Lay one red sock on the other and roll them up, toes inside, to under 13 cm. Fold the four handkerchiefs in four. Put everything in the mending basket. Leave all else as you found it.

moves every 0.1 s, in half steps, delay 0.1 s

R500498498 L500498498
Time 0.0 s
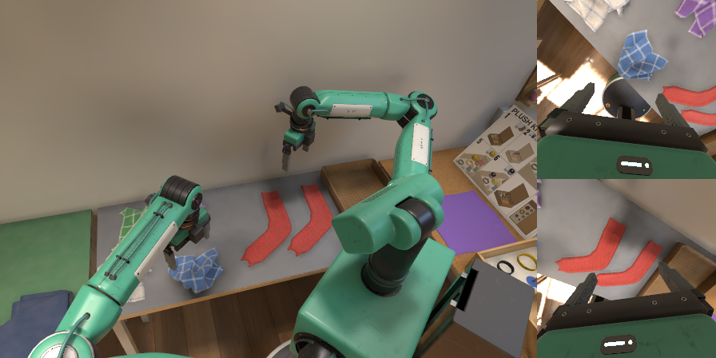C546 R537707476500600500557500582110e627666493 L464711388499600500558500582110e430670302

B500501496
B499505487
B499511474
B498517462
B498521451
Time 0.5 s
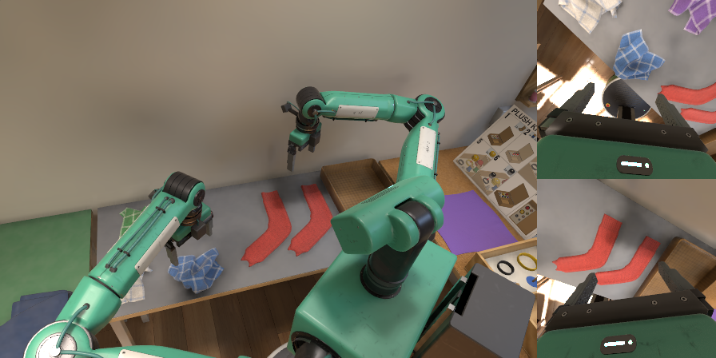C546 R543707476500600500562500579110e632666489 L465711392499600500562500579110e428670306

B498525441
B499529432
L500500498 B498531426
B498532423
B498533422
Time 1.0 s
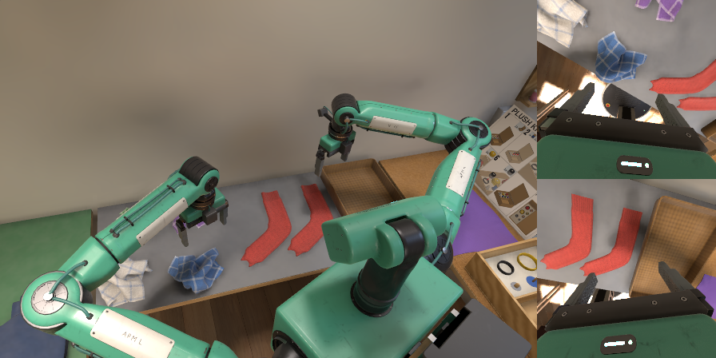C546 R568707469500600500579500562110e657666462 L472711405499600500579500562110e417670329

B498533422
B498531426
B498528432
B498525441
B498521450
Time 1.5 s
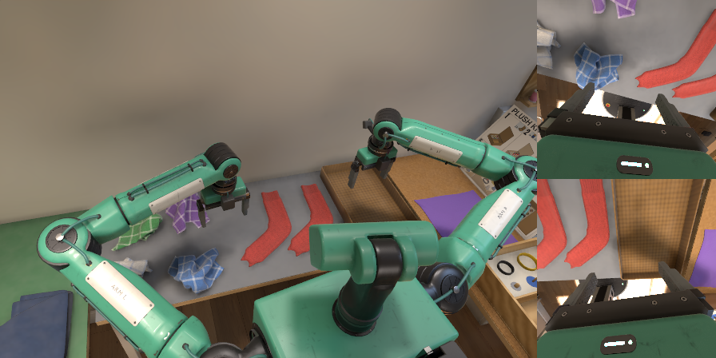C546 R594707453500600500592500539110e678666423 L485711418500600501592500539110e411670360

B499516461
B499511473
B500506486
hold
hold
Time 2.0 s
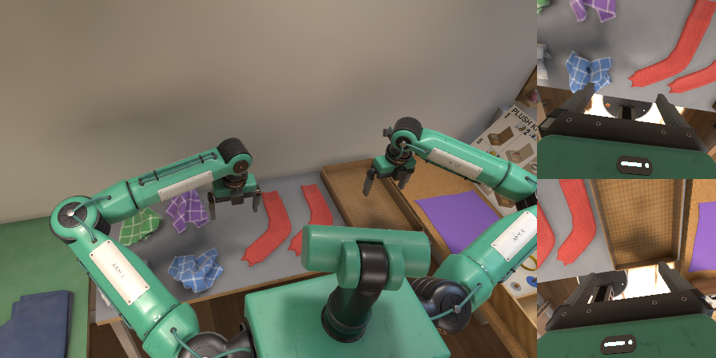C546 R603707446500600500596500529110e684666403 L490711422500600501596500529110e411670375

hold
hold
hold
hold
R493502502500512500495 L508502500500496500495
R486506509500526500490 L518506502500490500490
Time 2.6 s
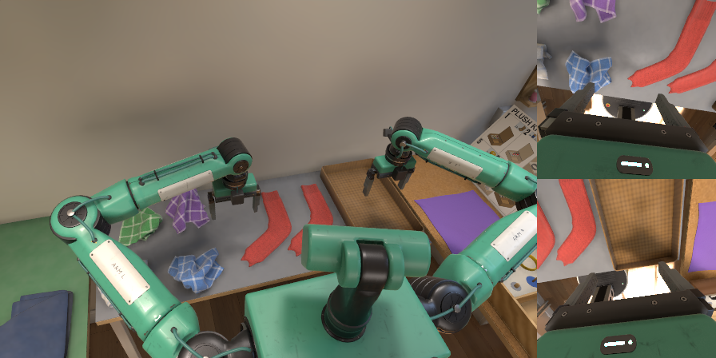C546 R603707446500600500596500529110e684666403 L490711422500600501596500529110e411670375

R478510513500532500500 L526510504500488500500
R473510516500532500485 L530510505500488500495
R471512520500532500500 L534512504500488500500
R468512521500532500488 L538512505500486500496
R466514523500530500500 L543514508500488500500
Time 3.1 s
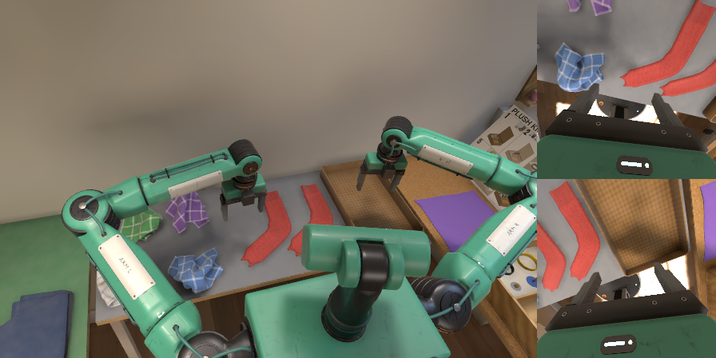C546 R597709450500600500600500503095e679664408 L497714423499600500592500538095e416670380

R461516526502530500495e464480530 L547514509500488500495
R460518527502530500500 L550516508500488498500
R458518527502532500496 L550518508500488498495
R458520529500532500500 L550520508500488500500
R458520531500532500495 L553520509502488500495
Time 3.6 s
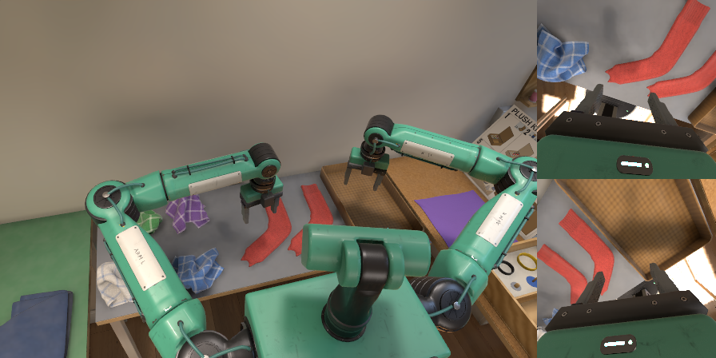C546 R588714458500600500597500474081e670660416 L510719426500600500587500548081e426671388

R456522530500530500500 L555520509502488500500e546504532
R456522528502530500495 L553522509500488498495e546506530
R456524528502532500500 L553522509500488498500e547504528
R458526529502532500495 L551524510500488500495e547510528
R460526529500530500500 L549524510500488500500e545512525
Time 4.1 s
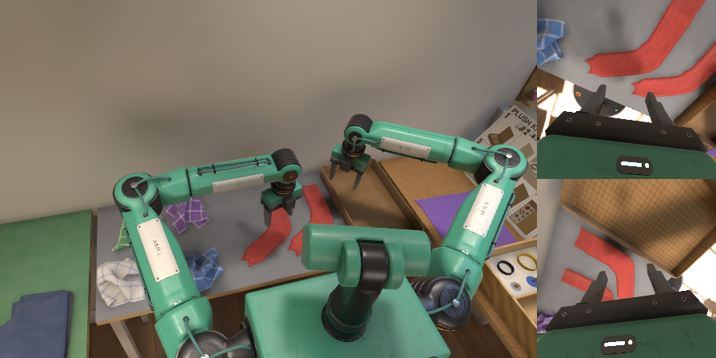C546 R576721466500600500585500447071e659659425 L525725429500600500581500558071e438672397

R462528528500530500495 L548528507500488498495
R465530525502530500500 L544528506502488499500
R468532523502532500495 L542528506502488500496
R471532520500532500500e460504521 L538528505500488500500
R473534520500530500496 L534530504500488500496
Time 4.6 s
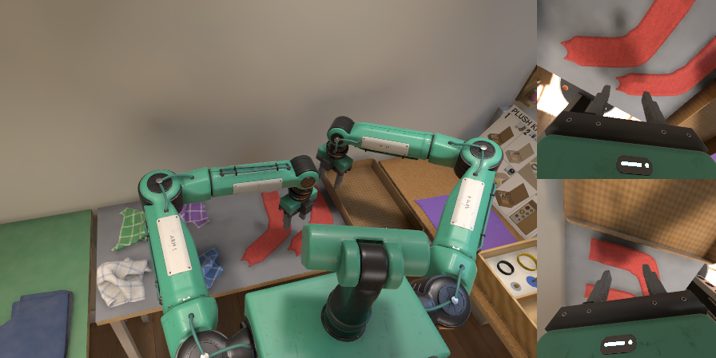C546 R567729474500600500567500426056e648660431 L537732432500600500574500567057e449675402

R475538517502528500500 L528536503500490500500
R480546514502528500497 L527542500500492498496
R484560515500528500500 L523552499500492498500
R484570515500526500497 L520560501500492500497
R487566511500526500500 L516556502502492500500
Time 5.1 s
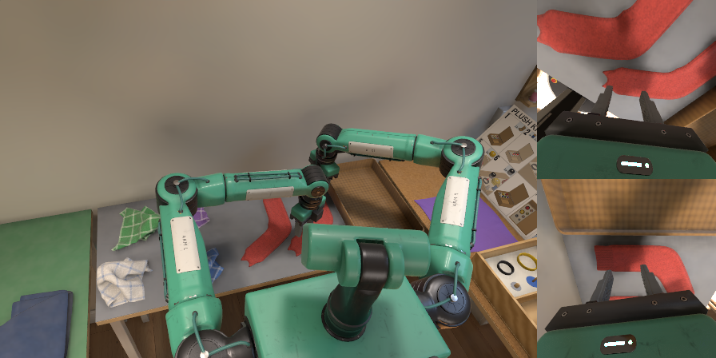C546 R561741480500600500544500410049e640664436 L545743433500600500568500573049e457681406

R490552506502524500500 L515544499502494500500
R494526501502516500500 L507522498
Re489500503 L501506496
R499496498 L499498498500500498500
hold
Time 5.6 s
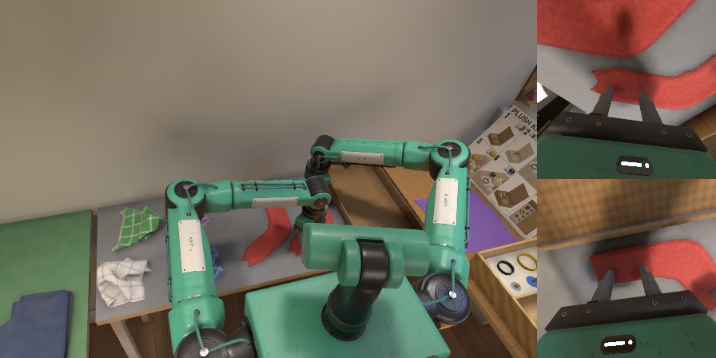C546 R559753482500600500528500404046e636669439 L548753433499600500565500576046e460687407

hold
hold
L499496498
R499496496
hold
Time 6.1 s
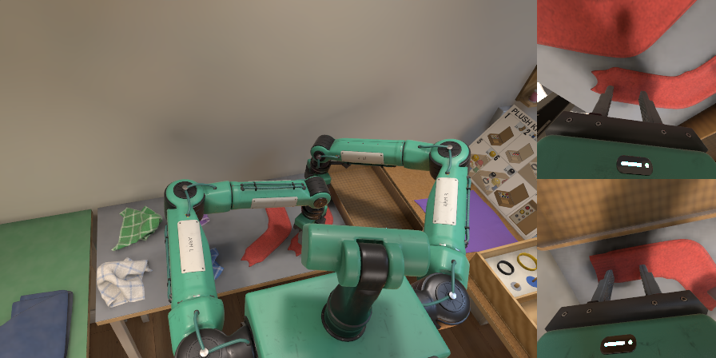C546 R559753482500600500529500404046e636668438 L548753433500600500565500576046e460687407

hold
L499498498
hold
R499502498 L499504498
R499512498 L499512498
R499520498 L499520498
R500520498 L499520498
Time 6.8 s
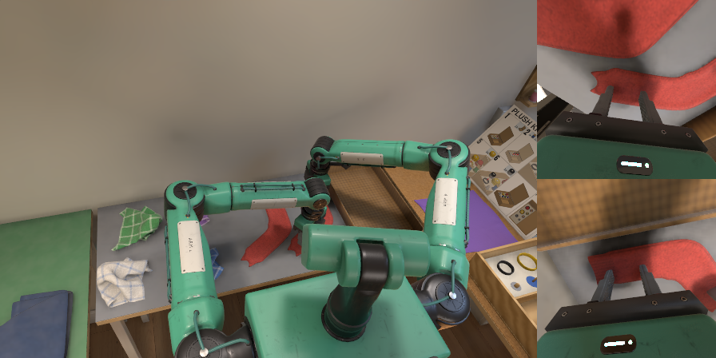C546 R559755481500600500529500404046e636669439 L548755433500600500565500576046e460688407

R500514498 L499514496
R499508498 L501508496
R499506498 L500504498
R499506498 L499504498
L499506498
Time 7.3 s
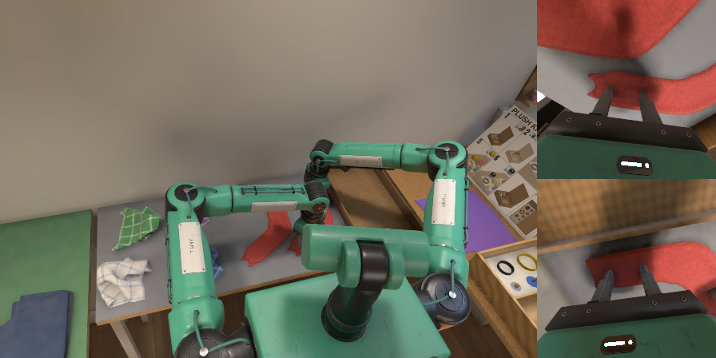C546 R559757482500600500529500404046e636671439 L548758433500600500565500576046e460690407

hold
R499504498 L499504498
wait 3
R499504498500500500493 L499504498500500500493
hold
R499504498500500500493
R499504498500500500497 L498502500
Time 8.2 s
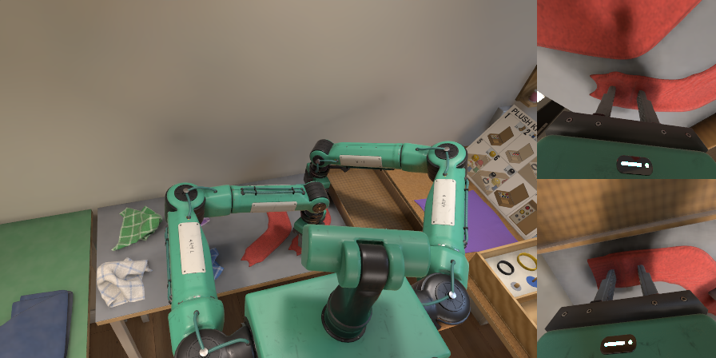C546 R559757482500600500529500404039e636671439 L548758433500600500565499576039e460690407

hold
L499504498
L499504498
hold
R499504498500500500495 L499504498500500500493
hold
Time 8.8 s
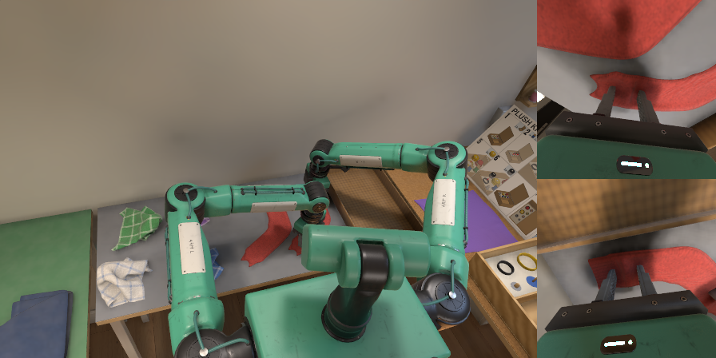C546 R559757482500600500528500404037e636671439 L548758433500600500565500576039e460690407

hold
hold
R500504498500500500493 L499504498500500500492
hold
R500504498500500500497
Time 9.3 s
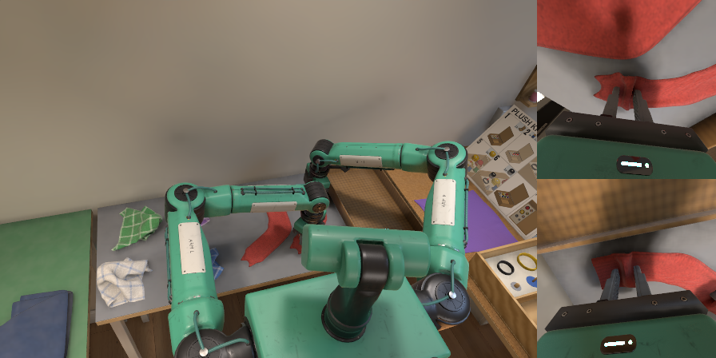C546 R559757482500600500528500404026e636671439 L548758433500600501565499576025e460690407

hold
R499504498500498498495 L499504498498500501493
hold
R500504498500500500500 L499504498500500500500
hold
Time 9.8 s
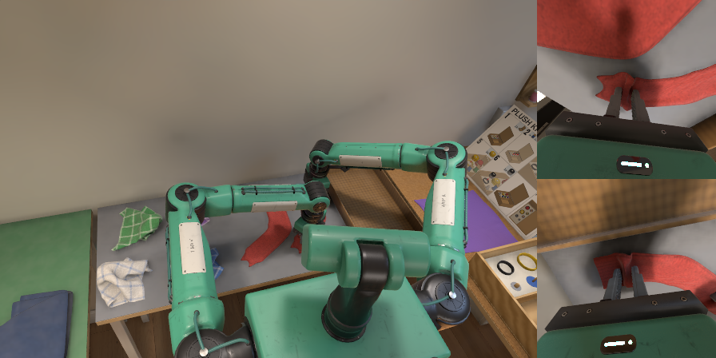C546 R559757481500600500529500404018e635671439 L548758433500600500565500576018e461690407

R500504498500500500491 L499504498500500500491
R500504498500500500491 L499504498500500500491
R500504498500500500495 L497504497500500500495
R500504498500500500495 L497504497500500500495
hold
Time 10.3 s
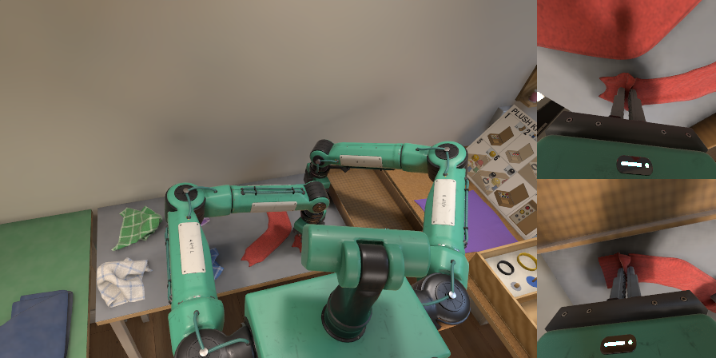C546 R559757481500600500529500404004e636671439 L548758434500600501565499576004e460690407

hold
hold
R500504500500500498490
L499504496498500501490
hold
hold
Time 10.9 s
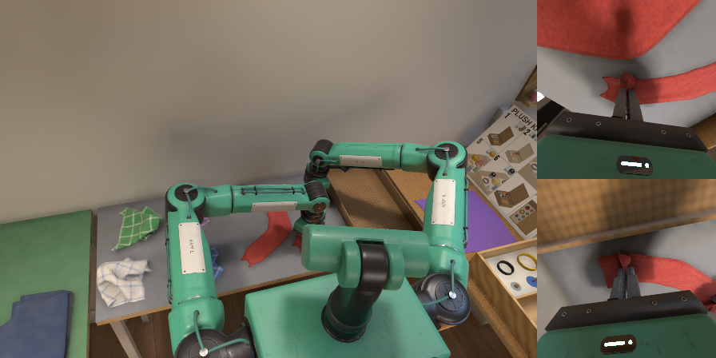C546 R559757481500600500529500404004e635671439 L548758434500600500564500576003e460690407

hold
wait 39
R497484495 L495484497
R496464493 L492464498
R490456489 L488456497
R486460488 L483462494
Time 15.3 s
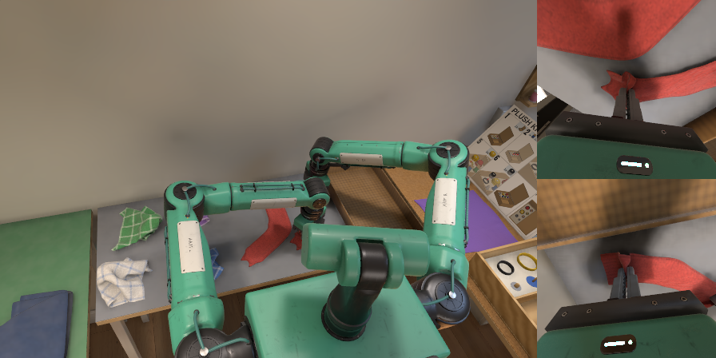C546 R559753481500600500529500404004e636669439 L547753434500600500565500576003e460688407

R470474487 L469474491
R453486482 L454486485
R435492478 L437494481
R424494473e437494514 L424496475e428492472
R418496472e431492512 L418496472
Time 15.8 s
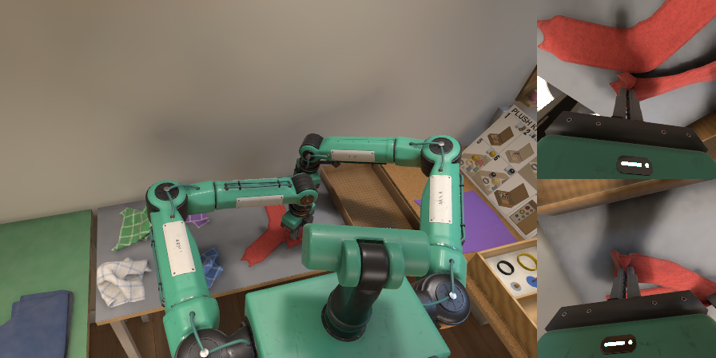C546 R547749477500600500529500404004e630666440 L536749431500600500565500576003e450685404

R418496472 L418496472500500500500
R426496474 L426498476
R437500479 L435500478
R452510484 L451510482
R464524489 L464524485
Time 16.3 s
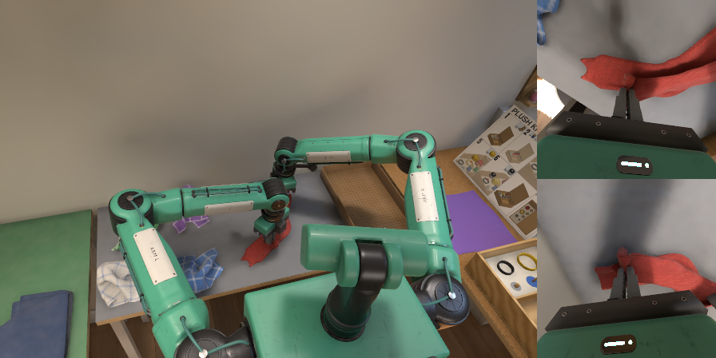C546 R528749471501600500529500404004e613665443 L517748425500600500565500576003e431684394

R475536494 L476536488
R483540496 L484540490
R490526498 L491526494
hold
L501500496
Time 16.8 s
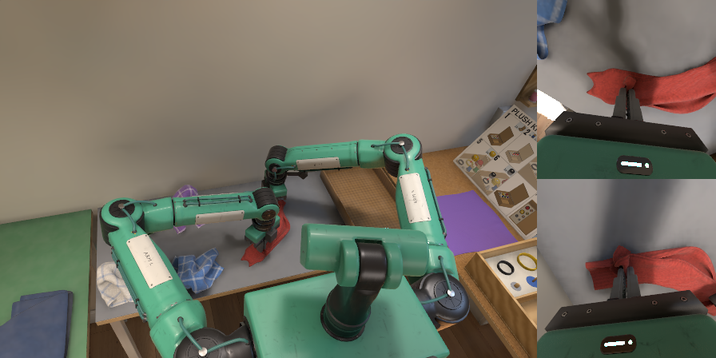C546 R523756470500600500529500404004e606670444 L511756423500600500565500576003e426689391

hold
R502500500500500500512 L500500498500500500513
hold
hold
hold
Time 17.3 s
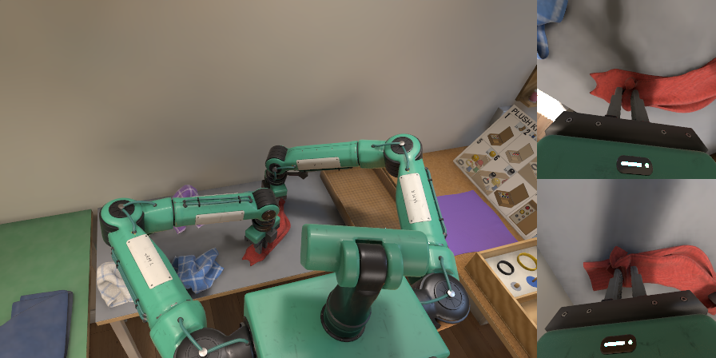C546 R523756470500600500529500404016e606670444 L512756423500600500565500576016e426689391

R500500498500500500510 L500500500500500500510
hold
R500498498500500500510 L500500498500500500510
hold
R500500498500500500510 L500500498500500500510
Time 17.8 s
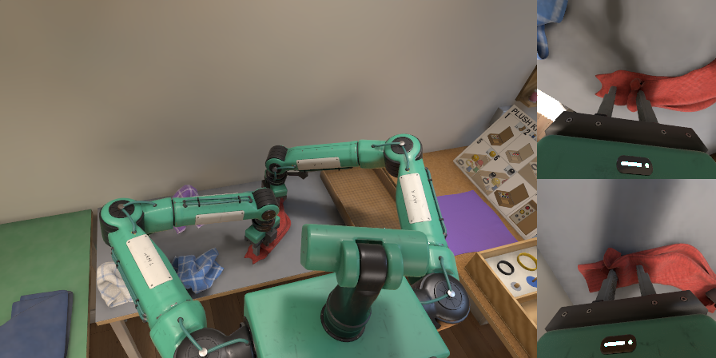C546 R523756470500600500529500404035e606670444 L512756423500600500565500576036e426689391

hold
R500500498500500500505 L500500498500500500504
hold
R500498500 L500498500
R500490500 L500490500
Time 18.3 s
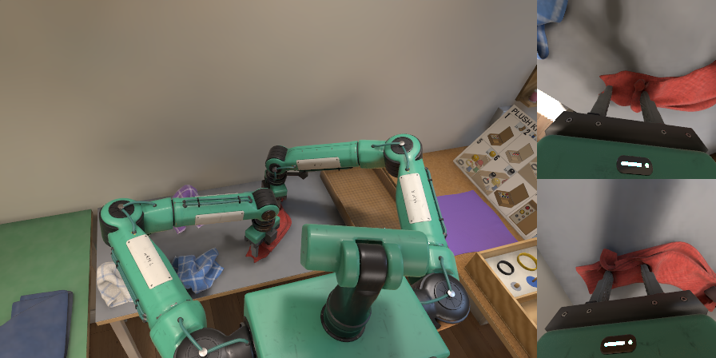C546 R523756470501600500528500404050e606670444 L512756423500600500565500576050e426689390

R500478498 L500480500
R500464498 L500466498e502476500
R500456498 L501458496
R500460498 L500460498
R500472498 L500472498
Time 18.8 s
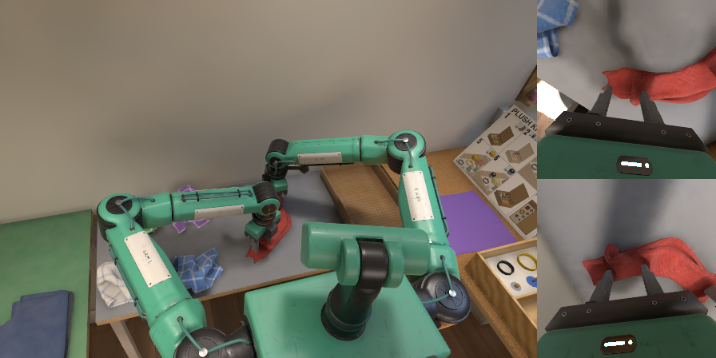C546 R523749470500600500528500404050e607667443 L512749423500600500565500576050e426684390

hold
R500494500
R500498498 L500498498
hold
R500496498 L502498499
R504488501500512500500 L505502503500498500500
R508476502500522500497 L510504509500496500497
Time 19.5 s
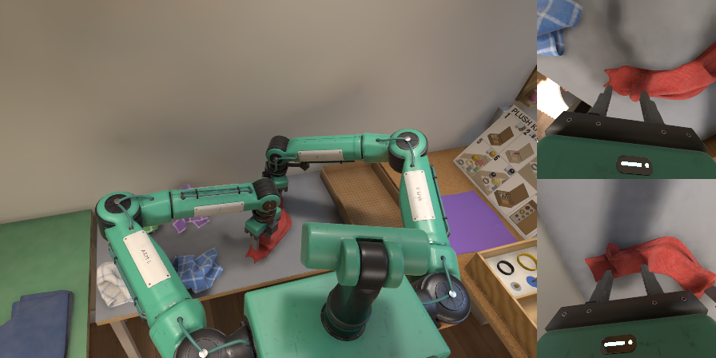C546 R523746470501600500529500404050e607665443 L512746423500600500565500576050e426683390

R511466505501528502500 L514506512500496500500
R513460505501528502500 L518508512500496500500
R515458506500528500500 L518510512500496500500
R515458506500528500500e504476491 L514510512500496500497
R513462507500528500500 L508512508500496500500
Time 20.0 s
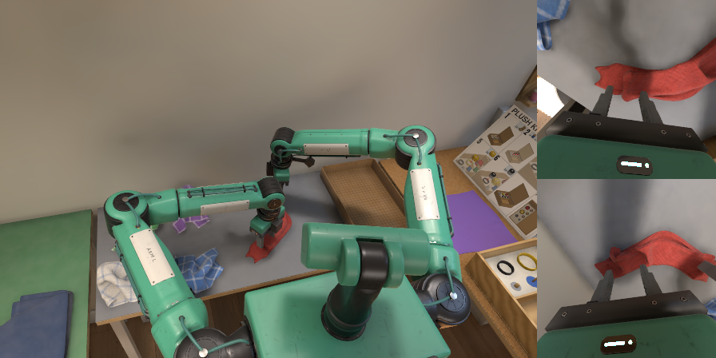C546 R526738471499600500505500400047e611660442 L515748426500600500562500579047e429684393

R513466507500526500497 L503514503
R515468508500526500500 L502516500500498500500
R515472508500528500500 L500518498
R511478507500528500500 L500516498500498500500e501506502
R507484504500524500500 L500514500e502500500
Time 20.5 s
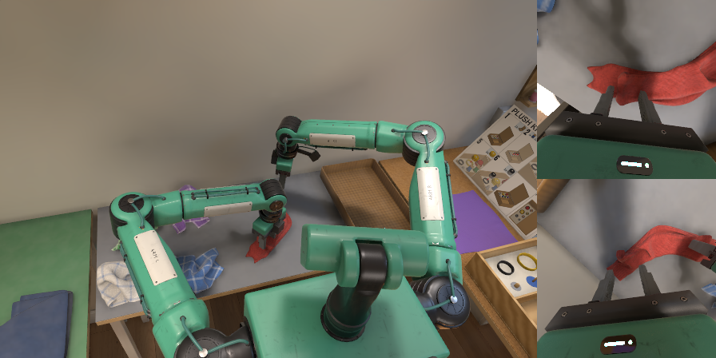C546 R529729474499600500480500402044e614655439 L516753428500600499560501580044e431687394

R504490501500514500500 Le501504502
L500502498
hold
hold
hold
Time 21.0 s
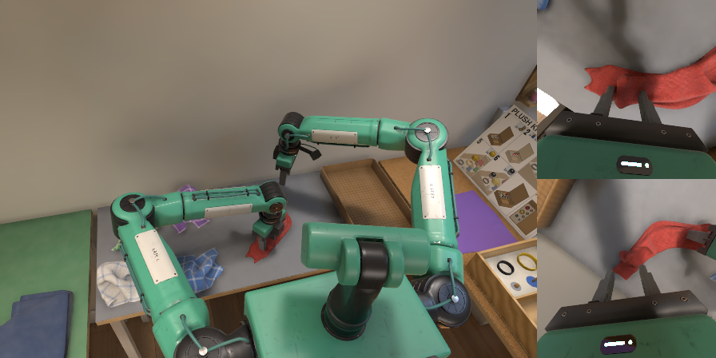C546 R530727474499600500469500405044e614653439 L516755428500600499559501580044e431688394

R500498498
L500500498
L500504498
L500504498500500500492
hold
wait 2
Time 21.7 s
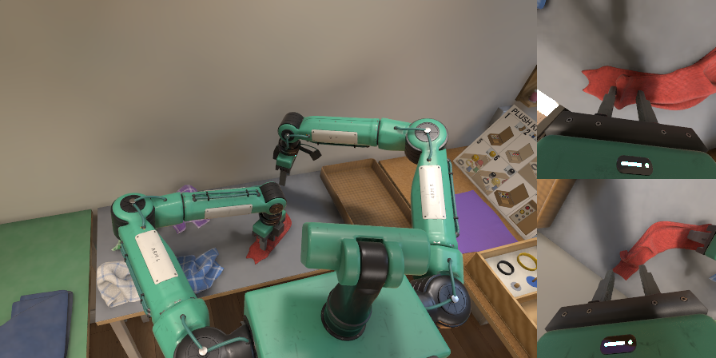C546 R530727475499600500469500405044e614653439 L517756428500600499559501580036e431688394

L499498498502500500492
hold
hold
hold
L500500498500500500492
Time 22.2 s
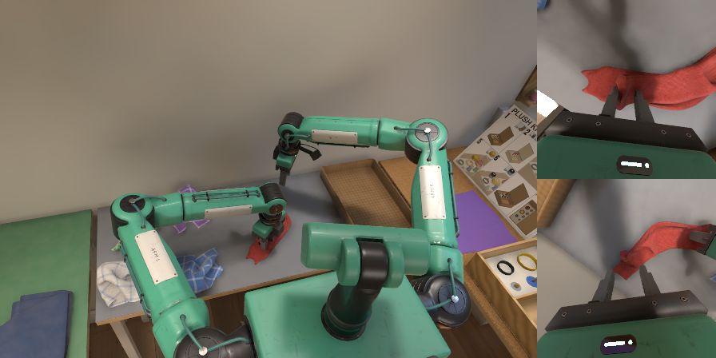C546 R530727474499600500469500405044e614653439 L516756428500600500559500580028e431688394

hold
hold
L500498498
L500498498500500500490
L500498498500500500490
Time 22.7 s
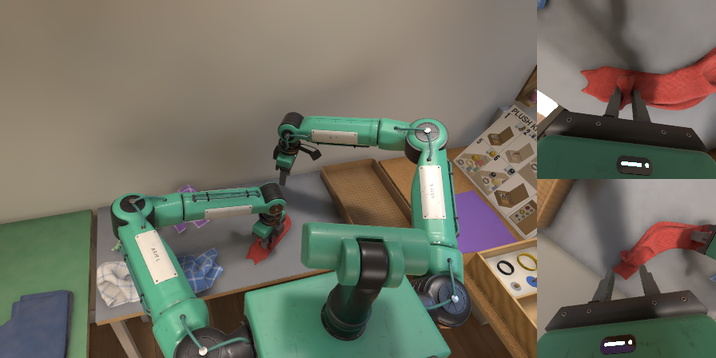C546 R530727474499600500469500405044e614653439 L516756428500600500559500580011e431688394

L500498498500500500495
L500498498500500500495
hold
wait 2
L500498498500500500490
hold
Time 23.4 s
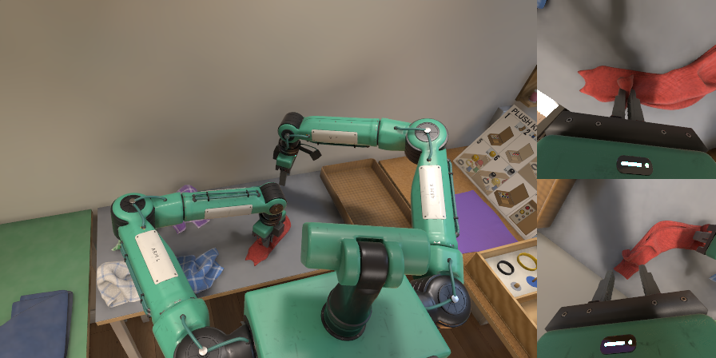C546 R530727474499600500469500405044e614653439 L517756428500600500559500580005e431688394

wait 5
L498488500
L496476501
L495466503
L495460503
L495456503
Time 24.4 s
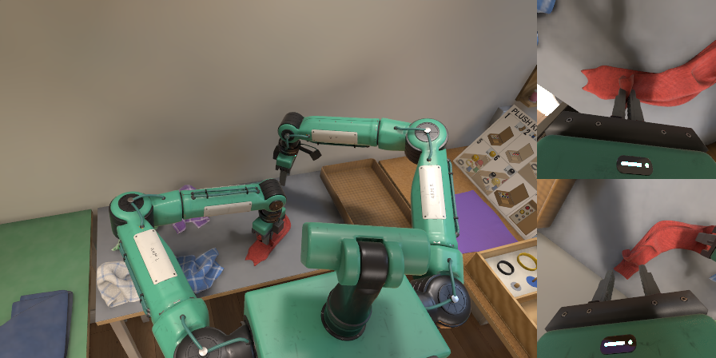C546 R530727474499600500469500405044e614653439 L516752428500600500560500580005e431686394

L495456503
L497464503
L498472501
hold
L500494498
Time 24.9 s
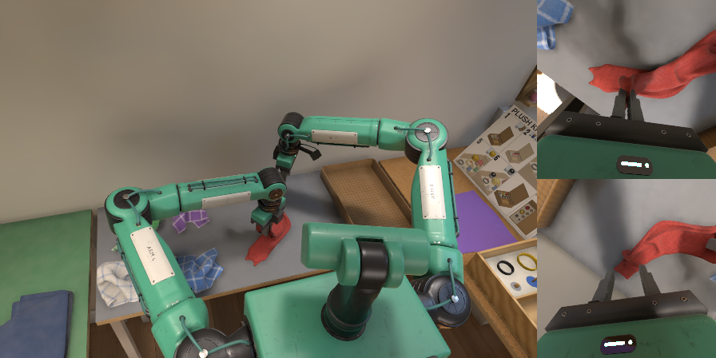C546 R530727474499600500469500405044e614653439 L515742429500600500559500580005e430681393

L500498498
hold
hold
L496490499e500488498
L492476500500502500500e495486495
L487460501500504500500e492482492
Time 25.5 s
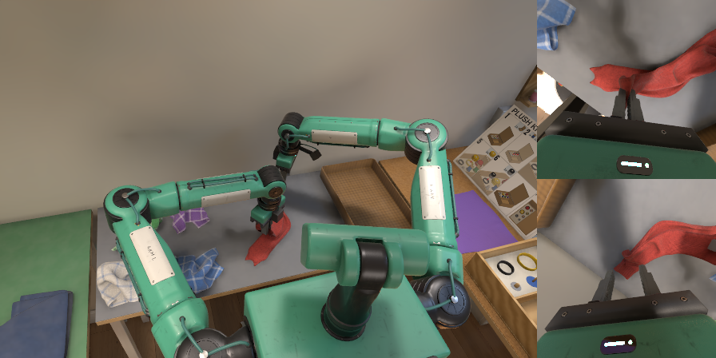C546 R530728474499600500469500405044e614653439 L514740430500600500560500580005e430680393

L484452500500504500500
L479446501500504500500
L479442503500506498500
L477442503
L475446502500506500500
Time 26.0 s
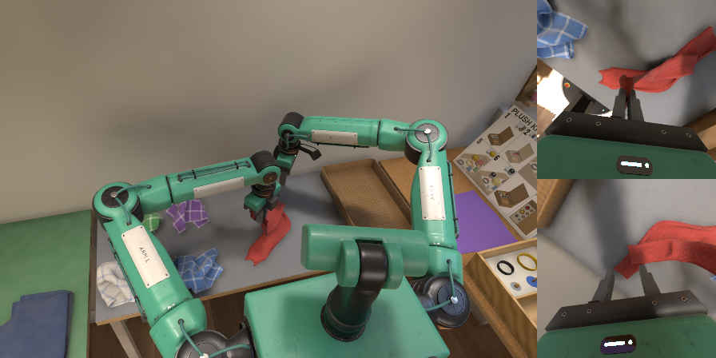C546 R530727474499600500469500405044e614654439 L509727431501600500563500577005e427674390

L468450503501508502500
L464452504502510500500
L456454504500510500500
L450456502500510500500e474484473
L448464502500512500500e476486474
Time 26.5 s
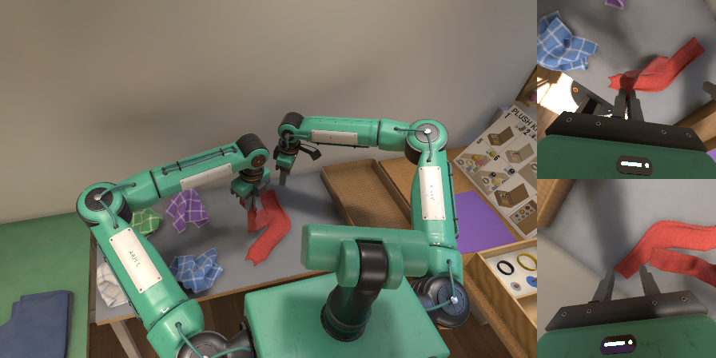C546 R530727474499600500469500405044e614654439 L500714432500600500569500573005e422669385

L449476500500512500500
L447492498500510500500
L446502495500510500500
L444510493500510500500
L445514491500510500500
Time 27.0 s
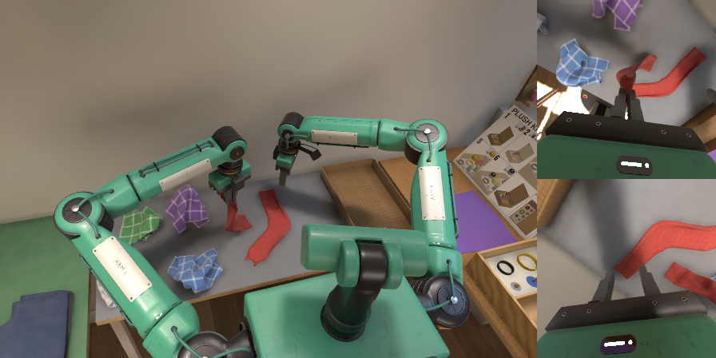C546 R530727474499600500469500405044e614654439 L485711432501600500576500565005e413669377

L452514493500508502500
L462510495500508502500
L478504497500506500500
L493500496
hold
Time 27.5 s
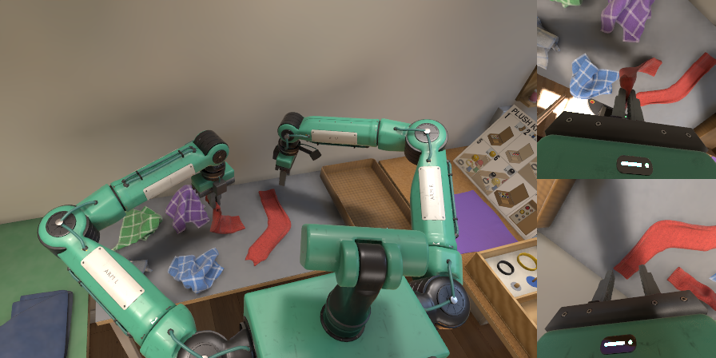C546 R530727474499600500469500405044e614654439 L475714431500600500580500560005e407672370

hold
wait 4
L502498499502502500500
hold
hold
R501498496500502500500 L500502498
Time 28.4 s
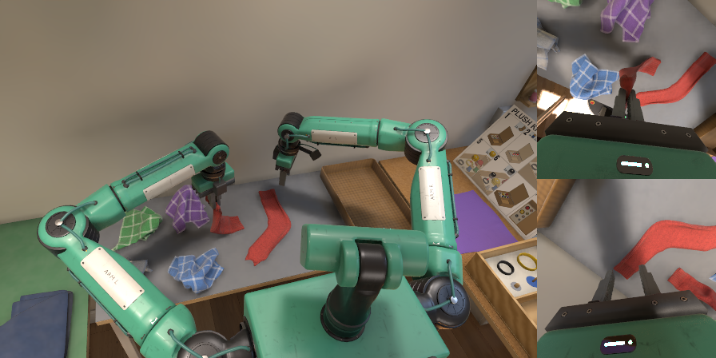C546 R530727474499600500469500405044e614654439 L475714431500600500580500560005e407672370

R498498493500512498500 L493514496500504500500
R494500490500520498500 L483530494500506500500e490512489
R491502486500524500500 L475546492500508500500
R490502481500524500497 L471556491500508500500
R489502479500524500500 L471562491500510500500
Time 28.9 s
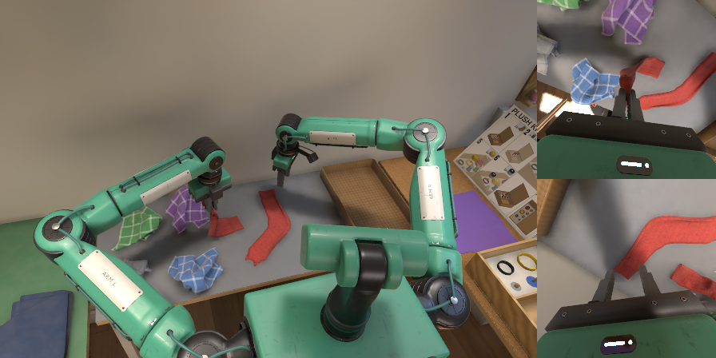C546 R529728473500600500458500409044e613653439 L472720430500600500582500557005e404675367

R487504478500524500500 L471564491500508500500
R485506476500526500500 L473574493500508500500
R481508475500526500500 L472580495500508500500
R479510474500526500500 L476574496500506500500e491534487
R479510476500526500497 L483560496500506500510e496522493
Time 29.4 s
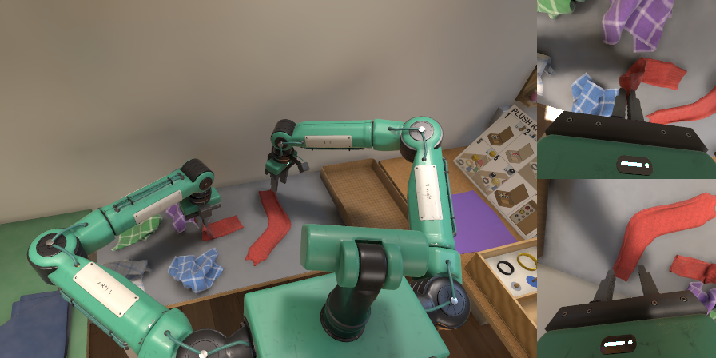C546 R525730467500600500438500421041e610651438 L464739428500600500586500551005e400685362

R482506479500524500500 L493534496500504500507
R486504482500520500500 L498510500502502500510
R487502487500518500500e480492497
R489502487500518500500 L502496499500500500523
R486502488502518500500 L501494496
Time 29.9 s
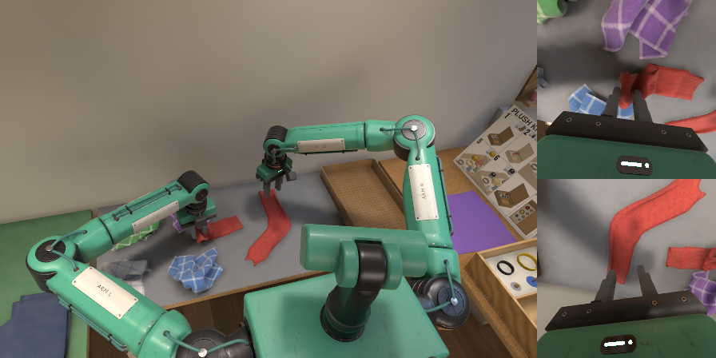C546 R520732462500600500423500436038e605649438 L462748428500600500588500548025e399688360

R484504488500516500500 L501488496500502500504
R477506484500514500500 L497464489500504500500
R474510481500514500497 L493438480500506500504
R470512480500514500497 L491418471500508500500
R468512480500514500500 L490416465500508502500
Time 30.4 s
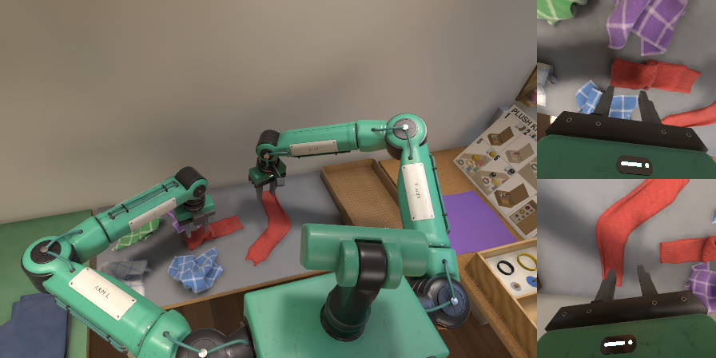C546 R514734459501600500415501448037e599649437 L461741426501600500589500546044e397685358

R469514482500512500500 L493430461500506502500
R471516483501510502500 L500450457500506500500
R471518485501506502500 L504464448500508500500e487482468
R471518485500504500500 L510470434498508500500
R473520485500504500500 L514472425498506500500
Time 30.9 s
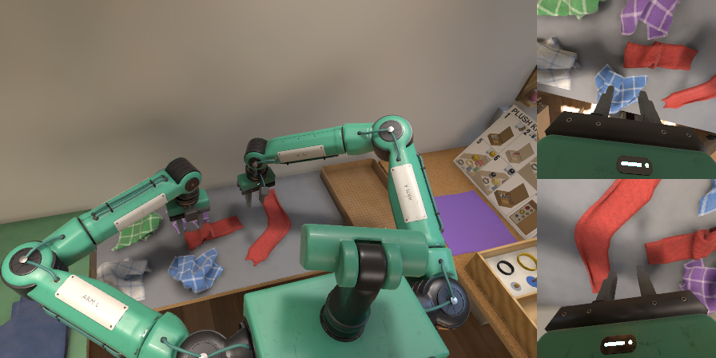C546 R505738455500600500410500457035e590650437 L459725415500600500592500540044e394679350

R473522485500504500500 L515474419500506500500
R473522485500504500500 L518476418500506500500
R473520485500504500500 L518480418500508500500
R476518488500504502500 L519482422498508500500
R482516489501504502500 L516486432498506500500
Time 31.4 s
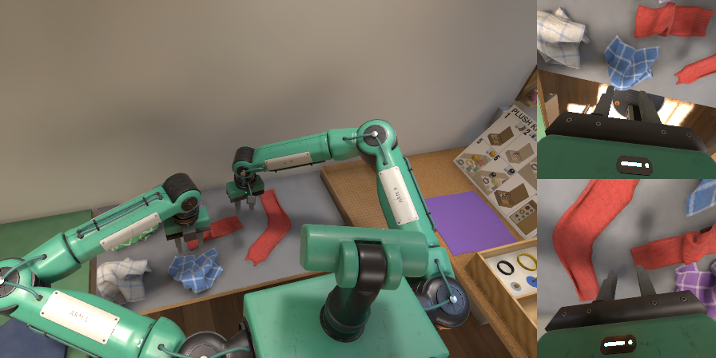C546 R497744451501600500408501460035e582654437 L463719395500600501594500534044e390677339

R488514491502504500500 L515488446498506500500e495492476
R489510493500504500500 L510490459500506500500
L506494477
L504496491
R502498499
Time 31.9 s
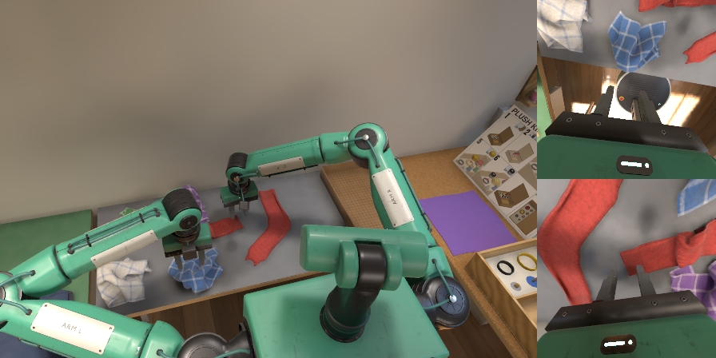C546 R493748450500600500407500463035e578656436 L465716382500600501596500529044e388676332

hold
hold
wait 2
R504498499
hold
hold
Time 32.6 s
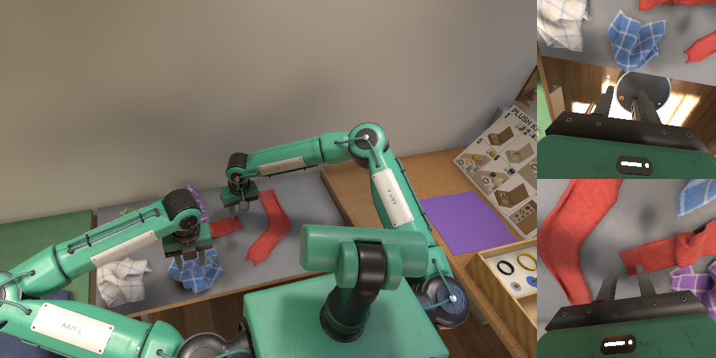C546 R493748450500600500407500463035e578656436 L465716382500600500596500529044e388676332

hold
R500506498500496500500
R499516498500492500500
R495526495500490500500
R495528495502488500500
R495524495502488500500
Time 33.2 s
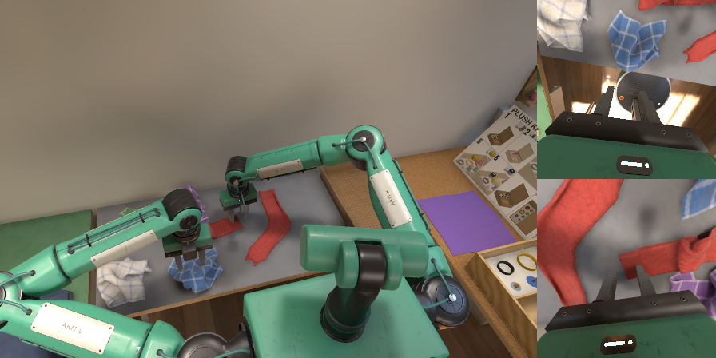C546 R492752449501600500409500458035e577659437 L465716382500600500596500529044e388676332

R497520495500490502500 L502498499
hold
R502502500500498500500
hold
hold
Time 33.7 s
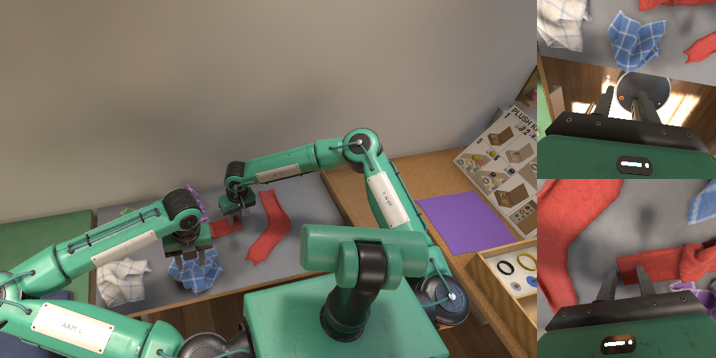C546 R492756449500600500412500452035e575662437 L465716382500600500596500529044e388676332

hold
R502504499
R502510499
R502510499
R502506499
R502504499
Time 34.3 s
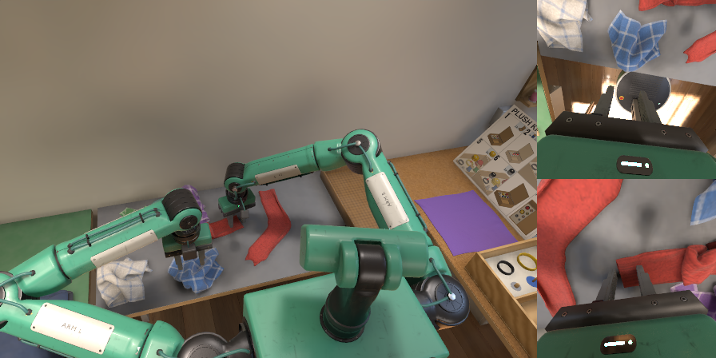C546 R492757449500600500412500452035e575663437 L465716382500600500596500529044e388676332

R502504499
hold
R502504499500500500493
hold
R502502499
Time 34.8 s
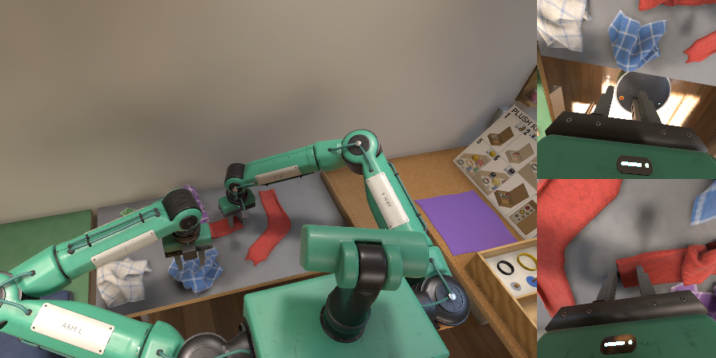C546 R491757449500600500412500452028e575663437 L465716382500600500596500529044e388676332

hold
R502504499500500500492
hold
hold
R504502499
R504502499500500498493
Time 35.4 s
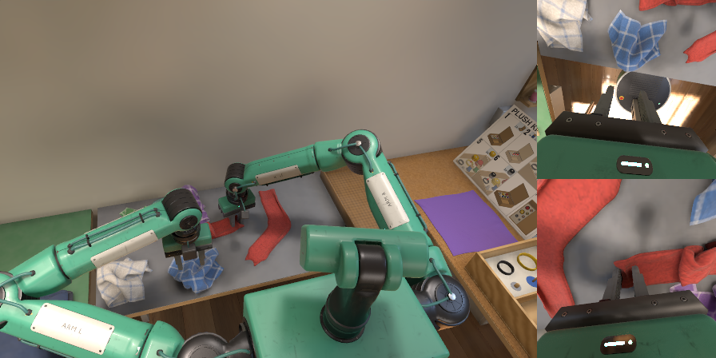C546 R491757449499600500412499452020e575663438 L465716382500600500596500529044e388676332

hold
R502504499500500500493
R502504499500500500493
hold
hold
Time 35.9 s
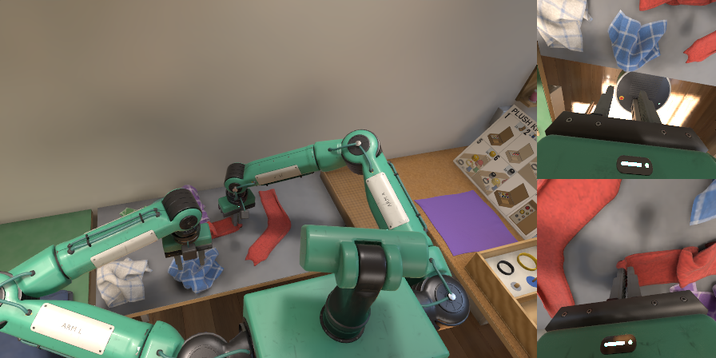C546 R491757449500600500412500452005e575663438 L465716382500600500596500529044e388676332

hold
R504502499
hold
R504504499
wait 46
R500492498
R501486496
R499476494
R498468493
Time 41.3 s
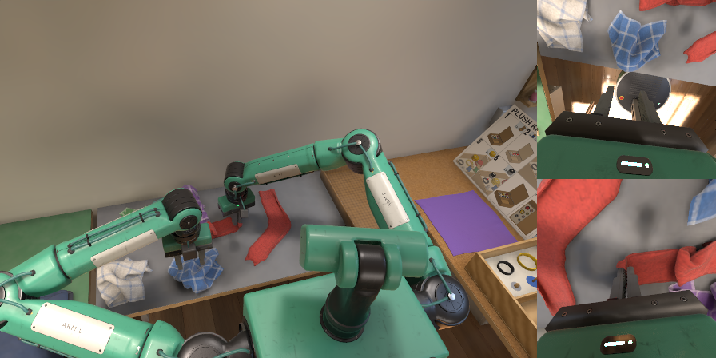C546 R491756449500600500412500452005e575662437 L465716382500600500596500529044e388676332

R496460493502494499500
R494454492504488499500
R490442491506480499500
R488428489510472500500
R489416487512468501500
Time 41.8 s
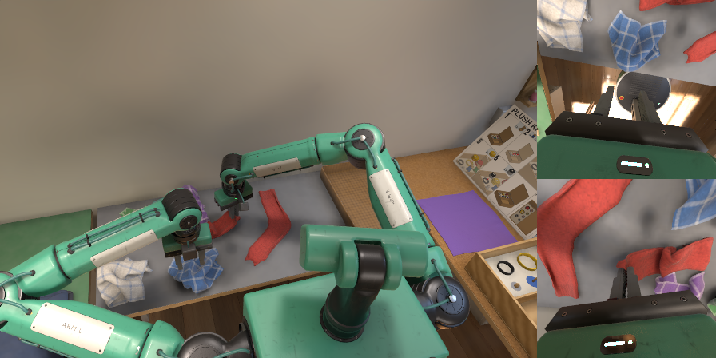C546 R489743447500600504418503443005e575656435 L465716382500600500596500529044e388676332

R487404487512468501500
R487400487510470500500
R489400487510470500500
R495404486510468500500e510454478
R501408488510468500500e511454478
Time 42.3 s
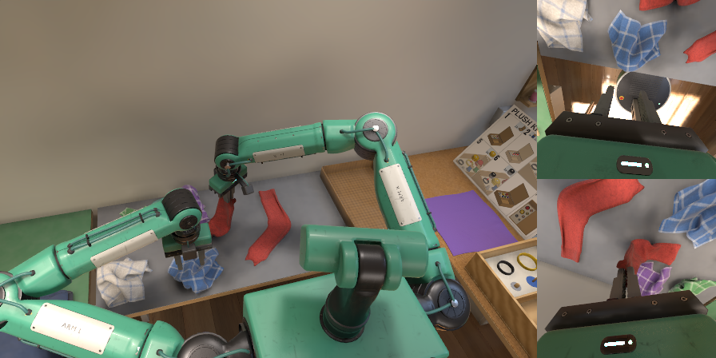C546 R485718443497599514438509422004e576644430 L465716382500600500596500529044e388676332

R507410489511470498500
R510412492513470497500
R513412491514470495500
R516412492514470495500
R521414491514470495500
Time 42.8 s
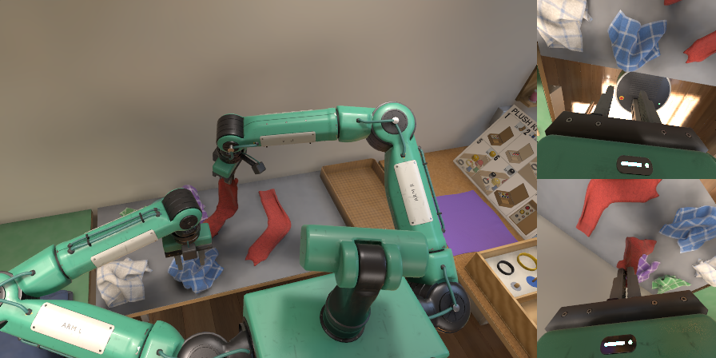C546 R487695441495597524462520410004e581632424 L465716382500600500596500529044e388676332

R525422492512470495500
R526428488512470495500
R528438486511470497500
R533446481512472495500
R541450475510474494500e539474485
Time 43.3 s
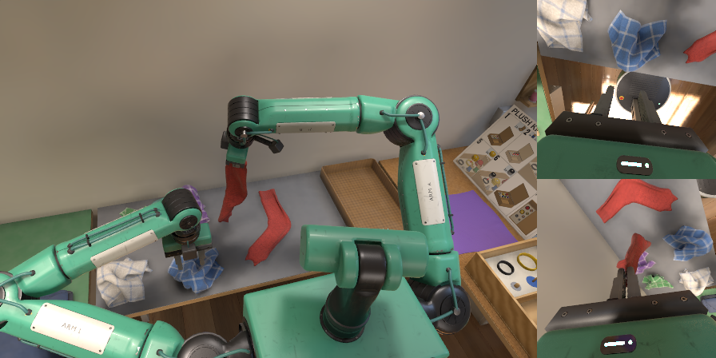C546 R493676438491594533489532406004e590624420 L465716382500600500596499529044e388676332

R549456467508476492500
R557458460508476492500
R559464459508476492500
R559468461508476492500
R549474469508476492500
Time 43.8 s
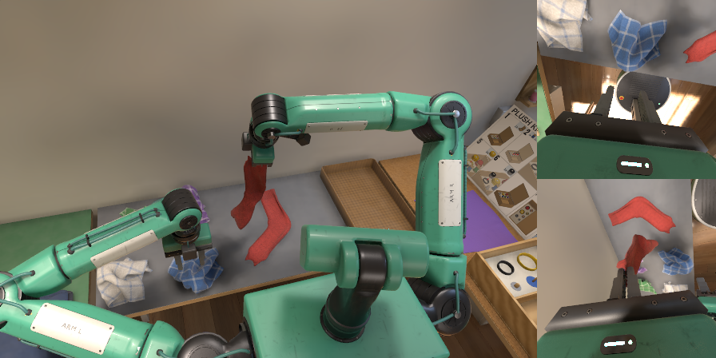C546 R506666429489592538513539409004e603618416 L465716382500600500596499529044e388676332

R537480476506478493500
R520488486503488495500
R508496494
R502500499500500500500
R502500499
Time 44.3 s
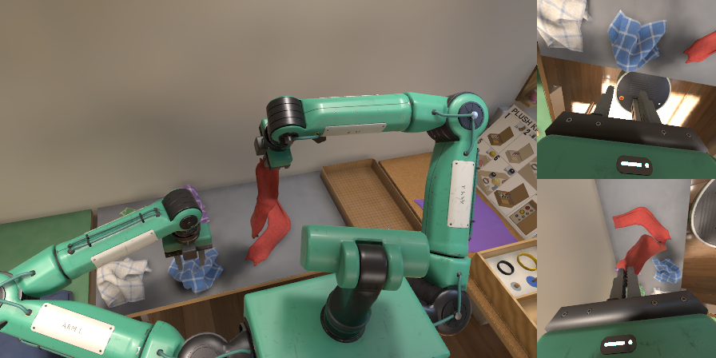C546 R512662425489591541526542413004e610616414 L465716382500600500596500529044e388676332

hold
hold
hold
hold
hold
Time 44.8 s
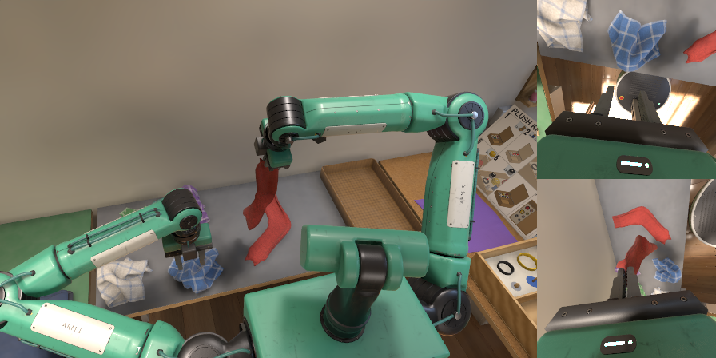C546 R512663425489591540526542413004e610616414 L465716382500600500596500529044e388676332

hold
hold
hold
hold
hold
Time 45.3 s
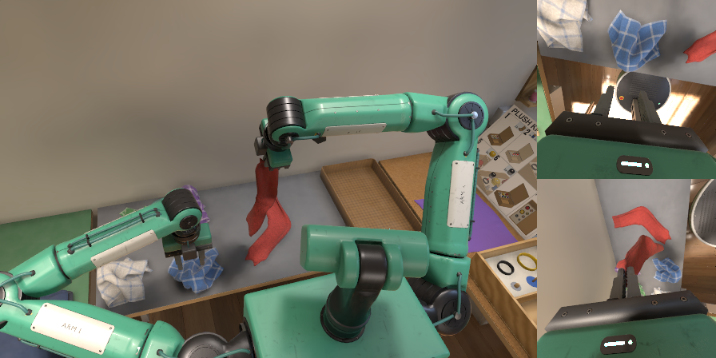C546 R512663425489591540526542413004e610616414 L465716382500600500596500529044e388676332

hold
hold
hold
hold
hold
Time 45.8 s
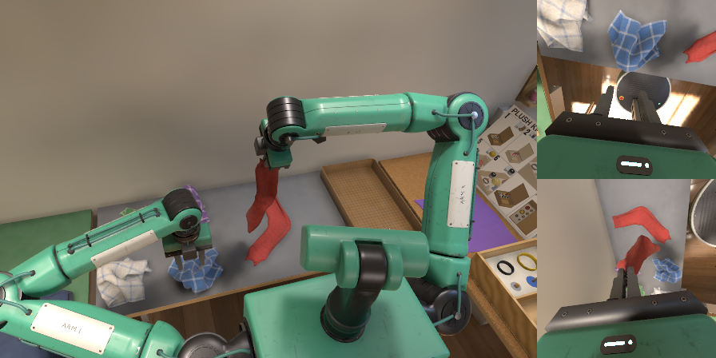C546 R512663425489591540526542413004e610616414 L465716382500600500596500529044e388676332

hold
hold
hold
hold
hold
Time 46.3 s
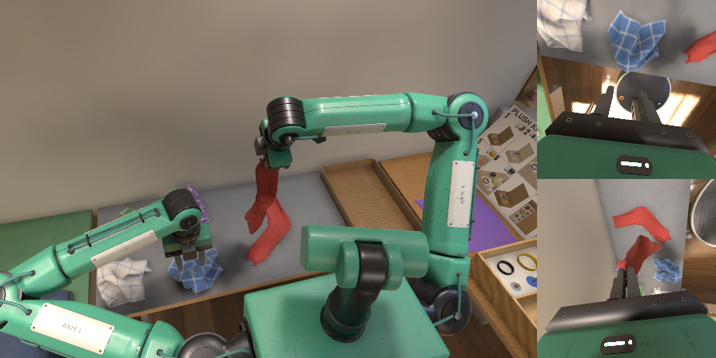C546 R512663425489591540526542413004e610616414 L465716382500600500596500529044e388676332

hold
hold
hold
hold
hold
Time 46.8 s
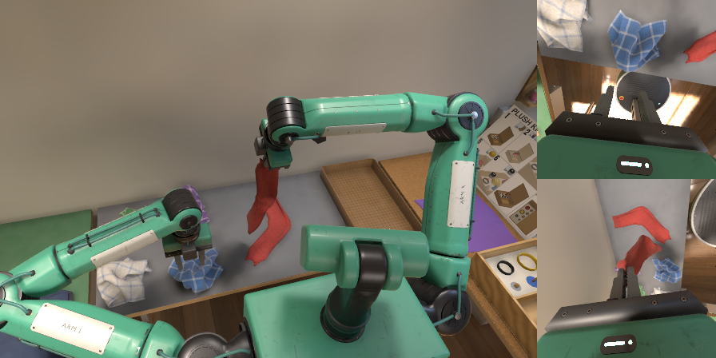C546 R512663425489591540526542413004e610616414 L465716382500600500596500529044e388676332

hold
hold
hold
hold
hold
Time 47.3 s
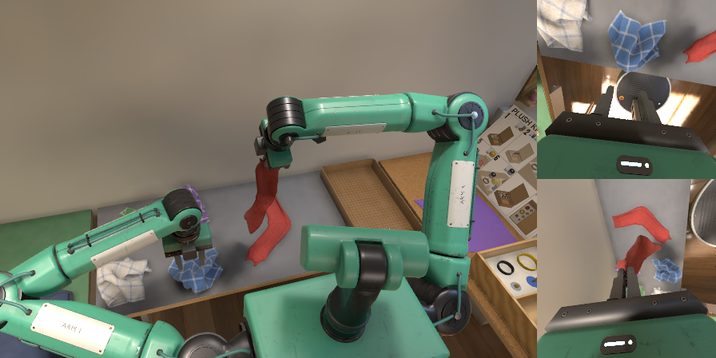C546 R512663425489591540526542413004e610616414 L465716382500600500596500529044e388676332

hold
hold
hold
hold
hold
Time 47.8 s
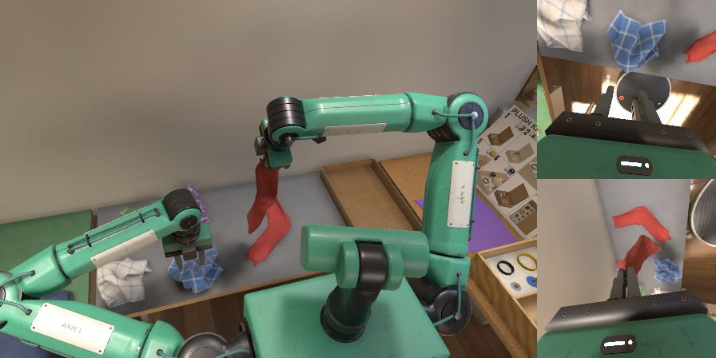C546 R512663425489591540526542413004e610616414 L465716382500600500596500529044e388676332

hold
hold
hold
hold
hold
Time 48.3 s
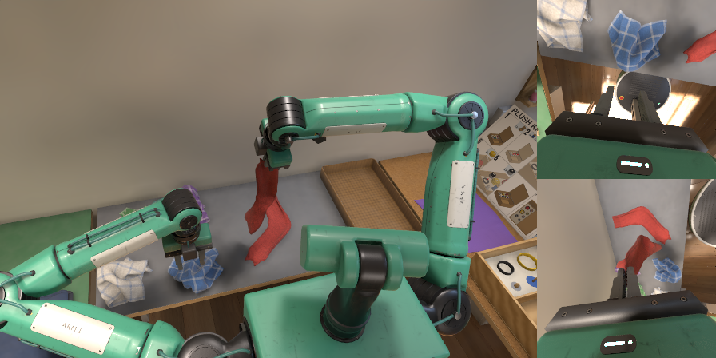C546 R512663425489591540526542413004e610616414 L465716382500600500596500529044e388676332

hold
hold
hold
hold
hold
hold
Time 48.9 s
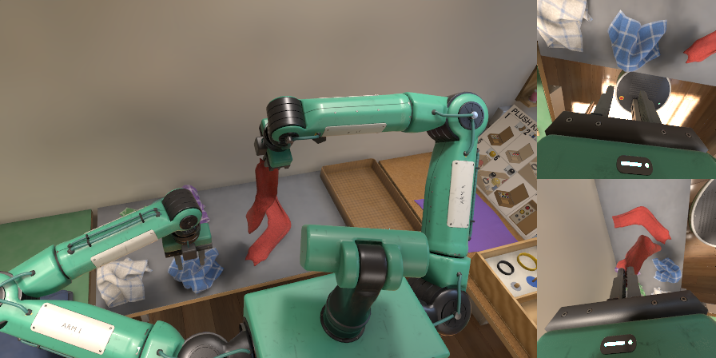C546 R512663425489591540526542413004e610616414 L465716382500600500596500529044e388676332

hold
R501508488495494497500
R497518477487490493500
R495528468485490492500
R493536461485490492500
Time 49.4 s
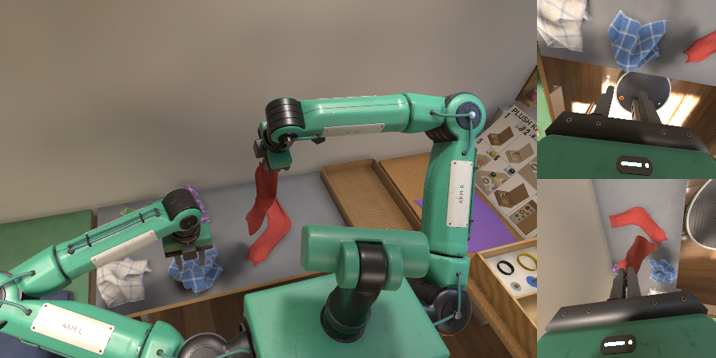C546 R512665422489593536530538412004e609617416 L465716382500600500596500529044e388676332

R494542455483488492500e478514513
R494542455483488494500
R497540462483488494500
R499540469485490492500
R501538478489492493500
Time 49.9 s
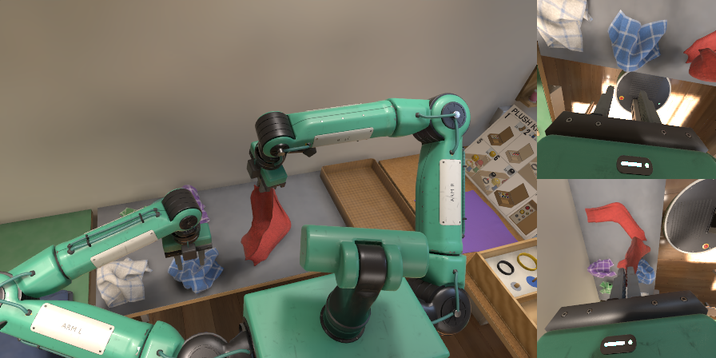C546 R509675412493597521541522412004e604621419 L465716382500600500596500529044e388676332

R502534484493494496500
R503532488496496499500
R504530491496496499500
R504526493
R503522497498498500500
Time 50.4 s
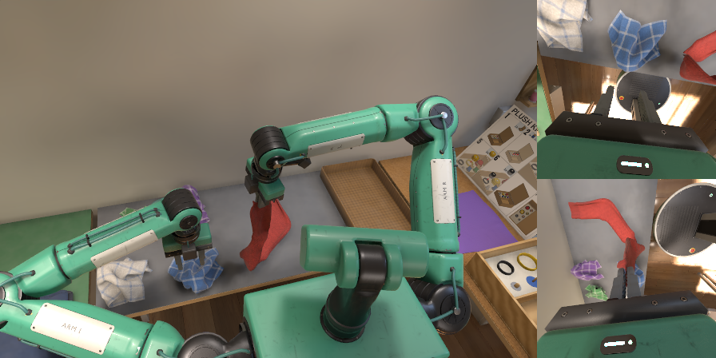C546 R509685408496599515547515413004e601626423 L465716382500600500596500529044e388676332

R506516501498498500500
R509512506
R513508513
R518506519e517506504
R522506522
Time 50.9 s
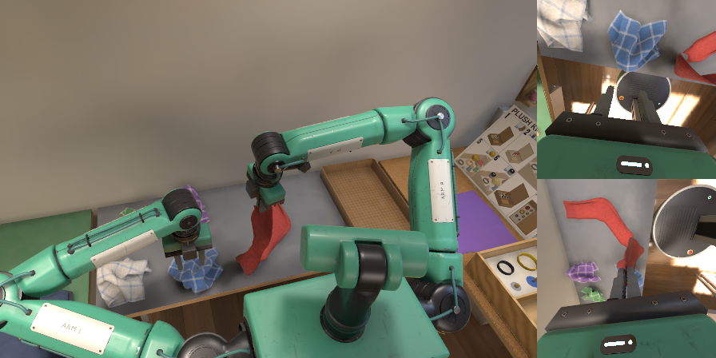C546 R510689410496599513548514413004e602628425 L465716382500600500596500529044e388676332

R521506524
R521506526
R521508524
R520508521502502500500
R518510521
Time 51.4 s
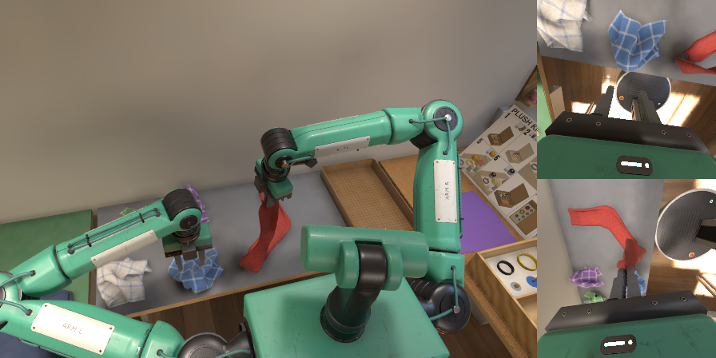C546 R515692416496599513548513413004e608631427 L465716382500600500596500529044e388676332

R518512521502502500500
R519514523
R519514523501502502500
R519516523501502502500
R518514521504502501500
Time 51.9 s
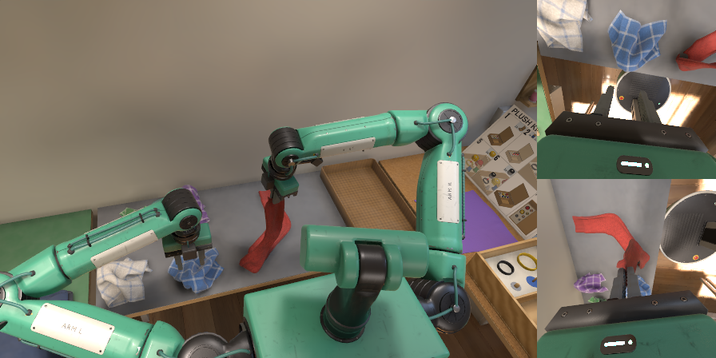C546 R519695423495599514546515413004e613634429 L465716382500600500596500529044e388676332

R516512518
R513508513502502500500
R510506511
hold
R504500501
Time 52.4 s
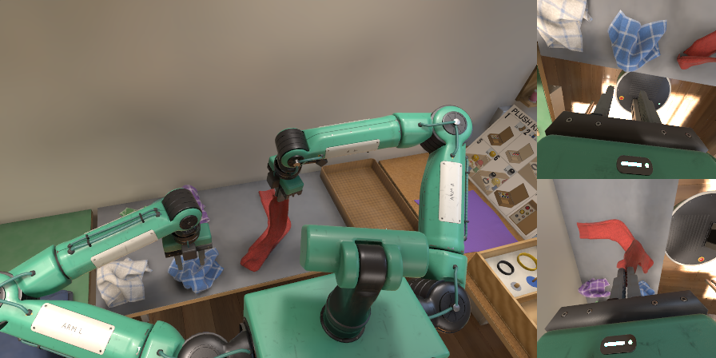C546 R523699427495599516545517412004e617636430 L465716382500600500596500529044e388676332

hold
hold
R505500503502502500500
R508502508
R513504513501502502500e513502499
R516506518501502502500
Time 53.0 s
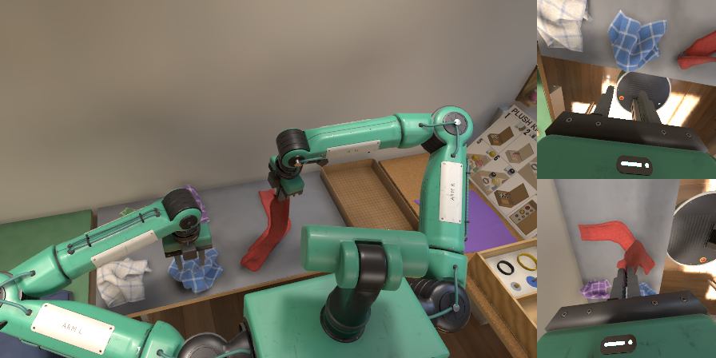C546 R524699429495598517544517412004e618636430 L465716382500600500596500529044e388676332

R518506521
R518508521502502500500
R517510523504502501500
R519510525
R517508525502502500500
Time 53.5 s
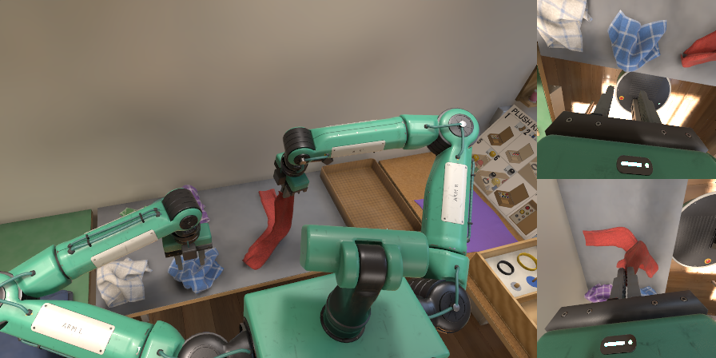C546 R527702434494598519542520411004e623638430 L465716382500600500596500529044e388676332

R517510523501502502500
R515510522501502502500
R513510522502502500500
R511512523502504500500
R511514523504504501500
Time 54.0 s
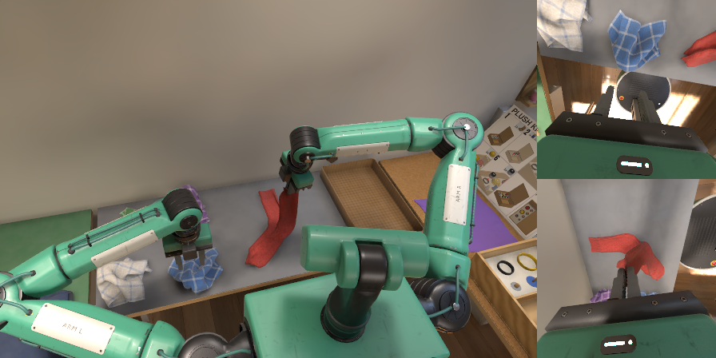C546 R531705441494598520541521411004e627641431 L465716382500600500596500529044e388676332

R511516523
R511514523501502502500
R509514523501502502500
R510512519501504502500
R507510514
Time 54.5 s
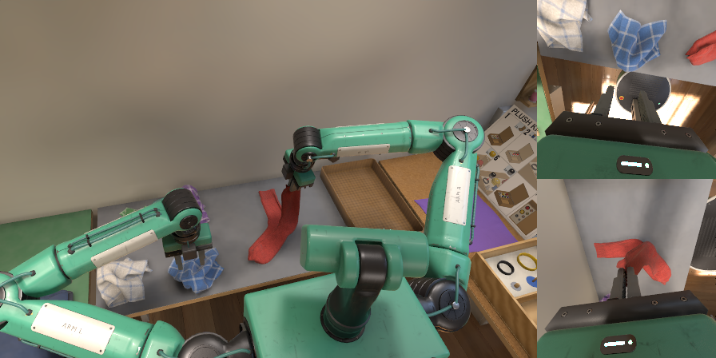C546 R533709447493597522538523410004e629645432 L465716382500600500596500529044e388676332

R506506510502502500500
R503504505502502500500
R502500500
hold
hold
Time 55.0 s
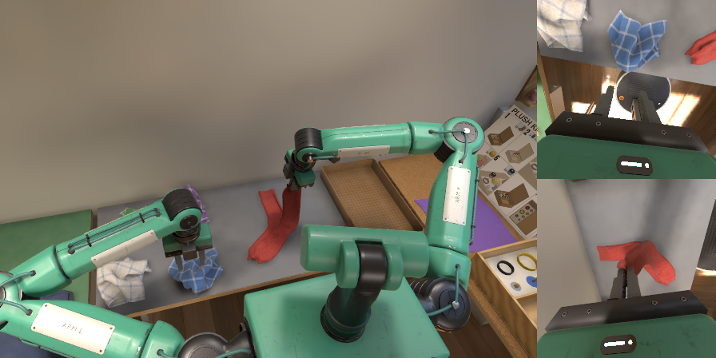C546 R534711450493597523536524410004e630646432 L465716382500600500596500529044e388676332

R502498499
hold
hold
hold
hold
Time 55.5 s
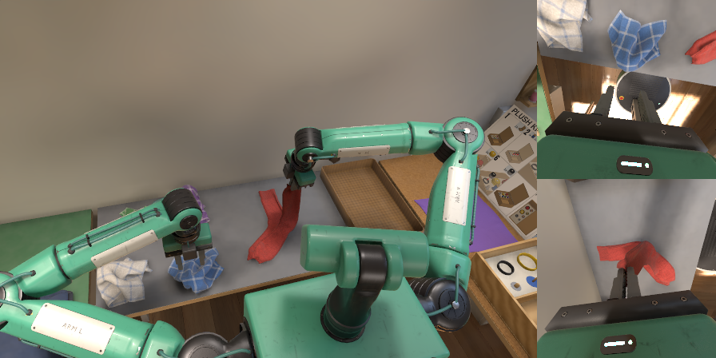C546 R534711450493597523536524410004e630646432 L465716382500600500596500529044e388676332

hold
hold
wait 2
R498506501502500500500e494498501
R494514507503502503500e489502503
R489522510505504503500e486506507
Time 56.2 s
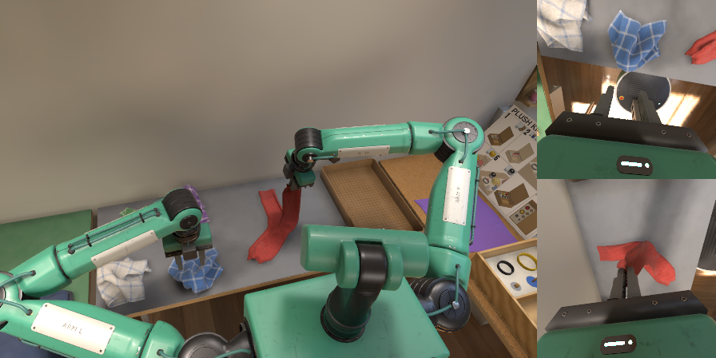C546 R534711450493597524536525410004e630646432 L465716382500600500596500529044e388676332

R489528512505504503500
R486532515
R486532517503502503500
R486530517505504503500
R488528518505504503500
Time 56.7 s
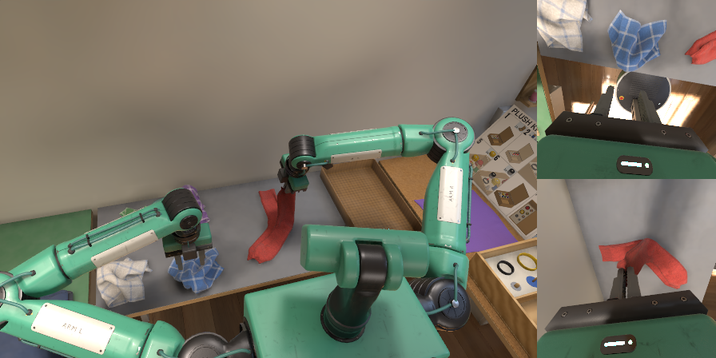C546 R530719454491596527533529410004e626648435 L465716382500600500596500529044e388676332

R487528520506502501500
R489528522506502501500
R488526524507502504500
R488526524507502504500
R490528524505502503500
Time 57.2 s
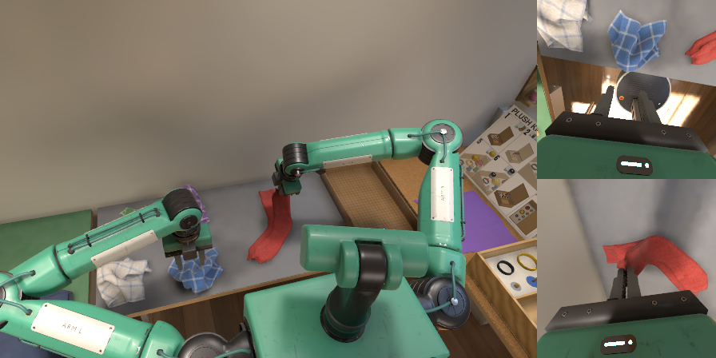C546 R527727460490594533530534411004e622652437 L465716382500600500596500529044e388676332

R488528526505502503500
R488526526505502503500
R488526526505502503500e480512507
R490526526505502503500
R490528524506500501500
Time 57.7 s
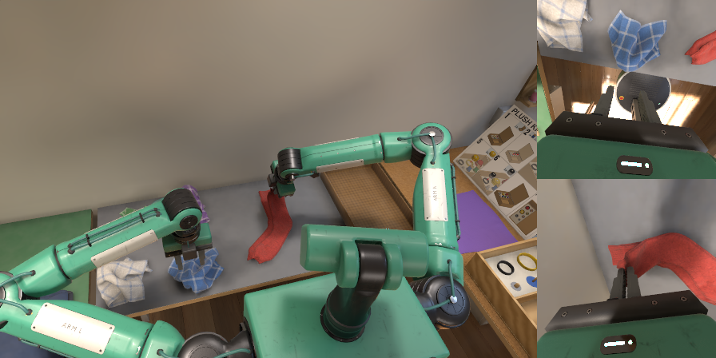C546 R523734468489592537527539412004e618657440 L465716382500600500596500529044e388676332

R490528524508500502500
R490528526
R491530527505500503500
R491530527505500503500
R492528523506500501500
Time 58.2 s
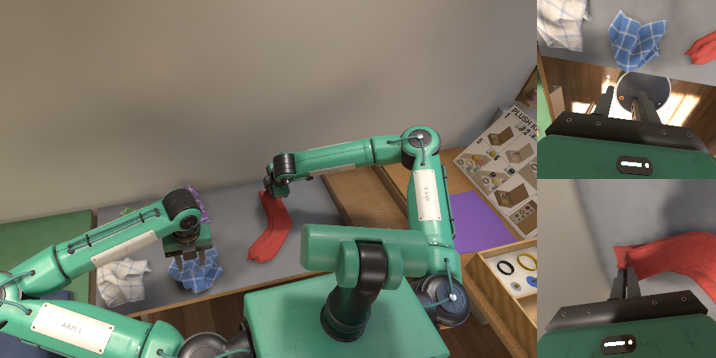C546 R520742475487590542526544414004e614661442 L465716382500600500596500529044e388676332

R491526520506500501500
R493526519506500501500
R496528517506500501500
R495524513505500503500
R495518511
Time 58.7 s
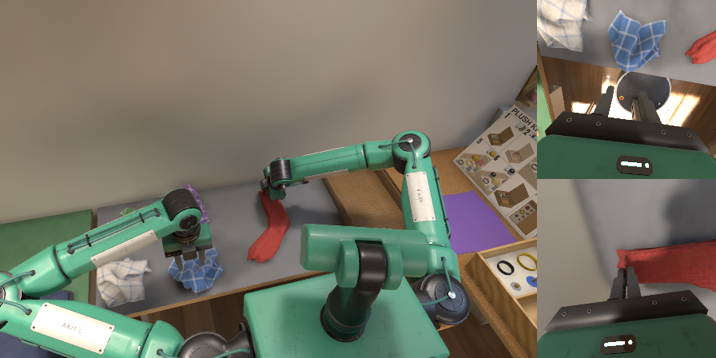C546 R518750481487588546525548416004e610667443 L465716382500600500596500529044e388676332

R499508506504500501500
R502502500
hold
hold
R502498500500500500520
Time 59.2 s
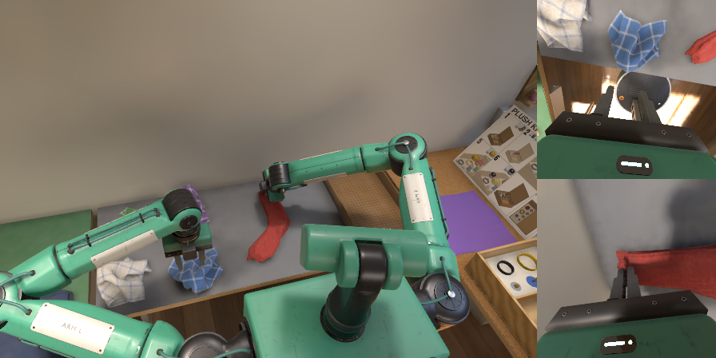C546 R517753482486586548525550417004e609669444 L465716382500600500596500529044e388676332

hold
hold
hold
hold
hold
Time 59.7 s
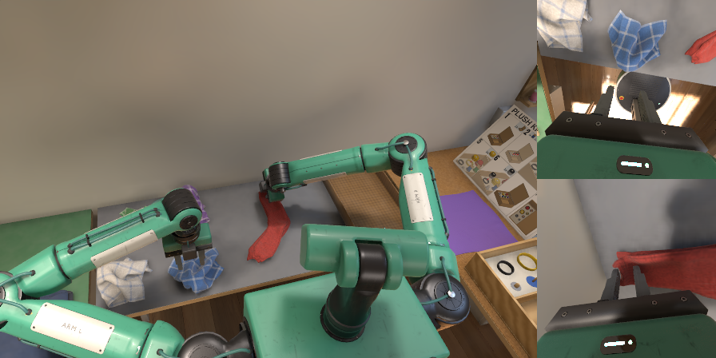C546 R517753483486586548525550417024e609669444 L465716382500600500596500529044e388676332

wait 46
R505478487500500502503 L511500505500494502500
R510460478500500502504 L520504509500488502500
R514450477498500500500e514466491 L531506516500486502500
R515454479496500499503 L537508519500482500500
R521456489496500499500 L544514529500478500500
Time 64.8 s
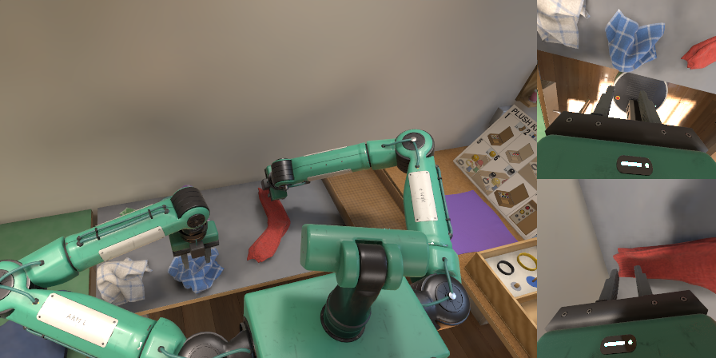C546 R519746479486587547525550417031e612665443 L470717385499600500593501537044e390675338

R532462495494500499500 L553520537500476500500
R541466500494500499500 L563526544500474500500
R549468503494500499504 L567530547500474500500
R550470506494500499500 L564532548500474500500
R550474508492500498500 L563534546502474500500e547502577
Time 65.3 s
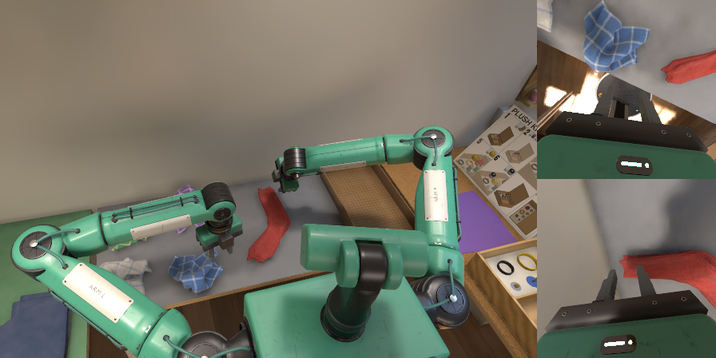C546 R528737478486589543526545415035e621659440 L485724396500600499582501557044e398674358

R545478511 L558538541502476500500
R542480512497500497500 L553540537502478500500
R542482512497500497500 L549548535500480500500
R542482514496500499504e529496489 L547554534500480500500
R541484516496500499500 L546556532502480500500
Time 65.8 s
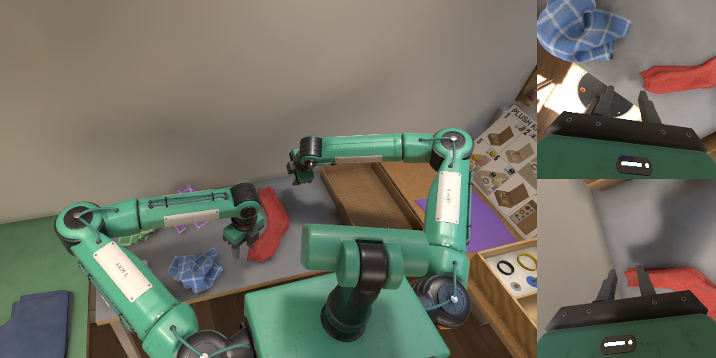C546 R540731482488591539526541413035e632658437 L499736407499600499568501573044e411677376

R537486515496500499500 L540552528502480500500
R530488511496500499500 L532542522502480500500
R523492508 L525530516500482498500
R512494503499500498500 L513516507500488498500
hold
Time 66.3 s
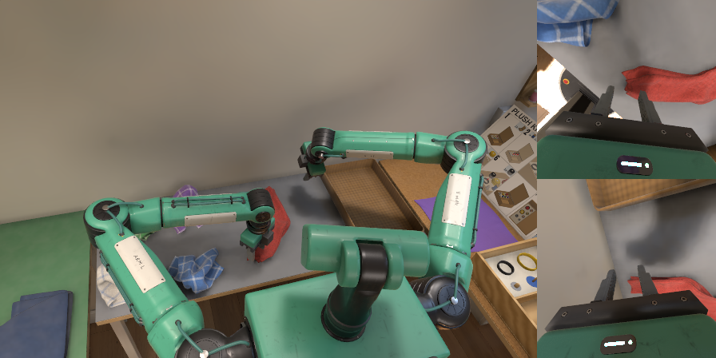C546 R548729485488593536527538411039e639658434 L508747413500600499554501584044e420684386

hold
hold
hold
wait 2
R499498498 L498498500e502494500
hold
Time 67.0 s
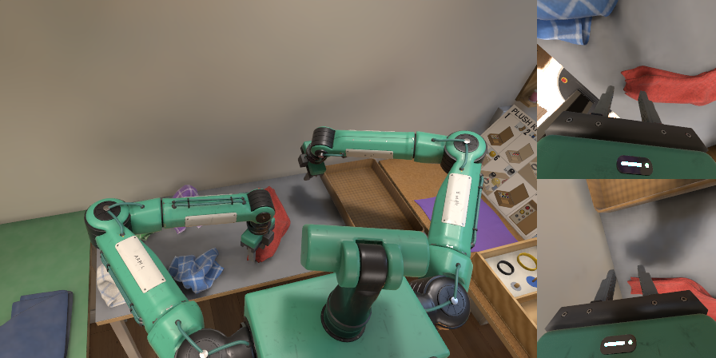C546 R548729485489593536527537411039e639658434 L508748413500600499554501584044e420684386

hold
hold
L500506500
R499498498 L503514503
L505522505
L504524507502500500500
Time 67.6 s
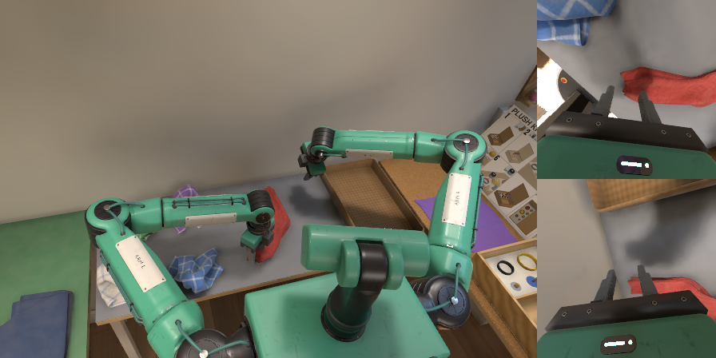C546 R548729485489593536527537411039e639658434 L508749414500600499554501584044e421684386

L503522505
L503518505
hold
L500502500
hold
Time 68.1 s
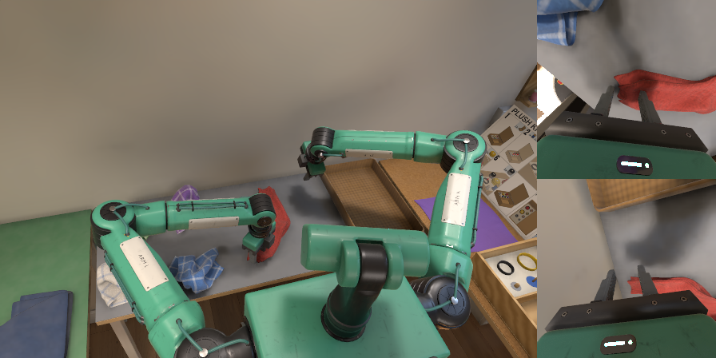C546 R548729485489593536527537411039e639658434 L509755416500600500554500584044e422687388

hold
L500504498
L500512498
L500516498
L500512498
L499508498
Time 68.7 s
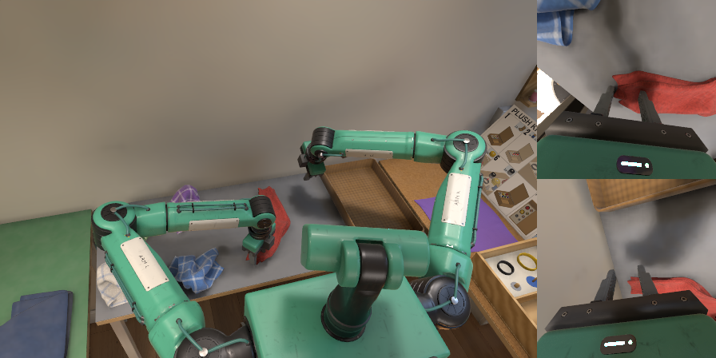C546 R548729485489593536527537411039e639658434 L509757416500600500554500584044e422689388

L499506498
hold
hold
L499504498498500500492
hold
hold
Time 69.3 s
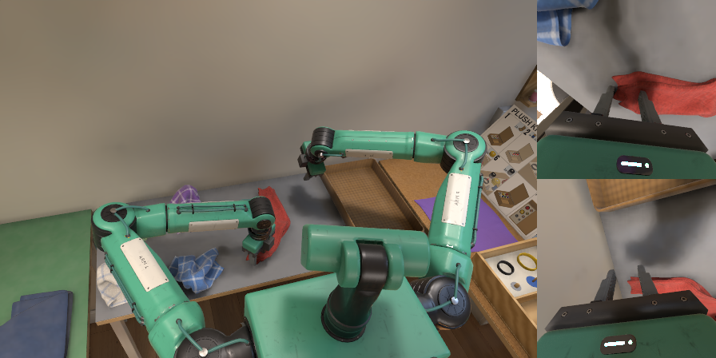C546 R548729485489593536527537411039e639658434 L509757416500600501554499584039e422689387

L499504496500500502500
L499504496500500502493
hold
hold
hold
L499504496498500501492
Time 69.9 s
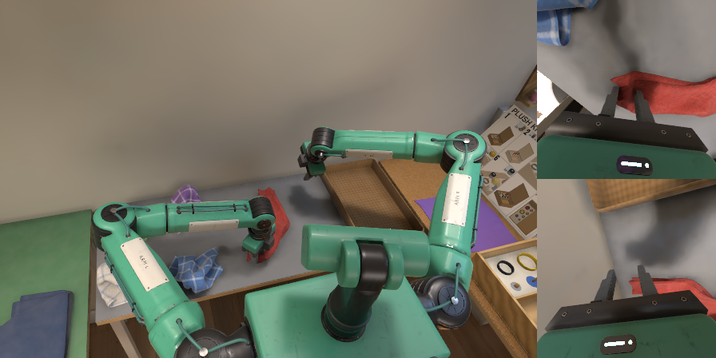C546 R548729485489593536527537411039e639658434 L509757416500600501554499584029e422689388

hold
hold
hold
L499504496500500500492
hold
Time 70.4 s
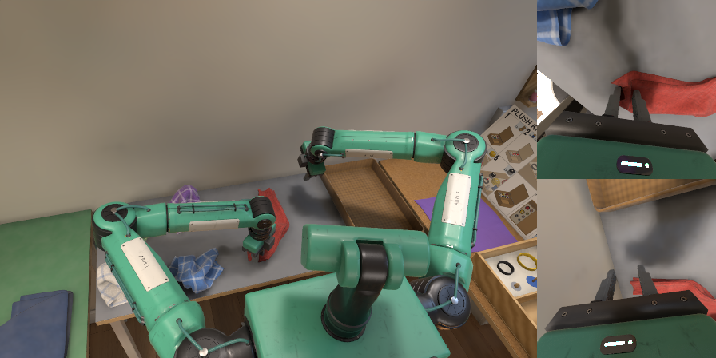C546 R548729485489593536527537411039e639658434 L509757416500600500554500584014e422689388

hold
hold
L499504498498500501493
L499504496498500501493
hold
L499504498500500500500
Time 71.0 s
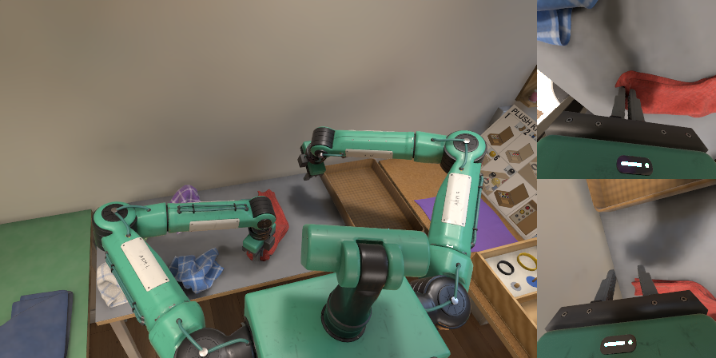C546 R548729485489593536527537411039e639658434 L509757416500600500554500584006e422689388

hold
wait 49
L500494498502500499500
L500488500505500497500
L501480502505500497500
L503472505505500497500
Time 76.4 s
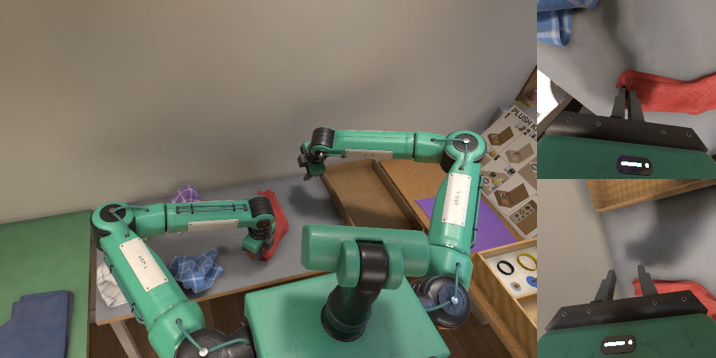C546 R548729485489593536527537411039e639658434 L509756416501600502554497584006e421689387

L505470505502500500500
L504474507495498503500
L507476512486498509500
L510476517476498513500
L513478522473498516500
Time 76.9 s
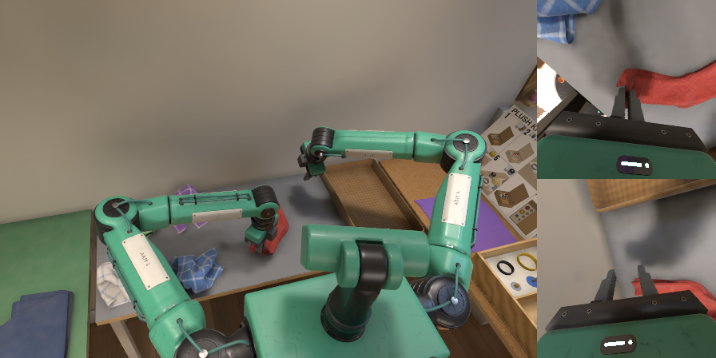C546 R548729485489593536527537411039e639658434 L511749419498600497553504585006e424685389

L515482524473498516490
L515490524475498517500
L515496524478498513500
L515502524481498512500
L515506524481498512500
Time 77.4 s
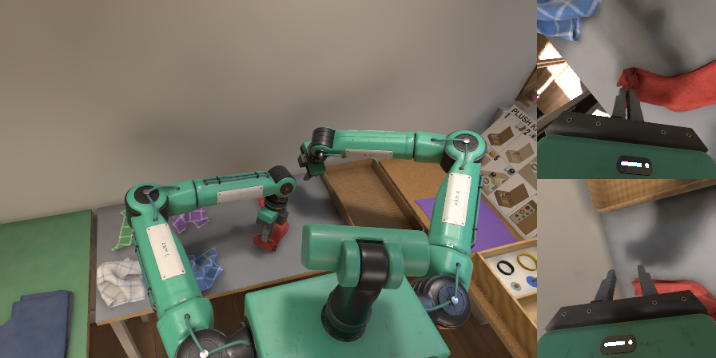C546 R548729485489593536527537411039e639657434 L515746426485595474549530582005e439683399

L515508524483500512500e559504527
L512510519486500509500e553492521
L509516514490500508500e544484515
L505522512492500506500e540498514
L506520510493500504500
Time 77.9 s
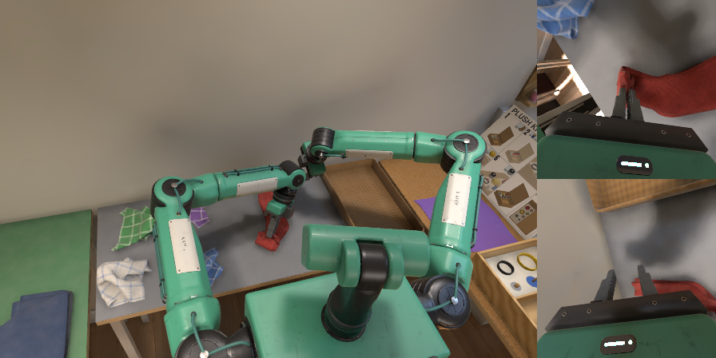C546 R548729485489593536527537411039e639658434 L518750432476589461545546577005e453682405

L504518507493500504500
L501510502495500503500
hold
hold
R499498498
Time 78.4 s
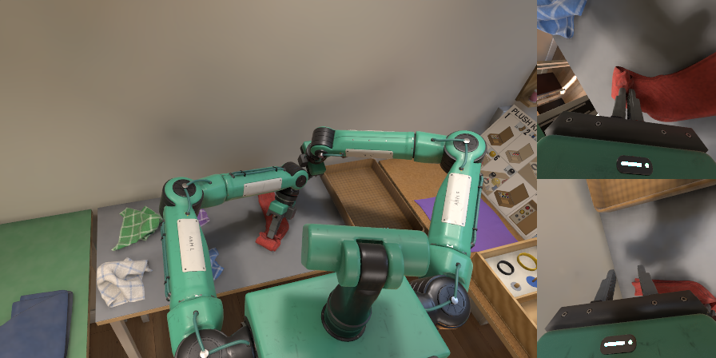C546 R548729485489593536527537411039e639658434 L519753433474586457544550575005e458685406

hold
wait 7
L500500502
L501502504
L502502507500500498500
L502502507
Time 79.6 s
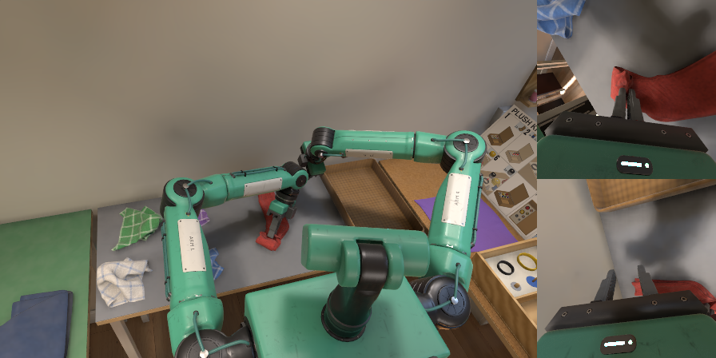C546 R548729485489593536527537411039e639658434 L520754434474586457544550575005e459685406

L501500502
hold
hold
L499498498500500500516
hold
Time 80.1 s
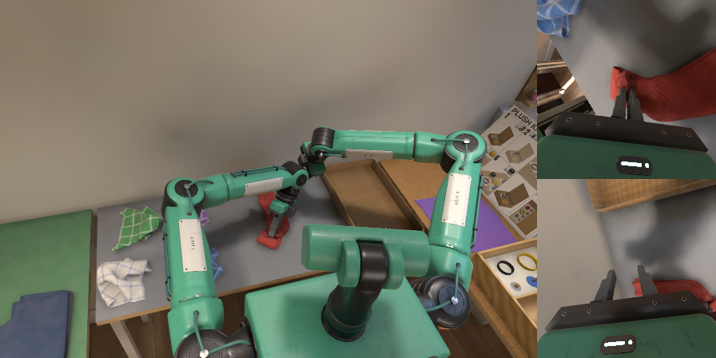C546 R548729485489593536527537411039e639658434 L520754435475587457544550575005e459685407

hold
hold
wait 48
L503486505502498499500
L506476510507498498504
L504478507507500498500
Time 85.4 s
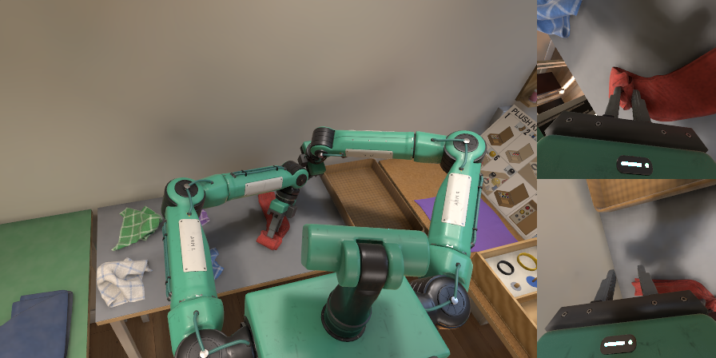C546 R548729485489593536527537411039e639658434 L520753435475587457544549575021e459685407

L501490502
hold
hold
hold
L499498496
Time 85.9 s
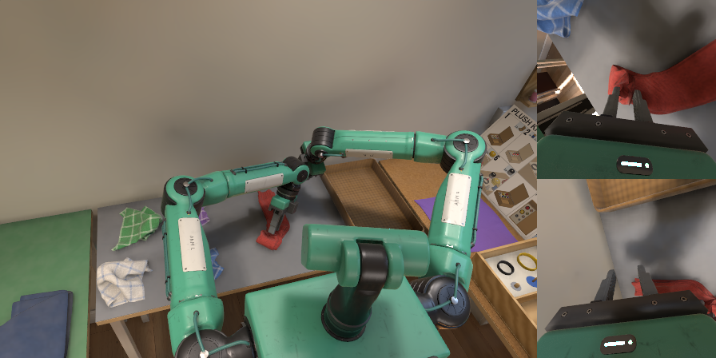C546 R548729485489593536527537411039e639658434 L521750437476588460544547576025e459683407

hold
hold
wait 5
R512494501 L497490495508500494513
R527490507500502500503 L495482495517500490508
R541486510 L493474494521500489500
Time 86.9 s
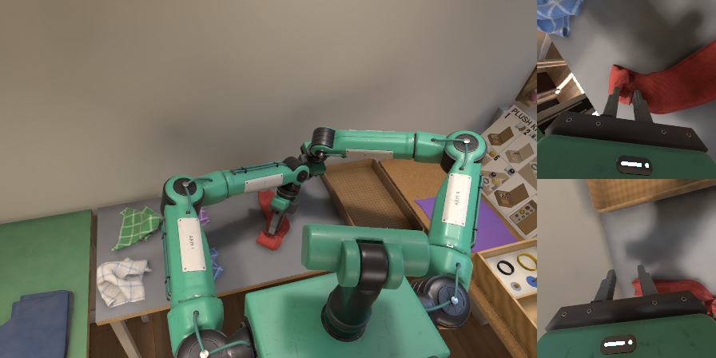C546 R549729485489593536527537411039e640658434 L521750436478589461545545577032e458683406

R549486512 L496474493519500488500
R552486513 L494478490520500486500
R552486513 L491484487524500487503
R555486511498500500500e535502484 L486488482526500486500e442484469
R558488508497500497500 L483490477527500484504
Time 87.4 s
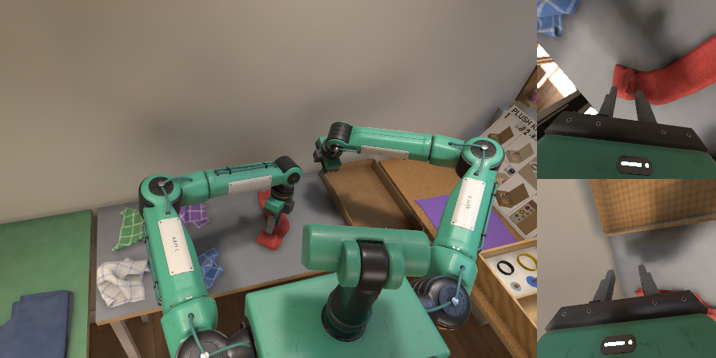C546 R562726489489593536526537411042e650659430 L519745435488597480549523584036e445678401

R557488503497500497500 L482494473529500482500
R551490502496500499500 L484498473528500484500
R545494501 L487506478524500485500
R540498497 L492514484522500487500
R534498496 L493522486522500487500
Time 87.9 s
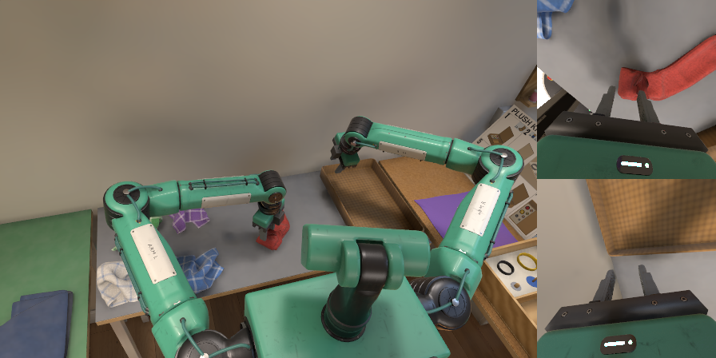C546 R576724490489594533527534410042e660661424 L516744429503600505551494586040e429677392

R526498494 L495522488519500488503
R514498495 L496514493512500493500
L499504496
hold
hold
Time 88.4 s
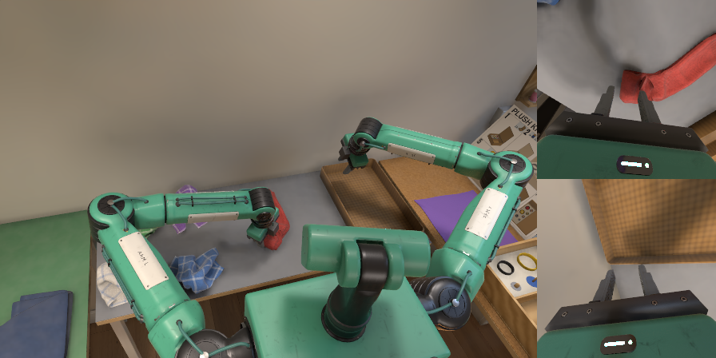C546 R582724490490594533527534410042e665662421 L515748427511598518550479584043e422680387

hold
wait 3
R497496497
hold
hold
hold
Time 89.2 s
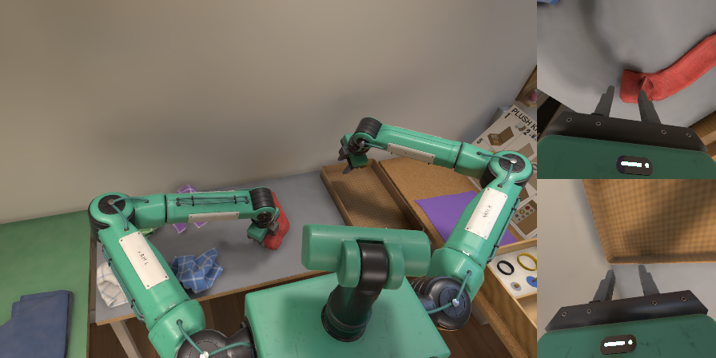C546 R582724490490594533527534410042e665662422 L515748427511598518550479584043e422680387

L500506498500498500500
L502512499500496500500
L502518499500494498500
L502518499500494498500
L502518499500496500500
L502514499500496500500e509502506
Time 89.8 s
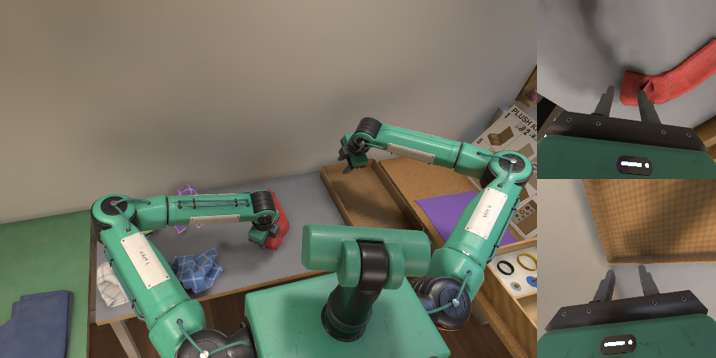C546 R582724490490594533527534410042e665662422 L515752427511598518546479586043e423683388

Le505500503
hold
L499498498
hold
L499500498
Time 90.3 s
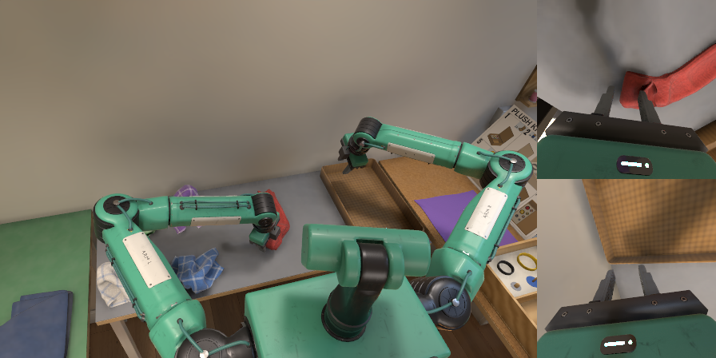C546 R581724490490594533527534410042e665662422 L516754427510598518545479587043e424683389

L500508498
L500516498
L500514498
L498506500
L498502500
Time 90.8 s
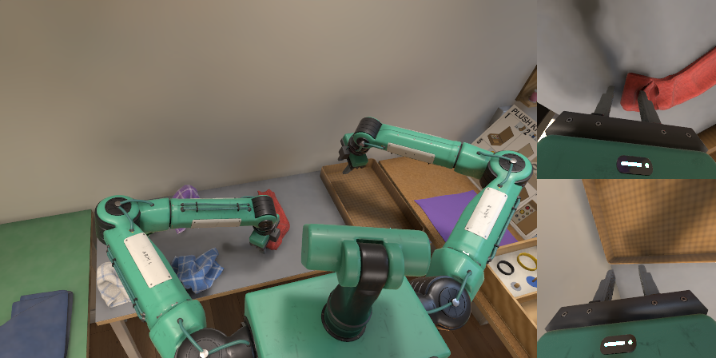C546 R582724490490594533527534410042e665662422 L516756427510598518545479587043e424685389

L498502500500500500493
L500502500
L500502500500500500494
hold
L500502498500500500494
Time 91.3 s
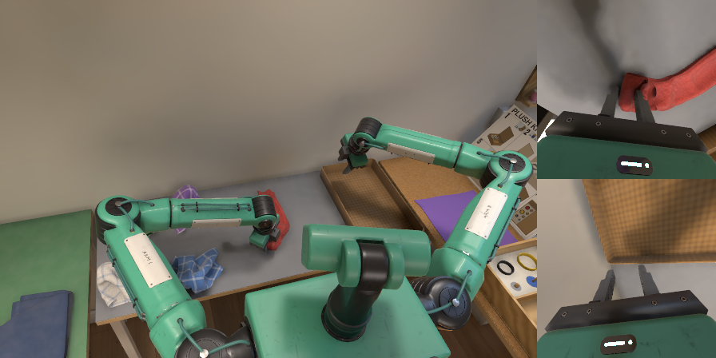C546 R582724490490594533527534410042e665662422 L516757428510598519545479587030e424685389

L500502500
L500502500500500500493
L500502500
L500504498498500500491
L502504500498500501491
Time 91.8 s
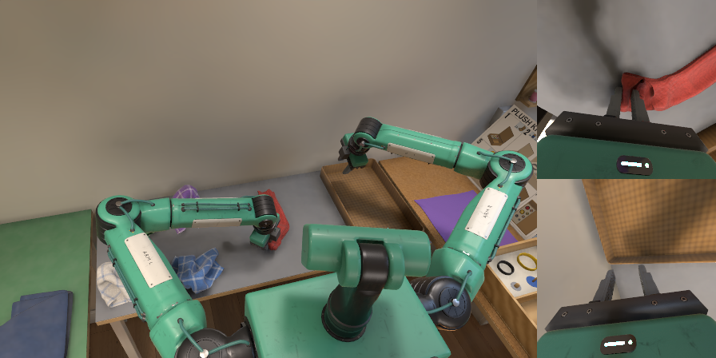C546 R582724490490594533527534410042e665662422 L516756429510598519545478587009e424685389

L502504500
hold
L500502498
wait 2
L500494500496498501500
L501488502493498502500
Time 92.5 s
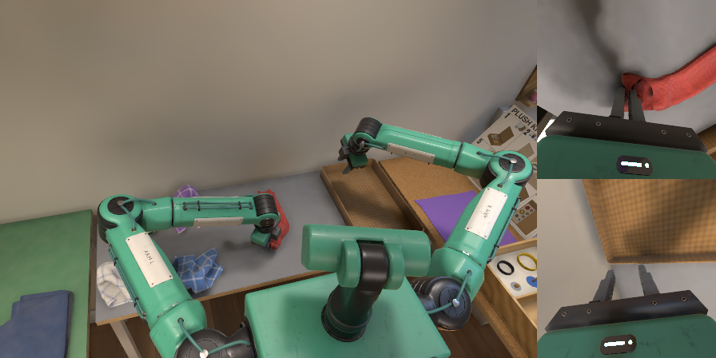C546 R581724490490594533527534410042e664662422 L517756429510598518545479587008e425685390

L503482505491498504500
L505476505491498504500
L504474507490496506500
L504476507490494506500
L507476512488490505500
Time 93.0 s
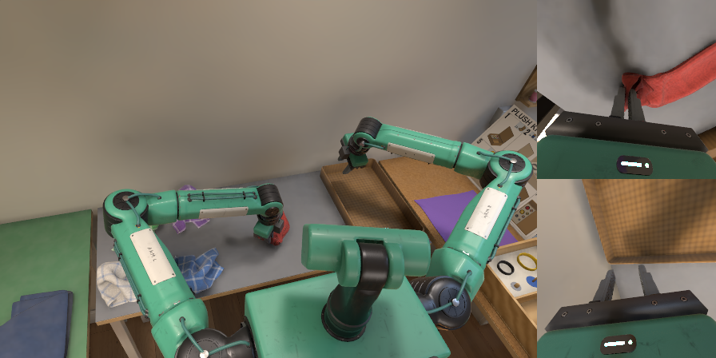C546 R582724490490594533527534410042e665662422 L518752431506599511543488589008e429682393

L511476515486488505500
L512478517486486505500
L512482519486484505500
L511486521486484505495
L509490523486484505500
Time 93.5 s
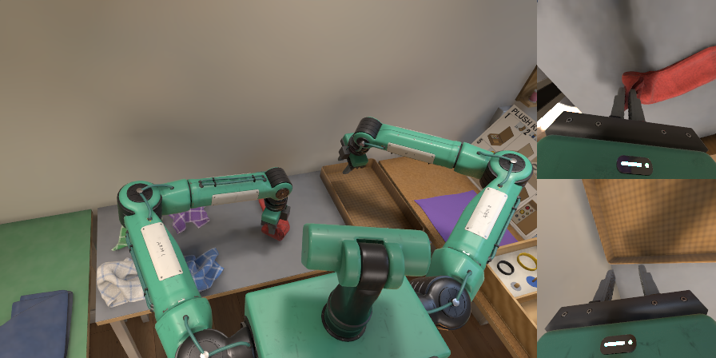C546 R582724490490594533527534410042e665662422 L521746435500600499533501595008e437679397

L508496525487482503500
L508500527487480503500
L506502528487478503500
L504502528487478501500
L502502527487478501500e530508513
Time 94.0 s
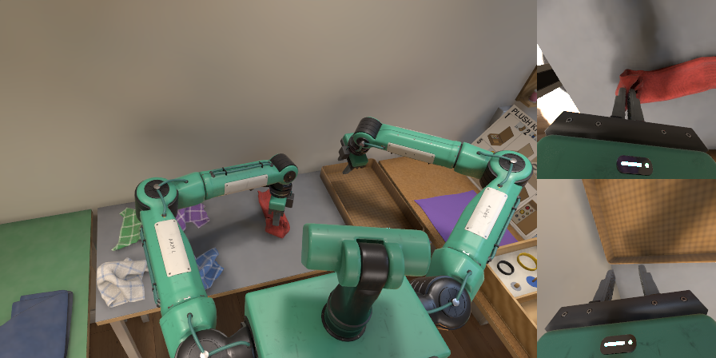C546 R582724490490594533527534410042e664662422 L523746442498599486516514598005e446681402

L502502525489480502500e532506514
L499506520491482502500e528510513
L500512518492486500500
L498516518492488500500
L496520516492488500500
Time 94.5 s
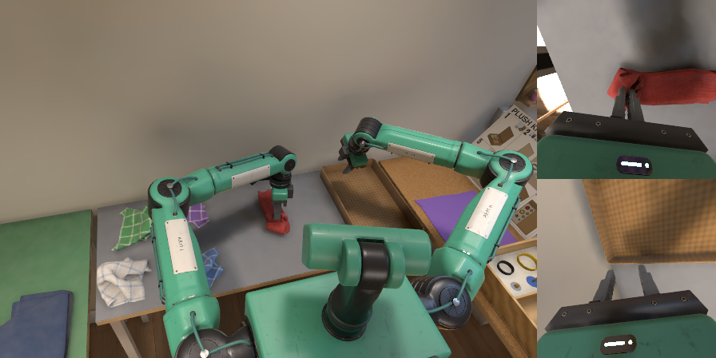C546 R582724490490594533527534410042e664662422 L524748449501597475499525597005e452683404

L497516512494486501500
L498514508494488499500
L499506504496492499500
hold
hold
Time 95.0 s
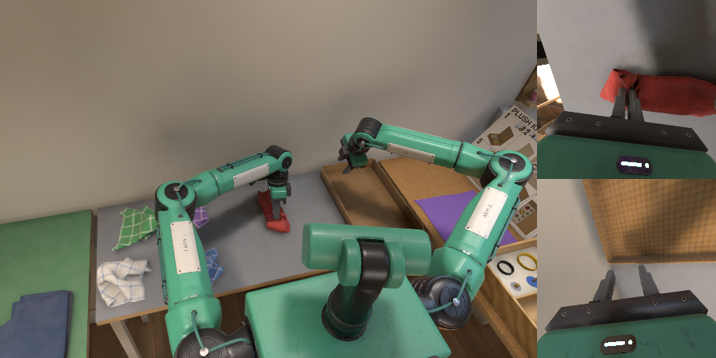C546 R581724490490594533527534410042e665662422 L523752453504595469490531595005e455687405

hold
L498498501498496500500
L496498507498492500500
L497500512498490500500
L497500514496490499500
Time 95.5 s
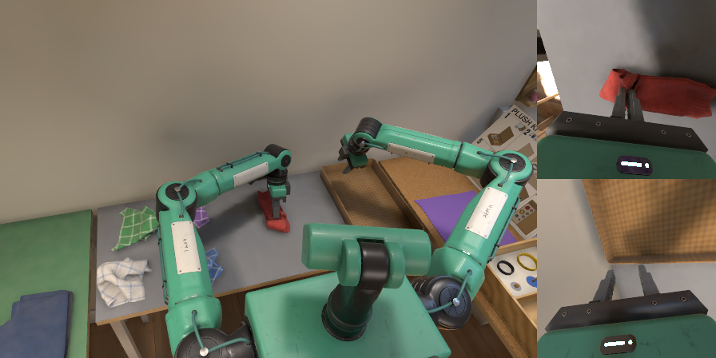C546 R582724490490594533527534410042e665662422 L523752454505595469486532594005e455688405

L497498512496490499500
L496498509498490500500
hold
hold
hold
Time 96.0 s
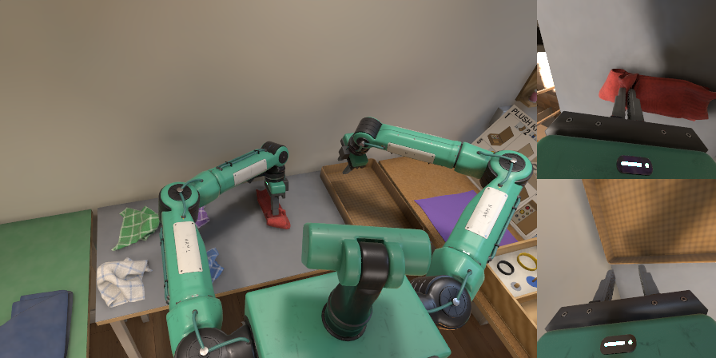C546 R582724490490594533527534410042e665662422 L522752457508594467480534592005e456689406

L499498498500500500519
hold
hold
hold
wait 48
L500486502504502501500
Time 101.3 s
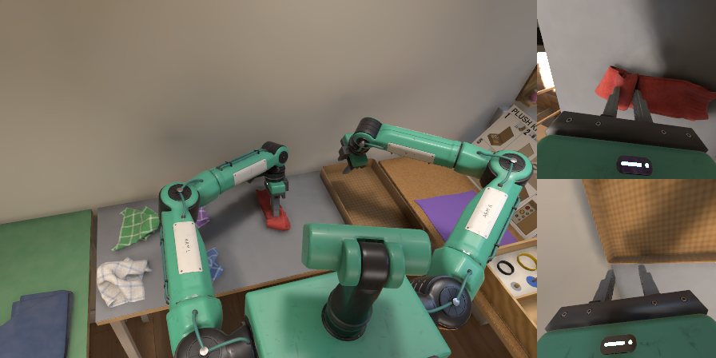C546 R582724490490594533527534410042e665662422 L522752457508594467480534592024e456689406

L499472506508502502504
L497462505510504502500
L495462503510506502505
L499464498516508504500e493468496
L500468490524510504505e476460488
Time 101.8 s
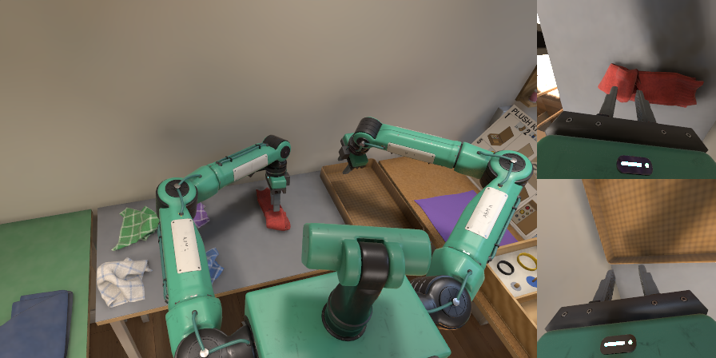C546 R582724490490594533527534410042e665662422 L522745458505596474483527595032e456684406

L501472480528512503500
R499496496 L500476475528512503503
L501488471526512502500
L501496471524514502503
L500506467522514501500
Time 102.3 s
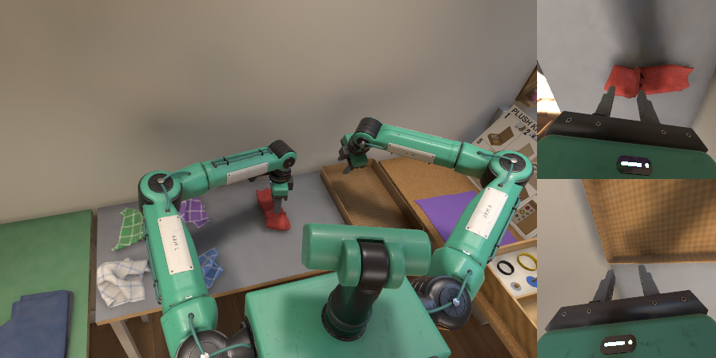C546 R582724490490594533527534410042e665662421 L523740453500600498493502600043e447675402

L500510465520514501503
L500512467520514501500
L500510473518512500500
L500506484513508499500
hold
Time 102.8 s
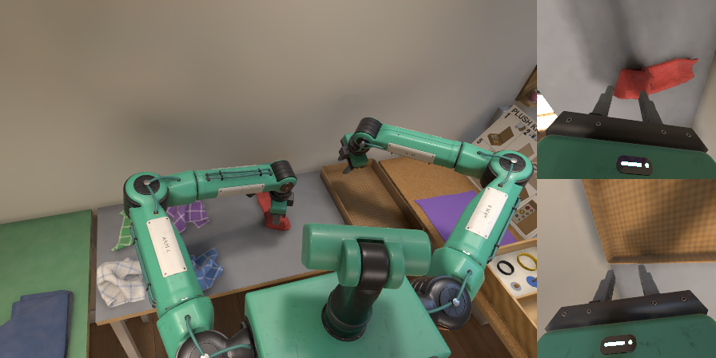C546 R582724490490594533527534410042e665662421 L523742446501599516505484599046e440673398

hold
L499498498
L499498498
L499506498502506500500
L500516498504510501500
L502526499504514499500e501514502
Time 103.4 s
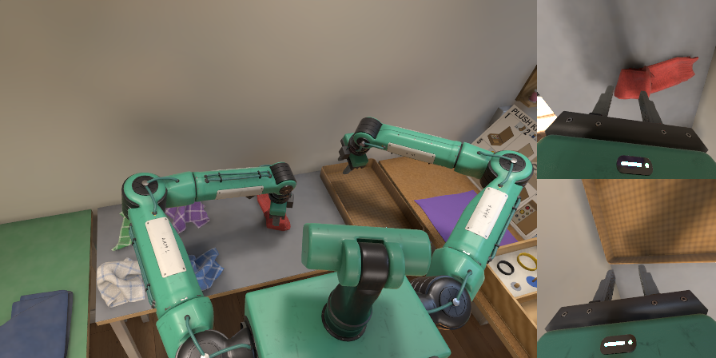C546 R582724490490594533527534410042e665662421 L523743446501598518507482598046e439674398

L502528499504514499500e501514502
L500528498502510499500e500516502
L500528498502506499500
L500526498500506500500
L500522498
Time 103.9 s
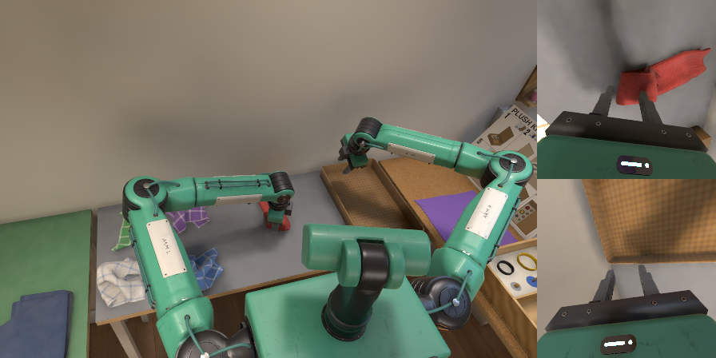C546 R582724490490594533527534410042e665662421 L524751446503598520517480596046e439677398

L500510500500502500500
hold
L499498498
hold
L499500498
L499508498
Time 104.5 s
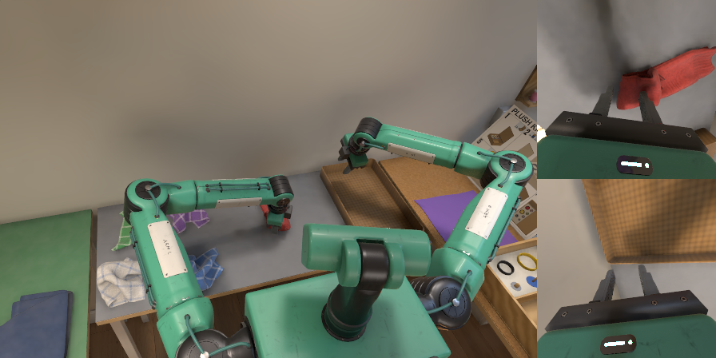C546 R582724490490594533527534410042e665662421 L524754446504598520519480596046e439679398

L499514498
L499514498
L500508500
L500504500
L498502500500500500493
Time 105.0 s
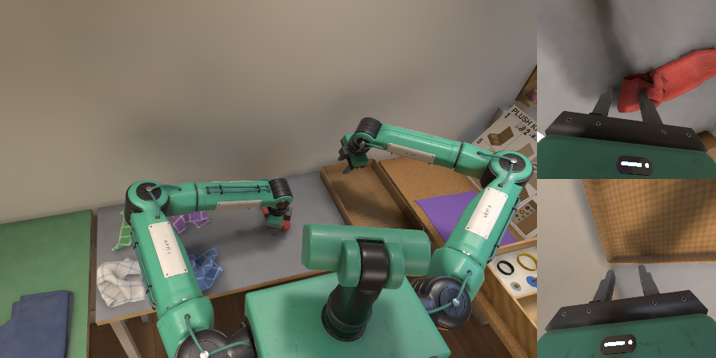C546 R582724490490594533527534410042e665662421 L524756446504598520519480596046e439681399

hold
L500502500500500500492
L500502500
L500502500500500500493
hold
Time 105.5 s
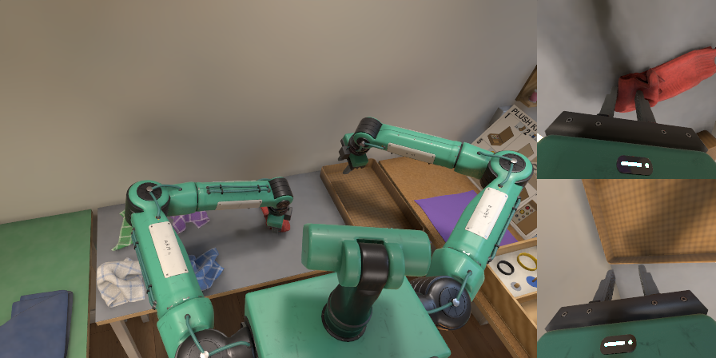C546 R582724490490594533527534410042e665662421 L524756447504598520519479596031e439681399

L500504500500500500492
L500504502
L498504501498500500491
L500504502498500500491
L500506502498500501494
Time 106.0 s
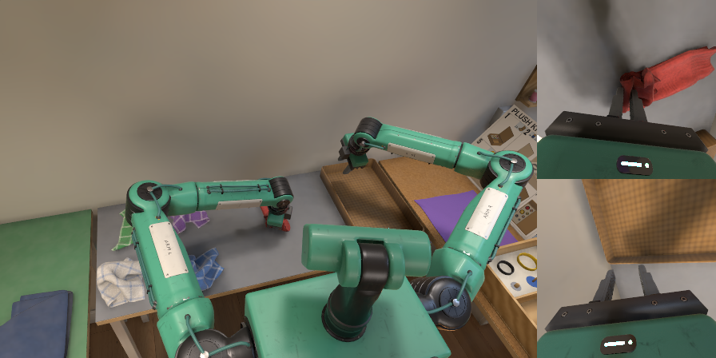C546 R582724490490594533527534410042e665662421 L524756448504598521519479596012e440681399

L500504502500500502494
hold
L499504498
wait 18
L498494500498500501500
L498488501494498501500
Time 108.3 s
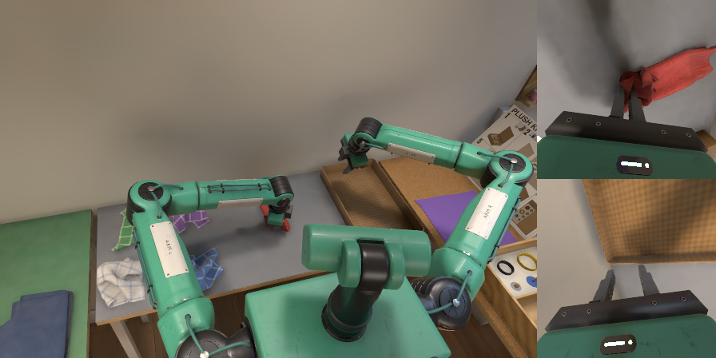C546 R582724490490594533527534410042e665662421 L524756448503598520519479596009e440681399

L497480503494498501500
L499474504493498502500
L499470504493496502500
L499472506493496502500
L495472511494494501500
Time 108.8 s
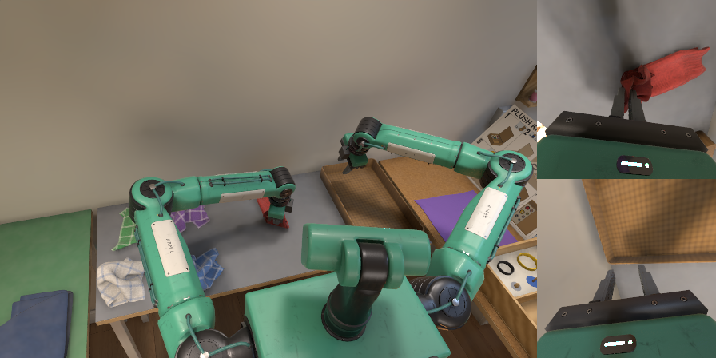C546 R582724490490594533527534410042e665662421 L524751449502599515517485597008e442679400

L493472513494490501500
L489474518494488501500
L491476520493488502500
L490480522493488502500
L490486524494486501500
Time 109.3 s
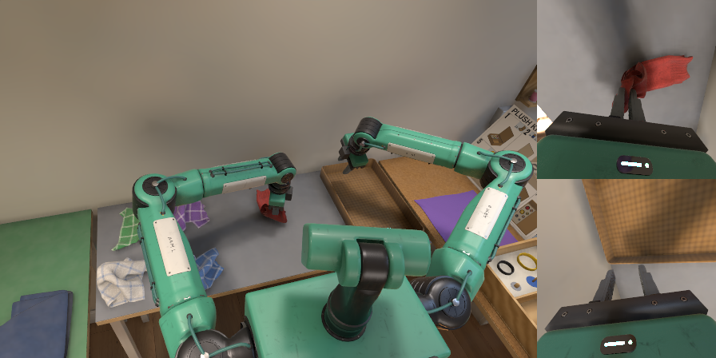C546 R582724490490594533527534410042e665662421 L522744454500600508509492599008e444676401

L488492524496488499500e513496505
L488498524498488500500e513498505
L490498526500488500500
L489500528500488500500
L487500528502490500500
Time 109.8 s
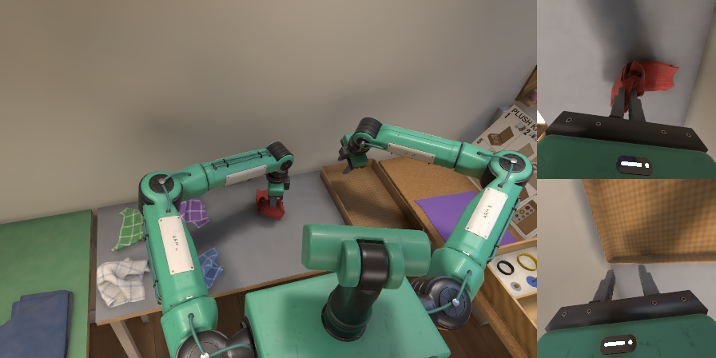C546 R582724490490594533527534410042e665662421 L520743461499600504497496600008e448676402

L488502526502490499500
L488502524502490499500
L490504524500490500500
L490508522500492500500
L490512522502494500500
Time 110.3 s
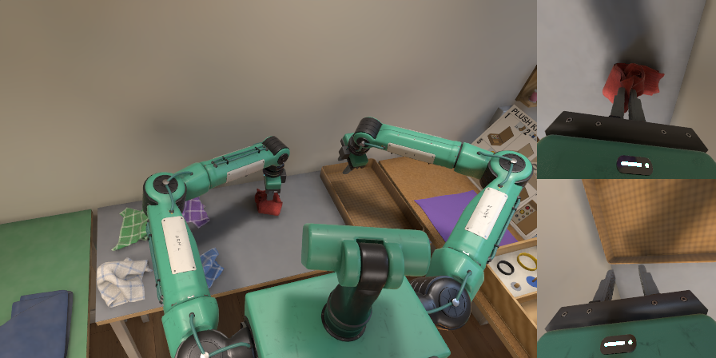C546 R582724490490594533527534410042e665662421 L517744469499600505488495599008e450678403

L489516522504494501500
L491518519502494500500
L493516513502494499500
L494510509502494499500
L495504505
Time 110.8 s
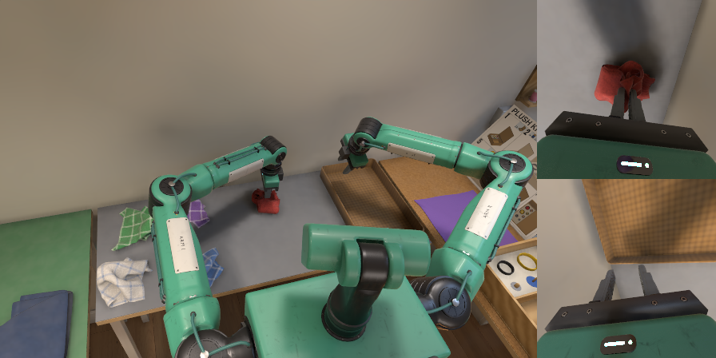C546 R582724490490594533527534410042e665662421 L515748474498600506483494598008e452681404

hold
hold
hold
L498500501503500503500
L497500505507498504500
L496500509508498502500
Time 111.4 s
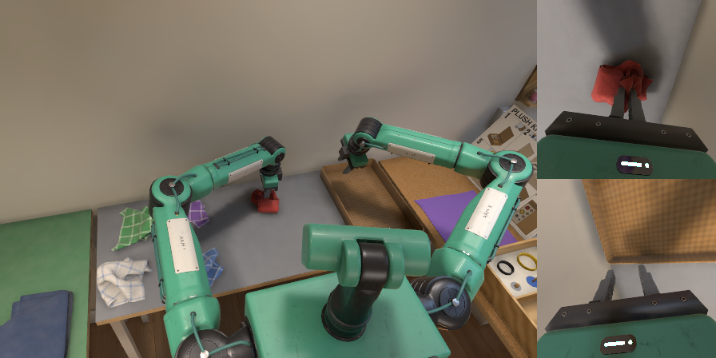C546 R582724490490594533527534410042e665662421 L514749475498600507482493598008e452681404

L495500511508498502500
L495502511508498502500e506496501
L496500507508498502500
hold
hold
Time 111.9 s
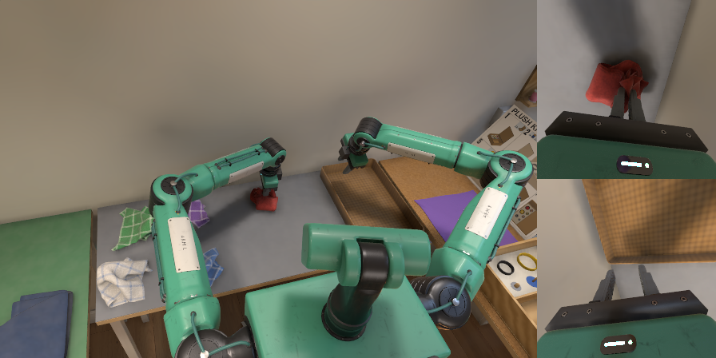C546 R582724490490594533527534410042e665662421 L514750479496599514481485597008e452680404

L498500500502500500500
hold
L499498498
L499498498500500500520
L499498498
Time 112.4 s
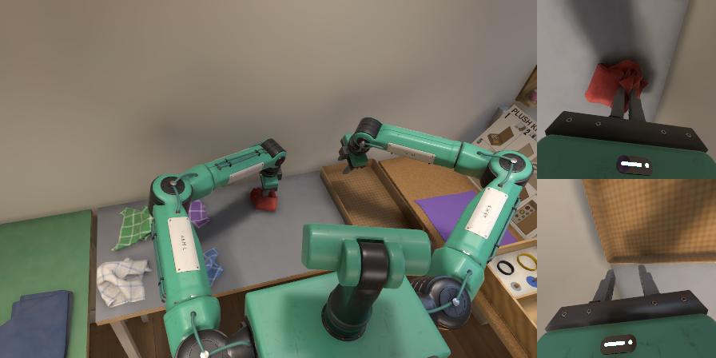C546 R582724490490594533527534410042e665662421 L513750479495599515481484597008e452680404

hold
hold
hold
hold
L499484496
L499470494500498500500
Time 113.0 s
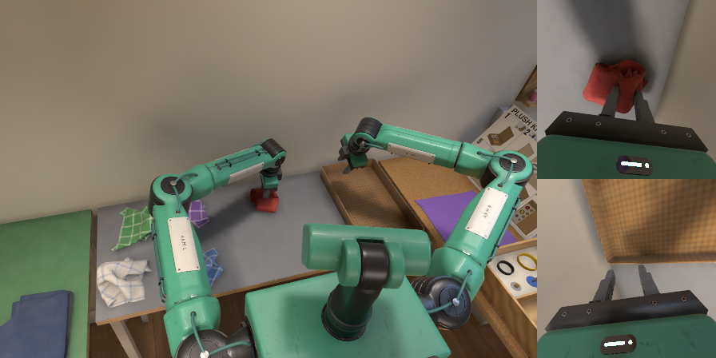C546 R582724490490594533527534410042e665662421 L513750479495599515481485597028e452680404

L499460494
L500456492500500498506
L501452486502504500500
L502454476501508502506
L504460468501510502500e488474491
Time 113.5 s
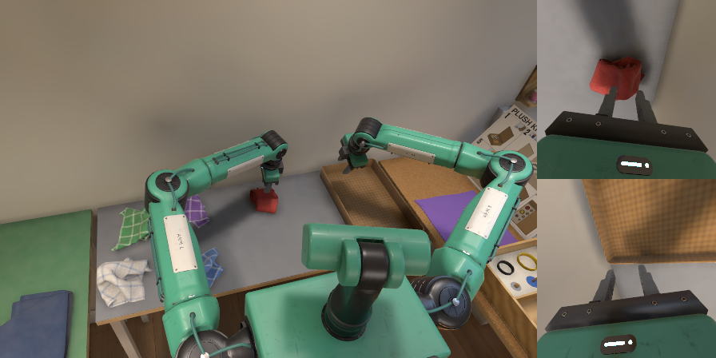C546 R582724490490594533527534410042e665662421 L514739476495599516482484597040e451675403

L503466462502512500504e484474490
L504484456502512500500
L504500456504510499504
L505508462504510499500
L504508468504510499500
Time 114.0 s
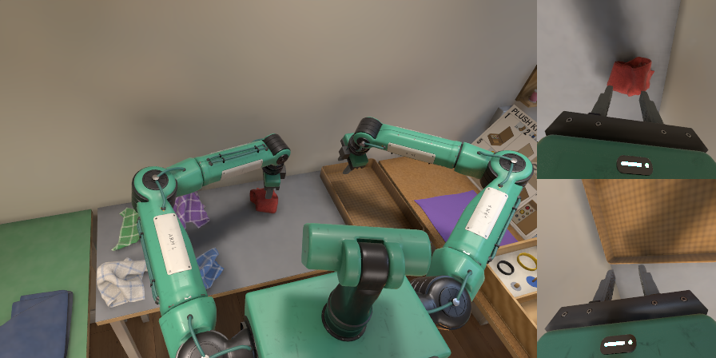C546 R582724490490594533527534410042e665662421 L515735467496598519492481598048e445670400

L503504480502506499500
hold
hold
hold
hold
hold
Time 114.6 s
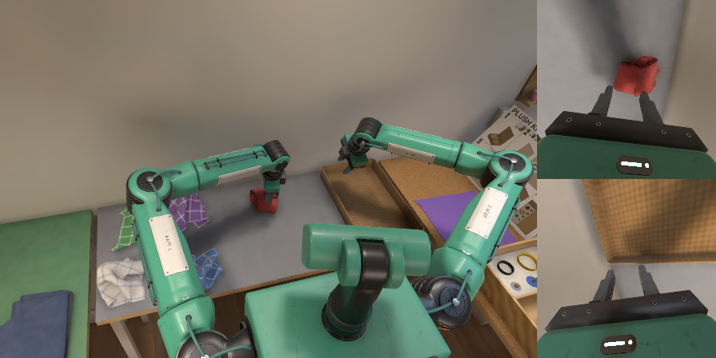C546 R582724490490594533527534410042e665662421 L516736464497598521495479598048e442670399

L496500509500496500500
L493504521498492500497
L492506533496490501500
L491508539496490501500
L491510539498490500500
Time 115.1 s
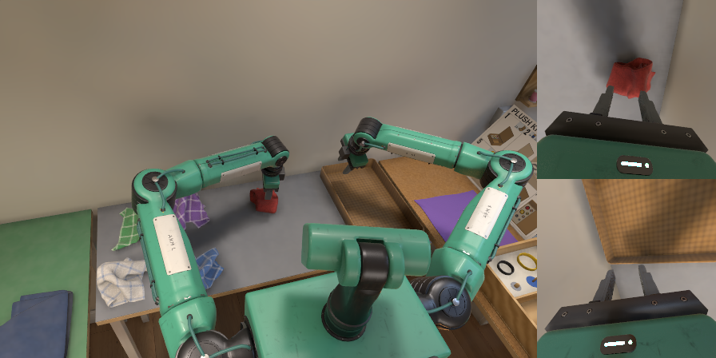C546 R582724490490594533527534410042e665662421 L515737469496598518490482598045e445672400

L492514533498490500500e526512512
L495524528498492500500
L494534523498494500500
L497542514499496498500
L497540503499498498500
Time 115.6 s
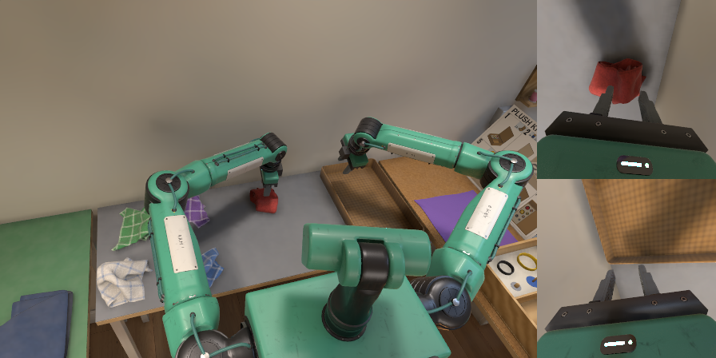C546 R582724490490594533527534410042e665662421 L513744477495599515482485597045e451676403

L499534498
L499526498498500500500
L499514498
L498504500500500500497
L499498498502500500496
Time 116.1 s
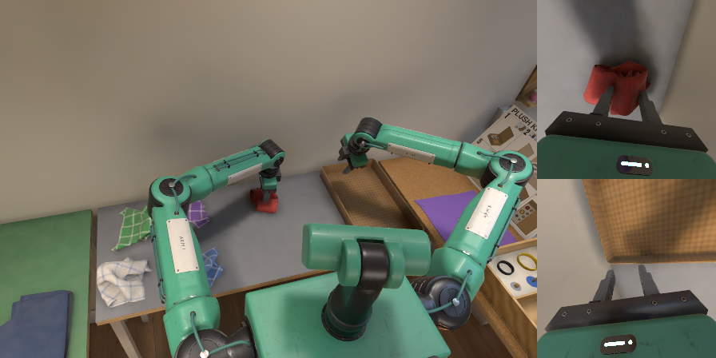C546 R582724490490594533527534410042e665662421 L513751478496599513482487597044e452682404

hold
L499496498500500500503
hold
hold
hold
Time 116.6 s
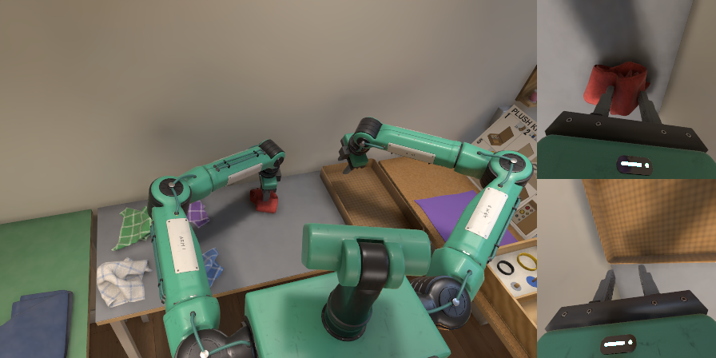C546 R582724490490594533527534410042e665662421 L513751478496599513482486597044e451682404

L500498498500500500490
hold
hold
hold
L499498498500500500492
hold
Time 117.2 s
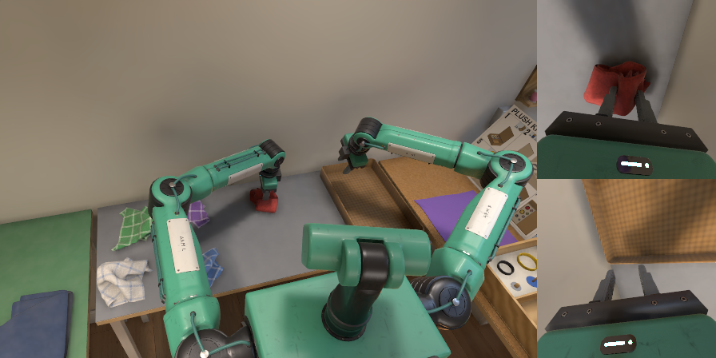C546 R582724490490594533527534410042e665662421 L513751478496599513482486597034e452682404

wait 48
L499498498500500500490
hold
hold
hold
L499498496502500499492
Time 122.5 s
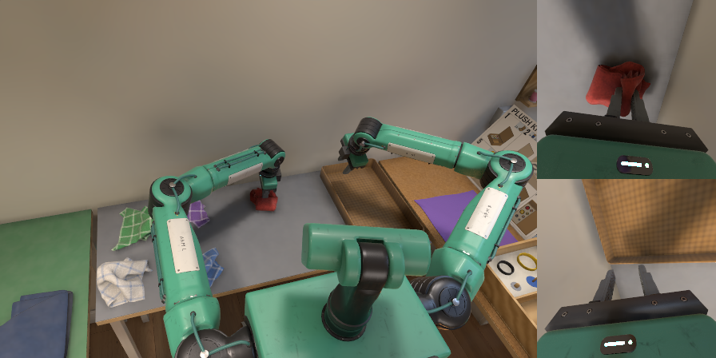C546 R582724490490594533527534410042e665662421 L513751478496599513482487597017e452682404

L499498496502500499492
L499498498500500500495
L498498500500500500495
L499498498500500500500
L499498498
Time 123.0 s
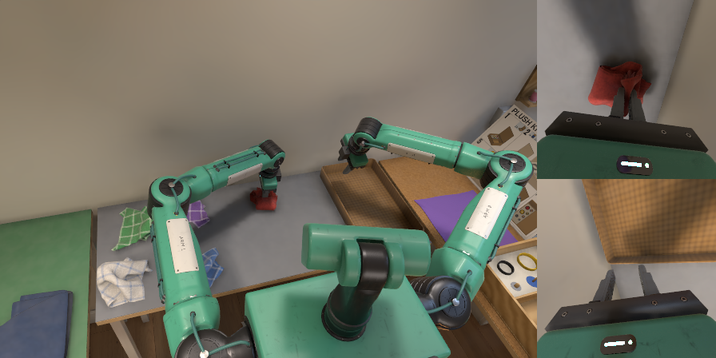C546 R582724490490594533527534410042e665662421 L513751478496599514482486597009e451682404

hold
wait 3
L499490496498500500500
L502482492
L502474490498500500500e506484501
L503470488496500499500
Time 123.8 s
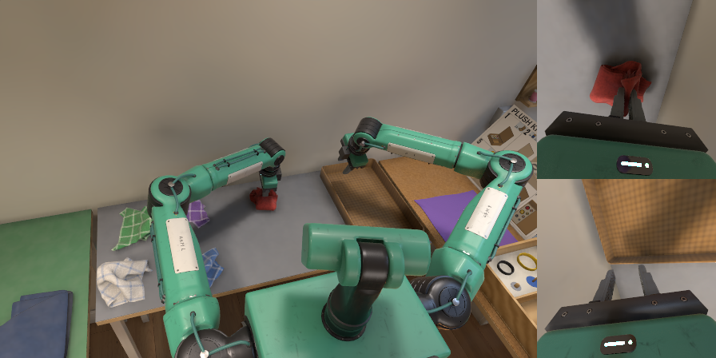C546 R582724490490594533527534410042e665662421 L513749477496599512482487597009e451681404

L503470486
L504476484496500499500
L507478481496500499500
L508480477496502499500
L509484471496504499500
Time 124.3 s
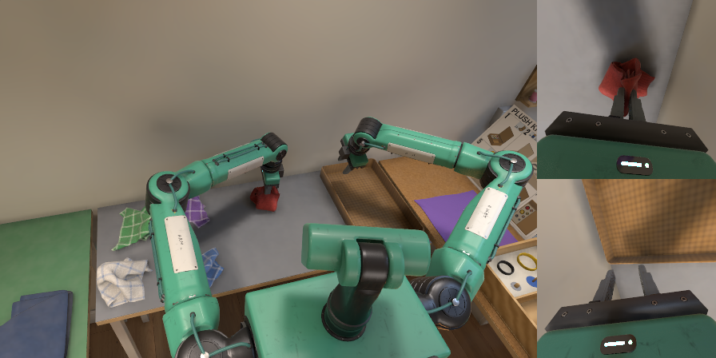C546 R582724490490594533527534410042e665662421 L515743474497600509482491598009e451677403

L510486467496502499500
L512488466496502499500
L512490466494502499500
L512494466494504499500
L510496465492504498500e500498500
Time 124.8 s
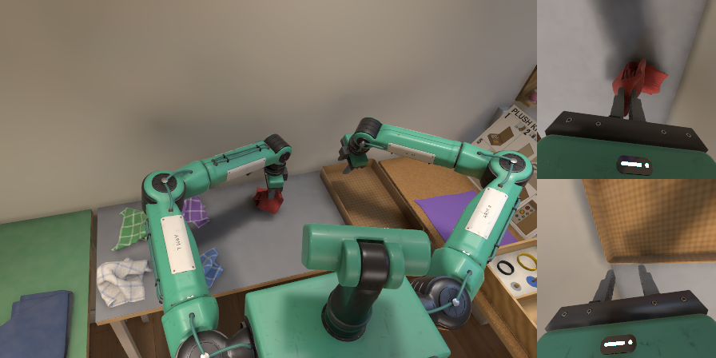C546 R582724490490594533527534410042e665662421 L518740466498600505484495599009e449675402

L511500464491502496500e498500500
L511504462491502496500
L511506464488504497500
L509508469488504497500
L507512481487502495500
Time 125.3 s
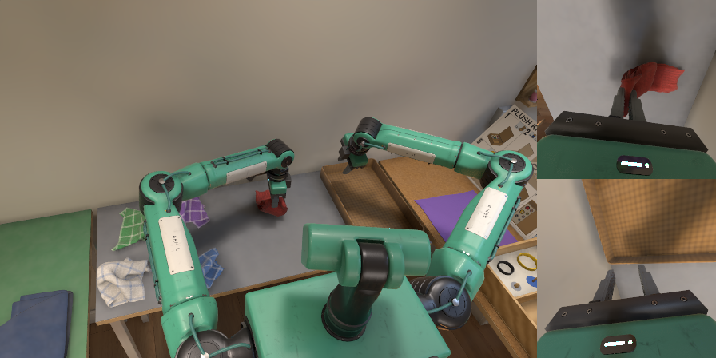C546 R582724490490594533527534410042e665662421 L521741457501600497488503599009e448676402

L505518489485502494500
L501524496485500494500
L500528500484500496500
L497526505484498496500
L497520512484496496500
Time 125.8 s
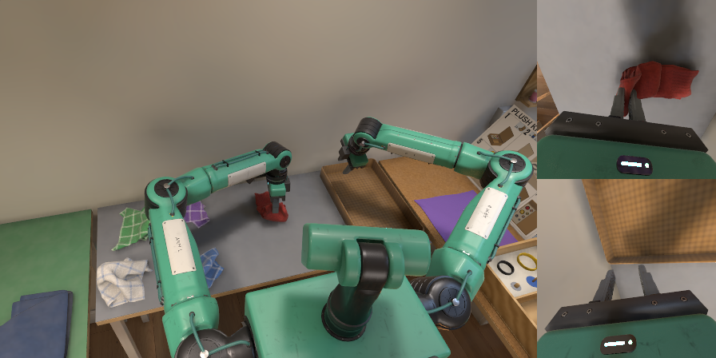C546 R582724490490594533527534410042e665662421 L522747456505598483489517598009e450682403

L494514517486496497500
L494508515488496497500
L496504507
hold
L499498498500500500500
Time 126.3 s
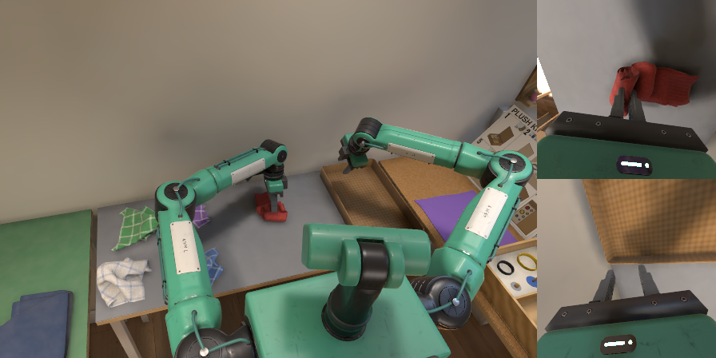C546 R582724490490594533527534410042e665662421 L521751459508596474486527595009e454687405

hold
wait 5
L499492496498498500500
L499486496496498499500
L499480496496498499500
L501476494496496499500
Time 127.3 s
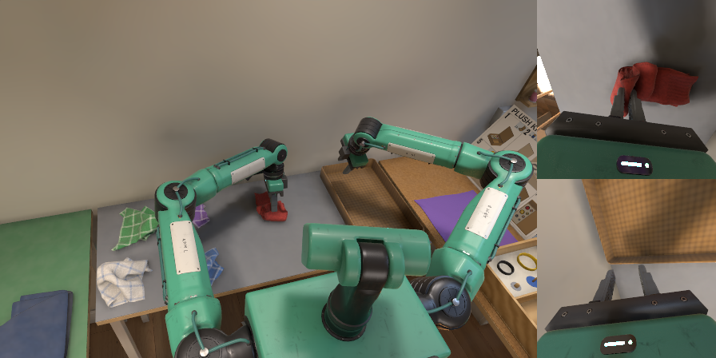C546 R582724490490594533527534410042e665662421 L521749459508596473485528595009e455687405

L501474494496496499500
L499472496496496499500e509486504
L499470498496494501500
L500470500493492502500
L500476502493490502500
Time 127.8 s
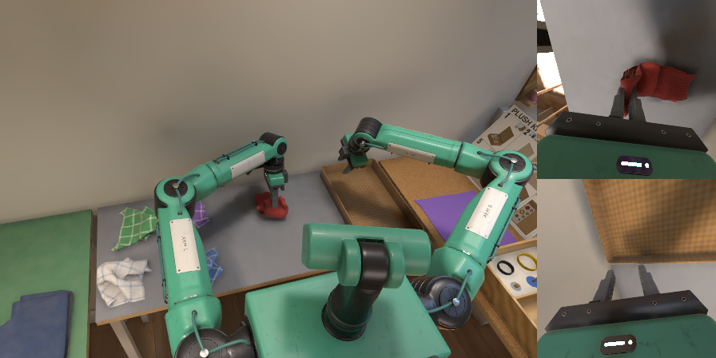C546 R582724490490594533527534410042e665662421 L521743459509595470482531593009e455683405

L499482504496490501500
L496492509500492502500
L493498513501492502500
L492502515503492505500
L492504515503492505500
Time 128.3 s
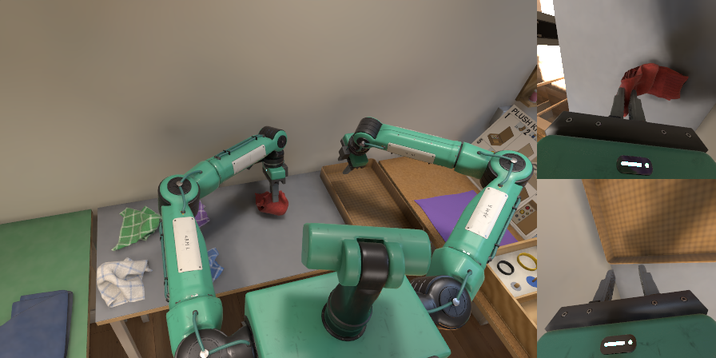C546 R582724490490594533527534410042e665662421 L521739461510594468474533591009e457682406

L496502509
L498500501502498500500
hold
hold
L497498503506496501500
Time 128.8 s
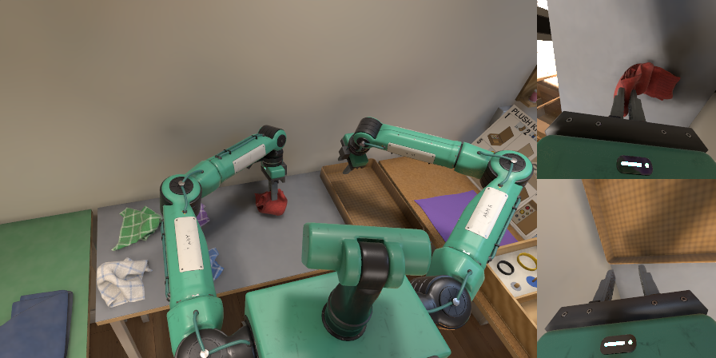C546 R582724490490594533527534410042e665662421 L520740463509595470470531590009e458682406

L495500511511494505500
L492500515515492506500
L491502519517492506500
L489502520517492506500
L491504520517492506500
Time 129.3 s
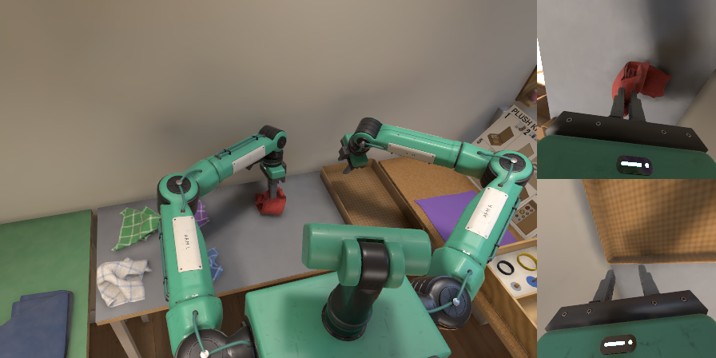C546 R582724490490594533527534410042e665662421 L519741467507598480464521591009e457680406

L491506520517492506500
L491510520517492506500e500490498
L489512520519492507500
L489514518519492507500
L490516514515494506500
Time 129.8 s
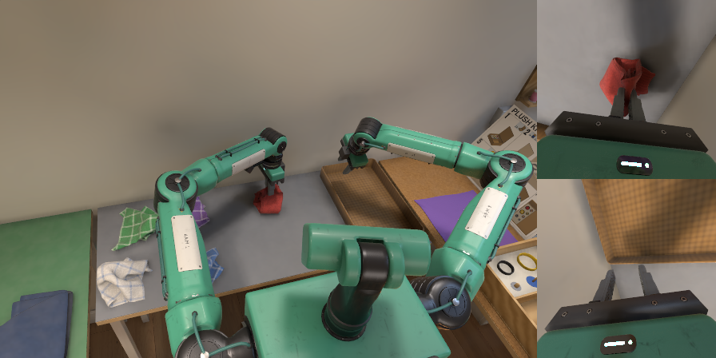C546 R582724490490594533527534410042e665662421 L517743473502600496457504590009e455678405

L493516511514494503500
L493518511512494503500
L494520509510496502500
L494518507510498502500
L495512503510496502500
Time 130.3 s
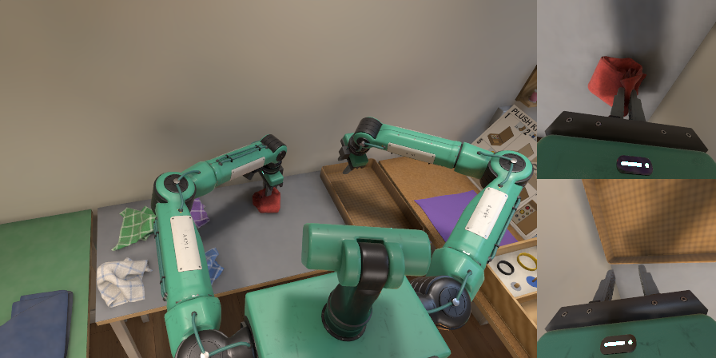C546 R582724490490594533527534410042e665662421 L515749477498600508453492588009e454679405

L496506499
hold
hold
hold
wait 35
L500498500500500500517
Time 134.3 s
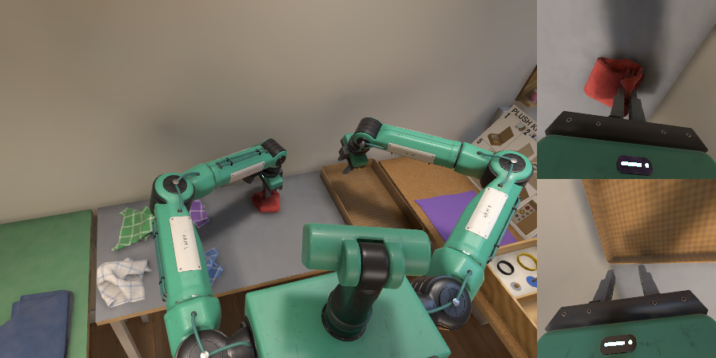C546 R582724490490594533527534410042e665662421 L515751477497599512452488587009e453679404

hold
L499498498
hold
hold
hold
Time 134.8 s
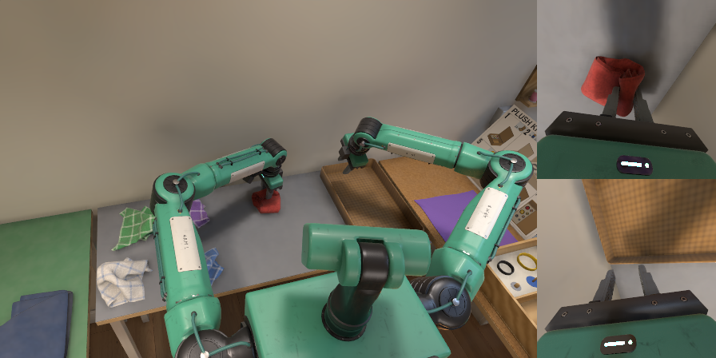C546 R582724490490594533527534410042e665662421 L515751478497599511452488587026e454679405

R498498493498502500500 L499472496500504500500
R497498487496504499500 L500444492500510502503
R494496482496506499500 L498434489501514502500
R492498482496506499500 L499442485500518502500e496468493
R490498481494506499500 L494458482498526501500
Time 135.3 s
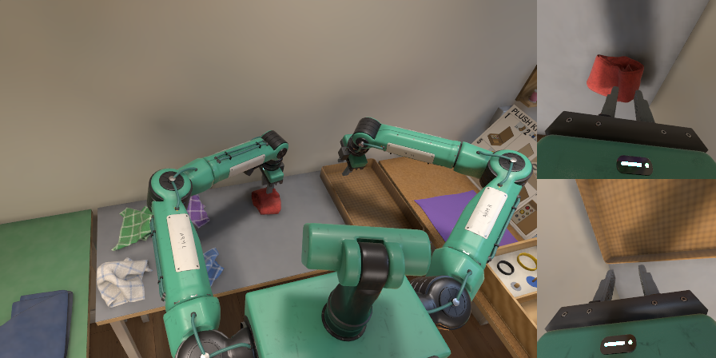C546 R581724487491595530524532408042e664661422 L515741476496599512459488590029e452675404

R488500481494504499500 L491470479498534501500
R486498480496504499500 L481476475498536501500
R485498478496506499497 L475476469496536501500
R483498477496506501500 L470480464495536503500
R481500477496506501500 L466482463497538503503
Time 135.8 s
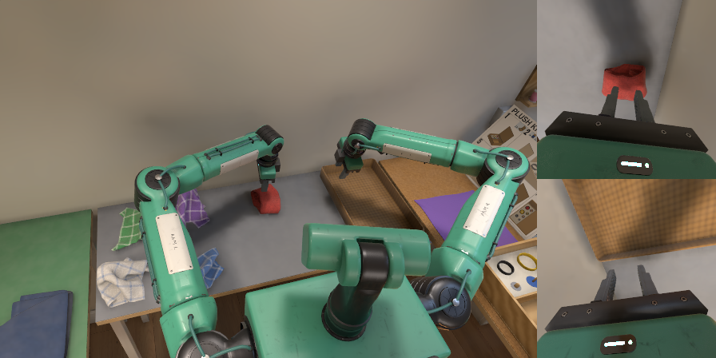C546 R578724483493596526519527406039e662660423 L511733470498599510488490599029e446670400

R479500476496506501500 L462484462498538501500e458492478
R477500476496506499500 L460484460496536501500e459490476
R477500476496504499500 L459486457495536503500
R477500476496504501500 L459488457495536503500
R477500476496506501500 L458492459496536501500
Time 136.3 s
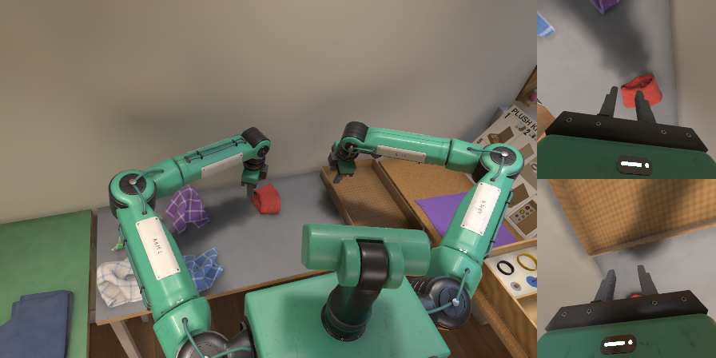C546 R572724477494597523515524404039e659659425 L501730460498600508523493597032e435668394

R477502476496506499500 L460494462498536501500
R475502475496506499500 L460498462498538501500
R475500475496506501497 L464498462498538501500
R476500474496506501500e477490509 L463498464498536501500e467502474
R476500474496506499500 L463498464498536501500e468500472
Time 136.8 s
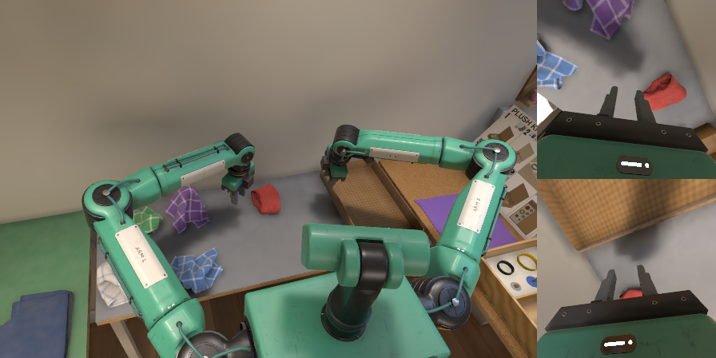C546 R566725471495598520509520402036e655658427 L490729451499600506554496584032e423669386

R474500473496506499500 L459498463498536501500e464506469
R472500473496506499500 L459500463498536500500e463510466
R470502472496506499500 L459500463498536500500e467508467
R470502472496506501500 L459500463498538501500
R470502470496506501500 L458500463498538501500
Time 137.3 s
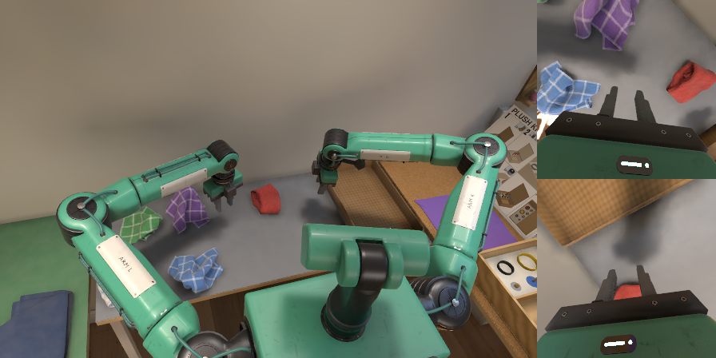C546 R558726465496599516504516401036e648655429 L480729442500600504579498561032e413669377

R470502470496506499500 L458502463498536500500
R468502472494506499500 L459502463498536500500
R468502472494506499500 L459502463498538501500
R468504472496506501500 L461502466498536501500
R468504470496506501500 L463502466498536500503e476504463
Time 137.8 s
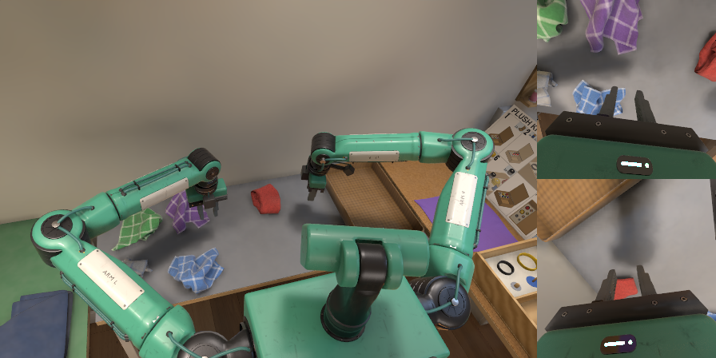C546 R550727458498599512498512401036e641654432 L469730432500600502595499531032e404672366

R468504470496506499500 L464500469500536500500
R468502472496506499500e463492510 L466500469500538502500
R467502474496506501500e463490508 L468502470498538501500
R467502474496506501497e463496510 L472504471498536501500
R466504471496506499500 L476504474498534500500
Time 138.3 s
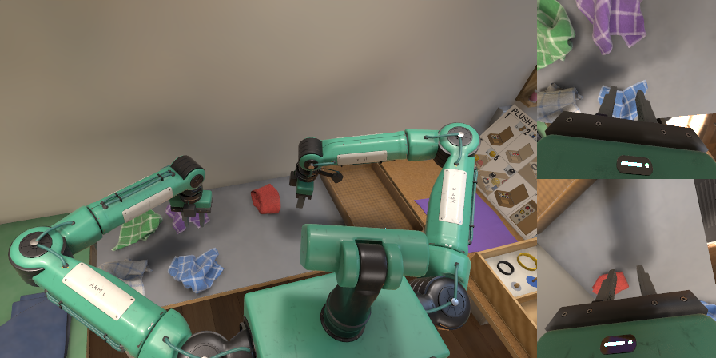C546 R541728451498600508492508401036e632652435 L459731425500600501600500497035e398674356

R466506471496506499500 L477506476500536500500
R462508470498508500500 L477512476500536500500
R460508470498508500500 L477516476500534500500
R458508469496506499500 L479520474500532500500
R458508469496506501500 L481524477500532500500
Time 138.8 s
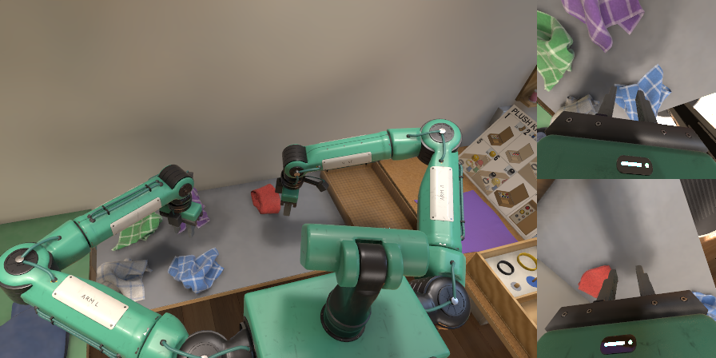C546 R531730443500600505486505401033e621652437 L453734418500600500594500466035e393677348

R458510469498506501500 L482526479500534500500
R460510470498506500500 L482526479500534500500
R463508473496506499500e452500503 L484524480500534500500e493508480
R468506478496508499500 L486522482500532500500
R476504482496508501500 L491516487502534500500
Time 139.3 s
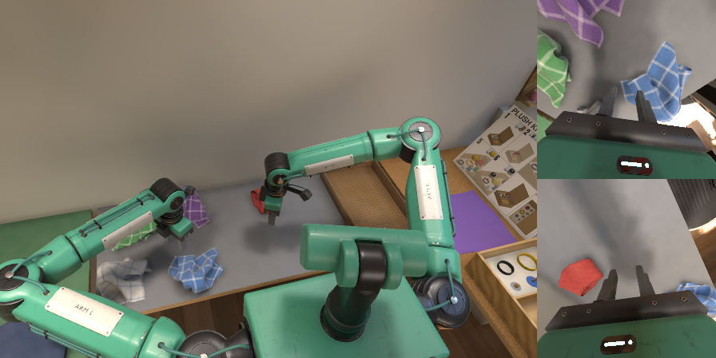C546 R519733436501600502481502402033e609652439 L447741413501600500579500438035e390681341

R483504486498506501500 L494512490502532500500
R492502492 L499504494500520502500
R499500496500502500500
R502498499 L502498499
hold
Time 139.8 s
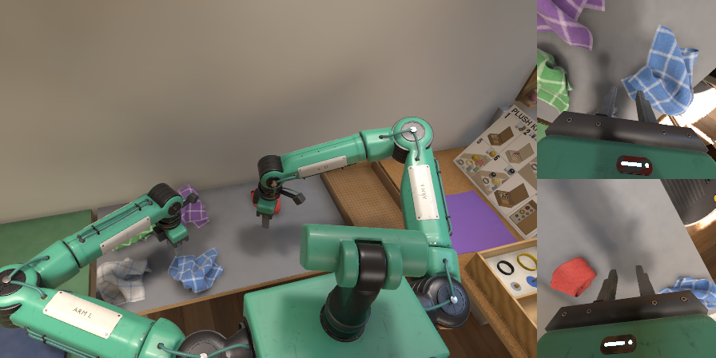C546 R516734434500600500476501403033e604652439 L446744412500600500566500425035e389682339

hold
hold
R504498499 L504498499
hold
R504500501
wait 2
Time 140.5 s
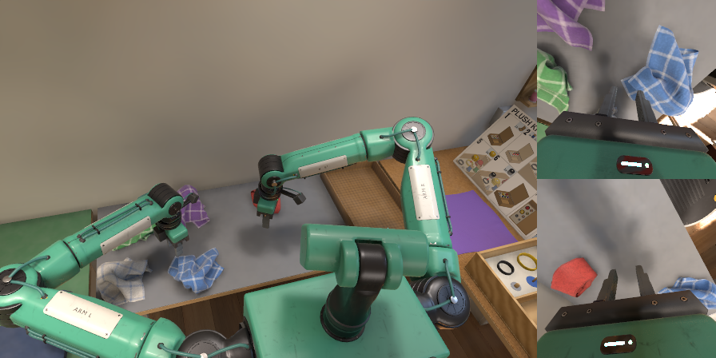C546 R516734434500600500476501403033e605652439 L446744412500600500567500425035e390682339

R502498499
L502500499500506500500
L500504498500518500500
L497508497500528500500
R502498499 L493510496502530499500
L493514496502530499497
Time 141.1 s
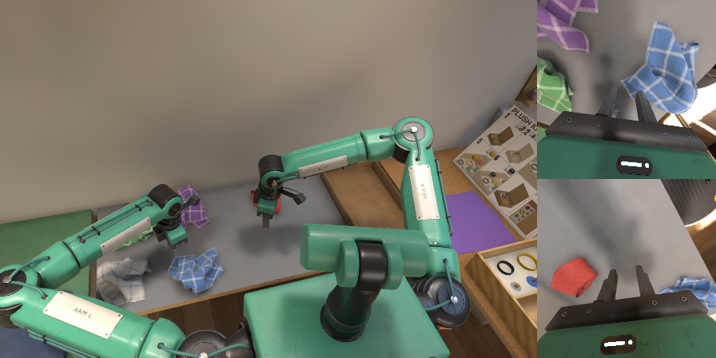C546 R516734434500600500476501403033e605653439 L446745411500600500558500418035e389683338

L493516494500530500497
L493518494500530500500e500500498
L495518497500528500500e499504498
L497518497500528500500e500504502
L501522496502526500500e503508505
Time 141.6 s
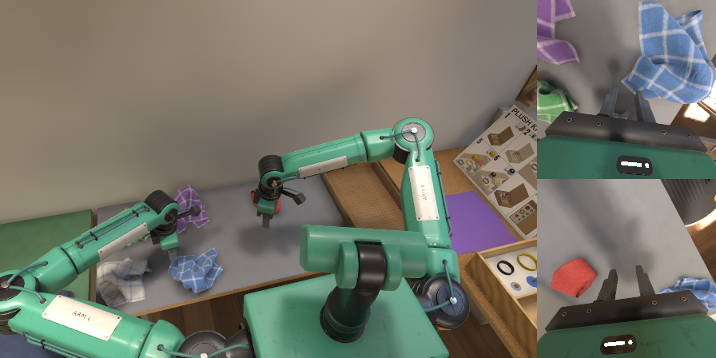C546 R516734434500600500476501403033e605653439 L444750411501600500533500406032e389684336

L505524497502524500500
L508522500500522500500
L508512502500518500500
hold
hold
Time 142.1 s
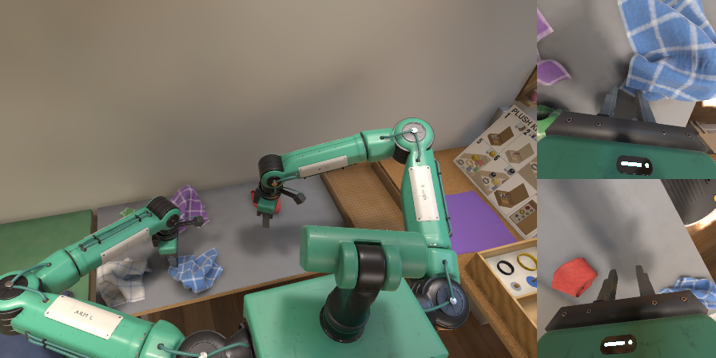C546 R516734434500600500476501403033e605653439 L444756411501600500512500401032e389686337

hold
L502502499
L502510499
L502512499
L502508499
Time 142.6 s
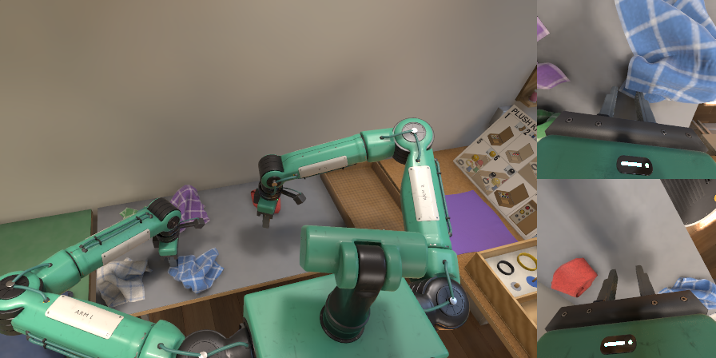C546 R516734434500600500476501403033e605653439 L444758411501600500512500401032e389687337

L502506499
hold
L500504498500500500495
hold
hold
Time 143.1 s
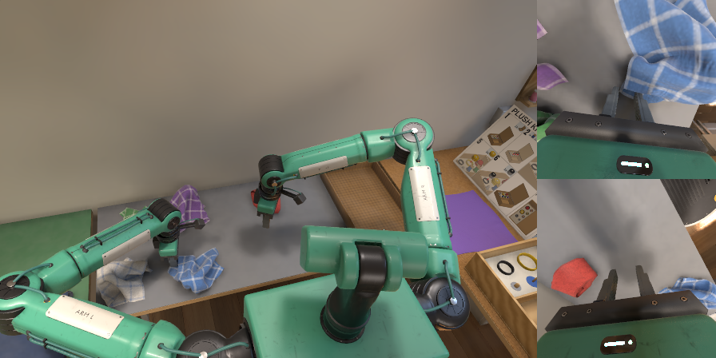C546 R516734434500600500476501403033e605653439 L444758410501600500512500401027e389687338

hold
L502504499502500500495
hold
hold
L502502499500500500500
L502502499500500500495
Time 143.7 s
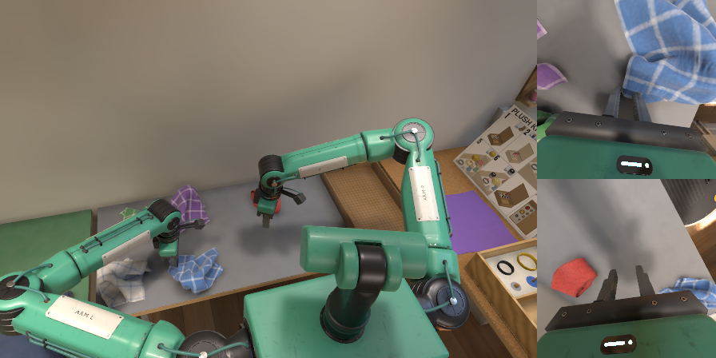C546 R516734434500600500476501403033e605653439 L444758410500600500512500401022e389687337

L502504500
hold
hold
L500502498500500500491
L500504498500500500491
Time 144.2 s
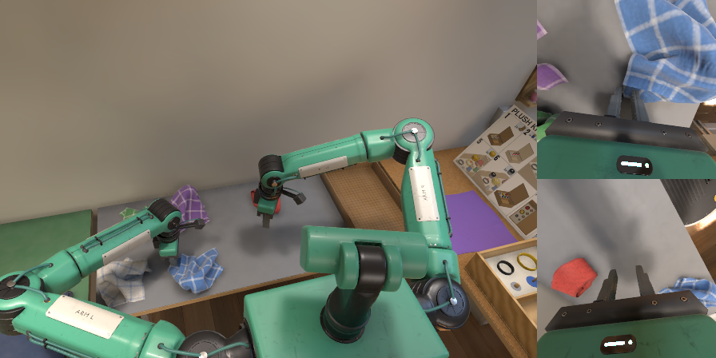C546 R516734434500600501476501403033e605653439 L444758410500600500512500401008e389687338

L502504499502500500495
hold
hold
hold
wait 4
R489500495 L500498500501498494500
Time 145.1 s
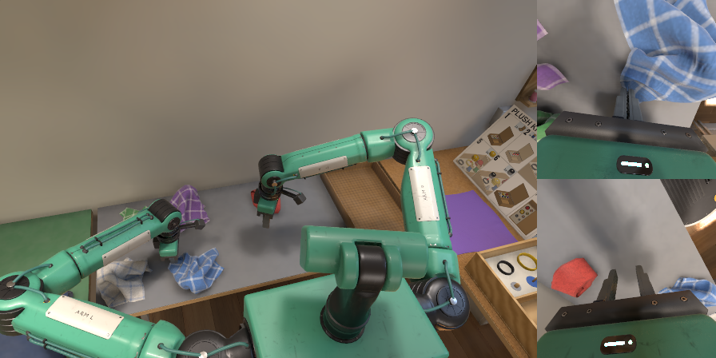C546 R516734434500600500476501403033e605653439 L444758410500600501512501401002e389687337

R474502490 L498492500503496488500
R461502484 L496486501503494486500
R453502480e449500500 L496480499503494486500
R449504480e443502499 L498476501503496486500
R446506479500502502500e441508496 L498476501505496487500
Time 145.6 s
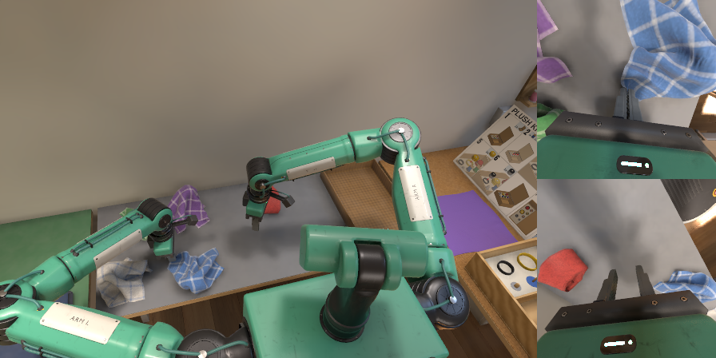C546 R507735431501600500476501403033e597653439 L443755411511599503516501401002e388687333

R445508481e444514495 L496480501503494486500
R447508483e444512493 L494480501504494484500
R449512481 L493480502504494484500
R451518482 L494482501504494484500
R449524481 L494484501502494484500
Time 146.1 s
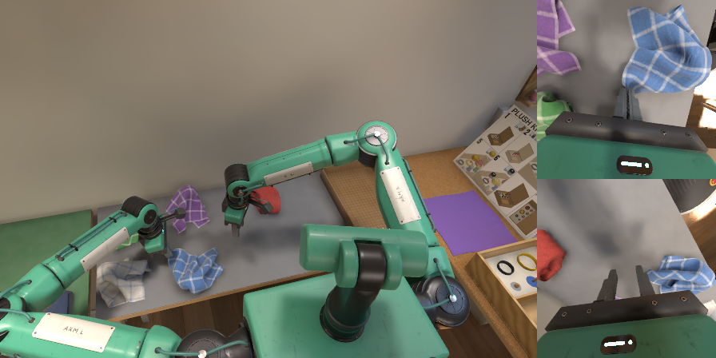C546 R492738426500600500476500403033e582655437 L441750411524597507520502402002e386687326

R449528481500502500500 L492484500502492484500
R453528482 L492486500502492484500
R459528484 L492488500504494484500
R466522488 L494488501504494484500
R475516492500502502500 L496490501503494486500
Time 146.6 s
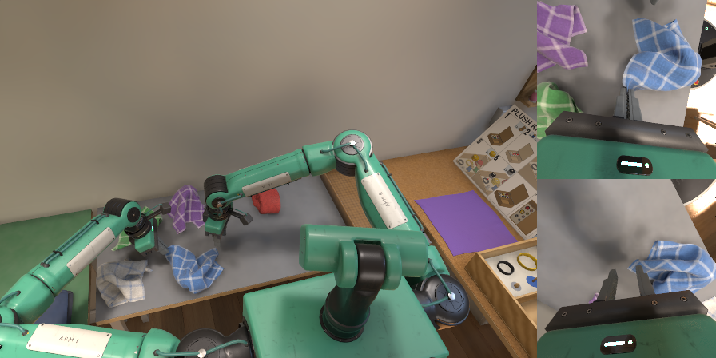C546 R479746422501600500475500403033e568662434 L439747412537592511526501404002e386688320

R487508495 L498494500502496492500
L502498500501498496500
L502498499
L502498499
R502500499
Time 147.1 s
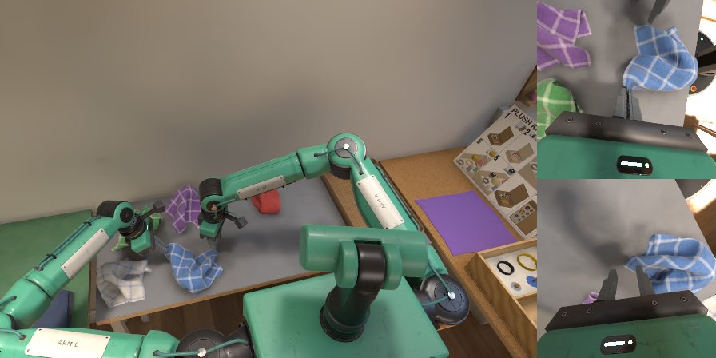C546 R477747422500600499474500403033e564664433 L438746412542590513529500404002e385689317

R499504498502506500500
R494512499502510500500
R492516498502512500500
R494520499500512500500
R498522500500508500500
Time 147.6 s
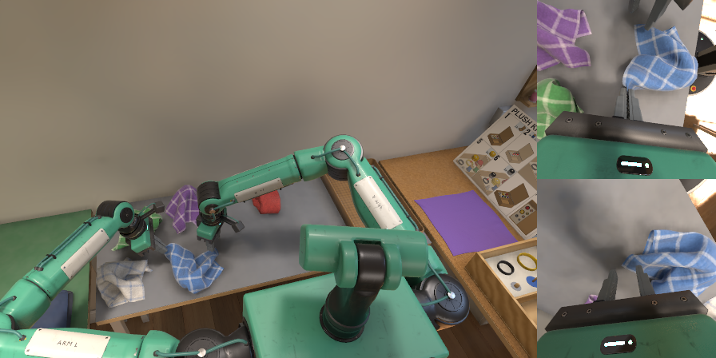C546 R475750422500600501467501406033e562665433 L438746412542590513529500404002e385689317

R500522498
R502518499
R502514499
R502508499
R502502499
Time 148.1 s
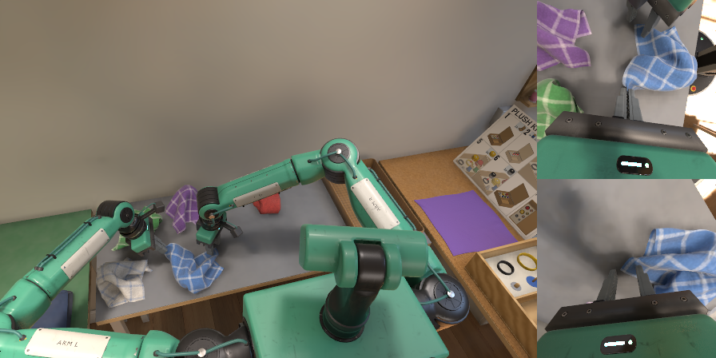C546 R475756422500600500465500406033e561668433 L438746412542590513529500404002e385689317

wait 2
R502502499
R502510499
R502512499
R502508499
R502504499
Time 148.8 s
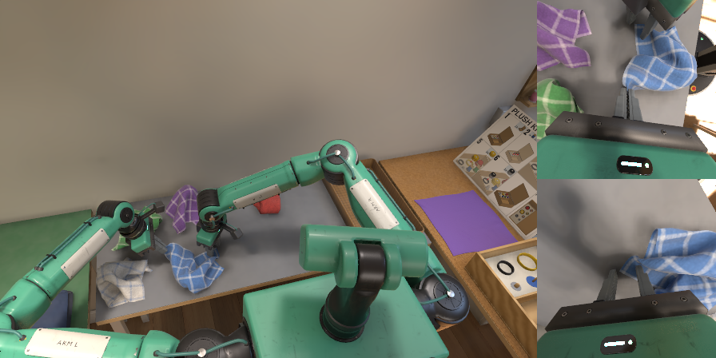C546 R475758422500600500465500406033e560669433 L438746412542590513529500404002e385689317

hold
R502504500500500500494
hold
hold
R502504500502500500497
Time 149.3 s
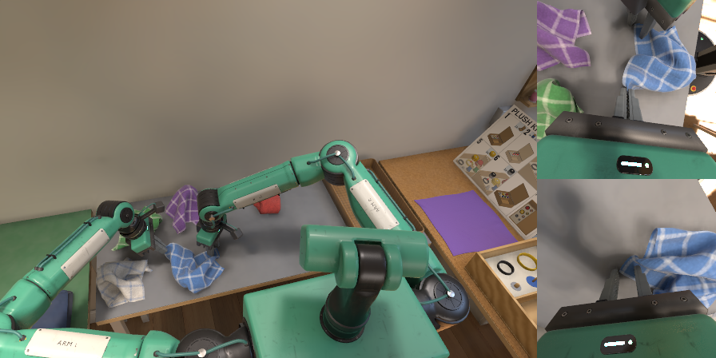C546 R475758422500600500465500406027e560670433 L438746412542590513529500404002e385689317

hold
R502502499
R502502499502500500497
hold
hold
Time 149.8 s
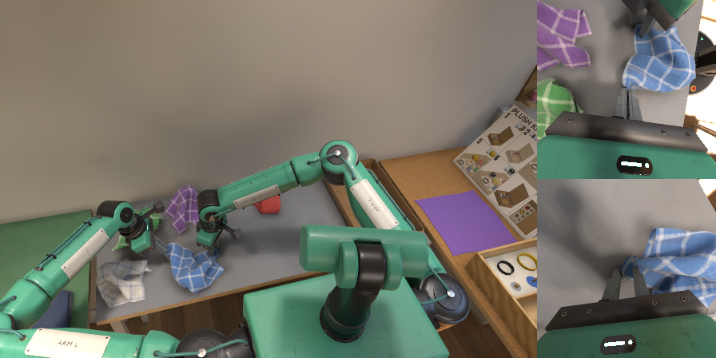C546 R474758421500600500465500406022e560669433 L438746412542590513529500404002e385689317

hold
R504504501500500500495
hold
R502502500
hold
R502504500502500500491
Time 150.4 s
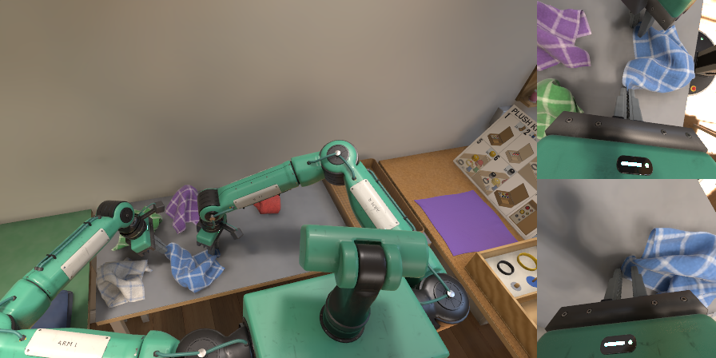C546 R474758422500600500465500406017e561670433 L438746412542590513529500404002e385689317

R502504499502500500491
R504502499502500500495
hold
hold
R502504500
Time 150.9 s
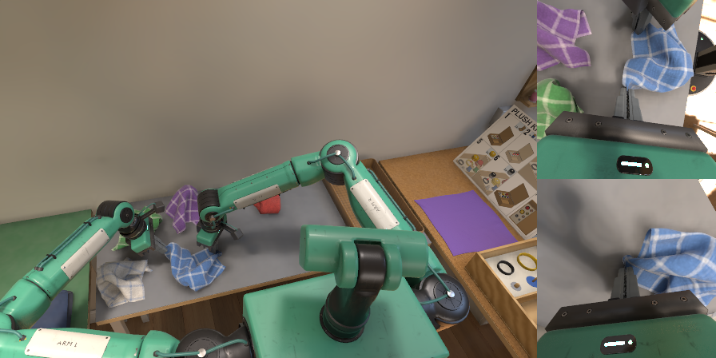C546 R474758422499600500465500406002e561669433 L438746412542590513529500404002e385689317

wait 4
R505480503500492502500 L502484500500500502500
R509456506499482504500 L504470501497500503500
R510432509499478504500 L506454501499500506500
R513420507499478504500 L506446501499500506500
R513412505499476506500 L506442501
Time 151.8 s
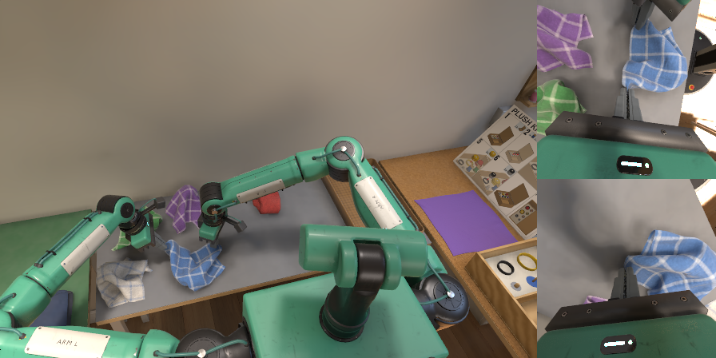C546 R476750423498600500475499403002e564666434 L438741412540591512529500404002e385688318

R517412506499476506500 L508440500499500504500e504478517
R520410503499476506500 L513430499499502506500e503470515
R525406500501476504500 L517420498498502508500e504470519
R529400499501476504500 L522416495496500507500
R532402495501476504500 L524416494496500507500
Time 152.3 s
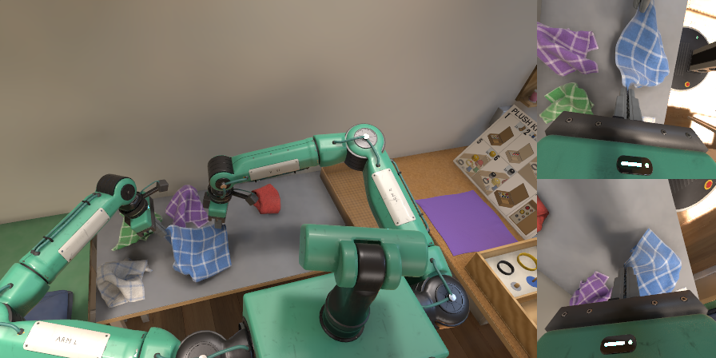C546 R480726424493600498496498400002e575656435 L440724412536593511528500404002e386681321

R536408496501476506500 L529418492498500508500
R540420495501476504500e546470499 L532426493498500508500
R546434497499480504500e547476501 L536440494499500506500
R552448496500484502500 L543452494499500506500
R564458497500490502500 L557458493499500506500
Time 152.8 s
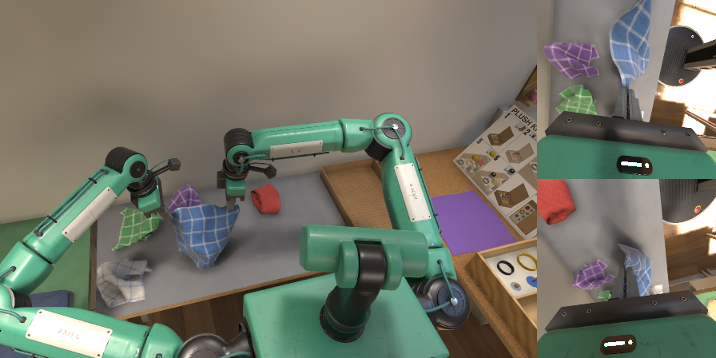C546 R489704423489599497518499402002e588647435 L448704411530595509529500404002e388674327

R579462496500494502500 L573462495497500503500
R591464497500494502500 L587464496497500503500
R599466497500494500500 L596466496499500504500e527460560
R601472498500494500500 L600472495499500504500e532456563
R601478498500496500500 L600478495499500504500e537458567
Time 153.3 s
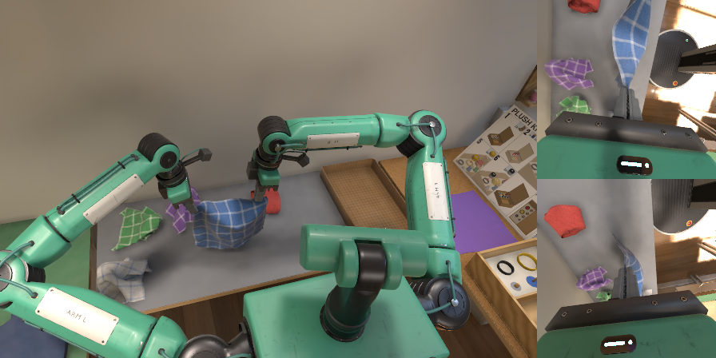C546 R510694423487599496525500403002e609644435 L467695410526596507529500404002e393665340

R599484499500496500500 L597486499499500504500e539462567
R595492500500496500500 L593492500e544466566
R595496500 L593496500e546470565
R597498501 L595498500500500500500e550472566
R600498504 L598498501e556472567
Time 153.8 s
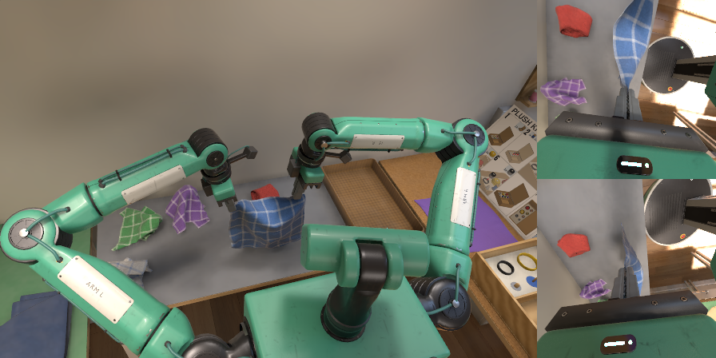C546 R536691422486599496528500404002e635647432 L492691410523597507529500404002e403655357

R602498504 L600498502e562474568
R600498504 L598498503e565474565
R596498503 L594498502e568474560
R588498503 L586500502e564478550
R578498502 L576500502e560482543
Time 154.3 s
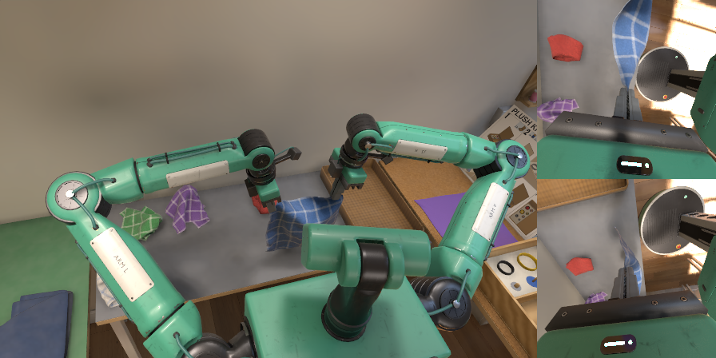C546 R562691424486599496528500404002e660655422 L518691411523597506529500404002e420647374

R559496502 L560500500
R543498500 L543498500
R521498499 L521498499
hold
R497498497
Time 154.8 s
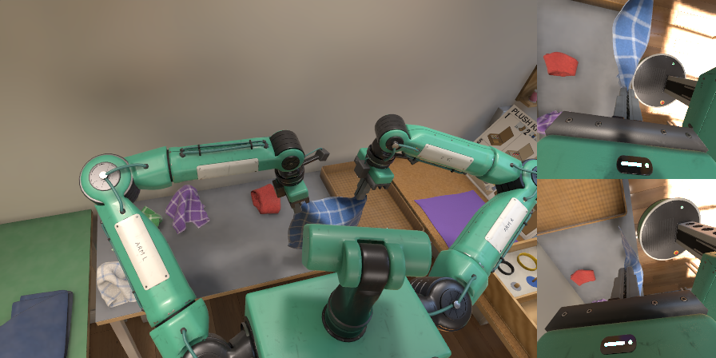C546 R577691424487599496528500404002e672661414 L533691411523597507529500404002e431644381

hold
hold
R500498498
R499498498
L497498497
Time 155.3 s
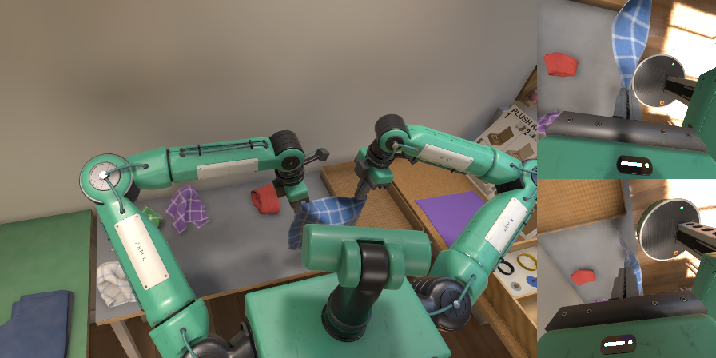C546 R577691424487599496528500404002e672661414 L533691412523597507529500404002e431644382

hold
hold
hold
hold
hold
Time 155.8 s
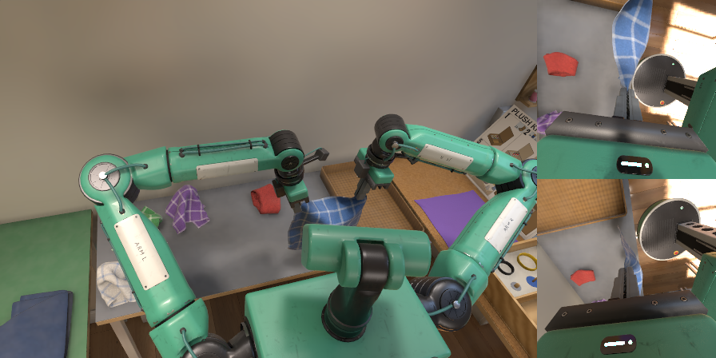C546 R577691424487599496528500404002e672661414 L533691411523597507529500404002e431644381

hold
hold
hold
hold
hold
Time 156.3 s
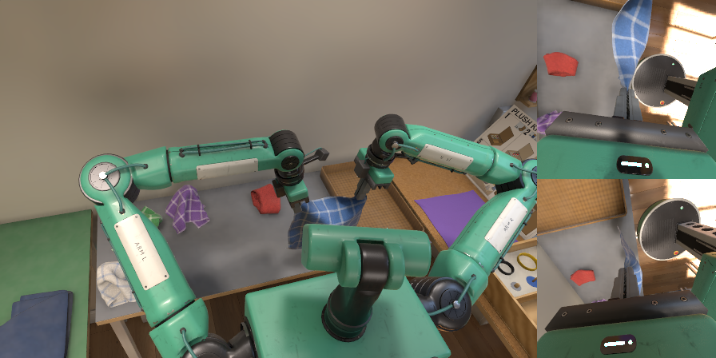C546 R577691424487599496528500404002e672661414 L533691411523597507529500404002e431644381

hold
hold
hold
R501510494500498500500 L496512491
R506524491 L496524485
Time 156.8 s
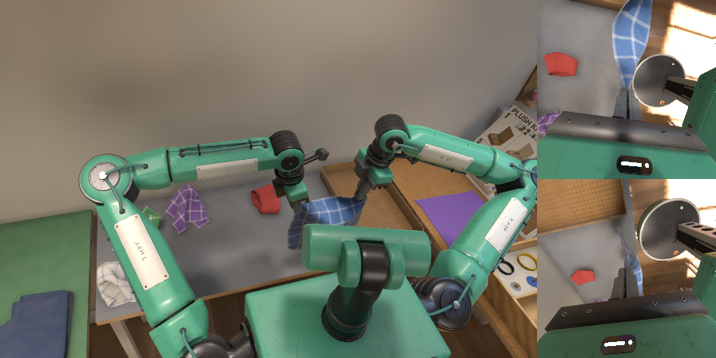C546 R577691424487599496528500404002e672661414 L533691411523597507529500404002e431644381

R509536488e517514490 L495536480
R511540488 L494540482
R508540492 L494542484
R505542497 L493540494e493516504
R499540514 L489538512e495518505
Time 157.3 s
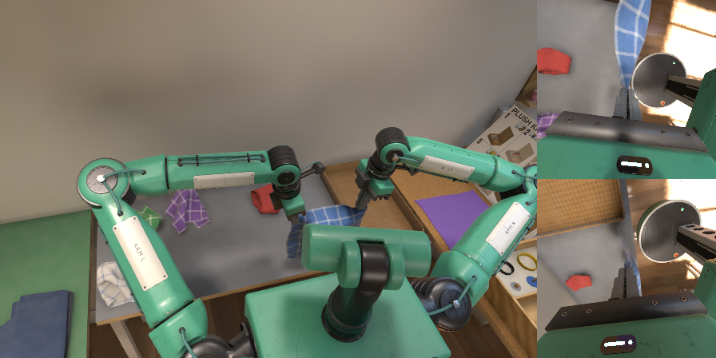C546 R579700422487599496529500404002e676665412 L531701408523597507529500404002e429648382

R491536529 L487536528
R487532538 L485532536
R484528539 L484528539
R487524538 L485526537
R487522538 L486524540
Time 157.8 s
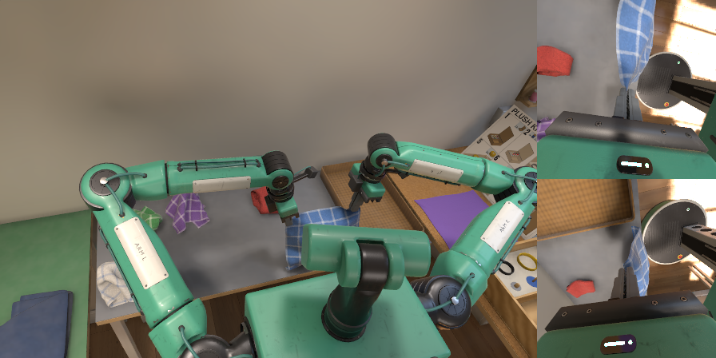C546 R577710430487599495529499404002e674668415 L529710415523597506528499404002e428653384

R486522540 L486522540
R484524541e481502518 L486522540e502516509
R484524541 L486524542e502516509
R486524540 L486524540e505520512
R486524540 L486526540e503524511
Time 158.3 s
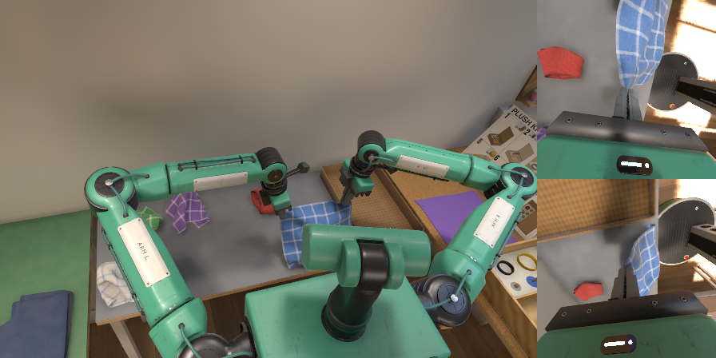C546 R574717441487599495529499404002e670670419 L525717427523597506529499404002e428659386

R487526538 L486526540e503524511
R485526537 L487526538e505522512
R485524537 L487524536e507522512
R487524538 L487524538e507524512
R487524538 L487524538e509522513
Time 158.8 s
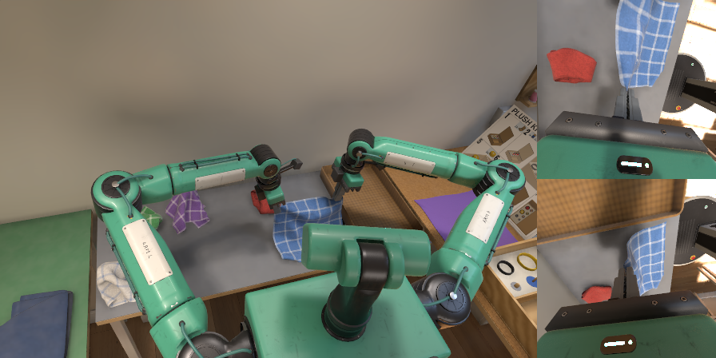C546 R570724452487599495529499404002e665672424 L522724438523597506528499404002e428664389

R487524538 L487526538e509522513
R487522536 L487524536e506520510
R489520528 L489520530
R491514520 L490514522
R493506511 L495506511
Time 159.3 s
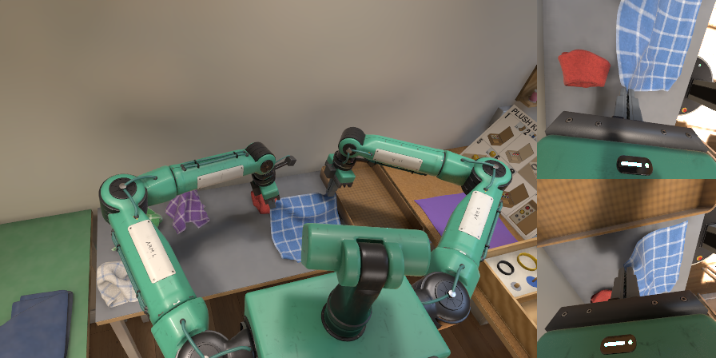C546 R568731463487599495529499404002e660674428 L519731448523597506529499404002e430669391

R498500501
hold
hold
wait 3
R497496497
hold
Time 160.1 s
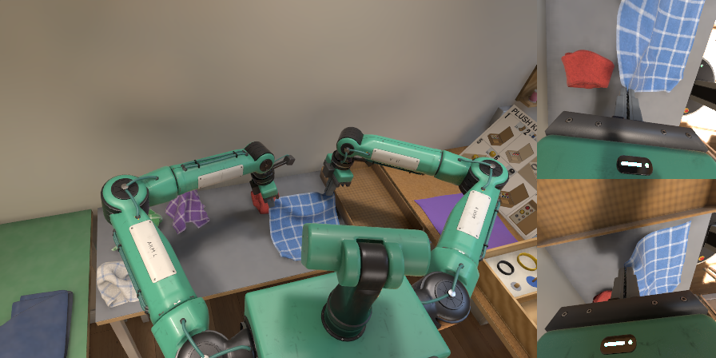C546 R567732464487599496529500404002e659675429 L518732450523597506529500404002e431670392

hold
hold
R499498504 L498498501
R498498510 L494498509
R496498516 L492498515
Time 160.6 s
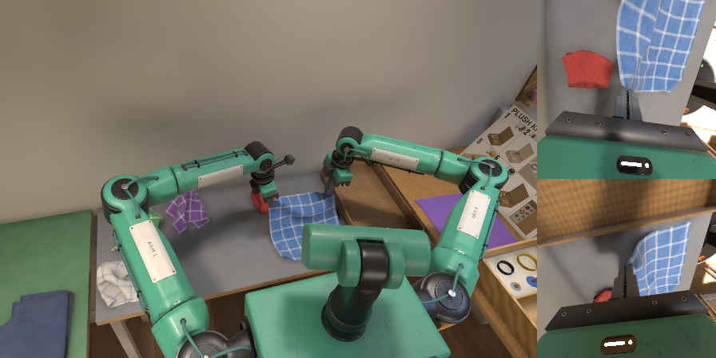C546 R567732465487599496528500404002e658675429 L518732450523597506529500404002e431670392

R495500519 L491498519
R495498521 L491498520
R495498521 L490498522
R495498521502500500500 L489496520
R495498521 L489496520
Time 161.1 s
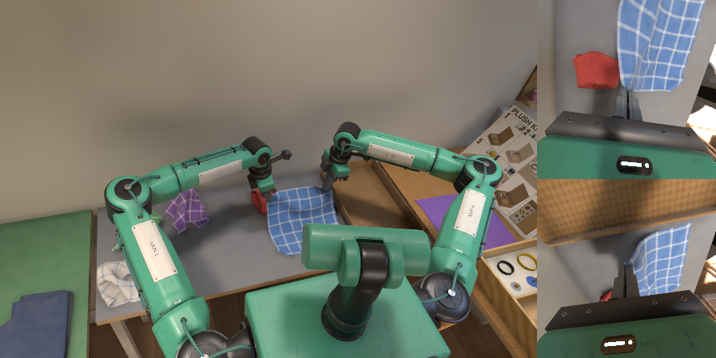C546 R566732471487599496529500404002e656675431 L516732456523597506529499404002e432671393

R496498517 L492496515
R497498512 L495498511e507498504
hold
hold
L499498498
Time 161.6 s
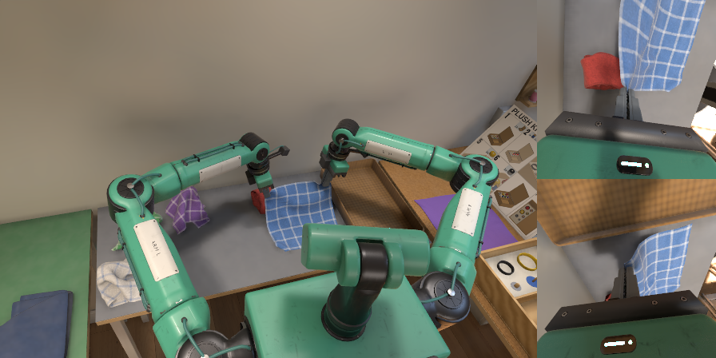C546 R565732475487599496528500404002e654675432 L515732459523597506529499404002e433671394

hold
hold
hold
R503500488506500501500 L503500488508500502500
R507502479514500503500 L505504479516498504500
R511504472517500506500 L508506469517498504500
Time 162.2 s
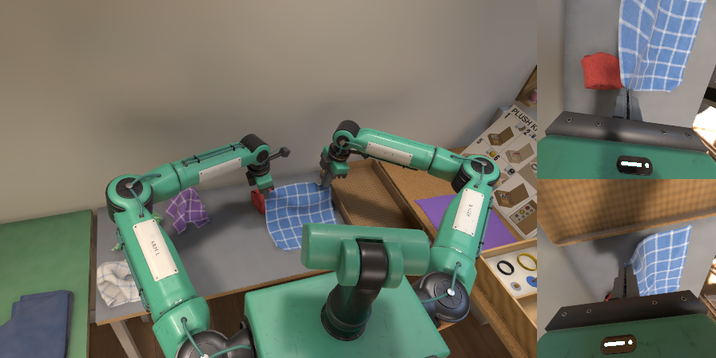C546 R566732473486599499528503404002e655675431 L515732458522597510529503404002e432671393

R512506466517502506500 L508506465517498504500
R513508464517502506500e539502474 L511508464517498504500
R513508464519500505500 L511510464519498507500
R513510464521500505500 L509512461521496507500
R513512462523502506500 L509512461523496508500
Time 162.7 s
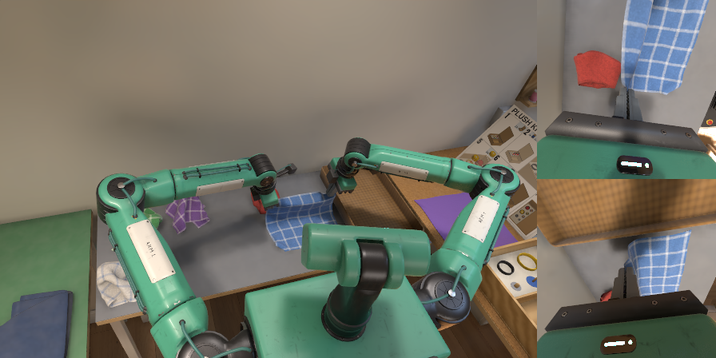C546 R569734465481597516527521406002e665676425 L518735450517595527530521407002e429667390

R513514462525502508500 L509512461523498508500e505480497
R511514462523502508500 L511514462521498507500
R511514464519502505500 L511516464519498507500
R510516465516502504500 L508520465515498506500
R510520467514500503500 L506520466513498505500
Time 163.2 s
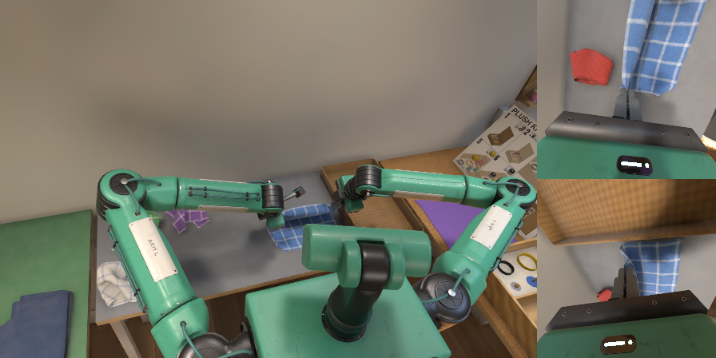C546 R572739456476590535524541412002e675680417 L521739440510589545531540414002e430663390

R510522467514500503500 L508520467513498505500
R507518473516500504500 L507518473513498507500
R505512479514502503500 L503514478513498505500
R501504488508502502500 L501506488
L499502496504498501500
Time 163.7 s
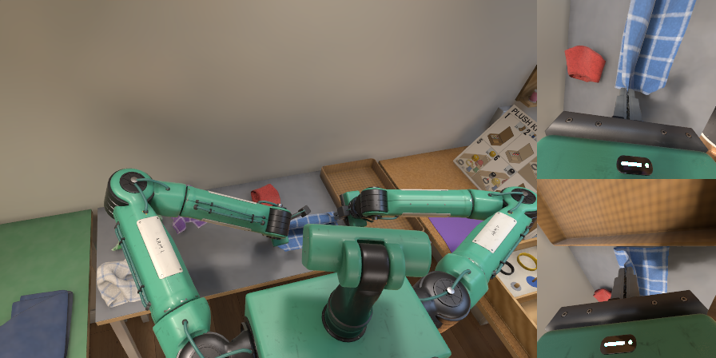C546 R575744449474585546521552417002e680685412 L523744434506583555530551420002e433665392

hold
L499498498
hold
hold
hold
hold
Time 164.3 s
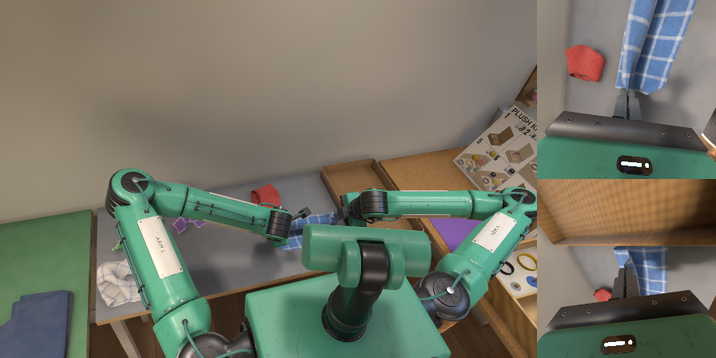C546 R574744449474585547521552417002e680685412 L523744434505583556530552420002e434665393

L499498498
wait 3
R501498496503490495500 L499498496500510508500
R501496494507482489500e500492500 L499496496501518515500
R501494494509478488500 L499494494502520517500e516474502
R500494492508478485500 L498494491502520517500
R500496492508480485500 L500496492502520519500
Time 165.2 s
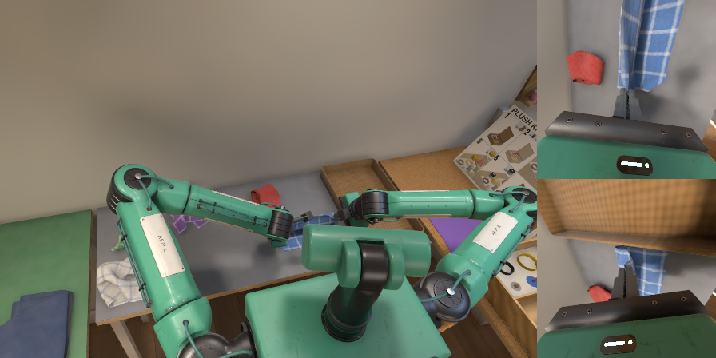C546 R575743449474584547535554423002e680684412 L523743433503583556515555418002e436662393

R500496490507480487500 L500496492502520519500
R502494490507478487500 L500494492502520519500
R502494490507478487500 L500494490502520517500
R502496490508480485500 L500496490502520517500
R502496492508480485500 L498498489502520519500
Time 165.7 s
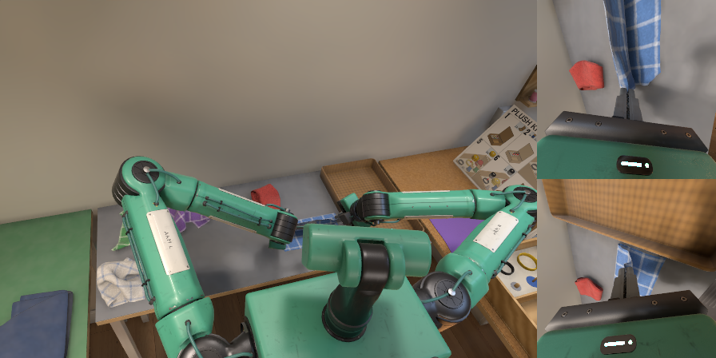C546 R575742447475584548555553435002e680682412 L523742431500582557491557418002e440656393

R502498492507478487500 L498498489502520519500
R502500490507478487500 L500498490500520516500
R503500488507478487500 L500500490501522515500
R503502488507478487500 L500502490501522515500
R502502490507478487500 L501504488502520517500e518482502
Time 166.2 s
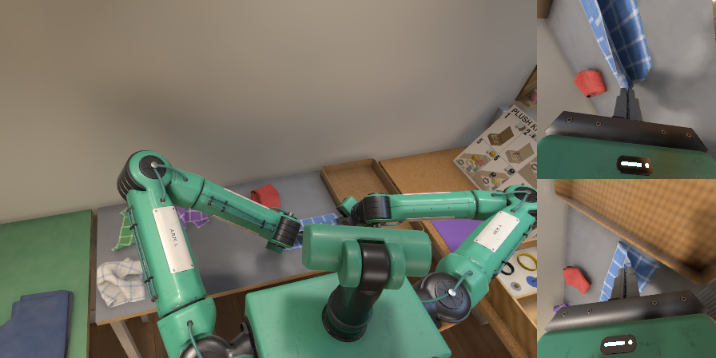C546 R576743445476584548573549452002e680682411 L524743429498582558467554423002e444652394

R502502490507478487500 L501504488502520517500e524480502
R502502490507478487500 L500504490500522516500e516484500
R502504490508478485500 L498502489500522516500
R502502492508478485500e498492501 L498502489500522516500
R501500494505478487500 L498502491501520515500
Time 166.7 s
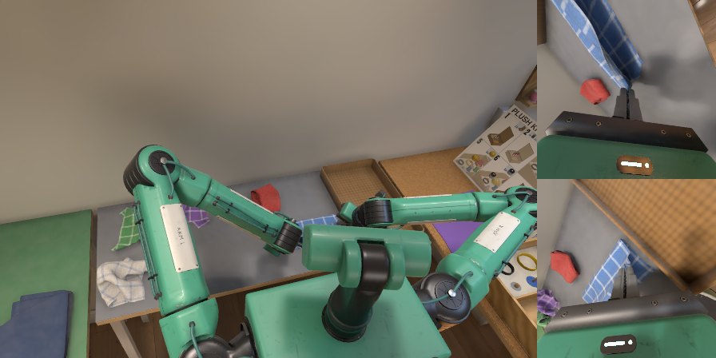C546 R577744442476584548586541471002e681682411 L524744427497580559445548432002e449648394

L497500495502512511500
R500498498503496497500 L497500497501504504500
hold
R500498498
hold
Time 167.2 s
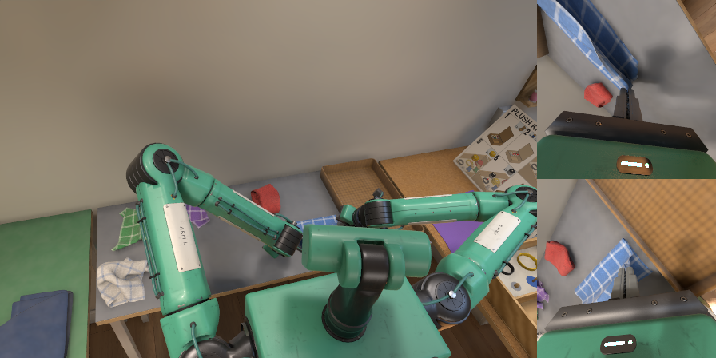C546 R577744442476584548590538479002e681681410 L524744426498580560437545437002e451646394

R500502500497504497500 L499502498498498500500
R500508500493506494500 L499508498494496499500
R498512500492508492500 L500514500492496500500
R498514500492508492500 L500516498492496500500
R498516500491506494500 L500516498494496499500
R500516498491506494500 L502516499494496499500
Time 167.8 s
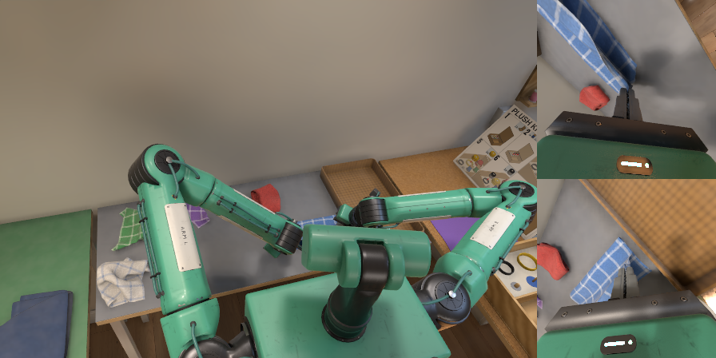C546 R577747442482588544591533473002e677680415 L525747427496583556438542434002e451648395

R499516496493504496500 L500518498494496499500
R499518498493502496500 L500518498494498499500
R499518498494500499500 L500518498495500497500
R499516498494500499500 L499516498495502497500
R499512498494500499500 L499512498495502497500
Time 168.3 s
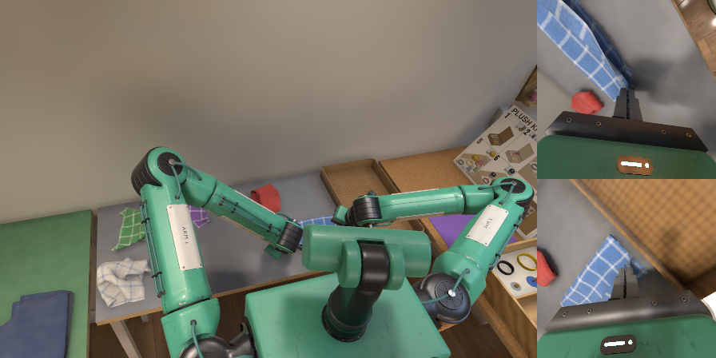C546 R577752442486591538591527469002e674681417 L525752427497586551441540430002e451652397

R499510498495500497500 L500510498494500499500
L500506498496500499500
R500500498
hold
hold
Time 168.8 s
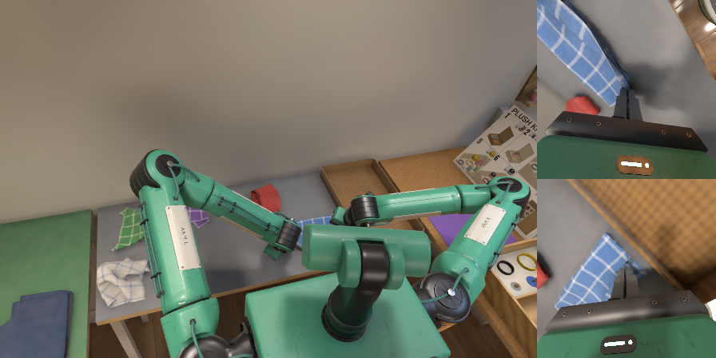C546 R577755442487593535591525468002e673681418 L525755427498588548441538429002e450654397

R499498498500500500520 L499498498500500500520
hold
hold
hold
hold
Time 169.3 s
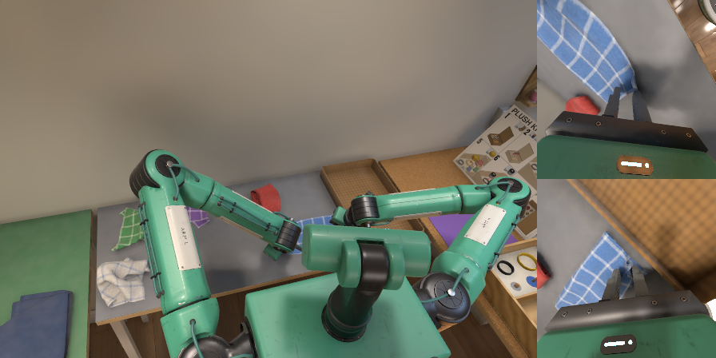C546 R577754442487593535591525468022e673682418 L525755427498588548441538429022e450654397

hold
R505484489500498500500 L499484485
R511468480500498500503 L500470475500500500503
R510458478498496500500e514480483 L495460470498498500500e494468484
R504456484497494497500 L489458471494494499500e485466478
R494460490495490495500 L478460472489490495500e468472472
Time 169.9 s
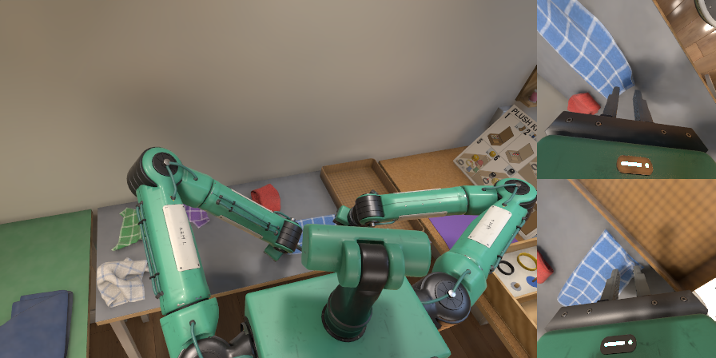C546 R578749439486593534592525469025e676679415 L525750423498588548441537428025e449650395

R483462492492486490503 L463460473485486492500e452474462
R474464490490484489500 L451458474485484492500e437478454
R470466487490484489500 L442460469483484494503e430484448
R466470488490486489500 L437462470483486494500e427488443
R464474487490486489503 L437464472483486494500e430492440
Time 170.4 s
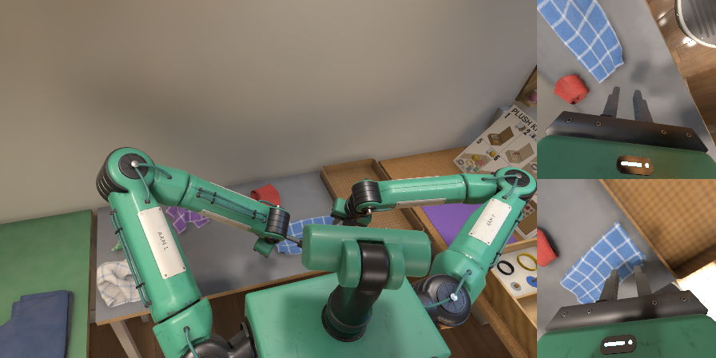C546 R574740437489596526596516479028e671672419 L515739416498593536452531418027e436643384

R462482489492484490500 L437468479485484494500e436498441
R462488489492482492500 L439474481487484495500e443502445
R454490493491482494500 L438476485486484497500
R448492496491482496500 L433476488486482497503
R441494498491482496500 L428478491486482497500
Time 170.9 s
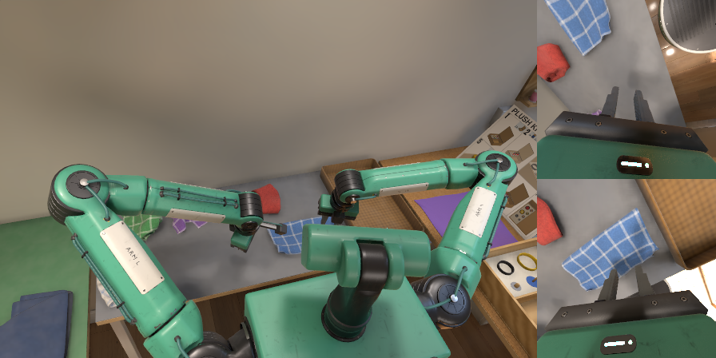C546 R564735434494598517600507493031e658666428 L498731411499597523466521408028e419642369

R436494499491482496503 L426478492488484499500
R436494501491482496500 L428480493488484499500e459510447
R437494503493482496500 L432482494488484497500e467510451
R444496503493482496500 L439482496486484497500
R450496502491482496500 L445484497486484499500
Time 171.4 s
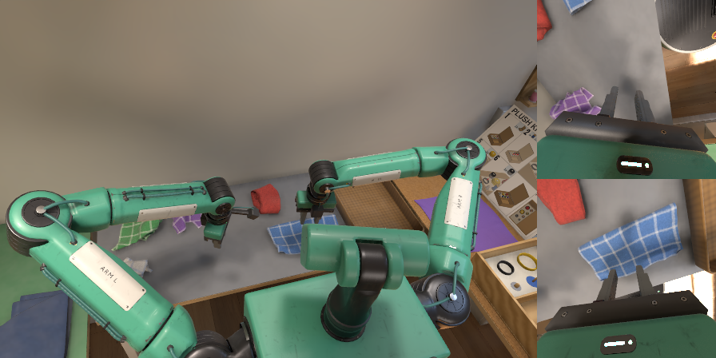C546 R547734435497600507600503509034e640665436 L479726409499599511481511402031e406645353

R460496503491482496500e449500514 L457488500488482499500
R470496503493482496503e463496510 L469492499488484499500
R485498501 L484494496492490498500
hold
R502498499500500500500 L502498499
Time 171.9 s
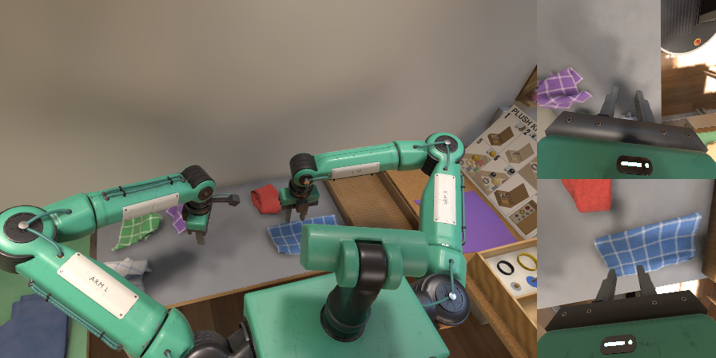C546 R537734436500600500597500524037e629664440 L469724409500600500494500400031e402647348

hold
hold
hold
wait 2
R504500499 L504498499
hold
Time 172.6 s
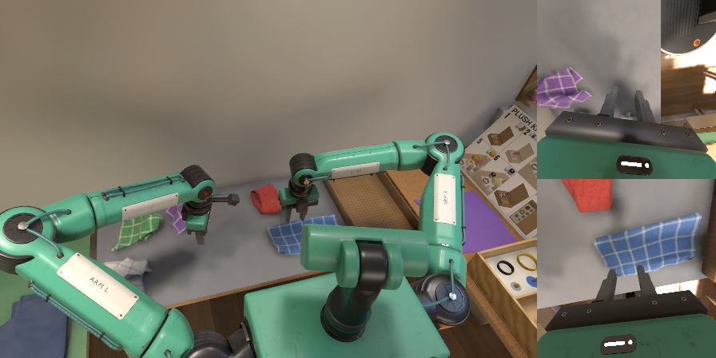C546 R538734436500600500597500524037e629664440 L469724409500600500495500400031e402647348

hold
hold
R491506496500500500497
R479514493
R470524489
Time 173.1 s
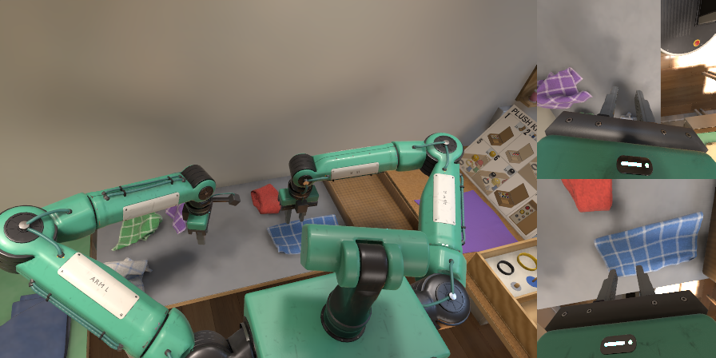C546 R537735436500600500597500524034e628665440 L469724409500600500495500400031e402647348

R466530488500500500497
R464534487
R466534488
R472536489
R480536491501500502500
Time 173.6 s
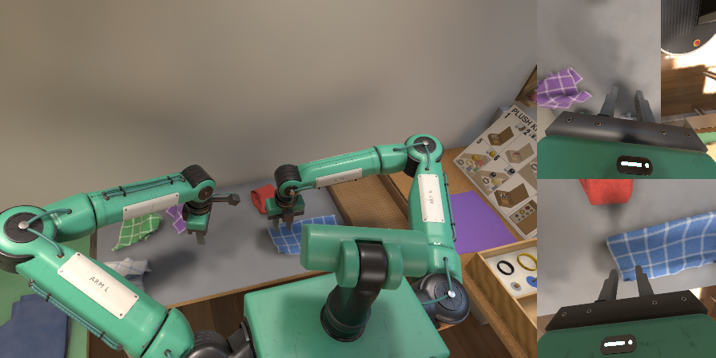C546 R527743433500600500597500524031e618669443 L469724409500600500495500400031e402647348

R487540495
R491542496
R493538496e483518504
R497530497
R499516498
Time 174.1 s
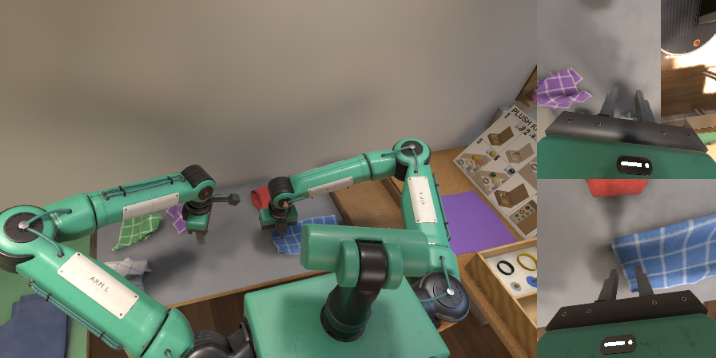C546 R524754433500600500597500524031e613674444 L469724409500600500495500400031e402647348

L502500499
hold
hold
R502500499
R502506499
R500512498
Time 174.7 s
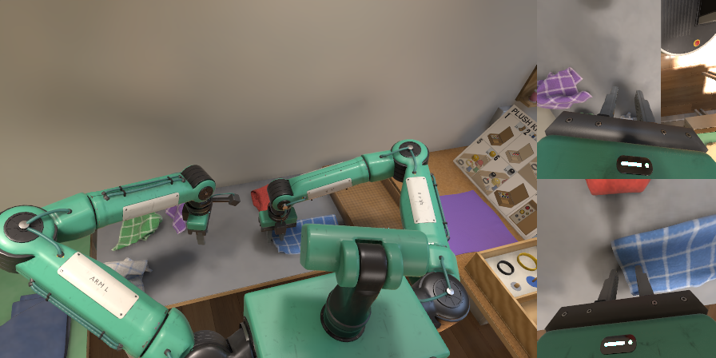C546 R524756432500600500597500524031e612675445 L469724409500600500495500400031e402647348

R500510498
R502506499
R502504499
R502506499500500500495
hold
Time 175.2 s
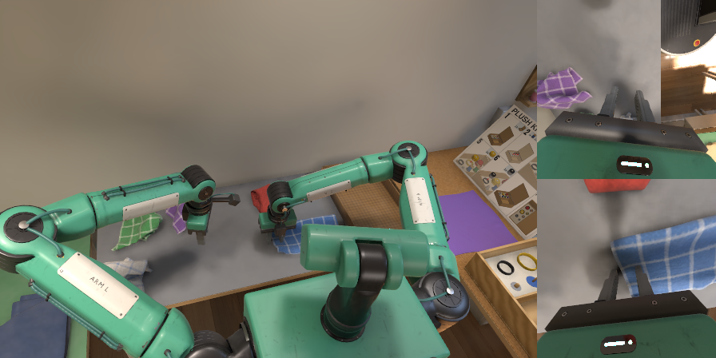C546 R524758432500600500597500524030e612676445 L469724409500600500495500400031e402647348

R500504498
hold
R502504499500500500495
hold
R500502498500500502496
hold
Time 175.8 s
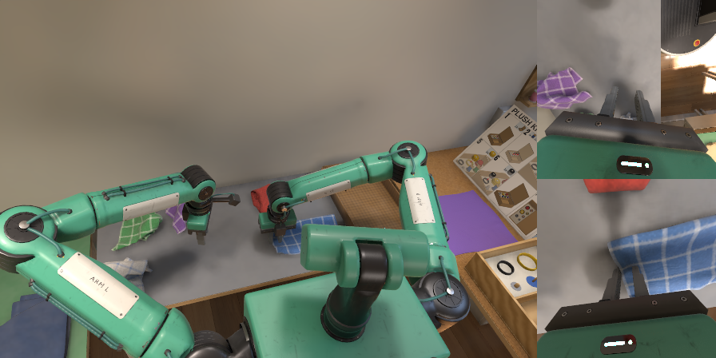C546 R524758432500600500597500524021e611676445 L469724409500600500495500400031e402647348

R502504499500500500491
R502504499500500500491
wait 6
R500502498
hold
R502504499500500500495
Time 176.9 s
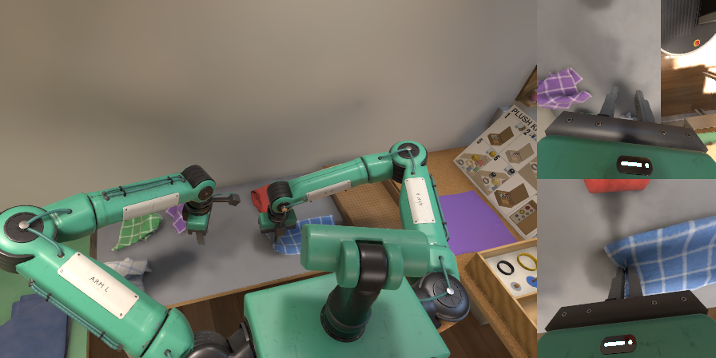C546 R524758432500600500597500524008e611676445 L469724409500600500495500400031e402647348

hold
hold
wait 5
R502496499500500500516
R500494498500500500526
R500490498
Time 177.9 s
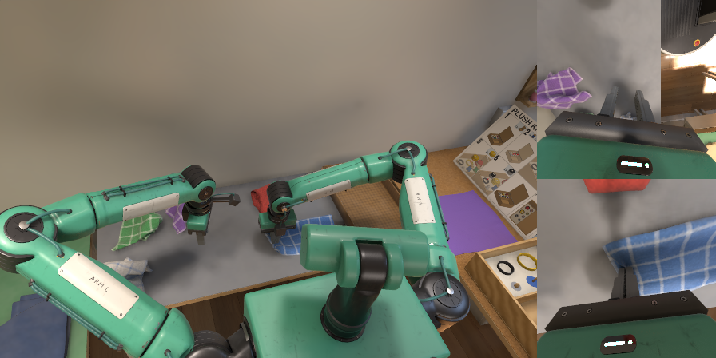C546 R524758432500600500597500524005e612676445 L469724409500600500495500400031e402647348

R502486499
R502478499
R502474499
R500482498
hold
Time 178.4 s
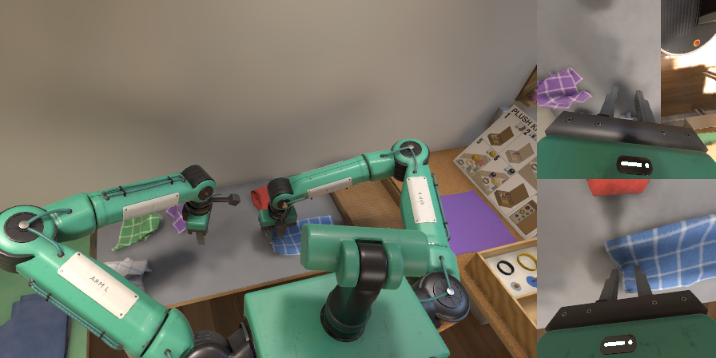C546 R524753432500600500597500524028e612674444 L469724409500600500495500400031e402647348

hold
hold
R508500500
R516502504
R516506504
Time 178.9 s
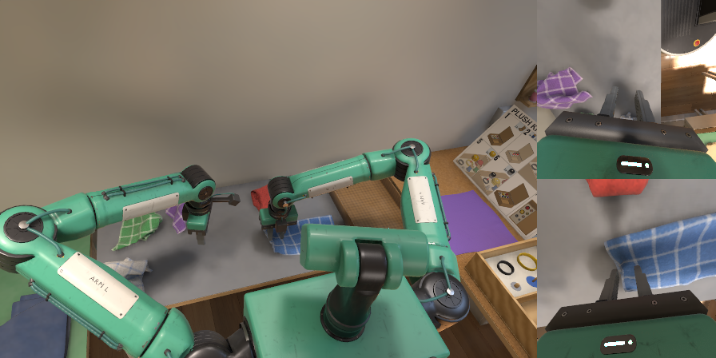C546 R524753432500600500597500524028e613674444 L469724409500600500495500400031e402647348

R512508503
R506512499
R504514499
R502510499
hold
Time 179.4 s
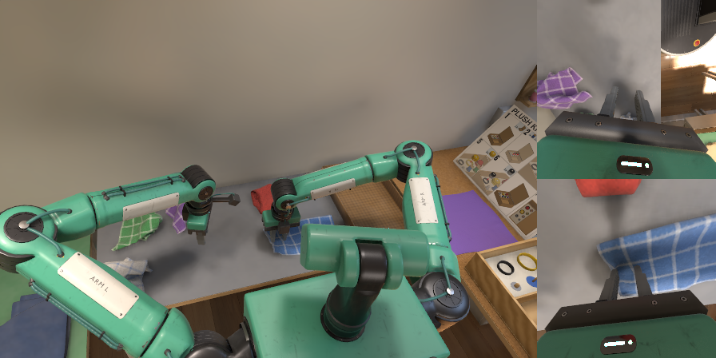C546 R526756433500600500597500524028e615676444 L469724409500600500495500400031e402647348

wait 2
R500502498
R500508498
R502512499
R502510499
R502508499
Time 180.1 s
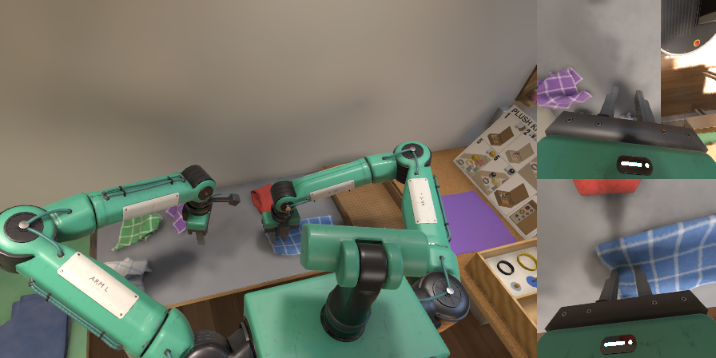C546 R526758433500600500597500524028e614677445 L469724409500600500495500400031e402647348

hold
R502506499498500500497
hold
hold
R502506499500500500497
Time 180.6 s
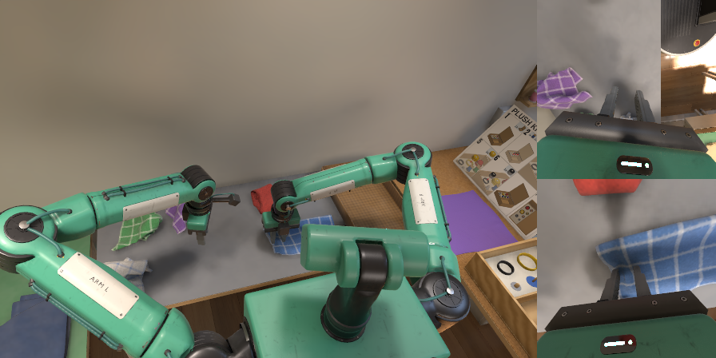C546 R526758433499600500597501524025e615677445 L469724409500600500495500400031e402647348

hold
hold
R502506499500500498497
hold
R504506499500500500497
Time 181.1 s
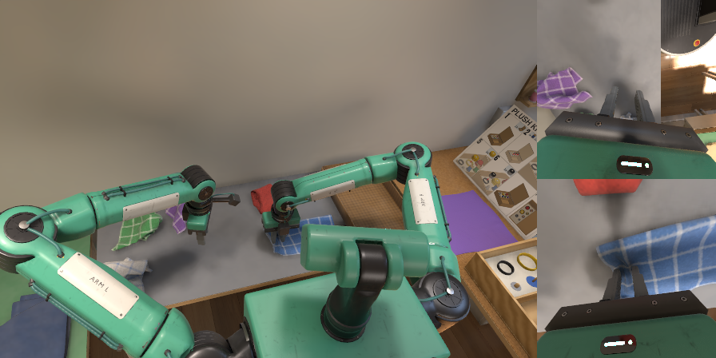C546 R526758433499600500597501524020e615677445 L469724409500600500495500400031e402647348

hold
hold
hold
R502506499500500498491
R504506499500500498491
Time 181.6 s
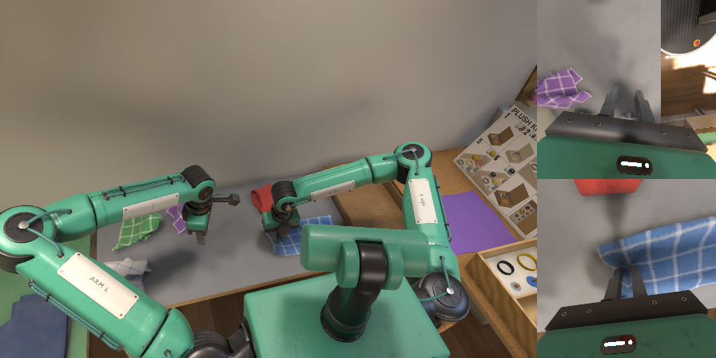C546 R526758433499600500597501524017e615677445 L469724409500600500495500400031e402647348

R504506499500500498495
hold
hold
hold
hold
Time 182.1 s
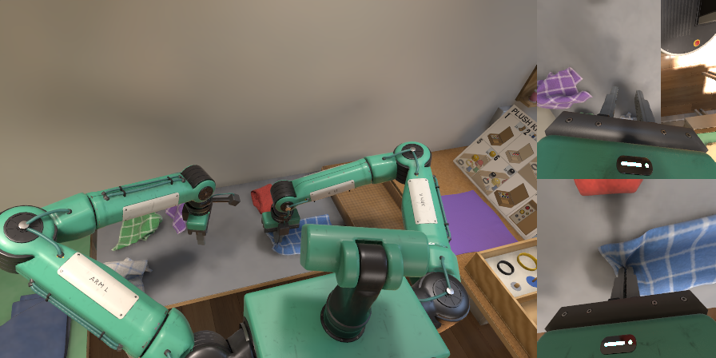C546 R526758433500600500597500524002e614677445 L469724409500600500495500400031e402647348

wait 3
R504492499500500502500
R508484500497502503500
R510474500497502505500
R512466501497500505500
R514464503499500506500
R516468504498500508500
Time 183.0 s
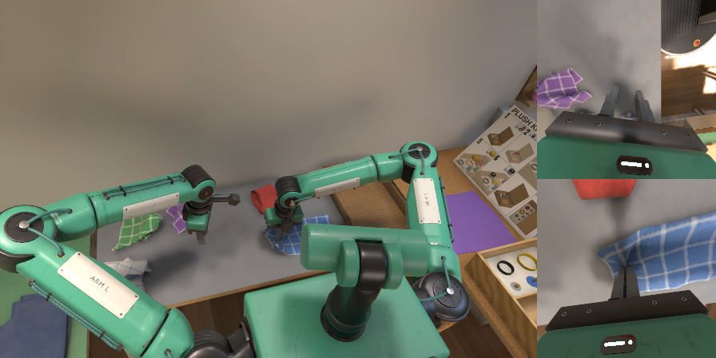C546 R528753434496600498597504523002e619676444 L469724409500600500495500400031e402647348

R519468505498500508500
R523468506496498509500
R527470507496498509500
R527472507498500510500
R523476506498500508500
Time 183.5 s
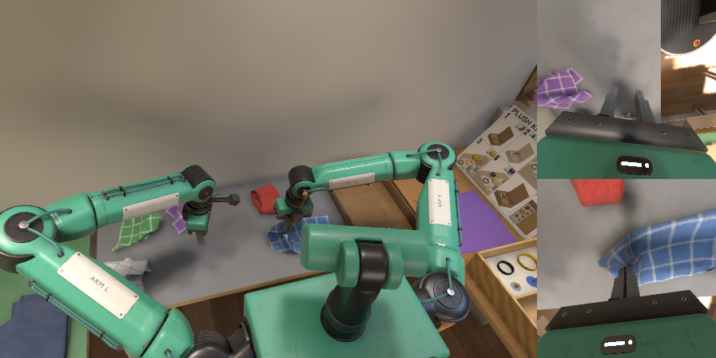C546 R533745435489599496596512524002e630674441 L469724409500600500495500400031e402647348

R517482504498498508500
hold
hold
R500498498
hold
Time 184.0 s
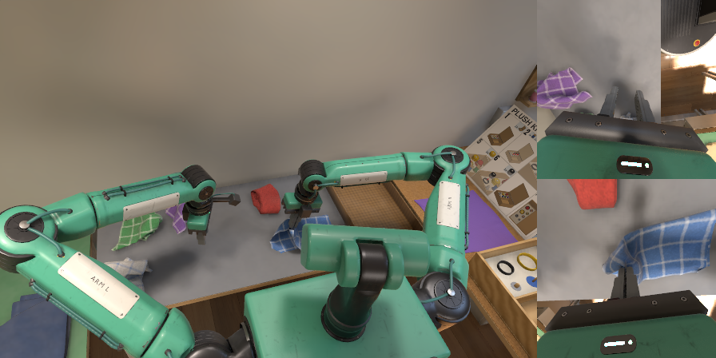C546 R537741436484599495595517525002e637674439 L469724409500600500495500400031e402647348

R500500498
R495504497500500498500
R487510495501502494500
R480514491504502491500e456492512
R476518490504502491500e450494513
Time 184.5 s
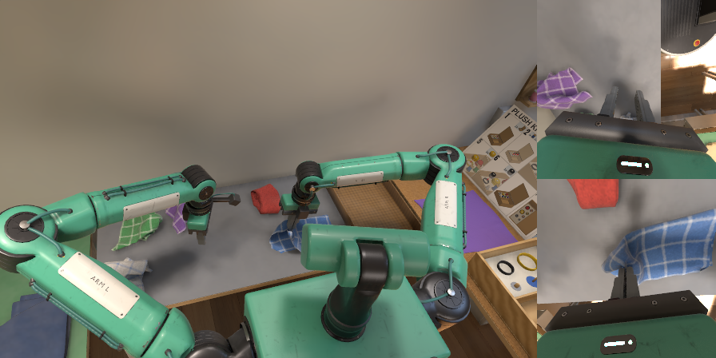C546 R535743436487599495596514524002e635674440 L469724409500600500495500400031e402647348

R474520490504500493500e452498511
R476522490502500492500
R478522490504500493500
R481524491504500493500
R485526492501500494500
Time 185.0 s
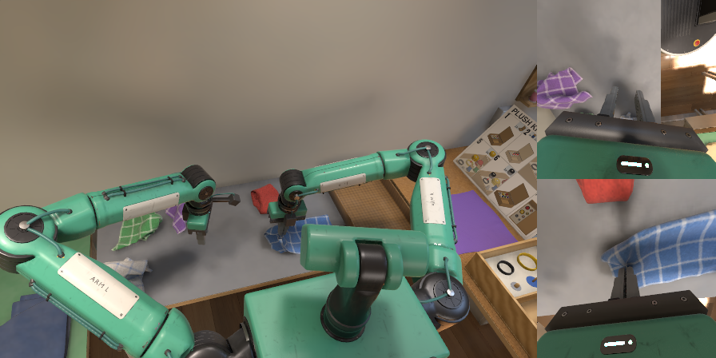C546 R528749434494600499597506524002e622673443 L469724409500600500495500400031e402647348

R485526494501502494500
R487524495
R493520496503500497500
R497510497
R500502498500500498500
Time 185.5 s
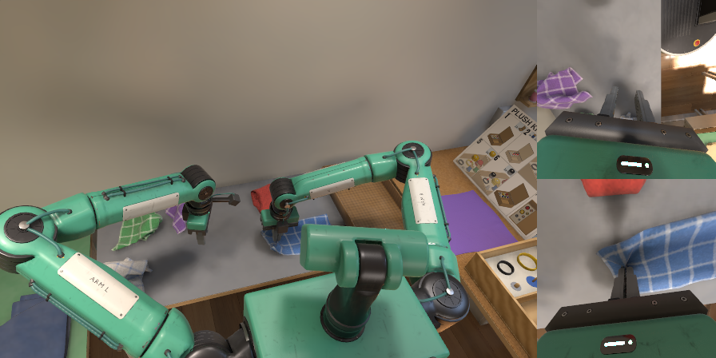C546 R525755433499600500597501523002e614676444 L469724409500600500495500400031e402647348

hold
hold
R500498498500500500522
hold
hold
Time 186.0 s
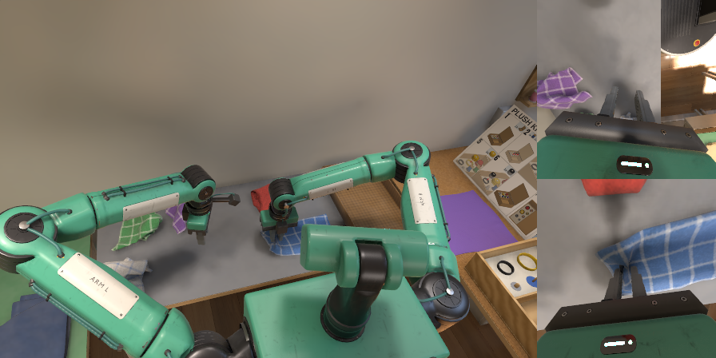C546 R525755433500600500597500523024e613676445 L469724409500600500495500400031e402647348

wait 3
R500492498500500498507
R500486498501498496515
R499480498503498497500
R499478498503500497507
R499480498501500496500
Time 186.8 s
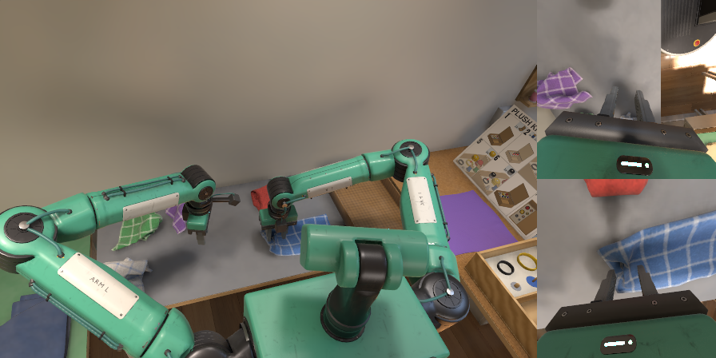C546 R524753433502600501597498524039e612674444 L469724409500600500495500400031e402647348

R500484498501500496500
R500490498501500496500
hold
hold
hold
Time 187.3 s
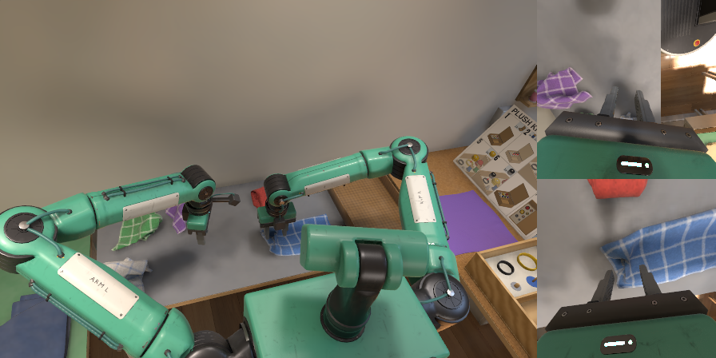C546 R524750432505600501597495524046e610672444 L469724409500600500495500400031e402647348

R496502499500500500503
R490506500500500498504
R486510499
R486512499502500499500
R492514498
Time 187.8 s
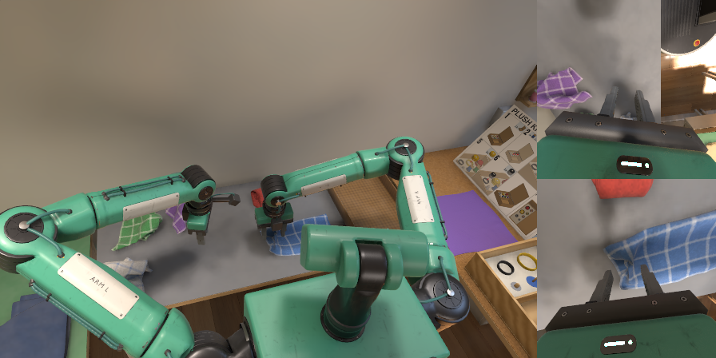C546 R522751432506600501597494524050e607673444 L469724409500600500495500400031e402647348

R496516499
R500516500500500500500
R502514500
R502508499
hold
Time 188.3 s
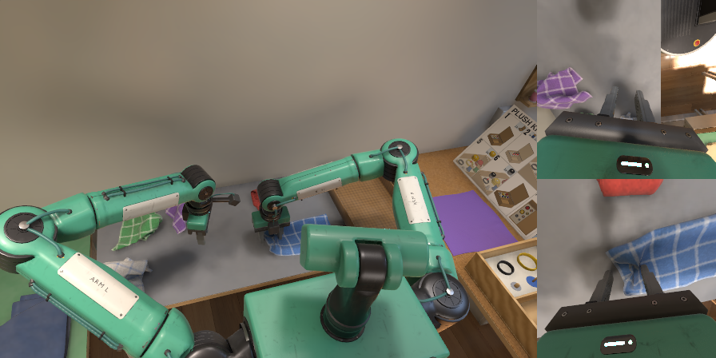C546 R520756433507600502597493524050e605675445 L469724409500600500494500400031e402647348

hold
hold
R502500499
R502508500
R502512500
R502508499
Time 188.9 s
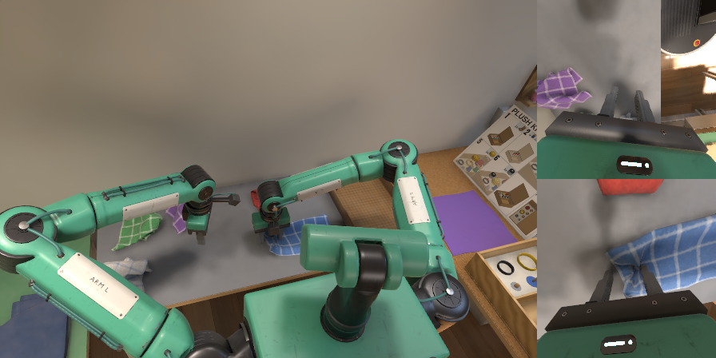C546 R520757433507600502597493524050e605676445 L469724409500600500495500400031e402647348

R502506499
hold
R504504499500500500495
R506504499
R508504500500500498495
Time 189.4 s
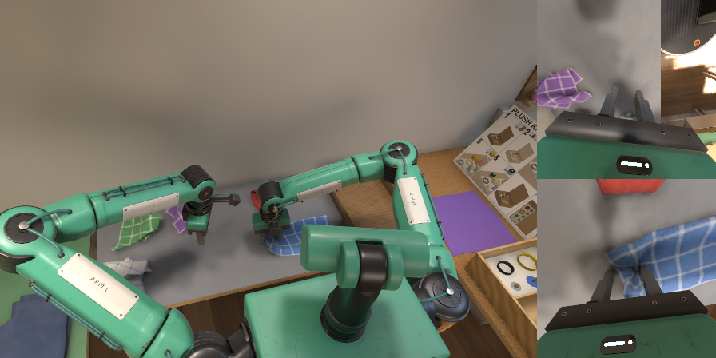C546 R520758433505600502597494524045e605677445 L469724409500600500495500400031e402648348

R510504500
R512504501500500498494
R514504501
R512504501501500496494
R512504501
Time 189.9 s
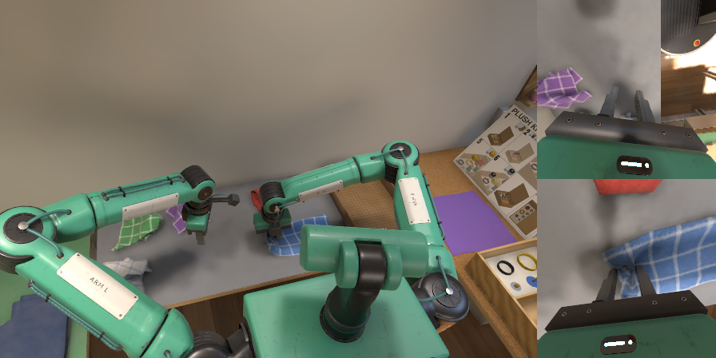C546 R521758433505600502597495524036e606677445 L469724409501600500495500400031e402648348

R512504501500500498494
R514504503
R512504503
hold
hold
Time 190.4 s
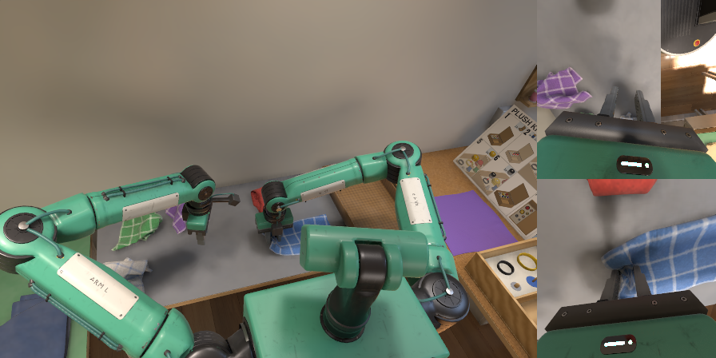C546 R523758433505600502597495524025e608677445 L469724409500600500495500400031e402647348

R508504500501500496496
hold
R510504500500500498495
R512504501
R512504501500500498491
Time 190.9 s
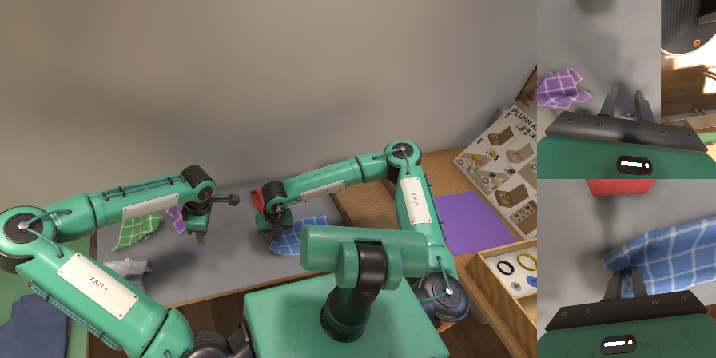C546 R523758433506600502597494524018e608677445 L469724409501600500495500400031e402648348

R514502501500500498491
R512502501500500498495
R510504500500500498495
R508504500
hold
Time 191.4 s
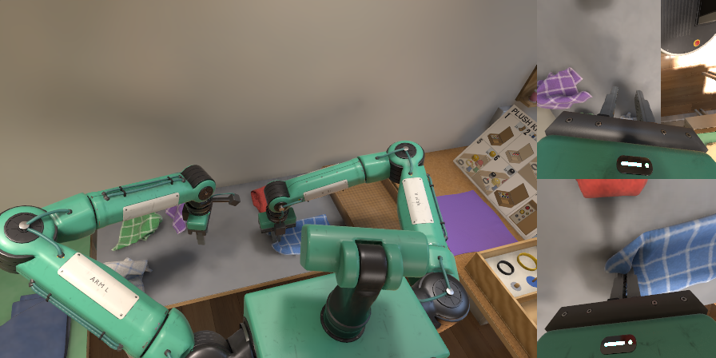C546 R525758434506600502597493524003e610677445 L469724409500600500494500400031e402648348

hold
R504504499500500500490
hold
R502498499
R504492499500500502500
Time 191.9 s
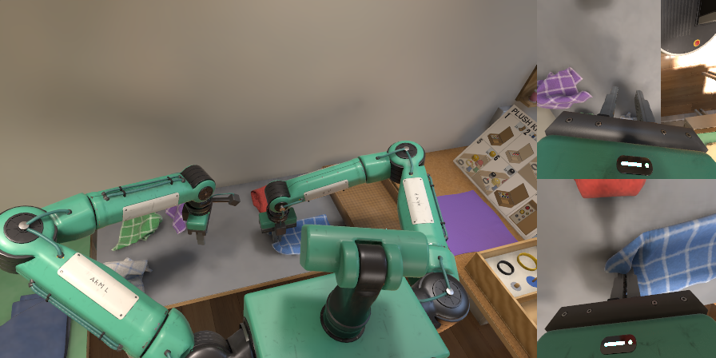C546 R526758434506600502597493523003e610677445 L469724409500600500495500400031e402648348

R504484501499500506500
R506476501498500508500
R506468499498500508500
R506466499498500508500
R508470500498498508500
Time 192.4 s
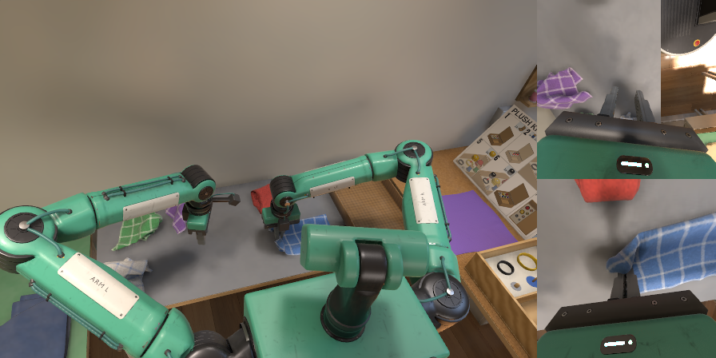C546 R527752434501600501597499524003e614675444 L469724409500600500495500400031e402647348

R514470501498498510500
R519470505497498512500
R523472506495500511500
R525474506496500509500
R522476503498498510500
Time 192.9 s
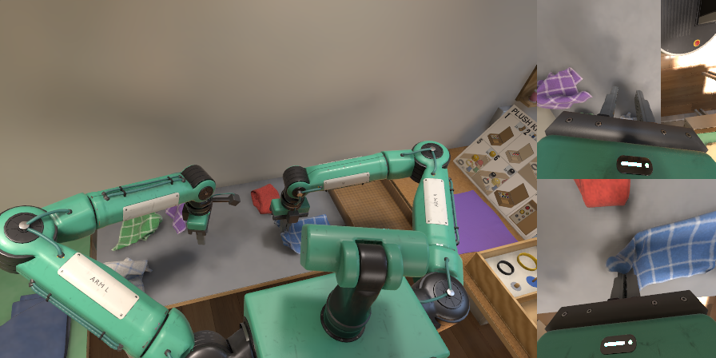C546 R531745435492600498597508524003e625674443 L469724409500600500495500400031e402648348

R516482502498498510500
hold
hold
hold
R502498499
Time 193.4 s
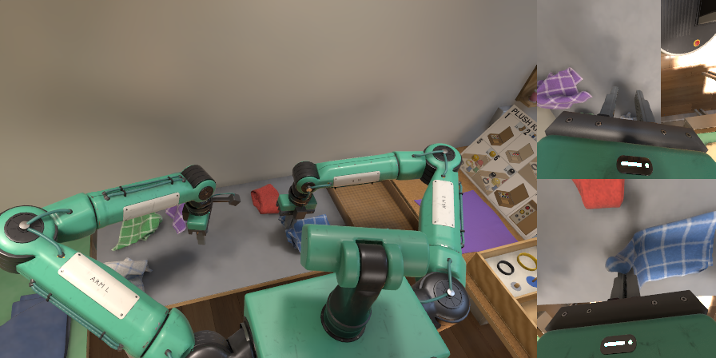C546 R534742436487599496596513525003e632674441 L469724409500600500495500400031e402648348

R502498499500500502500
R508496500498500508500
R516494504497498514500
R525490506496498517500
R531488508493500519500
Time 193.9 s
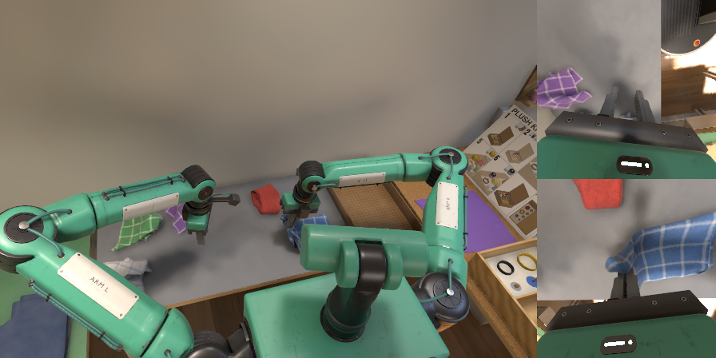C546 R536742437481598495595520526003e637676440 L469724409500600500495500400031e402648348

R535488508493500519500e570518474
R536492511495498519500e567516471
R536496511496498517500
R536502511496498517500
R539506509496498517500
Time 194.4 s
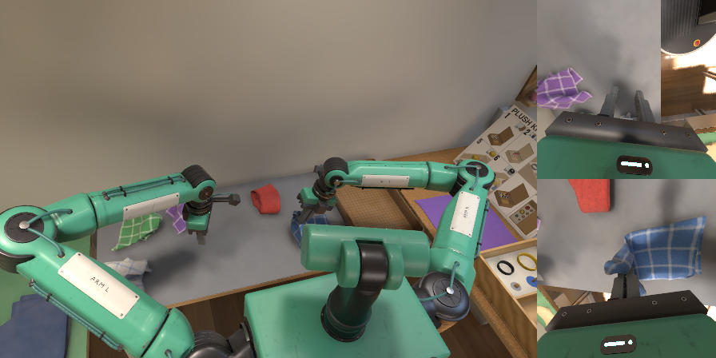C546 R545740439465593490589537525003e654680432 L469724409500600500495500400031e402647348

R538510511496498516500
R536512511494500515500
R535512510495500513500
R533516510497500512500
R531520509
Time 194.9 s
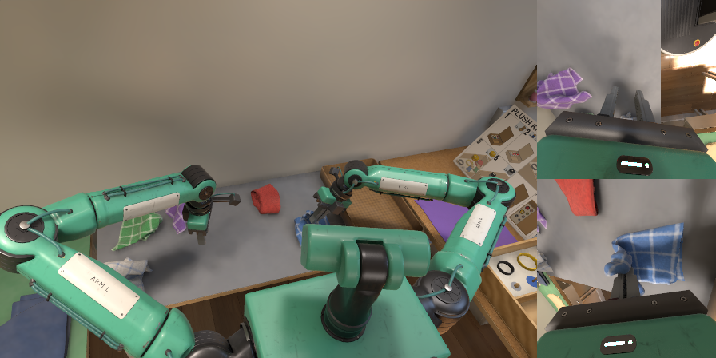C546 R555743442452587486583550525003e668687423 L469724409500600500495500400031e402647348

R529522507499500504500
R529522507499500504500
R523520508499500506500
R517516506
R512510503500500502500
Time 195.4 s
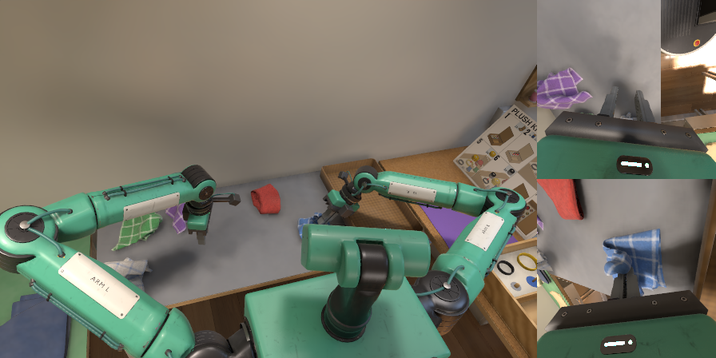C546 R562749445448584485581554524003e675691417 L469724409500600500495500400031e402647348

hold
hold
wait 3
R499498498
R497498497
hold
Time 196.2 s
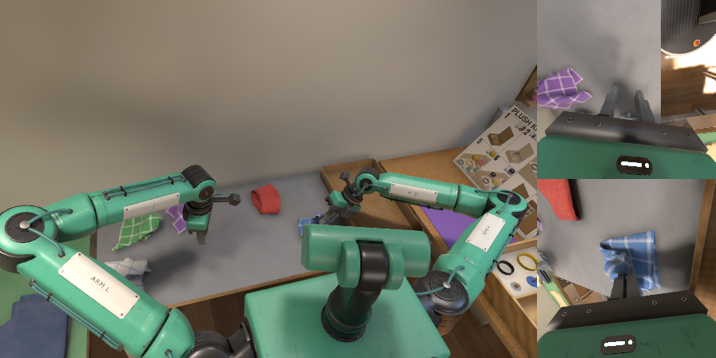C546 R563750445448584485580555524003e676692417 L469724409500600500495500400031e402647348

hold
hold
R502502499
R504506499501498496500
R508508500
R508508500503500497500e495496503
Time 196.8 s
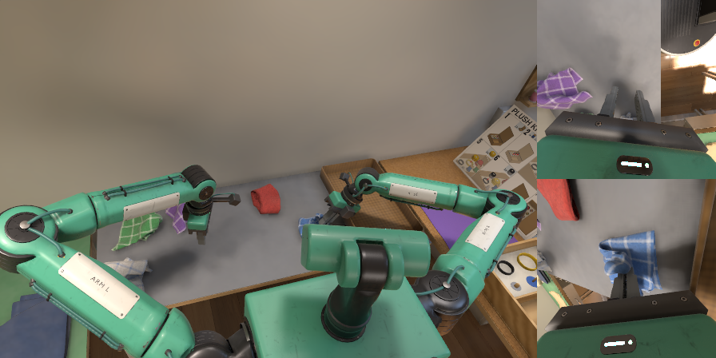C546 R563751445449584484581554524003e675692417 L469724409500600500495500400031e402647348

R508508500503500497500e497490503
R504504499501500494500e495496505
R502502499e492502506
hold
hold
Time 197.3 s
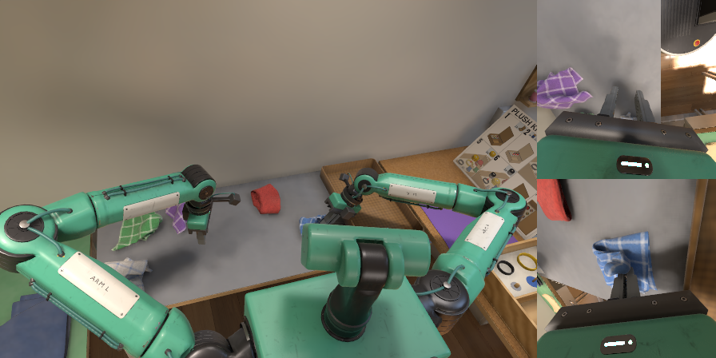C546 R564753446452587485583550525003e675691417 L469723409500600500495500400031e402647348

hold
R500496498502500500527
hold
hold
hold
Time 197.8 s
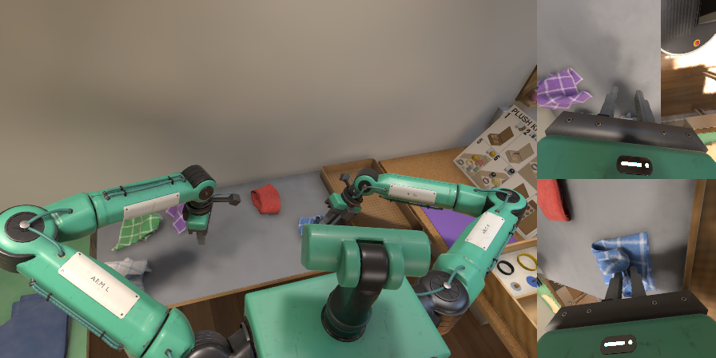C546 R565753446452587486583550525026e675691417 L469724409500600500495500400031e402647348

hold
hold
R508490500500500498500
R516482504501500494500
R519474505502500492500
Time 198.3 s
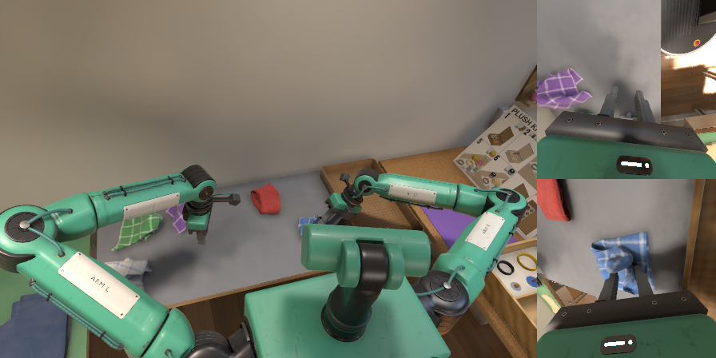C546 R565752446452587486583550525030e675691417 L469724409500600500495500400031e402647348

R519468505502500490500
R514464503503500486500
R504464499504500483496
R499462498507500479500
R497460497508500477500
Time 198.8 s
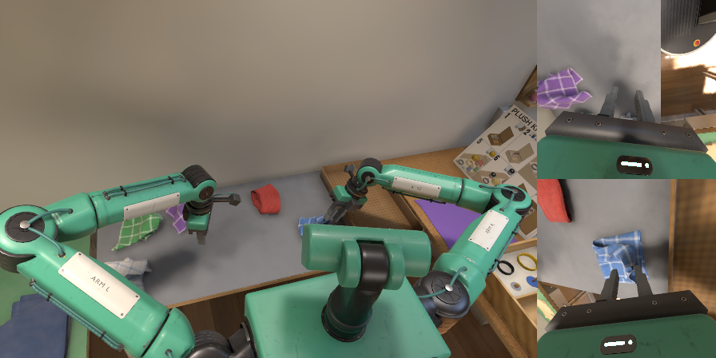C546 R569744447462592488588540526026e675686417 L469724409500600500495500400031e402647348

R497462497508500477500
R497470497508500477500
R499482498
R499494498501500494497
R502500499500500500497
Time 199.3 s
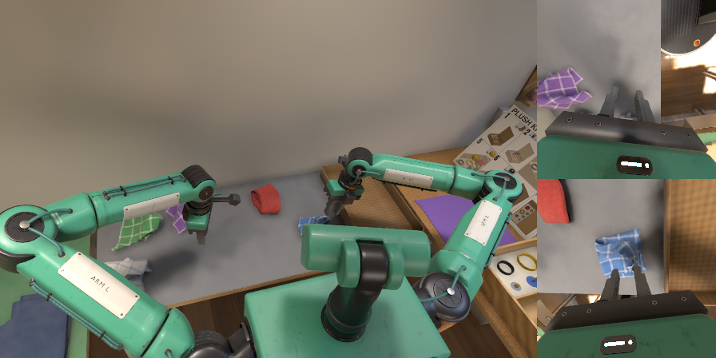C546 R568736447479598494594521528026e668680423 L469724409500600500495500400031e402647348

R500498498500500500500
R500498498
hold
hold
hold
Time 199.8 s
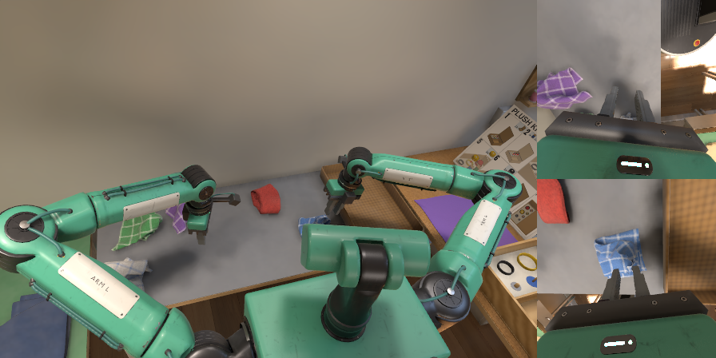C546 R568736447480598494594521528023e668680423 L469724409500600500495500400031e402647348

R489502495503490495497e478488515
R477504494507482487500
R466506494508478483496
R463510493508476485494
R465518493508476485500
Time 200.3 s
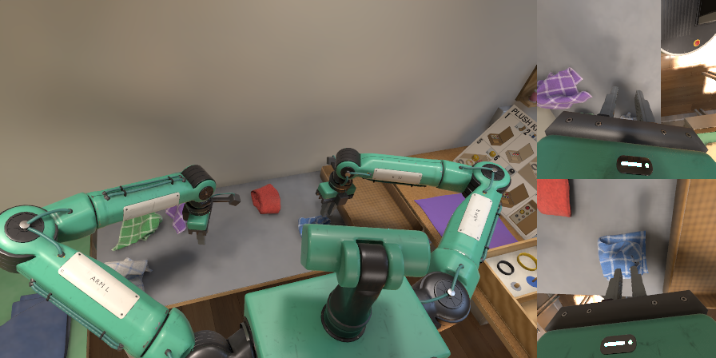C546 R563738446489599496591511540014e661678428 L469724409500600500495500400031e402647348

R470524495508478483500
R476536496510478484500
R480546499510480486500
R488550499506486491500
R496546499503492495500
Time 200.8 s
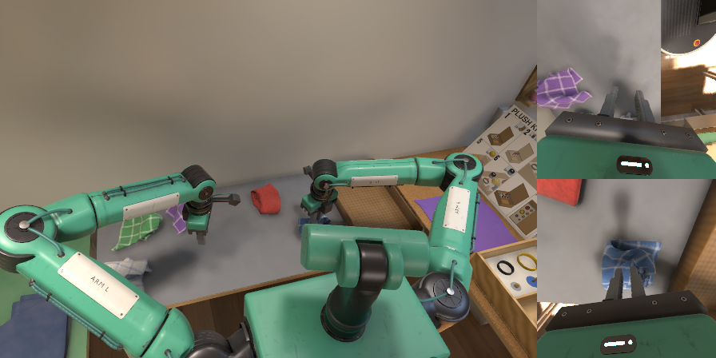C546 R556747446503600503582496558014e647678436 L469724409500600500495500400031e402647348

R500538498e490512506
R500530498500498500500
R500516498
hold
hold
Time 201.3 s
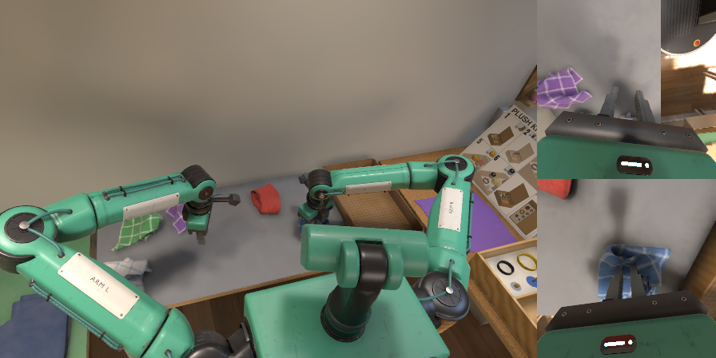C546 R556755446505600503580494560014e644681438 L469724409500600500495500400031e402648348

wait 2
R500500498
R500506498
R500510498
R500510498
hold
R500502498
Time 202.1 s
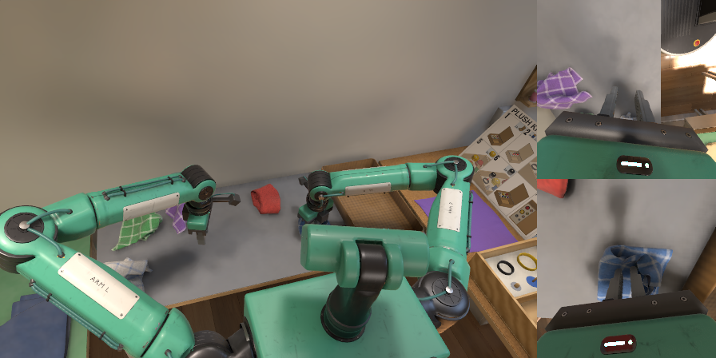C546 R556757446505600503580494560014e643682438 L469724409500600500495500400031e402648348

R502502500500500500510
R506502501
R509502504500500500510
R511500505
R511502507500500500510
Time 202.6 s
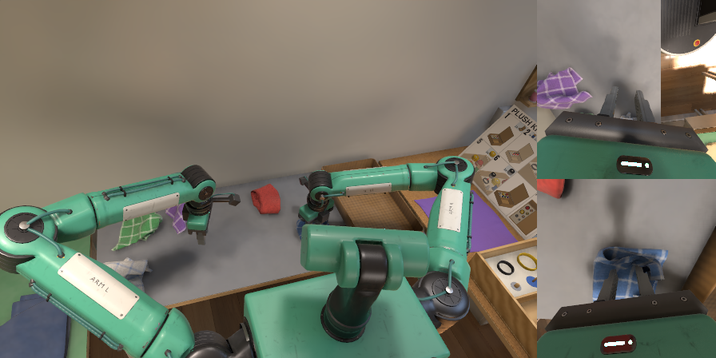C546 R557757446504600503580495560034e644682437 L469724409500600500495500400031e402648348

R511502507
R511500507500500498510
R511500507
R511502505500500500510
R511502505
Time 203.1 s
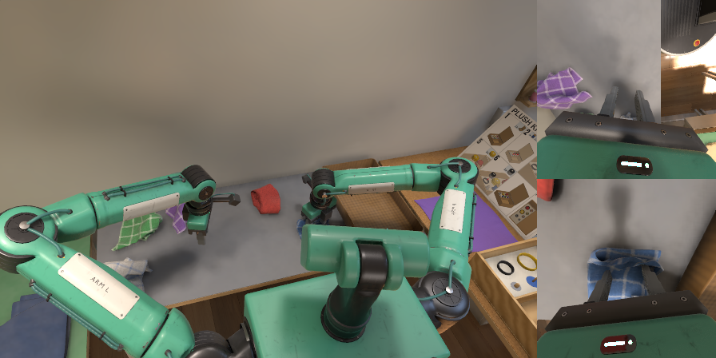C546 R559757448505600503580494560054e646682437 L469724409500600500495500400031e402648348

R511502505502500500510
R511500507502500499500
R511502507500500498510
R511502507
R511502507
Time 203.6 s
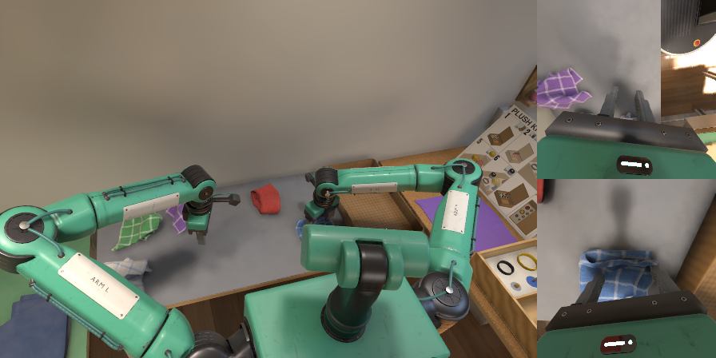C546 R562757450504600503580495560084e649683435 L469724409500600500495500400031e402648348

R509500504
hold
hold
hold
R500486498502502499500
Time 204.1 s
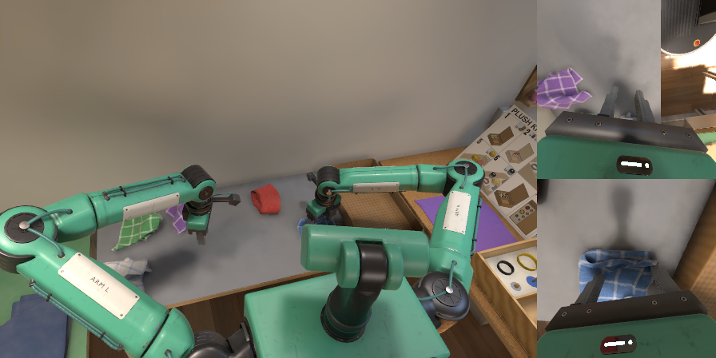C546 R563757451504600503580495560084e650683435 L469724409500600500495500400031e402648348

R500474498502504499500
R500466500502506499500
R500462498502508499489
R499464494500514498500
R497470489500522500483 L500498498
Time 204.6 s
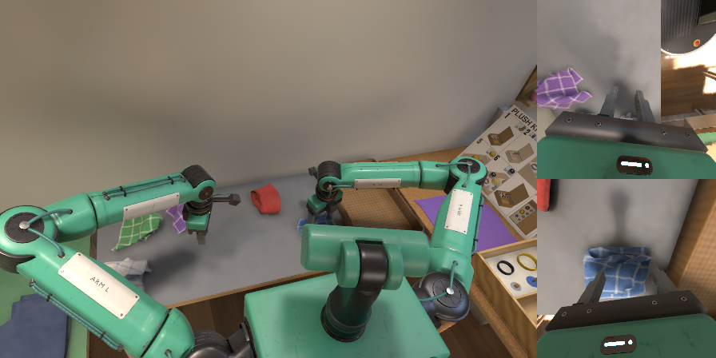C546 R563750451505600504583493555073e650680434 L469724409500600500495500400031e402648348

R494472484500526500500
R493474480500528500489
R493476478500528500500
R493480478498526500489
R494482482498526500500
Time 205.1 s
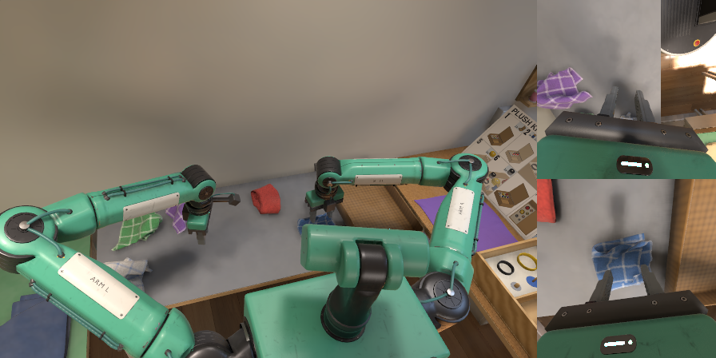C546 R561743446506600503594493534041e649677435 L469724409500600500495500400031e402648348

R495486486500524500500e491488502
R498492491500516500500
hold
hold
hold
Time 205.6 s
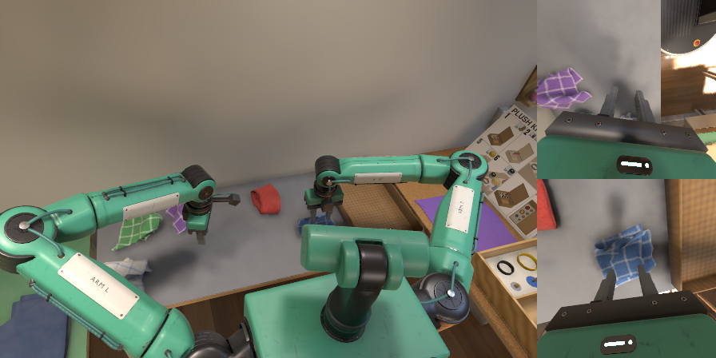C546 R560741444507600501598493520039e648675435 L469724409500600500495500400031e402648348

hold
R500502498500512500496
R501504496500524500492
R501504496500530500500
R501504496502530500496
R501506496502530500500
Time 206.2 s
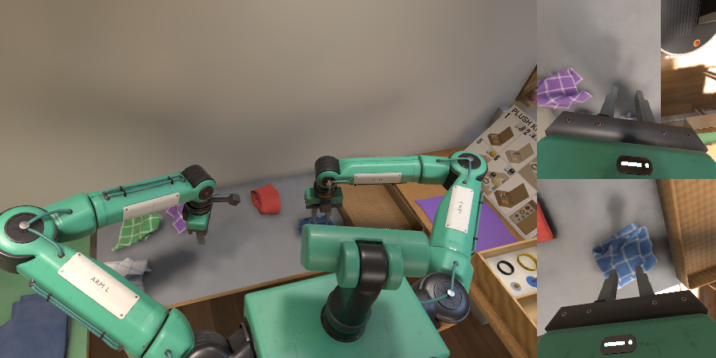C546 R560742444507600500600493503027e648675435 L469724409500600500495500400031e402648348

R501508494500530500495
R501510496500530500500
R501510496500530500496
R501512496500530502500
R501512496500530502496e500502500
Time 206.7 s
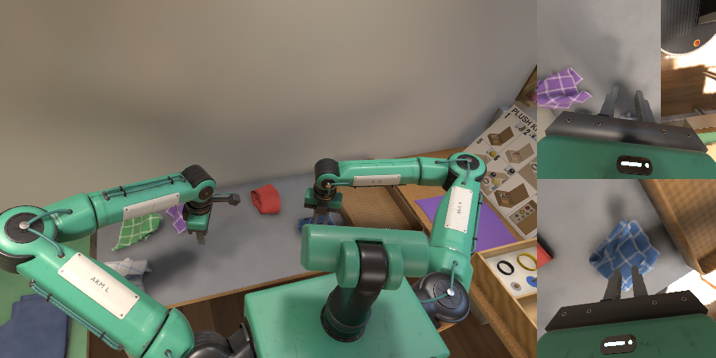C546 R560745443506600498597493476018e648677435 L469724409500600500495500400031e402648348

R501514496500530500500
R501514496502528500500
R500522498502518500500
R500530498500508500500
R500534498
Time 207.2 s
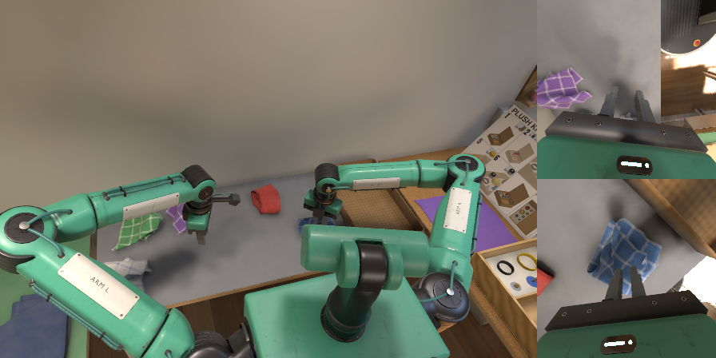C546 R560750443505600498589494455014e648678435 L469724409500600500495500400031e402648348

R500530498
R500516498
hold
hold
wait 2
R500502498
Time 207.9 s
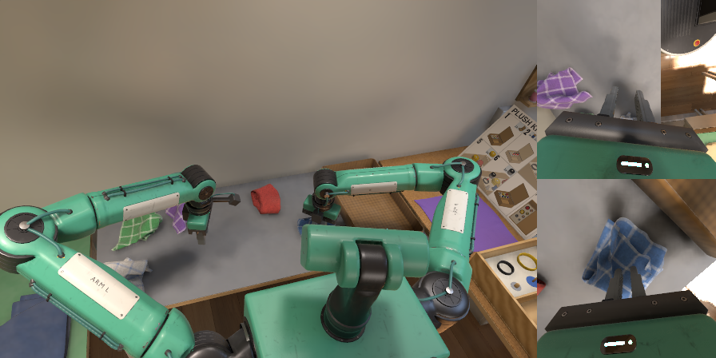C546 R560755443505600497589494454014e648681436 L469724409500600500495500400031e402648348

R500510498
R500512498
R502508499
hold
R500502498
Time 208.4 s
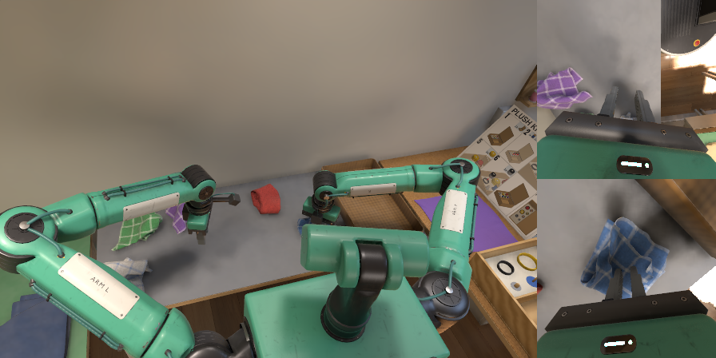C546 R560757443505600497589494455014e647682436 L469724409500600500495500400031e402648348

R503502497500500500509
R507502496
R512502495500500500514
R512502493
R512502493500500500510
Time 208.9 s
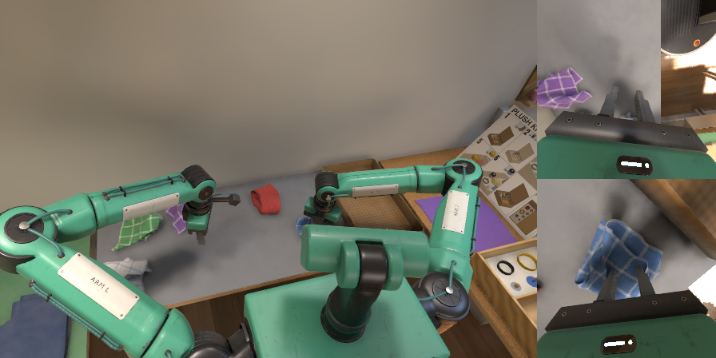C546 R562757442505600498589495454034e649683435 L469724409500600500495500400031e402648348

R513500491
R512502493499500498510
R512502493
R512502493500500500510
R514502491
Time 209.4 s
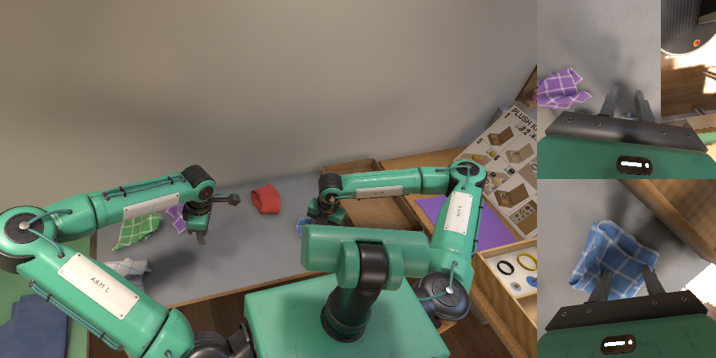C546 R564757441505600498589494455062e651683434 L469724409500600500495500400031e402648348

R514502493499500498510
R512500493499500498500
R510502494
hold
hold
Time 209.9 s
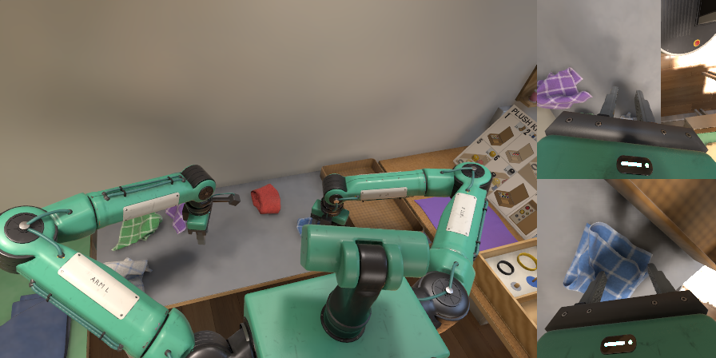C546 R567757440505600498589495454074e654683432 L469724409500600500495500400031e402648348

hold
R500478498500504498497 L497498497
R499454498500506498493 L491496494
R494436501500510500500 L486494490500502502500
R488436499500514500493 L478494490501504502500
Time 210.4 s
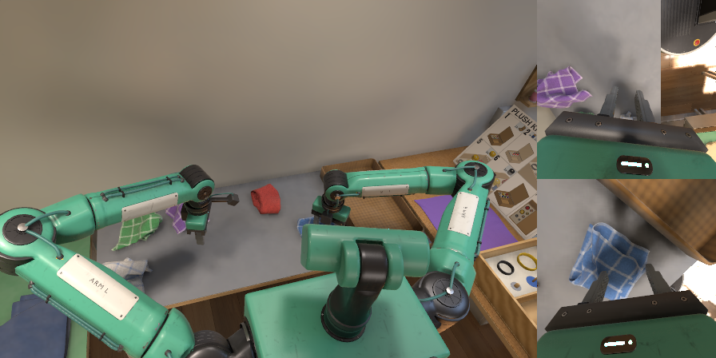C546 R567751440505600498587495452067e655681432 L468723408500600500494500400031e402648347

R469438501502522500500 L466496494502508500500
R447442499502530500493e450466521 L452496495500510500500
R422446500501532502500e434464527 L439496496500510500500
R410452499503534503492 L433496496500512500500
R404464497503534503500 L435498499500512500500e480520462
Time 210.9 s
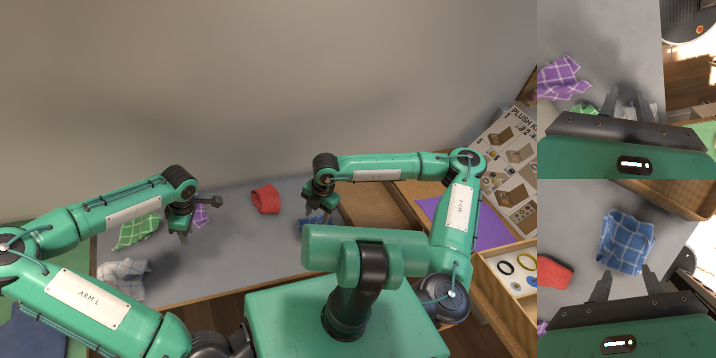C546 R553736440503600498574497433045e646673436 L456723407500600500487500401031e397652339

R404474497503534503497 L440498500500510500500e485516468
R407486500503530503500 L449496500500510500500
R412496499501528502496 L456496502500510500500
R412500499500526502500 L461498501500510502500
R411500501500526502497 L464498504501510502500
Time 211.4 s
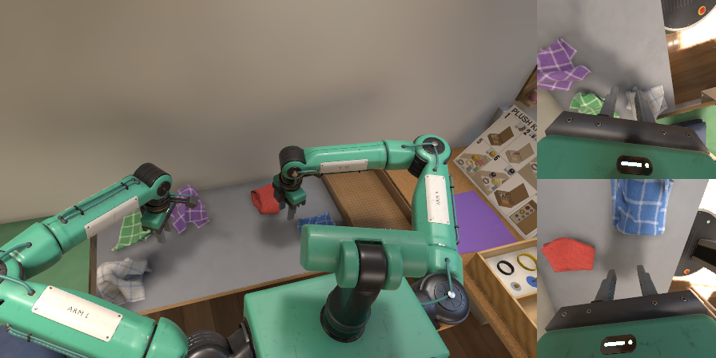C546 R528731440501600499551499414038e622668442 L441722408500600500477500403031e392657330

R409500501502526500500e406494504 L466498504502510500500
R409500501502526500496e405494500 L466498504500508500500
R409498501502526500500e408498496 L468498503500508500500
R413498502501526502497e411502493 L470498503500510500500
R416500500501526502500 L470498503500510500500
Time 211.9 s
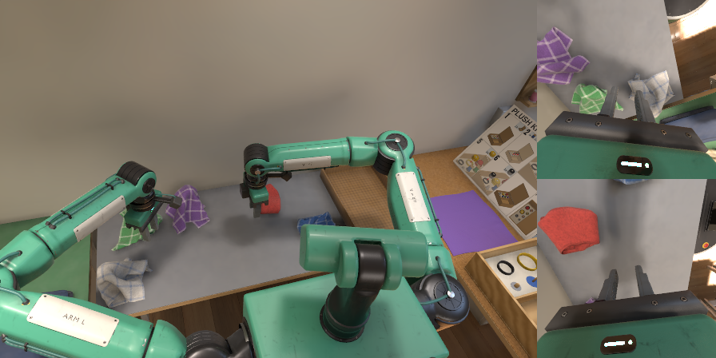C546 R504732441501600500529499404028e598667443 L432722409500600500469500405031e391660326

R418502501500526500500 L471498501500510502500
R418506501500522500500 L471498501501508502500
R418514501502518500500 L469500501502508500500e498502491
R419526501501514502500 L469502501500508500500
R419536501501514502500 L469504501500508500500
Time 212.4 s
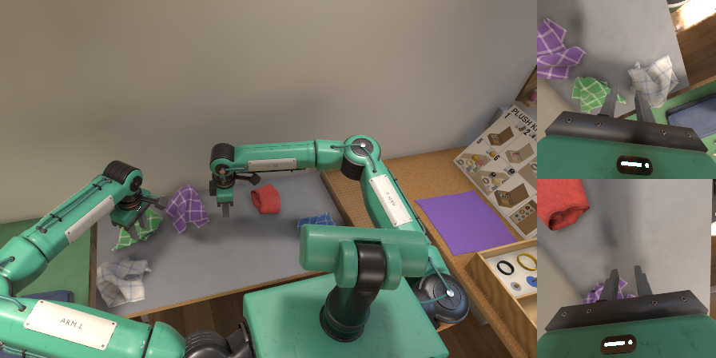C546 R481734442501600499509499400028e575669439 L423723410500600500461500408031e390662323

R423542502502514500500 L471506499500508500500
R430542502502514500497 L473504500500508500500
R442536500501514502500 L478504499500508502500
R461526501501512502500 L486502499500508502500
R482514500502508500500 L494500499
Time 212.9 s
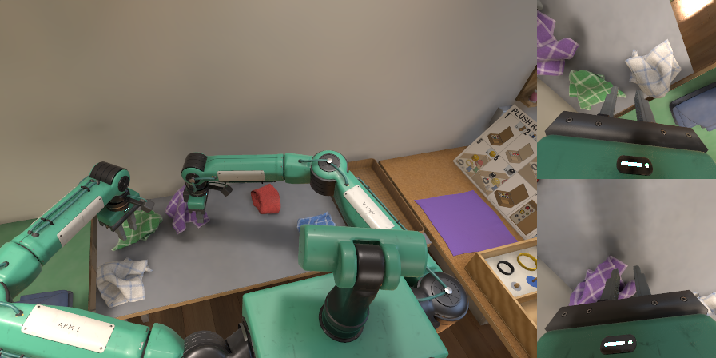C546 R462745443501600499496500400025e555678431 L415725410500600500454500411031e389664321

L500498498502502500500
R502498499500500502500
hold
hold
R500506502502494500500
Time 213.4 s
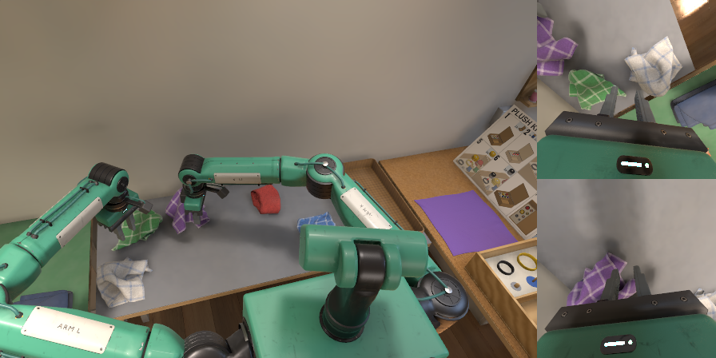C546 R461746443501600500494500400025e552679430 L415725410499600500452500412031e389665321

R497514505506490501500
R496522507508488502500
R496524507506488501500
R499526504
R501526502
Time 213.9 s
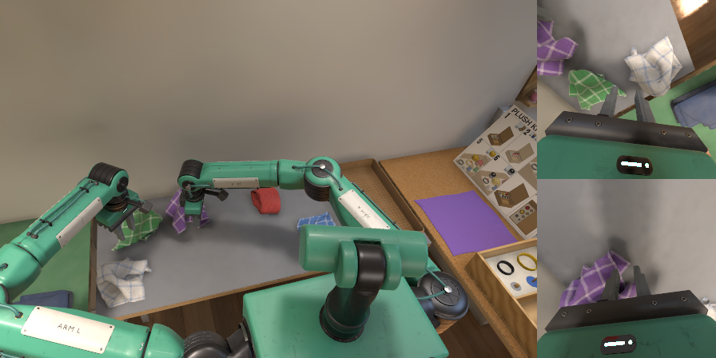C546 R459751445500600504503504400025e551682429 L415725410499600500453500412031e389665321

R502522500
R502518499
hold
hold
R502498499
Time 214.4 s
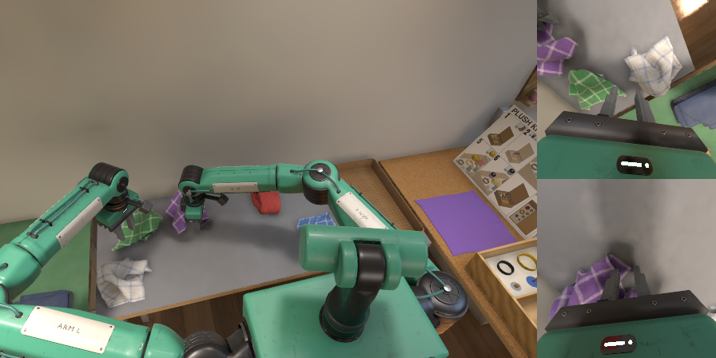C546 R459756445500600504503504400025e550685429 L415725410499600500453500412031e389665321

hold
hold
hold
R504496499
R506496499
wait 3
R502502499
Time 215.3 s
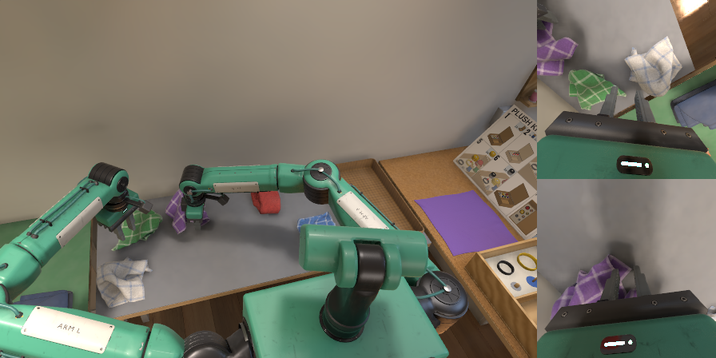C546 R460756445500600504503504400025e551685430 L415725410499600500453500412031e389665321

R502508499
R502512499
R502508499
R502506499
hold
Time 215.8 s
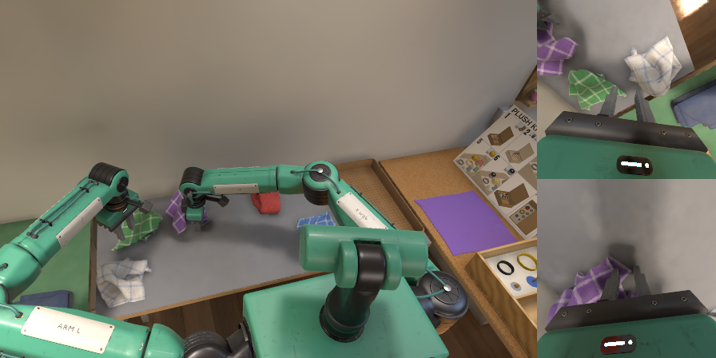C546 R460758445500600504503504400025e551686430 L415725410499600500453500412031e389664321

R502504500500500500495
R501504502
R501504502500500500496
R503504505
R503504505500500500492
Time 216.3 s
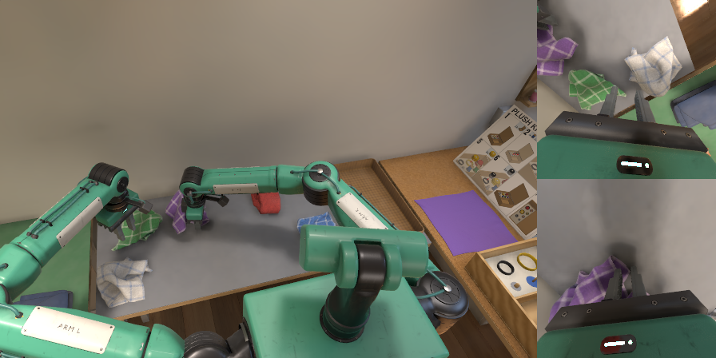C546 R460758446500600505503505400016e550686429 L415725410499600500453500412031e389665321

R502504507500500500492
R503504505498498500495
R502504507
R503504505500500500500
hold
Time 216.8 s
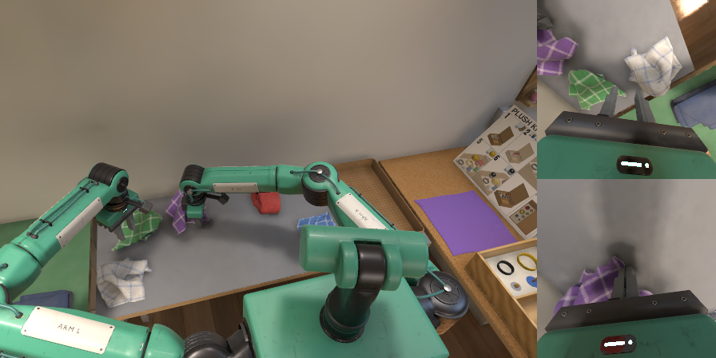C546 R460758448500600504503504400001e550686429 L415725410499600500453500412031e389665321

hold
R507486498496498499500
R509474496494494499500
R511468497494488499500
R514472495496482501500 L502496499
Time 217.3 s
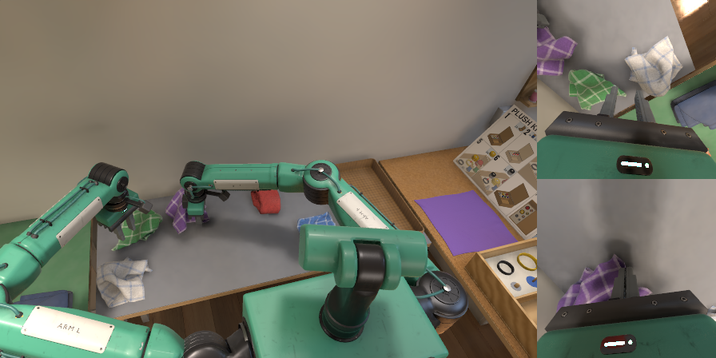C546 R461755447500600501506501400001e551685430 L415725410499600500453500412031e389665321

R515478496498474500500
R515484496498466500500
R514486495500462500500
R515488496500462500500
R515488496500462500500
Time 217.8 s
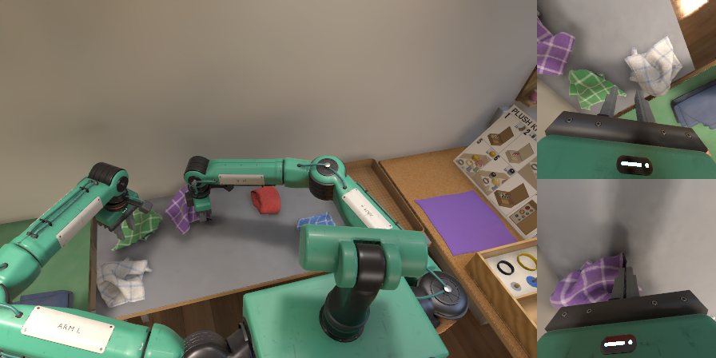C546 R464750447500600500534500406001e555683432 L415725410499600500453500412031e389664321

R515488497500462500500
R515490496500462500500
R515492496500464500500
R515492496500462500500
R517492496500462500500
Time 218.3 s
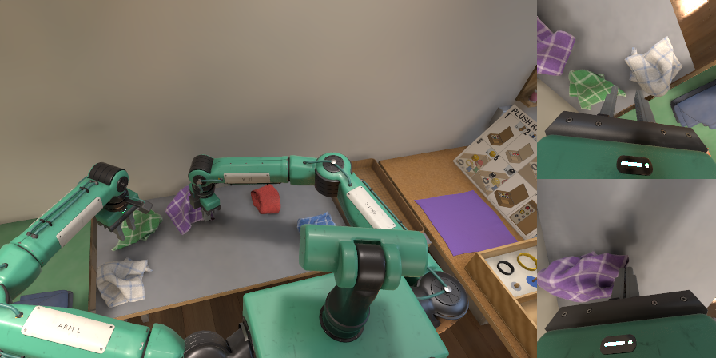C546 R467748446500600500564500423001e558681434 L415725410499600500453500412031e389664321

R517494496500464500500
R515494496500464500500
R515496496500462500500
R515496497500462500500
R515498496500464500500
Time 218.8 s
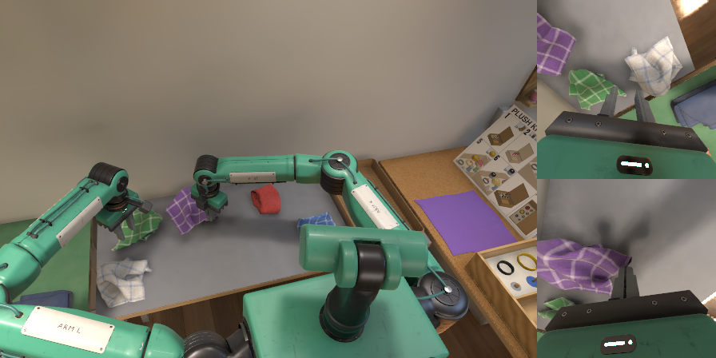C546 R471747445500600500586500449001e562681436 L415725410499600500453500412031e389665321

R515498496500464500500
R517498496500464500500
R517496496498466500500
R515496496498464500500
R516498494500464502500
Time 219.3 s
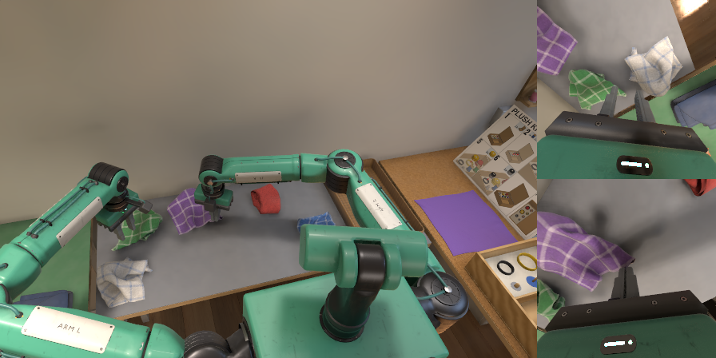C546 R475747444501600500598499480001e566681438 L415725410499600500453500412031e389665321

R518498494500464502500
R517498496500464500500
R515498496500464500500
R516498494500466500500
R518496494500464500500
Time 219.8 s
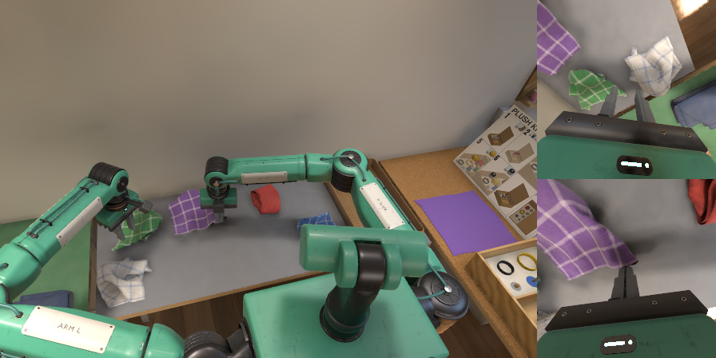C546 R478747443500600500599500513001e570682439 L415725410499600500453500412031e389665321

R517496496500464500500
R515498496500464500500
R515498496500464500500
R514498495500464500500
R514498495500464500500
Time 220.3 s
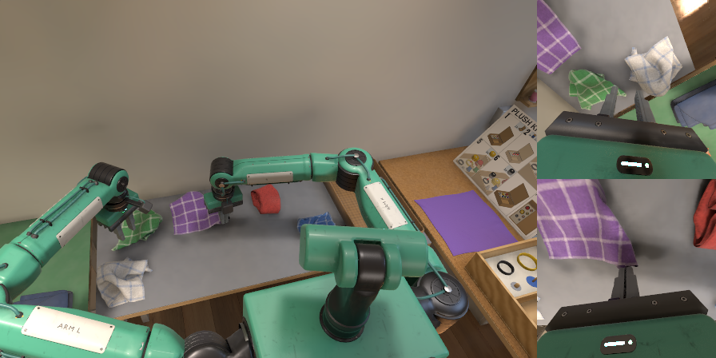C546 R482746442500600500589500545001e574682440 L415725410499600500453500412031e389665321

R513498497500466500500
R513498497500464500500
R511498497500464500500
R509498496500464500500
R507498498500464502500e504498501
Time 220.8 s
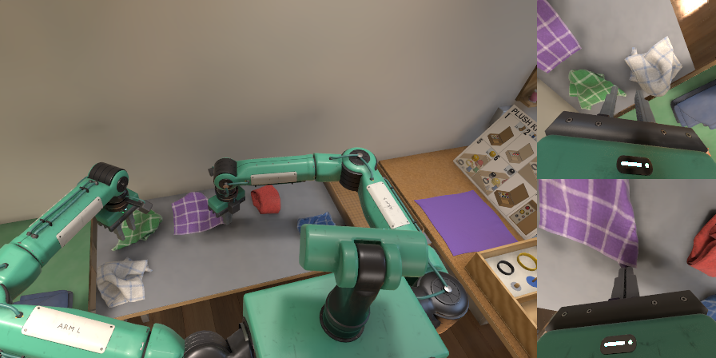C546 R485746442501600500570500571001e577682441 L415725410499600500453500412031e389665321

R507498498500466502500
R505498497500480500500
hold
R502498499
hold
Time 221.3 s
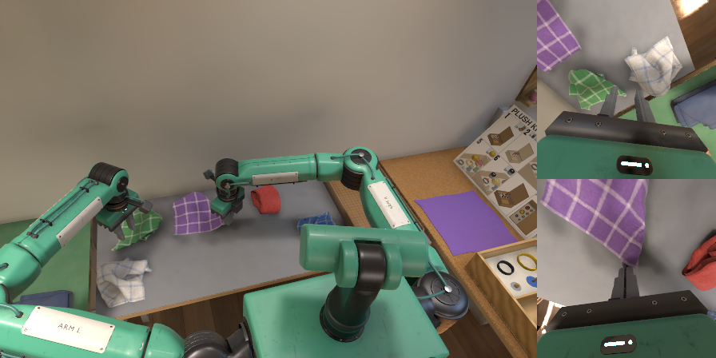C546 R485747441500600500556500583001e578682442 L415725410499600500453500412031e389664321

L504498499
L511502507
L519508515500500498500
L527514523
L534518529502500499500
L539522534
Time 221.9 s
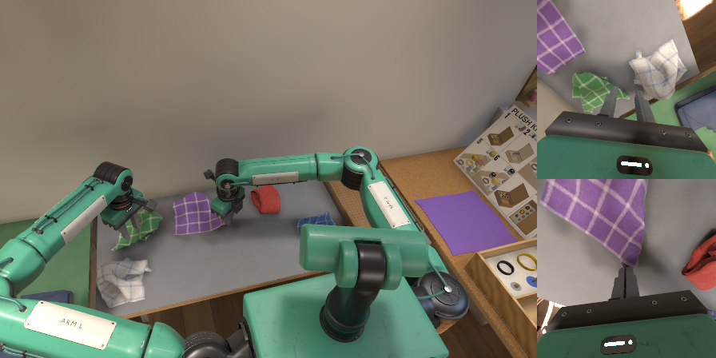C546 R485746441500600500556500583001e578682442 L418727413500600500453501412031e389664325

L542524537
L544528537502500499500e515492555
L544530539e516492553
L542530539
L541532537502500499500
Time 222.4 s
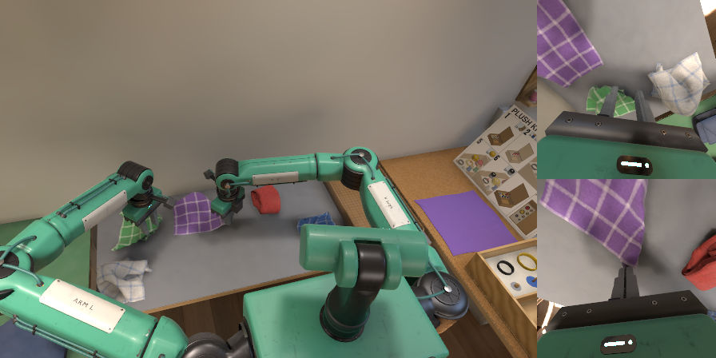C546 R485747441500600500556500583001e578682442 L429734423501600502453502412031e393662337

R502498499500498500500 L537534534
L536536531
L536542531
L532546528502500500500e519510548
L522544520
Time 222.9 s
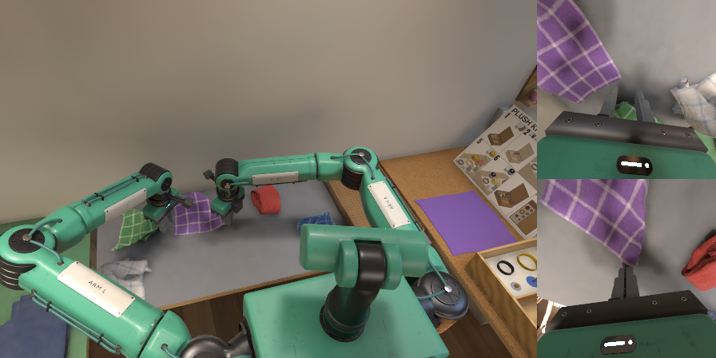C546 R485746441500600500555500583001e578682442 L438745432502600503453503412031e397664351

L512540509
R500498498 L506534501
L502524499
L500512498
hold
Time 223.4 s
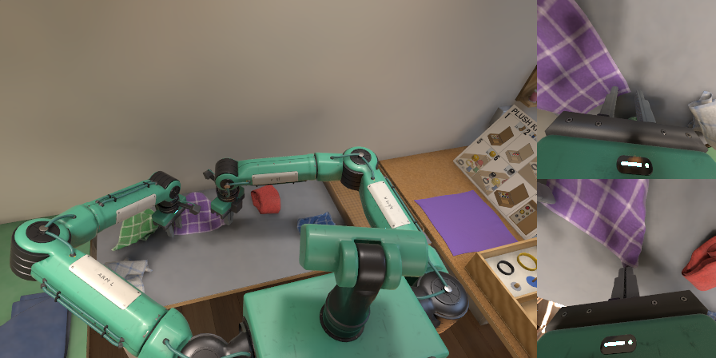C546 R485746441500600500555500583001e577682442 L441755435502600503453504412031e399668356

hold
hold
L502502499
L504510499
L504514501
L502510500
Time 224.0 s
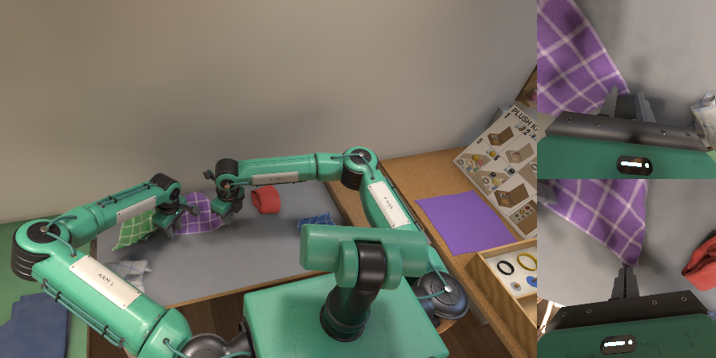C546 R485746441500600500555500583001e577682442 L441757435502600504453504412031e399669357

L502504499
L502504499
L502504499500500500494
L504504501
L505504505500500498492
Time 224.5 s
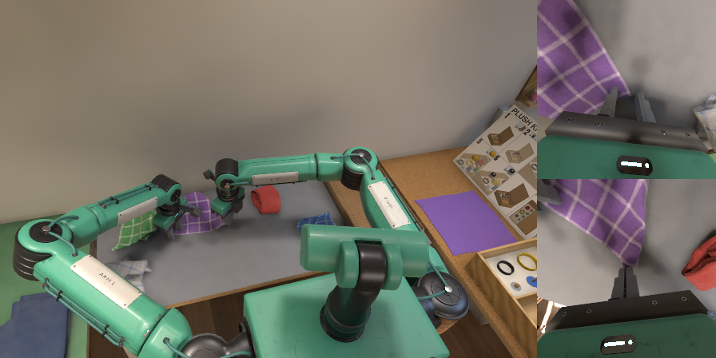C546 R485746441500600500555500583001e577682442 L441758435501600503453503412028e399669357

L505504505
L505504503500500500496
L505502503
L505504503500500500492
L507504506500500500492
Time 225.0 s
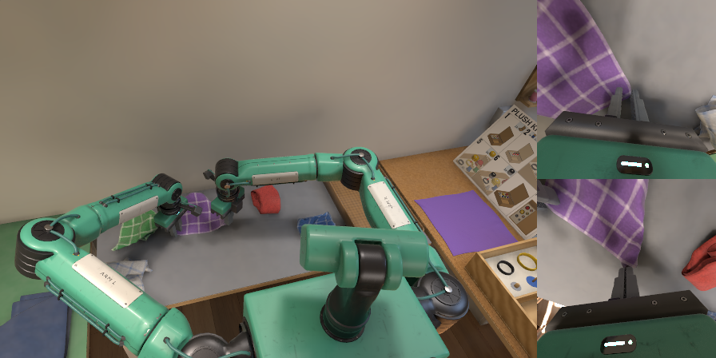C546 R485747441500600500555500583001e577682442 L442758437502600503453504412016e400669359

L507504504500500500495
L505504503
L504504501
hold
hold
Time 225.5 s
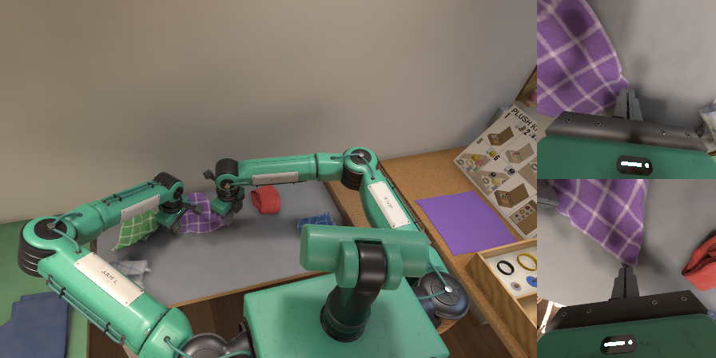C546 R485746441500600500555500583001e577682442 L443758438502600504453504412002e400670360

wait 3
R506492499501498502500 L503484497498496501500
R510484500501496502500 L506464493495492503500
R512478501500494500500 L508444492493488502500
R515474499500494500500 L511438488493484502500e508470500
R515470499500494500500 L511442488498476501500e507470498
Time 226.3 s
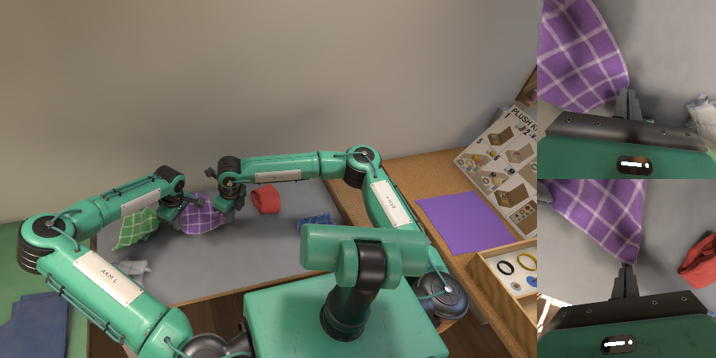C546 R487743442500600500552500585001e579680442 L444750437501600500459501409002e401667359

R516468500500494500500 L513446489500468502500e505472495
R518466500500494500500 L517448488500464500500e505474495
R518464500500494500500 L520452486498464500500
R520460501500494500500 L522452487498464500500
R521458499500494500500 L521452489500464500500
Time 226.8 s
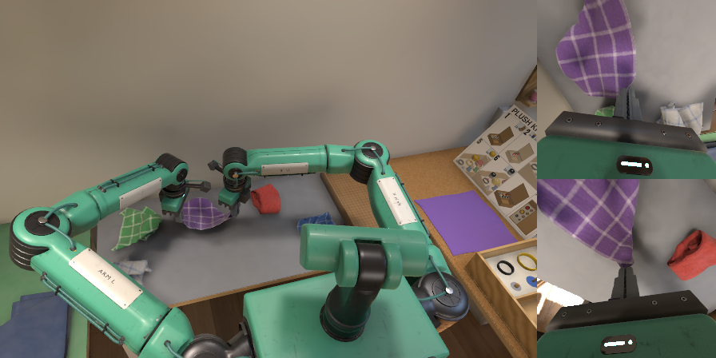C546 R491735442500600500548500588001e583676442 L447737434500600500488500401002e402659357

R523456499500494500500 L523454489500464502500
R523456499500494500500 L523454489500464502500
R524458502500494500500 L525454490500464500500e514470501
R522458501500494500500 L525454492500464500500
R524458502500494500500 L526452494500464500500
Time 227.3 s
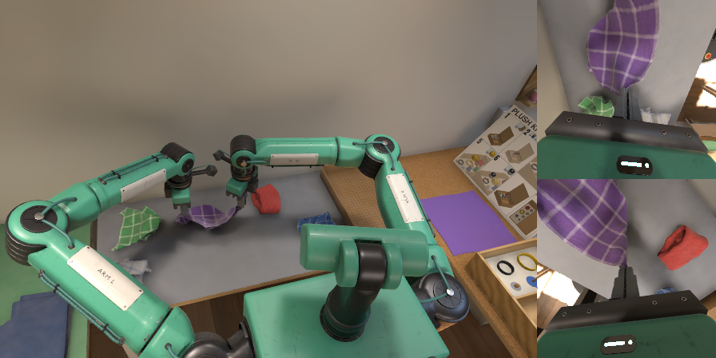C546 R496724442500600500543500590001e589671443 L453725432500600500521500402002e404652355

R527456500500494500500 L526452496498464500500
R527454500500492500500 L526452496498464500500
R528454503500494500500 L528452496500464500500e521468505
R530456503500494500500 L530452497500464502500
R532456504500494500500 L531454499500464502500
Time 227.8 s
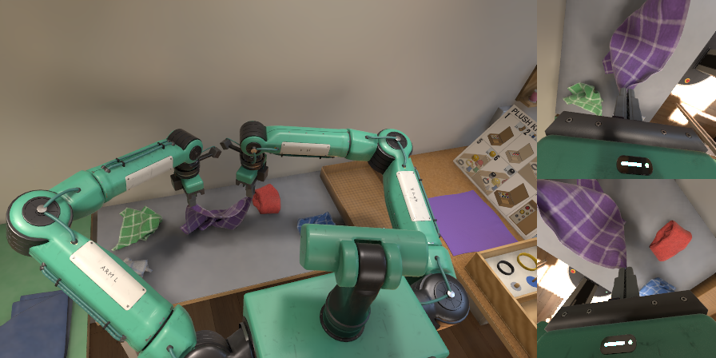C546 R503712443500600500538500593001e595665442 L459713431500600500552500414002e408644355

R534456504500492500500 L533456500500464500500
R534458504500494500500 L535458500500464500500
R536462505500494500500e532478495 L537460501500466500500
R542464504e534482496 L540464504500468500500
R551466508 L550466506500474500500
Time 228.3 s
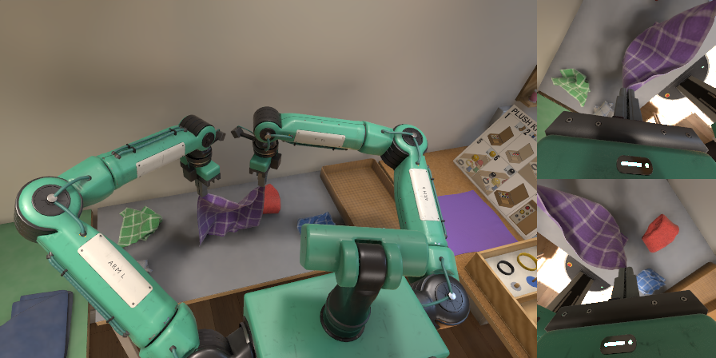C546 R512702444499600500532500595001e603660442 L468702431500600500576500435002e413636356

R559468510 L557468510500478500500e543470525
R557474512 L555474509500480500500
R548480507 L546480507500480500500
R526488502 L526488504
R508494500 L508494500500496500500
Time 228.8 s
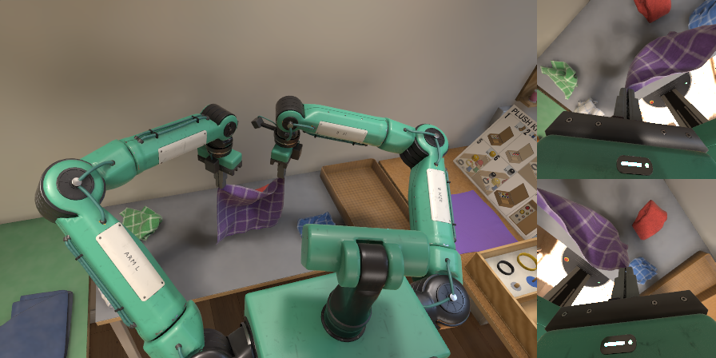C546 R525695447499600500532500595001e615658440 L481695434500600500587500452002e423629361

R499498498500498498500 L499498498
R499498498
hold
hold
hold
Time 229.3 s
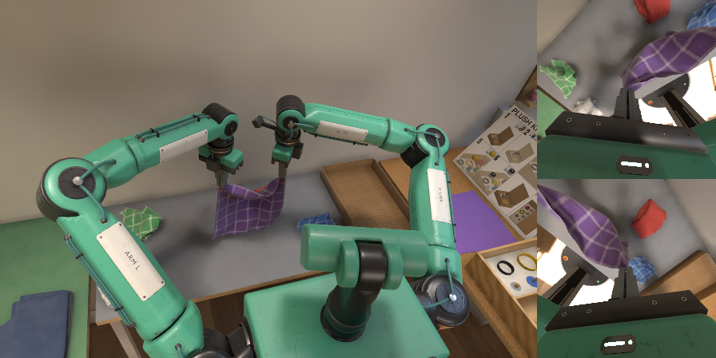C546 R525695447500600500531500595001e616658440 L481695434500600500588500452002e424629361

hold
hold
hold
hold
hold
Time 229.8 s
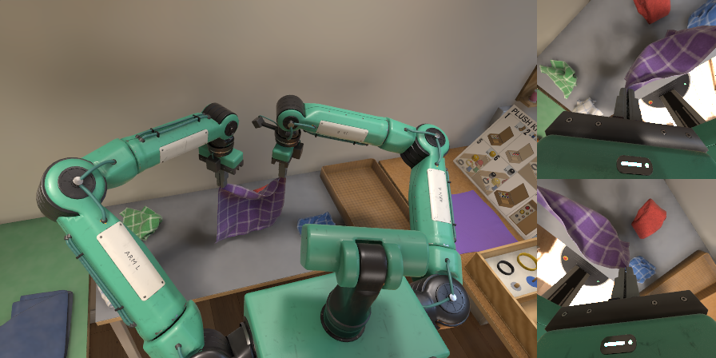C546 R525695447500600500531500595001e616658440 L481695434500600500588500452002e424629361

hold
hold
hold
hold
hold
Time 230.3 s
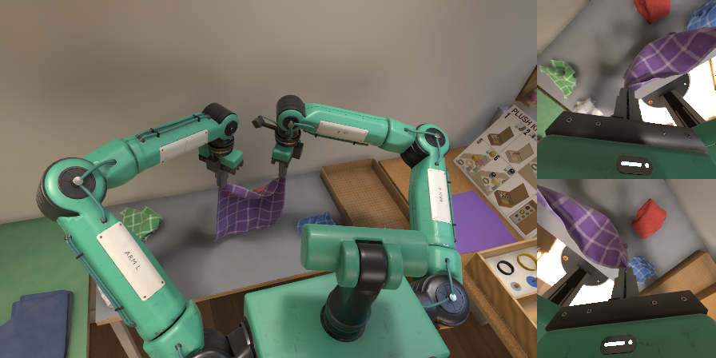C546 R525695447500600500531500595001e616658440 L481695434500600500588500452002e424629361

hold
hold
hold
hold
hold
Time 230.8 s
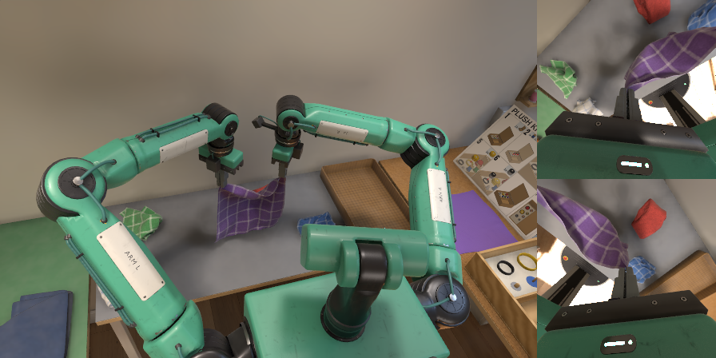C546 R525695447500600500531500595001e616658440 L481695434500600500588500452002e424629361

hold
hold
hold
hold
hold
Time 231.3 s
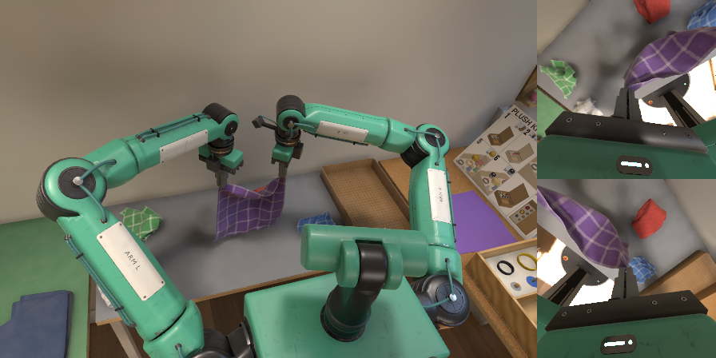C546 R525695447500600500531500595001e616658440 L481695434500600500588500452002e424629361

hold
hold
R504500501 L498500500
R505502505 L494504501
R506504508 L491506502502498500500
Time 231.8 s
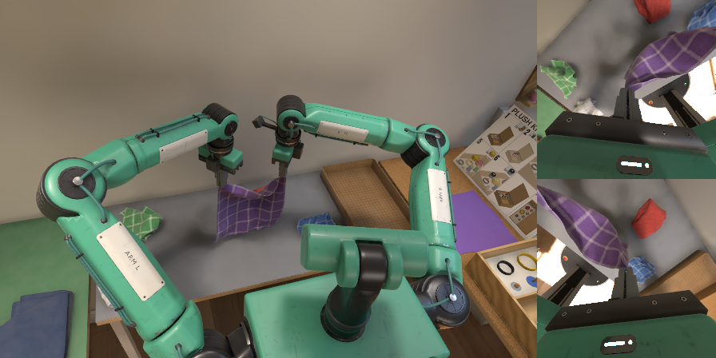C546 R525695447500600500531500595001e616658440 L481695434500600500588500452002e424629361

R506504508 L491506504
R507504506 L491504502
R505502505 L494502501
L496500499
hold
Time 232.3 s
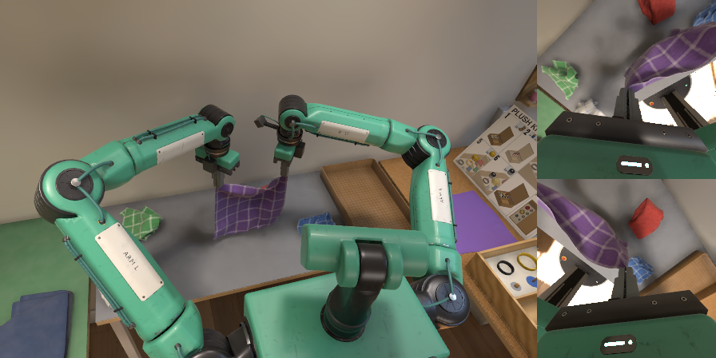C546 R527697449500600500531500595001e617659441 L478697435500600500588500452002e422630361

hold
hold
hold
hold
R500500498
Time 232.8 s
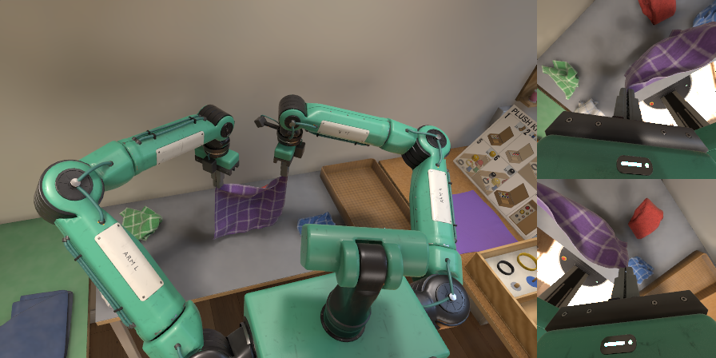C546 R527697449500600500531500595001e617660441 L478697435500600500588500452002e422630361

hold
hold
hold
hold
hold
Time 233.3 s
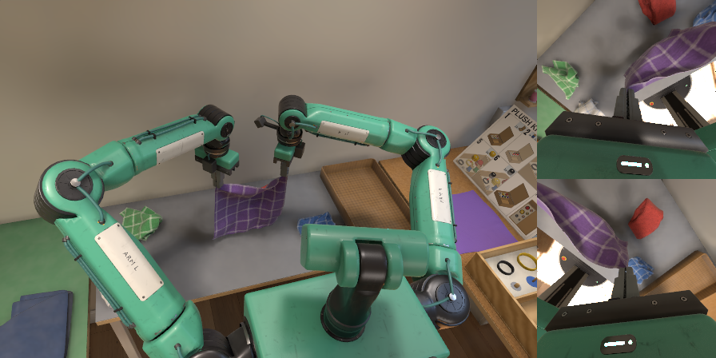C546 R527697449500600500531500595001e617660441 L478697435500600500588500452002e422630361

hold
R502508509 L500508508
R505518520 L498520518
R508526516 L499528514
R512528501 L504528499e503506511
R519526474 L513524470e499498498
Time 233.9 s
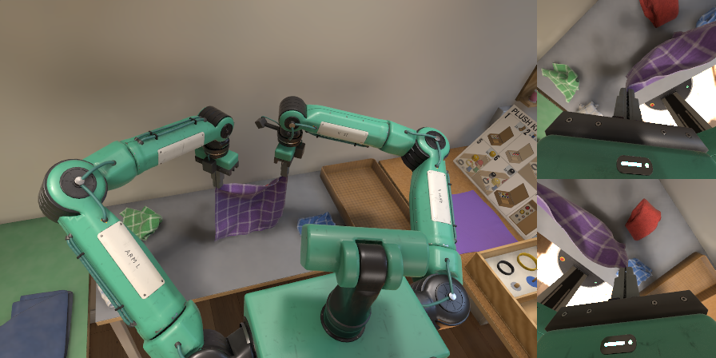C546 R527700452500600500531500595001e618662441 L478701438500600500588500453002e423632364

R524524452 L520522449e493498488
R524520442e526506496 L520520441e489498485
R522520444e523504497 L518520445e489500485
R519520447e519506498 L517520447e491500487
R517522448e515510499 L517522447e492500490
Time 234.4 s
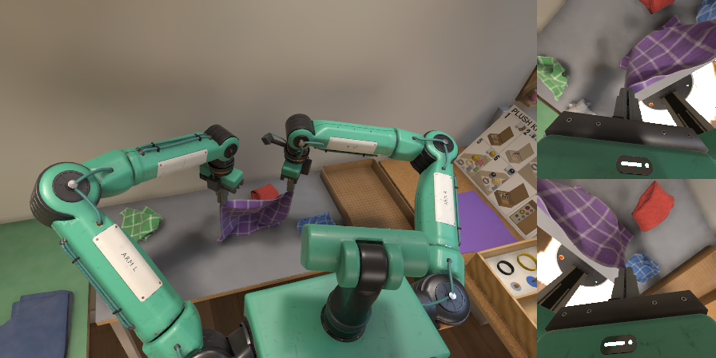C546 R533707442500600501531499595001e624664441 L482707427500600501588500452002e421631360

R515524448e512510501 L517524448e492500490
R517526448e512512501 L515526448e494502492
R516528450e510512500 L514528450e495504495
R516530450e508512500 L516530450e496504499
R516534450 L516534450e498504501
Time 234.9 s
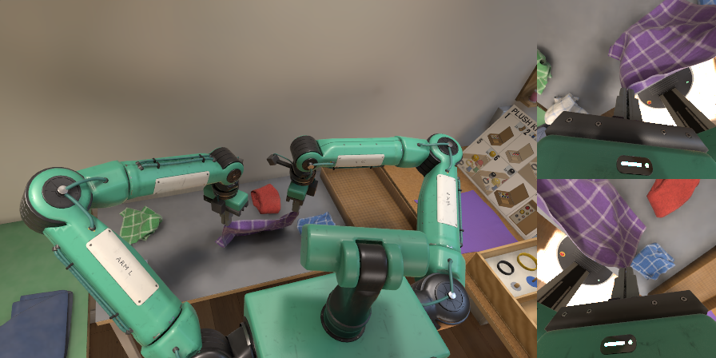C546 R536714429500600501531500595001e628666440 L486714414500600501588500452002e418630356

R514534452 L514534452e498504501
R513534454 L513534454e499504504
R513534456 L513534456e501504506
R512536460 L512536460e502506509
R513536462 L511536462
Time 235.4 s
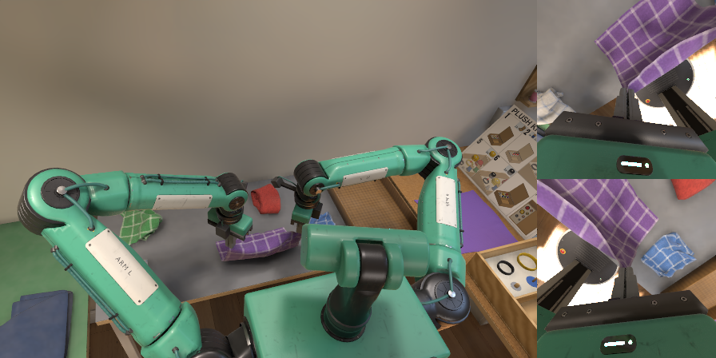C546 R540723417500600501531499595001e629669441 L490724402500600501588500452002e418631356

R510532467 L510530467498498500500
R508524475 L508524475
R505514487 L506514485
R501504494
hold
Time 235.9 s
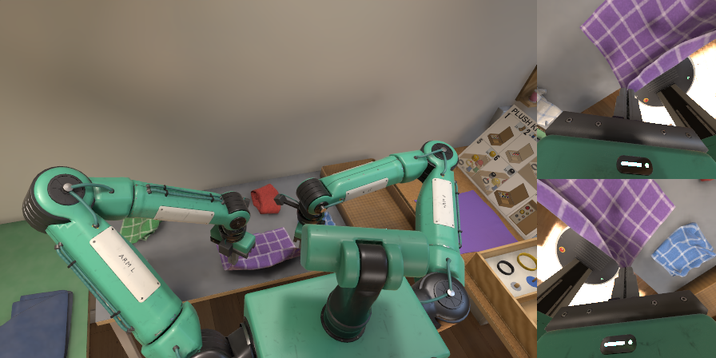C546 R542731410500600501531500595001e628673442 L492731395500600500588500453002e419632359

hold
hold
hold
R498502508 L496504507
R494508515 L492508515500502500500
R492514523498502500500 L489514522
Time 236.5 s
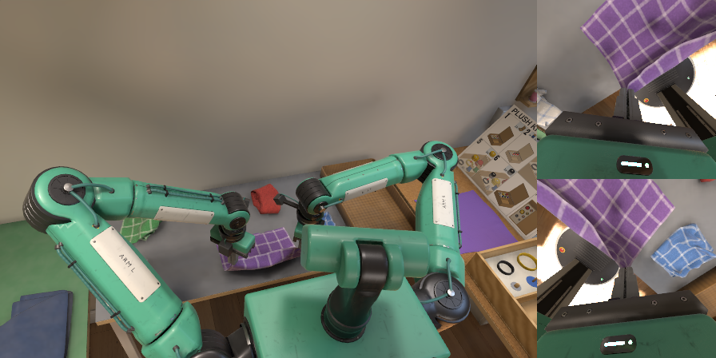C546 R542732411500600500531500595001e628673442 L491732396500600500588500453002e418632359

R490514526 L487514528
R489516530 L489516530
R488516532 L490516533502500500500e495524519
R486516534 L490516535e489538522
R485518536 L487516536e488536518
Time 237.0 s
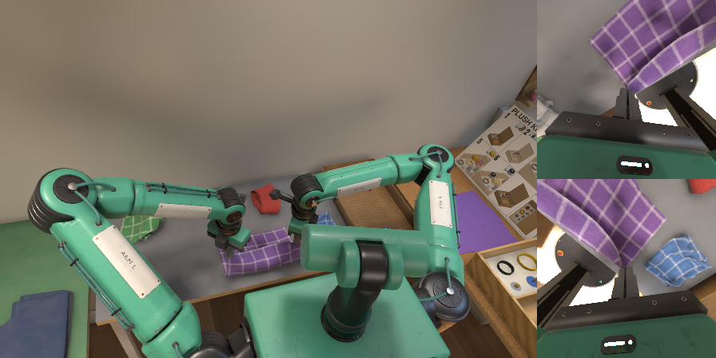C546 R539736419500600499532501595001e628677442 L488736404500600500588500452002e417637362

R486520534 L486520534
R488522532 L488522532
R489524530 L488524532
R489526530 L489524530
R489526528e495510503 L491526527
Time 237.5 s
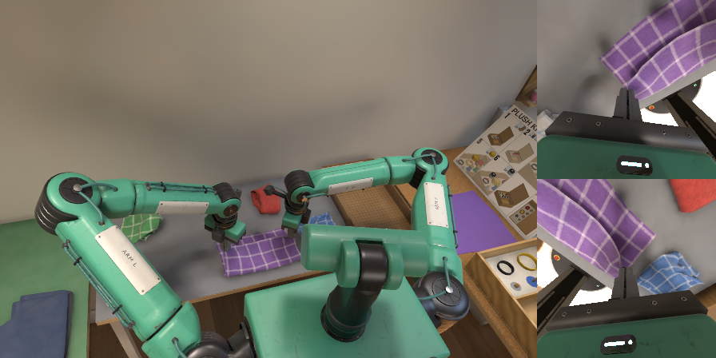C546 R535742428500600499532501595001e626680443 L484742413500600500588500452002e416644367

R492526525 L494526525e499532520
R495528521 L494528523e493546521
R493530519 L493530521e492542517
R494524517 L494526515e500530516
R497520512 L498518510
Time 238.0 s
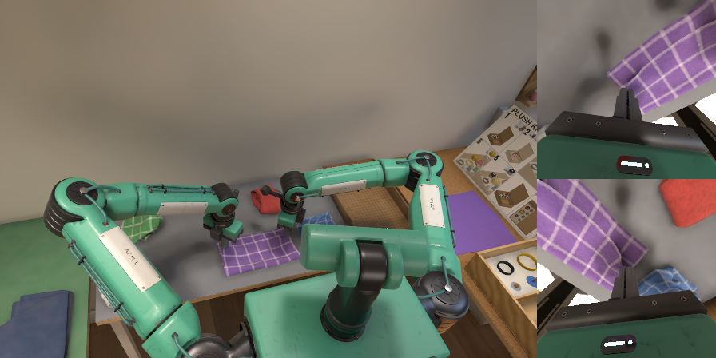C546 R533750435500600499532501595001e624684444 L482750420500600500588500452002e415653371

R499510506501500502500 L499508506
R500502500
hold
hold
R499498504493498502500 L500500502498500493500
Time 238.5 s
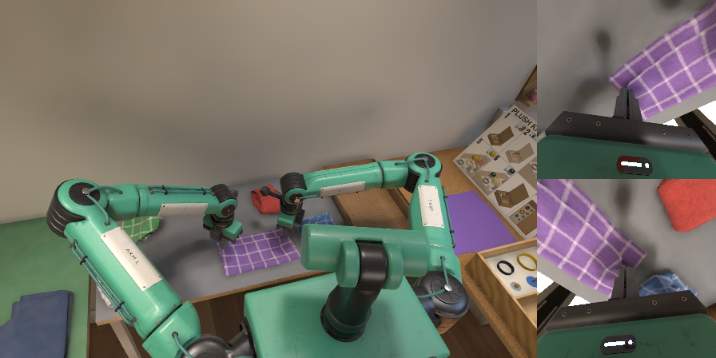C546 R533752436500600500532500595001e624686444 L482752421500600500588500452002e415655373

R496500507485498504500 L499500506493500486500
R495502511480500505500 L498502510490500483500
R495502513482500506500 L495502511490500483500
R495500513482500506500 L495502511492498484500
R495502511482500506500 L498502510492498482500
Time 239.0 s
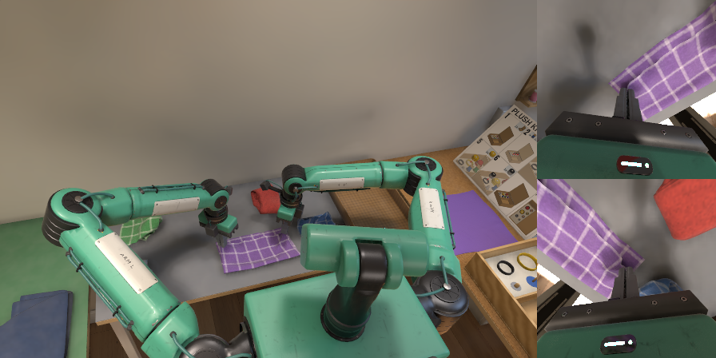C546 R531753439495599486531515594001e626689443 L481753424512599493587486453002e411660371

R495502511482500506500 L498502510492500482500
R495502511482500506500 L496504509492500484500
R496504509482500506500 L496504507490500483500
R496504509482500506500 L496504507490500481500
R495502505482500506500e495572495 L499502506492500482500e494526501
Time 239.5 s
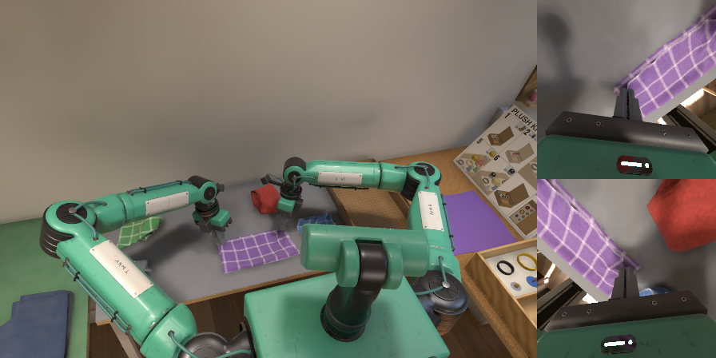C546 R530754442490595469530532590001e627694443 L480754426528595484583468455002e407668369

R497502503482500506500e492622484 L499502504492500484500
Re492600484
R504502501496500501500 L500498500
hold
hold
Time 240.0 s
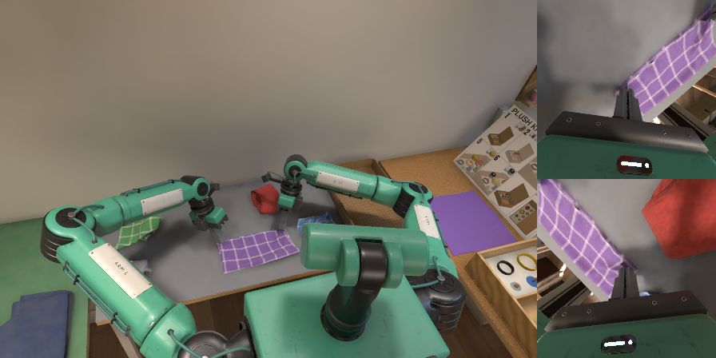C546 R530755443487591460528542586001e626712441 L479755427537591480580458457002e406672369

hold
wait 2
R500498498500500500510 L500498498500500498510
R500498498500500500508 L500498498500500498507
hold
R502498500500500502503
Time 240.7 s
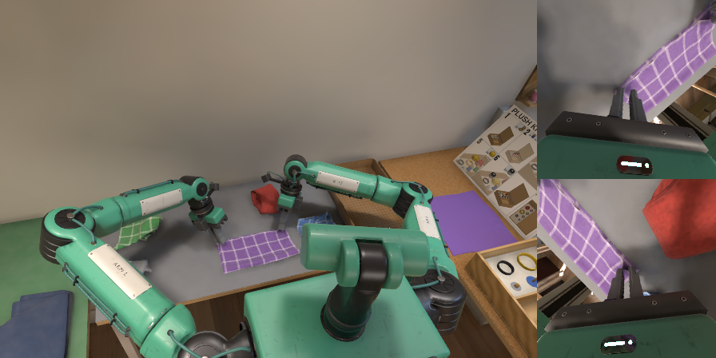C546 R530755443487591460528542586008e626712441 L479755427537591480580458457011e406673369

L500498500500500500505
R502498500500500500503 L500498500500498500508
R502496500e494512499 L500498500
R501494504e493522496 L496496501
R502488511e484552488 L488488507
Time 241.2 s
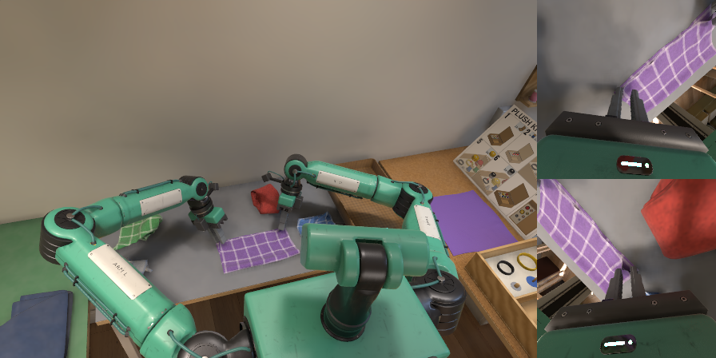C546 R530754444487591460528542586014e626713440 L479755427538591480580458457015e406673369

R504480517502502500504e472580479 L483480510500500500504
R508478518502504499500e482548488 L482476508500498502500
R513476515505506497500e501492502 L485474503501492504504
R518468511510510492500e516462510 L489472495503484511500
R521464507513516489503e518456511 L493472488504478515503
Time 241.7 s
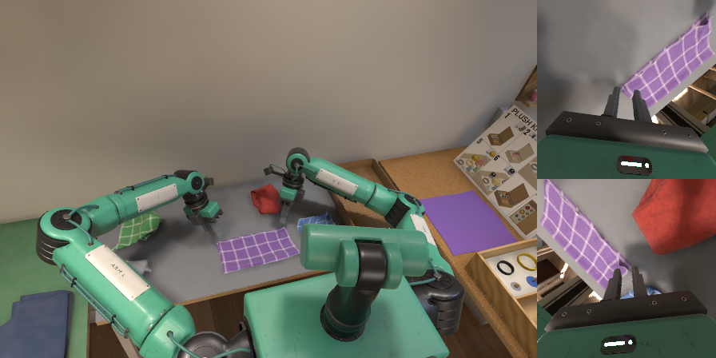C546 R531750448487591461531541586018e623722438 L475750430537591481582459460023e405671367

R523462506515520489500e522454510 L494470484504474517500
R527462509515520489500e525450508 L496470485504472517504
R527462507515520489500e519454507 L497474485504472519500
R529462507513520489500e521452505 L500478484502474517500
R531466508511522490500e520458503 L502482484501476515500
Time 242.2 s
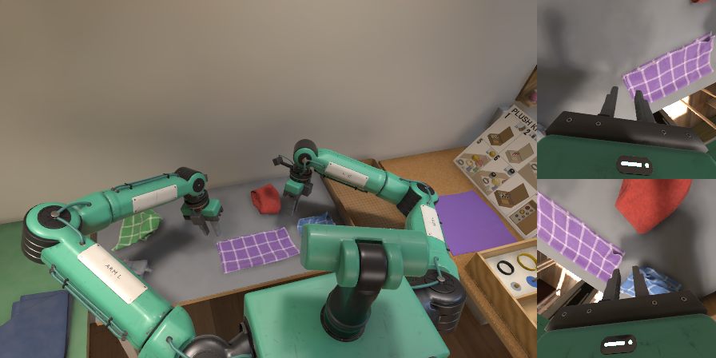C546 R537741450491597476549526583021e629710440 L473743426525596492594474479030e404660362

R533466508510524492503 L504486483502478511500
R538466505510526492500e532466495 L506488483500480508500
R542466504508528494500e541452493 L507490481501480506500
R545466503508528494500 L507490479501480506500
R547468503508528494500 L505492479501480506500
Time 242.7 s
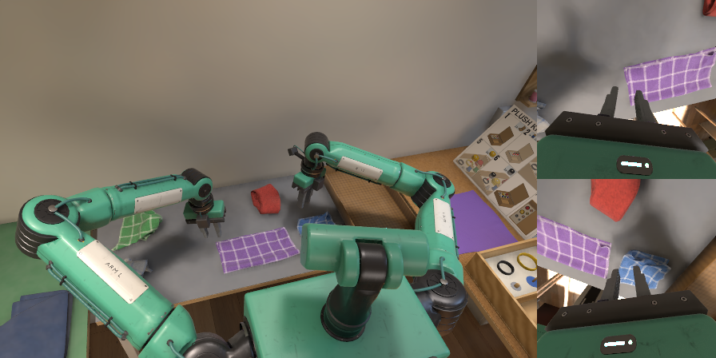C546 R547732452494599486568514572024e638698440 L474740422517598498599483499030e406653359

R545468503508528494500 L505492481501480506500e499498498
R545470503507528496500 L507494481499480506500e494510499
R539474501507528496500 L507494481499480506500e500504502
R535478500508528494500e525470490 L506494483500482508500e505492503
R529480501508528494500e521458491 L503494486500482508500e509486504
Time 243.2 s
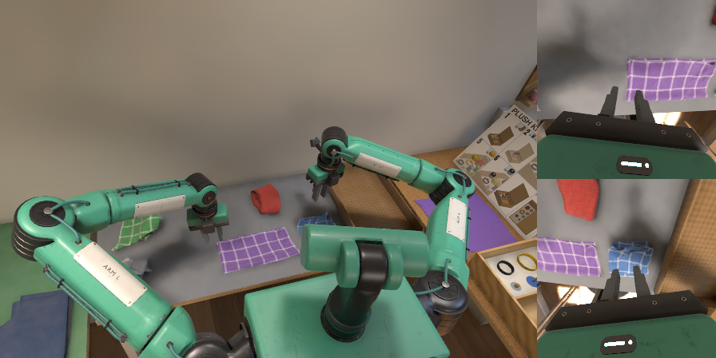C546 R558724453496600495585506552024e648693436 L476738417512599500598488517030e405652358

R523484499508526494500e514468493 L503498488501482506500
R513492499 L501498494501488504500
hold
R500498498500502500500
hold
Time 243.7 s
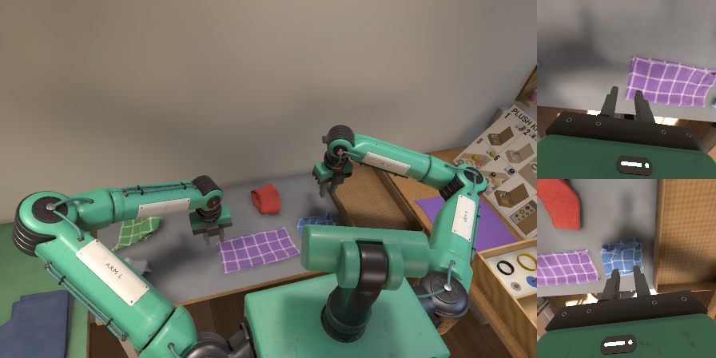C546 R563721453500600500593500537024e651686434 L476738415507600502596493529030e407649358

R499498498500500500500
hold
R500498498
L499498498
hold
hold
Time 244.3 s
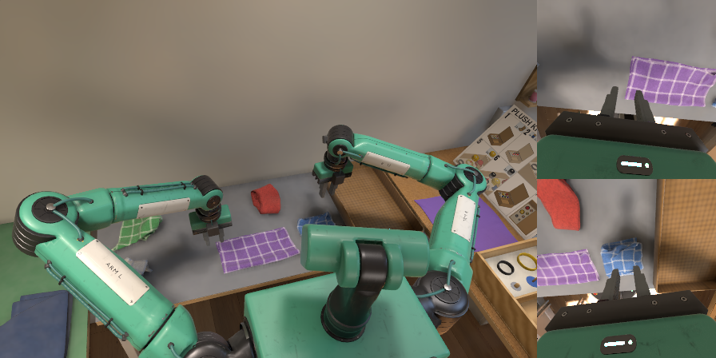C546 R563721453500600500593500537024e651686434 L476738415507600502596493529030e407649358

hold
L506510499
L512520501
L516530502
L520536503
L518540500
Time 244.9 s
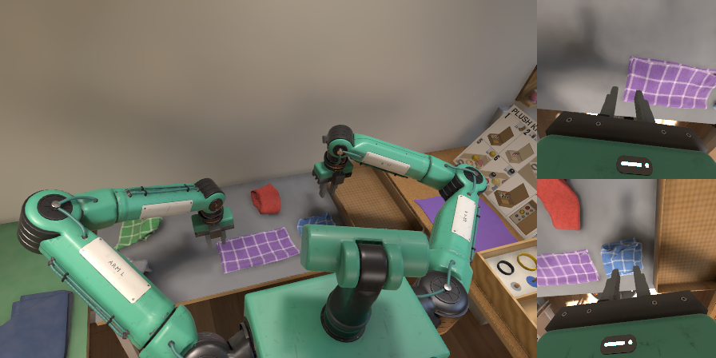C546 R563721453500600500593500537024e651686434 L478741416507600502596493529030e408650361

L514540501
L508540500e501532523
L504538499e492544517
L500534498
L499526498
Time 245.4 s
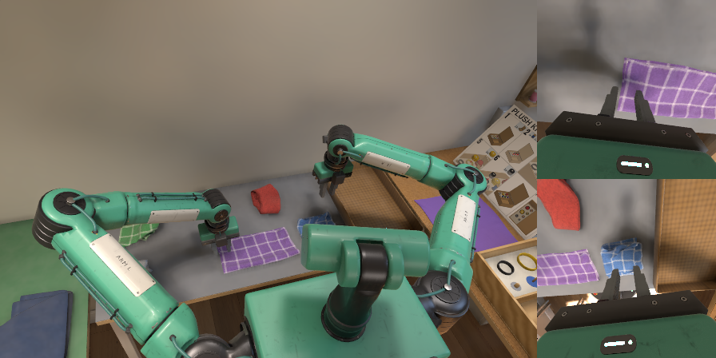C546 R563721453500600500593500537024e651686434 L481752416507600502596493529030e409657367

L500514498
hold
hold
hold
L500502498
L500510498
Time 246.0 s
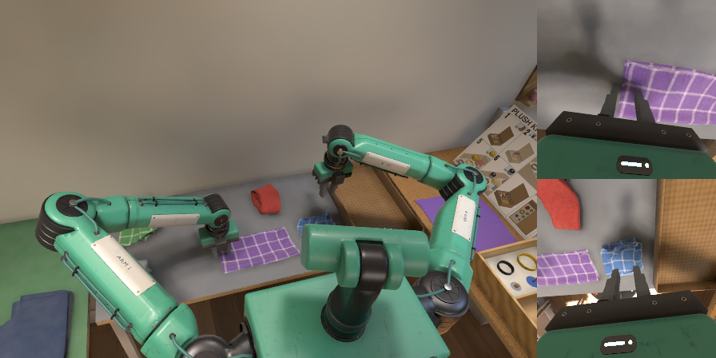C546 R563721453500600500593500537024e651686434 L481756417507600502596493529030e409660368

L500512498
L500508498
L500506498
hold
L500504498499500498497
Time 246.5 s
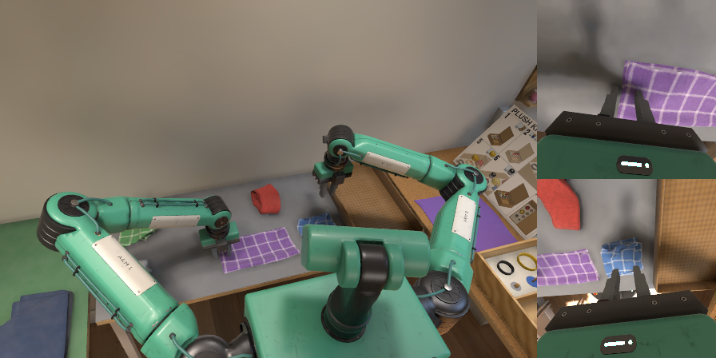C546 R563721453500600500593500537024e651686434 L482758416506600502596493529030e409661369

L502504499499500498497
L504504499
L508504500500500498496
L510502500500500498492
L510502500
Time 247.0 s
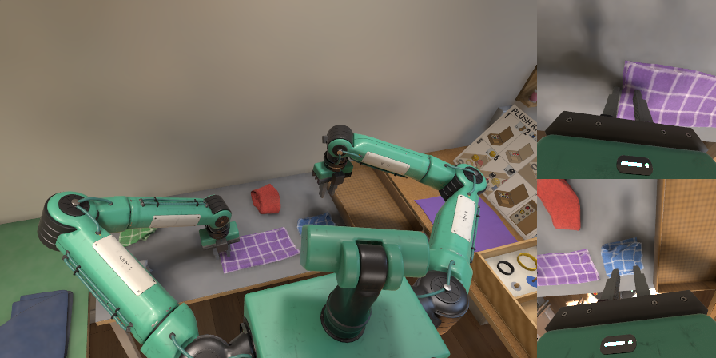C546 R563721453500600500593500537024e651686434 L482758417506600501595494529020e410661370

L508502500500500498495
L508502500
L508502500500500498492
L510502502500502498492
L508502502500500498495
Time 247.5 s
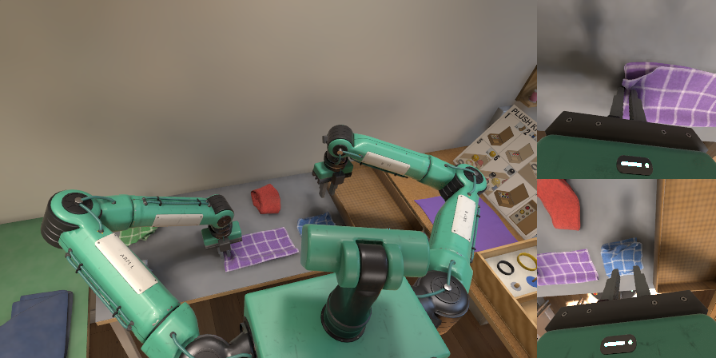C546 R563721453500600500593500537024e651686434 L484758417507600502595493529010e411661371

L506502499500500498495
hold
hold
L500506498
hold
L501506496500500502490
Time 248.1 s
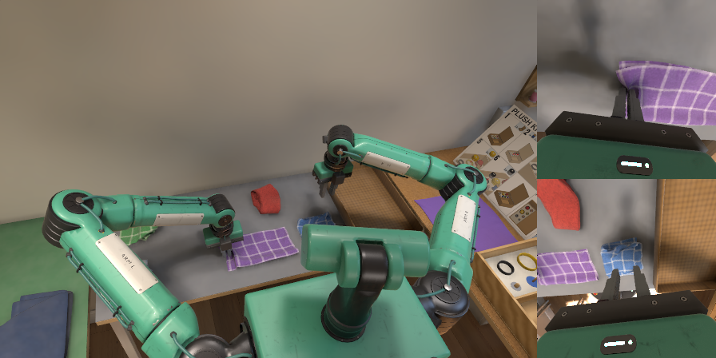C546 R563721453500600500593500537024e651686434 L485758418508600502595492529005e411661371

hold
hold
hold
L500492498
L500486498500500502500
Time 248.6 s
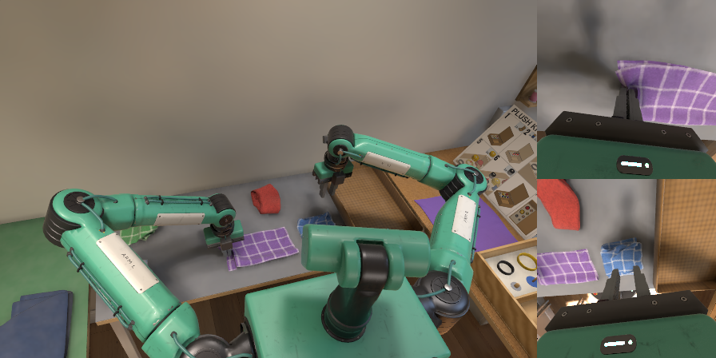C546 R563721453500600500593500537024e651686434 L485757418507600502595493529003e411661372

L503478497499500504500
L506466499499500504500
L510460500499500506500
L514460501499500506500
L516460504499500506500
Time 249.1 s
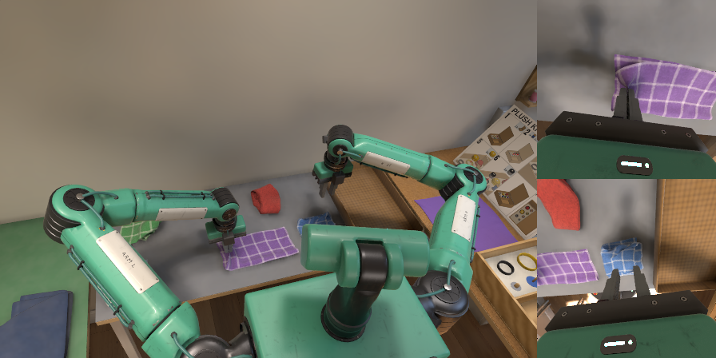C546 R563721453500600500593500537024e651686434 L486751418504600501596496529002e413657372

L519462505497500505500e525474514
L523466506e529476517
L525468506500500502500
L527470507
L527474509
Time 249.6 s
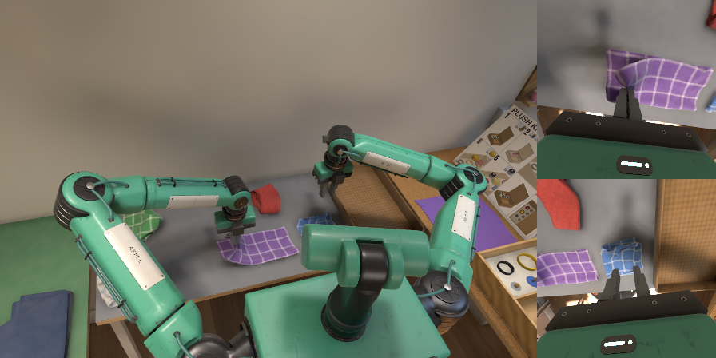C546 R563721453500600500593500537024e651686434 L492741419500600499596500529002e419651375

L525480506
L519484505
L510490500
hold
hold
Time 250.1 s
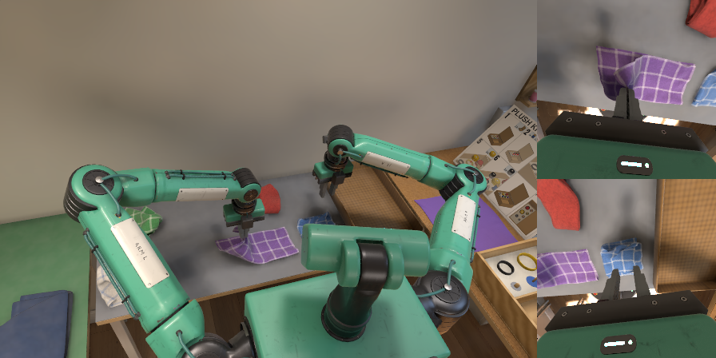C546 R563721453500600500593500537024e651686434 L498736421500600500596500529002e423648377

hold
L493504496
L487512495
L480518491
L476520490
L474522490501500502500
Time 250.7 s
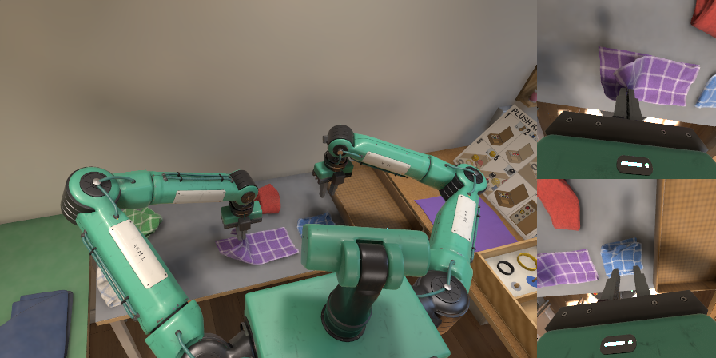C546 R563721453500600500593500537024e651686434 L495739421500600499596500529002e421650376

L474524490
L476528490502502499500e484514490
L478530490501500494500
L480532491501500494500
L483534492501500494500
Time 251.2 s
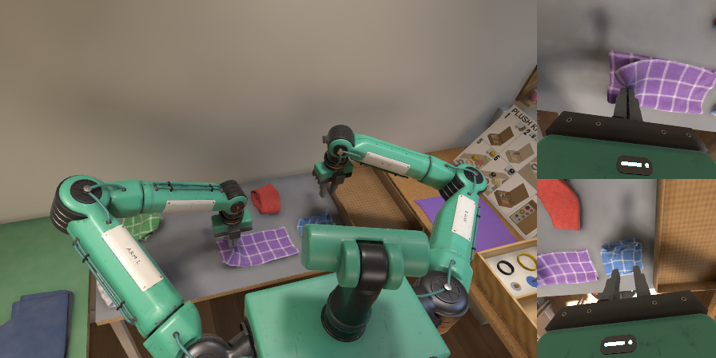C546 R563721453500600500593500537024e651686434 L489746419501600501596499529002e416653373

L493530496
L502528499500500498500
L508522502
L510518502
L508510500
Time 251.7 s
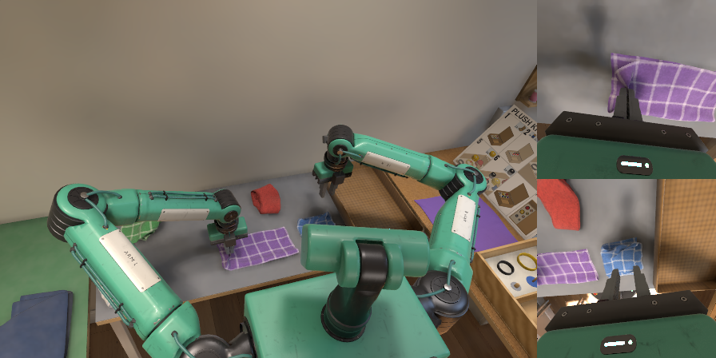C546 R563721453500600500593500537024e651686434 L487754418504600501596496528002e414659373

hold
hold
hold
L496498499502500499510
hold
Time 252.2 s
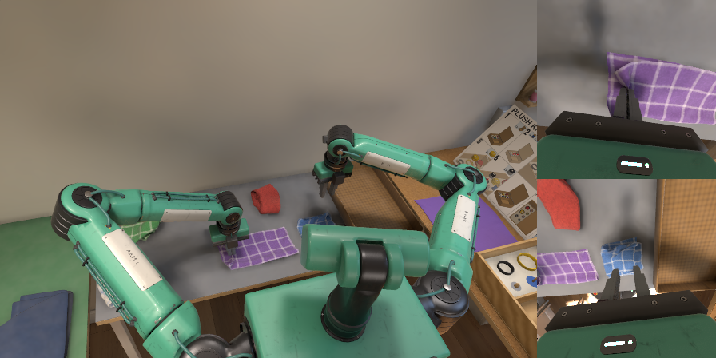C546 R563721453500600500593500537024e651686434 L488756418504600501596495529002e414660375

L494498499
L495498497500500500506
L493498496
L495498497500500500504
L494498499
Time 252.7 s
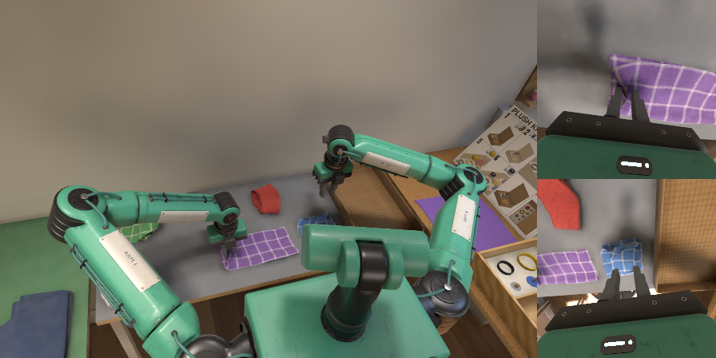C546 R563721453500600500593500537024e651686434 L487755418505600502596495529022e413660373

L494498499500500500505
Le502496500
L497498497500500500504
L497498497
L497500497
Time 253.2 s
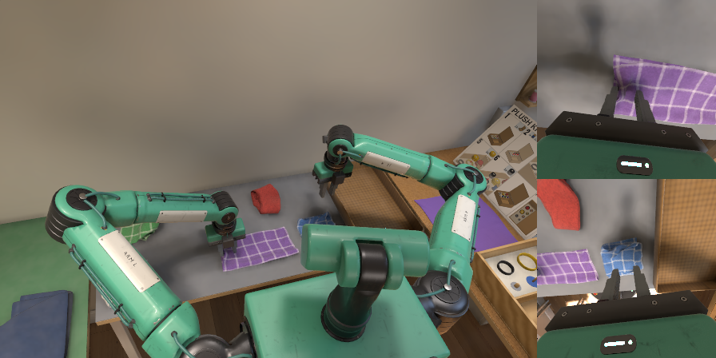C546 R563721453500600500593500537024e651686434 L486755418505600502596495529031e413659372

hold
hold
hold
L502502499
L504512499
L504516499
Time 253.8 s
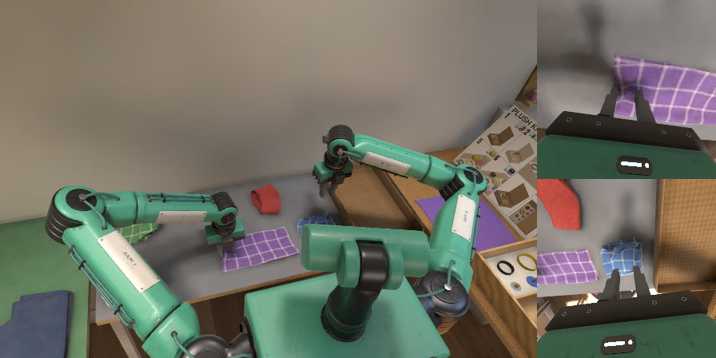C546 R563721453500600500593500537024e651686434 L485756418505600502596495528031e412660372

L502510500
L502506500
L500506498
L500506498500500498496
L502504499
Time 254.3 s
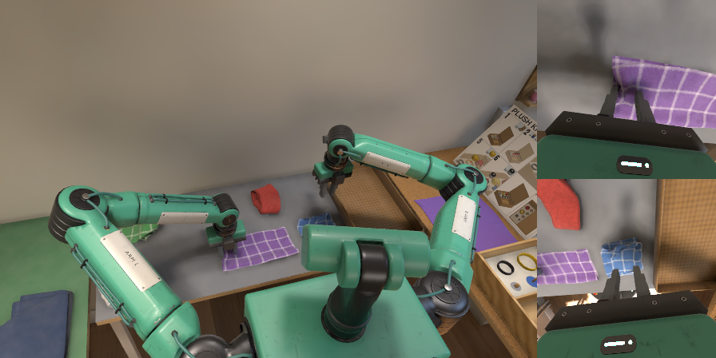C546 R563721453500600500593500537024e651686434 L486758418504600502596495528030e413661374

L506504499500500498496
hold
L506504499500500498496
L506504499
L506504499500500498496
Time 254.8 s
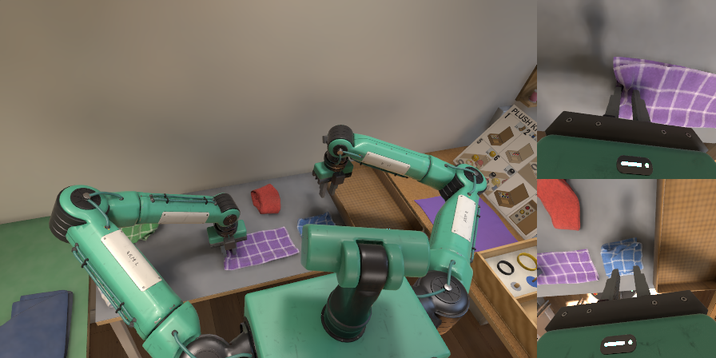C546 R563721453500600500593500537024e651686434 L487758419505600502596495529020e414661374

L506504501
L506504501500500500492
L508504500500500500492
L510504500500500498495
L508504500500500498495
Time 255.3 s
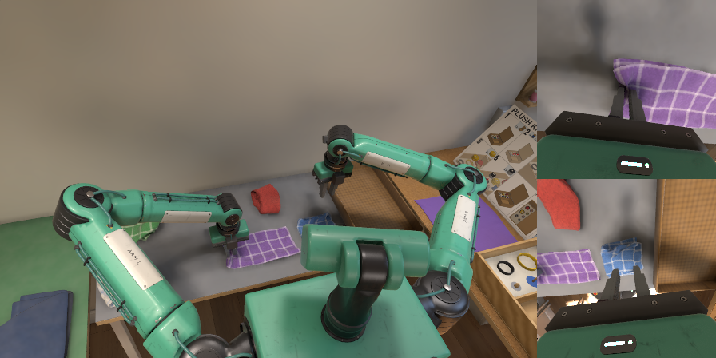C546 R563721453500600500593500537024e651686434 L488758419505600502596495529008e415661375

hold
L502504499
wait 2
L500498498
L502498499
L502496499
L500492498498500500500
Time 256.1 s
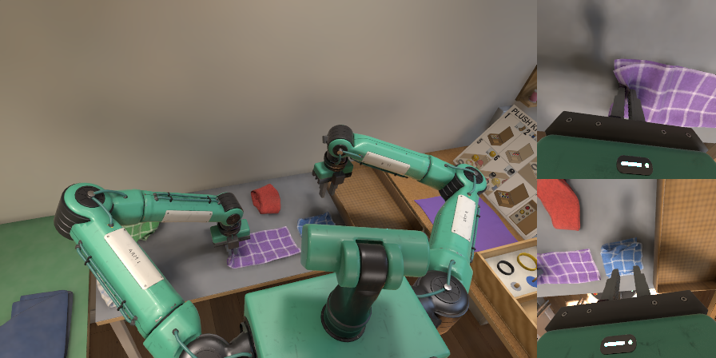C546 R563721453500600500593500537024e651686434 L489758419505600502596494529008e415661376

L500488498
L500484498
L501478496500500502500
L501472496
L504470499500500502500
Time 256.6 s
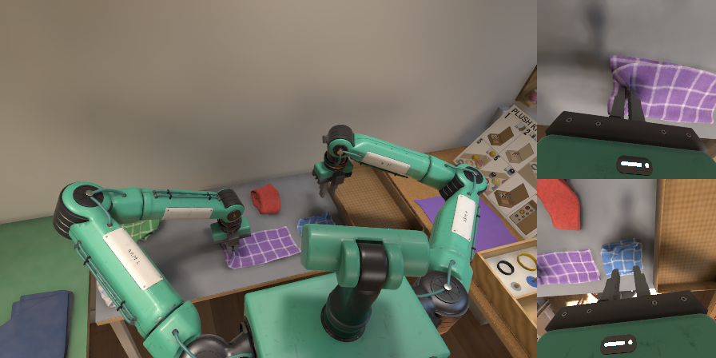C546 R563721453500600500593500537024e651686434 L489754419505600501596495529008e415659375

L506468499499500504500
L510468500
L514466501499500504500
L514470501499500504500e519478509
L512476501
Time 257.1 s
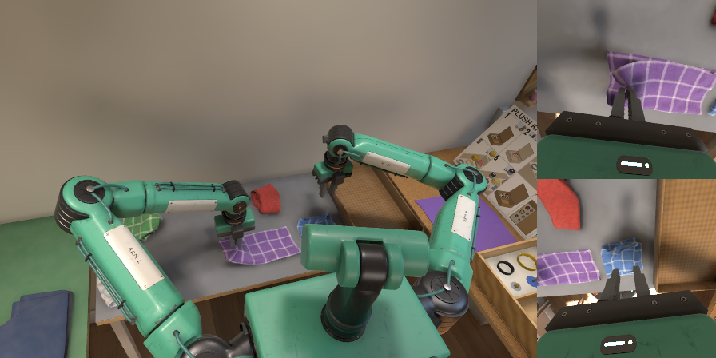C546 R563721453500600500593500537024e651686434 L492745420502600500596498529008e417655375

L506486499500500502500
hold
hold
hold
L495506497
L487514495
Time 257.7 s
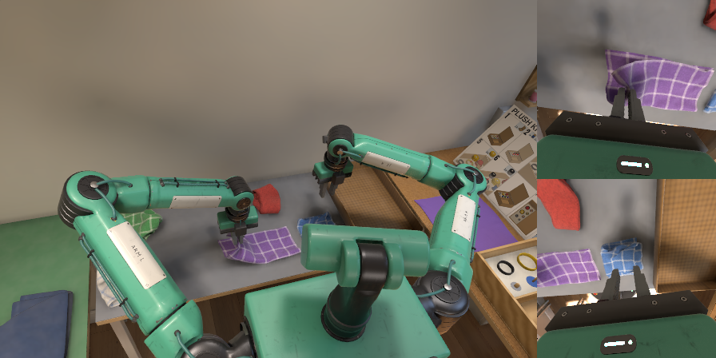C546 R563721453500600500593500537024e651686434 L493743420501600500596500529008e419652376

L483520492
L483522492
L487522495
L493522496
L499522498
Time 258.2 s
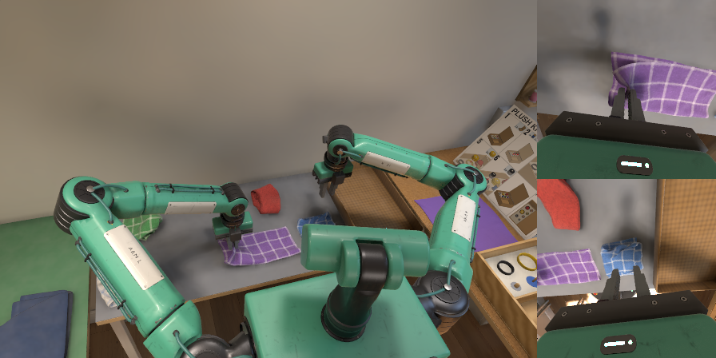C546 R563721453500600500593500537024e651686434 L489749419501600500596500529008e417655375

L500522498502500499500
L502522500
L502520500
L503514503
L503506503500500498505
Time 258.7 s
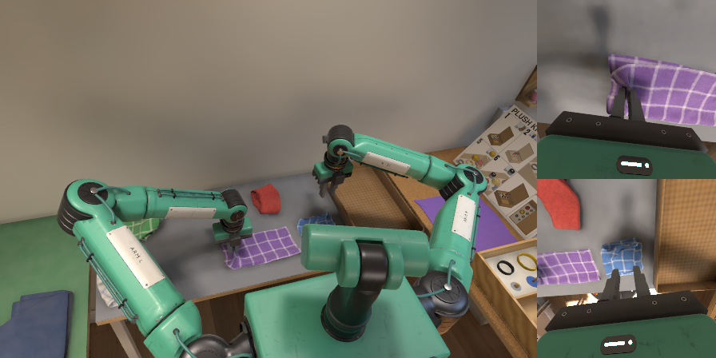C546 R563721453500600500593500537024e651686434 L490755419501600500596499529008e417659377

L500502500e505498503
L495500497500500500512e502496500
L495498497
L495498497500500500506
L494498499
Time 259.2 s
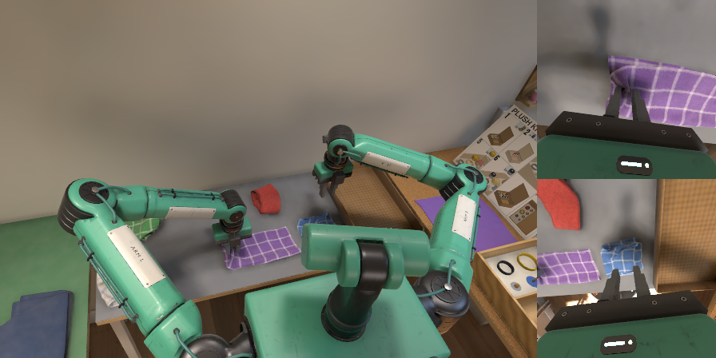C546 R563721453500600500593500537024e651686434 L489756419502600500596498529026e417659377

L492498498500500500505
hold
L495498497500500500505
hold
L497500497
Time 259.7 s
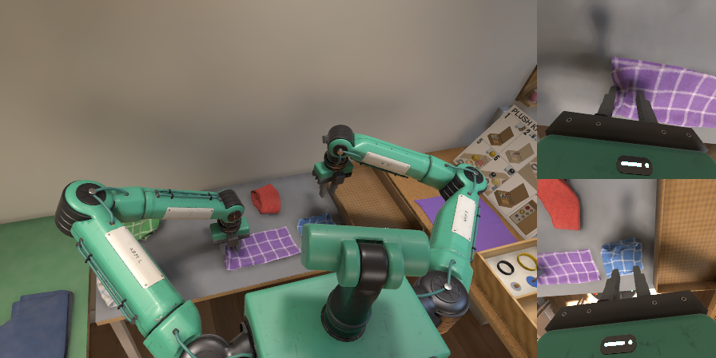C546 R563721453500600500593500537024e651686434 L488756419502600500596498529036e416659376

hold
hold
hold
L500502498
L504512499
L504516499
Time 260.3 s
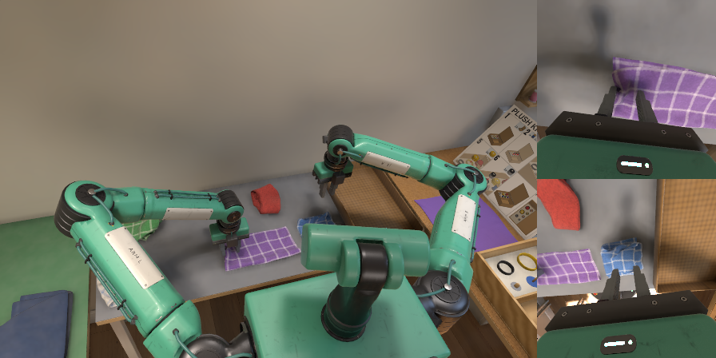C546 R563721453500600500593500537024e651686434 L488756419502600500596498529036e416659376

L502512499
L500510498
hold
L500508498
L500506498
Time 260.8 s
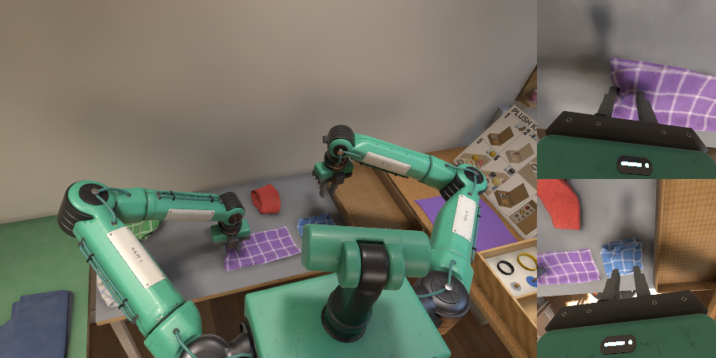C546 R563721453500600500593500537024e651686434 L488758419501600500596499529036e417660377

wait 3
L500506498500500500500
hold
hold
L500506498500500498497
L502506499
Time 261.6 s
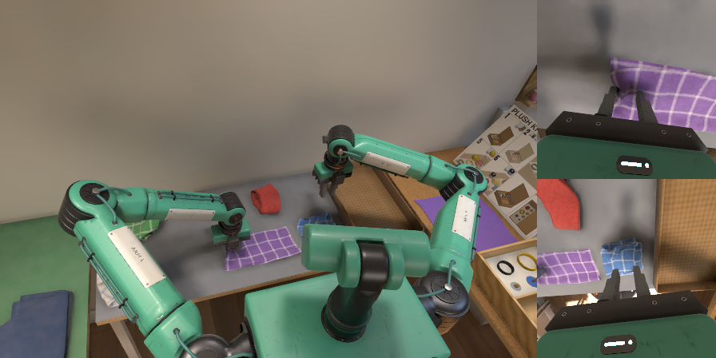C546 R563721453500600500593500537024e651686434 L488758419500600500596499529036e417660377

L502506499500500500495
L504506499
L504506499500500500496
L504506499
L504506499499500498497
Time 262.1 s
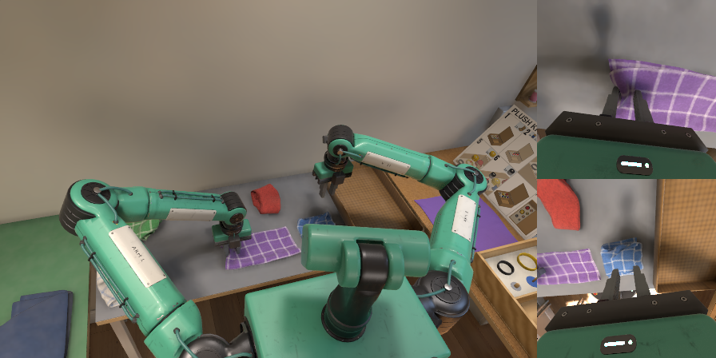C546 R563721453500600500593500537024e651686434 L489758420500600501596500529026e417660378

L504506499
L502506499500500500497
L504506499
L504506499500500500496
L504508499
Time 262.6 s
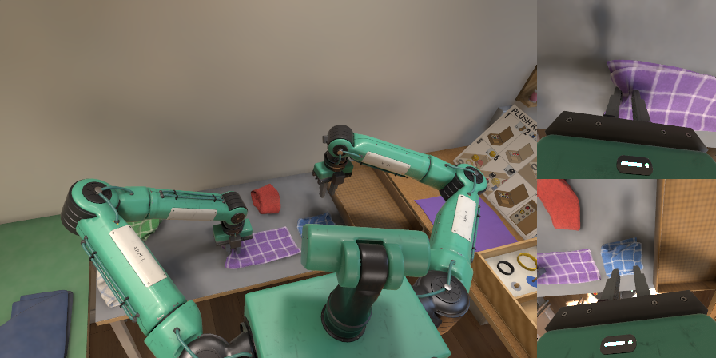C546 R563721453500600500593500537024e651686434 L490758420501600501596499528020e418660379

L504508499500500500492
L508506500500500500492
L508506500
L506508499
hold
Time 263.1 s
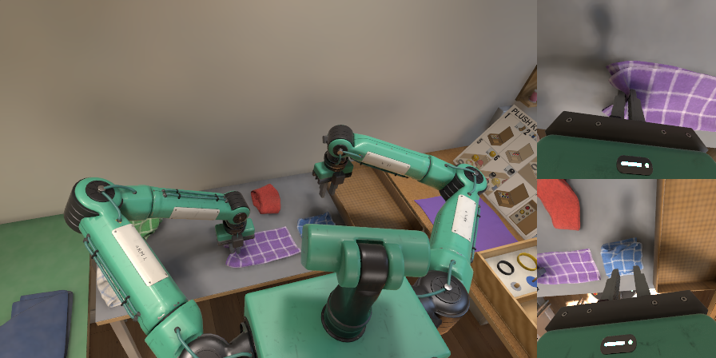C546 R563721453500600500593500537024e651686434 L491758421500600501596499528007e419660380

L502508499
hold
hold
hold
L499502498
L499504498
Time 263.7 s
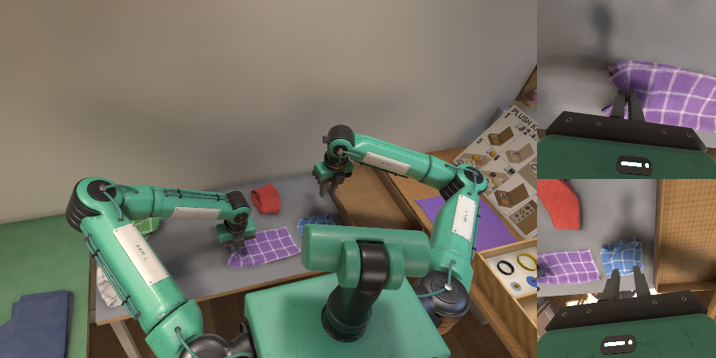C546 R563721453500600500593500537024e651686434 L492758421500600501596499528007e420660380

hold
L499500496498500500500
L499496496
L500490498500498500495
L500478498
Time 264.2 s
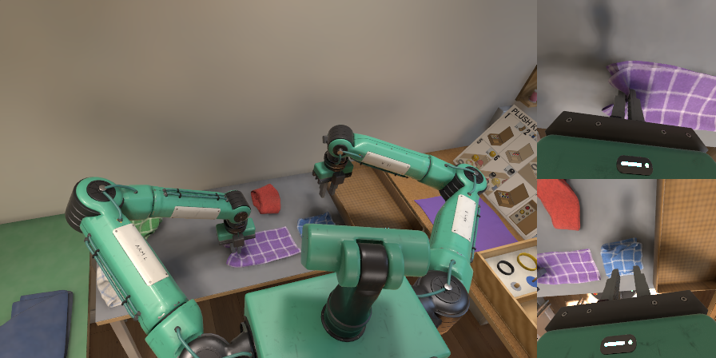C546 R563721453500600500593500537024e651686434 L492758421501600500596499528006e419661380

L500468498500500500500
L500464498
L504464499
L511462498
L516462500e516480504
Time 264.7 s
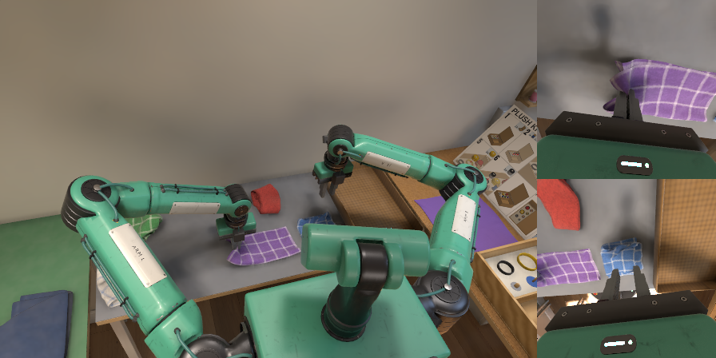C546 R563721453500600500593500537024e651686434 L492750421501600500596499529002e419657378

L516466502
L514472501
L508484500
hold
hold
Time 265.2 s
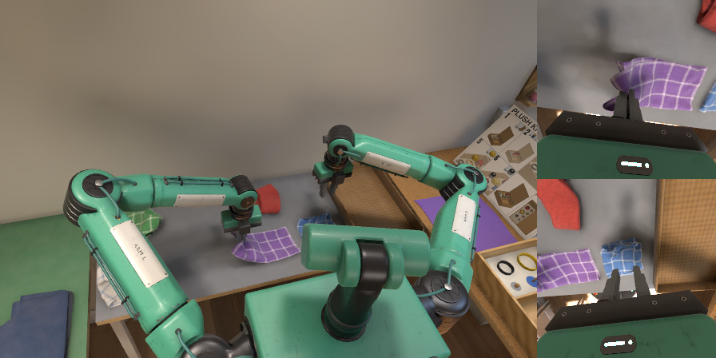C546 R563721453500600500593500537024e651686434 L496743421501600500596499529002e421653378

R511496498 L508494500499500506500
R523494499 L516490502497500512500
R537492501 L523484506497500514500
R543490502 L527484507497500514500
R545488503 L529486507497500514500
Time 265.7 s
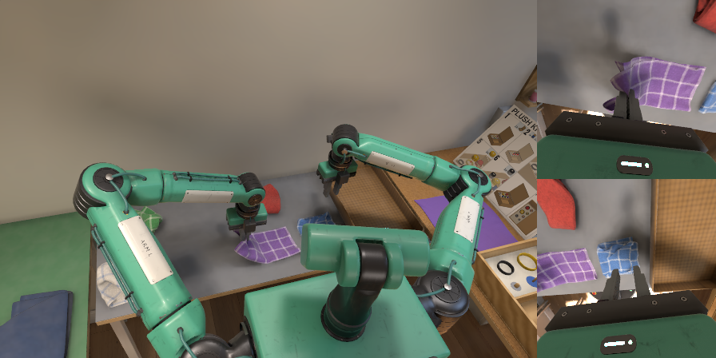C546 R567720453500600500593500537024e655686432 L499741422494600498596506529002e427650382

R545488503 L529492507497500514500
R547490501 L529496507497500514500
R545490501 L528498505497500514500e558490531
R547490501 L528500505496500516500
R547490501 L527502507496500516500
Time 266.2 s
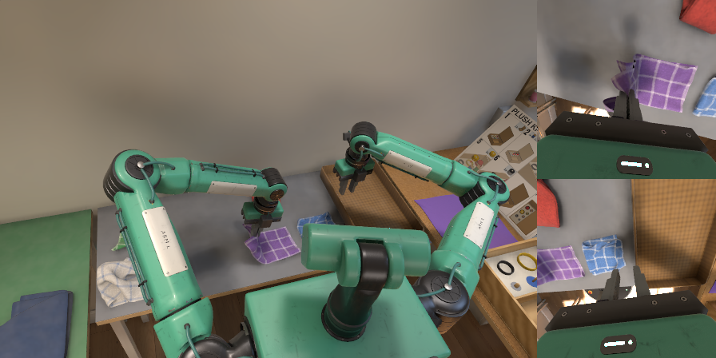C546 R580718454500600500593500537024e665686426 L507739424482598494594519528002e441647390

R548490499500500498500 L527504507496500516500
R548490499 L527504507496500516500
R548490499 L528506505496500517500
R548492499 L527512507493500519500
R548492499 L527516507493502521500
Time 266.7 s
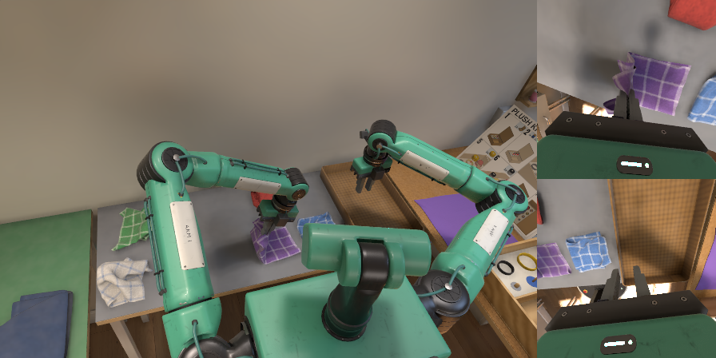C546 R593716455500600500593500537024e674686418 L515740426467594491590534527002e457647397

R544494496 L525520506494502523500
R538494495 L523522506495500521500
R530496495 L521524505495500519500e571526519
R526498494e517496479 L519528505494500517500e568528516
R522498493 L519528505496500517500e564532515
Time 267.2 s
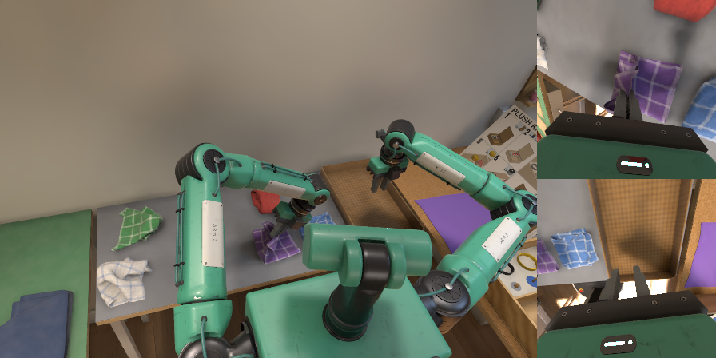C546 R604715454500600500593500537024e681686411 L522746428450585485582552525002e476652403

R518496494 L516526504496500517500e552542517
R512498495 L512520501496500517500e542544514
L504510499
L500502498
L499498498500500500500
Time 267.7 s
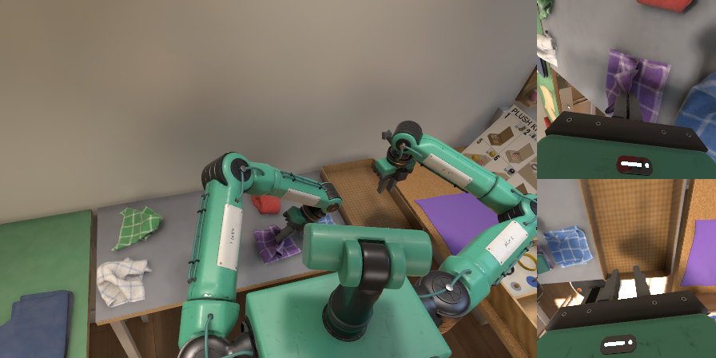C546 R608715454500600500593500537024e684686407 L526752430438576481573564522002e488661406

hold
R500498498
hold
L499498498500500500510
L499498498500500500505
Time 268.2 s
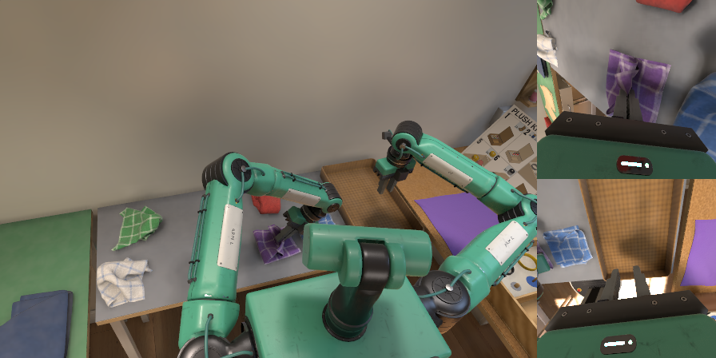C546 R608715454500600500593500537024e684686407 L526752430438576481573564522002e488661406

L499498498500502500497
hold
L500500498500500500505
hold
L502500499500500498500
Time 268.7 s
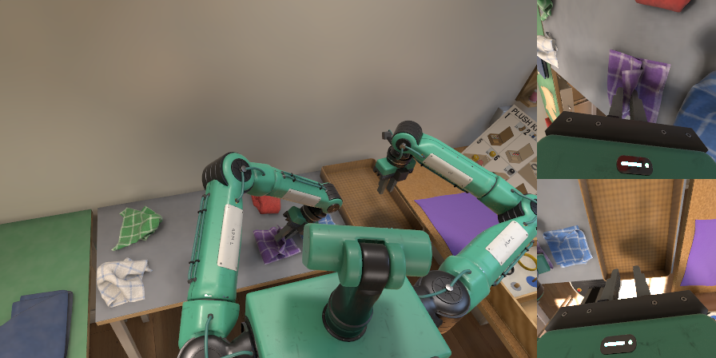C546 R608715454500600500593500537024e684686407 L526752430438576482573565522012e488661406

L504500499501500496500
L512500501501500494500
L524502504504500493500
L532504506504500491503
L533502508502500490500
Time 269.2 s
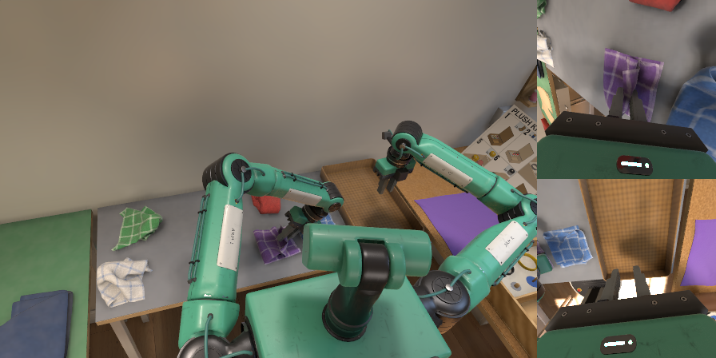C546 R608715454500600500593500537024e684686407 L529753430441579482576562522012e489662406

L531498508503500488500e499522506
L529496507505500487500e488526507
L523494506506500485500e482522506
L519490505506500483500e481504502
L516478502505500481500
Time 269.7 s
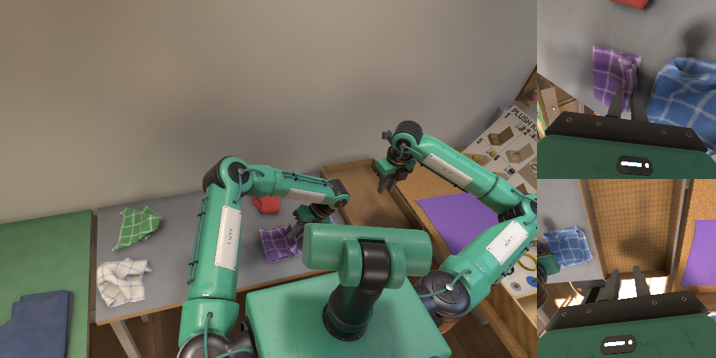C546 R608715454500600500593500537024e684686407 L537753433450585485582552524015e487666408

L512460501507500479500
L506452501508500477500
L500454498508500477500
L493462496505500479500
L483468496505500481500
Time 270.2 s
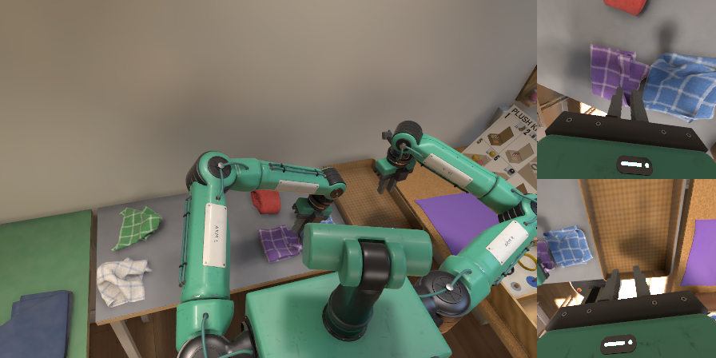C546 R608715454500600500593500537024e684685407 L540744433467594491590534527015e476661406

L472472495505500479500
L466474494507500479500e429484479
L463476493507500481500
L465478492505500481500
L469480492505500479500
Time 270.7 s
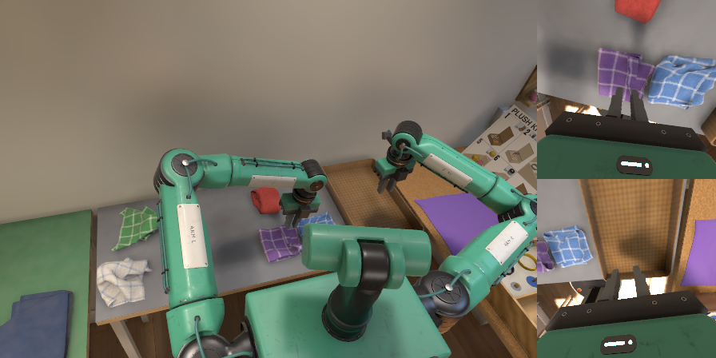C546 R608715454500600500593500537024e684686407 L533737433485599496595515528015e458656401

L475486494505500479500
L483490496504500484500
hold
hold
hold
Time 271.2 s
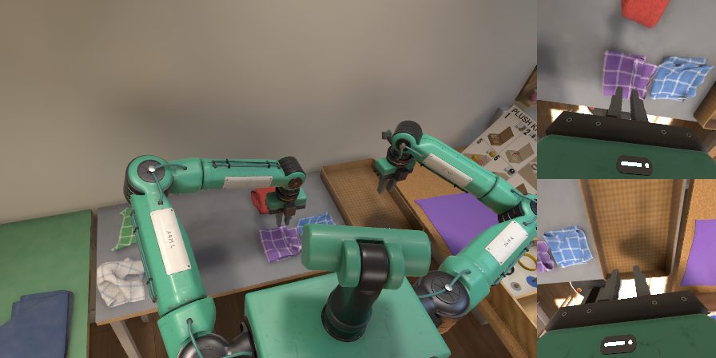C546 R608715454500600500593500537024e684686407 L527734432500600500596500528015e444658396

L495512497502498499500
L489524493503498497500
L484536490501500494500
L484544490501500494500
L485548492501500494500e480524497
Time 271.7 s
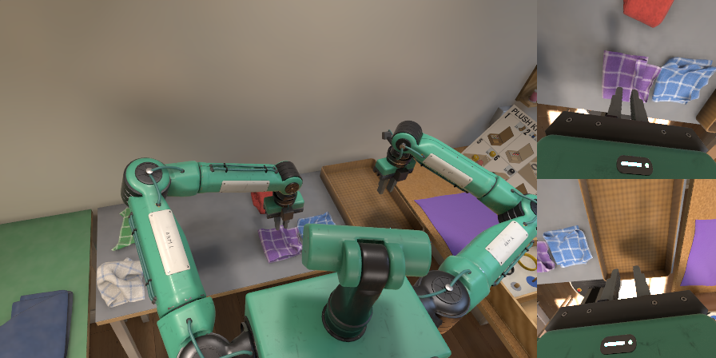C546 R608715454500600500593500537024e684686407 L526738431502600501596498529015e442660396

L487548493501500494500e484522498
L491544494e489524502
L497542495e498532508
L500536498e504528509
L498530500e504520507
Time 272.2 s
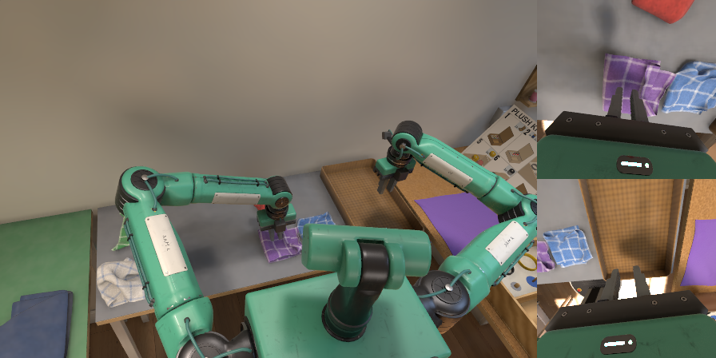C546 R608715454500600500593500537024e684686407 L523751430506600501596494529015e438667396

L499518498
hold
hold
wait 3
L497496497
hold
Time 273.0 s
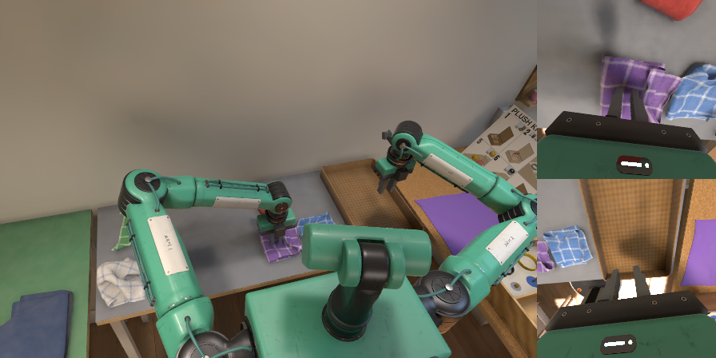C546 R608715454500600500593500537024e684686407 L523755430506600501596494529015e439670397

hold
hold
L500502498
L500510498
L499512498
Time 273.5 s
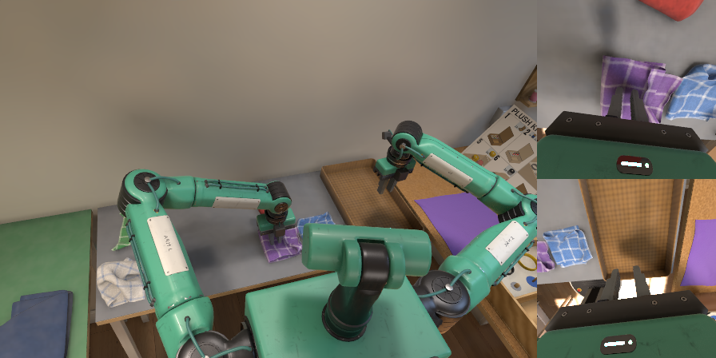C546 R608715454500600500593500537024e684686407 L523756430506600501596494529015e439670397

L498508500
L498504500502498499497
L500502498502498500509
L502502499500500500510
L506502499500500500510
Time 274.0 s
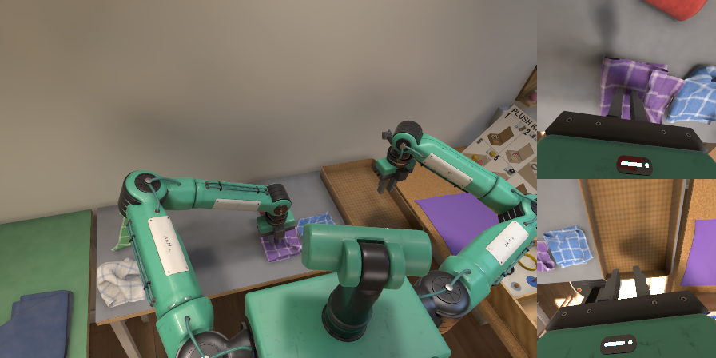C546 R608715453500600500593500537024e684686407 L523757430506600502595494529023e439671397

L508502500500500500509
L510502502
L510502502500500498517
L510502500
L510502500500500498510
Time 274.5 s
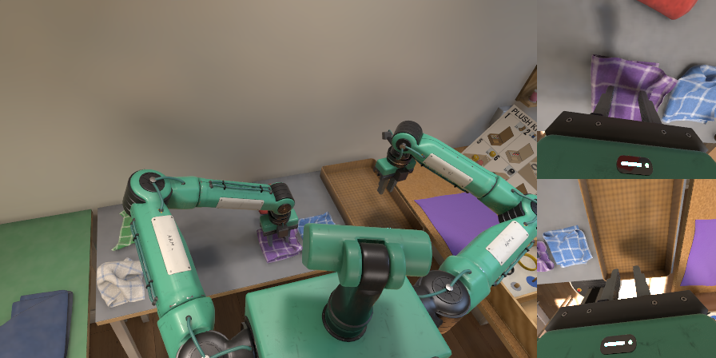C546 R608715454500600500593500537024e684686407 L526757431505600502595494529044e441671398

L512502501
L512502501500500500510
L512502501
L510502500500500498510
L512500501
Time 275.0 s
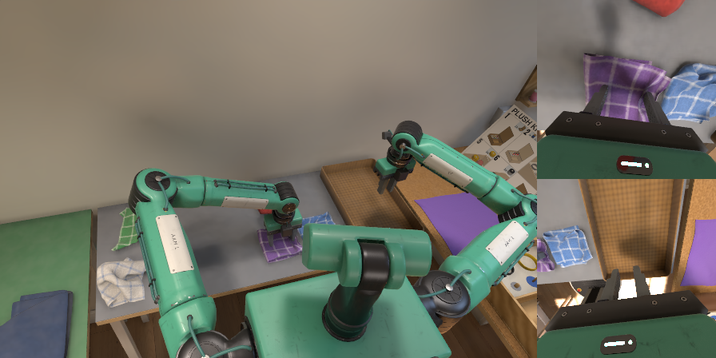C546 R608715454500600500593500537024e684686407 L529757432505600502596495529073e444671400

L510502500500500498510
L512502501
L508502500
L504500499
hold
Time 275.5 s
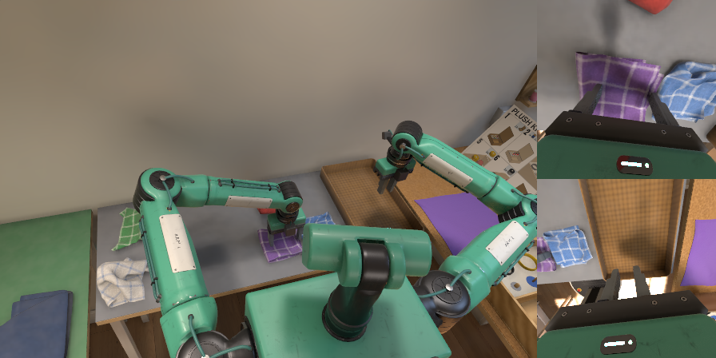C546 R608715454500600500593500537024e684686407 L531757433505600502595495529085e446672401

hold
L499486498500500500500
L500472498500502502497
L500460498500502502500
L497454497500500502490
L484450496500500502500
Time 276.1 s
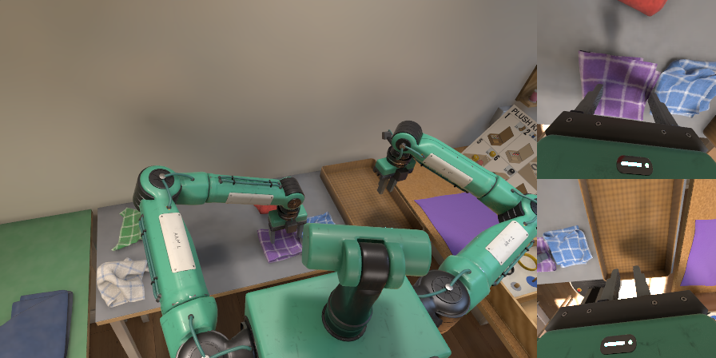C546 R608715454500600500593500537024e684686407 L532752433504600501596496528082e447669400

L477446492500500502493
L469444491499500504500e480464481
L467446490497500503493
L469456491
L475468492500500502500
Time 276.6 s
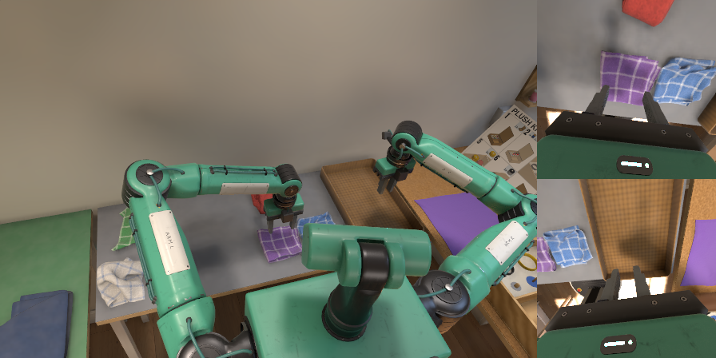C546 R608715454500600500593500537024e684686407 L526738431502600500596498528060e442661396

L485482494
L495492497
hold
hold
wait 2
B500504500
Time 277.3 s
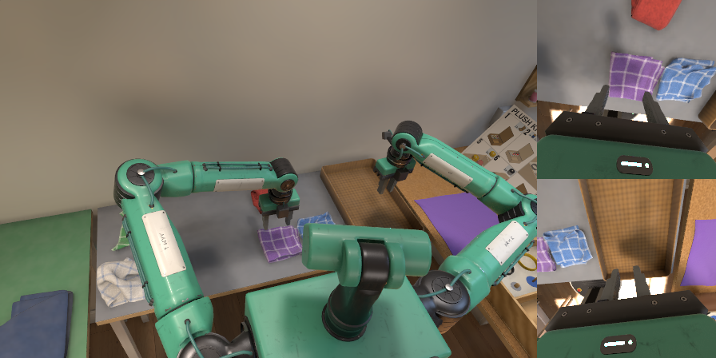C546 R608715454500600500593500537024e684686407 L522734430501600500596499528060e439659394

B500514500
B500528500
B500542500
B500553501
B499559501
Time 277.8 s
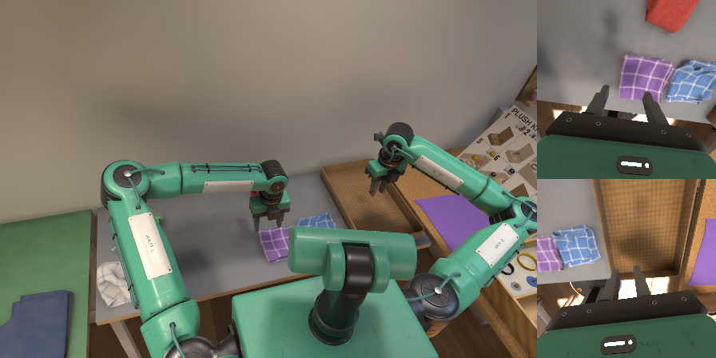C546 R599715451500600500593500537024e673686405 L513734428500600500596500528060e428659391

B499561500
B500557500
B500551501
B500541501
B500528500
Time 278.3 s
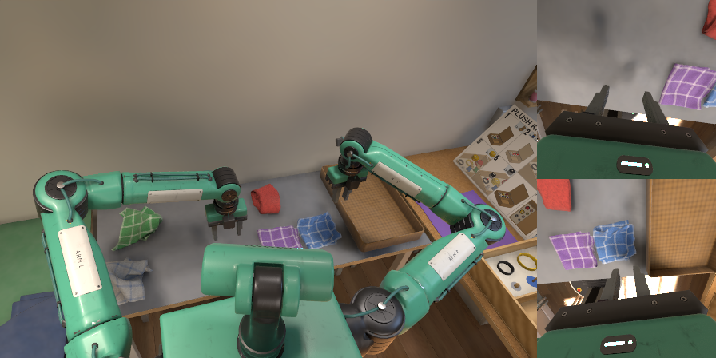C546 R569715442500600500593500537024e645686396 L483734418501600500596499529060e400659382

B500512500
hold
hold
hold
hold
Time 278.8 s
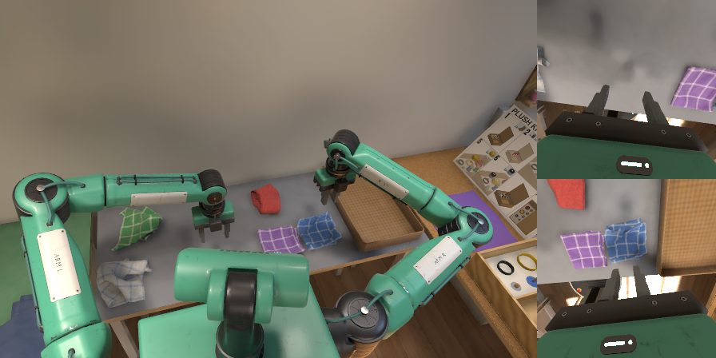C546 R563715440500600500593500537024e638686394 L477734417501600500596499529060e393659380

hold
hold
hold
R485498494500502500500 L486494499500516500497
R467500492500504500500 L469488499500532500500
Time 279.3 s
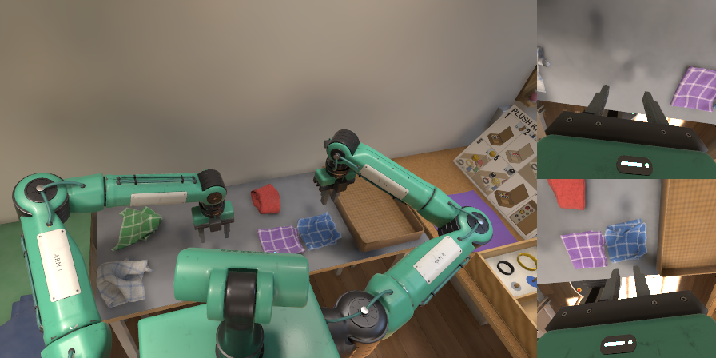C546 R562715440500600500593500537024e638686394 L476734416501600500596499529060e393659380

R451500490500504500500 L453484499500538500497
R443500488500504500500 L444480501500538500494
R435502486500504500500 L438478501500540500500
R430502485500504500503 L434476502500540500500e453500466
R424502484500504500500 L430478502500538500500e453502464
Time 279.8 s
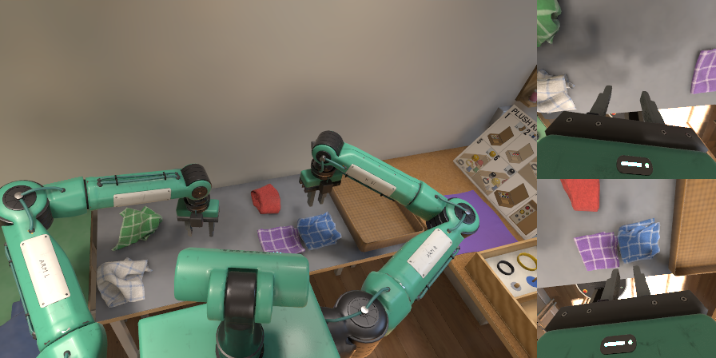C546 R550716438500600500594500534024e631686402 L464730417500600500600500496051e383660374

R422502483502504500500 L426478501502538500495e454504462
R422504483502504500500 L425482503502538500500e452508460
R424504484500506502500 L425484503500538500500e458510463
R426504484500508502500 L429492503500538500500e461516466
R428504483500510500500 L431496506500540500495e466516469
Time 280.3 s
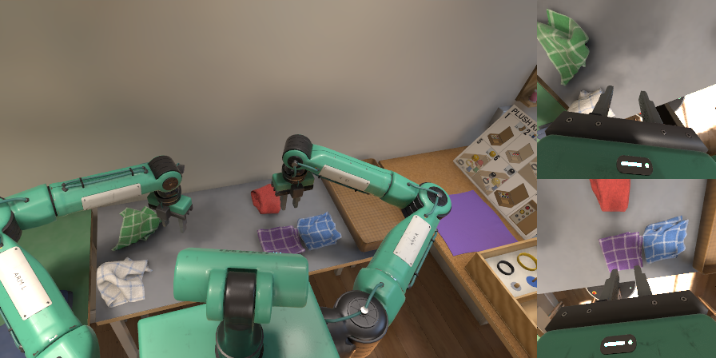C546 R530717435500600500596500530027e617685414 L445725418500600500592500462046e371661363

R427506480500512500500 L427500505500540500500e467516467
R423508479500516500503 L422502506500538500500e464516462
R421510479500518500500 L418506507502538500500
R419512478500516500500 L418506509502538500495
R421512479500516500500e427498528 L420506509500538500500
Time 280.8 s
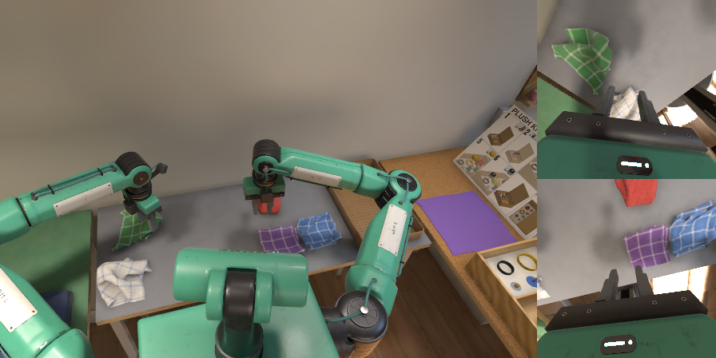C546 R509719430500600500599500517030e599684423 L425726421500600500573500432041e361666353

R425512478501518502500e431496522 L423508510500540500500
R431510479501518502500 L430508508502540500500
R440510483500516500500 L439506506501538502496
R452508486500516500500 L452504505500538502500
R465504490500516502500 L464502506500536500500
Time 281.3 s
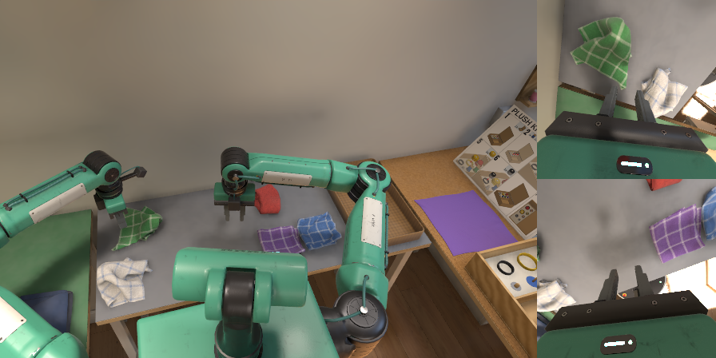C546 R490723426500600500600500502030e581684429 L406728423500600500545500411032e354670345

R483502494500510502500 L481500502500524500500
hold
R502498499
hold
R500498498
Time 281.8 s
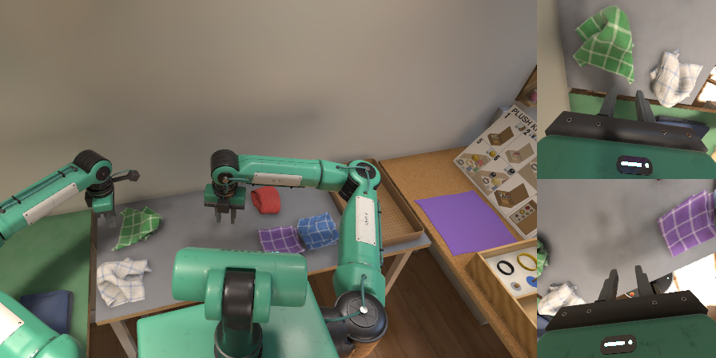C546 R485724425500600500600500494030e576684430 L400729424500600500528500404032e353672344

hold
L504498499e503494503
hold
hold
hold
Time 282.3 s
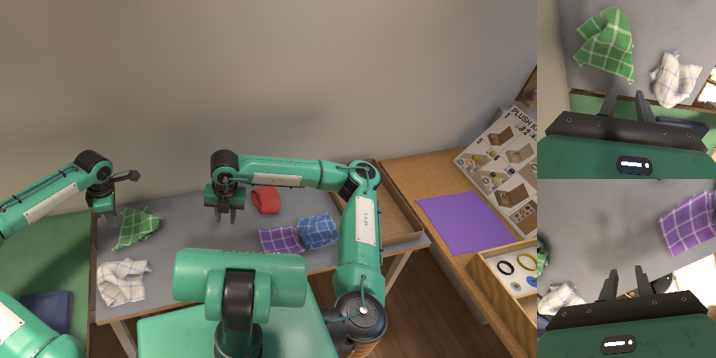C546 R485724424500600500600500494030e576684430 L401729424500600500529500404032e353671344

hold
R491502486500506500500
R482506471500512500500 L502498499
R472508456500514500500
R467510449500514500500
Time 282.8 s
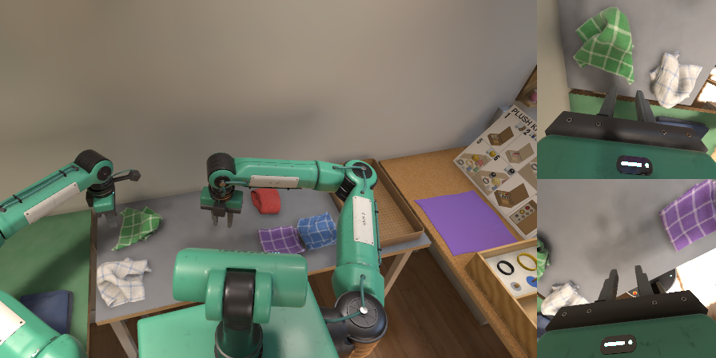C546 R482725421500600500599500489030e574685431 L401729424500600500529500404032e353671344

R460512443500514500500
R455514438500514500500
R450516432500514500500
R449518432500514500500
R446518433502512500500e427500497
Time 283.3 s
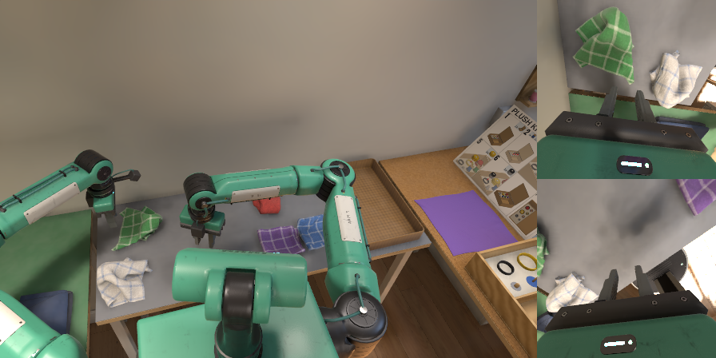C546 R470729405500600500597500476030e559685432 L401729424500600500529500404032e353671344

R445520437502512500500
R444520441500514500500
R443522447500514502500
R441524455500512502500
R440528459500510502500
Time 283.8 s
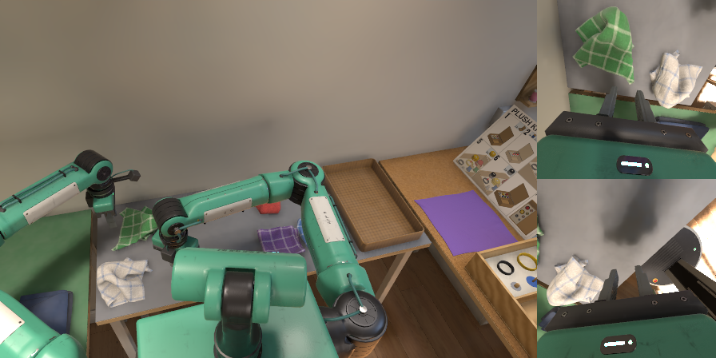C546 R454735390500600501593500464030e539686430 L401729424500600500529500404032e353671344

R435532462501510502500
R431536463501510502500
R433538463501510504500
R440538469501510504500
R454540479501508502500
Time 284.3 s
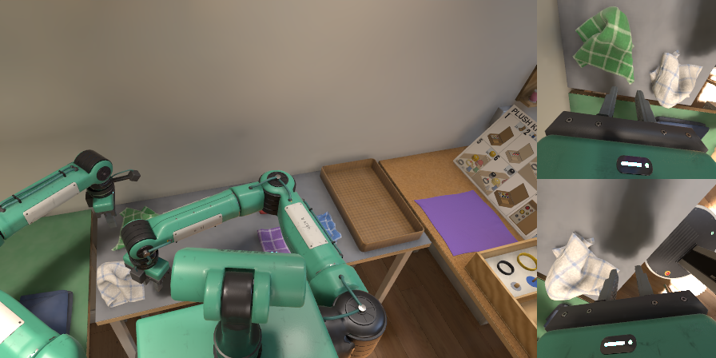C546 R436744381499600501590502456030e520691424 L401729424500600500529500404032e353671344

R466538488501506502500
R477534494
R484528498
R494516501
hold
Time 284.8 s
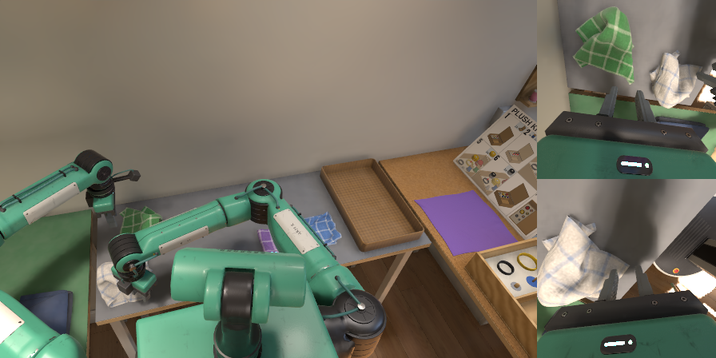C546 R428754379498600502588502452030e512696420 L401729424500600500529500404032e354671344

hold
hold
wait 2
R500506500
R498518500
R498522500
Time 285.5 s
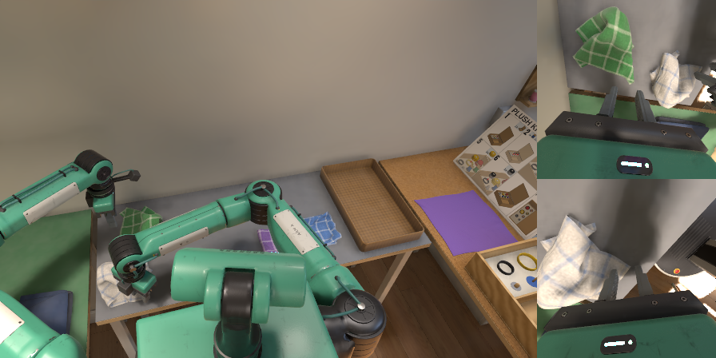C546 R428755379498600502588503453030e512697420 L401729424500600500529500404032e353671344

R500514500
R502506500
R502504499
R502504499500500500495
R500506500
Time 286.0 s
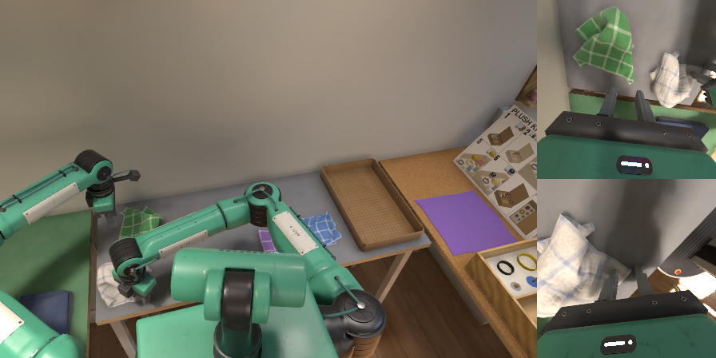C546 R428758379498600502588503453030e511699419 L401729424500600500529500404032e353671344

R498504501500500500490
R498504501
R498504501498500500496
R497504503
R497504503500500500492
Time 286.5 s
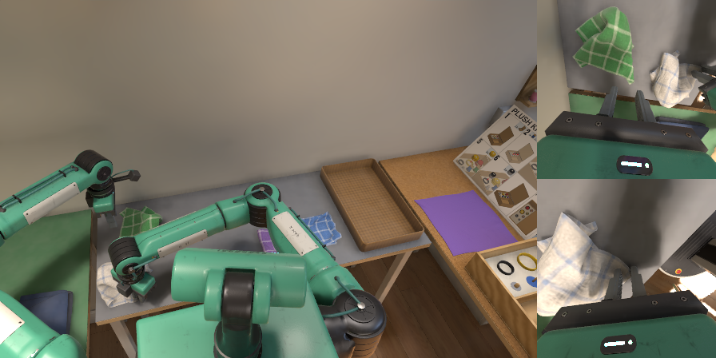C546 R427758380498600501588503453016e511699419 L401729424500600500529500404032e353671344

R495504503500500500492
R495504503500500500495
R495502503
hold
hold
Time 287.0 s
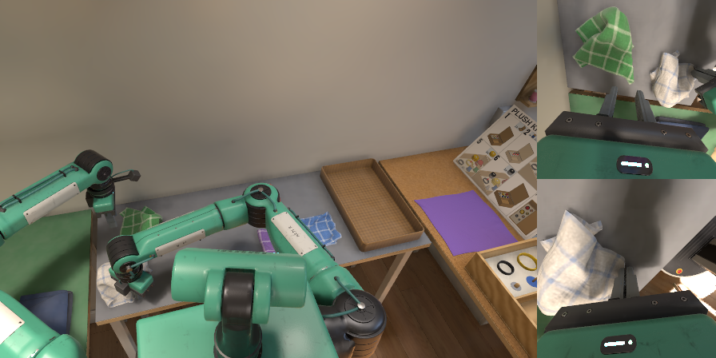C546 R425758381498600501588503453002e510699418 L401729424500600500529500404032e354671344

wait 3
R502496499
R504494499500502498500
R506486501
R510476502499500498500
R521462507
R532452512499500498500
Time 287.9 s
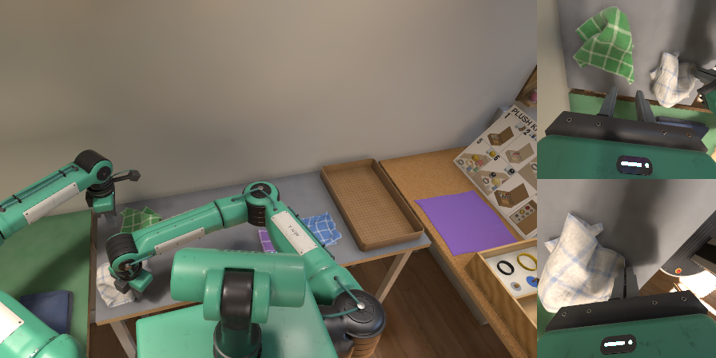C546 R426755381499600501588501452002e510697419 L401729424500600500529500404032e353671344

R540454514499496498500
R544464515500492498500
R547474518500488498500
R551478520500486500500
R554482521500486500500
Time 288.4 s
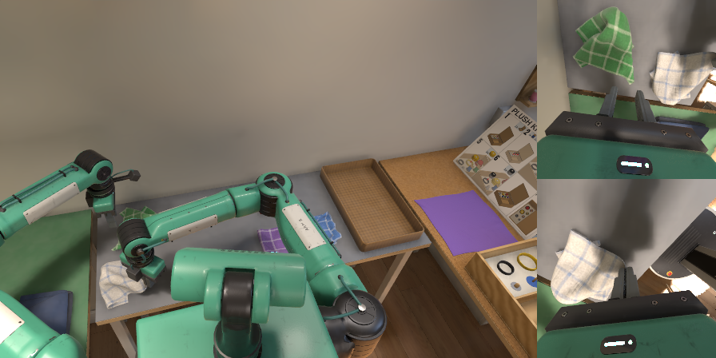C546 R436746385500600501590500457002e519692424 L401729424500600500529500404032e353671344

R559484520500486500500
R557490520500484500500
R554496521500484500500
R556500522500484498500
R558502522499484498500
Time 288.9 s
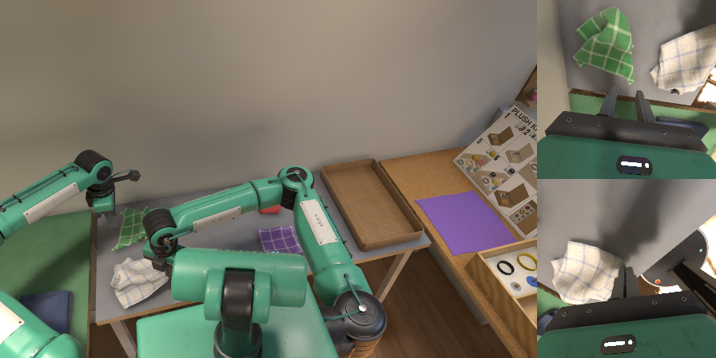C546 R450743390500600501595501470002e534690429 L401729424500600500529500404032e353671344

R558504522500484500500
R556506524500484500500
R553506521500484500500
R549506518500484500500
R540504514500484500500
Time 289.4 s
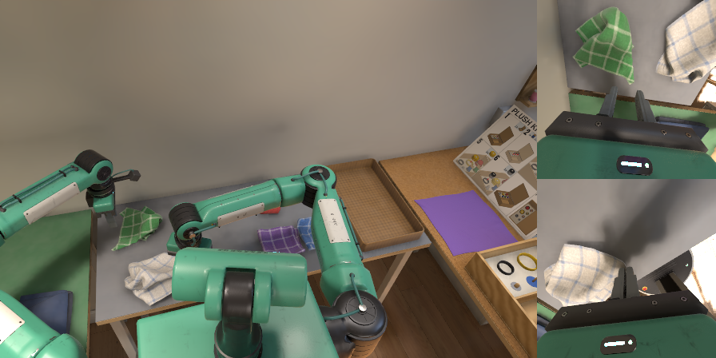C546 R464744396500600500599500484002e550691431 L401729424500600500529500404032e353671344

R528502511500486498500
R515500506
R508500502500498500500
R502498499
hold
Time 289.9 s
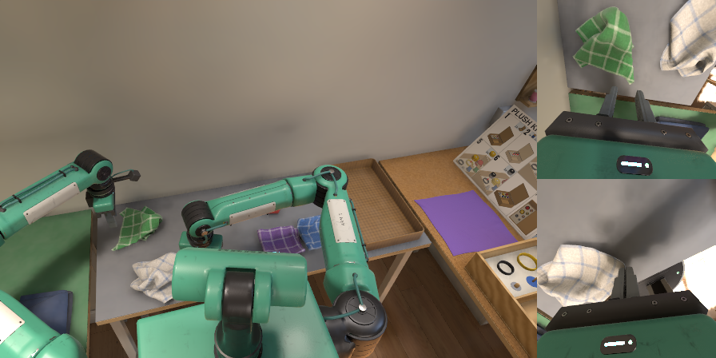C546 R471745399501600500600499493002e557691432 L401729424500600500529500404032e353671344

hold
hold
R495480503500498500500 L501494486502488500500
R490460506 L500488473502474500503
R486442509 L499482461500468500500
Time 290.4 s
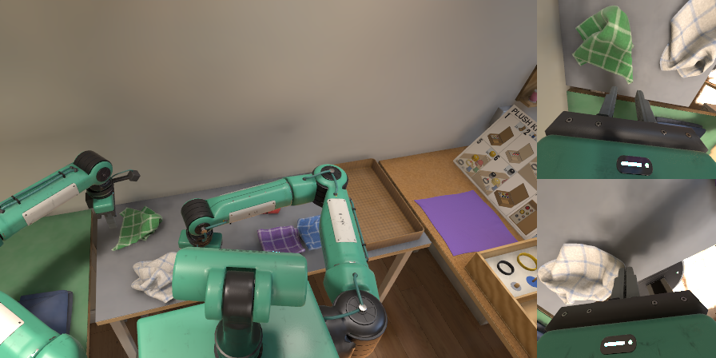C546 R470742400500600500600500494002e556691432 L401728422500600500534500406032e353671343

R483432512 L501482453500470500500
R481424518 L504480448500470500500
R485422519 L509480447500468500500
R490422522 L513480446498466500500e491490471
R495420528 L519480447498466500503e492488473
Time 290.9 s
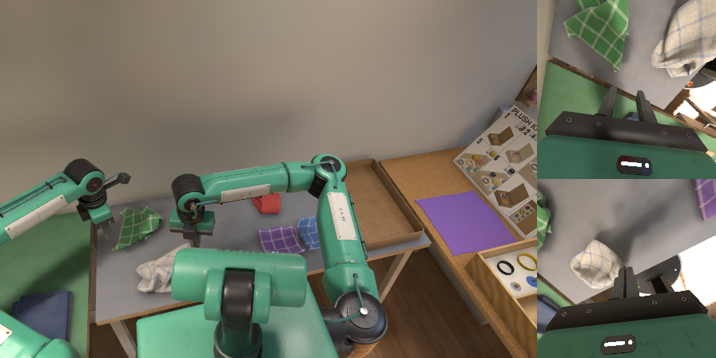C546 R465724404500600500600500494002e553681431 L401724410500600501560501420035e349670334

R498416533 L524478444500464500500e494488474
R498416534e504448493 L527478441500464502500
R500416535e507436489 L529480441498464500500
R502418535e510422484 L530480445498464500500
R503424532e508434483 L528482453500464500500
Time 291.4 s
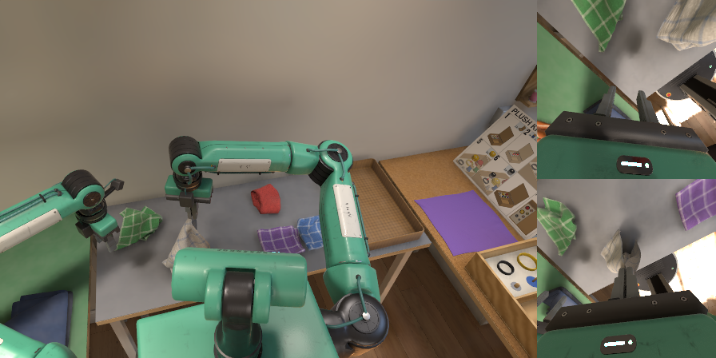C546 R464702413500600500600500494002e553667430 L407719395500600501583500444038e346666326

R506426528e509440481 L528484460500466500500
R508428527e509440480 L531486464498468500500
R508430527e507448481 L535486467498468500500
R510434525e508444477 L536486470500468500500
R511440521e507452479 L533488475500468500500
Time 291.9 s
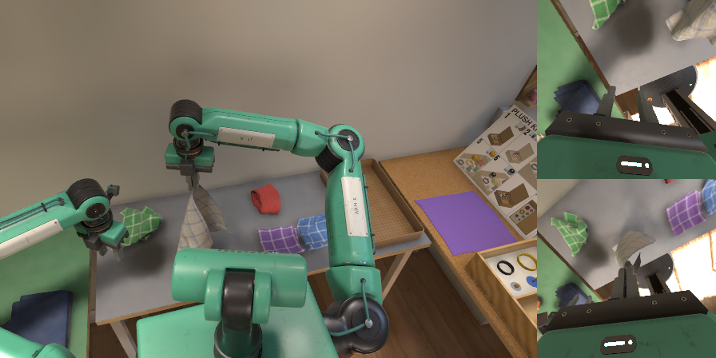C546 R465683421500600500600500494002e555650424 L415715385500600501596500472038e346663323

R508450516e503470486 L527490480500468500500
R507464512e499488494 L522494485498470500500
R504480507e497496497 L513496491498482500500
L505498497500494500500
L502498499
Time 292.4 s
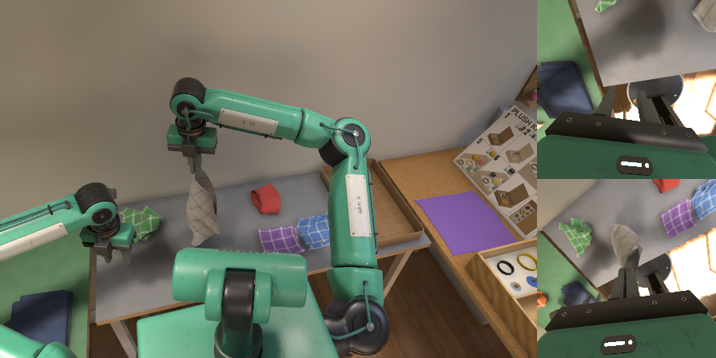C546 R467673424500600500600500494002e556642421 L420714381500600500600500494038e347660324

hold
hold
hold
R504500499
R506500499 L504498501
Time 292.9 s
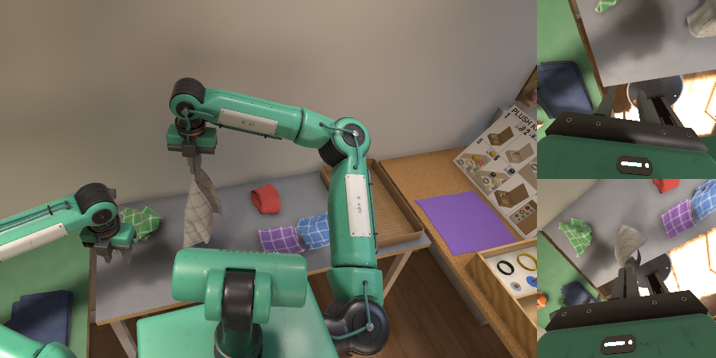C546 R467673424500600500600500494002e556642421 L420714381500600501600500494038e347660324

hold
hold
hold
hold
hold
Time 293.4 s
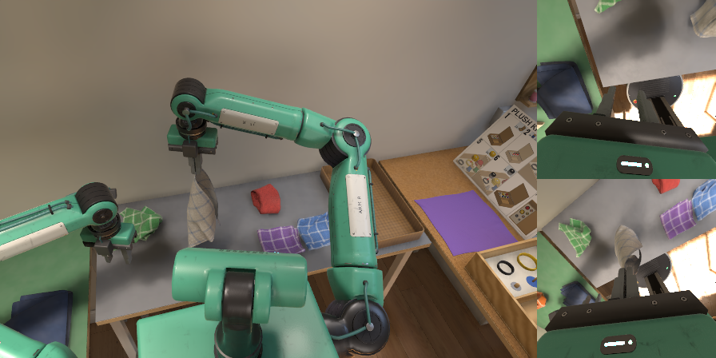C546 R467674424500600500600500494002e556643421 L420714382500600501600500494038e347660324

R502498499
hold
hold
hold
hold
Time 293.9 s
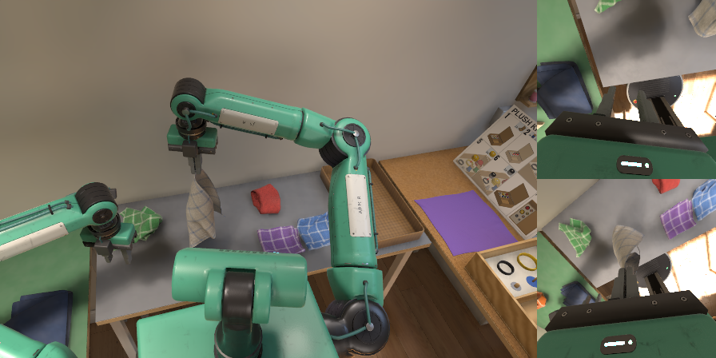C546 R467674424500600500600500494002e556643421 L420714382500600501600500494038e347660324

hold
hold
hold
hold
hold
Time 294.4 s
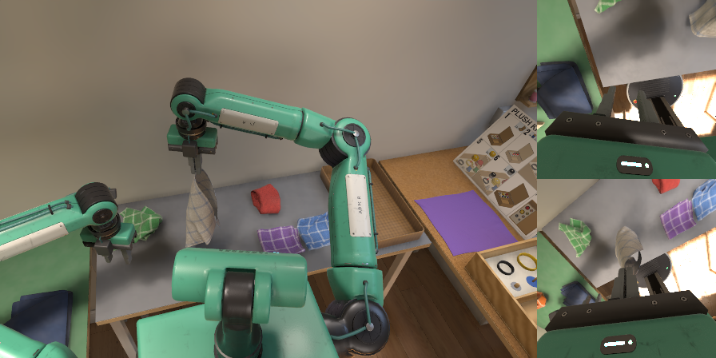C546 R467674424500600500600500494002e556643421 L420714382500600501600500494038e347660324

hold
hold
hold
hold
hold
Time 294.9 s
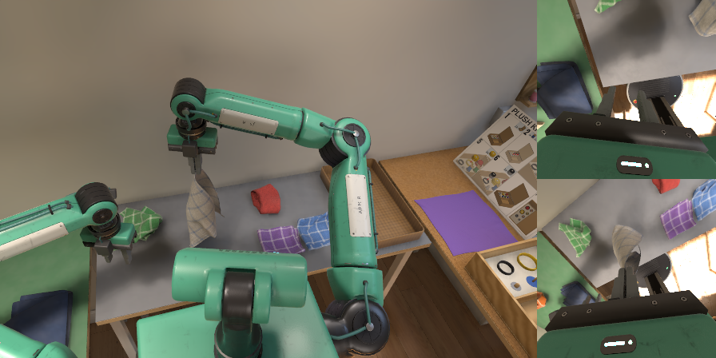C546 R467674424500600500600500494002e556643421 L420714382500600501600500494038e347660324

hold
hold
hold
hold
hold
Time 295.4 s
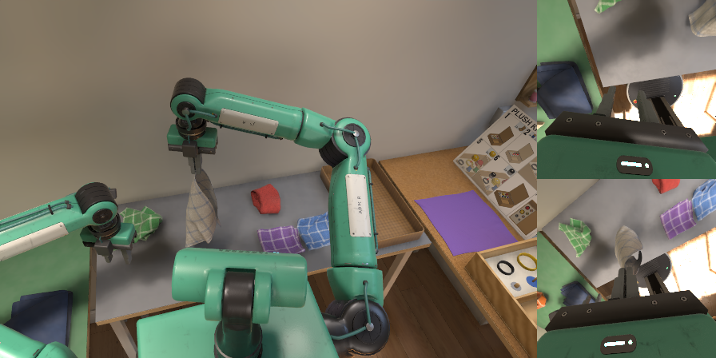C546 R467674424500600500600500494002e556643421 L420714382500600501600500494038e347660324

hold
hold
hold
hold
hold
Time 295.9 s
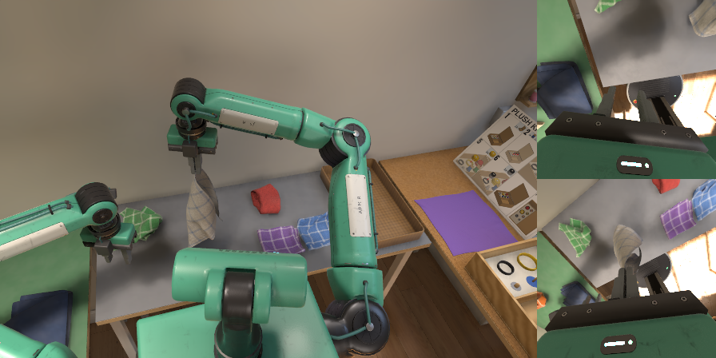C546 R467674424500600500600500494002e556643421 L420714382500600501600500494038e347660324

hold
hold
hold
hold
hold
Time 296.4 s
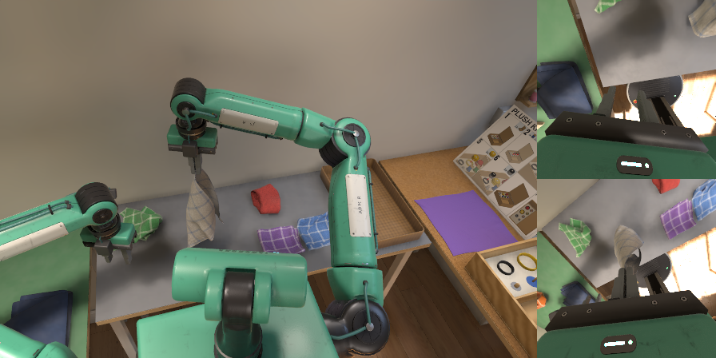C546 R467674424500600500600500494002e556643421 L420714382500600501600500494038e347660324

hold
R502498499500514502500 L504498499504502499500
R502498499500528502500 L504498501507506498500
R502498499500536500500 L505500503509508496500
R503498497502536500500 L505500505509506496500
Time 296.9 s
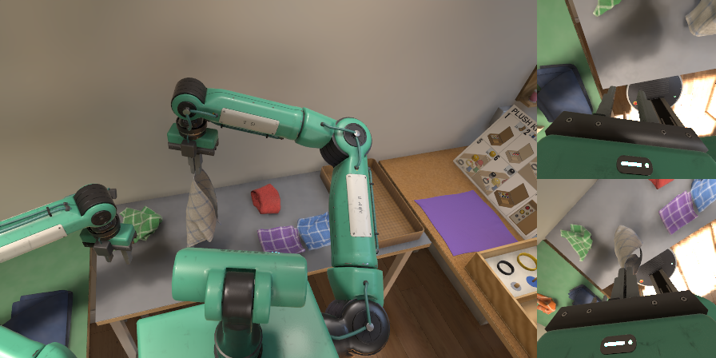C546 R467674424500600500598500481002e557642421 L420714382501600504600499492038e347661323

R502496499502536500500 L507500506509506496500
R504496499500536500500 L507498506509506496500
R502498499500536500500e499488494 L509500506509508496500
R502498499500536500500 L508500508509508496500
R502498499500536500500 L508500508510506494500
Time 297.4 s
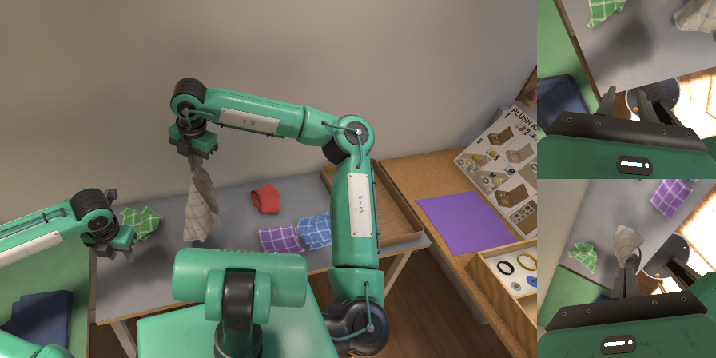C546 R467673424500600500587500450002e557639419 L422714384506599512599496485038e346663321

R502498499500536500500 L508500508510506494500
R502498499500536500500 L508500508509506496500
R502498499500536502500 L508500510509508496500
R502498499500536502500 L510500511507508496500
R502496499500536500500e500486490 L510502511507506496500
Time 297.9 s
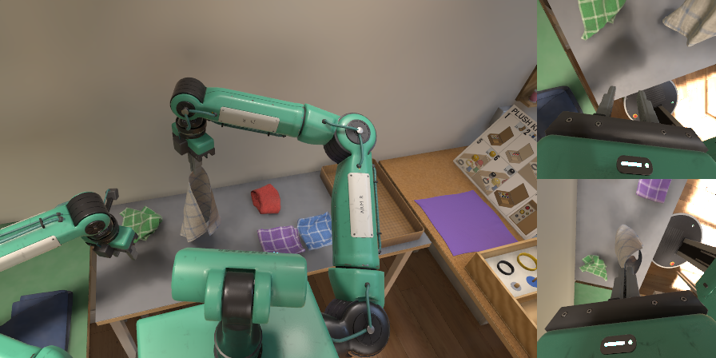C546 R467673424499600500566500424002e558637418 L423715387511597519597493478038e345665319

R502496499500536500500 L510502511509506496500
R503498497502536500500 L510500511509506496500
R503498497502536500500 L510500511509506496500
R504498499500536500500 L510500511509506496500
R502498499498536500500 L510500511509506496500
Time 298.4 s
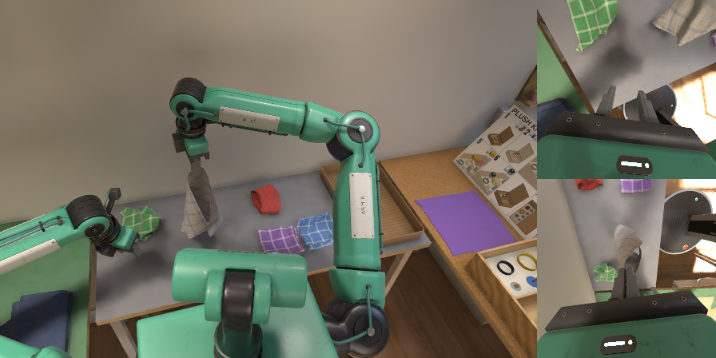C546 R467673424500600501537501407002e558633415 L425716390516595526596491472038e344667318

R502498499500536500500 L510500511509508496500
R502496499502536500500 L510502511509508496500
R504496499500536500500 L512502511511506497500
R502498499500536500500 L511502513511506497500
R502498499500536500500e498486491 L511502513511506497500
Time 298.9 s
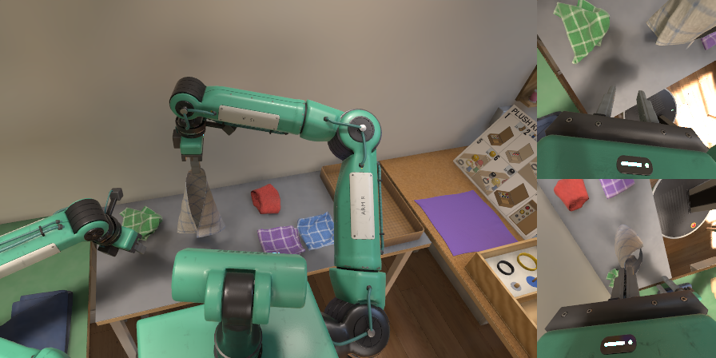C546 R467673424500600500505500400002e558631414 L427716393521592533593491465038e343669318

R502498499500536500500 L513500515511506497500
R502498499500536500500 L515500516511504498500
R504498499500536502500 L514502518511504498500
R504498499500536502500 L516504518511506497500
R504498499500536500500 L516502518511506497500
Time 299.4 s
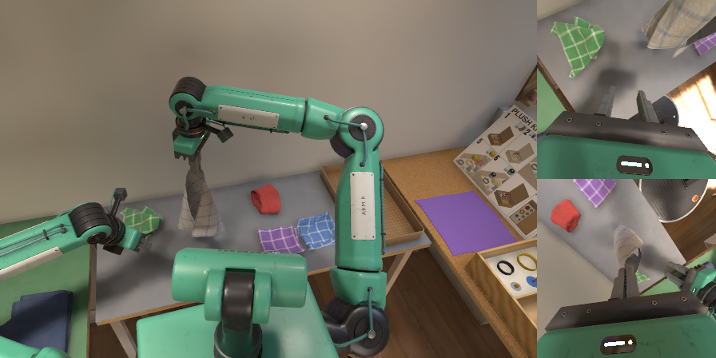C546 R467673424499600500472500404002e558627412 L430717398525588540591492460038e343671319

R502498499500536500500 L514502518511506498500
R502498499500536500500 L514502518511506498500
R502498499500536500500e497486487 L516502518511506498500e502502511
R502496499502536500500 L516502518511506497500e502502509
R503496497502536500500 L514502518511504497500
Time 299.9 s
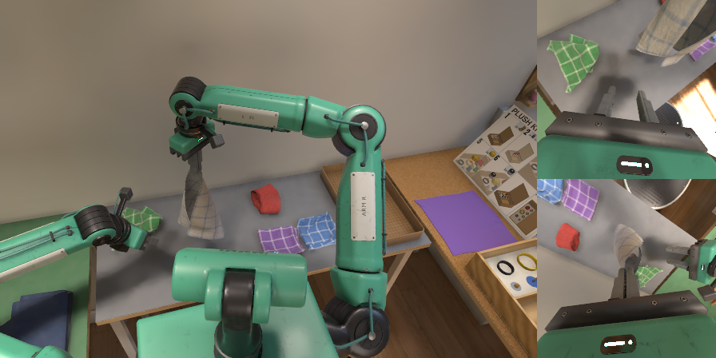C546 R467673424500600500442500419002e558624409 L434718403530583547589494454038e344673321

R502498499500536500500 L515502516511504497500
R502498499500536500500 L515502516511506498500
R502498499500536500500 L513502515511506498500
R504498499500536500500 L511500513513506499500
R504498499500534500500 L510500511511506497500
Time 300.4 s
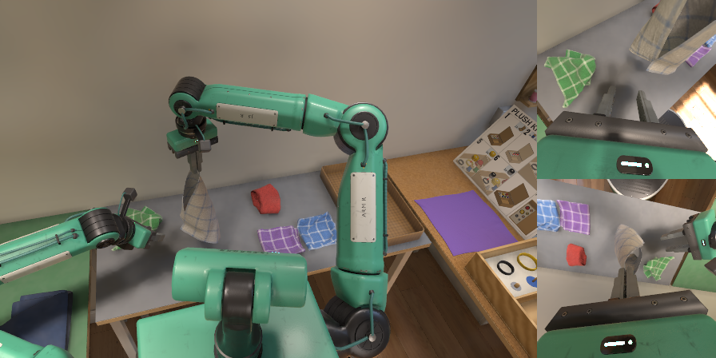C546 R467673424500600500419500442002e558621406 L437719408534577553586497450038e344674323

R502498499500536500500 L510500509511506497500
R502498499500536500500 L508500508511506497500
R502498499500534500500 L507500506511504498500
R502498499500522500500 L505498503506502499500
hold
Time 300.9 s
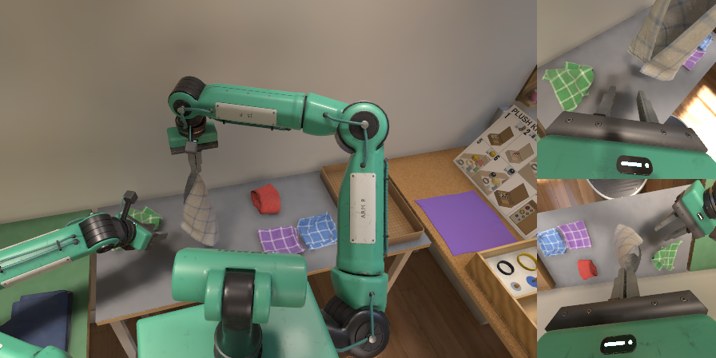C546 R467672424500600500405500470002e558618404 L438720410539571559584500445038e343677322

L502498499
hold
hold
hold
hold
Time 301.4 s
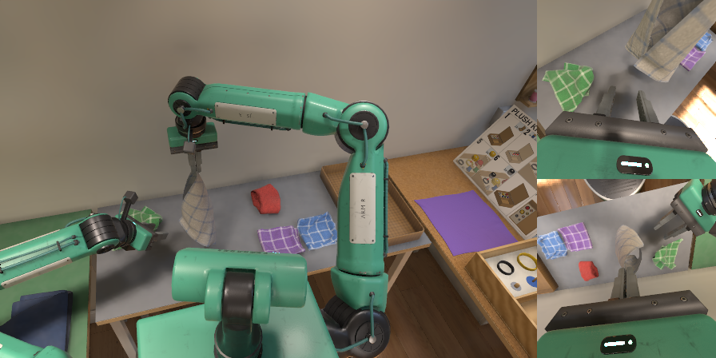C546 R467672424500600500404500471002e557618403 L438720410539571559584500445038e343677322

hold
hold
hold
hold
hold
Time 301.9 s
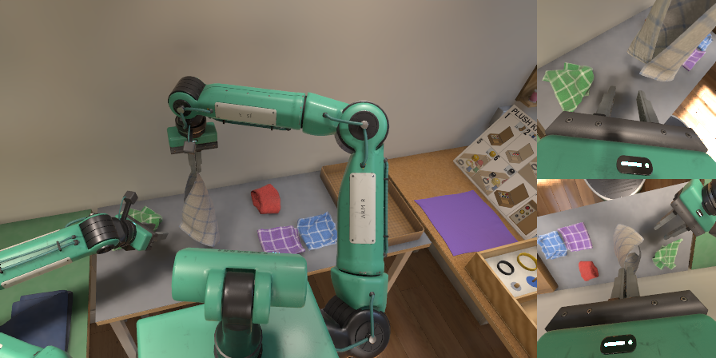C546 R467673424500600500404500471002e557618403 L438720410539571559584500445038e343677322

hold
hold
hold
hold
hold
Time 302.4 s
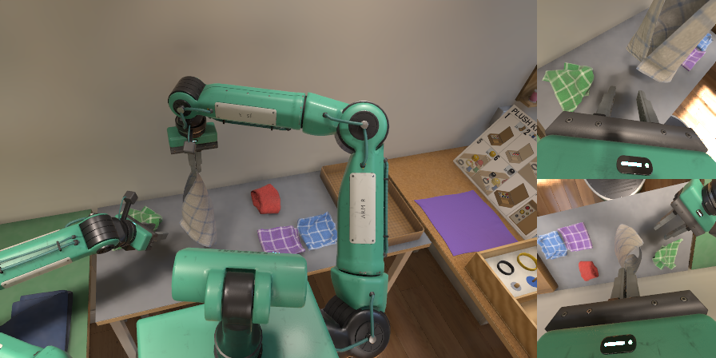C546 R467673424500600500404500471002e557618403 L438720410539571559584500445038e343677322

hold
hold
hold
hold
hold
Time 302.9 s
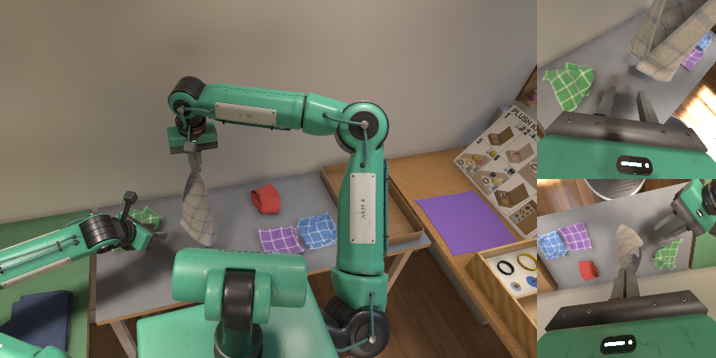C546 R467673424500600500404500471002e557618403 L438720410539571559584500445038e343677322

hold
hold
hold
hold
hold
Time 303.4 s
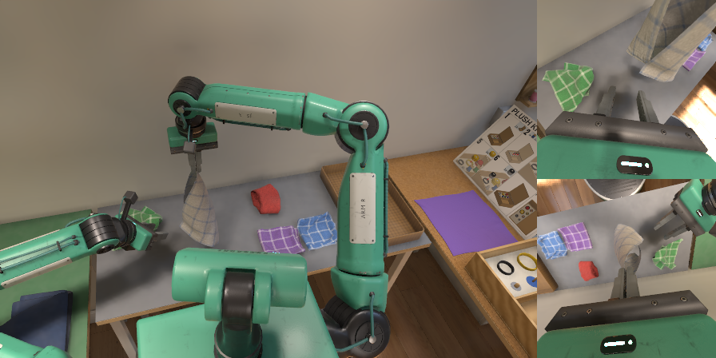C546 R467672424500600500404500471002e557618403 L438720410539571559584500445038e343677322

hold
hold
hold
hold
hold
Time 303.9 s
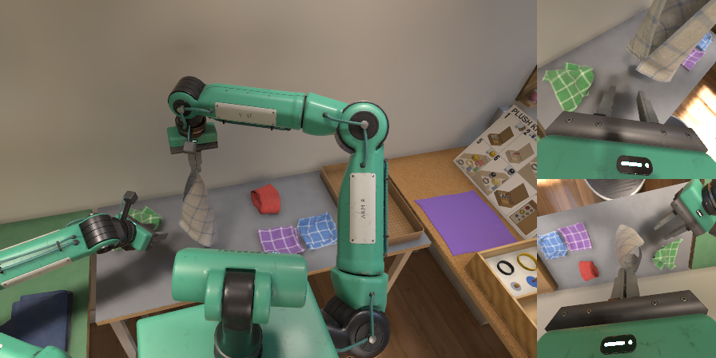C546 R467673424500600500404500471002e557618403 L438720410539571559584500445038e343677322

hold
hold
hold
R498498493 L492498490493500504500
R491498487 L478498480485500511500
R483498484 L466498471480500514500
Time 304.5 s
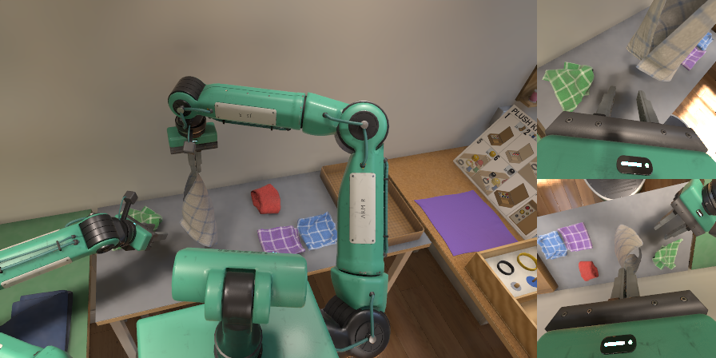C546 R466673424500600500404500471002e557618403 L438720410538573557584500445038e343677322

R478500482 L461498466480500514497
R474500479e473496493 L456498463480502514500e496486472
R473500477e471496491 L450498459480502514500e495488468
R473500475e471496493 L446498460478500513500e495492468
R472500473 L445498462478500513500
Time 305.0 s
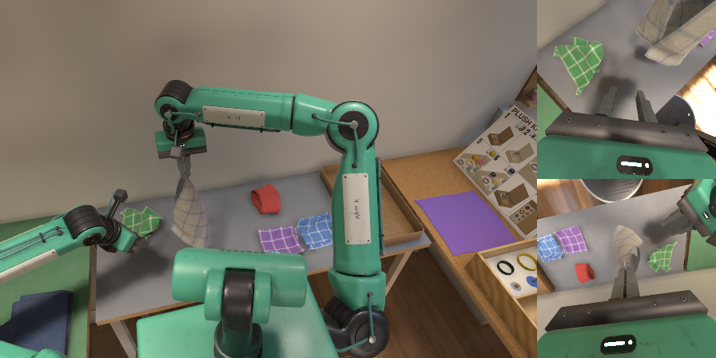C546 R460673419500600500404500471002e551617402 L426720401529586543583500445035e342674315

R470502472 L444498468480500514500
R470502472 L443500472480500514497
R467504465 L437502472480500514500
R466506461 L433502471482500514500
R467510459 L434502474482500514500
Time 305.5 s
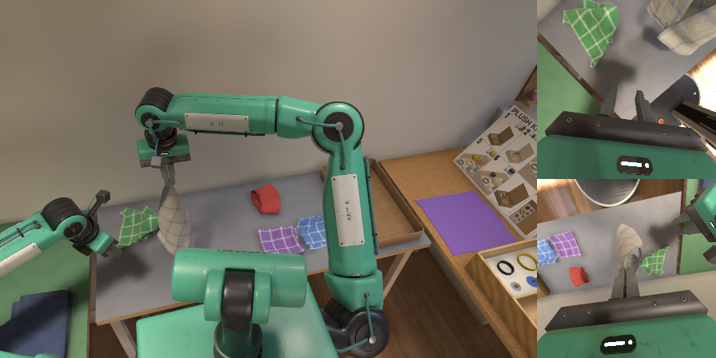C546 R451674412500600500404500471002e543616399 L410720393518595526583500445032e341674307

R472510464500500502500 L444502478482500514497
R485514476 L461502484483500512500e501490502
R499518485 L478500490486500509500
R512526495 L489498495490500508500
R518532500 L493498496490500508500
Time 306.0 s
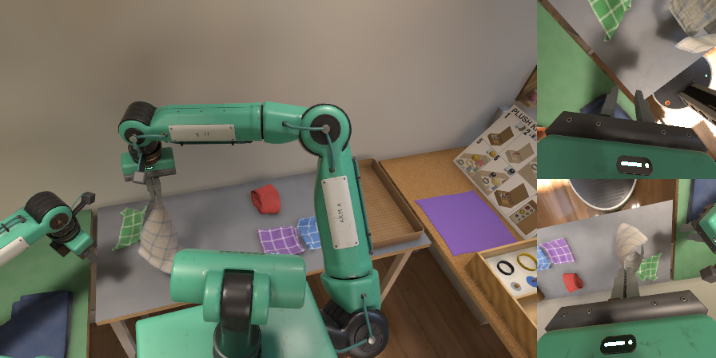C546 R445678405500600500404500471002e538616398 L397721388508599512583500445029e341673305

R524542502 L495498497492500506500
R530546505e518506512 L497498497492500506500
R535550507 L499498498492500506500
R537552507 L499498498493500504500
R539554507 L502498499495500505500
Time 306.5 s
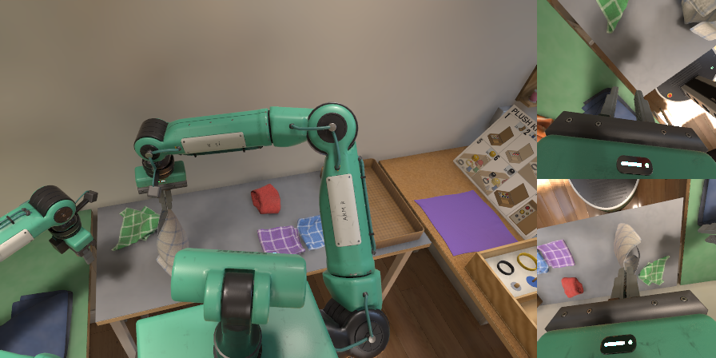C546 R451689406499600500404499471002e543618401 L395721387502600504583500445029e342671309

R539554507 L504500499495500503500
R545554511 L510502502
R551558512 L515504506500500500497
R554562513 L523506508
R556564514 L527508509
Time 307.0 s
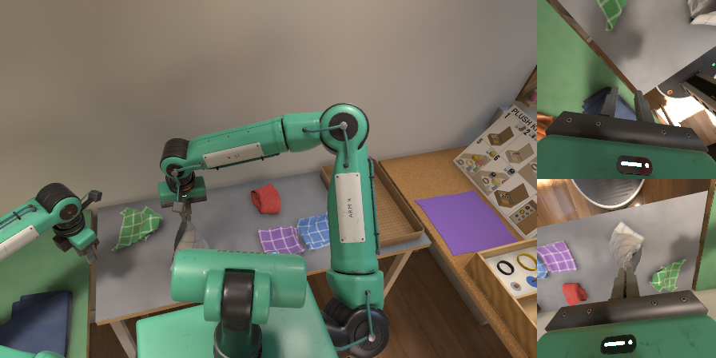C546 R461704409499600500404499471002e551622406 L396722388500600501583500445028e342670312

R558562514 L528508511
R558560514e531518516 L530508511
R554558515 L532508512
R552554515 L533510510
R552554513 L536510511
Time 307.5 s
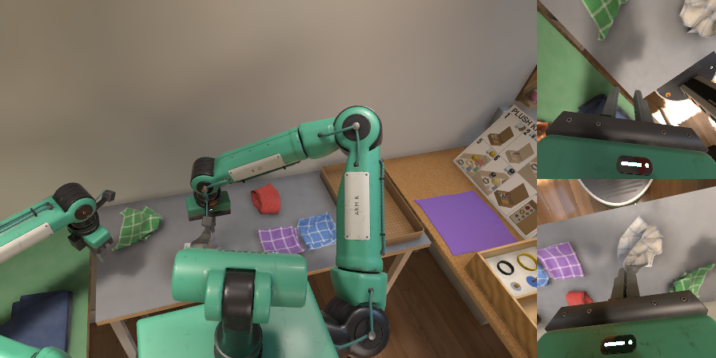C546 R476721413499600500404499471002e560627411 L403725391500600501583500445026e344669319

R552554513 L540510514
R552554513 L542510514e516488543
R552550515 L544510515
R549546512e538542523 L542508514
R543542510e539550526 L538510511500500500497
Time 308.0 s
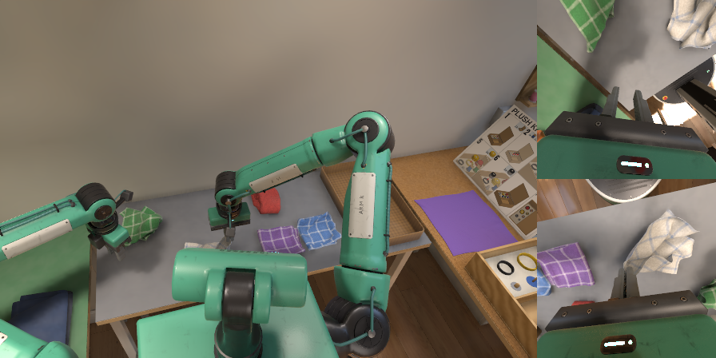C546 R489736417499600500404499471002e569633415 L413728395500600501583500445026e347667329

R533534508e536550523 L531508509
R525524506e531546518 L523504506
R514512501e520528511 L512500501
Re505514505
L500498498
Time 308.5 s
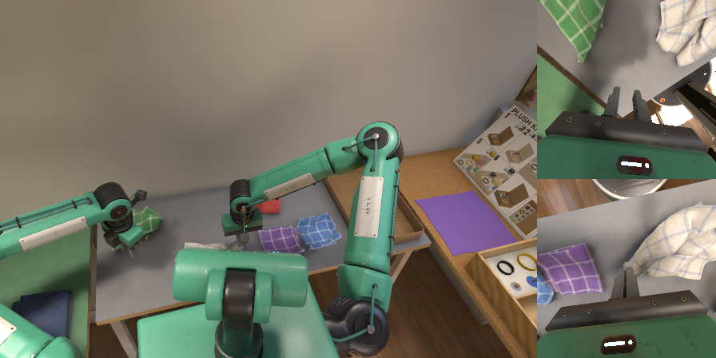C546 R497744419499600500404499471002e578644419 L420730397500600501583500445023e350667336

hold
hold
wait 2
R500498500
hold
hold
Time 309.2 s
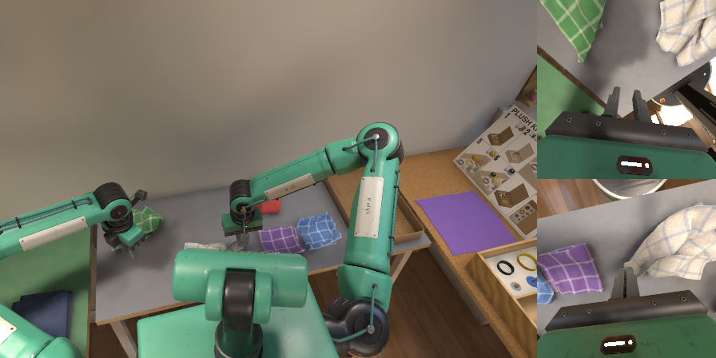C546 R497744419499600500404500471002e578644420 L420730397500600501583500444023e350667336

hold
L509500496500486502503
L518504494500472502500
L527506492500466500500
L529506491498466500500
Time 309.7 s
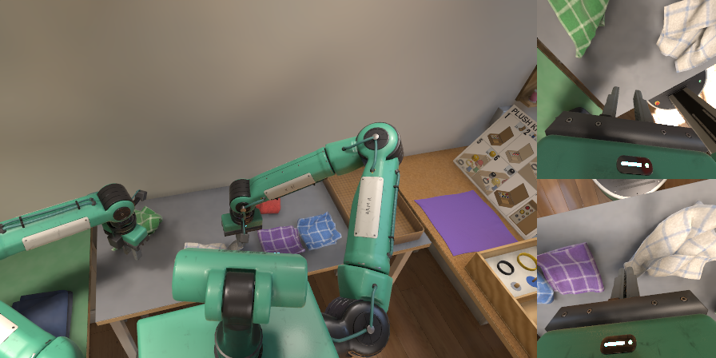C546 R497744419499600500404500471002e578644420 L423731397500600501590501456026e351666338

L533506490498466500500
L538508489500466500503
L540510487500466500500
L540512487500466502500e519490531
L540512489500466502500e519490531
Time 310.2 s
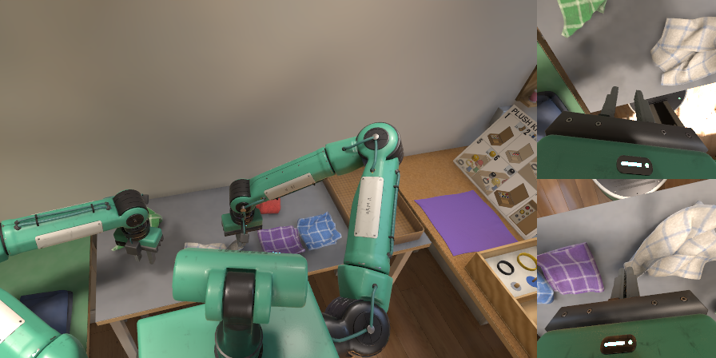C546 R497744419499600500404500471002e578644420 L432733394500600500599500486029e354666344

L537510490500466500500e520494529
L535512490500466500500e518498527
L533512491500466500500e518498527
L533512491500464500500
L533512491500464498500
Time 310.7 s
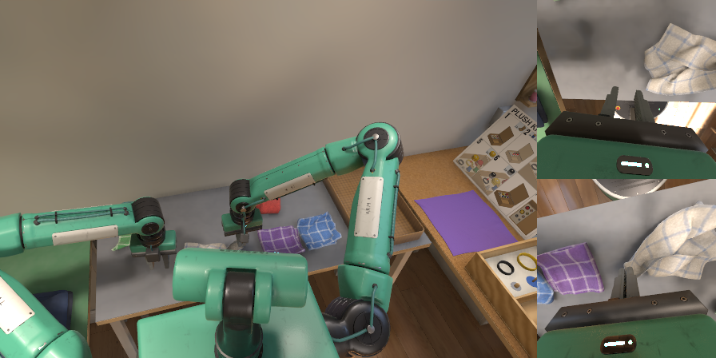C546 R497744419499600500404499471002e578644420 L441737392500600500598501517029e360664351

L535516490500462498500
L535516492500462500500
L532516493500462500500
L528516494502464500500
L526518494502464499500
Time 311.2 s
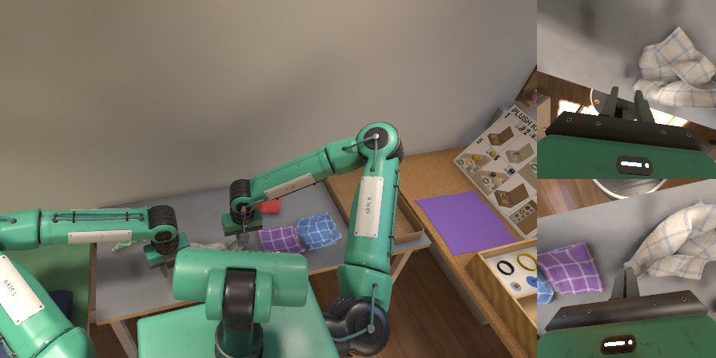C546 R497744419499600500404499471002e578644420 L450741390500600500587500550029e365664358

L522520495500464498500e516502518
L515522497500472500500e516506518
L513524499500480500500e514514518
L508528500e509520514
L504526501e506516510
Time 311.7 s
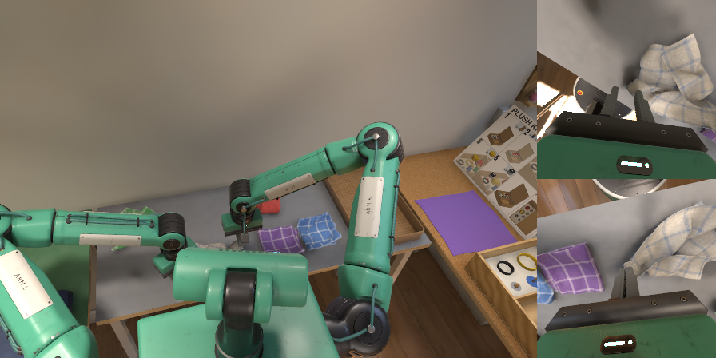C546 R497744419499600500404499471002e578644420 L454748390501600500571499570029e369666364

L502516499
hold
hold
hold
L500498498500498500500
hold
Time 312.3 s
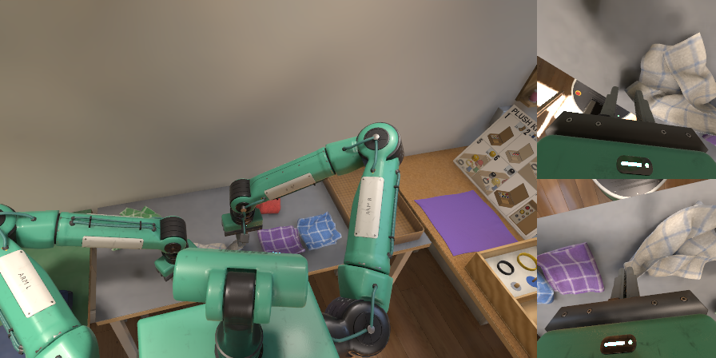C546 R497744419499600500404499471002e578644420 L455751390501600501571499570029e370668365

L502504500
L502510500
L502514500502500500500
L504514501
L504512501
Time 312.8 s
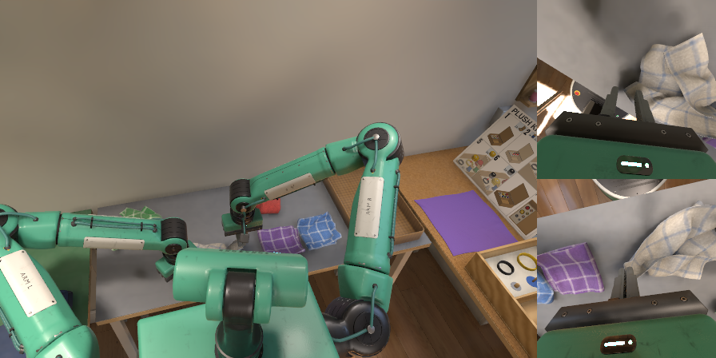C546 R497744419499600500404499471002e578644420 L455753391501600501571499571029e370669366

L502510500
L500506498
L500502498
hold
hold
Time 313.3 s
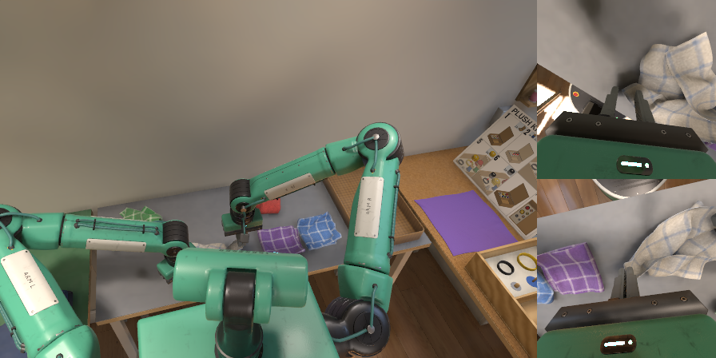C546 R497744419499600500404499471002e578644420 L456755391501600501571498571029e371670367

hold
hold
L499498498
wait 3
L500504498
L500512498
L500514498
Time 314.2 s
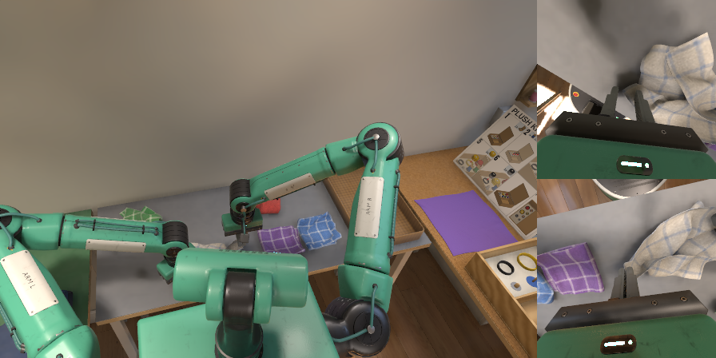C546 R497744419499600500404499471002e578644420 L455756391501600501571499571029e371671366

L500508498
L500504498
L500504498
L500506500500500500495
L502504500
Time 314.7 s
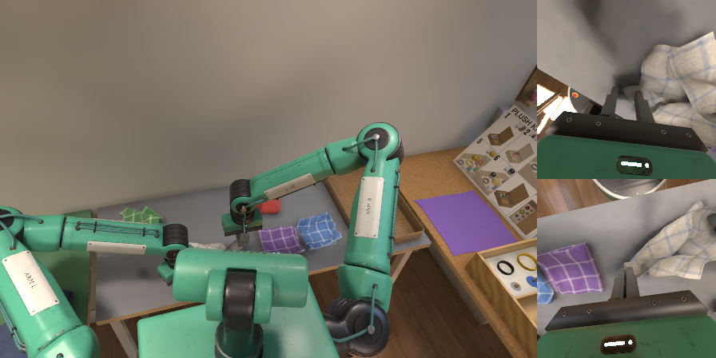C546 R497744419499600500404499471002e578644420 L455758391501600502571498571029e371672367

L504504501500500500496
L504504501
L504504501500500500496
L503504503
L505504503498500501492
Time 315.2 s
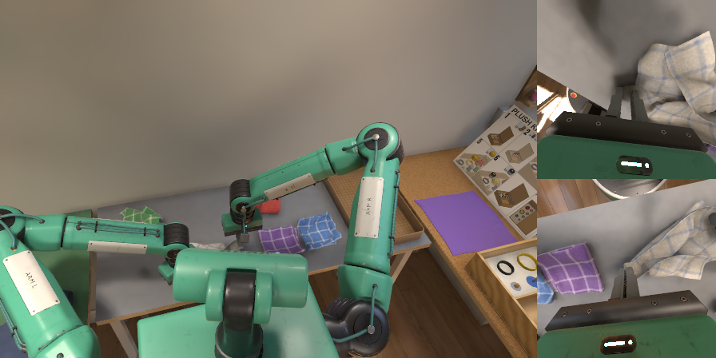C546 R497744419499600500404499471002e578644420 L456758392502600502571497571016e371672367

L507504504498500501492
L505504503500500502495
L503504503500500500500
L502504500
hold
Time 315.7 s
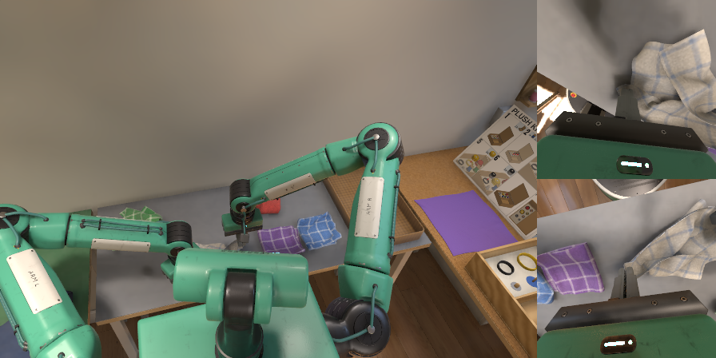C546 R497744419499600500404499471002e578644420 L457758393501600502571498571000e373672369

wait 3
L500494498502500499500
L500490498503502497510
L500490498503502497507
L500490498500500498514
L500492498500500498500
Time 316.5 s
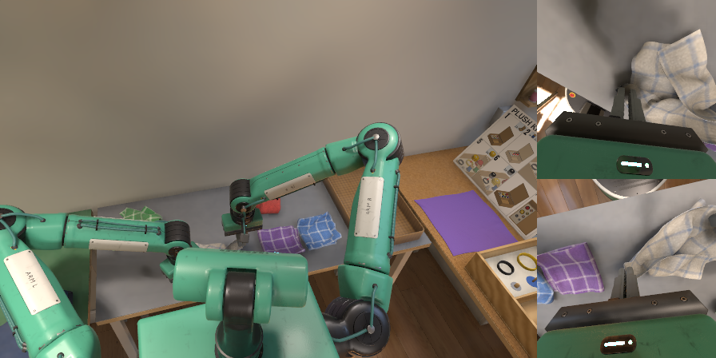C546 R497744419499600500404499471002e578644419 L457756393503600503571496570004e371672367

L499494498500500500520
L499496496
L499496496500500500530
L499498496
L499498496
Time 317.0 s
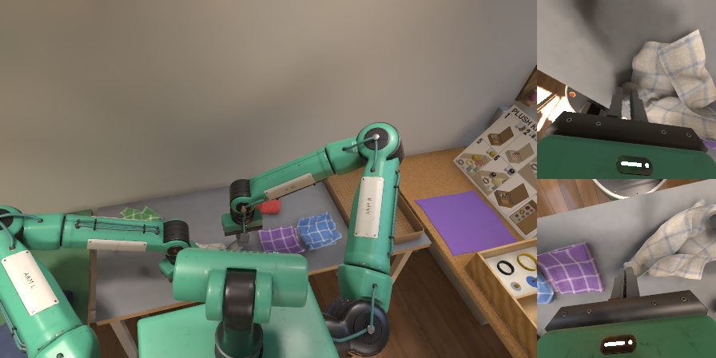C546 R497744419499600500404499471002e578644419 L457755393503600503571495570025e371672367

L499498498
hold
hold
hold
L500498498502500500497
L502500499502500499493
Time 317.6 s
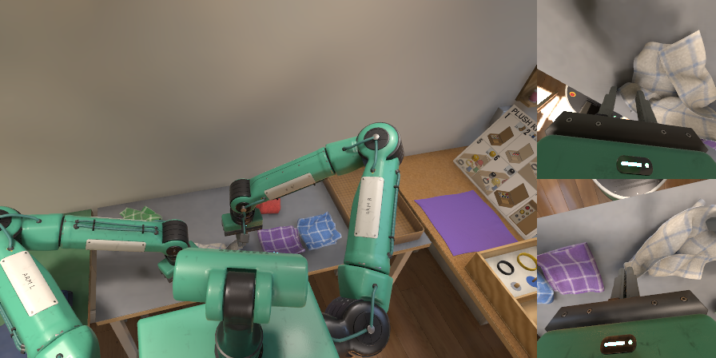C546 R497744419499600500404499471002e578644420 L457755392504600503571495570034e370672366

L502500500502500499500
L502500500502500499497
L502500500
L504500501
hold
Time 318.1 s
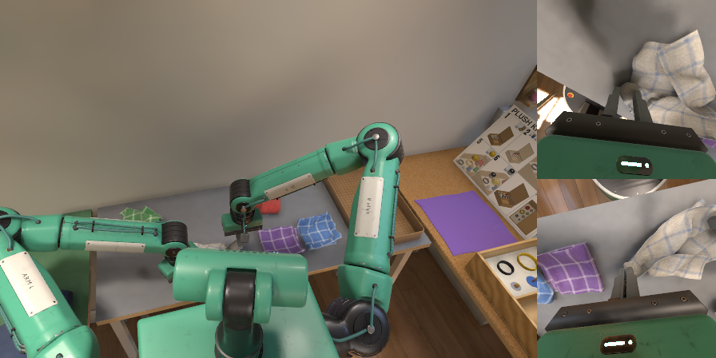C546 R497744419499600500404499471002e578644420 L457755393505600505571493570024e370672366

hold
hold
L500502498
L500510498
L500514498
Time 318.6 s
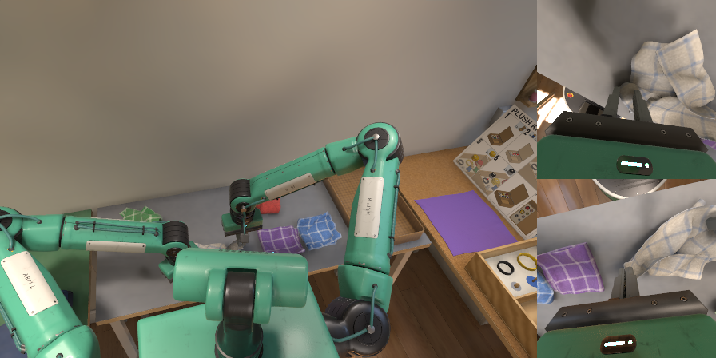C546 R497744419499600500404499471002e578644420 L457756393505600505571493570024e370672366

L500510498
L500506498
L500506498
hold
L500504498
hold
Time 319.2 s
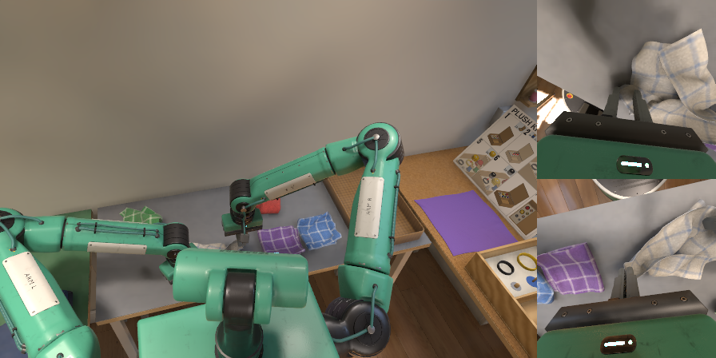C546 R497744419499600500404499471002e578644420 L457758393504600505571494570024e370674367

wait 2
L499504498498500501500
hold
L500504498500500502500
L500504498500500502497
hold
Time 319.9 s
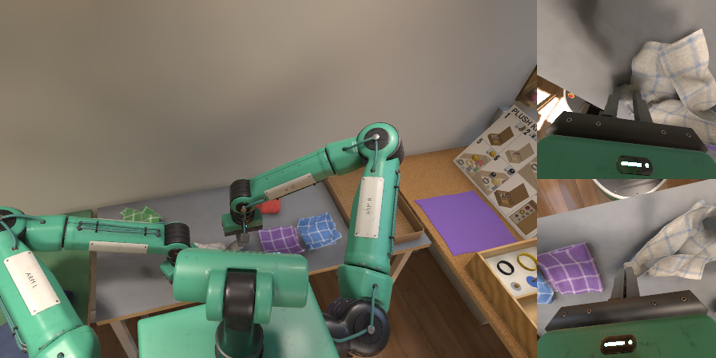C546 R497744419499600500404499471002e578644420 L457758393503600504571495570024e371673368

L502504499500500500497
L502506500
L502504500500500500497
hold
L504506501500500500492
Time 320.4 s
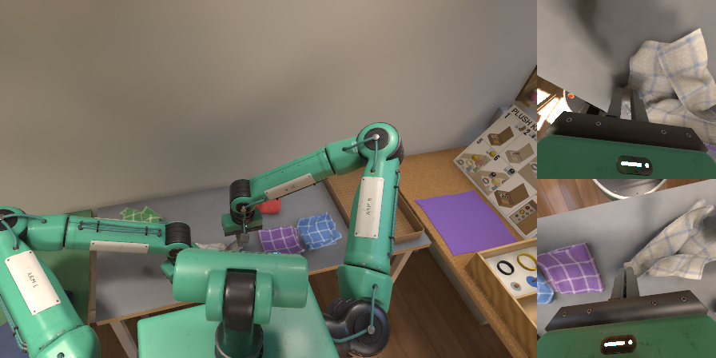C546 R497744419499600500404499471002e578644420 L458758394503600504571495570015e372673368

L505504503500500500492
L505504503498500500495
L505504503
hold
L502506500
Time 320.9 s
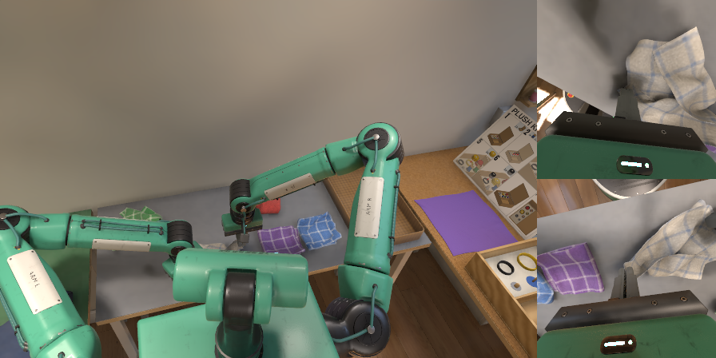C546 R497744419499600500404499471002e578644420 L459758394503600503571495570000e372674369

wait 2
L500492498500500502500
L500484498500500502510
L500480498498500501508
L500482498498500501516
L500486498
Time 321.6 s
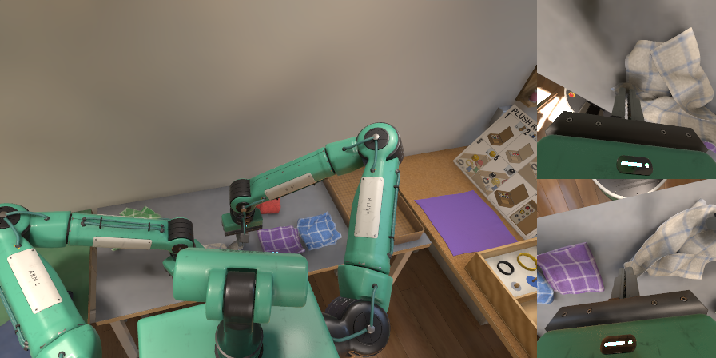C546 R497744419499600500404499471002e578644420 L459755395502600502571497570006e373672369

L500488498500500500520
L500490498
L500492500500500500511
hold
L500496498
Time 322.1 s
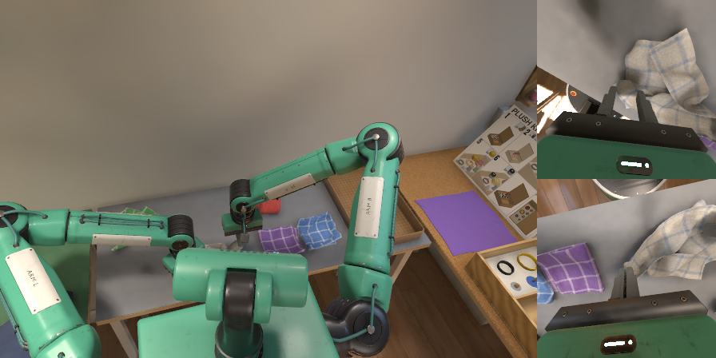C546 R497744419499600500404499471002e578644419 L459753395502600502571497570038e373671369

hold
hold
hold
R495500495 L500500500502500500497
R488500491 L502502500502500499496
R482502489 L502506500503500497500
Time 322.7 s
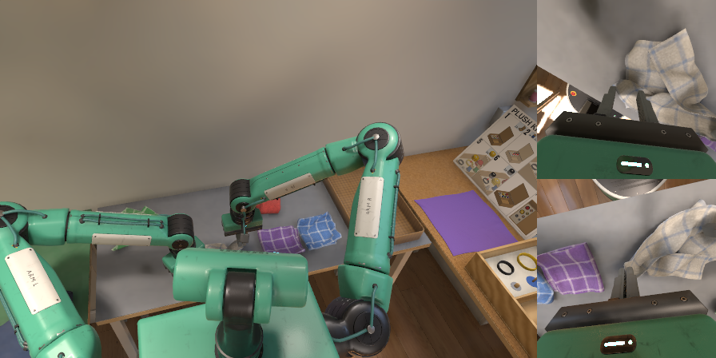C546 R496744419499600500404499471002e577644420 L459752395502600502571497570035e373671369

R480504487 L502506500503500497500
R479504487 L502506500505500497500
R479504487 L504506501505502497496
R482502489 L504506501503500497500
R487500493500500498500 L502504500
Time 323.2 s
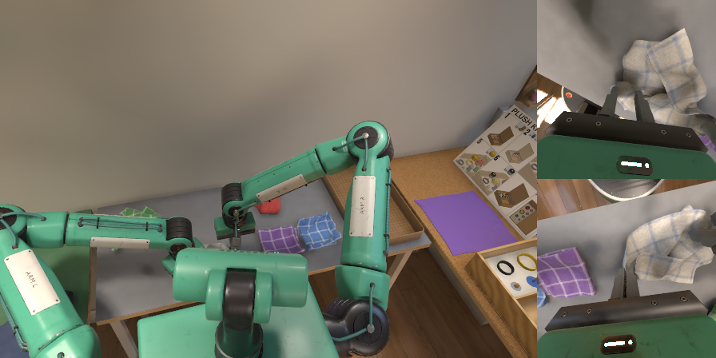C546 R491745416500600500404500471002e571644421 L460754395505600505571493570030e372672368

R493500494 L502502500502500499500
R497500495500500500500
R500498498
L500498498
L500500498
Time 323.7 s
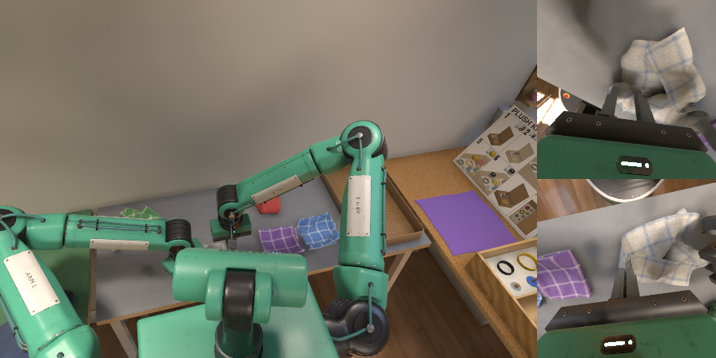C546 R489746415500600500404500471002e569644421 L460755396506600507571491570030e372673368

L500506498
L500512498
L500512498
hold
L502502499
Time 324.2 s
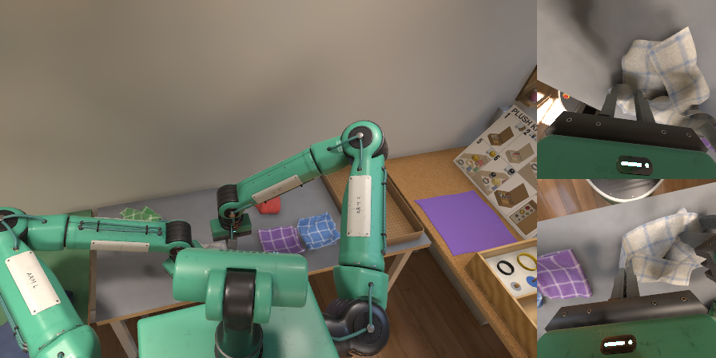C546 R489746415500600500404500471002e569644421 L460757396506600507571491570030e372674368

L500502498
L493502494
L484504490
L479504487
L477504484
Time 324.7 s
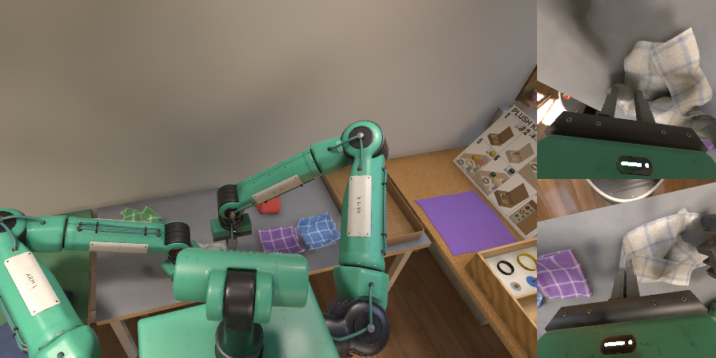C546 R489746415500600500404500471002e569644421 L459757395506600507571491570030e370675367

L479504485
L479504485
L479504487
L479504487
L486504490
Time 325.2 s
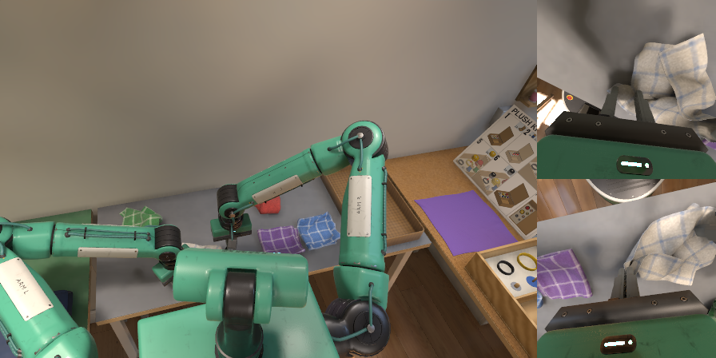C546 R489746415500600500404500471002e569644421 L453757392506600507571491570030e365675362

L495502495
hold
hold
hold
L499504498498500501500
L499504498495500505500
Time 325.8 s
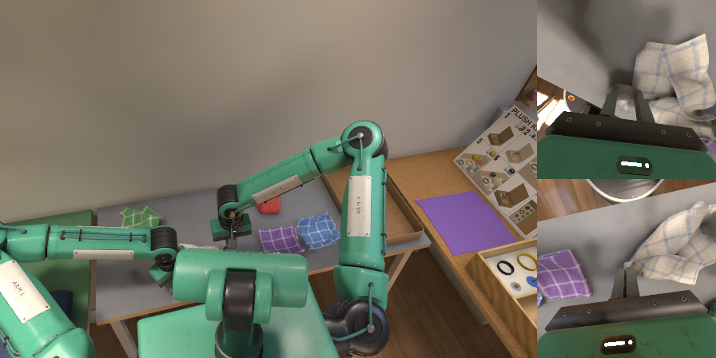C546 R489746415500600500404500471002e569644421 L451757391506600506571491570030e364675360

L500504498494500507500
L500504498494500507500
L500504498495500505500
L500504498
hold
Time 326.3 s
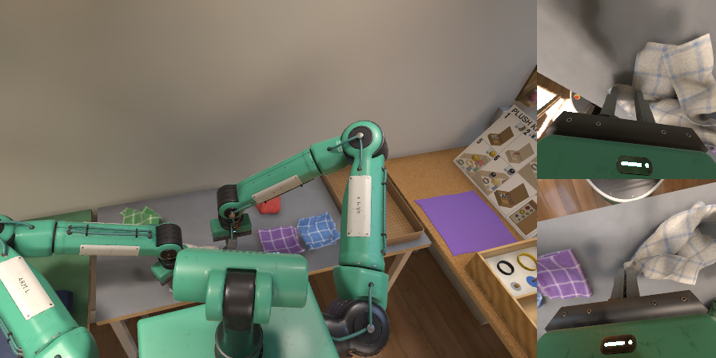C546 R489746415500600500404500471002e569644421 L451758391501600501571498570030e367674363

L500506498
hold
hold
hold
L499506498500500500496
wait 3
L500506498500500502497
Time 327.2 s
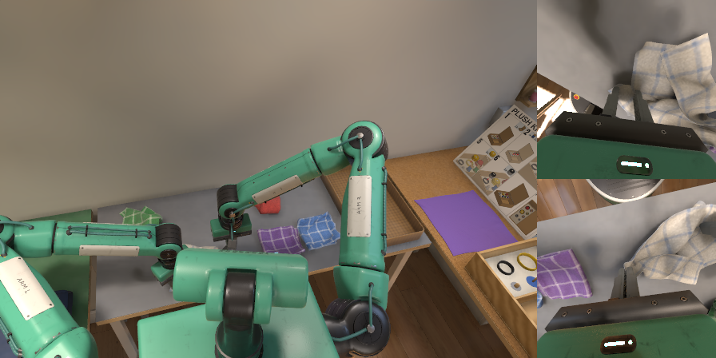C546 R489746415500600500404500471002e569644421 L451758391501600502571497570026e367675363

hold
L499506496498500501497
L499506496498500500500
L499506496500500500497
hold
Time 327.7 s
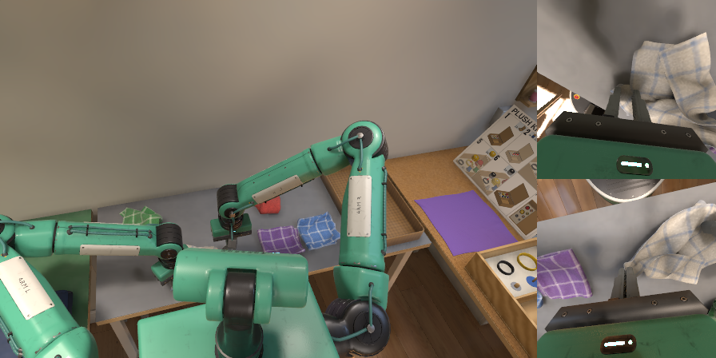C546 R489746415500600500404500471002e569644421 L451758391501600502571498570021e367675363

L499506498498500501497
hold
L499506496500500502492
L499506496500500502492
hold
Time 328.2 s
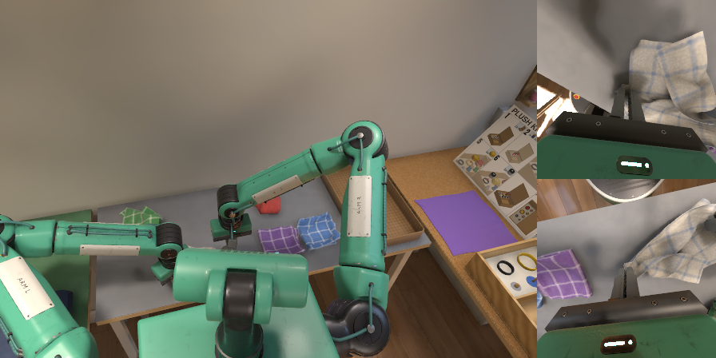C546 R489746415500600500404500471002e569644421 L452758391501600502571498570007e367675363

L499506498498500500495
hold
hold
hold
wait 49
L499496498
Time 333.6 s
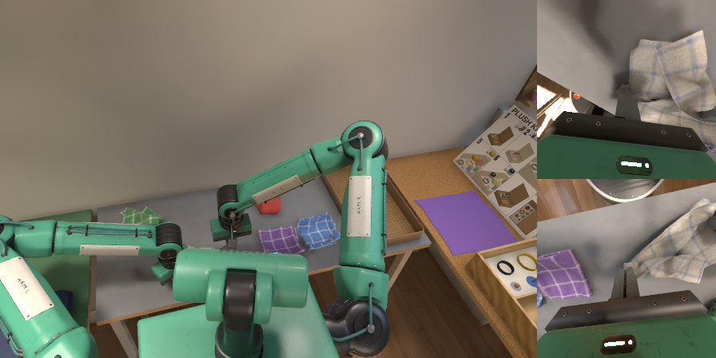C546 R489746415500600500404500471002e569644421 L451758391502600501571498570000e367675363

L499490498500500502500
L500482498499502504500
L501474496
L503474497498500501500
L500480498
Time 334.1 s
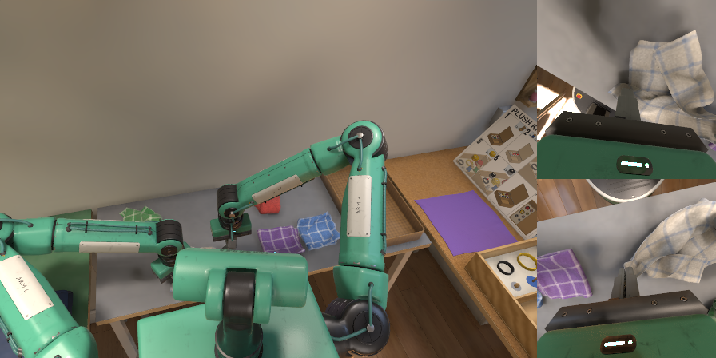C546 R489746415500600500404500471002e569644421 L451754391500600501572500570000e367673363

hold
L500496500
hold
hold
L499496498500514500507
L497492495500528500509
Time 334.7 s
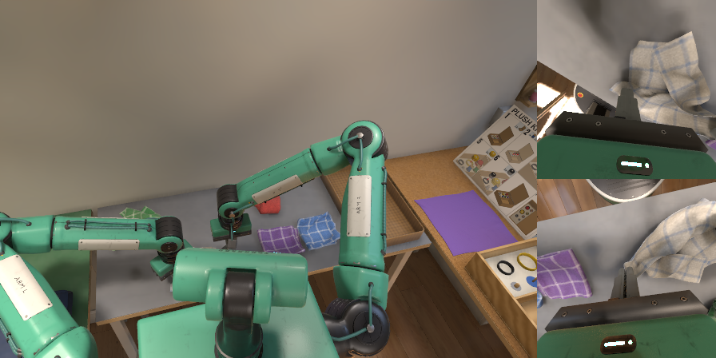C546 R489746415500600500404500471002e569644421 L451752391500600500571500570000e367671363

L497488495500534500500
L495486495502534500505
L495484495500534500500e498490493
L494486492500534500505e494488490
L496488493500534500500
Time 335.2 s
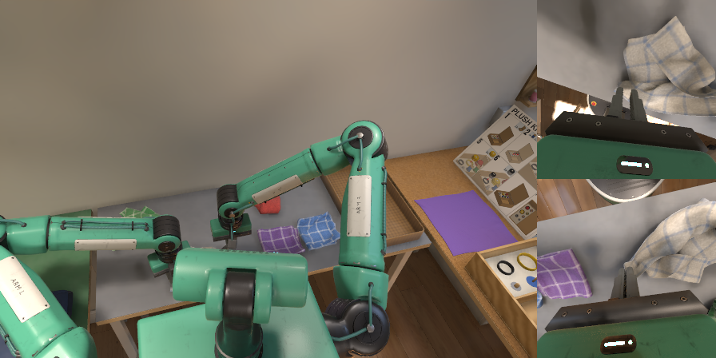C546 R489746415500600500404500471002e569644421 L450749390500600500588500547013e366670361

L496490493500536500503
L497492495500536500500
L499496496500536500500
L501498494500536500500
L501498494502538500500
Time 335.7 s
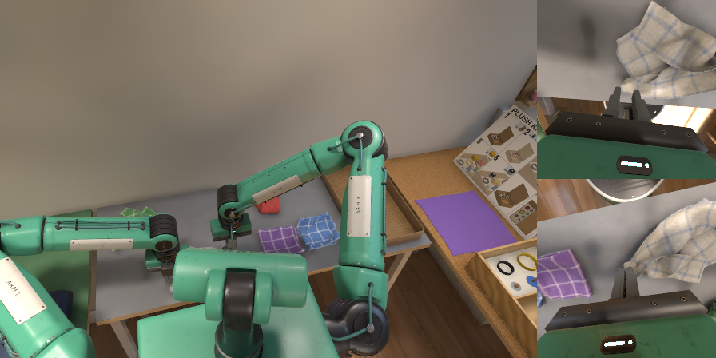C546 R489746415500600500404500471002e569644421 L449747389499600500599501516021e365669359

L499498496502538500500
L499498496500538500504e504498501
L501500494500538502500
L501498494501538502500
L501500494502538500500
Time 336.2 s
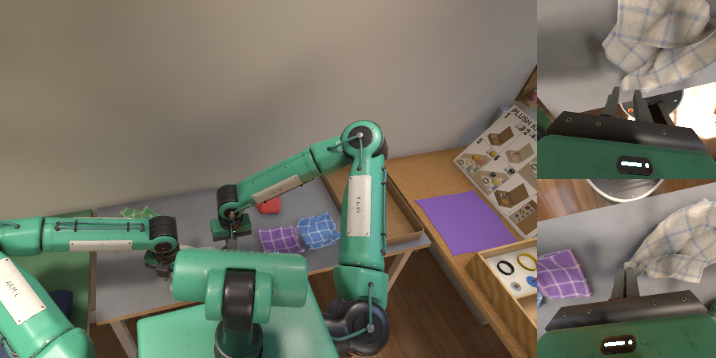C546 R489746415500600500404500471002e569644421 L449747388499600501598501481025e364669359

L501498494500538500503
L501498494500538500500
L501498494502540500500
L501500496502540500500e499494498
L501498496500538500503
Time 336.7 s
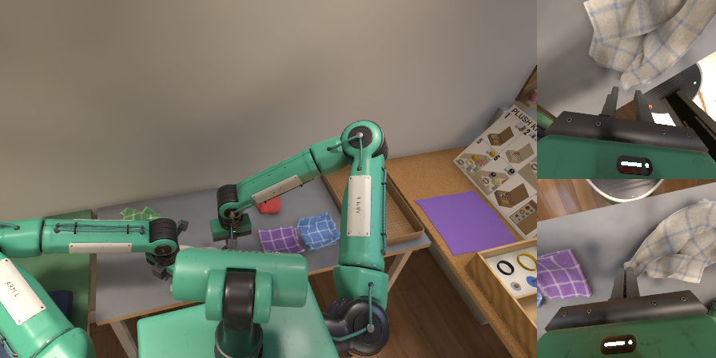C546 R489746415500600500404500471002e569644421 L449747387499600502585502447028e364670359

L501498496500538502500
L501500496500538502500
L501500496502538500500
L501498496502538500500
L501500496502538500500
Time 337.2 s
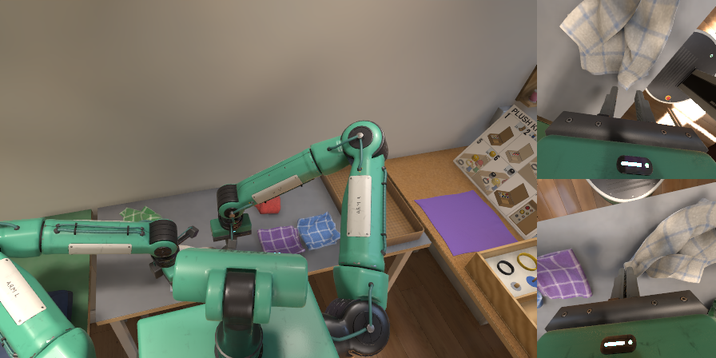C546 R489746415500600500404500471002e569644421 L449747386498600503561503421031e364669359

L502504499500536500503
L502514499500532500500
L500526498501530502500
L500532498503530503500e504512509
L500528498502528500500
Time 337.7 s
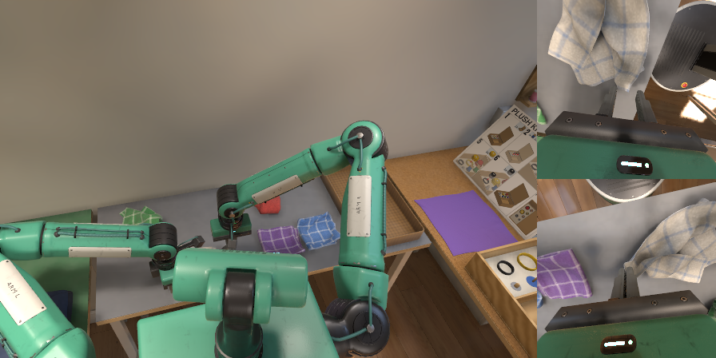C546 R489746415500600500404500471002e569644421 L449750386499600504533504406034e364672359

L500514498502518500500
L500504498
hold
hold
L502506499
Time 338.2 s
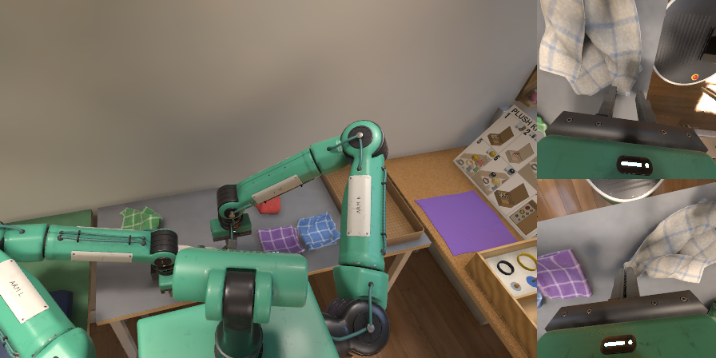C546 R489746415500600500404500471002e569644421 L449754386499600506520506402034e364673360

L503518497
L503522495
L503514497
L500506498
L500504498
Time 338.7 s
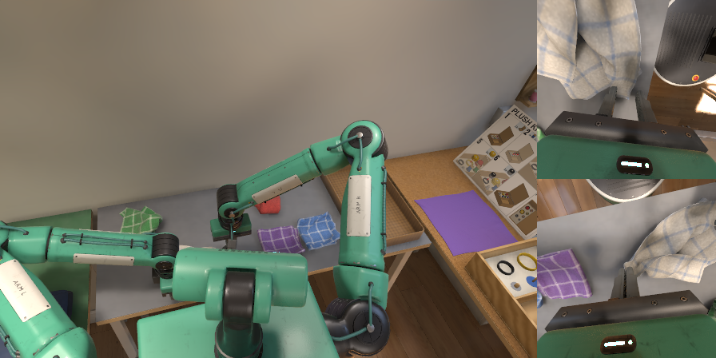C546 R489746415500600500404500471002e569644421 L449758385499600506521506402034e364675361

hold
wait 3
L500504498498500500500
L500504498496500499500
L500504498496500499500
hold
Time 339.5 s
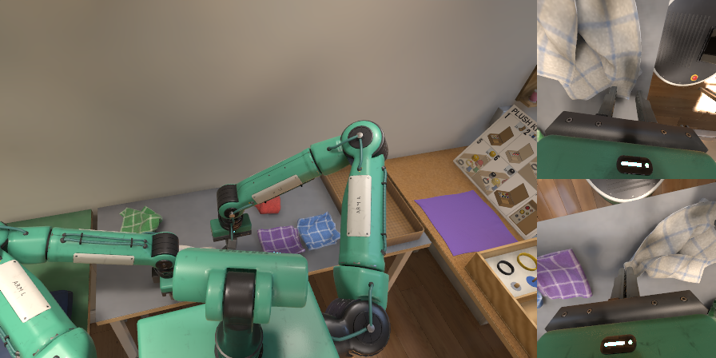C546 R489746415500600500404500471002e569644421 L449758385499600504521504402034e364676361

hold
L500506498
hold
L500504498498500501500
hold
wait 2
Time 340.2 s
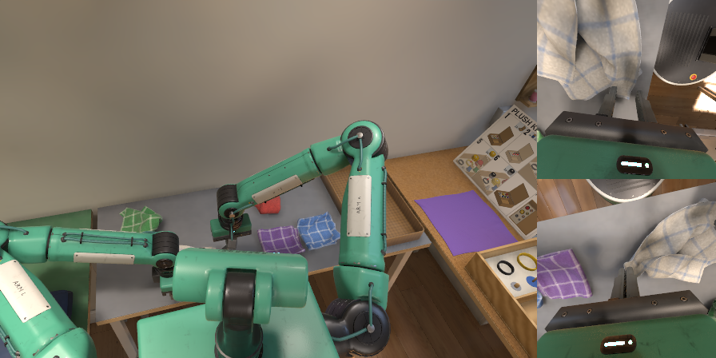C546 R489746415500600500404500471002e569644421 L449758385499600503520504402034e365676361

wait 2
L500506498
hold
L500506498498500500495
L500504502
L500504502498500500495
L500506502
L500506502500500502496
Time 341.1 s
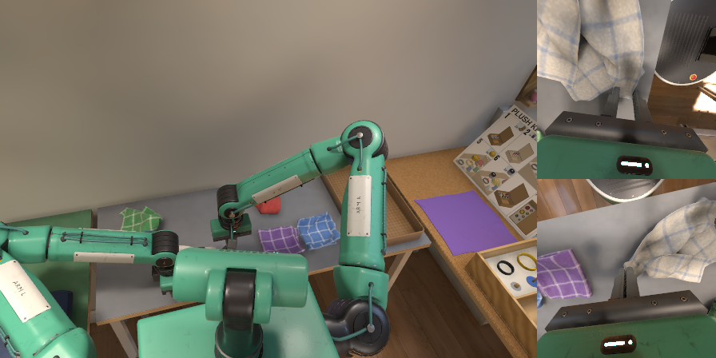C546 R489746415500600500404500471002e569644421 L449758386499600503520503402025e364676361

L499504504
L499504504498500500495
L499506504
L499506504500500500492
L499506506500500502492
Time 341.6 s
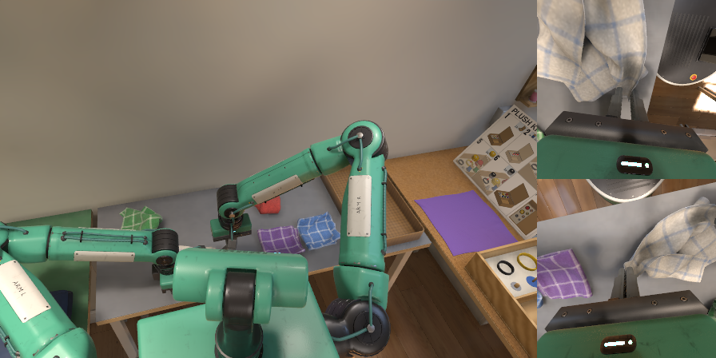C546 R489746415500600500404500471002e569644421 L449758387500600503520503402006e364676361

L499504506498500501495
L499506506
L499506504500500500500
hold
hold
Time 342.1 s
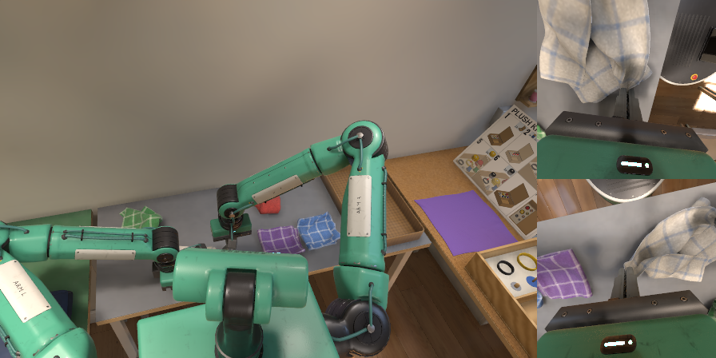C546 R489746415500600500404500471002e569644421 L449758389499600503520503402002e365676361

hold
R503492497500506500500 L500488500498502501500
R505484495500510500500 L500470502496504501500
R508476494500512500500 L501452502496506499500
R509472490500512500500 L501442502498508500500
R509466490500516500500 L501438504498510500500
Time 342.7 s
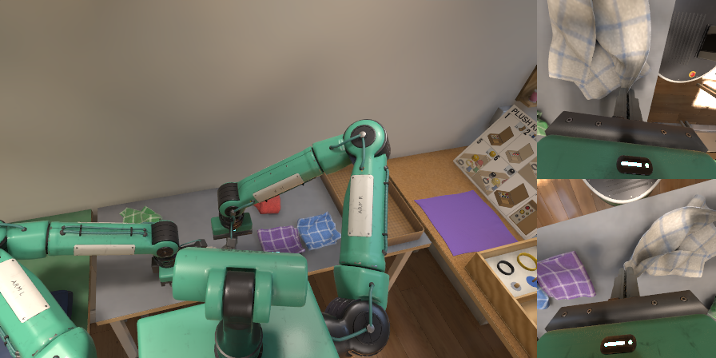C546 R490743415500600500403500477002e570642420 L449753389499600501517501402002e364673361

R510462492500520500500 L500436508498512500500
R512456495500520500500 L501434513500514500500e506466493
R512448495500520500500 L504432515500514500500e504460493
R514442493500522500500 L506430516500514500500
R514440493500522500500 L507428514500514500500
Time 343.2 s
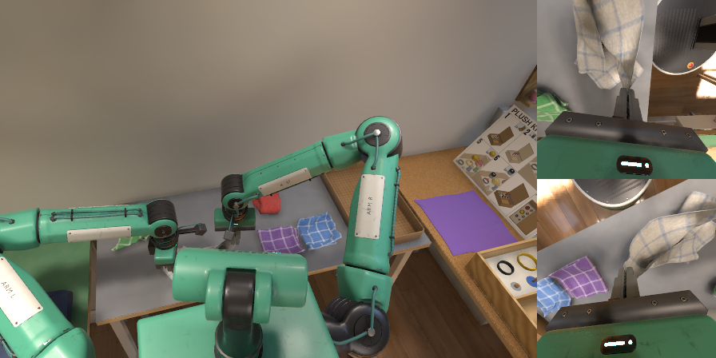C546 R492732413500600500400500493002e575636416 L449736392500600500506500400002e365664358

R516442494500524500500 L506430510500516500500
R514440493500526500500 L507430504500516500500
R516434494500528498500e522468468 L510430502500516500500
R516432494500530498500e521466466 L512428503500518500500e513466497
R516434492500532500500e522470468 L512430503500518500500
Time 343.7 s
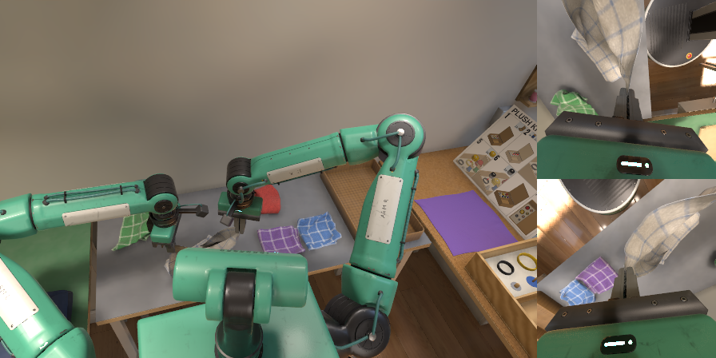C546 R496716411500600500401500516002e583628408 L451717395500600500492500400002e367656357

R518436492498532500500e524474469 L512432501500516500500
R519442490498526500500 L511440497500512500500
R519446488500522500500 L512446495500508500500
R517452488500518500500 L513452491500506500500
R515462487500516500500 L511464488500506500500
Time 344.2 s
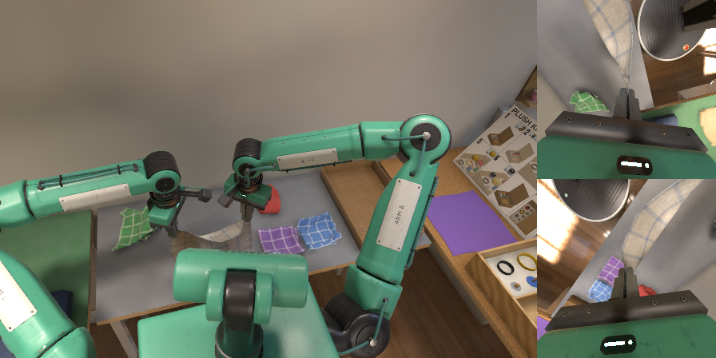C546 R501700409500600500409500541002e590621399 L454700395500600500480500402002e370649356

R508478492500510498500 L506480491
L501492496
hold
hold
hold
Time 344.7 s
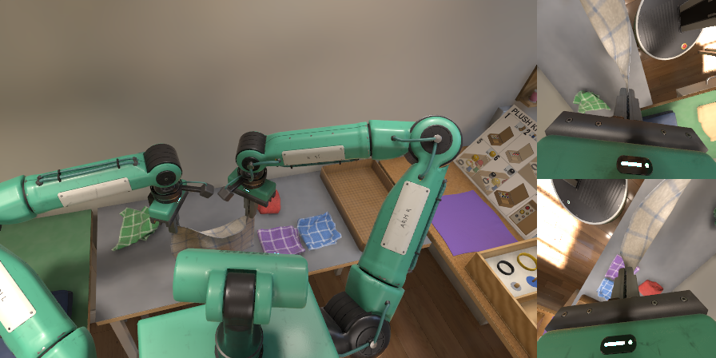C546 R503695408500600500412500547002e592619396 L455695393500600500477500403002e371647356

hold
R500498498
hold
hold
hold
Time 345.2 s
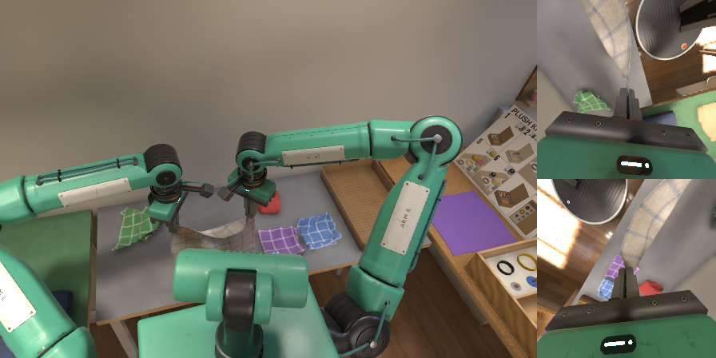C546 R503695408500600500412500547002e592619396 L455695393500600500477500403002e371647356

hold
hold
hold
hold
hold
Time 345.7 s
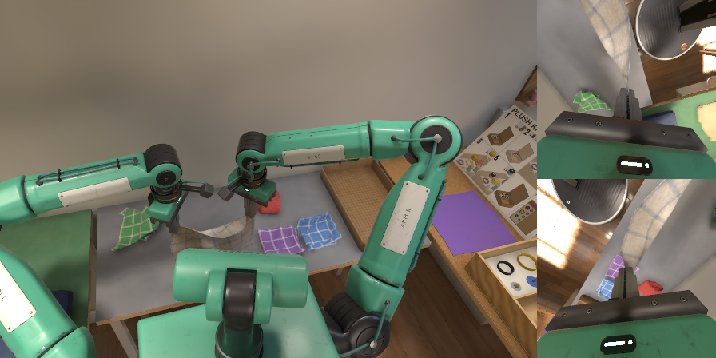C546 R503695408500600500412500547002e592619396 L455695393500600500477500403002e371647356

hold
hold
hold
hold
hold
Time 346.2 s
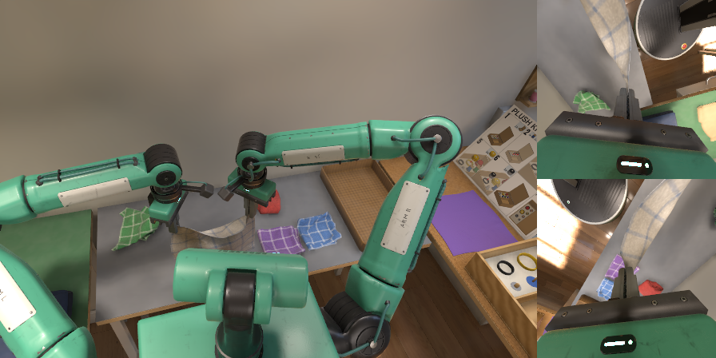C546 R503695408500600500412500547002e592619396 L455695393500600500477500403002e371647356

hold
hold
hold
R505510487 L503512486
R510524478 L504524474
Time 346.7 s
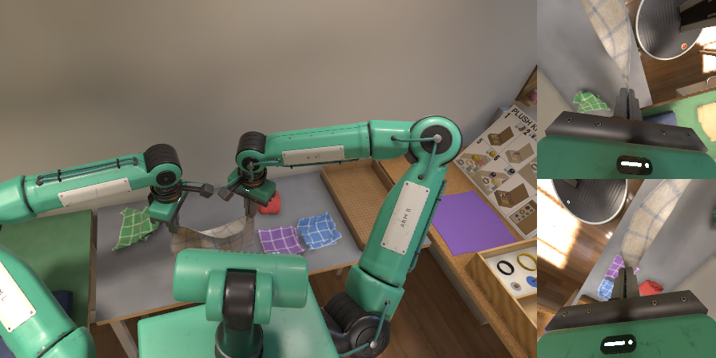C546 R503695408500600500412500547002e592619396 L455695393500600500477500403002e371647356

R509528481500502502500 L501528478502502500500
R505526495 L497526495e494508501
R496524526 L488524524e497512505
R488522551 L482522549e499520512
R483520560 L480520559e503524515
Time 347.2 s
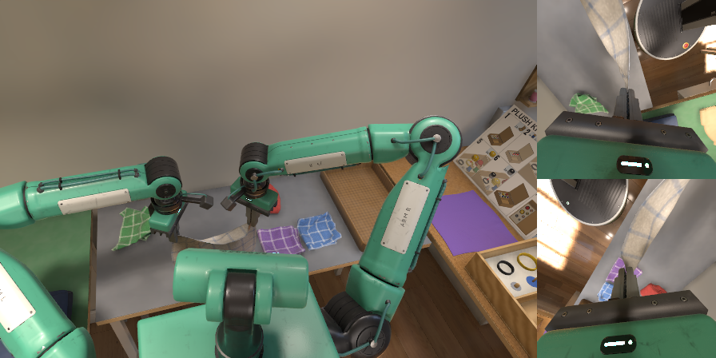C546 R504702407500600500412500548002e592621398 L454702392500600500476500403002e369649356

R482518557502500500500 L482518557e504520515
R483518552 L485516552e504518515
R484518550 L486518550e506518518
R484524550 L484524550e506520518
R484528550 L484530550
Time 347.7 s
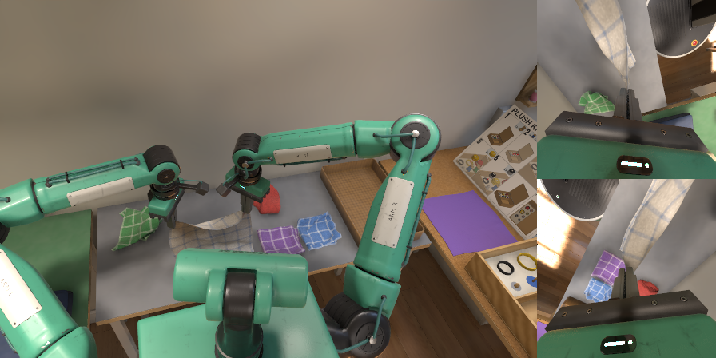C546 R500707422500600500412500548002e587626405 L450707407500600500477500403002e370654360

R486532548 L486532548
R487534544 L487534544
R488536542 L488536542
R486538542 L486538542
R486540540 L486538540e508520516
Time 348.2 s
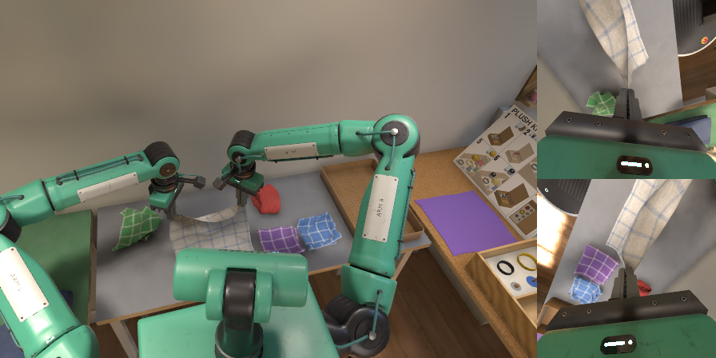C546 R496716435500600500412500548002e581631411 L446716420500600500477500403002e372660364

R489540538 L489538538
R490540535 L492540535
R491538531 L491540531
R491534527e482534522 L491534527
R493526521e492540523 L493526521
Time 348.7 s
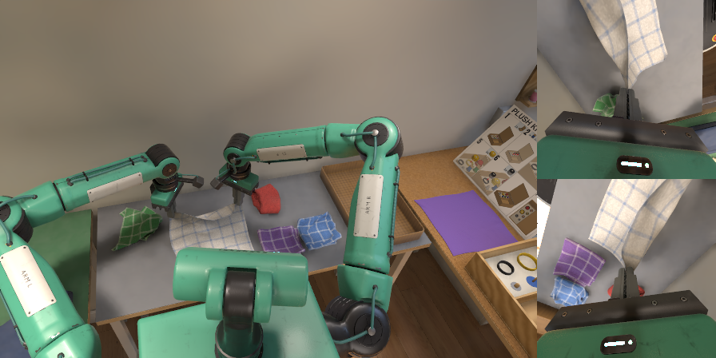C546 R493727446500600499412500548002e575639417 L443727431499600500477500403002e374666369

R496514509e496530516 L497514512
Re498516508
hold
hold
hold
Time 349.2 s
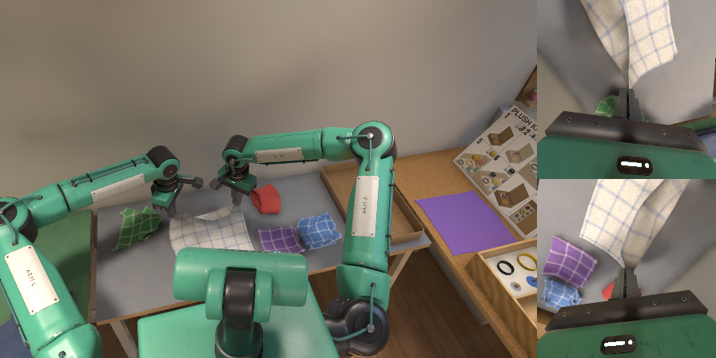C546 R492731449499600500412500548002e574644420 L442731434499600500477500403002e375669370

hold
R503506495 L502504492
R505512487500498498500 L505510487500500498500
R507518481 L507516481
R508518477 L510520476
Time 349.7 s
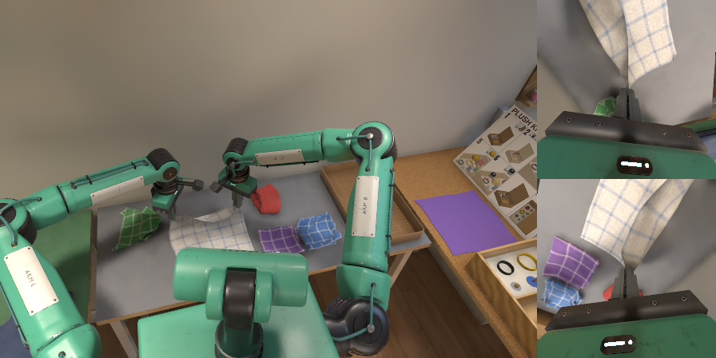C546 R492733447500600500412500547002e574644420 L442733432500600500477500403002e374669370

R511520472 L512520468
R514522466 L513522462e493502494
R515524464501500502500 L514522460502500499500
R515524464502500507500e526518504 L513524462505500497500
R512524466504500509500e535530507 L515524464509500498500
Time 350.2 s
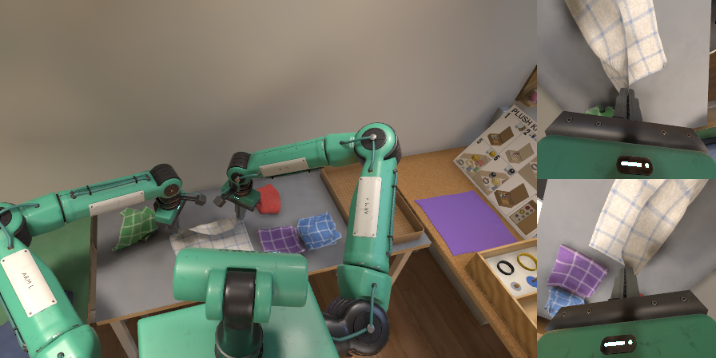C546 R495739440499600501412499547002e577645420 L445739424501600502477502403002e372671368

R512526466504500509500e532528506 L515526464511500498500
R511526470504500509500e524520502 L512528466511500498500
R511526472504500509500e520516501 L509528469509500496500
R510530474504500509500e523530506 L509530471509500498500
R508530475504500509500e527542509 L508530475509500498500
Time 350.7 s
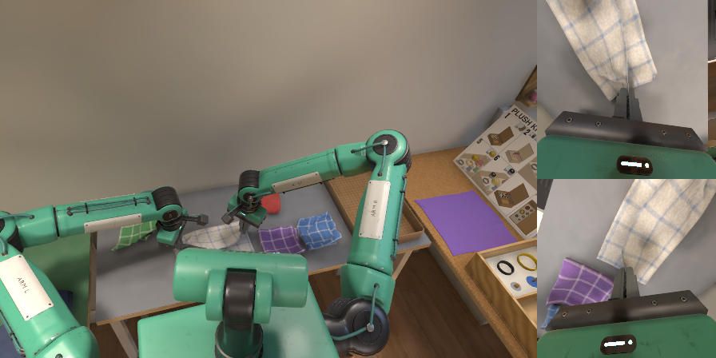C546 R498747432491599505412490547002e585650420 L449747416503599511477511403002e368674365

R507526481504502507500e523536508 L507526479509500498500
R506520485504500507500 L506520483509500498500
R502510490503500505500
L501502496
hold
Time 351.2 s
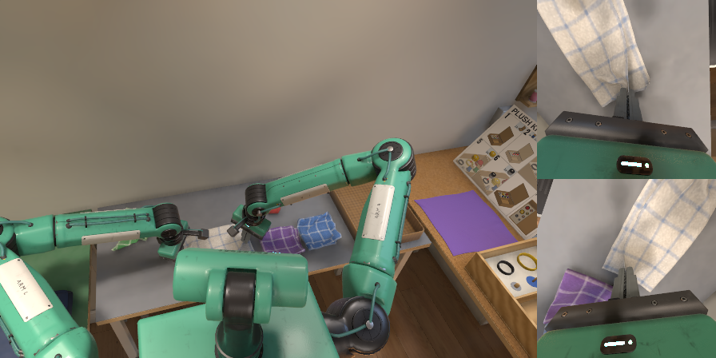C546 R499752428485599508413483547002e590657421 L450752412504598517478517404002e366677363

hold
R503498497505500505500 L501500496506500499500
R504500493507500512500 L504502493515500499500
R507502489507500514500 L505502489516500500500
R507502489507500514500e538528495 L507504489516500500500
R506504491507500514500e540538495 L506504491514500501500
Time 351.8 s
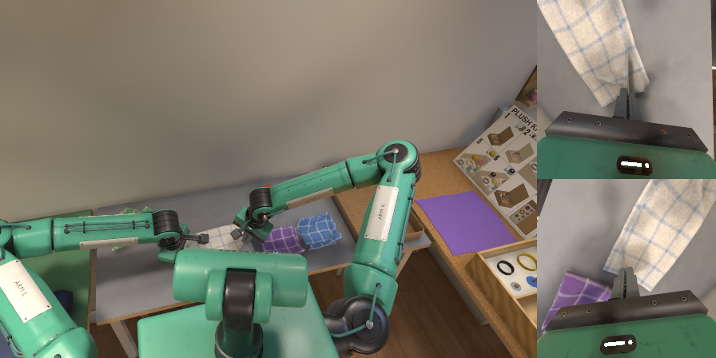C546 R500753427479597512414476546002e594658420 L451753411505597524478525406002e365678362

R506504491507500514500e536538494 L506504491514500501500
R506504491507500512500 L507504489514500501500
R507504489505500512500 L505506489514500501500
R504502491505500512500 L502504490514500501500
R504502493505500512500 L501502494514498503500
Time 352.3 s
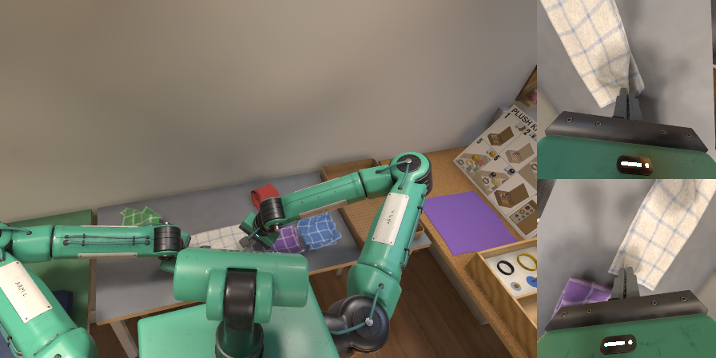C546 R502754425468593518418463544002e604665418 L452754409504593537477536410002e365679362

R503502497504500507500 L501500496
hold
R499498498
hold
hold
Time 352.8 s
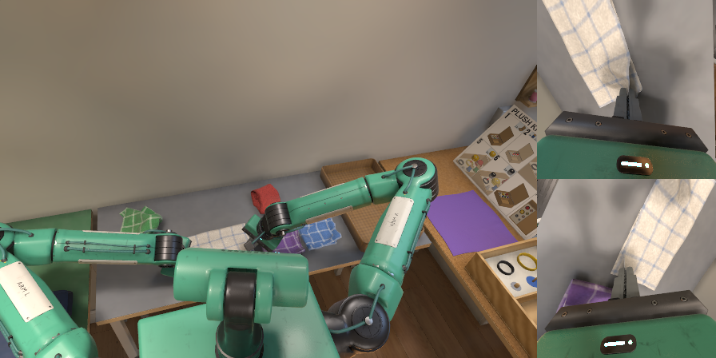C546 R502755425463591520420458543002e607668417 L452755408502591542478541412002e365680362

hold
R500498498500500500510 L500498498500500498510
R500498498500500500507 L500498498500502498507
hold
R500498498500500500505 L502498499502500500503
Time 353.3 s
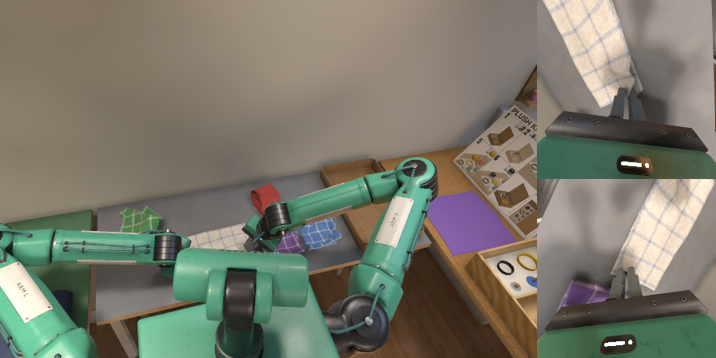C546 R502755425463591520420458543007e607668417 L452755408503591542477542412008e365681362

hold
R502496499 L501498496500500500505
R503494497500502502503 L501496494
R506492493500502502505 L500492492
R513486489500500500500 L500484482
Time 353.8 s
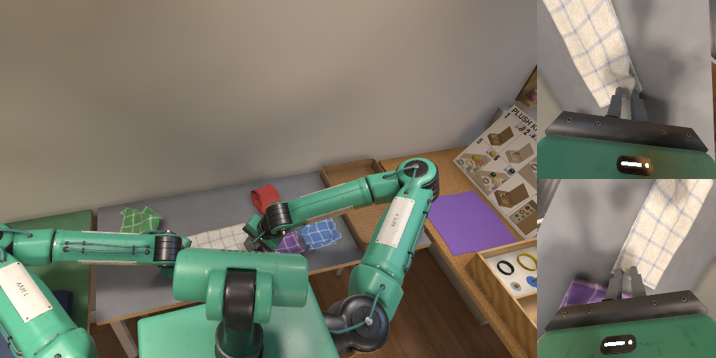C546 R503754424462590520421457543017e608668417 L453754407503591542477542412015e365680362

R520480486 L498478473500500500503
R522476487500496498500 L498478475499496498500
R520476493501494496500 L496480485495488495500
R517476498500490492500e505474489 L494480492492480492500
R517478498499488487503 L493480496490474491503
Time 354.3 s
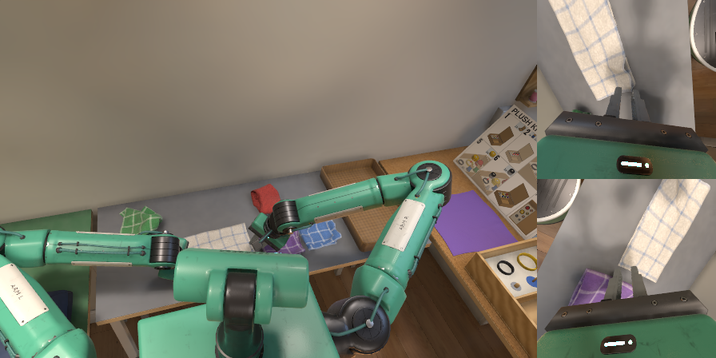C546 R508749422464591519418459541017e614666413 L452749403503591540484540410018e363678360

R515476499499486487500 L493482496488472489500e499490496
R515476499499486487500 L494482499488472489500
R515474499499486487500 L494482499488472489500
R515476499499486487500 L494484499488472489500
R514476501499484487500 L494484501489472487500
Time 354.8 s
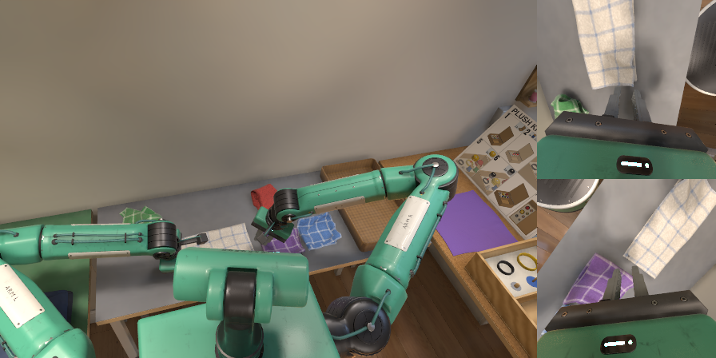C546 R512743422472595514410469530020e614659411 L450745402503595531511531405021e362676358

R514476501499484487503 L494486501487470487504
R516478502499486487500 L494486499486472488500
R516478504499486487500 L496488499488472489500
R516480502498486489500 L496490501490472489500
R516480502498486489500 L496492501490470491500
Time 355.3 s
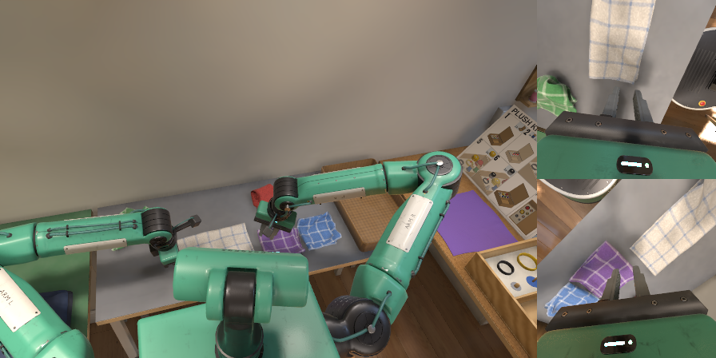C546 R516737423482598509404480518023e614655409 L449742403507597522538517409025e360677356

R517482504500486492500 L495492503491470494500
R517482506499484496500 L495494503495470497503e505490503
R519482509499484496500 L495494503496470499500
R522482510499486496500e509496490 L495492505496468499500
R522482511501486496500 L494494507494468499500
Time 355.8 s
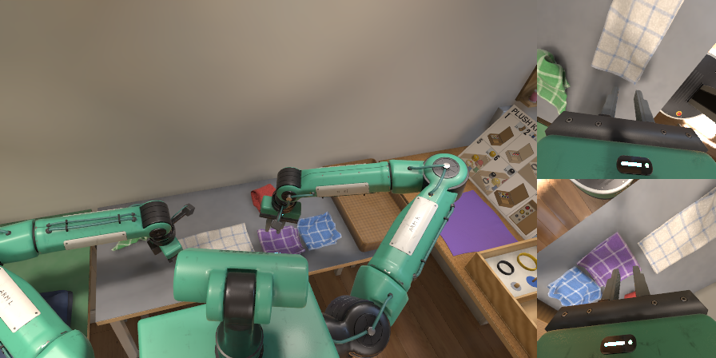C546 R521733425486599506401486504023e616655407 L448740404506598518563510423028e360676356

R522484511501486496500 L494496507494470499500
R521484513499486496500 L496496507494470499500
R521482513499486496500 L494494509494468499500
R521482513501486496500 L494494509494468499500
R523484514499486496500 L494494509494470499503
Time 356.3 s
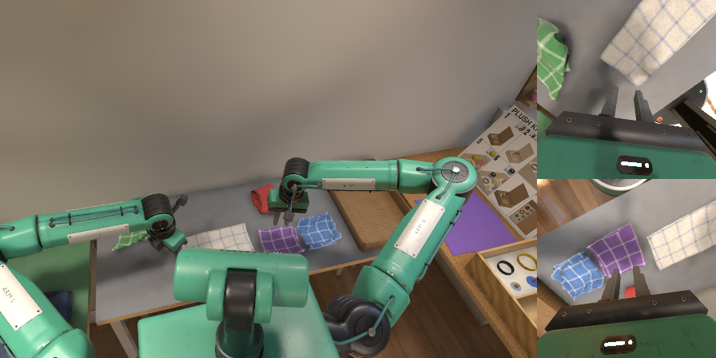C546 R527729429489599504401490491023e620654404 L446739407503599513583505444028e362675358

R521484513499486496500 L494494509494470499500
R521486513499486496500 L494496509494468499500
R520486513501484496500 L494496509496468499500
R520486513499484496500 L496496509496470499500
R520486513499486496500 L496496509494470499500
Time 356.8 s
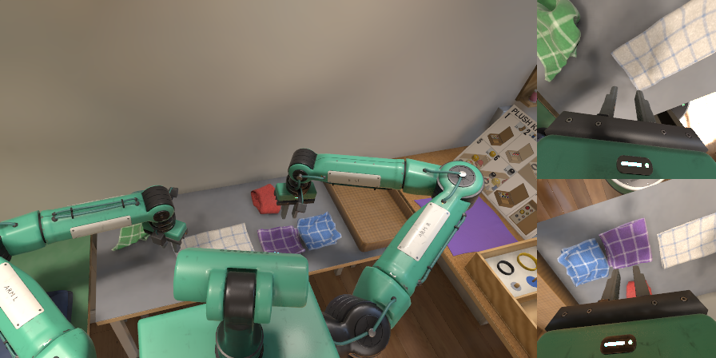C546 R532725433492600502403493477023e623656402 L445738409501600509595502469031e363675359

R518486512499486494500 L496496509494468499500
R516488512501486494500 L494496507496468499500e507494506
R514488510501486496500 L495496505497470497503e505494503
R515490508499486496500 L495496505495470497500
R511492507499486496500e496492501 L497498505494470499500
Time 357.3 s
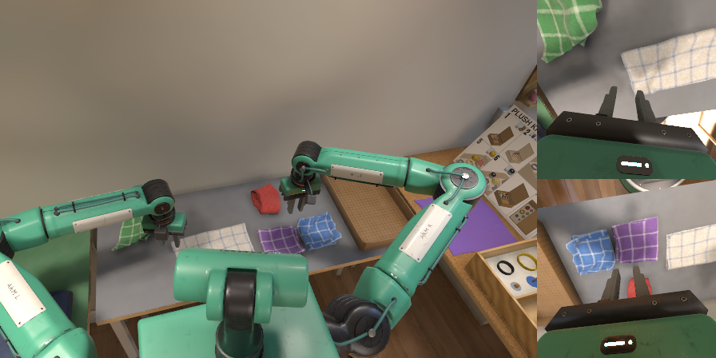C546 R537722436496600501406497465023e624656401 L444738412501600505600499497034e364674361

R507494506499486496500 L497498503494468499500
R505492503501486496500 L498498501496470499500
R504496501 L498498500498482500500
L500498498
R500498498500500500500
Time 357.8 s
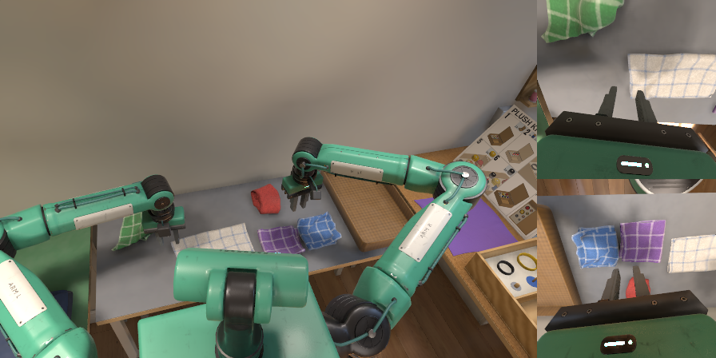C546 R539721438499600500410500456023e623655401 L443738413502600501598498520034e365674361

hold
L500500498500500500503
L504508501500492500500
L510518502500486498503
L516530504500482498500
L516536504500482500503
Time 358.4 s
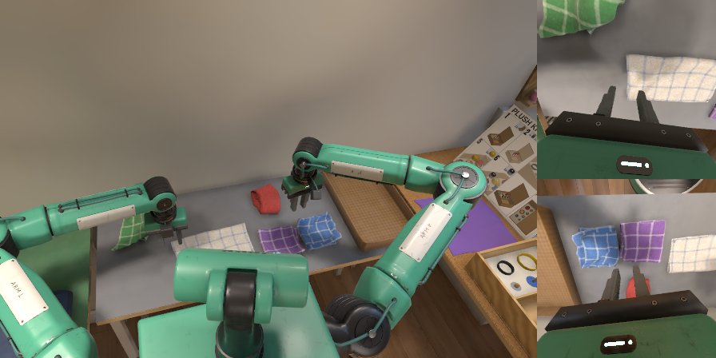C546 R539721438499600500410500456023e623655401 L445740414503600501596497527038e366675362

L516538504498482500500
L514536503500484498500
L510538500e508514510
L506536499
L504532499500500500500
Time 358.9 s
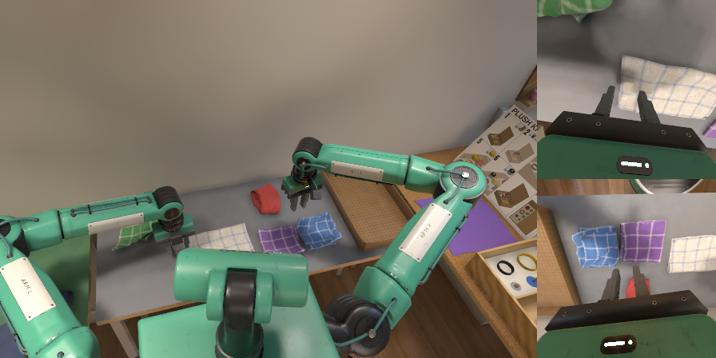C546 R539721438499600500410500456023e623655401 L448751415503600501592497538041e369680366

L502526499
L500514498
L500504498
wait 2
L499500498
L499508498
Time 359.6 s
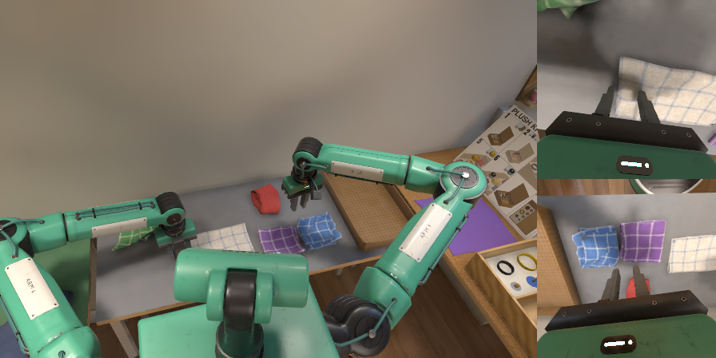C546 R539721438499600500410499456023e623655401 L449755415503600501592497538041e370682367

L499516498
L500516498
L500512498
L500512498
hold
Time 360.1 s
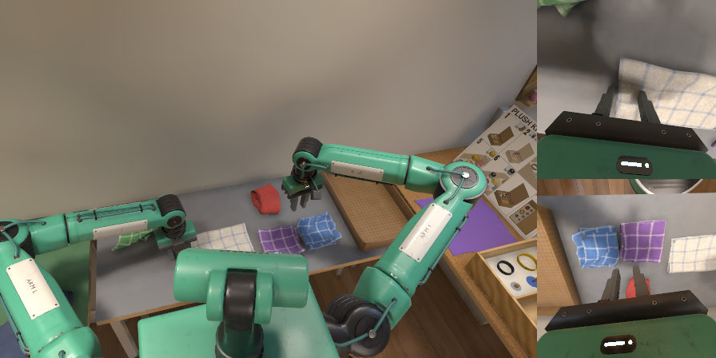C546 R539721438499600500410500456023e623655401 L449758415503600501592497538042e370684368

L500510498
hold
L500508498
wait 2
L500508498500500498495
L502508499
L506508499500500498493
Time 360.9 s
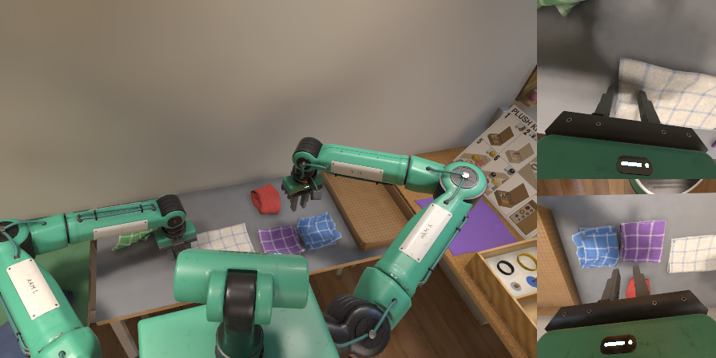C546 R539721438499600500410500456023e623655401 L449758415502600501592498538040e370684368

L506508501
L506508501499500498496
L506508501
L506508499500500498495
L508508500
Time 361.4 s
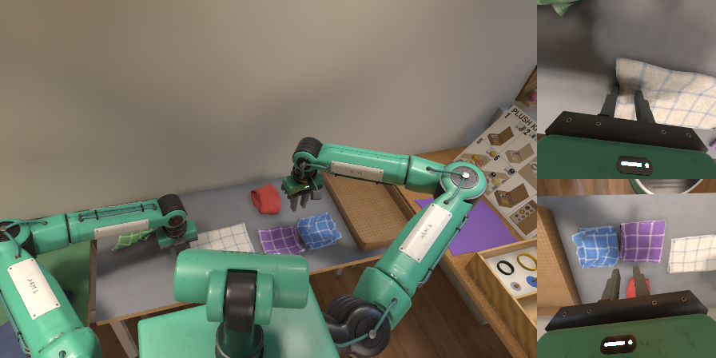C546 R539721438499600500410500456023e623655401 L450758415503600501592497539030e370684368

L506508499500500498496
L506508499
L504508499
hold
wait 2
L502508499500500498497
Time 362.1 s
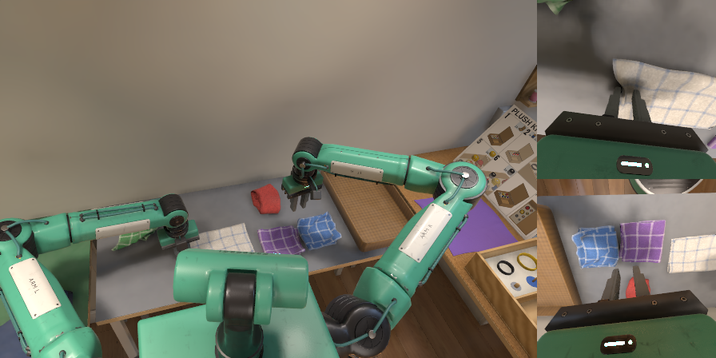C546 R539721438499600500410500456023e623655401 L451758416504600502592496539021e371684369

L504508499
L506508499501500496494
L506508499
L504508501499500498493
L508508502499500498492
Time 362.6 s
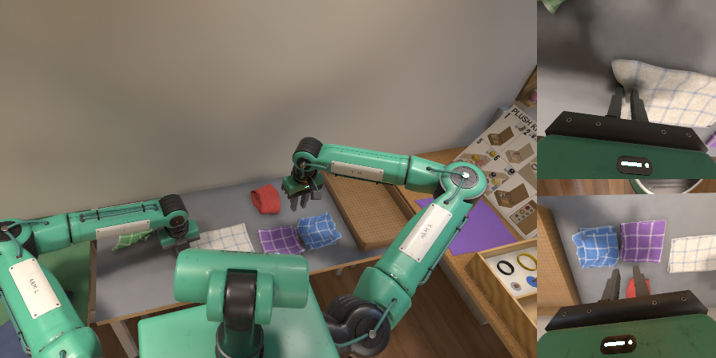C546 R539721438499600500410500456023e623655401 L452758416505600503592494539008e371685369

L508508502
L506508499
L504508499
hold
hold
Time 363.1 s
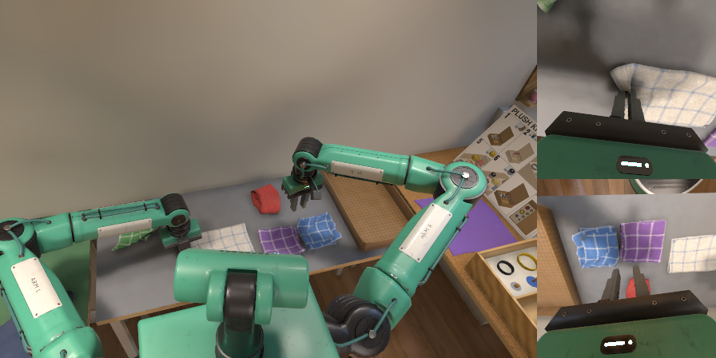C546 R539721438499600500410500456023e623655401 L453758417506600502592494539007e372685369

hold
L500496498500500502500
L500490498499500504500
L500482498499500504500
L501472496499500504500
R499498496 L501466496499500504500
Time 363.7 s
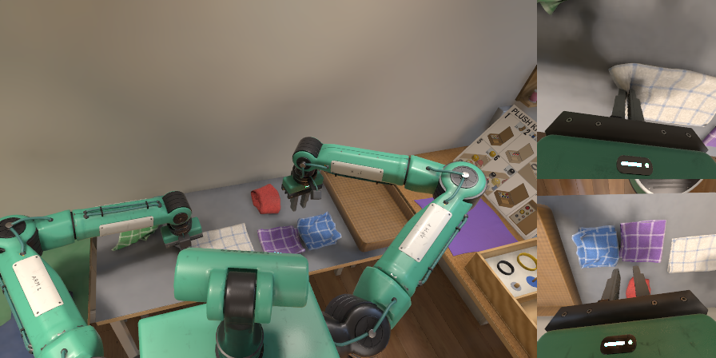C546 R539721438499600500410499456023e623655401 L453756417503600501592497539006e373684370

L502464500
L507462504498500501500
L513462505498500501500
L516466504500502502500
L514472503500500502500
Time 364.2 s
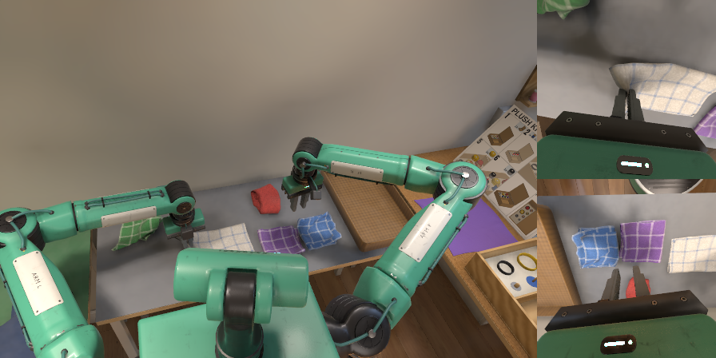C546 R539721438499600500410499456023e623655401 L455746418501600500592499539006e375679372

L508484502500500502500
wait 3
L499498498
hold
L497498497
hold
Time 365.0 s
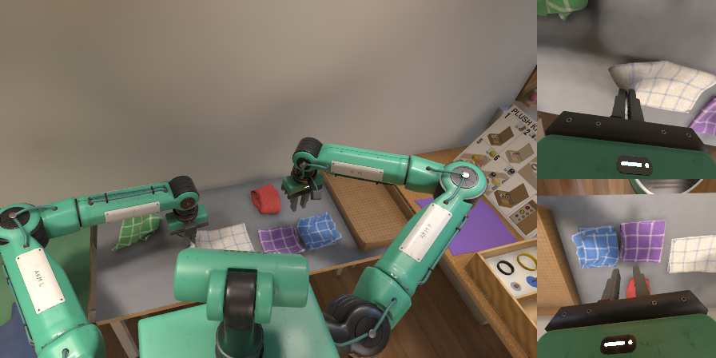C546 R539721438499600500410499456023e623655401 L457743418500600500592500538006e377677373

hold
hold
R506498499 L508490502499500504500
R515496499500498500500 L517482504499502506500e528482519
R522496501 L529474509498502508500
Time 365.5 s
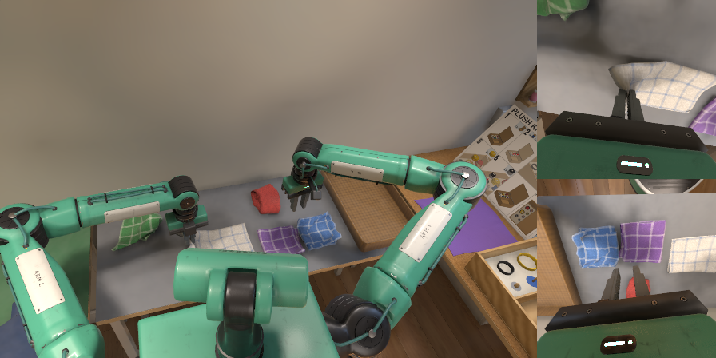C546 R539721438499600500410500456023e624655400 L457743419499600499592501538006e378677374

R527494500 L533474510498502510500
R530494503500500498500 L536478511498502510500
R532494504 L538484513495502511500
R536494505 L541488516495502513500
R540494506 L544492515494502517500
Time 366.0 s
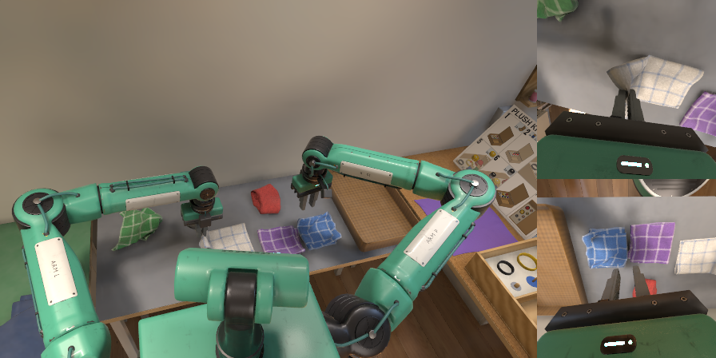C546 R547720439500600500411500455023e629658397 L466737422491599496593510536006e390671381

R542496506 L546496515493502519500
R542494504 L546498515493502519500e585490533
R538494503 L544506515496502517500e584494528
R534492504 L542514514496502517500
R530494503 L538524513493502519500
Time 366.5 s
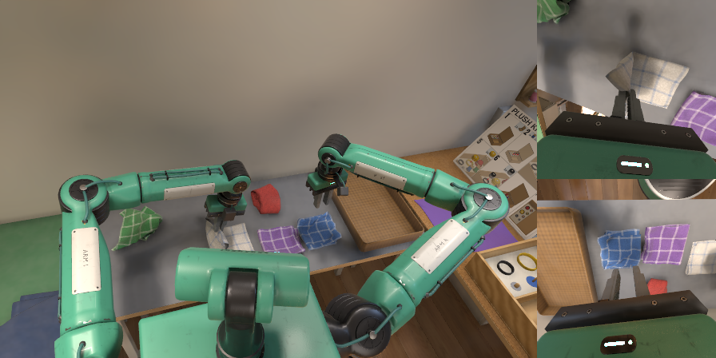C546 R558719441500600500411500455023e636663391 L478737426474596491590527534005e411669390

R526494502e512504486 L536530513493502519500
R521496499 L531534509494502517500
R517496498 L527532509497502514500
R515496497 L523536508497502514500
R515496497 L521538507497502514500
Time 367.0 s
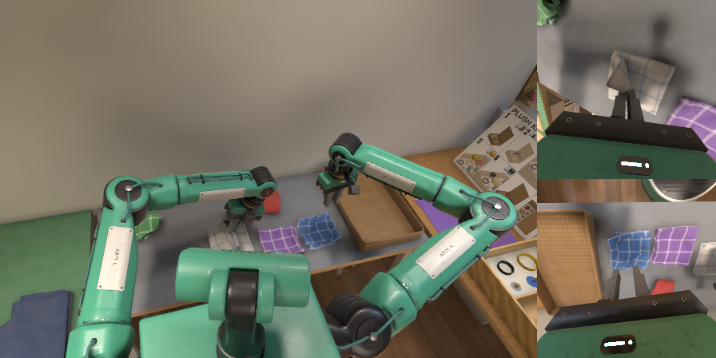C546 R565719442500600500411500455023e639665387 L488745430459590486585543530005e431674395

R511498497 L516534504497502514500
R507498498 L512524503497502512500
R503498497 L504512501499502506495
hold
L499498498500500500500
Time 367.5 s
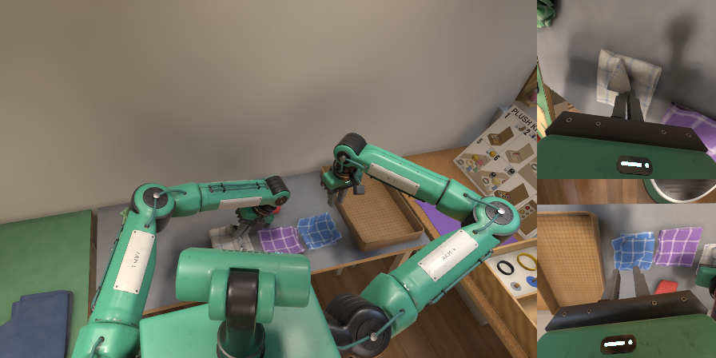C546 R568719441500600500411500455023e641667385 L492753432450585483580553527003e442680396

hold
hold
hold
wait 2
R497496497
hold
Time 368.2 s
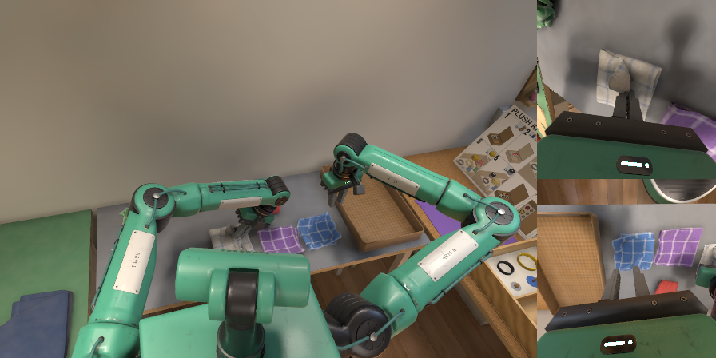C546 R568719441500600500411500455023e641667385 L492753432450585483580553527003e442680396

R497496497
hold
hold
L502500499
L508500502
L512500503
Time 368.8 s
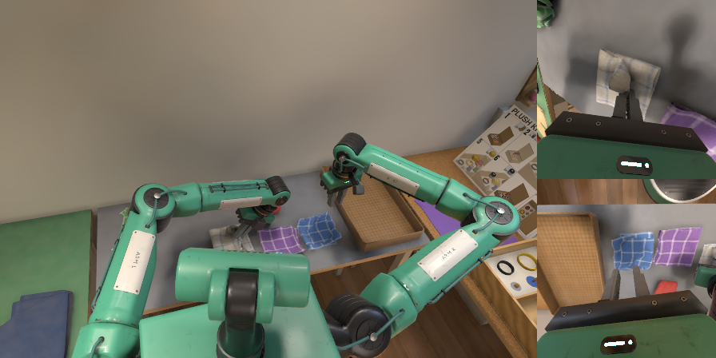C546 R567719441500600500411500455023e641667385 L492753432450585483580553527003e443680396

L512500501
L506500499
L502498499500500500510
L500498498500500500506
hold
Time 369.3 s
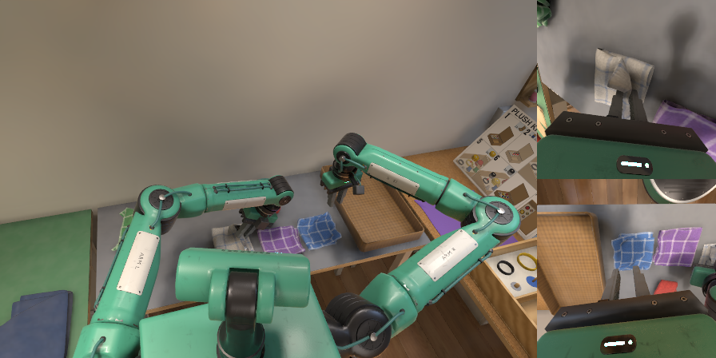C546 R567719441500600500411500455023e641667385 L495753433450585483580553527013e445681396

L500498498500500500506
hold
hold
hold
L500496498500500498500
L504490501501500494500
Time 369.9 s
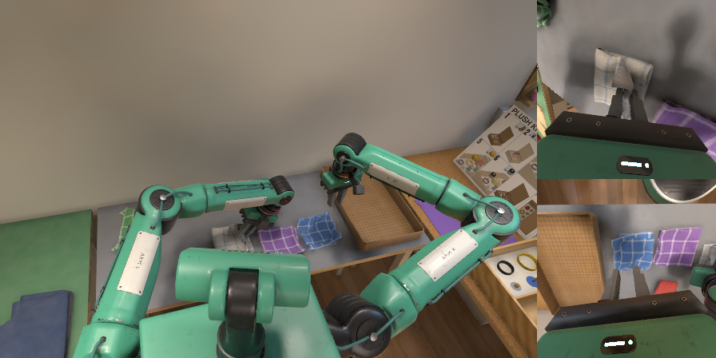C546 R567719441500600500411500455023e641667385 L495753433450585483580553527014e446682396

L510478502502500492503e502484499
L514468503504500491500
L510468502505500489500
L500470500506500485500
L486474499507500481500
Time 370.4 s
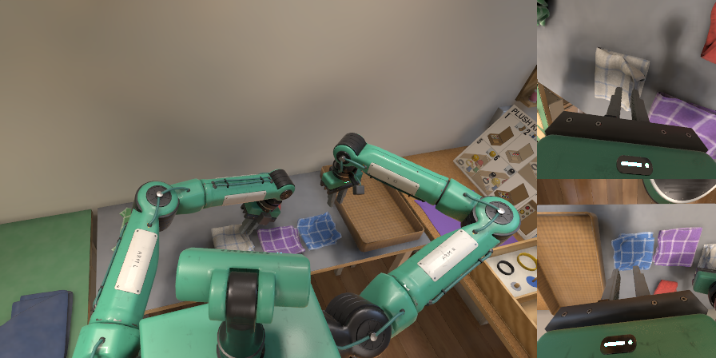C546 R567719441500600500411500455023e641667385 L498748434456588485584547528017e444677395

L477476494507500479500
L471480493508498477497
L469482492508498477500
L473484493508500477500
L479488493507500479500
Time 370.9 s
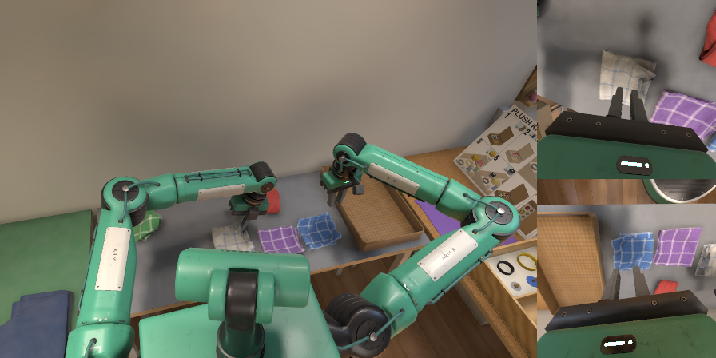C546 R567719441500600500411500455023e641667385 L492743433473596491591528531014e426674394

L487494495503500486500
L495498497501500494500
hold
hold
L487506503503500488500
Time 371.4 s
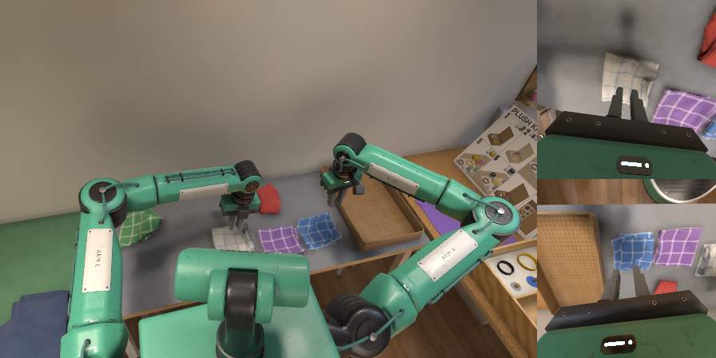C546 R567719441500600500411500455023e641667385 L489741433484598495593517532014e417674392

L475516508508500477500
L469526511509500473500e430526481
L473532510508500475500
L484534506507500481500
L491538502503500488500
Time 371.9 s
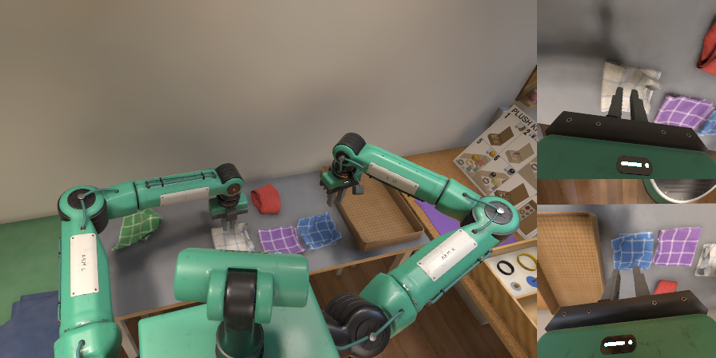C546 R567718441500600500411500455023e641667385 L484746435501600500595500532014e404679389

L498536500
L499532498
L499518498
hold
hold
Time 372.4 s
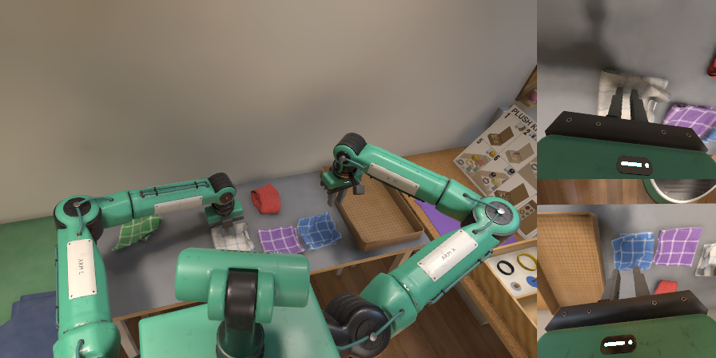C546 R567719441500600500411500455023e641667385 L483755436505600501595494532014e401685388

hold
L500502498
L500508498
L500512498
L499508498
L499504498
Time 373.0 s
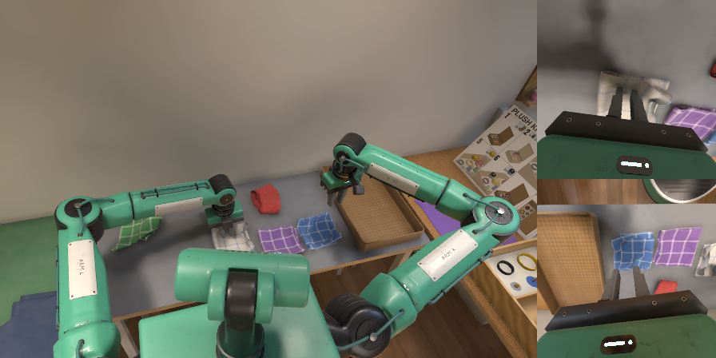C546 R567719441500600500411500455023e641667385 L483757436506600501595494532014e401687388

hold
L500502498502500500510
L504502499
R499498498 L508502500500500500510
L510502502
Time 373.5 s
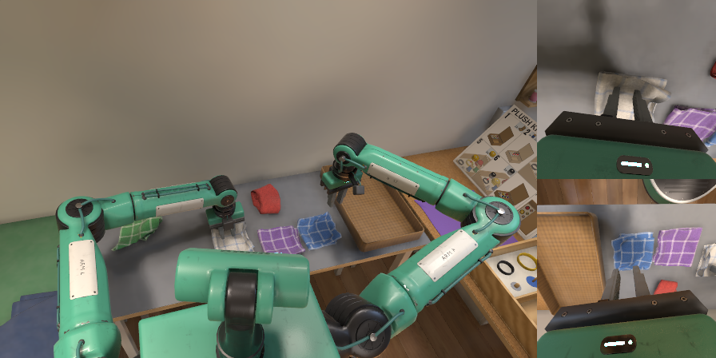C546 R567719441500600500411500455023e641667385 L484757436505600502595494532032e402687389

L510500502500500498509
L510500500
L510502500500500498510
L512500503
L510502502500498500509
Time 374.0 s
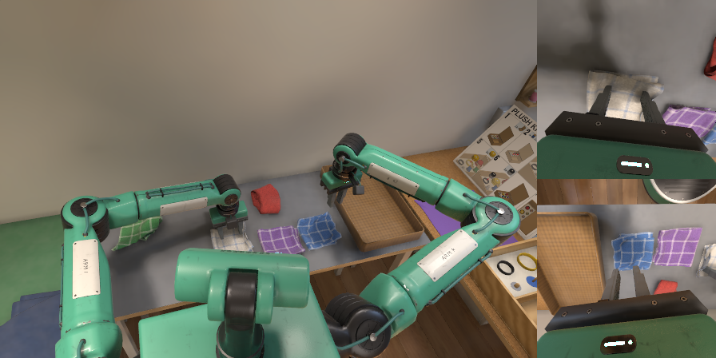C546 R567719441500600500411500455023e641667385 L487757437505600502595494532052e404687390

L510502502
L510500500500500498509
L512500501
L510502502500500498509
L510502502
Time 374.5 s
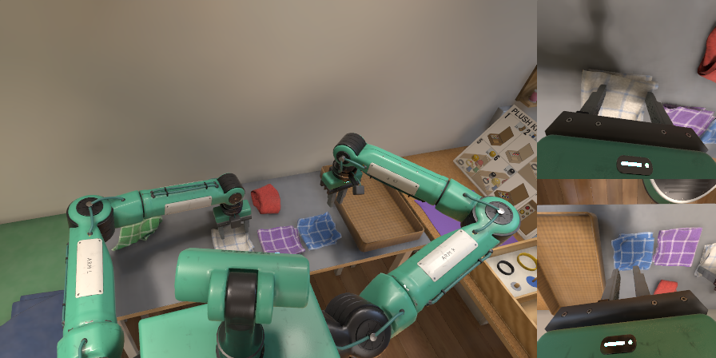C546 R567719441500600500411500455023e641667385 L490757438505600502595494532079e407687391

L508502500
L504500499
hold
hold
L500486498500500500500
L500474498500500502497
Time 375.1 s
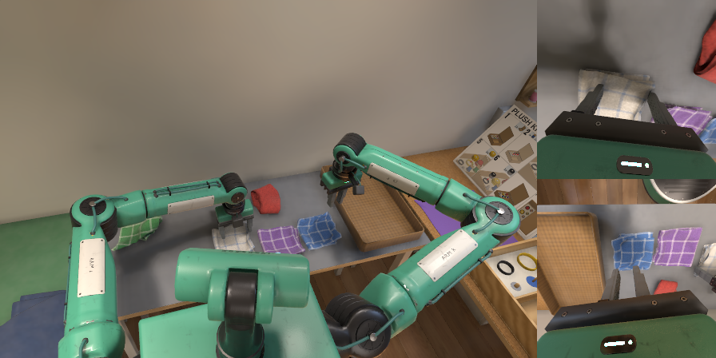C546 R567719441500600500411500455023e641667385 L491757438505600501594495532080e408688391

L500464498500502502496
L499458498500502502495
L491454494
L480452491500502502493
L468452486
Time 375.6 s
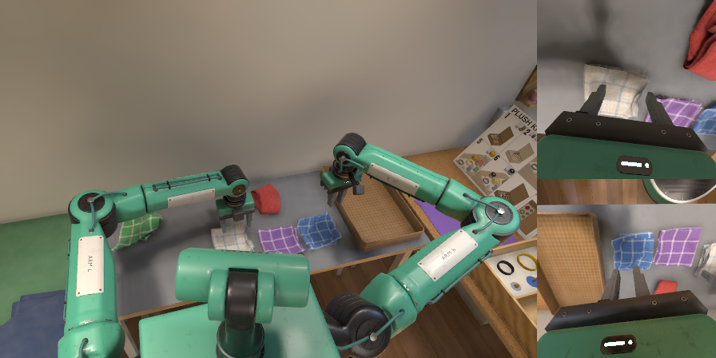C546 R567719441500600500411500455023e641667385 L490748438504600501595496531072e408683391

L461452482500502502492e470472487
L458454479e467468484
L459458482500502502493
L465466483500502502500
L474474488500502502500
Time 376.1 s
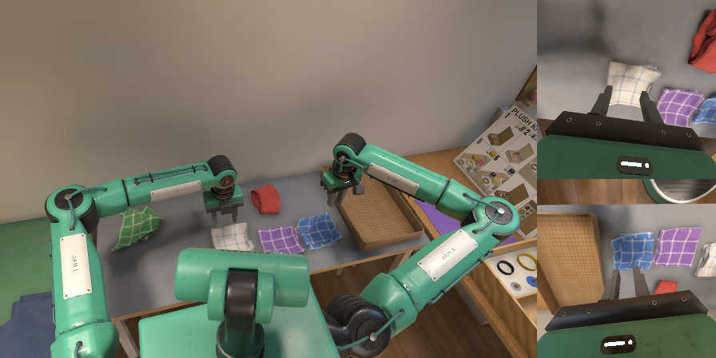C546 R567719441500600500411500455023e641667385 L481736434502600501595498530050e400675387

L485486492500502502500
hold
hold
L499498498
B500500501
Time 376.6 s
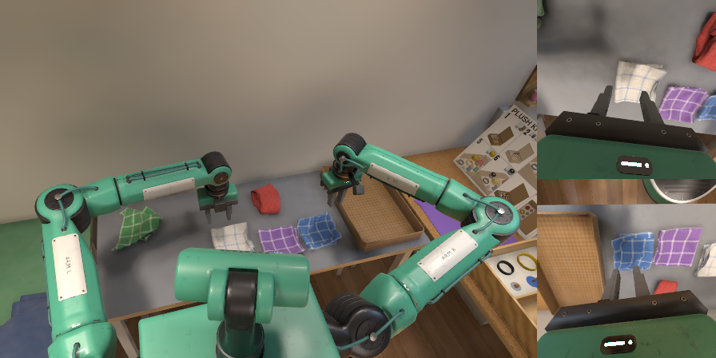C546 R567719441500600500411500455023e641667385 L478733433501600500596499528050e397673385

B500500510
B500500525
B500500542
B500500555
B500500564
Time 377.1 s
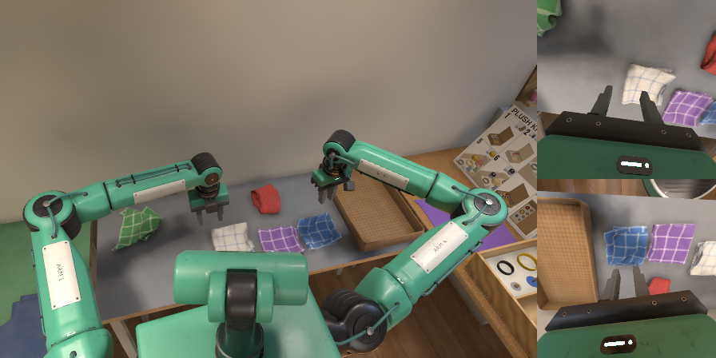C546 R557719445500600500414500449023e635667394 L469733431501600500594499535050e391673378

B500500568
B500500564
B500500555
B500500542
B500500525
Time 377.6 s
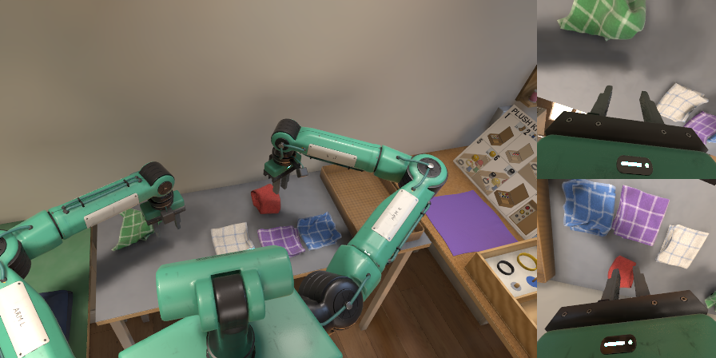C546 R522719453500600500428500431023e609667421 L439733419501600501583499555050e376673350

hold
hold
hold
hold
hold
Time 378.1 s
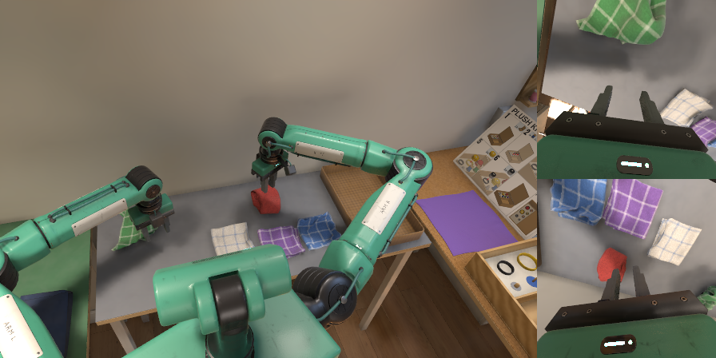C546 R516719454500600500431500428023e604667426 L434733416501600501581499559050e374673345

R482498489500504500500 L492496490500510500500
R465500483500508500500 L486494482500518500497
R448502477500510500500 L477492476500522500500
R438502475500510500503 L472490473500522500500
R429502470500508500500e436462526 L469488468500522500500
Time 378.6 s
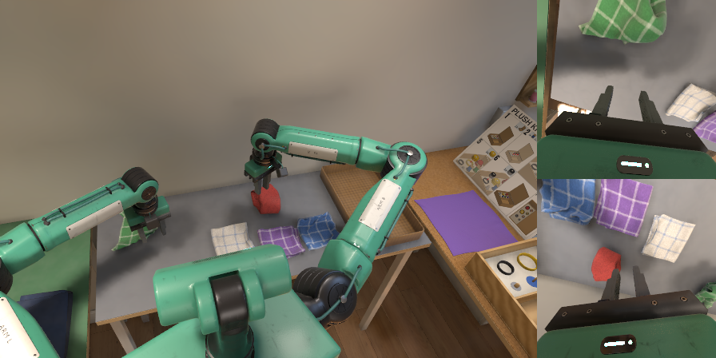C546 R509719452500600500428500431023e599663428 L431732413501600500587499550047e371674342

R422502467500508500500e426460527 L463488464500522500496
R416504463500510500500e417462527 L462488462500522500500
R410506464502510500500e407466527 L460486462500522500500
R406506463502510500500e404468524 L458486459500522500500
R402504462500510502500e398474521 L458486459500522500496
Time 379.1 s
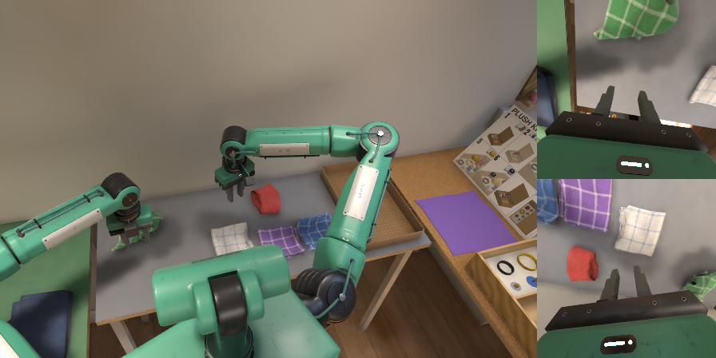C546 R488720444501600500422501437026e579653435 L422729405500600500595499531043e363673332

R402504462500508502500e395476516 L458486459500522500500
R402508462500508502503e392482511 L458486459500522500500
R404508462500510500500e393486507 L461486458500522500500
R408508465500510500500e397490502 L462488460500522502497
R409508468502510500500 L466488463500524502500
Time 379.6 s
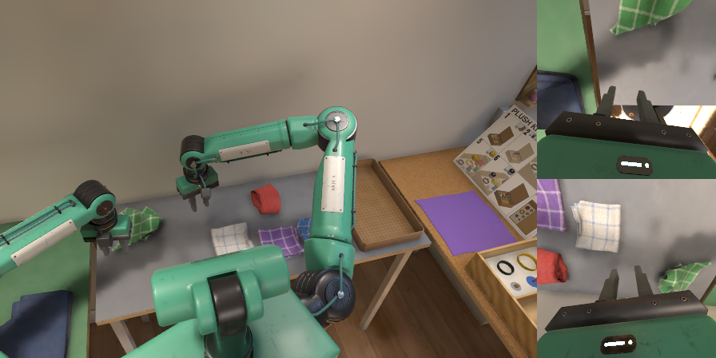C546 R462723435501600500417500444029e552647439 L411726394501600500599499511039e355673319

R410510472502510500500 L467488465500524500500
R406512471500510500500 L467488465500526500500
R398516469500510500500 L466488463500528500500
R394518468502510500500 L466488463500530500500e484500455
R394520468502512500500 L466488461500530500496e486500455
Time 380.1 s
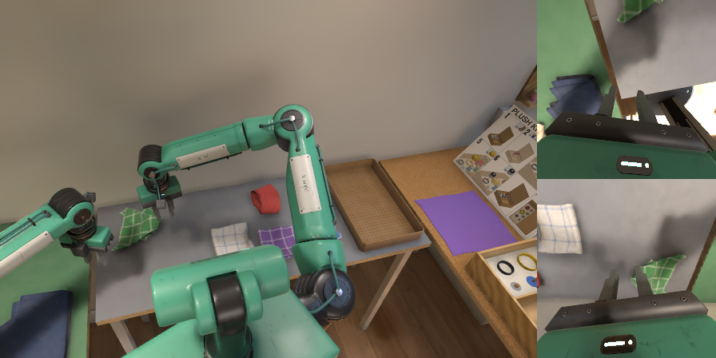C546 R437726427502600500412502452029e525647437 L401723385500600500599500488036e350673308

R398522471502512500500 L468488463500530500500e488498456
R401524474502510500500 L469488466500528500500e489502458
R411526476500510500500 L473490469500528500500
R423530479500512500500 L476490470500530500500
R438532485502512500500 L481494475498530500500
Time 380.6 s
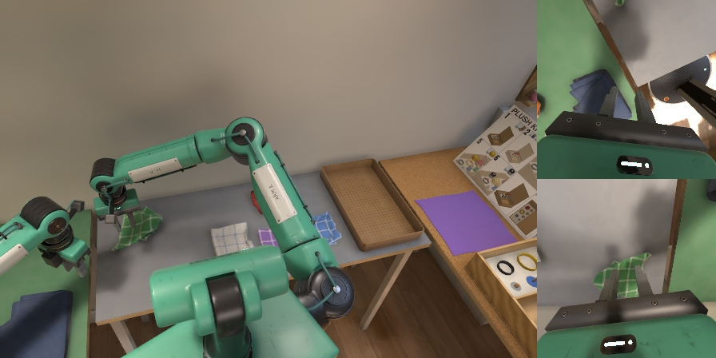C546 R409733420503600501408503462029e497653429 L392721376500600501592500462032e347673295

R453534491502510500500 L484494480500528502500
R468544496 L487496485500526502500
R478554499 L491498487500524500500
R485556501 L494498490500524500500
R490548500e478528490 L496498493500522500500
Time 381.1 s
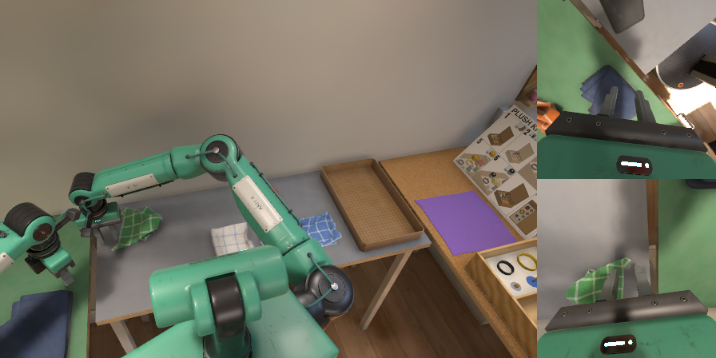C546 R397744418504600501405504468029e484663424 L387720371500600500580500439032e345675289

R496526499e483516492 L497498495500514500500
L500498498
R504498501
R504498501
hold
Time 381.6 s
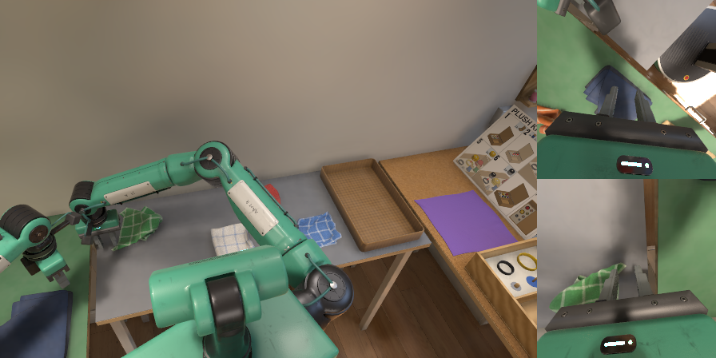C546 R395751418503600501405503468029e481666423 L386720370500600500573500431032e345676287

hold
L504498501
R504498501 L506498501
hold
hold
hold
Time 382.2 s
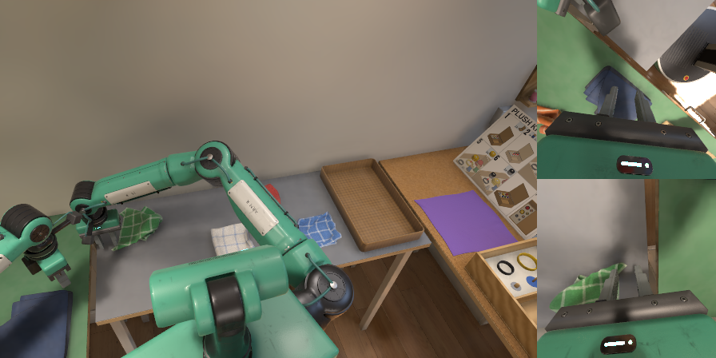C546 R395751418503600501405503468029e481666423 L387720370500600500573500431032e345676288

R506502501
R510508502
R511512505500500498500
R511514505
R512512503
R510510502
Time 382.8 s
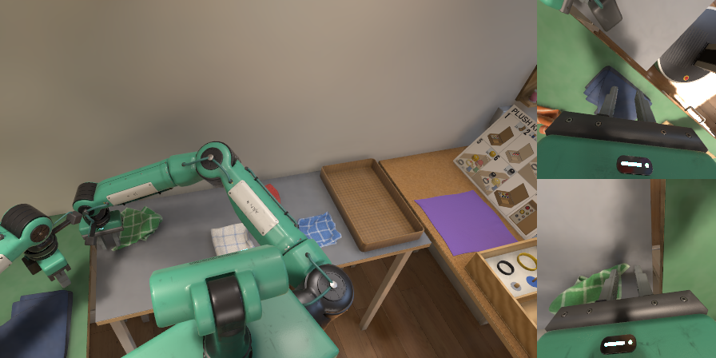C546 R397753419504600501405504468029e482667423 L387720370500600500573500431032e345676288

R506504501
hold
hold
R502500500
R502508500
R502518499
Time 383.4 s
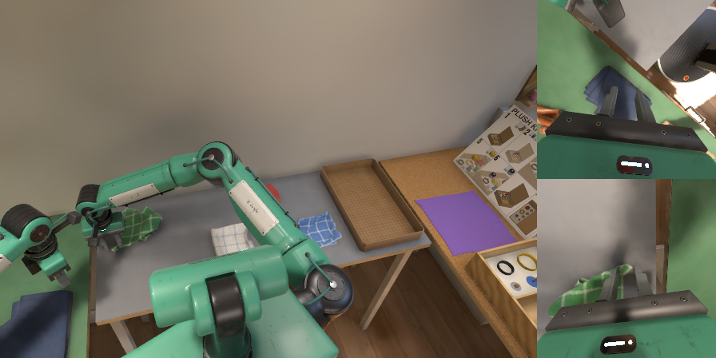C546 R398755420504600501405504468029e483668424 L387720370500600500573500431032e345676288

R504518499
R504512499
R504510499
hold
hold
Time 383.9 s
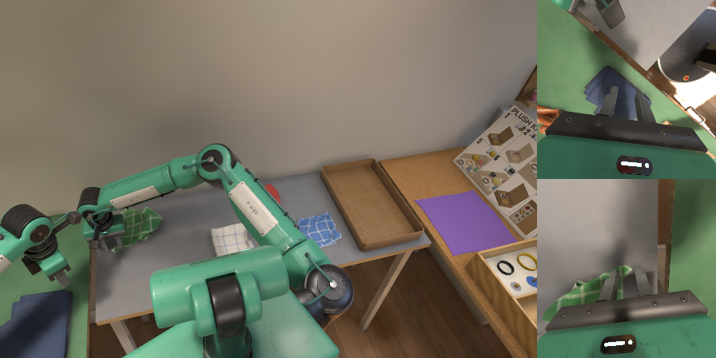C546 R398758420504600502405504468029e482669424 L387720370500600500573500431032e345675288

R504508499
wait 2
R504508499500500500496
R506508501
R508506502500500498496
R508506500
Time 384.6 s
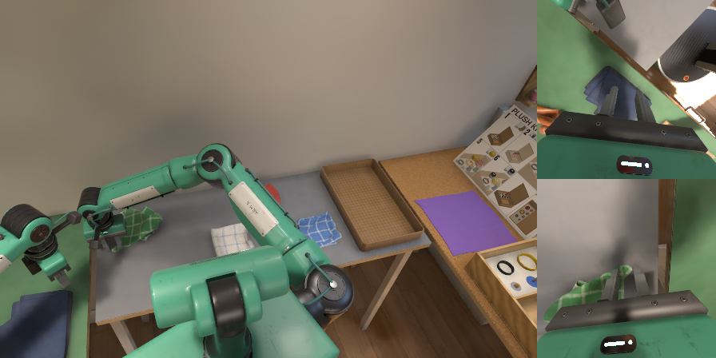C546 R398758420504600502405505468022e482669424 L387720370500600500573500431032e345676288

R508506500500500498496
R510508500
R508506500500500498497
R510506500
R508508502499500498493
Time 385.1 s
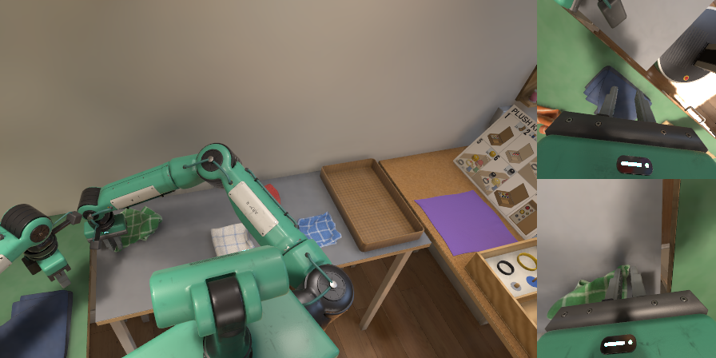C546 R399758420506600503405506468015e482669424 L387720370500600500573500431032e345676288

R512508503499500498492
R512508503
R512506503
hold
R508508502500500500495
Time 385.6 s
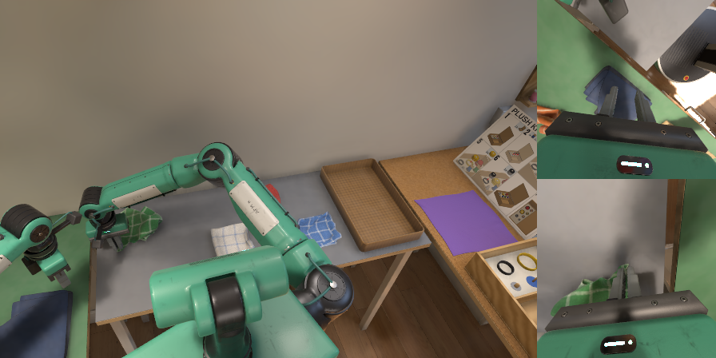C546 R400758421507600502405507468005e483669425 L387720370500600500573500431032e345676288

hold
hold
R504508499
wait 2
R502502499
R504504499
R504502499500500502500
R504498499
R505494497500500502500
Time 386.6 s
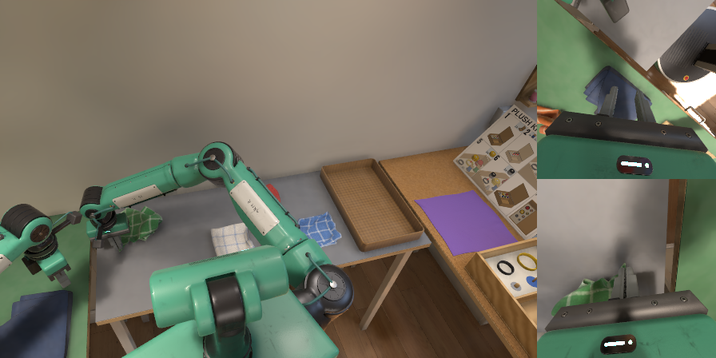C546 R401758421506600502405507468001e484668425 L387720370500600500573500431032e345676288

R505488497497502503500
R508478494497502505500
R511472490499504506500
R512472486499504506500
R509476488499504506500
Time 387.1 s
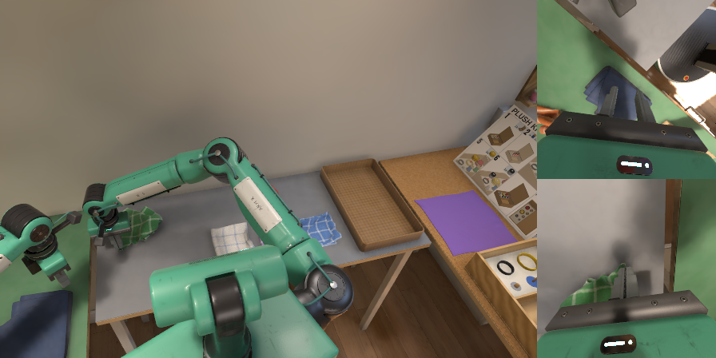C546 R402754419503600501405503470001e487665427 L387720370500600500573500431032e345676288

hold
hold
hold
R502498499
R504498499500498500500
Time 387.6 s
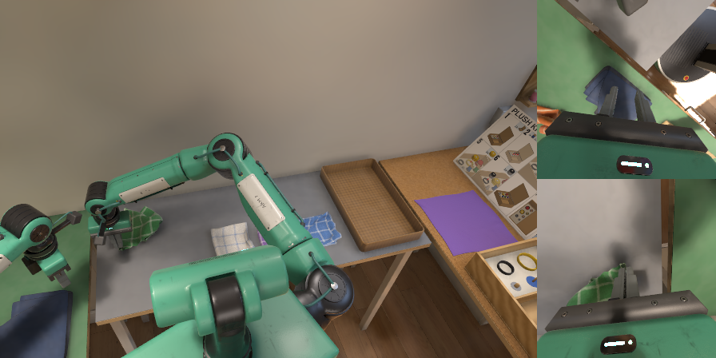C546 R402751418500600500404500471001e489663427 L387720370500600500573500431032e345676288

R509496496500486500500
R514496493500474500500
R519496490500466500500
R524496487500466500500
R526496486500466502500
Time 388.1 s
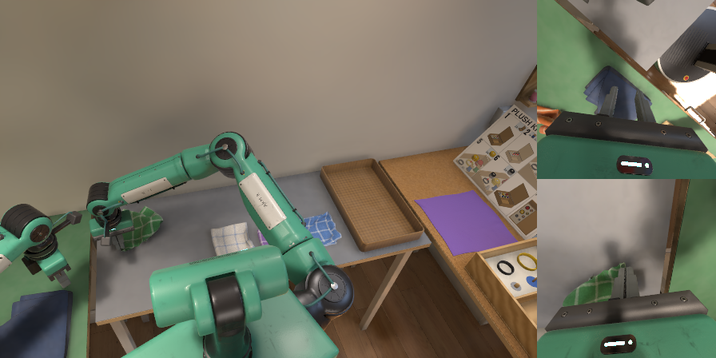C546 R405751417501600500410501456001e491663428 L387720370500600500573500431032e345676288

R528496484498466501500
R528496484498466500500
R528496484500466500500
R528496484500466500500
R528496486500466500500
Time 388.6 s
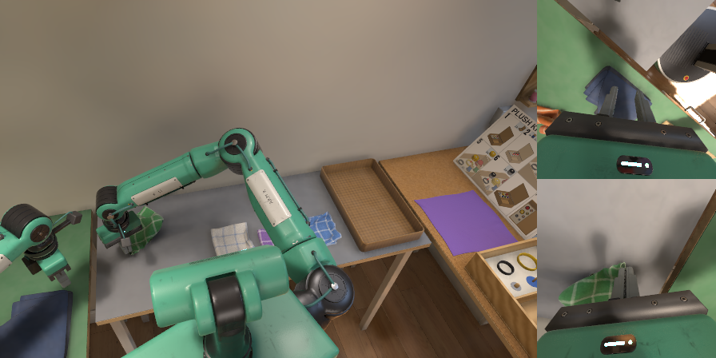C546 R411750413500600500428500431001e496662432 L387720370500600500573500431032e345676288

R526496488500464500500
R525496490500462500500
R525496490498462500500
R525498492498462500500e515500508
R525498492500462500500
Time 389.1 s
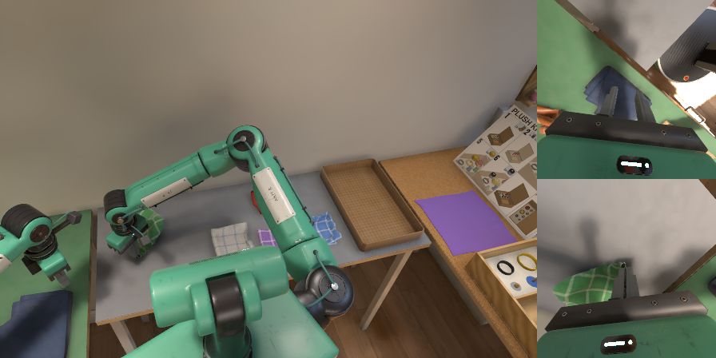C546 R417749409500600500455500411001e501662434 L387720370500600500573500431032e345676288

R525496492500462500500
R525496490500462500500
R525498492500464500500
R525496492500464502500
R525496492500462502500
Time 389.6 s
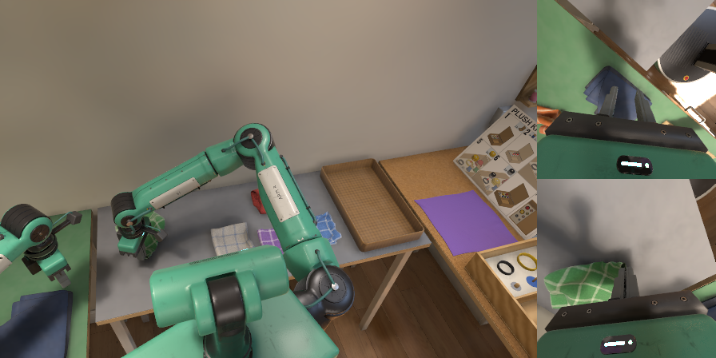C546 R423749407501600500488500401001e505661436 L387720370500600500573500431032e345676288

R525496492500462500500
R524498494500462500500
R525498492500462500500
R522498493500462500500
R522498493498462500500
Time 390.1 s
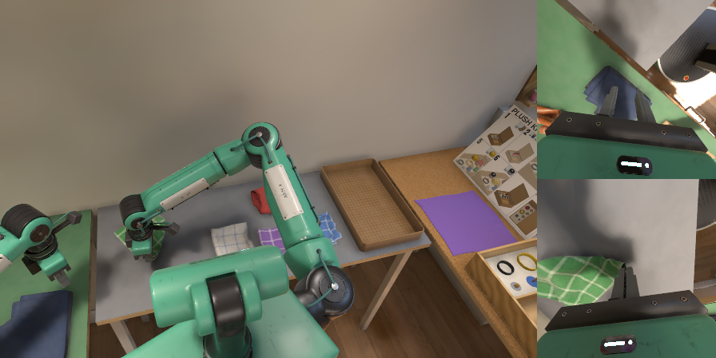C546 R429749405500600500523500403001e510662438 L387720370500600500573500431032e345676288

R522498493498466500500
R515498496500478500500e508498502
hold
hold
hold
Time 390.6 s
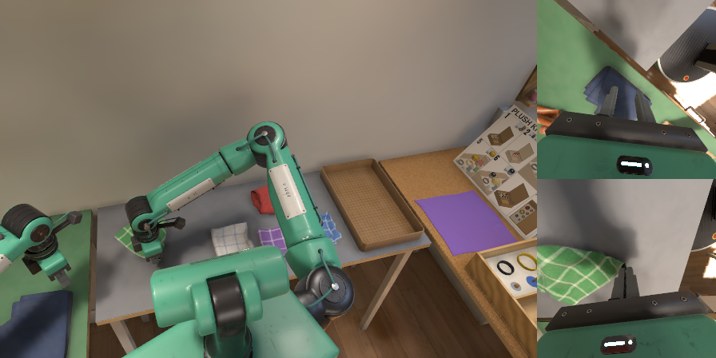C546 R433749404500600500545500411001e513662439 L387720370500600500573500431032e345676288

R511498497500484500500
R518498494500468500500
R522496493500462502500
R522496493500464502500
R524498494500464500500
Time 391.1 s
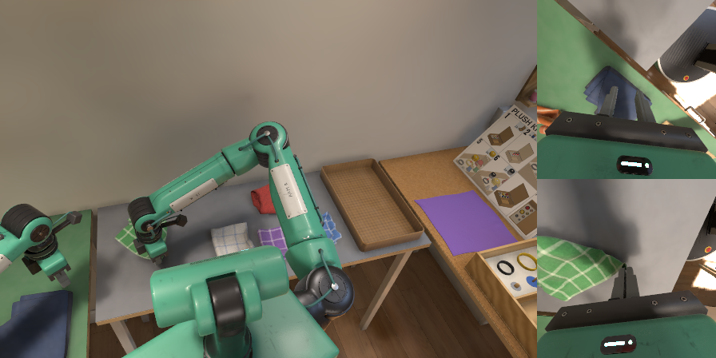C546 R436748403500600500560500420001e515663440 L387720370500600500573500431032e345676288

R524500494500464500500
R525498492500464500500
R524498494500464500500
R524498494500464500500e512500503
R523498491500464500500e512498503
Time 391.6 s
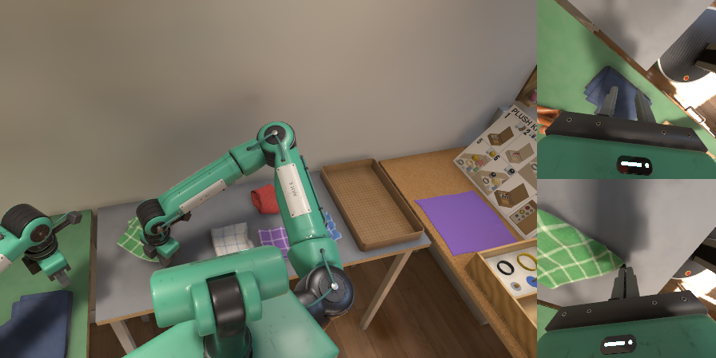C546 R442748402500600500583500444001e519664442 L387720370500600500573500431032e345676288

R523498491500464500500e515502506
R524498494500464500500e517504506
R524498494500464500500
R522498493500464500500
R522498493500464500500
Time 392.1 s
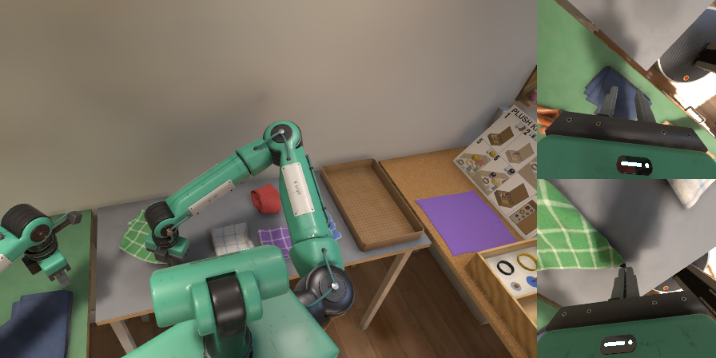C546 R447748400500600500597500475001e524663443 L387720370500600500573500431032e345676288

R522498495498464500500
R522498495498464500500
R520498495500464500500
R520498495500464500500
R518498494500464500500e508496500
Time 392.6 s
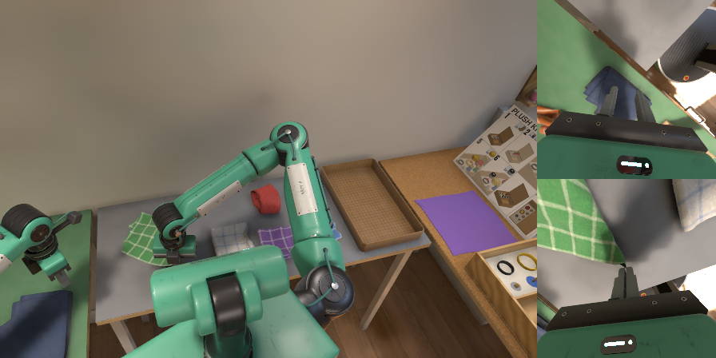C546 R452748398500600500600500508001e528665444 L387720370500600500573500431032e345676288

R518498494500464500500e508496500
R515498496500464500500
R513498497500464500500
R511498497500464500500
R511498497500464500500
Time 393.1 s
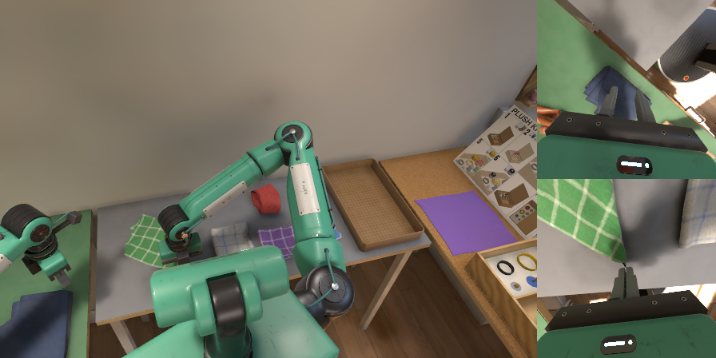C546 R456748397501600500592500540001e531665444 L387720370500600500573500431032e345676288

R509500496500466502500
R507500498500478502500
hold
hold
hold
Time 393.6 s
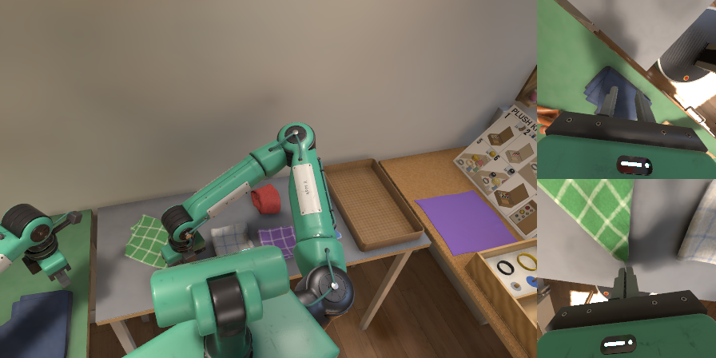C546 R458748397500600500580500560001e532666445 L387720370500600500573500431032e345676288

R504498499500496500500 L506502510500488500500
R508498500500494500500 L513506522500478500500
R512500501500492500500 L518512535500474502500
R514500501500492500500 L521514542500472502500
R516500500502492500500 L524516547500472500500
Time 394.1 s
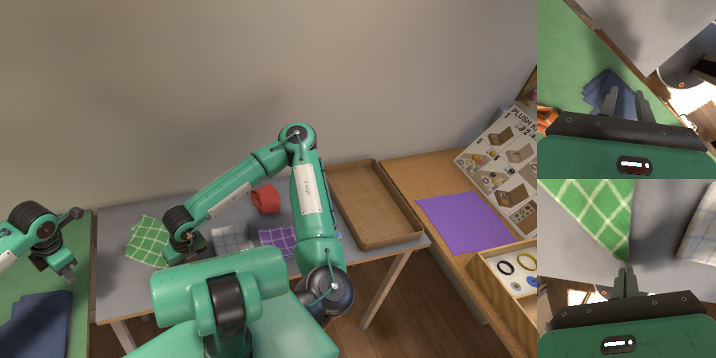C546 R459748397500600500578500563001e533666445 L389722374500600500581500441032e346676293

R516500500502492500500 L525516549500472500500
R516500500500490500500 L527518550500472500500
R518500500500490500500 L528518548500472500500
R518500500500492500500e512496501 L528518546502472500500e521500550
R516498500500492500500 L530516544502472500500
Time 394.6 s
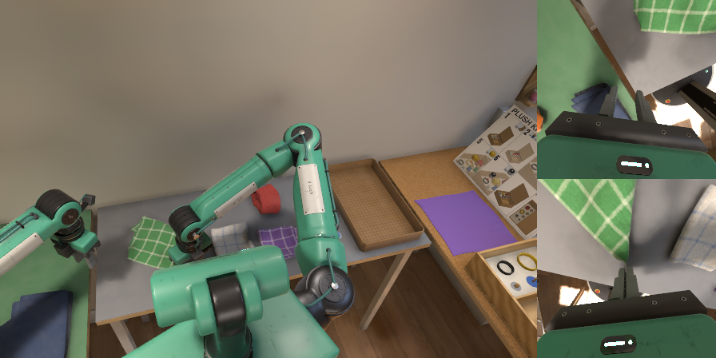C546 R463749397500600500572500569001e537666445 L395727387500600499593500464032e350677307

R516498500500492500500 L533516543500472500500
R516498500500494500500 L537520544500470500500
R518498502500494500500 L537520544500470502500
R518498502500492500500 L537520542501470502500
R516498500500492500500 L536518539502470500500
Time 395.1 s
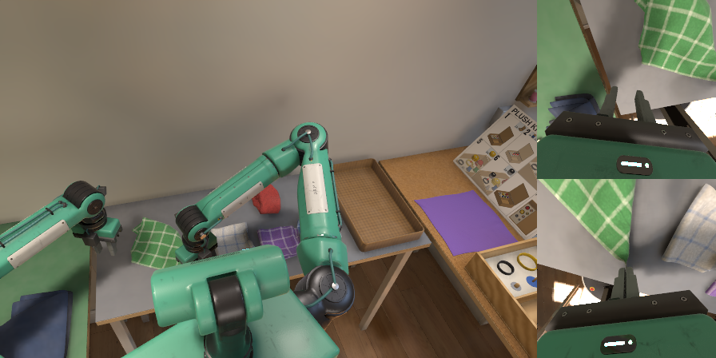C546 R467748398500600500568500574001e541666446 L404732400500600499600500490032e356678321

R513498499500494500500 L533516535500470500500
R510500500500494500500 L526512529500470500500e521502534
R508500500500492500500 L520508521502472500500e517496525
L510502509502482500500e507502512
L504500501e503504505
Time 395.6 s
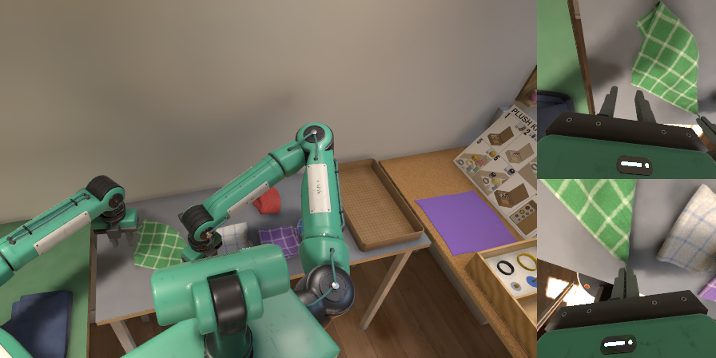C546 R471749398500600500563500578001e545666446 L411736409499600500598501518032e361678331

R500498498
hold
hold
hold
L499498496
hold
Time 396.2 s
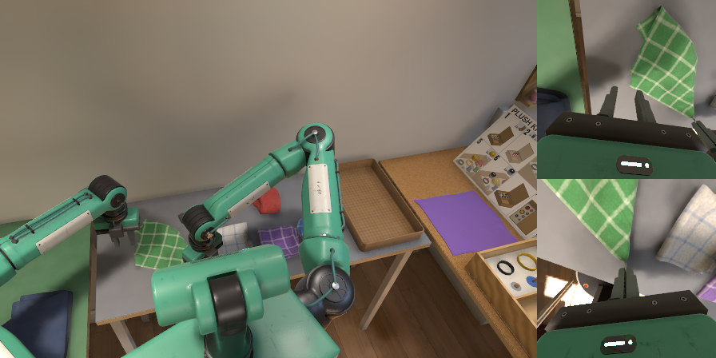C546 R471749398500600500562500578001e545666446 L412736409499600500598501520032e362679331

L499498498
R500498498
hold
hold
L501500496500514500500
L503502497500528500500
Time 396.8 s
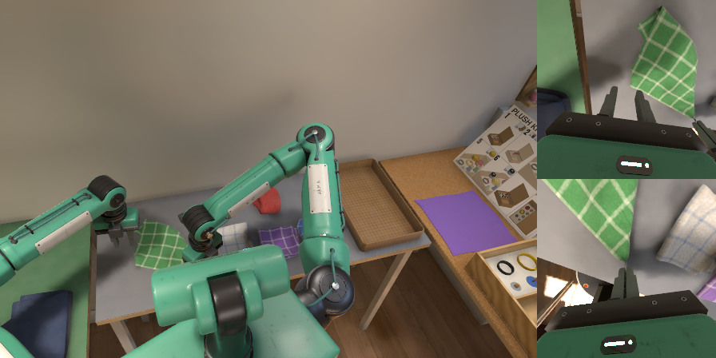C546 R471749398500600500562500578001e545666446 L411736409499600500598501519032e362679331

L503502497500536498500
L503502497500536498500
L503502497500536500500
L503504495500536500500
L503504495500536500500
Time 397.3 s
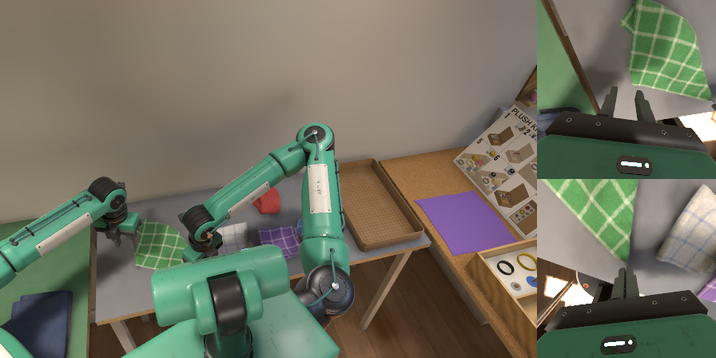C546 R471749398500600500562500578001e545666446 L412737408500600500599500487032e361680331

L503504495502536500500e500502500
L503504495502534500500
L505506495500534500500
L505506495500536500500
L505506497500536500500
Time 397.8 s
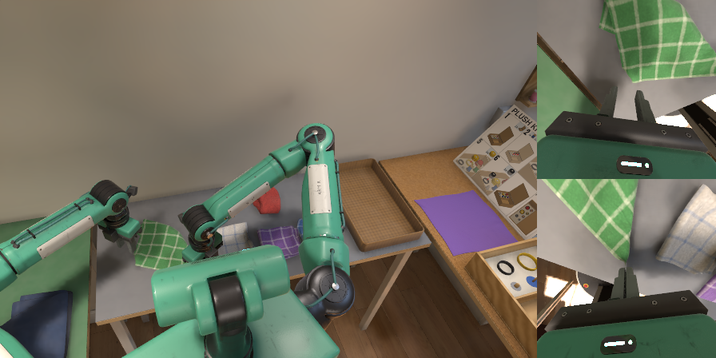C546 R471749398500600500562500578001e545666446 L413739408500600500590500456032e361681331

L503506495500536498500
L505508495500534498500e501504502
L505508495500534500500
L505506495500536500500
L505508495500536500500
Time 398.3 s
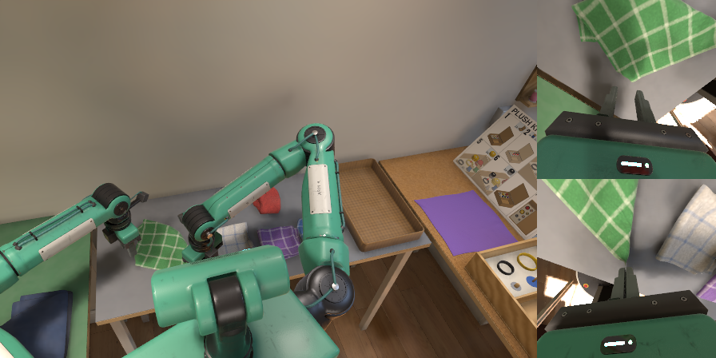C546 R471749398500600500562500578001e545666446 L414741407500600500571500429032e361683331

L505508495502536500500
L505508495502536500500
L507506496502536500500
L509508496502538500500
L509508496502538499500e501504502
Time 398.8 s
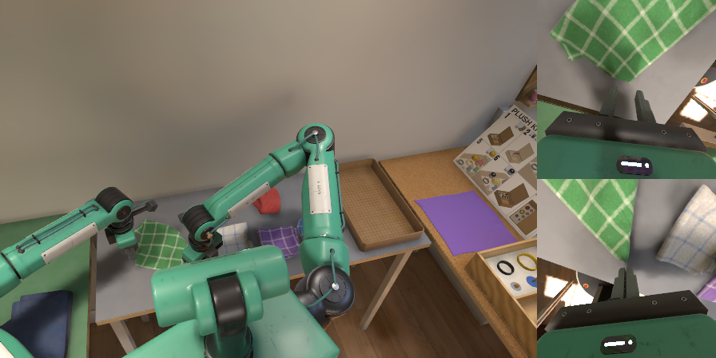C546 R471749398500600500562500578001e545666446 L416744406500600501543501410032e361685331

L509510496502536499500e501502502
L509510498502538500500
L509512496502538500500
L509510496502538500500
L507510498502538500500
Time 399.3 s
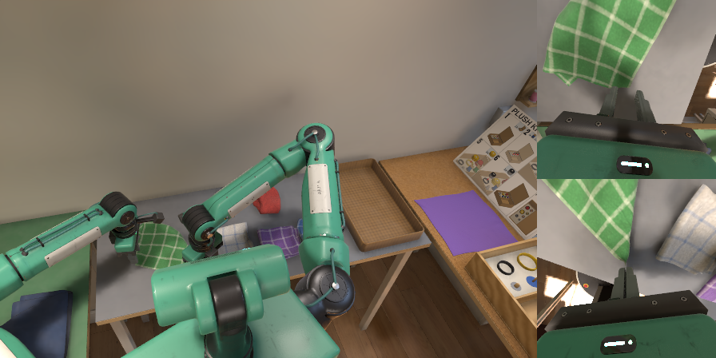C546 R471749398500600500562500578001e545666446 L418747406500600502510502400032e361686331

L505514497502536500500
L503518497502528500500
L502520499502520500500
L500522498
L500520498
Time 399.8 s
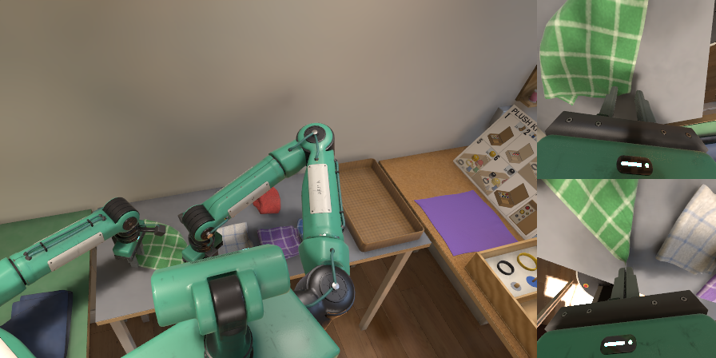C546 R471749398500600500562500578001e545666446 L419752406500600503483503401032e361689331

L500512498500500500500
hold
hold
hold
L500506498
L500520500
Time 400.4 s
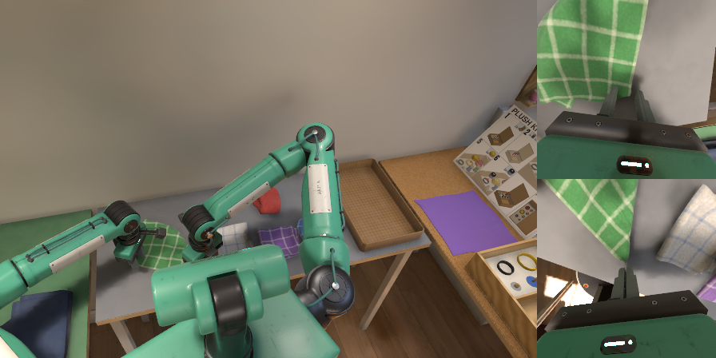C546 R471749398500600500562500578001e545666446 L419754406501600503483503401032e361691332

L500524500
L500518498
L500510498
L500510498
hold
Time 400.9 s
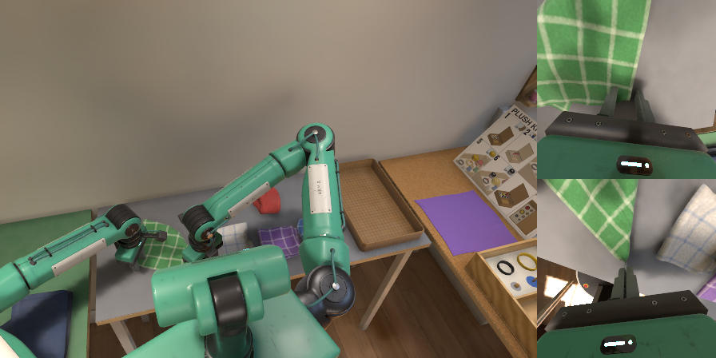C546 R471748398500600500562500578001e545666446 L419758406500600504483504401032e362693332

hold
L500508498
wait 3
L499508498500500498500
hold
hold
L500506498
hold
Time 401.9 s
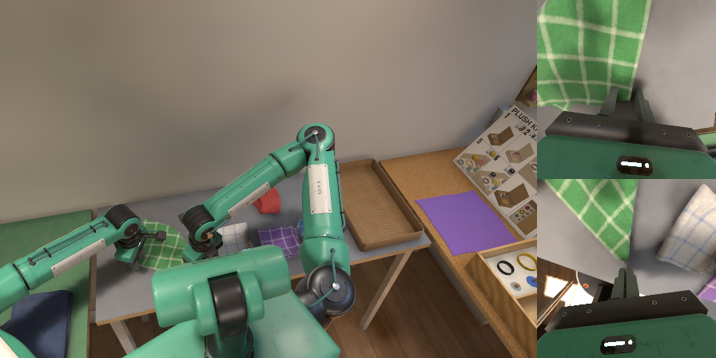C546 R471749398500600500562500578001e545666446 L419758406501600504483504401032e361693331

hold
L500508498
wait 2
L500508498502500500496
hold
L500506500502500499492
L501506504
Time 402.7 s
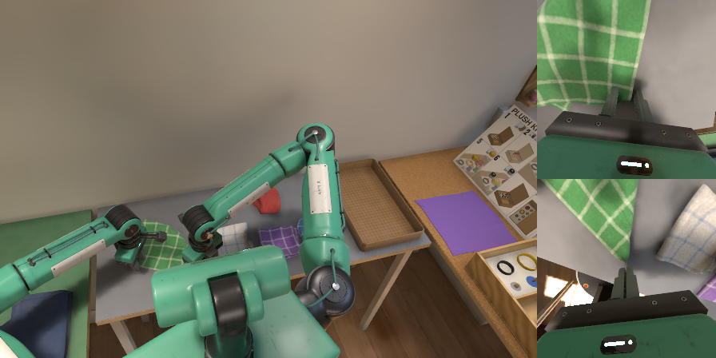C546 R471748398500600500562500578001e545666446 L419758406501600504484505401023e361693331

L501506504500500498496
L501508506502500500500
L501506504502500500496
L501506504
L501508504502500499493
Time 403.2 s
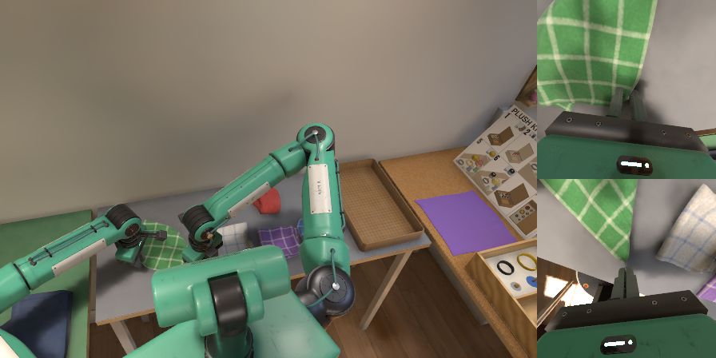C546 R471749398500600500562500578001e545666446 L419758407501600506484506402015e362693332

L502508507502500499493
L503506505500500500495
L503506505
L501508502
hold
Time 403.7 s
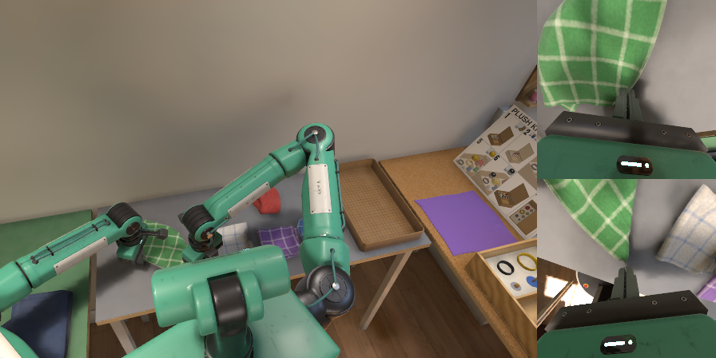C546 R471749398500600500562500578001e545666446 L419758409501600506483507402002e362694333

hold
hold
R495490505500498500500 L500492500496492499500
R488480514500496500500 L500474502492486498500
R485472519502496500500 L499454506490482500500
R484466523502496500500 L499444506492480500500
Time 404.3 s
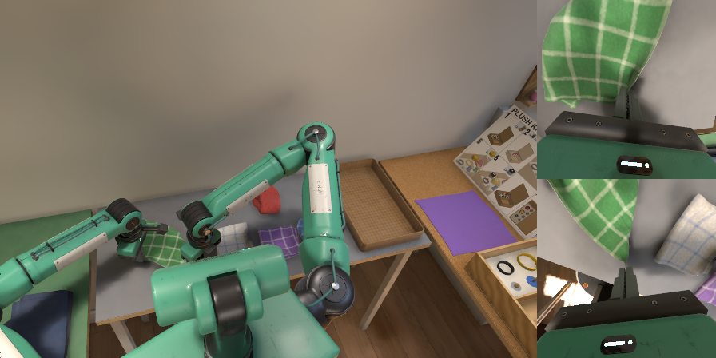C546 R469746400500600500561500579001e546666446 L419755410501600503490503401002e363693334

R487462528500494500500 L497440505496476501500
R488460534500494500500 L494442507498472501500
R491456539500494500500 L491440510498470501500
R490450541500494500500e514480493 L491440512500470500500e507466506
R490448543 L491436512500470500500
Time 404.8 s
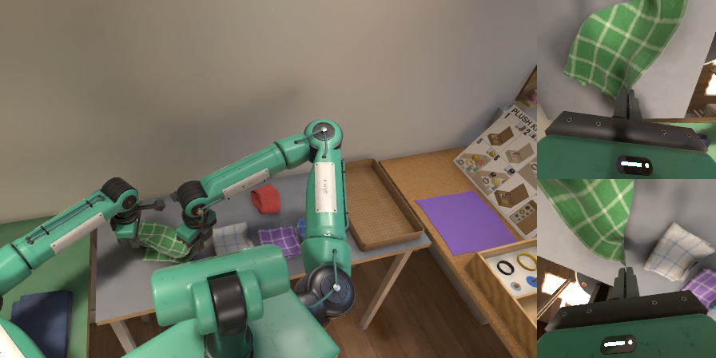C546 R466736409500600500557500582001e549662445 L418739412501600499514499401002e365685336

R488446542502496500500 L489434512500470500500
R488446542502494499500 L489436512500470500500
R488446540500494500500 L489438512500472500500
R489444536500496500500 L489440510500474502500
R492442535502496500500 L491440510500474502500
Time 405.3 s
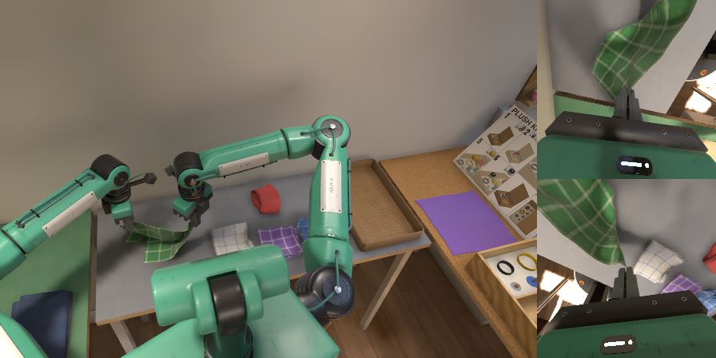C546 R463722421500600500553500585001e552658443 L415723416501600500540499408002e366677337

R490442535502496500500e496478493 L492440508500474500500e513466505
R488442532500496500500e494478492 L492438508500474500500e512464503
R489442528500496500500e491482494 L492442508500474500500e513472505
R491444527500496500500e491484494 L492444508500474500500e513472505
R495446521502496500500 L493446504500478500500
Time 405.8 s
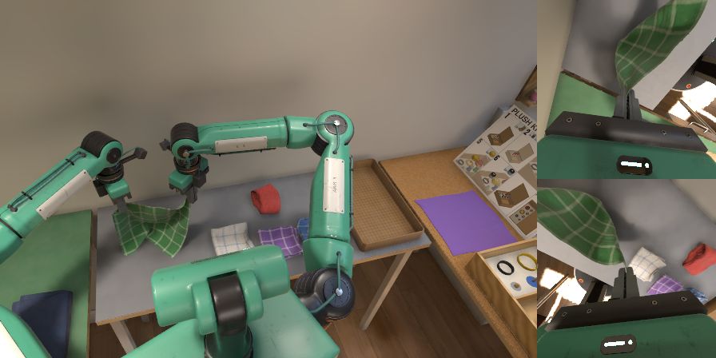C546 R461706430500600500550500587001e553652441 L413707419501600499561499420002e369668338

R494446517502496500500 L495446503502482500500
R495454511 L495452503502484500500
R496462509500498498500 L495462503500486500500
R497478505 L498478501
L500492498500496502500
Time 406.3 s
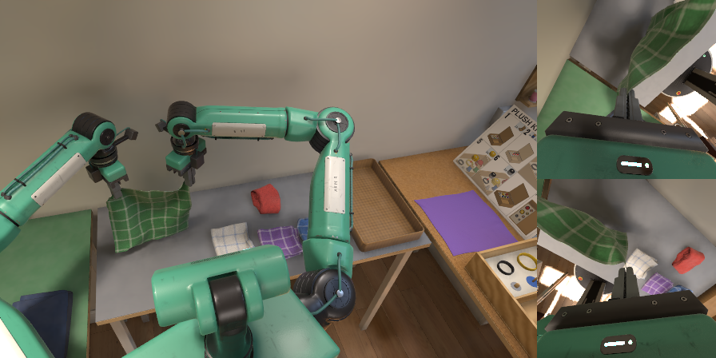C546 R460695434500600500548500588001e552649440 L411696420501600500572499431002e372661338

hold
R501498496 L501500496500500500500
hold
hold
hold
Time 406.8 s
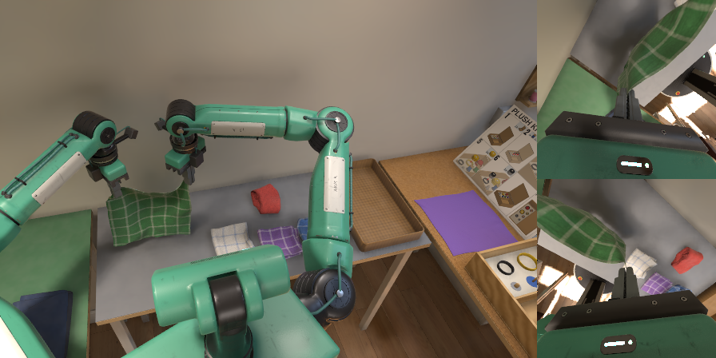C546 R459694434501600500548499588001e551648439 L411695420501600500572499431002e372661339

R499498496
hold
hold
hold
hold
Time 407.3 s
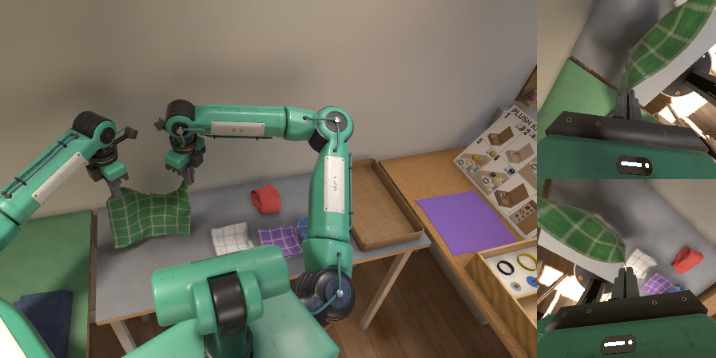C546 R459694434501600500548499588001e551648439 L411696420501600500572499431002e372661339

hold
hold
hold
hold
hold
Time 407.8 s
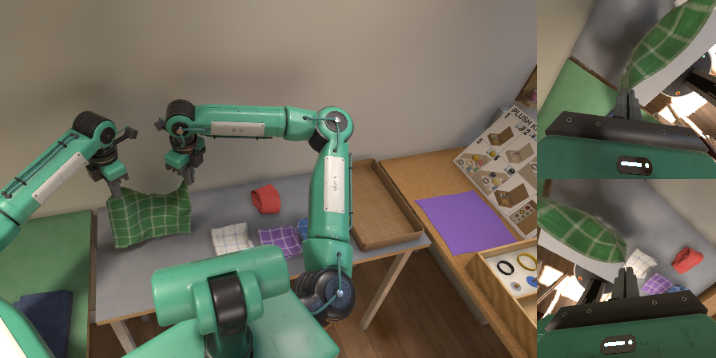C546 R459694434501600500548499588001e551648439 L411696420501600500572499431002e372661339

hold
hold
hold
hold
hold
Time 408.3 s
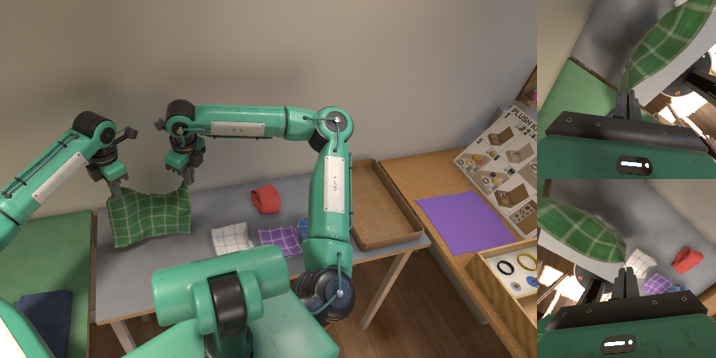C546 R459694434501600500548499588001e551648439 L411696420501600500572499431002e372661339

hold
hold
R501512502500498502500 L498510500
R503528505 L496522499
R506536499 L498528493
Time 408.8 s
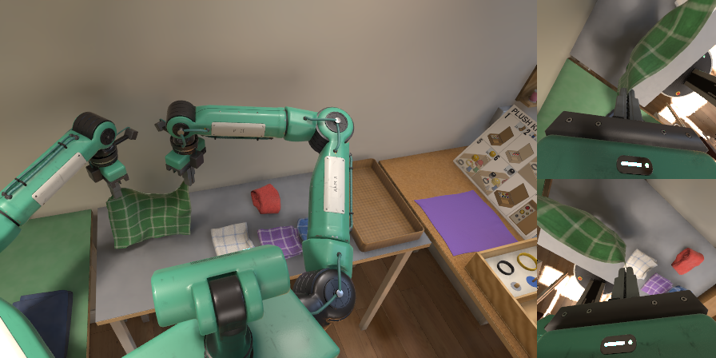C546 R459696435500600500547500588001e551649440 L411697421501600500572499431002e372661339

R509532488 L502528484
R517528465e512504501 L509526463502498500500e480510481
R521524447 L516524444e474506471
R523518440 L517518436500500500500
R520518441 L517520440
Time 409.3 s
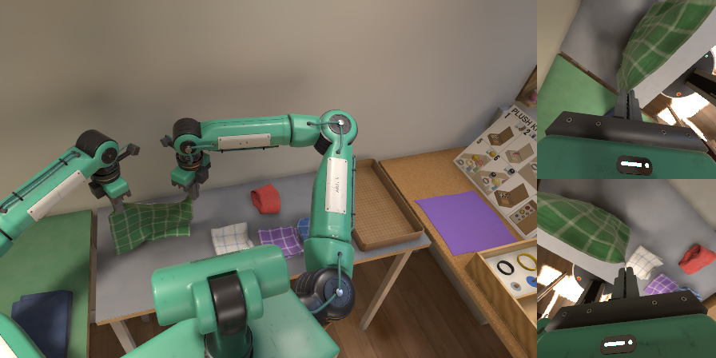C546 R463705428500600500547500588001e555651440 L413704412500600501573501432002e367664334

R517520447 L515522446
R517524447 L515524446
R517526447 L515524446
R517526447e496500501 L517526447
R515528446e494498501 L517530448
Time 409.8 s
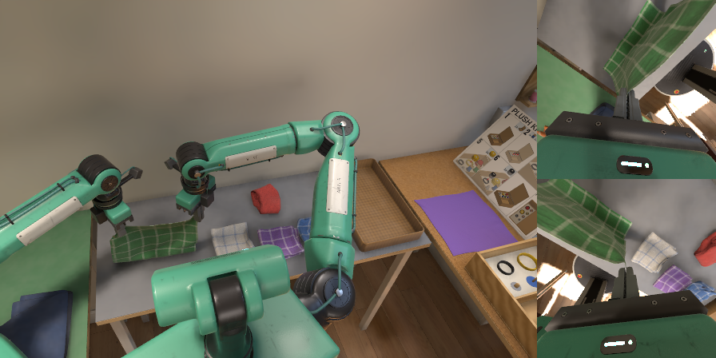C546 R468711414500600501547500588001e556653441 L417711399500600500573500431002e361667327

R517530448e491502502 L515532448
R516536450e489508503 L514534450
R516538452 L514536450
R515538454 L513538454
R513534456 L512536458
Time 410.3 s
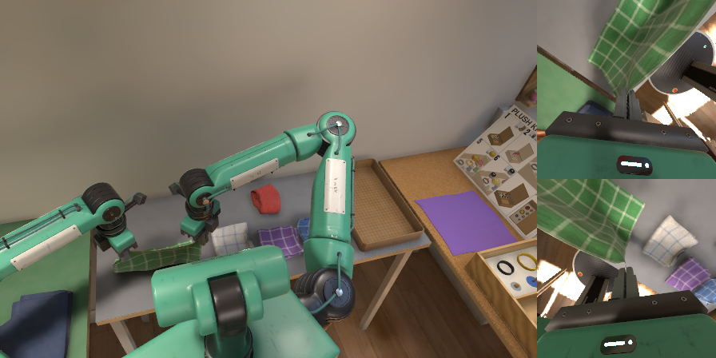C546 R471721401500600500547500588001e554653441 L421720386500600500573500431002e356672320

R512536458 L514536458e491514486
R511538462 L512536460e491514486
R510534467 L510532467e494514490
R508526475 L508526475
R506514485 L506514485
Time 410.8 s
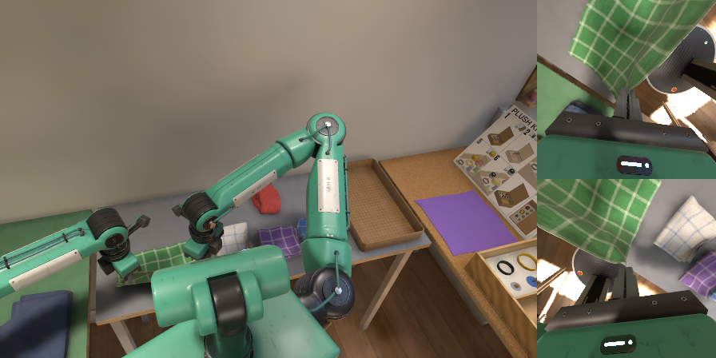C546 R474730391500600501547500588001e549655442 L424730376500600500573500431002e354676316

hold
hold
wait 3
R502498500 L502498500
hold
hold
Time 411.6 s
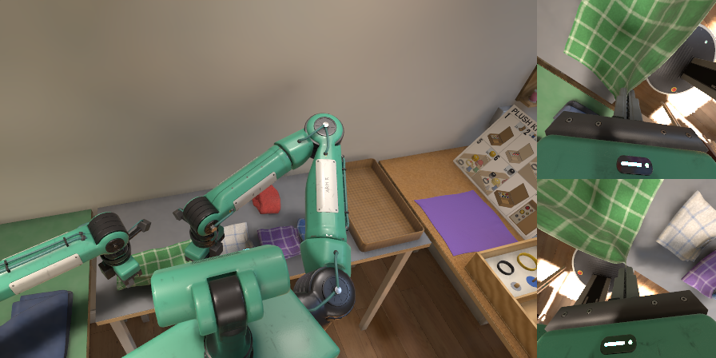C546 R474731390500600500547500588001e548656443 L424731375500600500573500431002e353677316

hold
R494504507 L497504505500498500500
R490508516500498500500 L493508513
R486512523 L489512518500498500500
R483514527498498500500e499512504 L489514520500498500500
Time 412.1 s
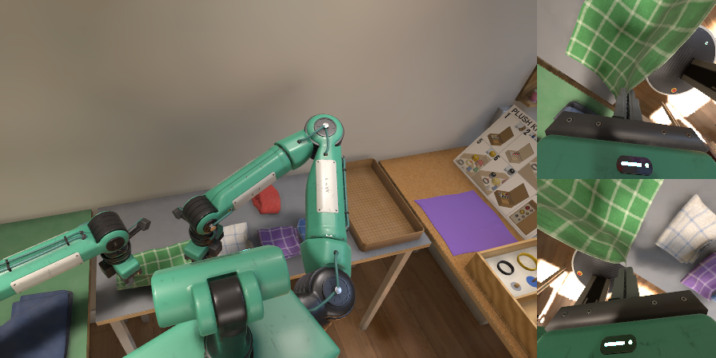C546 R473732392500600500547500588001e548657443 L423732377500600500573500432002e353677316

R482514531e498508501 L486514523
R482512533500498500500e497512503 L486514525500498500500
R479512534e497514505 L485514527
R479514534502498500500 L487516530502498500500
R481516535500496502500 L487516530500496500500
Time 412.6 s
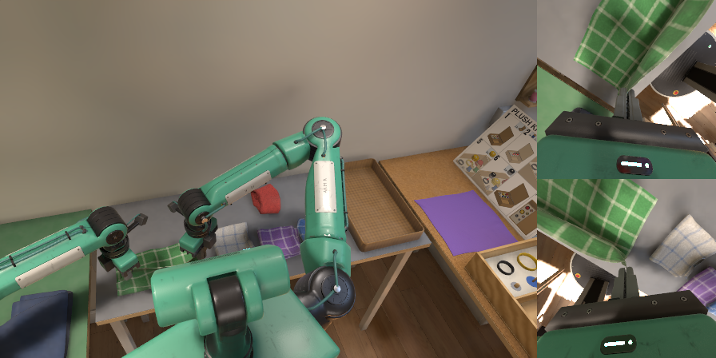C546 R468736401500600499546501589001e548660444 L420736384500600499574499433002e354680319

R481516535498496501500 L485516527499496498500
R479516534495498503500 L486518525497496495500
R480520532493496504500 L488520526495496495500
R482520531493496504500 L488522524495498495500
R485522529493496504500 L489522522496498493500
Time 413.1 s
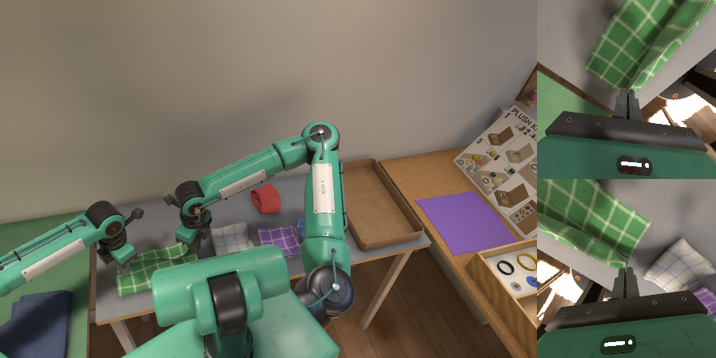C546 R463741411498600496543505590001e548666446 L416742391503600497576496436002e355684321

R483524527493498504500 L489522520496496493500
R483526527493498504500 L491524520496496493500
R486528525493498504500e497520503 L491526520495498495500
R489528522493498504500 L491526519495498495500
R489524518493498502500 L494522515495498495500
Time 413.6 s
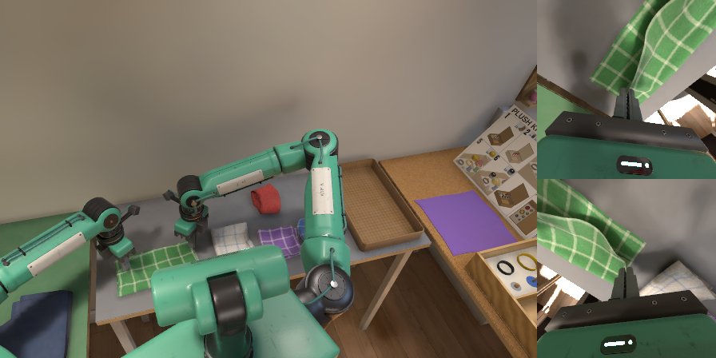C546 R459748419495599488540513591001e549672447 L413748398510599492577488438002e357689324

R493518513493498502500 L495516511498498493500
R497508505 L497508503
R500502500500500502500
L500498498500500500500
R500498498
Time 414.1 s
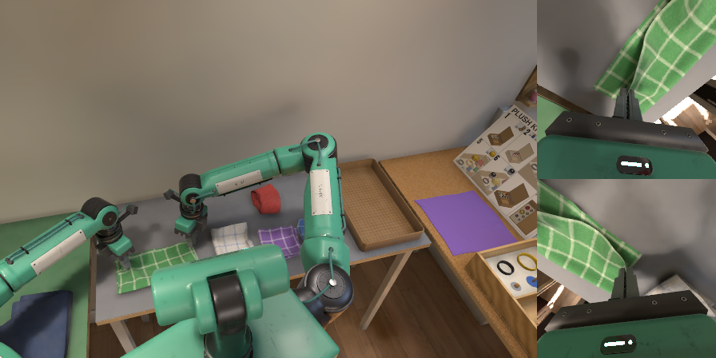C546 R457752422493598484539518590001e549675447 L412752400514599490577483439002e358692326

hold
hold
R500498498496500501500 L500498500497500497500
R498500500491500504500 L500498502491500494500e507500512
R497502503486500505500 L499502506488502491500
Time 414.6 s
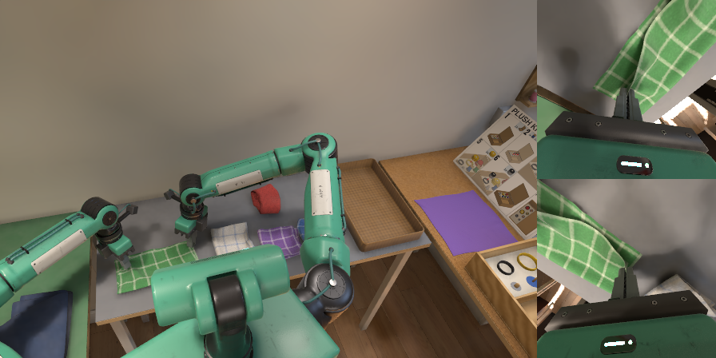C546 R457752422493598483539519590001e550676447 L412752400514598489577482439002e358693326

R497502503486500505500 L498502508488502491500
R499502504486500505500 L498504508488500491500
R500502502487500503500 L496504507488500491500
R500502502485500503500 L496504507490500491500
R498504501485500503500 L494504507489500493500
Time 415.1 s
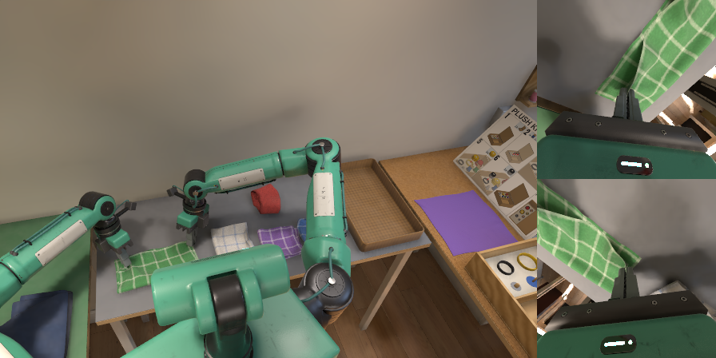C546 R457753423489595471538531587001e553680448 L411753403522595477575469441002e361694330

R500504502487500503500 L494504507489500493500
R500504502487500503500 L497502505487500493500
R500500500491500502500 L498500501491500496500
hold
hold
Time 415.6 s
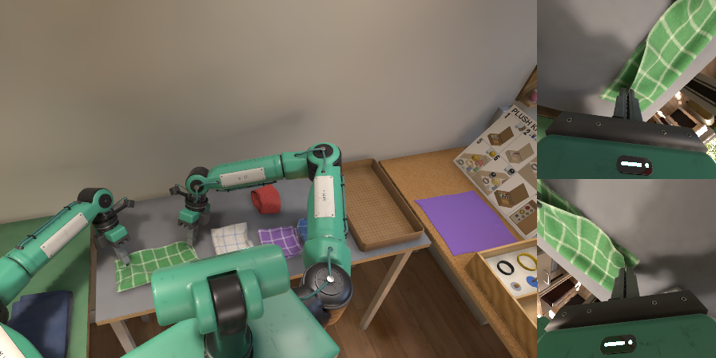C546 R456755424487591460537542583001e554684448 L410755405528591468572458445002e364697335

hold
hold
hold
R500500500500500500510 L500500498500500500510
R500498498500500500507 L500500498500500500507
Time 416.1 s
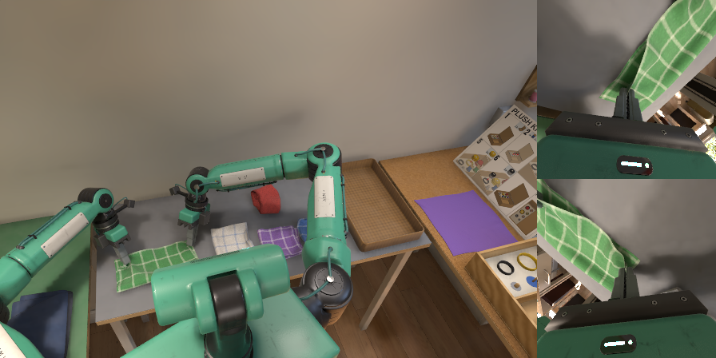C546 R456755424487591460537542583002e554684448 L410755405528591468573458445006e364697335

R500498498 L500498500
L498498500500500498504
R500498500500500500505
R500498500500498500508 L499498498502500500503
hold
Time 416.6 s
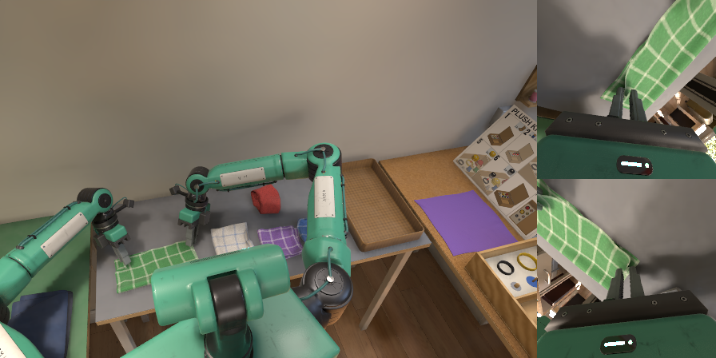C546 R456755424487591460537542583015e554685448 L409755405529590468572458445015e364697335

R502496500500500500500 L498496501
R502490509 L492490508
R504484517500500500504 L486482515500500500504
R506478518 L484478515
R509474514502502499500 L485476511501496502500
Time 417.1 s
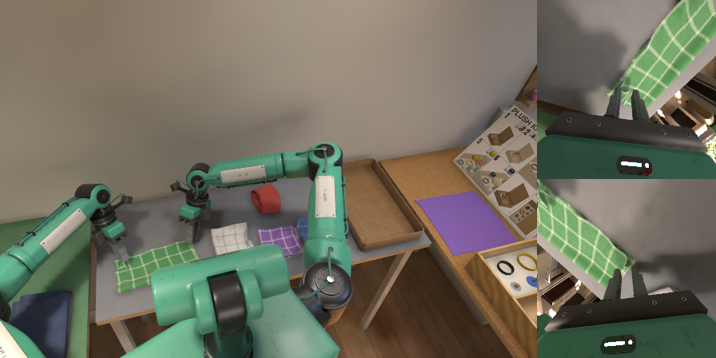C546 R457753427487591459536542583019e555684448 L407752407528591468572458445019e365696336

R512472511507508496500 L489474503504486507500e494480492
R515472506510510494500 L493476496506476510504e486478482
R518470502512512493500 L494476492507472512500e481478475
R517470504513512491504e507470496 L494478492507472512500
R519468505513512491500 L494476492505472512500
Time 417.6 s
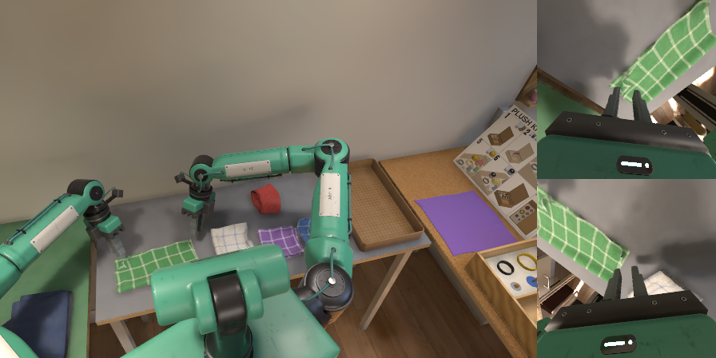C546 R461746430488594467545534583019e558679447 L405746408526594477584467457023e362691333

R519466505513512491504 L496478491505472512505
R523468506513512491500 L497480489507472512500
R525470506512512493500 L497484489507472512500
R529470507510514492500 L497486489505472512500
R534470506510518494500 L497488489503472511504
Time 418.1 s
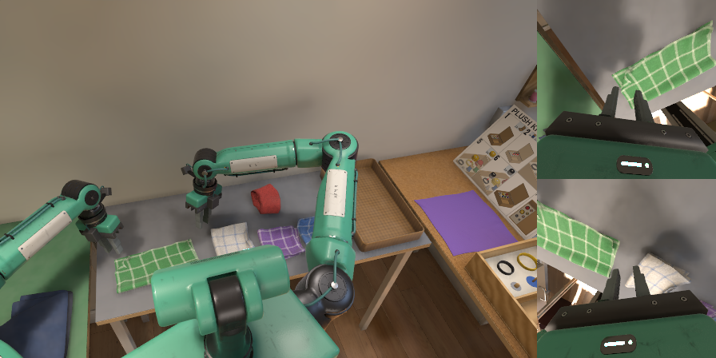C546 R467738432493597479556521580024e562672445 L403742406519597489595479479028e358686326

R540468506510520494500 L499490485502472509500
R548468505510522494500 L500490482502472509500e493482486
R552466504508524494500 L501488480502474509500
R557466503508524494500e547484483 L499490477502474509505
R557468503508522494500e550486481 L501492478502474509500
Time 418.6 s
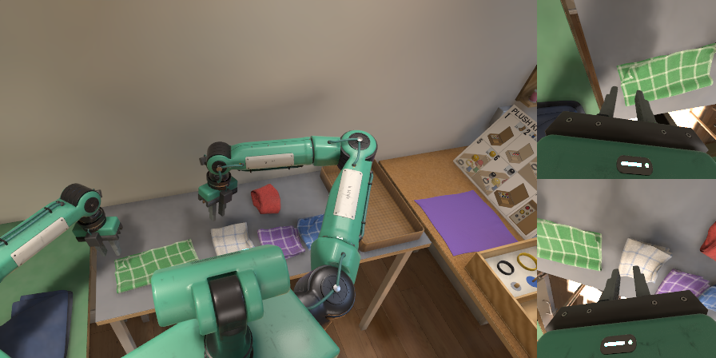C546 R479729433495599488572512568024e573668442 L403739402513599496599487503037e356682322

R557470501510522494500e548492481 L501492478502472509500
R553474501510522494500e545496482 L501494480502472509500
R547476501508522494500 L500494482502474509504
R537480501508524494500 L502494484502474509500
R527484500508522494500 L501496488500476508500
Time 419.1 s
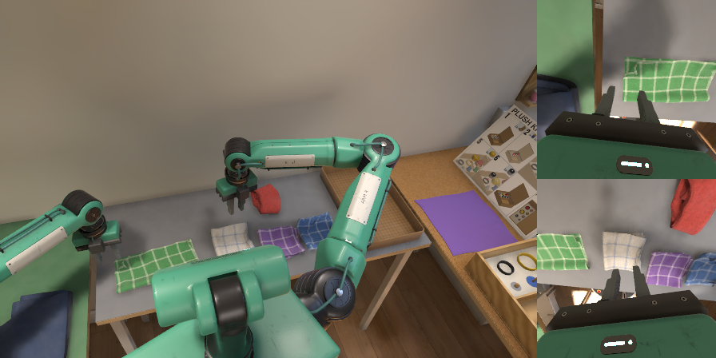C546 R493723434498600496585504552024e585665436 L403738397505600500596495528041e354678317

R515490499505512497500 L499498494501484506500
R505496497502504499500
hold
hold
R500498498
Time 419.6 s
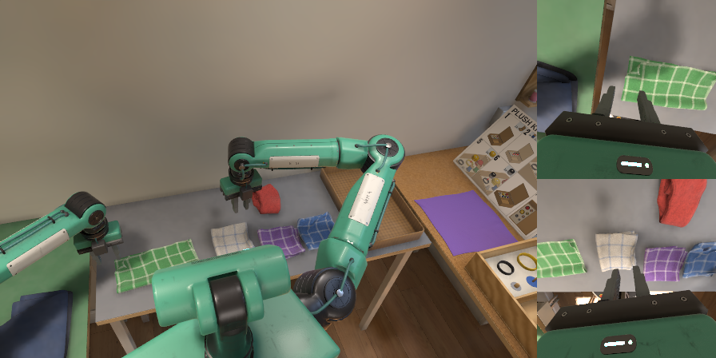C546 R495721434500600500589500545024e588665435 L403738396502600501593498537041e354677317

hold
L503500497500508500497
L507502498500522500500
L513504499500532502494
L516506502500534502500
L518508502501534502496
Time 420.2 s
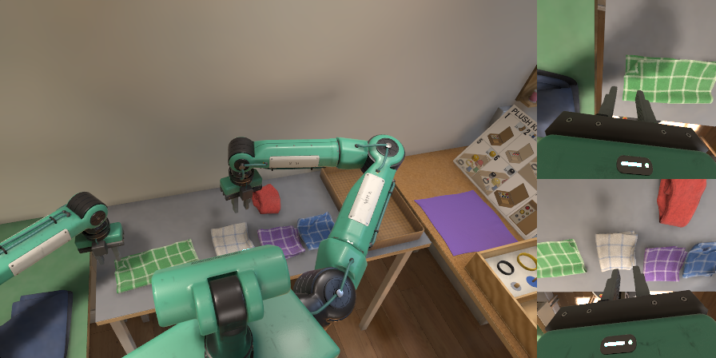C546 R495721434500600500589500545024e588665435 L405738396501600500597499524034e354677318

L518510500501534502500e507502514
L523510499501534502496e508500516
L524510502500534502500
L524512502500534500497
L522514503502534500500
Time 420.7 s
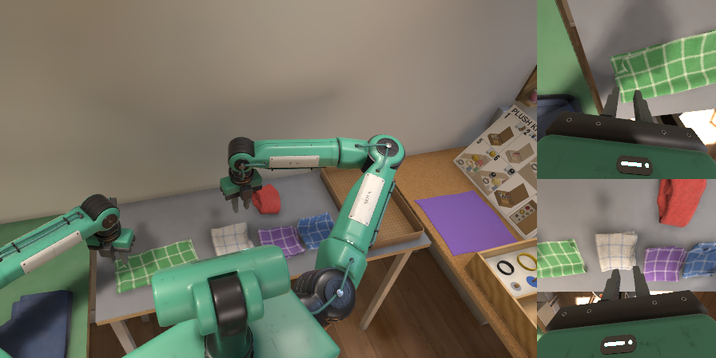C546 R495721434500600500589500545024e588665435 L410741397499600500600501493026e356678322

L520514501501534502496
L518516500500534502500
L515516499500534502496
L511518498501534502500
L509522498502530500500e506508510
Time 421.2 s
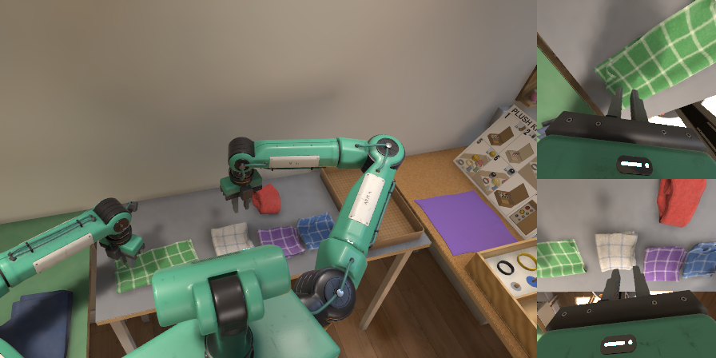C546 R495721434500600500589500545024e588665435 L415745398498600501593502462015e358681326

L504528499502520500500
L500532498500510500500
L499534498
L499528498500500500500
hold
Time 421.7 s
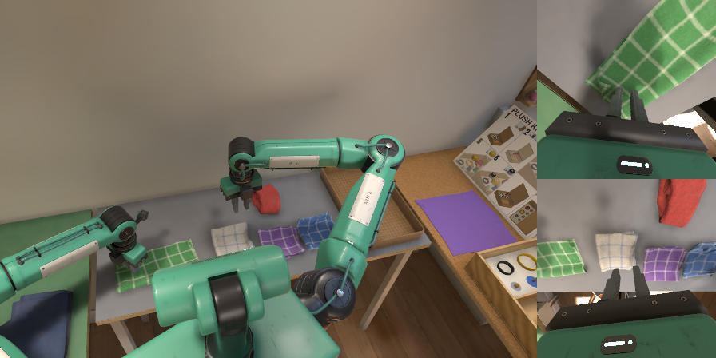C546 R495721434500600500589500545024e588665435 L417753399497600501585503448015e359685328

L501502496
hold
hold
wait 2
L500504498
L500512498
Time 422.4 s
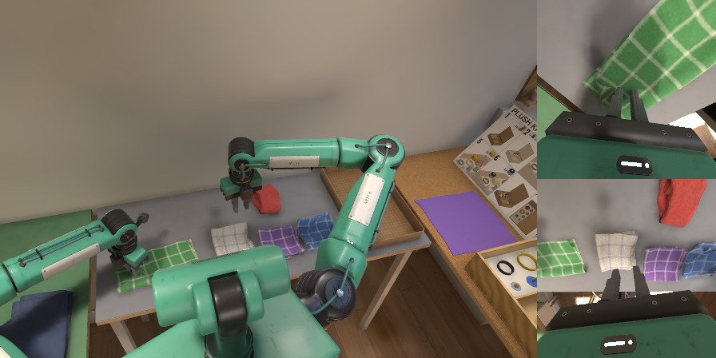C546 R495721434500600500589500545024e588665435 L417755398497600502585503448015e359686328

L499512498
L499506498
hold
L500502498500500500508
L496502501
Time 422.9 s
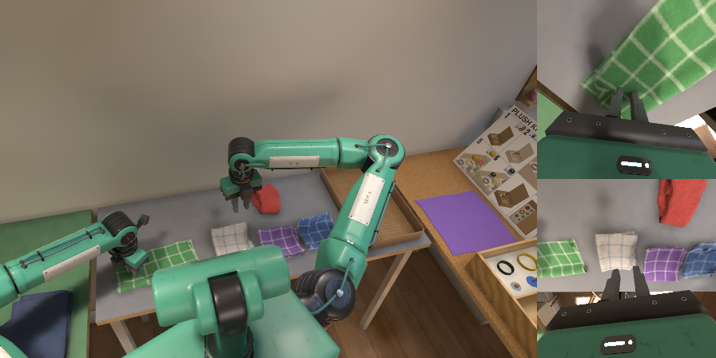C546 R495721434500600500589500545024e588665435 L417758398497600502585503448015e359687328

L493504502500500500509
L491502504
L489502503502500500509
L489502503
L489502503500500502508
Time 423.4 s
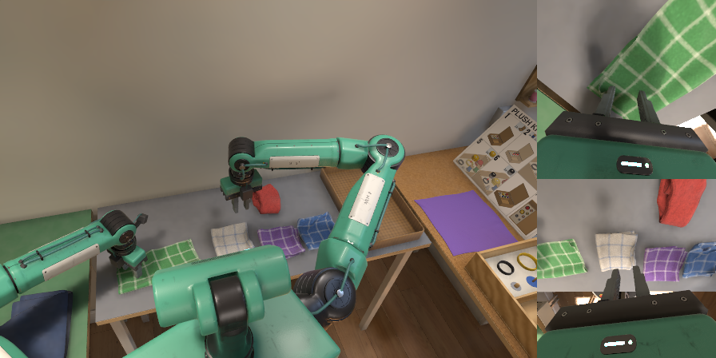C546 R495721434500600500589500545024e588665435 L415758400498600502585503448041e359687328

L489502503
L489502503502500500509
L489502503
L489500503500500500508
L489500503500500502500
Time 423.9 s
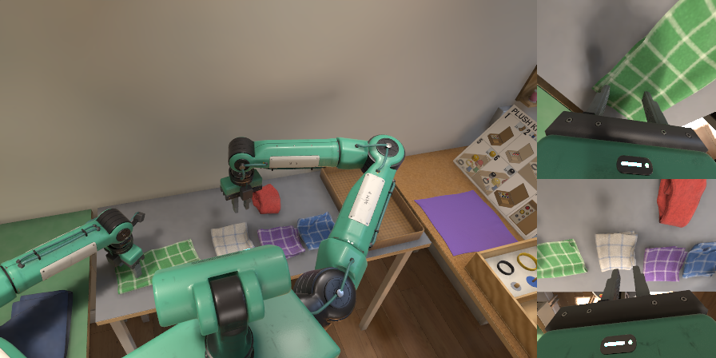C546 R495721434500600500589500545024e588665435 L413758401498600502585503448059e358688327

L491502504501500502509
L491502504
L491502502
L492502500
hold
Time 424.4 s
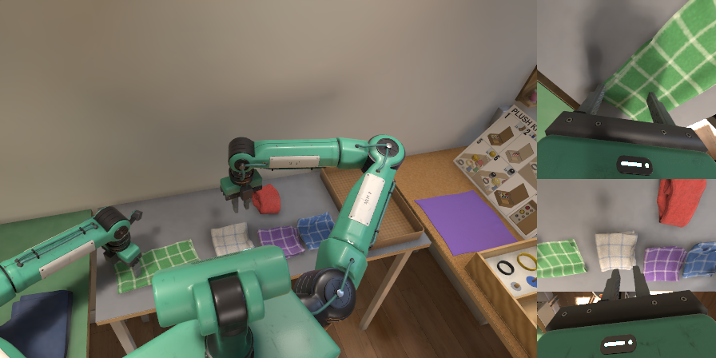C546 R495721434500600500589500545024e588665435 L411758402497600502585503447076e358688327

hold
hold
L498486500500498500500
L496474501500498500497
L496466501500494500496
L497468497498488500496
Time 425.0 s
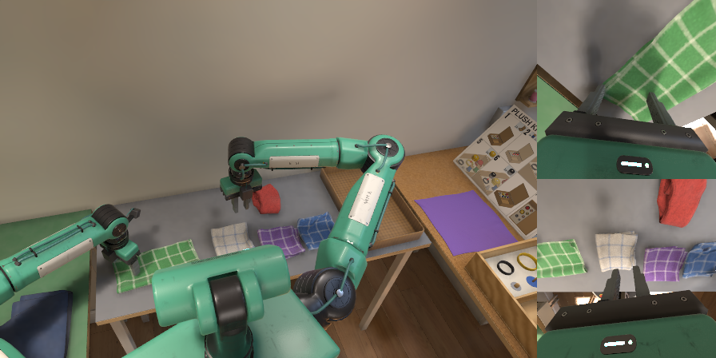C546 R495721434500600500589500545024e588665435 L410755403498600501586503448073e358687327

L493468494499478498500
L492470492500468498495
L488470491500464498500
L486472488500464498495
L487474487500464498500e493486486
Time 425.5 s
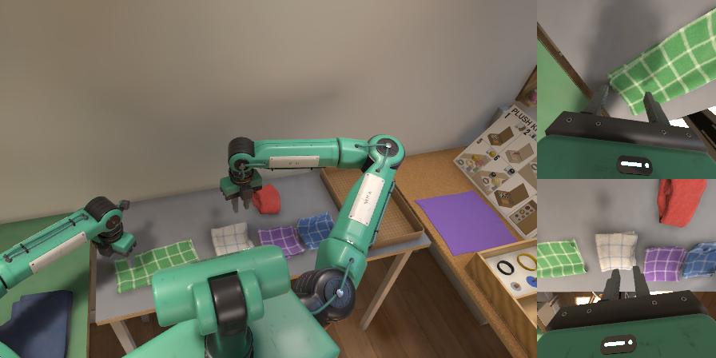C546 R495721434500600500589500545024e588665435 L408747402499600501595501468064e357683324

L489476485500464498494e493486486
L491480486500464498500e493490486
L491484486500464498496e495496488
L493490488498466500500e496496491
L497496489498468500496e498496493
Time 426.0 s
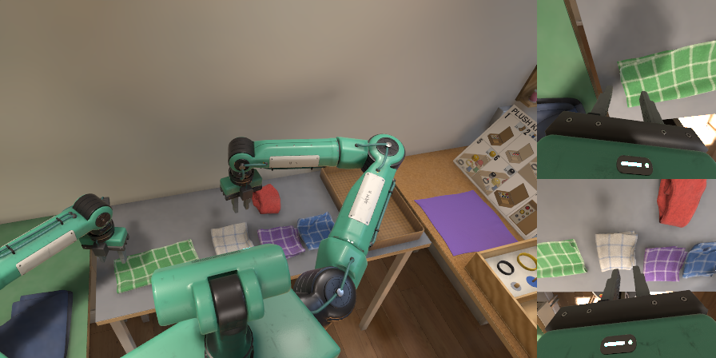C546 R495721434500600500589500545024e588665435 L405742399501600501600499501049e355680320

L499500487500470500500
L501502486500472500496
L501504486500472500500
L500504490500474500500
L499502494500484500500
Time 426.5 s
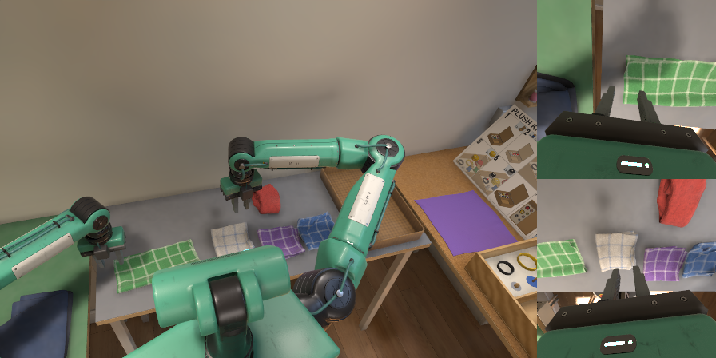C546 R495721434500600500589500545024e588665435 L405742396501600501596499529041e354680318

L501500496
hold
hold
L504508499500500498500
L508520500
L510530500500498498500
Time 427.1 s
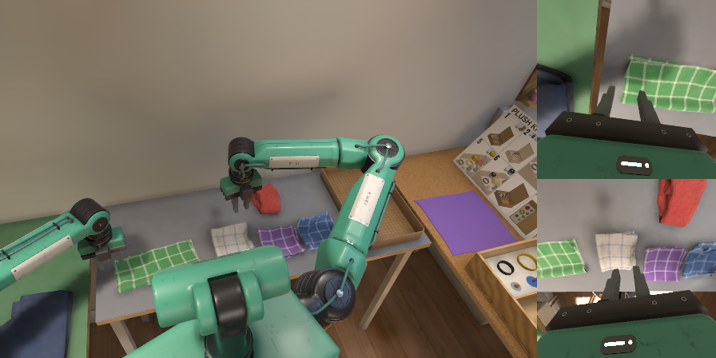C546 R495721434500600500589500545024e588665435 L405743395501600501593499536041e354680318

L512532501500498498500
L508534500
L505534497500500498500
L503530497
L502524499
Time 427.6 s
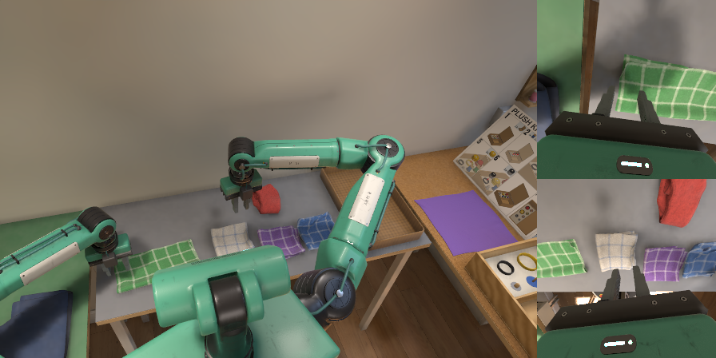C546 R495721434500600500589500545024e588665435 L407752396503600501593497537041e354686319

L502514499e501504504
hold
hold
L499500498
L499500498
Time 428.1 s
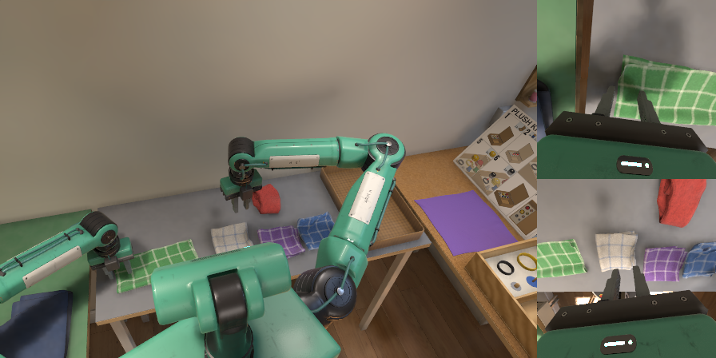C546 R495721434500600500589500545024e588664435 L408756396503600501593497537041e354687320

L500508498
L500516498
L500518498
L500514498
L500514498
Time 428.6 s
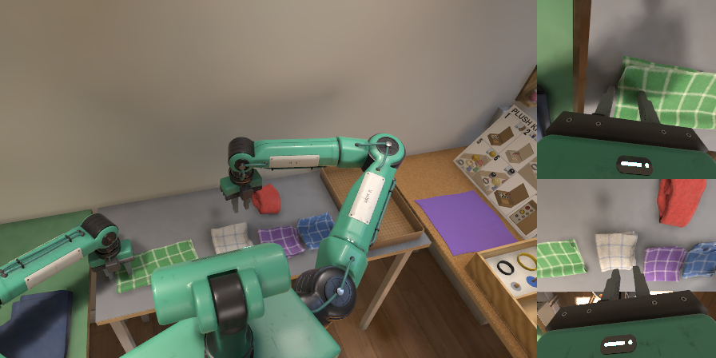C546 R495721434500600500589500545024e588664435 L408758396503600501593497537041e354688320

L500512498
L500510498
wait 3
L500508498
L500508498500500500500
hold
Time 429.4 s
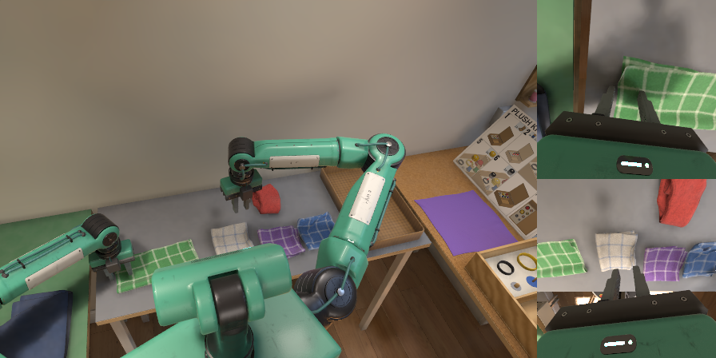C546 R495721434500600500589500545024e588664435 L408758396502600501593498537041e354688320

hold
hold
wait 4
L500510498500500500496
L502510499
L504508499500500498496
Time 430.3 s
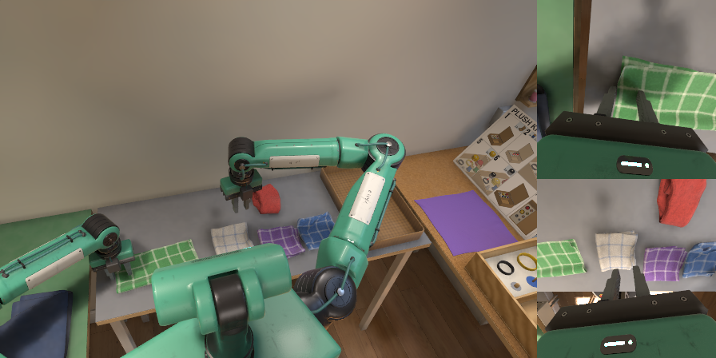C546 R495721434500600500589500545024e588664435 L408758396502600501593498537037e355688320

L506508499
L506508499498500500495
L508508500
L506508499500500498497
L506508499
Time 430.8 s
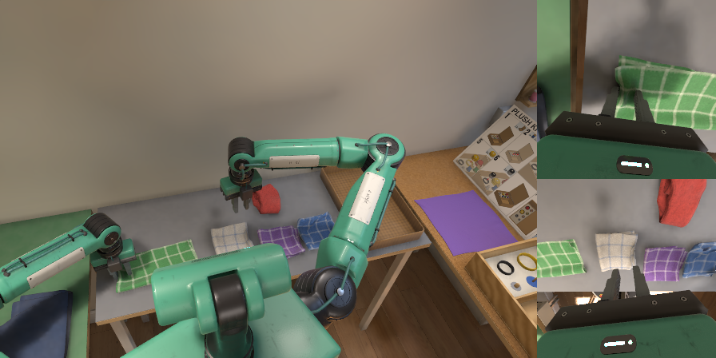C546 R495721434500600500589500545024e588664435 L409758397503600501593497537025e355689321

L505508497500502498496
L507508498
hold
L506510499
hold
hold
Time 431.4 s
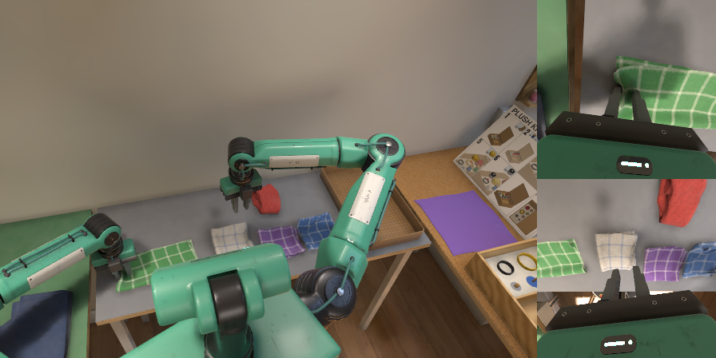C546 R495721434500600500589500545024e588664435 L409758397503600502593497537022e355689321

hold
L505508497500500498497
L507508498
L505508497500500498497
L506508499
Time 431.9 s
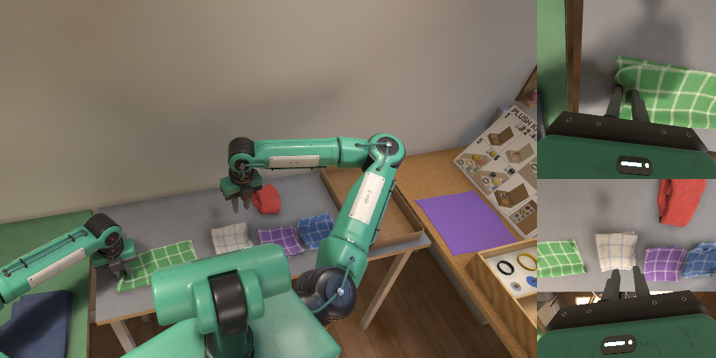C546 R495721434500600500589500545024e588664435 L410758397504600502593496537015e355689321

L506510499499500498493
L510508500499500498492
L510508500
L508508500
L506510499
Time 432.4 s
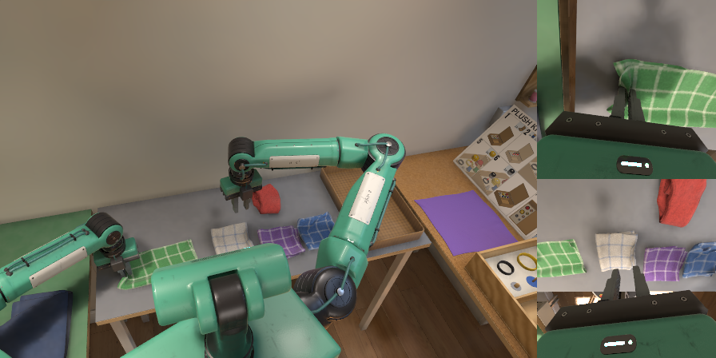C546 R495721434500600500589500545024e588664435 L411758398505600502593495537007e355689322

L505508497
hold
hold
L500500498500500502500
hold
L502494499500502502495
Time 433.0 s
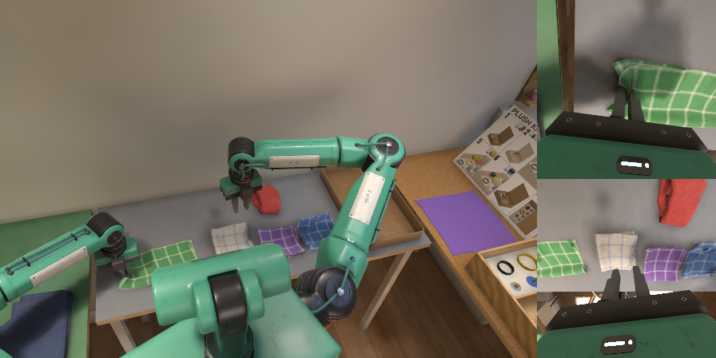C546 R495721434500600500589500545024e588664435 L412758398504600502593495537005e356689322

L501488496500502502500
L501478496500500502500
L500472498500500502500
L500468498500500502500
L502468499500500502500
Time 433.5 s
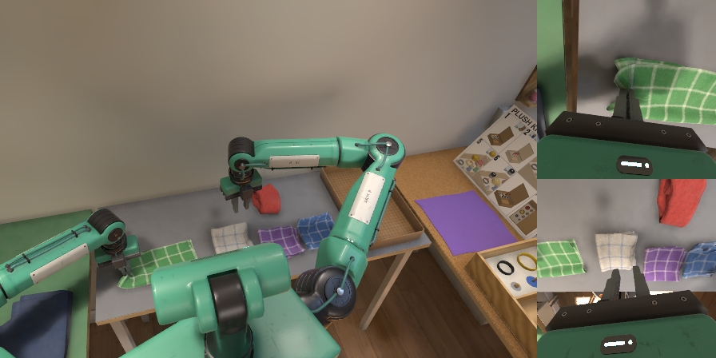C546 R495721434500600500589500545024e588664435 L412754398503600501593497536003e356687323

L510464502500500502500
L516460504500500502500
L516464504500500502500
L514472503500500502500
L508484502
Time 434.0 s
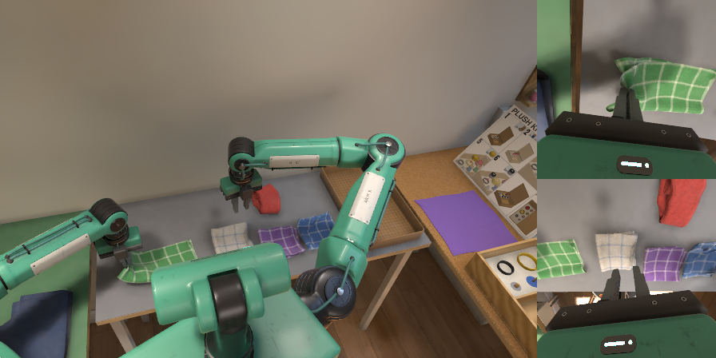C546 R495721434500600500589500545024e588664435 L415745399501600500593499536003e357683325

hold
hold
hold
hold
R509498498 L508492500499498504500
R518496500 L519482505496498507500
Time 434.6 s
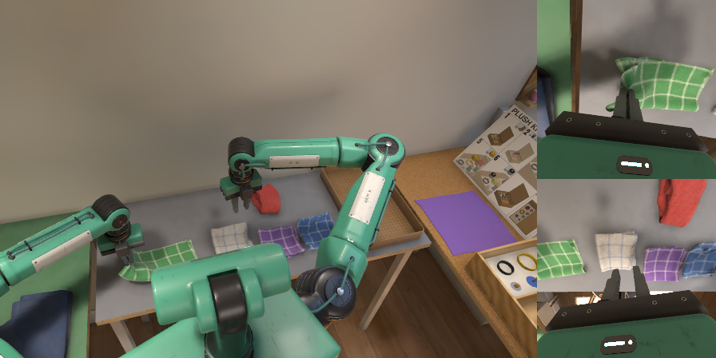C546 R495721434500600500589500545024e588664435 L416743399500600500593500537003e358682326

R531494501 L528476511496498509500
R534494502 L534474512498498510500
R536496503500502500500 L536478513497498512500
R538494503 L538484513495498513500
R540494504 L541490516494498515500
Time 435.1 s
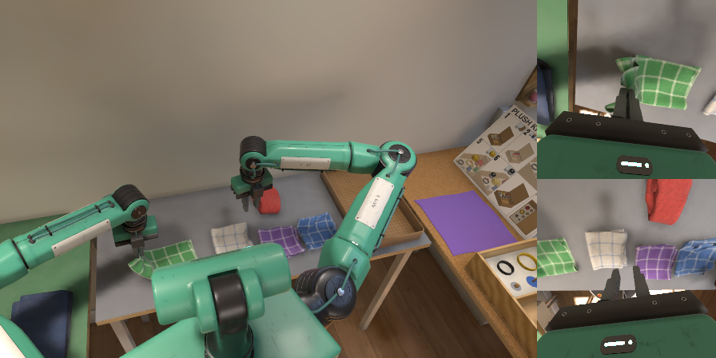C546 R504721435500600499589500545024e595667432 L424738403491600497592510538003e365677335

R542494506 L545494517494498517500
R542496506 L545496517492498517500
R542496504 L545500517492498517500
R540494504 L543508517493498519500
R538492503 L542516514493498519500
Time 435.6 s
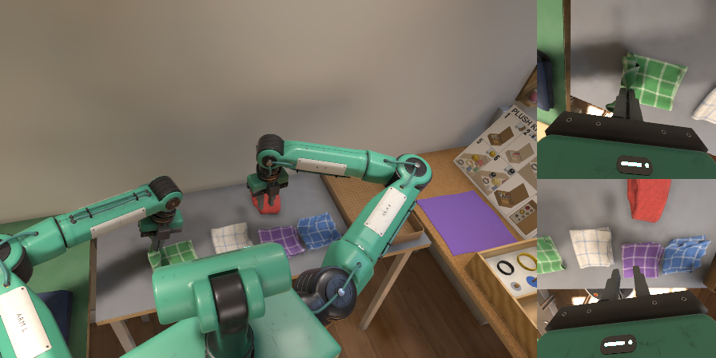C546 R515720437500600499590500545024e605673426 L436737408476597489588526539003e379673350

R534492504 L540524514493498519500
R530494503 L536528513492498517500
R529496501 L530532511492498517500e565512538
R525496500 L527534509494500515500
R521498499 L525536508495500513500
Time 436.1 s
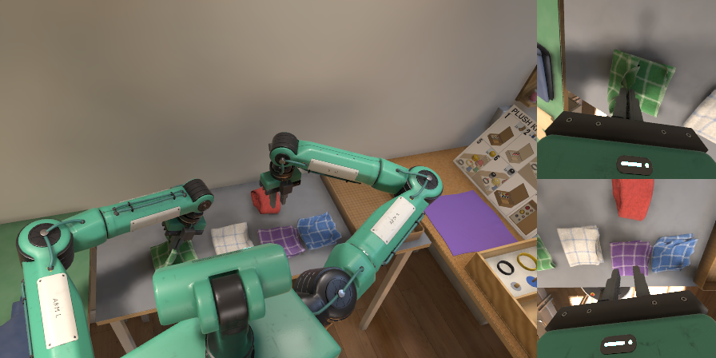C546 R524719438500600499590500545024e613678421 L446745412461590482582543538003e396675362

R519496498 L521534507495500511500
R515498497 L517532504495500511500
R511498498 L514524503495500511500
L508514502498500508500
hold
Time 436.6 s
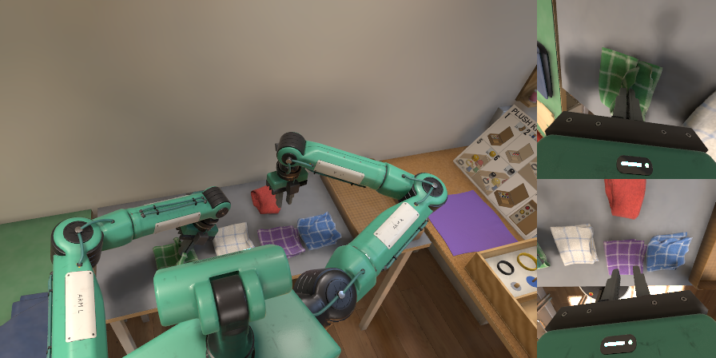C546 R528719439500600499590500545024e616681418 L451753414452585477577553536003e408680368

R499498496
hold
hold
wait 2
R501498496
hold
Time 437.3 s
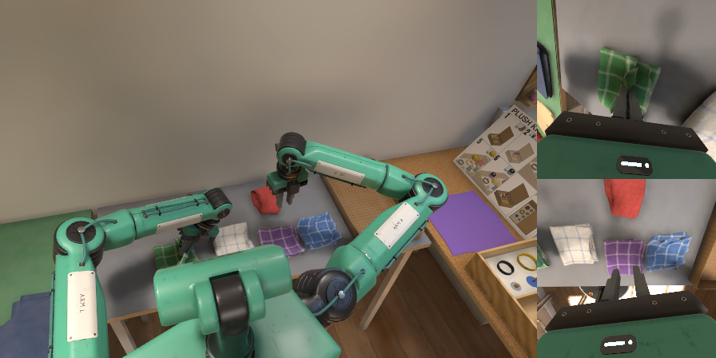C546 R528719439500600499590500545024e616681418 L451753414452585478577553536003e409681368

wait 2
L502498499
L504498499
L506498499500502500500
L508500500
L506500499
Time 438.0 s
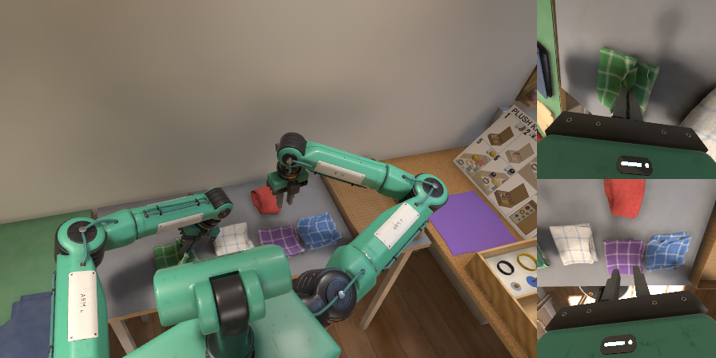C546 R528719438500600499590500545024e616682418 L452753414452585478577553535003e410681368

L504498499500500500510
L500498498500500500506
L500498498
hold
L500498498500500500506
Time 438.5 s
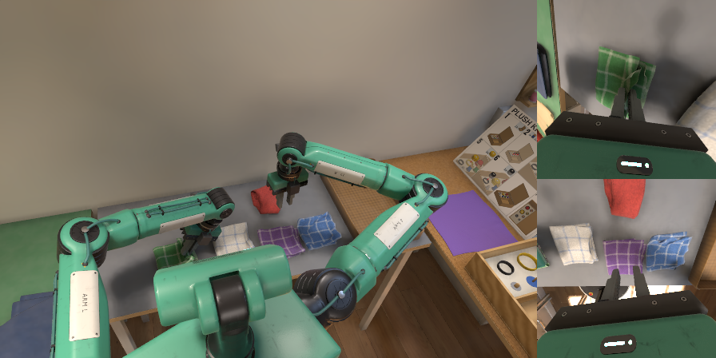C546 R528719438500600499590500545024e616682418 L453753415452585478577553535008e411681369

hold
hold
hold
hold
L502496499500500498500
L504490499501500496503
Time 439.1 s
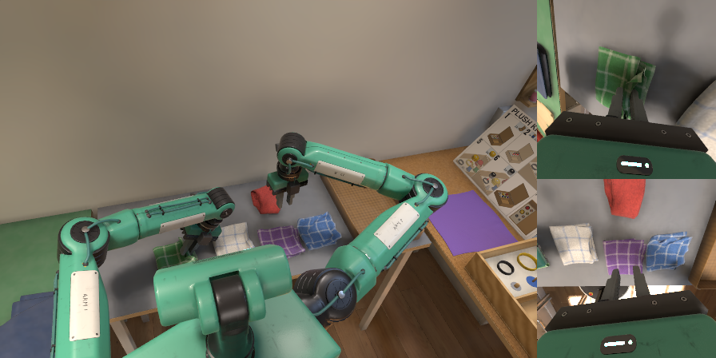C546 R528719438500600499590500545024e616682418 L453753415452585478577553535014e411681369

L510478502504500493500
L513468505504500491500
L512466503505500489500e493484496
L502472499507500487500e476482488
L490474491509500481500
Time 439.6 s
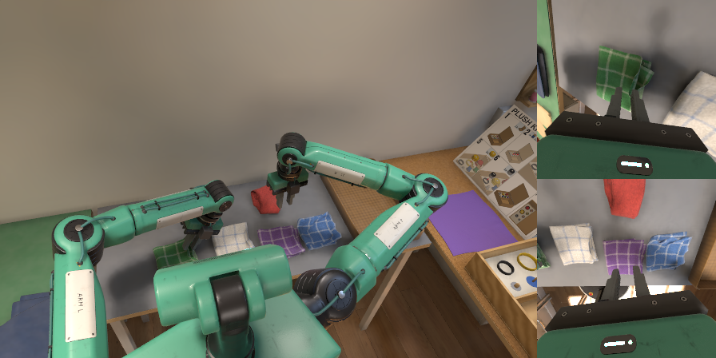C546 R528719438500600499590500545024e616682418 L455747416458589481581546536017e410679368

L479476485510500478497
L472478481510498478500
L470482478510498478500
L476486482510500478500
L479490485509500480500
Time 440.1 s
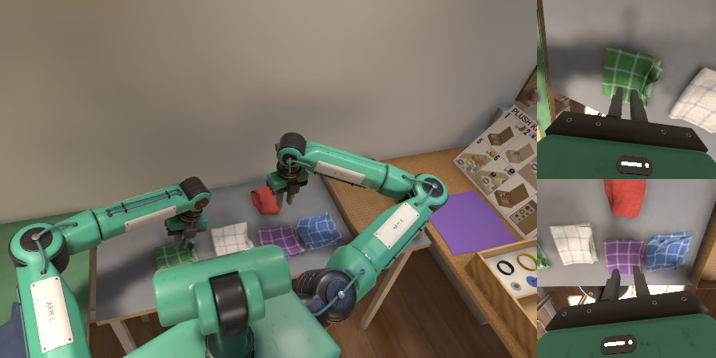C546 R528719438500600499590500545024e616682418 L449742412477597489588526540014e393677360

L488492491507500487500
hold
L502498499500500500500
L500500498
hold
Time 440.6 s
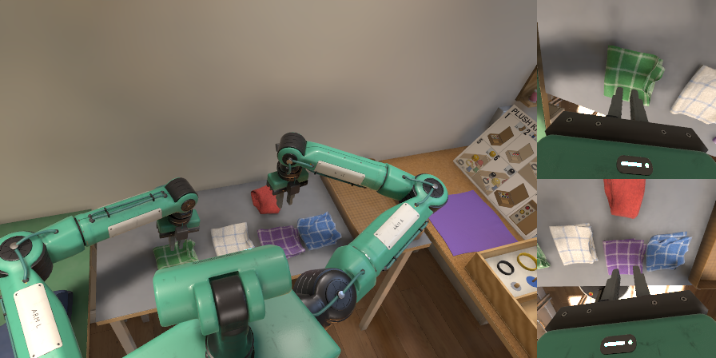C546 R528719438500600499590500545024e616682417 L447741411484598493590518541014e386678355

hold
L499498496
L499498496
hold
L499498498
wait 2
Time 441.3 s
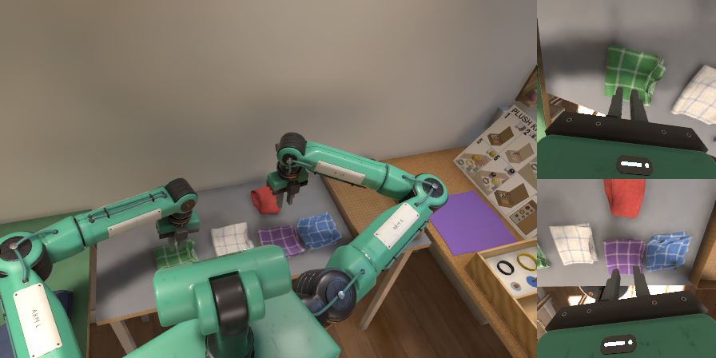C546 R528719438500600499590500545024e616682417 L447741411484598493590518541014e385678355

L489508502505500489500
L480518505510500478500
L472526506512500474500
L474530504512500476500e457536465
L485534503509500481500
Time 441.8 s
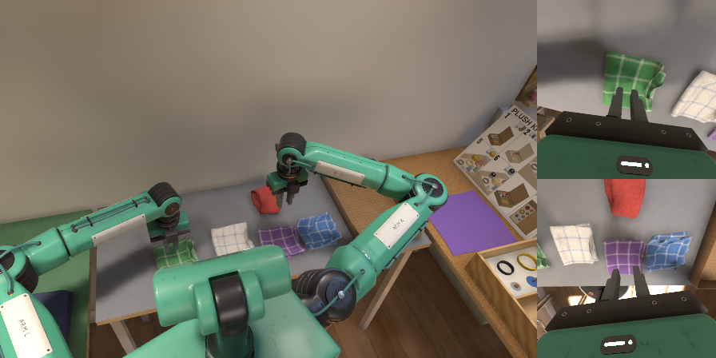C546 R528719438500600499590500545024e616682417 L443746412498600499591502541014e378683350

L496538501505500489500
L500536500503500495500
L500532498
L499518496
hold
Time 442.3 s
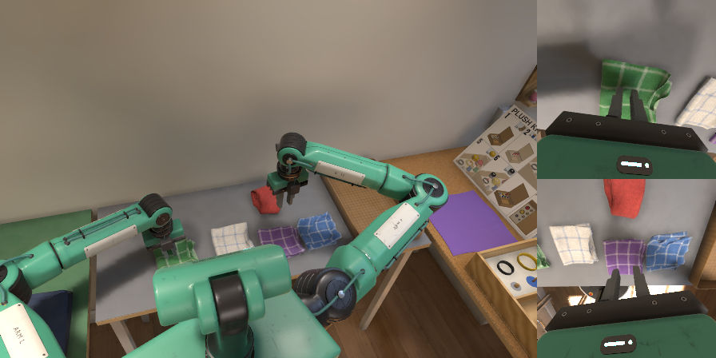C546 R528719438500600499590500545024e616682417 L442755413506600502591494541014e373691346

L500498498
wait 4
L500498498
hold
hold
L500498498
hold
L500502498
L500508498
L499512498
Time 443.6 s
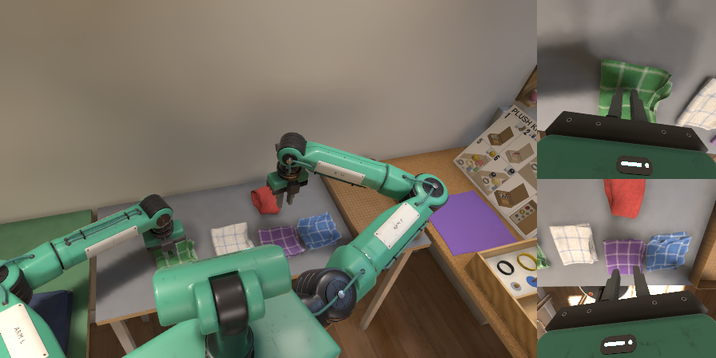C546 R528719438500600499590500545024e616681417 L442755413506600503591494541014e374692346

L499508498
hold
L500502498
L502502499500500500510
L506502501
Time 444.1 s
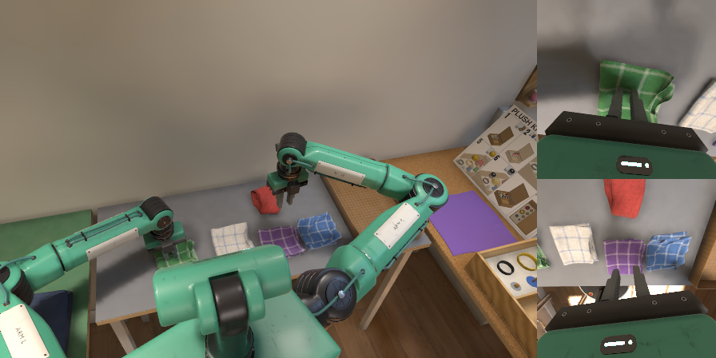C546 R528719438500600499590500545024e616681417 L442757413506600503591494541014e374693346

R499498498 L510502502500500500514
L510502502
L508502502500498500509
L510500502
L510500502500500498510
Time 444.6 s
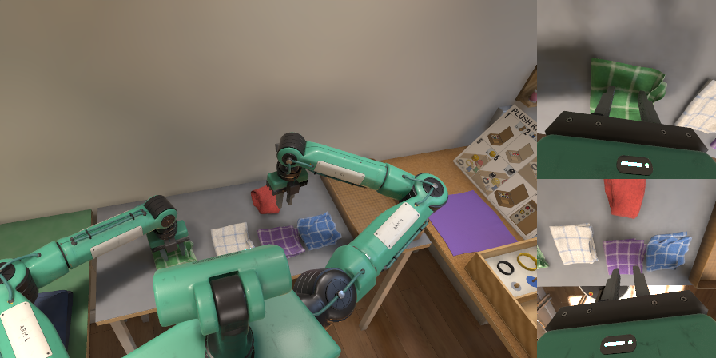C546 R528719438500600499590500545024e616681417 L444757414505600502591495542042e376693348

L512500503
L512502503500500498509
L512502503
L510502502500500500509
L510500502
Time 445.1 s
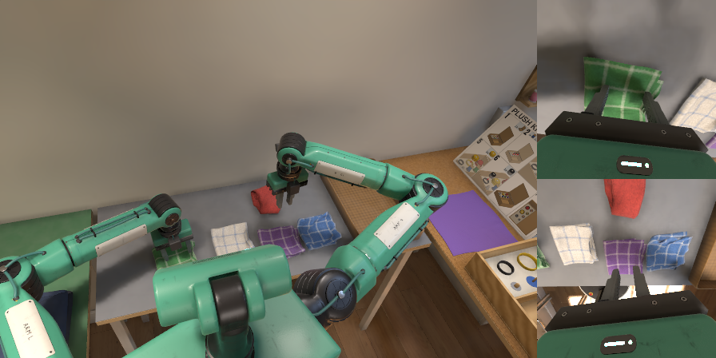C546 R528719438500600499590500545024e616681417 L447757416505600502591494542070e378693349

L510500502500500498509
L512500503
L508502500
L504502499
hold
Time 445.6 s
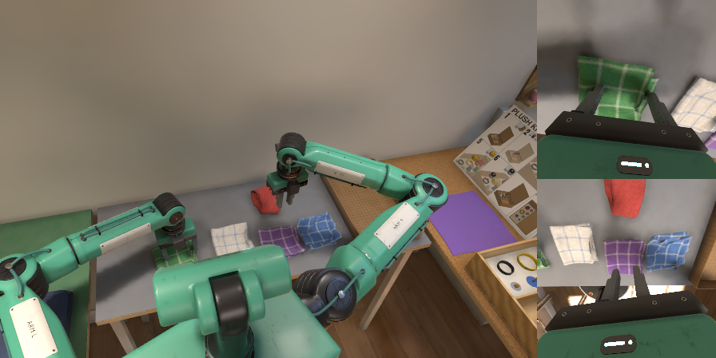C546 R528719438500600499590500545024e616681417 L449757416505600502591495542080e380693351

hold
R493498496502500500500 L500484498500500500500
R485498494502500500503 L499468496500500500497
R476498490 L495454495501500502496
R466498486500500500505 L488450491
R449500481 L473446483500502502497
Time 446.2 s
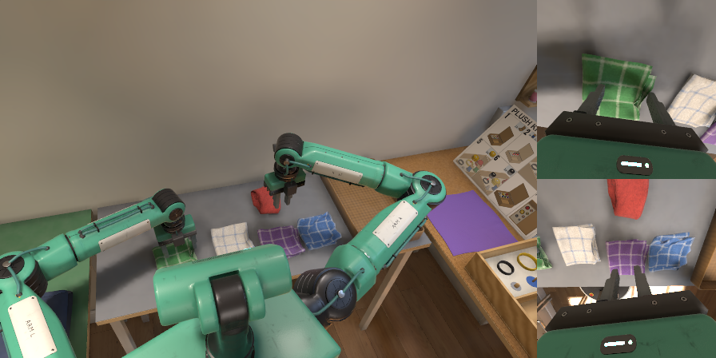C546 R525719438500600500590500544027e614680419 L449752416504600502591495541076e379690351

R433504478e445456538 L456444471498504501491
R418506472 L440442461498504501500
R409506470502502500503 L427442452499504504495e451466447
R405510467 L424446449499504504500e451464441
R407512467 L426454449500504502496e451472437
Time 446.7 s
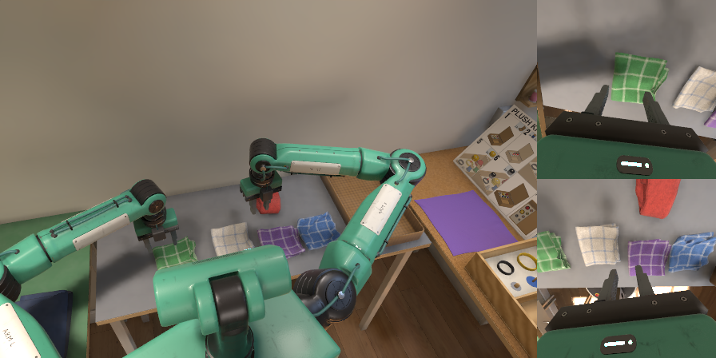C546 R507720432500600500590500544032e599669430 L436737409502600501592498539062e370682342

R411512468 L430462450498504501500
R414510471500502502500 L434468451498504501496
R415514469 L436472452500504500500
R411516468500502500503 L432472449500504500497
R408518465e390484521 L431474446500504500500
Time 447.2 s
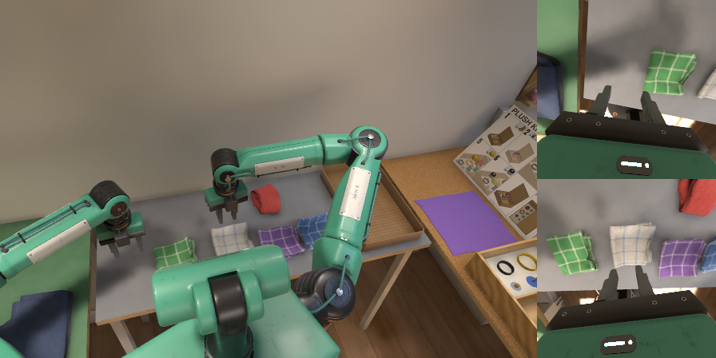C546 R483724425500600500590500543032e574661440 L418727396501600501594499535054e358677324

R407520467e392482513 L431478444500504500496
R413520469 L435480445500504500500
R419518468 L438480448500504500497e476492428
R427516472 L445482454498504500500
R436514476 L452484460500504502496
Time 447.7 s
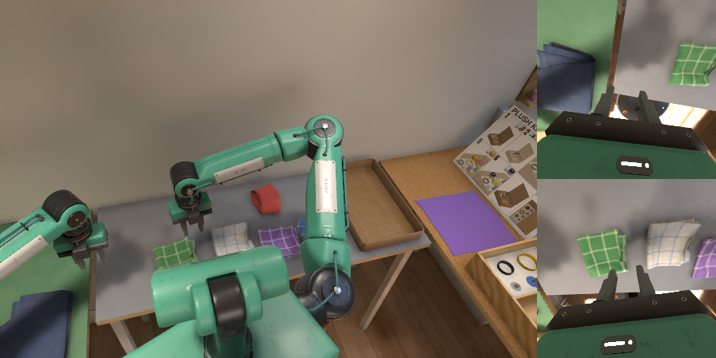C546 R459730417501600501590499543035e546658443 L400722382501600501595499532044e349676304

R449512480500502502500 L460488468500504502500
R463508485 L471490475500504500500
R481504491 L487494487
R495500497
hold
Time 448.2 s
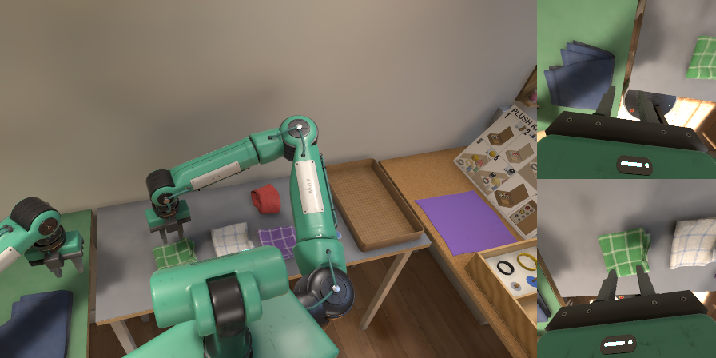C546 R447733413500600500591499542035e532659443 L390719375501600501596499529040e346676293

hold
hold
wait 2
R504498501 L504498501
hold
hold
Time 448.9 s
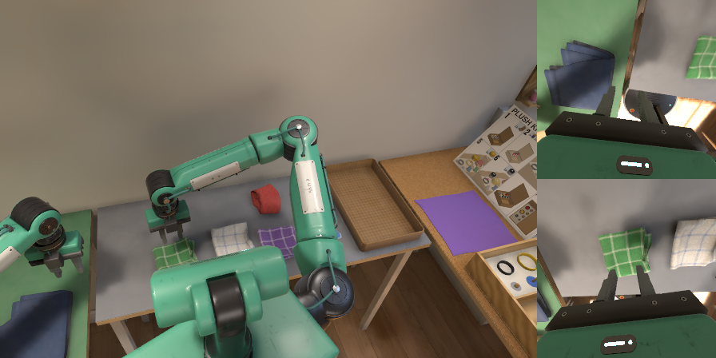C546 R447733413500600500591500542035e532659443 L390719375501600501596499529040e346676294

hold
R494508492500500498500
R482516488
R473526483503500497500e452502493 L500500498
R470532480503502497500
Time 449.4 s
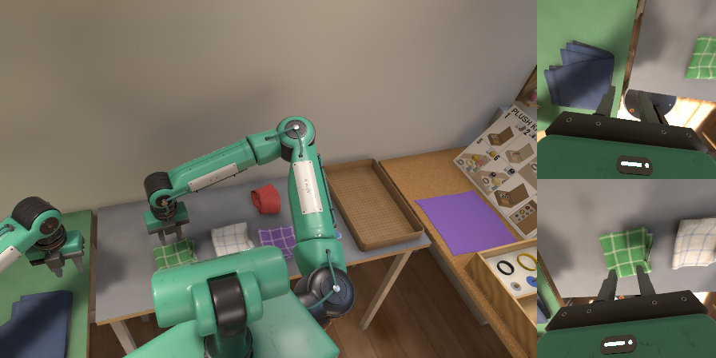C546 R445734412501600500591499542035e529660443 L390719375501600501596499529040e346676294

R468536478503502497500
R468538480501500496500
R475538484501500496500
R484538488
R494538492
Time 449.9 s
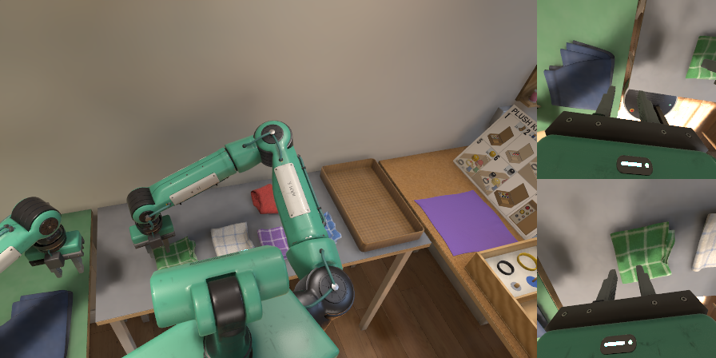C546 R437744407505600502591494541035e516663440 L390719375501600501596499529040e346676294

R499540498502500500500
R500536498
R502530499
R502516500
R502504500
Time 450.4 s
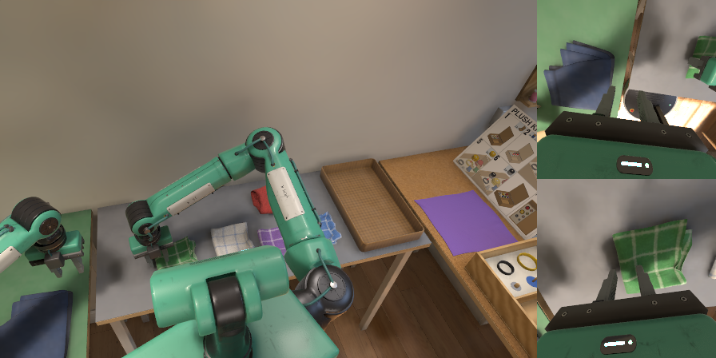C546 R435754406506600503591494541035e512668441 L390719375501600501596499529040e346676294

hold
hold
R502504500
R502514500
R504518499
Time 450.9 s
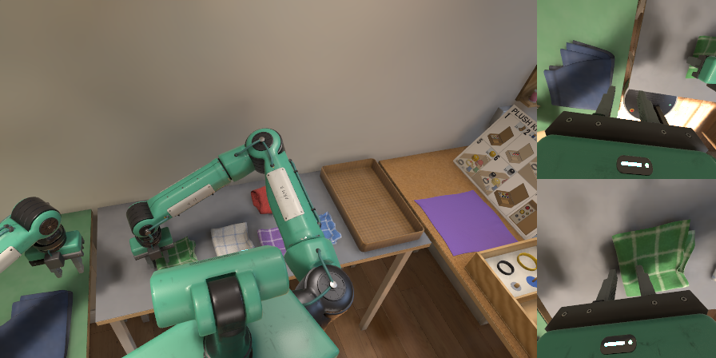C546 R435756407505600503591494541035e512669441 L390719375501600501596499529040e346676294

R502514499
R502508499
R502508499
hold
hold
hold
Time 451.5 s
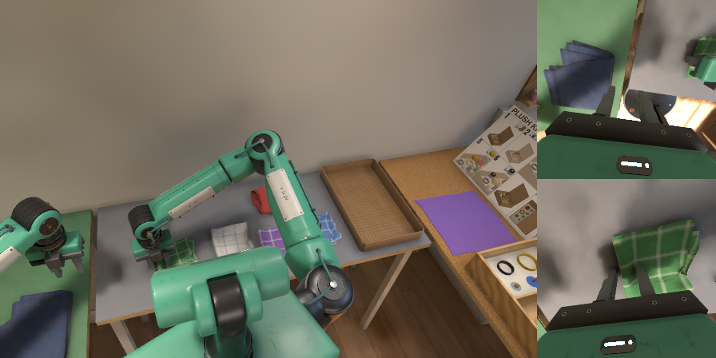C546 R435758407505600503591494541034e512671441 L390719375501600501596499529040e346676294

hold
R504506501500500498496
R506506501
R508506502500500498492
R510506502
R510506502500500498496
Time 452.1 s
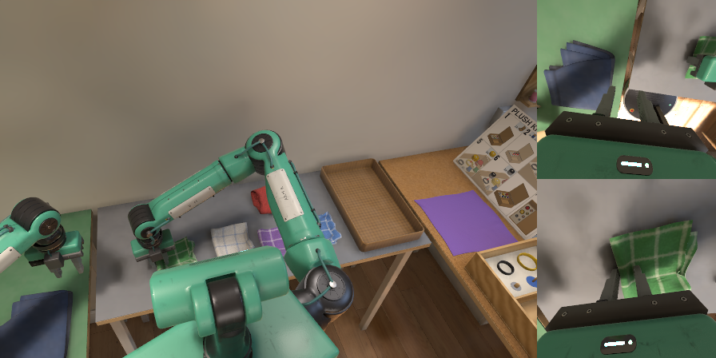C546 R436758407505600503591494541026e512671441 L390719375501600501596499529040e346676294

R510506502
R508506502500500498496
R510506502
R508506502500500498497
R508504502
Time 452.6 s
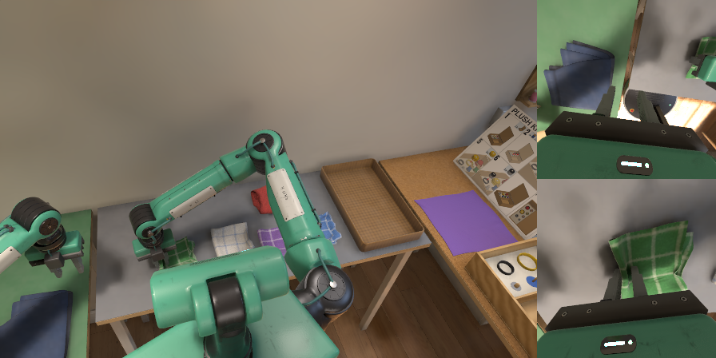C546 R437758407506600503591493541016e512670441 L390719375501600501596499529040e346676294

R508506502500500498492
R512506503500500498492
R512506503500500498495
R512506503500500500495
R510506502
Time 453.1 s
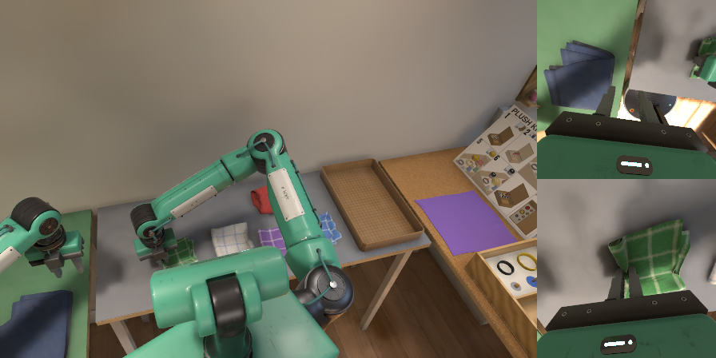C546 R438758408508600504591492541009e513670441 L390719375501600501596499529040e346676294

hold
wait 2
R502502500
R504504501500500502500
R504502499
R504500499498500501500
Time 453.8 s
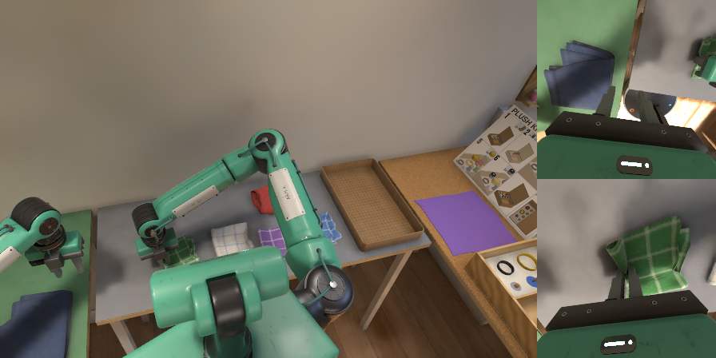C546 R439758408506600503591493541008e514670442 L390719375501600501596499529040e346676294

R504494501497502503500
R504488501
R504474499499500504500
R506460499499500506500
R508452502
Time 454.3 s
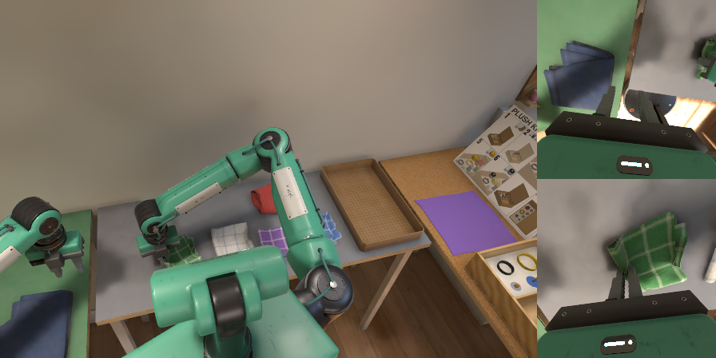C546 R439754408504600502591496540007e517669442 L390719375501600501596499529040e346676294

R511452505499500504500
R513450505
R519448507
R522446510498500501500e533474500
R524446510
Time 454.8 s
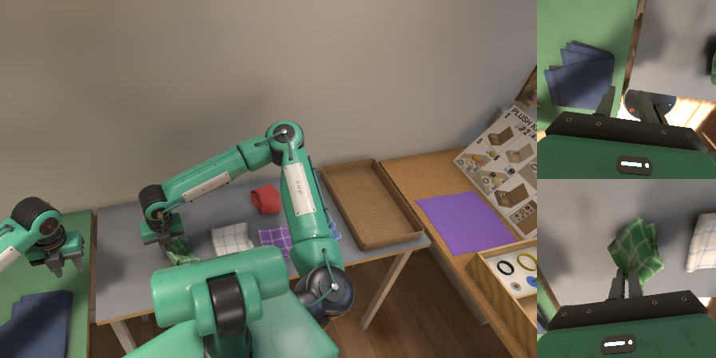C546 R443741410501600501592499540007e524664443 L390719375501600501596499529040e346676294

R520446509
R517446506
R513444505
R513444505
R512444503
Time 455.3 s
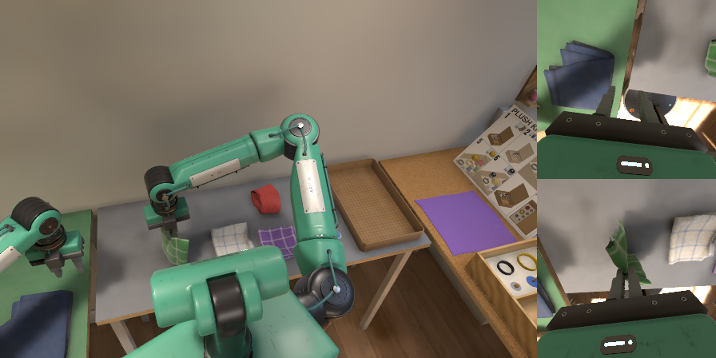C546 R447727412501600500592499540007e532657442 L390719375501600501596499529040e346676294

R510448502e514476493
R510456502e512478493 L502498499
R508466502
R504482501
hold
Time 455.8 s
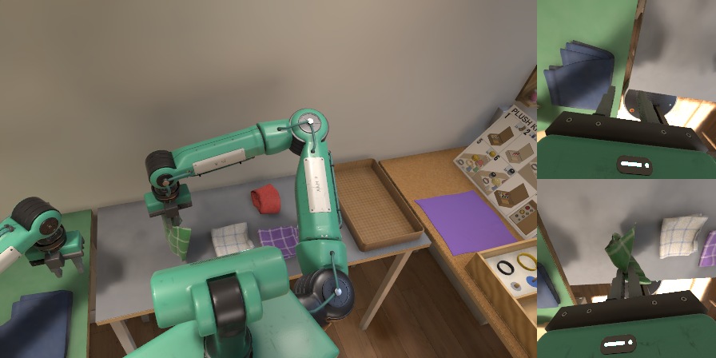C546 R449715413501600500592499540007e537652441 L390719375501600501596499529040e346676294

hold
R502498499
hold
hold
hold
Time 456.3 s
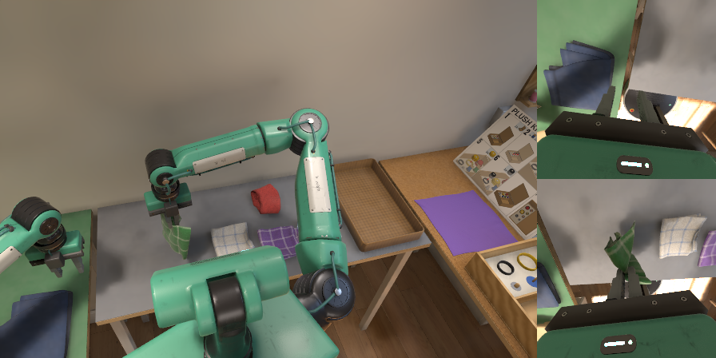C546 R449715413501600500592499540007e537651441 L390719375501600501596499529040e346676294

hold
B499497497
B498487488
B495473476
B492460463
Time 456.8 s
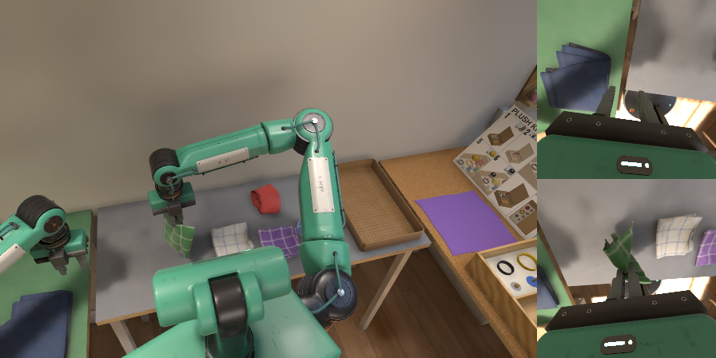C546 R454715415501600500592499538007e540651441 L394720378502600501596498527040e348676297

B489449453
B488443447
R501498496 B487440445
B486440444
B487444447
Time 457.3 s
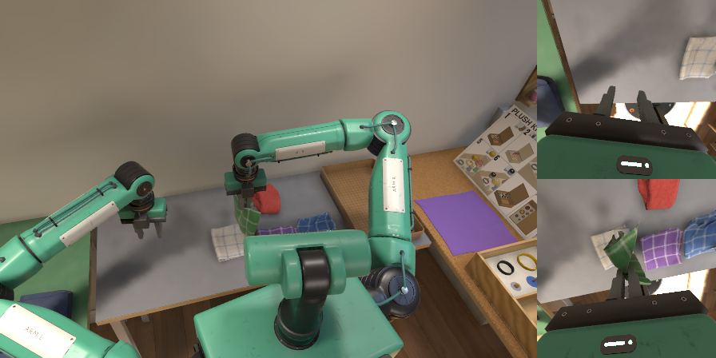C546 R504715433501600500598499521007e589651443 L439719408501600500600499509040e375676333

B490452454
B493462465
B495475477
hold
hold
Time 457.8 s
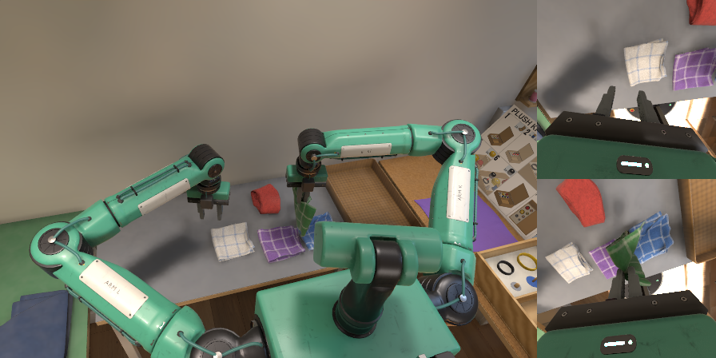C546 R542716440500600499600500508007e632651437 L474719424501600500600499496040e404676361

hold
hold
hold
hold
hold
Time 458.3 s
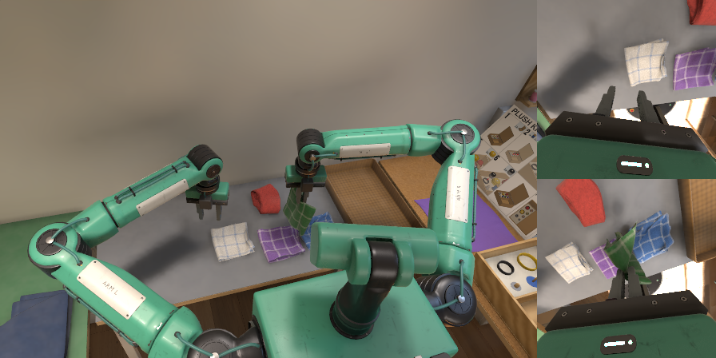C546 R541715440501600500600499508007e632651437 L473719423501600500600499496040e404676361

hold
hold
hold
hold
hold
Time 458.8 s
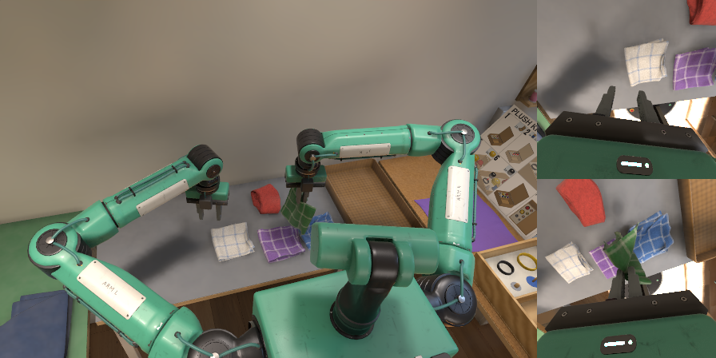C546 R541715440501600500600499508007e632651437 L473719423501600500600499496040e404676361

hold
hold
hold
hold
hold
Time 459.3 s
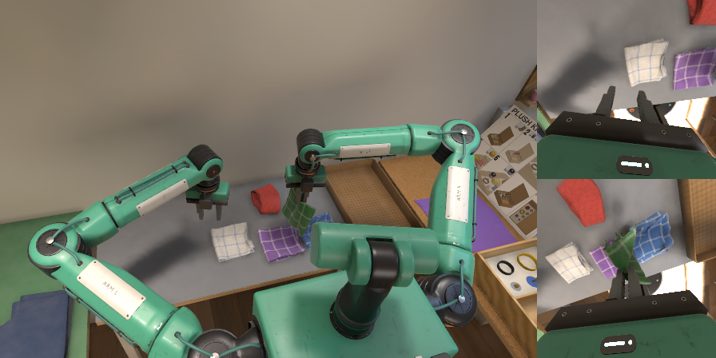C546 R541715440501600500600499508007e632651437 L473719423501600500600499496040e404676361

hold
hold
hold
hold
hold
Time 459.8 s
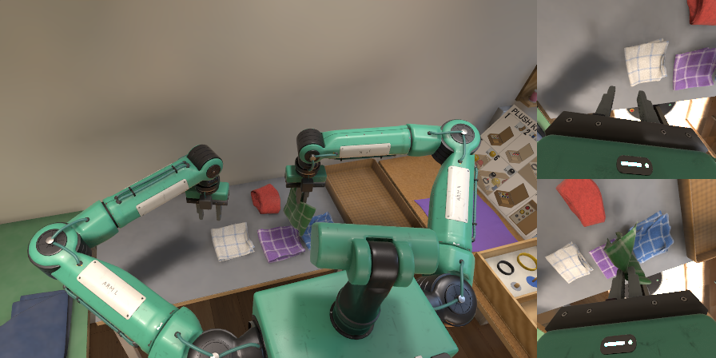C546 R541715440501600500600499508007e632651437 L473719423501600500600499496040e404676361

hold
hold
hold
hold
hold
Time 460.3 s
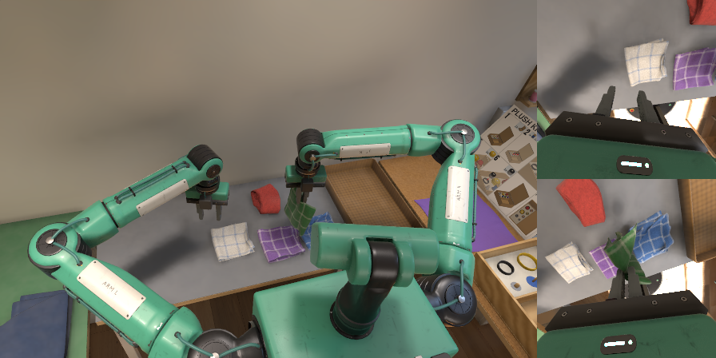C546 R541715440501600500600499508007e632651437 L473719423501600500600499496040e404676361

hold
hold
hold
hold
hold
R514498512500498498500 L496498493500498500500
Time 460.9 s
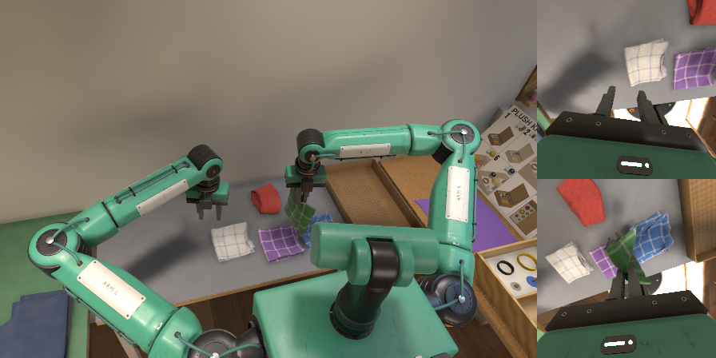C546 R541715440501600500600499508007e632651437 L473719423501600500600499496040e404676361

R529496525501496496500 L487498487
R542496537501494496500 L480496481500496500500
R549496543501492496500 L477496476
R558496551503494497500 L474496473500496502500
R562494558503494497500e540508489 L468496472500496502500
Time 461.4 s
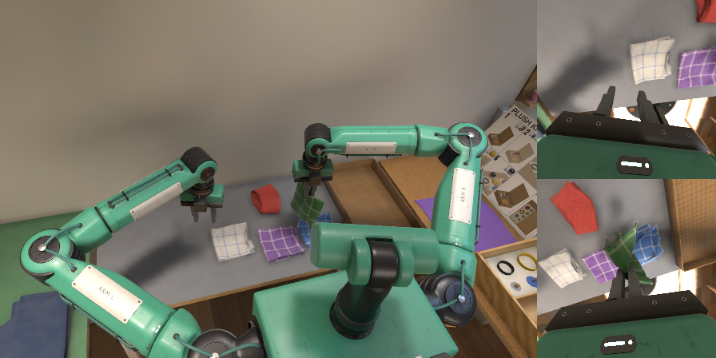C546 R548715447503600500599497512007e638653436 L469719420501600500600499498040e401677356

R565494561501494496500e540508487 L466496469
R569494564501494496500e540514489 L465496467500496500500
R569494564503494497500e535514490 L463496464
R568496566503494495500e531512491 L461496464500496502500
R565498563501494494500e525512492 L459496463500496502500
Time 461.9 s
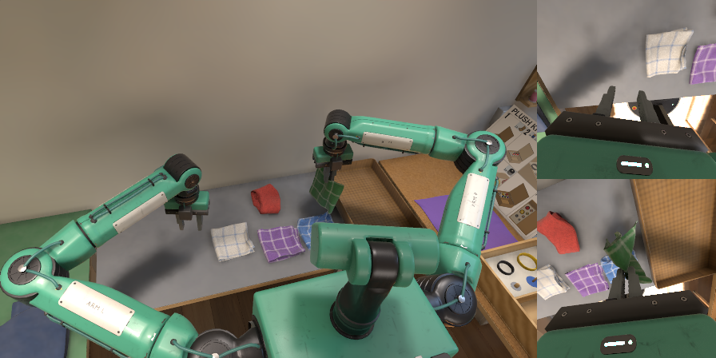C546 R566714463506600501598494517007e650656433 L459719412501600500600499501040e396678345

R564498561501494494500e518510494 L459496463500496500500
R567498563504494493500 L458494459500496500500
R570500568504494491500 L455492454500496500500
R571504571503496488500 L452492451500494500500
R571504573503496488500 L448494450500494500500
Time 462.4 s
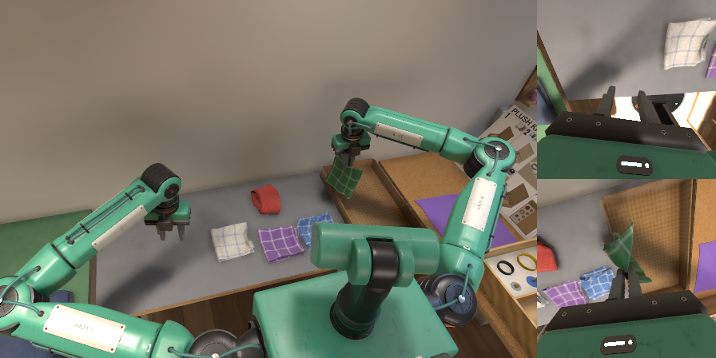C546 R584714481512599504597487523007e656659430 L448718402500600500600500505040e392680330

R567506570503494488500e497504503 L447494448500496500500
R565508563505494489500e495502503 L447494446500496500500
R557508553505494489500 L449494449500494502500
R549512543503496488500 L451496449498494501500
R540526530503496488500 L452496451
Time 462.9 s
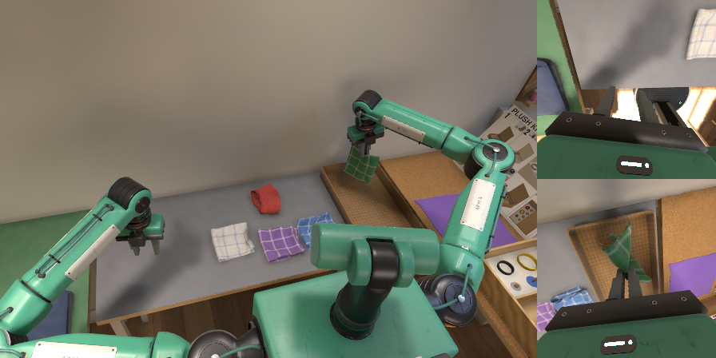C546 R601716498522597506594478526007e657661431 L434717389500600501600500510040e390683309

R530540520505498489500 L454498454500498500500
R524550512505500489500 L457498457
R519552507505500489500 L465498465
R510534502504500493500 L480498479
hold
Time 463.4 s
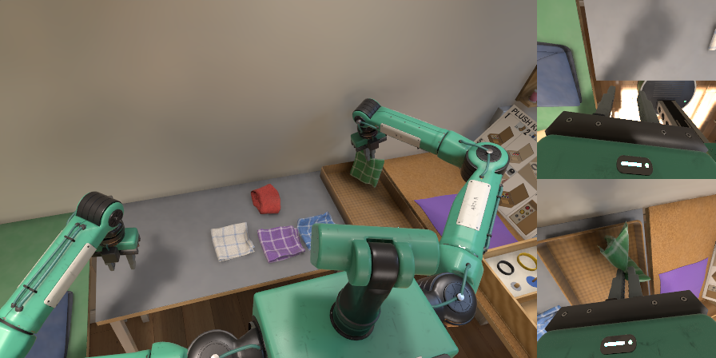C546 R609727504532594509590467527007e656665432 L422716377500600500599500512040e391686293

hold
hold
hold
hold
hold
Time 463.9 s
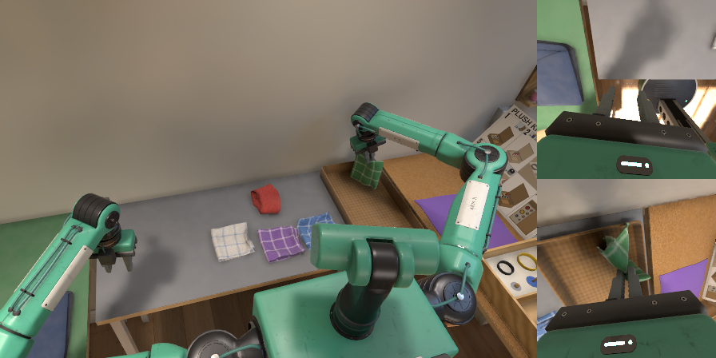C546 R609728504533594510590466527007e656666433 L421716376500600500599500512040e391687292

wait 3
R504496499504510501500
R506490501506520501500
R510486502508524502500
R510486502510524502500
R512490501510524502500
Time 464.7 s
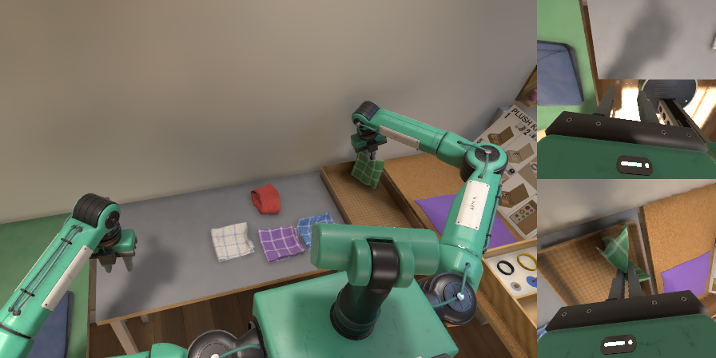C546 R610727504533594510593466515007e656665432 L421716376500600500599500512040e391686292

R514494501510524502500
R520498503509526504500e502496499
R523500506509528504500
R525502506510530502500
R521504505510528502500
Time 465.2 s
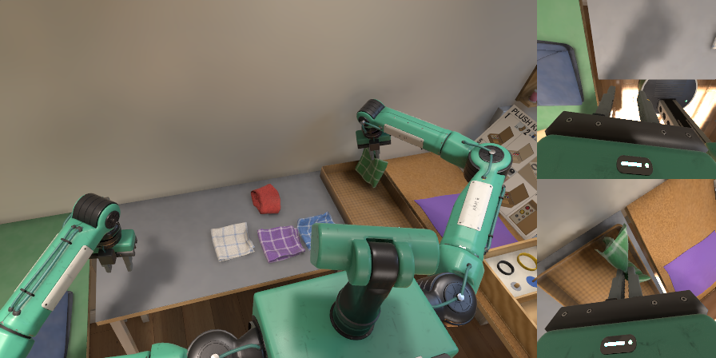C546 R614726506533594510594468490007e658664431 L421716376500600500599500512040e391686292

R514506501510524502500
R502508499506516501500
R481514491503504497500
R462518487499494494500
R454520485498488493500
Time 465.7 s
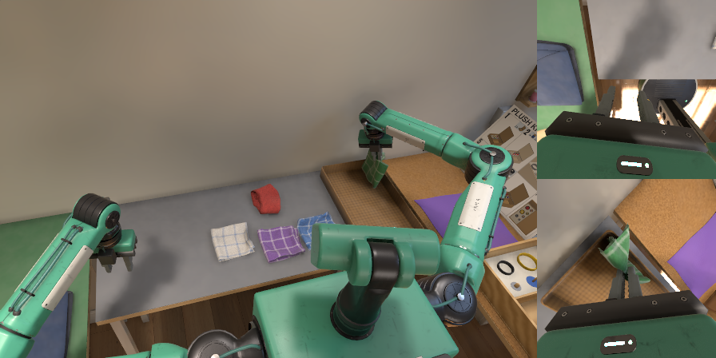C546 R616728506534593510591470472007e658666431 L421716376500600500599500512040e391686292

R459520484498486493500
R461520484496484493500
R463520485493484494500
R462520487493482494500
R464520487494482492500
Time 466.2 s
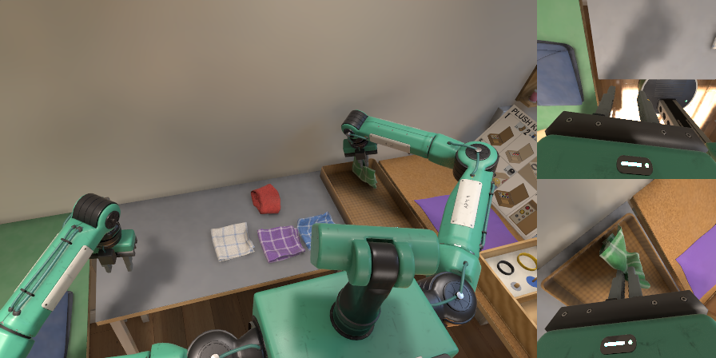C546 R604734502539591511592463484007e651667435 L421716376500600500599500512040e391686292

R464522487494482492500
R466526486494482492500
R468528486494482492500
R470528489494482492500
R470530489494484492500e464508514
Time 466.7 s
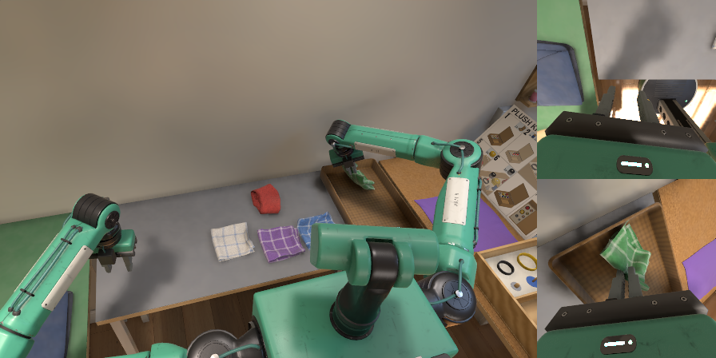C546 R595741500543589513590456502007e643668439 L421716376500600500599500512040e391686292

R474532490493484494500e466508512
R478532490493484494500
R480534491493484494500
R483530492495486495500
R489522493495486497500
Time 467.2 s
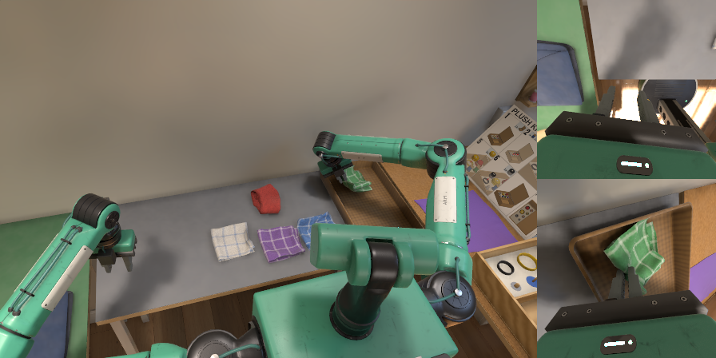C546 R588750497547587514585451518007e635671442 L421716376500600500599500512040e391686292

R495510497497490497500
hold
hold
hold
hold
hold
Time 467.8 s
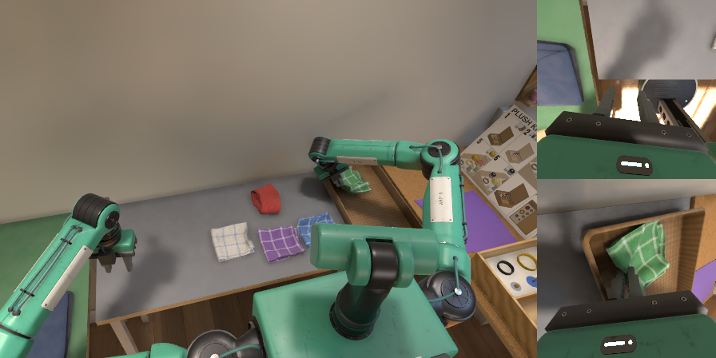C546 R586753497548586515583450525007e633672443 L421716376500600500599500512040e391686292

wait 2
R502500499
R501502496500502502500
hold
R499500496500500500504
R500498498500500500500
R500498498500500500507
R502496499
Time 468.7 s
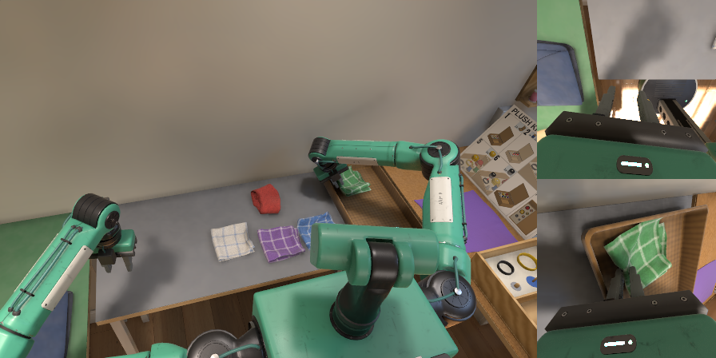C546 R585753496548587514583450525011e633673443 L421716376500600500599500512040e391686292

R500496498500500502504
R499492498499500504500
R495488497499500506500
R489474493498500510500
R484462490495500511500
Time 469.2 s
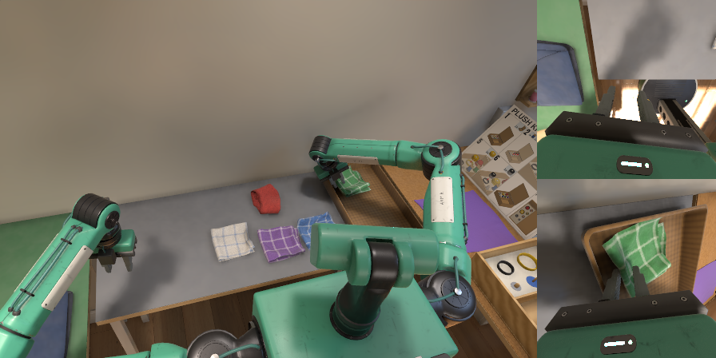C546 R585752496546588514584452525022e634672443 L421716376500600500599500512040e391686292

R490458491495500513500
R496460493496500517500
R509462496495500519500
R517462498493500519500
R525462498493500519500
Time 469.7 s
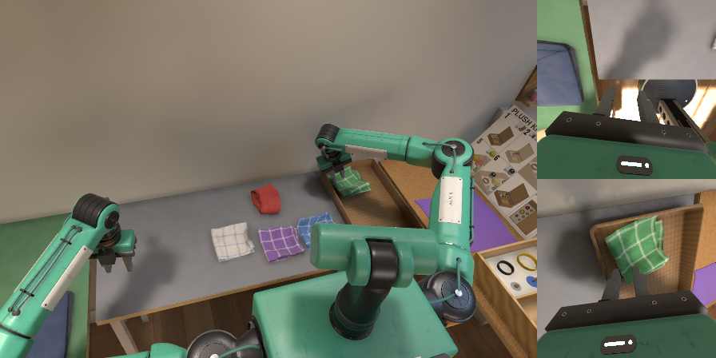C546 R583742494533594510590465527022e641669440 L421716376500600500599500512040e391686292

R528464496493500519500
R530468497493502519500
R527472500495502519500
R521478499495500519500
R517482498494500517500
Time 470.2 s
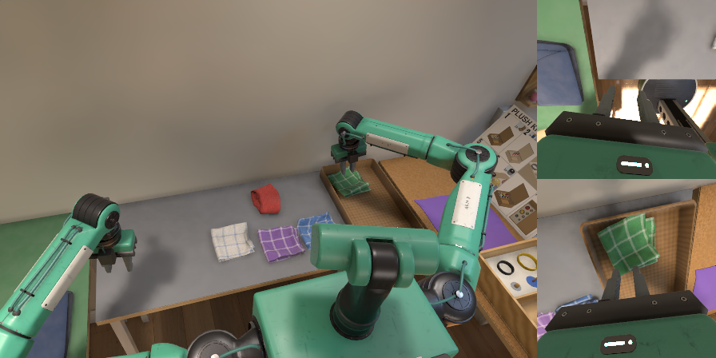C546 R589734494516599505595483528022e653669435 L421716376500600500599500512040e391686292

R511488498495500511500
hold
hold
hold
hold
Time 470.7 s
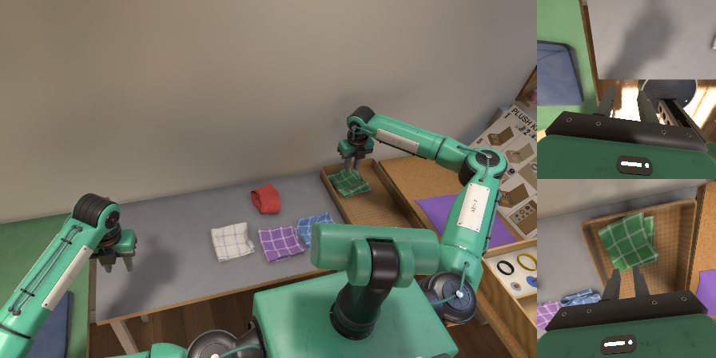C546 R591731494508600502596492528022e657670433 L421716376500600500599500512040e391686292

hold
R500500498
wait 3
R488494481500500500503e496492501
R472488462500500500505e496486499
R459482449501500502500e494486501
R451482441500500502503
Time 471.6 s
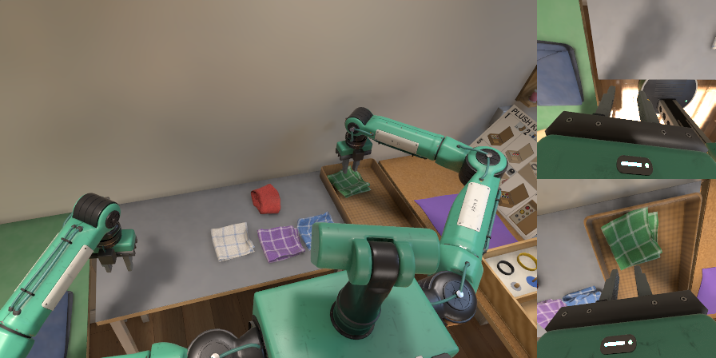C546 R588730491508600502596492528027e657668433 L421716376500600500599500512040e391686292

R445484437500500502500
R443490437
R441496436500500502500
R439498438e466486512
R437500437
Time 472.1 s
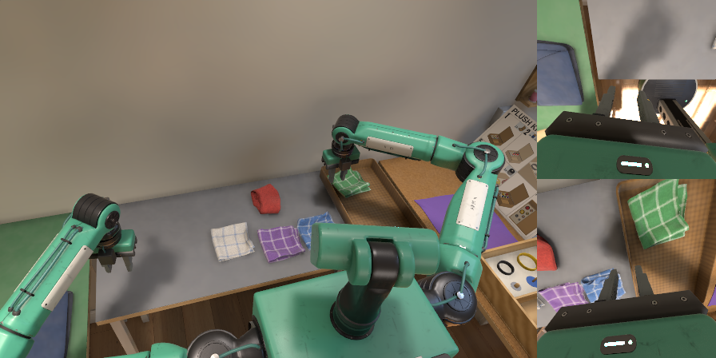C546 R573728475507600502596493528030e653665434 L421716376500600500599500512040e391686292

R433502437
R430504434
R428504433500498500503
R428504433e436488517
R427506435e432488517
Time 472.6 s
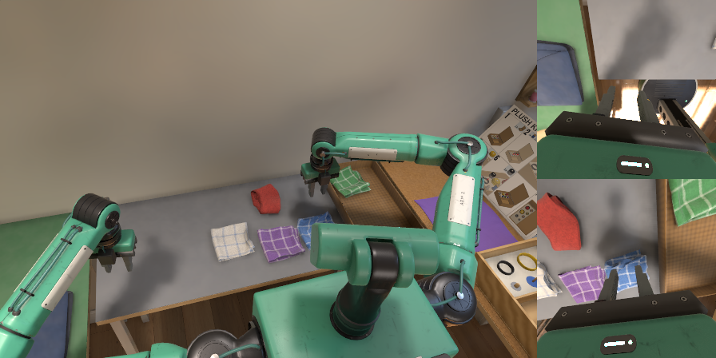C546 R555728458507600503596493529030e641663438 L421716376500600500599500512040e391686292

R427506435e430492516
R429508436e429496514
R432508440e427498511
R437508444e432498508
R441508447e435500507
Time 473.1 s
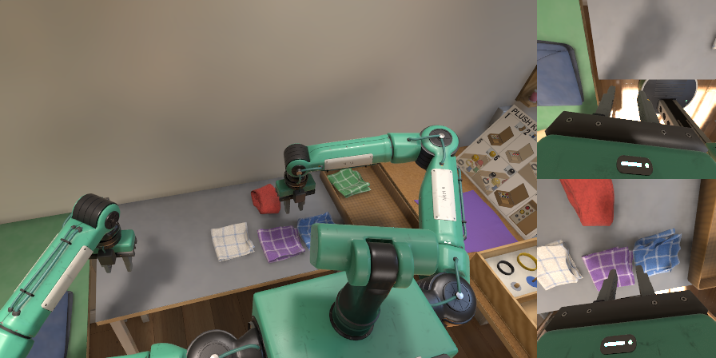C546 R535731442507600503595493529033e623660442 L421716376500600500599500512040e391686292

R446512452e435504505
R451524457e439510504
R454534460e441516504
R461540464e448520504
R470536472500500502500e458520502
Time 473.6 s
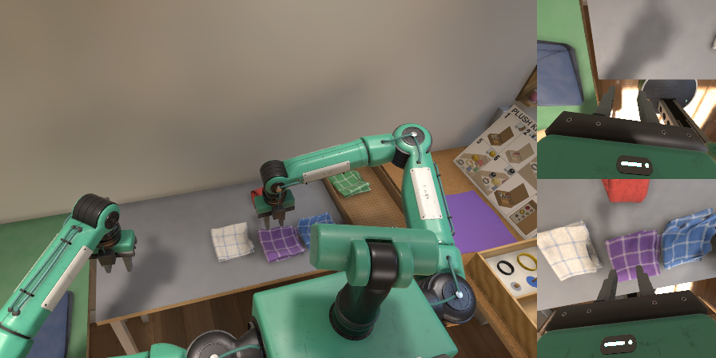C546 R520736430507600502595493529033e606661443 L421716376500600500599500512040e391686292

R485524484e477512501
Re492504500
R502498499
L502498499
hold
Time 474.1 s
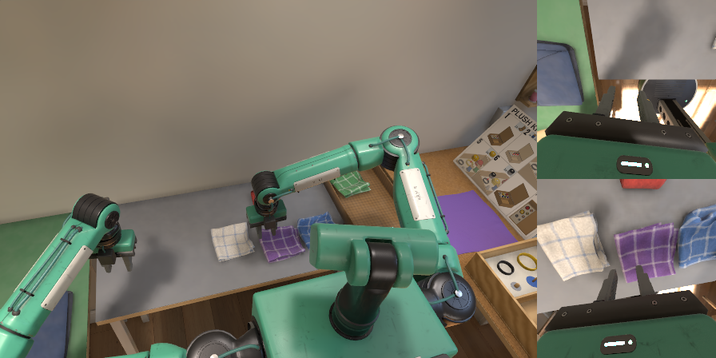C546 R516742427506600502595494529033e600663444 L421716376500600500599500512040e391686292

hold
hold
R502498500
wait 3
R502508499
R500518498
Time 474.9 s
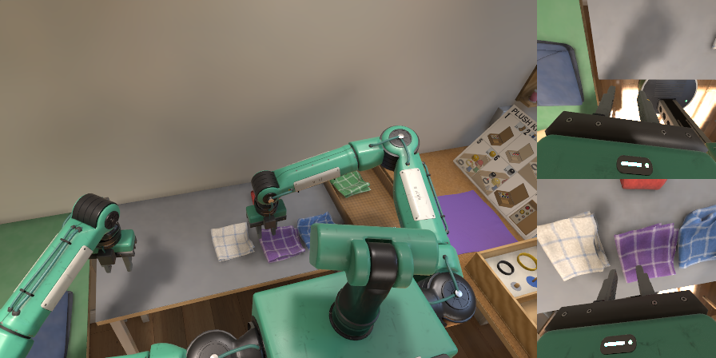C546 R516742427506600502595494529033e600663444 L421716376500600500599500512040e391686292

R500528498
R500532500
R502534499
R502536499
R502532499
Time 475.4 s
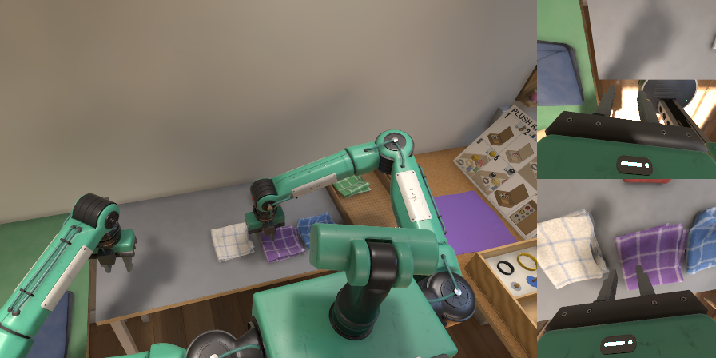C546 R515750427506600502595493529033e599668445 L421716376500600500599500512040e391686292

R502528499
R502514499
hold
hold
R502504499
R502514499
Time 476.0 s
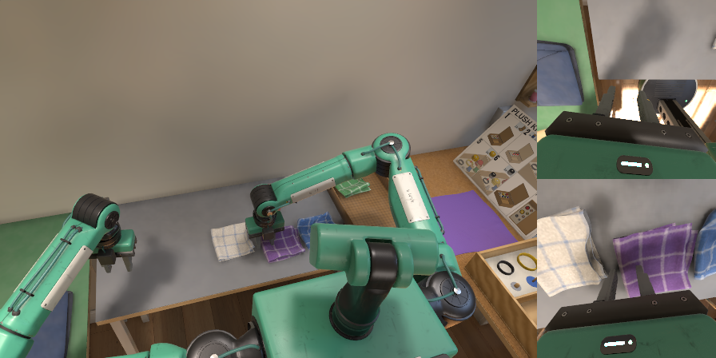C546 R515755427506600502595494529033e598671445 L421716376500600500599500512040e391686292

R502518499
R502514500
R502510499
R504508499498500500503
R504508499498500500503
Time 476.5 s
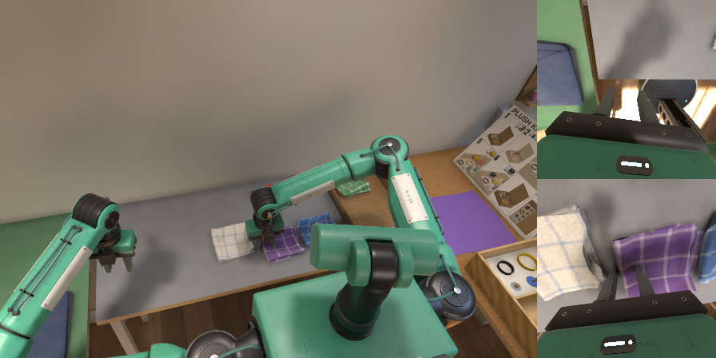C546 R516758427506600502595494529033e598673445 L421716376500600500599500512040e391686292

hold
hold
hold
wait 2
R502506499500500498495
R504506499
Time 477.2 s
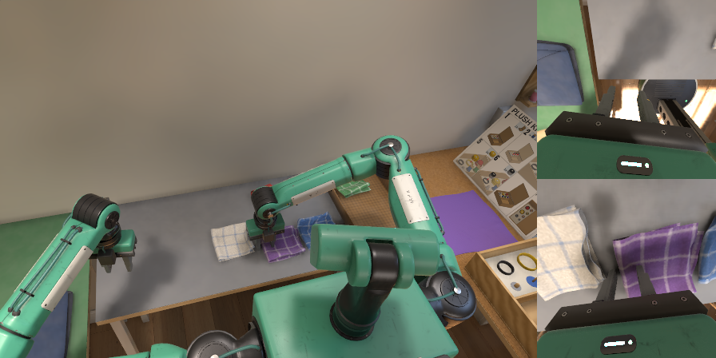C546 R516758427505600502596494529035e598673446 L421716376500600500599500512040e391686292

R508506502500500498493
R510506502
R512506503500500498496
hold
R510506500500500498495
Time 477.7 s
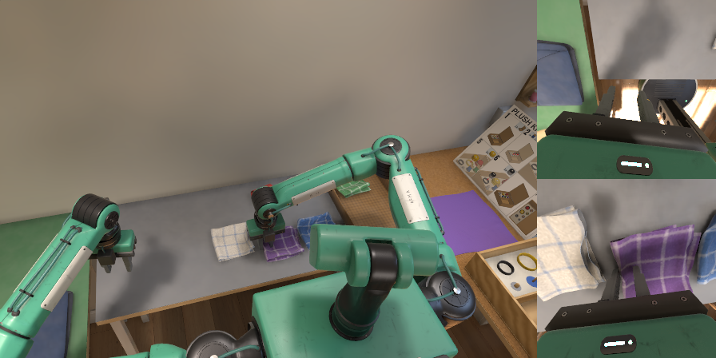C546 R516758427506600502595494529023e599673446 L421716376500600500599500512040e391686292

R510506500
R510506500500500498496
R510506500
R510506502499500498492
R512506503499500498492
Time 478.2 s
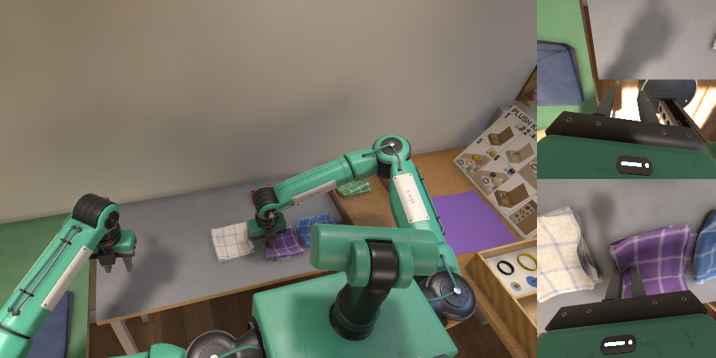C546 R518758428507600503595492529008e599673446 L421716376500600500599500512040e391686292

R510508500
R510506500500500500495
R510506500
hold
hold
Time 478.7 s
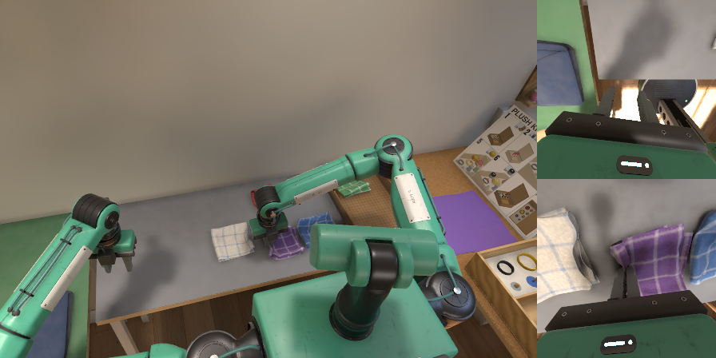C546 R519758428507600502595492530003e600673446 L421716376500600500599500512040e391686292

hold
R504500499
R506502499
R504498499
R505490497
R504478499
R506464499
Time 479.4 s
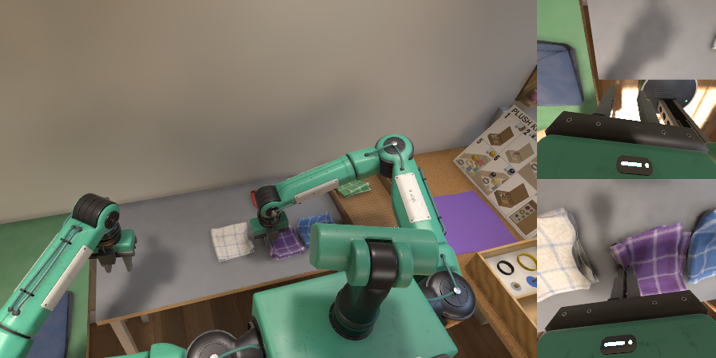C546 R520756428508600502595492530003e601672446 L421716376500600500599500512040e391686292

R508458502
R508458502
R510464502
R512468501
R512472501
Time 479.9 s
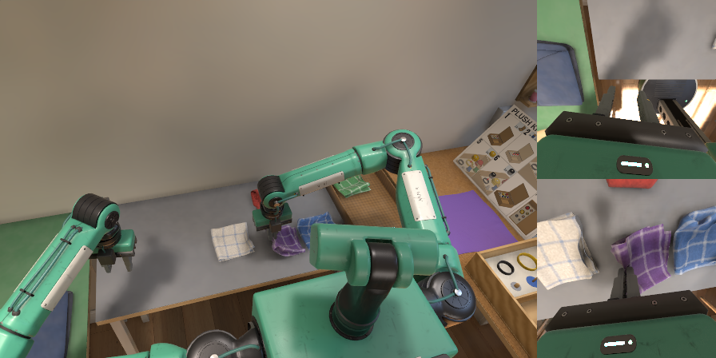C546 R521747429508600502595492530003e604667445 L421716376500600500599500512040e391686292

R512478501
R508488502
R504494501
hold
hold
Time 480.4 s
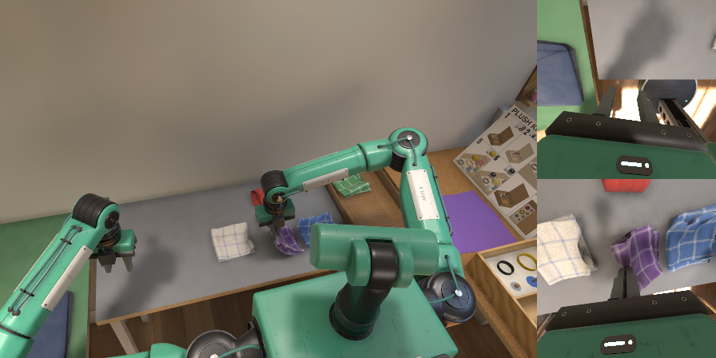C546 R523743429508600502595492530003e607665445 L421716376500600500599500512040e391686292

R506486499
R512472501
R516460504
R517452504e520472493
R517448504
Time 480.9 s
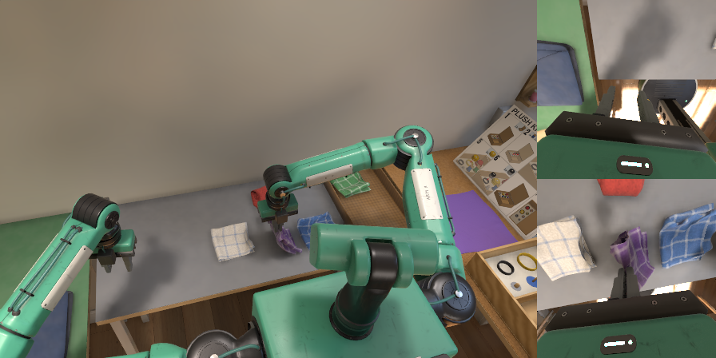C546 R525737430507600502595492530003e609663444 L421716376500600500599500512040e391686292

R516446504502502500500
R515444506
R515438508500500500500
R517442508
R519450509
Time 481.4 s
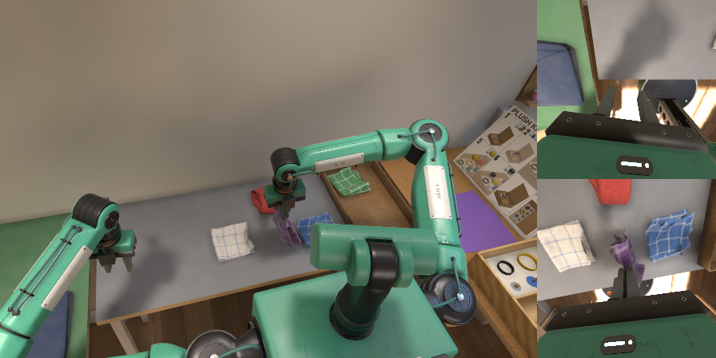C546 R528722431507600502595492529003e615655441 L421716376500600500599500512040e391686292

R524462512
R529470515e529484491
R540478520
R548482524
R555484528
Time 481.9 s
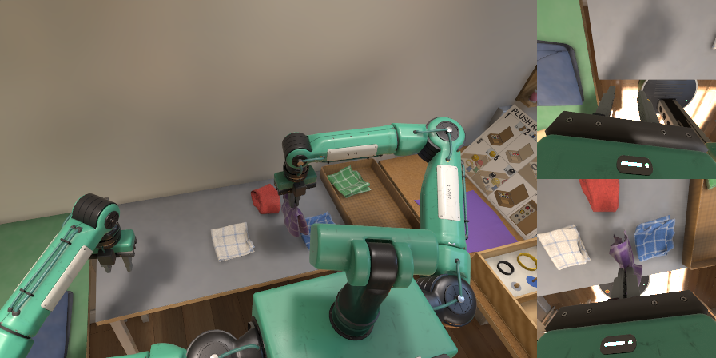C546 R536714436507600502595492529003e623651439 L421716376500600500599500512040e391686292

R555486528
R554488525
R550488524
R540490520
R531492516e527500492
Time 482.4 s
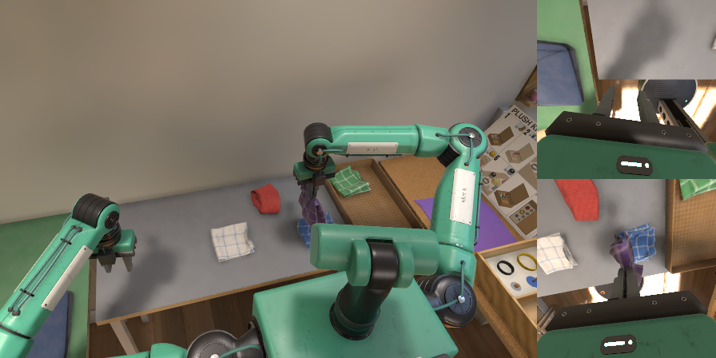C546 R549710443507600502595493529003e637653437 L421716376500600500599500512040e391686292

R519496507
hold
hold
hold
hold
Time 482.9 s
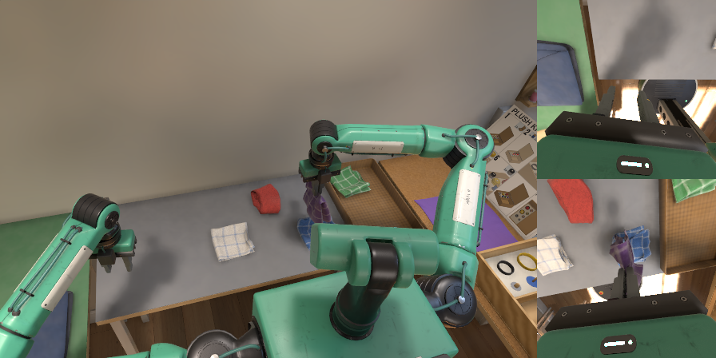C546 R552710444507600502595492529003e641653435 L421716376500600500599500512040e391686292

hold
hold
hold
R512500503500500498500
R521500507
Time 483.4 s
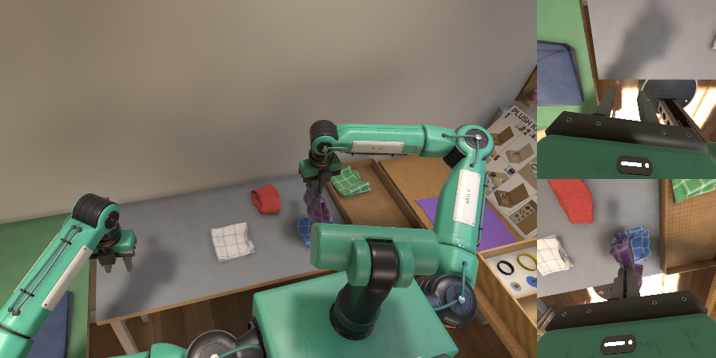C546 R552710444508600502595492529003e641653435 L421716376500600500599500512040e391686292

R530500511503500497500
R536502515
R539502518501500496500
R545502519501500496500
R547502520501500496500e529504489
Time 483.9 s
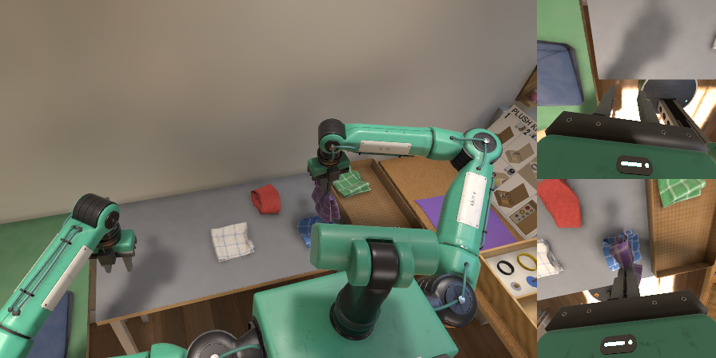C546 R561711448511599503595489529003e646655434 L421716376500600500599500512040e391686292

R549502520501500496500
R551500520503500497500
R553502521503500495500
R553504521
R551504520501502496500
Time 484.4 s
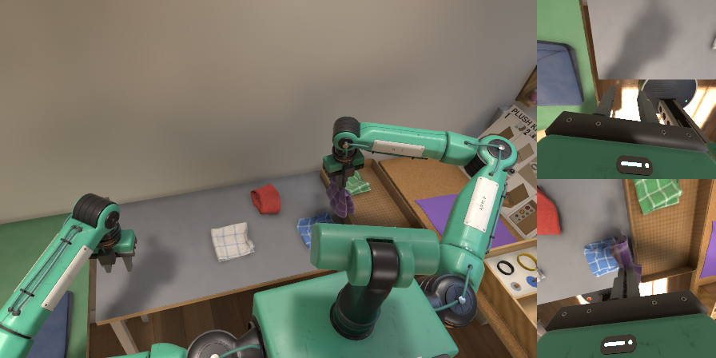C546 R574712454514599505595485529003e655657430 L421716376500600500599500512040e391686292

R549504520501502496500
R549502520501500494500e524502485
R547504520501500494500
R547502520503500495500
R547504520503500495500
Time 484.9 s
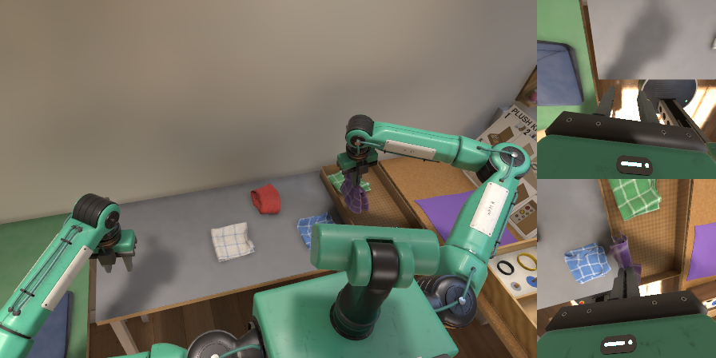C546 R586713459518598505594481528003e663659426 L421716376500600500599500512040e391687292

R549504520501500494500
R549506520501500494500
R548506522501500494500
R547506520501500494500
R547506520503500495500
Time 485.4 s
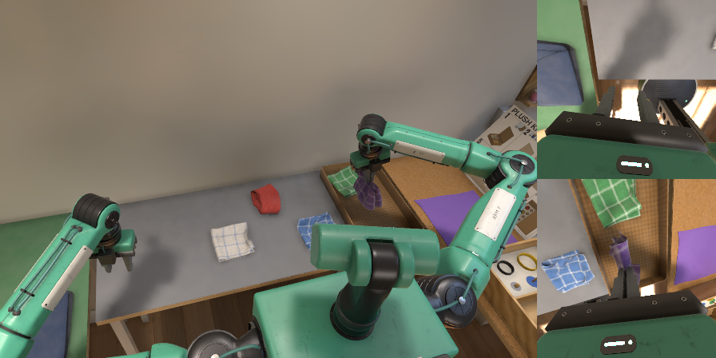C546 R599715465523597507593476528003e670663423 L421716376500600500599500512040e391686292

R547508518503500495500e520506486
R547508518501500494500e518502486
R545510517501500494500
R544510515503500495500
R542512512503500495500
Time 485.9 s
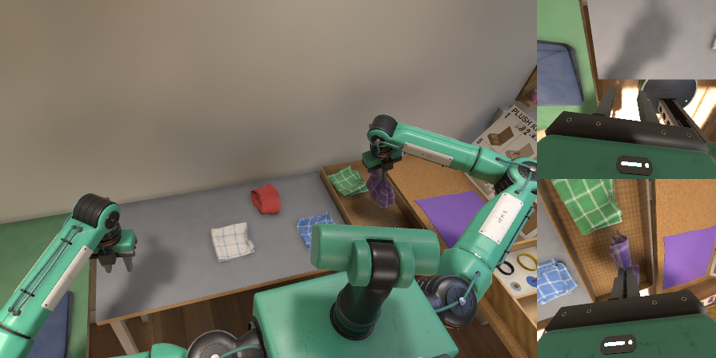C546 R611717470528596508592471527003e675665419 L421716376500600500599500512040e391687292

R542516512501500494500
R544524513501500496500
R542530512501500496500
R537536509503500497500
R522536503503500497500
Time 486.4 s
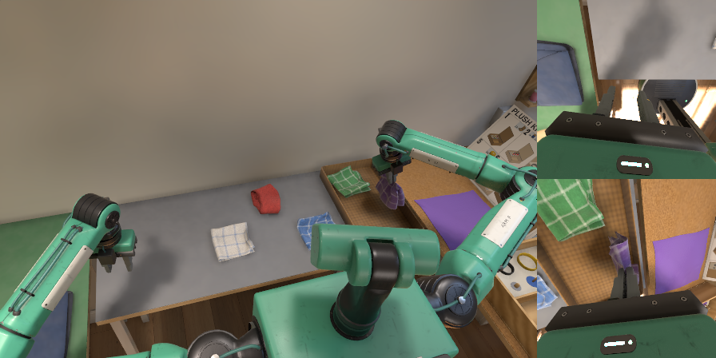C546 R622724473531594509591467527003e680669415 L421716376500600500599500512040e391686292

R499534498501500494500
R477532492501500494500
R464530487501500494500
R463528485503500495500e469494527
R461526484503500495500e464492530
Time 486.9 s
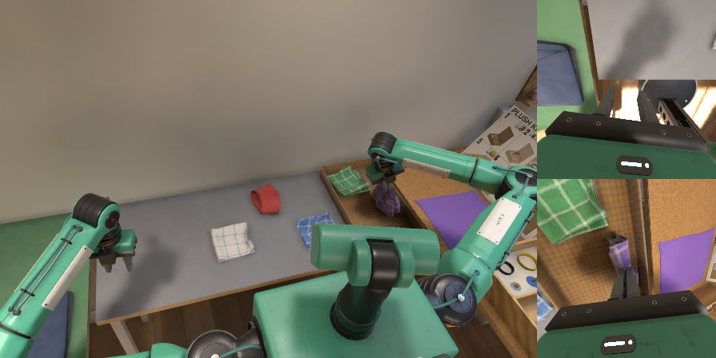C546 R618733472536593511589462526003e678671418 L421716376500600500599500512040e391686292

R458524486501500494500
R459526484501500494500
R461526484501500494500
R462526487501500494500
R462528487501500494500
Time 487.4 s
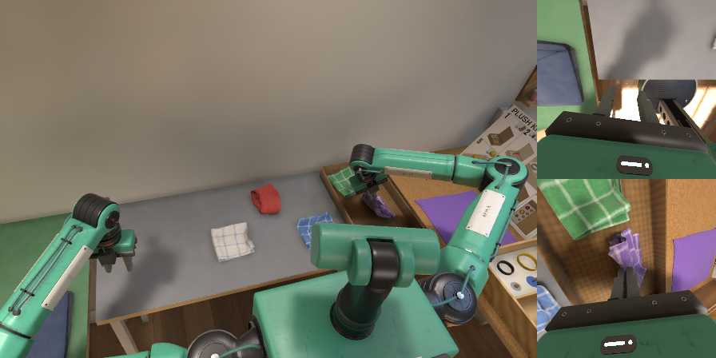C546 R607740469541590512586457526003e669670426 L421716376500600500599500512040e391686292

R466528488503500495500
R468530488503500495500
R472532489501500496500
R474534490501500496500
R480530491501500496500
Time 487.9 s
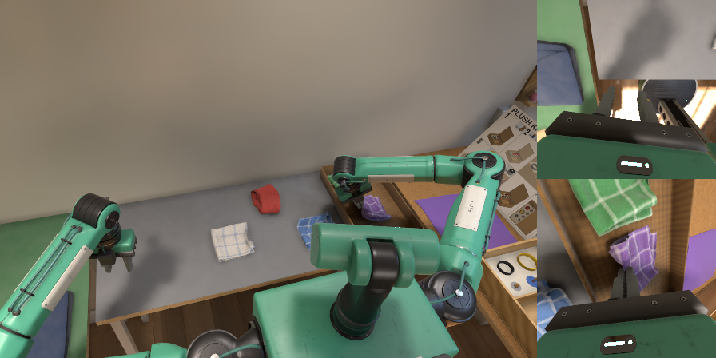C546 R598749466546588514584452525003e659672433 L421716376500600500599500512040e391686292

R485524492501500496500e470502515
R493512496e484500508
hold
hold
hold
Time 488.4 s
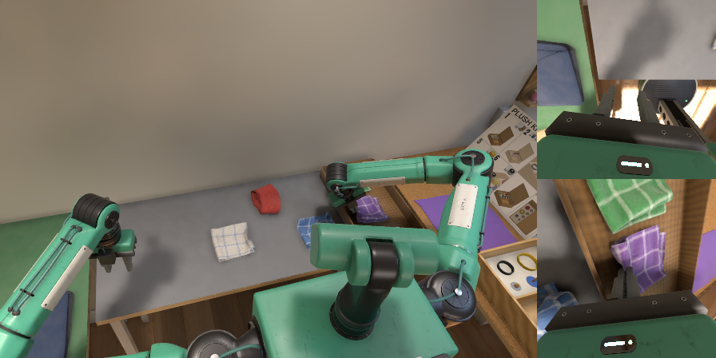C546 R595753465548587514583450525003e653674436 L421716376500600500599500512040e391686292

hold
R500498498502500500519
hold
hold
hold
hold
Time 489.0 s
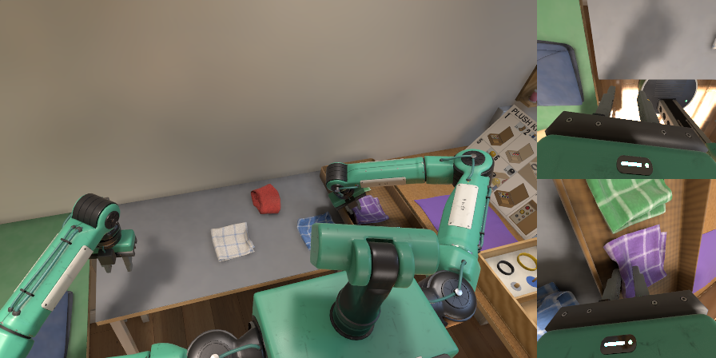C546 R595753465548587515583450524022e653674436 L421716376500600500599500512040e391686292

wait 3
R497490497498500501500
R493480496
R489470495499498504500
R485466492499498504500
R485464492496500507500
R485462492495500511503
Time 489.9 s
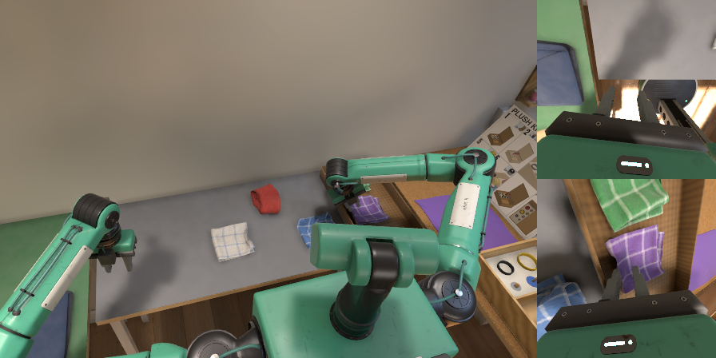C546 R593748465546588514584452526022e653672435 L421716376500600500599500512040e391686292

R486462490496500516500
R486460488495500519500
R487460487493500521500
R489462487493500521503
R490468489493500519500
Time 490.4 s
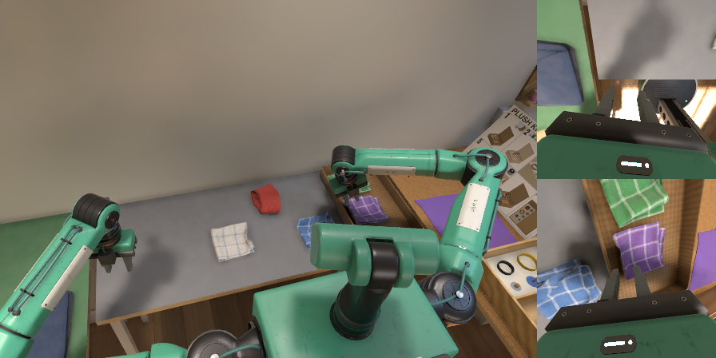C546 R588737462532594510590466528025e658669432 L421716376500600500599500512040e391686292

R494476492493502519500
R497486495
R500496498499500504500
hold
hold
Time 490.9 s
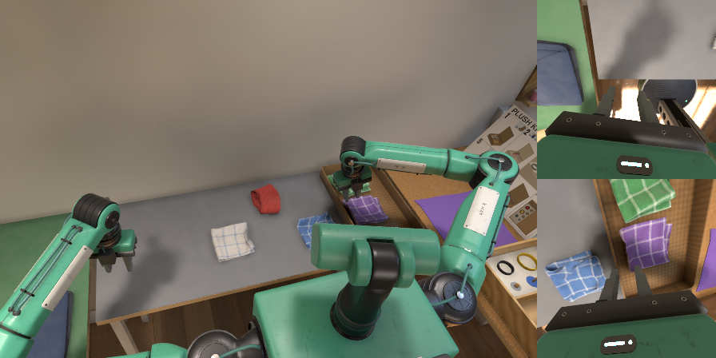C546 R587733461520598506593479529028e663669429 L421716376500600500599500512040e391686292

R502498499
hold
R495498495499500504500e496496501
R481500485499500506500e491494504
R467500476498500508503
R456500471498500510500
R447502465498502510500
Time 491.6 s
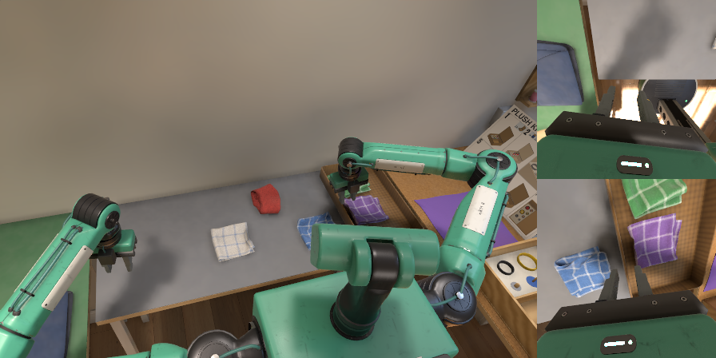C546 R581733457516599505594483529031e662669430 L421716376500600500599500512040e391686292

R443502462498502510500
R443502464498500510500
R447504465498500508500e463494518
R446508466499500506500
R446512468499500504503
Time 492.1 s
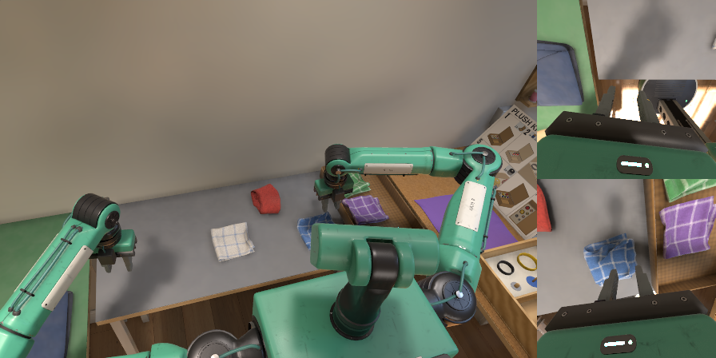C546 R566734449509600503595491528031e654668435 L421716376500600500599500512040e391686292

R444516468499500504500
R446520468
R454520470499500504500
R462516477
R477510484
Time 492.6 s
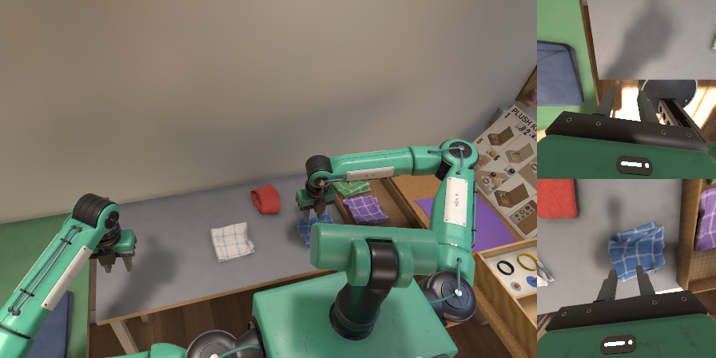C546 R552739441506600502596494528034e641670440 L421716376500600500599500512040e391686292

hold
R500500498
hold
hold
R499510498
R495522495498498500500e486506505
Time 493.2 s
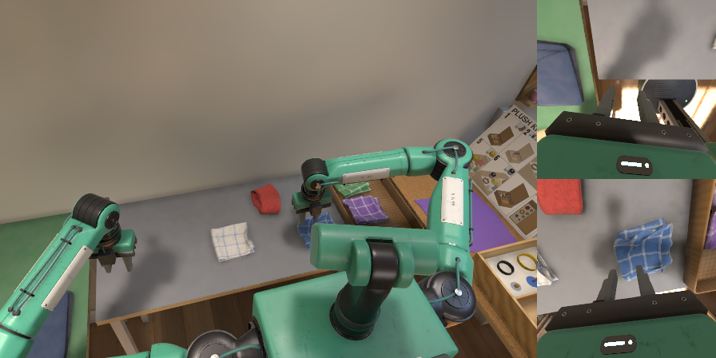C546 R550740440506600502596494528034e638670441 L421716376500600500599500512040e391686292

R493532494
R495538495500498502500
R499542496
R501540496
R500534498
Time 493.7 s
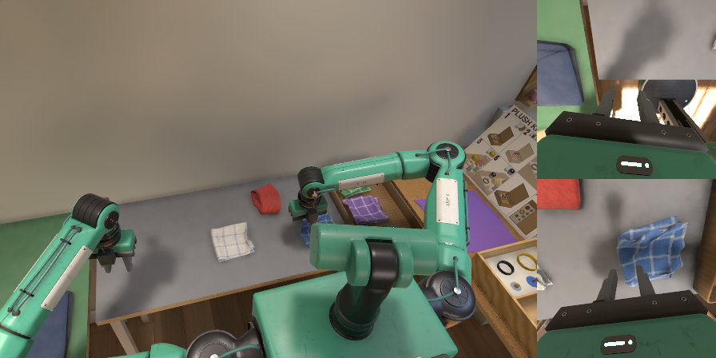C546 R548749439505600501595495530034e636674443 L421716376500600500599500512040e391686292

R502528499
R502516499
hold
hold
hold
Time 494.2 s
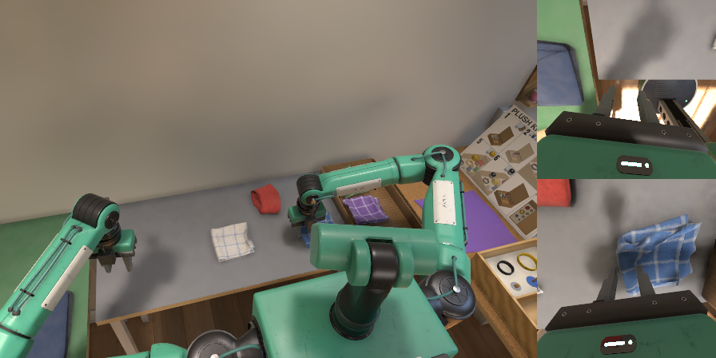C546 R548755439505600501595495530034e635678443 L421716376500600500599500512040e391686292

R502504500
R502514500
R502518499
R502514499
R502508499
R502508499
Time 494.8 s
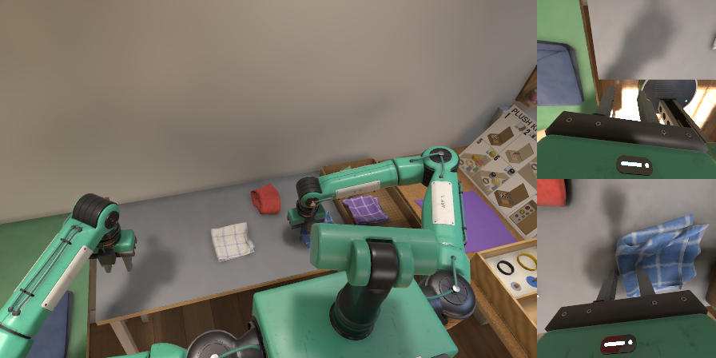C546 R548758439505600501595495530034e635679444 L421716376500600500599500512040e391686292

hold
R502508499500500498503
hold
hold
hold
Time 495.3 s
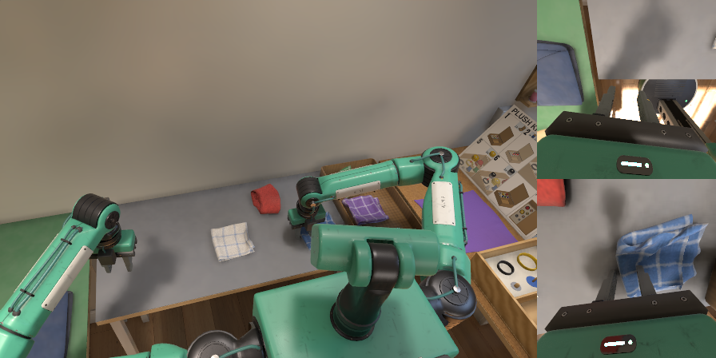C546 R548758439505600502595494530036e634679444 L421716376500600500599500512040e391686292

hold
hold
R500508498498500500500
R500508498498500501500
R500506498
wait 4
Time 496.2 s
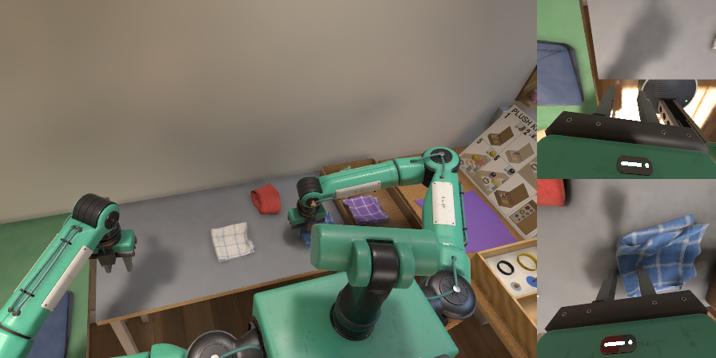C546 R548758439505600501595495530036e635680444 L421716376500600500599500512040e391686292

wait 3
R502508499500500500495
R504506499
R506506499500500500495
R508506500
R508506500500500500496
R510508500
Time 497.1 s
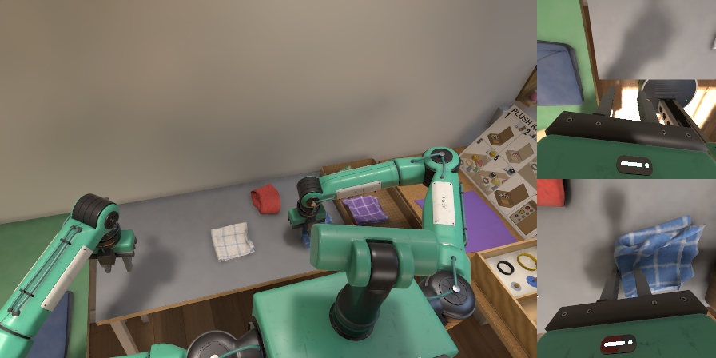C546 R549758439505600501595495530026e635680444 L421716376500600500599500512040e391686292

R508508500500500500496
R510506500
R508506500499500498495
R508508500
R508508500500500498492
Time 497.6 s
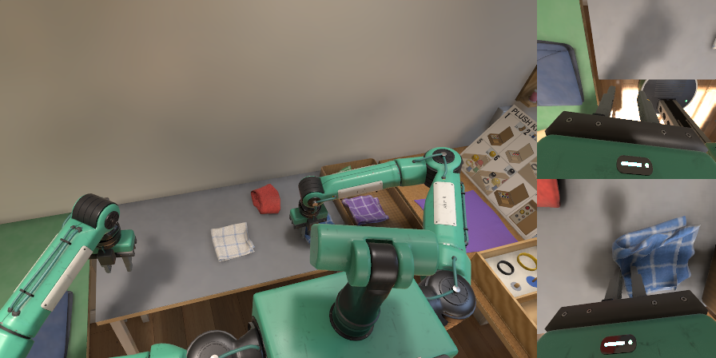C546 R550758439506600502595494530015e636679443 L421716376500600500599500512040e391686292

R512506501500500500492
R514508503
R514508503
R510506500
hold
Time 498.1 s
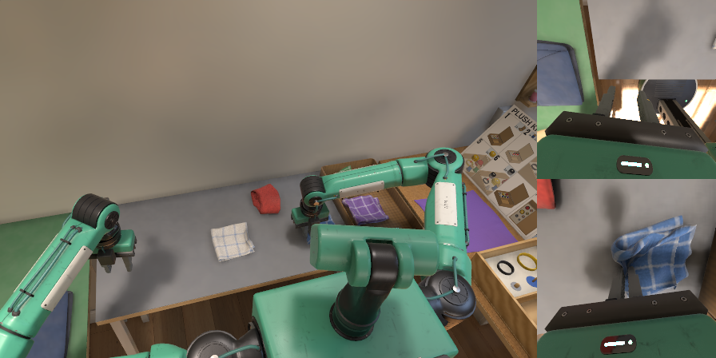C546 R552758440506600502595494530007e638679443 L421716376500600500599500512040e391686292

hold
hold
R502502499
R504502499
R504502499
R504500499
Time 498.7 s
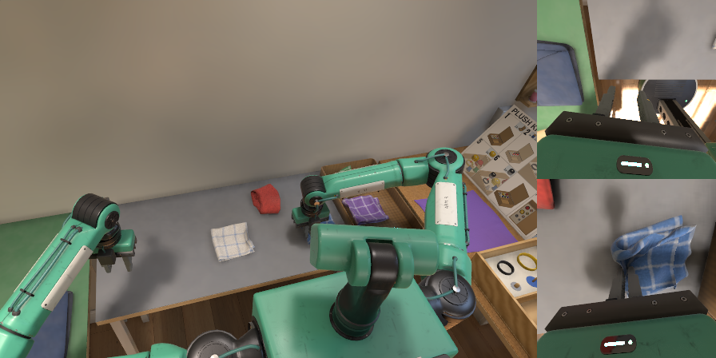C546 R552758440506600501595494530007e638679443 L421716376500600500599500512040e391686292

R504498499
R504496499
R504490499
R504482499500500500495
R504472501
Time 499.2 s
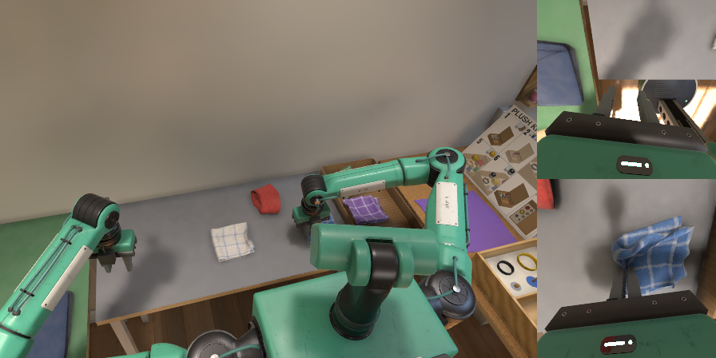C546 R552756440506600501595493530005e638679443 L421716376500600500599500512040e391686292

R504468501
R504472499
R506478499
R504486499
hold
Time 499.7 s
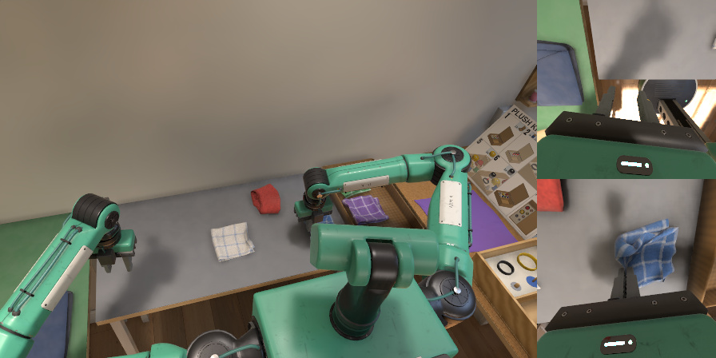C546 R553749440506600501595494530002e640676442 L421716376500600500599500512040e391686292

hold
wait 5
R504492499
R506482501
R510472502
R512468501
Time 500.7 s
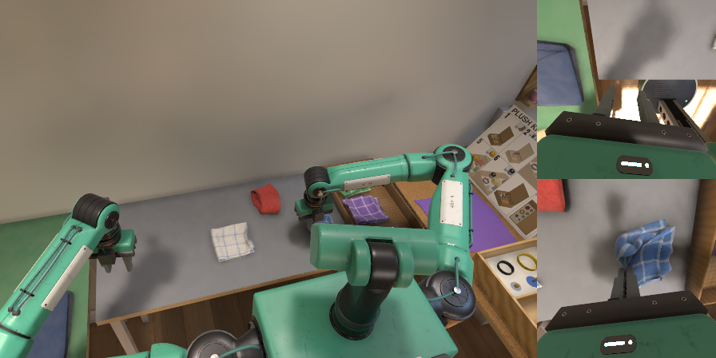C546 R553748440506600501595494530002e641675441 L421716376500600500599500512040e391686292

R514466501
R514466503
R512472503
R508480502
R506488501
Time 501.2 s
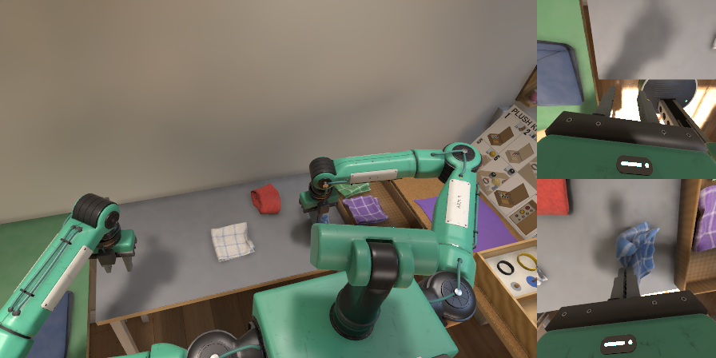C546 R556740441506600501595494530002e644672439 L421716376500600500599500512040e391686292

Re500490498
R502498499502500500500
hold
hold
R506488499
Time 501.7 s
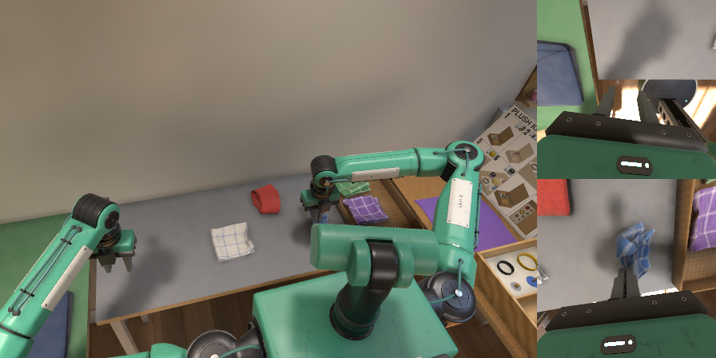C546 R556738441506600502595493530002e645670439 L421716376500600500599500512040e391687292

R510476500
R514464503
R517458504
R519454505498500500500
R519452507
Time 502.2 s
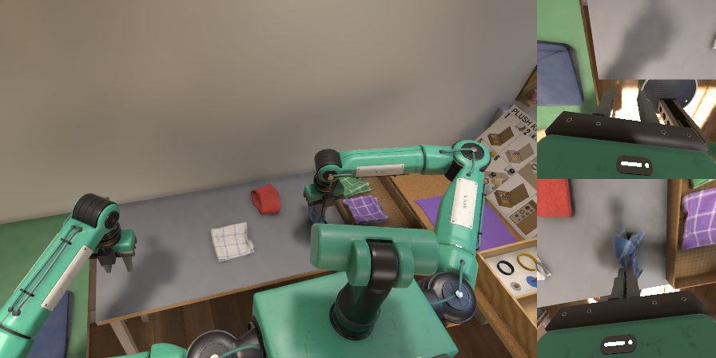C546 R559732442506600502595494530002e648667437 L421716376500600500599500512040e391687292

R517450508
R514448510
R513448513
R515452516e509478490
R521462517
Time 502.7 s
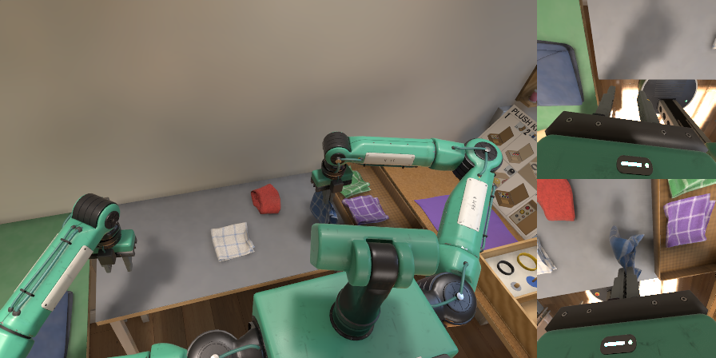C546 R563719445506600501595494530002e651663434 L421716376500600500599500512040e391687292

R524472520500500498500
R531482524503502495500
R539486526503502495500
R543488527503500495500
R543490527501500494500
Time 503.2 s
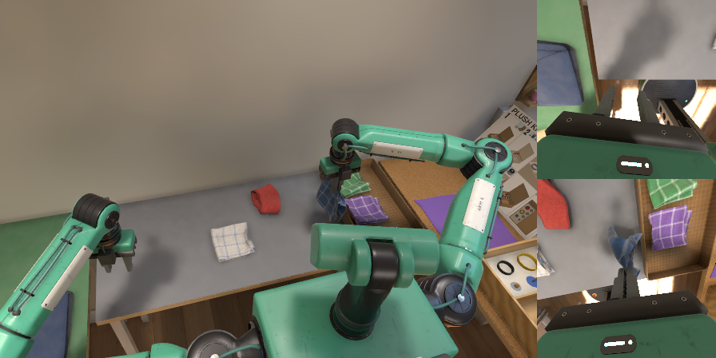C546 R569712451509600502595491529002e656661431 L421716376500600500599500512040e391686292

R536492523501502494500
R529494517503502495500
R517496508
R506496501500500498500
hold
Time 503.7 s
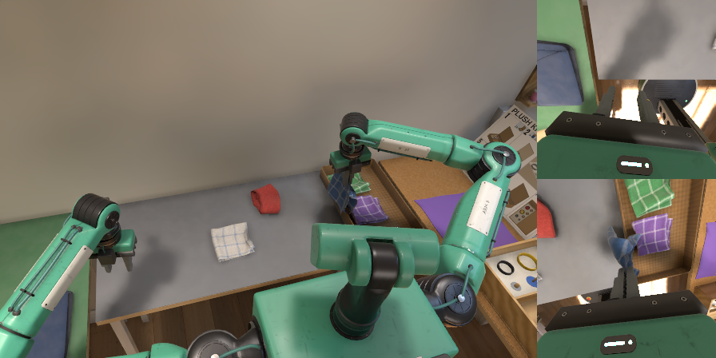C546 R578710456513599504595486528002e660661429 L421716376500600500599500512040e391686292

hold
hold
hold
hold
hold
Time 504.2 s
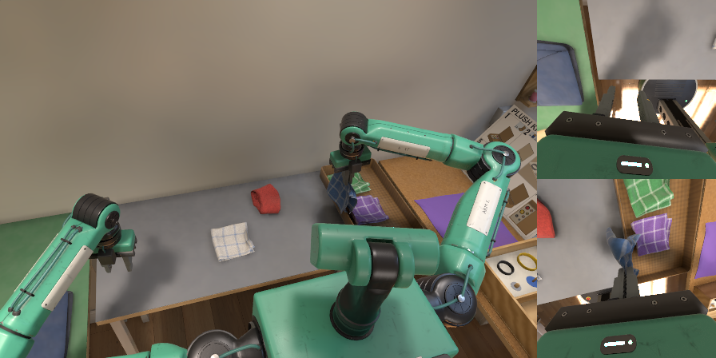C546 R578710456513599504595486528002e659661429 L421716376500600500599500512040e391686292

hold
hold
R504500499
R510500502
R517500504502502499500
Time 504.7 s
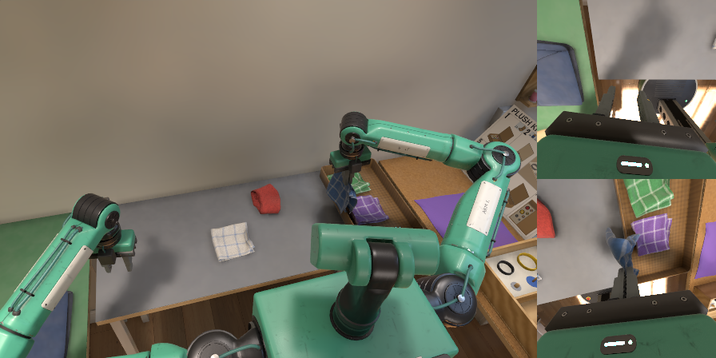C546 R578710456513599504595486528002e659661429 L421716376500600500599500512040e391686292

R525500508502504499500
R531498509502506499500e515498489
R536498513500506498500
R540498514502504499500
R542502514502504499500
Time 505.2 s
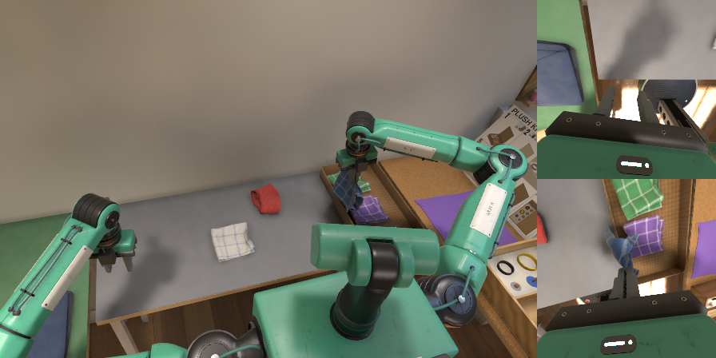C546 R584710459515599504596485525002e663662427 L421716376500600500599500512040e391686292

R544502513503504497500
R548500516501504496500
R547500518500504498500
R549500518502504499500
R550500516502504499500
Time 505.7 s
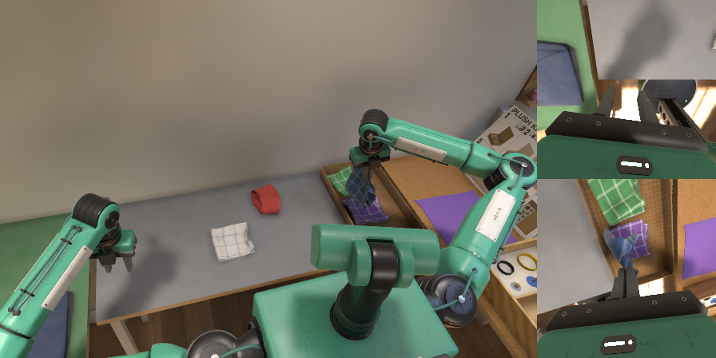C546 R595711463517598505596483521002e671665423 L421716376500600500599500512040e391686292

R550500516502504499500e523504481
R548502516503504497500
R548502516503504497500
R546502515500504498500
R544502513500504498500
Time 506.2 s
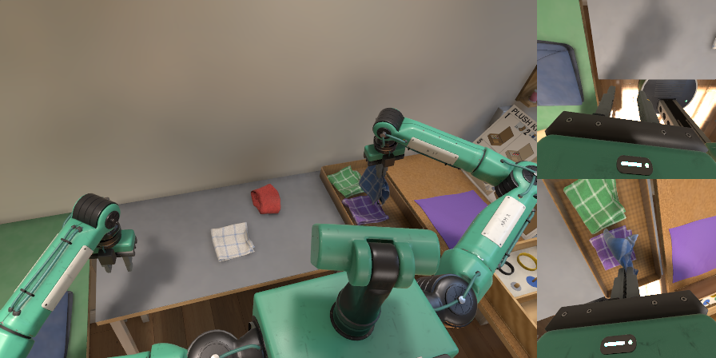C546 R608711467519598506596480517002e677667417 L421716376500600500599500512040e391686292

R542502512503504497500
R542506512
R542512512501502494500
R545522511501500494500
R543528510503500495500
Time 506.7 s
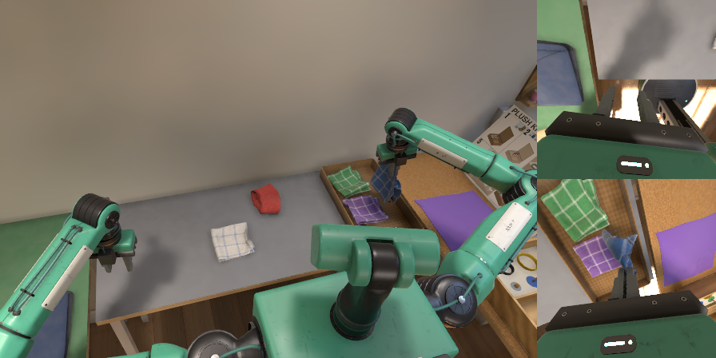C546 R619713471522597507596478514002e682670413 L421716376500600500599500512040e391686292

R535532508503500495500
R521532505502500492500
R506532499502500492500e495498505
R491534496504500491500e489496512
R480534491505500489500
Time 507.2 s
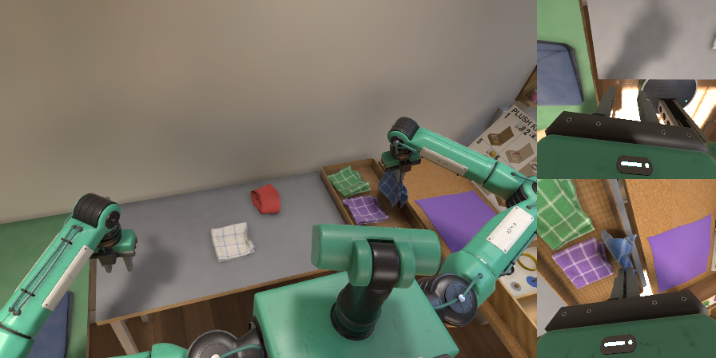C546 R627722473527596508595472514002e684673412 L421716376500600500599500512040e391687292

R474536490502498490500
R470532489502498492500
R470528489502498492500
R468528486500496492500
R466528486500496492500
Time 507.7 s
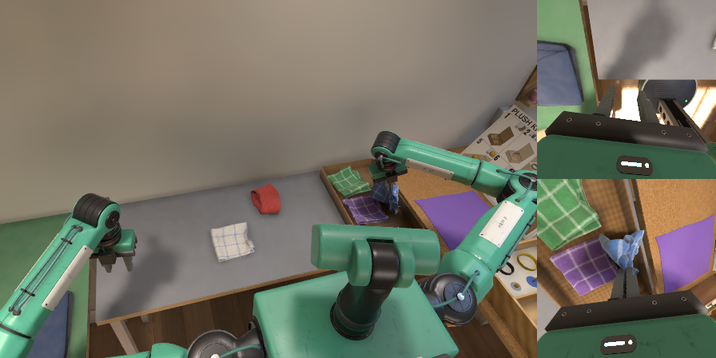C546 R620731471536593511592463514002e679673417 L421716376500600500599500512040e391686292

R466526488502496492500
R466526488502496492500
R468528488500496492500
R470530489500496492500
R472528489501496494500
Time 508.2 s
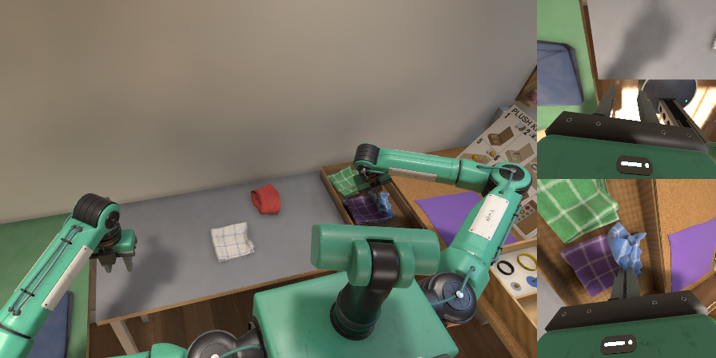C546 R611739468542590513588456518002e671674425 L421716376500600500599500512040e391686292

R472528489501498496500
R472530489501498496500
R474530490501498496500e466502523
R480526491501498496500
R485518492
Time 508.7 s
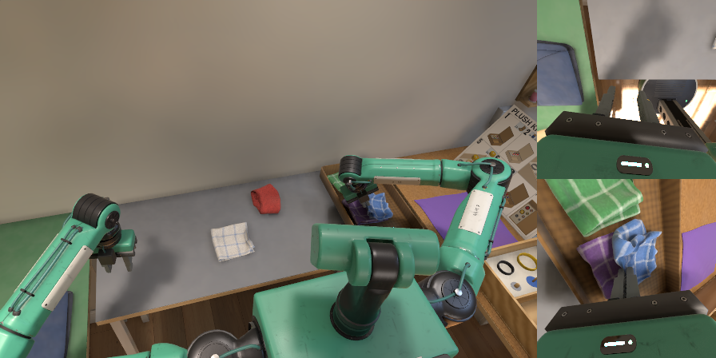C546 R603747466546587514585451519002e663676431 L421716376500600500599500512040e391687292

R493510496500500498500
hold
hold
hold
hold
hold
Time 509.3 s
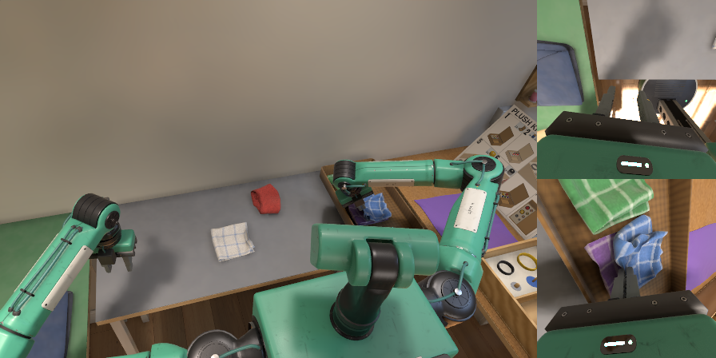C546 R601750466548587515584450520002e660676433 L421716376500600500599500512040e391687292

hold
R497500497
R493500496498500500500
R489500493
R487502493
R487502493500498500500
R487502493
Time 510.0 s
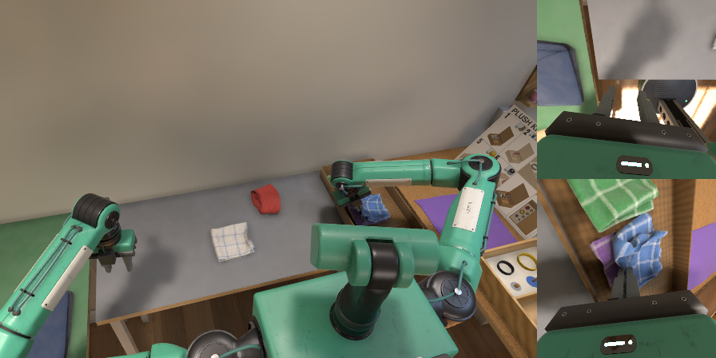C546 R598750465548587514584450520002e658676434 L421716376500600500599500512040e391687292

R489502493
R493500496498500500500
hold
hold
hold
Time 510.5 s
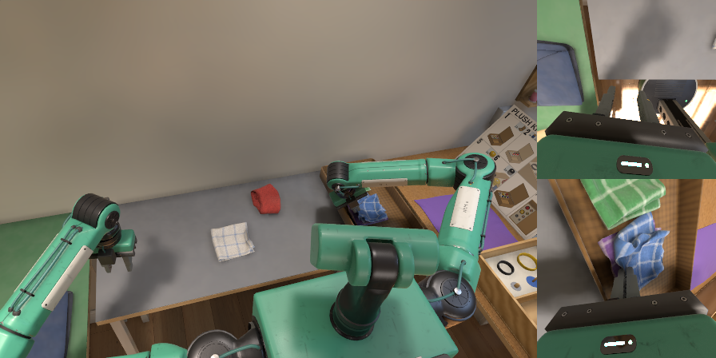C546 R596751464548587514584450521002e655676435 L421716376500600500599500512040e391687292

R500500498500498500520
hold
hold
R502498499
hold
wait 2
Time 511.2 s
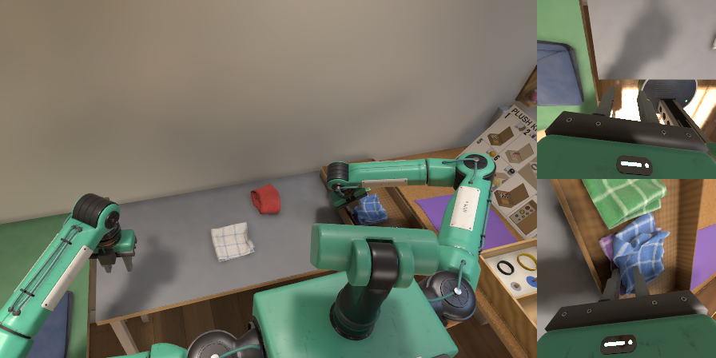C546 R596751464548587514584450522022e655676435 L421716376500600500599500512040e391687292

hold
R495490497501502502500
R489480495501502504500
R485472492499500504500
R485468494499500504500
R487464495498500508500
R490464498497500514503
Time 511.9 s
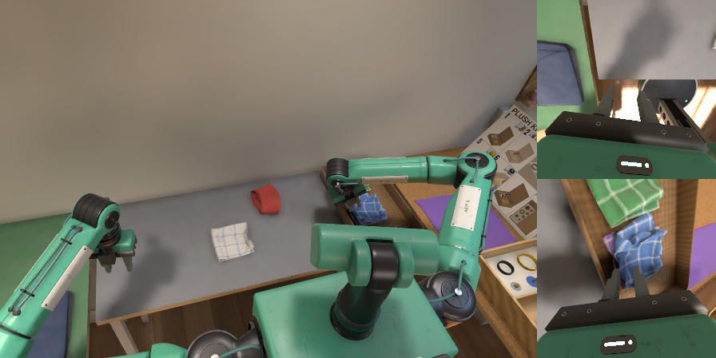C546 R592746463546588514585452522022e655674435 L421716376500600500599500512040e391687292

R494460501495498519500
R497458503493498521500
R497456505492498523500
R496460507492498523500
R497466505492496523500
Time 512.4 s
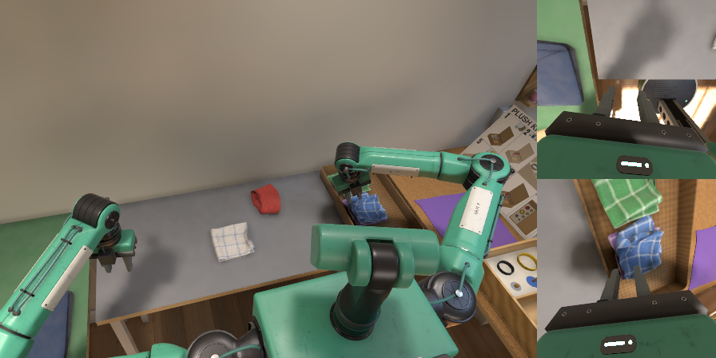C546 R590735463530595510592468525025e662672431 L421716376500600500599500512040e391687292

R497474503493496521503
R500486502495498513500
hold
hold
R500498498
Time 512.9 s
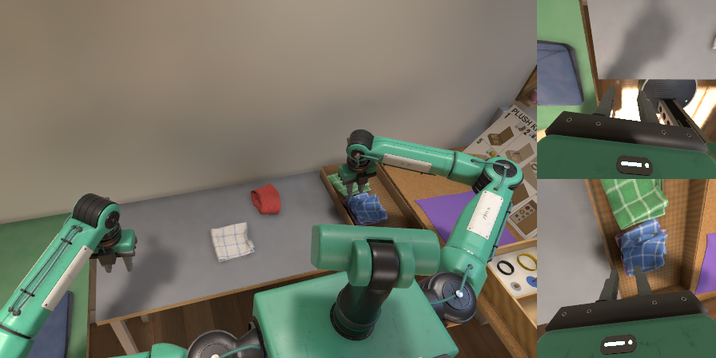C546 R590730465516599505594483528028e667673428 L421716376500600500599500512040e391687292

hold
hold
hold
R481496491499500504500e486490507
R459494484499500506500
R438492477499500506500
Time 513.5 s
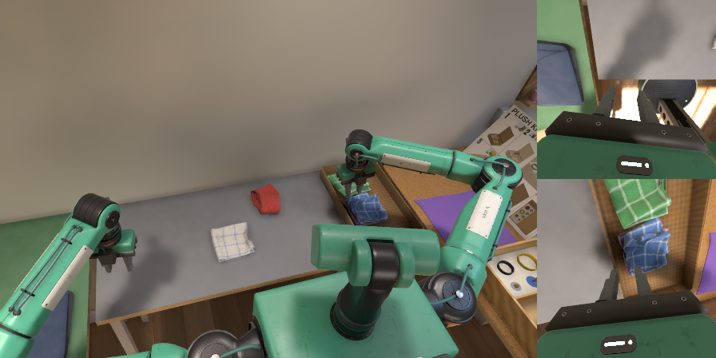C546 R587730464515599505595484528028e666672428 L421716376500600500599500512040e391687292

R425492471499500506503
R415490469499500506500
R413492467497500505500
R413494467497500505500e431490531
R413496469499500506500e427488528
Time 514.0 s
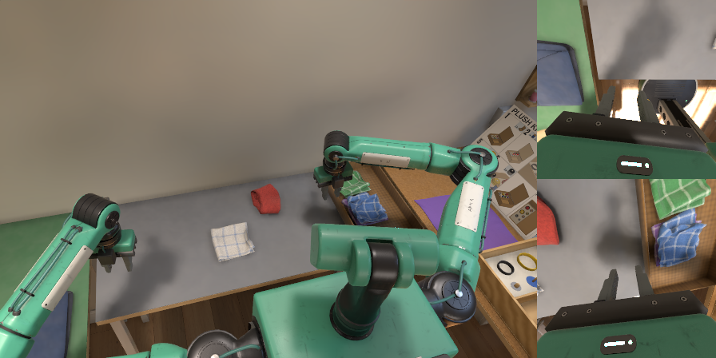C546 R565728456510599503595489528031e652670436 L421716376500600500599500512040e391687292

R413498467e426488525
R413500467
R411502466500500502500
R410504466499500504503
R410504466
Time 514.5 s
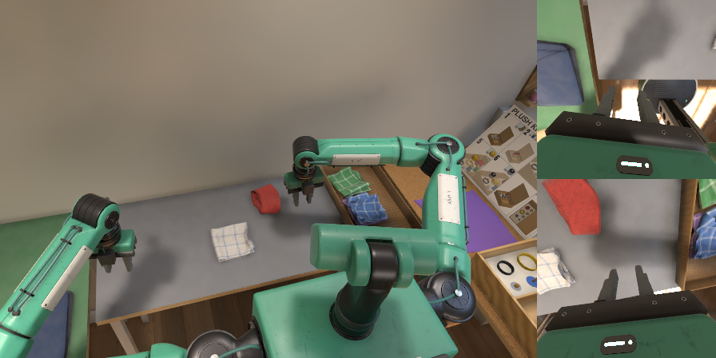C546 R541728448508600502595491528031e632667442 L421716376500600500599500512040e391687292

R408506465e407496510
R408506465
R408506465
R410508466500500502500
R413510467
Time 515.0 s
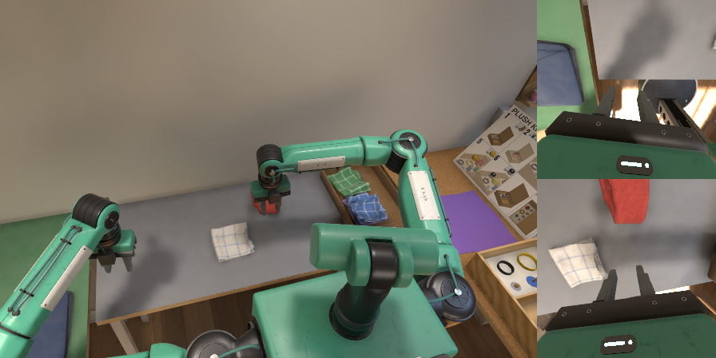C546 R516730440508600502596492528034e607667445 L421716376500600500599500512040e391686292

R417510470499500504500
R421510471
R421514471e416508482
R419520470
R418528472
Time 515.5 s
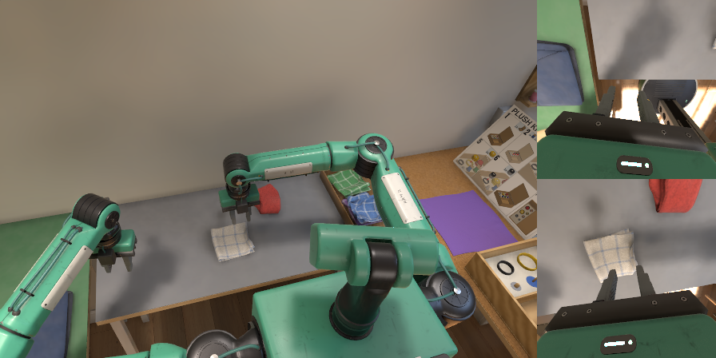C546 R494734432506600501596494528034e584670442 L421716376500600500599500512040e391686292

R424532473
R438528477
R455520483
R476512490
hold
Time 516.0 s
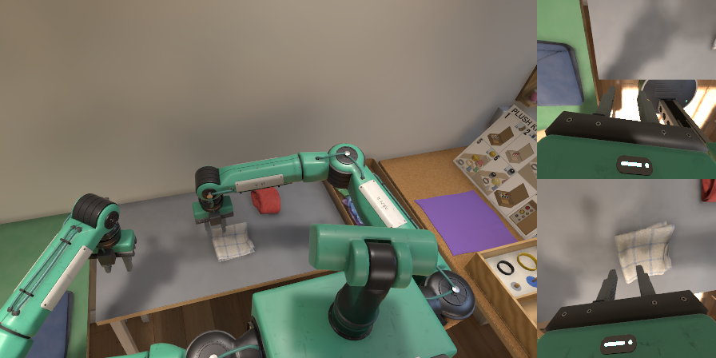C546 R476741427506600501596494528034e566675436 L421716376500600500599500512040e391686292

R502498499
hold
hold
hold
R502496499
hold
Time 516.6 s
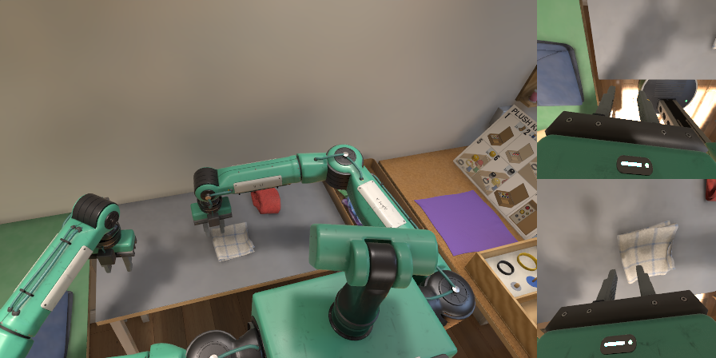C546 R476741427506600501596494528034e565676436 L421716376500600500599500512040e391686292

hold
hold
R504508499
R507520498501498502500
R507530498
R507534498
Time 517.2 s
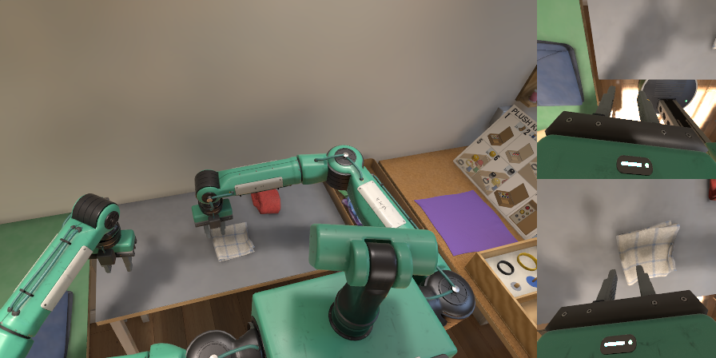C546 R477744427505600502595495529034e565676436 L421716376500600500599500512040e391686292

R504536499
R502536499
R502532499
R502526499
R502514499
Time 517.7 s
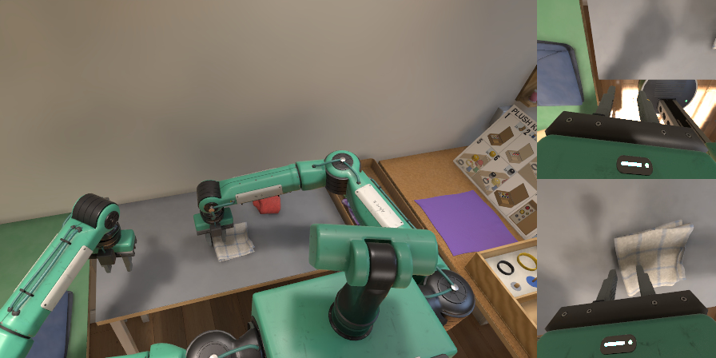C546 R477754426505600502596495529034e565682437 L421716376500600500599500512040e391686292

hold
hold
hold
R502504500
R502514500
R502518499
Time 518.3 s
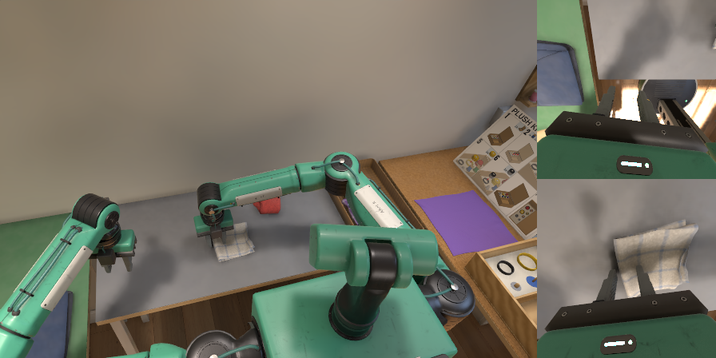C546 R477756427505600502596495529034e565683437 L421716376500600500599500512040e391686292

R502514499
R502508499
R504508499
hold
hold
hold
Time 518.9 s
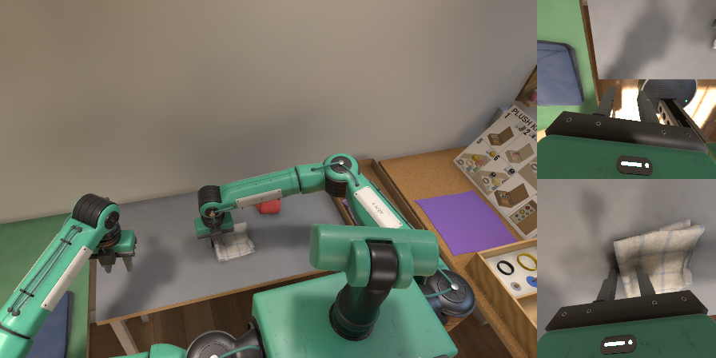C546 R477758427505600502596495529034e565684437 L421716376500600500599500512040e391686292

hold
R504508499500500498497
R506506499
R510506500500500498493
R512506501
R510506500500500498496
R510506500
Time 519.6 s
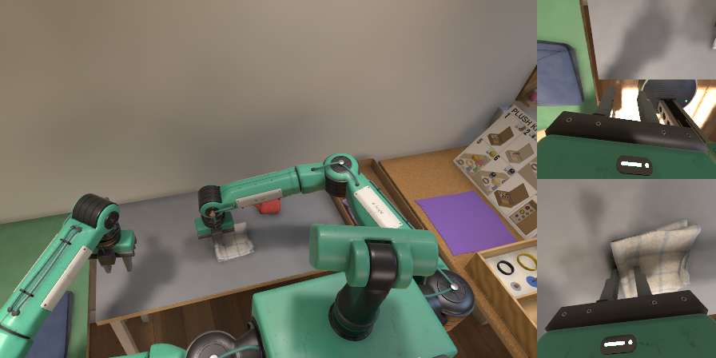C546 R478758427505600502595494529027e565684437 L421716376500600500599500512040e391686292

R508506500500500500497
R510506502
R508508502500498498496
R510506500
R510506500500500498492
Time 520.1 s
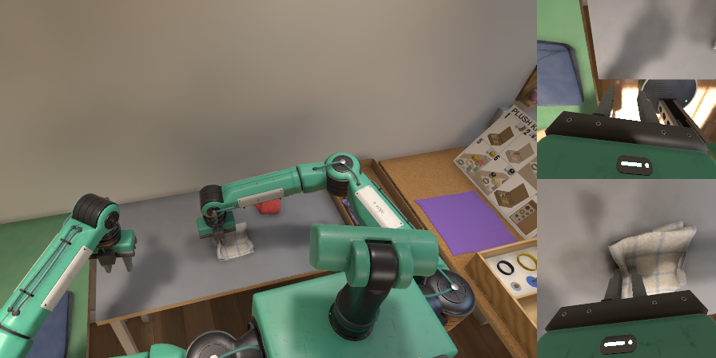C546 R479758427506600503595493530016e566684437 L421716376500600500599500512040e391686292

R512506501500502500492
R512508501500500500495
R512506501500500500495
R508506500498500500495
R506508501498500500495
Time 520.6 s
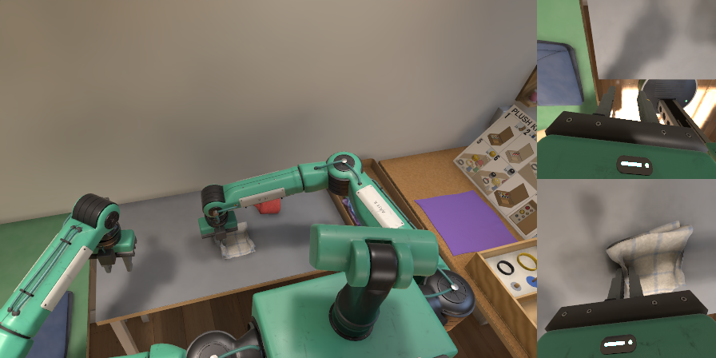C546 R481758428506600503595493529009e567684438 L421716376500600500599500512040e391686292

hold
hold
R502500499
R504500499
R504494499
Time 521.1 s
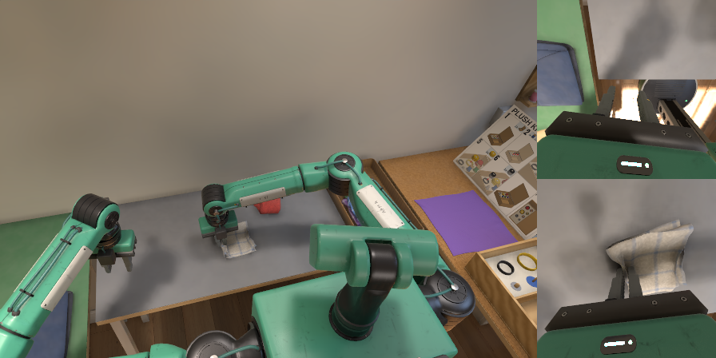C546 R481757428507600502595493530008e567684438 L421716376500600500599500512040e391686292

R506480499
R508458500
R510438500
R514434503
R519440505
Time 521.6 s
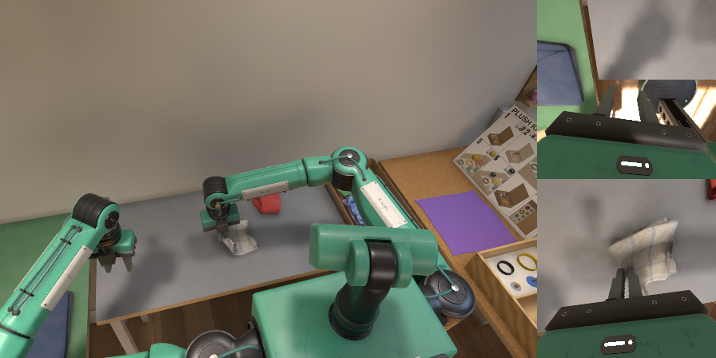C546 R482748428507600502595493529008e569679439 L421716376500600500599500512040e391687292

R523442506
R525444506
R525444506
R523442506
R521436505
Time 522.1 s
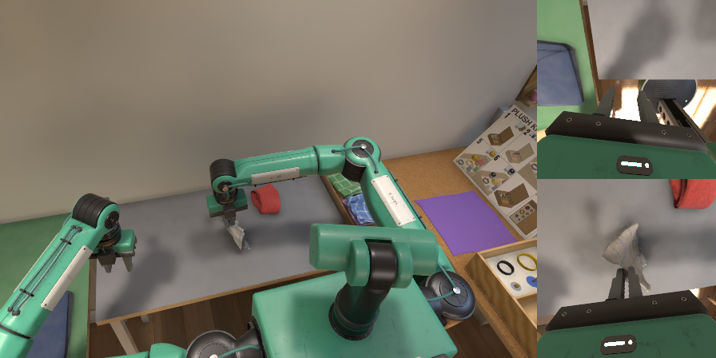C546 R488733430506600502595493530008e575671440 L421716376500600500599500512040e391686292

R519434507
R519436509
R519442507
R522454510
R528468511
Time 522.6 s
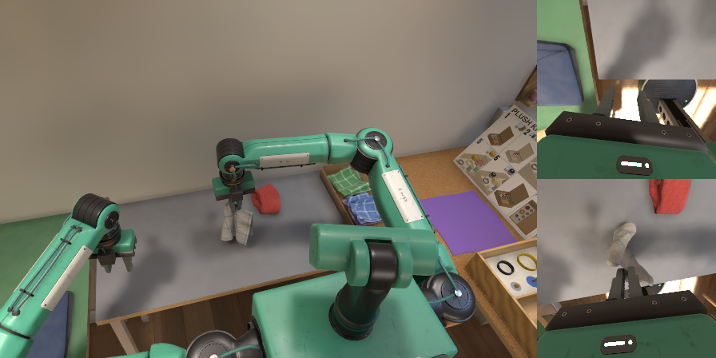C546 R493717432507600502595493530008e581663440 L421716376500600500599500512040e391687292

R535478517
R538482520500500498500e532486504
R544484523
R550484524
R555486528
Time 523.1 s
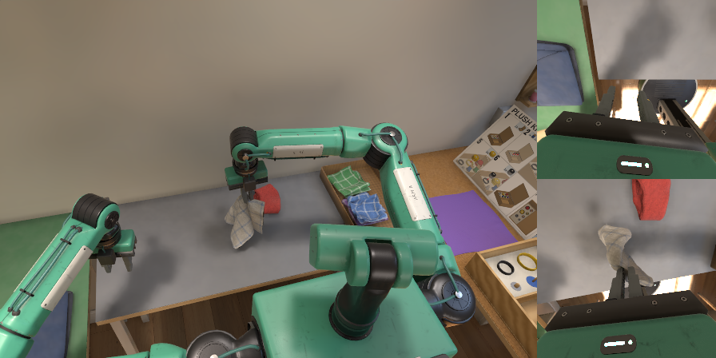C546 R502712437507600502595492530008e589660441 L421716376500600500599500512040e391687292

R558488533
R562490533
R561490535
R559490535
R558492534
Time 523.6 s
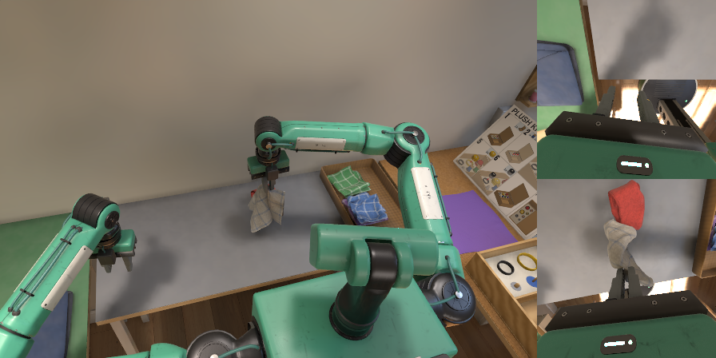C546 R517710446507600502595492530008e605660443 L421716376500600500599500512040e391687292

R558494534
R556496534e548502499
R554498534e542500498
R551498535502500499500
R553500537503500497500
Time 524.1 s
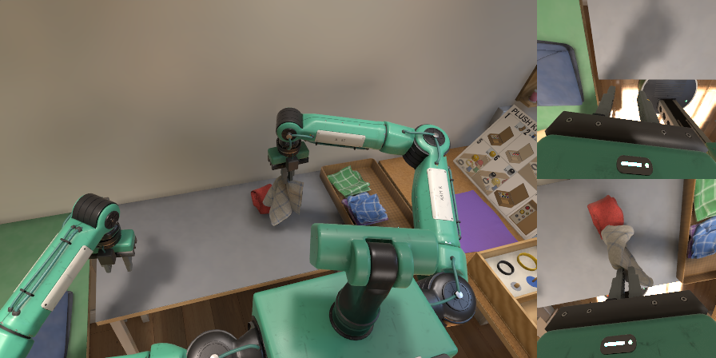C546 R531709455507600502595492530008e618660443 L421716376500600500599500512040e391687292

R554500540
R554500542500502498500
R553500544500502498500
R551500543501500496500
R551500543
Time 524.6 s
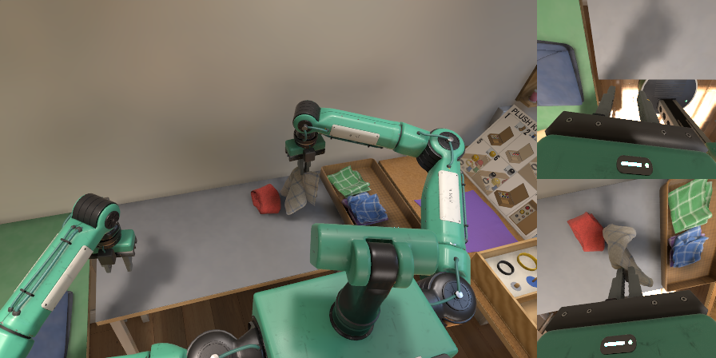C546 R545709466510599503595490529008e629662442 L421716376500600500599500512040e391687292

R548500540501500496500
R546500538
R540500532503500497500e518496494
R535500527
R528498521
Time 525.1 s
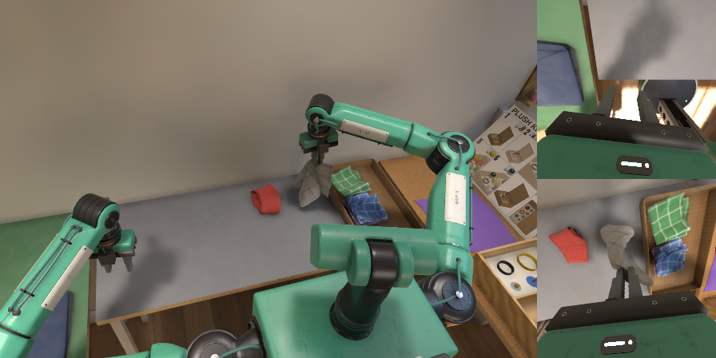C546 R557710476513599504595487529008e635663441 L421716376500600500599500512040e391687292

R522500518500500498500
R514500510
hold
R502498499
hold
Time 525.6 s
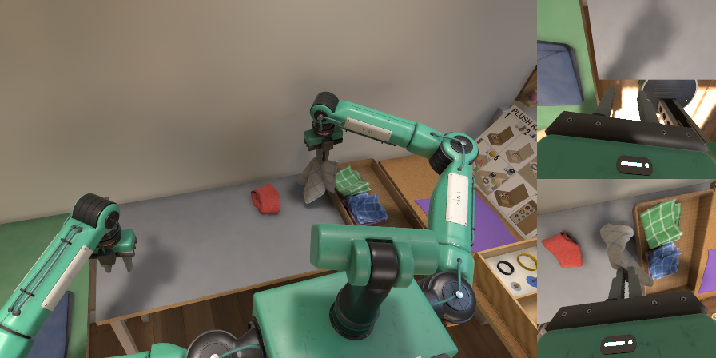C546 R560710479514599504595485529008e637664440 L421716376500600500599500512040e391687292

hold
hold
hold
hold
hold
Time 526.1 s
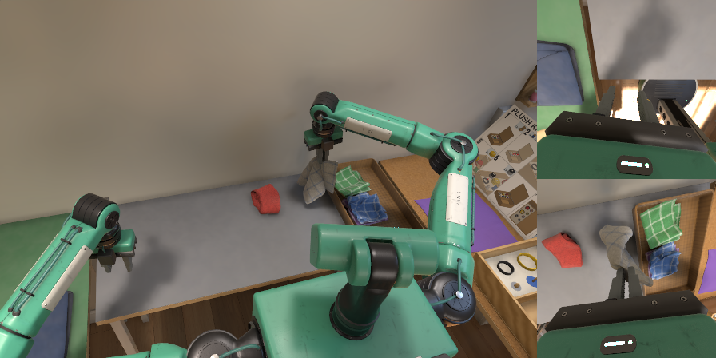C546 R560710479514599504595485529008e637663440 L421716376500600500599500512040e391687292

hold
hold
hold
hold
hold
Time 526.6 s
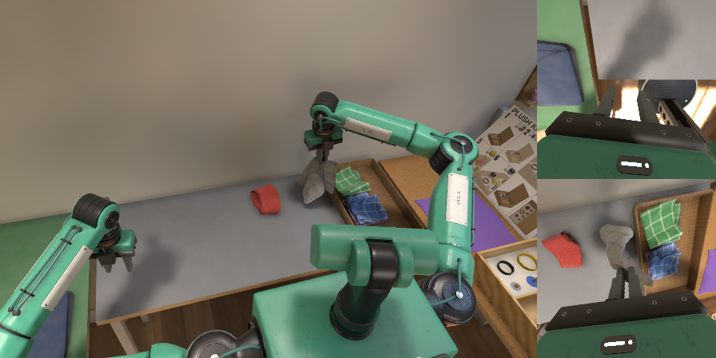C546 R560710479514599504595485529008e637663440 L421716376500600500599500512040e391687292

hold
hold
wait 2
R498480491500510502500
R494460484501518504500
R489446479501520506500
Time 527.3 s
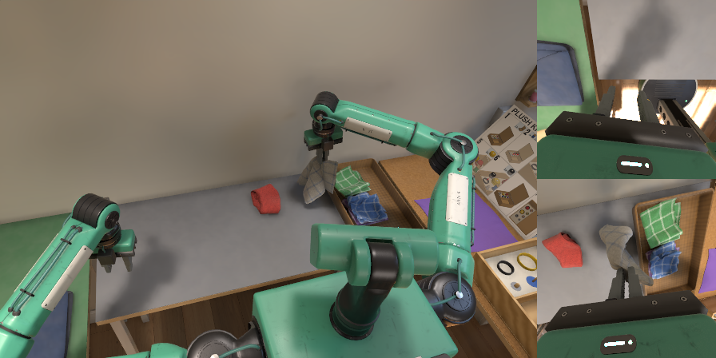C546 R560709479514599504595486526008e637663440 L421716376500600500599500512040e391687292

R484446473501520506500
R480460473501524504500
R476478472501526504500
R466490469503526505500
R459492467503526505500
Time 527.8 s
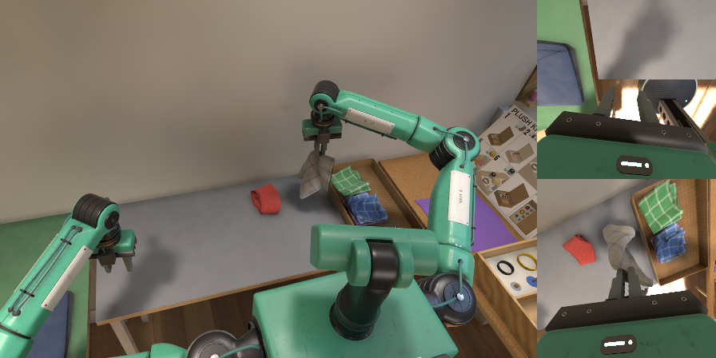C546 R555698473510599503599490506007e635658439 L421716376500600500599500512040e391687292

R451492465503526505500
R445494464501528504500e460484503
R440496461501528504500
R436494460503528505500
R433494461503526505500
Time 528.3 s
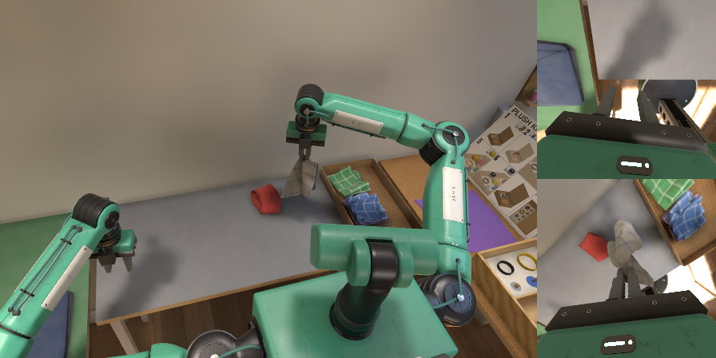C546 R541696464507600503598494481006e626654440 L421716376500600500599500512040e391687292

R431496463503526505500
R430498465501526504500
R430498465501528504500
R429498469503528505500e438484493
R431496471503526505500
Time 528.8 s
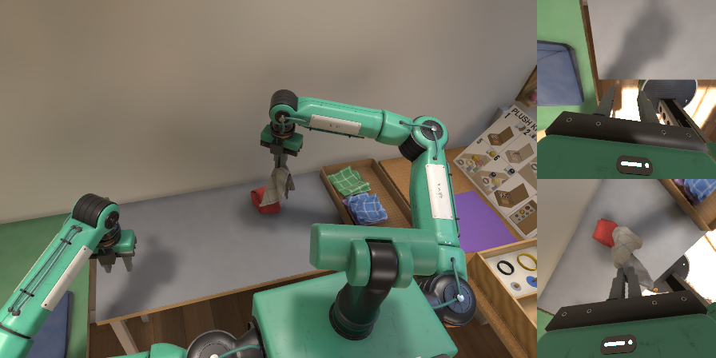C546 R522696455504600503590498457006e611652440 L421716376500600500599500512040e391687292

R434498476503526505500
R435500478502526507500
R432500482504526507500
R430500483505526505500
R428502485505526505500
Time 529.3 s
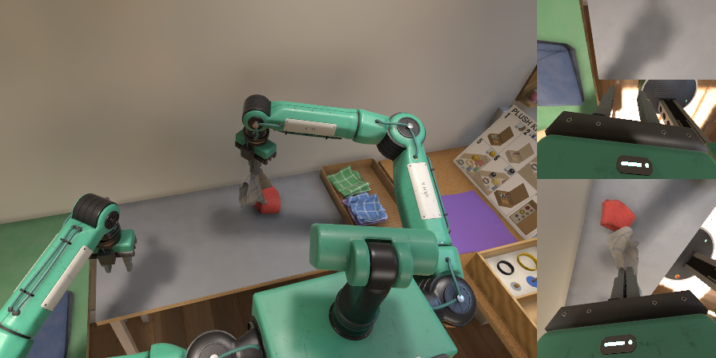C546 R503696449501600506577503436002e595649438 L421716376500600500599500512040e391687292

R425504486503526505500
R427506488502526507500
R429508489504526507500
R432508492505526505500
R434508492505526505500e429504470
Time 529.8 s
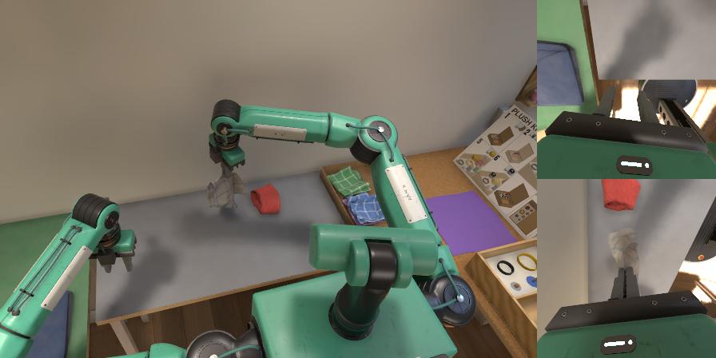C546 R483698446498600509559508420002e576649433 L421716376500600500599500512040e391687292

R439510496504526507500e435504472
R445510497504526507500
R453514499505524505500
R458520502505520505500
R464526506505518505500
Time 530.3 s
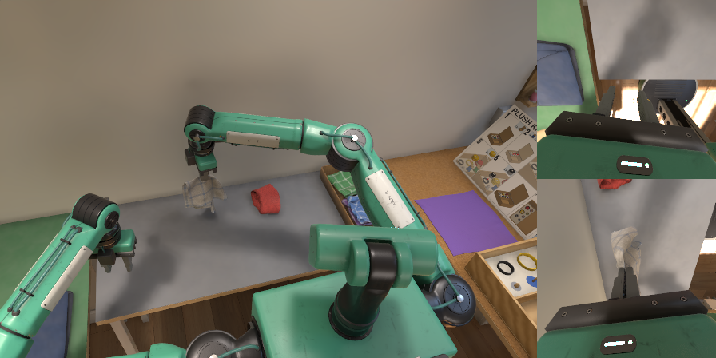C546 R466701445496599513538513409002e561651426 L421716376500600500599500512040e391686292

R474526506505514505500
R487516503503508503500
R498504500
R502498499
hold
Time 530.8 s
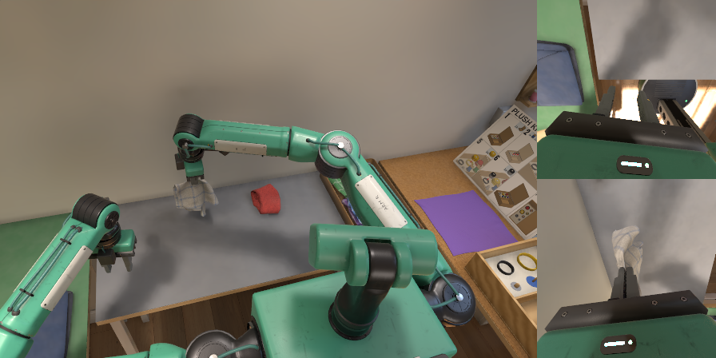C546 R460706447495599516528517405002e555654424 L421716376500600500599500512040e391686292

hold
hold
hold
hold
hold
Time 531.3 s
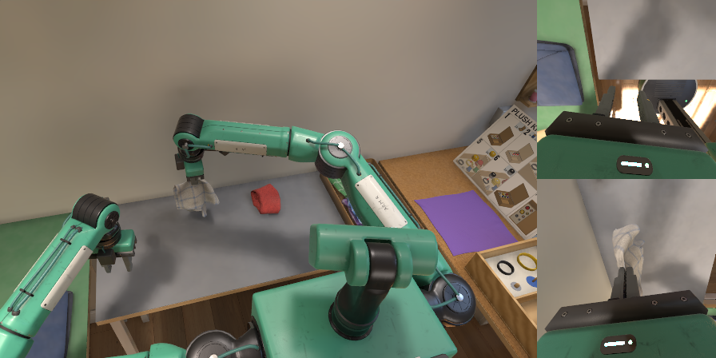C546 R460706447495599516528517406002e555654424 L421716376500600500599500512040e391686292

hold
hold
hold
hold
hold
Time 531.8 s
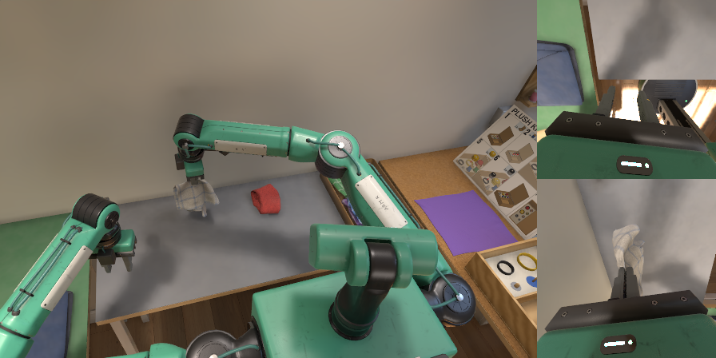C546 R460706447495599516528517406002e555654424 L421716376500600500599500512040e391686292

hold
hold
hold
hold
hold
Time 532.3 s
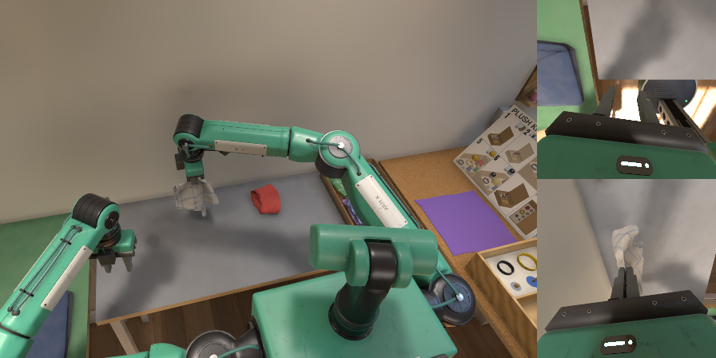C546 R460706447495599516528517406002e555654424 L421716376500600500599500512040e391686292

hold
hold
hold
R504508493504500501500
R508518485507500504500
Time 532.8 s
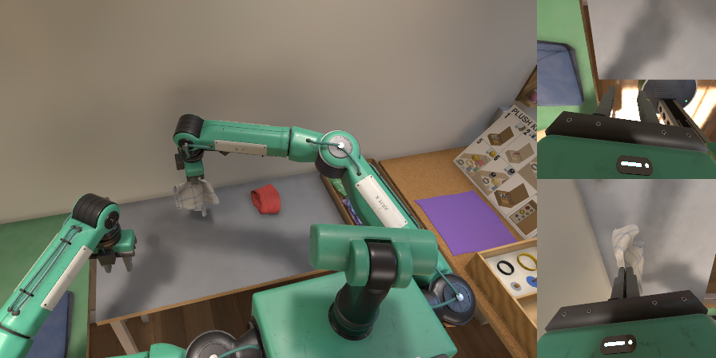C546 R460706447495598517528517406002e555654424 L421716376500600500599500512040e391686292

R509526480509500504500
R511530478508500502500
R510532474506500501500
R511532470505500503500
R512532468
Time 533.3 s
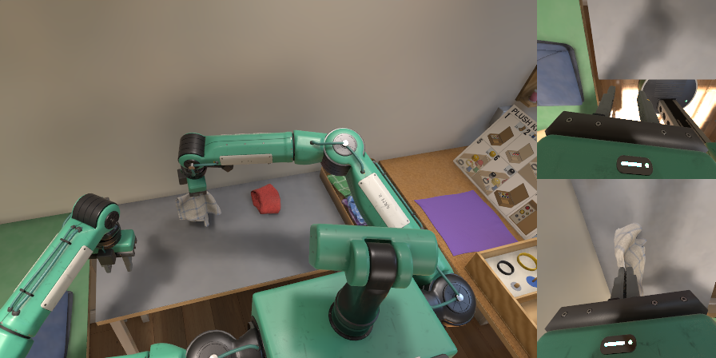C546 R462714441493597523528525407002e558653425 L421716376500600500599500512040e391686292

R514532468504500501500
R514534466504500501500
R512534466504500501500
R512532466
R512532466502500500500
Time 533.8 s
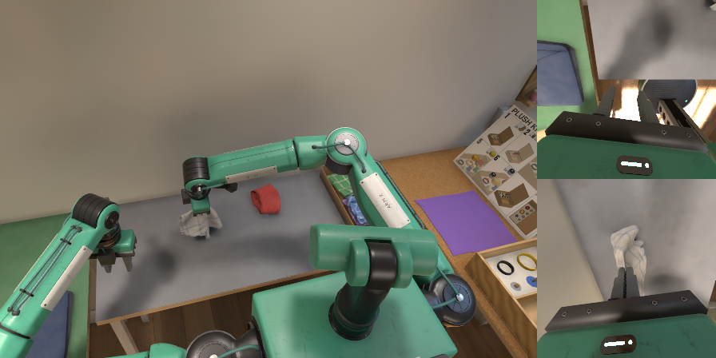C546 R464724433492596527527528408002e560653427 L421716376500600500599500512040e391686292

R512532466504500501500
R512532466
R513532464501500502500
R514532466502500500500
R514532466
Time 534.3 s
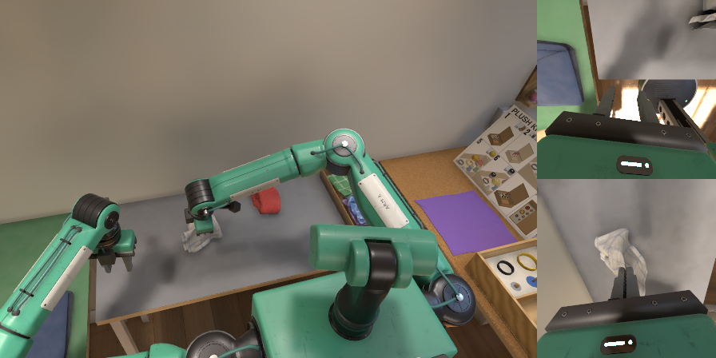C546 R467733424491595529527531409002e559654427 L421716376500600500599500512040e391686292

R512534466
R512534466
R512532468
R512532468
R512530468e487506493
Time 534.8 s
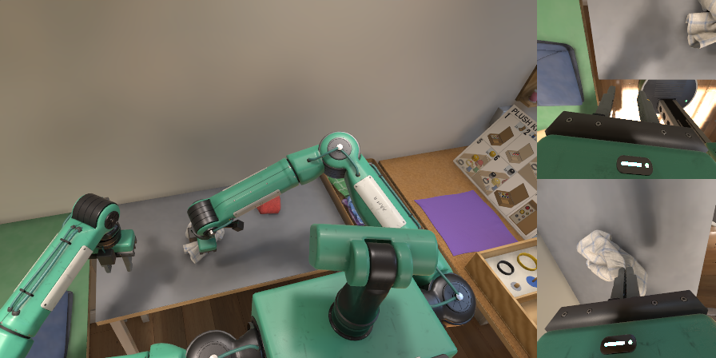C546 R469742416491595530527531409002e557657426 L421716376500600500599500512040e391686292

R512530468
R512528468
R511524472
R508518477
R505508489
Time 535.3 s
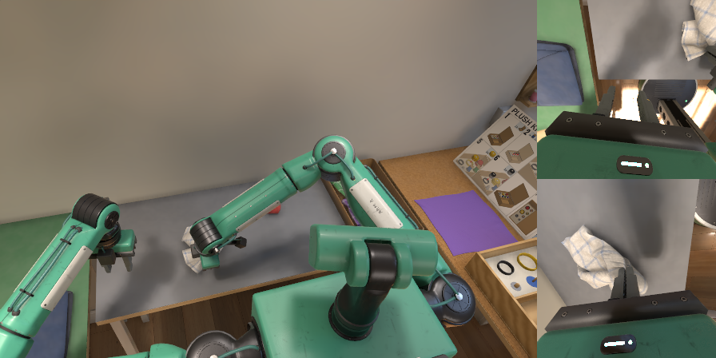C546 R472750408491595530527531409002e554658425 L421716376500600500599500512040e391687292

hold
hold
R502498499
R502498499500500502522
hold
R502498499500500500500
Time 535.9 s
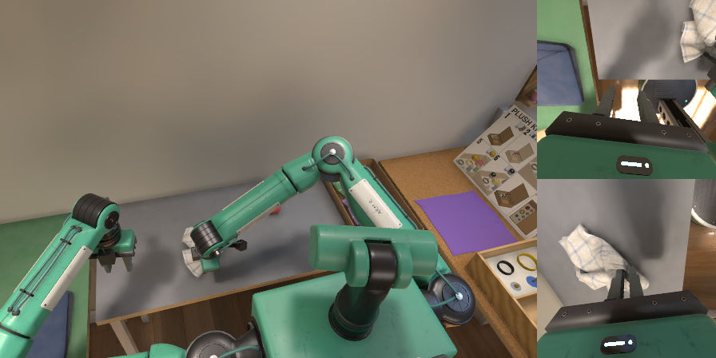C546 R472751407491595530527531409020e553659425 L421716376500600500599500512040e391687292

hold
hold
hold
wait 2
R503484497496500499500
R505468495494500499500
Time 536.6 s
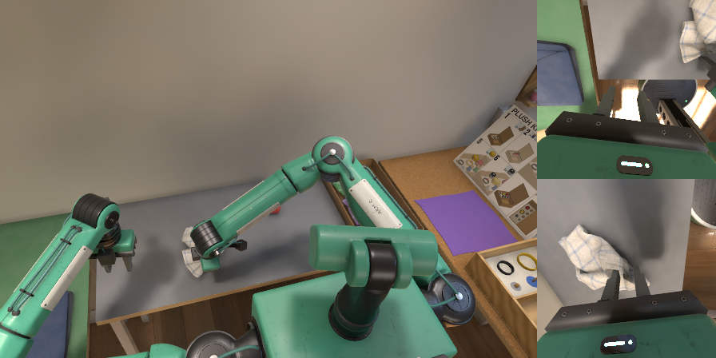C546 R472751407491595529527531409024e553659424 L421716376500600500599500512040e391687292

R505456495492500498500
R505454495490500498503
R503456503488506497500
R504460517488512497500
R504466536486514499500
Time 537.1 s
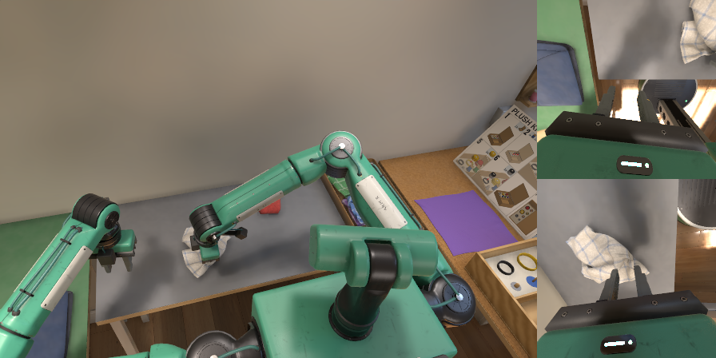C546 R472740407494598521525522406027e557656426 L421716376500600500599500512040e391687292

R504470550486516499500
R504476559486516499500
R504482559486516499500
R505492557490516500500
R505498557494514499500
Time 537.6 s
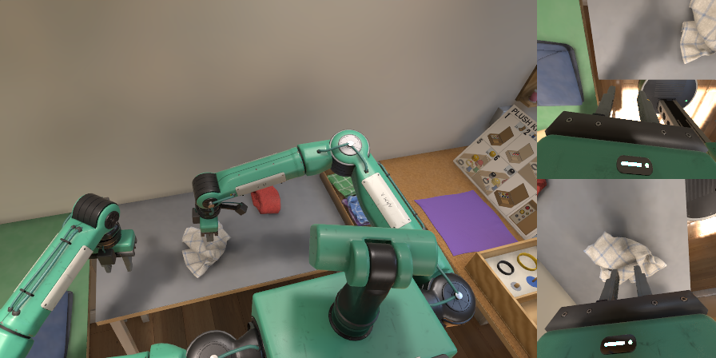C546 R473734421497600509512509401027e564659431 L421716376500600500599500512040e391687292

R505504557496514499500
R505506557496514499500
R506506559496514499500
R505508557496514501500
R504508552496514501500
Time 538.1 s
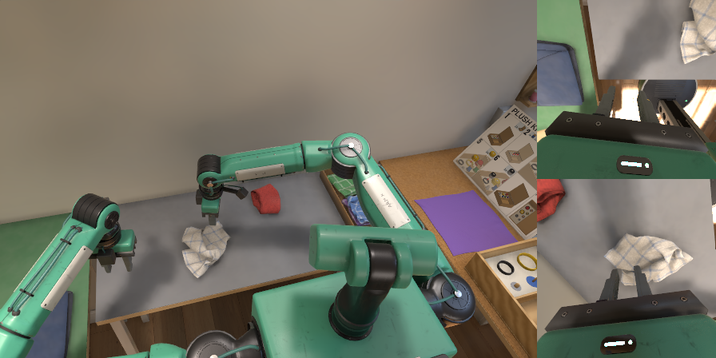C546 R474735436499600504499504400027e566664434 L421716376500600500599500512040e391687292

R505506547496514499500
R504506536496514499500
R504504526496514499500
R503500513
hold
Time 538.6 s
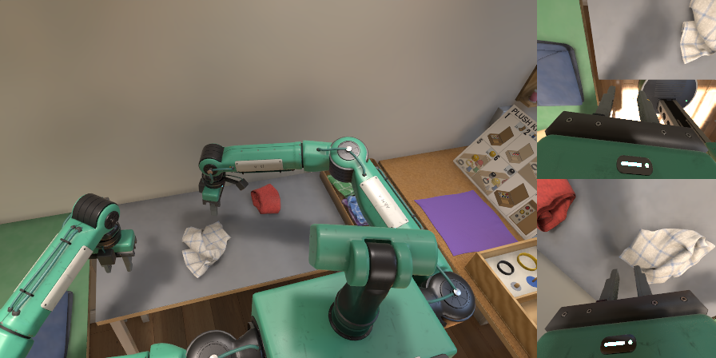C546 R475737447500600500486500401027e566668435 L421716376500600500599500512040e391687292

R502498499
hold
R502500500500502500503
R503512503500506502500
R503526505498508501500
R505538505498510501500e491520502
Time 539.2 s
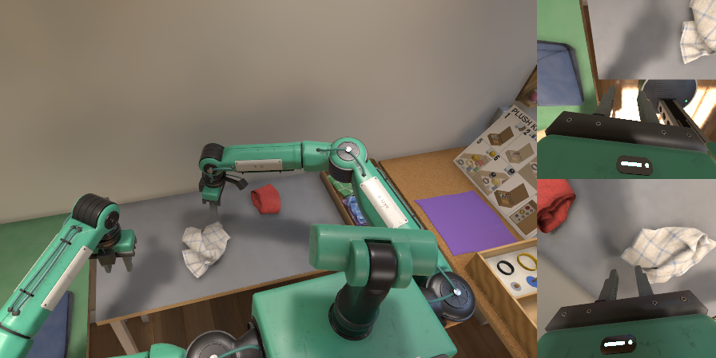C546 R475739447500600500484500401030e566669435 L421716376500600500599500512040e391687292

R505544505498510500500
R505544503500508500500
R504544501
R502540499
R500532498
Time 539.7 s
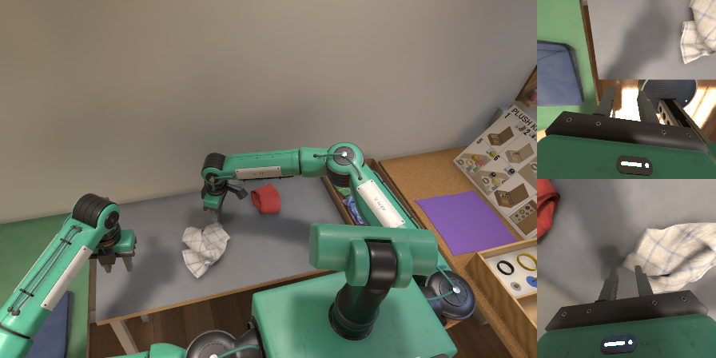C546 R475750449500600499477498403030e565674436 L421716376500600500599500512040e391686292

R502518499
hold
hold
hold
R500504498
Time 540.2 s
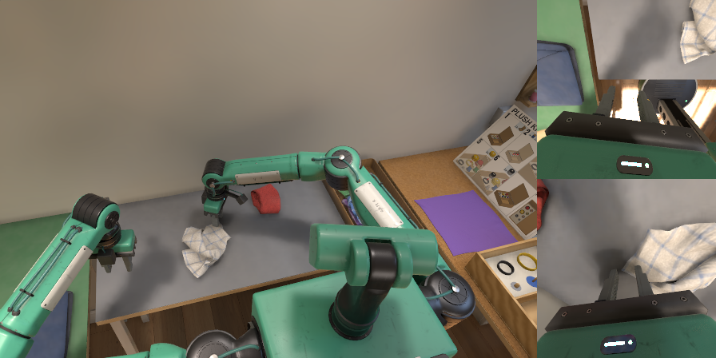C546 R475755449500600499477499403030e565677436 L421716376500600500599500512040e391686292

R500514498
R502518499
R502514499
R502508499
R502508499
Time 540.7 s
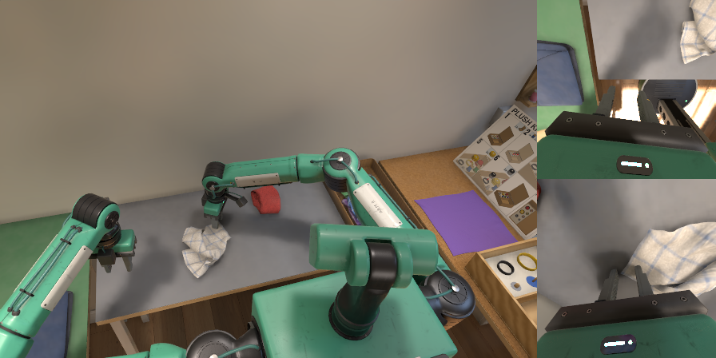C546 R475758449499600499477498403030e564679436 L421716376500600500599500512040e391686292

hold
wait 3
R502508499500502500500
R502506499498502501500
hold
hold
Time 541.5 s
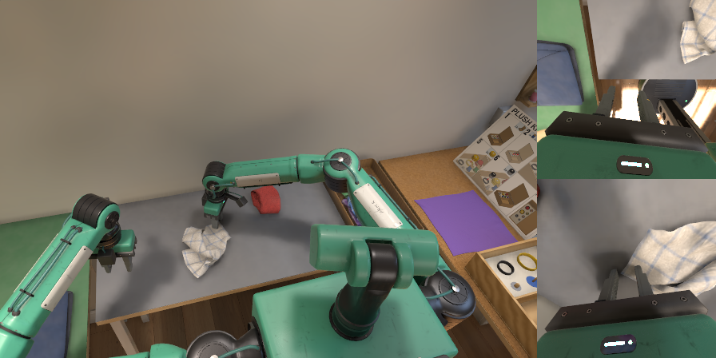C546 R475758449499600497476497403030e565679436 L421716376500600500599500512040e391686292

hold
hold
R502504499
hold
hold
R502506499
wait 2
R503506497498500500497
R501506494
R502506492498500501494
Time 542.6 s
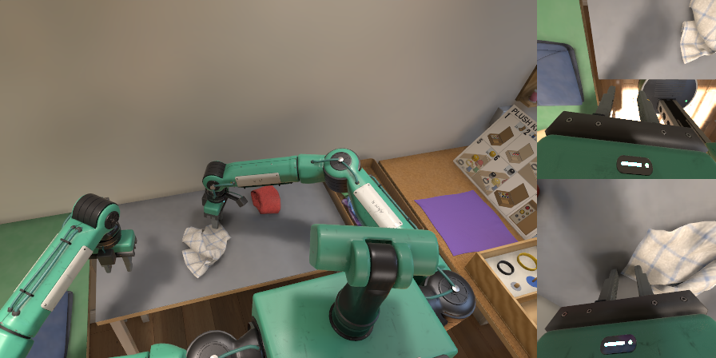C546 R475758449499600497476497403028e565679436 L421716376500600500599500512040e391686292

R500504490
R500506492498500500497
R500506490
R500506490498498501495
R500506490
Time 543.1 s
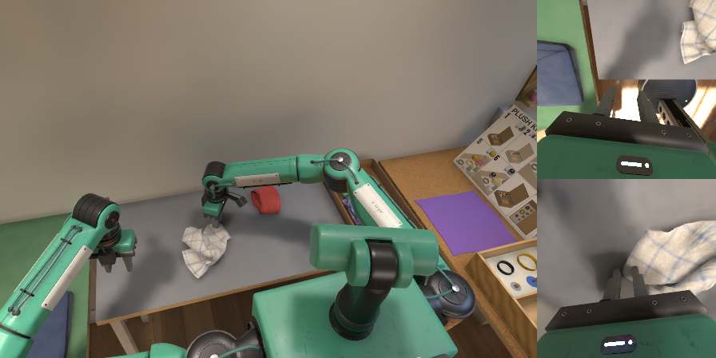C546 R475758448499600497476496403020e564680436 L421716376500600500599500512040e391686292

R502506490498500500493
R501506488498500500492
R500506490500500500500
R500506490500500500495
hold
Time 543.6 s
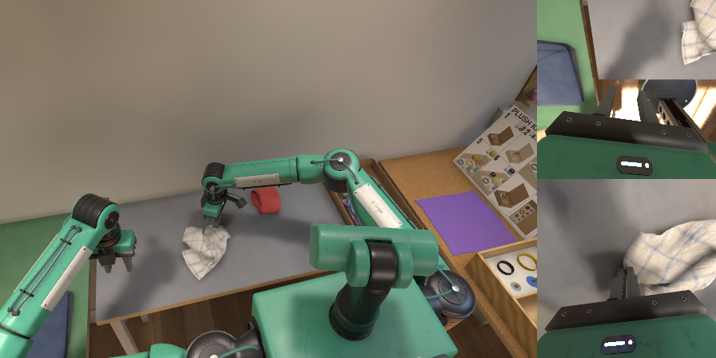C546 R474758446499600496477495403004e565680436 L421716376500600500599500512040e391686292

R501504494
hold
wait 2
R503502497 L503498503500502500500
R503498497 L504500507500506500497
R502494499 L507502512500508500500
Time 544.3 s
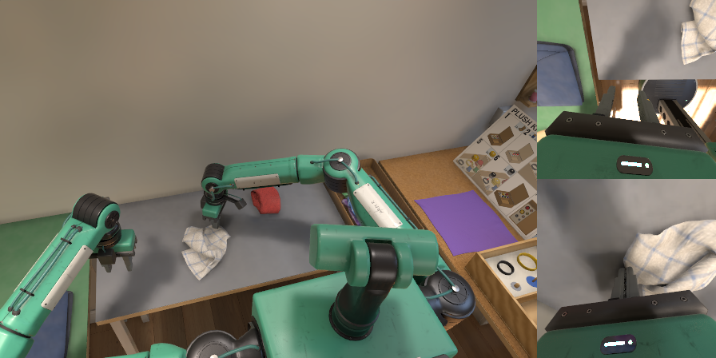C546 R474758445499600496477495403002e564679436 L421716377500600500599500511040e391686293

R504490499500502500500 L511502515500510500500
R506484499500504500500 L515506524500514500500
R508480500500506500500 L516512537500516500500
R509478504498508500500 L517516547500516500500
R511478505498506500500 L520518552500516500500
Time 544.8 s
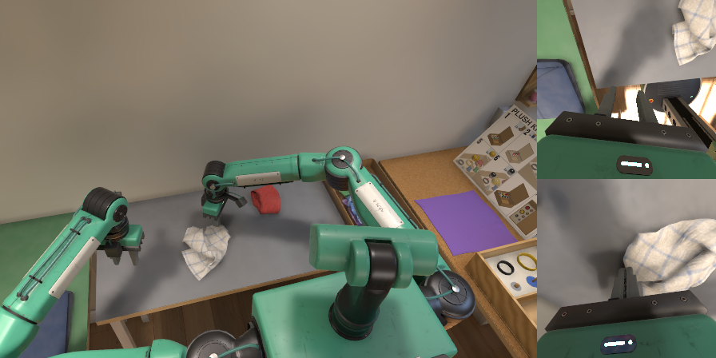C546 R475755446499600496474495404002e565678437 L424719384500600500600500499037e390686299

R514478503500506500500 L522520555502516500500
R516480504500506500500 L522520555502516500497
R516482504500506500500 L523516551502516500497
R517486504498506500500 L521516548500516500500
R521488505498508501500 L521516548500514500500
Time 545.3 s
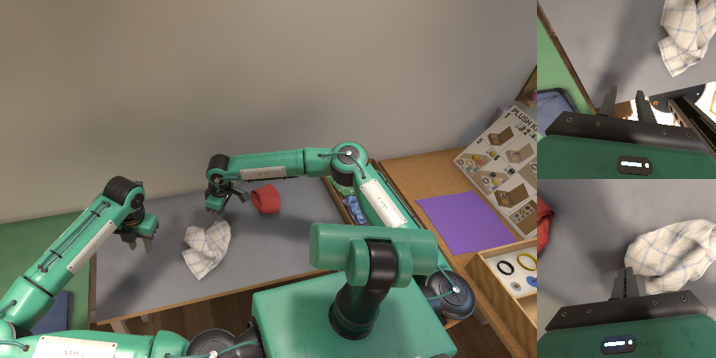C546 R478750447499600495468495405002e569674438 L429724398500600500599500484034e390685315

R525488508498508501500 L523518551502514500500e505498555
R527486509500508500500 L524518553502514500500e508496560
R529488507500506500500 L525516551502514500500
R531488508500506502500 L525516551500514500500
R533490510498508501500 L523516551500514500500
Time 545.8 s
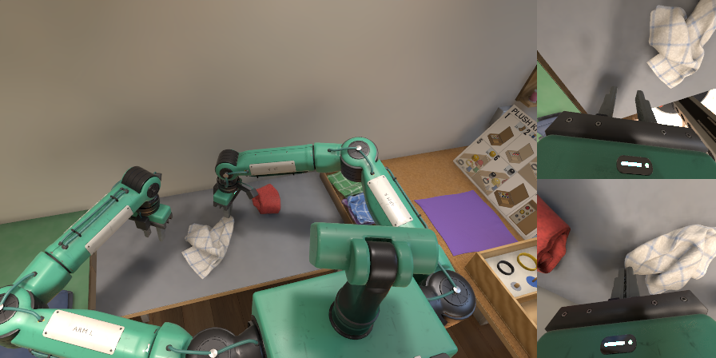C546 R485747449498600494462493408002e575672440 L434729412500600500596500471034e391685329

R529490509498508500500 L523516549502514500500
R527492507498508500500 L520514544502514500500
R525492506500506500500 L520512538500514500500
R525492508500506502500 L519510533500514500500
R519492505498508501500 L514508528502514500500
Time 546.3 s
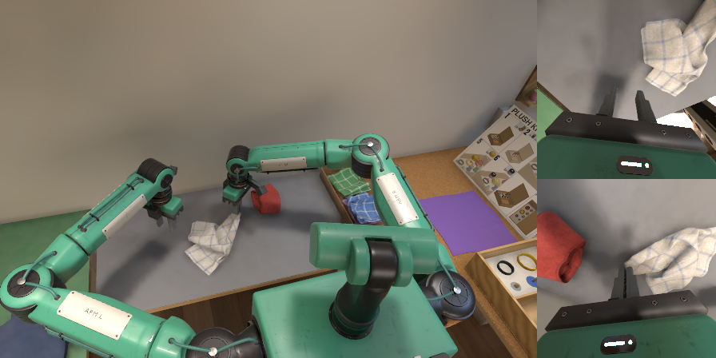C546 R492745451497600493456492410002e583670442 L440734424500600499591499459034e395687343

R516494504498508501500 L509504521502512500500
L506502510500508500500
hold
L502498499
hold
hold
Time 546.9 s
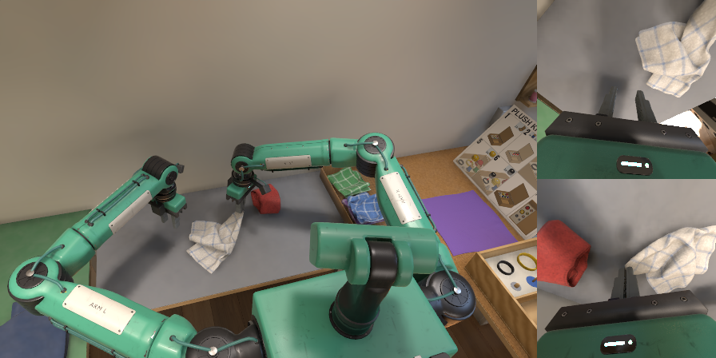C546 R494745452496600492453491412002e586670443 L441735428500600500588499453034e396688347

hold
hold
L502496499
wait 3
R502496500499500506500 L509500506502504500500
R502496500497502512500 L513504513500510500500
R504496501496502516500 L520508519500512500500
R502498499496500516500 L523510524500512500500e513498530
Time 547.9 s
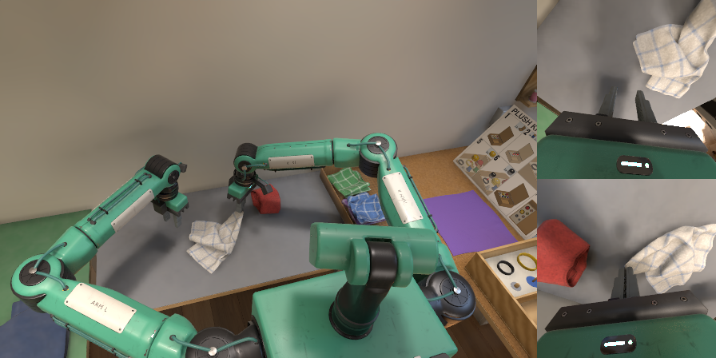C546 R494744453490599491453487413002e588670443 L443736430500600500586499449034e397688349

R502498499496500516500 L524512526500512500500
R500498498496502516500 L524512528500512500500
R502496499496502516500 L526514529500512500500
R502496499497500514500 L524516528500512500500
R502496499497500514500 L525516525500510500500
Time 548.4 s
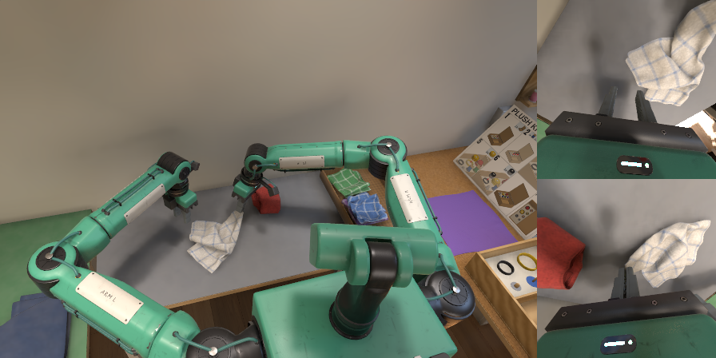C546 R494744453477596488455478413002e596674445 L449740438501600499580499439034e401688357

R500498498497500512500 L522518522500510500500
R502498499498500510500 L522520522500508500500
R500498498498500508500 L520520521500508498500
R502498499500502508500 L517516516500506498500
R502498499500502508500 L514514512500506500500
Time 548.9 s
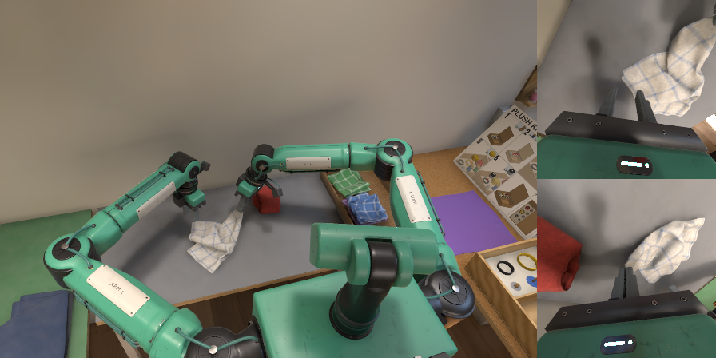C546 R494744453468594486457473414002e601676446 L454745444502600499574498433034e405691365

L509506506500504500500
hold
hold
hold
L502508499
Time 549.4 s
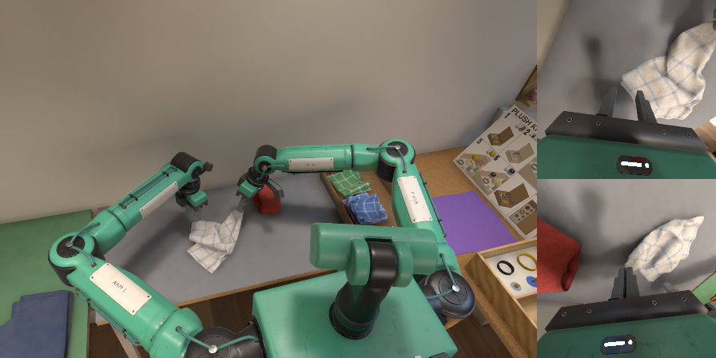C546 R494744453465593486457471414002e603677447 L455747445502600498573498431034e406692366

L504518501
L504526501
L501528502
L502528500
L504522501
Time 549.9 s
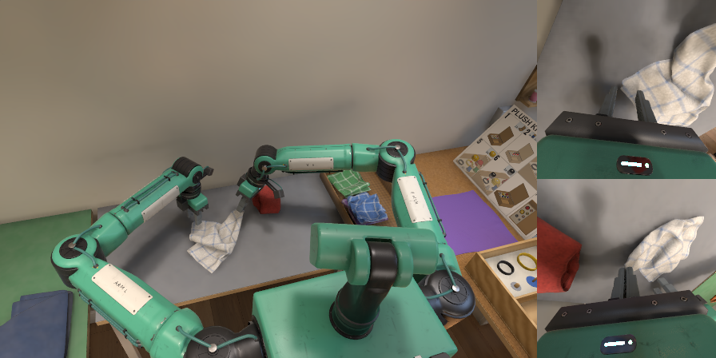C546 R494744453465593486457472414002e603677447 L455753446502600498573498431034e407694367

hold
L502500499
hold
L500498498
hold
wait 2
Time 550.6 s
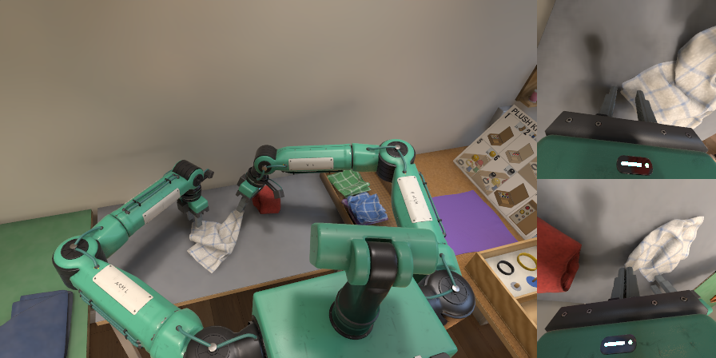C546 R494744453465593486457472414002e603677447 L455755446502600499573498431034e407696367

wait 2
L500504500
L500514500
L502518499
L502514499
L502508499
L502508499
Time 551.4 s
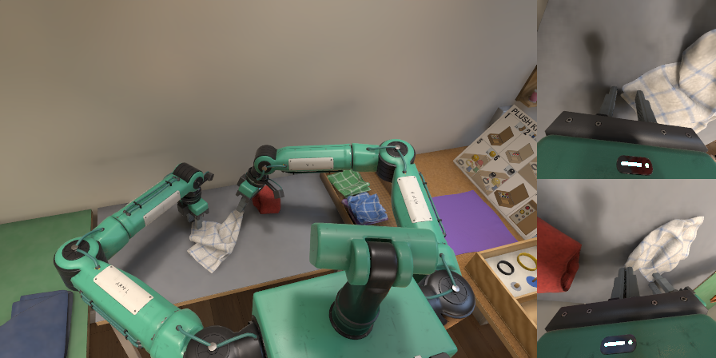C546 R494744453465593486457472414002e603677447 L455758446502600499573498431034e407697367

hold
hold
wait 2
L503506497498500500494
L505506497
L505506495500500498496
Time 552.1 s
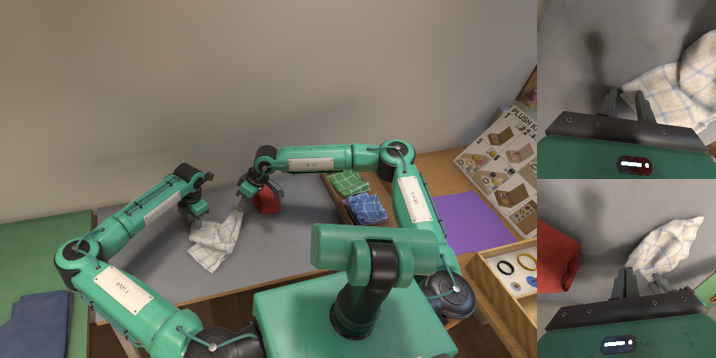C546 R494744453465593486457472414002e603677447 L455758446501600499573498432028e407698367

L508506494
L508506494498500500496
L508504494
L506506493500500500497
L506506493
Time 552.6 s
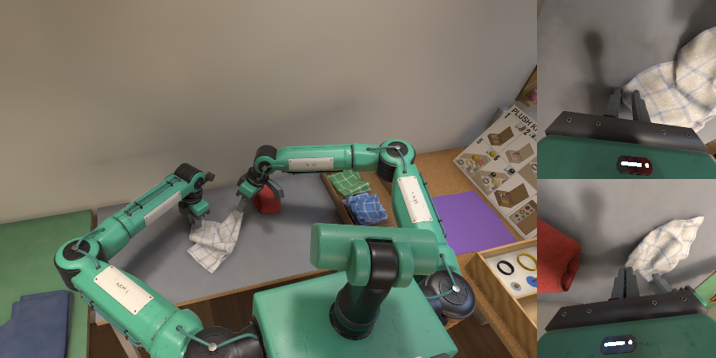C546 R494744453465593486457472414002e603677447 L456758446502600498573497432020e407698367

L506506491500502500492
L508506492498502500492
L508506492498500500495
L508506492
hold
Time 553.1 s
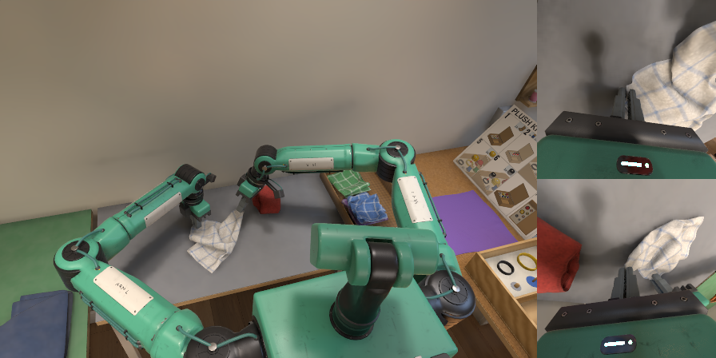C546 R494744453465593486457472414002e603677447 L457758444502600498573497431003e407698367

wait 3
L503504497
L503500497
R500498498502498499500 L501492496500500498500
R500494498503496497500 L495482495501498496500
R499490496505496495500 L486464490501496496500
R499486496507494496500 L479452487501494494500
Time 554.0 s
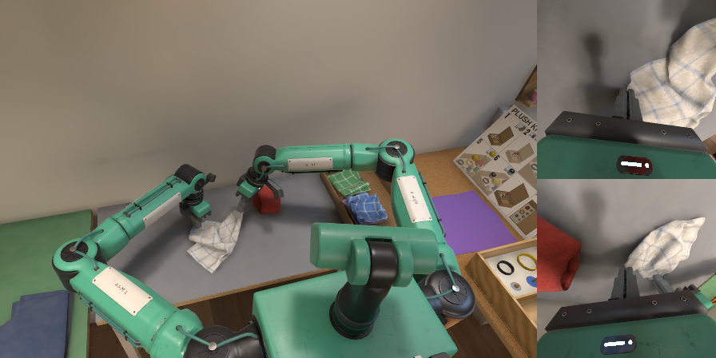C546 R494744453467593487458473413002e602677446 L457757444504600498573496432002e406698366

R499482496508494494500 L477448486501494494500
R499480498506494493500 L477450486501496494500
R497478497504496493500e477480494 L477452484503496495500
R497476495504498493500e479476493 L477452486503496495500
R498474493506498493500 L479454485503496495500
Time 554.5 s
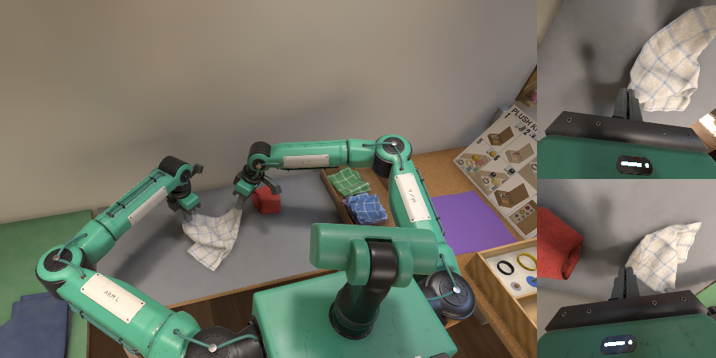C546 R493740452473596490461480410002e598672445 L451744440509600501576494435002e402694358

R499474496504498493500 L481458485503496497500
R499478498504498493500 L487464487503496497500
R499484498504498493500 L488474491501496494500
R500490498 L495484495
hold
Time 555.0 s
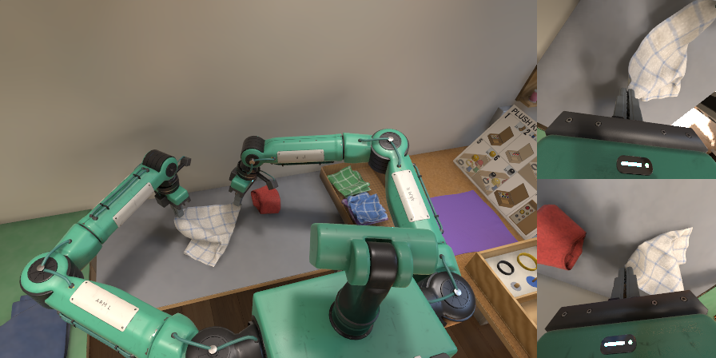C546 R491734451480598494462486409002e594666443 L446735437513599504578492437002e398691352

hold
hold
hold
L500498498
Le501492504
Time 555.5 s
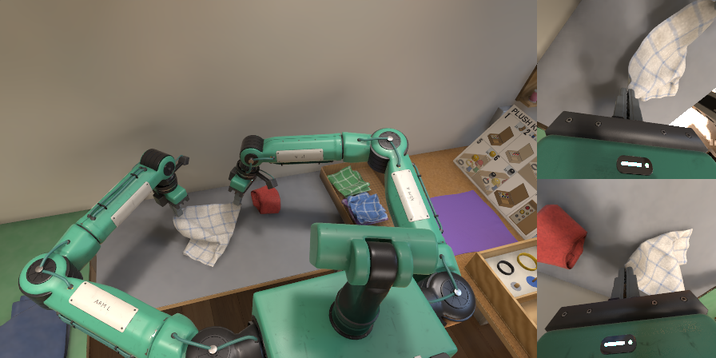C546 R492734451480598494462487409002e594666443 L446734437514599503578491438002e398691352

hold
hold
hold
hold
R504488493 L501488494
R505476489 L503476488
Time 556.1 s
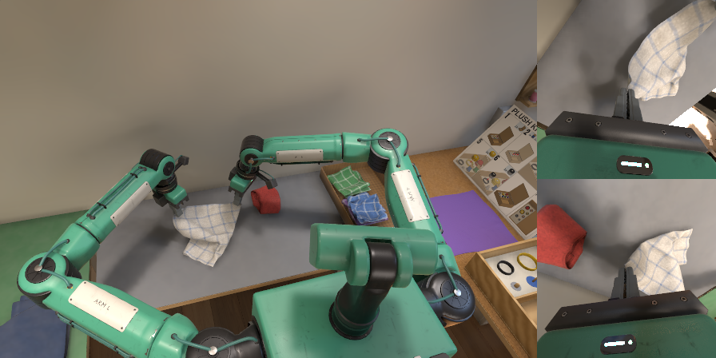C546 R491734451480598494462487409002e594666443 L445734437514599503578491438002e398690352

R506464483 L504462483
R507458481 L505456481
R508452477500498500500 L503452478
R508450475 L504448476
R509446473 L504446474500500502500
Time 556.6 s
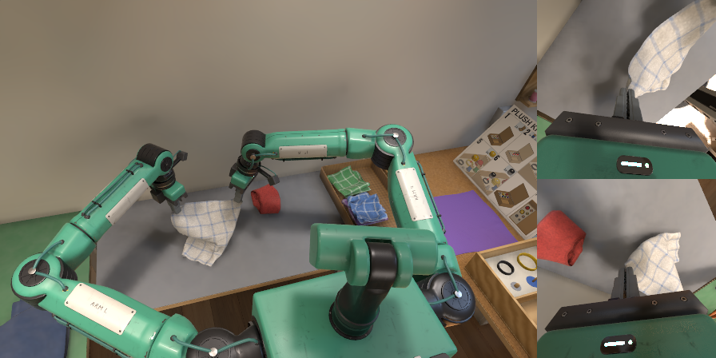C546 R492725447480598494462487408002e595661442 L446725433514599504578492438002e397687349

R510446474 L505446472
R510450474 L505448470
R509454473 L505452470
R509454469 L505454470
R510454467e505470489 L508454469e496480485
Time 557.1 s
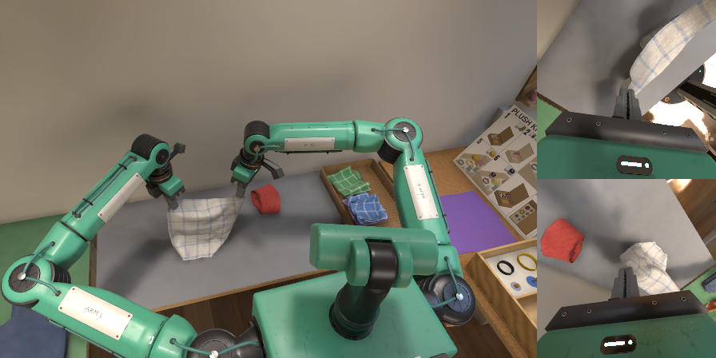C546 R494712440480598494462487408002e598654440 L446712426513599504578492438002e396682346

R511454464 L509454463
R511452462 L510452459500500500500
R512454460 L508454459
R511458462 L507456461
R511460464 L509460463
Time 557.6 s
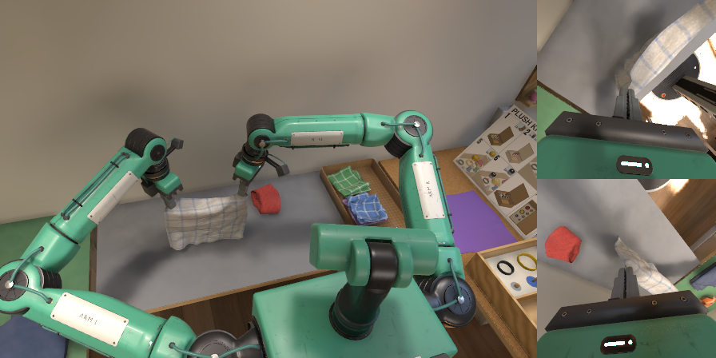C546 R496700431480598494462487408002e600646437 L448700416513599504578492438002e395678340

R510464467 L508464465
R509470473 L507470473
R507478479 L505478481
R505488489 L505488489
hold
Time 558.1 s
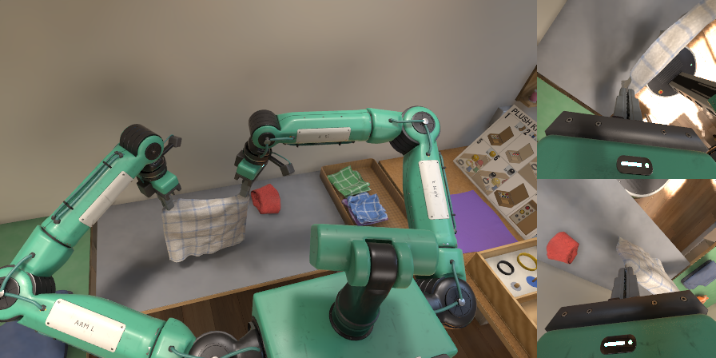C546 R498692423480598494462487408002e601641434 L449692409513599504578492438002e394675337

hold
hold
hold
hold
L504498499
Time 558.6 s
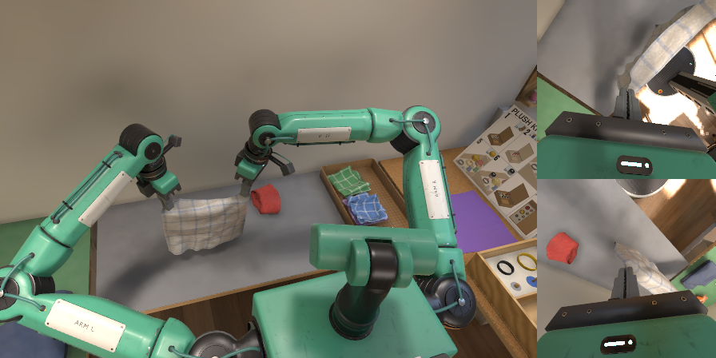C546 R498691423480598494462487408002e601641434 L449691408513599504578492438002e394675337

hold
hold
hold
hold
hold
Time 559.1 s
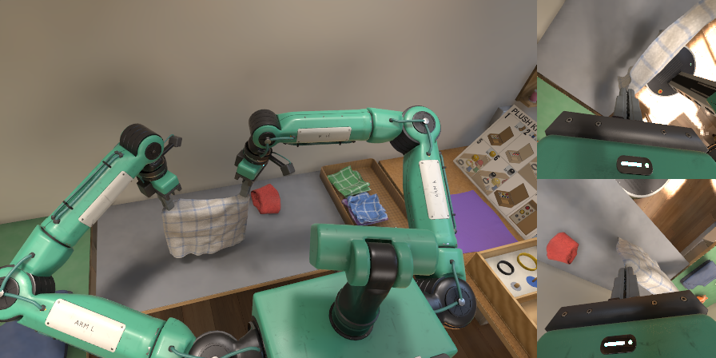C546 R498691423480598494462487408002e601641434 L449691408513599504578492438002e394675337

hold
hold
hold
hold
hold
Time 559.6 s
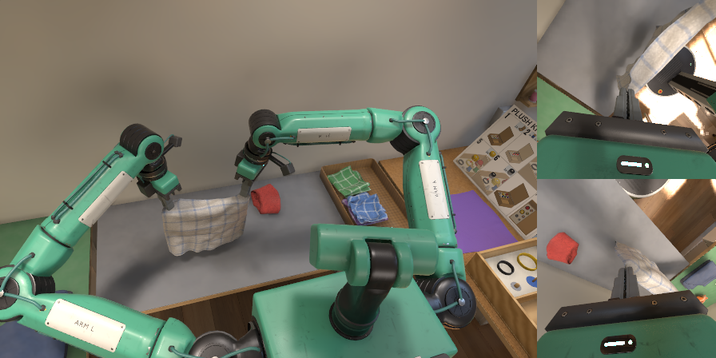C546 R498691423480598494462487408002e601641434 L449691408513599504578492438002e394675337

hold
hold
hold
hold
hold
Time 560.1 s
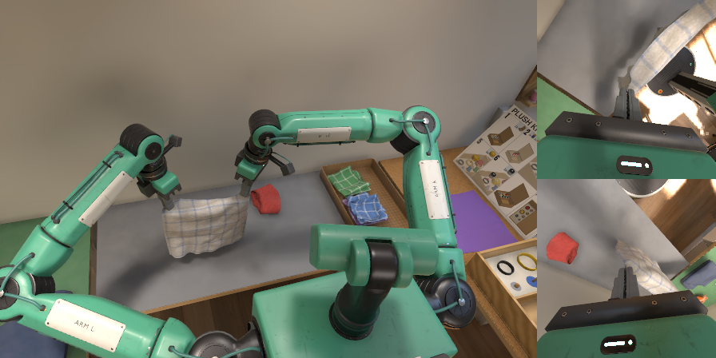C546 R498691423480598494462487408002e601641434 L449691408513599504578492438002e394675337

hold
hold
hold
hold
hold
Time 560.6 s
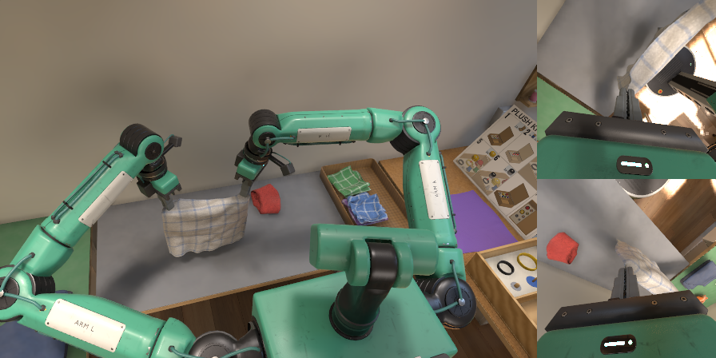C546 R498691423480598494462487408002e601641434 L449691408513599504578492438002e394675337

hold
hold
R500498510 L500498508
R495498521 L495498521
R492498535 L492498535
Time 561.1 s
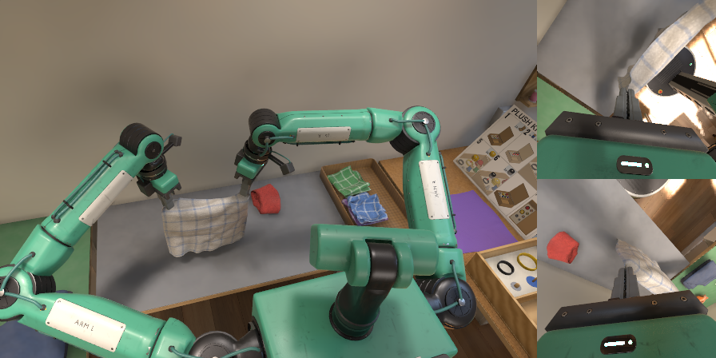C546 R498691424480598494462487408002e601641435 L449691410513599504578492438002e394675337

R490498543 L488498542
R486498548 L486496548e509494529
R484498550 L486496550e511494531
R485498552 L485496552e514494536
R485498554 L482498555e515498539
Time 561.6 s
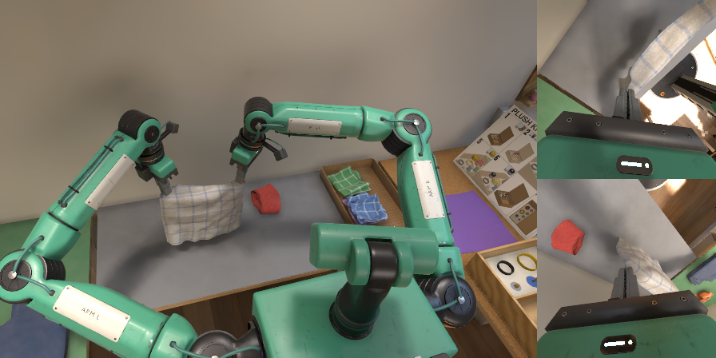C546 R494691437480598493462486408002e598644436 L445691422513599503578492438002e397674345

R485498554 L484498556e516496537
R485500554 L483500552
R484502556 L483500553
R482506557 L482504557502500500500
R482512559 L481512561
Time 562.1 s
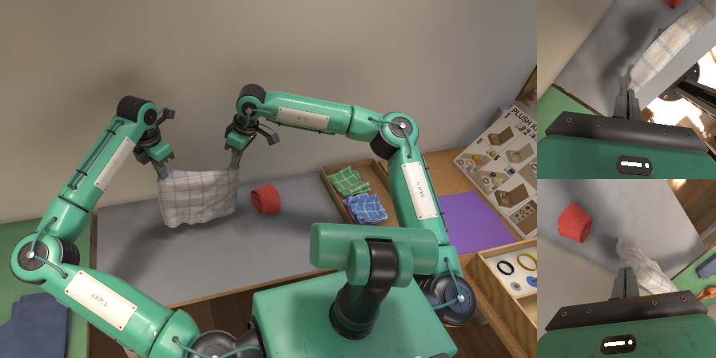C546 R489692452480598493463486408002e591648437 L439691437513599503578492438002e401673354

R482518555 L482516557
R486520542 L486520540
R492524525 L492524523
R499534504 L497534503
R503546488 L505544489e489518485
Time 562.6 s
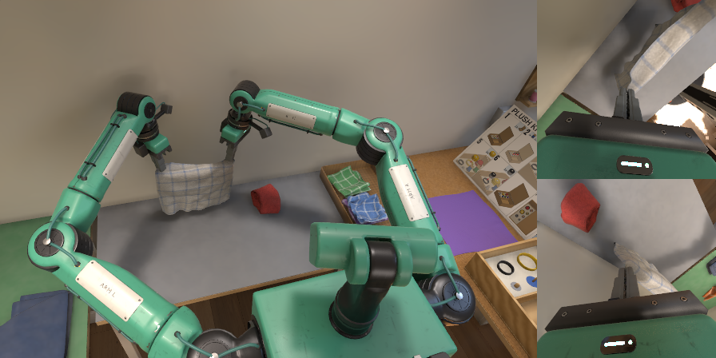C546 R485698463480598493462486408002e584653437 L435698448513599504578492438002e405675362

R507548479 L507548479
R510546474 L510546474
R514542466e517508506 L512542468
R514540460 L513540462
R514536458 L514536458
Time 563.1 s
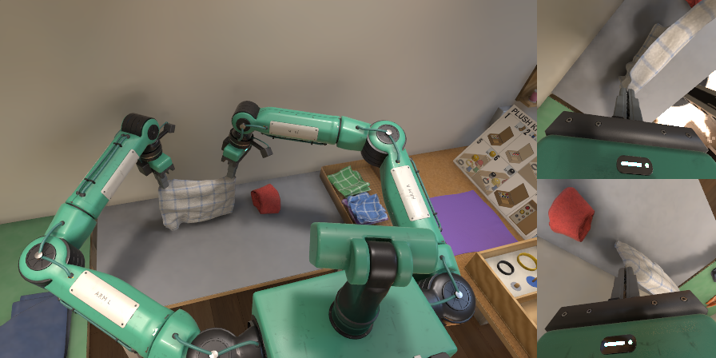C546 R487711457480598494462487408002e588657440 L437710442513599504578492438002e401680356

R514536458 L514536458
R516536461 L514536460
R515536463 L514536460
R514536460 L516536461
R514536458 L516536461
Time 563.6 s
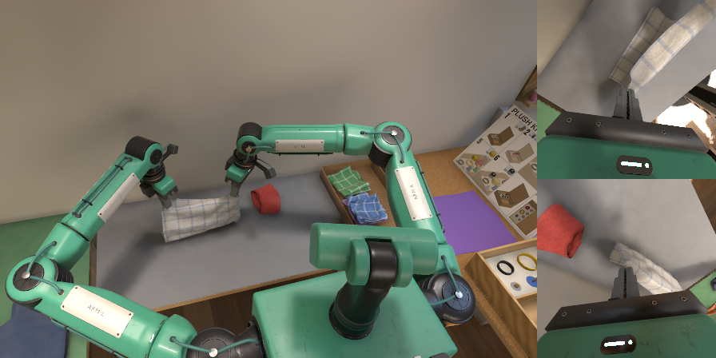C546 R490721447480598494462487408002e592659441 L440721432513599504578493438002e396685347

R516534459 L514534458
R516534459 L514534458e489510469
R516534459 L514534458e491504469
R514534458 L514534458e491508471
R515534456 L515532456
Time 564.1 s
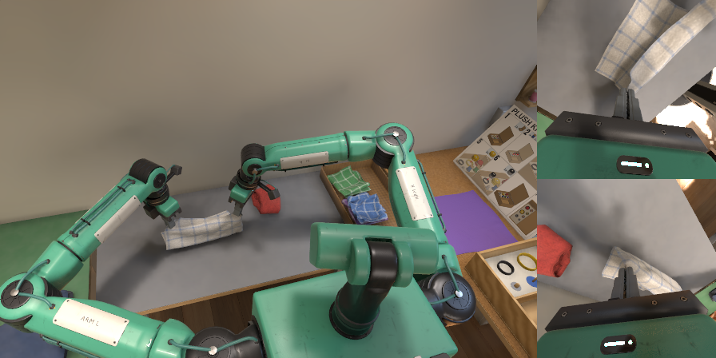C546 R493731436480598494462487408002e595660442 L443730421513599504578493438002e393688338

R515532456 L515532456
R517530457 L515528456
R517528457 L517528457
R515526454 L515526454
R516526452 L516526452
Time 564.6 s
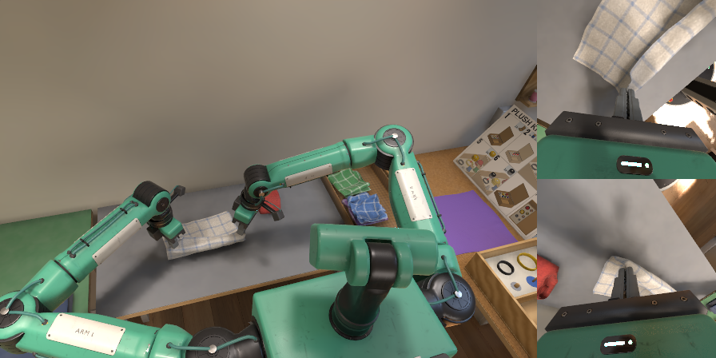C546 R496739425480598494462487408002e596662443 L447739410513599504578493438002e391692329

R518526453 L516524452
R517524455e490496498 L517522457
R513518462e490496498 L513518464
R509512471 L509514471
L506508483
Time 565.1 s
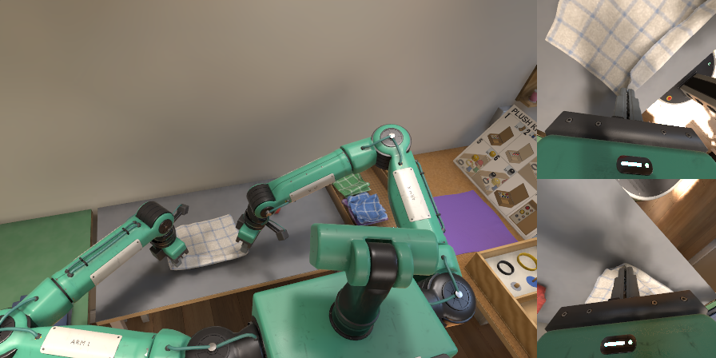C546 R499746414480598494462487408002e594661442 L450745399513599504578493438002e390693321

R503500495
hold
hold
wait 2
R501490506 L501488506498496500500
R496480516498498500500 L497480512
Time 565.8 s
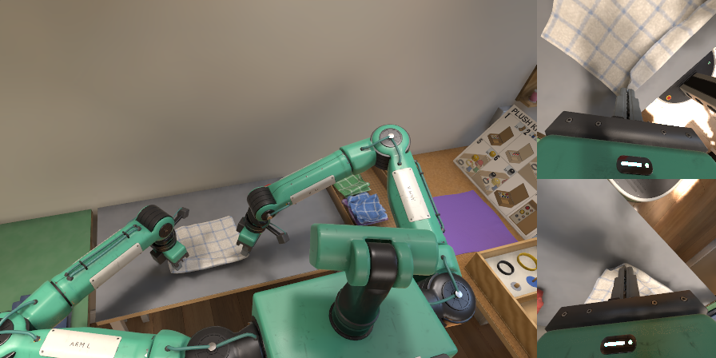C546 R500746412480598494462487408002e594662442 L450746398513599504578492438002e390693319

R492474523498496500500 L494472517498496500500
R491472527 L493470521498494500500
R489474528500498500500 L492472525498494500500
R489478530500498500500 L490478526498496500500
R487482536 L489482530
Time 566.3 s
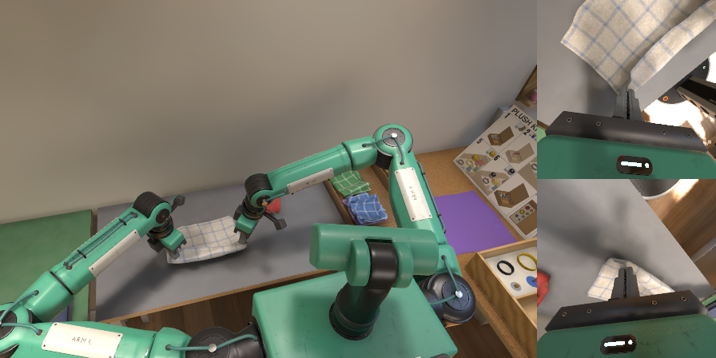C546 R497740419481598492464486408002e595661442 L448740403514599503581491442002e390692324

R486486540 L488486534
R486490540 L488490534
R484492539 L488492534e503494523
R484498541 L485496536
R486504540 L488502534
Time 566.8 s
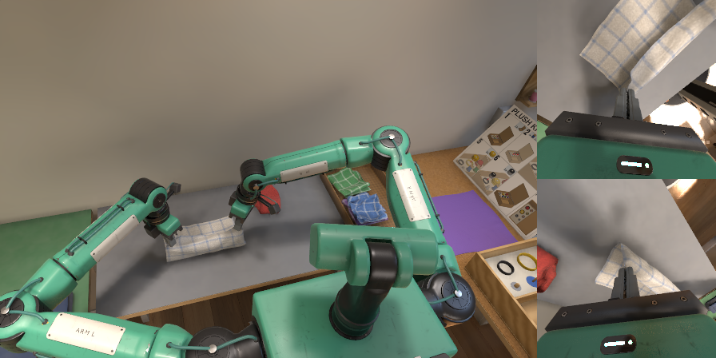C546 R493737430481598492465486408002e594663443 L444737413514599502581490442002e391691330

R487512538 L488512532
R487516538 L488518532
R487520536 L489522530
R487522536 L489522530
R488526534 L489524528
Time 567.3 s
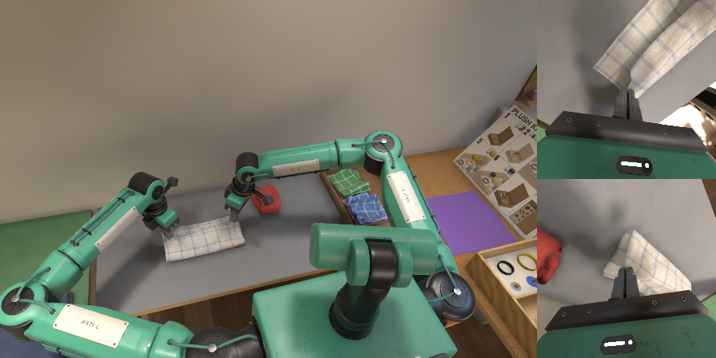C546 R489741441481598492465486408002e591668443 L440742421514599502581490442002e393693336

R490528533 L490526526
R491528531 L491530527
R491530529 L492530525
R492530525 L493530519
R493530519 L494528515
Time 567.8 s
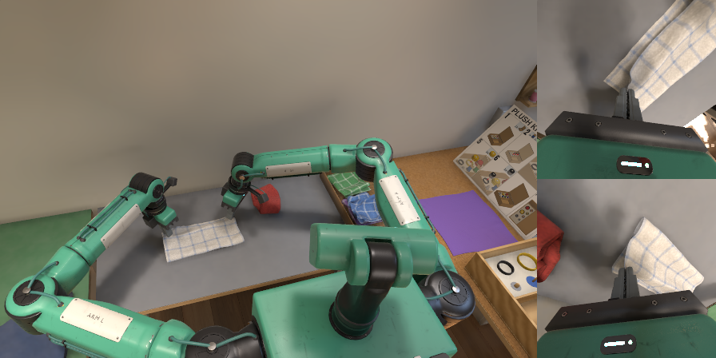C546 R486749449481598492465486408002e587675444 L437750429514599502581490442002e394696341

R495526513 L497524514e505506514
R497522512 L498520510e505502514
L501512504
R502502500
hold
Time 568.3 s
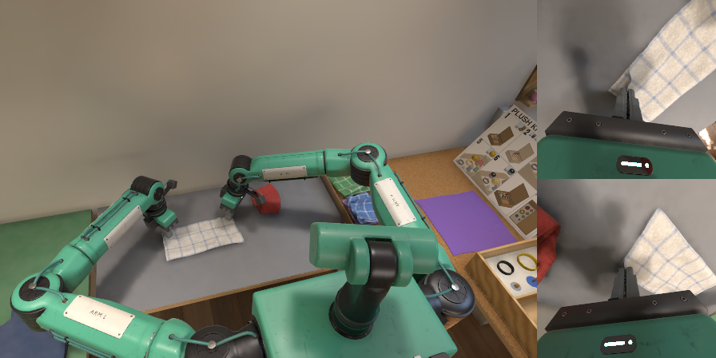C546 R484755452481598492465486408002e584679444 L436755432514599502581490442002e395697343

hold
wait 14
R502500499 L500500498
R502502499500500500510 L500502498500500500510
R502504500500500500505 L502504499500500500504
L502502500502500500503
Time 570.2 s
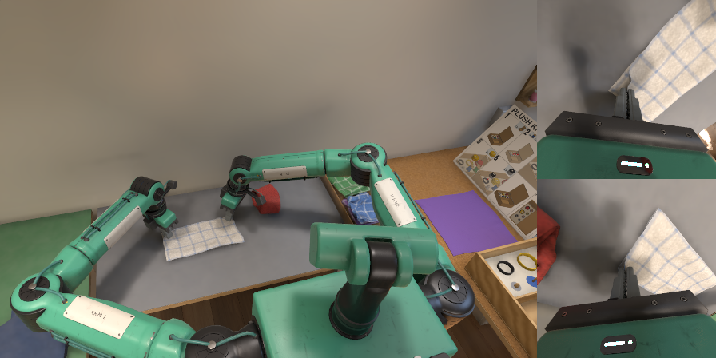C546 R484756452481598492465486408012e584680444 L436756431514599502581490442008e395698343

R503500503 L500500502
R505498503500500502515 L495498503500500500515
R507498506 L495498505
R506498508500500500518 L495496505500500500509
R506498510 L493496504
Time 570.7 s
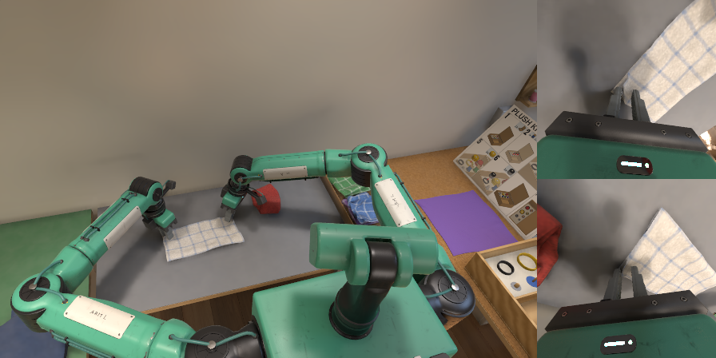C546 R485756454480598492465485408018e585680444 L435756432514599503581490442019e395698344

R506498510502498500507 L490496506500500500508
R504496507 L493496504
R505492505500500500500 L497492503
R503478503 L500480500
R504464501500500500503 L502466500500498502500
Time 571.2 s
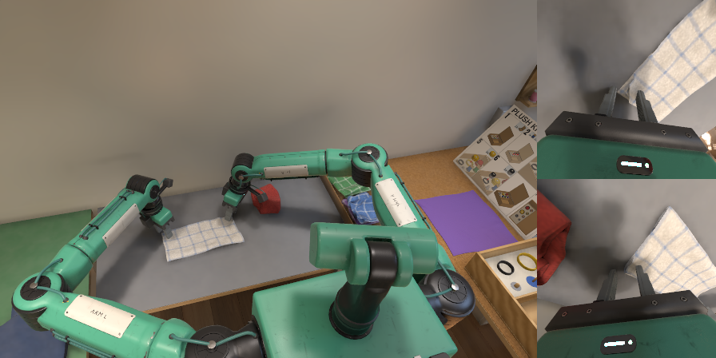C546 R486756456481598492465486407034e585680444 L433756434514599503581490442036e396698344

R504458499502496500500 L502462499500492502500
R506458499502490499505e497472495 L503464497500484502500
R508458502505484497500e495474495 L502470490497474503500
R514456503505480495506 L503474486497468505500
R521460505505478495500 L504476483497466505500
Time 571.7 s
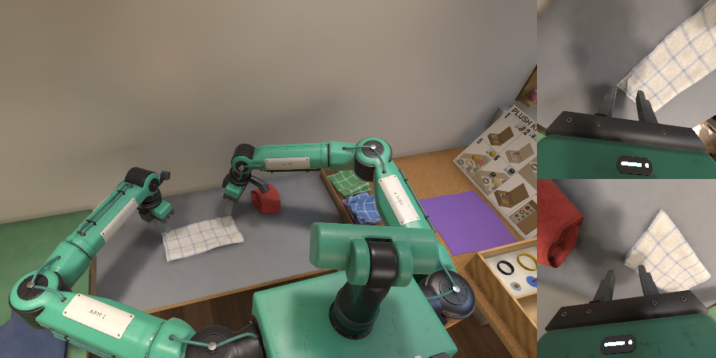C546 R486746456482598493471488405042e586674443 L433748433512599503587491452036e395695344

R525460508507478496505 L505476479497466505500
R529464509507480496500 L506478477497464505500
R531466509505480495505 L506482475495464505500e496486491
R532470512505478495500 L506486477495466505500
R532474514505478495507 L507488481497466505500
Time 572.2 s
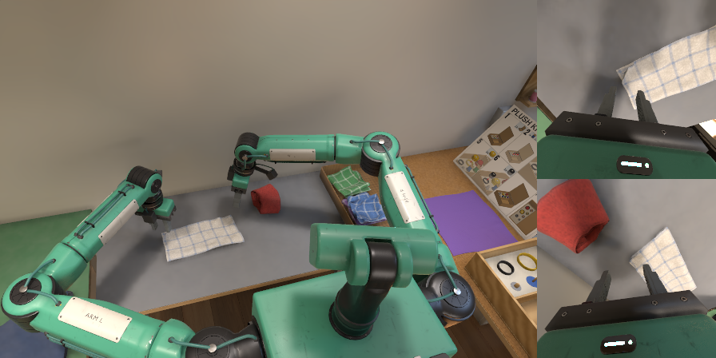C546 R493736459488599495490494401058e590668443 L434743428507600503598494482036e394692341

R534480514505478495500 L508492483497468503500
R534486512505480495508 L505496487498470501500
R539488516505480495500 L507500489498472501500
R542490521503480495509 L511500490498474501500
R544492523501480494500 L512502493498476500500
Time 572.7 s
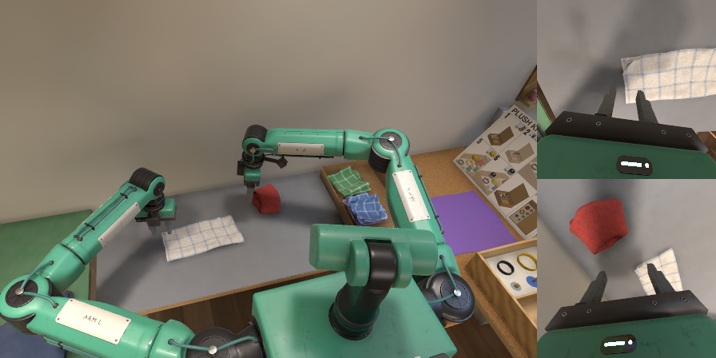C546 R501732463493600498509499400073e595666444 L435741424503600502599497511036e394691339

R544492523501480494508 L514502495500476500500
R537492519503480495500 L511502497500474500500
R527494515504482493500 L509500496500476500500
R515496508503488495500 L505500497500486500500
R506498501
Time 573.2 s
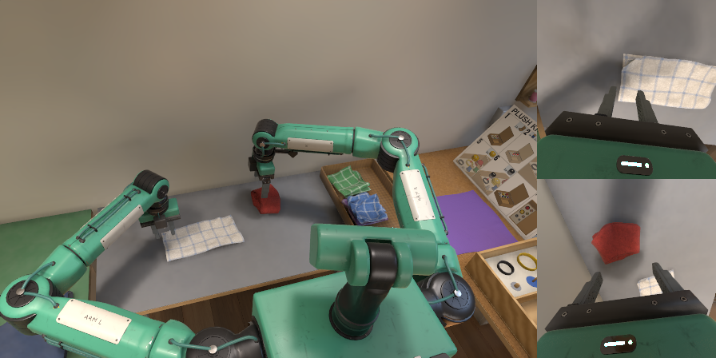C546 R511730468499600500527500404089e601665444 L437742423503600502594497534036e394692339

hold
hold
L503506497498500500497
L503514497
L503522497
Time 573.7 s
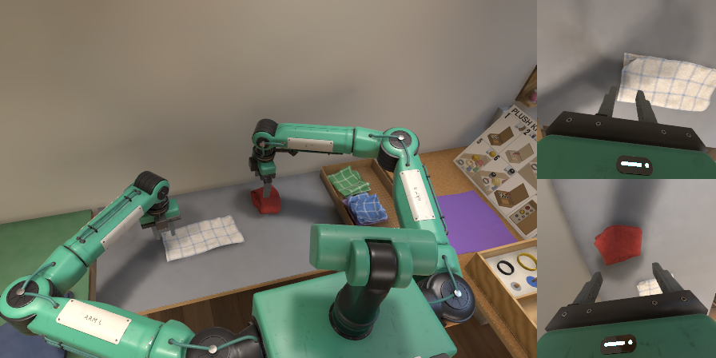C546 R511730468500600500529500404089e601665444 L437744423503600501593497536033e394692339

L503526497
L503532497
L502534499500500500500
L502532499e502506507
L502526499
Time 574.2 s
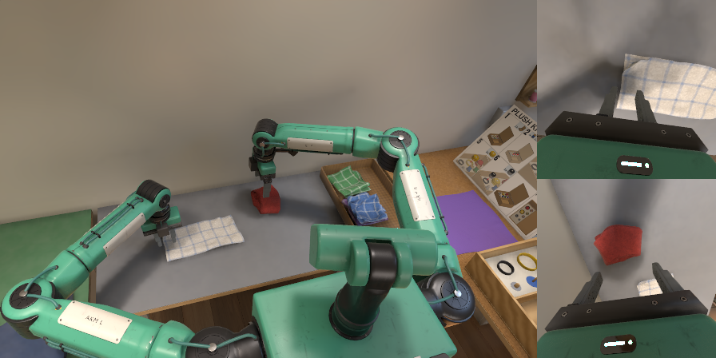C546 R511730468500600500529500404089e601665444 L437752422503600501593497536033e394695339

hold
L502504499
L502498499
hold
L500498498
L502508499
L502518499
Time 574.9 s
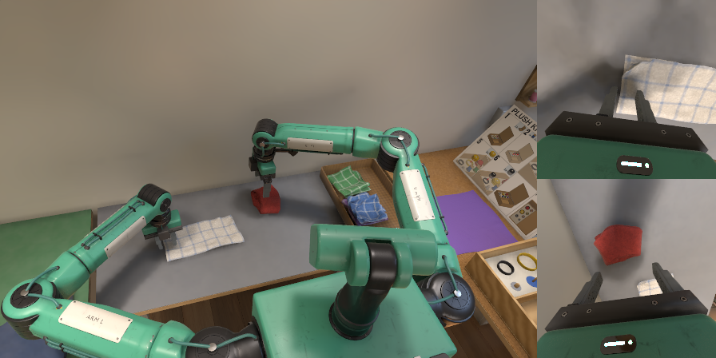C546 R511730468500600500529500404089e601665444 L437755422503600501593497535033e394696339

L502516499
L502510499
L502508499
hold
hold
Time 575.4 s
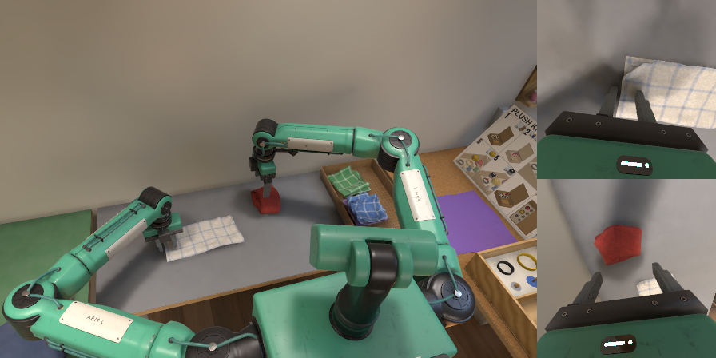C546 R511730468500600501529501404089e601665444 L437758422503600501593497536033e394697339

hold
hold
L502506499499500498496
L504506499
L508506500500500498494
L510506502
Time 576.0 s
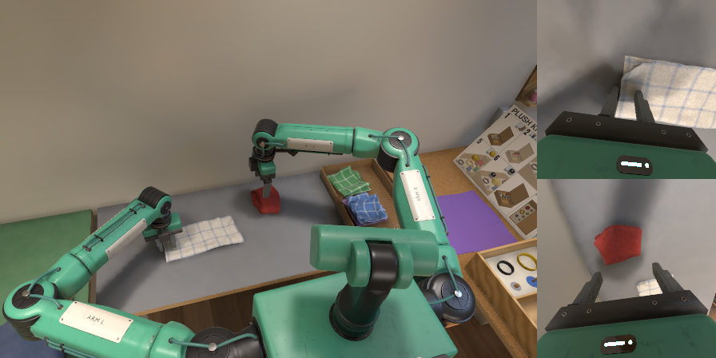C546 R511730468500600500529500404089e601665444 L437758422503600501593497536030e394697339

L510506500500502498496
L510506500
L508506500500500500496
L510506500
L508506500499500498492
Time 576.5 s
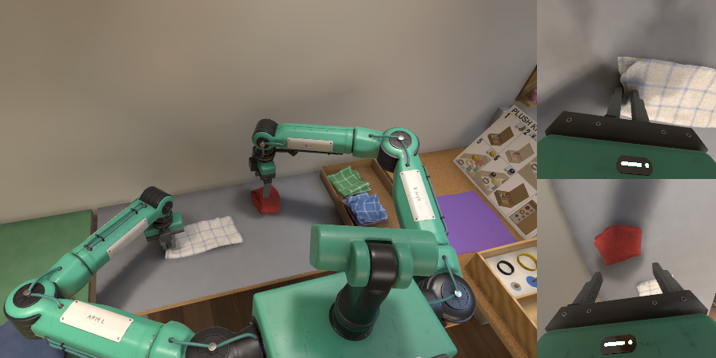C546 R511730468500600500529500404089e601665444 L438758423503600502593496535016e394697340

L510506500499500498492
L508506500500500500495
L510506500
hold
L506506499498500500500
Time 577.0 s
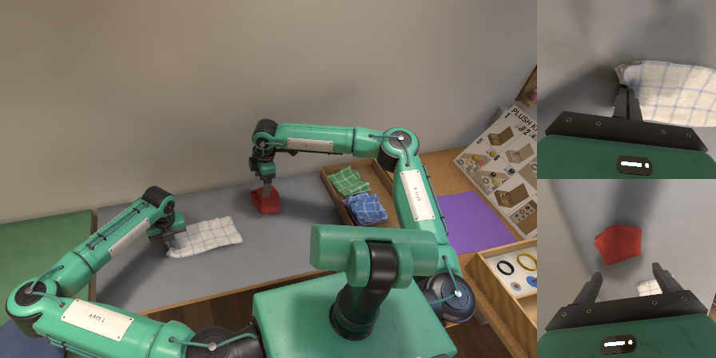C546 R511730468500600500529500404089e601665444 L440758423504600502593496535003e394697341

hold
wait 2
L502500499
L504502499
L504500499
L505498497
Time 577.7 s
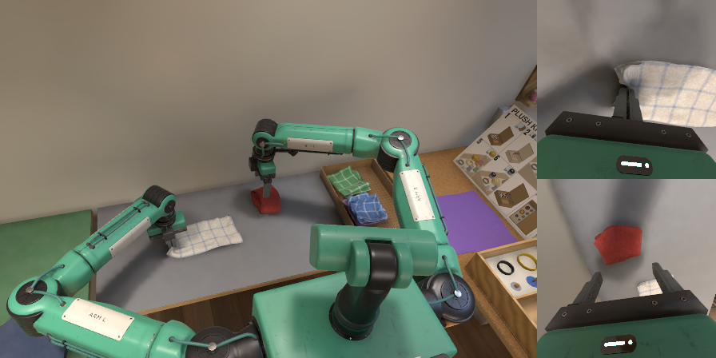C546 R511730468500600500529500404089e601665444 L440758424504600501593496535003e395697341

L503496497
L502494499
L504486499
L506478499
L508472502
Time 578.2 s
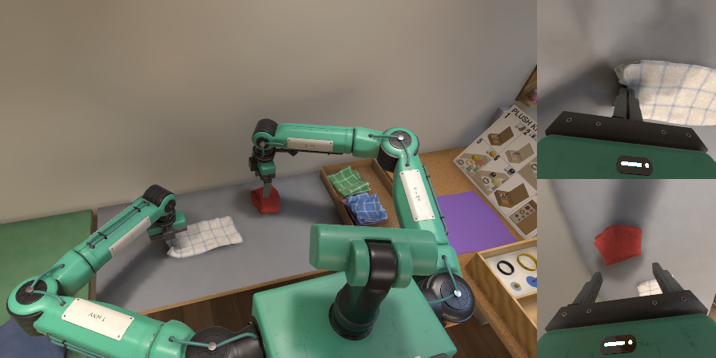C546 R511730468500600500529500404089e601665444 L441757423504600501593496535003e395697341

L510468502
L508470502
L508476500
L506486501
hold
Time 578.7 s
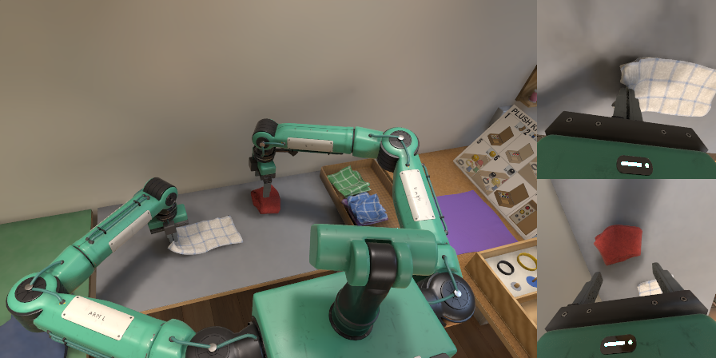C546 R511730468500600500529500404089e601665444 L442750424504600501593496535002e395695342

L500498498
hold
hold
hold
R496508501500500502507
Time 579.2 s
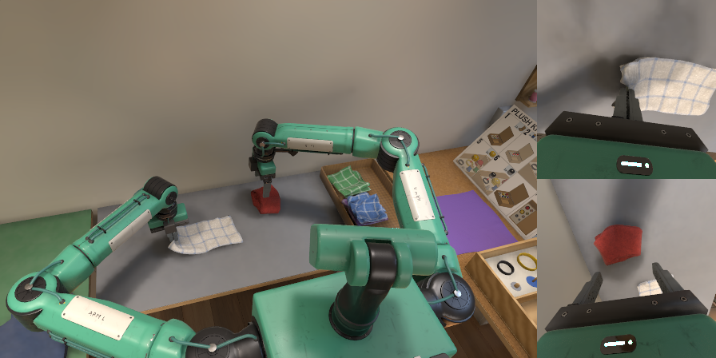C546 R511730468500600500529500404089e601665444 L442749424504600501593496535002e395695342

R487520503500500502514
R479530503
R477536503500500500506
R481540504
R485542503500500500500
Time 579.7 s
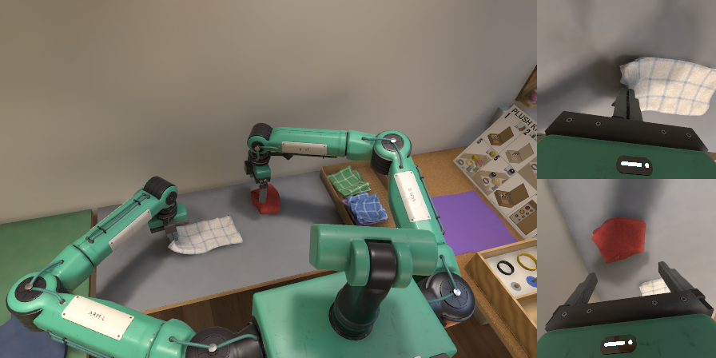C546 R507736469499600500529500404109e596669444 L442750424504600501593496535002e395695342

R492544500
R496546499
R499546498
R500542498
R502540499
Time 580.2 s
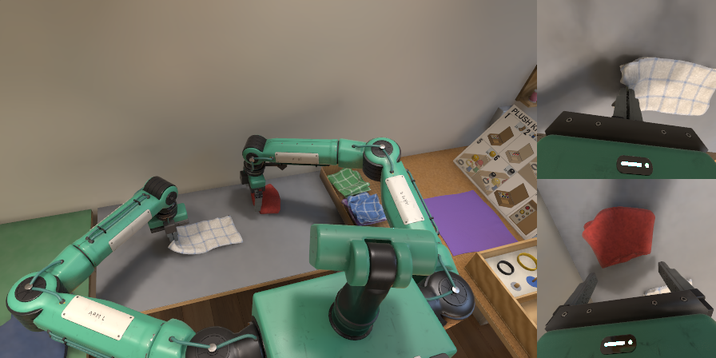C546 R504748470500600500529500404109e592676445 L442749424504600501593496535002e395695342

R506534499
R512524501
R514516503
R517508504
R519502505
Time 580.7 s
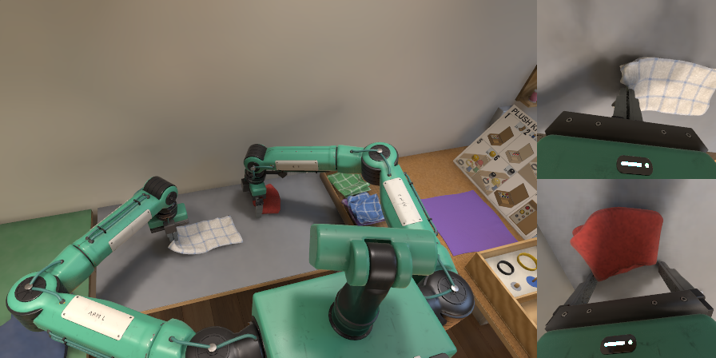C546 R506757470500600500529500404109e593680446 L442749424504600501593496535002e395695342

R523498506
R525498506
R527498507
R525498506
R521498505
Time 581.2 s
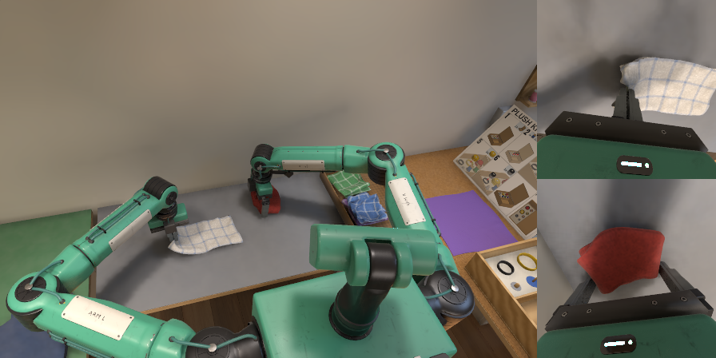C546 R511757472499600500529500404109e598680446 L442749424504600501593496535002e395695342

R516498504
hold
hold
hold
R504500501500500500493
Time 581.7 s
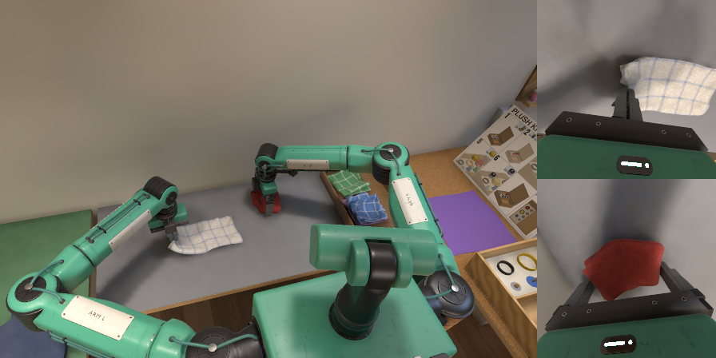C546 R514757473500600500529500404109e601680447 L442749424504600501593496535002e395695342

R503500503500500500490
R503500503500500500493
R503498503500500500490
R503498505
R503498505500500500490
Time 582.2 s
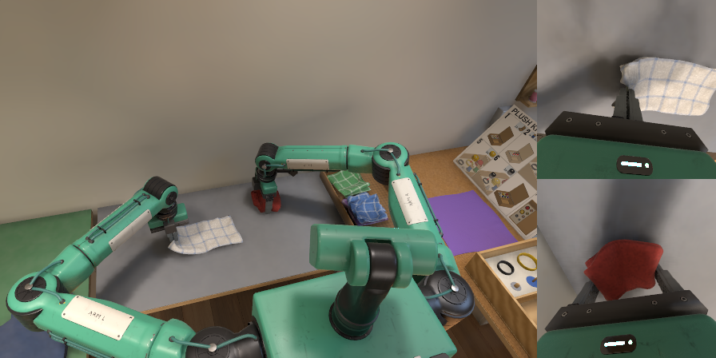C546 R515758474500600500529500404090e601680447 L442749424504600501593496535002e395695342

R501500504
R499500504500500500494
R499498504
R501498502500500500492
R501498502
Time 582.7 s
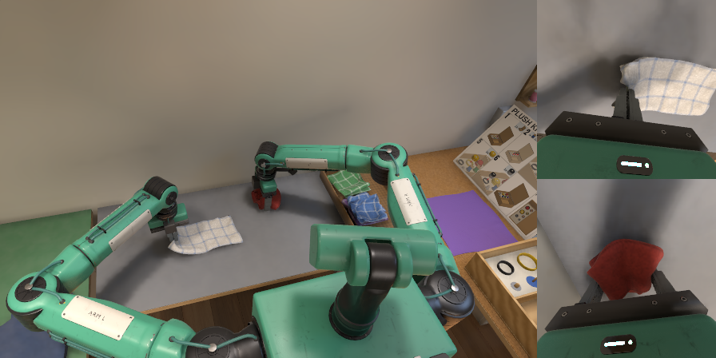C546 R514758476500600500529500404074e600681447 L442749424504600501593496535002e395695342

hold
hold
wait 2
R502498500
hold
hold
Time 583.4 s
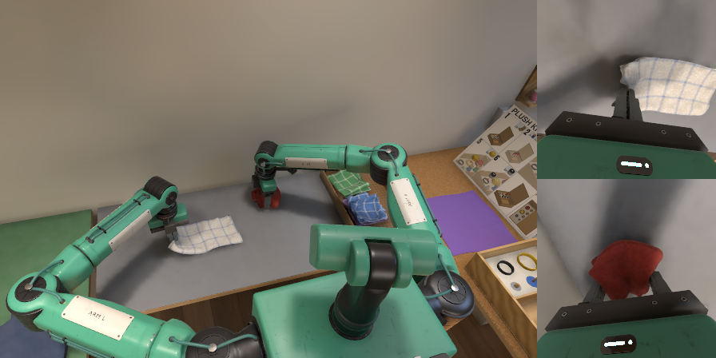C546 R514758476500600500529499404066e600681447 L442749424504600501593496535002e395695342

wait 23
R502498499502500500495
R502498499502502500490
hold
R502498500500500500497
R502498500500500500495
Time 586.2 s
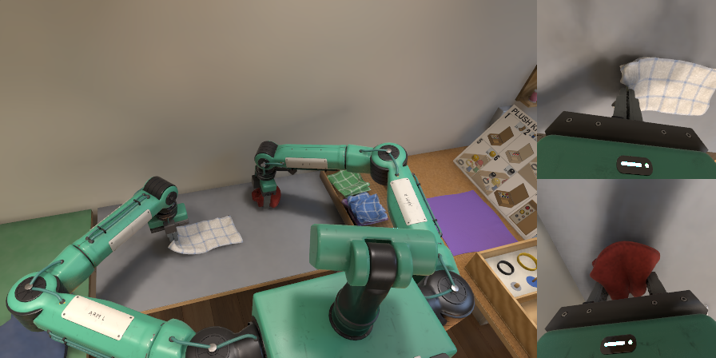C546 R514758476500600500528500404053e600681447 L442749424504600501593496535002e395695342

hold
R502498499500500500497
hold
hold
R502498499500500500497
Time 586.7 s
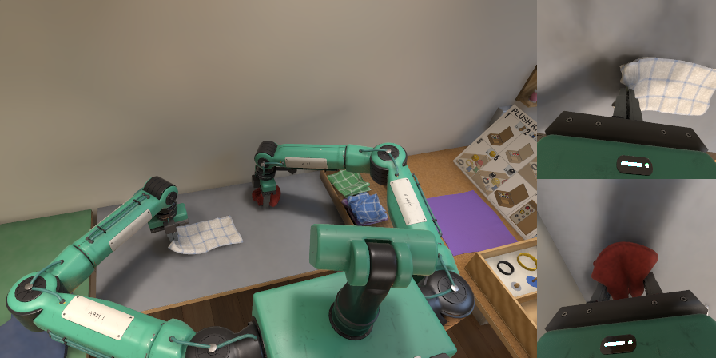C546 R514758476500600500528500404048e600681447 L442749424504600501593496535002e395695342

hold
R500498498502500500497
hold
R502498499500500500497
hold
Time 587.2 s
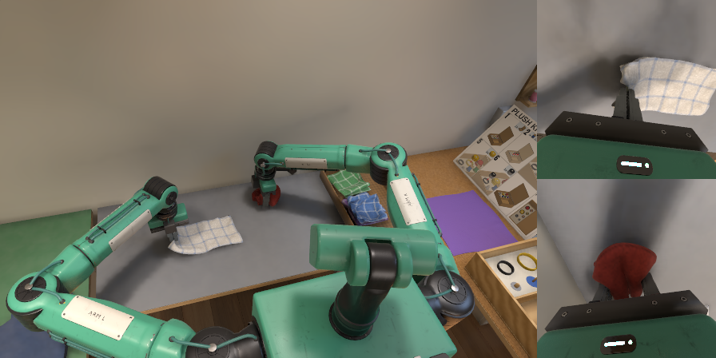C546 R514758476500600501528501404040e600681447 L442749424504600501593496535002e395695342

R502498499
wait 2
R502498499500500502493
hold
R502498499500500500500
hold
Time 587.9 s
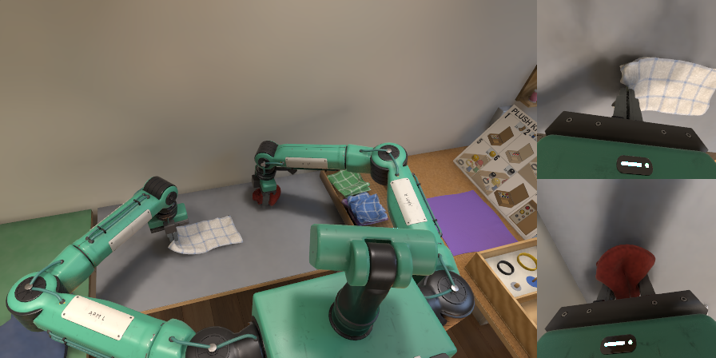C546 R514757476500600500528500404034e600681447 L442749424504600501593496535002e395695342

R502498499500500500492
hold
hold
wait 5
R502500499500500500496
Re494496499
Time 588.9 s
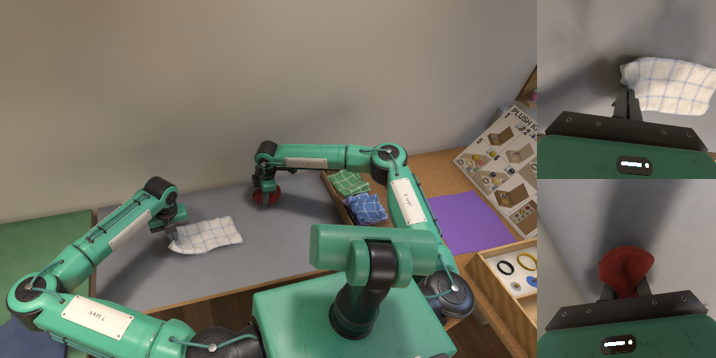C546 R514757476500600500528500404027e600681447 L442749424504600501593496535002e395695342

hold
hold
hold
hold
hold
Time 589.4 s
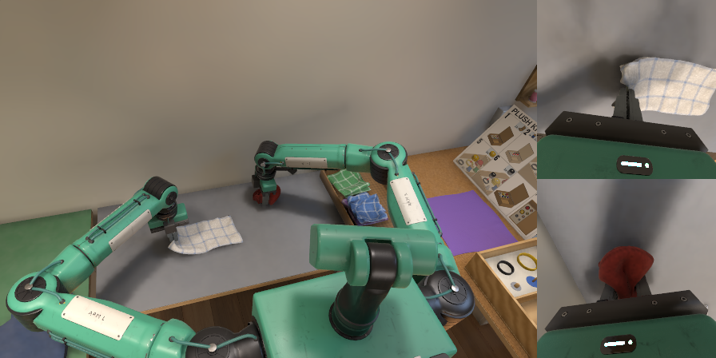C546 R514757476500600500528500404025e599680446 L442749424504600501593496535002e395695342

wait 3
R502494499
R502490499
R502486499
R503482497
R505476497
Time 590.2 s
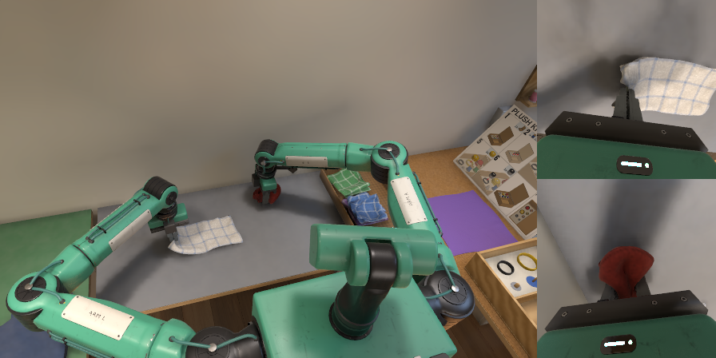C546 R514756476500600500528500404024e600679446 L442750424504600501593496535002e395695342

R507468496
R508462494
R510458494500498500500
R512460495
R510462494
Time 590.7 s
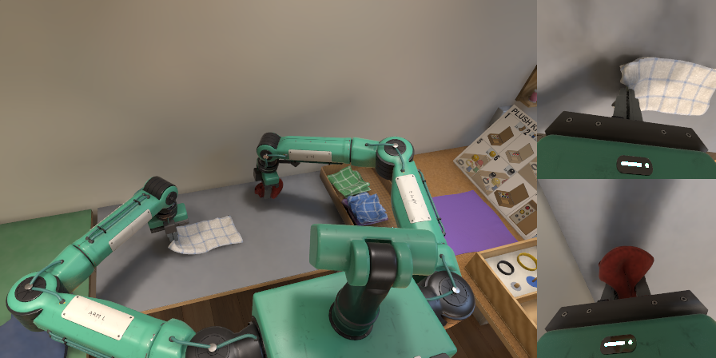C546 R516747475500600500529500404024e602675446 L442749424504600501593496535002e395695342

R507468496
R507478496
R505488497
hold
hold
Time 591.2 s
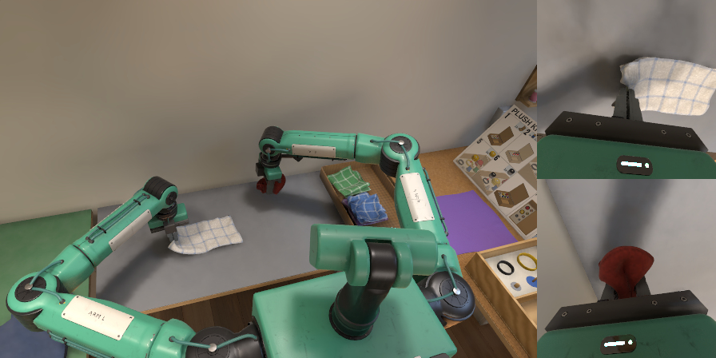C546 R517741474500600500529500404024e604671446 L442749424504600501593496535002e395695342

R502498499
R507496498
R520488495502494500500
R535476492502488500500
R550466489500484502500
R559464485500484502500
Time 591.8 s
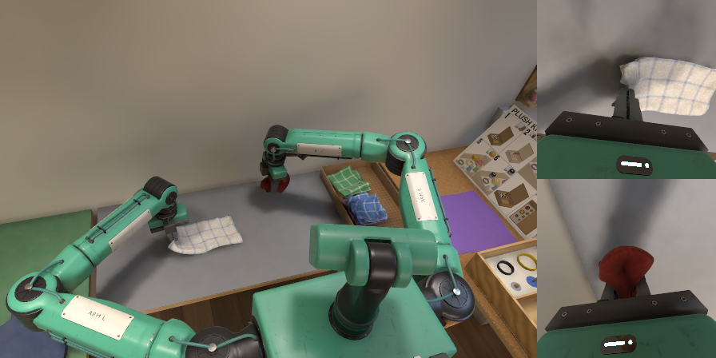C546 R522738473500600501535501406024e608670445 L442750424504600501593496535002e395695342

R565470485500484500500
R568476483500482500500
R566486483498476500500
R566492483500470500500e562496488
R568496482500466500500
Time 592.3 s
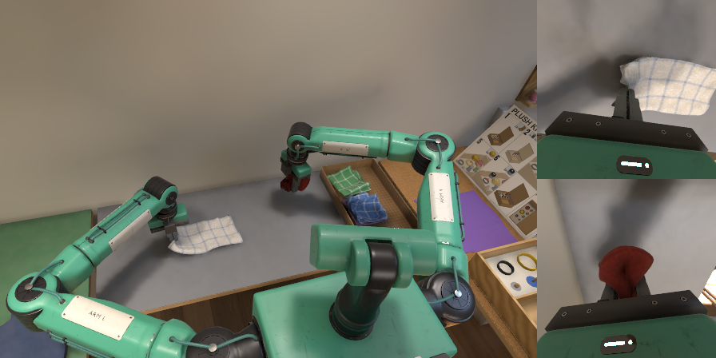C546 R538732469499600500551501414024e626667443 L442749424504600501593496535002e395695342

R571496480500466498500
R573496479500466498500
R575496477500466500500
R577496478498466500500
R577496478498466500500
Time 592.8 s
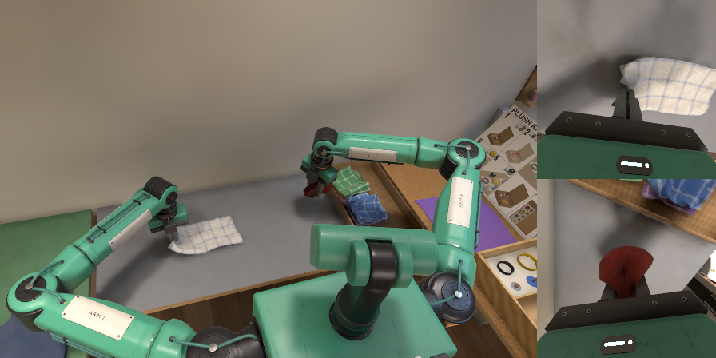C546 R557732464499600501575501434024e644667438 L442749424504600501593496535002e395695342

R575496477500466500500e567506469
R577498478500468500500e568508465
R577498478500468498500e567510463
R577498478500466498500e565514460
R577498480500466500500e562514457
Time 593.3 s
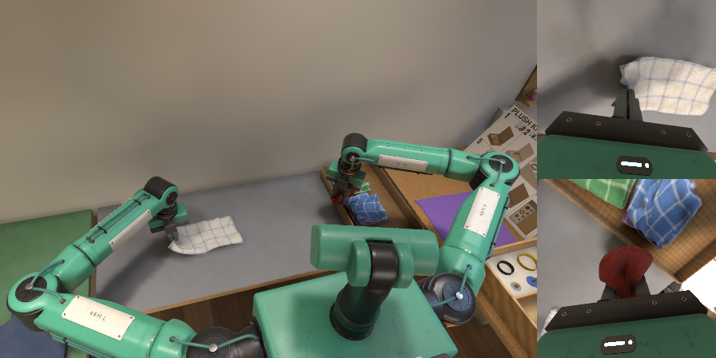C546 R577732458499600501592501460024e664670429 L443749424504600501593496535002e395695342

R577498480500466500500
R579500480500468500500
R581500480499468498500
R583502479499468498500
R586504477500468500500
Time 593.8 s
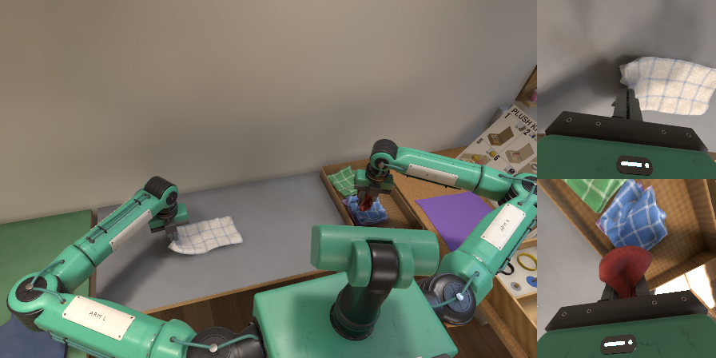C546 R598732453500600500599500490024e681675415 L443749424504600501593496535002e395695342

R585506479500470500500
R582508483500468498500
R573508487500468498500
R564510491500470500500 L500498500
R552516496500476500500
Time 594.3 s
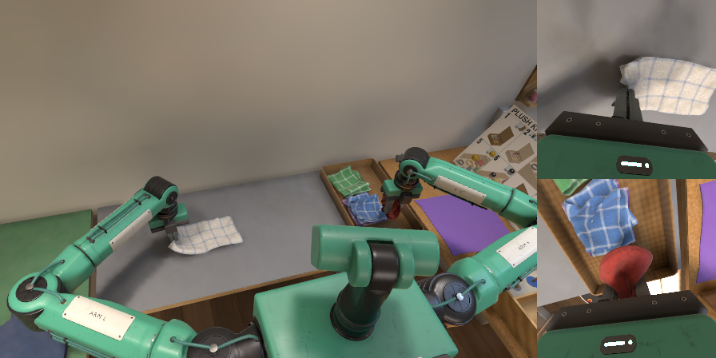C546 R619734448499600501598500518024e696683398 L443749424504600501593496535002e395695342

R543522500500484500500
R532530504500492498500
R524532504
R512522501
R504506499
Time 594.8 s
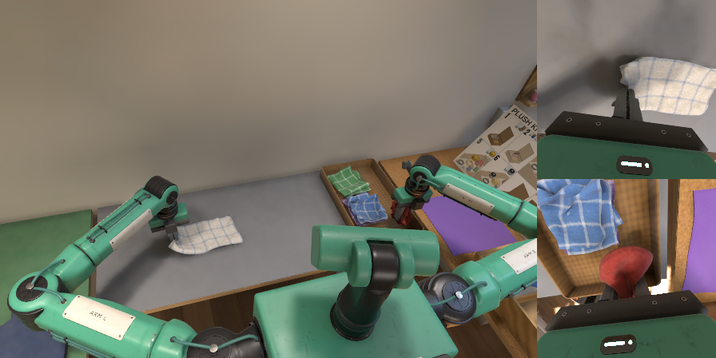C546 R629742449500600500596500528024e700687390 L443749424504600501593496535002e395695343

hold
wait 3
R499498498
R497498497
hold
hold
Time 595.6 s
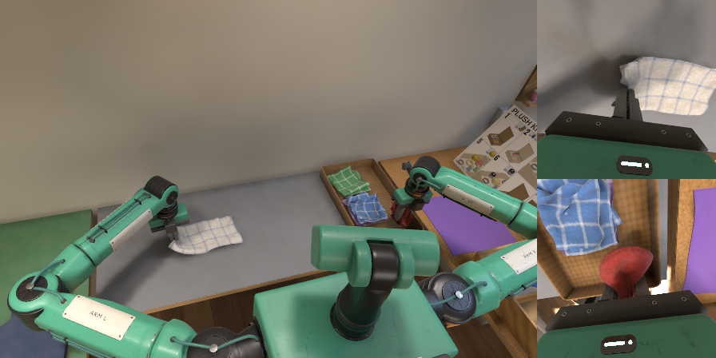C546 R629742449500600500596500528024e700687389 L443749424504600501593496535002e395695343

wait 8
R500506498
R500516498500498500500
R503524497
R503528497
R503528497
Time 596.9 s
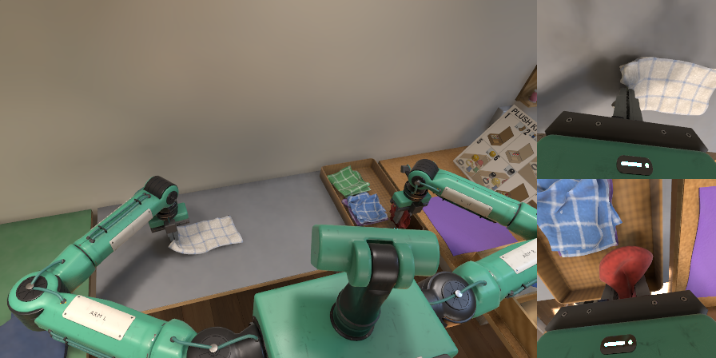C546 R629746449500600500596500529024e700688389 L443749424504600501593496535002e395695343

R501526496
R501524496
R503520497
R503518497
R503518497
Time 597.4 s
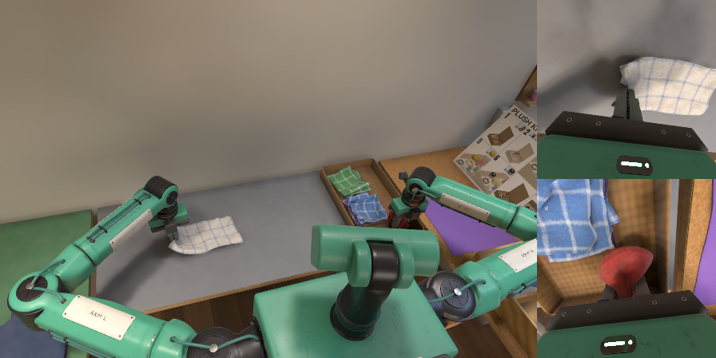C546 R630753448500600500596500529024e700689389 L443749424504600501593496535002e395695343

R502514499
R500510498
hold
hold
hold
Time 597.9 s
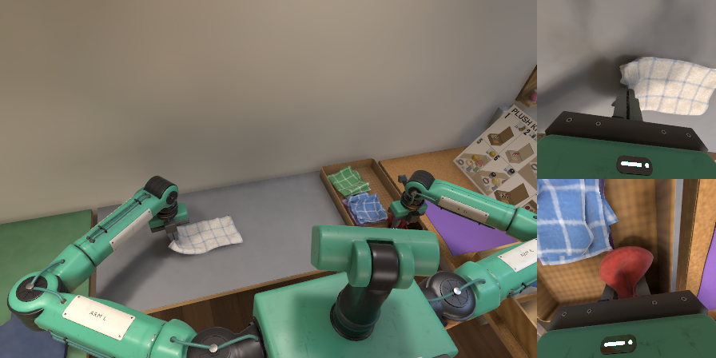C546 R630756448500600500596500529024e700689389 L443749424504600501593496535002e395695343

R500500498498500500505
R501500496498500500512
R499500496
R499500498500500500507
R497498497
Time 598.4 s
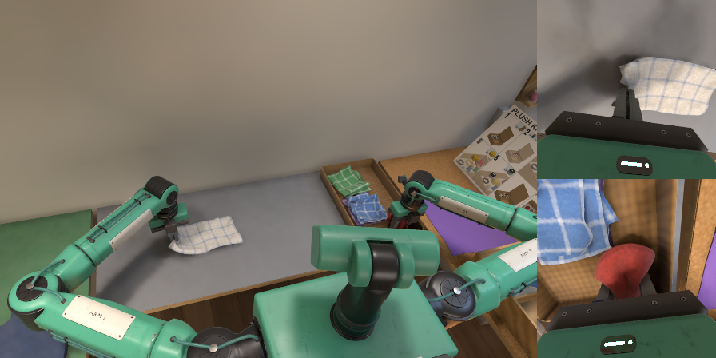C546 R630756448500600499596500529043e700689389 L443749424504600501593496535002e395695343

R497498497500500500512
R497498497
R495498497500500500512
R493498496
R491498496500500500511
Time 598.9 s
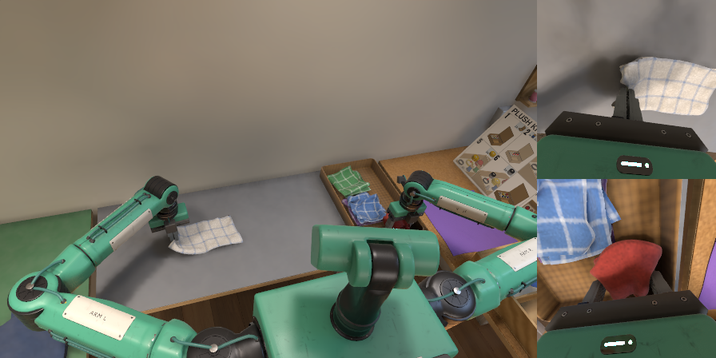C546 R629756448500600499596500529067e700689390 L443749424504600501593496535002e395695343

R489498495
R489498495502500500510e494492509
R491498494
R491498494500500500510
R491498496
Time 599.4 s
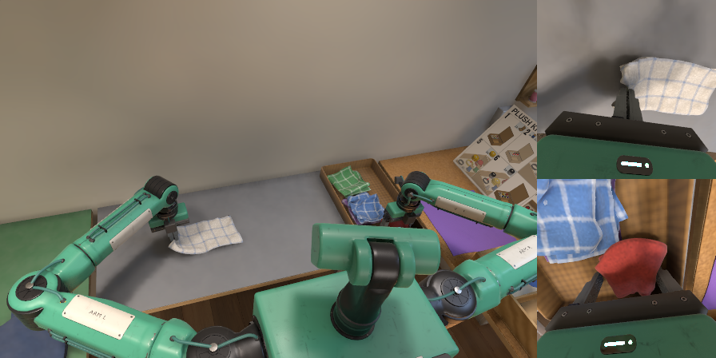C546 R626756447500600500596500529097e699688391 L443749424504600501593496535002e395694343

R492498498
R497498497
hold
hold
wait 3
R500494498
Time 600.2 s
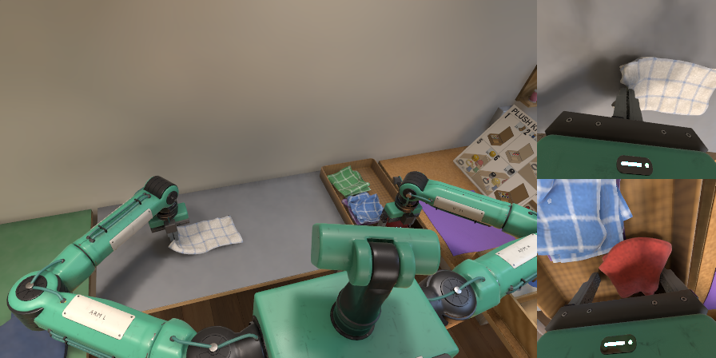C546 R625756446500600499596500529098e699688392 L443749424504600501593496535002e395695343

R502488499
R502482499
R502480499
R502476500
R502472500
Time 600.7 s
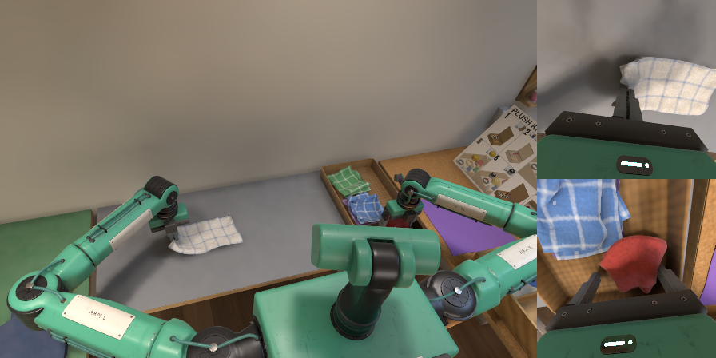C546 R626753447500600499596500529098e699688391 L443749424504600501593496535002e395695343

R500466500
R500458500502500500500
R500452500
R498448500500500500496
R495450503
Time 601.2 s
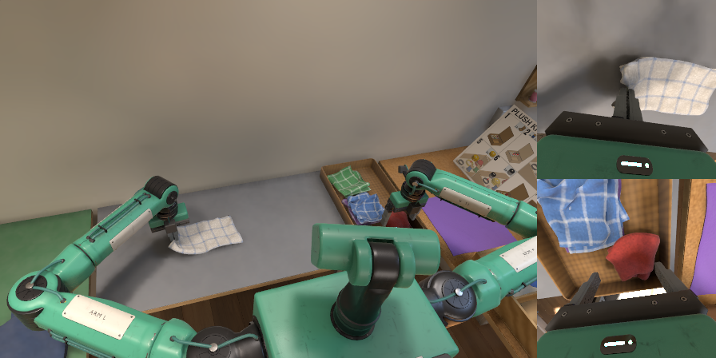C546 R626742447500600500596500529098e700687390 L443749424504600501593496535002e395695343

R492452506500500500492
R487454509
R481454510500500500492e484476525
R481460512e483476527
R483468510
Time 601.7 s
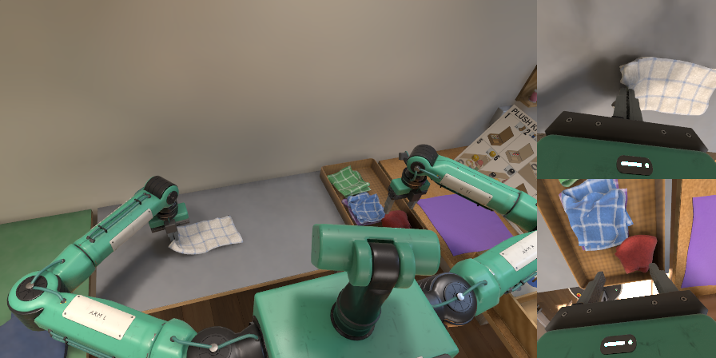C546 R623730449500600500596500529079e698684394 L443749424504600501593496535002e395695343

R491484504
hold
R500498498
hold
L500498498
L506490499499500504500
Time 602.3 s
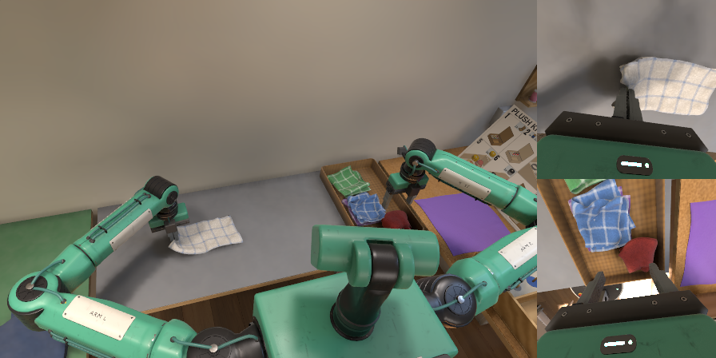C546 R621727451500600500596500529079e696682397 L443749424504600501593496535002e395695343

L512480503499500506500
R500498498 L519472507498500508500
L523470508499500506500
L527470509499500506500
L529472509498500508500
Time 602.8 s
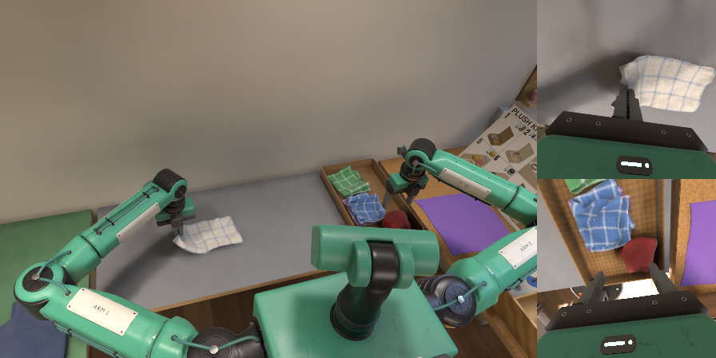C546 R621727451500600500596500529079e696682397 L447744426499600500593501536002e397693347

L531476509496502509500e520482546
L532480512495500511500e523482549
L538484513495500513500e528482554
L540486514495500513500
L542490514495500513500
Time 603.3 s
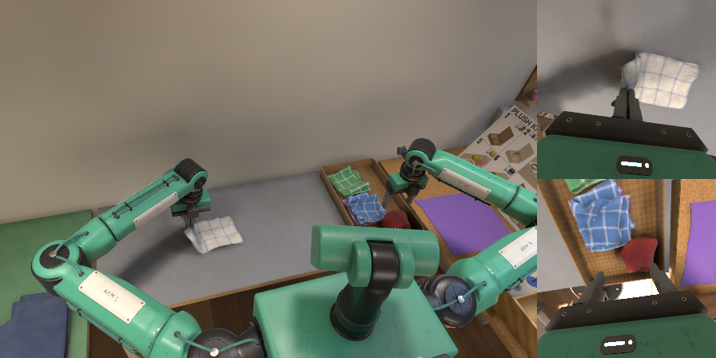C546 R621728451500600500596500529079e696681397 L456739429489599496593511535003e402689359

L540492514497500512500
L540502512497500514500
L538506513495500513500e537480550
L538512513495500511500e540472549
L538514513497500512500e540482547
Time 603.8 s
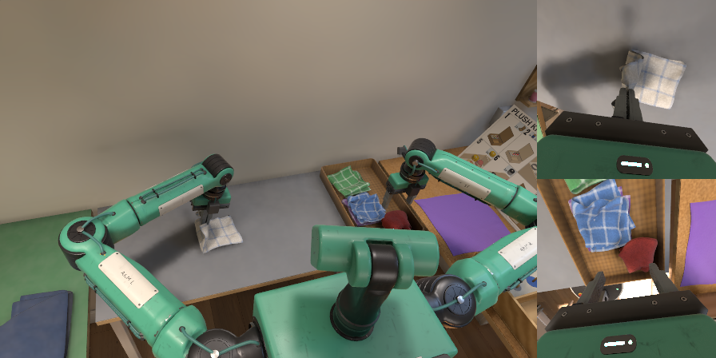C546 R621727451500600500596500529079e696682397 L467738434478597491591524534003e411686373

L536518511497500512500e542498547
L534520512495500511500e545490546
L530524511495500511500e545478542
L530528511495500511500e544490539
L529530509497500512500e542504537
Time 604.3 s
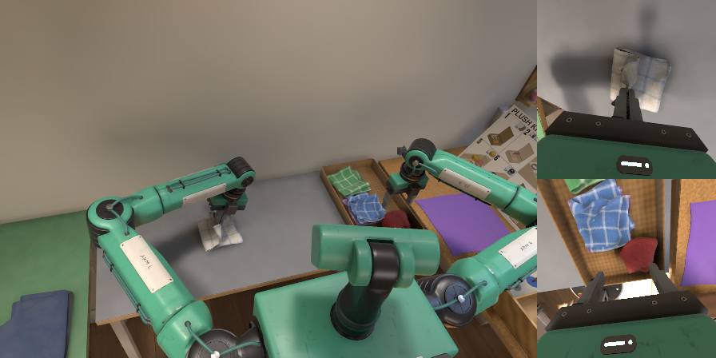C546 R621728451500600500596500529079e696681397 L476744437467594488588535533002e422681384

L525530508498500510500
L521530507498502508500
L519528505497502505500
L517526504499500506500
L514520503499500504500
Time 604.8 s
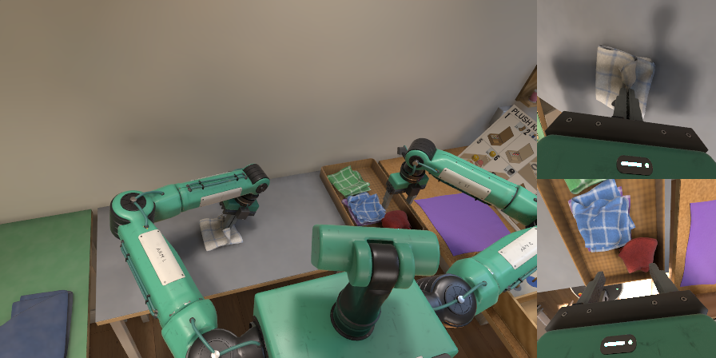C546 R621727451500600500596500529079e696682397 L483753440460591485585542532002e432683392

L508510502500500502500
hold
hold
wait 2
L499500498
L495500497
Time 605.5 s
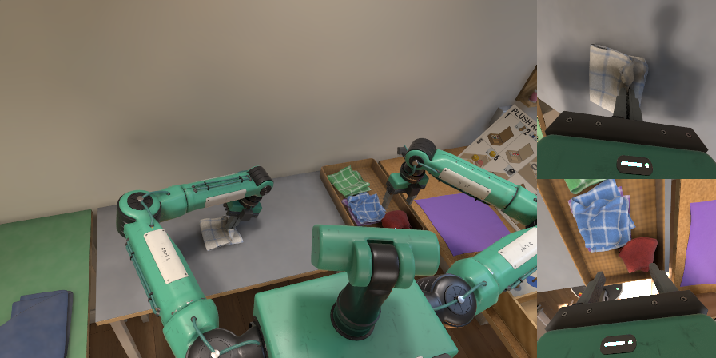C546 R621728451500600500596500529079e696682397 L484755441459590485584544532002e435685394

hold
hold
hold
L500496498499500504500e511490507
L502496499498500508500e523478514
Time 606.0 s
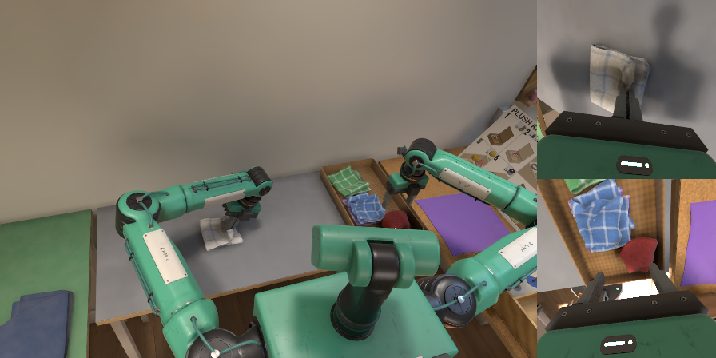C546 R621728451500600500596500529079e696682397 L484755440459590485584544532002e434685394

L504496499498500510500e525478514
L504496499496500507510e525484514
L502496499497500505505e522482511
L499498498500500502506e517482508
L499498498
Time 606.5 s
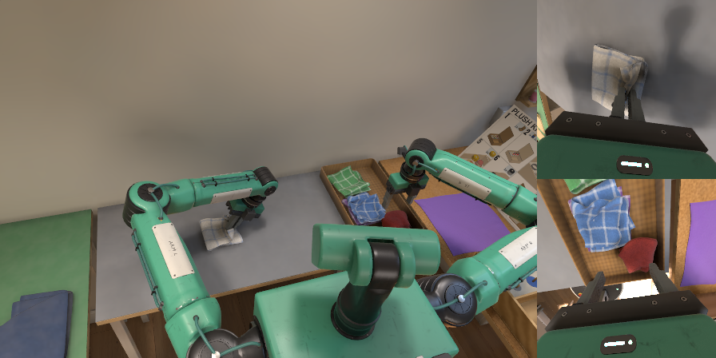C546 R621728451500600500596500529079e696681397 L485754441453586482581550530005e439680397

hold
L500498498500500500497
hold
L499498498500500500505
hold
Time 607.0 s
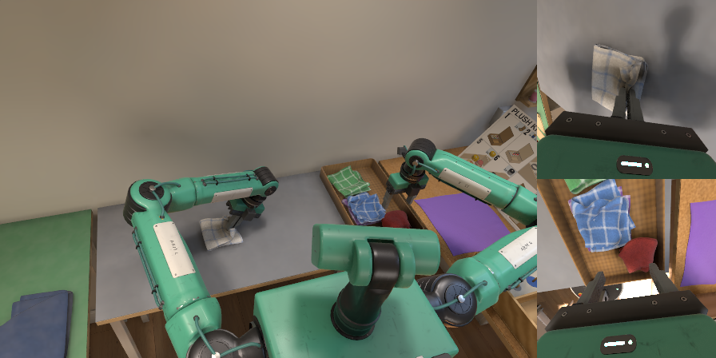C546 R621728451500600500596500529079e696681397 L485754441453586482581550530007e440678397

hold
L500500498500500500506
hold
L500498498
L504494501
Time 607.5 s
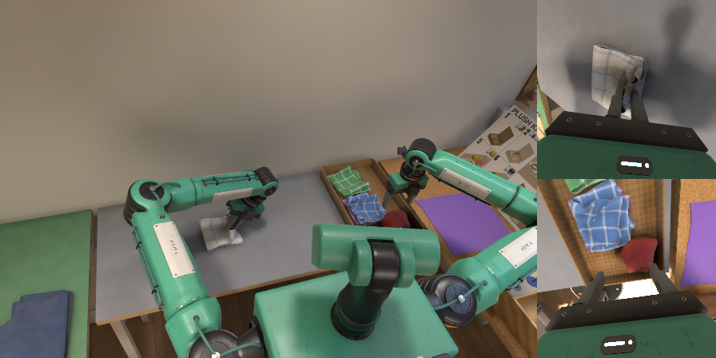C546 R621728451500600500596500529079e696681397 L485754441453586482581550530015e440678397

L508488502503500497500
L514480503
L517472504501500494500
L512470503502500490500
L500470498505500487500
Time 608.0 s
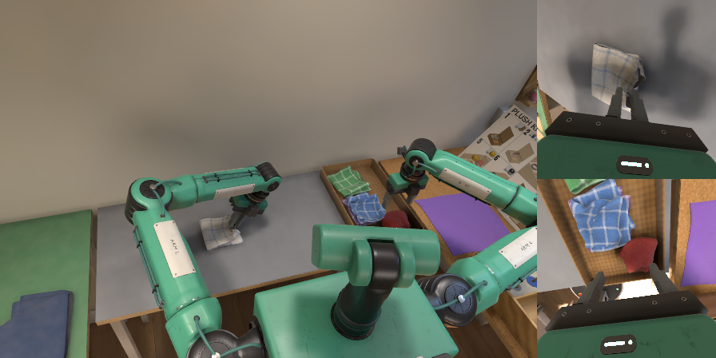C546 R621728451500600500596500529079e696681397 L489750442456588483583547531015e441677397

L487472493509500481500
L482472489509500480500
L478474489507498479500
L478476489508498477500
L480480491508500477500
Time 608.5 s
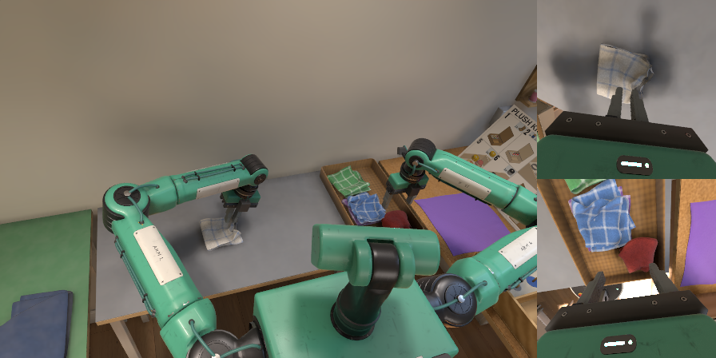C546 R621727451500600500596500529079e696681397 L485743440472595489589530534015e430675390

L483484492509500480500e459498463
L491490494505500487500e477498478
hold
hold
hold
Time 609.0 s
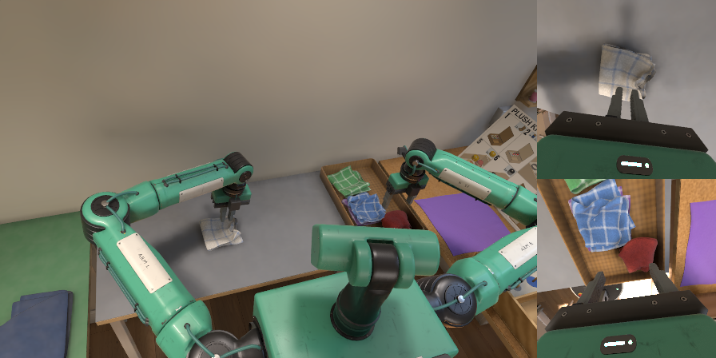C546 R621727451500600500596500529079e696681397 L482740439484598494592518535015e421675382

L487510495505502489500
L474520490509504480500
L464528487510504474500
L468532488509502473500
L481538493507502481500
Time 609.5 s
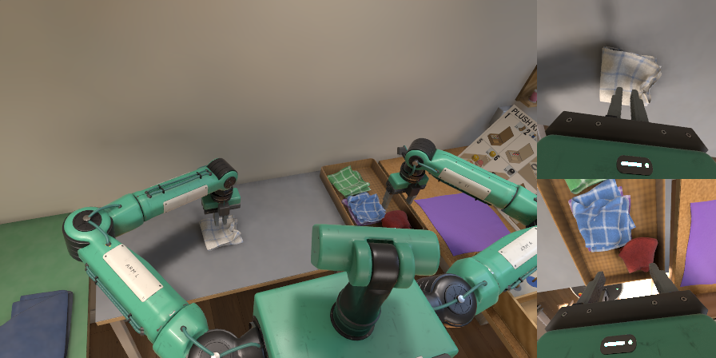C546 R621727451500600500596500529079e696681397 L477745438498600500594502533015e413679375

L491540496505502489500
L499538498
L499532498
L500520498
hold
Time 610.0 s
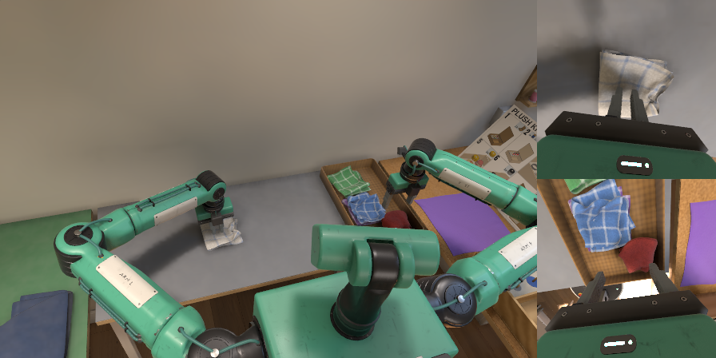C546 R621728451500600500596500529079e696681397 L475755437505600502595494532015e409687370

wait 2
L499502498
L499510498
L499512498
L500508498500500500497
L500502498500500500509
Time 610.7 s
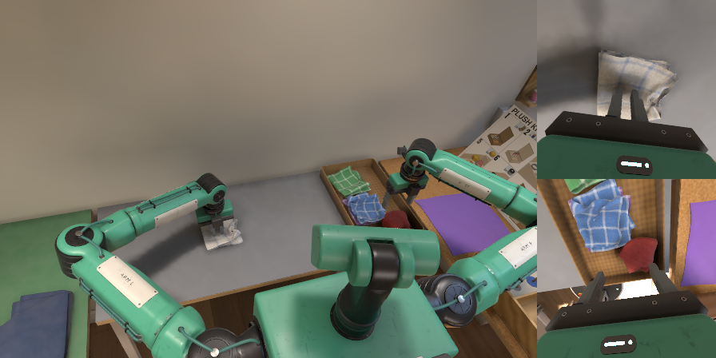C546 R621727451500600500596500529079e696681397 L475757437505600502595494532015e409689370

L500504498
L502502499500500498510
L506502499
L508502502500500500510
L510502502
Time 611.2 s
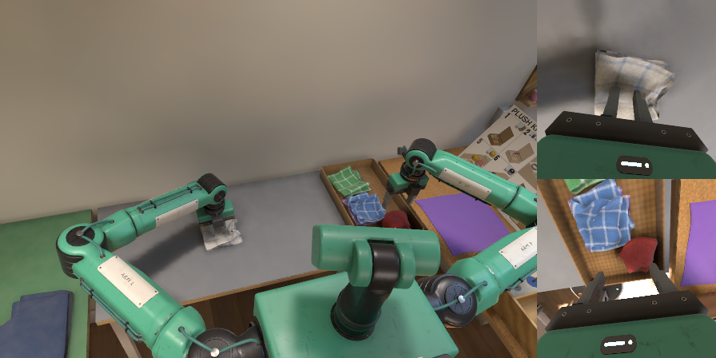C546 R621727451500600500596500529079e696681397 L476757438506600502595494532024e409689370

L510502502500500500510
L510502500
L510502500500500498510
L512502501
L512502503500500498510
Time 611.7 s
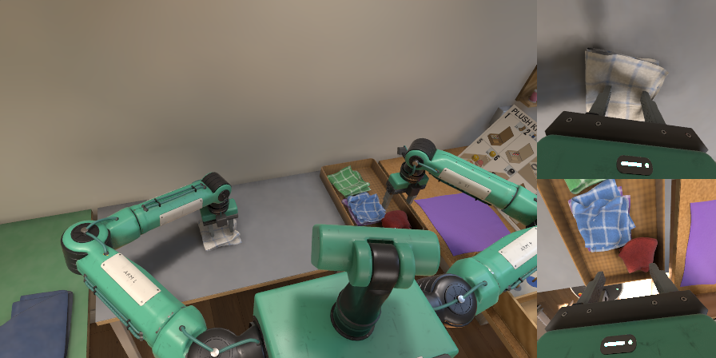C546 R621728451500600500596500529079e696681397 L479757439505600502595495532054e411689372

L512502503
L510502500500500498510
L510502500
L510502500500500498510
L512502501
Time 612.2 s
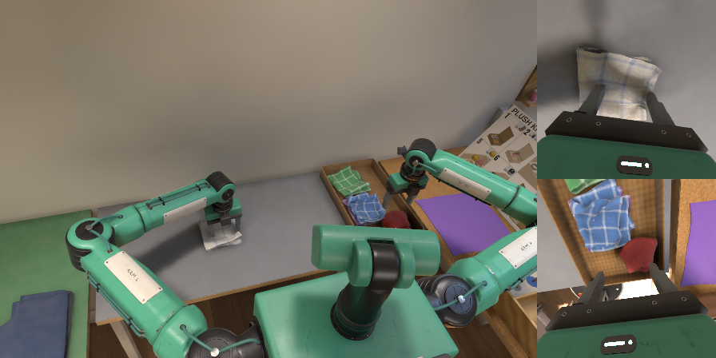C546 R621728451500600500596500529079e696681397 L482757440505600502595495532075e412689375

L510502500
L504500499
hold
L500500498
hold
hold
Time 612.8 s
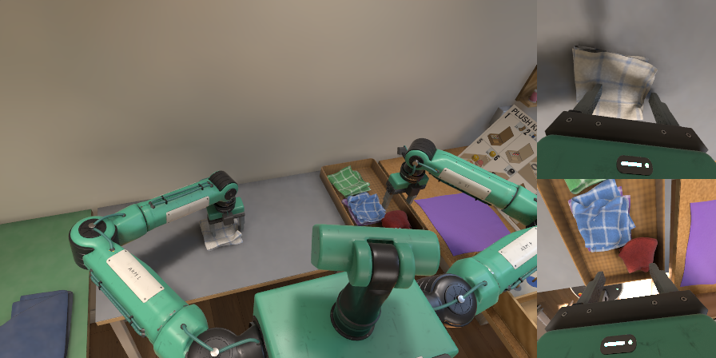C546 R621727451500600500596500529079e696681397 L484757440505600502595494532085e414689376

hold
L499486498498500500500
L499472496498500501496
L501462496
L499462494500504502484
L494464492500514500500
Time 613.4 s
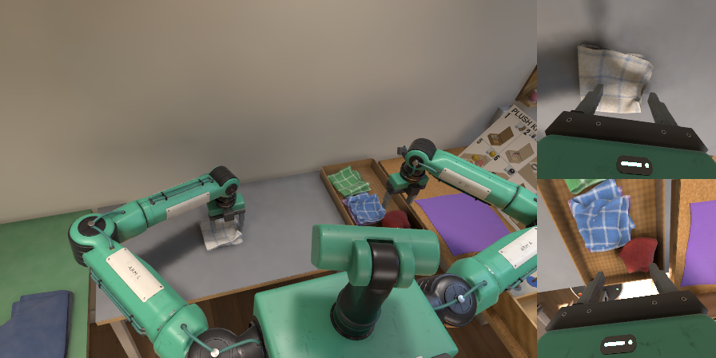C546 R621728451500600500596500529079e696681397 L484751440504600501595496532071e414687376

L486466488500522500483
L479468485500524500500
L478470482500524500483
L479474483500526500500
L483480486500524500500
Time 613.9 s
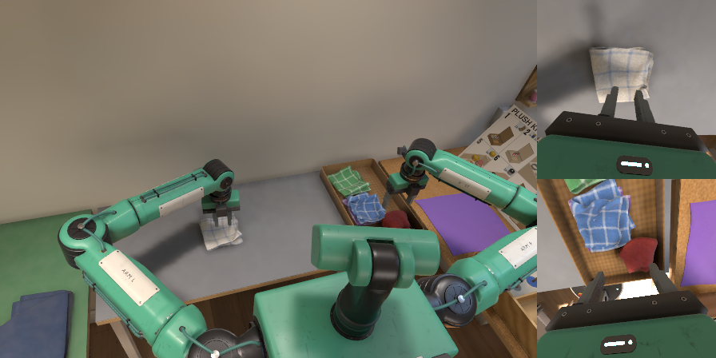C546 R621727451500600500596500529079e696681397 L480743437504600500599496512030e411683373

L490490491500514500500
hold
hold
R493498502500492498491 L484488488e493488488
R486500509502484499482 L467476474500498502503
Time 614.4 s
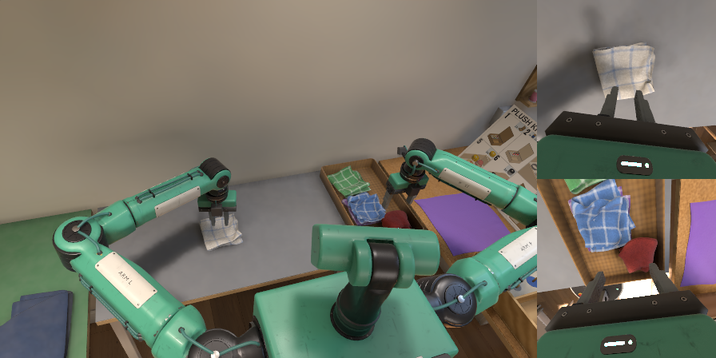C546 R621728451500600500596500529079e696681397 L478741435504600500600496503030e410683370

R480500514503480497500 L451466464501496502500
R477500519503482497491 L444462458501496502500
R474500521502482499500 L438458452499496504500
R474502521502480499491 L435458447499496504503
R477502519500480498500 L437462446
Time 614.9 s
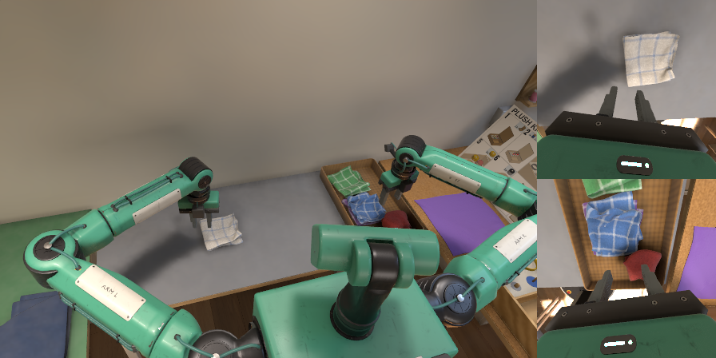C546 R615728456502600502589498545044e692679403 L464732425501600500600499506036e402679358

R479502518500482498496 L437468446500498502500e472494429
R482506516502484499500 L438472442e473492424
R484510517502484500495 L439474436500498500500
R484510515500484500500 L437476427500498500500
R484512515500484500496 L436478425500498500503
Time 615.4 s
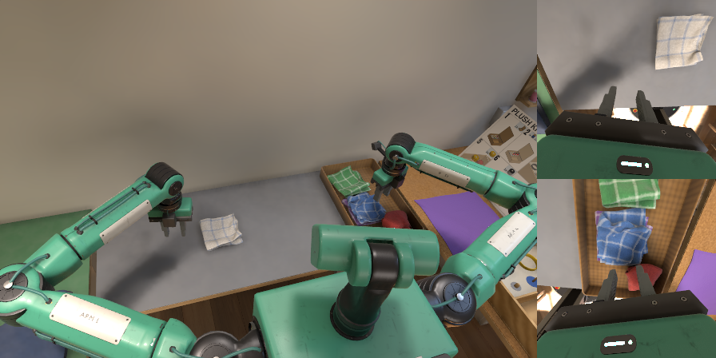C546 R610730461502600503581497559034e687678409 L447724410500600501600499508036e394677337

R484514515500484500500 L437478421
R486516515500484500495 L439478421498498501500
R488514514500484500500 L441480422498498501500
R488514514500484500495 L444482425
R489514512500486500500 L450484432500498500500
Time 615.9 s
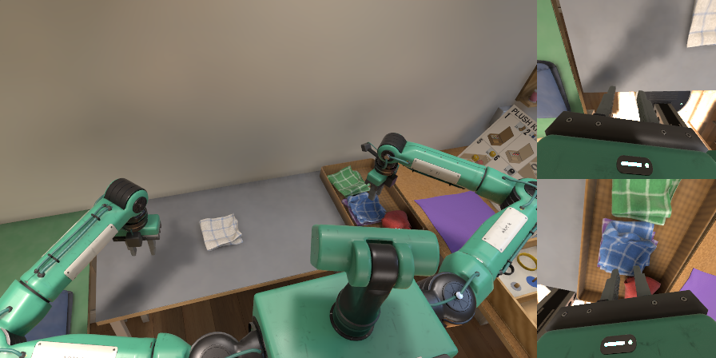C546 R607734466502600502571497570020e684678413 L431719389500600500599500510039e390682310

R491514510502486500496 L457486440
R494510509502484500500 L466488453
R497506505500484500500 L475492465
R498502501 L486496480
L496498493500498500500
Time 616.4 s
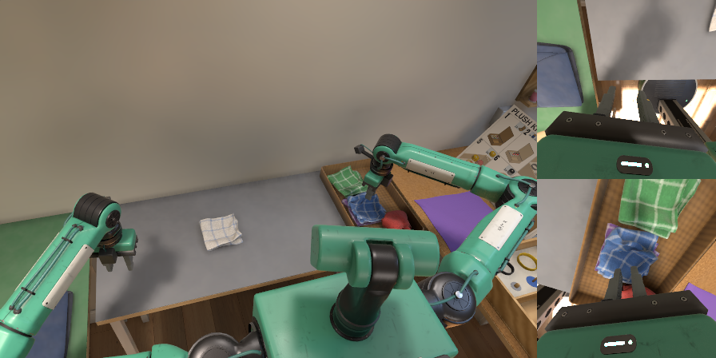C546 R605737468502600503561496579016e681678416 L421716377500600500599500511039e391686293

hold
L502498499
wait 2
L502498499
R502500499 L504498499
hold
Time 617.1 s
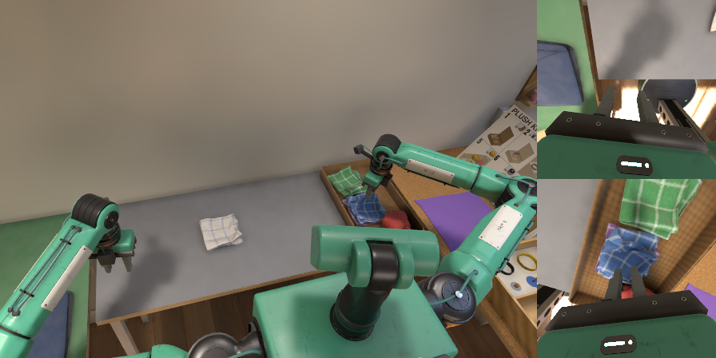C546 R604737468502600503561496579016e681678416 L421716376500600500599500512039e391687292

hold
hold
R508506502498510500500
R517514504494522499497
R523522508492528500500
R526526510492528500500
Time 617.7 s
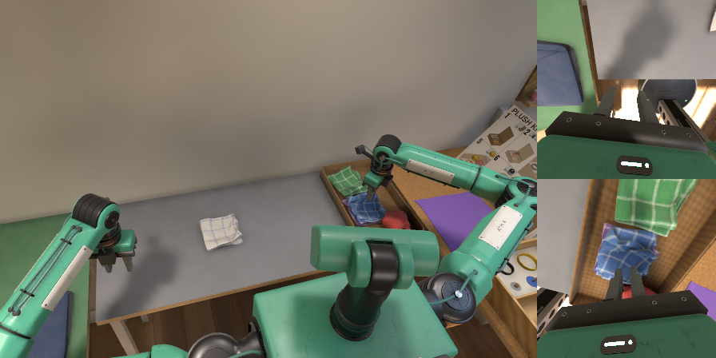C546 R606739469503600501566498575013e681679416 L421716376500600500599500512039e391686292

R524528510492528498500
R522530510494526499500
R517532508494524499500
R511532505496520499500
R507530506497518497500
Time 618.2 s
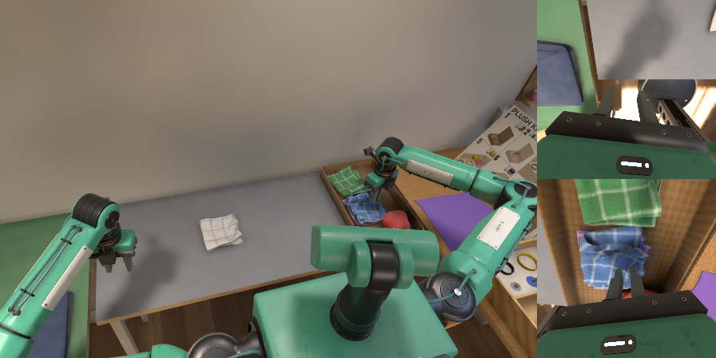C546 R612747471502600493583502556013e681682416 L421716376500600500599500512039e391686292

R505526505497516497500
R502518507499512498500
R500510510500506500500
R499504514500502500500 L500498498
R498502518
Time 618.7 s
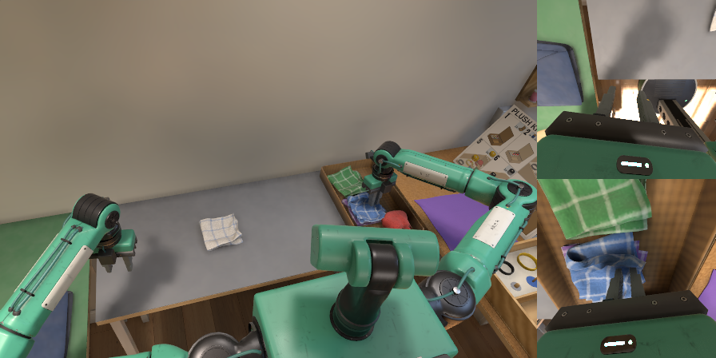C546 R613753474503599490589502545013e680684418 L421716376500600500599500512039e391686292

R495500519e482492516
R496500517
R496500517
R498500518
R498500518
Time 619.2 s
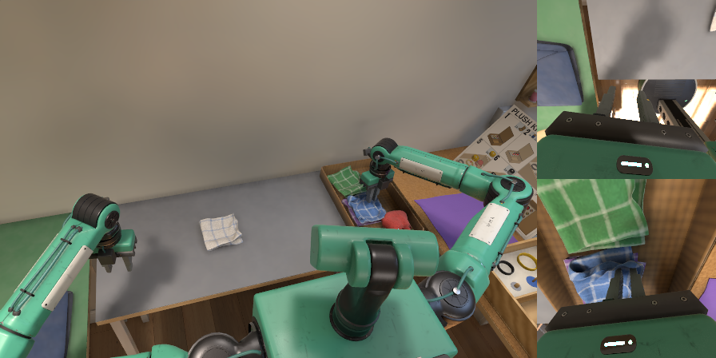C546 R612754479503599490589502545013e676683421 L421716376500600500599500512039e391687292

R496500516
R497500514
R498498510
hold
hold
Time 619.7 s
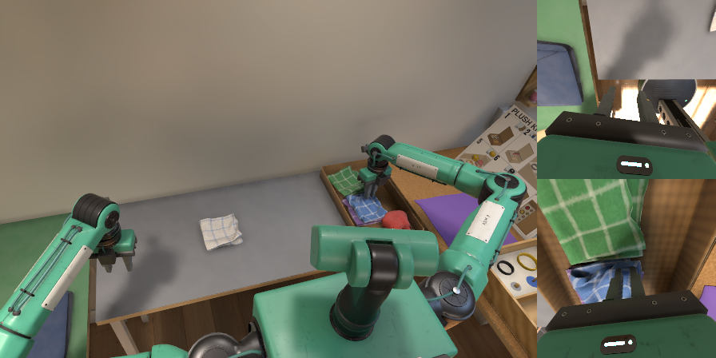C546 R611754483503599490589502545013e674683424 L421716376500600500599500512039e391687292

hold
R502502499
R500506498
R500508498
R500506498
R500506498
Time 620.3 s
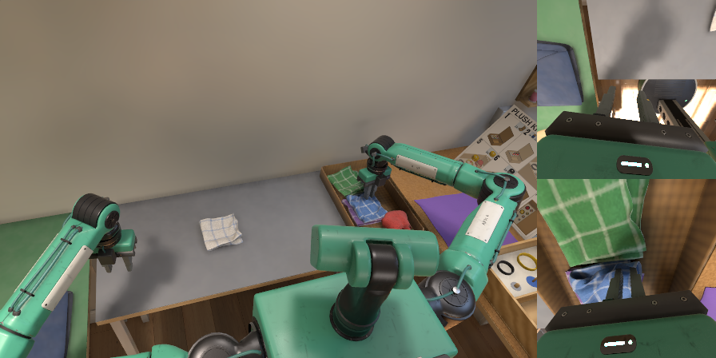C546 R611755483503599490589502545013e673683424 L421716376500600500599500512039e391687292

hold
R502502499
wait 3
R500494500502502500500
R500488500502504500500
R500478500502504500500
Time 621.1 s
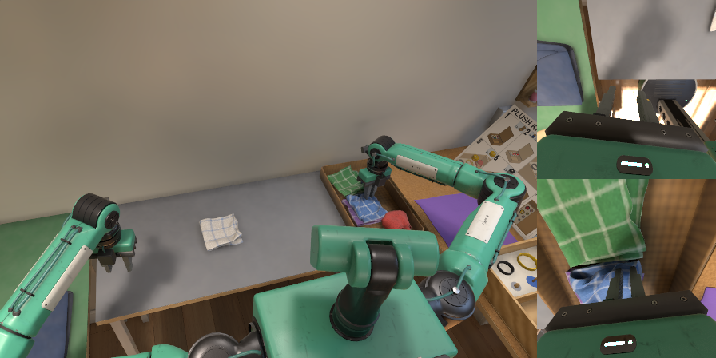C546 R611755483503600491590501545013e674683424 L421716376500600500599500512039e391687292

R500472500502504500503
R500468500504504501500
R498466500504504501505
R493462496504504499500
R485462492504506499503
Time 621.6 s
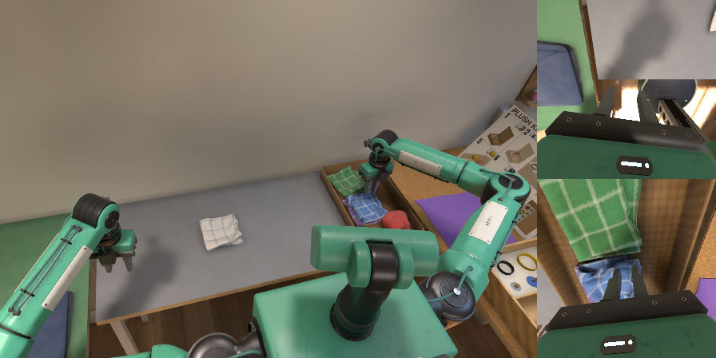C546 R610748484502600493591501541019e675681423 L421716376500600500599500512039e391687292

R475460484505506497500
R466456477507508498503
R461456474507508498500
R461458476506506499503
R466466479504506499500e486476507
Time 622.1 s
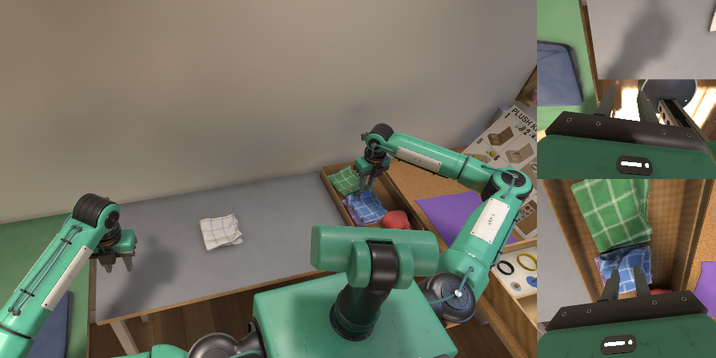C546 R602737479504600499594497535028e674678423 L421716376500600500599500512039e391687292

R475476484505506497500e486478507
R486484488e490490506
hold
hold
hold
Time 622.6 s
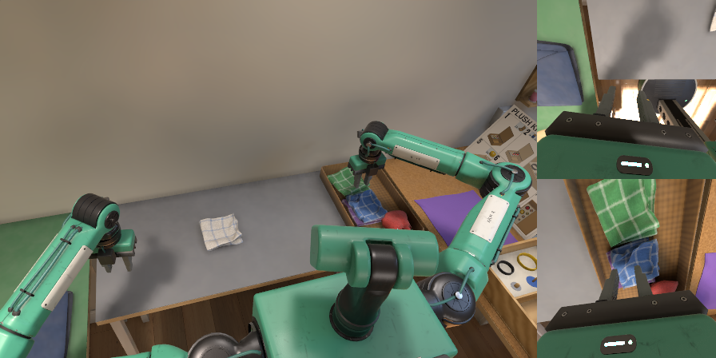C546 R597732476506600501595494532028e672674424 L421716376500600500599500512039e391687292

R481496491
R457492481
R436488474
R425484470500502500503
R414484465
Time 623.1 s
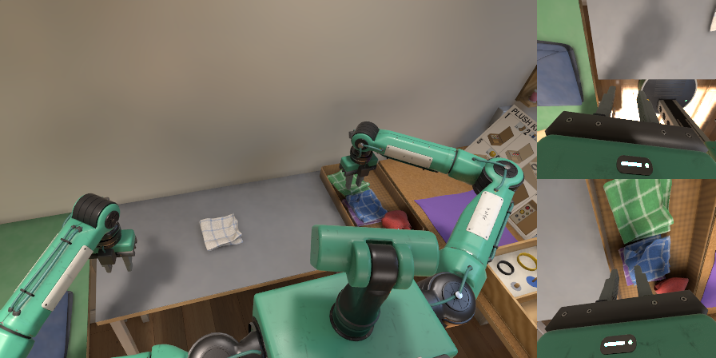C546 R587731473505600501595494532029e667673427 L421716376500600500599500512039e391687292

R407484461502500499500e432474535
R402486462
R400488462
R404494464
R407496467
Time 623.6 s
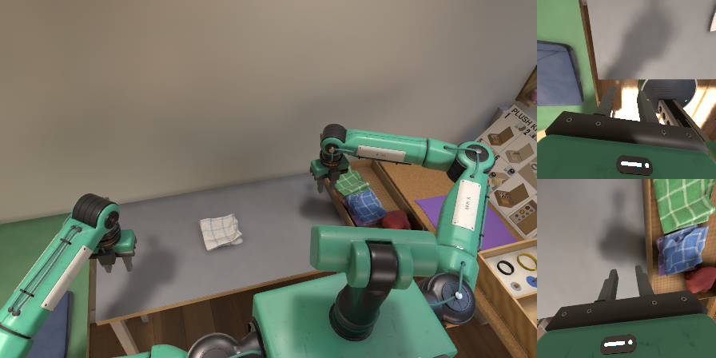C546 R562728463507600502595493532031e649668436 L421716376500600500599500512039e391687292

R409498470e416490525
R407500469500500502503e415488521
R405502469
R403504468
R401504468
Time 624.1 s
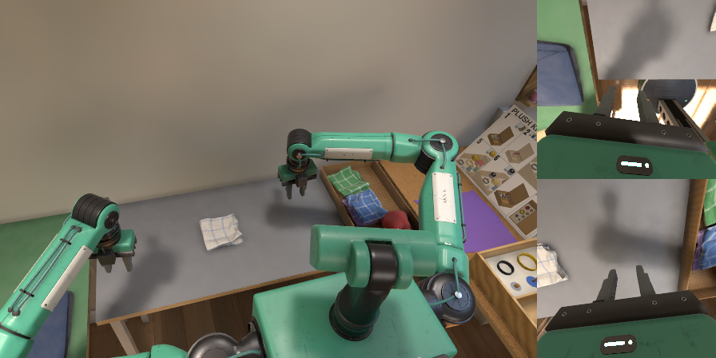C546 R536728456506600502595493532034e627665443 L421716376500600500599500512039e391687292

R401506468
R401506468e401500501
R403506466
R405506467
R409510470
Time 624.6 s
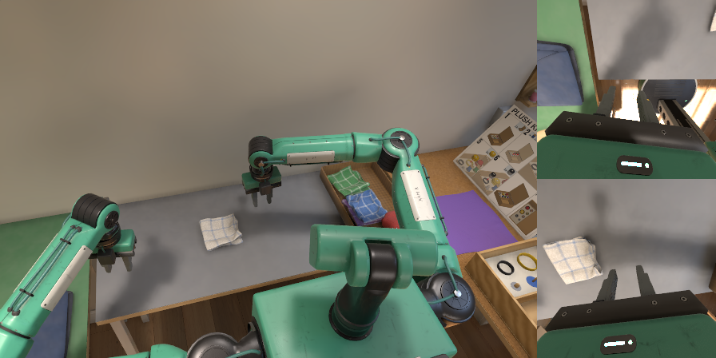C546 R509730448507600502595493532034e601665444 L421716376500600500599500512039e391686292

R410510472
R412510473
R412516471
R412522471
R414528473e414522465
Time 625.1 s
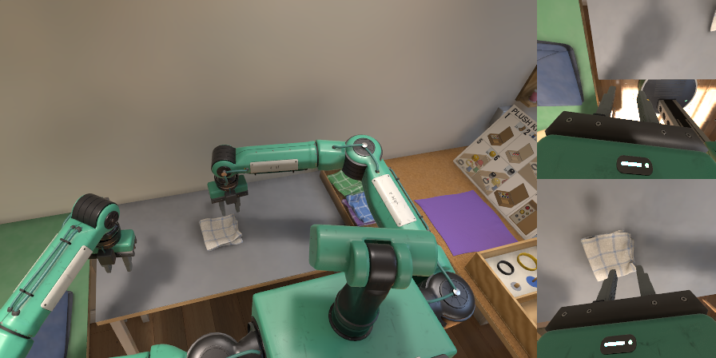C546 R485734441507600502595493532034e576669440 L421716376500600500599500512039e391686292

R418532474501498502500
R431530477
R450522484
R473510491500500502500
hold
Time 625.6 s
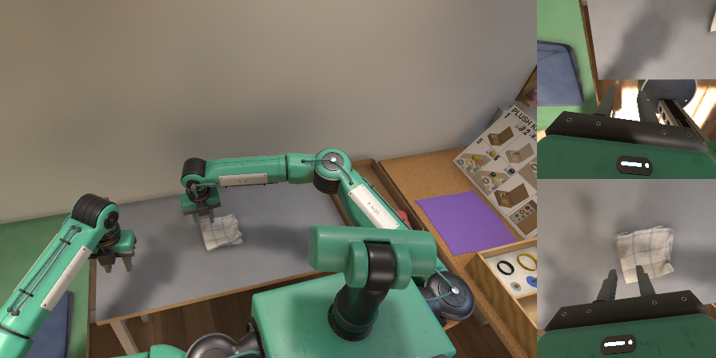C546 R466741436506600502594494532034e556675431 L421716376500600500599500512039e391687292

R502498499
hold
hold
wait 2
R504498499
hold
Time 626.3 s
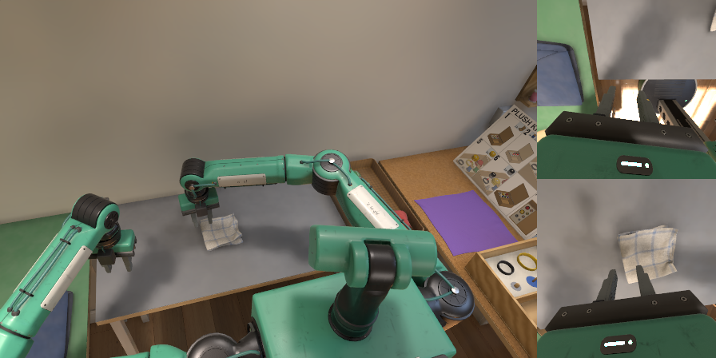C546 R466741436505600502594494532034e555676431 L421716376500600500599500512039e391687292

hold
hold
R504508499500500500503
R506520499500498500500
R508528500
R508530500
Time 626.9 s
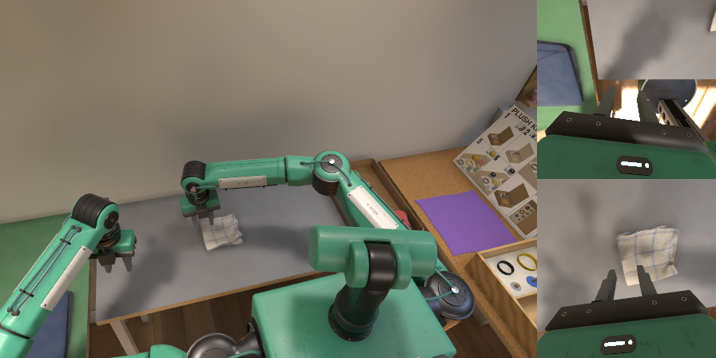C546 R467744436506600502594494533037e556677431 L421716376500600500599500512039e391687292

R506534499
R502536499
R500532498
R502526499
R504514499
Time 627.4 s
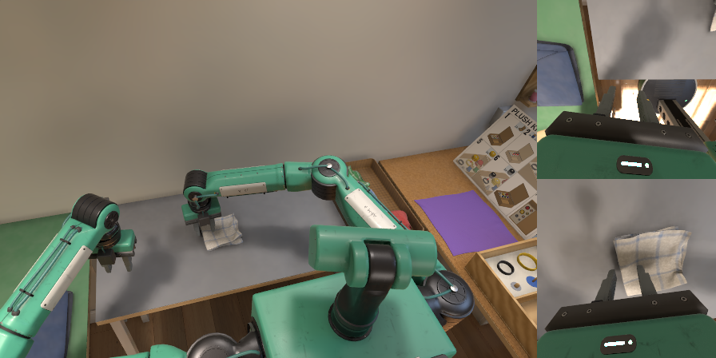C546 R467754436506600502594494533037e556682432 L421716376500600500599500512039e391687292

R502502499
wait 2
R502500499
R502508499
R502518499
R502516499
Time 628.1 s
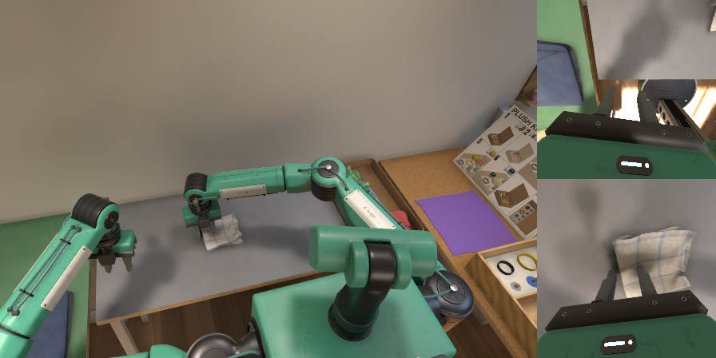C546 R467756436506600502594494533037e556684432 L421716376500600500599500512039e391687292

R502510499
R504508499
hold
hold
hold
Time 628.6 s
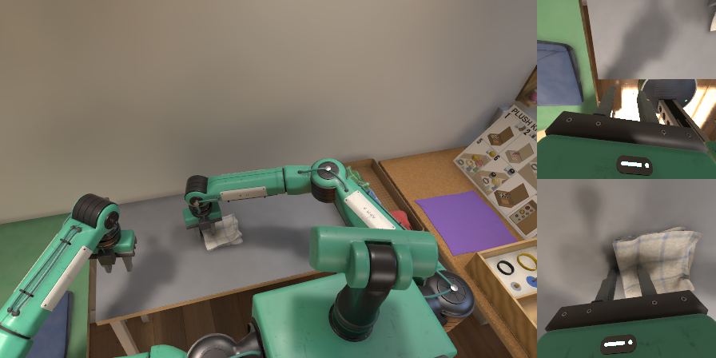C546 R467758436505600502594495533037e556685432 L421716376500600500599500512039e391687292

hold
R504508499500500498495
R506506499
R510506500500500498495
R512506503
R510506502500500498496
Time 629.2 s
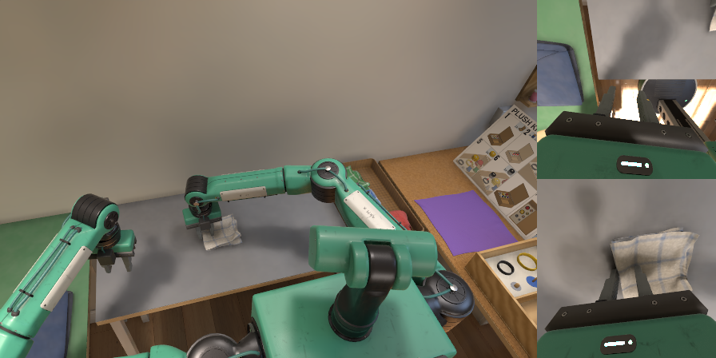C546 R467758436505600502594494533028e556685432 L421716376500600500599500512039e391687292

R512506503
R510506500500500498495
R510508502
R508508500500500498495
R510506500
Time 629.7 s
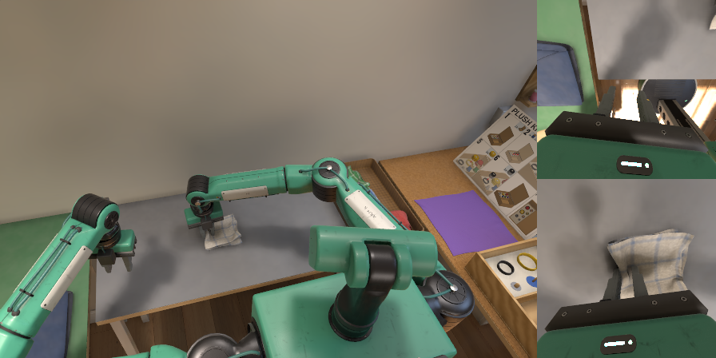C546 R469758436506600503594493533019e556685432 L421716376500600500599500512039e391687292

R510506500500500498492
R512506501500500500492
R512508501500500500495
R512508503500500500495
R510506502
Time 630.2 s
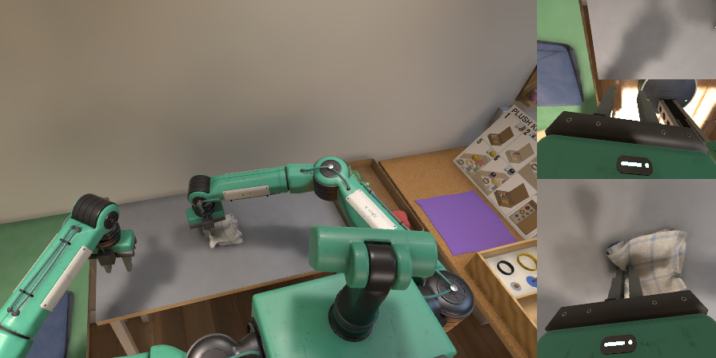C546 R470758437507600503594492533009e558684433 L421716376500600500599500512039e391687292

hold
hold
hold
R504498499
R504498499500500500505
hold
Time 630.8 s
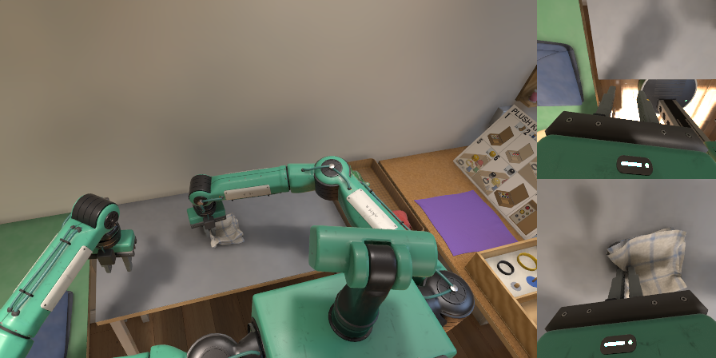C546 R471757437507600503594492533007e558684433 L421716376500600500599500512039e391687292

R502498499500500500510
R500496498500500500506
R497496497500500500506
R495496495
R493496494500500500514
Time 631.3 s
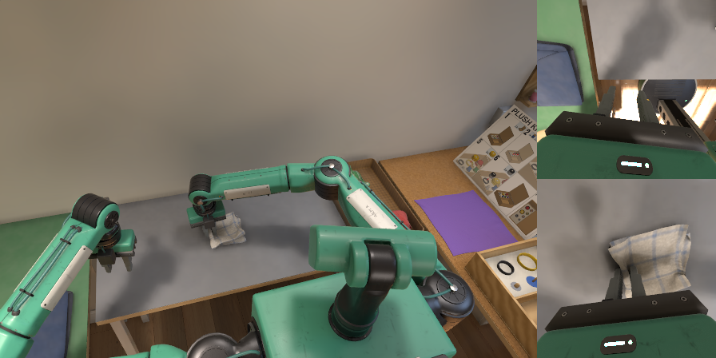C546 R471757437507600503594492533017e558684433 L421716376500600500599500512039e391687292

R491496496
R487498495
R482498489
R476498488
R478498490498500501500
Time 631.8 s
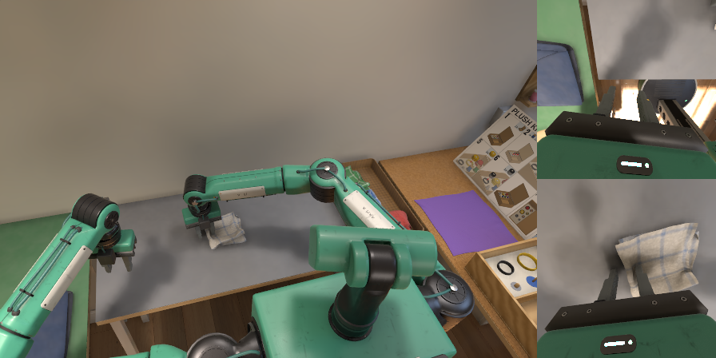C546 R467757436507600503594492533031e554684431 L421716376500600500599500512039e391687292

R485496492
R500488498
R510482502500498500497
R514484503
R514490503
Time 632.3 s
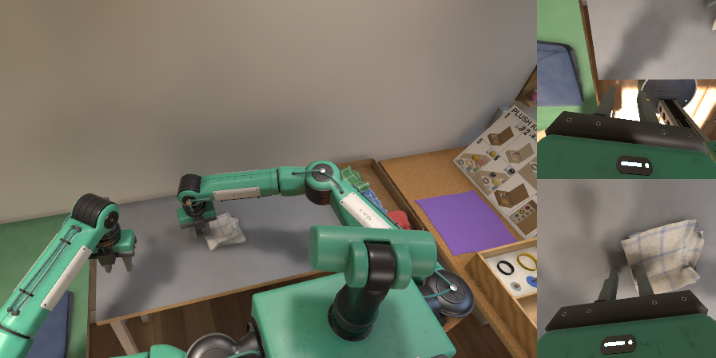C546 R464755435507600502594493534028e552684429 L421716376500600500599500512039e391687292

R512496503
R510498502
hold
hold
hold
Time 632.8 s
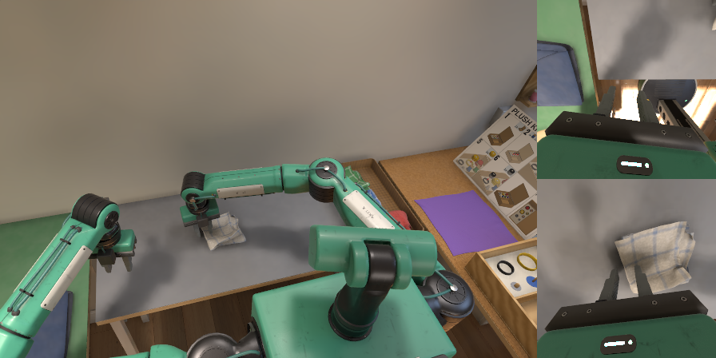C546 R466754435507600502594493534028e554683431 L421716376500600500599500512039e391687292

R502500499501508504500
R504504499501514506500
R506504499498514508500
R505504497498514508500
R502502499
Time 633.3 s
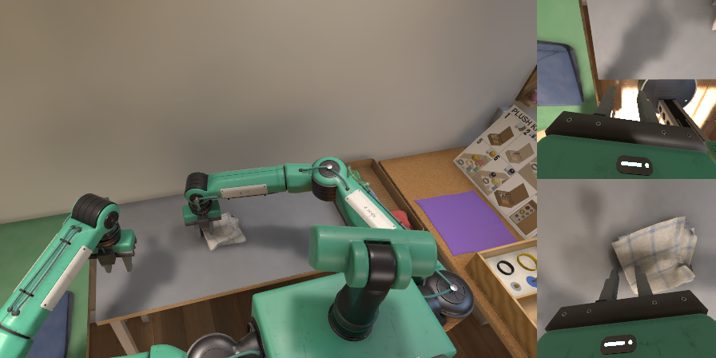C546 R467755435503600501597497526028e556684432 L421716376500600500599500512039e391687292

hold
hold
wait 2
R502504499
R502508499
R502506499
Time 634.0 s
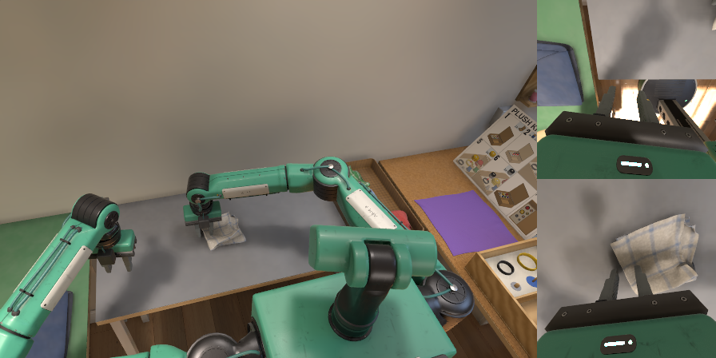C546 R467756435502600501597498523028e557684433 L421716376500600500599500512039e391687292

R502502499
R502502499
R502502499500500500506
R504500499
R508500500500500500506
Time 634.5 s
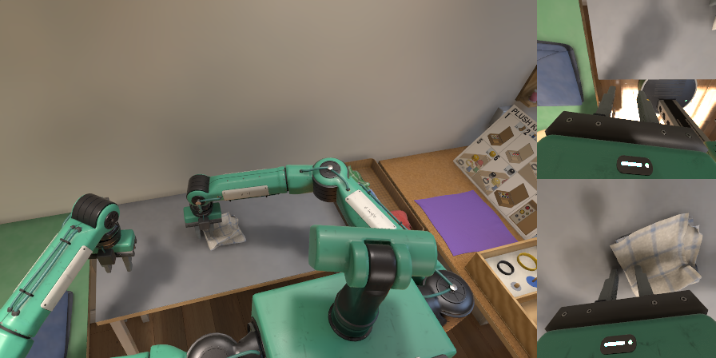C546 R467758435502600501597498523034e557685433 L421716376500600500599500512039e391687292

R510500500
R510500500500500500506
R510500500
R508500500
R506500499
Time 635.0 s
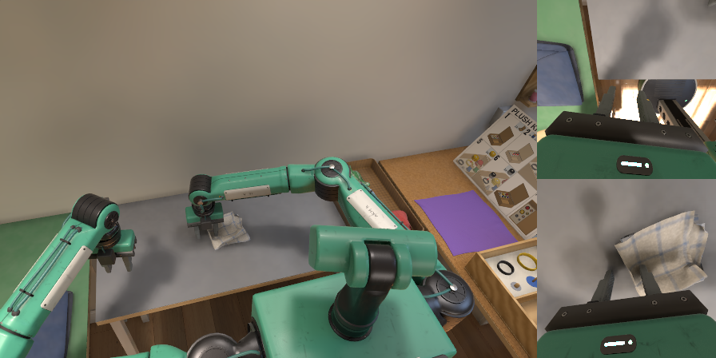C546 R468758436502600501597498523046e559685434 L421716376500600500599500512039e391687292

hold
hold
hold
R502492499
R502486499
R504484499502496500500
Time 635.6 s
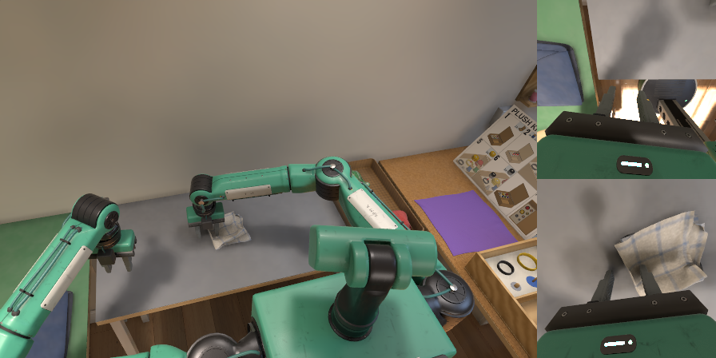C546 R469757436502600501597498523046e559685434 L421716376500600500599500512039e391687292

R511488498502490500497
R523492497500482498500
R532494497501476496500
R528496496501478496500
R517500496500484498500
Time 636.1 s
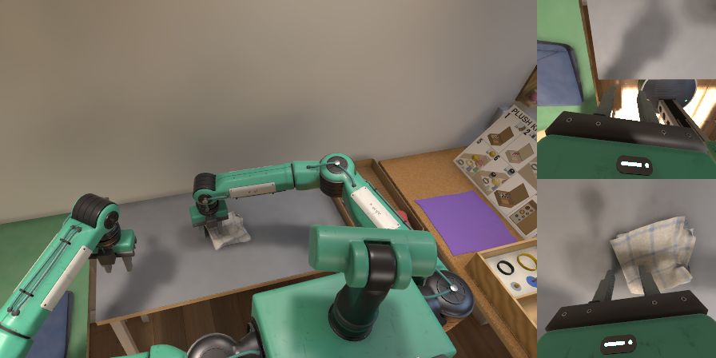C546 R473755435503600502594496535043e562683435 L421716376500600500599500512039e391687292

R507504498
R502504499
hold
R502500499
hold
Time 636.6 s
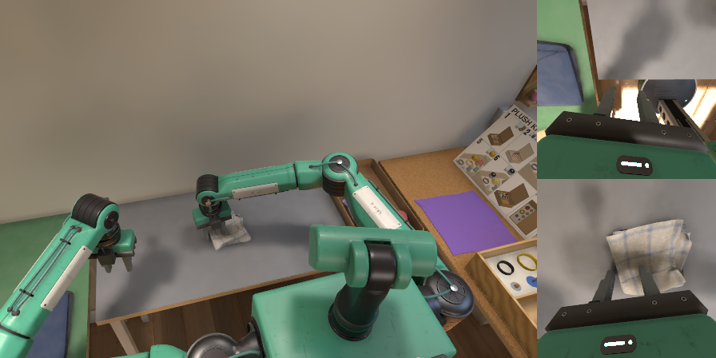C546 R474756435504600502591495541043e563683436 L421716376500600500599500512039e391687292

R502498499
R502498499
R502506499
R502516499
R502516500
R502510500
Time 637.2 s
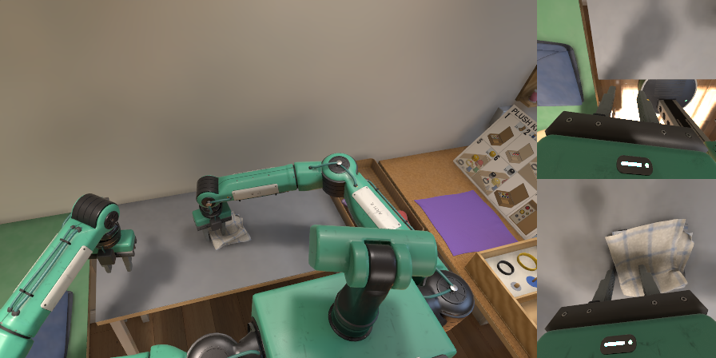C546 R475758435504600502591495541043e563684436 L421716376500600500599500512039e391687292

hold
hold
R502508499
hold
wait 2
R502508500500500500494
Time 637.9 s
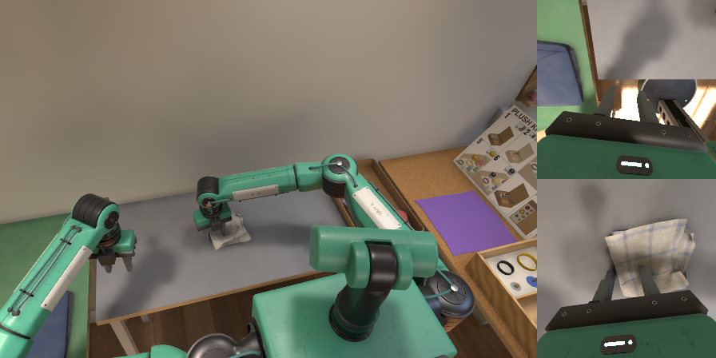C546 R475758435504600502591496541043e563684436 L421716376500600500599500512039e391687292

R506506501
R508506502500500498489
R508506502
R508506502500500500496
hold
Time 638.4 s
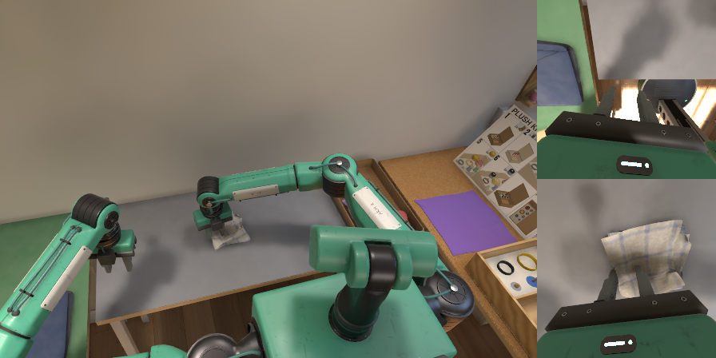C546 R475758436505600502591495541028e564684436 L421716376500600500599500512039e391687292

R508506502500500500495
R510508502
R508506502500500498496
R508506502
R508506500500500498495
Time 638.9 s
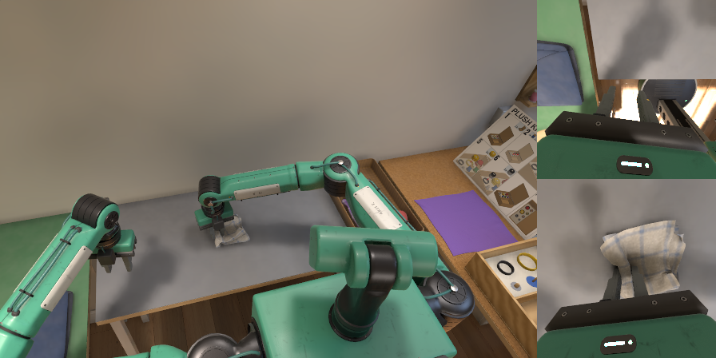C546 R476758436506600503591494541019e564684437 L421716376500600500599500512039e391687292

R510506502
R510506502500500500492
R512506503500500500492
R512508503
R512506503
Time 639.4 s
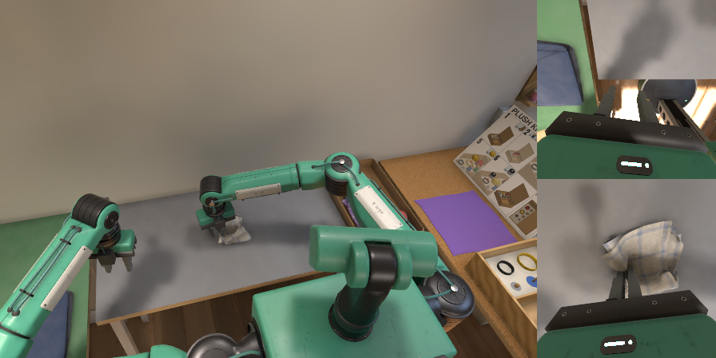C546 R478758437506600503591493542006e565683437 L421716376500600500599500512039e391687292

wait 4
R504500499
R504502499
R504502499
R504498499
R504496499
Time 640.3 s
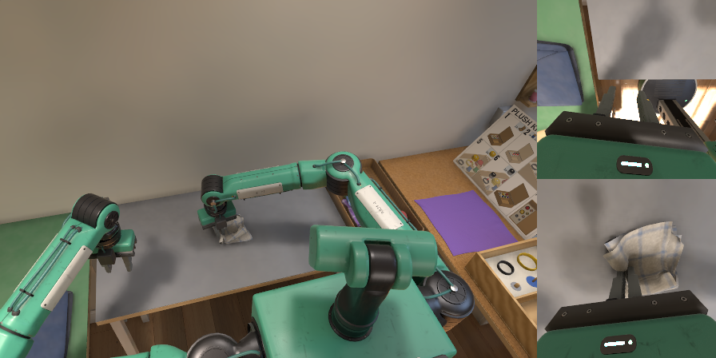C546 R479758437506600503591493541006e566683437 L421716376500600500599500512039e391687292

R502492499500500500495
R504484499
R504474499
R506466501
R506466501
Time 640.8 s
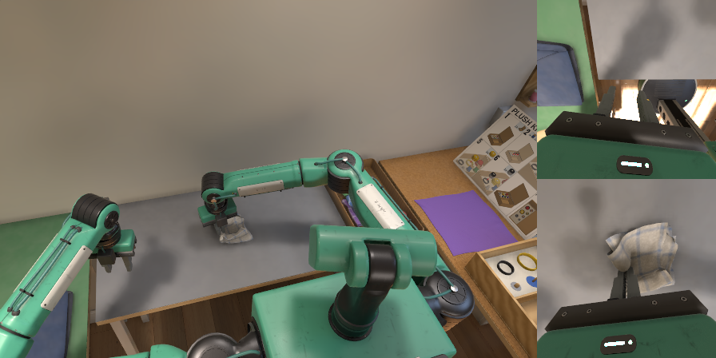C546 R479754437506600503591493541003e567681438 L421716376500600500599500512039e391687292

R506470501
R506476501
R504486499
R502494499
hold
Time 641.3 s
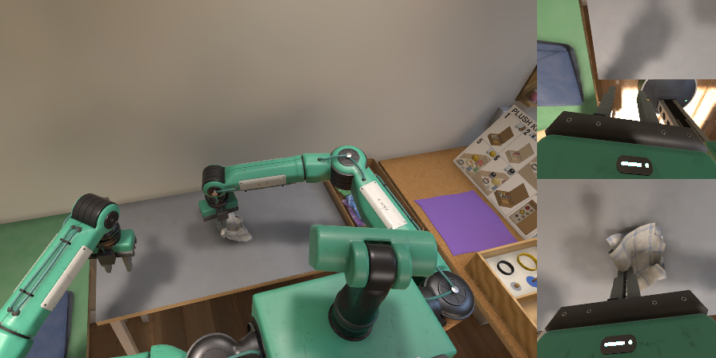C546 R480748438506600503591493541003e568678438 L421716376500600500599500512039e391687292

hold
R504492499
R506484501
R508476502
R510472502
R512470503
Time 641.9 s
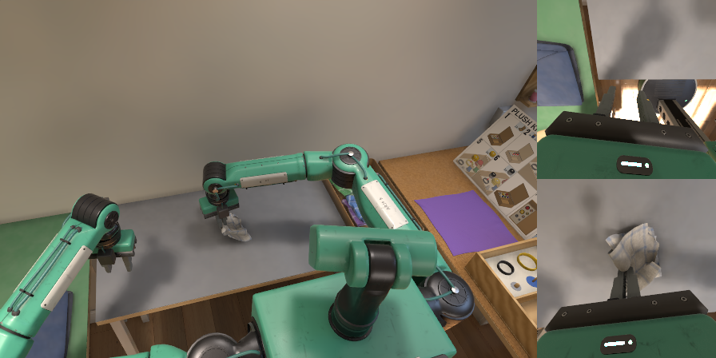C546 R481745438506600503591493541003e569676438 L421716376500600500599500512039e391687292

R512468503
R512470503
R510472502
R508476502
R508482502
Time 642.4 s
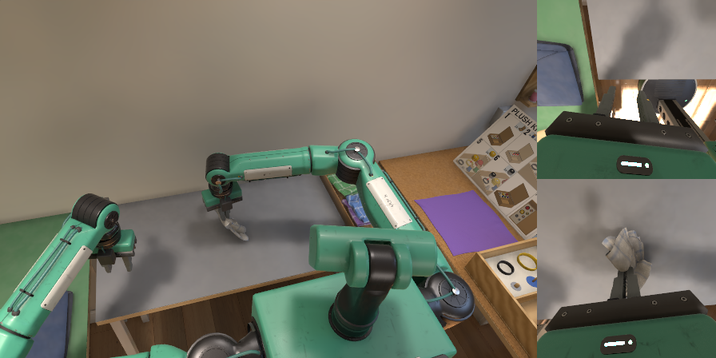C546 R483737439506600503591493541003e572673439 L421716376500600500599500512039e391687292

R506490501
hold
hold
hold
R508486502
R513472505
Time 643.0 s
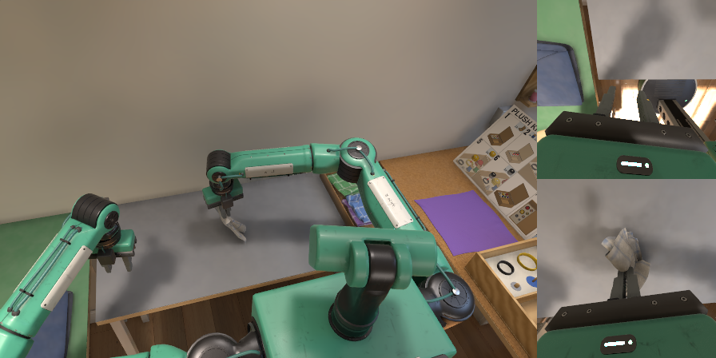C546 R484736439506600503591493541003e573671439 L421716376500600500599500512039e391687292

R519462507
R525460508
R528468511500502500500
R530480513500504500500
R535486517
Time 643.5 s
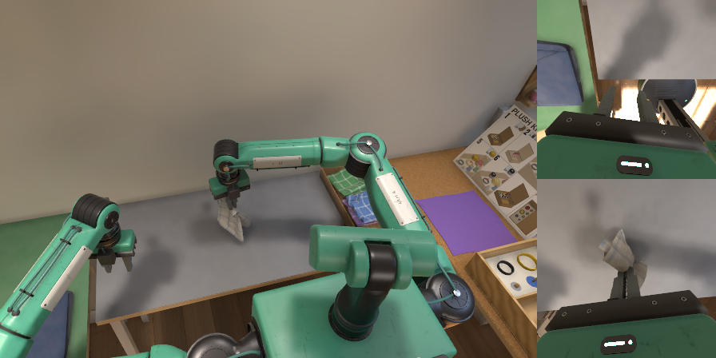C546 R489727442506600503591493541003e578667440 L421716376500600500599500512039e391687292

R538490520500504498500
R544490523500506498500
R546492521
R550492524500504500500e541492508
R551492527500506498500
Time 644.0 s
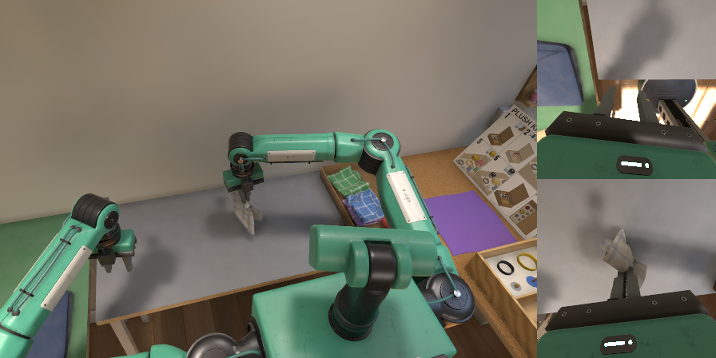C546 R500725448507600503592493537003e587666442 L421716376500600500599500512039e391687292

R553494527
R551494527500504498500
R551494527500504500500
R549494526500506500500
R549496526
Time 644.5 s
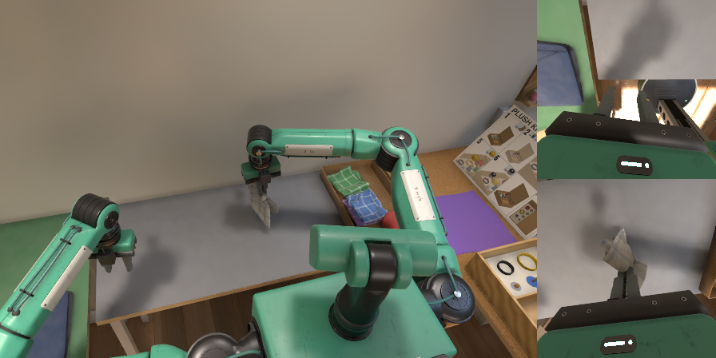C546 R513724455508600503594492533003e599664444 L421716376500600500599500512039e391687292

R548496524502504499500
R548496524502504499500
R549496526500504498500
R553496529500504498500
R553496529500504498500e540496497
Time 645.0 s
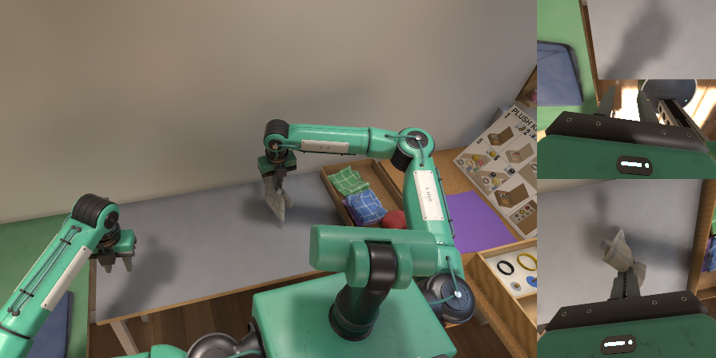C546 R525723462509600503595490530003e611665444 L421716376500600500599500512039e391687292

R553496529500504498500
R553496529500504498500
R553498529502504499500
R551498529502504499500
R549496526500504498500
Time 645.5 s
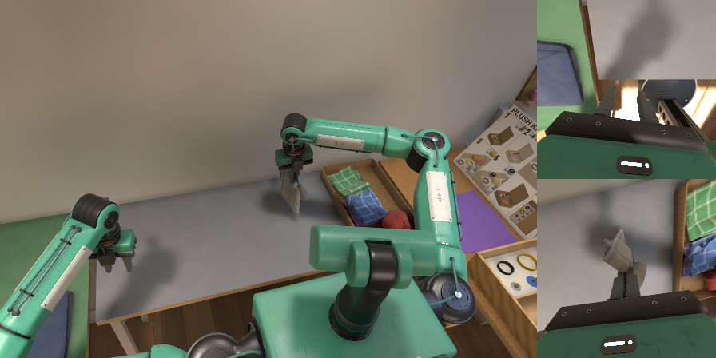C546 R539723470510599504596489526003e621665443 L421716376500600500599500512039e391687292

R547496526500504498500
R545498525500504498500
R540498522502504499500
R537498519502504499500
R531496516500504498500
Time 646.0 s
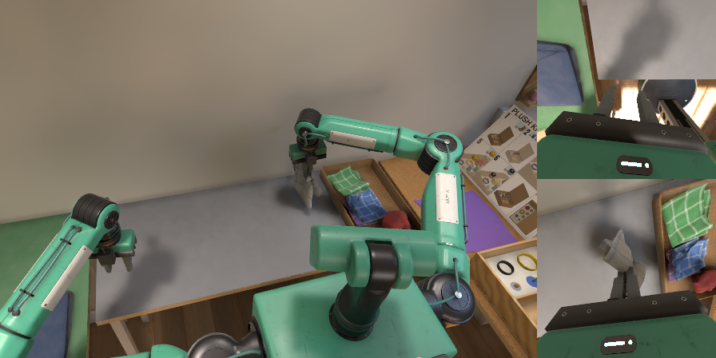C546 R550723477512599504597487523003e630665442 L421716376500600500599500512039e391687292

R525496514500504498500e511496497
R520498511e507496498
R511498505502502500500e502498499
hold
R502498499
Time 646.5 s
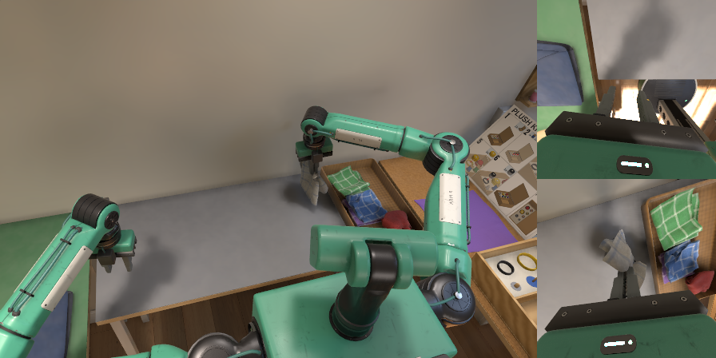C546 R555722480513599505597486520003e633665441 L421716376500600500599500512039e391687292

hold
hold
hold
hold
hold
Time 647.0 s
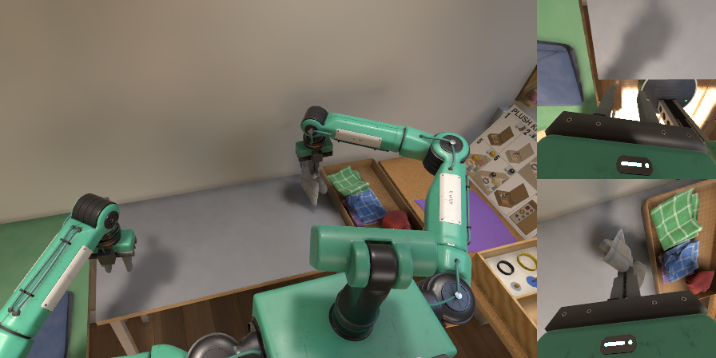C546 R555722480513599505597486520003e633665441 L421716376500600500599500512039e391687292

hold
hold
hold
hold
hold
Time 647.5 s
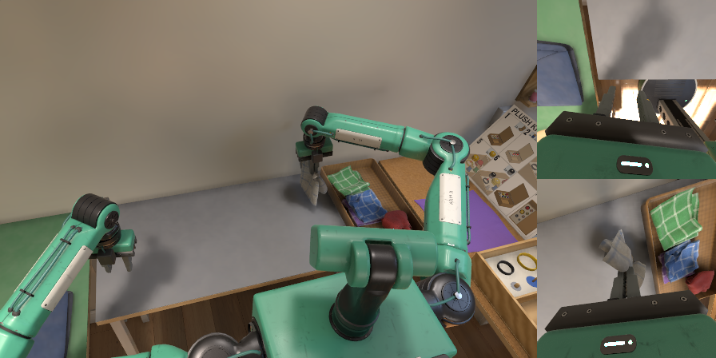C546 R555722480513599505597486520003e633665441 L421716376500600500599500512039e391687292

hold
hold
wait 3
R510488502 Le500488502
R515478506499500498500
R522468511
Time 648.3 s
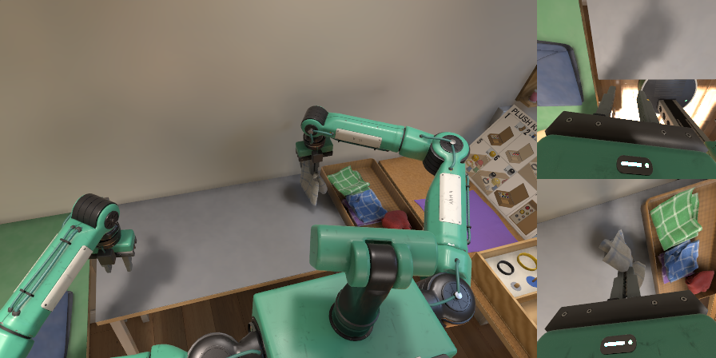C546 R555722480513599505597486520003e633664441 L421716376500600500599500512039e391686292

R526468512500498498500
R529466515
R532472514500498498500
R533482516
R534492514500500498500
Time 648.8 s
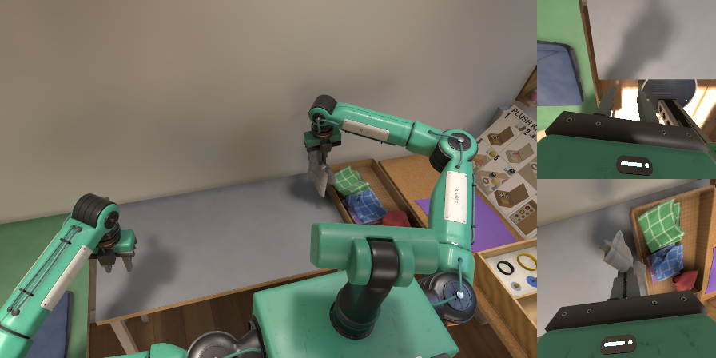C546 R561714483515599504597485521003e637661440 L421716376500600500599500512039e391685292

R537496515
R539496516500500498500
R543498519
R545498519500500498500
R545498517
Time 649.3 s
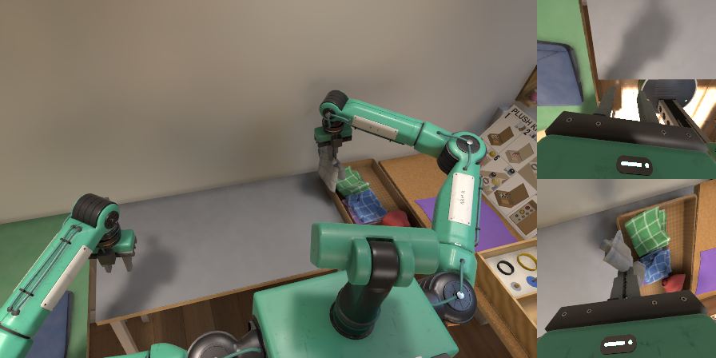C546 R571713488516599505596483521003e642662438 L421716376500600500599500512039e391685292

R545498517500500498500
R547498518
R547498518500500498500e518500492
R547498518e519498490
R546496515502500499500
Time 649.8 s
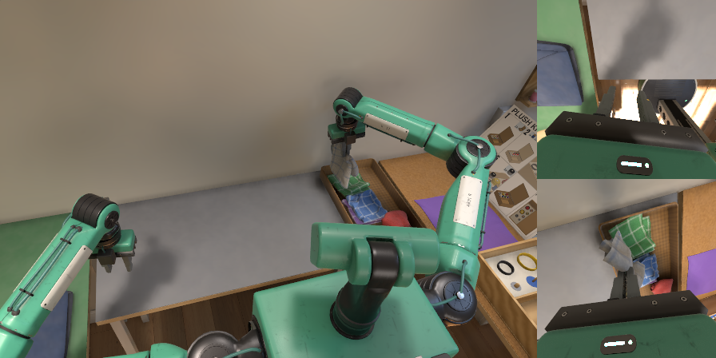C546 R583713493518598504596482522003e648663436 L421716376500600500599500512039e391686292

R546498515
R543500517500500498500
R545504517501500496500
R546506515
R544508515
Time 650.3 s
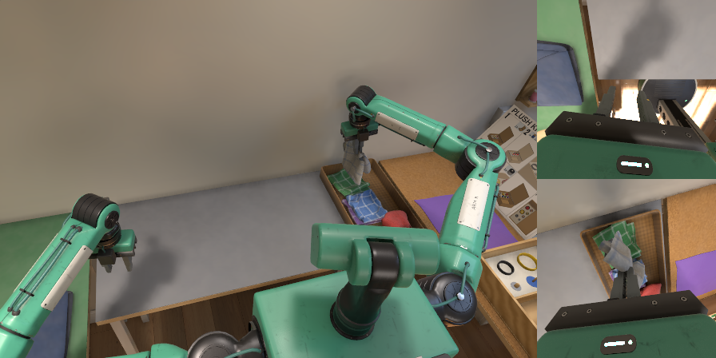C546 R595713498519598505596480522003e654663433 L421716376500600500599500512039e391686292

R544510515500500498500
R544512515
R540514512501500496500
R538516511
R538520511503500497500
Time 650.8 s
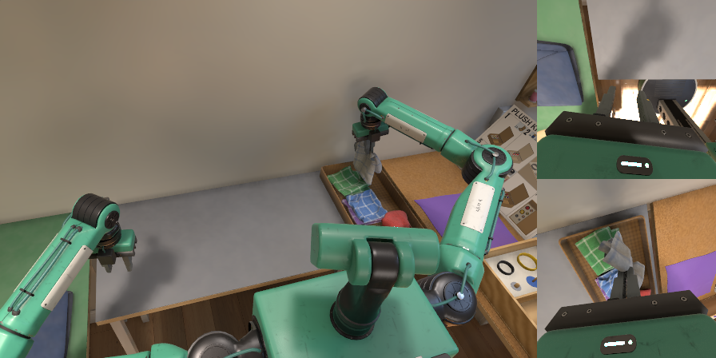C546 R606716502521598506595478521003e658666431 L421716376500600500599500512039e391686292

R539526509503500495500
R535532507502500492500e507506498
R522534503502500492500
R506534501504500493500
R487534495504500491500
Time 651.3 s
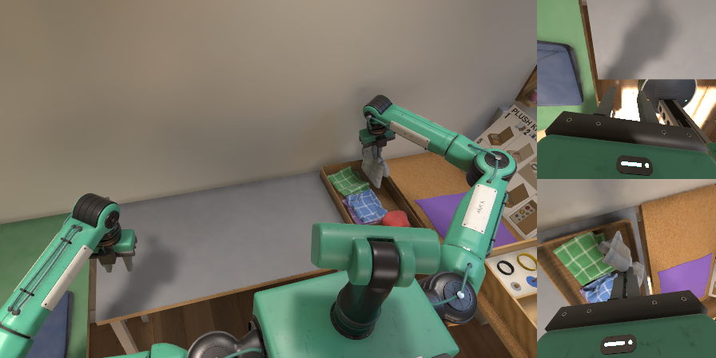C546 R614724504526596507594473521003e661668430 L421716376500600500599500512039e391685292

R472532489503500488500
R466530488503500488500
R466528488504500491500
R466526486504500493500
R466526486502500492500
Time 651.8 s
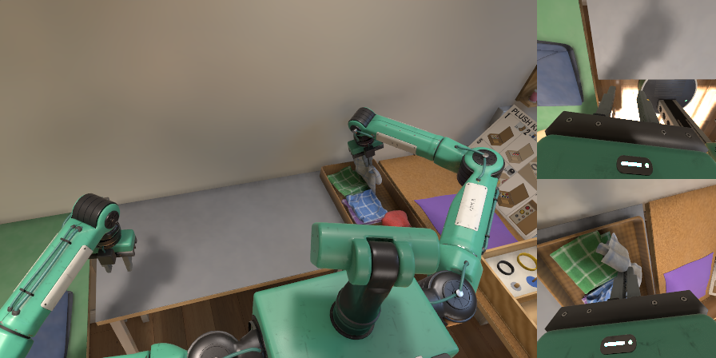C546 R608733502535593510591463520003e656670434 L421716376500600500599500512039e391686292

R466526488502500492500
R466526488502498492500
R468526486502498492500
R468528486502498492500
R470528489502498492500
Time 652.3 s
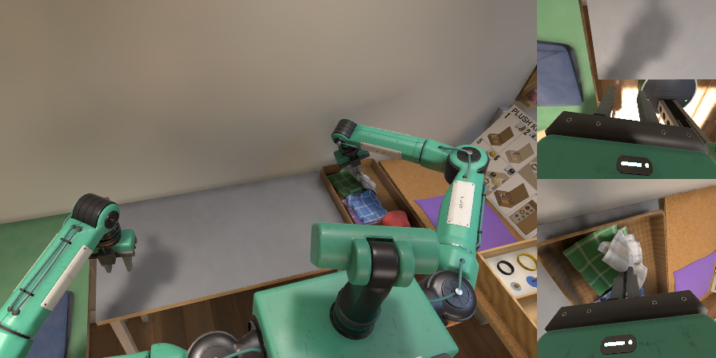C546 R599740499542590512588457520003e648672438 L421716376500600500599500512039e391686292

R470528489501498494500
R472530489501498496500
R474530490501498496500
R480524491
R485518492501500496500
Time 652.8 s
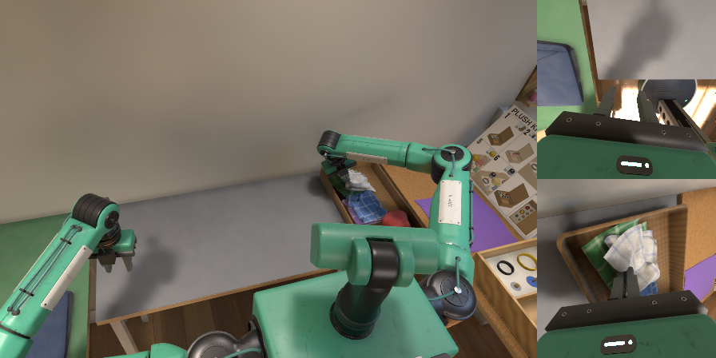C546 R590748497547587514585452521003e641675442 L421716376500600500599500512039e392686292

R493510496500500498500
hold
hold
hold
R500498498500500500510
R499498498500500500508
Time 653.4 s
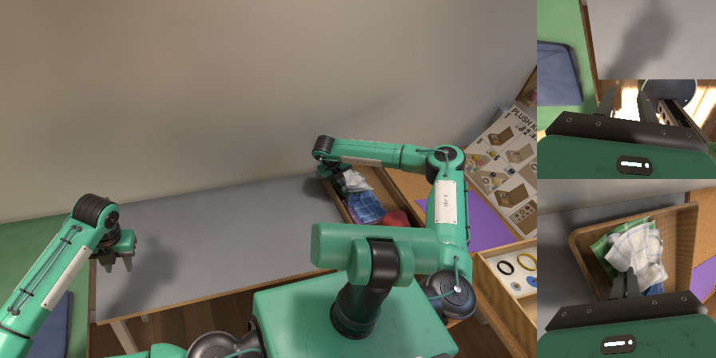C546 R588751496548587514584450521003e638677443 L421716376500600500599500512039e391686292

R498498500
R498498500500500500506
R497498497
R497498497500500500509
hold
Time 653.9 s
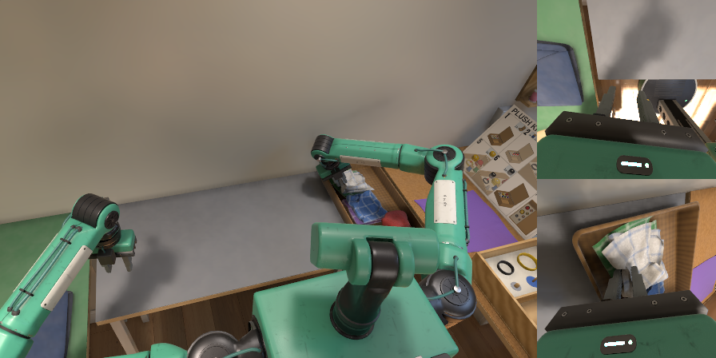C546 R587751496548587514584450521017e637677443 L421716376500600500599500512039e391686292

R500500498
R500500498
hold
hold
R495490497
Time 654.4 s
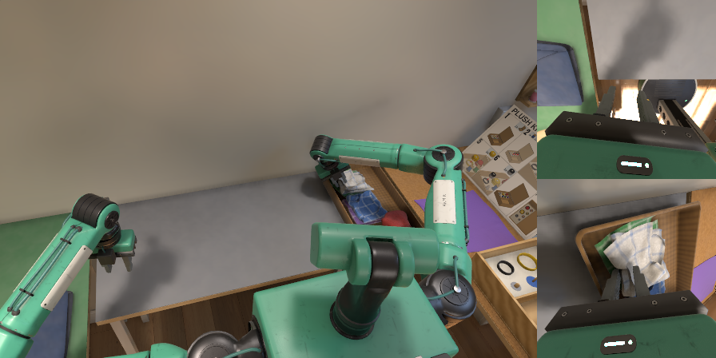C546 R586751496548587514584450521023e637677443 L421716376500600500599500512039e391686292

R489480495500498502500e492486500
R483472494501498504500
R483468492501500504500
R489468493498500508500
R499468498495500511500
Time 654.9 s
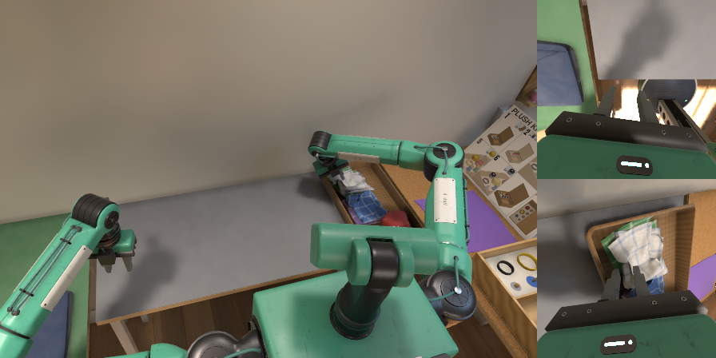C546 R583745495545588514585452522023e636674443 L421716376500600500599500512039e391686292

R510468502494498517500
R517468504493498521500
R526466504492498523500
R532466506492498523500
R534468506492498523500
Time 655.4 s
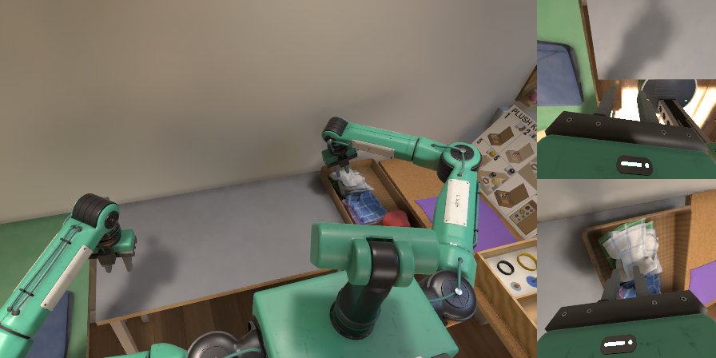C546 R586737496530595509591469526023e645672439 L421716376500600500599500512039e392686292

R532472506492498525500
R526476504492498525500
R520482503493498521500
R510490500497500514500
R504496499499500506500
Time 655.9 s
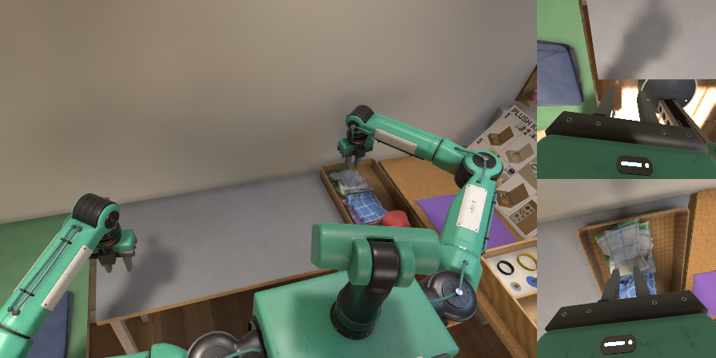C546 R593731497509600503595490529023e657673434 L421716376500600500599500512039e391686292

hold
hold
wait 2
R499500498
hold
hold
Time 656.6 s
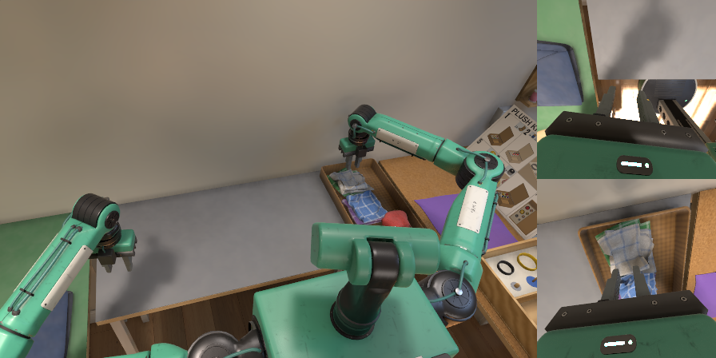C546 R593731497508600503595491529023e658673434 L421716376500600500599500512039e391686292

hold
R504510501499500504497
R507522504500500508494
R510534509501500513500
R512540509501500513497
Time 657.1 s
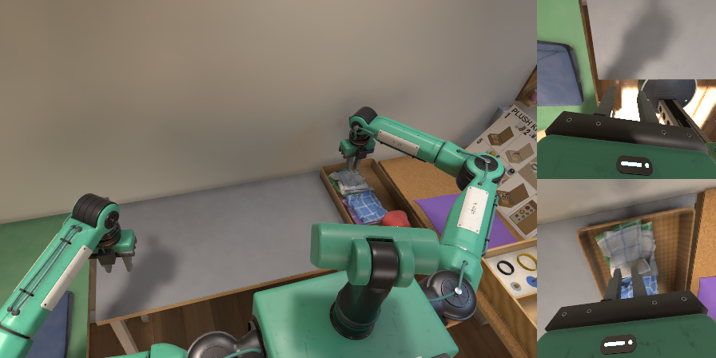C546 R593734498504600503596495529017e659675433 L421716376500600500599500512039e391686292

R512544509499500512500
R511542507499500512500
R511540505502500511500e512516495
R510538502502502507500
R506534499503500505500
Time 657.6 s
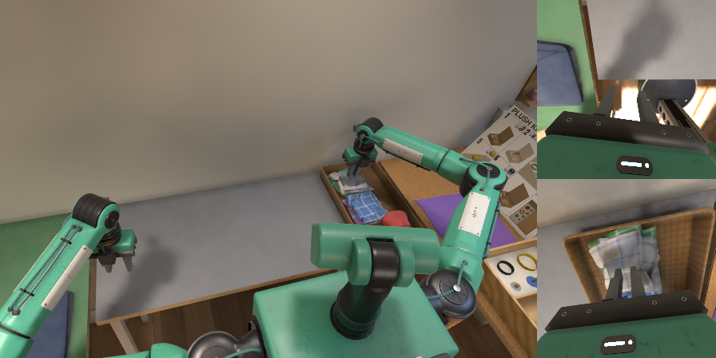C546 R596746500494600503596505529014e663681432 L421716376500600500599500512039e391686292

R507532498503500505500
R509522496
R512512495501500502500
R512506493
R514504491
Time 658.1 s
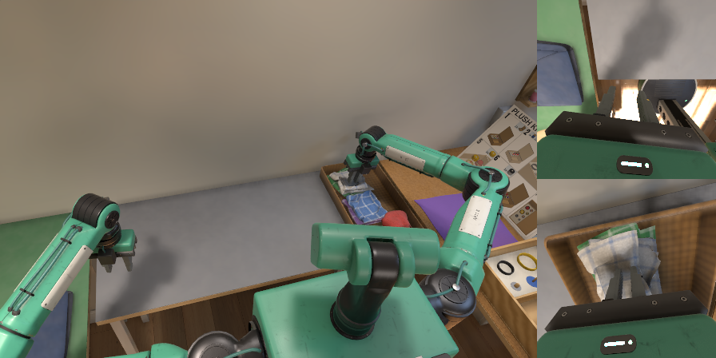C546 R598752500491599505596507529014e665684430 L421716376500600500599500512039e391686292

R517502488
R520500486
R522500487
R519498488500500500497
R519500488
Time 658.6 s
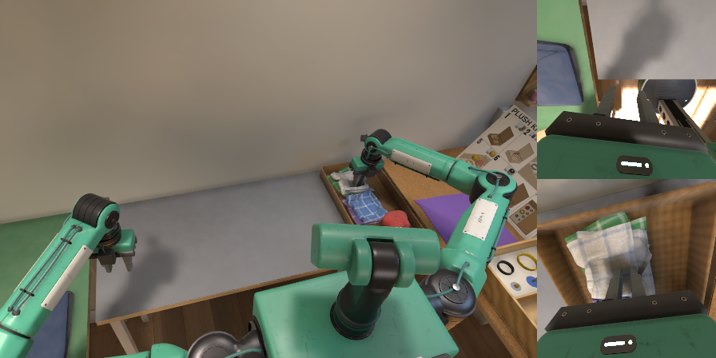C546 R603753497491599505595507529013e670684427 L421716376500600500599500512039e391686292

R519500488
R519500488
R519500488
R517498488
R515498489
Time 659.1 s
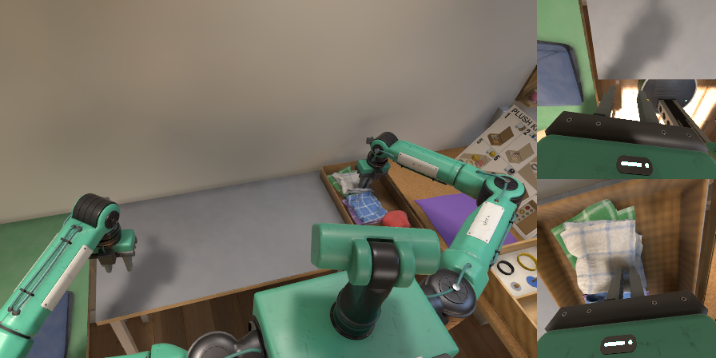C546 R607754494491599505596507529011e674685424 L421716376500600500599500512039e391686292

R513498491
R510500494
hold
hold
R500498498
hold
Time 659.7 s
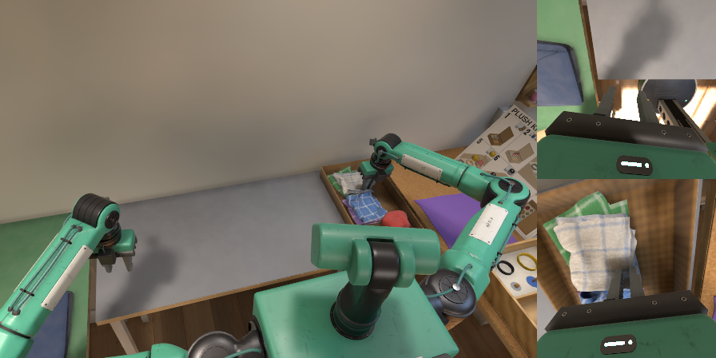C546 R610754493491599505595507529011e676685422 L421716376500600500599500512039e391686292

hold
R500504498
R500510498
R500510498
R500506498
hold
R500504498
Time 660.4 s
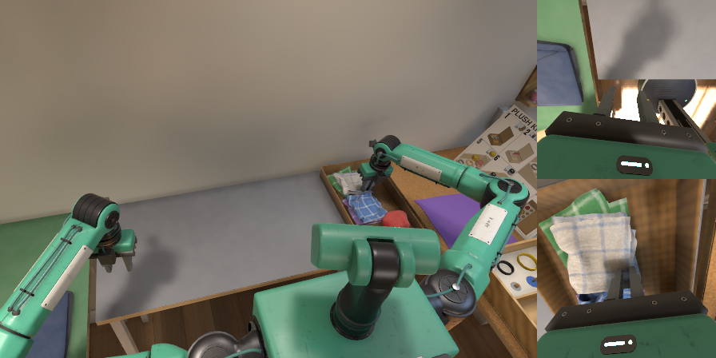C546 R610755493491599505596507529011e676686422 L421716376500600500599500512039e391686292

hold
R500502498
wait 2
R500494498
R500488498498500500503
R500480500498500500503
R500474500499500498497
R500470498
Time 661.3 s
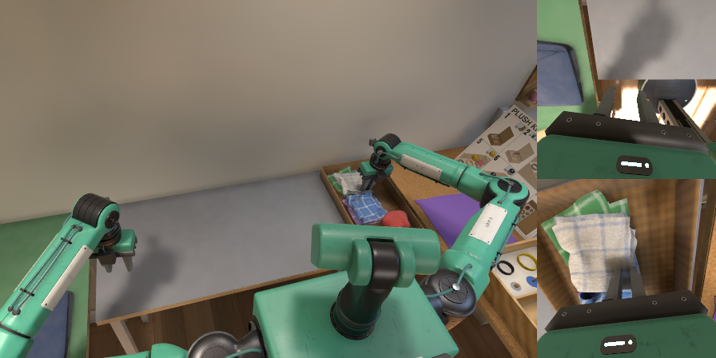C546 R610754493492600504596507529014e676685422 L421716377500600500599500512039e391686292

R500468498499500498500
R500468500499500498500
R494470501497500497500
R482470500
R469466501497500497500
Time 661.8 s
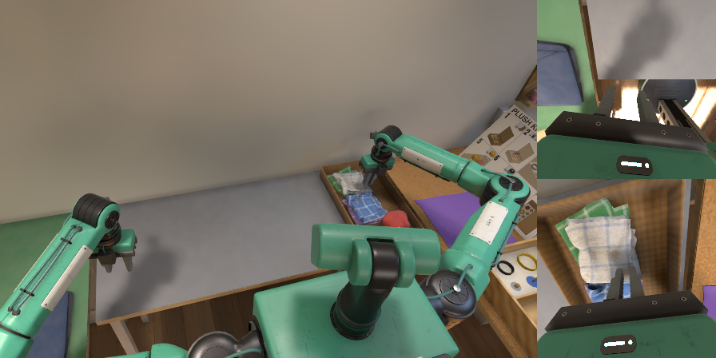C546 R609746493494600503596505529011e675683423 L421716376500600500599500512039e391686292

R462466503497500497503
R458468504
R462474503496500499500
R473480502
R485488501498500500500
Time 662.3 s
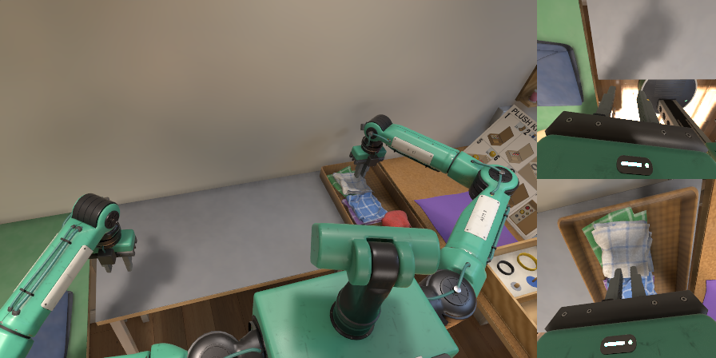C546 R599738494496600499596504529014e667680428 L421716376500600500599500512039e391686292

hold
R500498498
hold
R503498497500500498509
R507486487
R510470476503500497513e513484489
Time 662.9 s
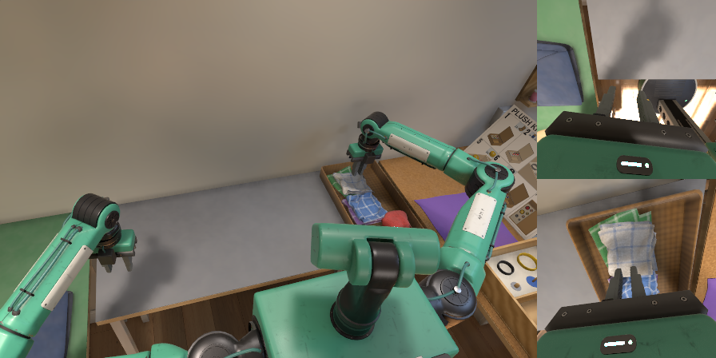C546 R598737494497600498596504528020e666679430 L421716376500600500599500512039e391686292

R515456464e521478482
R519452455501500496509
R520456451501498496500
R520460449501500496507
R520466443500500498500
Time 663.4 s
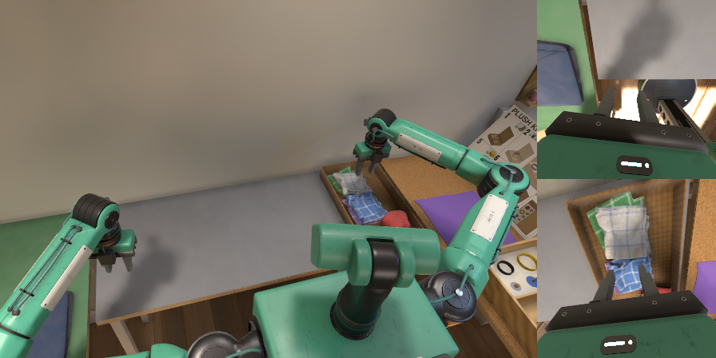C546 R601727485500600500596500529042e672675424 L421716376500600500599500512039e391686292

R519468437500500500507
R519470430
R520472427498500500507
R519476430498500500500
R515478436500500500507e528496468
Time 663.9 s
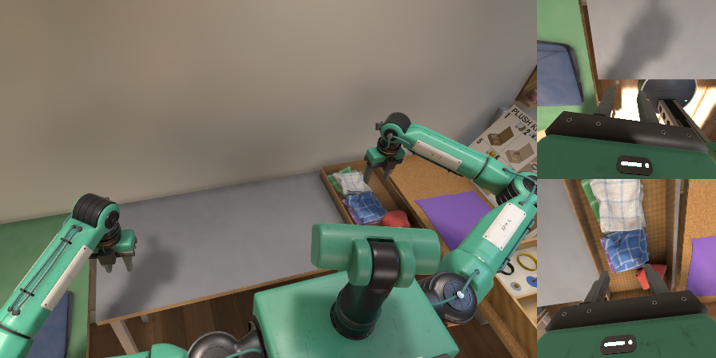C546 R606719468500600501596499529063e681675415 L421716376500600500599500512039e391686292

R513482448
R510488459
R508494477
hold
R500498498
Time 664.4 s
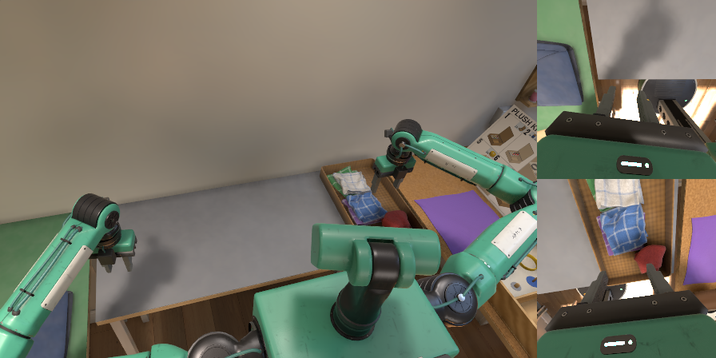C546 R609715456500600501596499529070e687675409 L421716376500600500599500512039e391686292

hold
R499496496500500500507
R499492485
R498486473500500502514
R497478460
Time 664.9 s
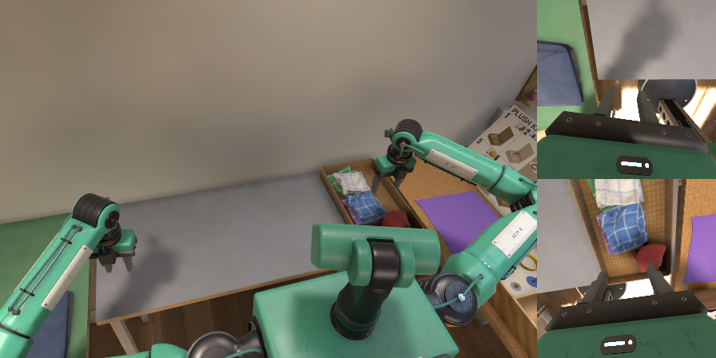C546 R609715455501600501596499529070e687675408 L421716377500600500599500512039e391686292

R497474452498500500521
R497472446
R495470443498500500507
R495470443
R496474450500500502507
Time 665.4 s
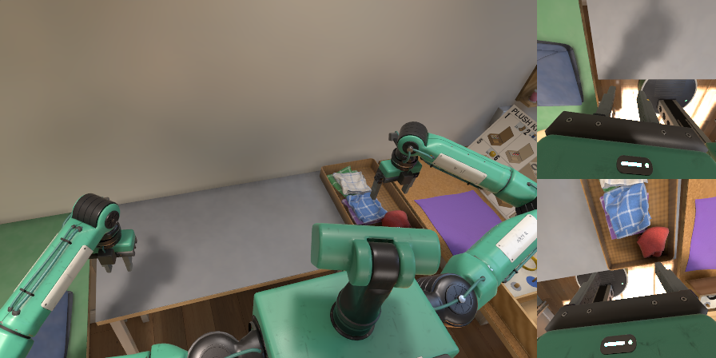C546 R607708443500600500596500529098e689674405 L421716376500600500599500512039e391686292

R498480458
R499484469
R500490484
R499496494498500500500
hold
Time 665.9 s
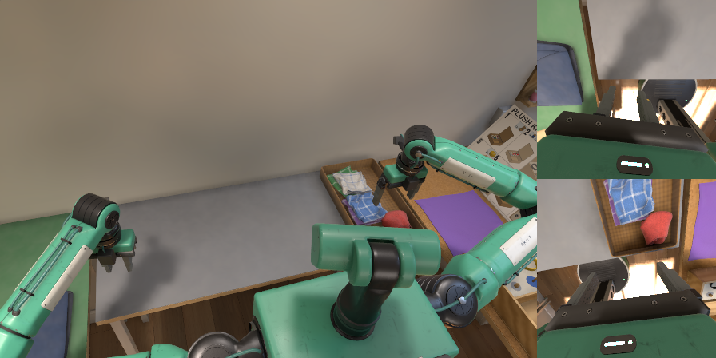C546 R606703434499600500596501529105e691673403 L421716376500600500599500512039e391686292

hold
hold
hold
hold
hold
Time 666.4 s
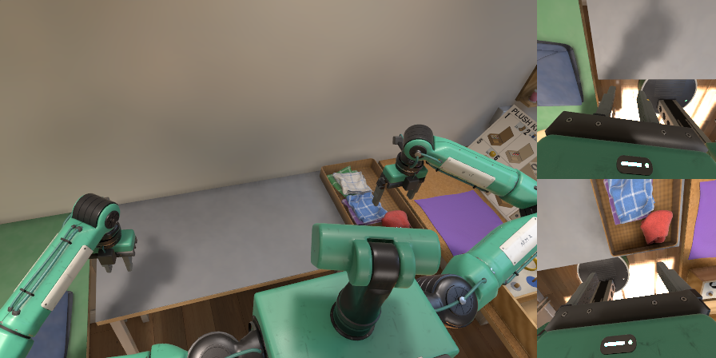C546 R606704434500600499596501529105e690673404 L421716376500600500599500512039e391686292

hold
hold
hold
hold
hold
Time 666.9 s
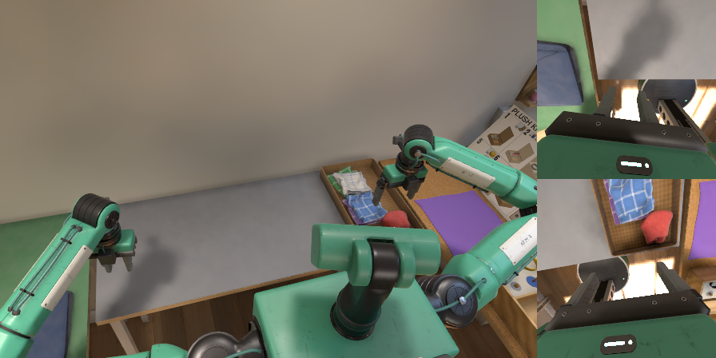C546 R606704434500600499596501529105e690673404 L421716376500600500599500512039e391686292

done
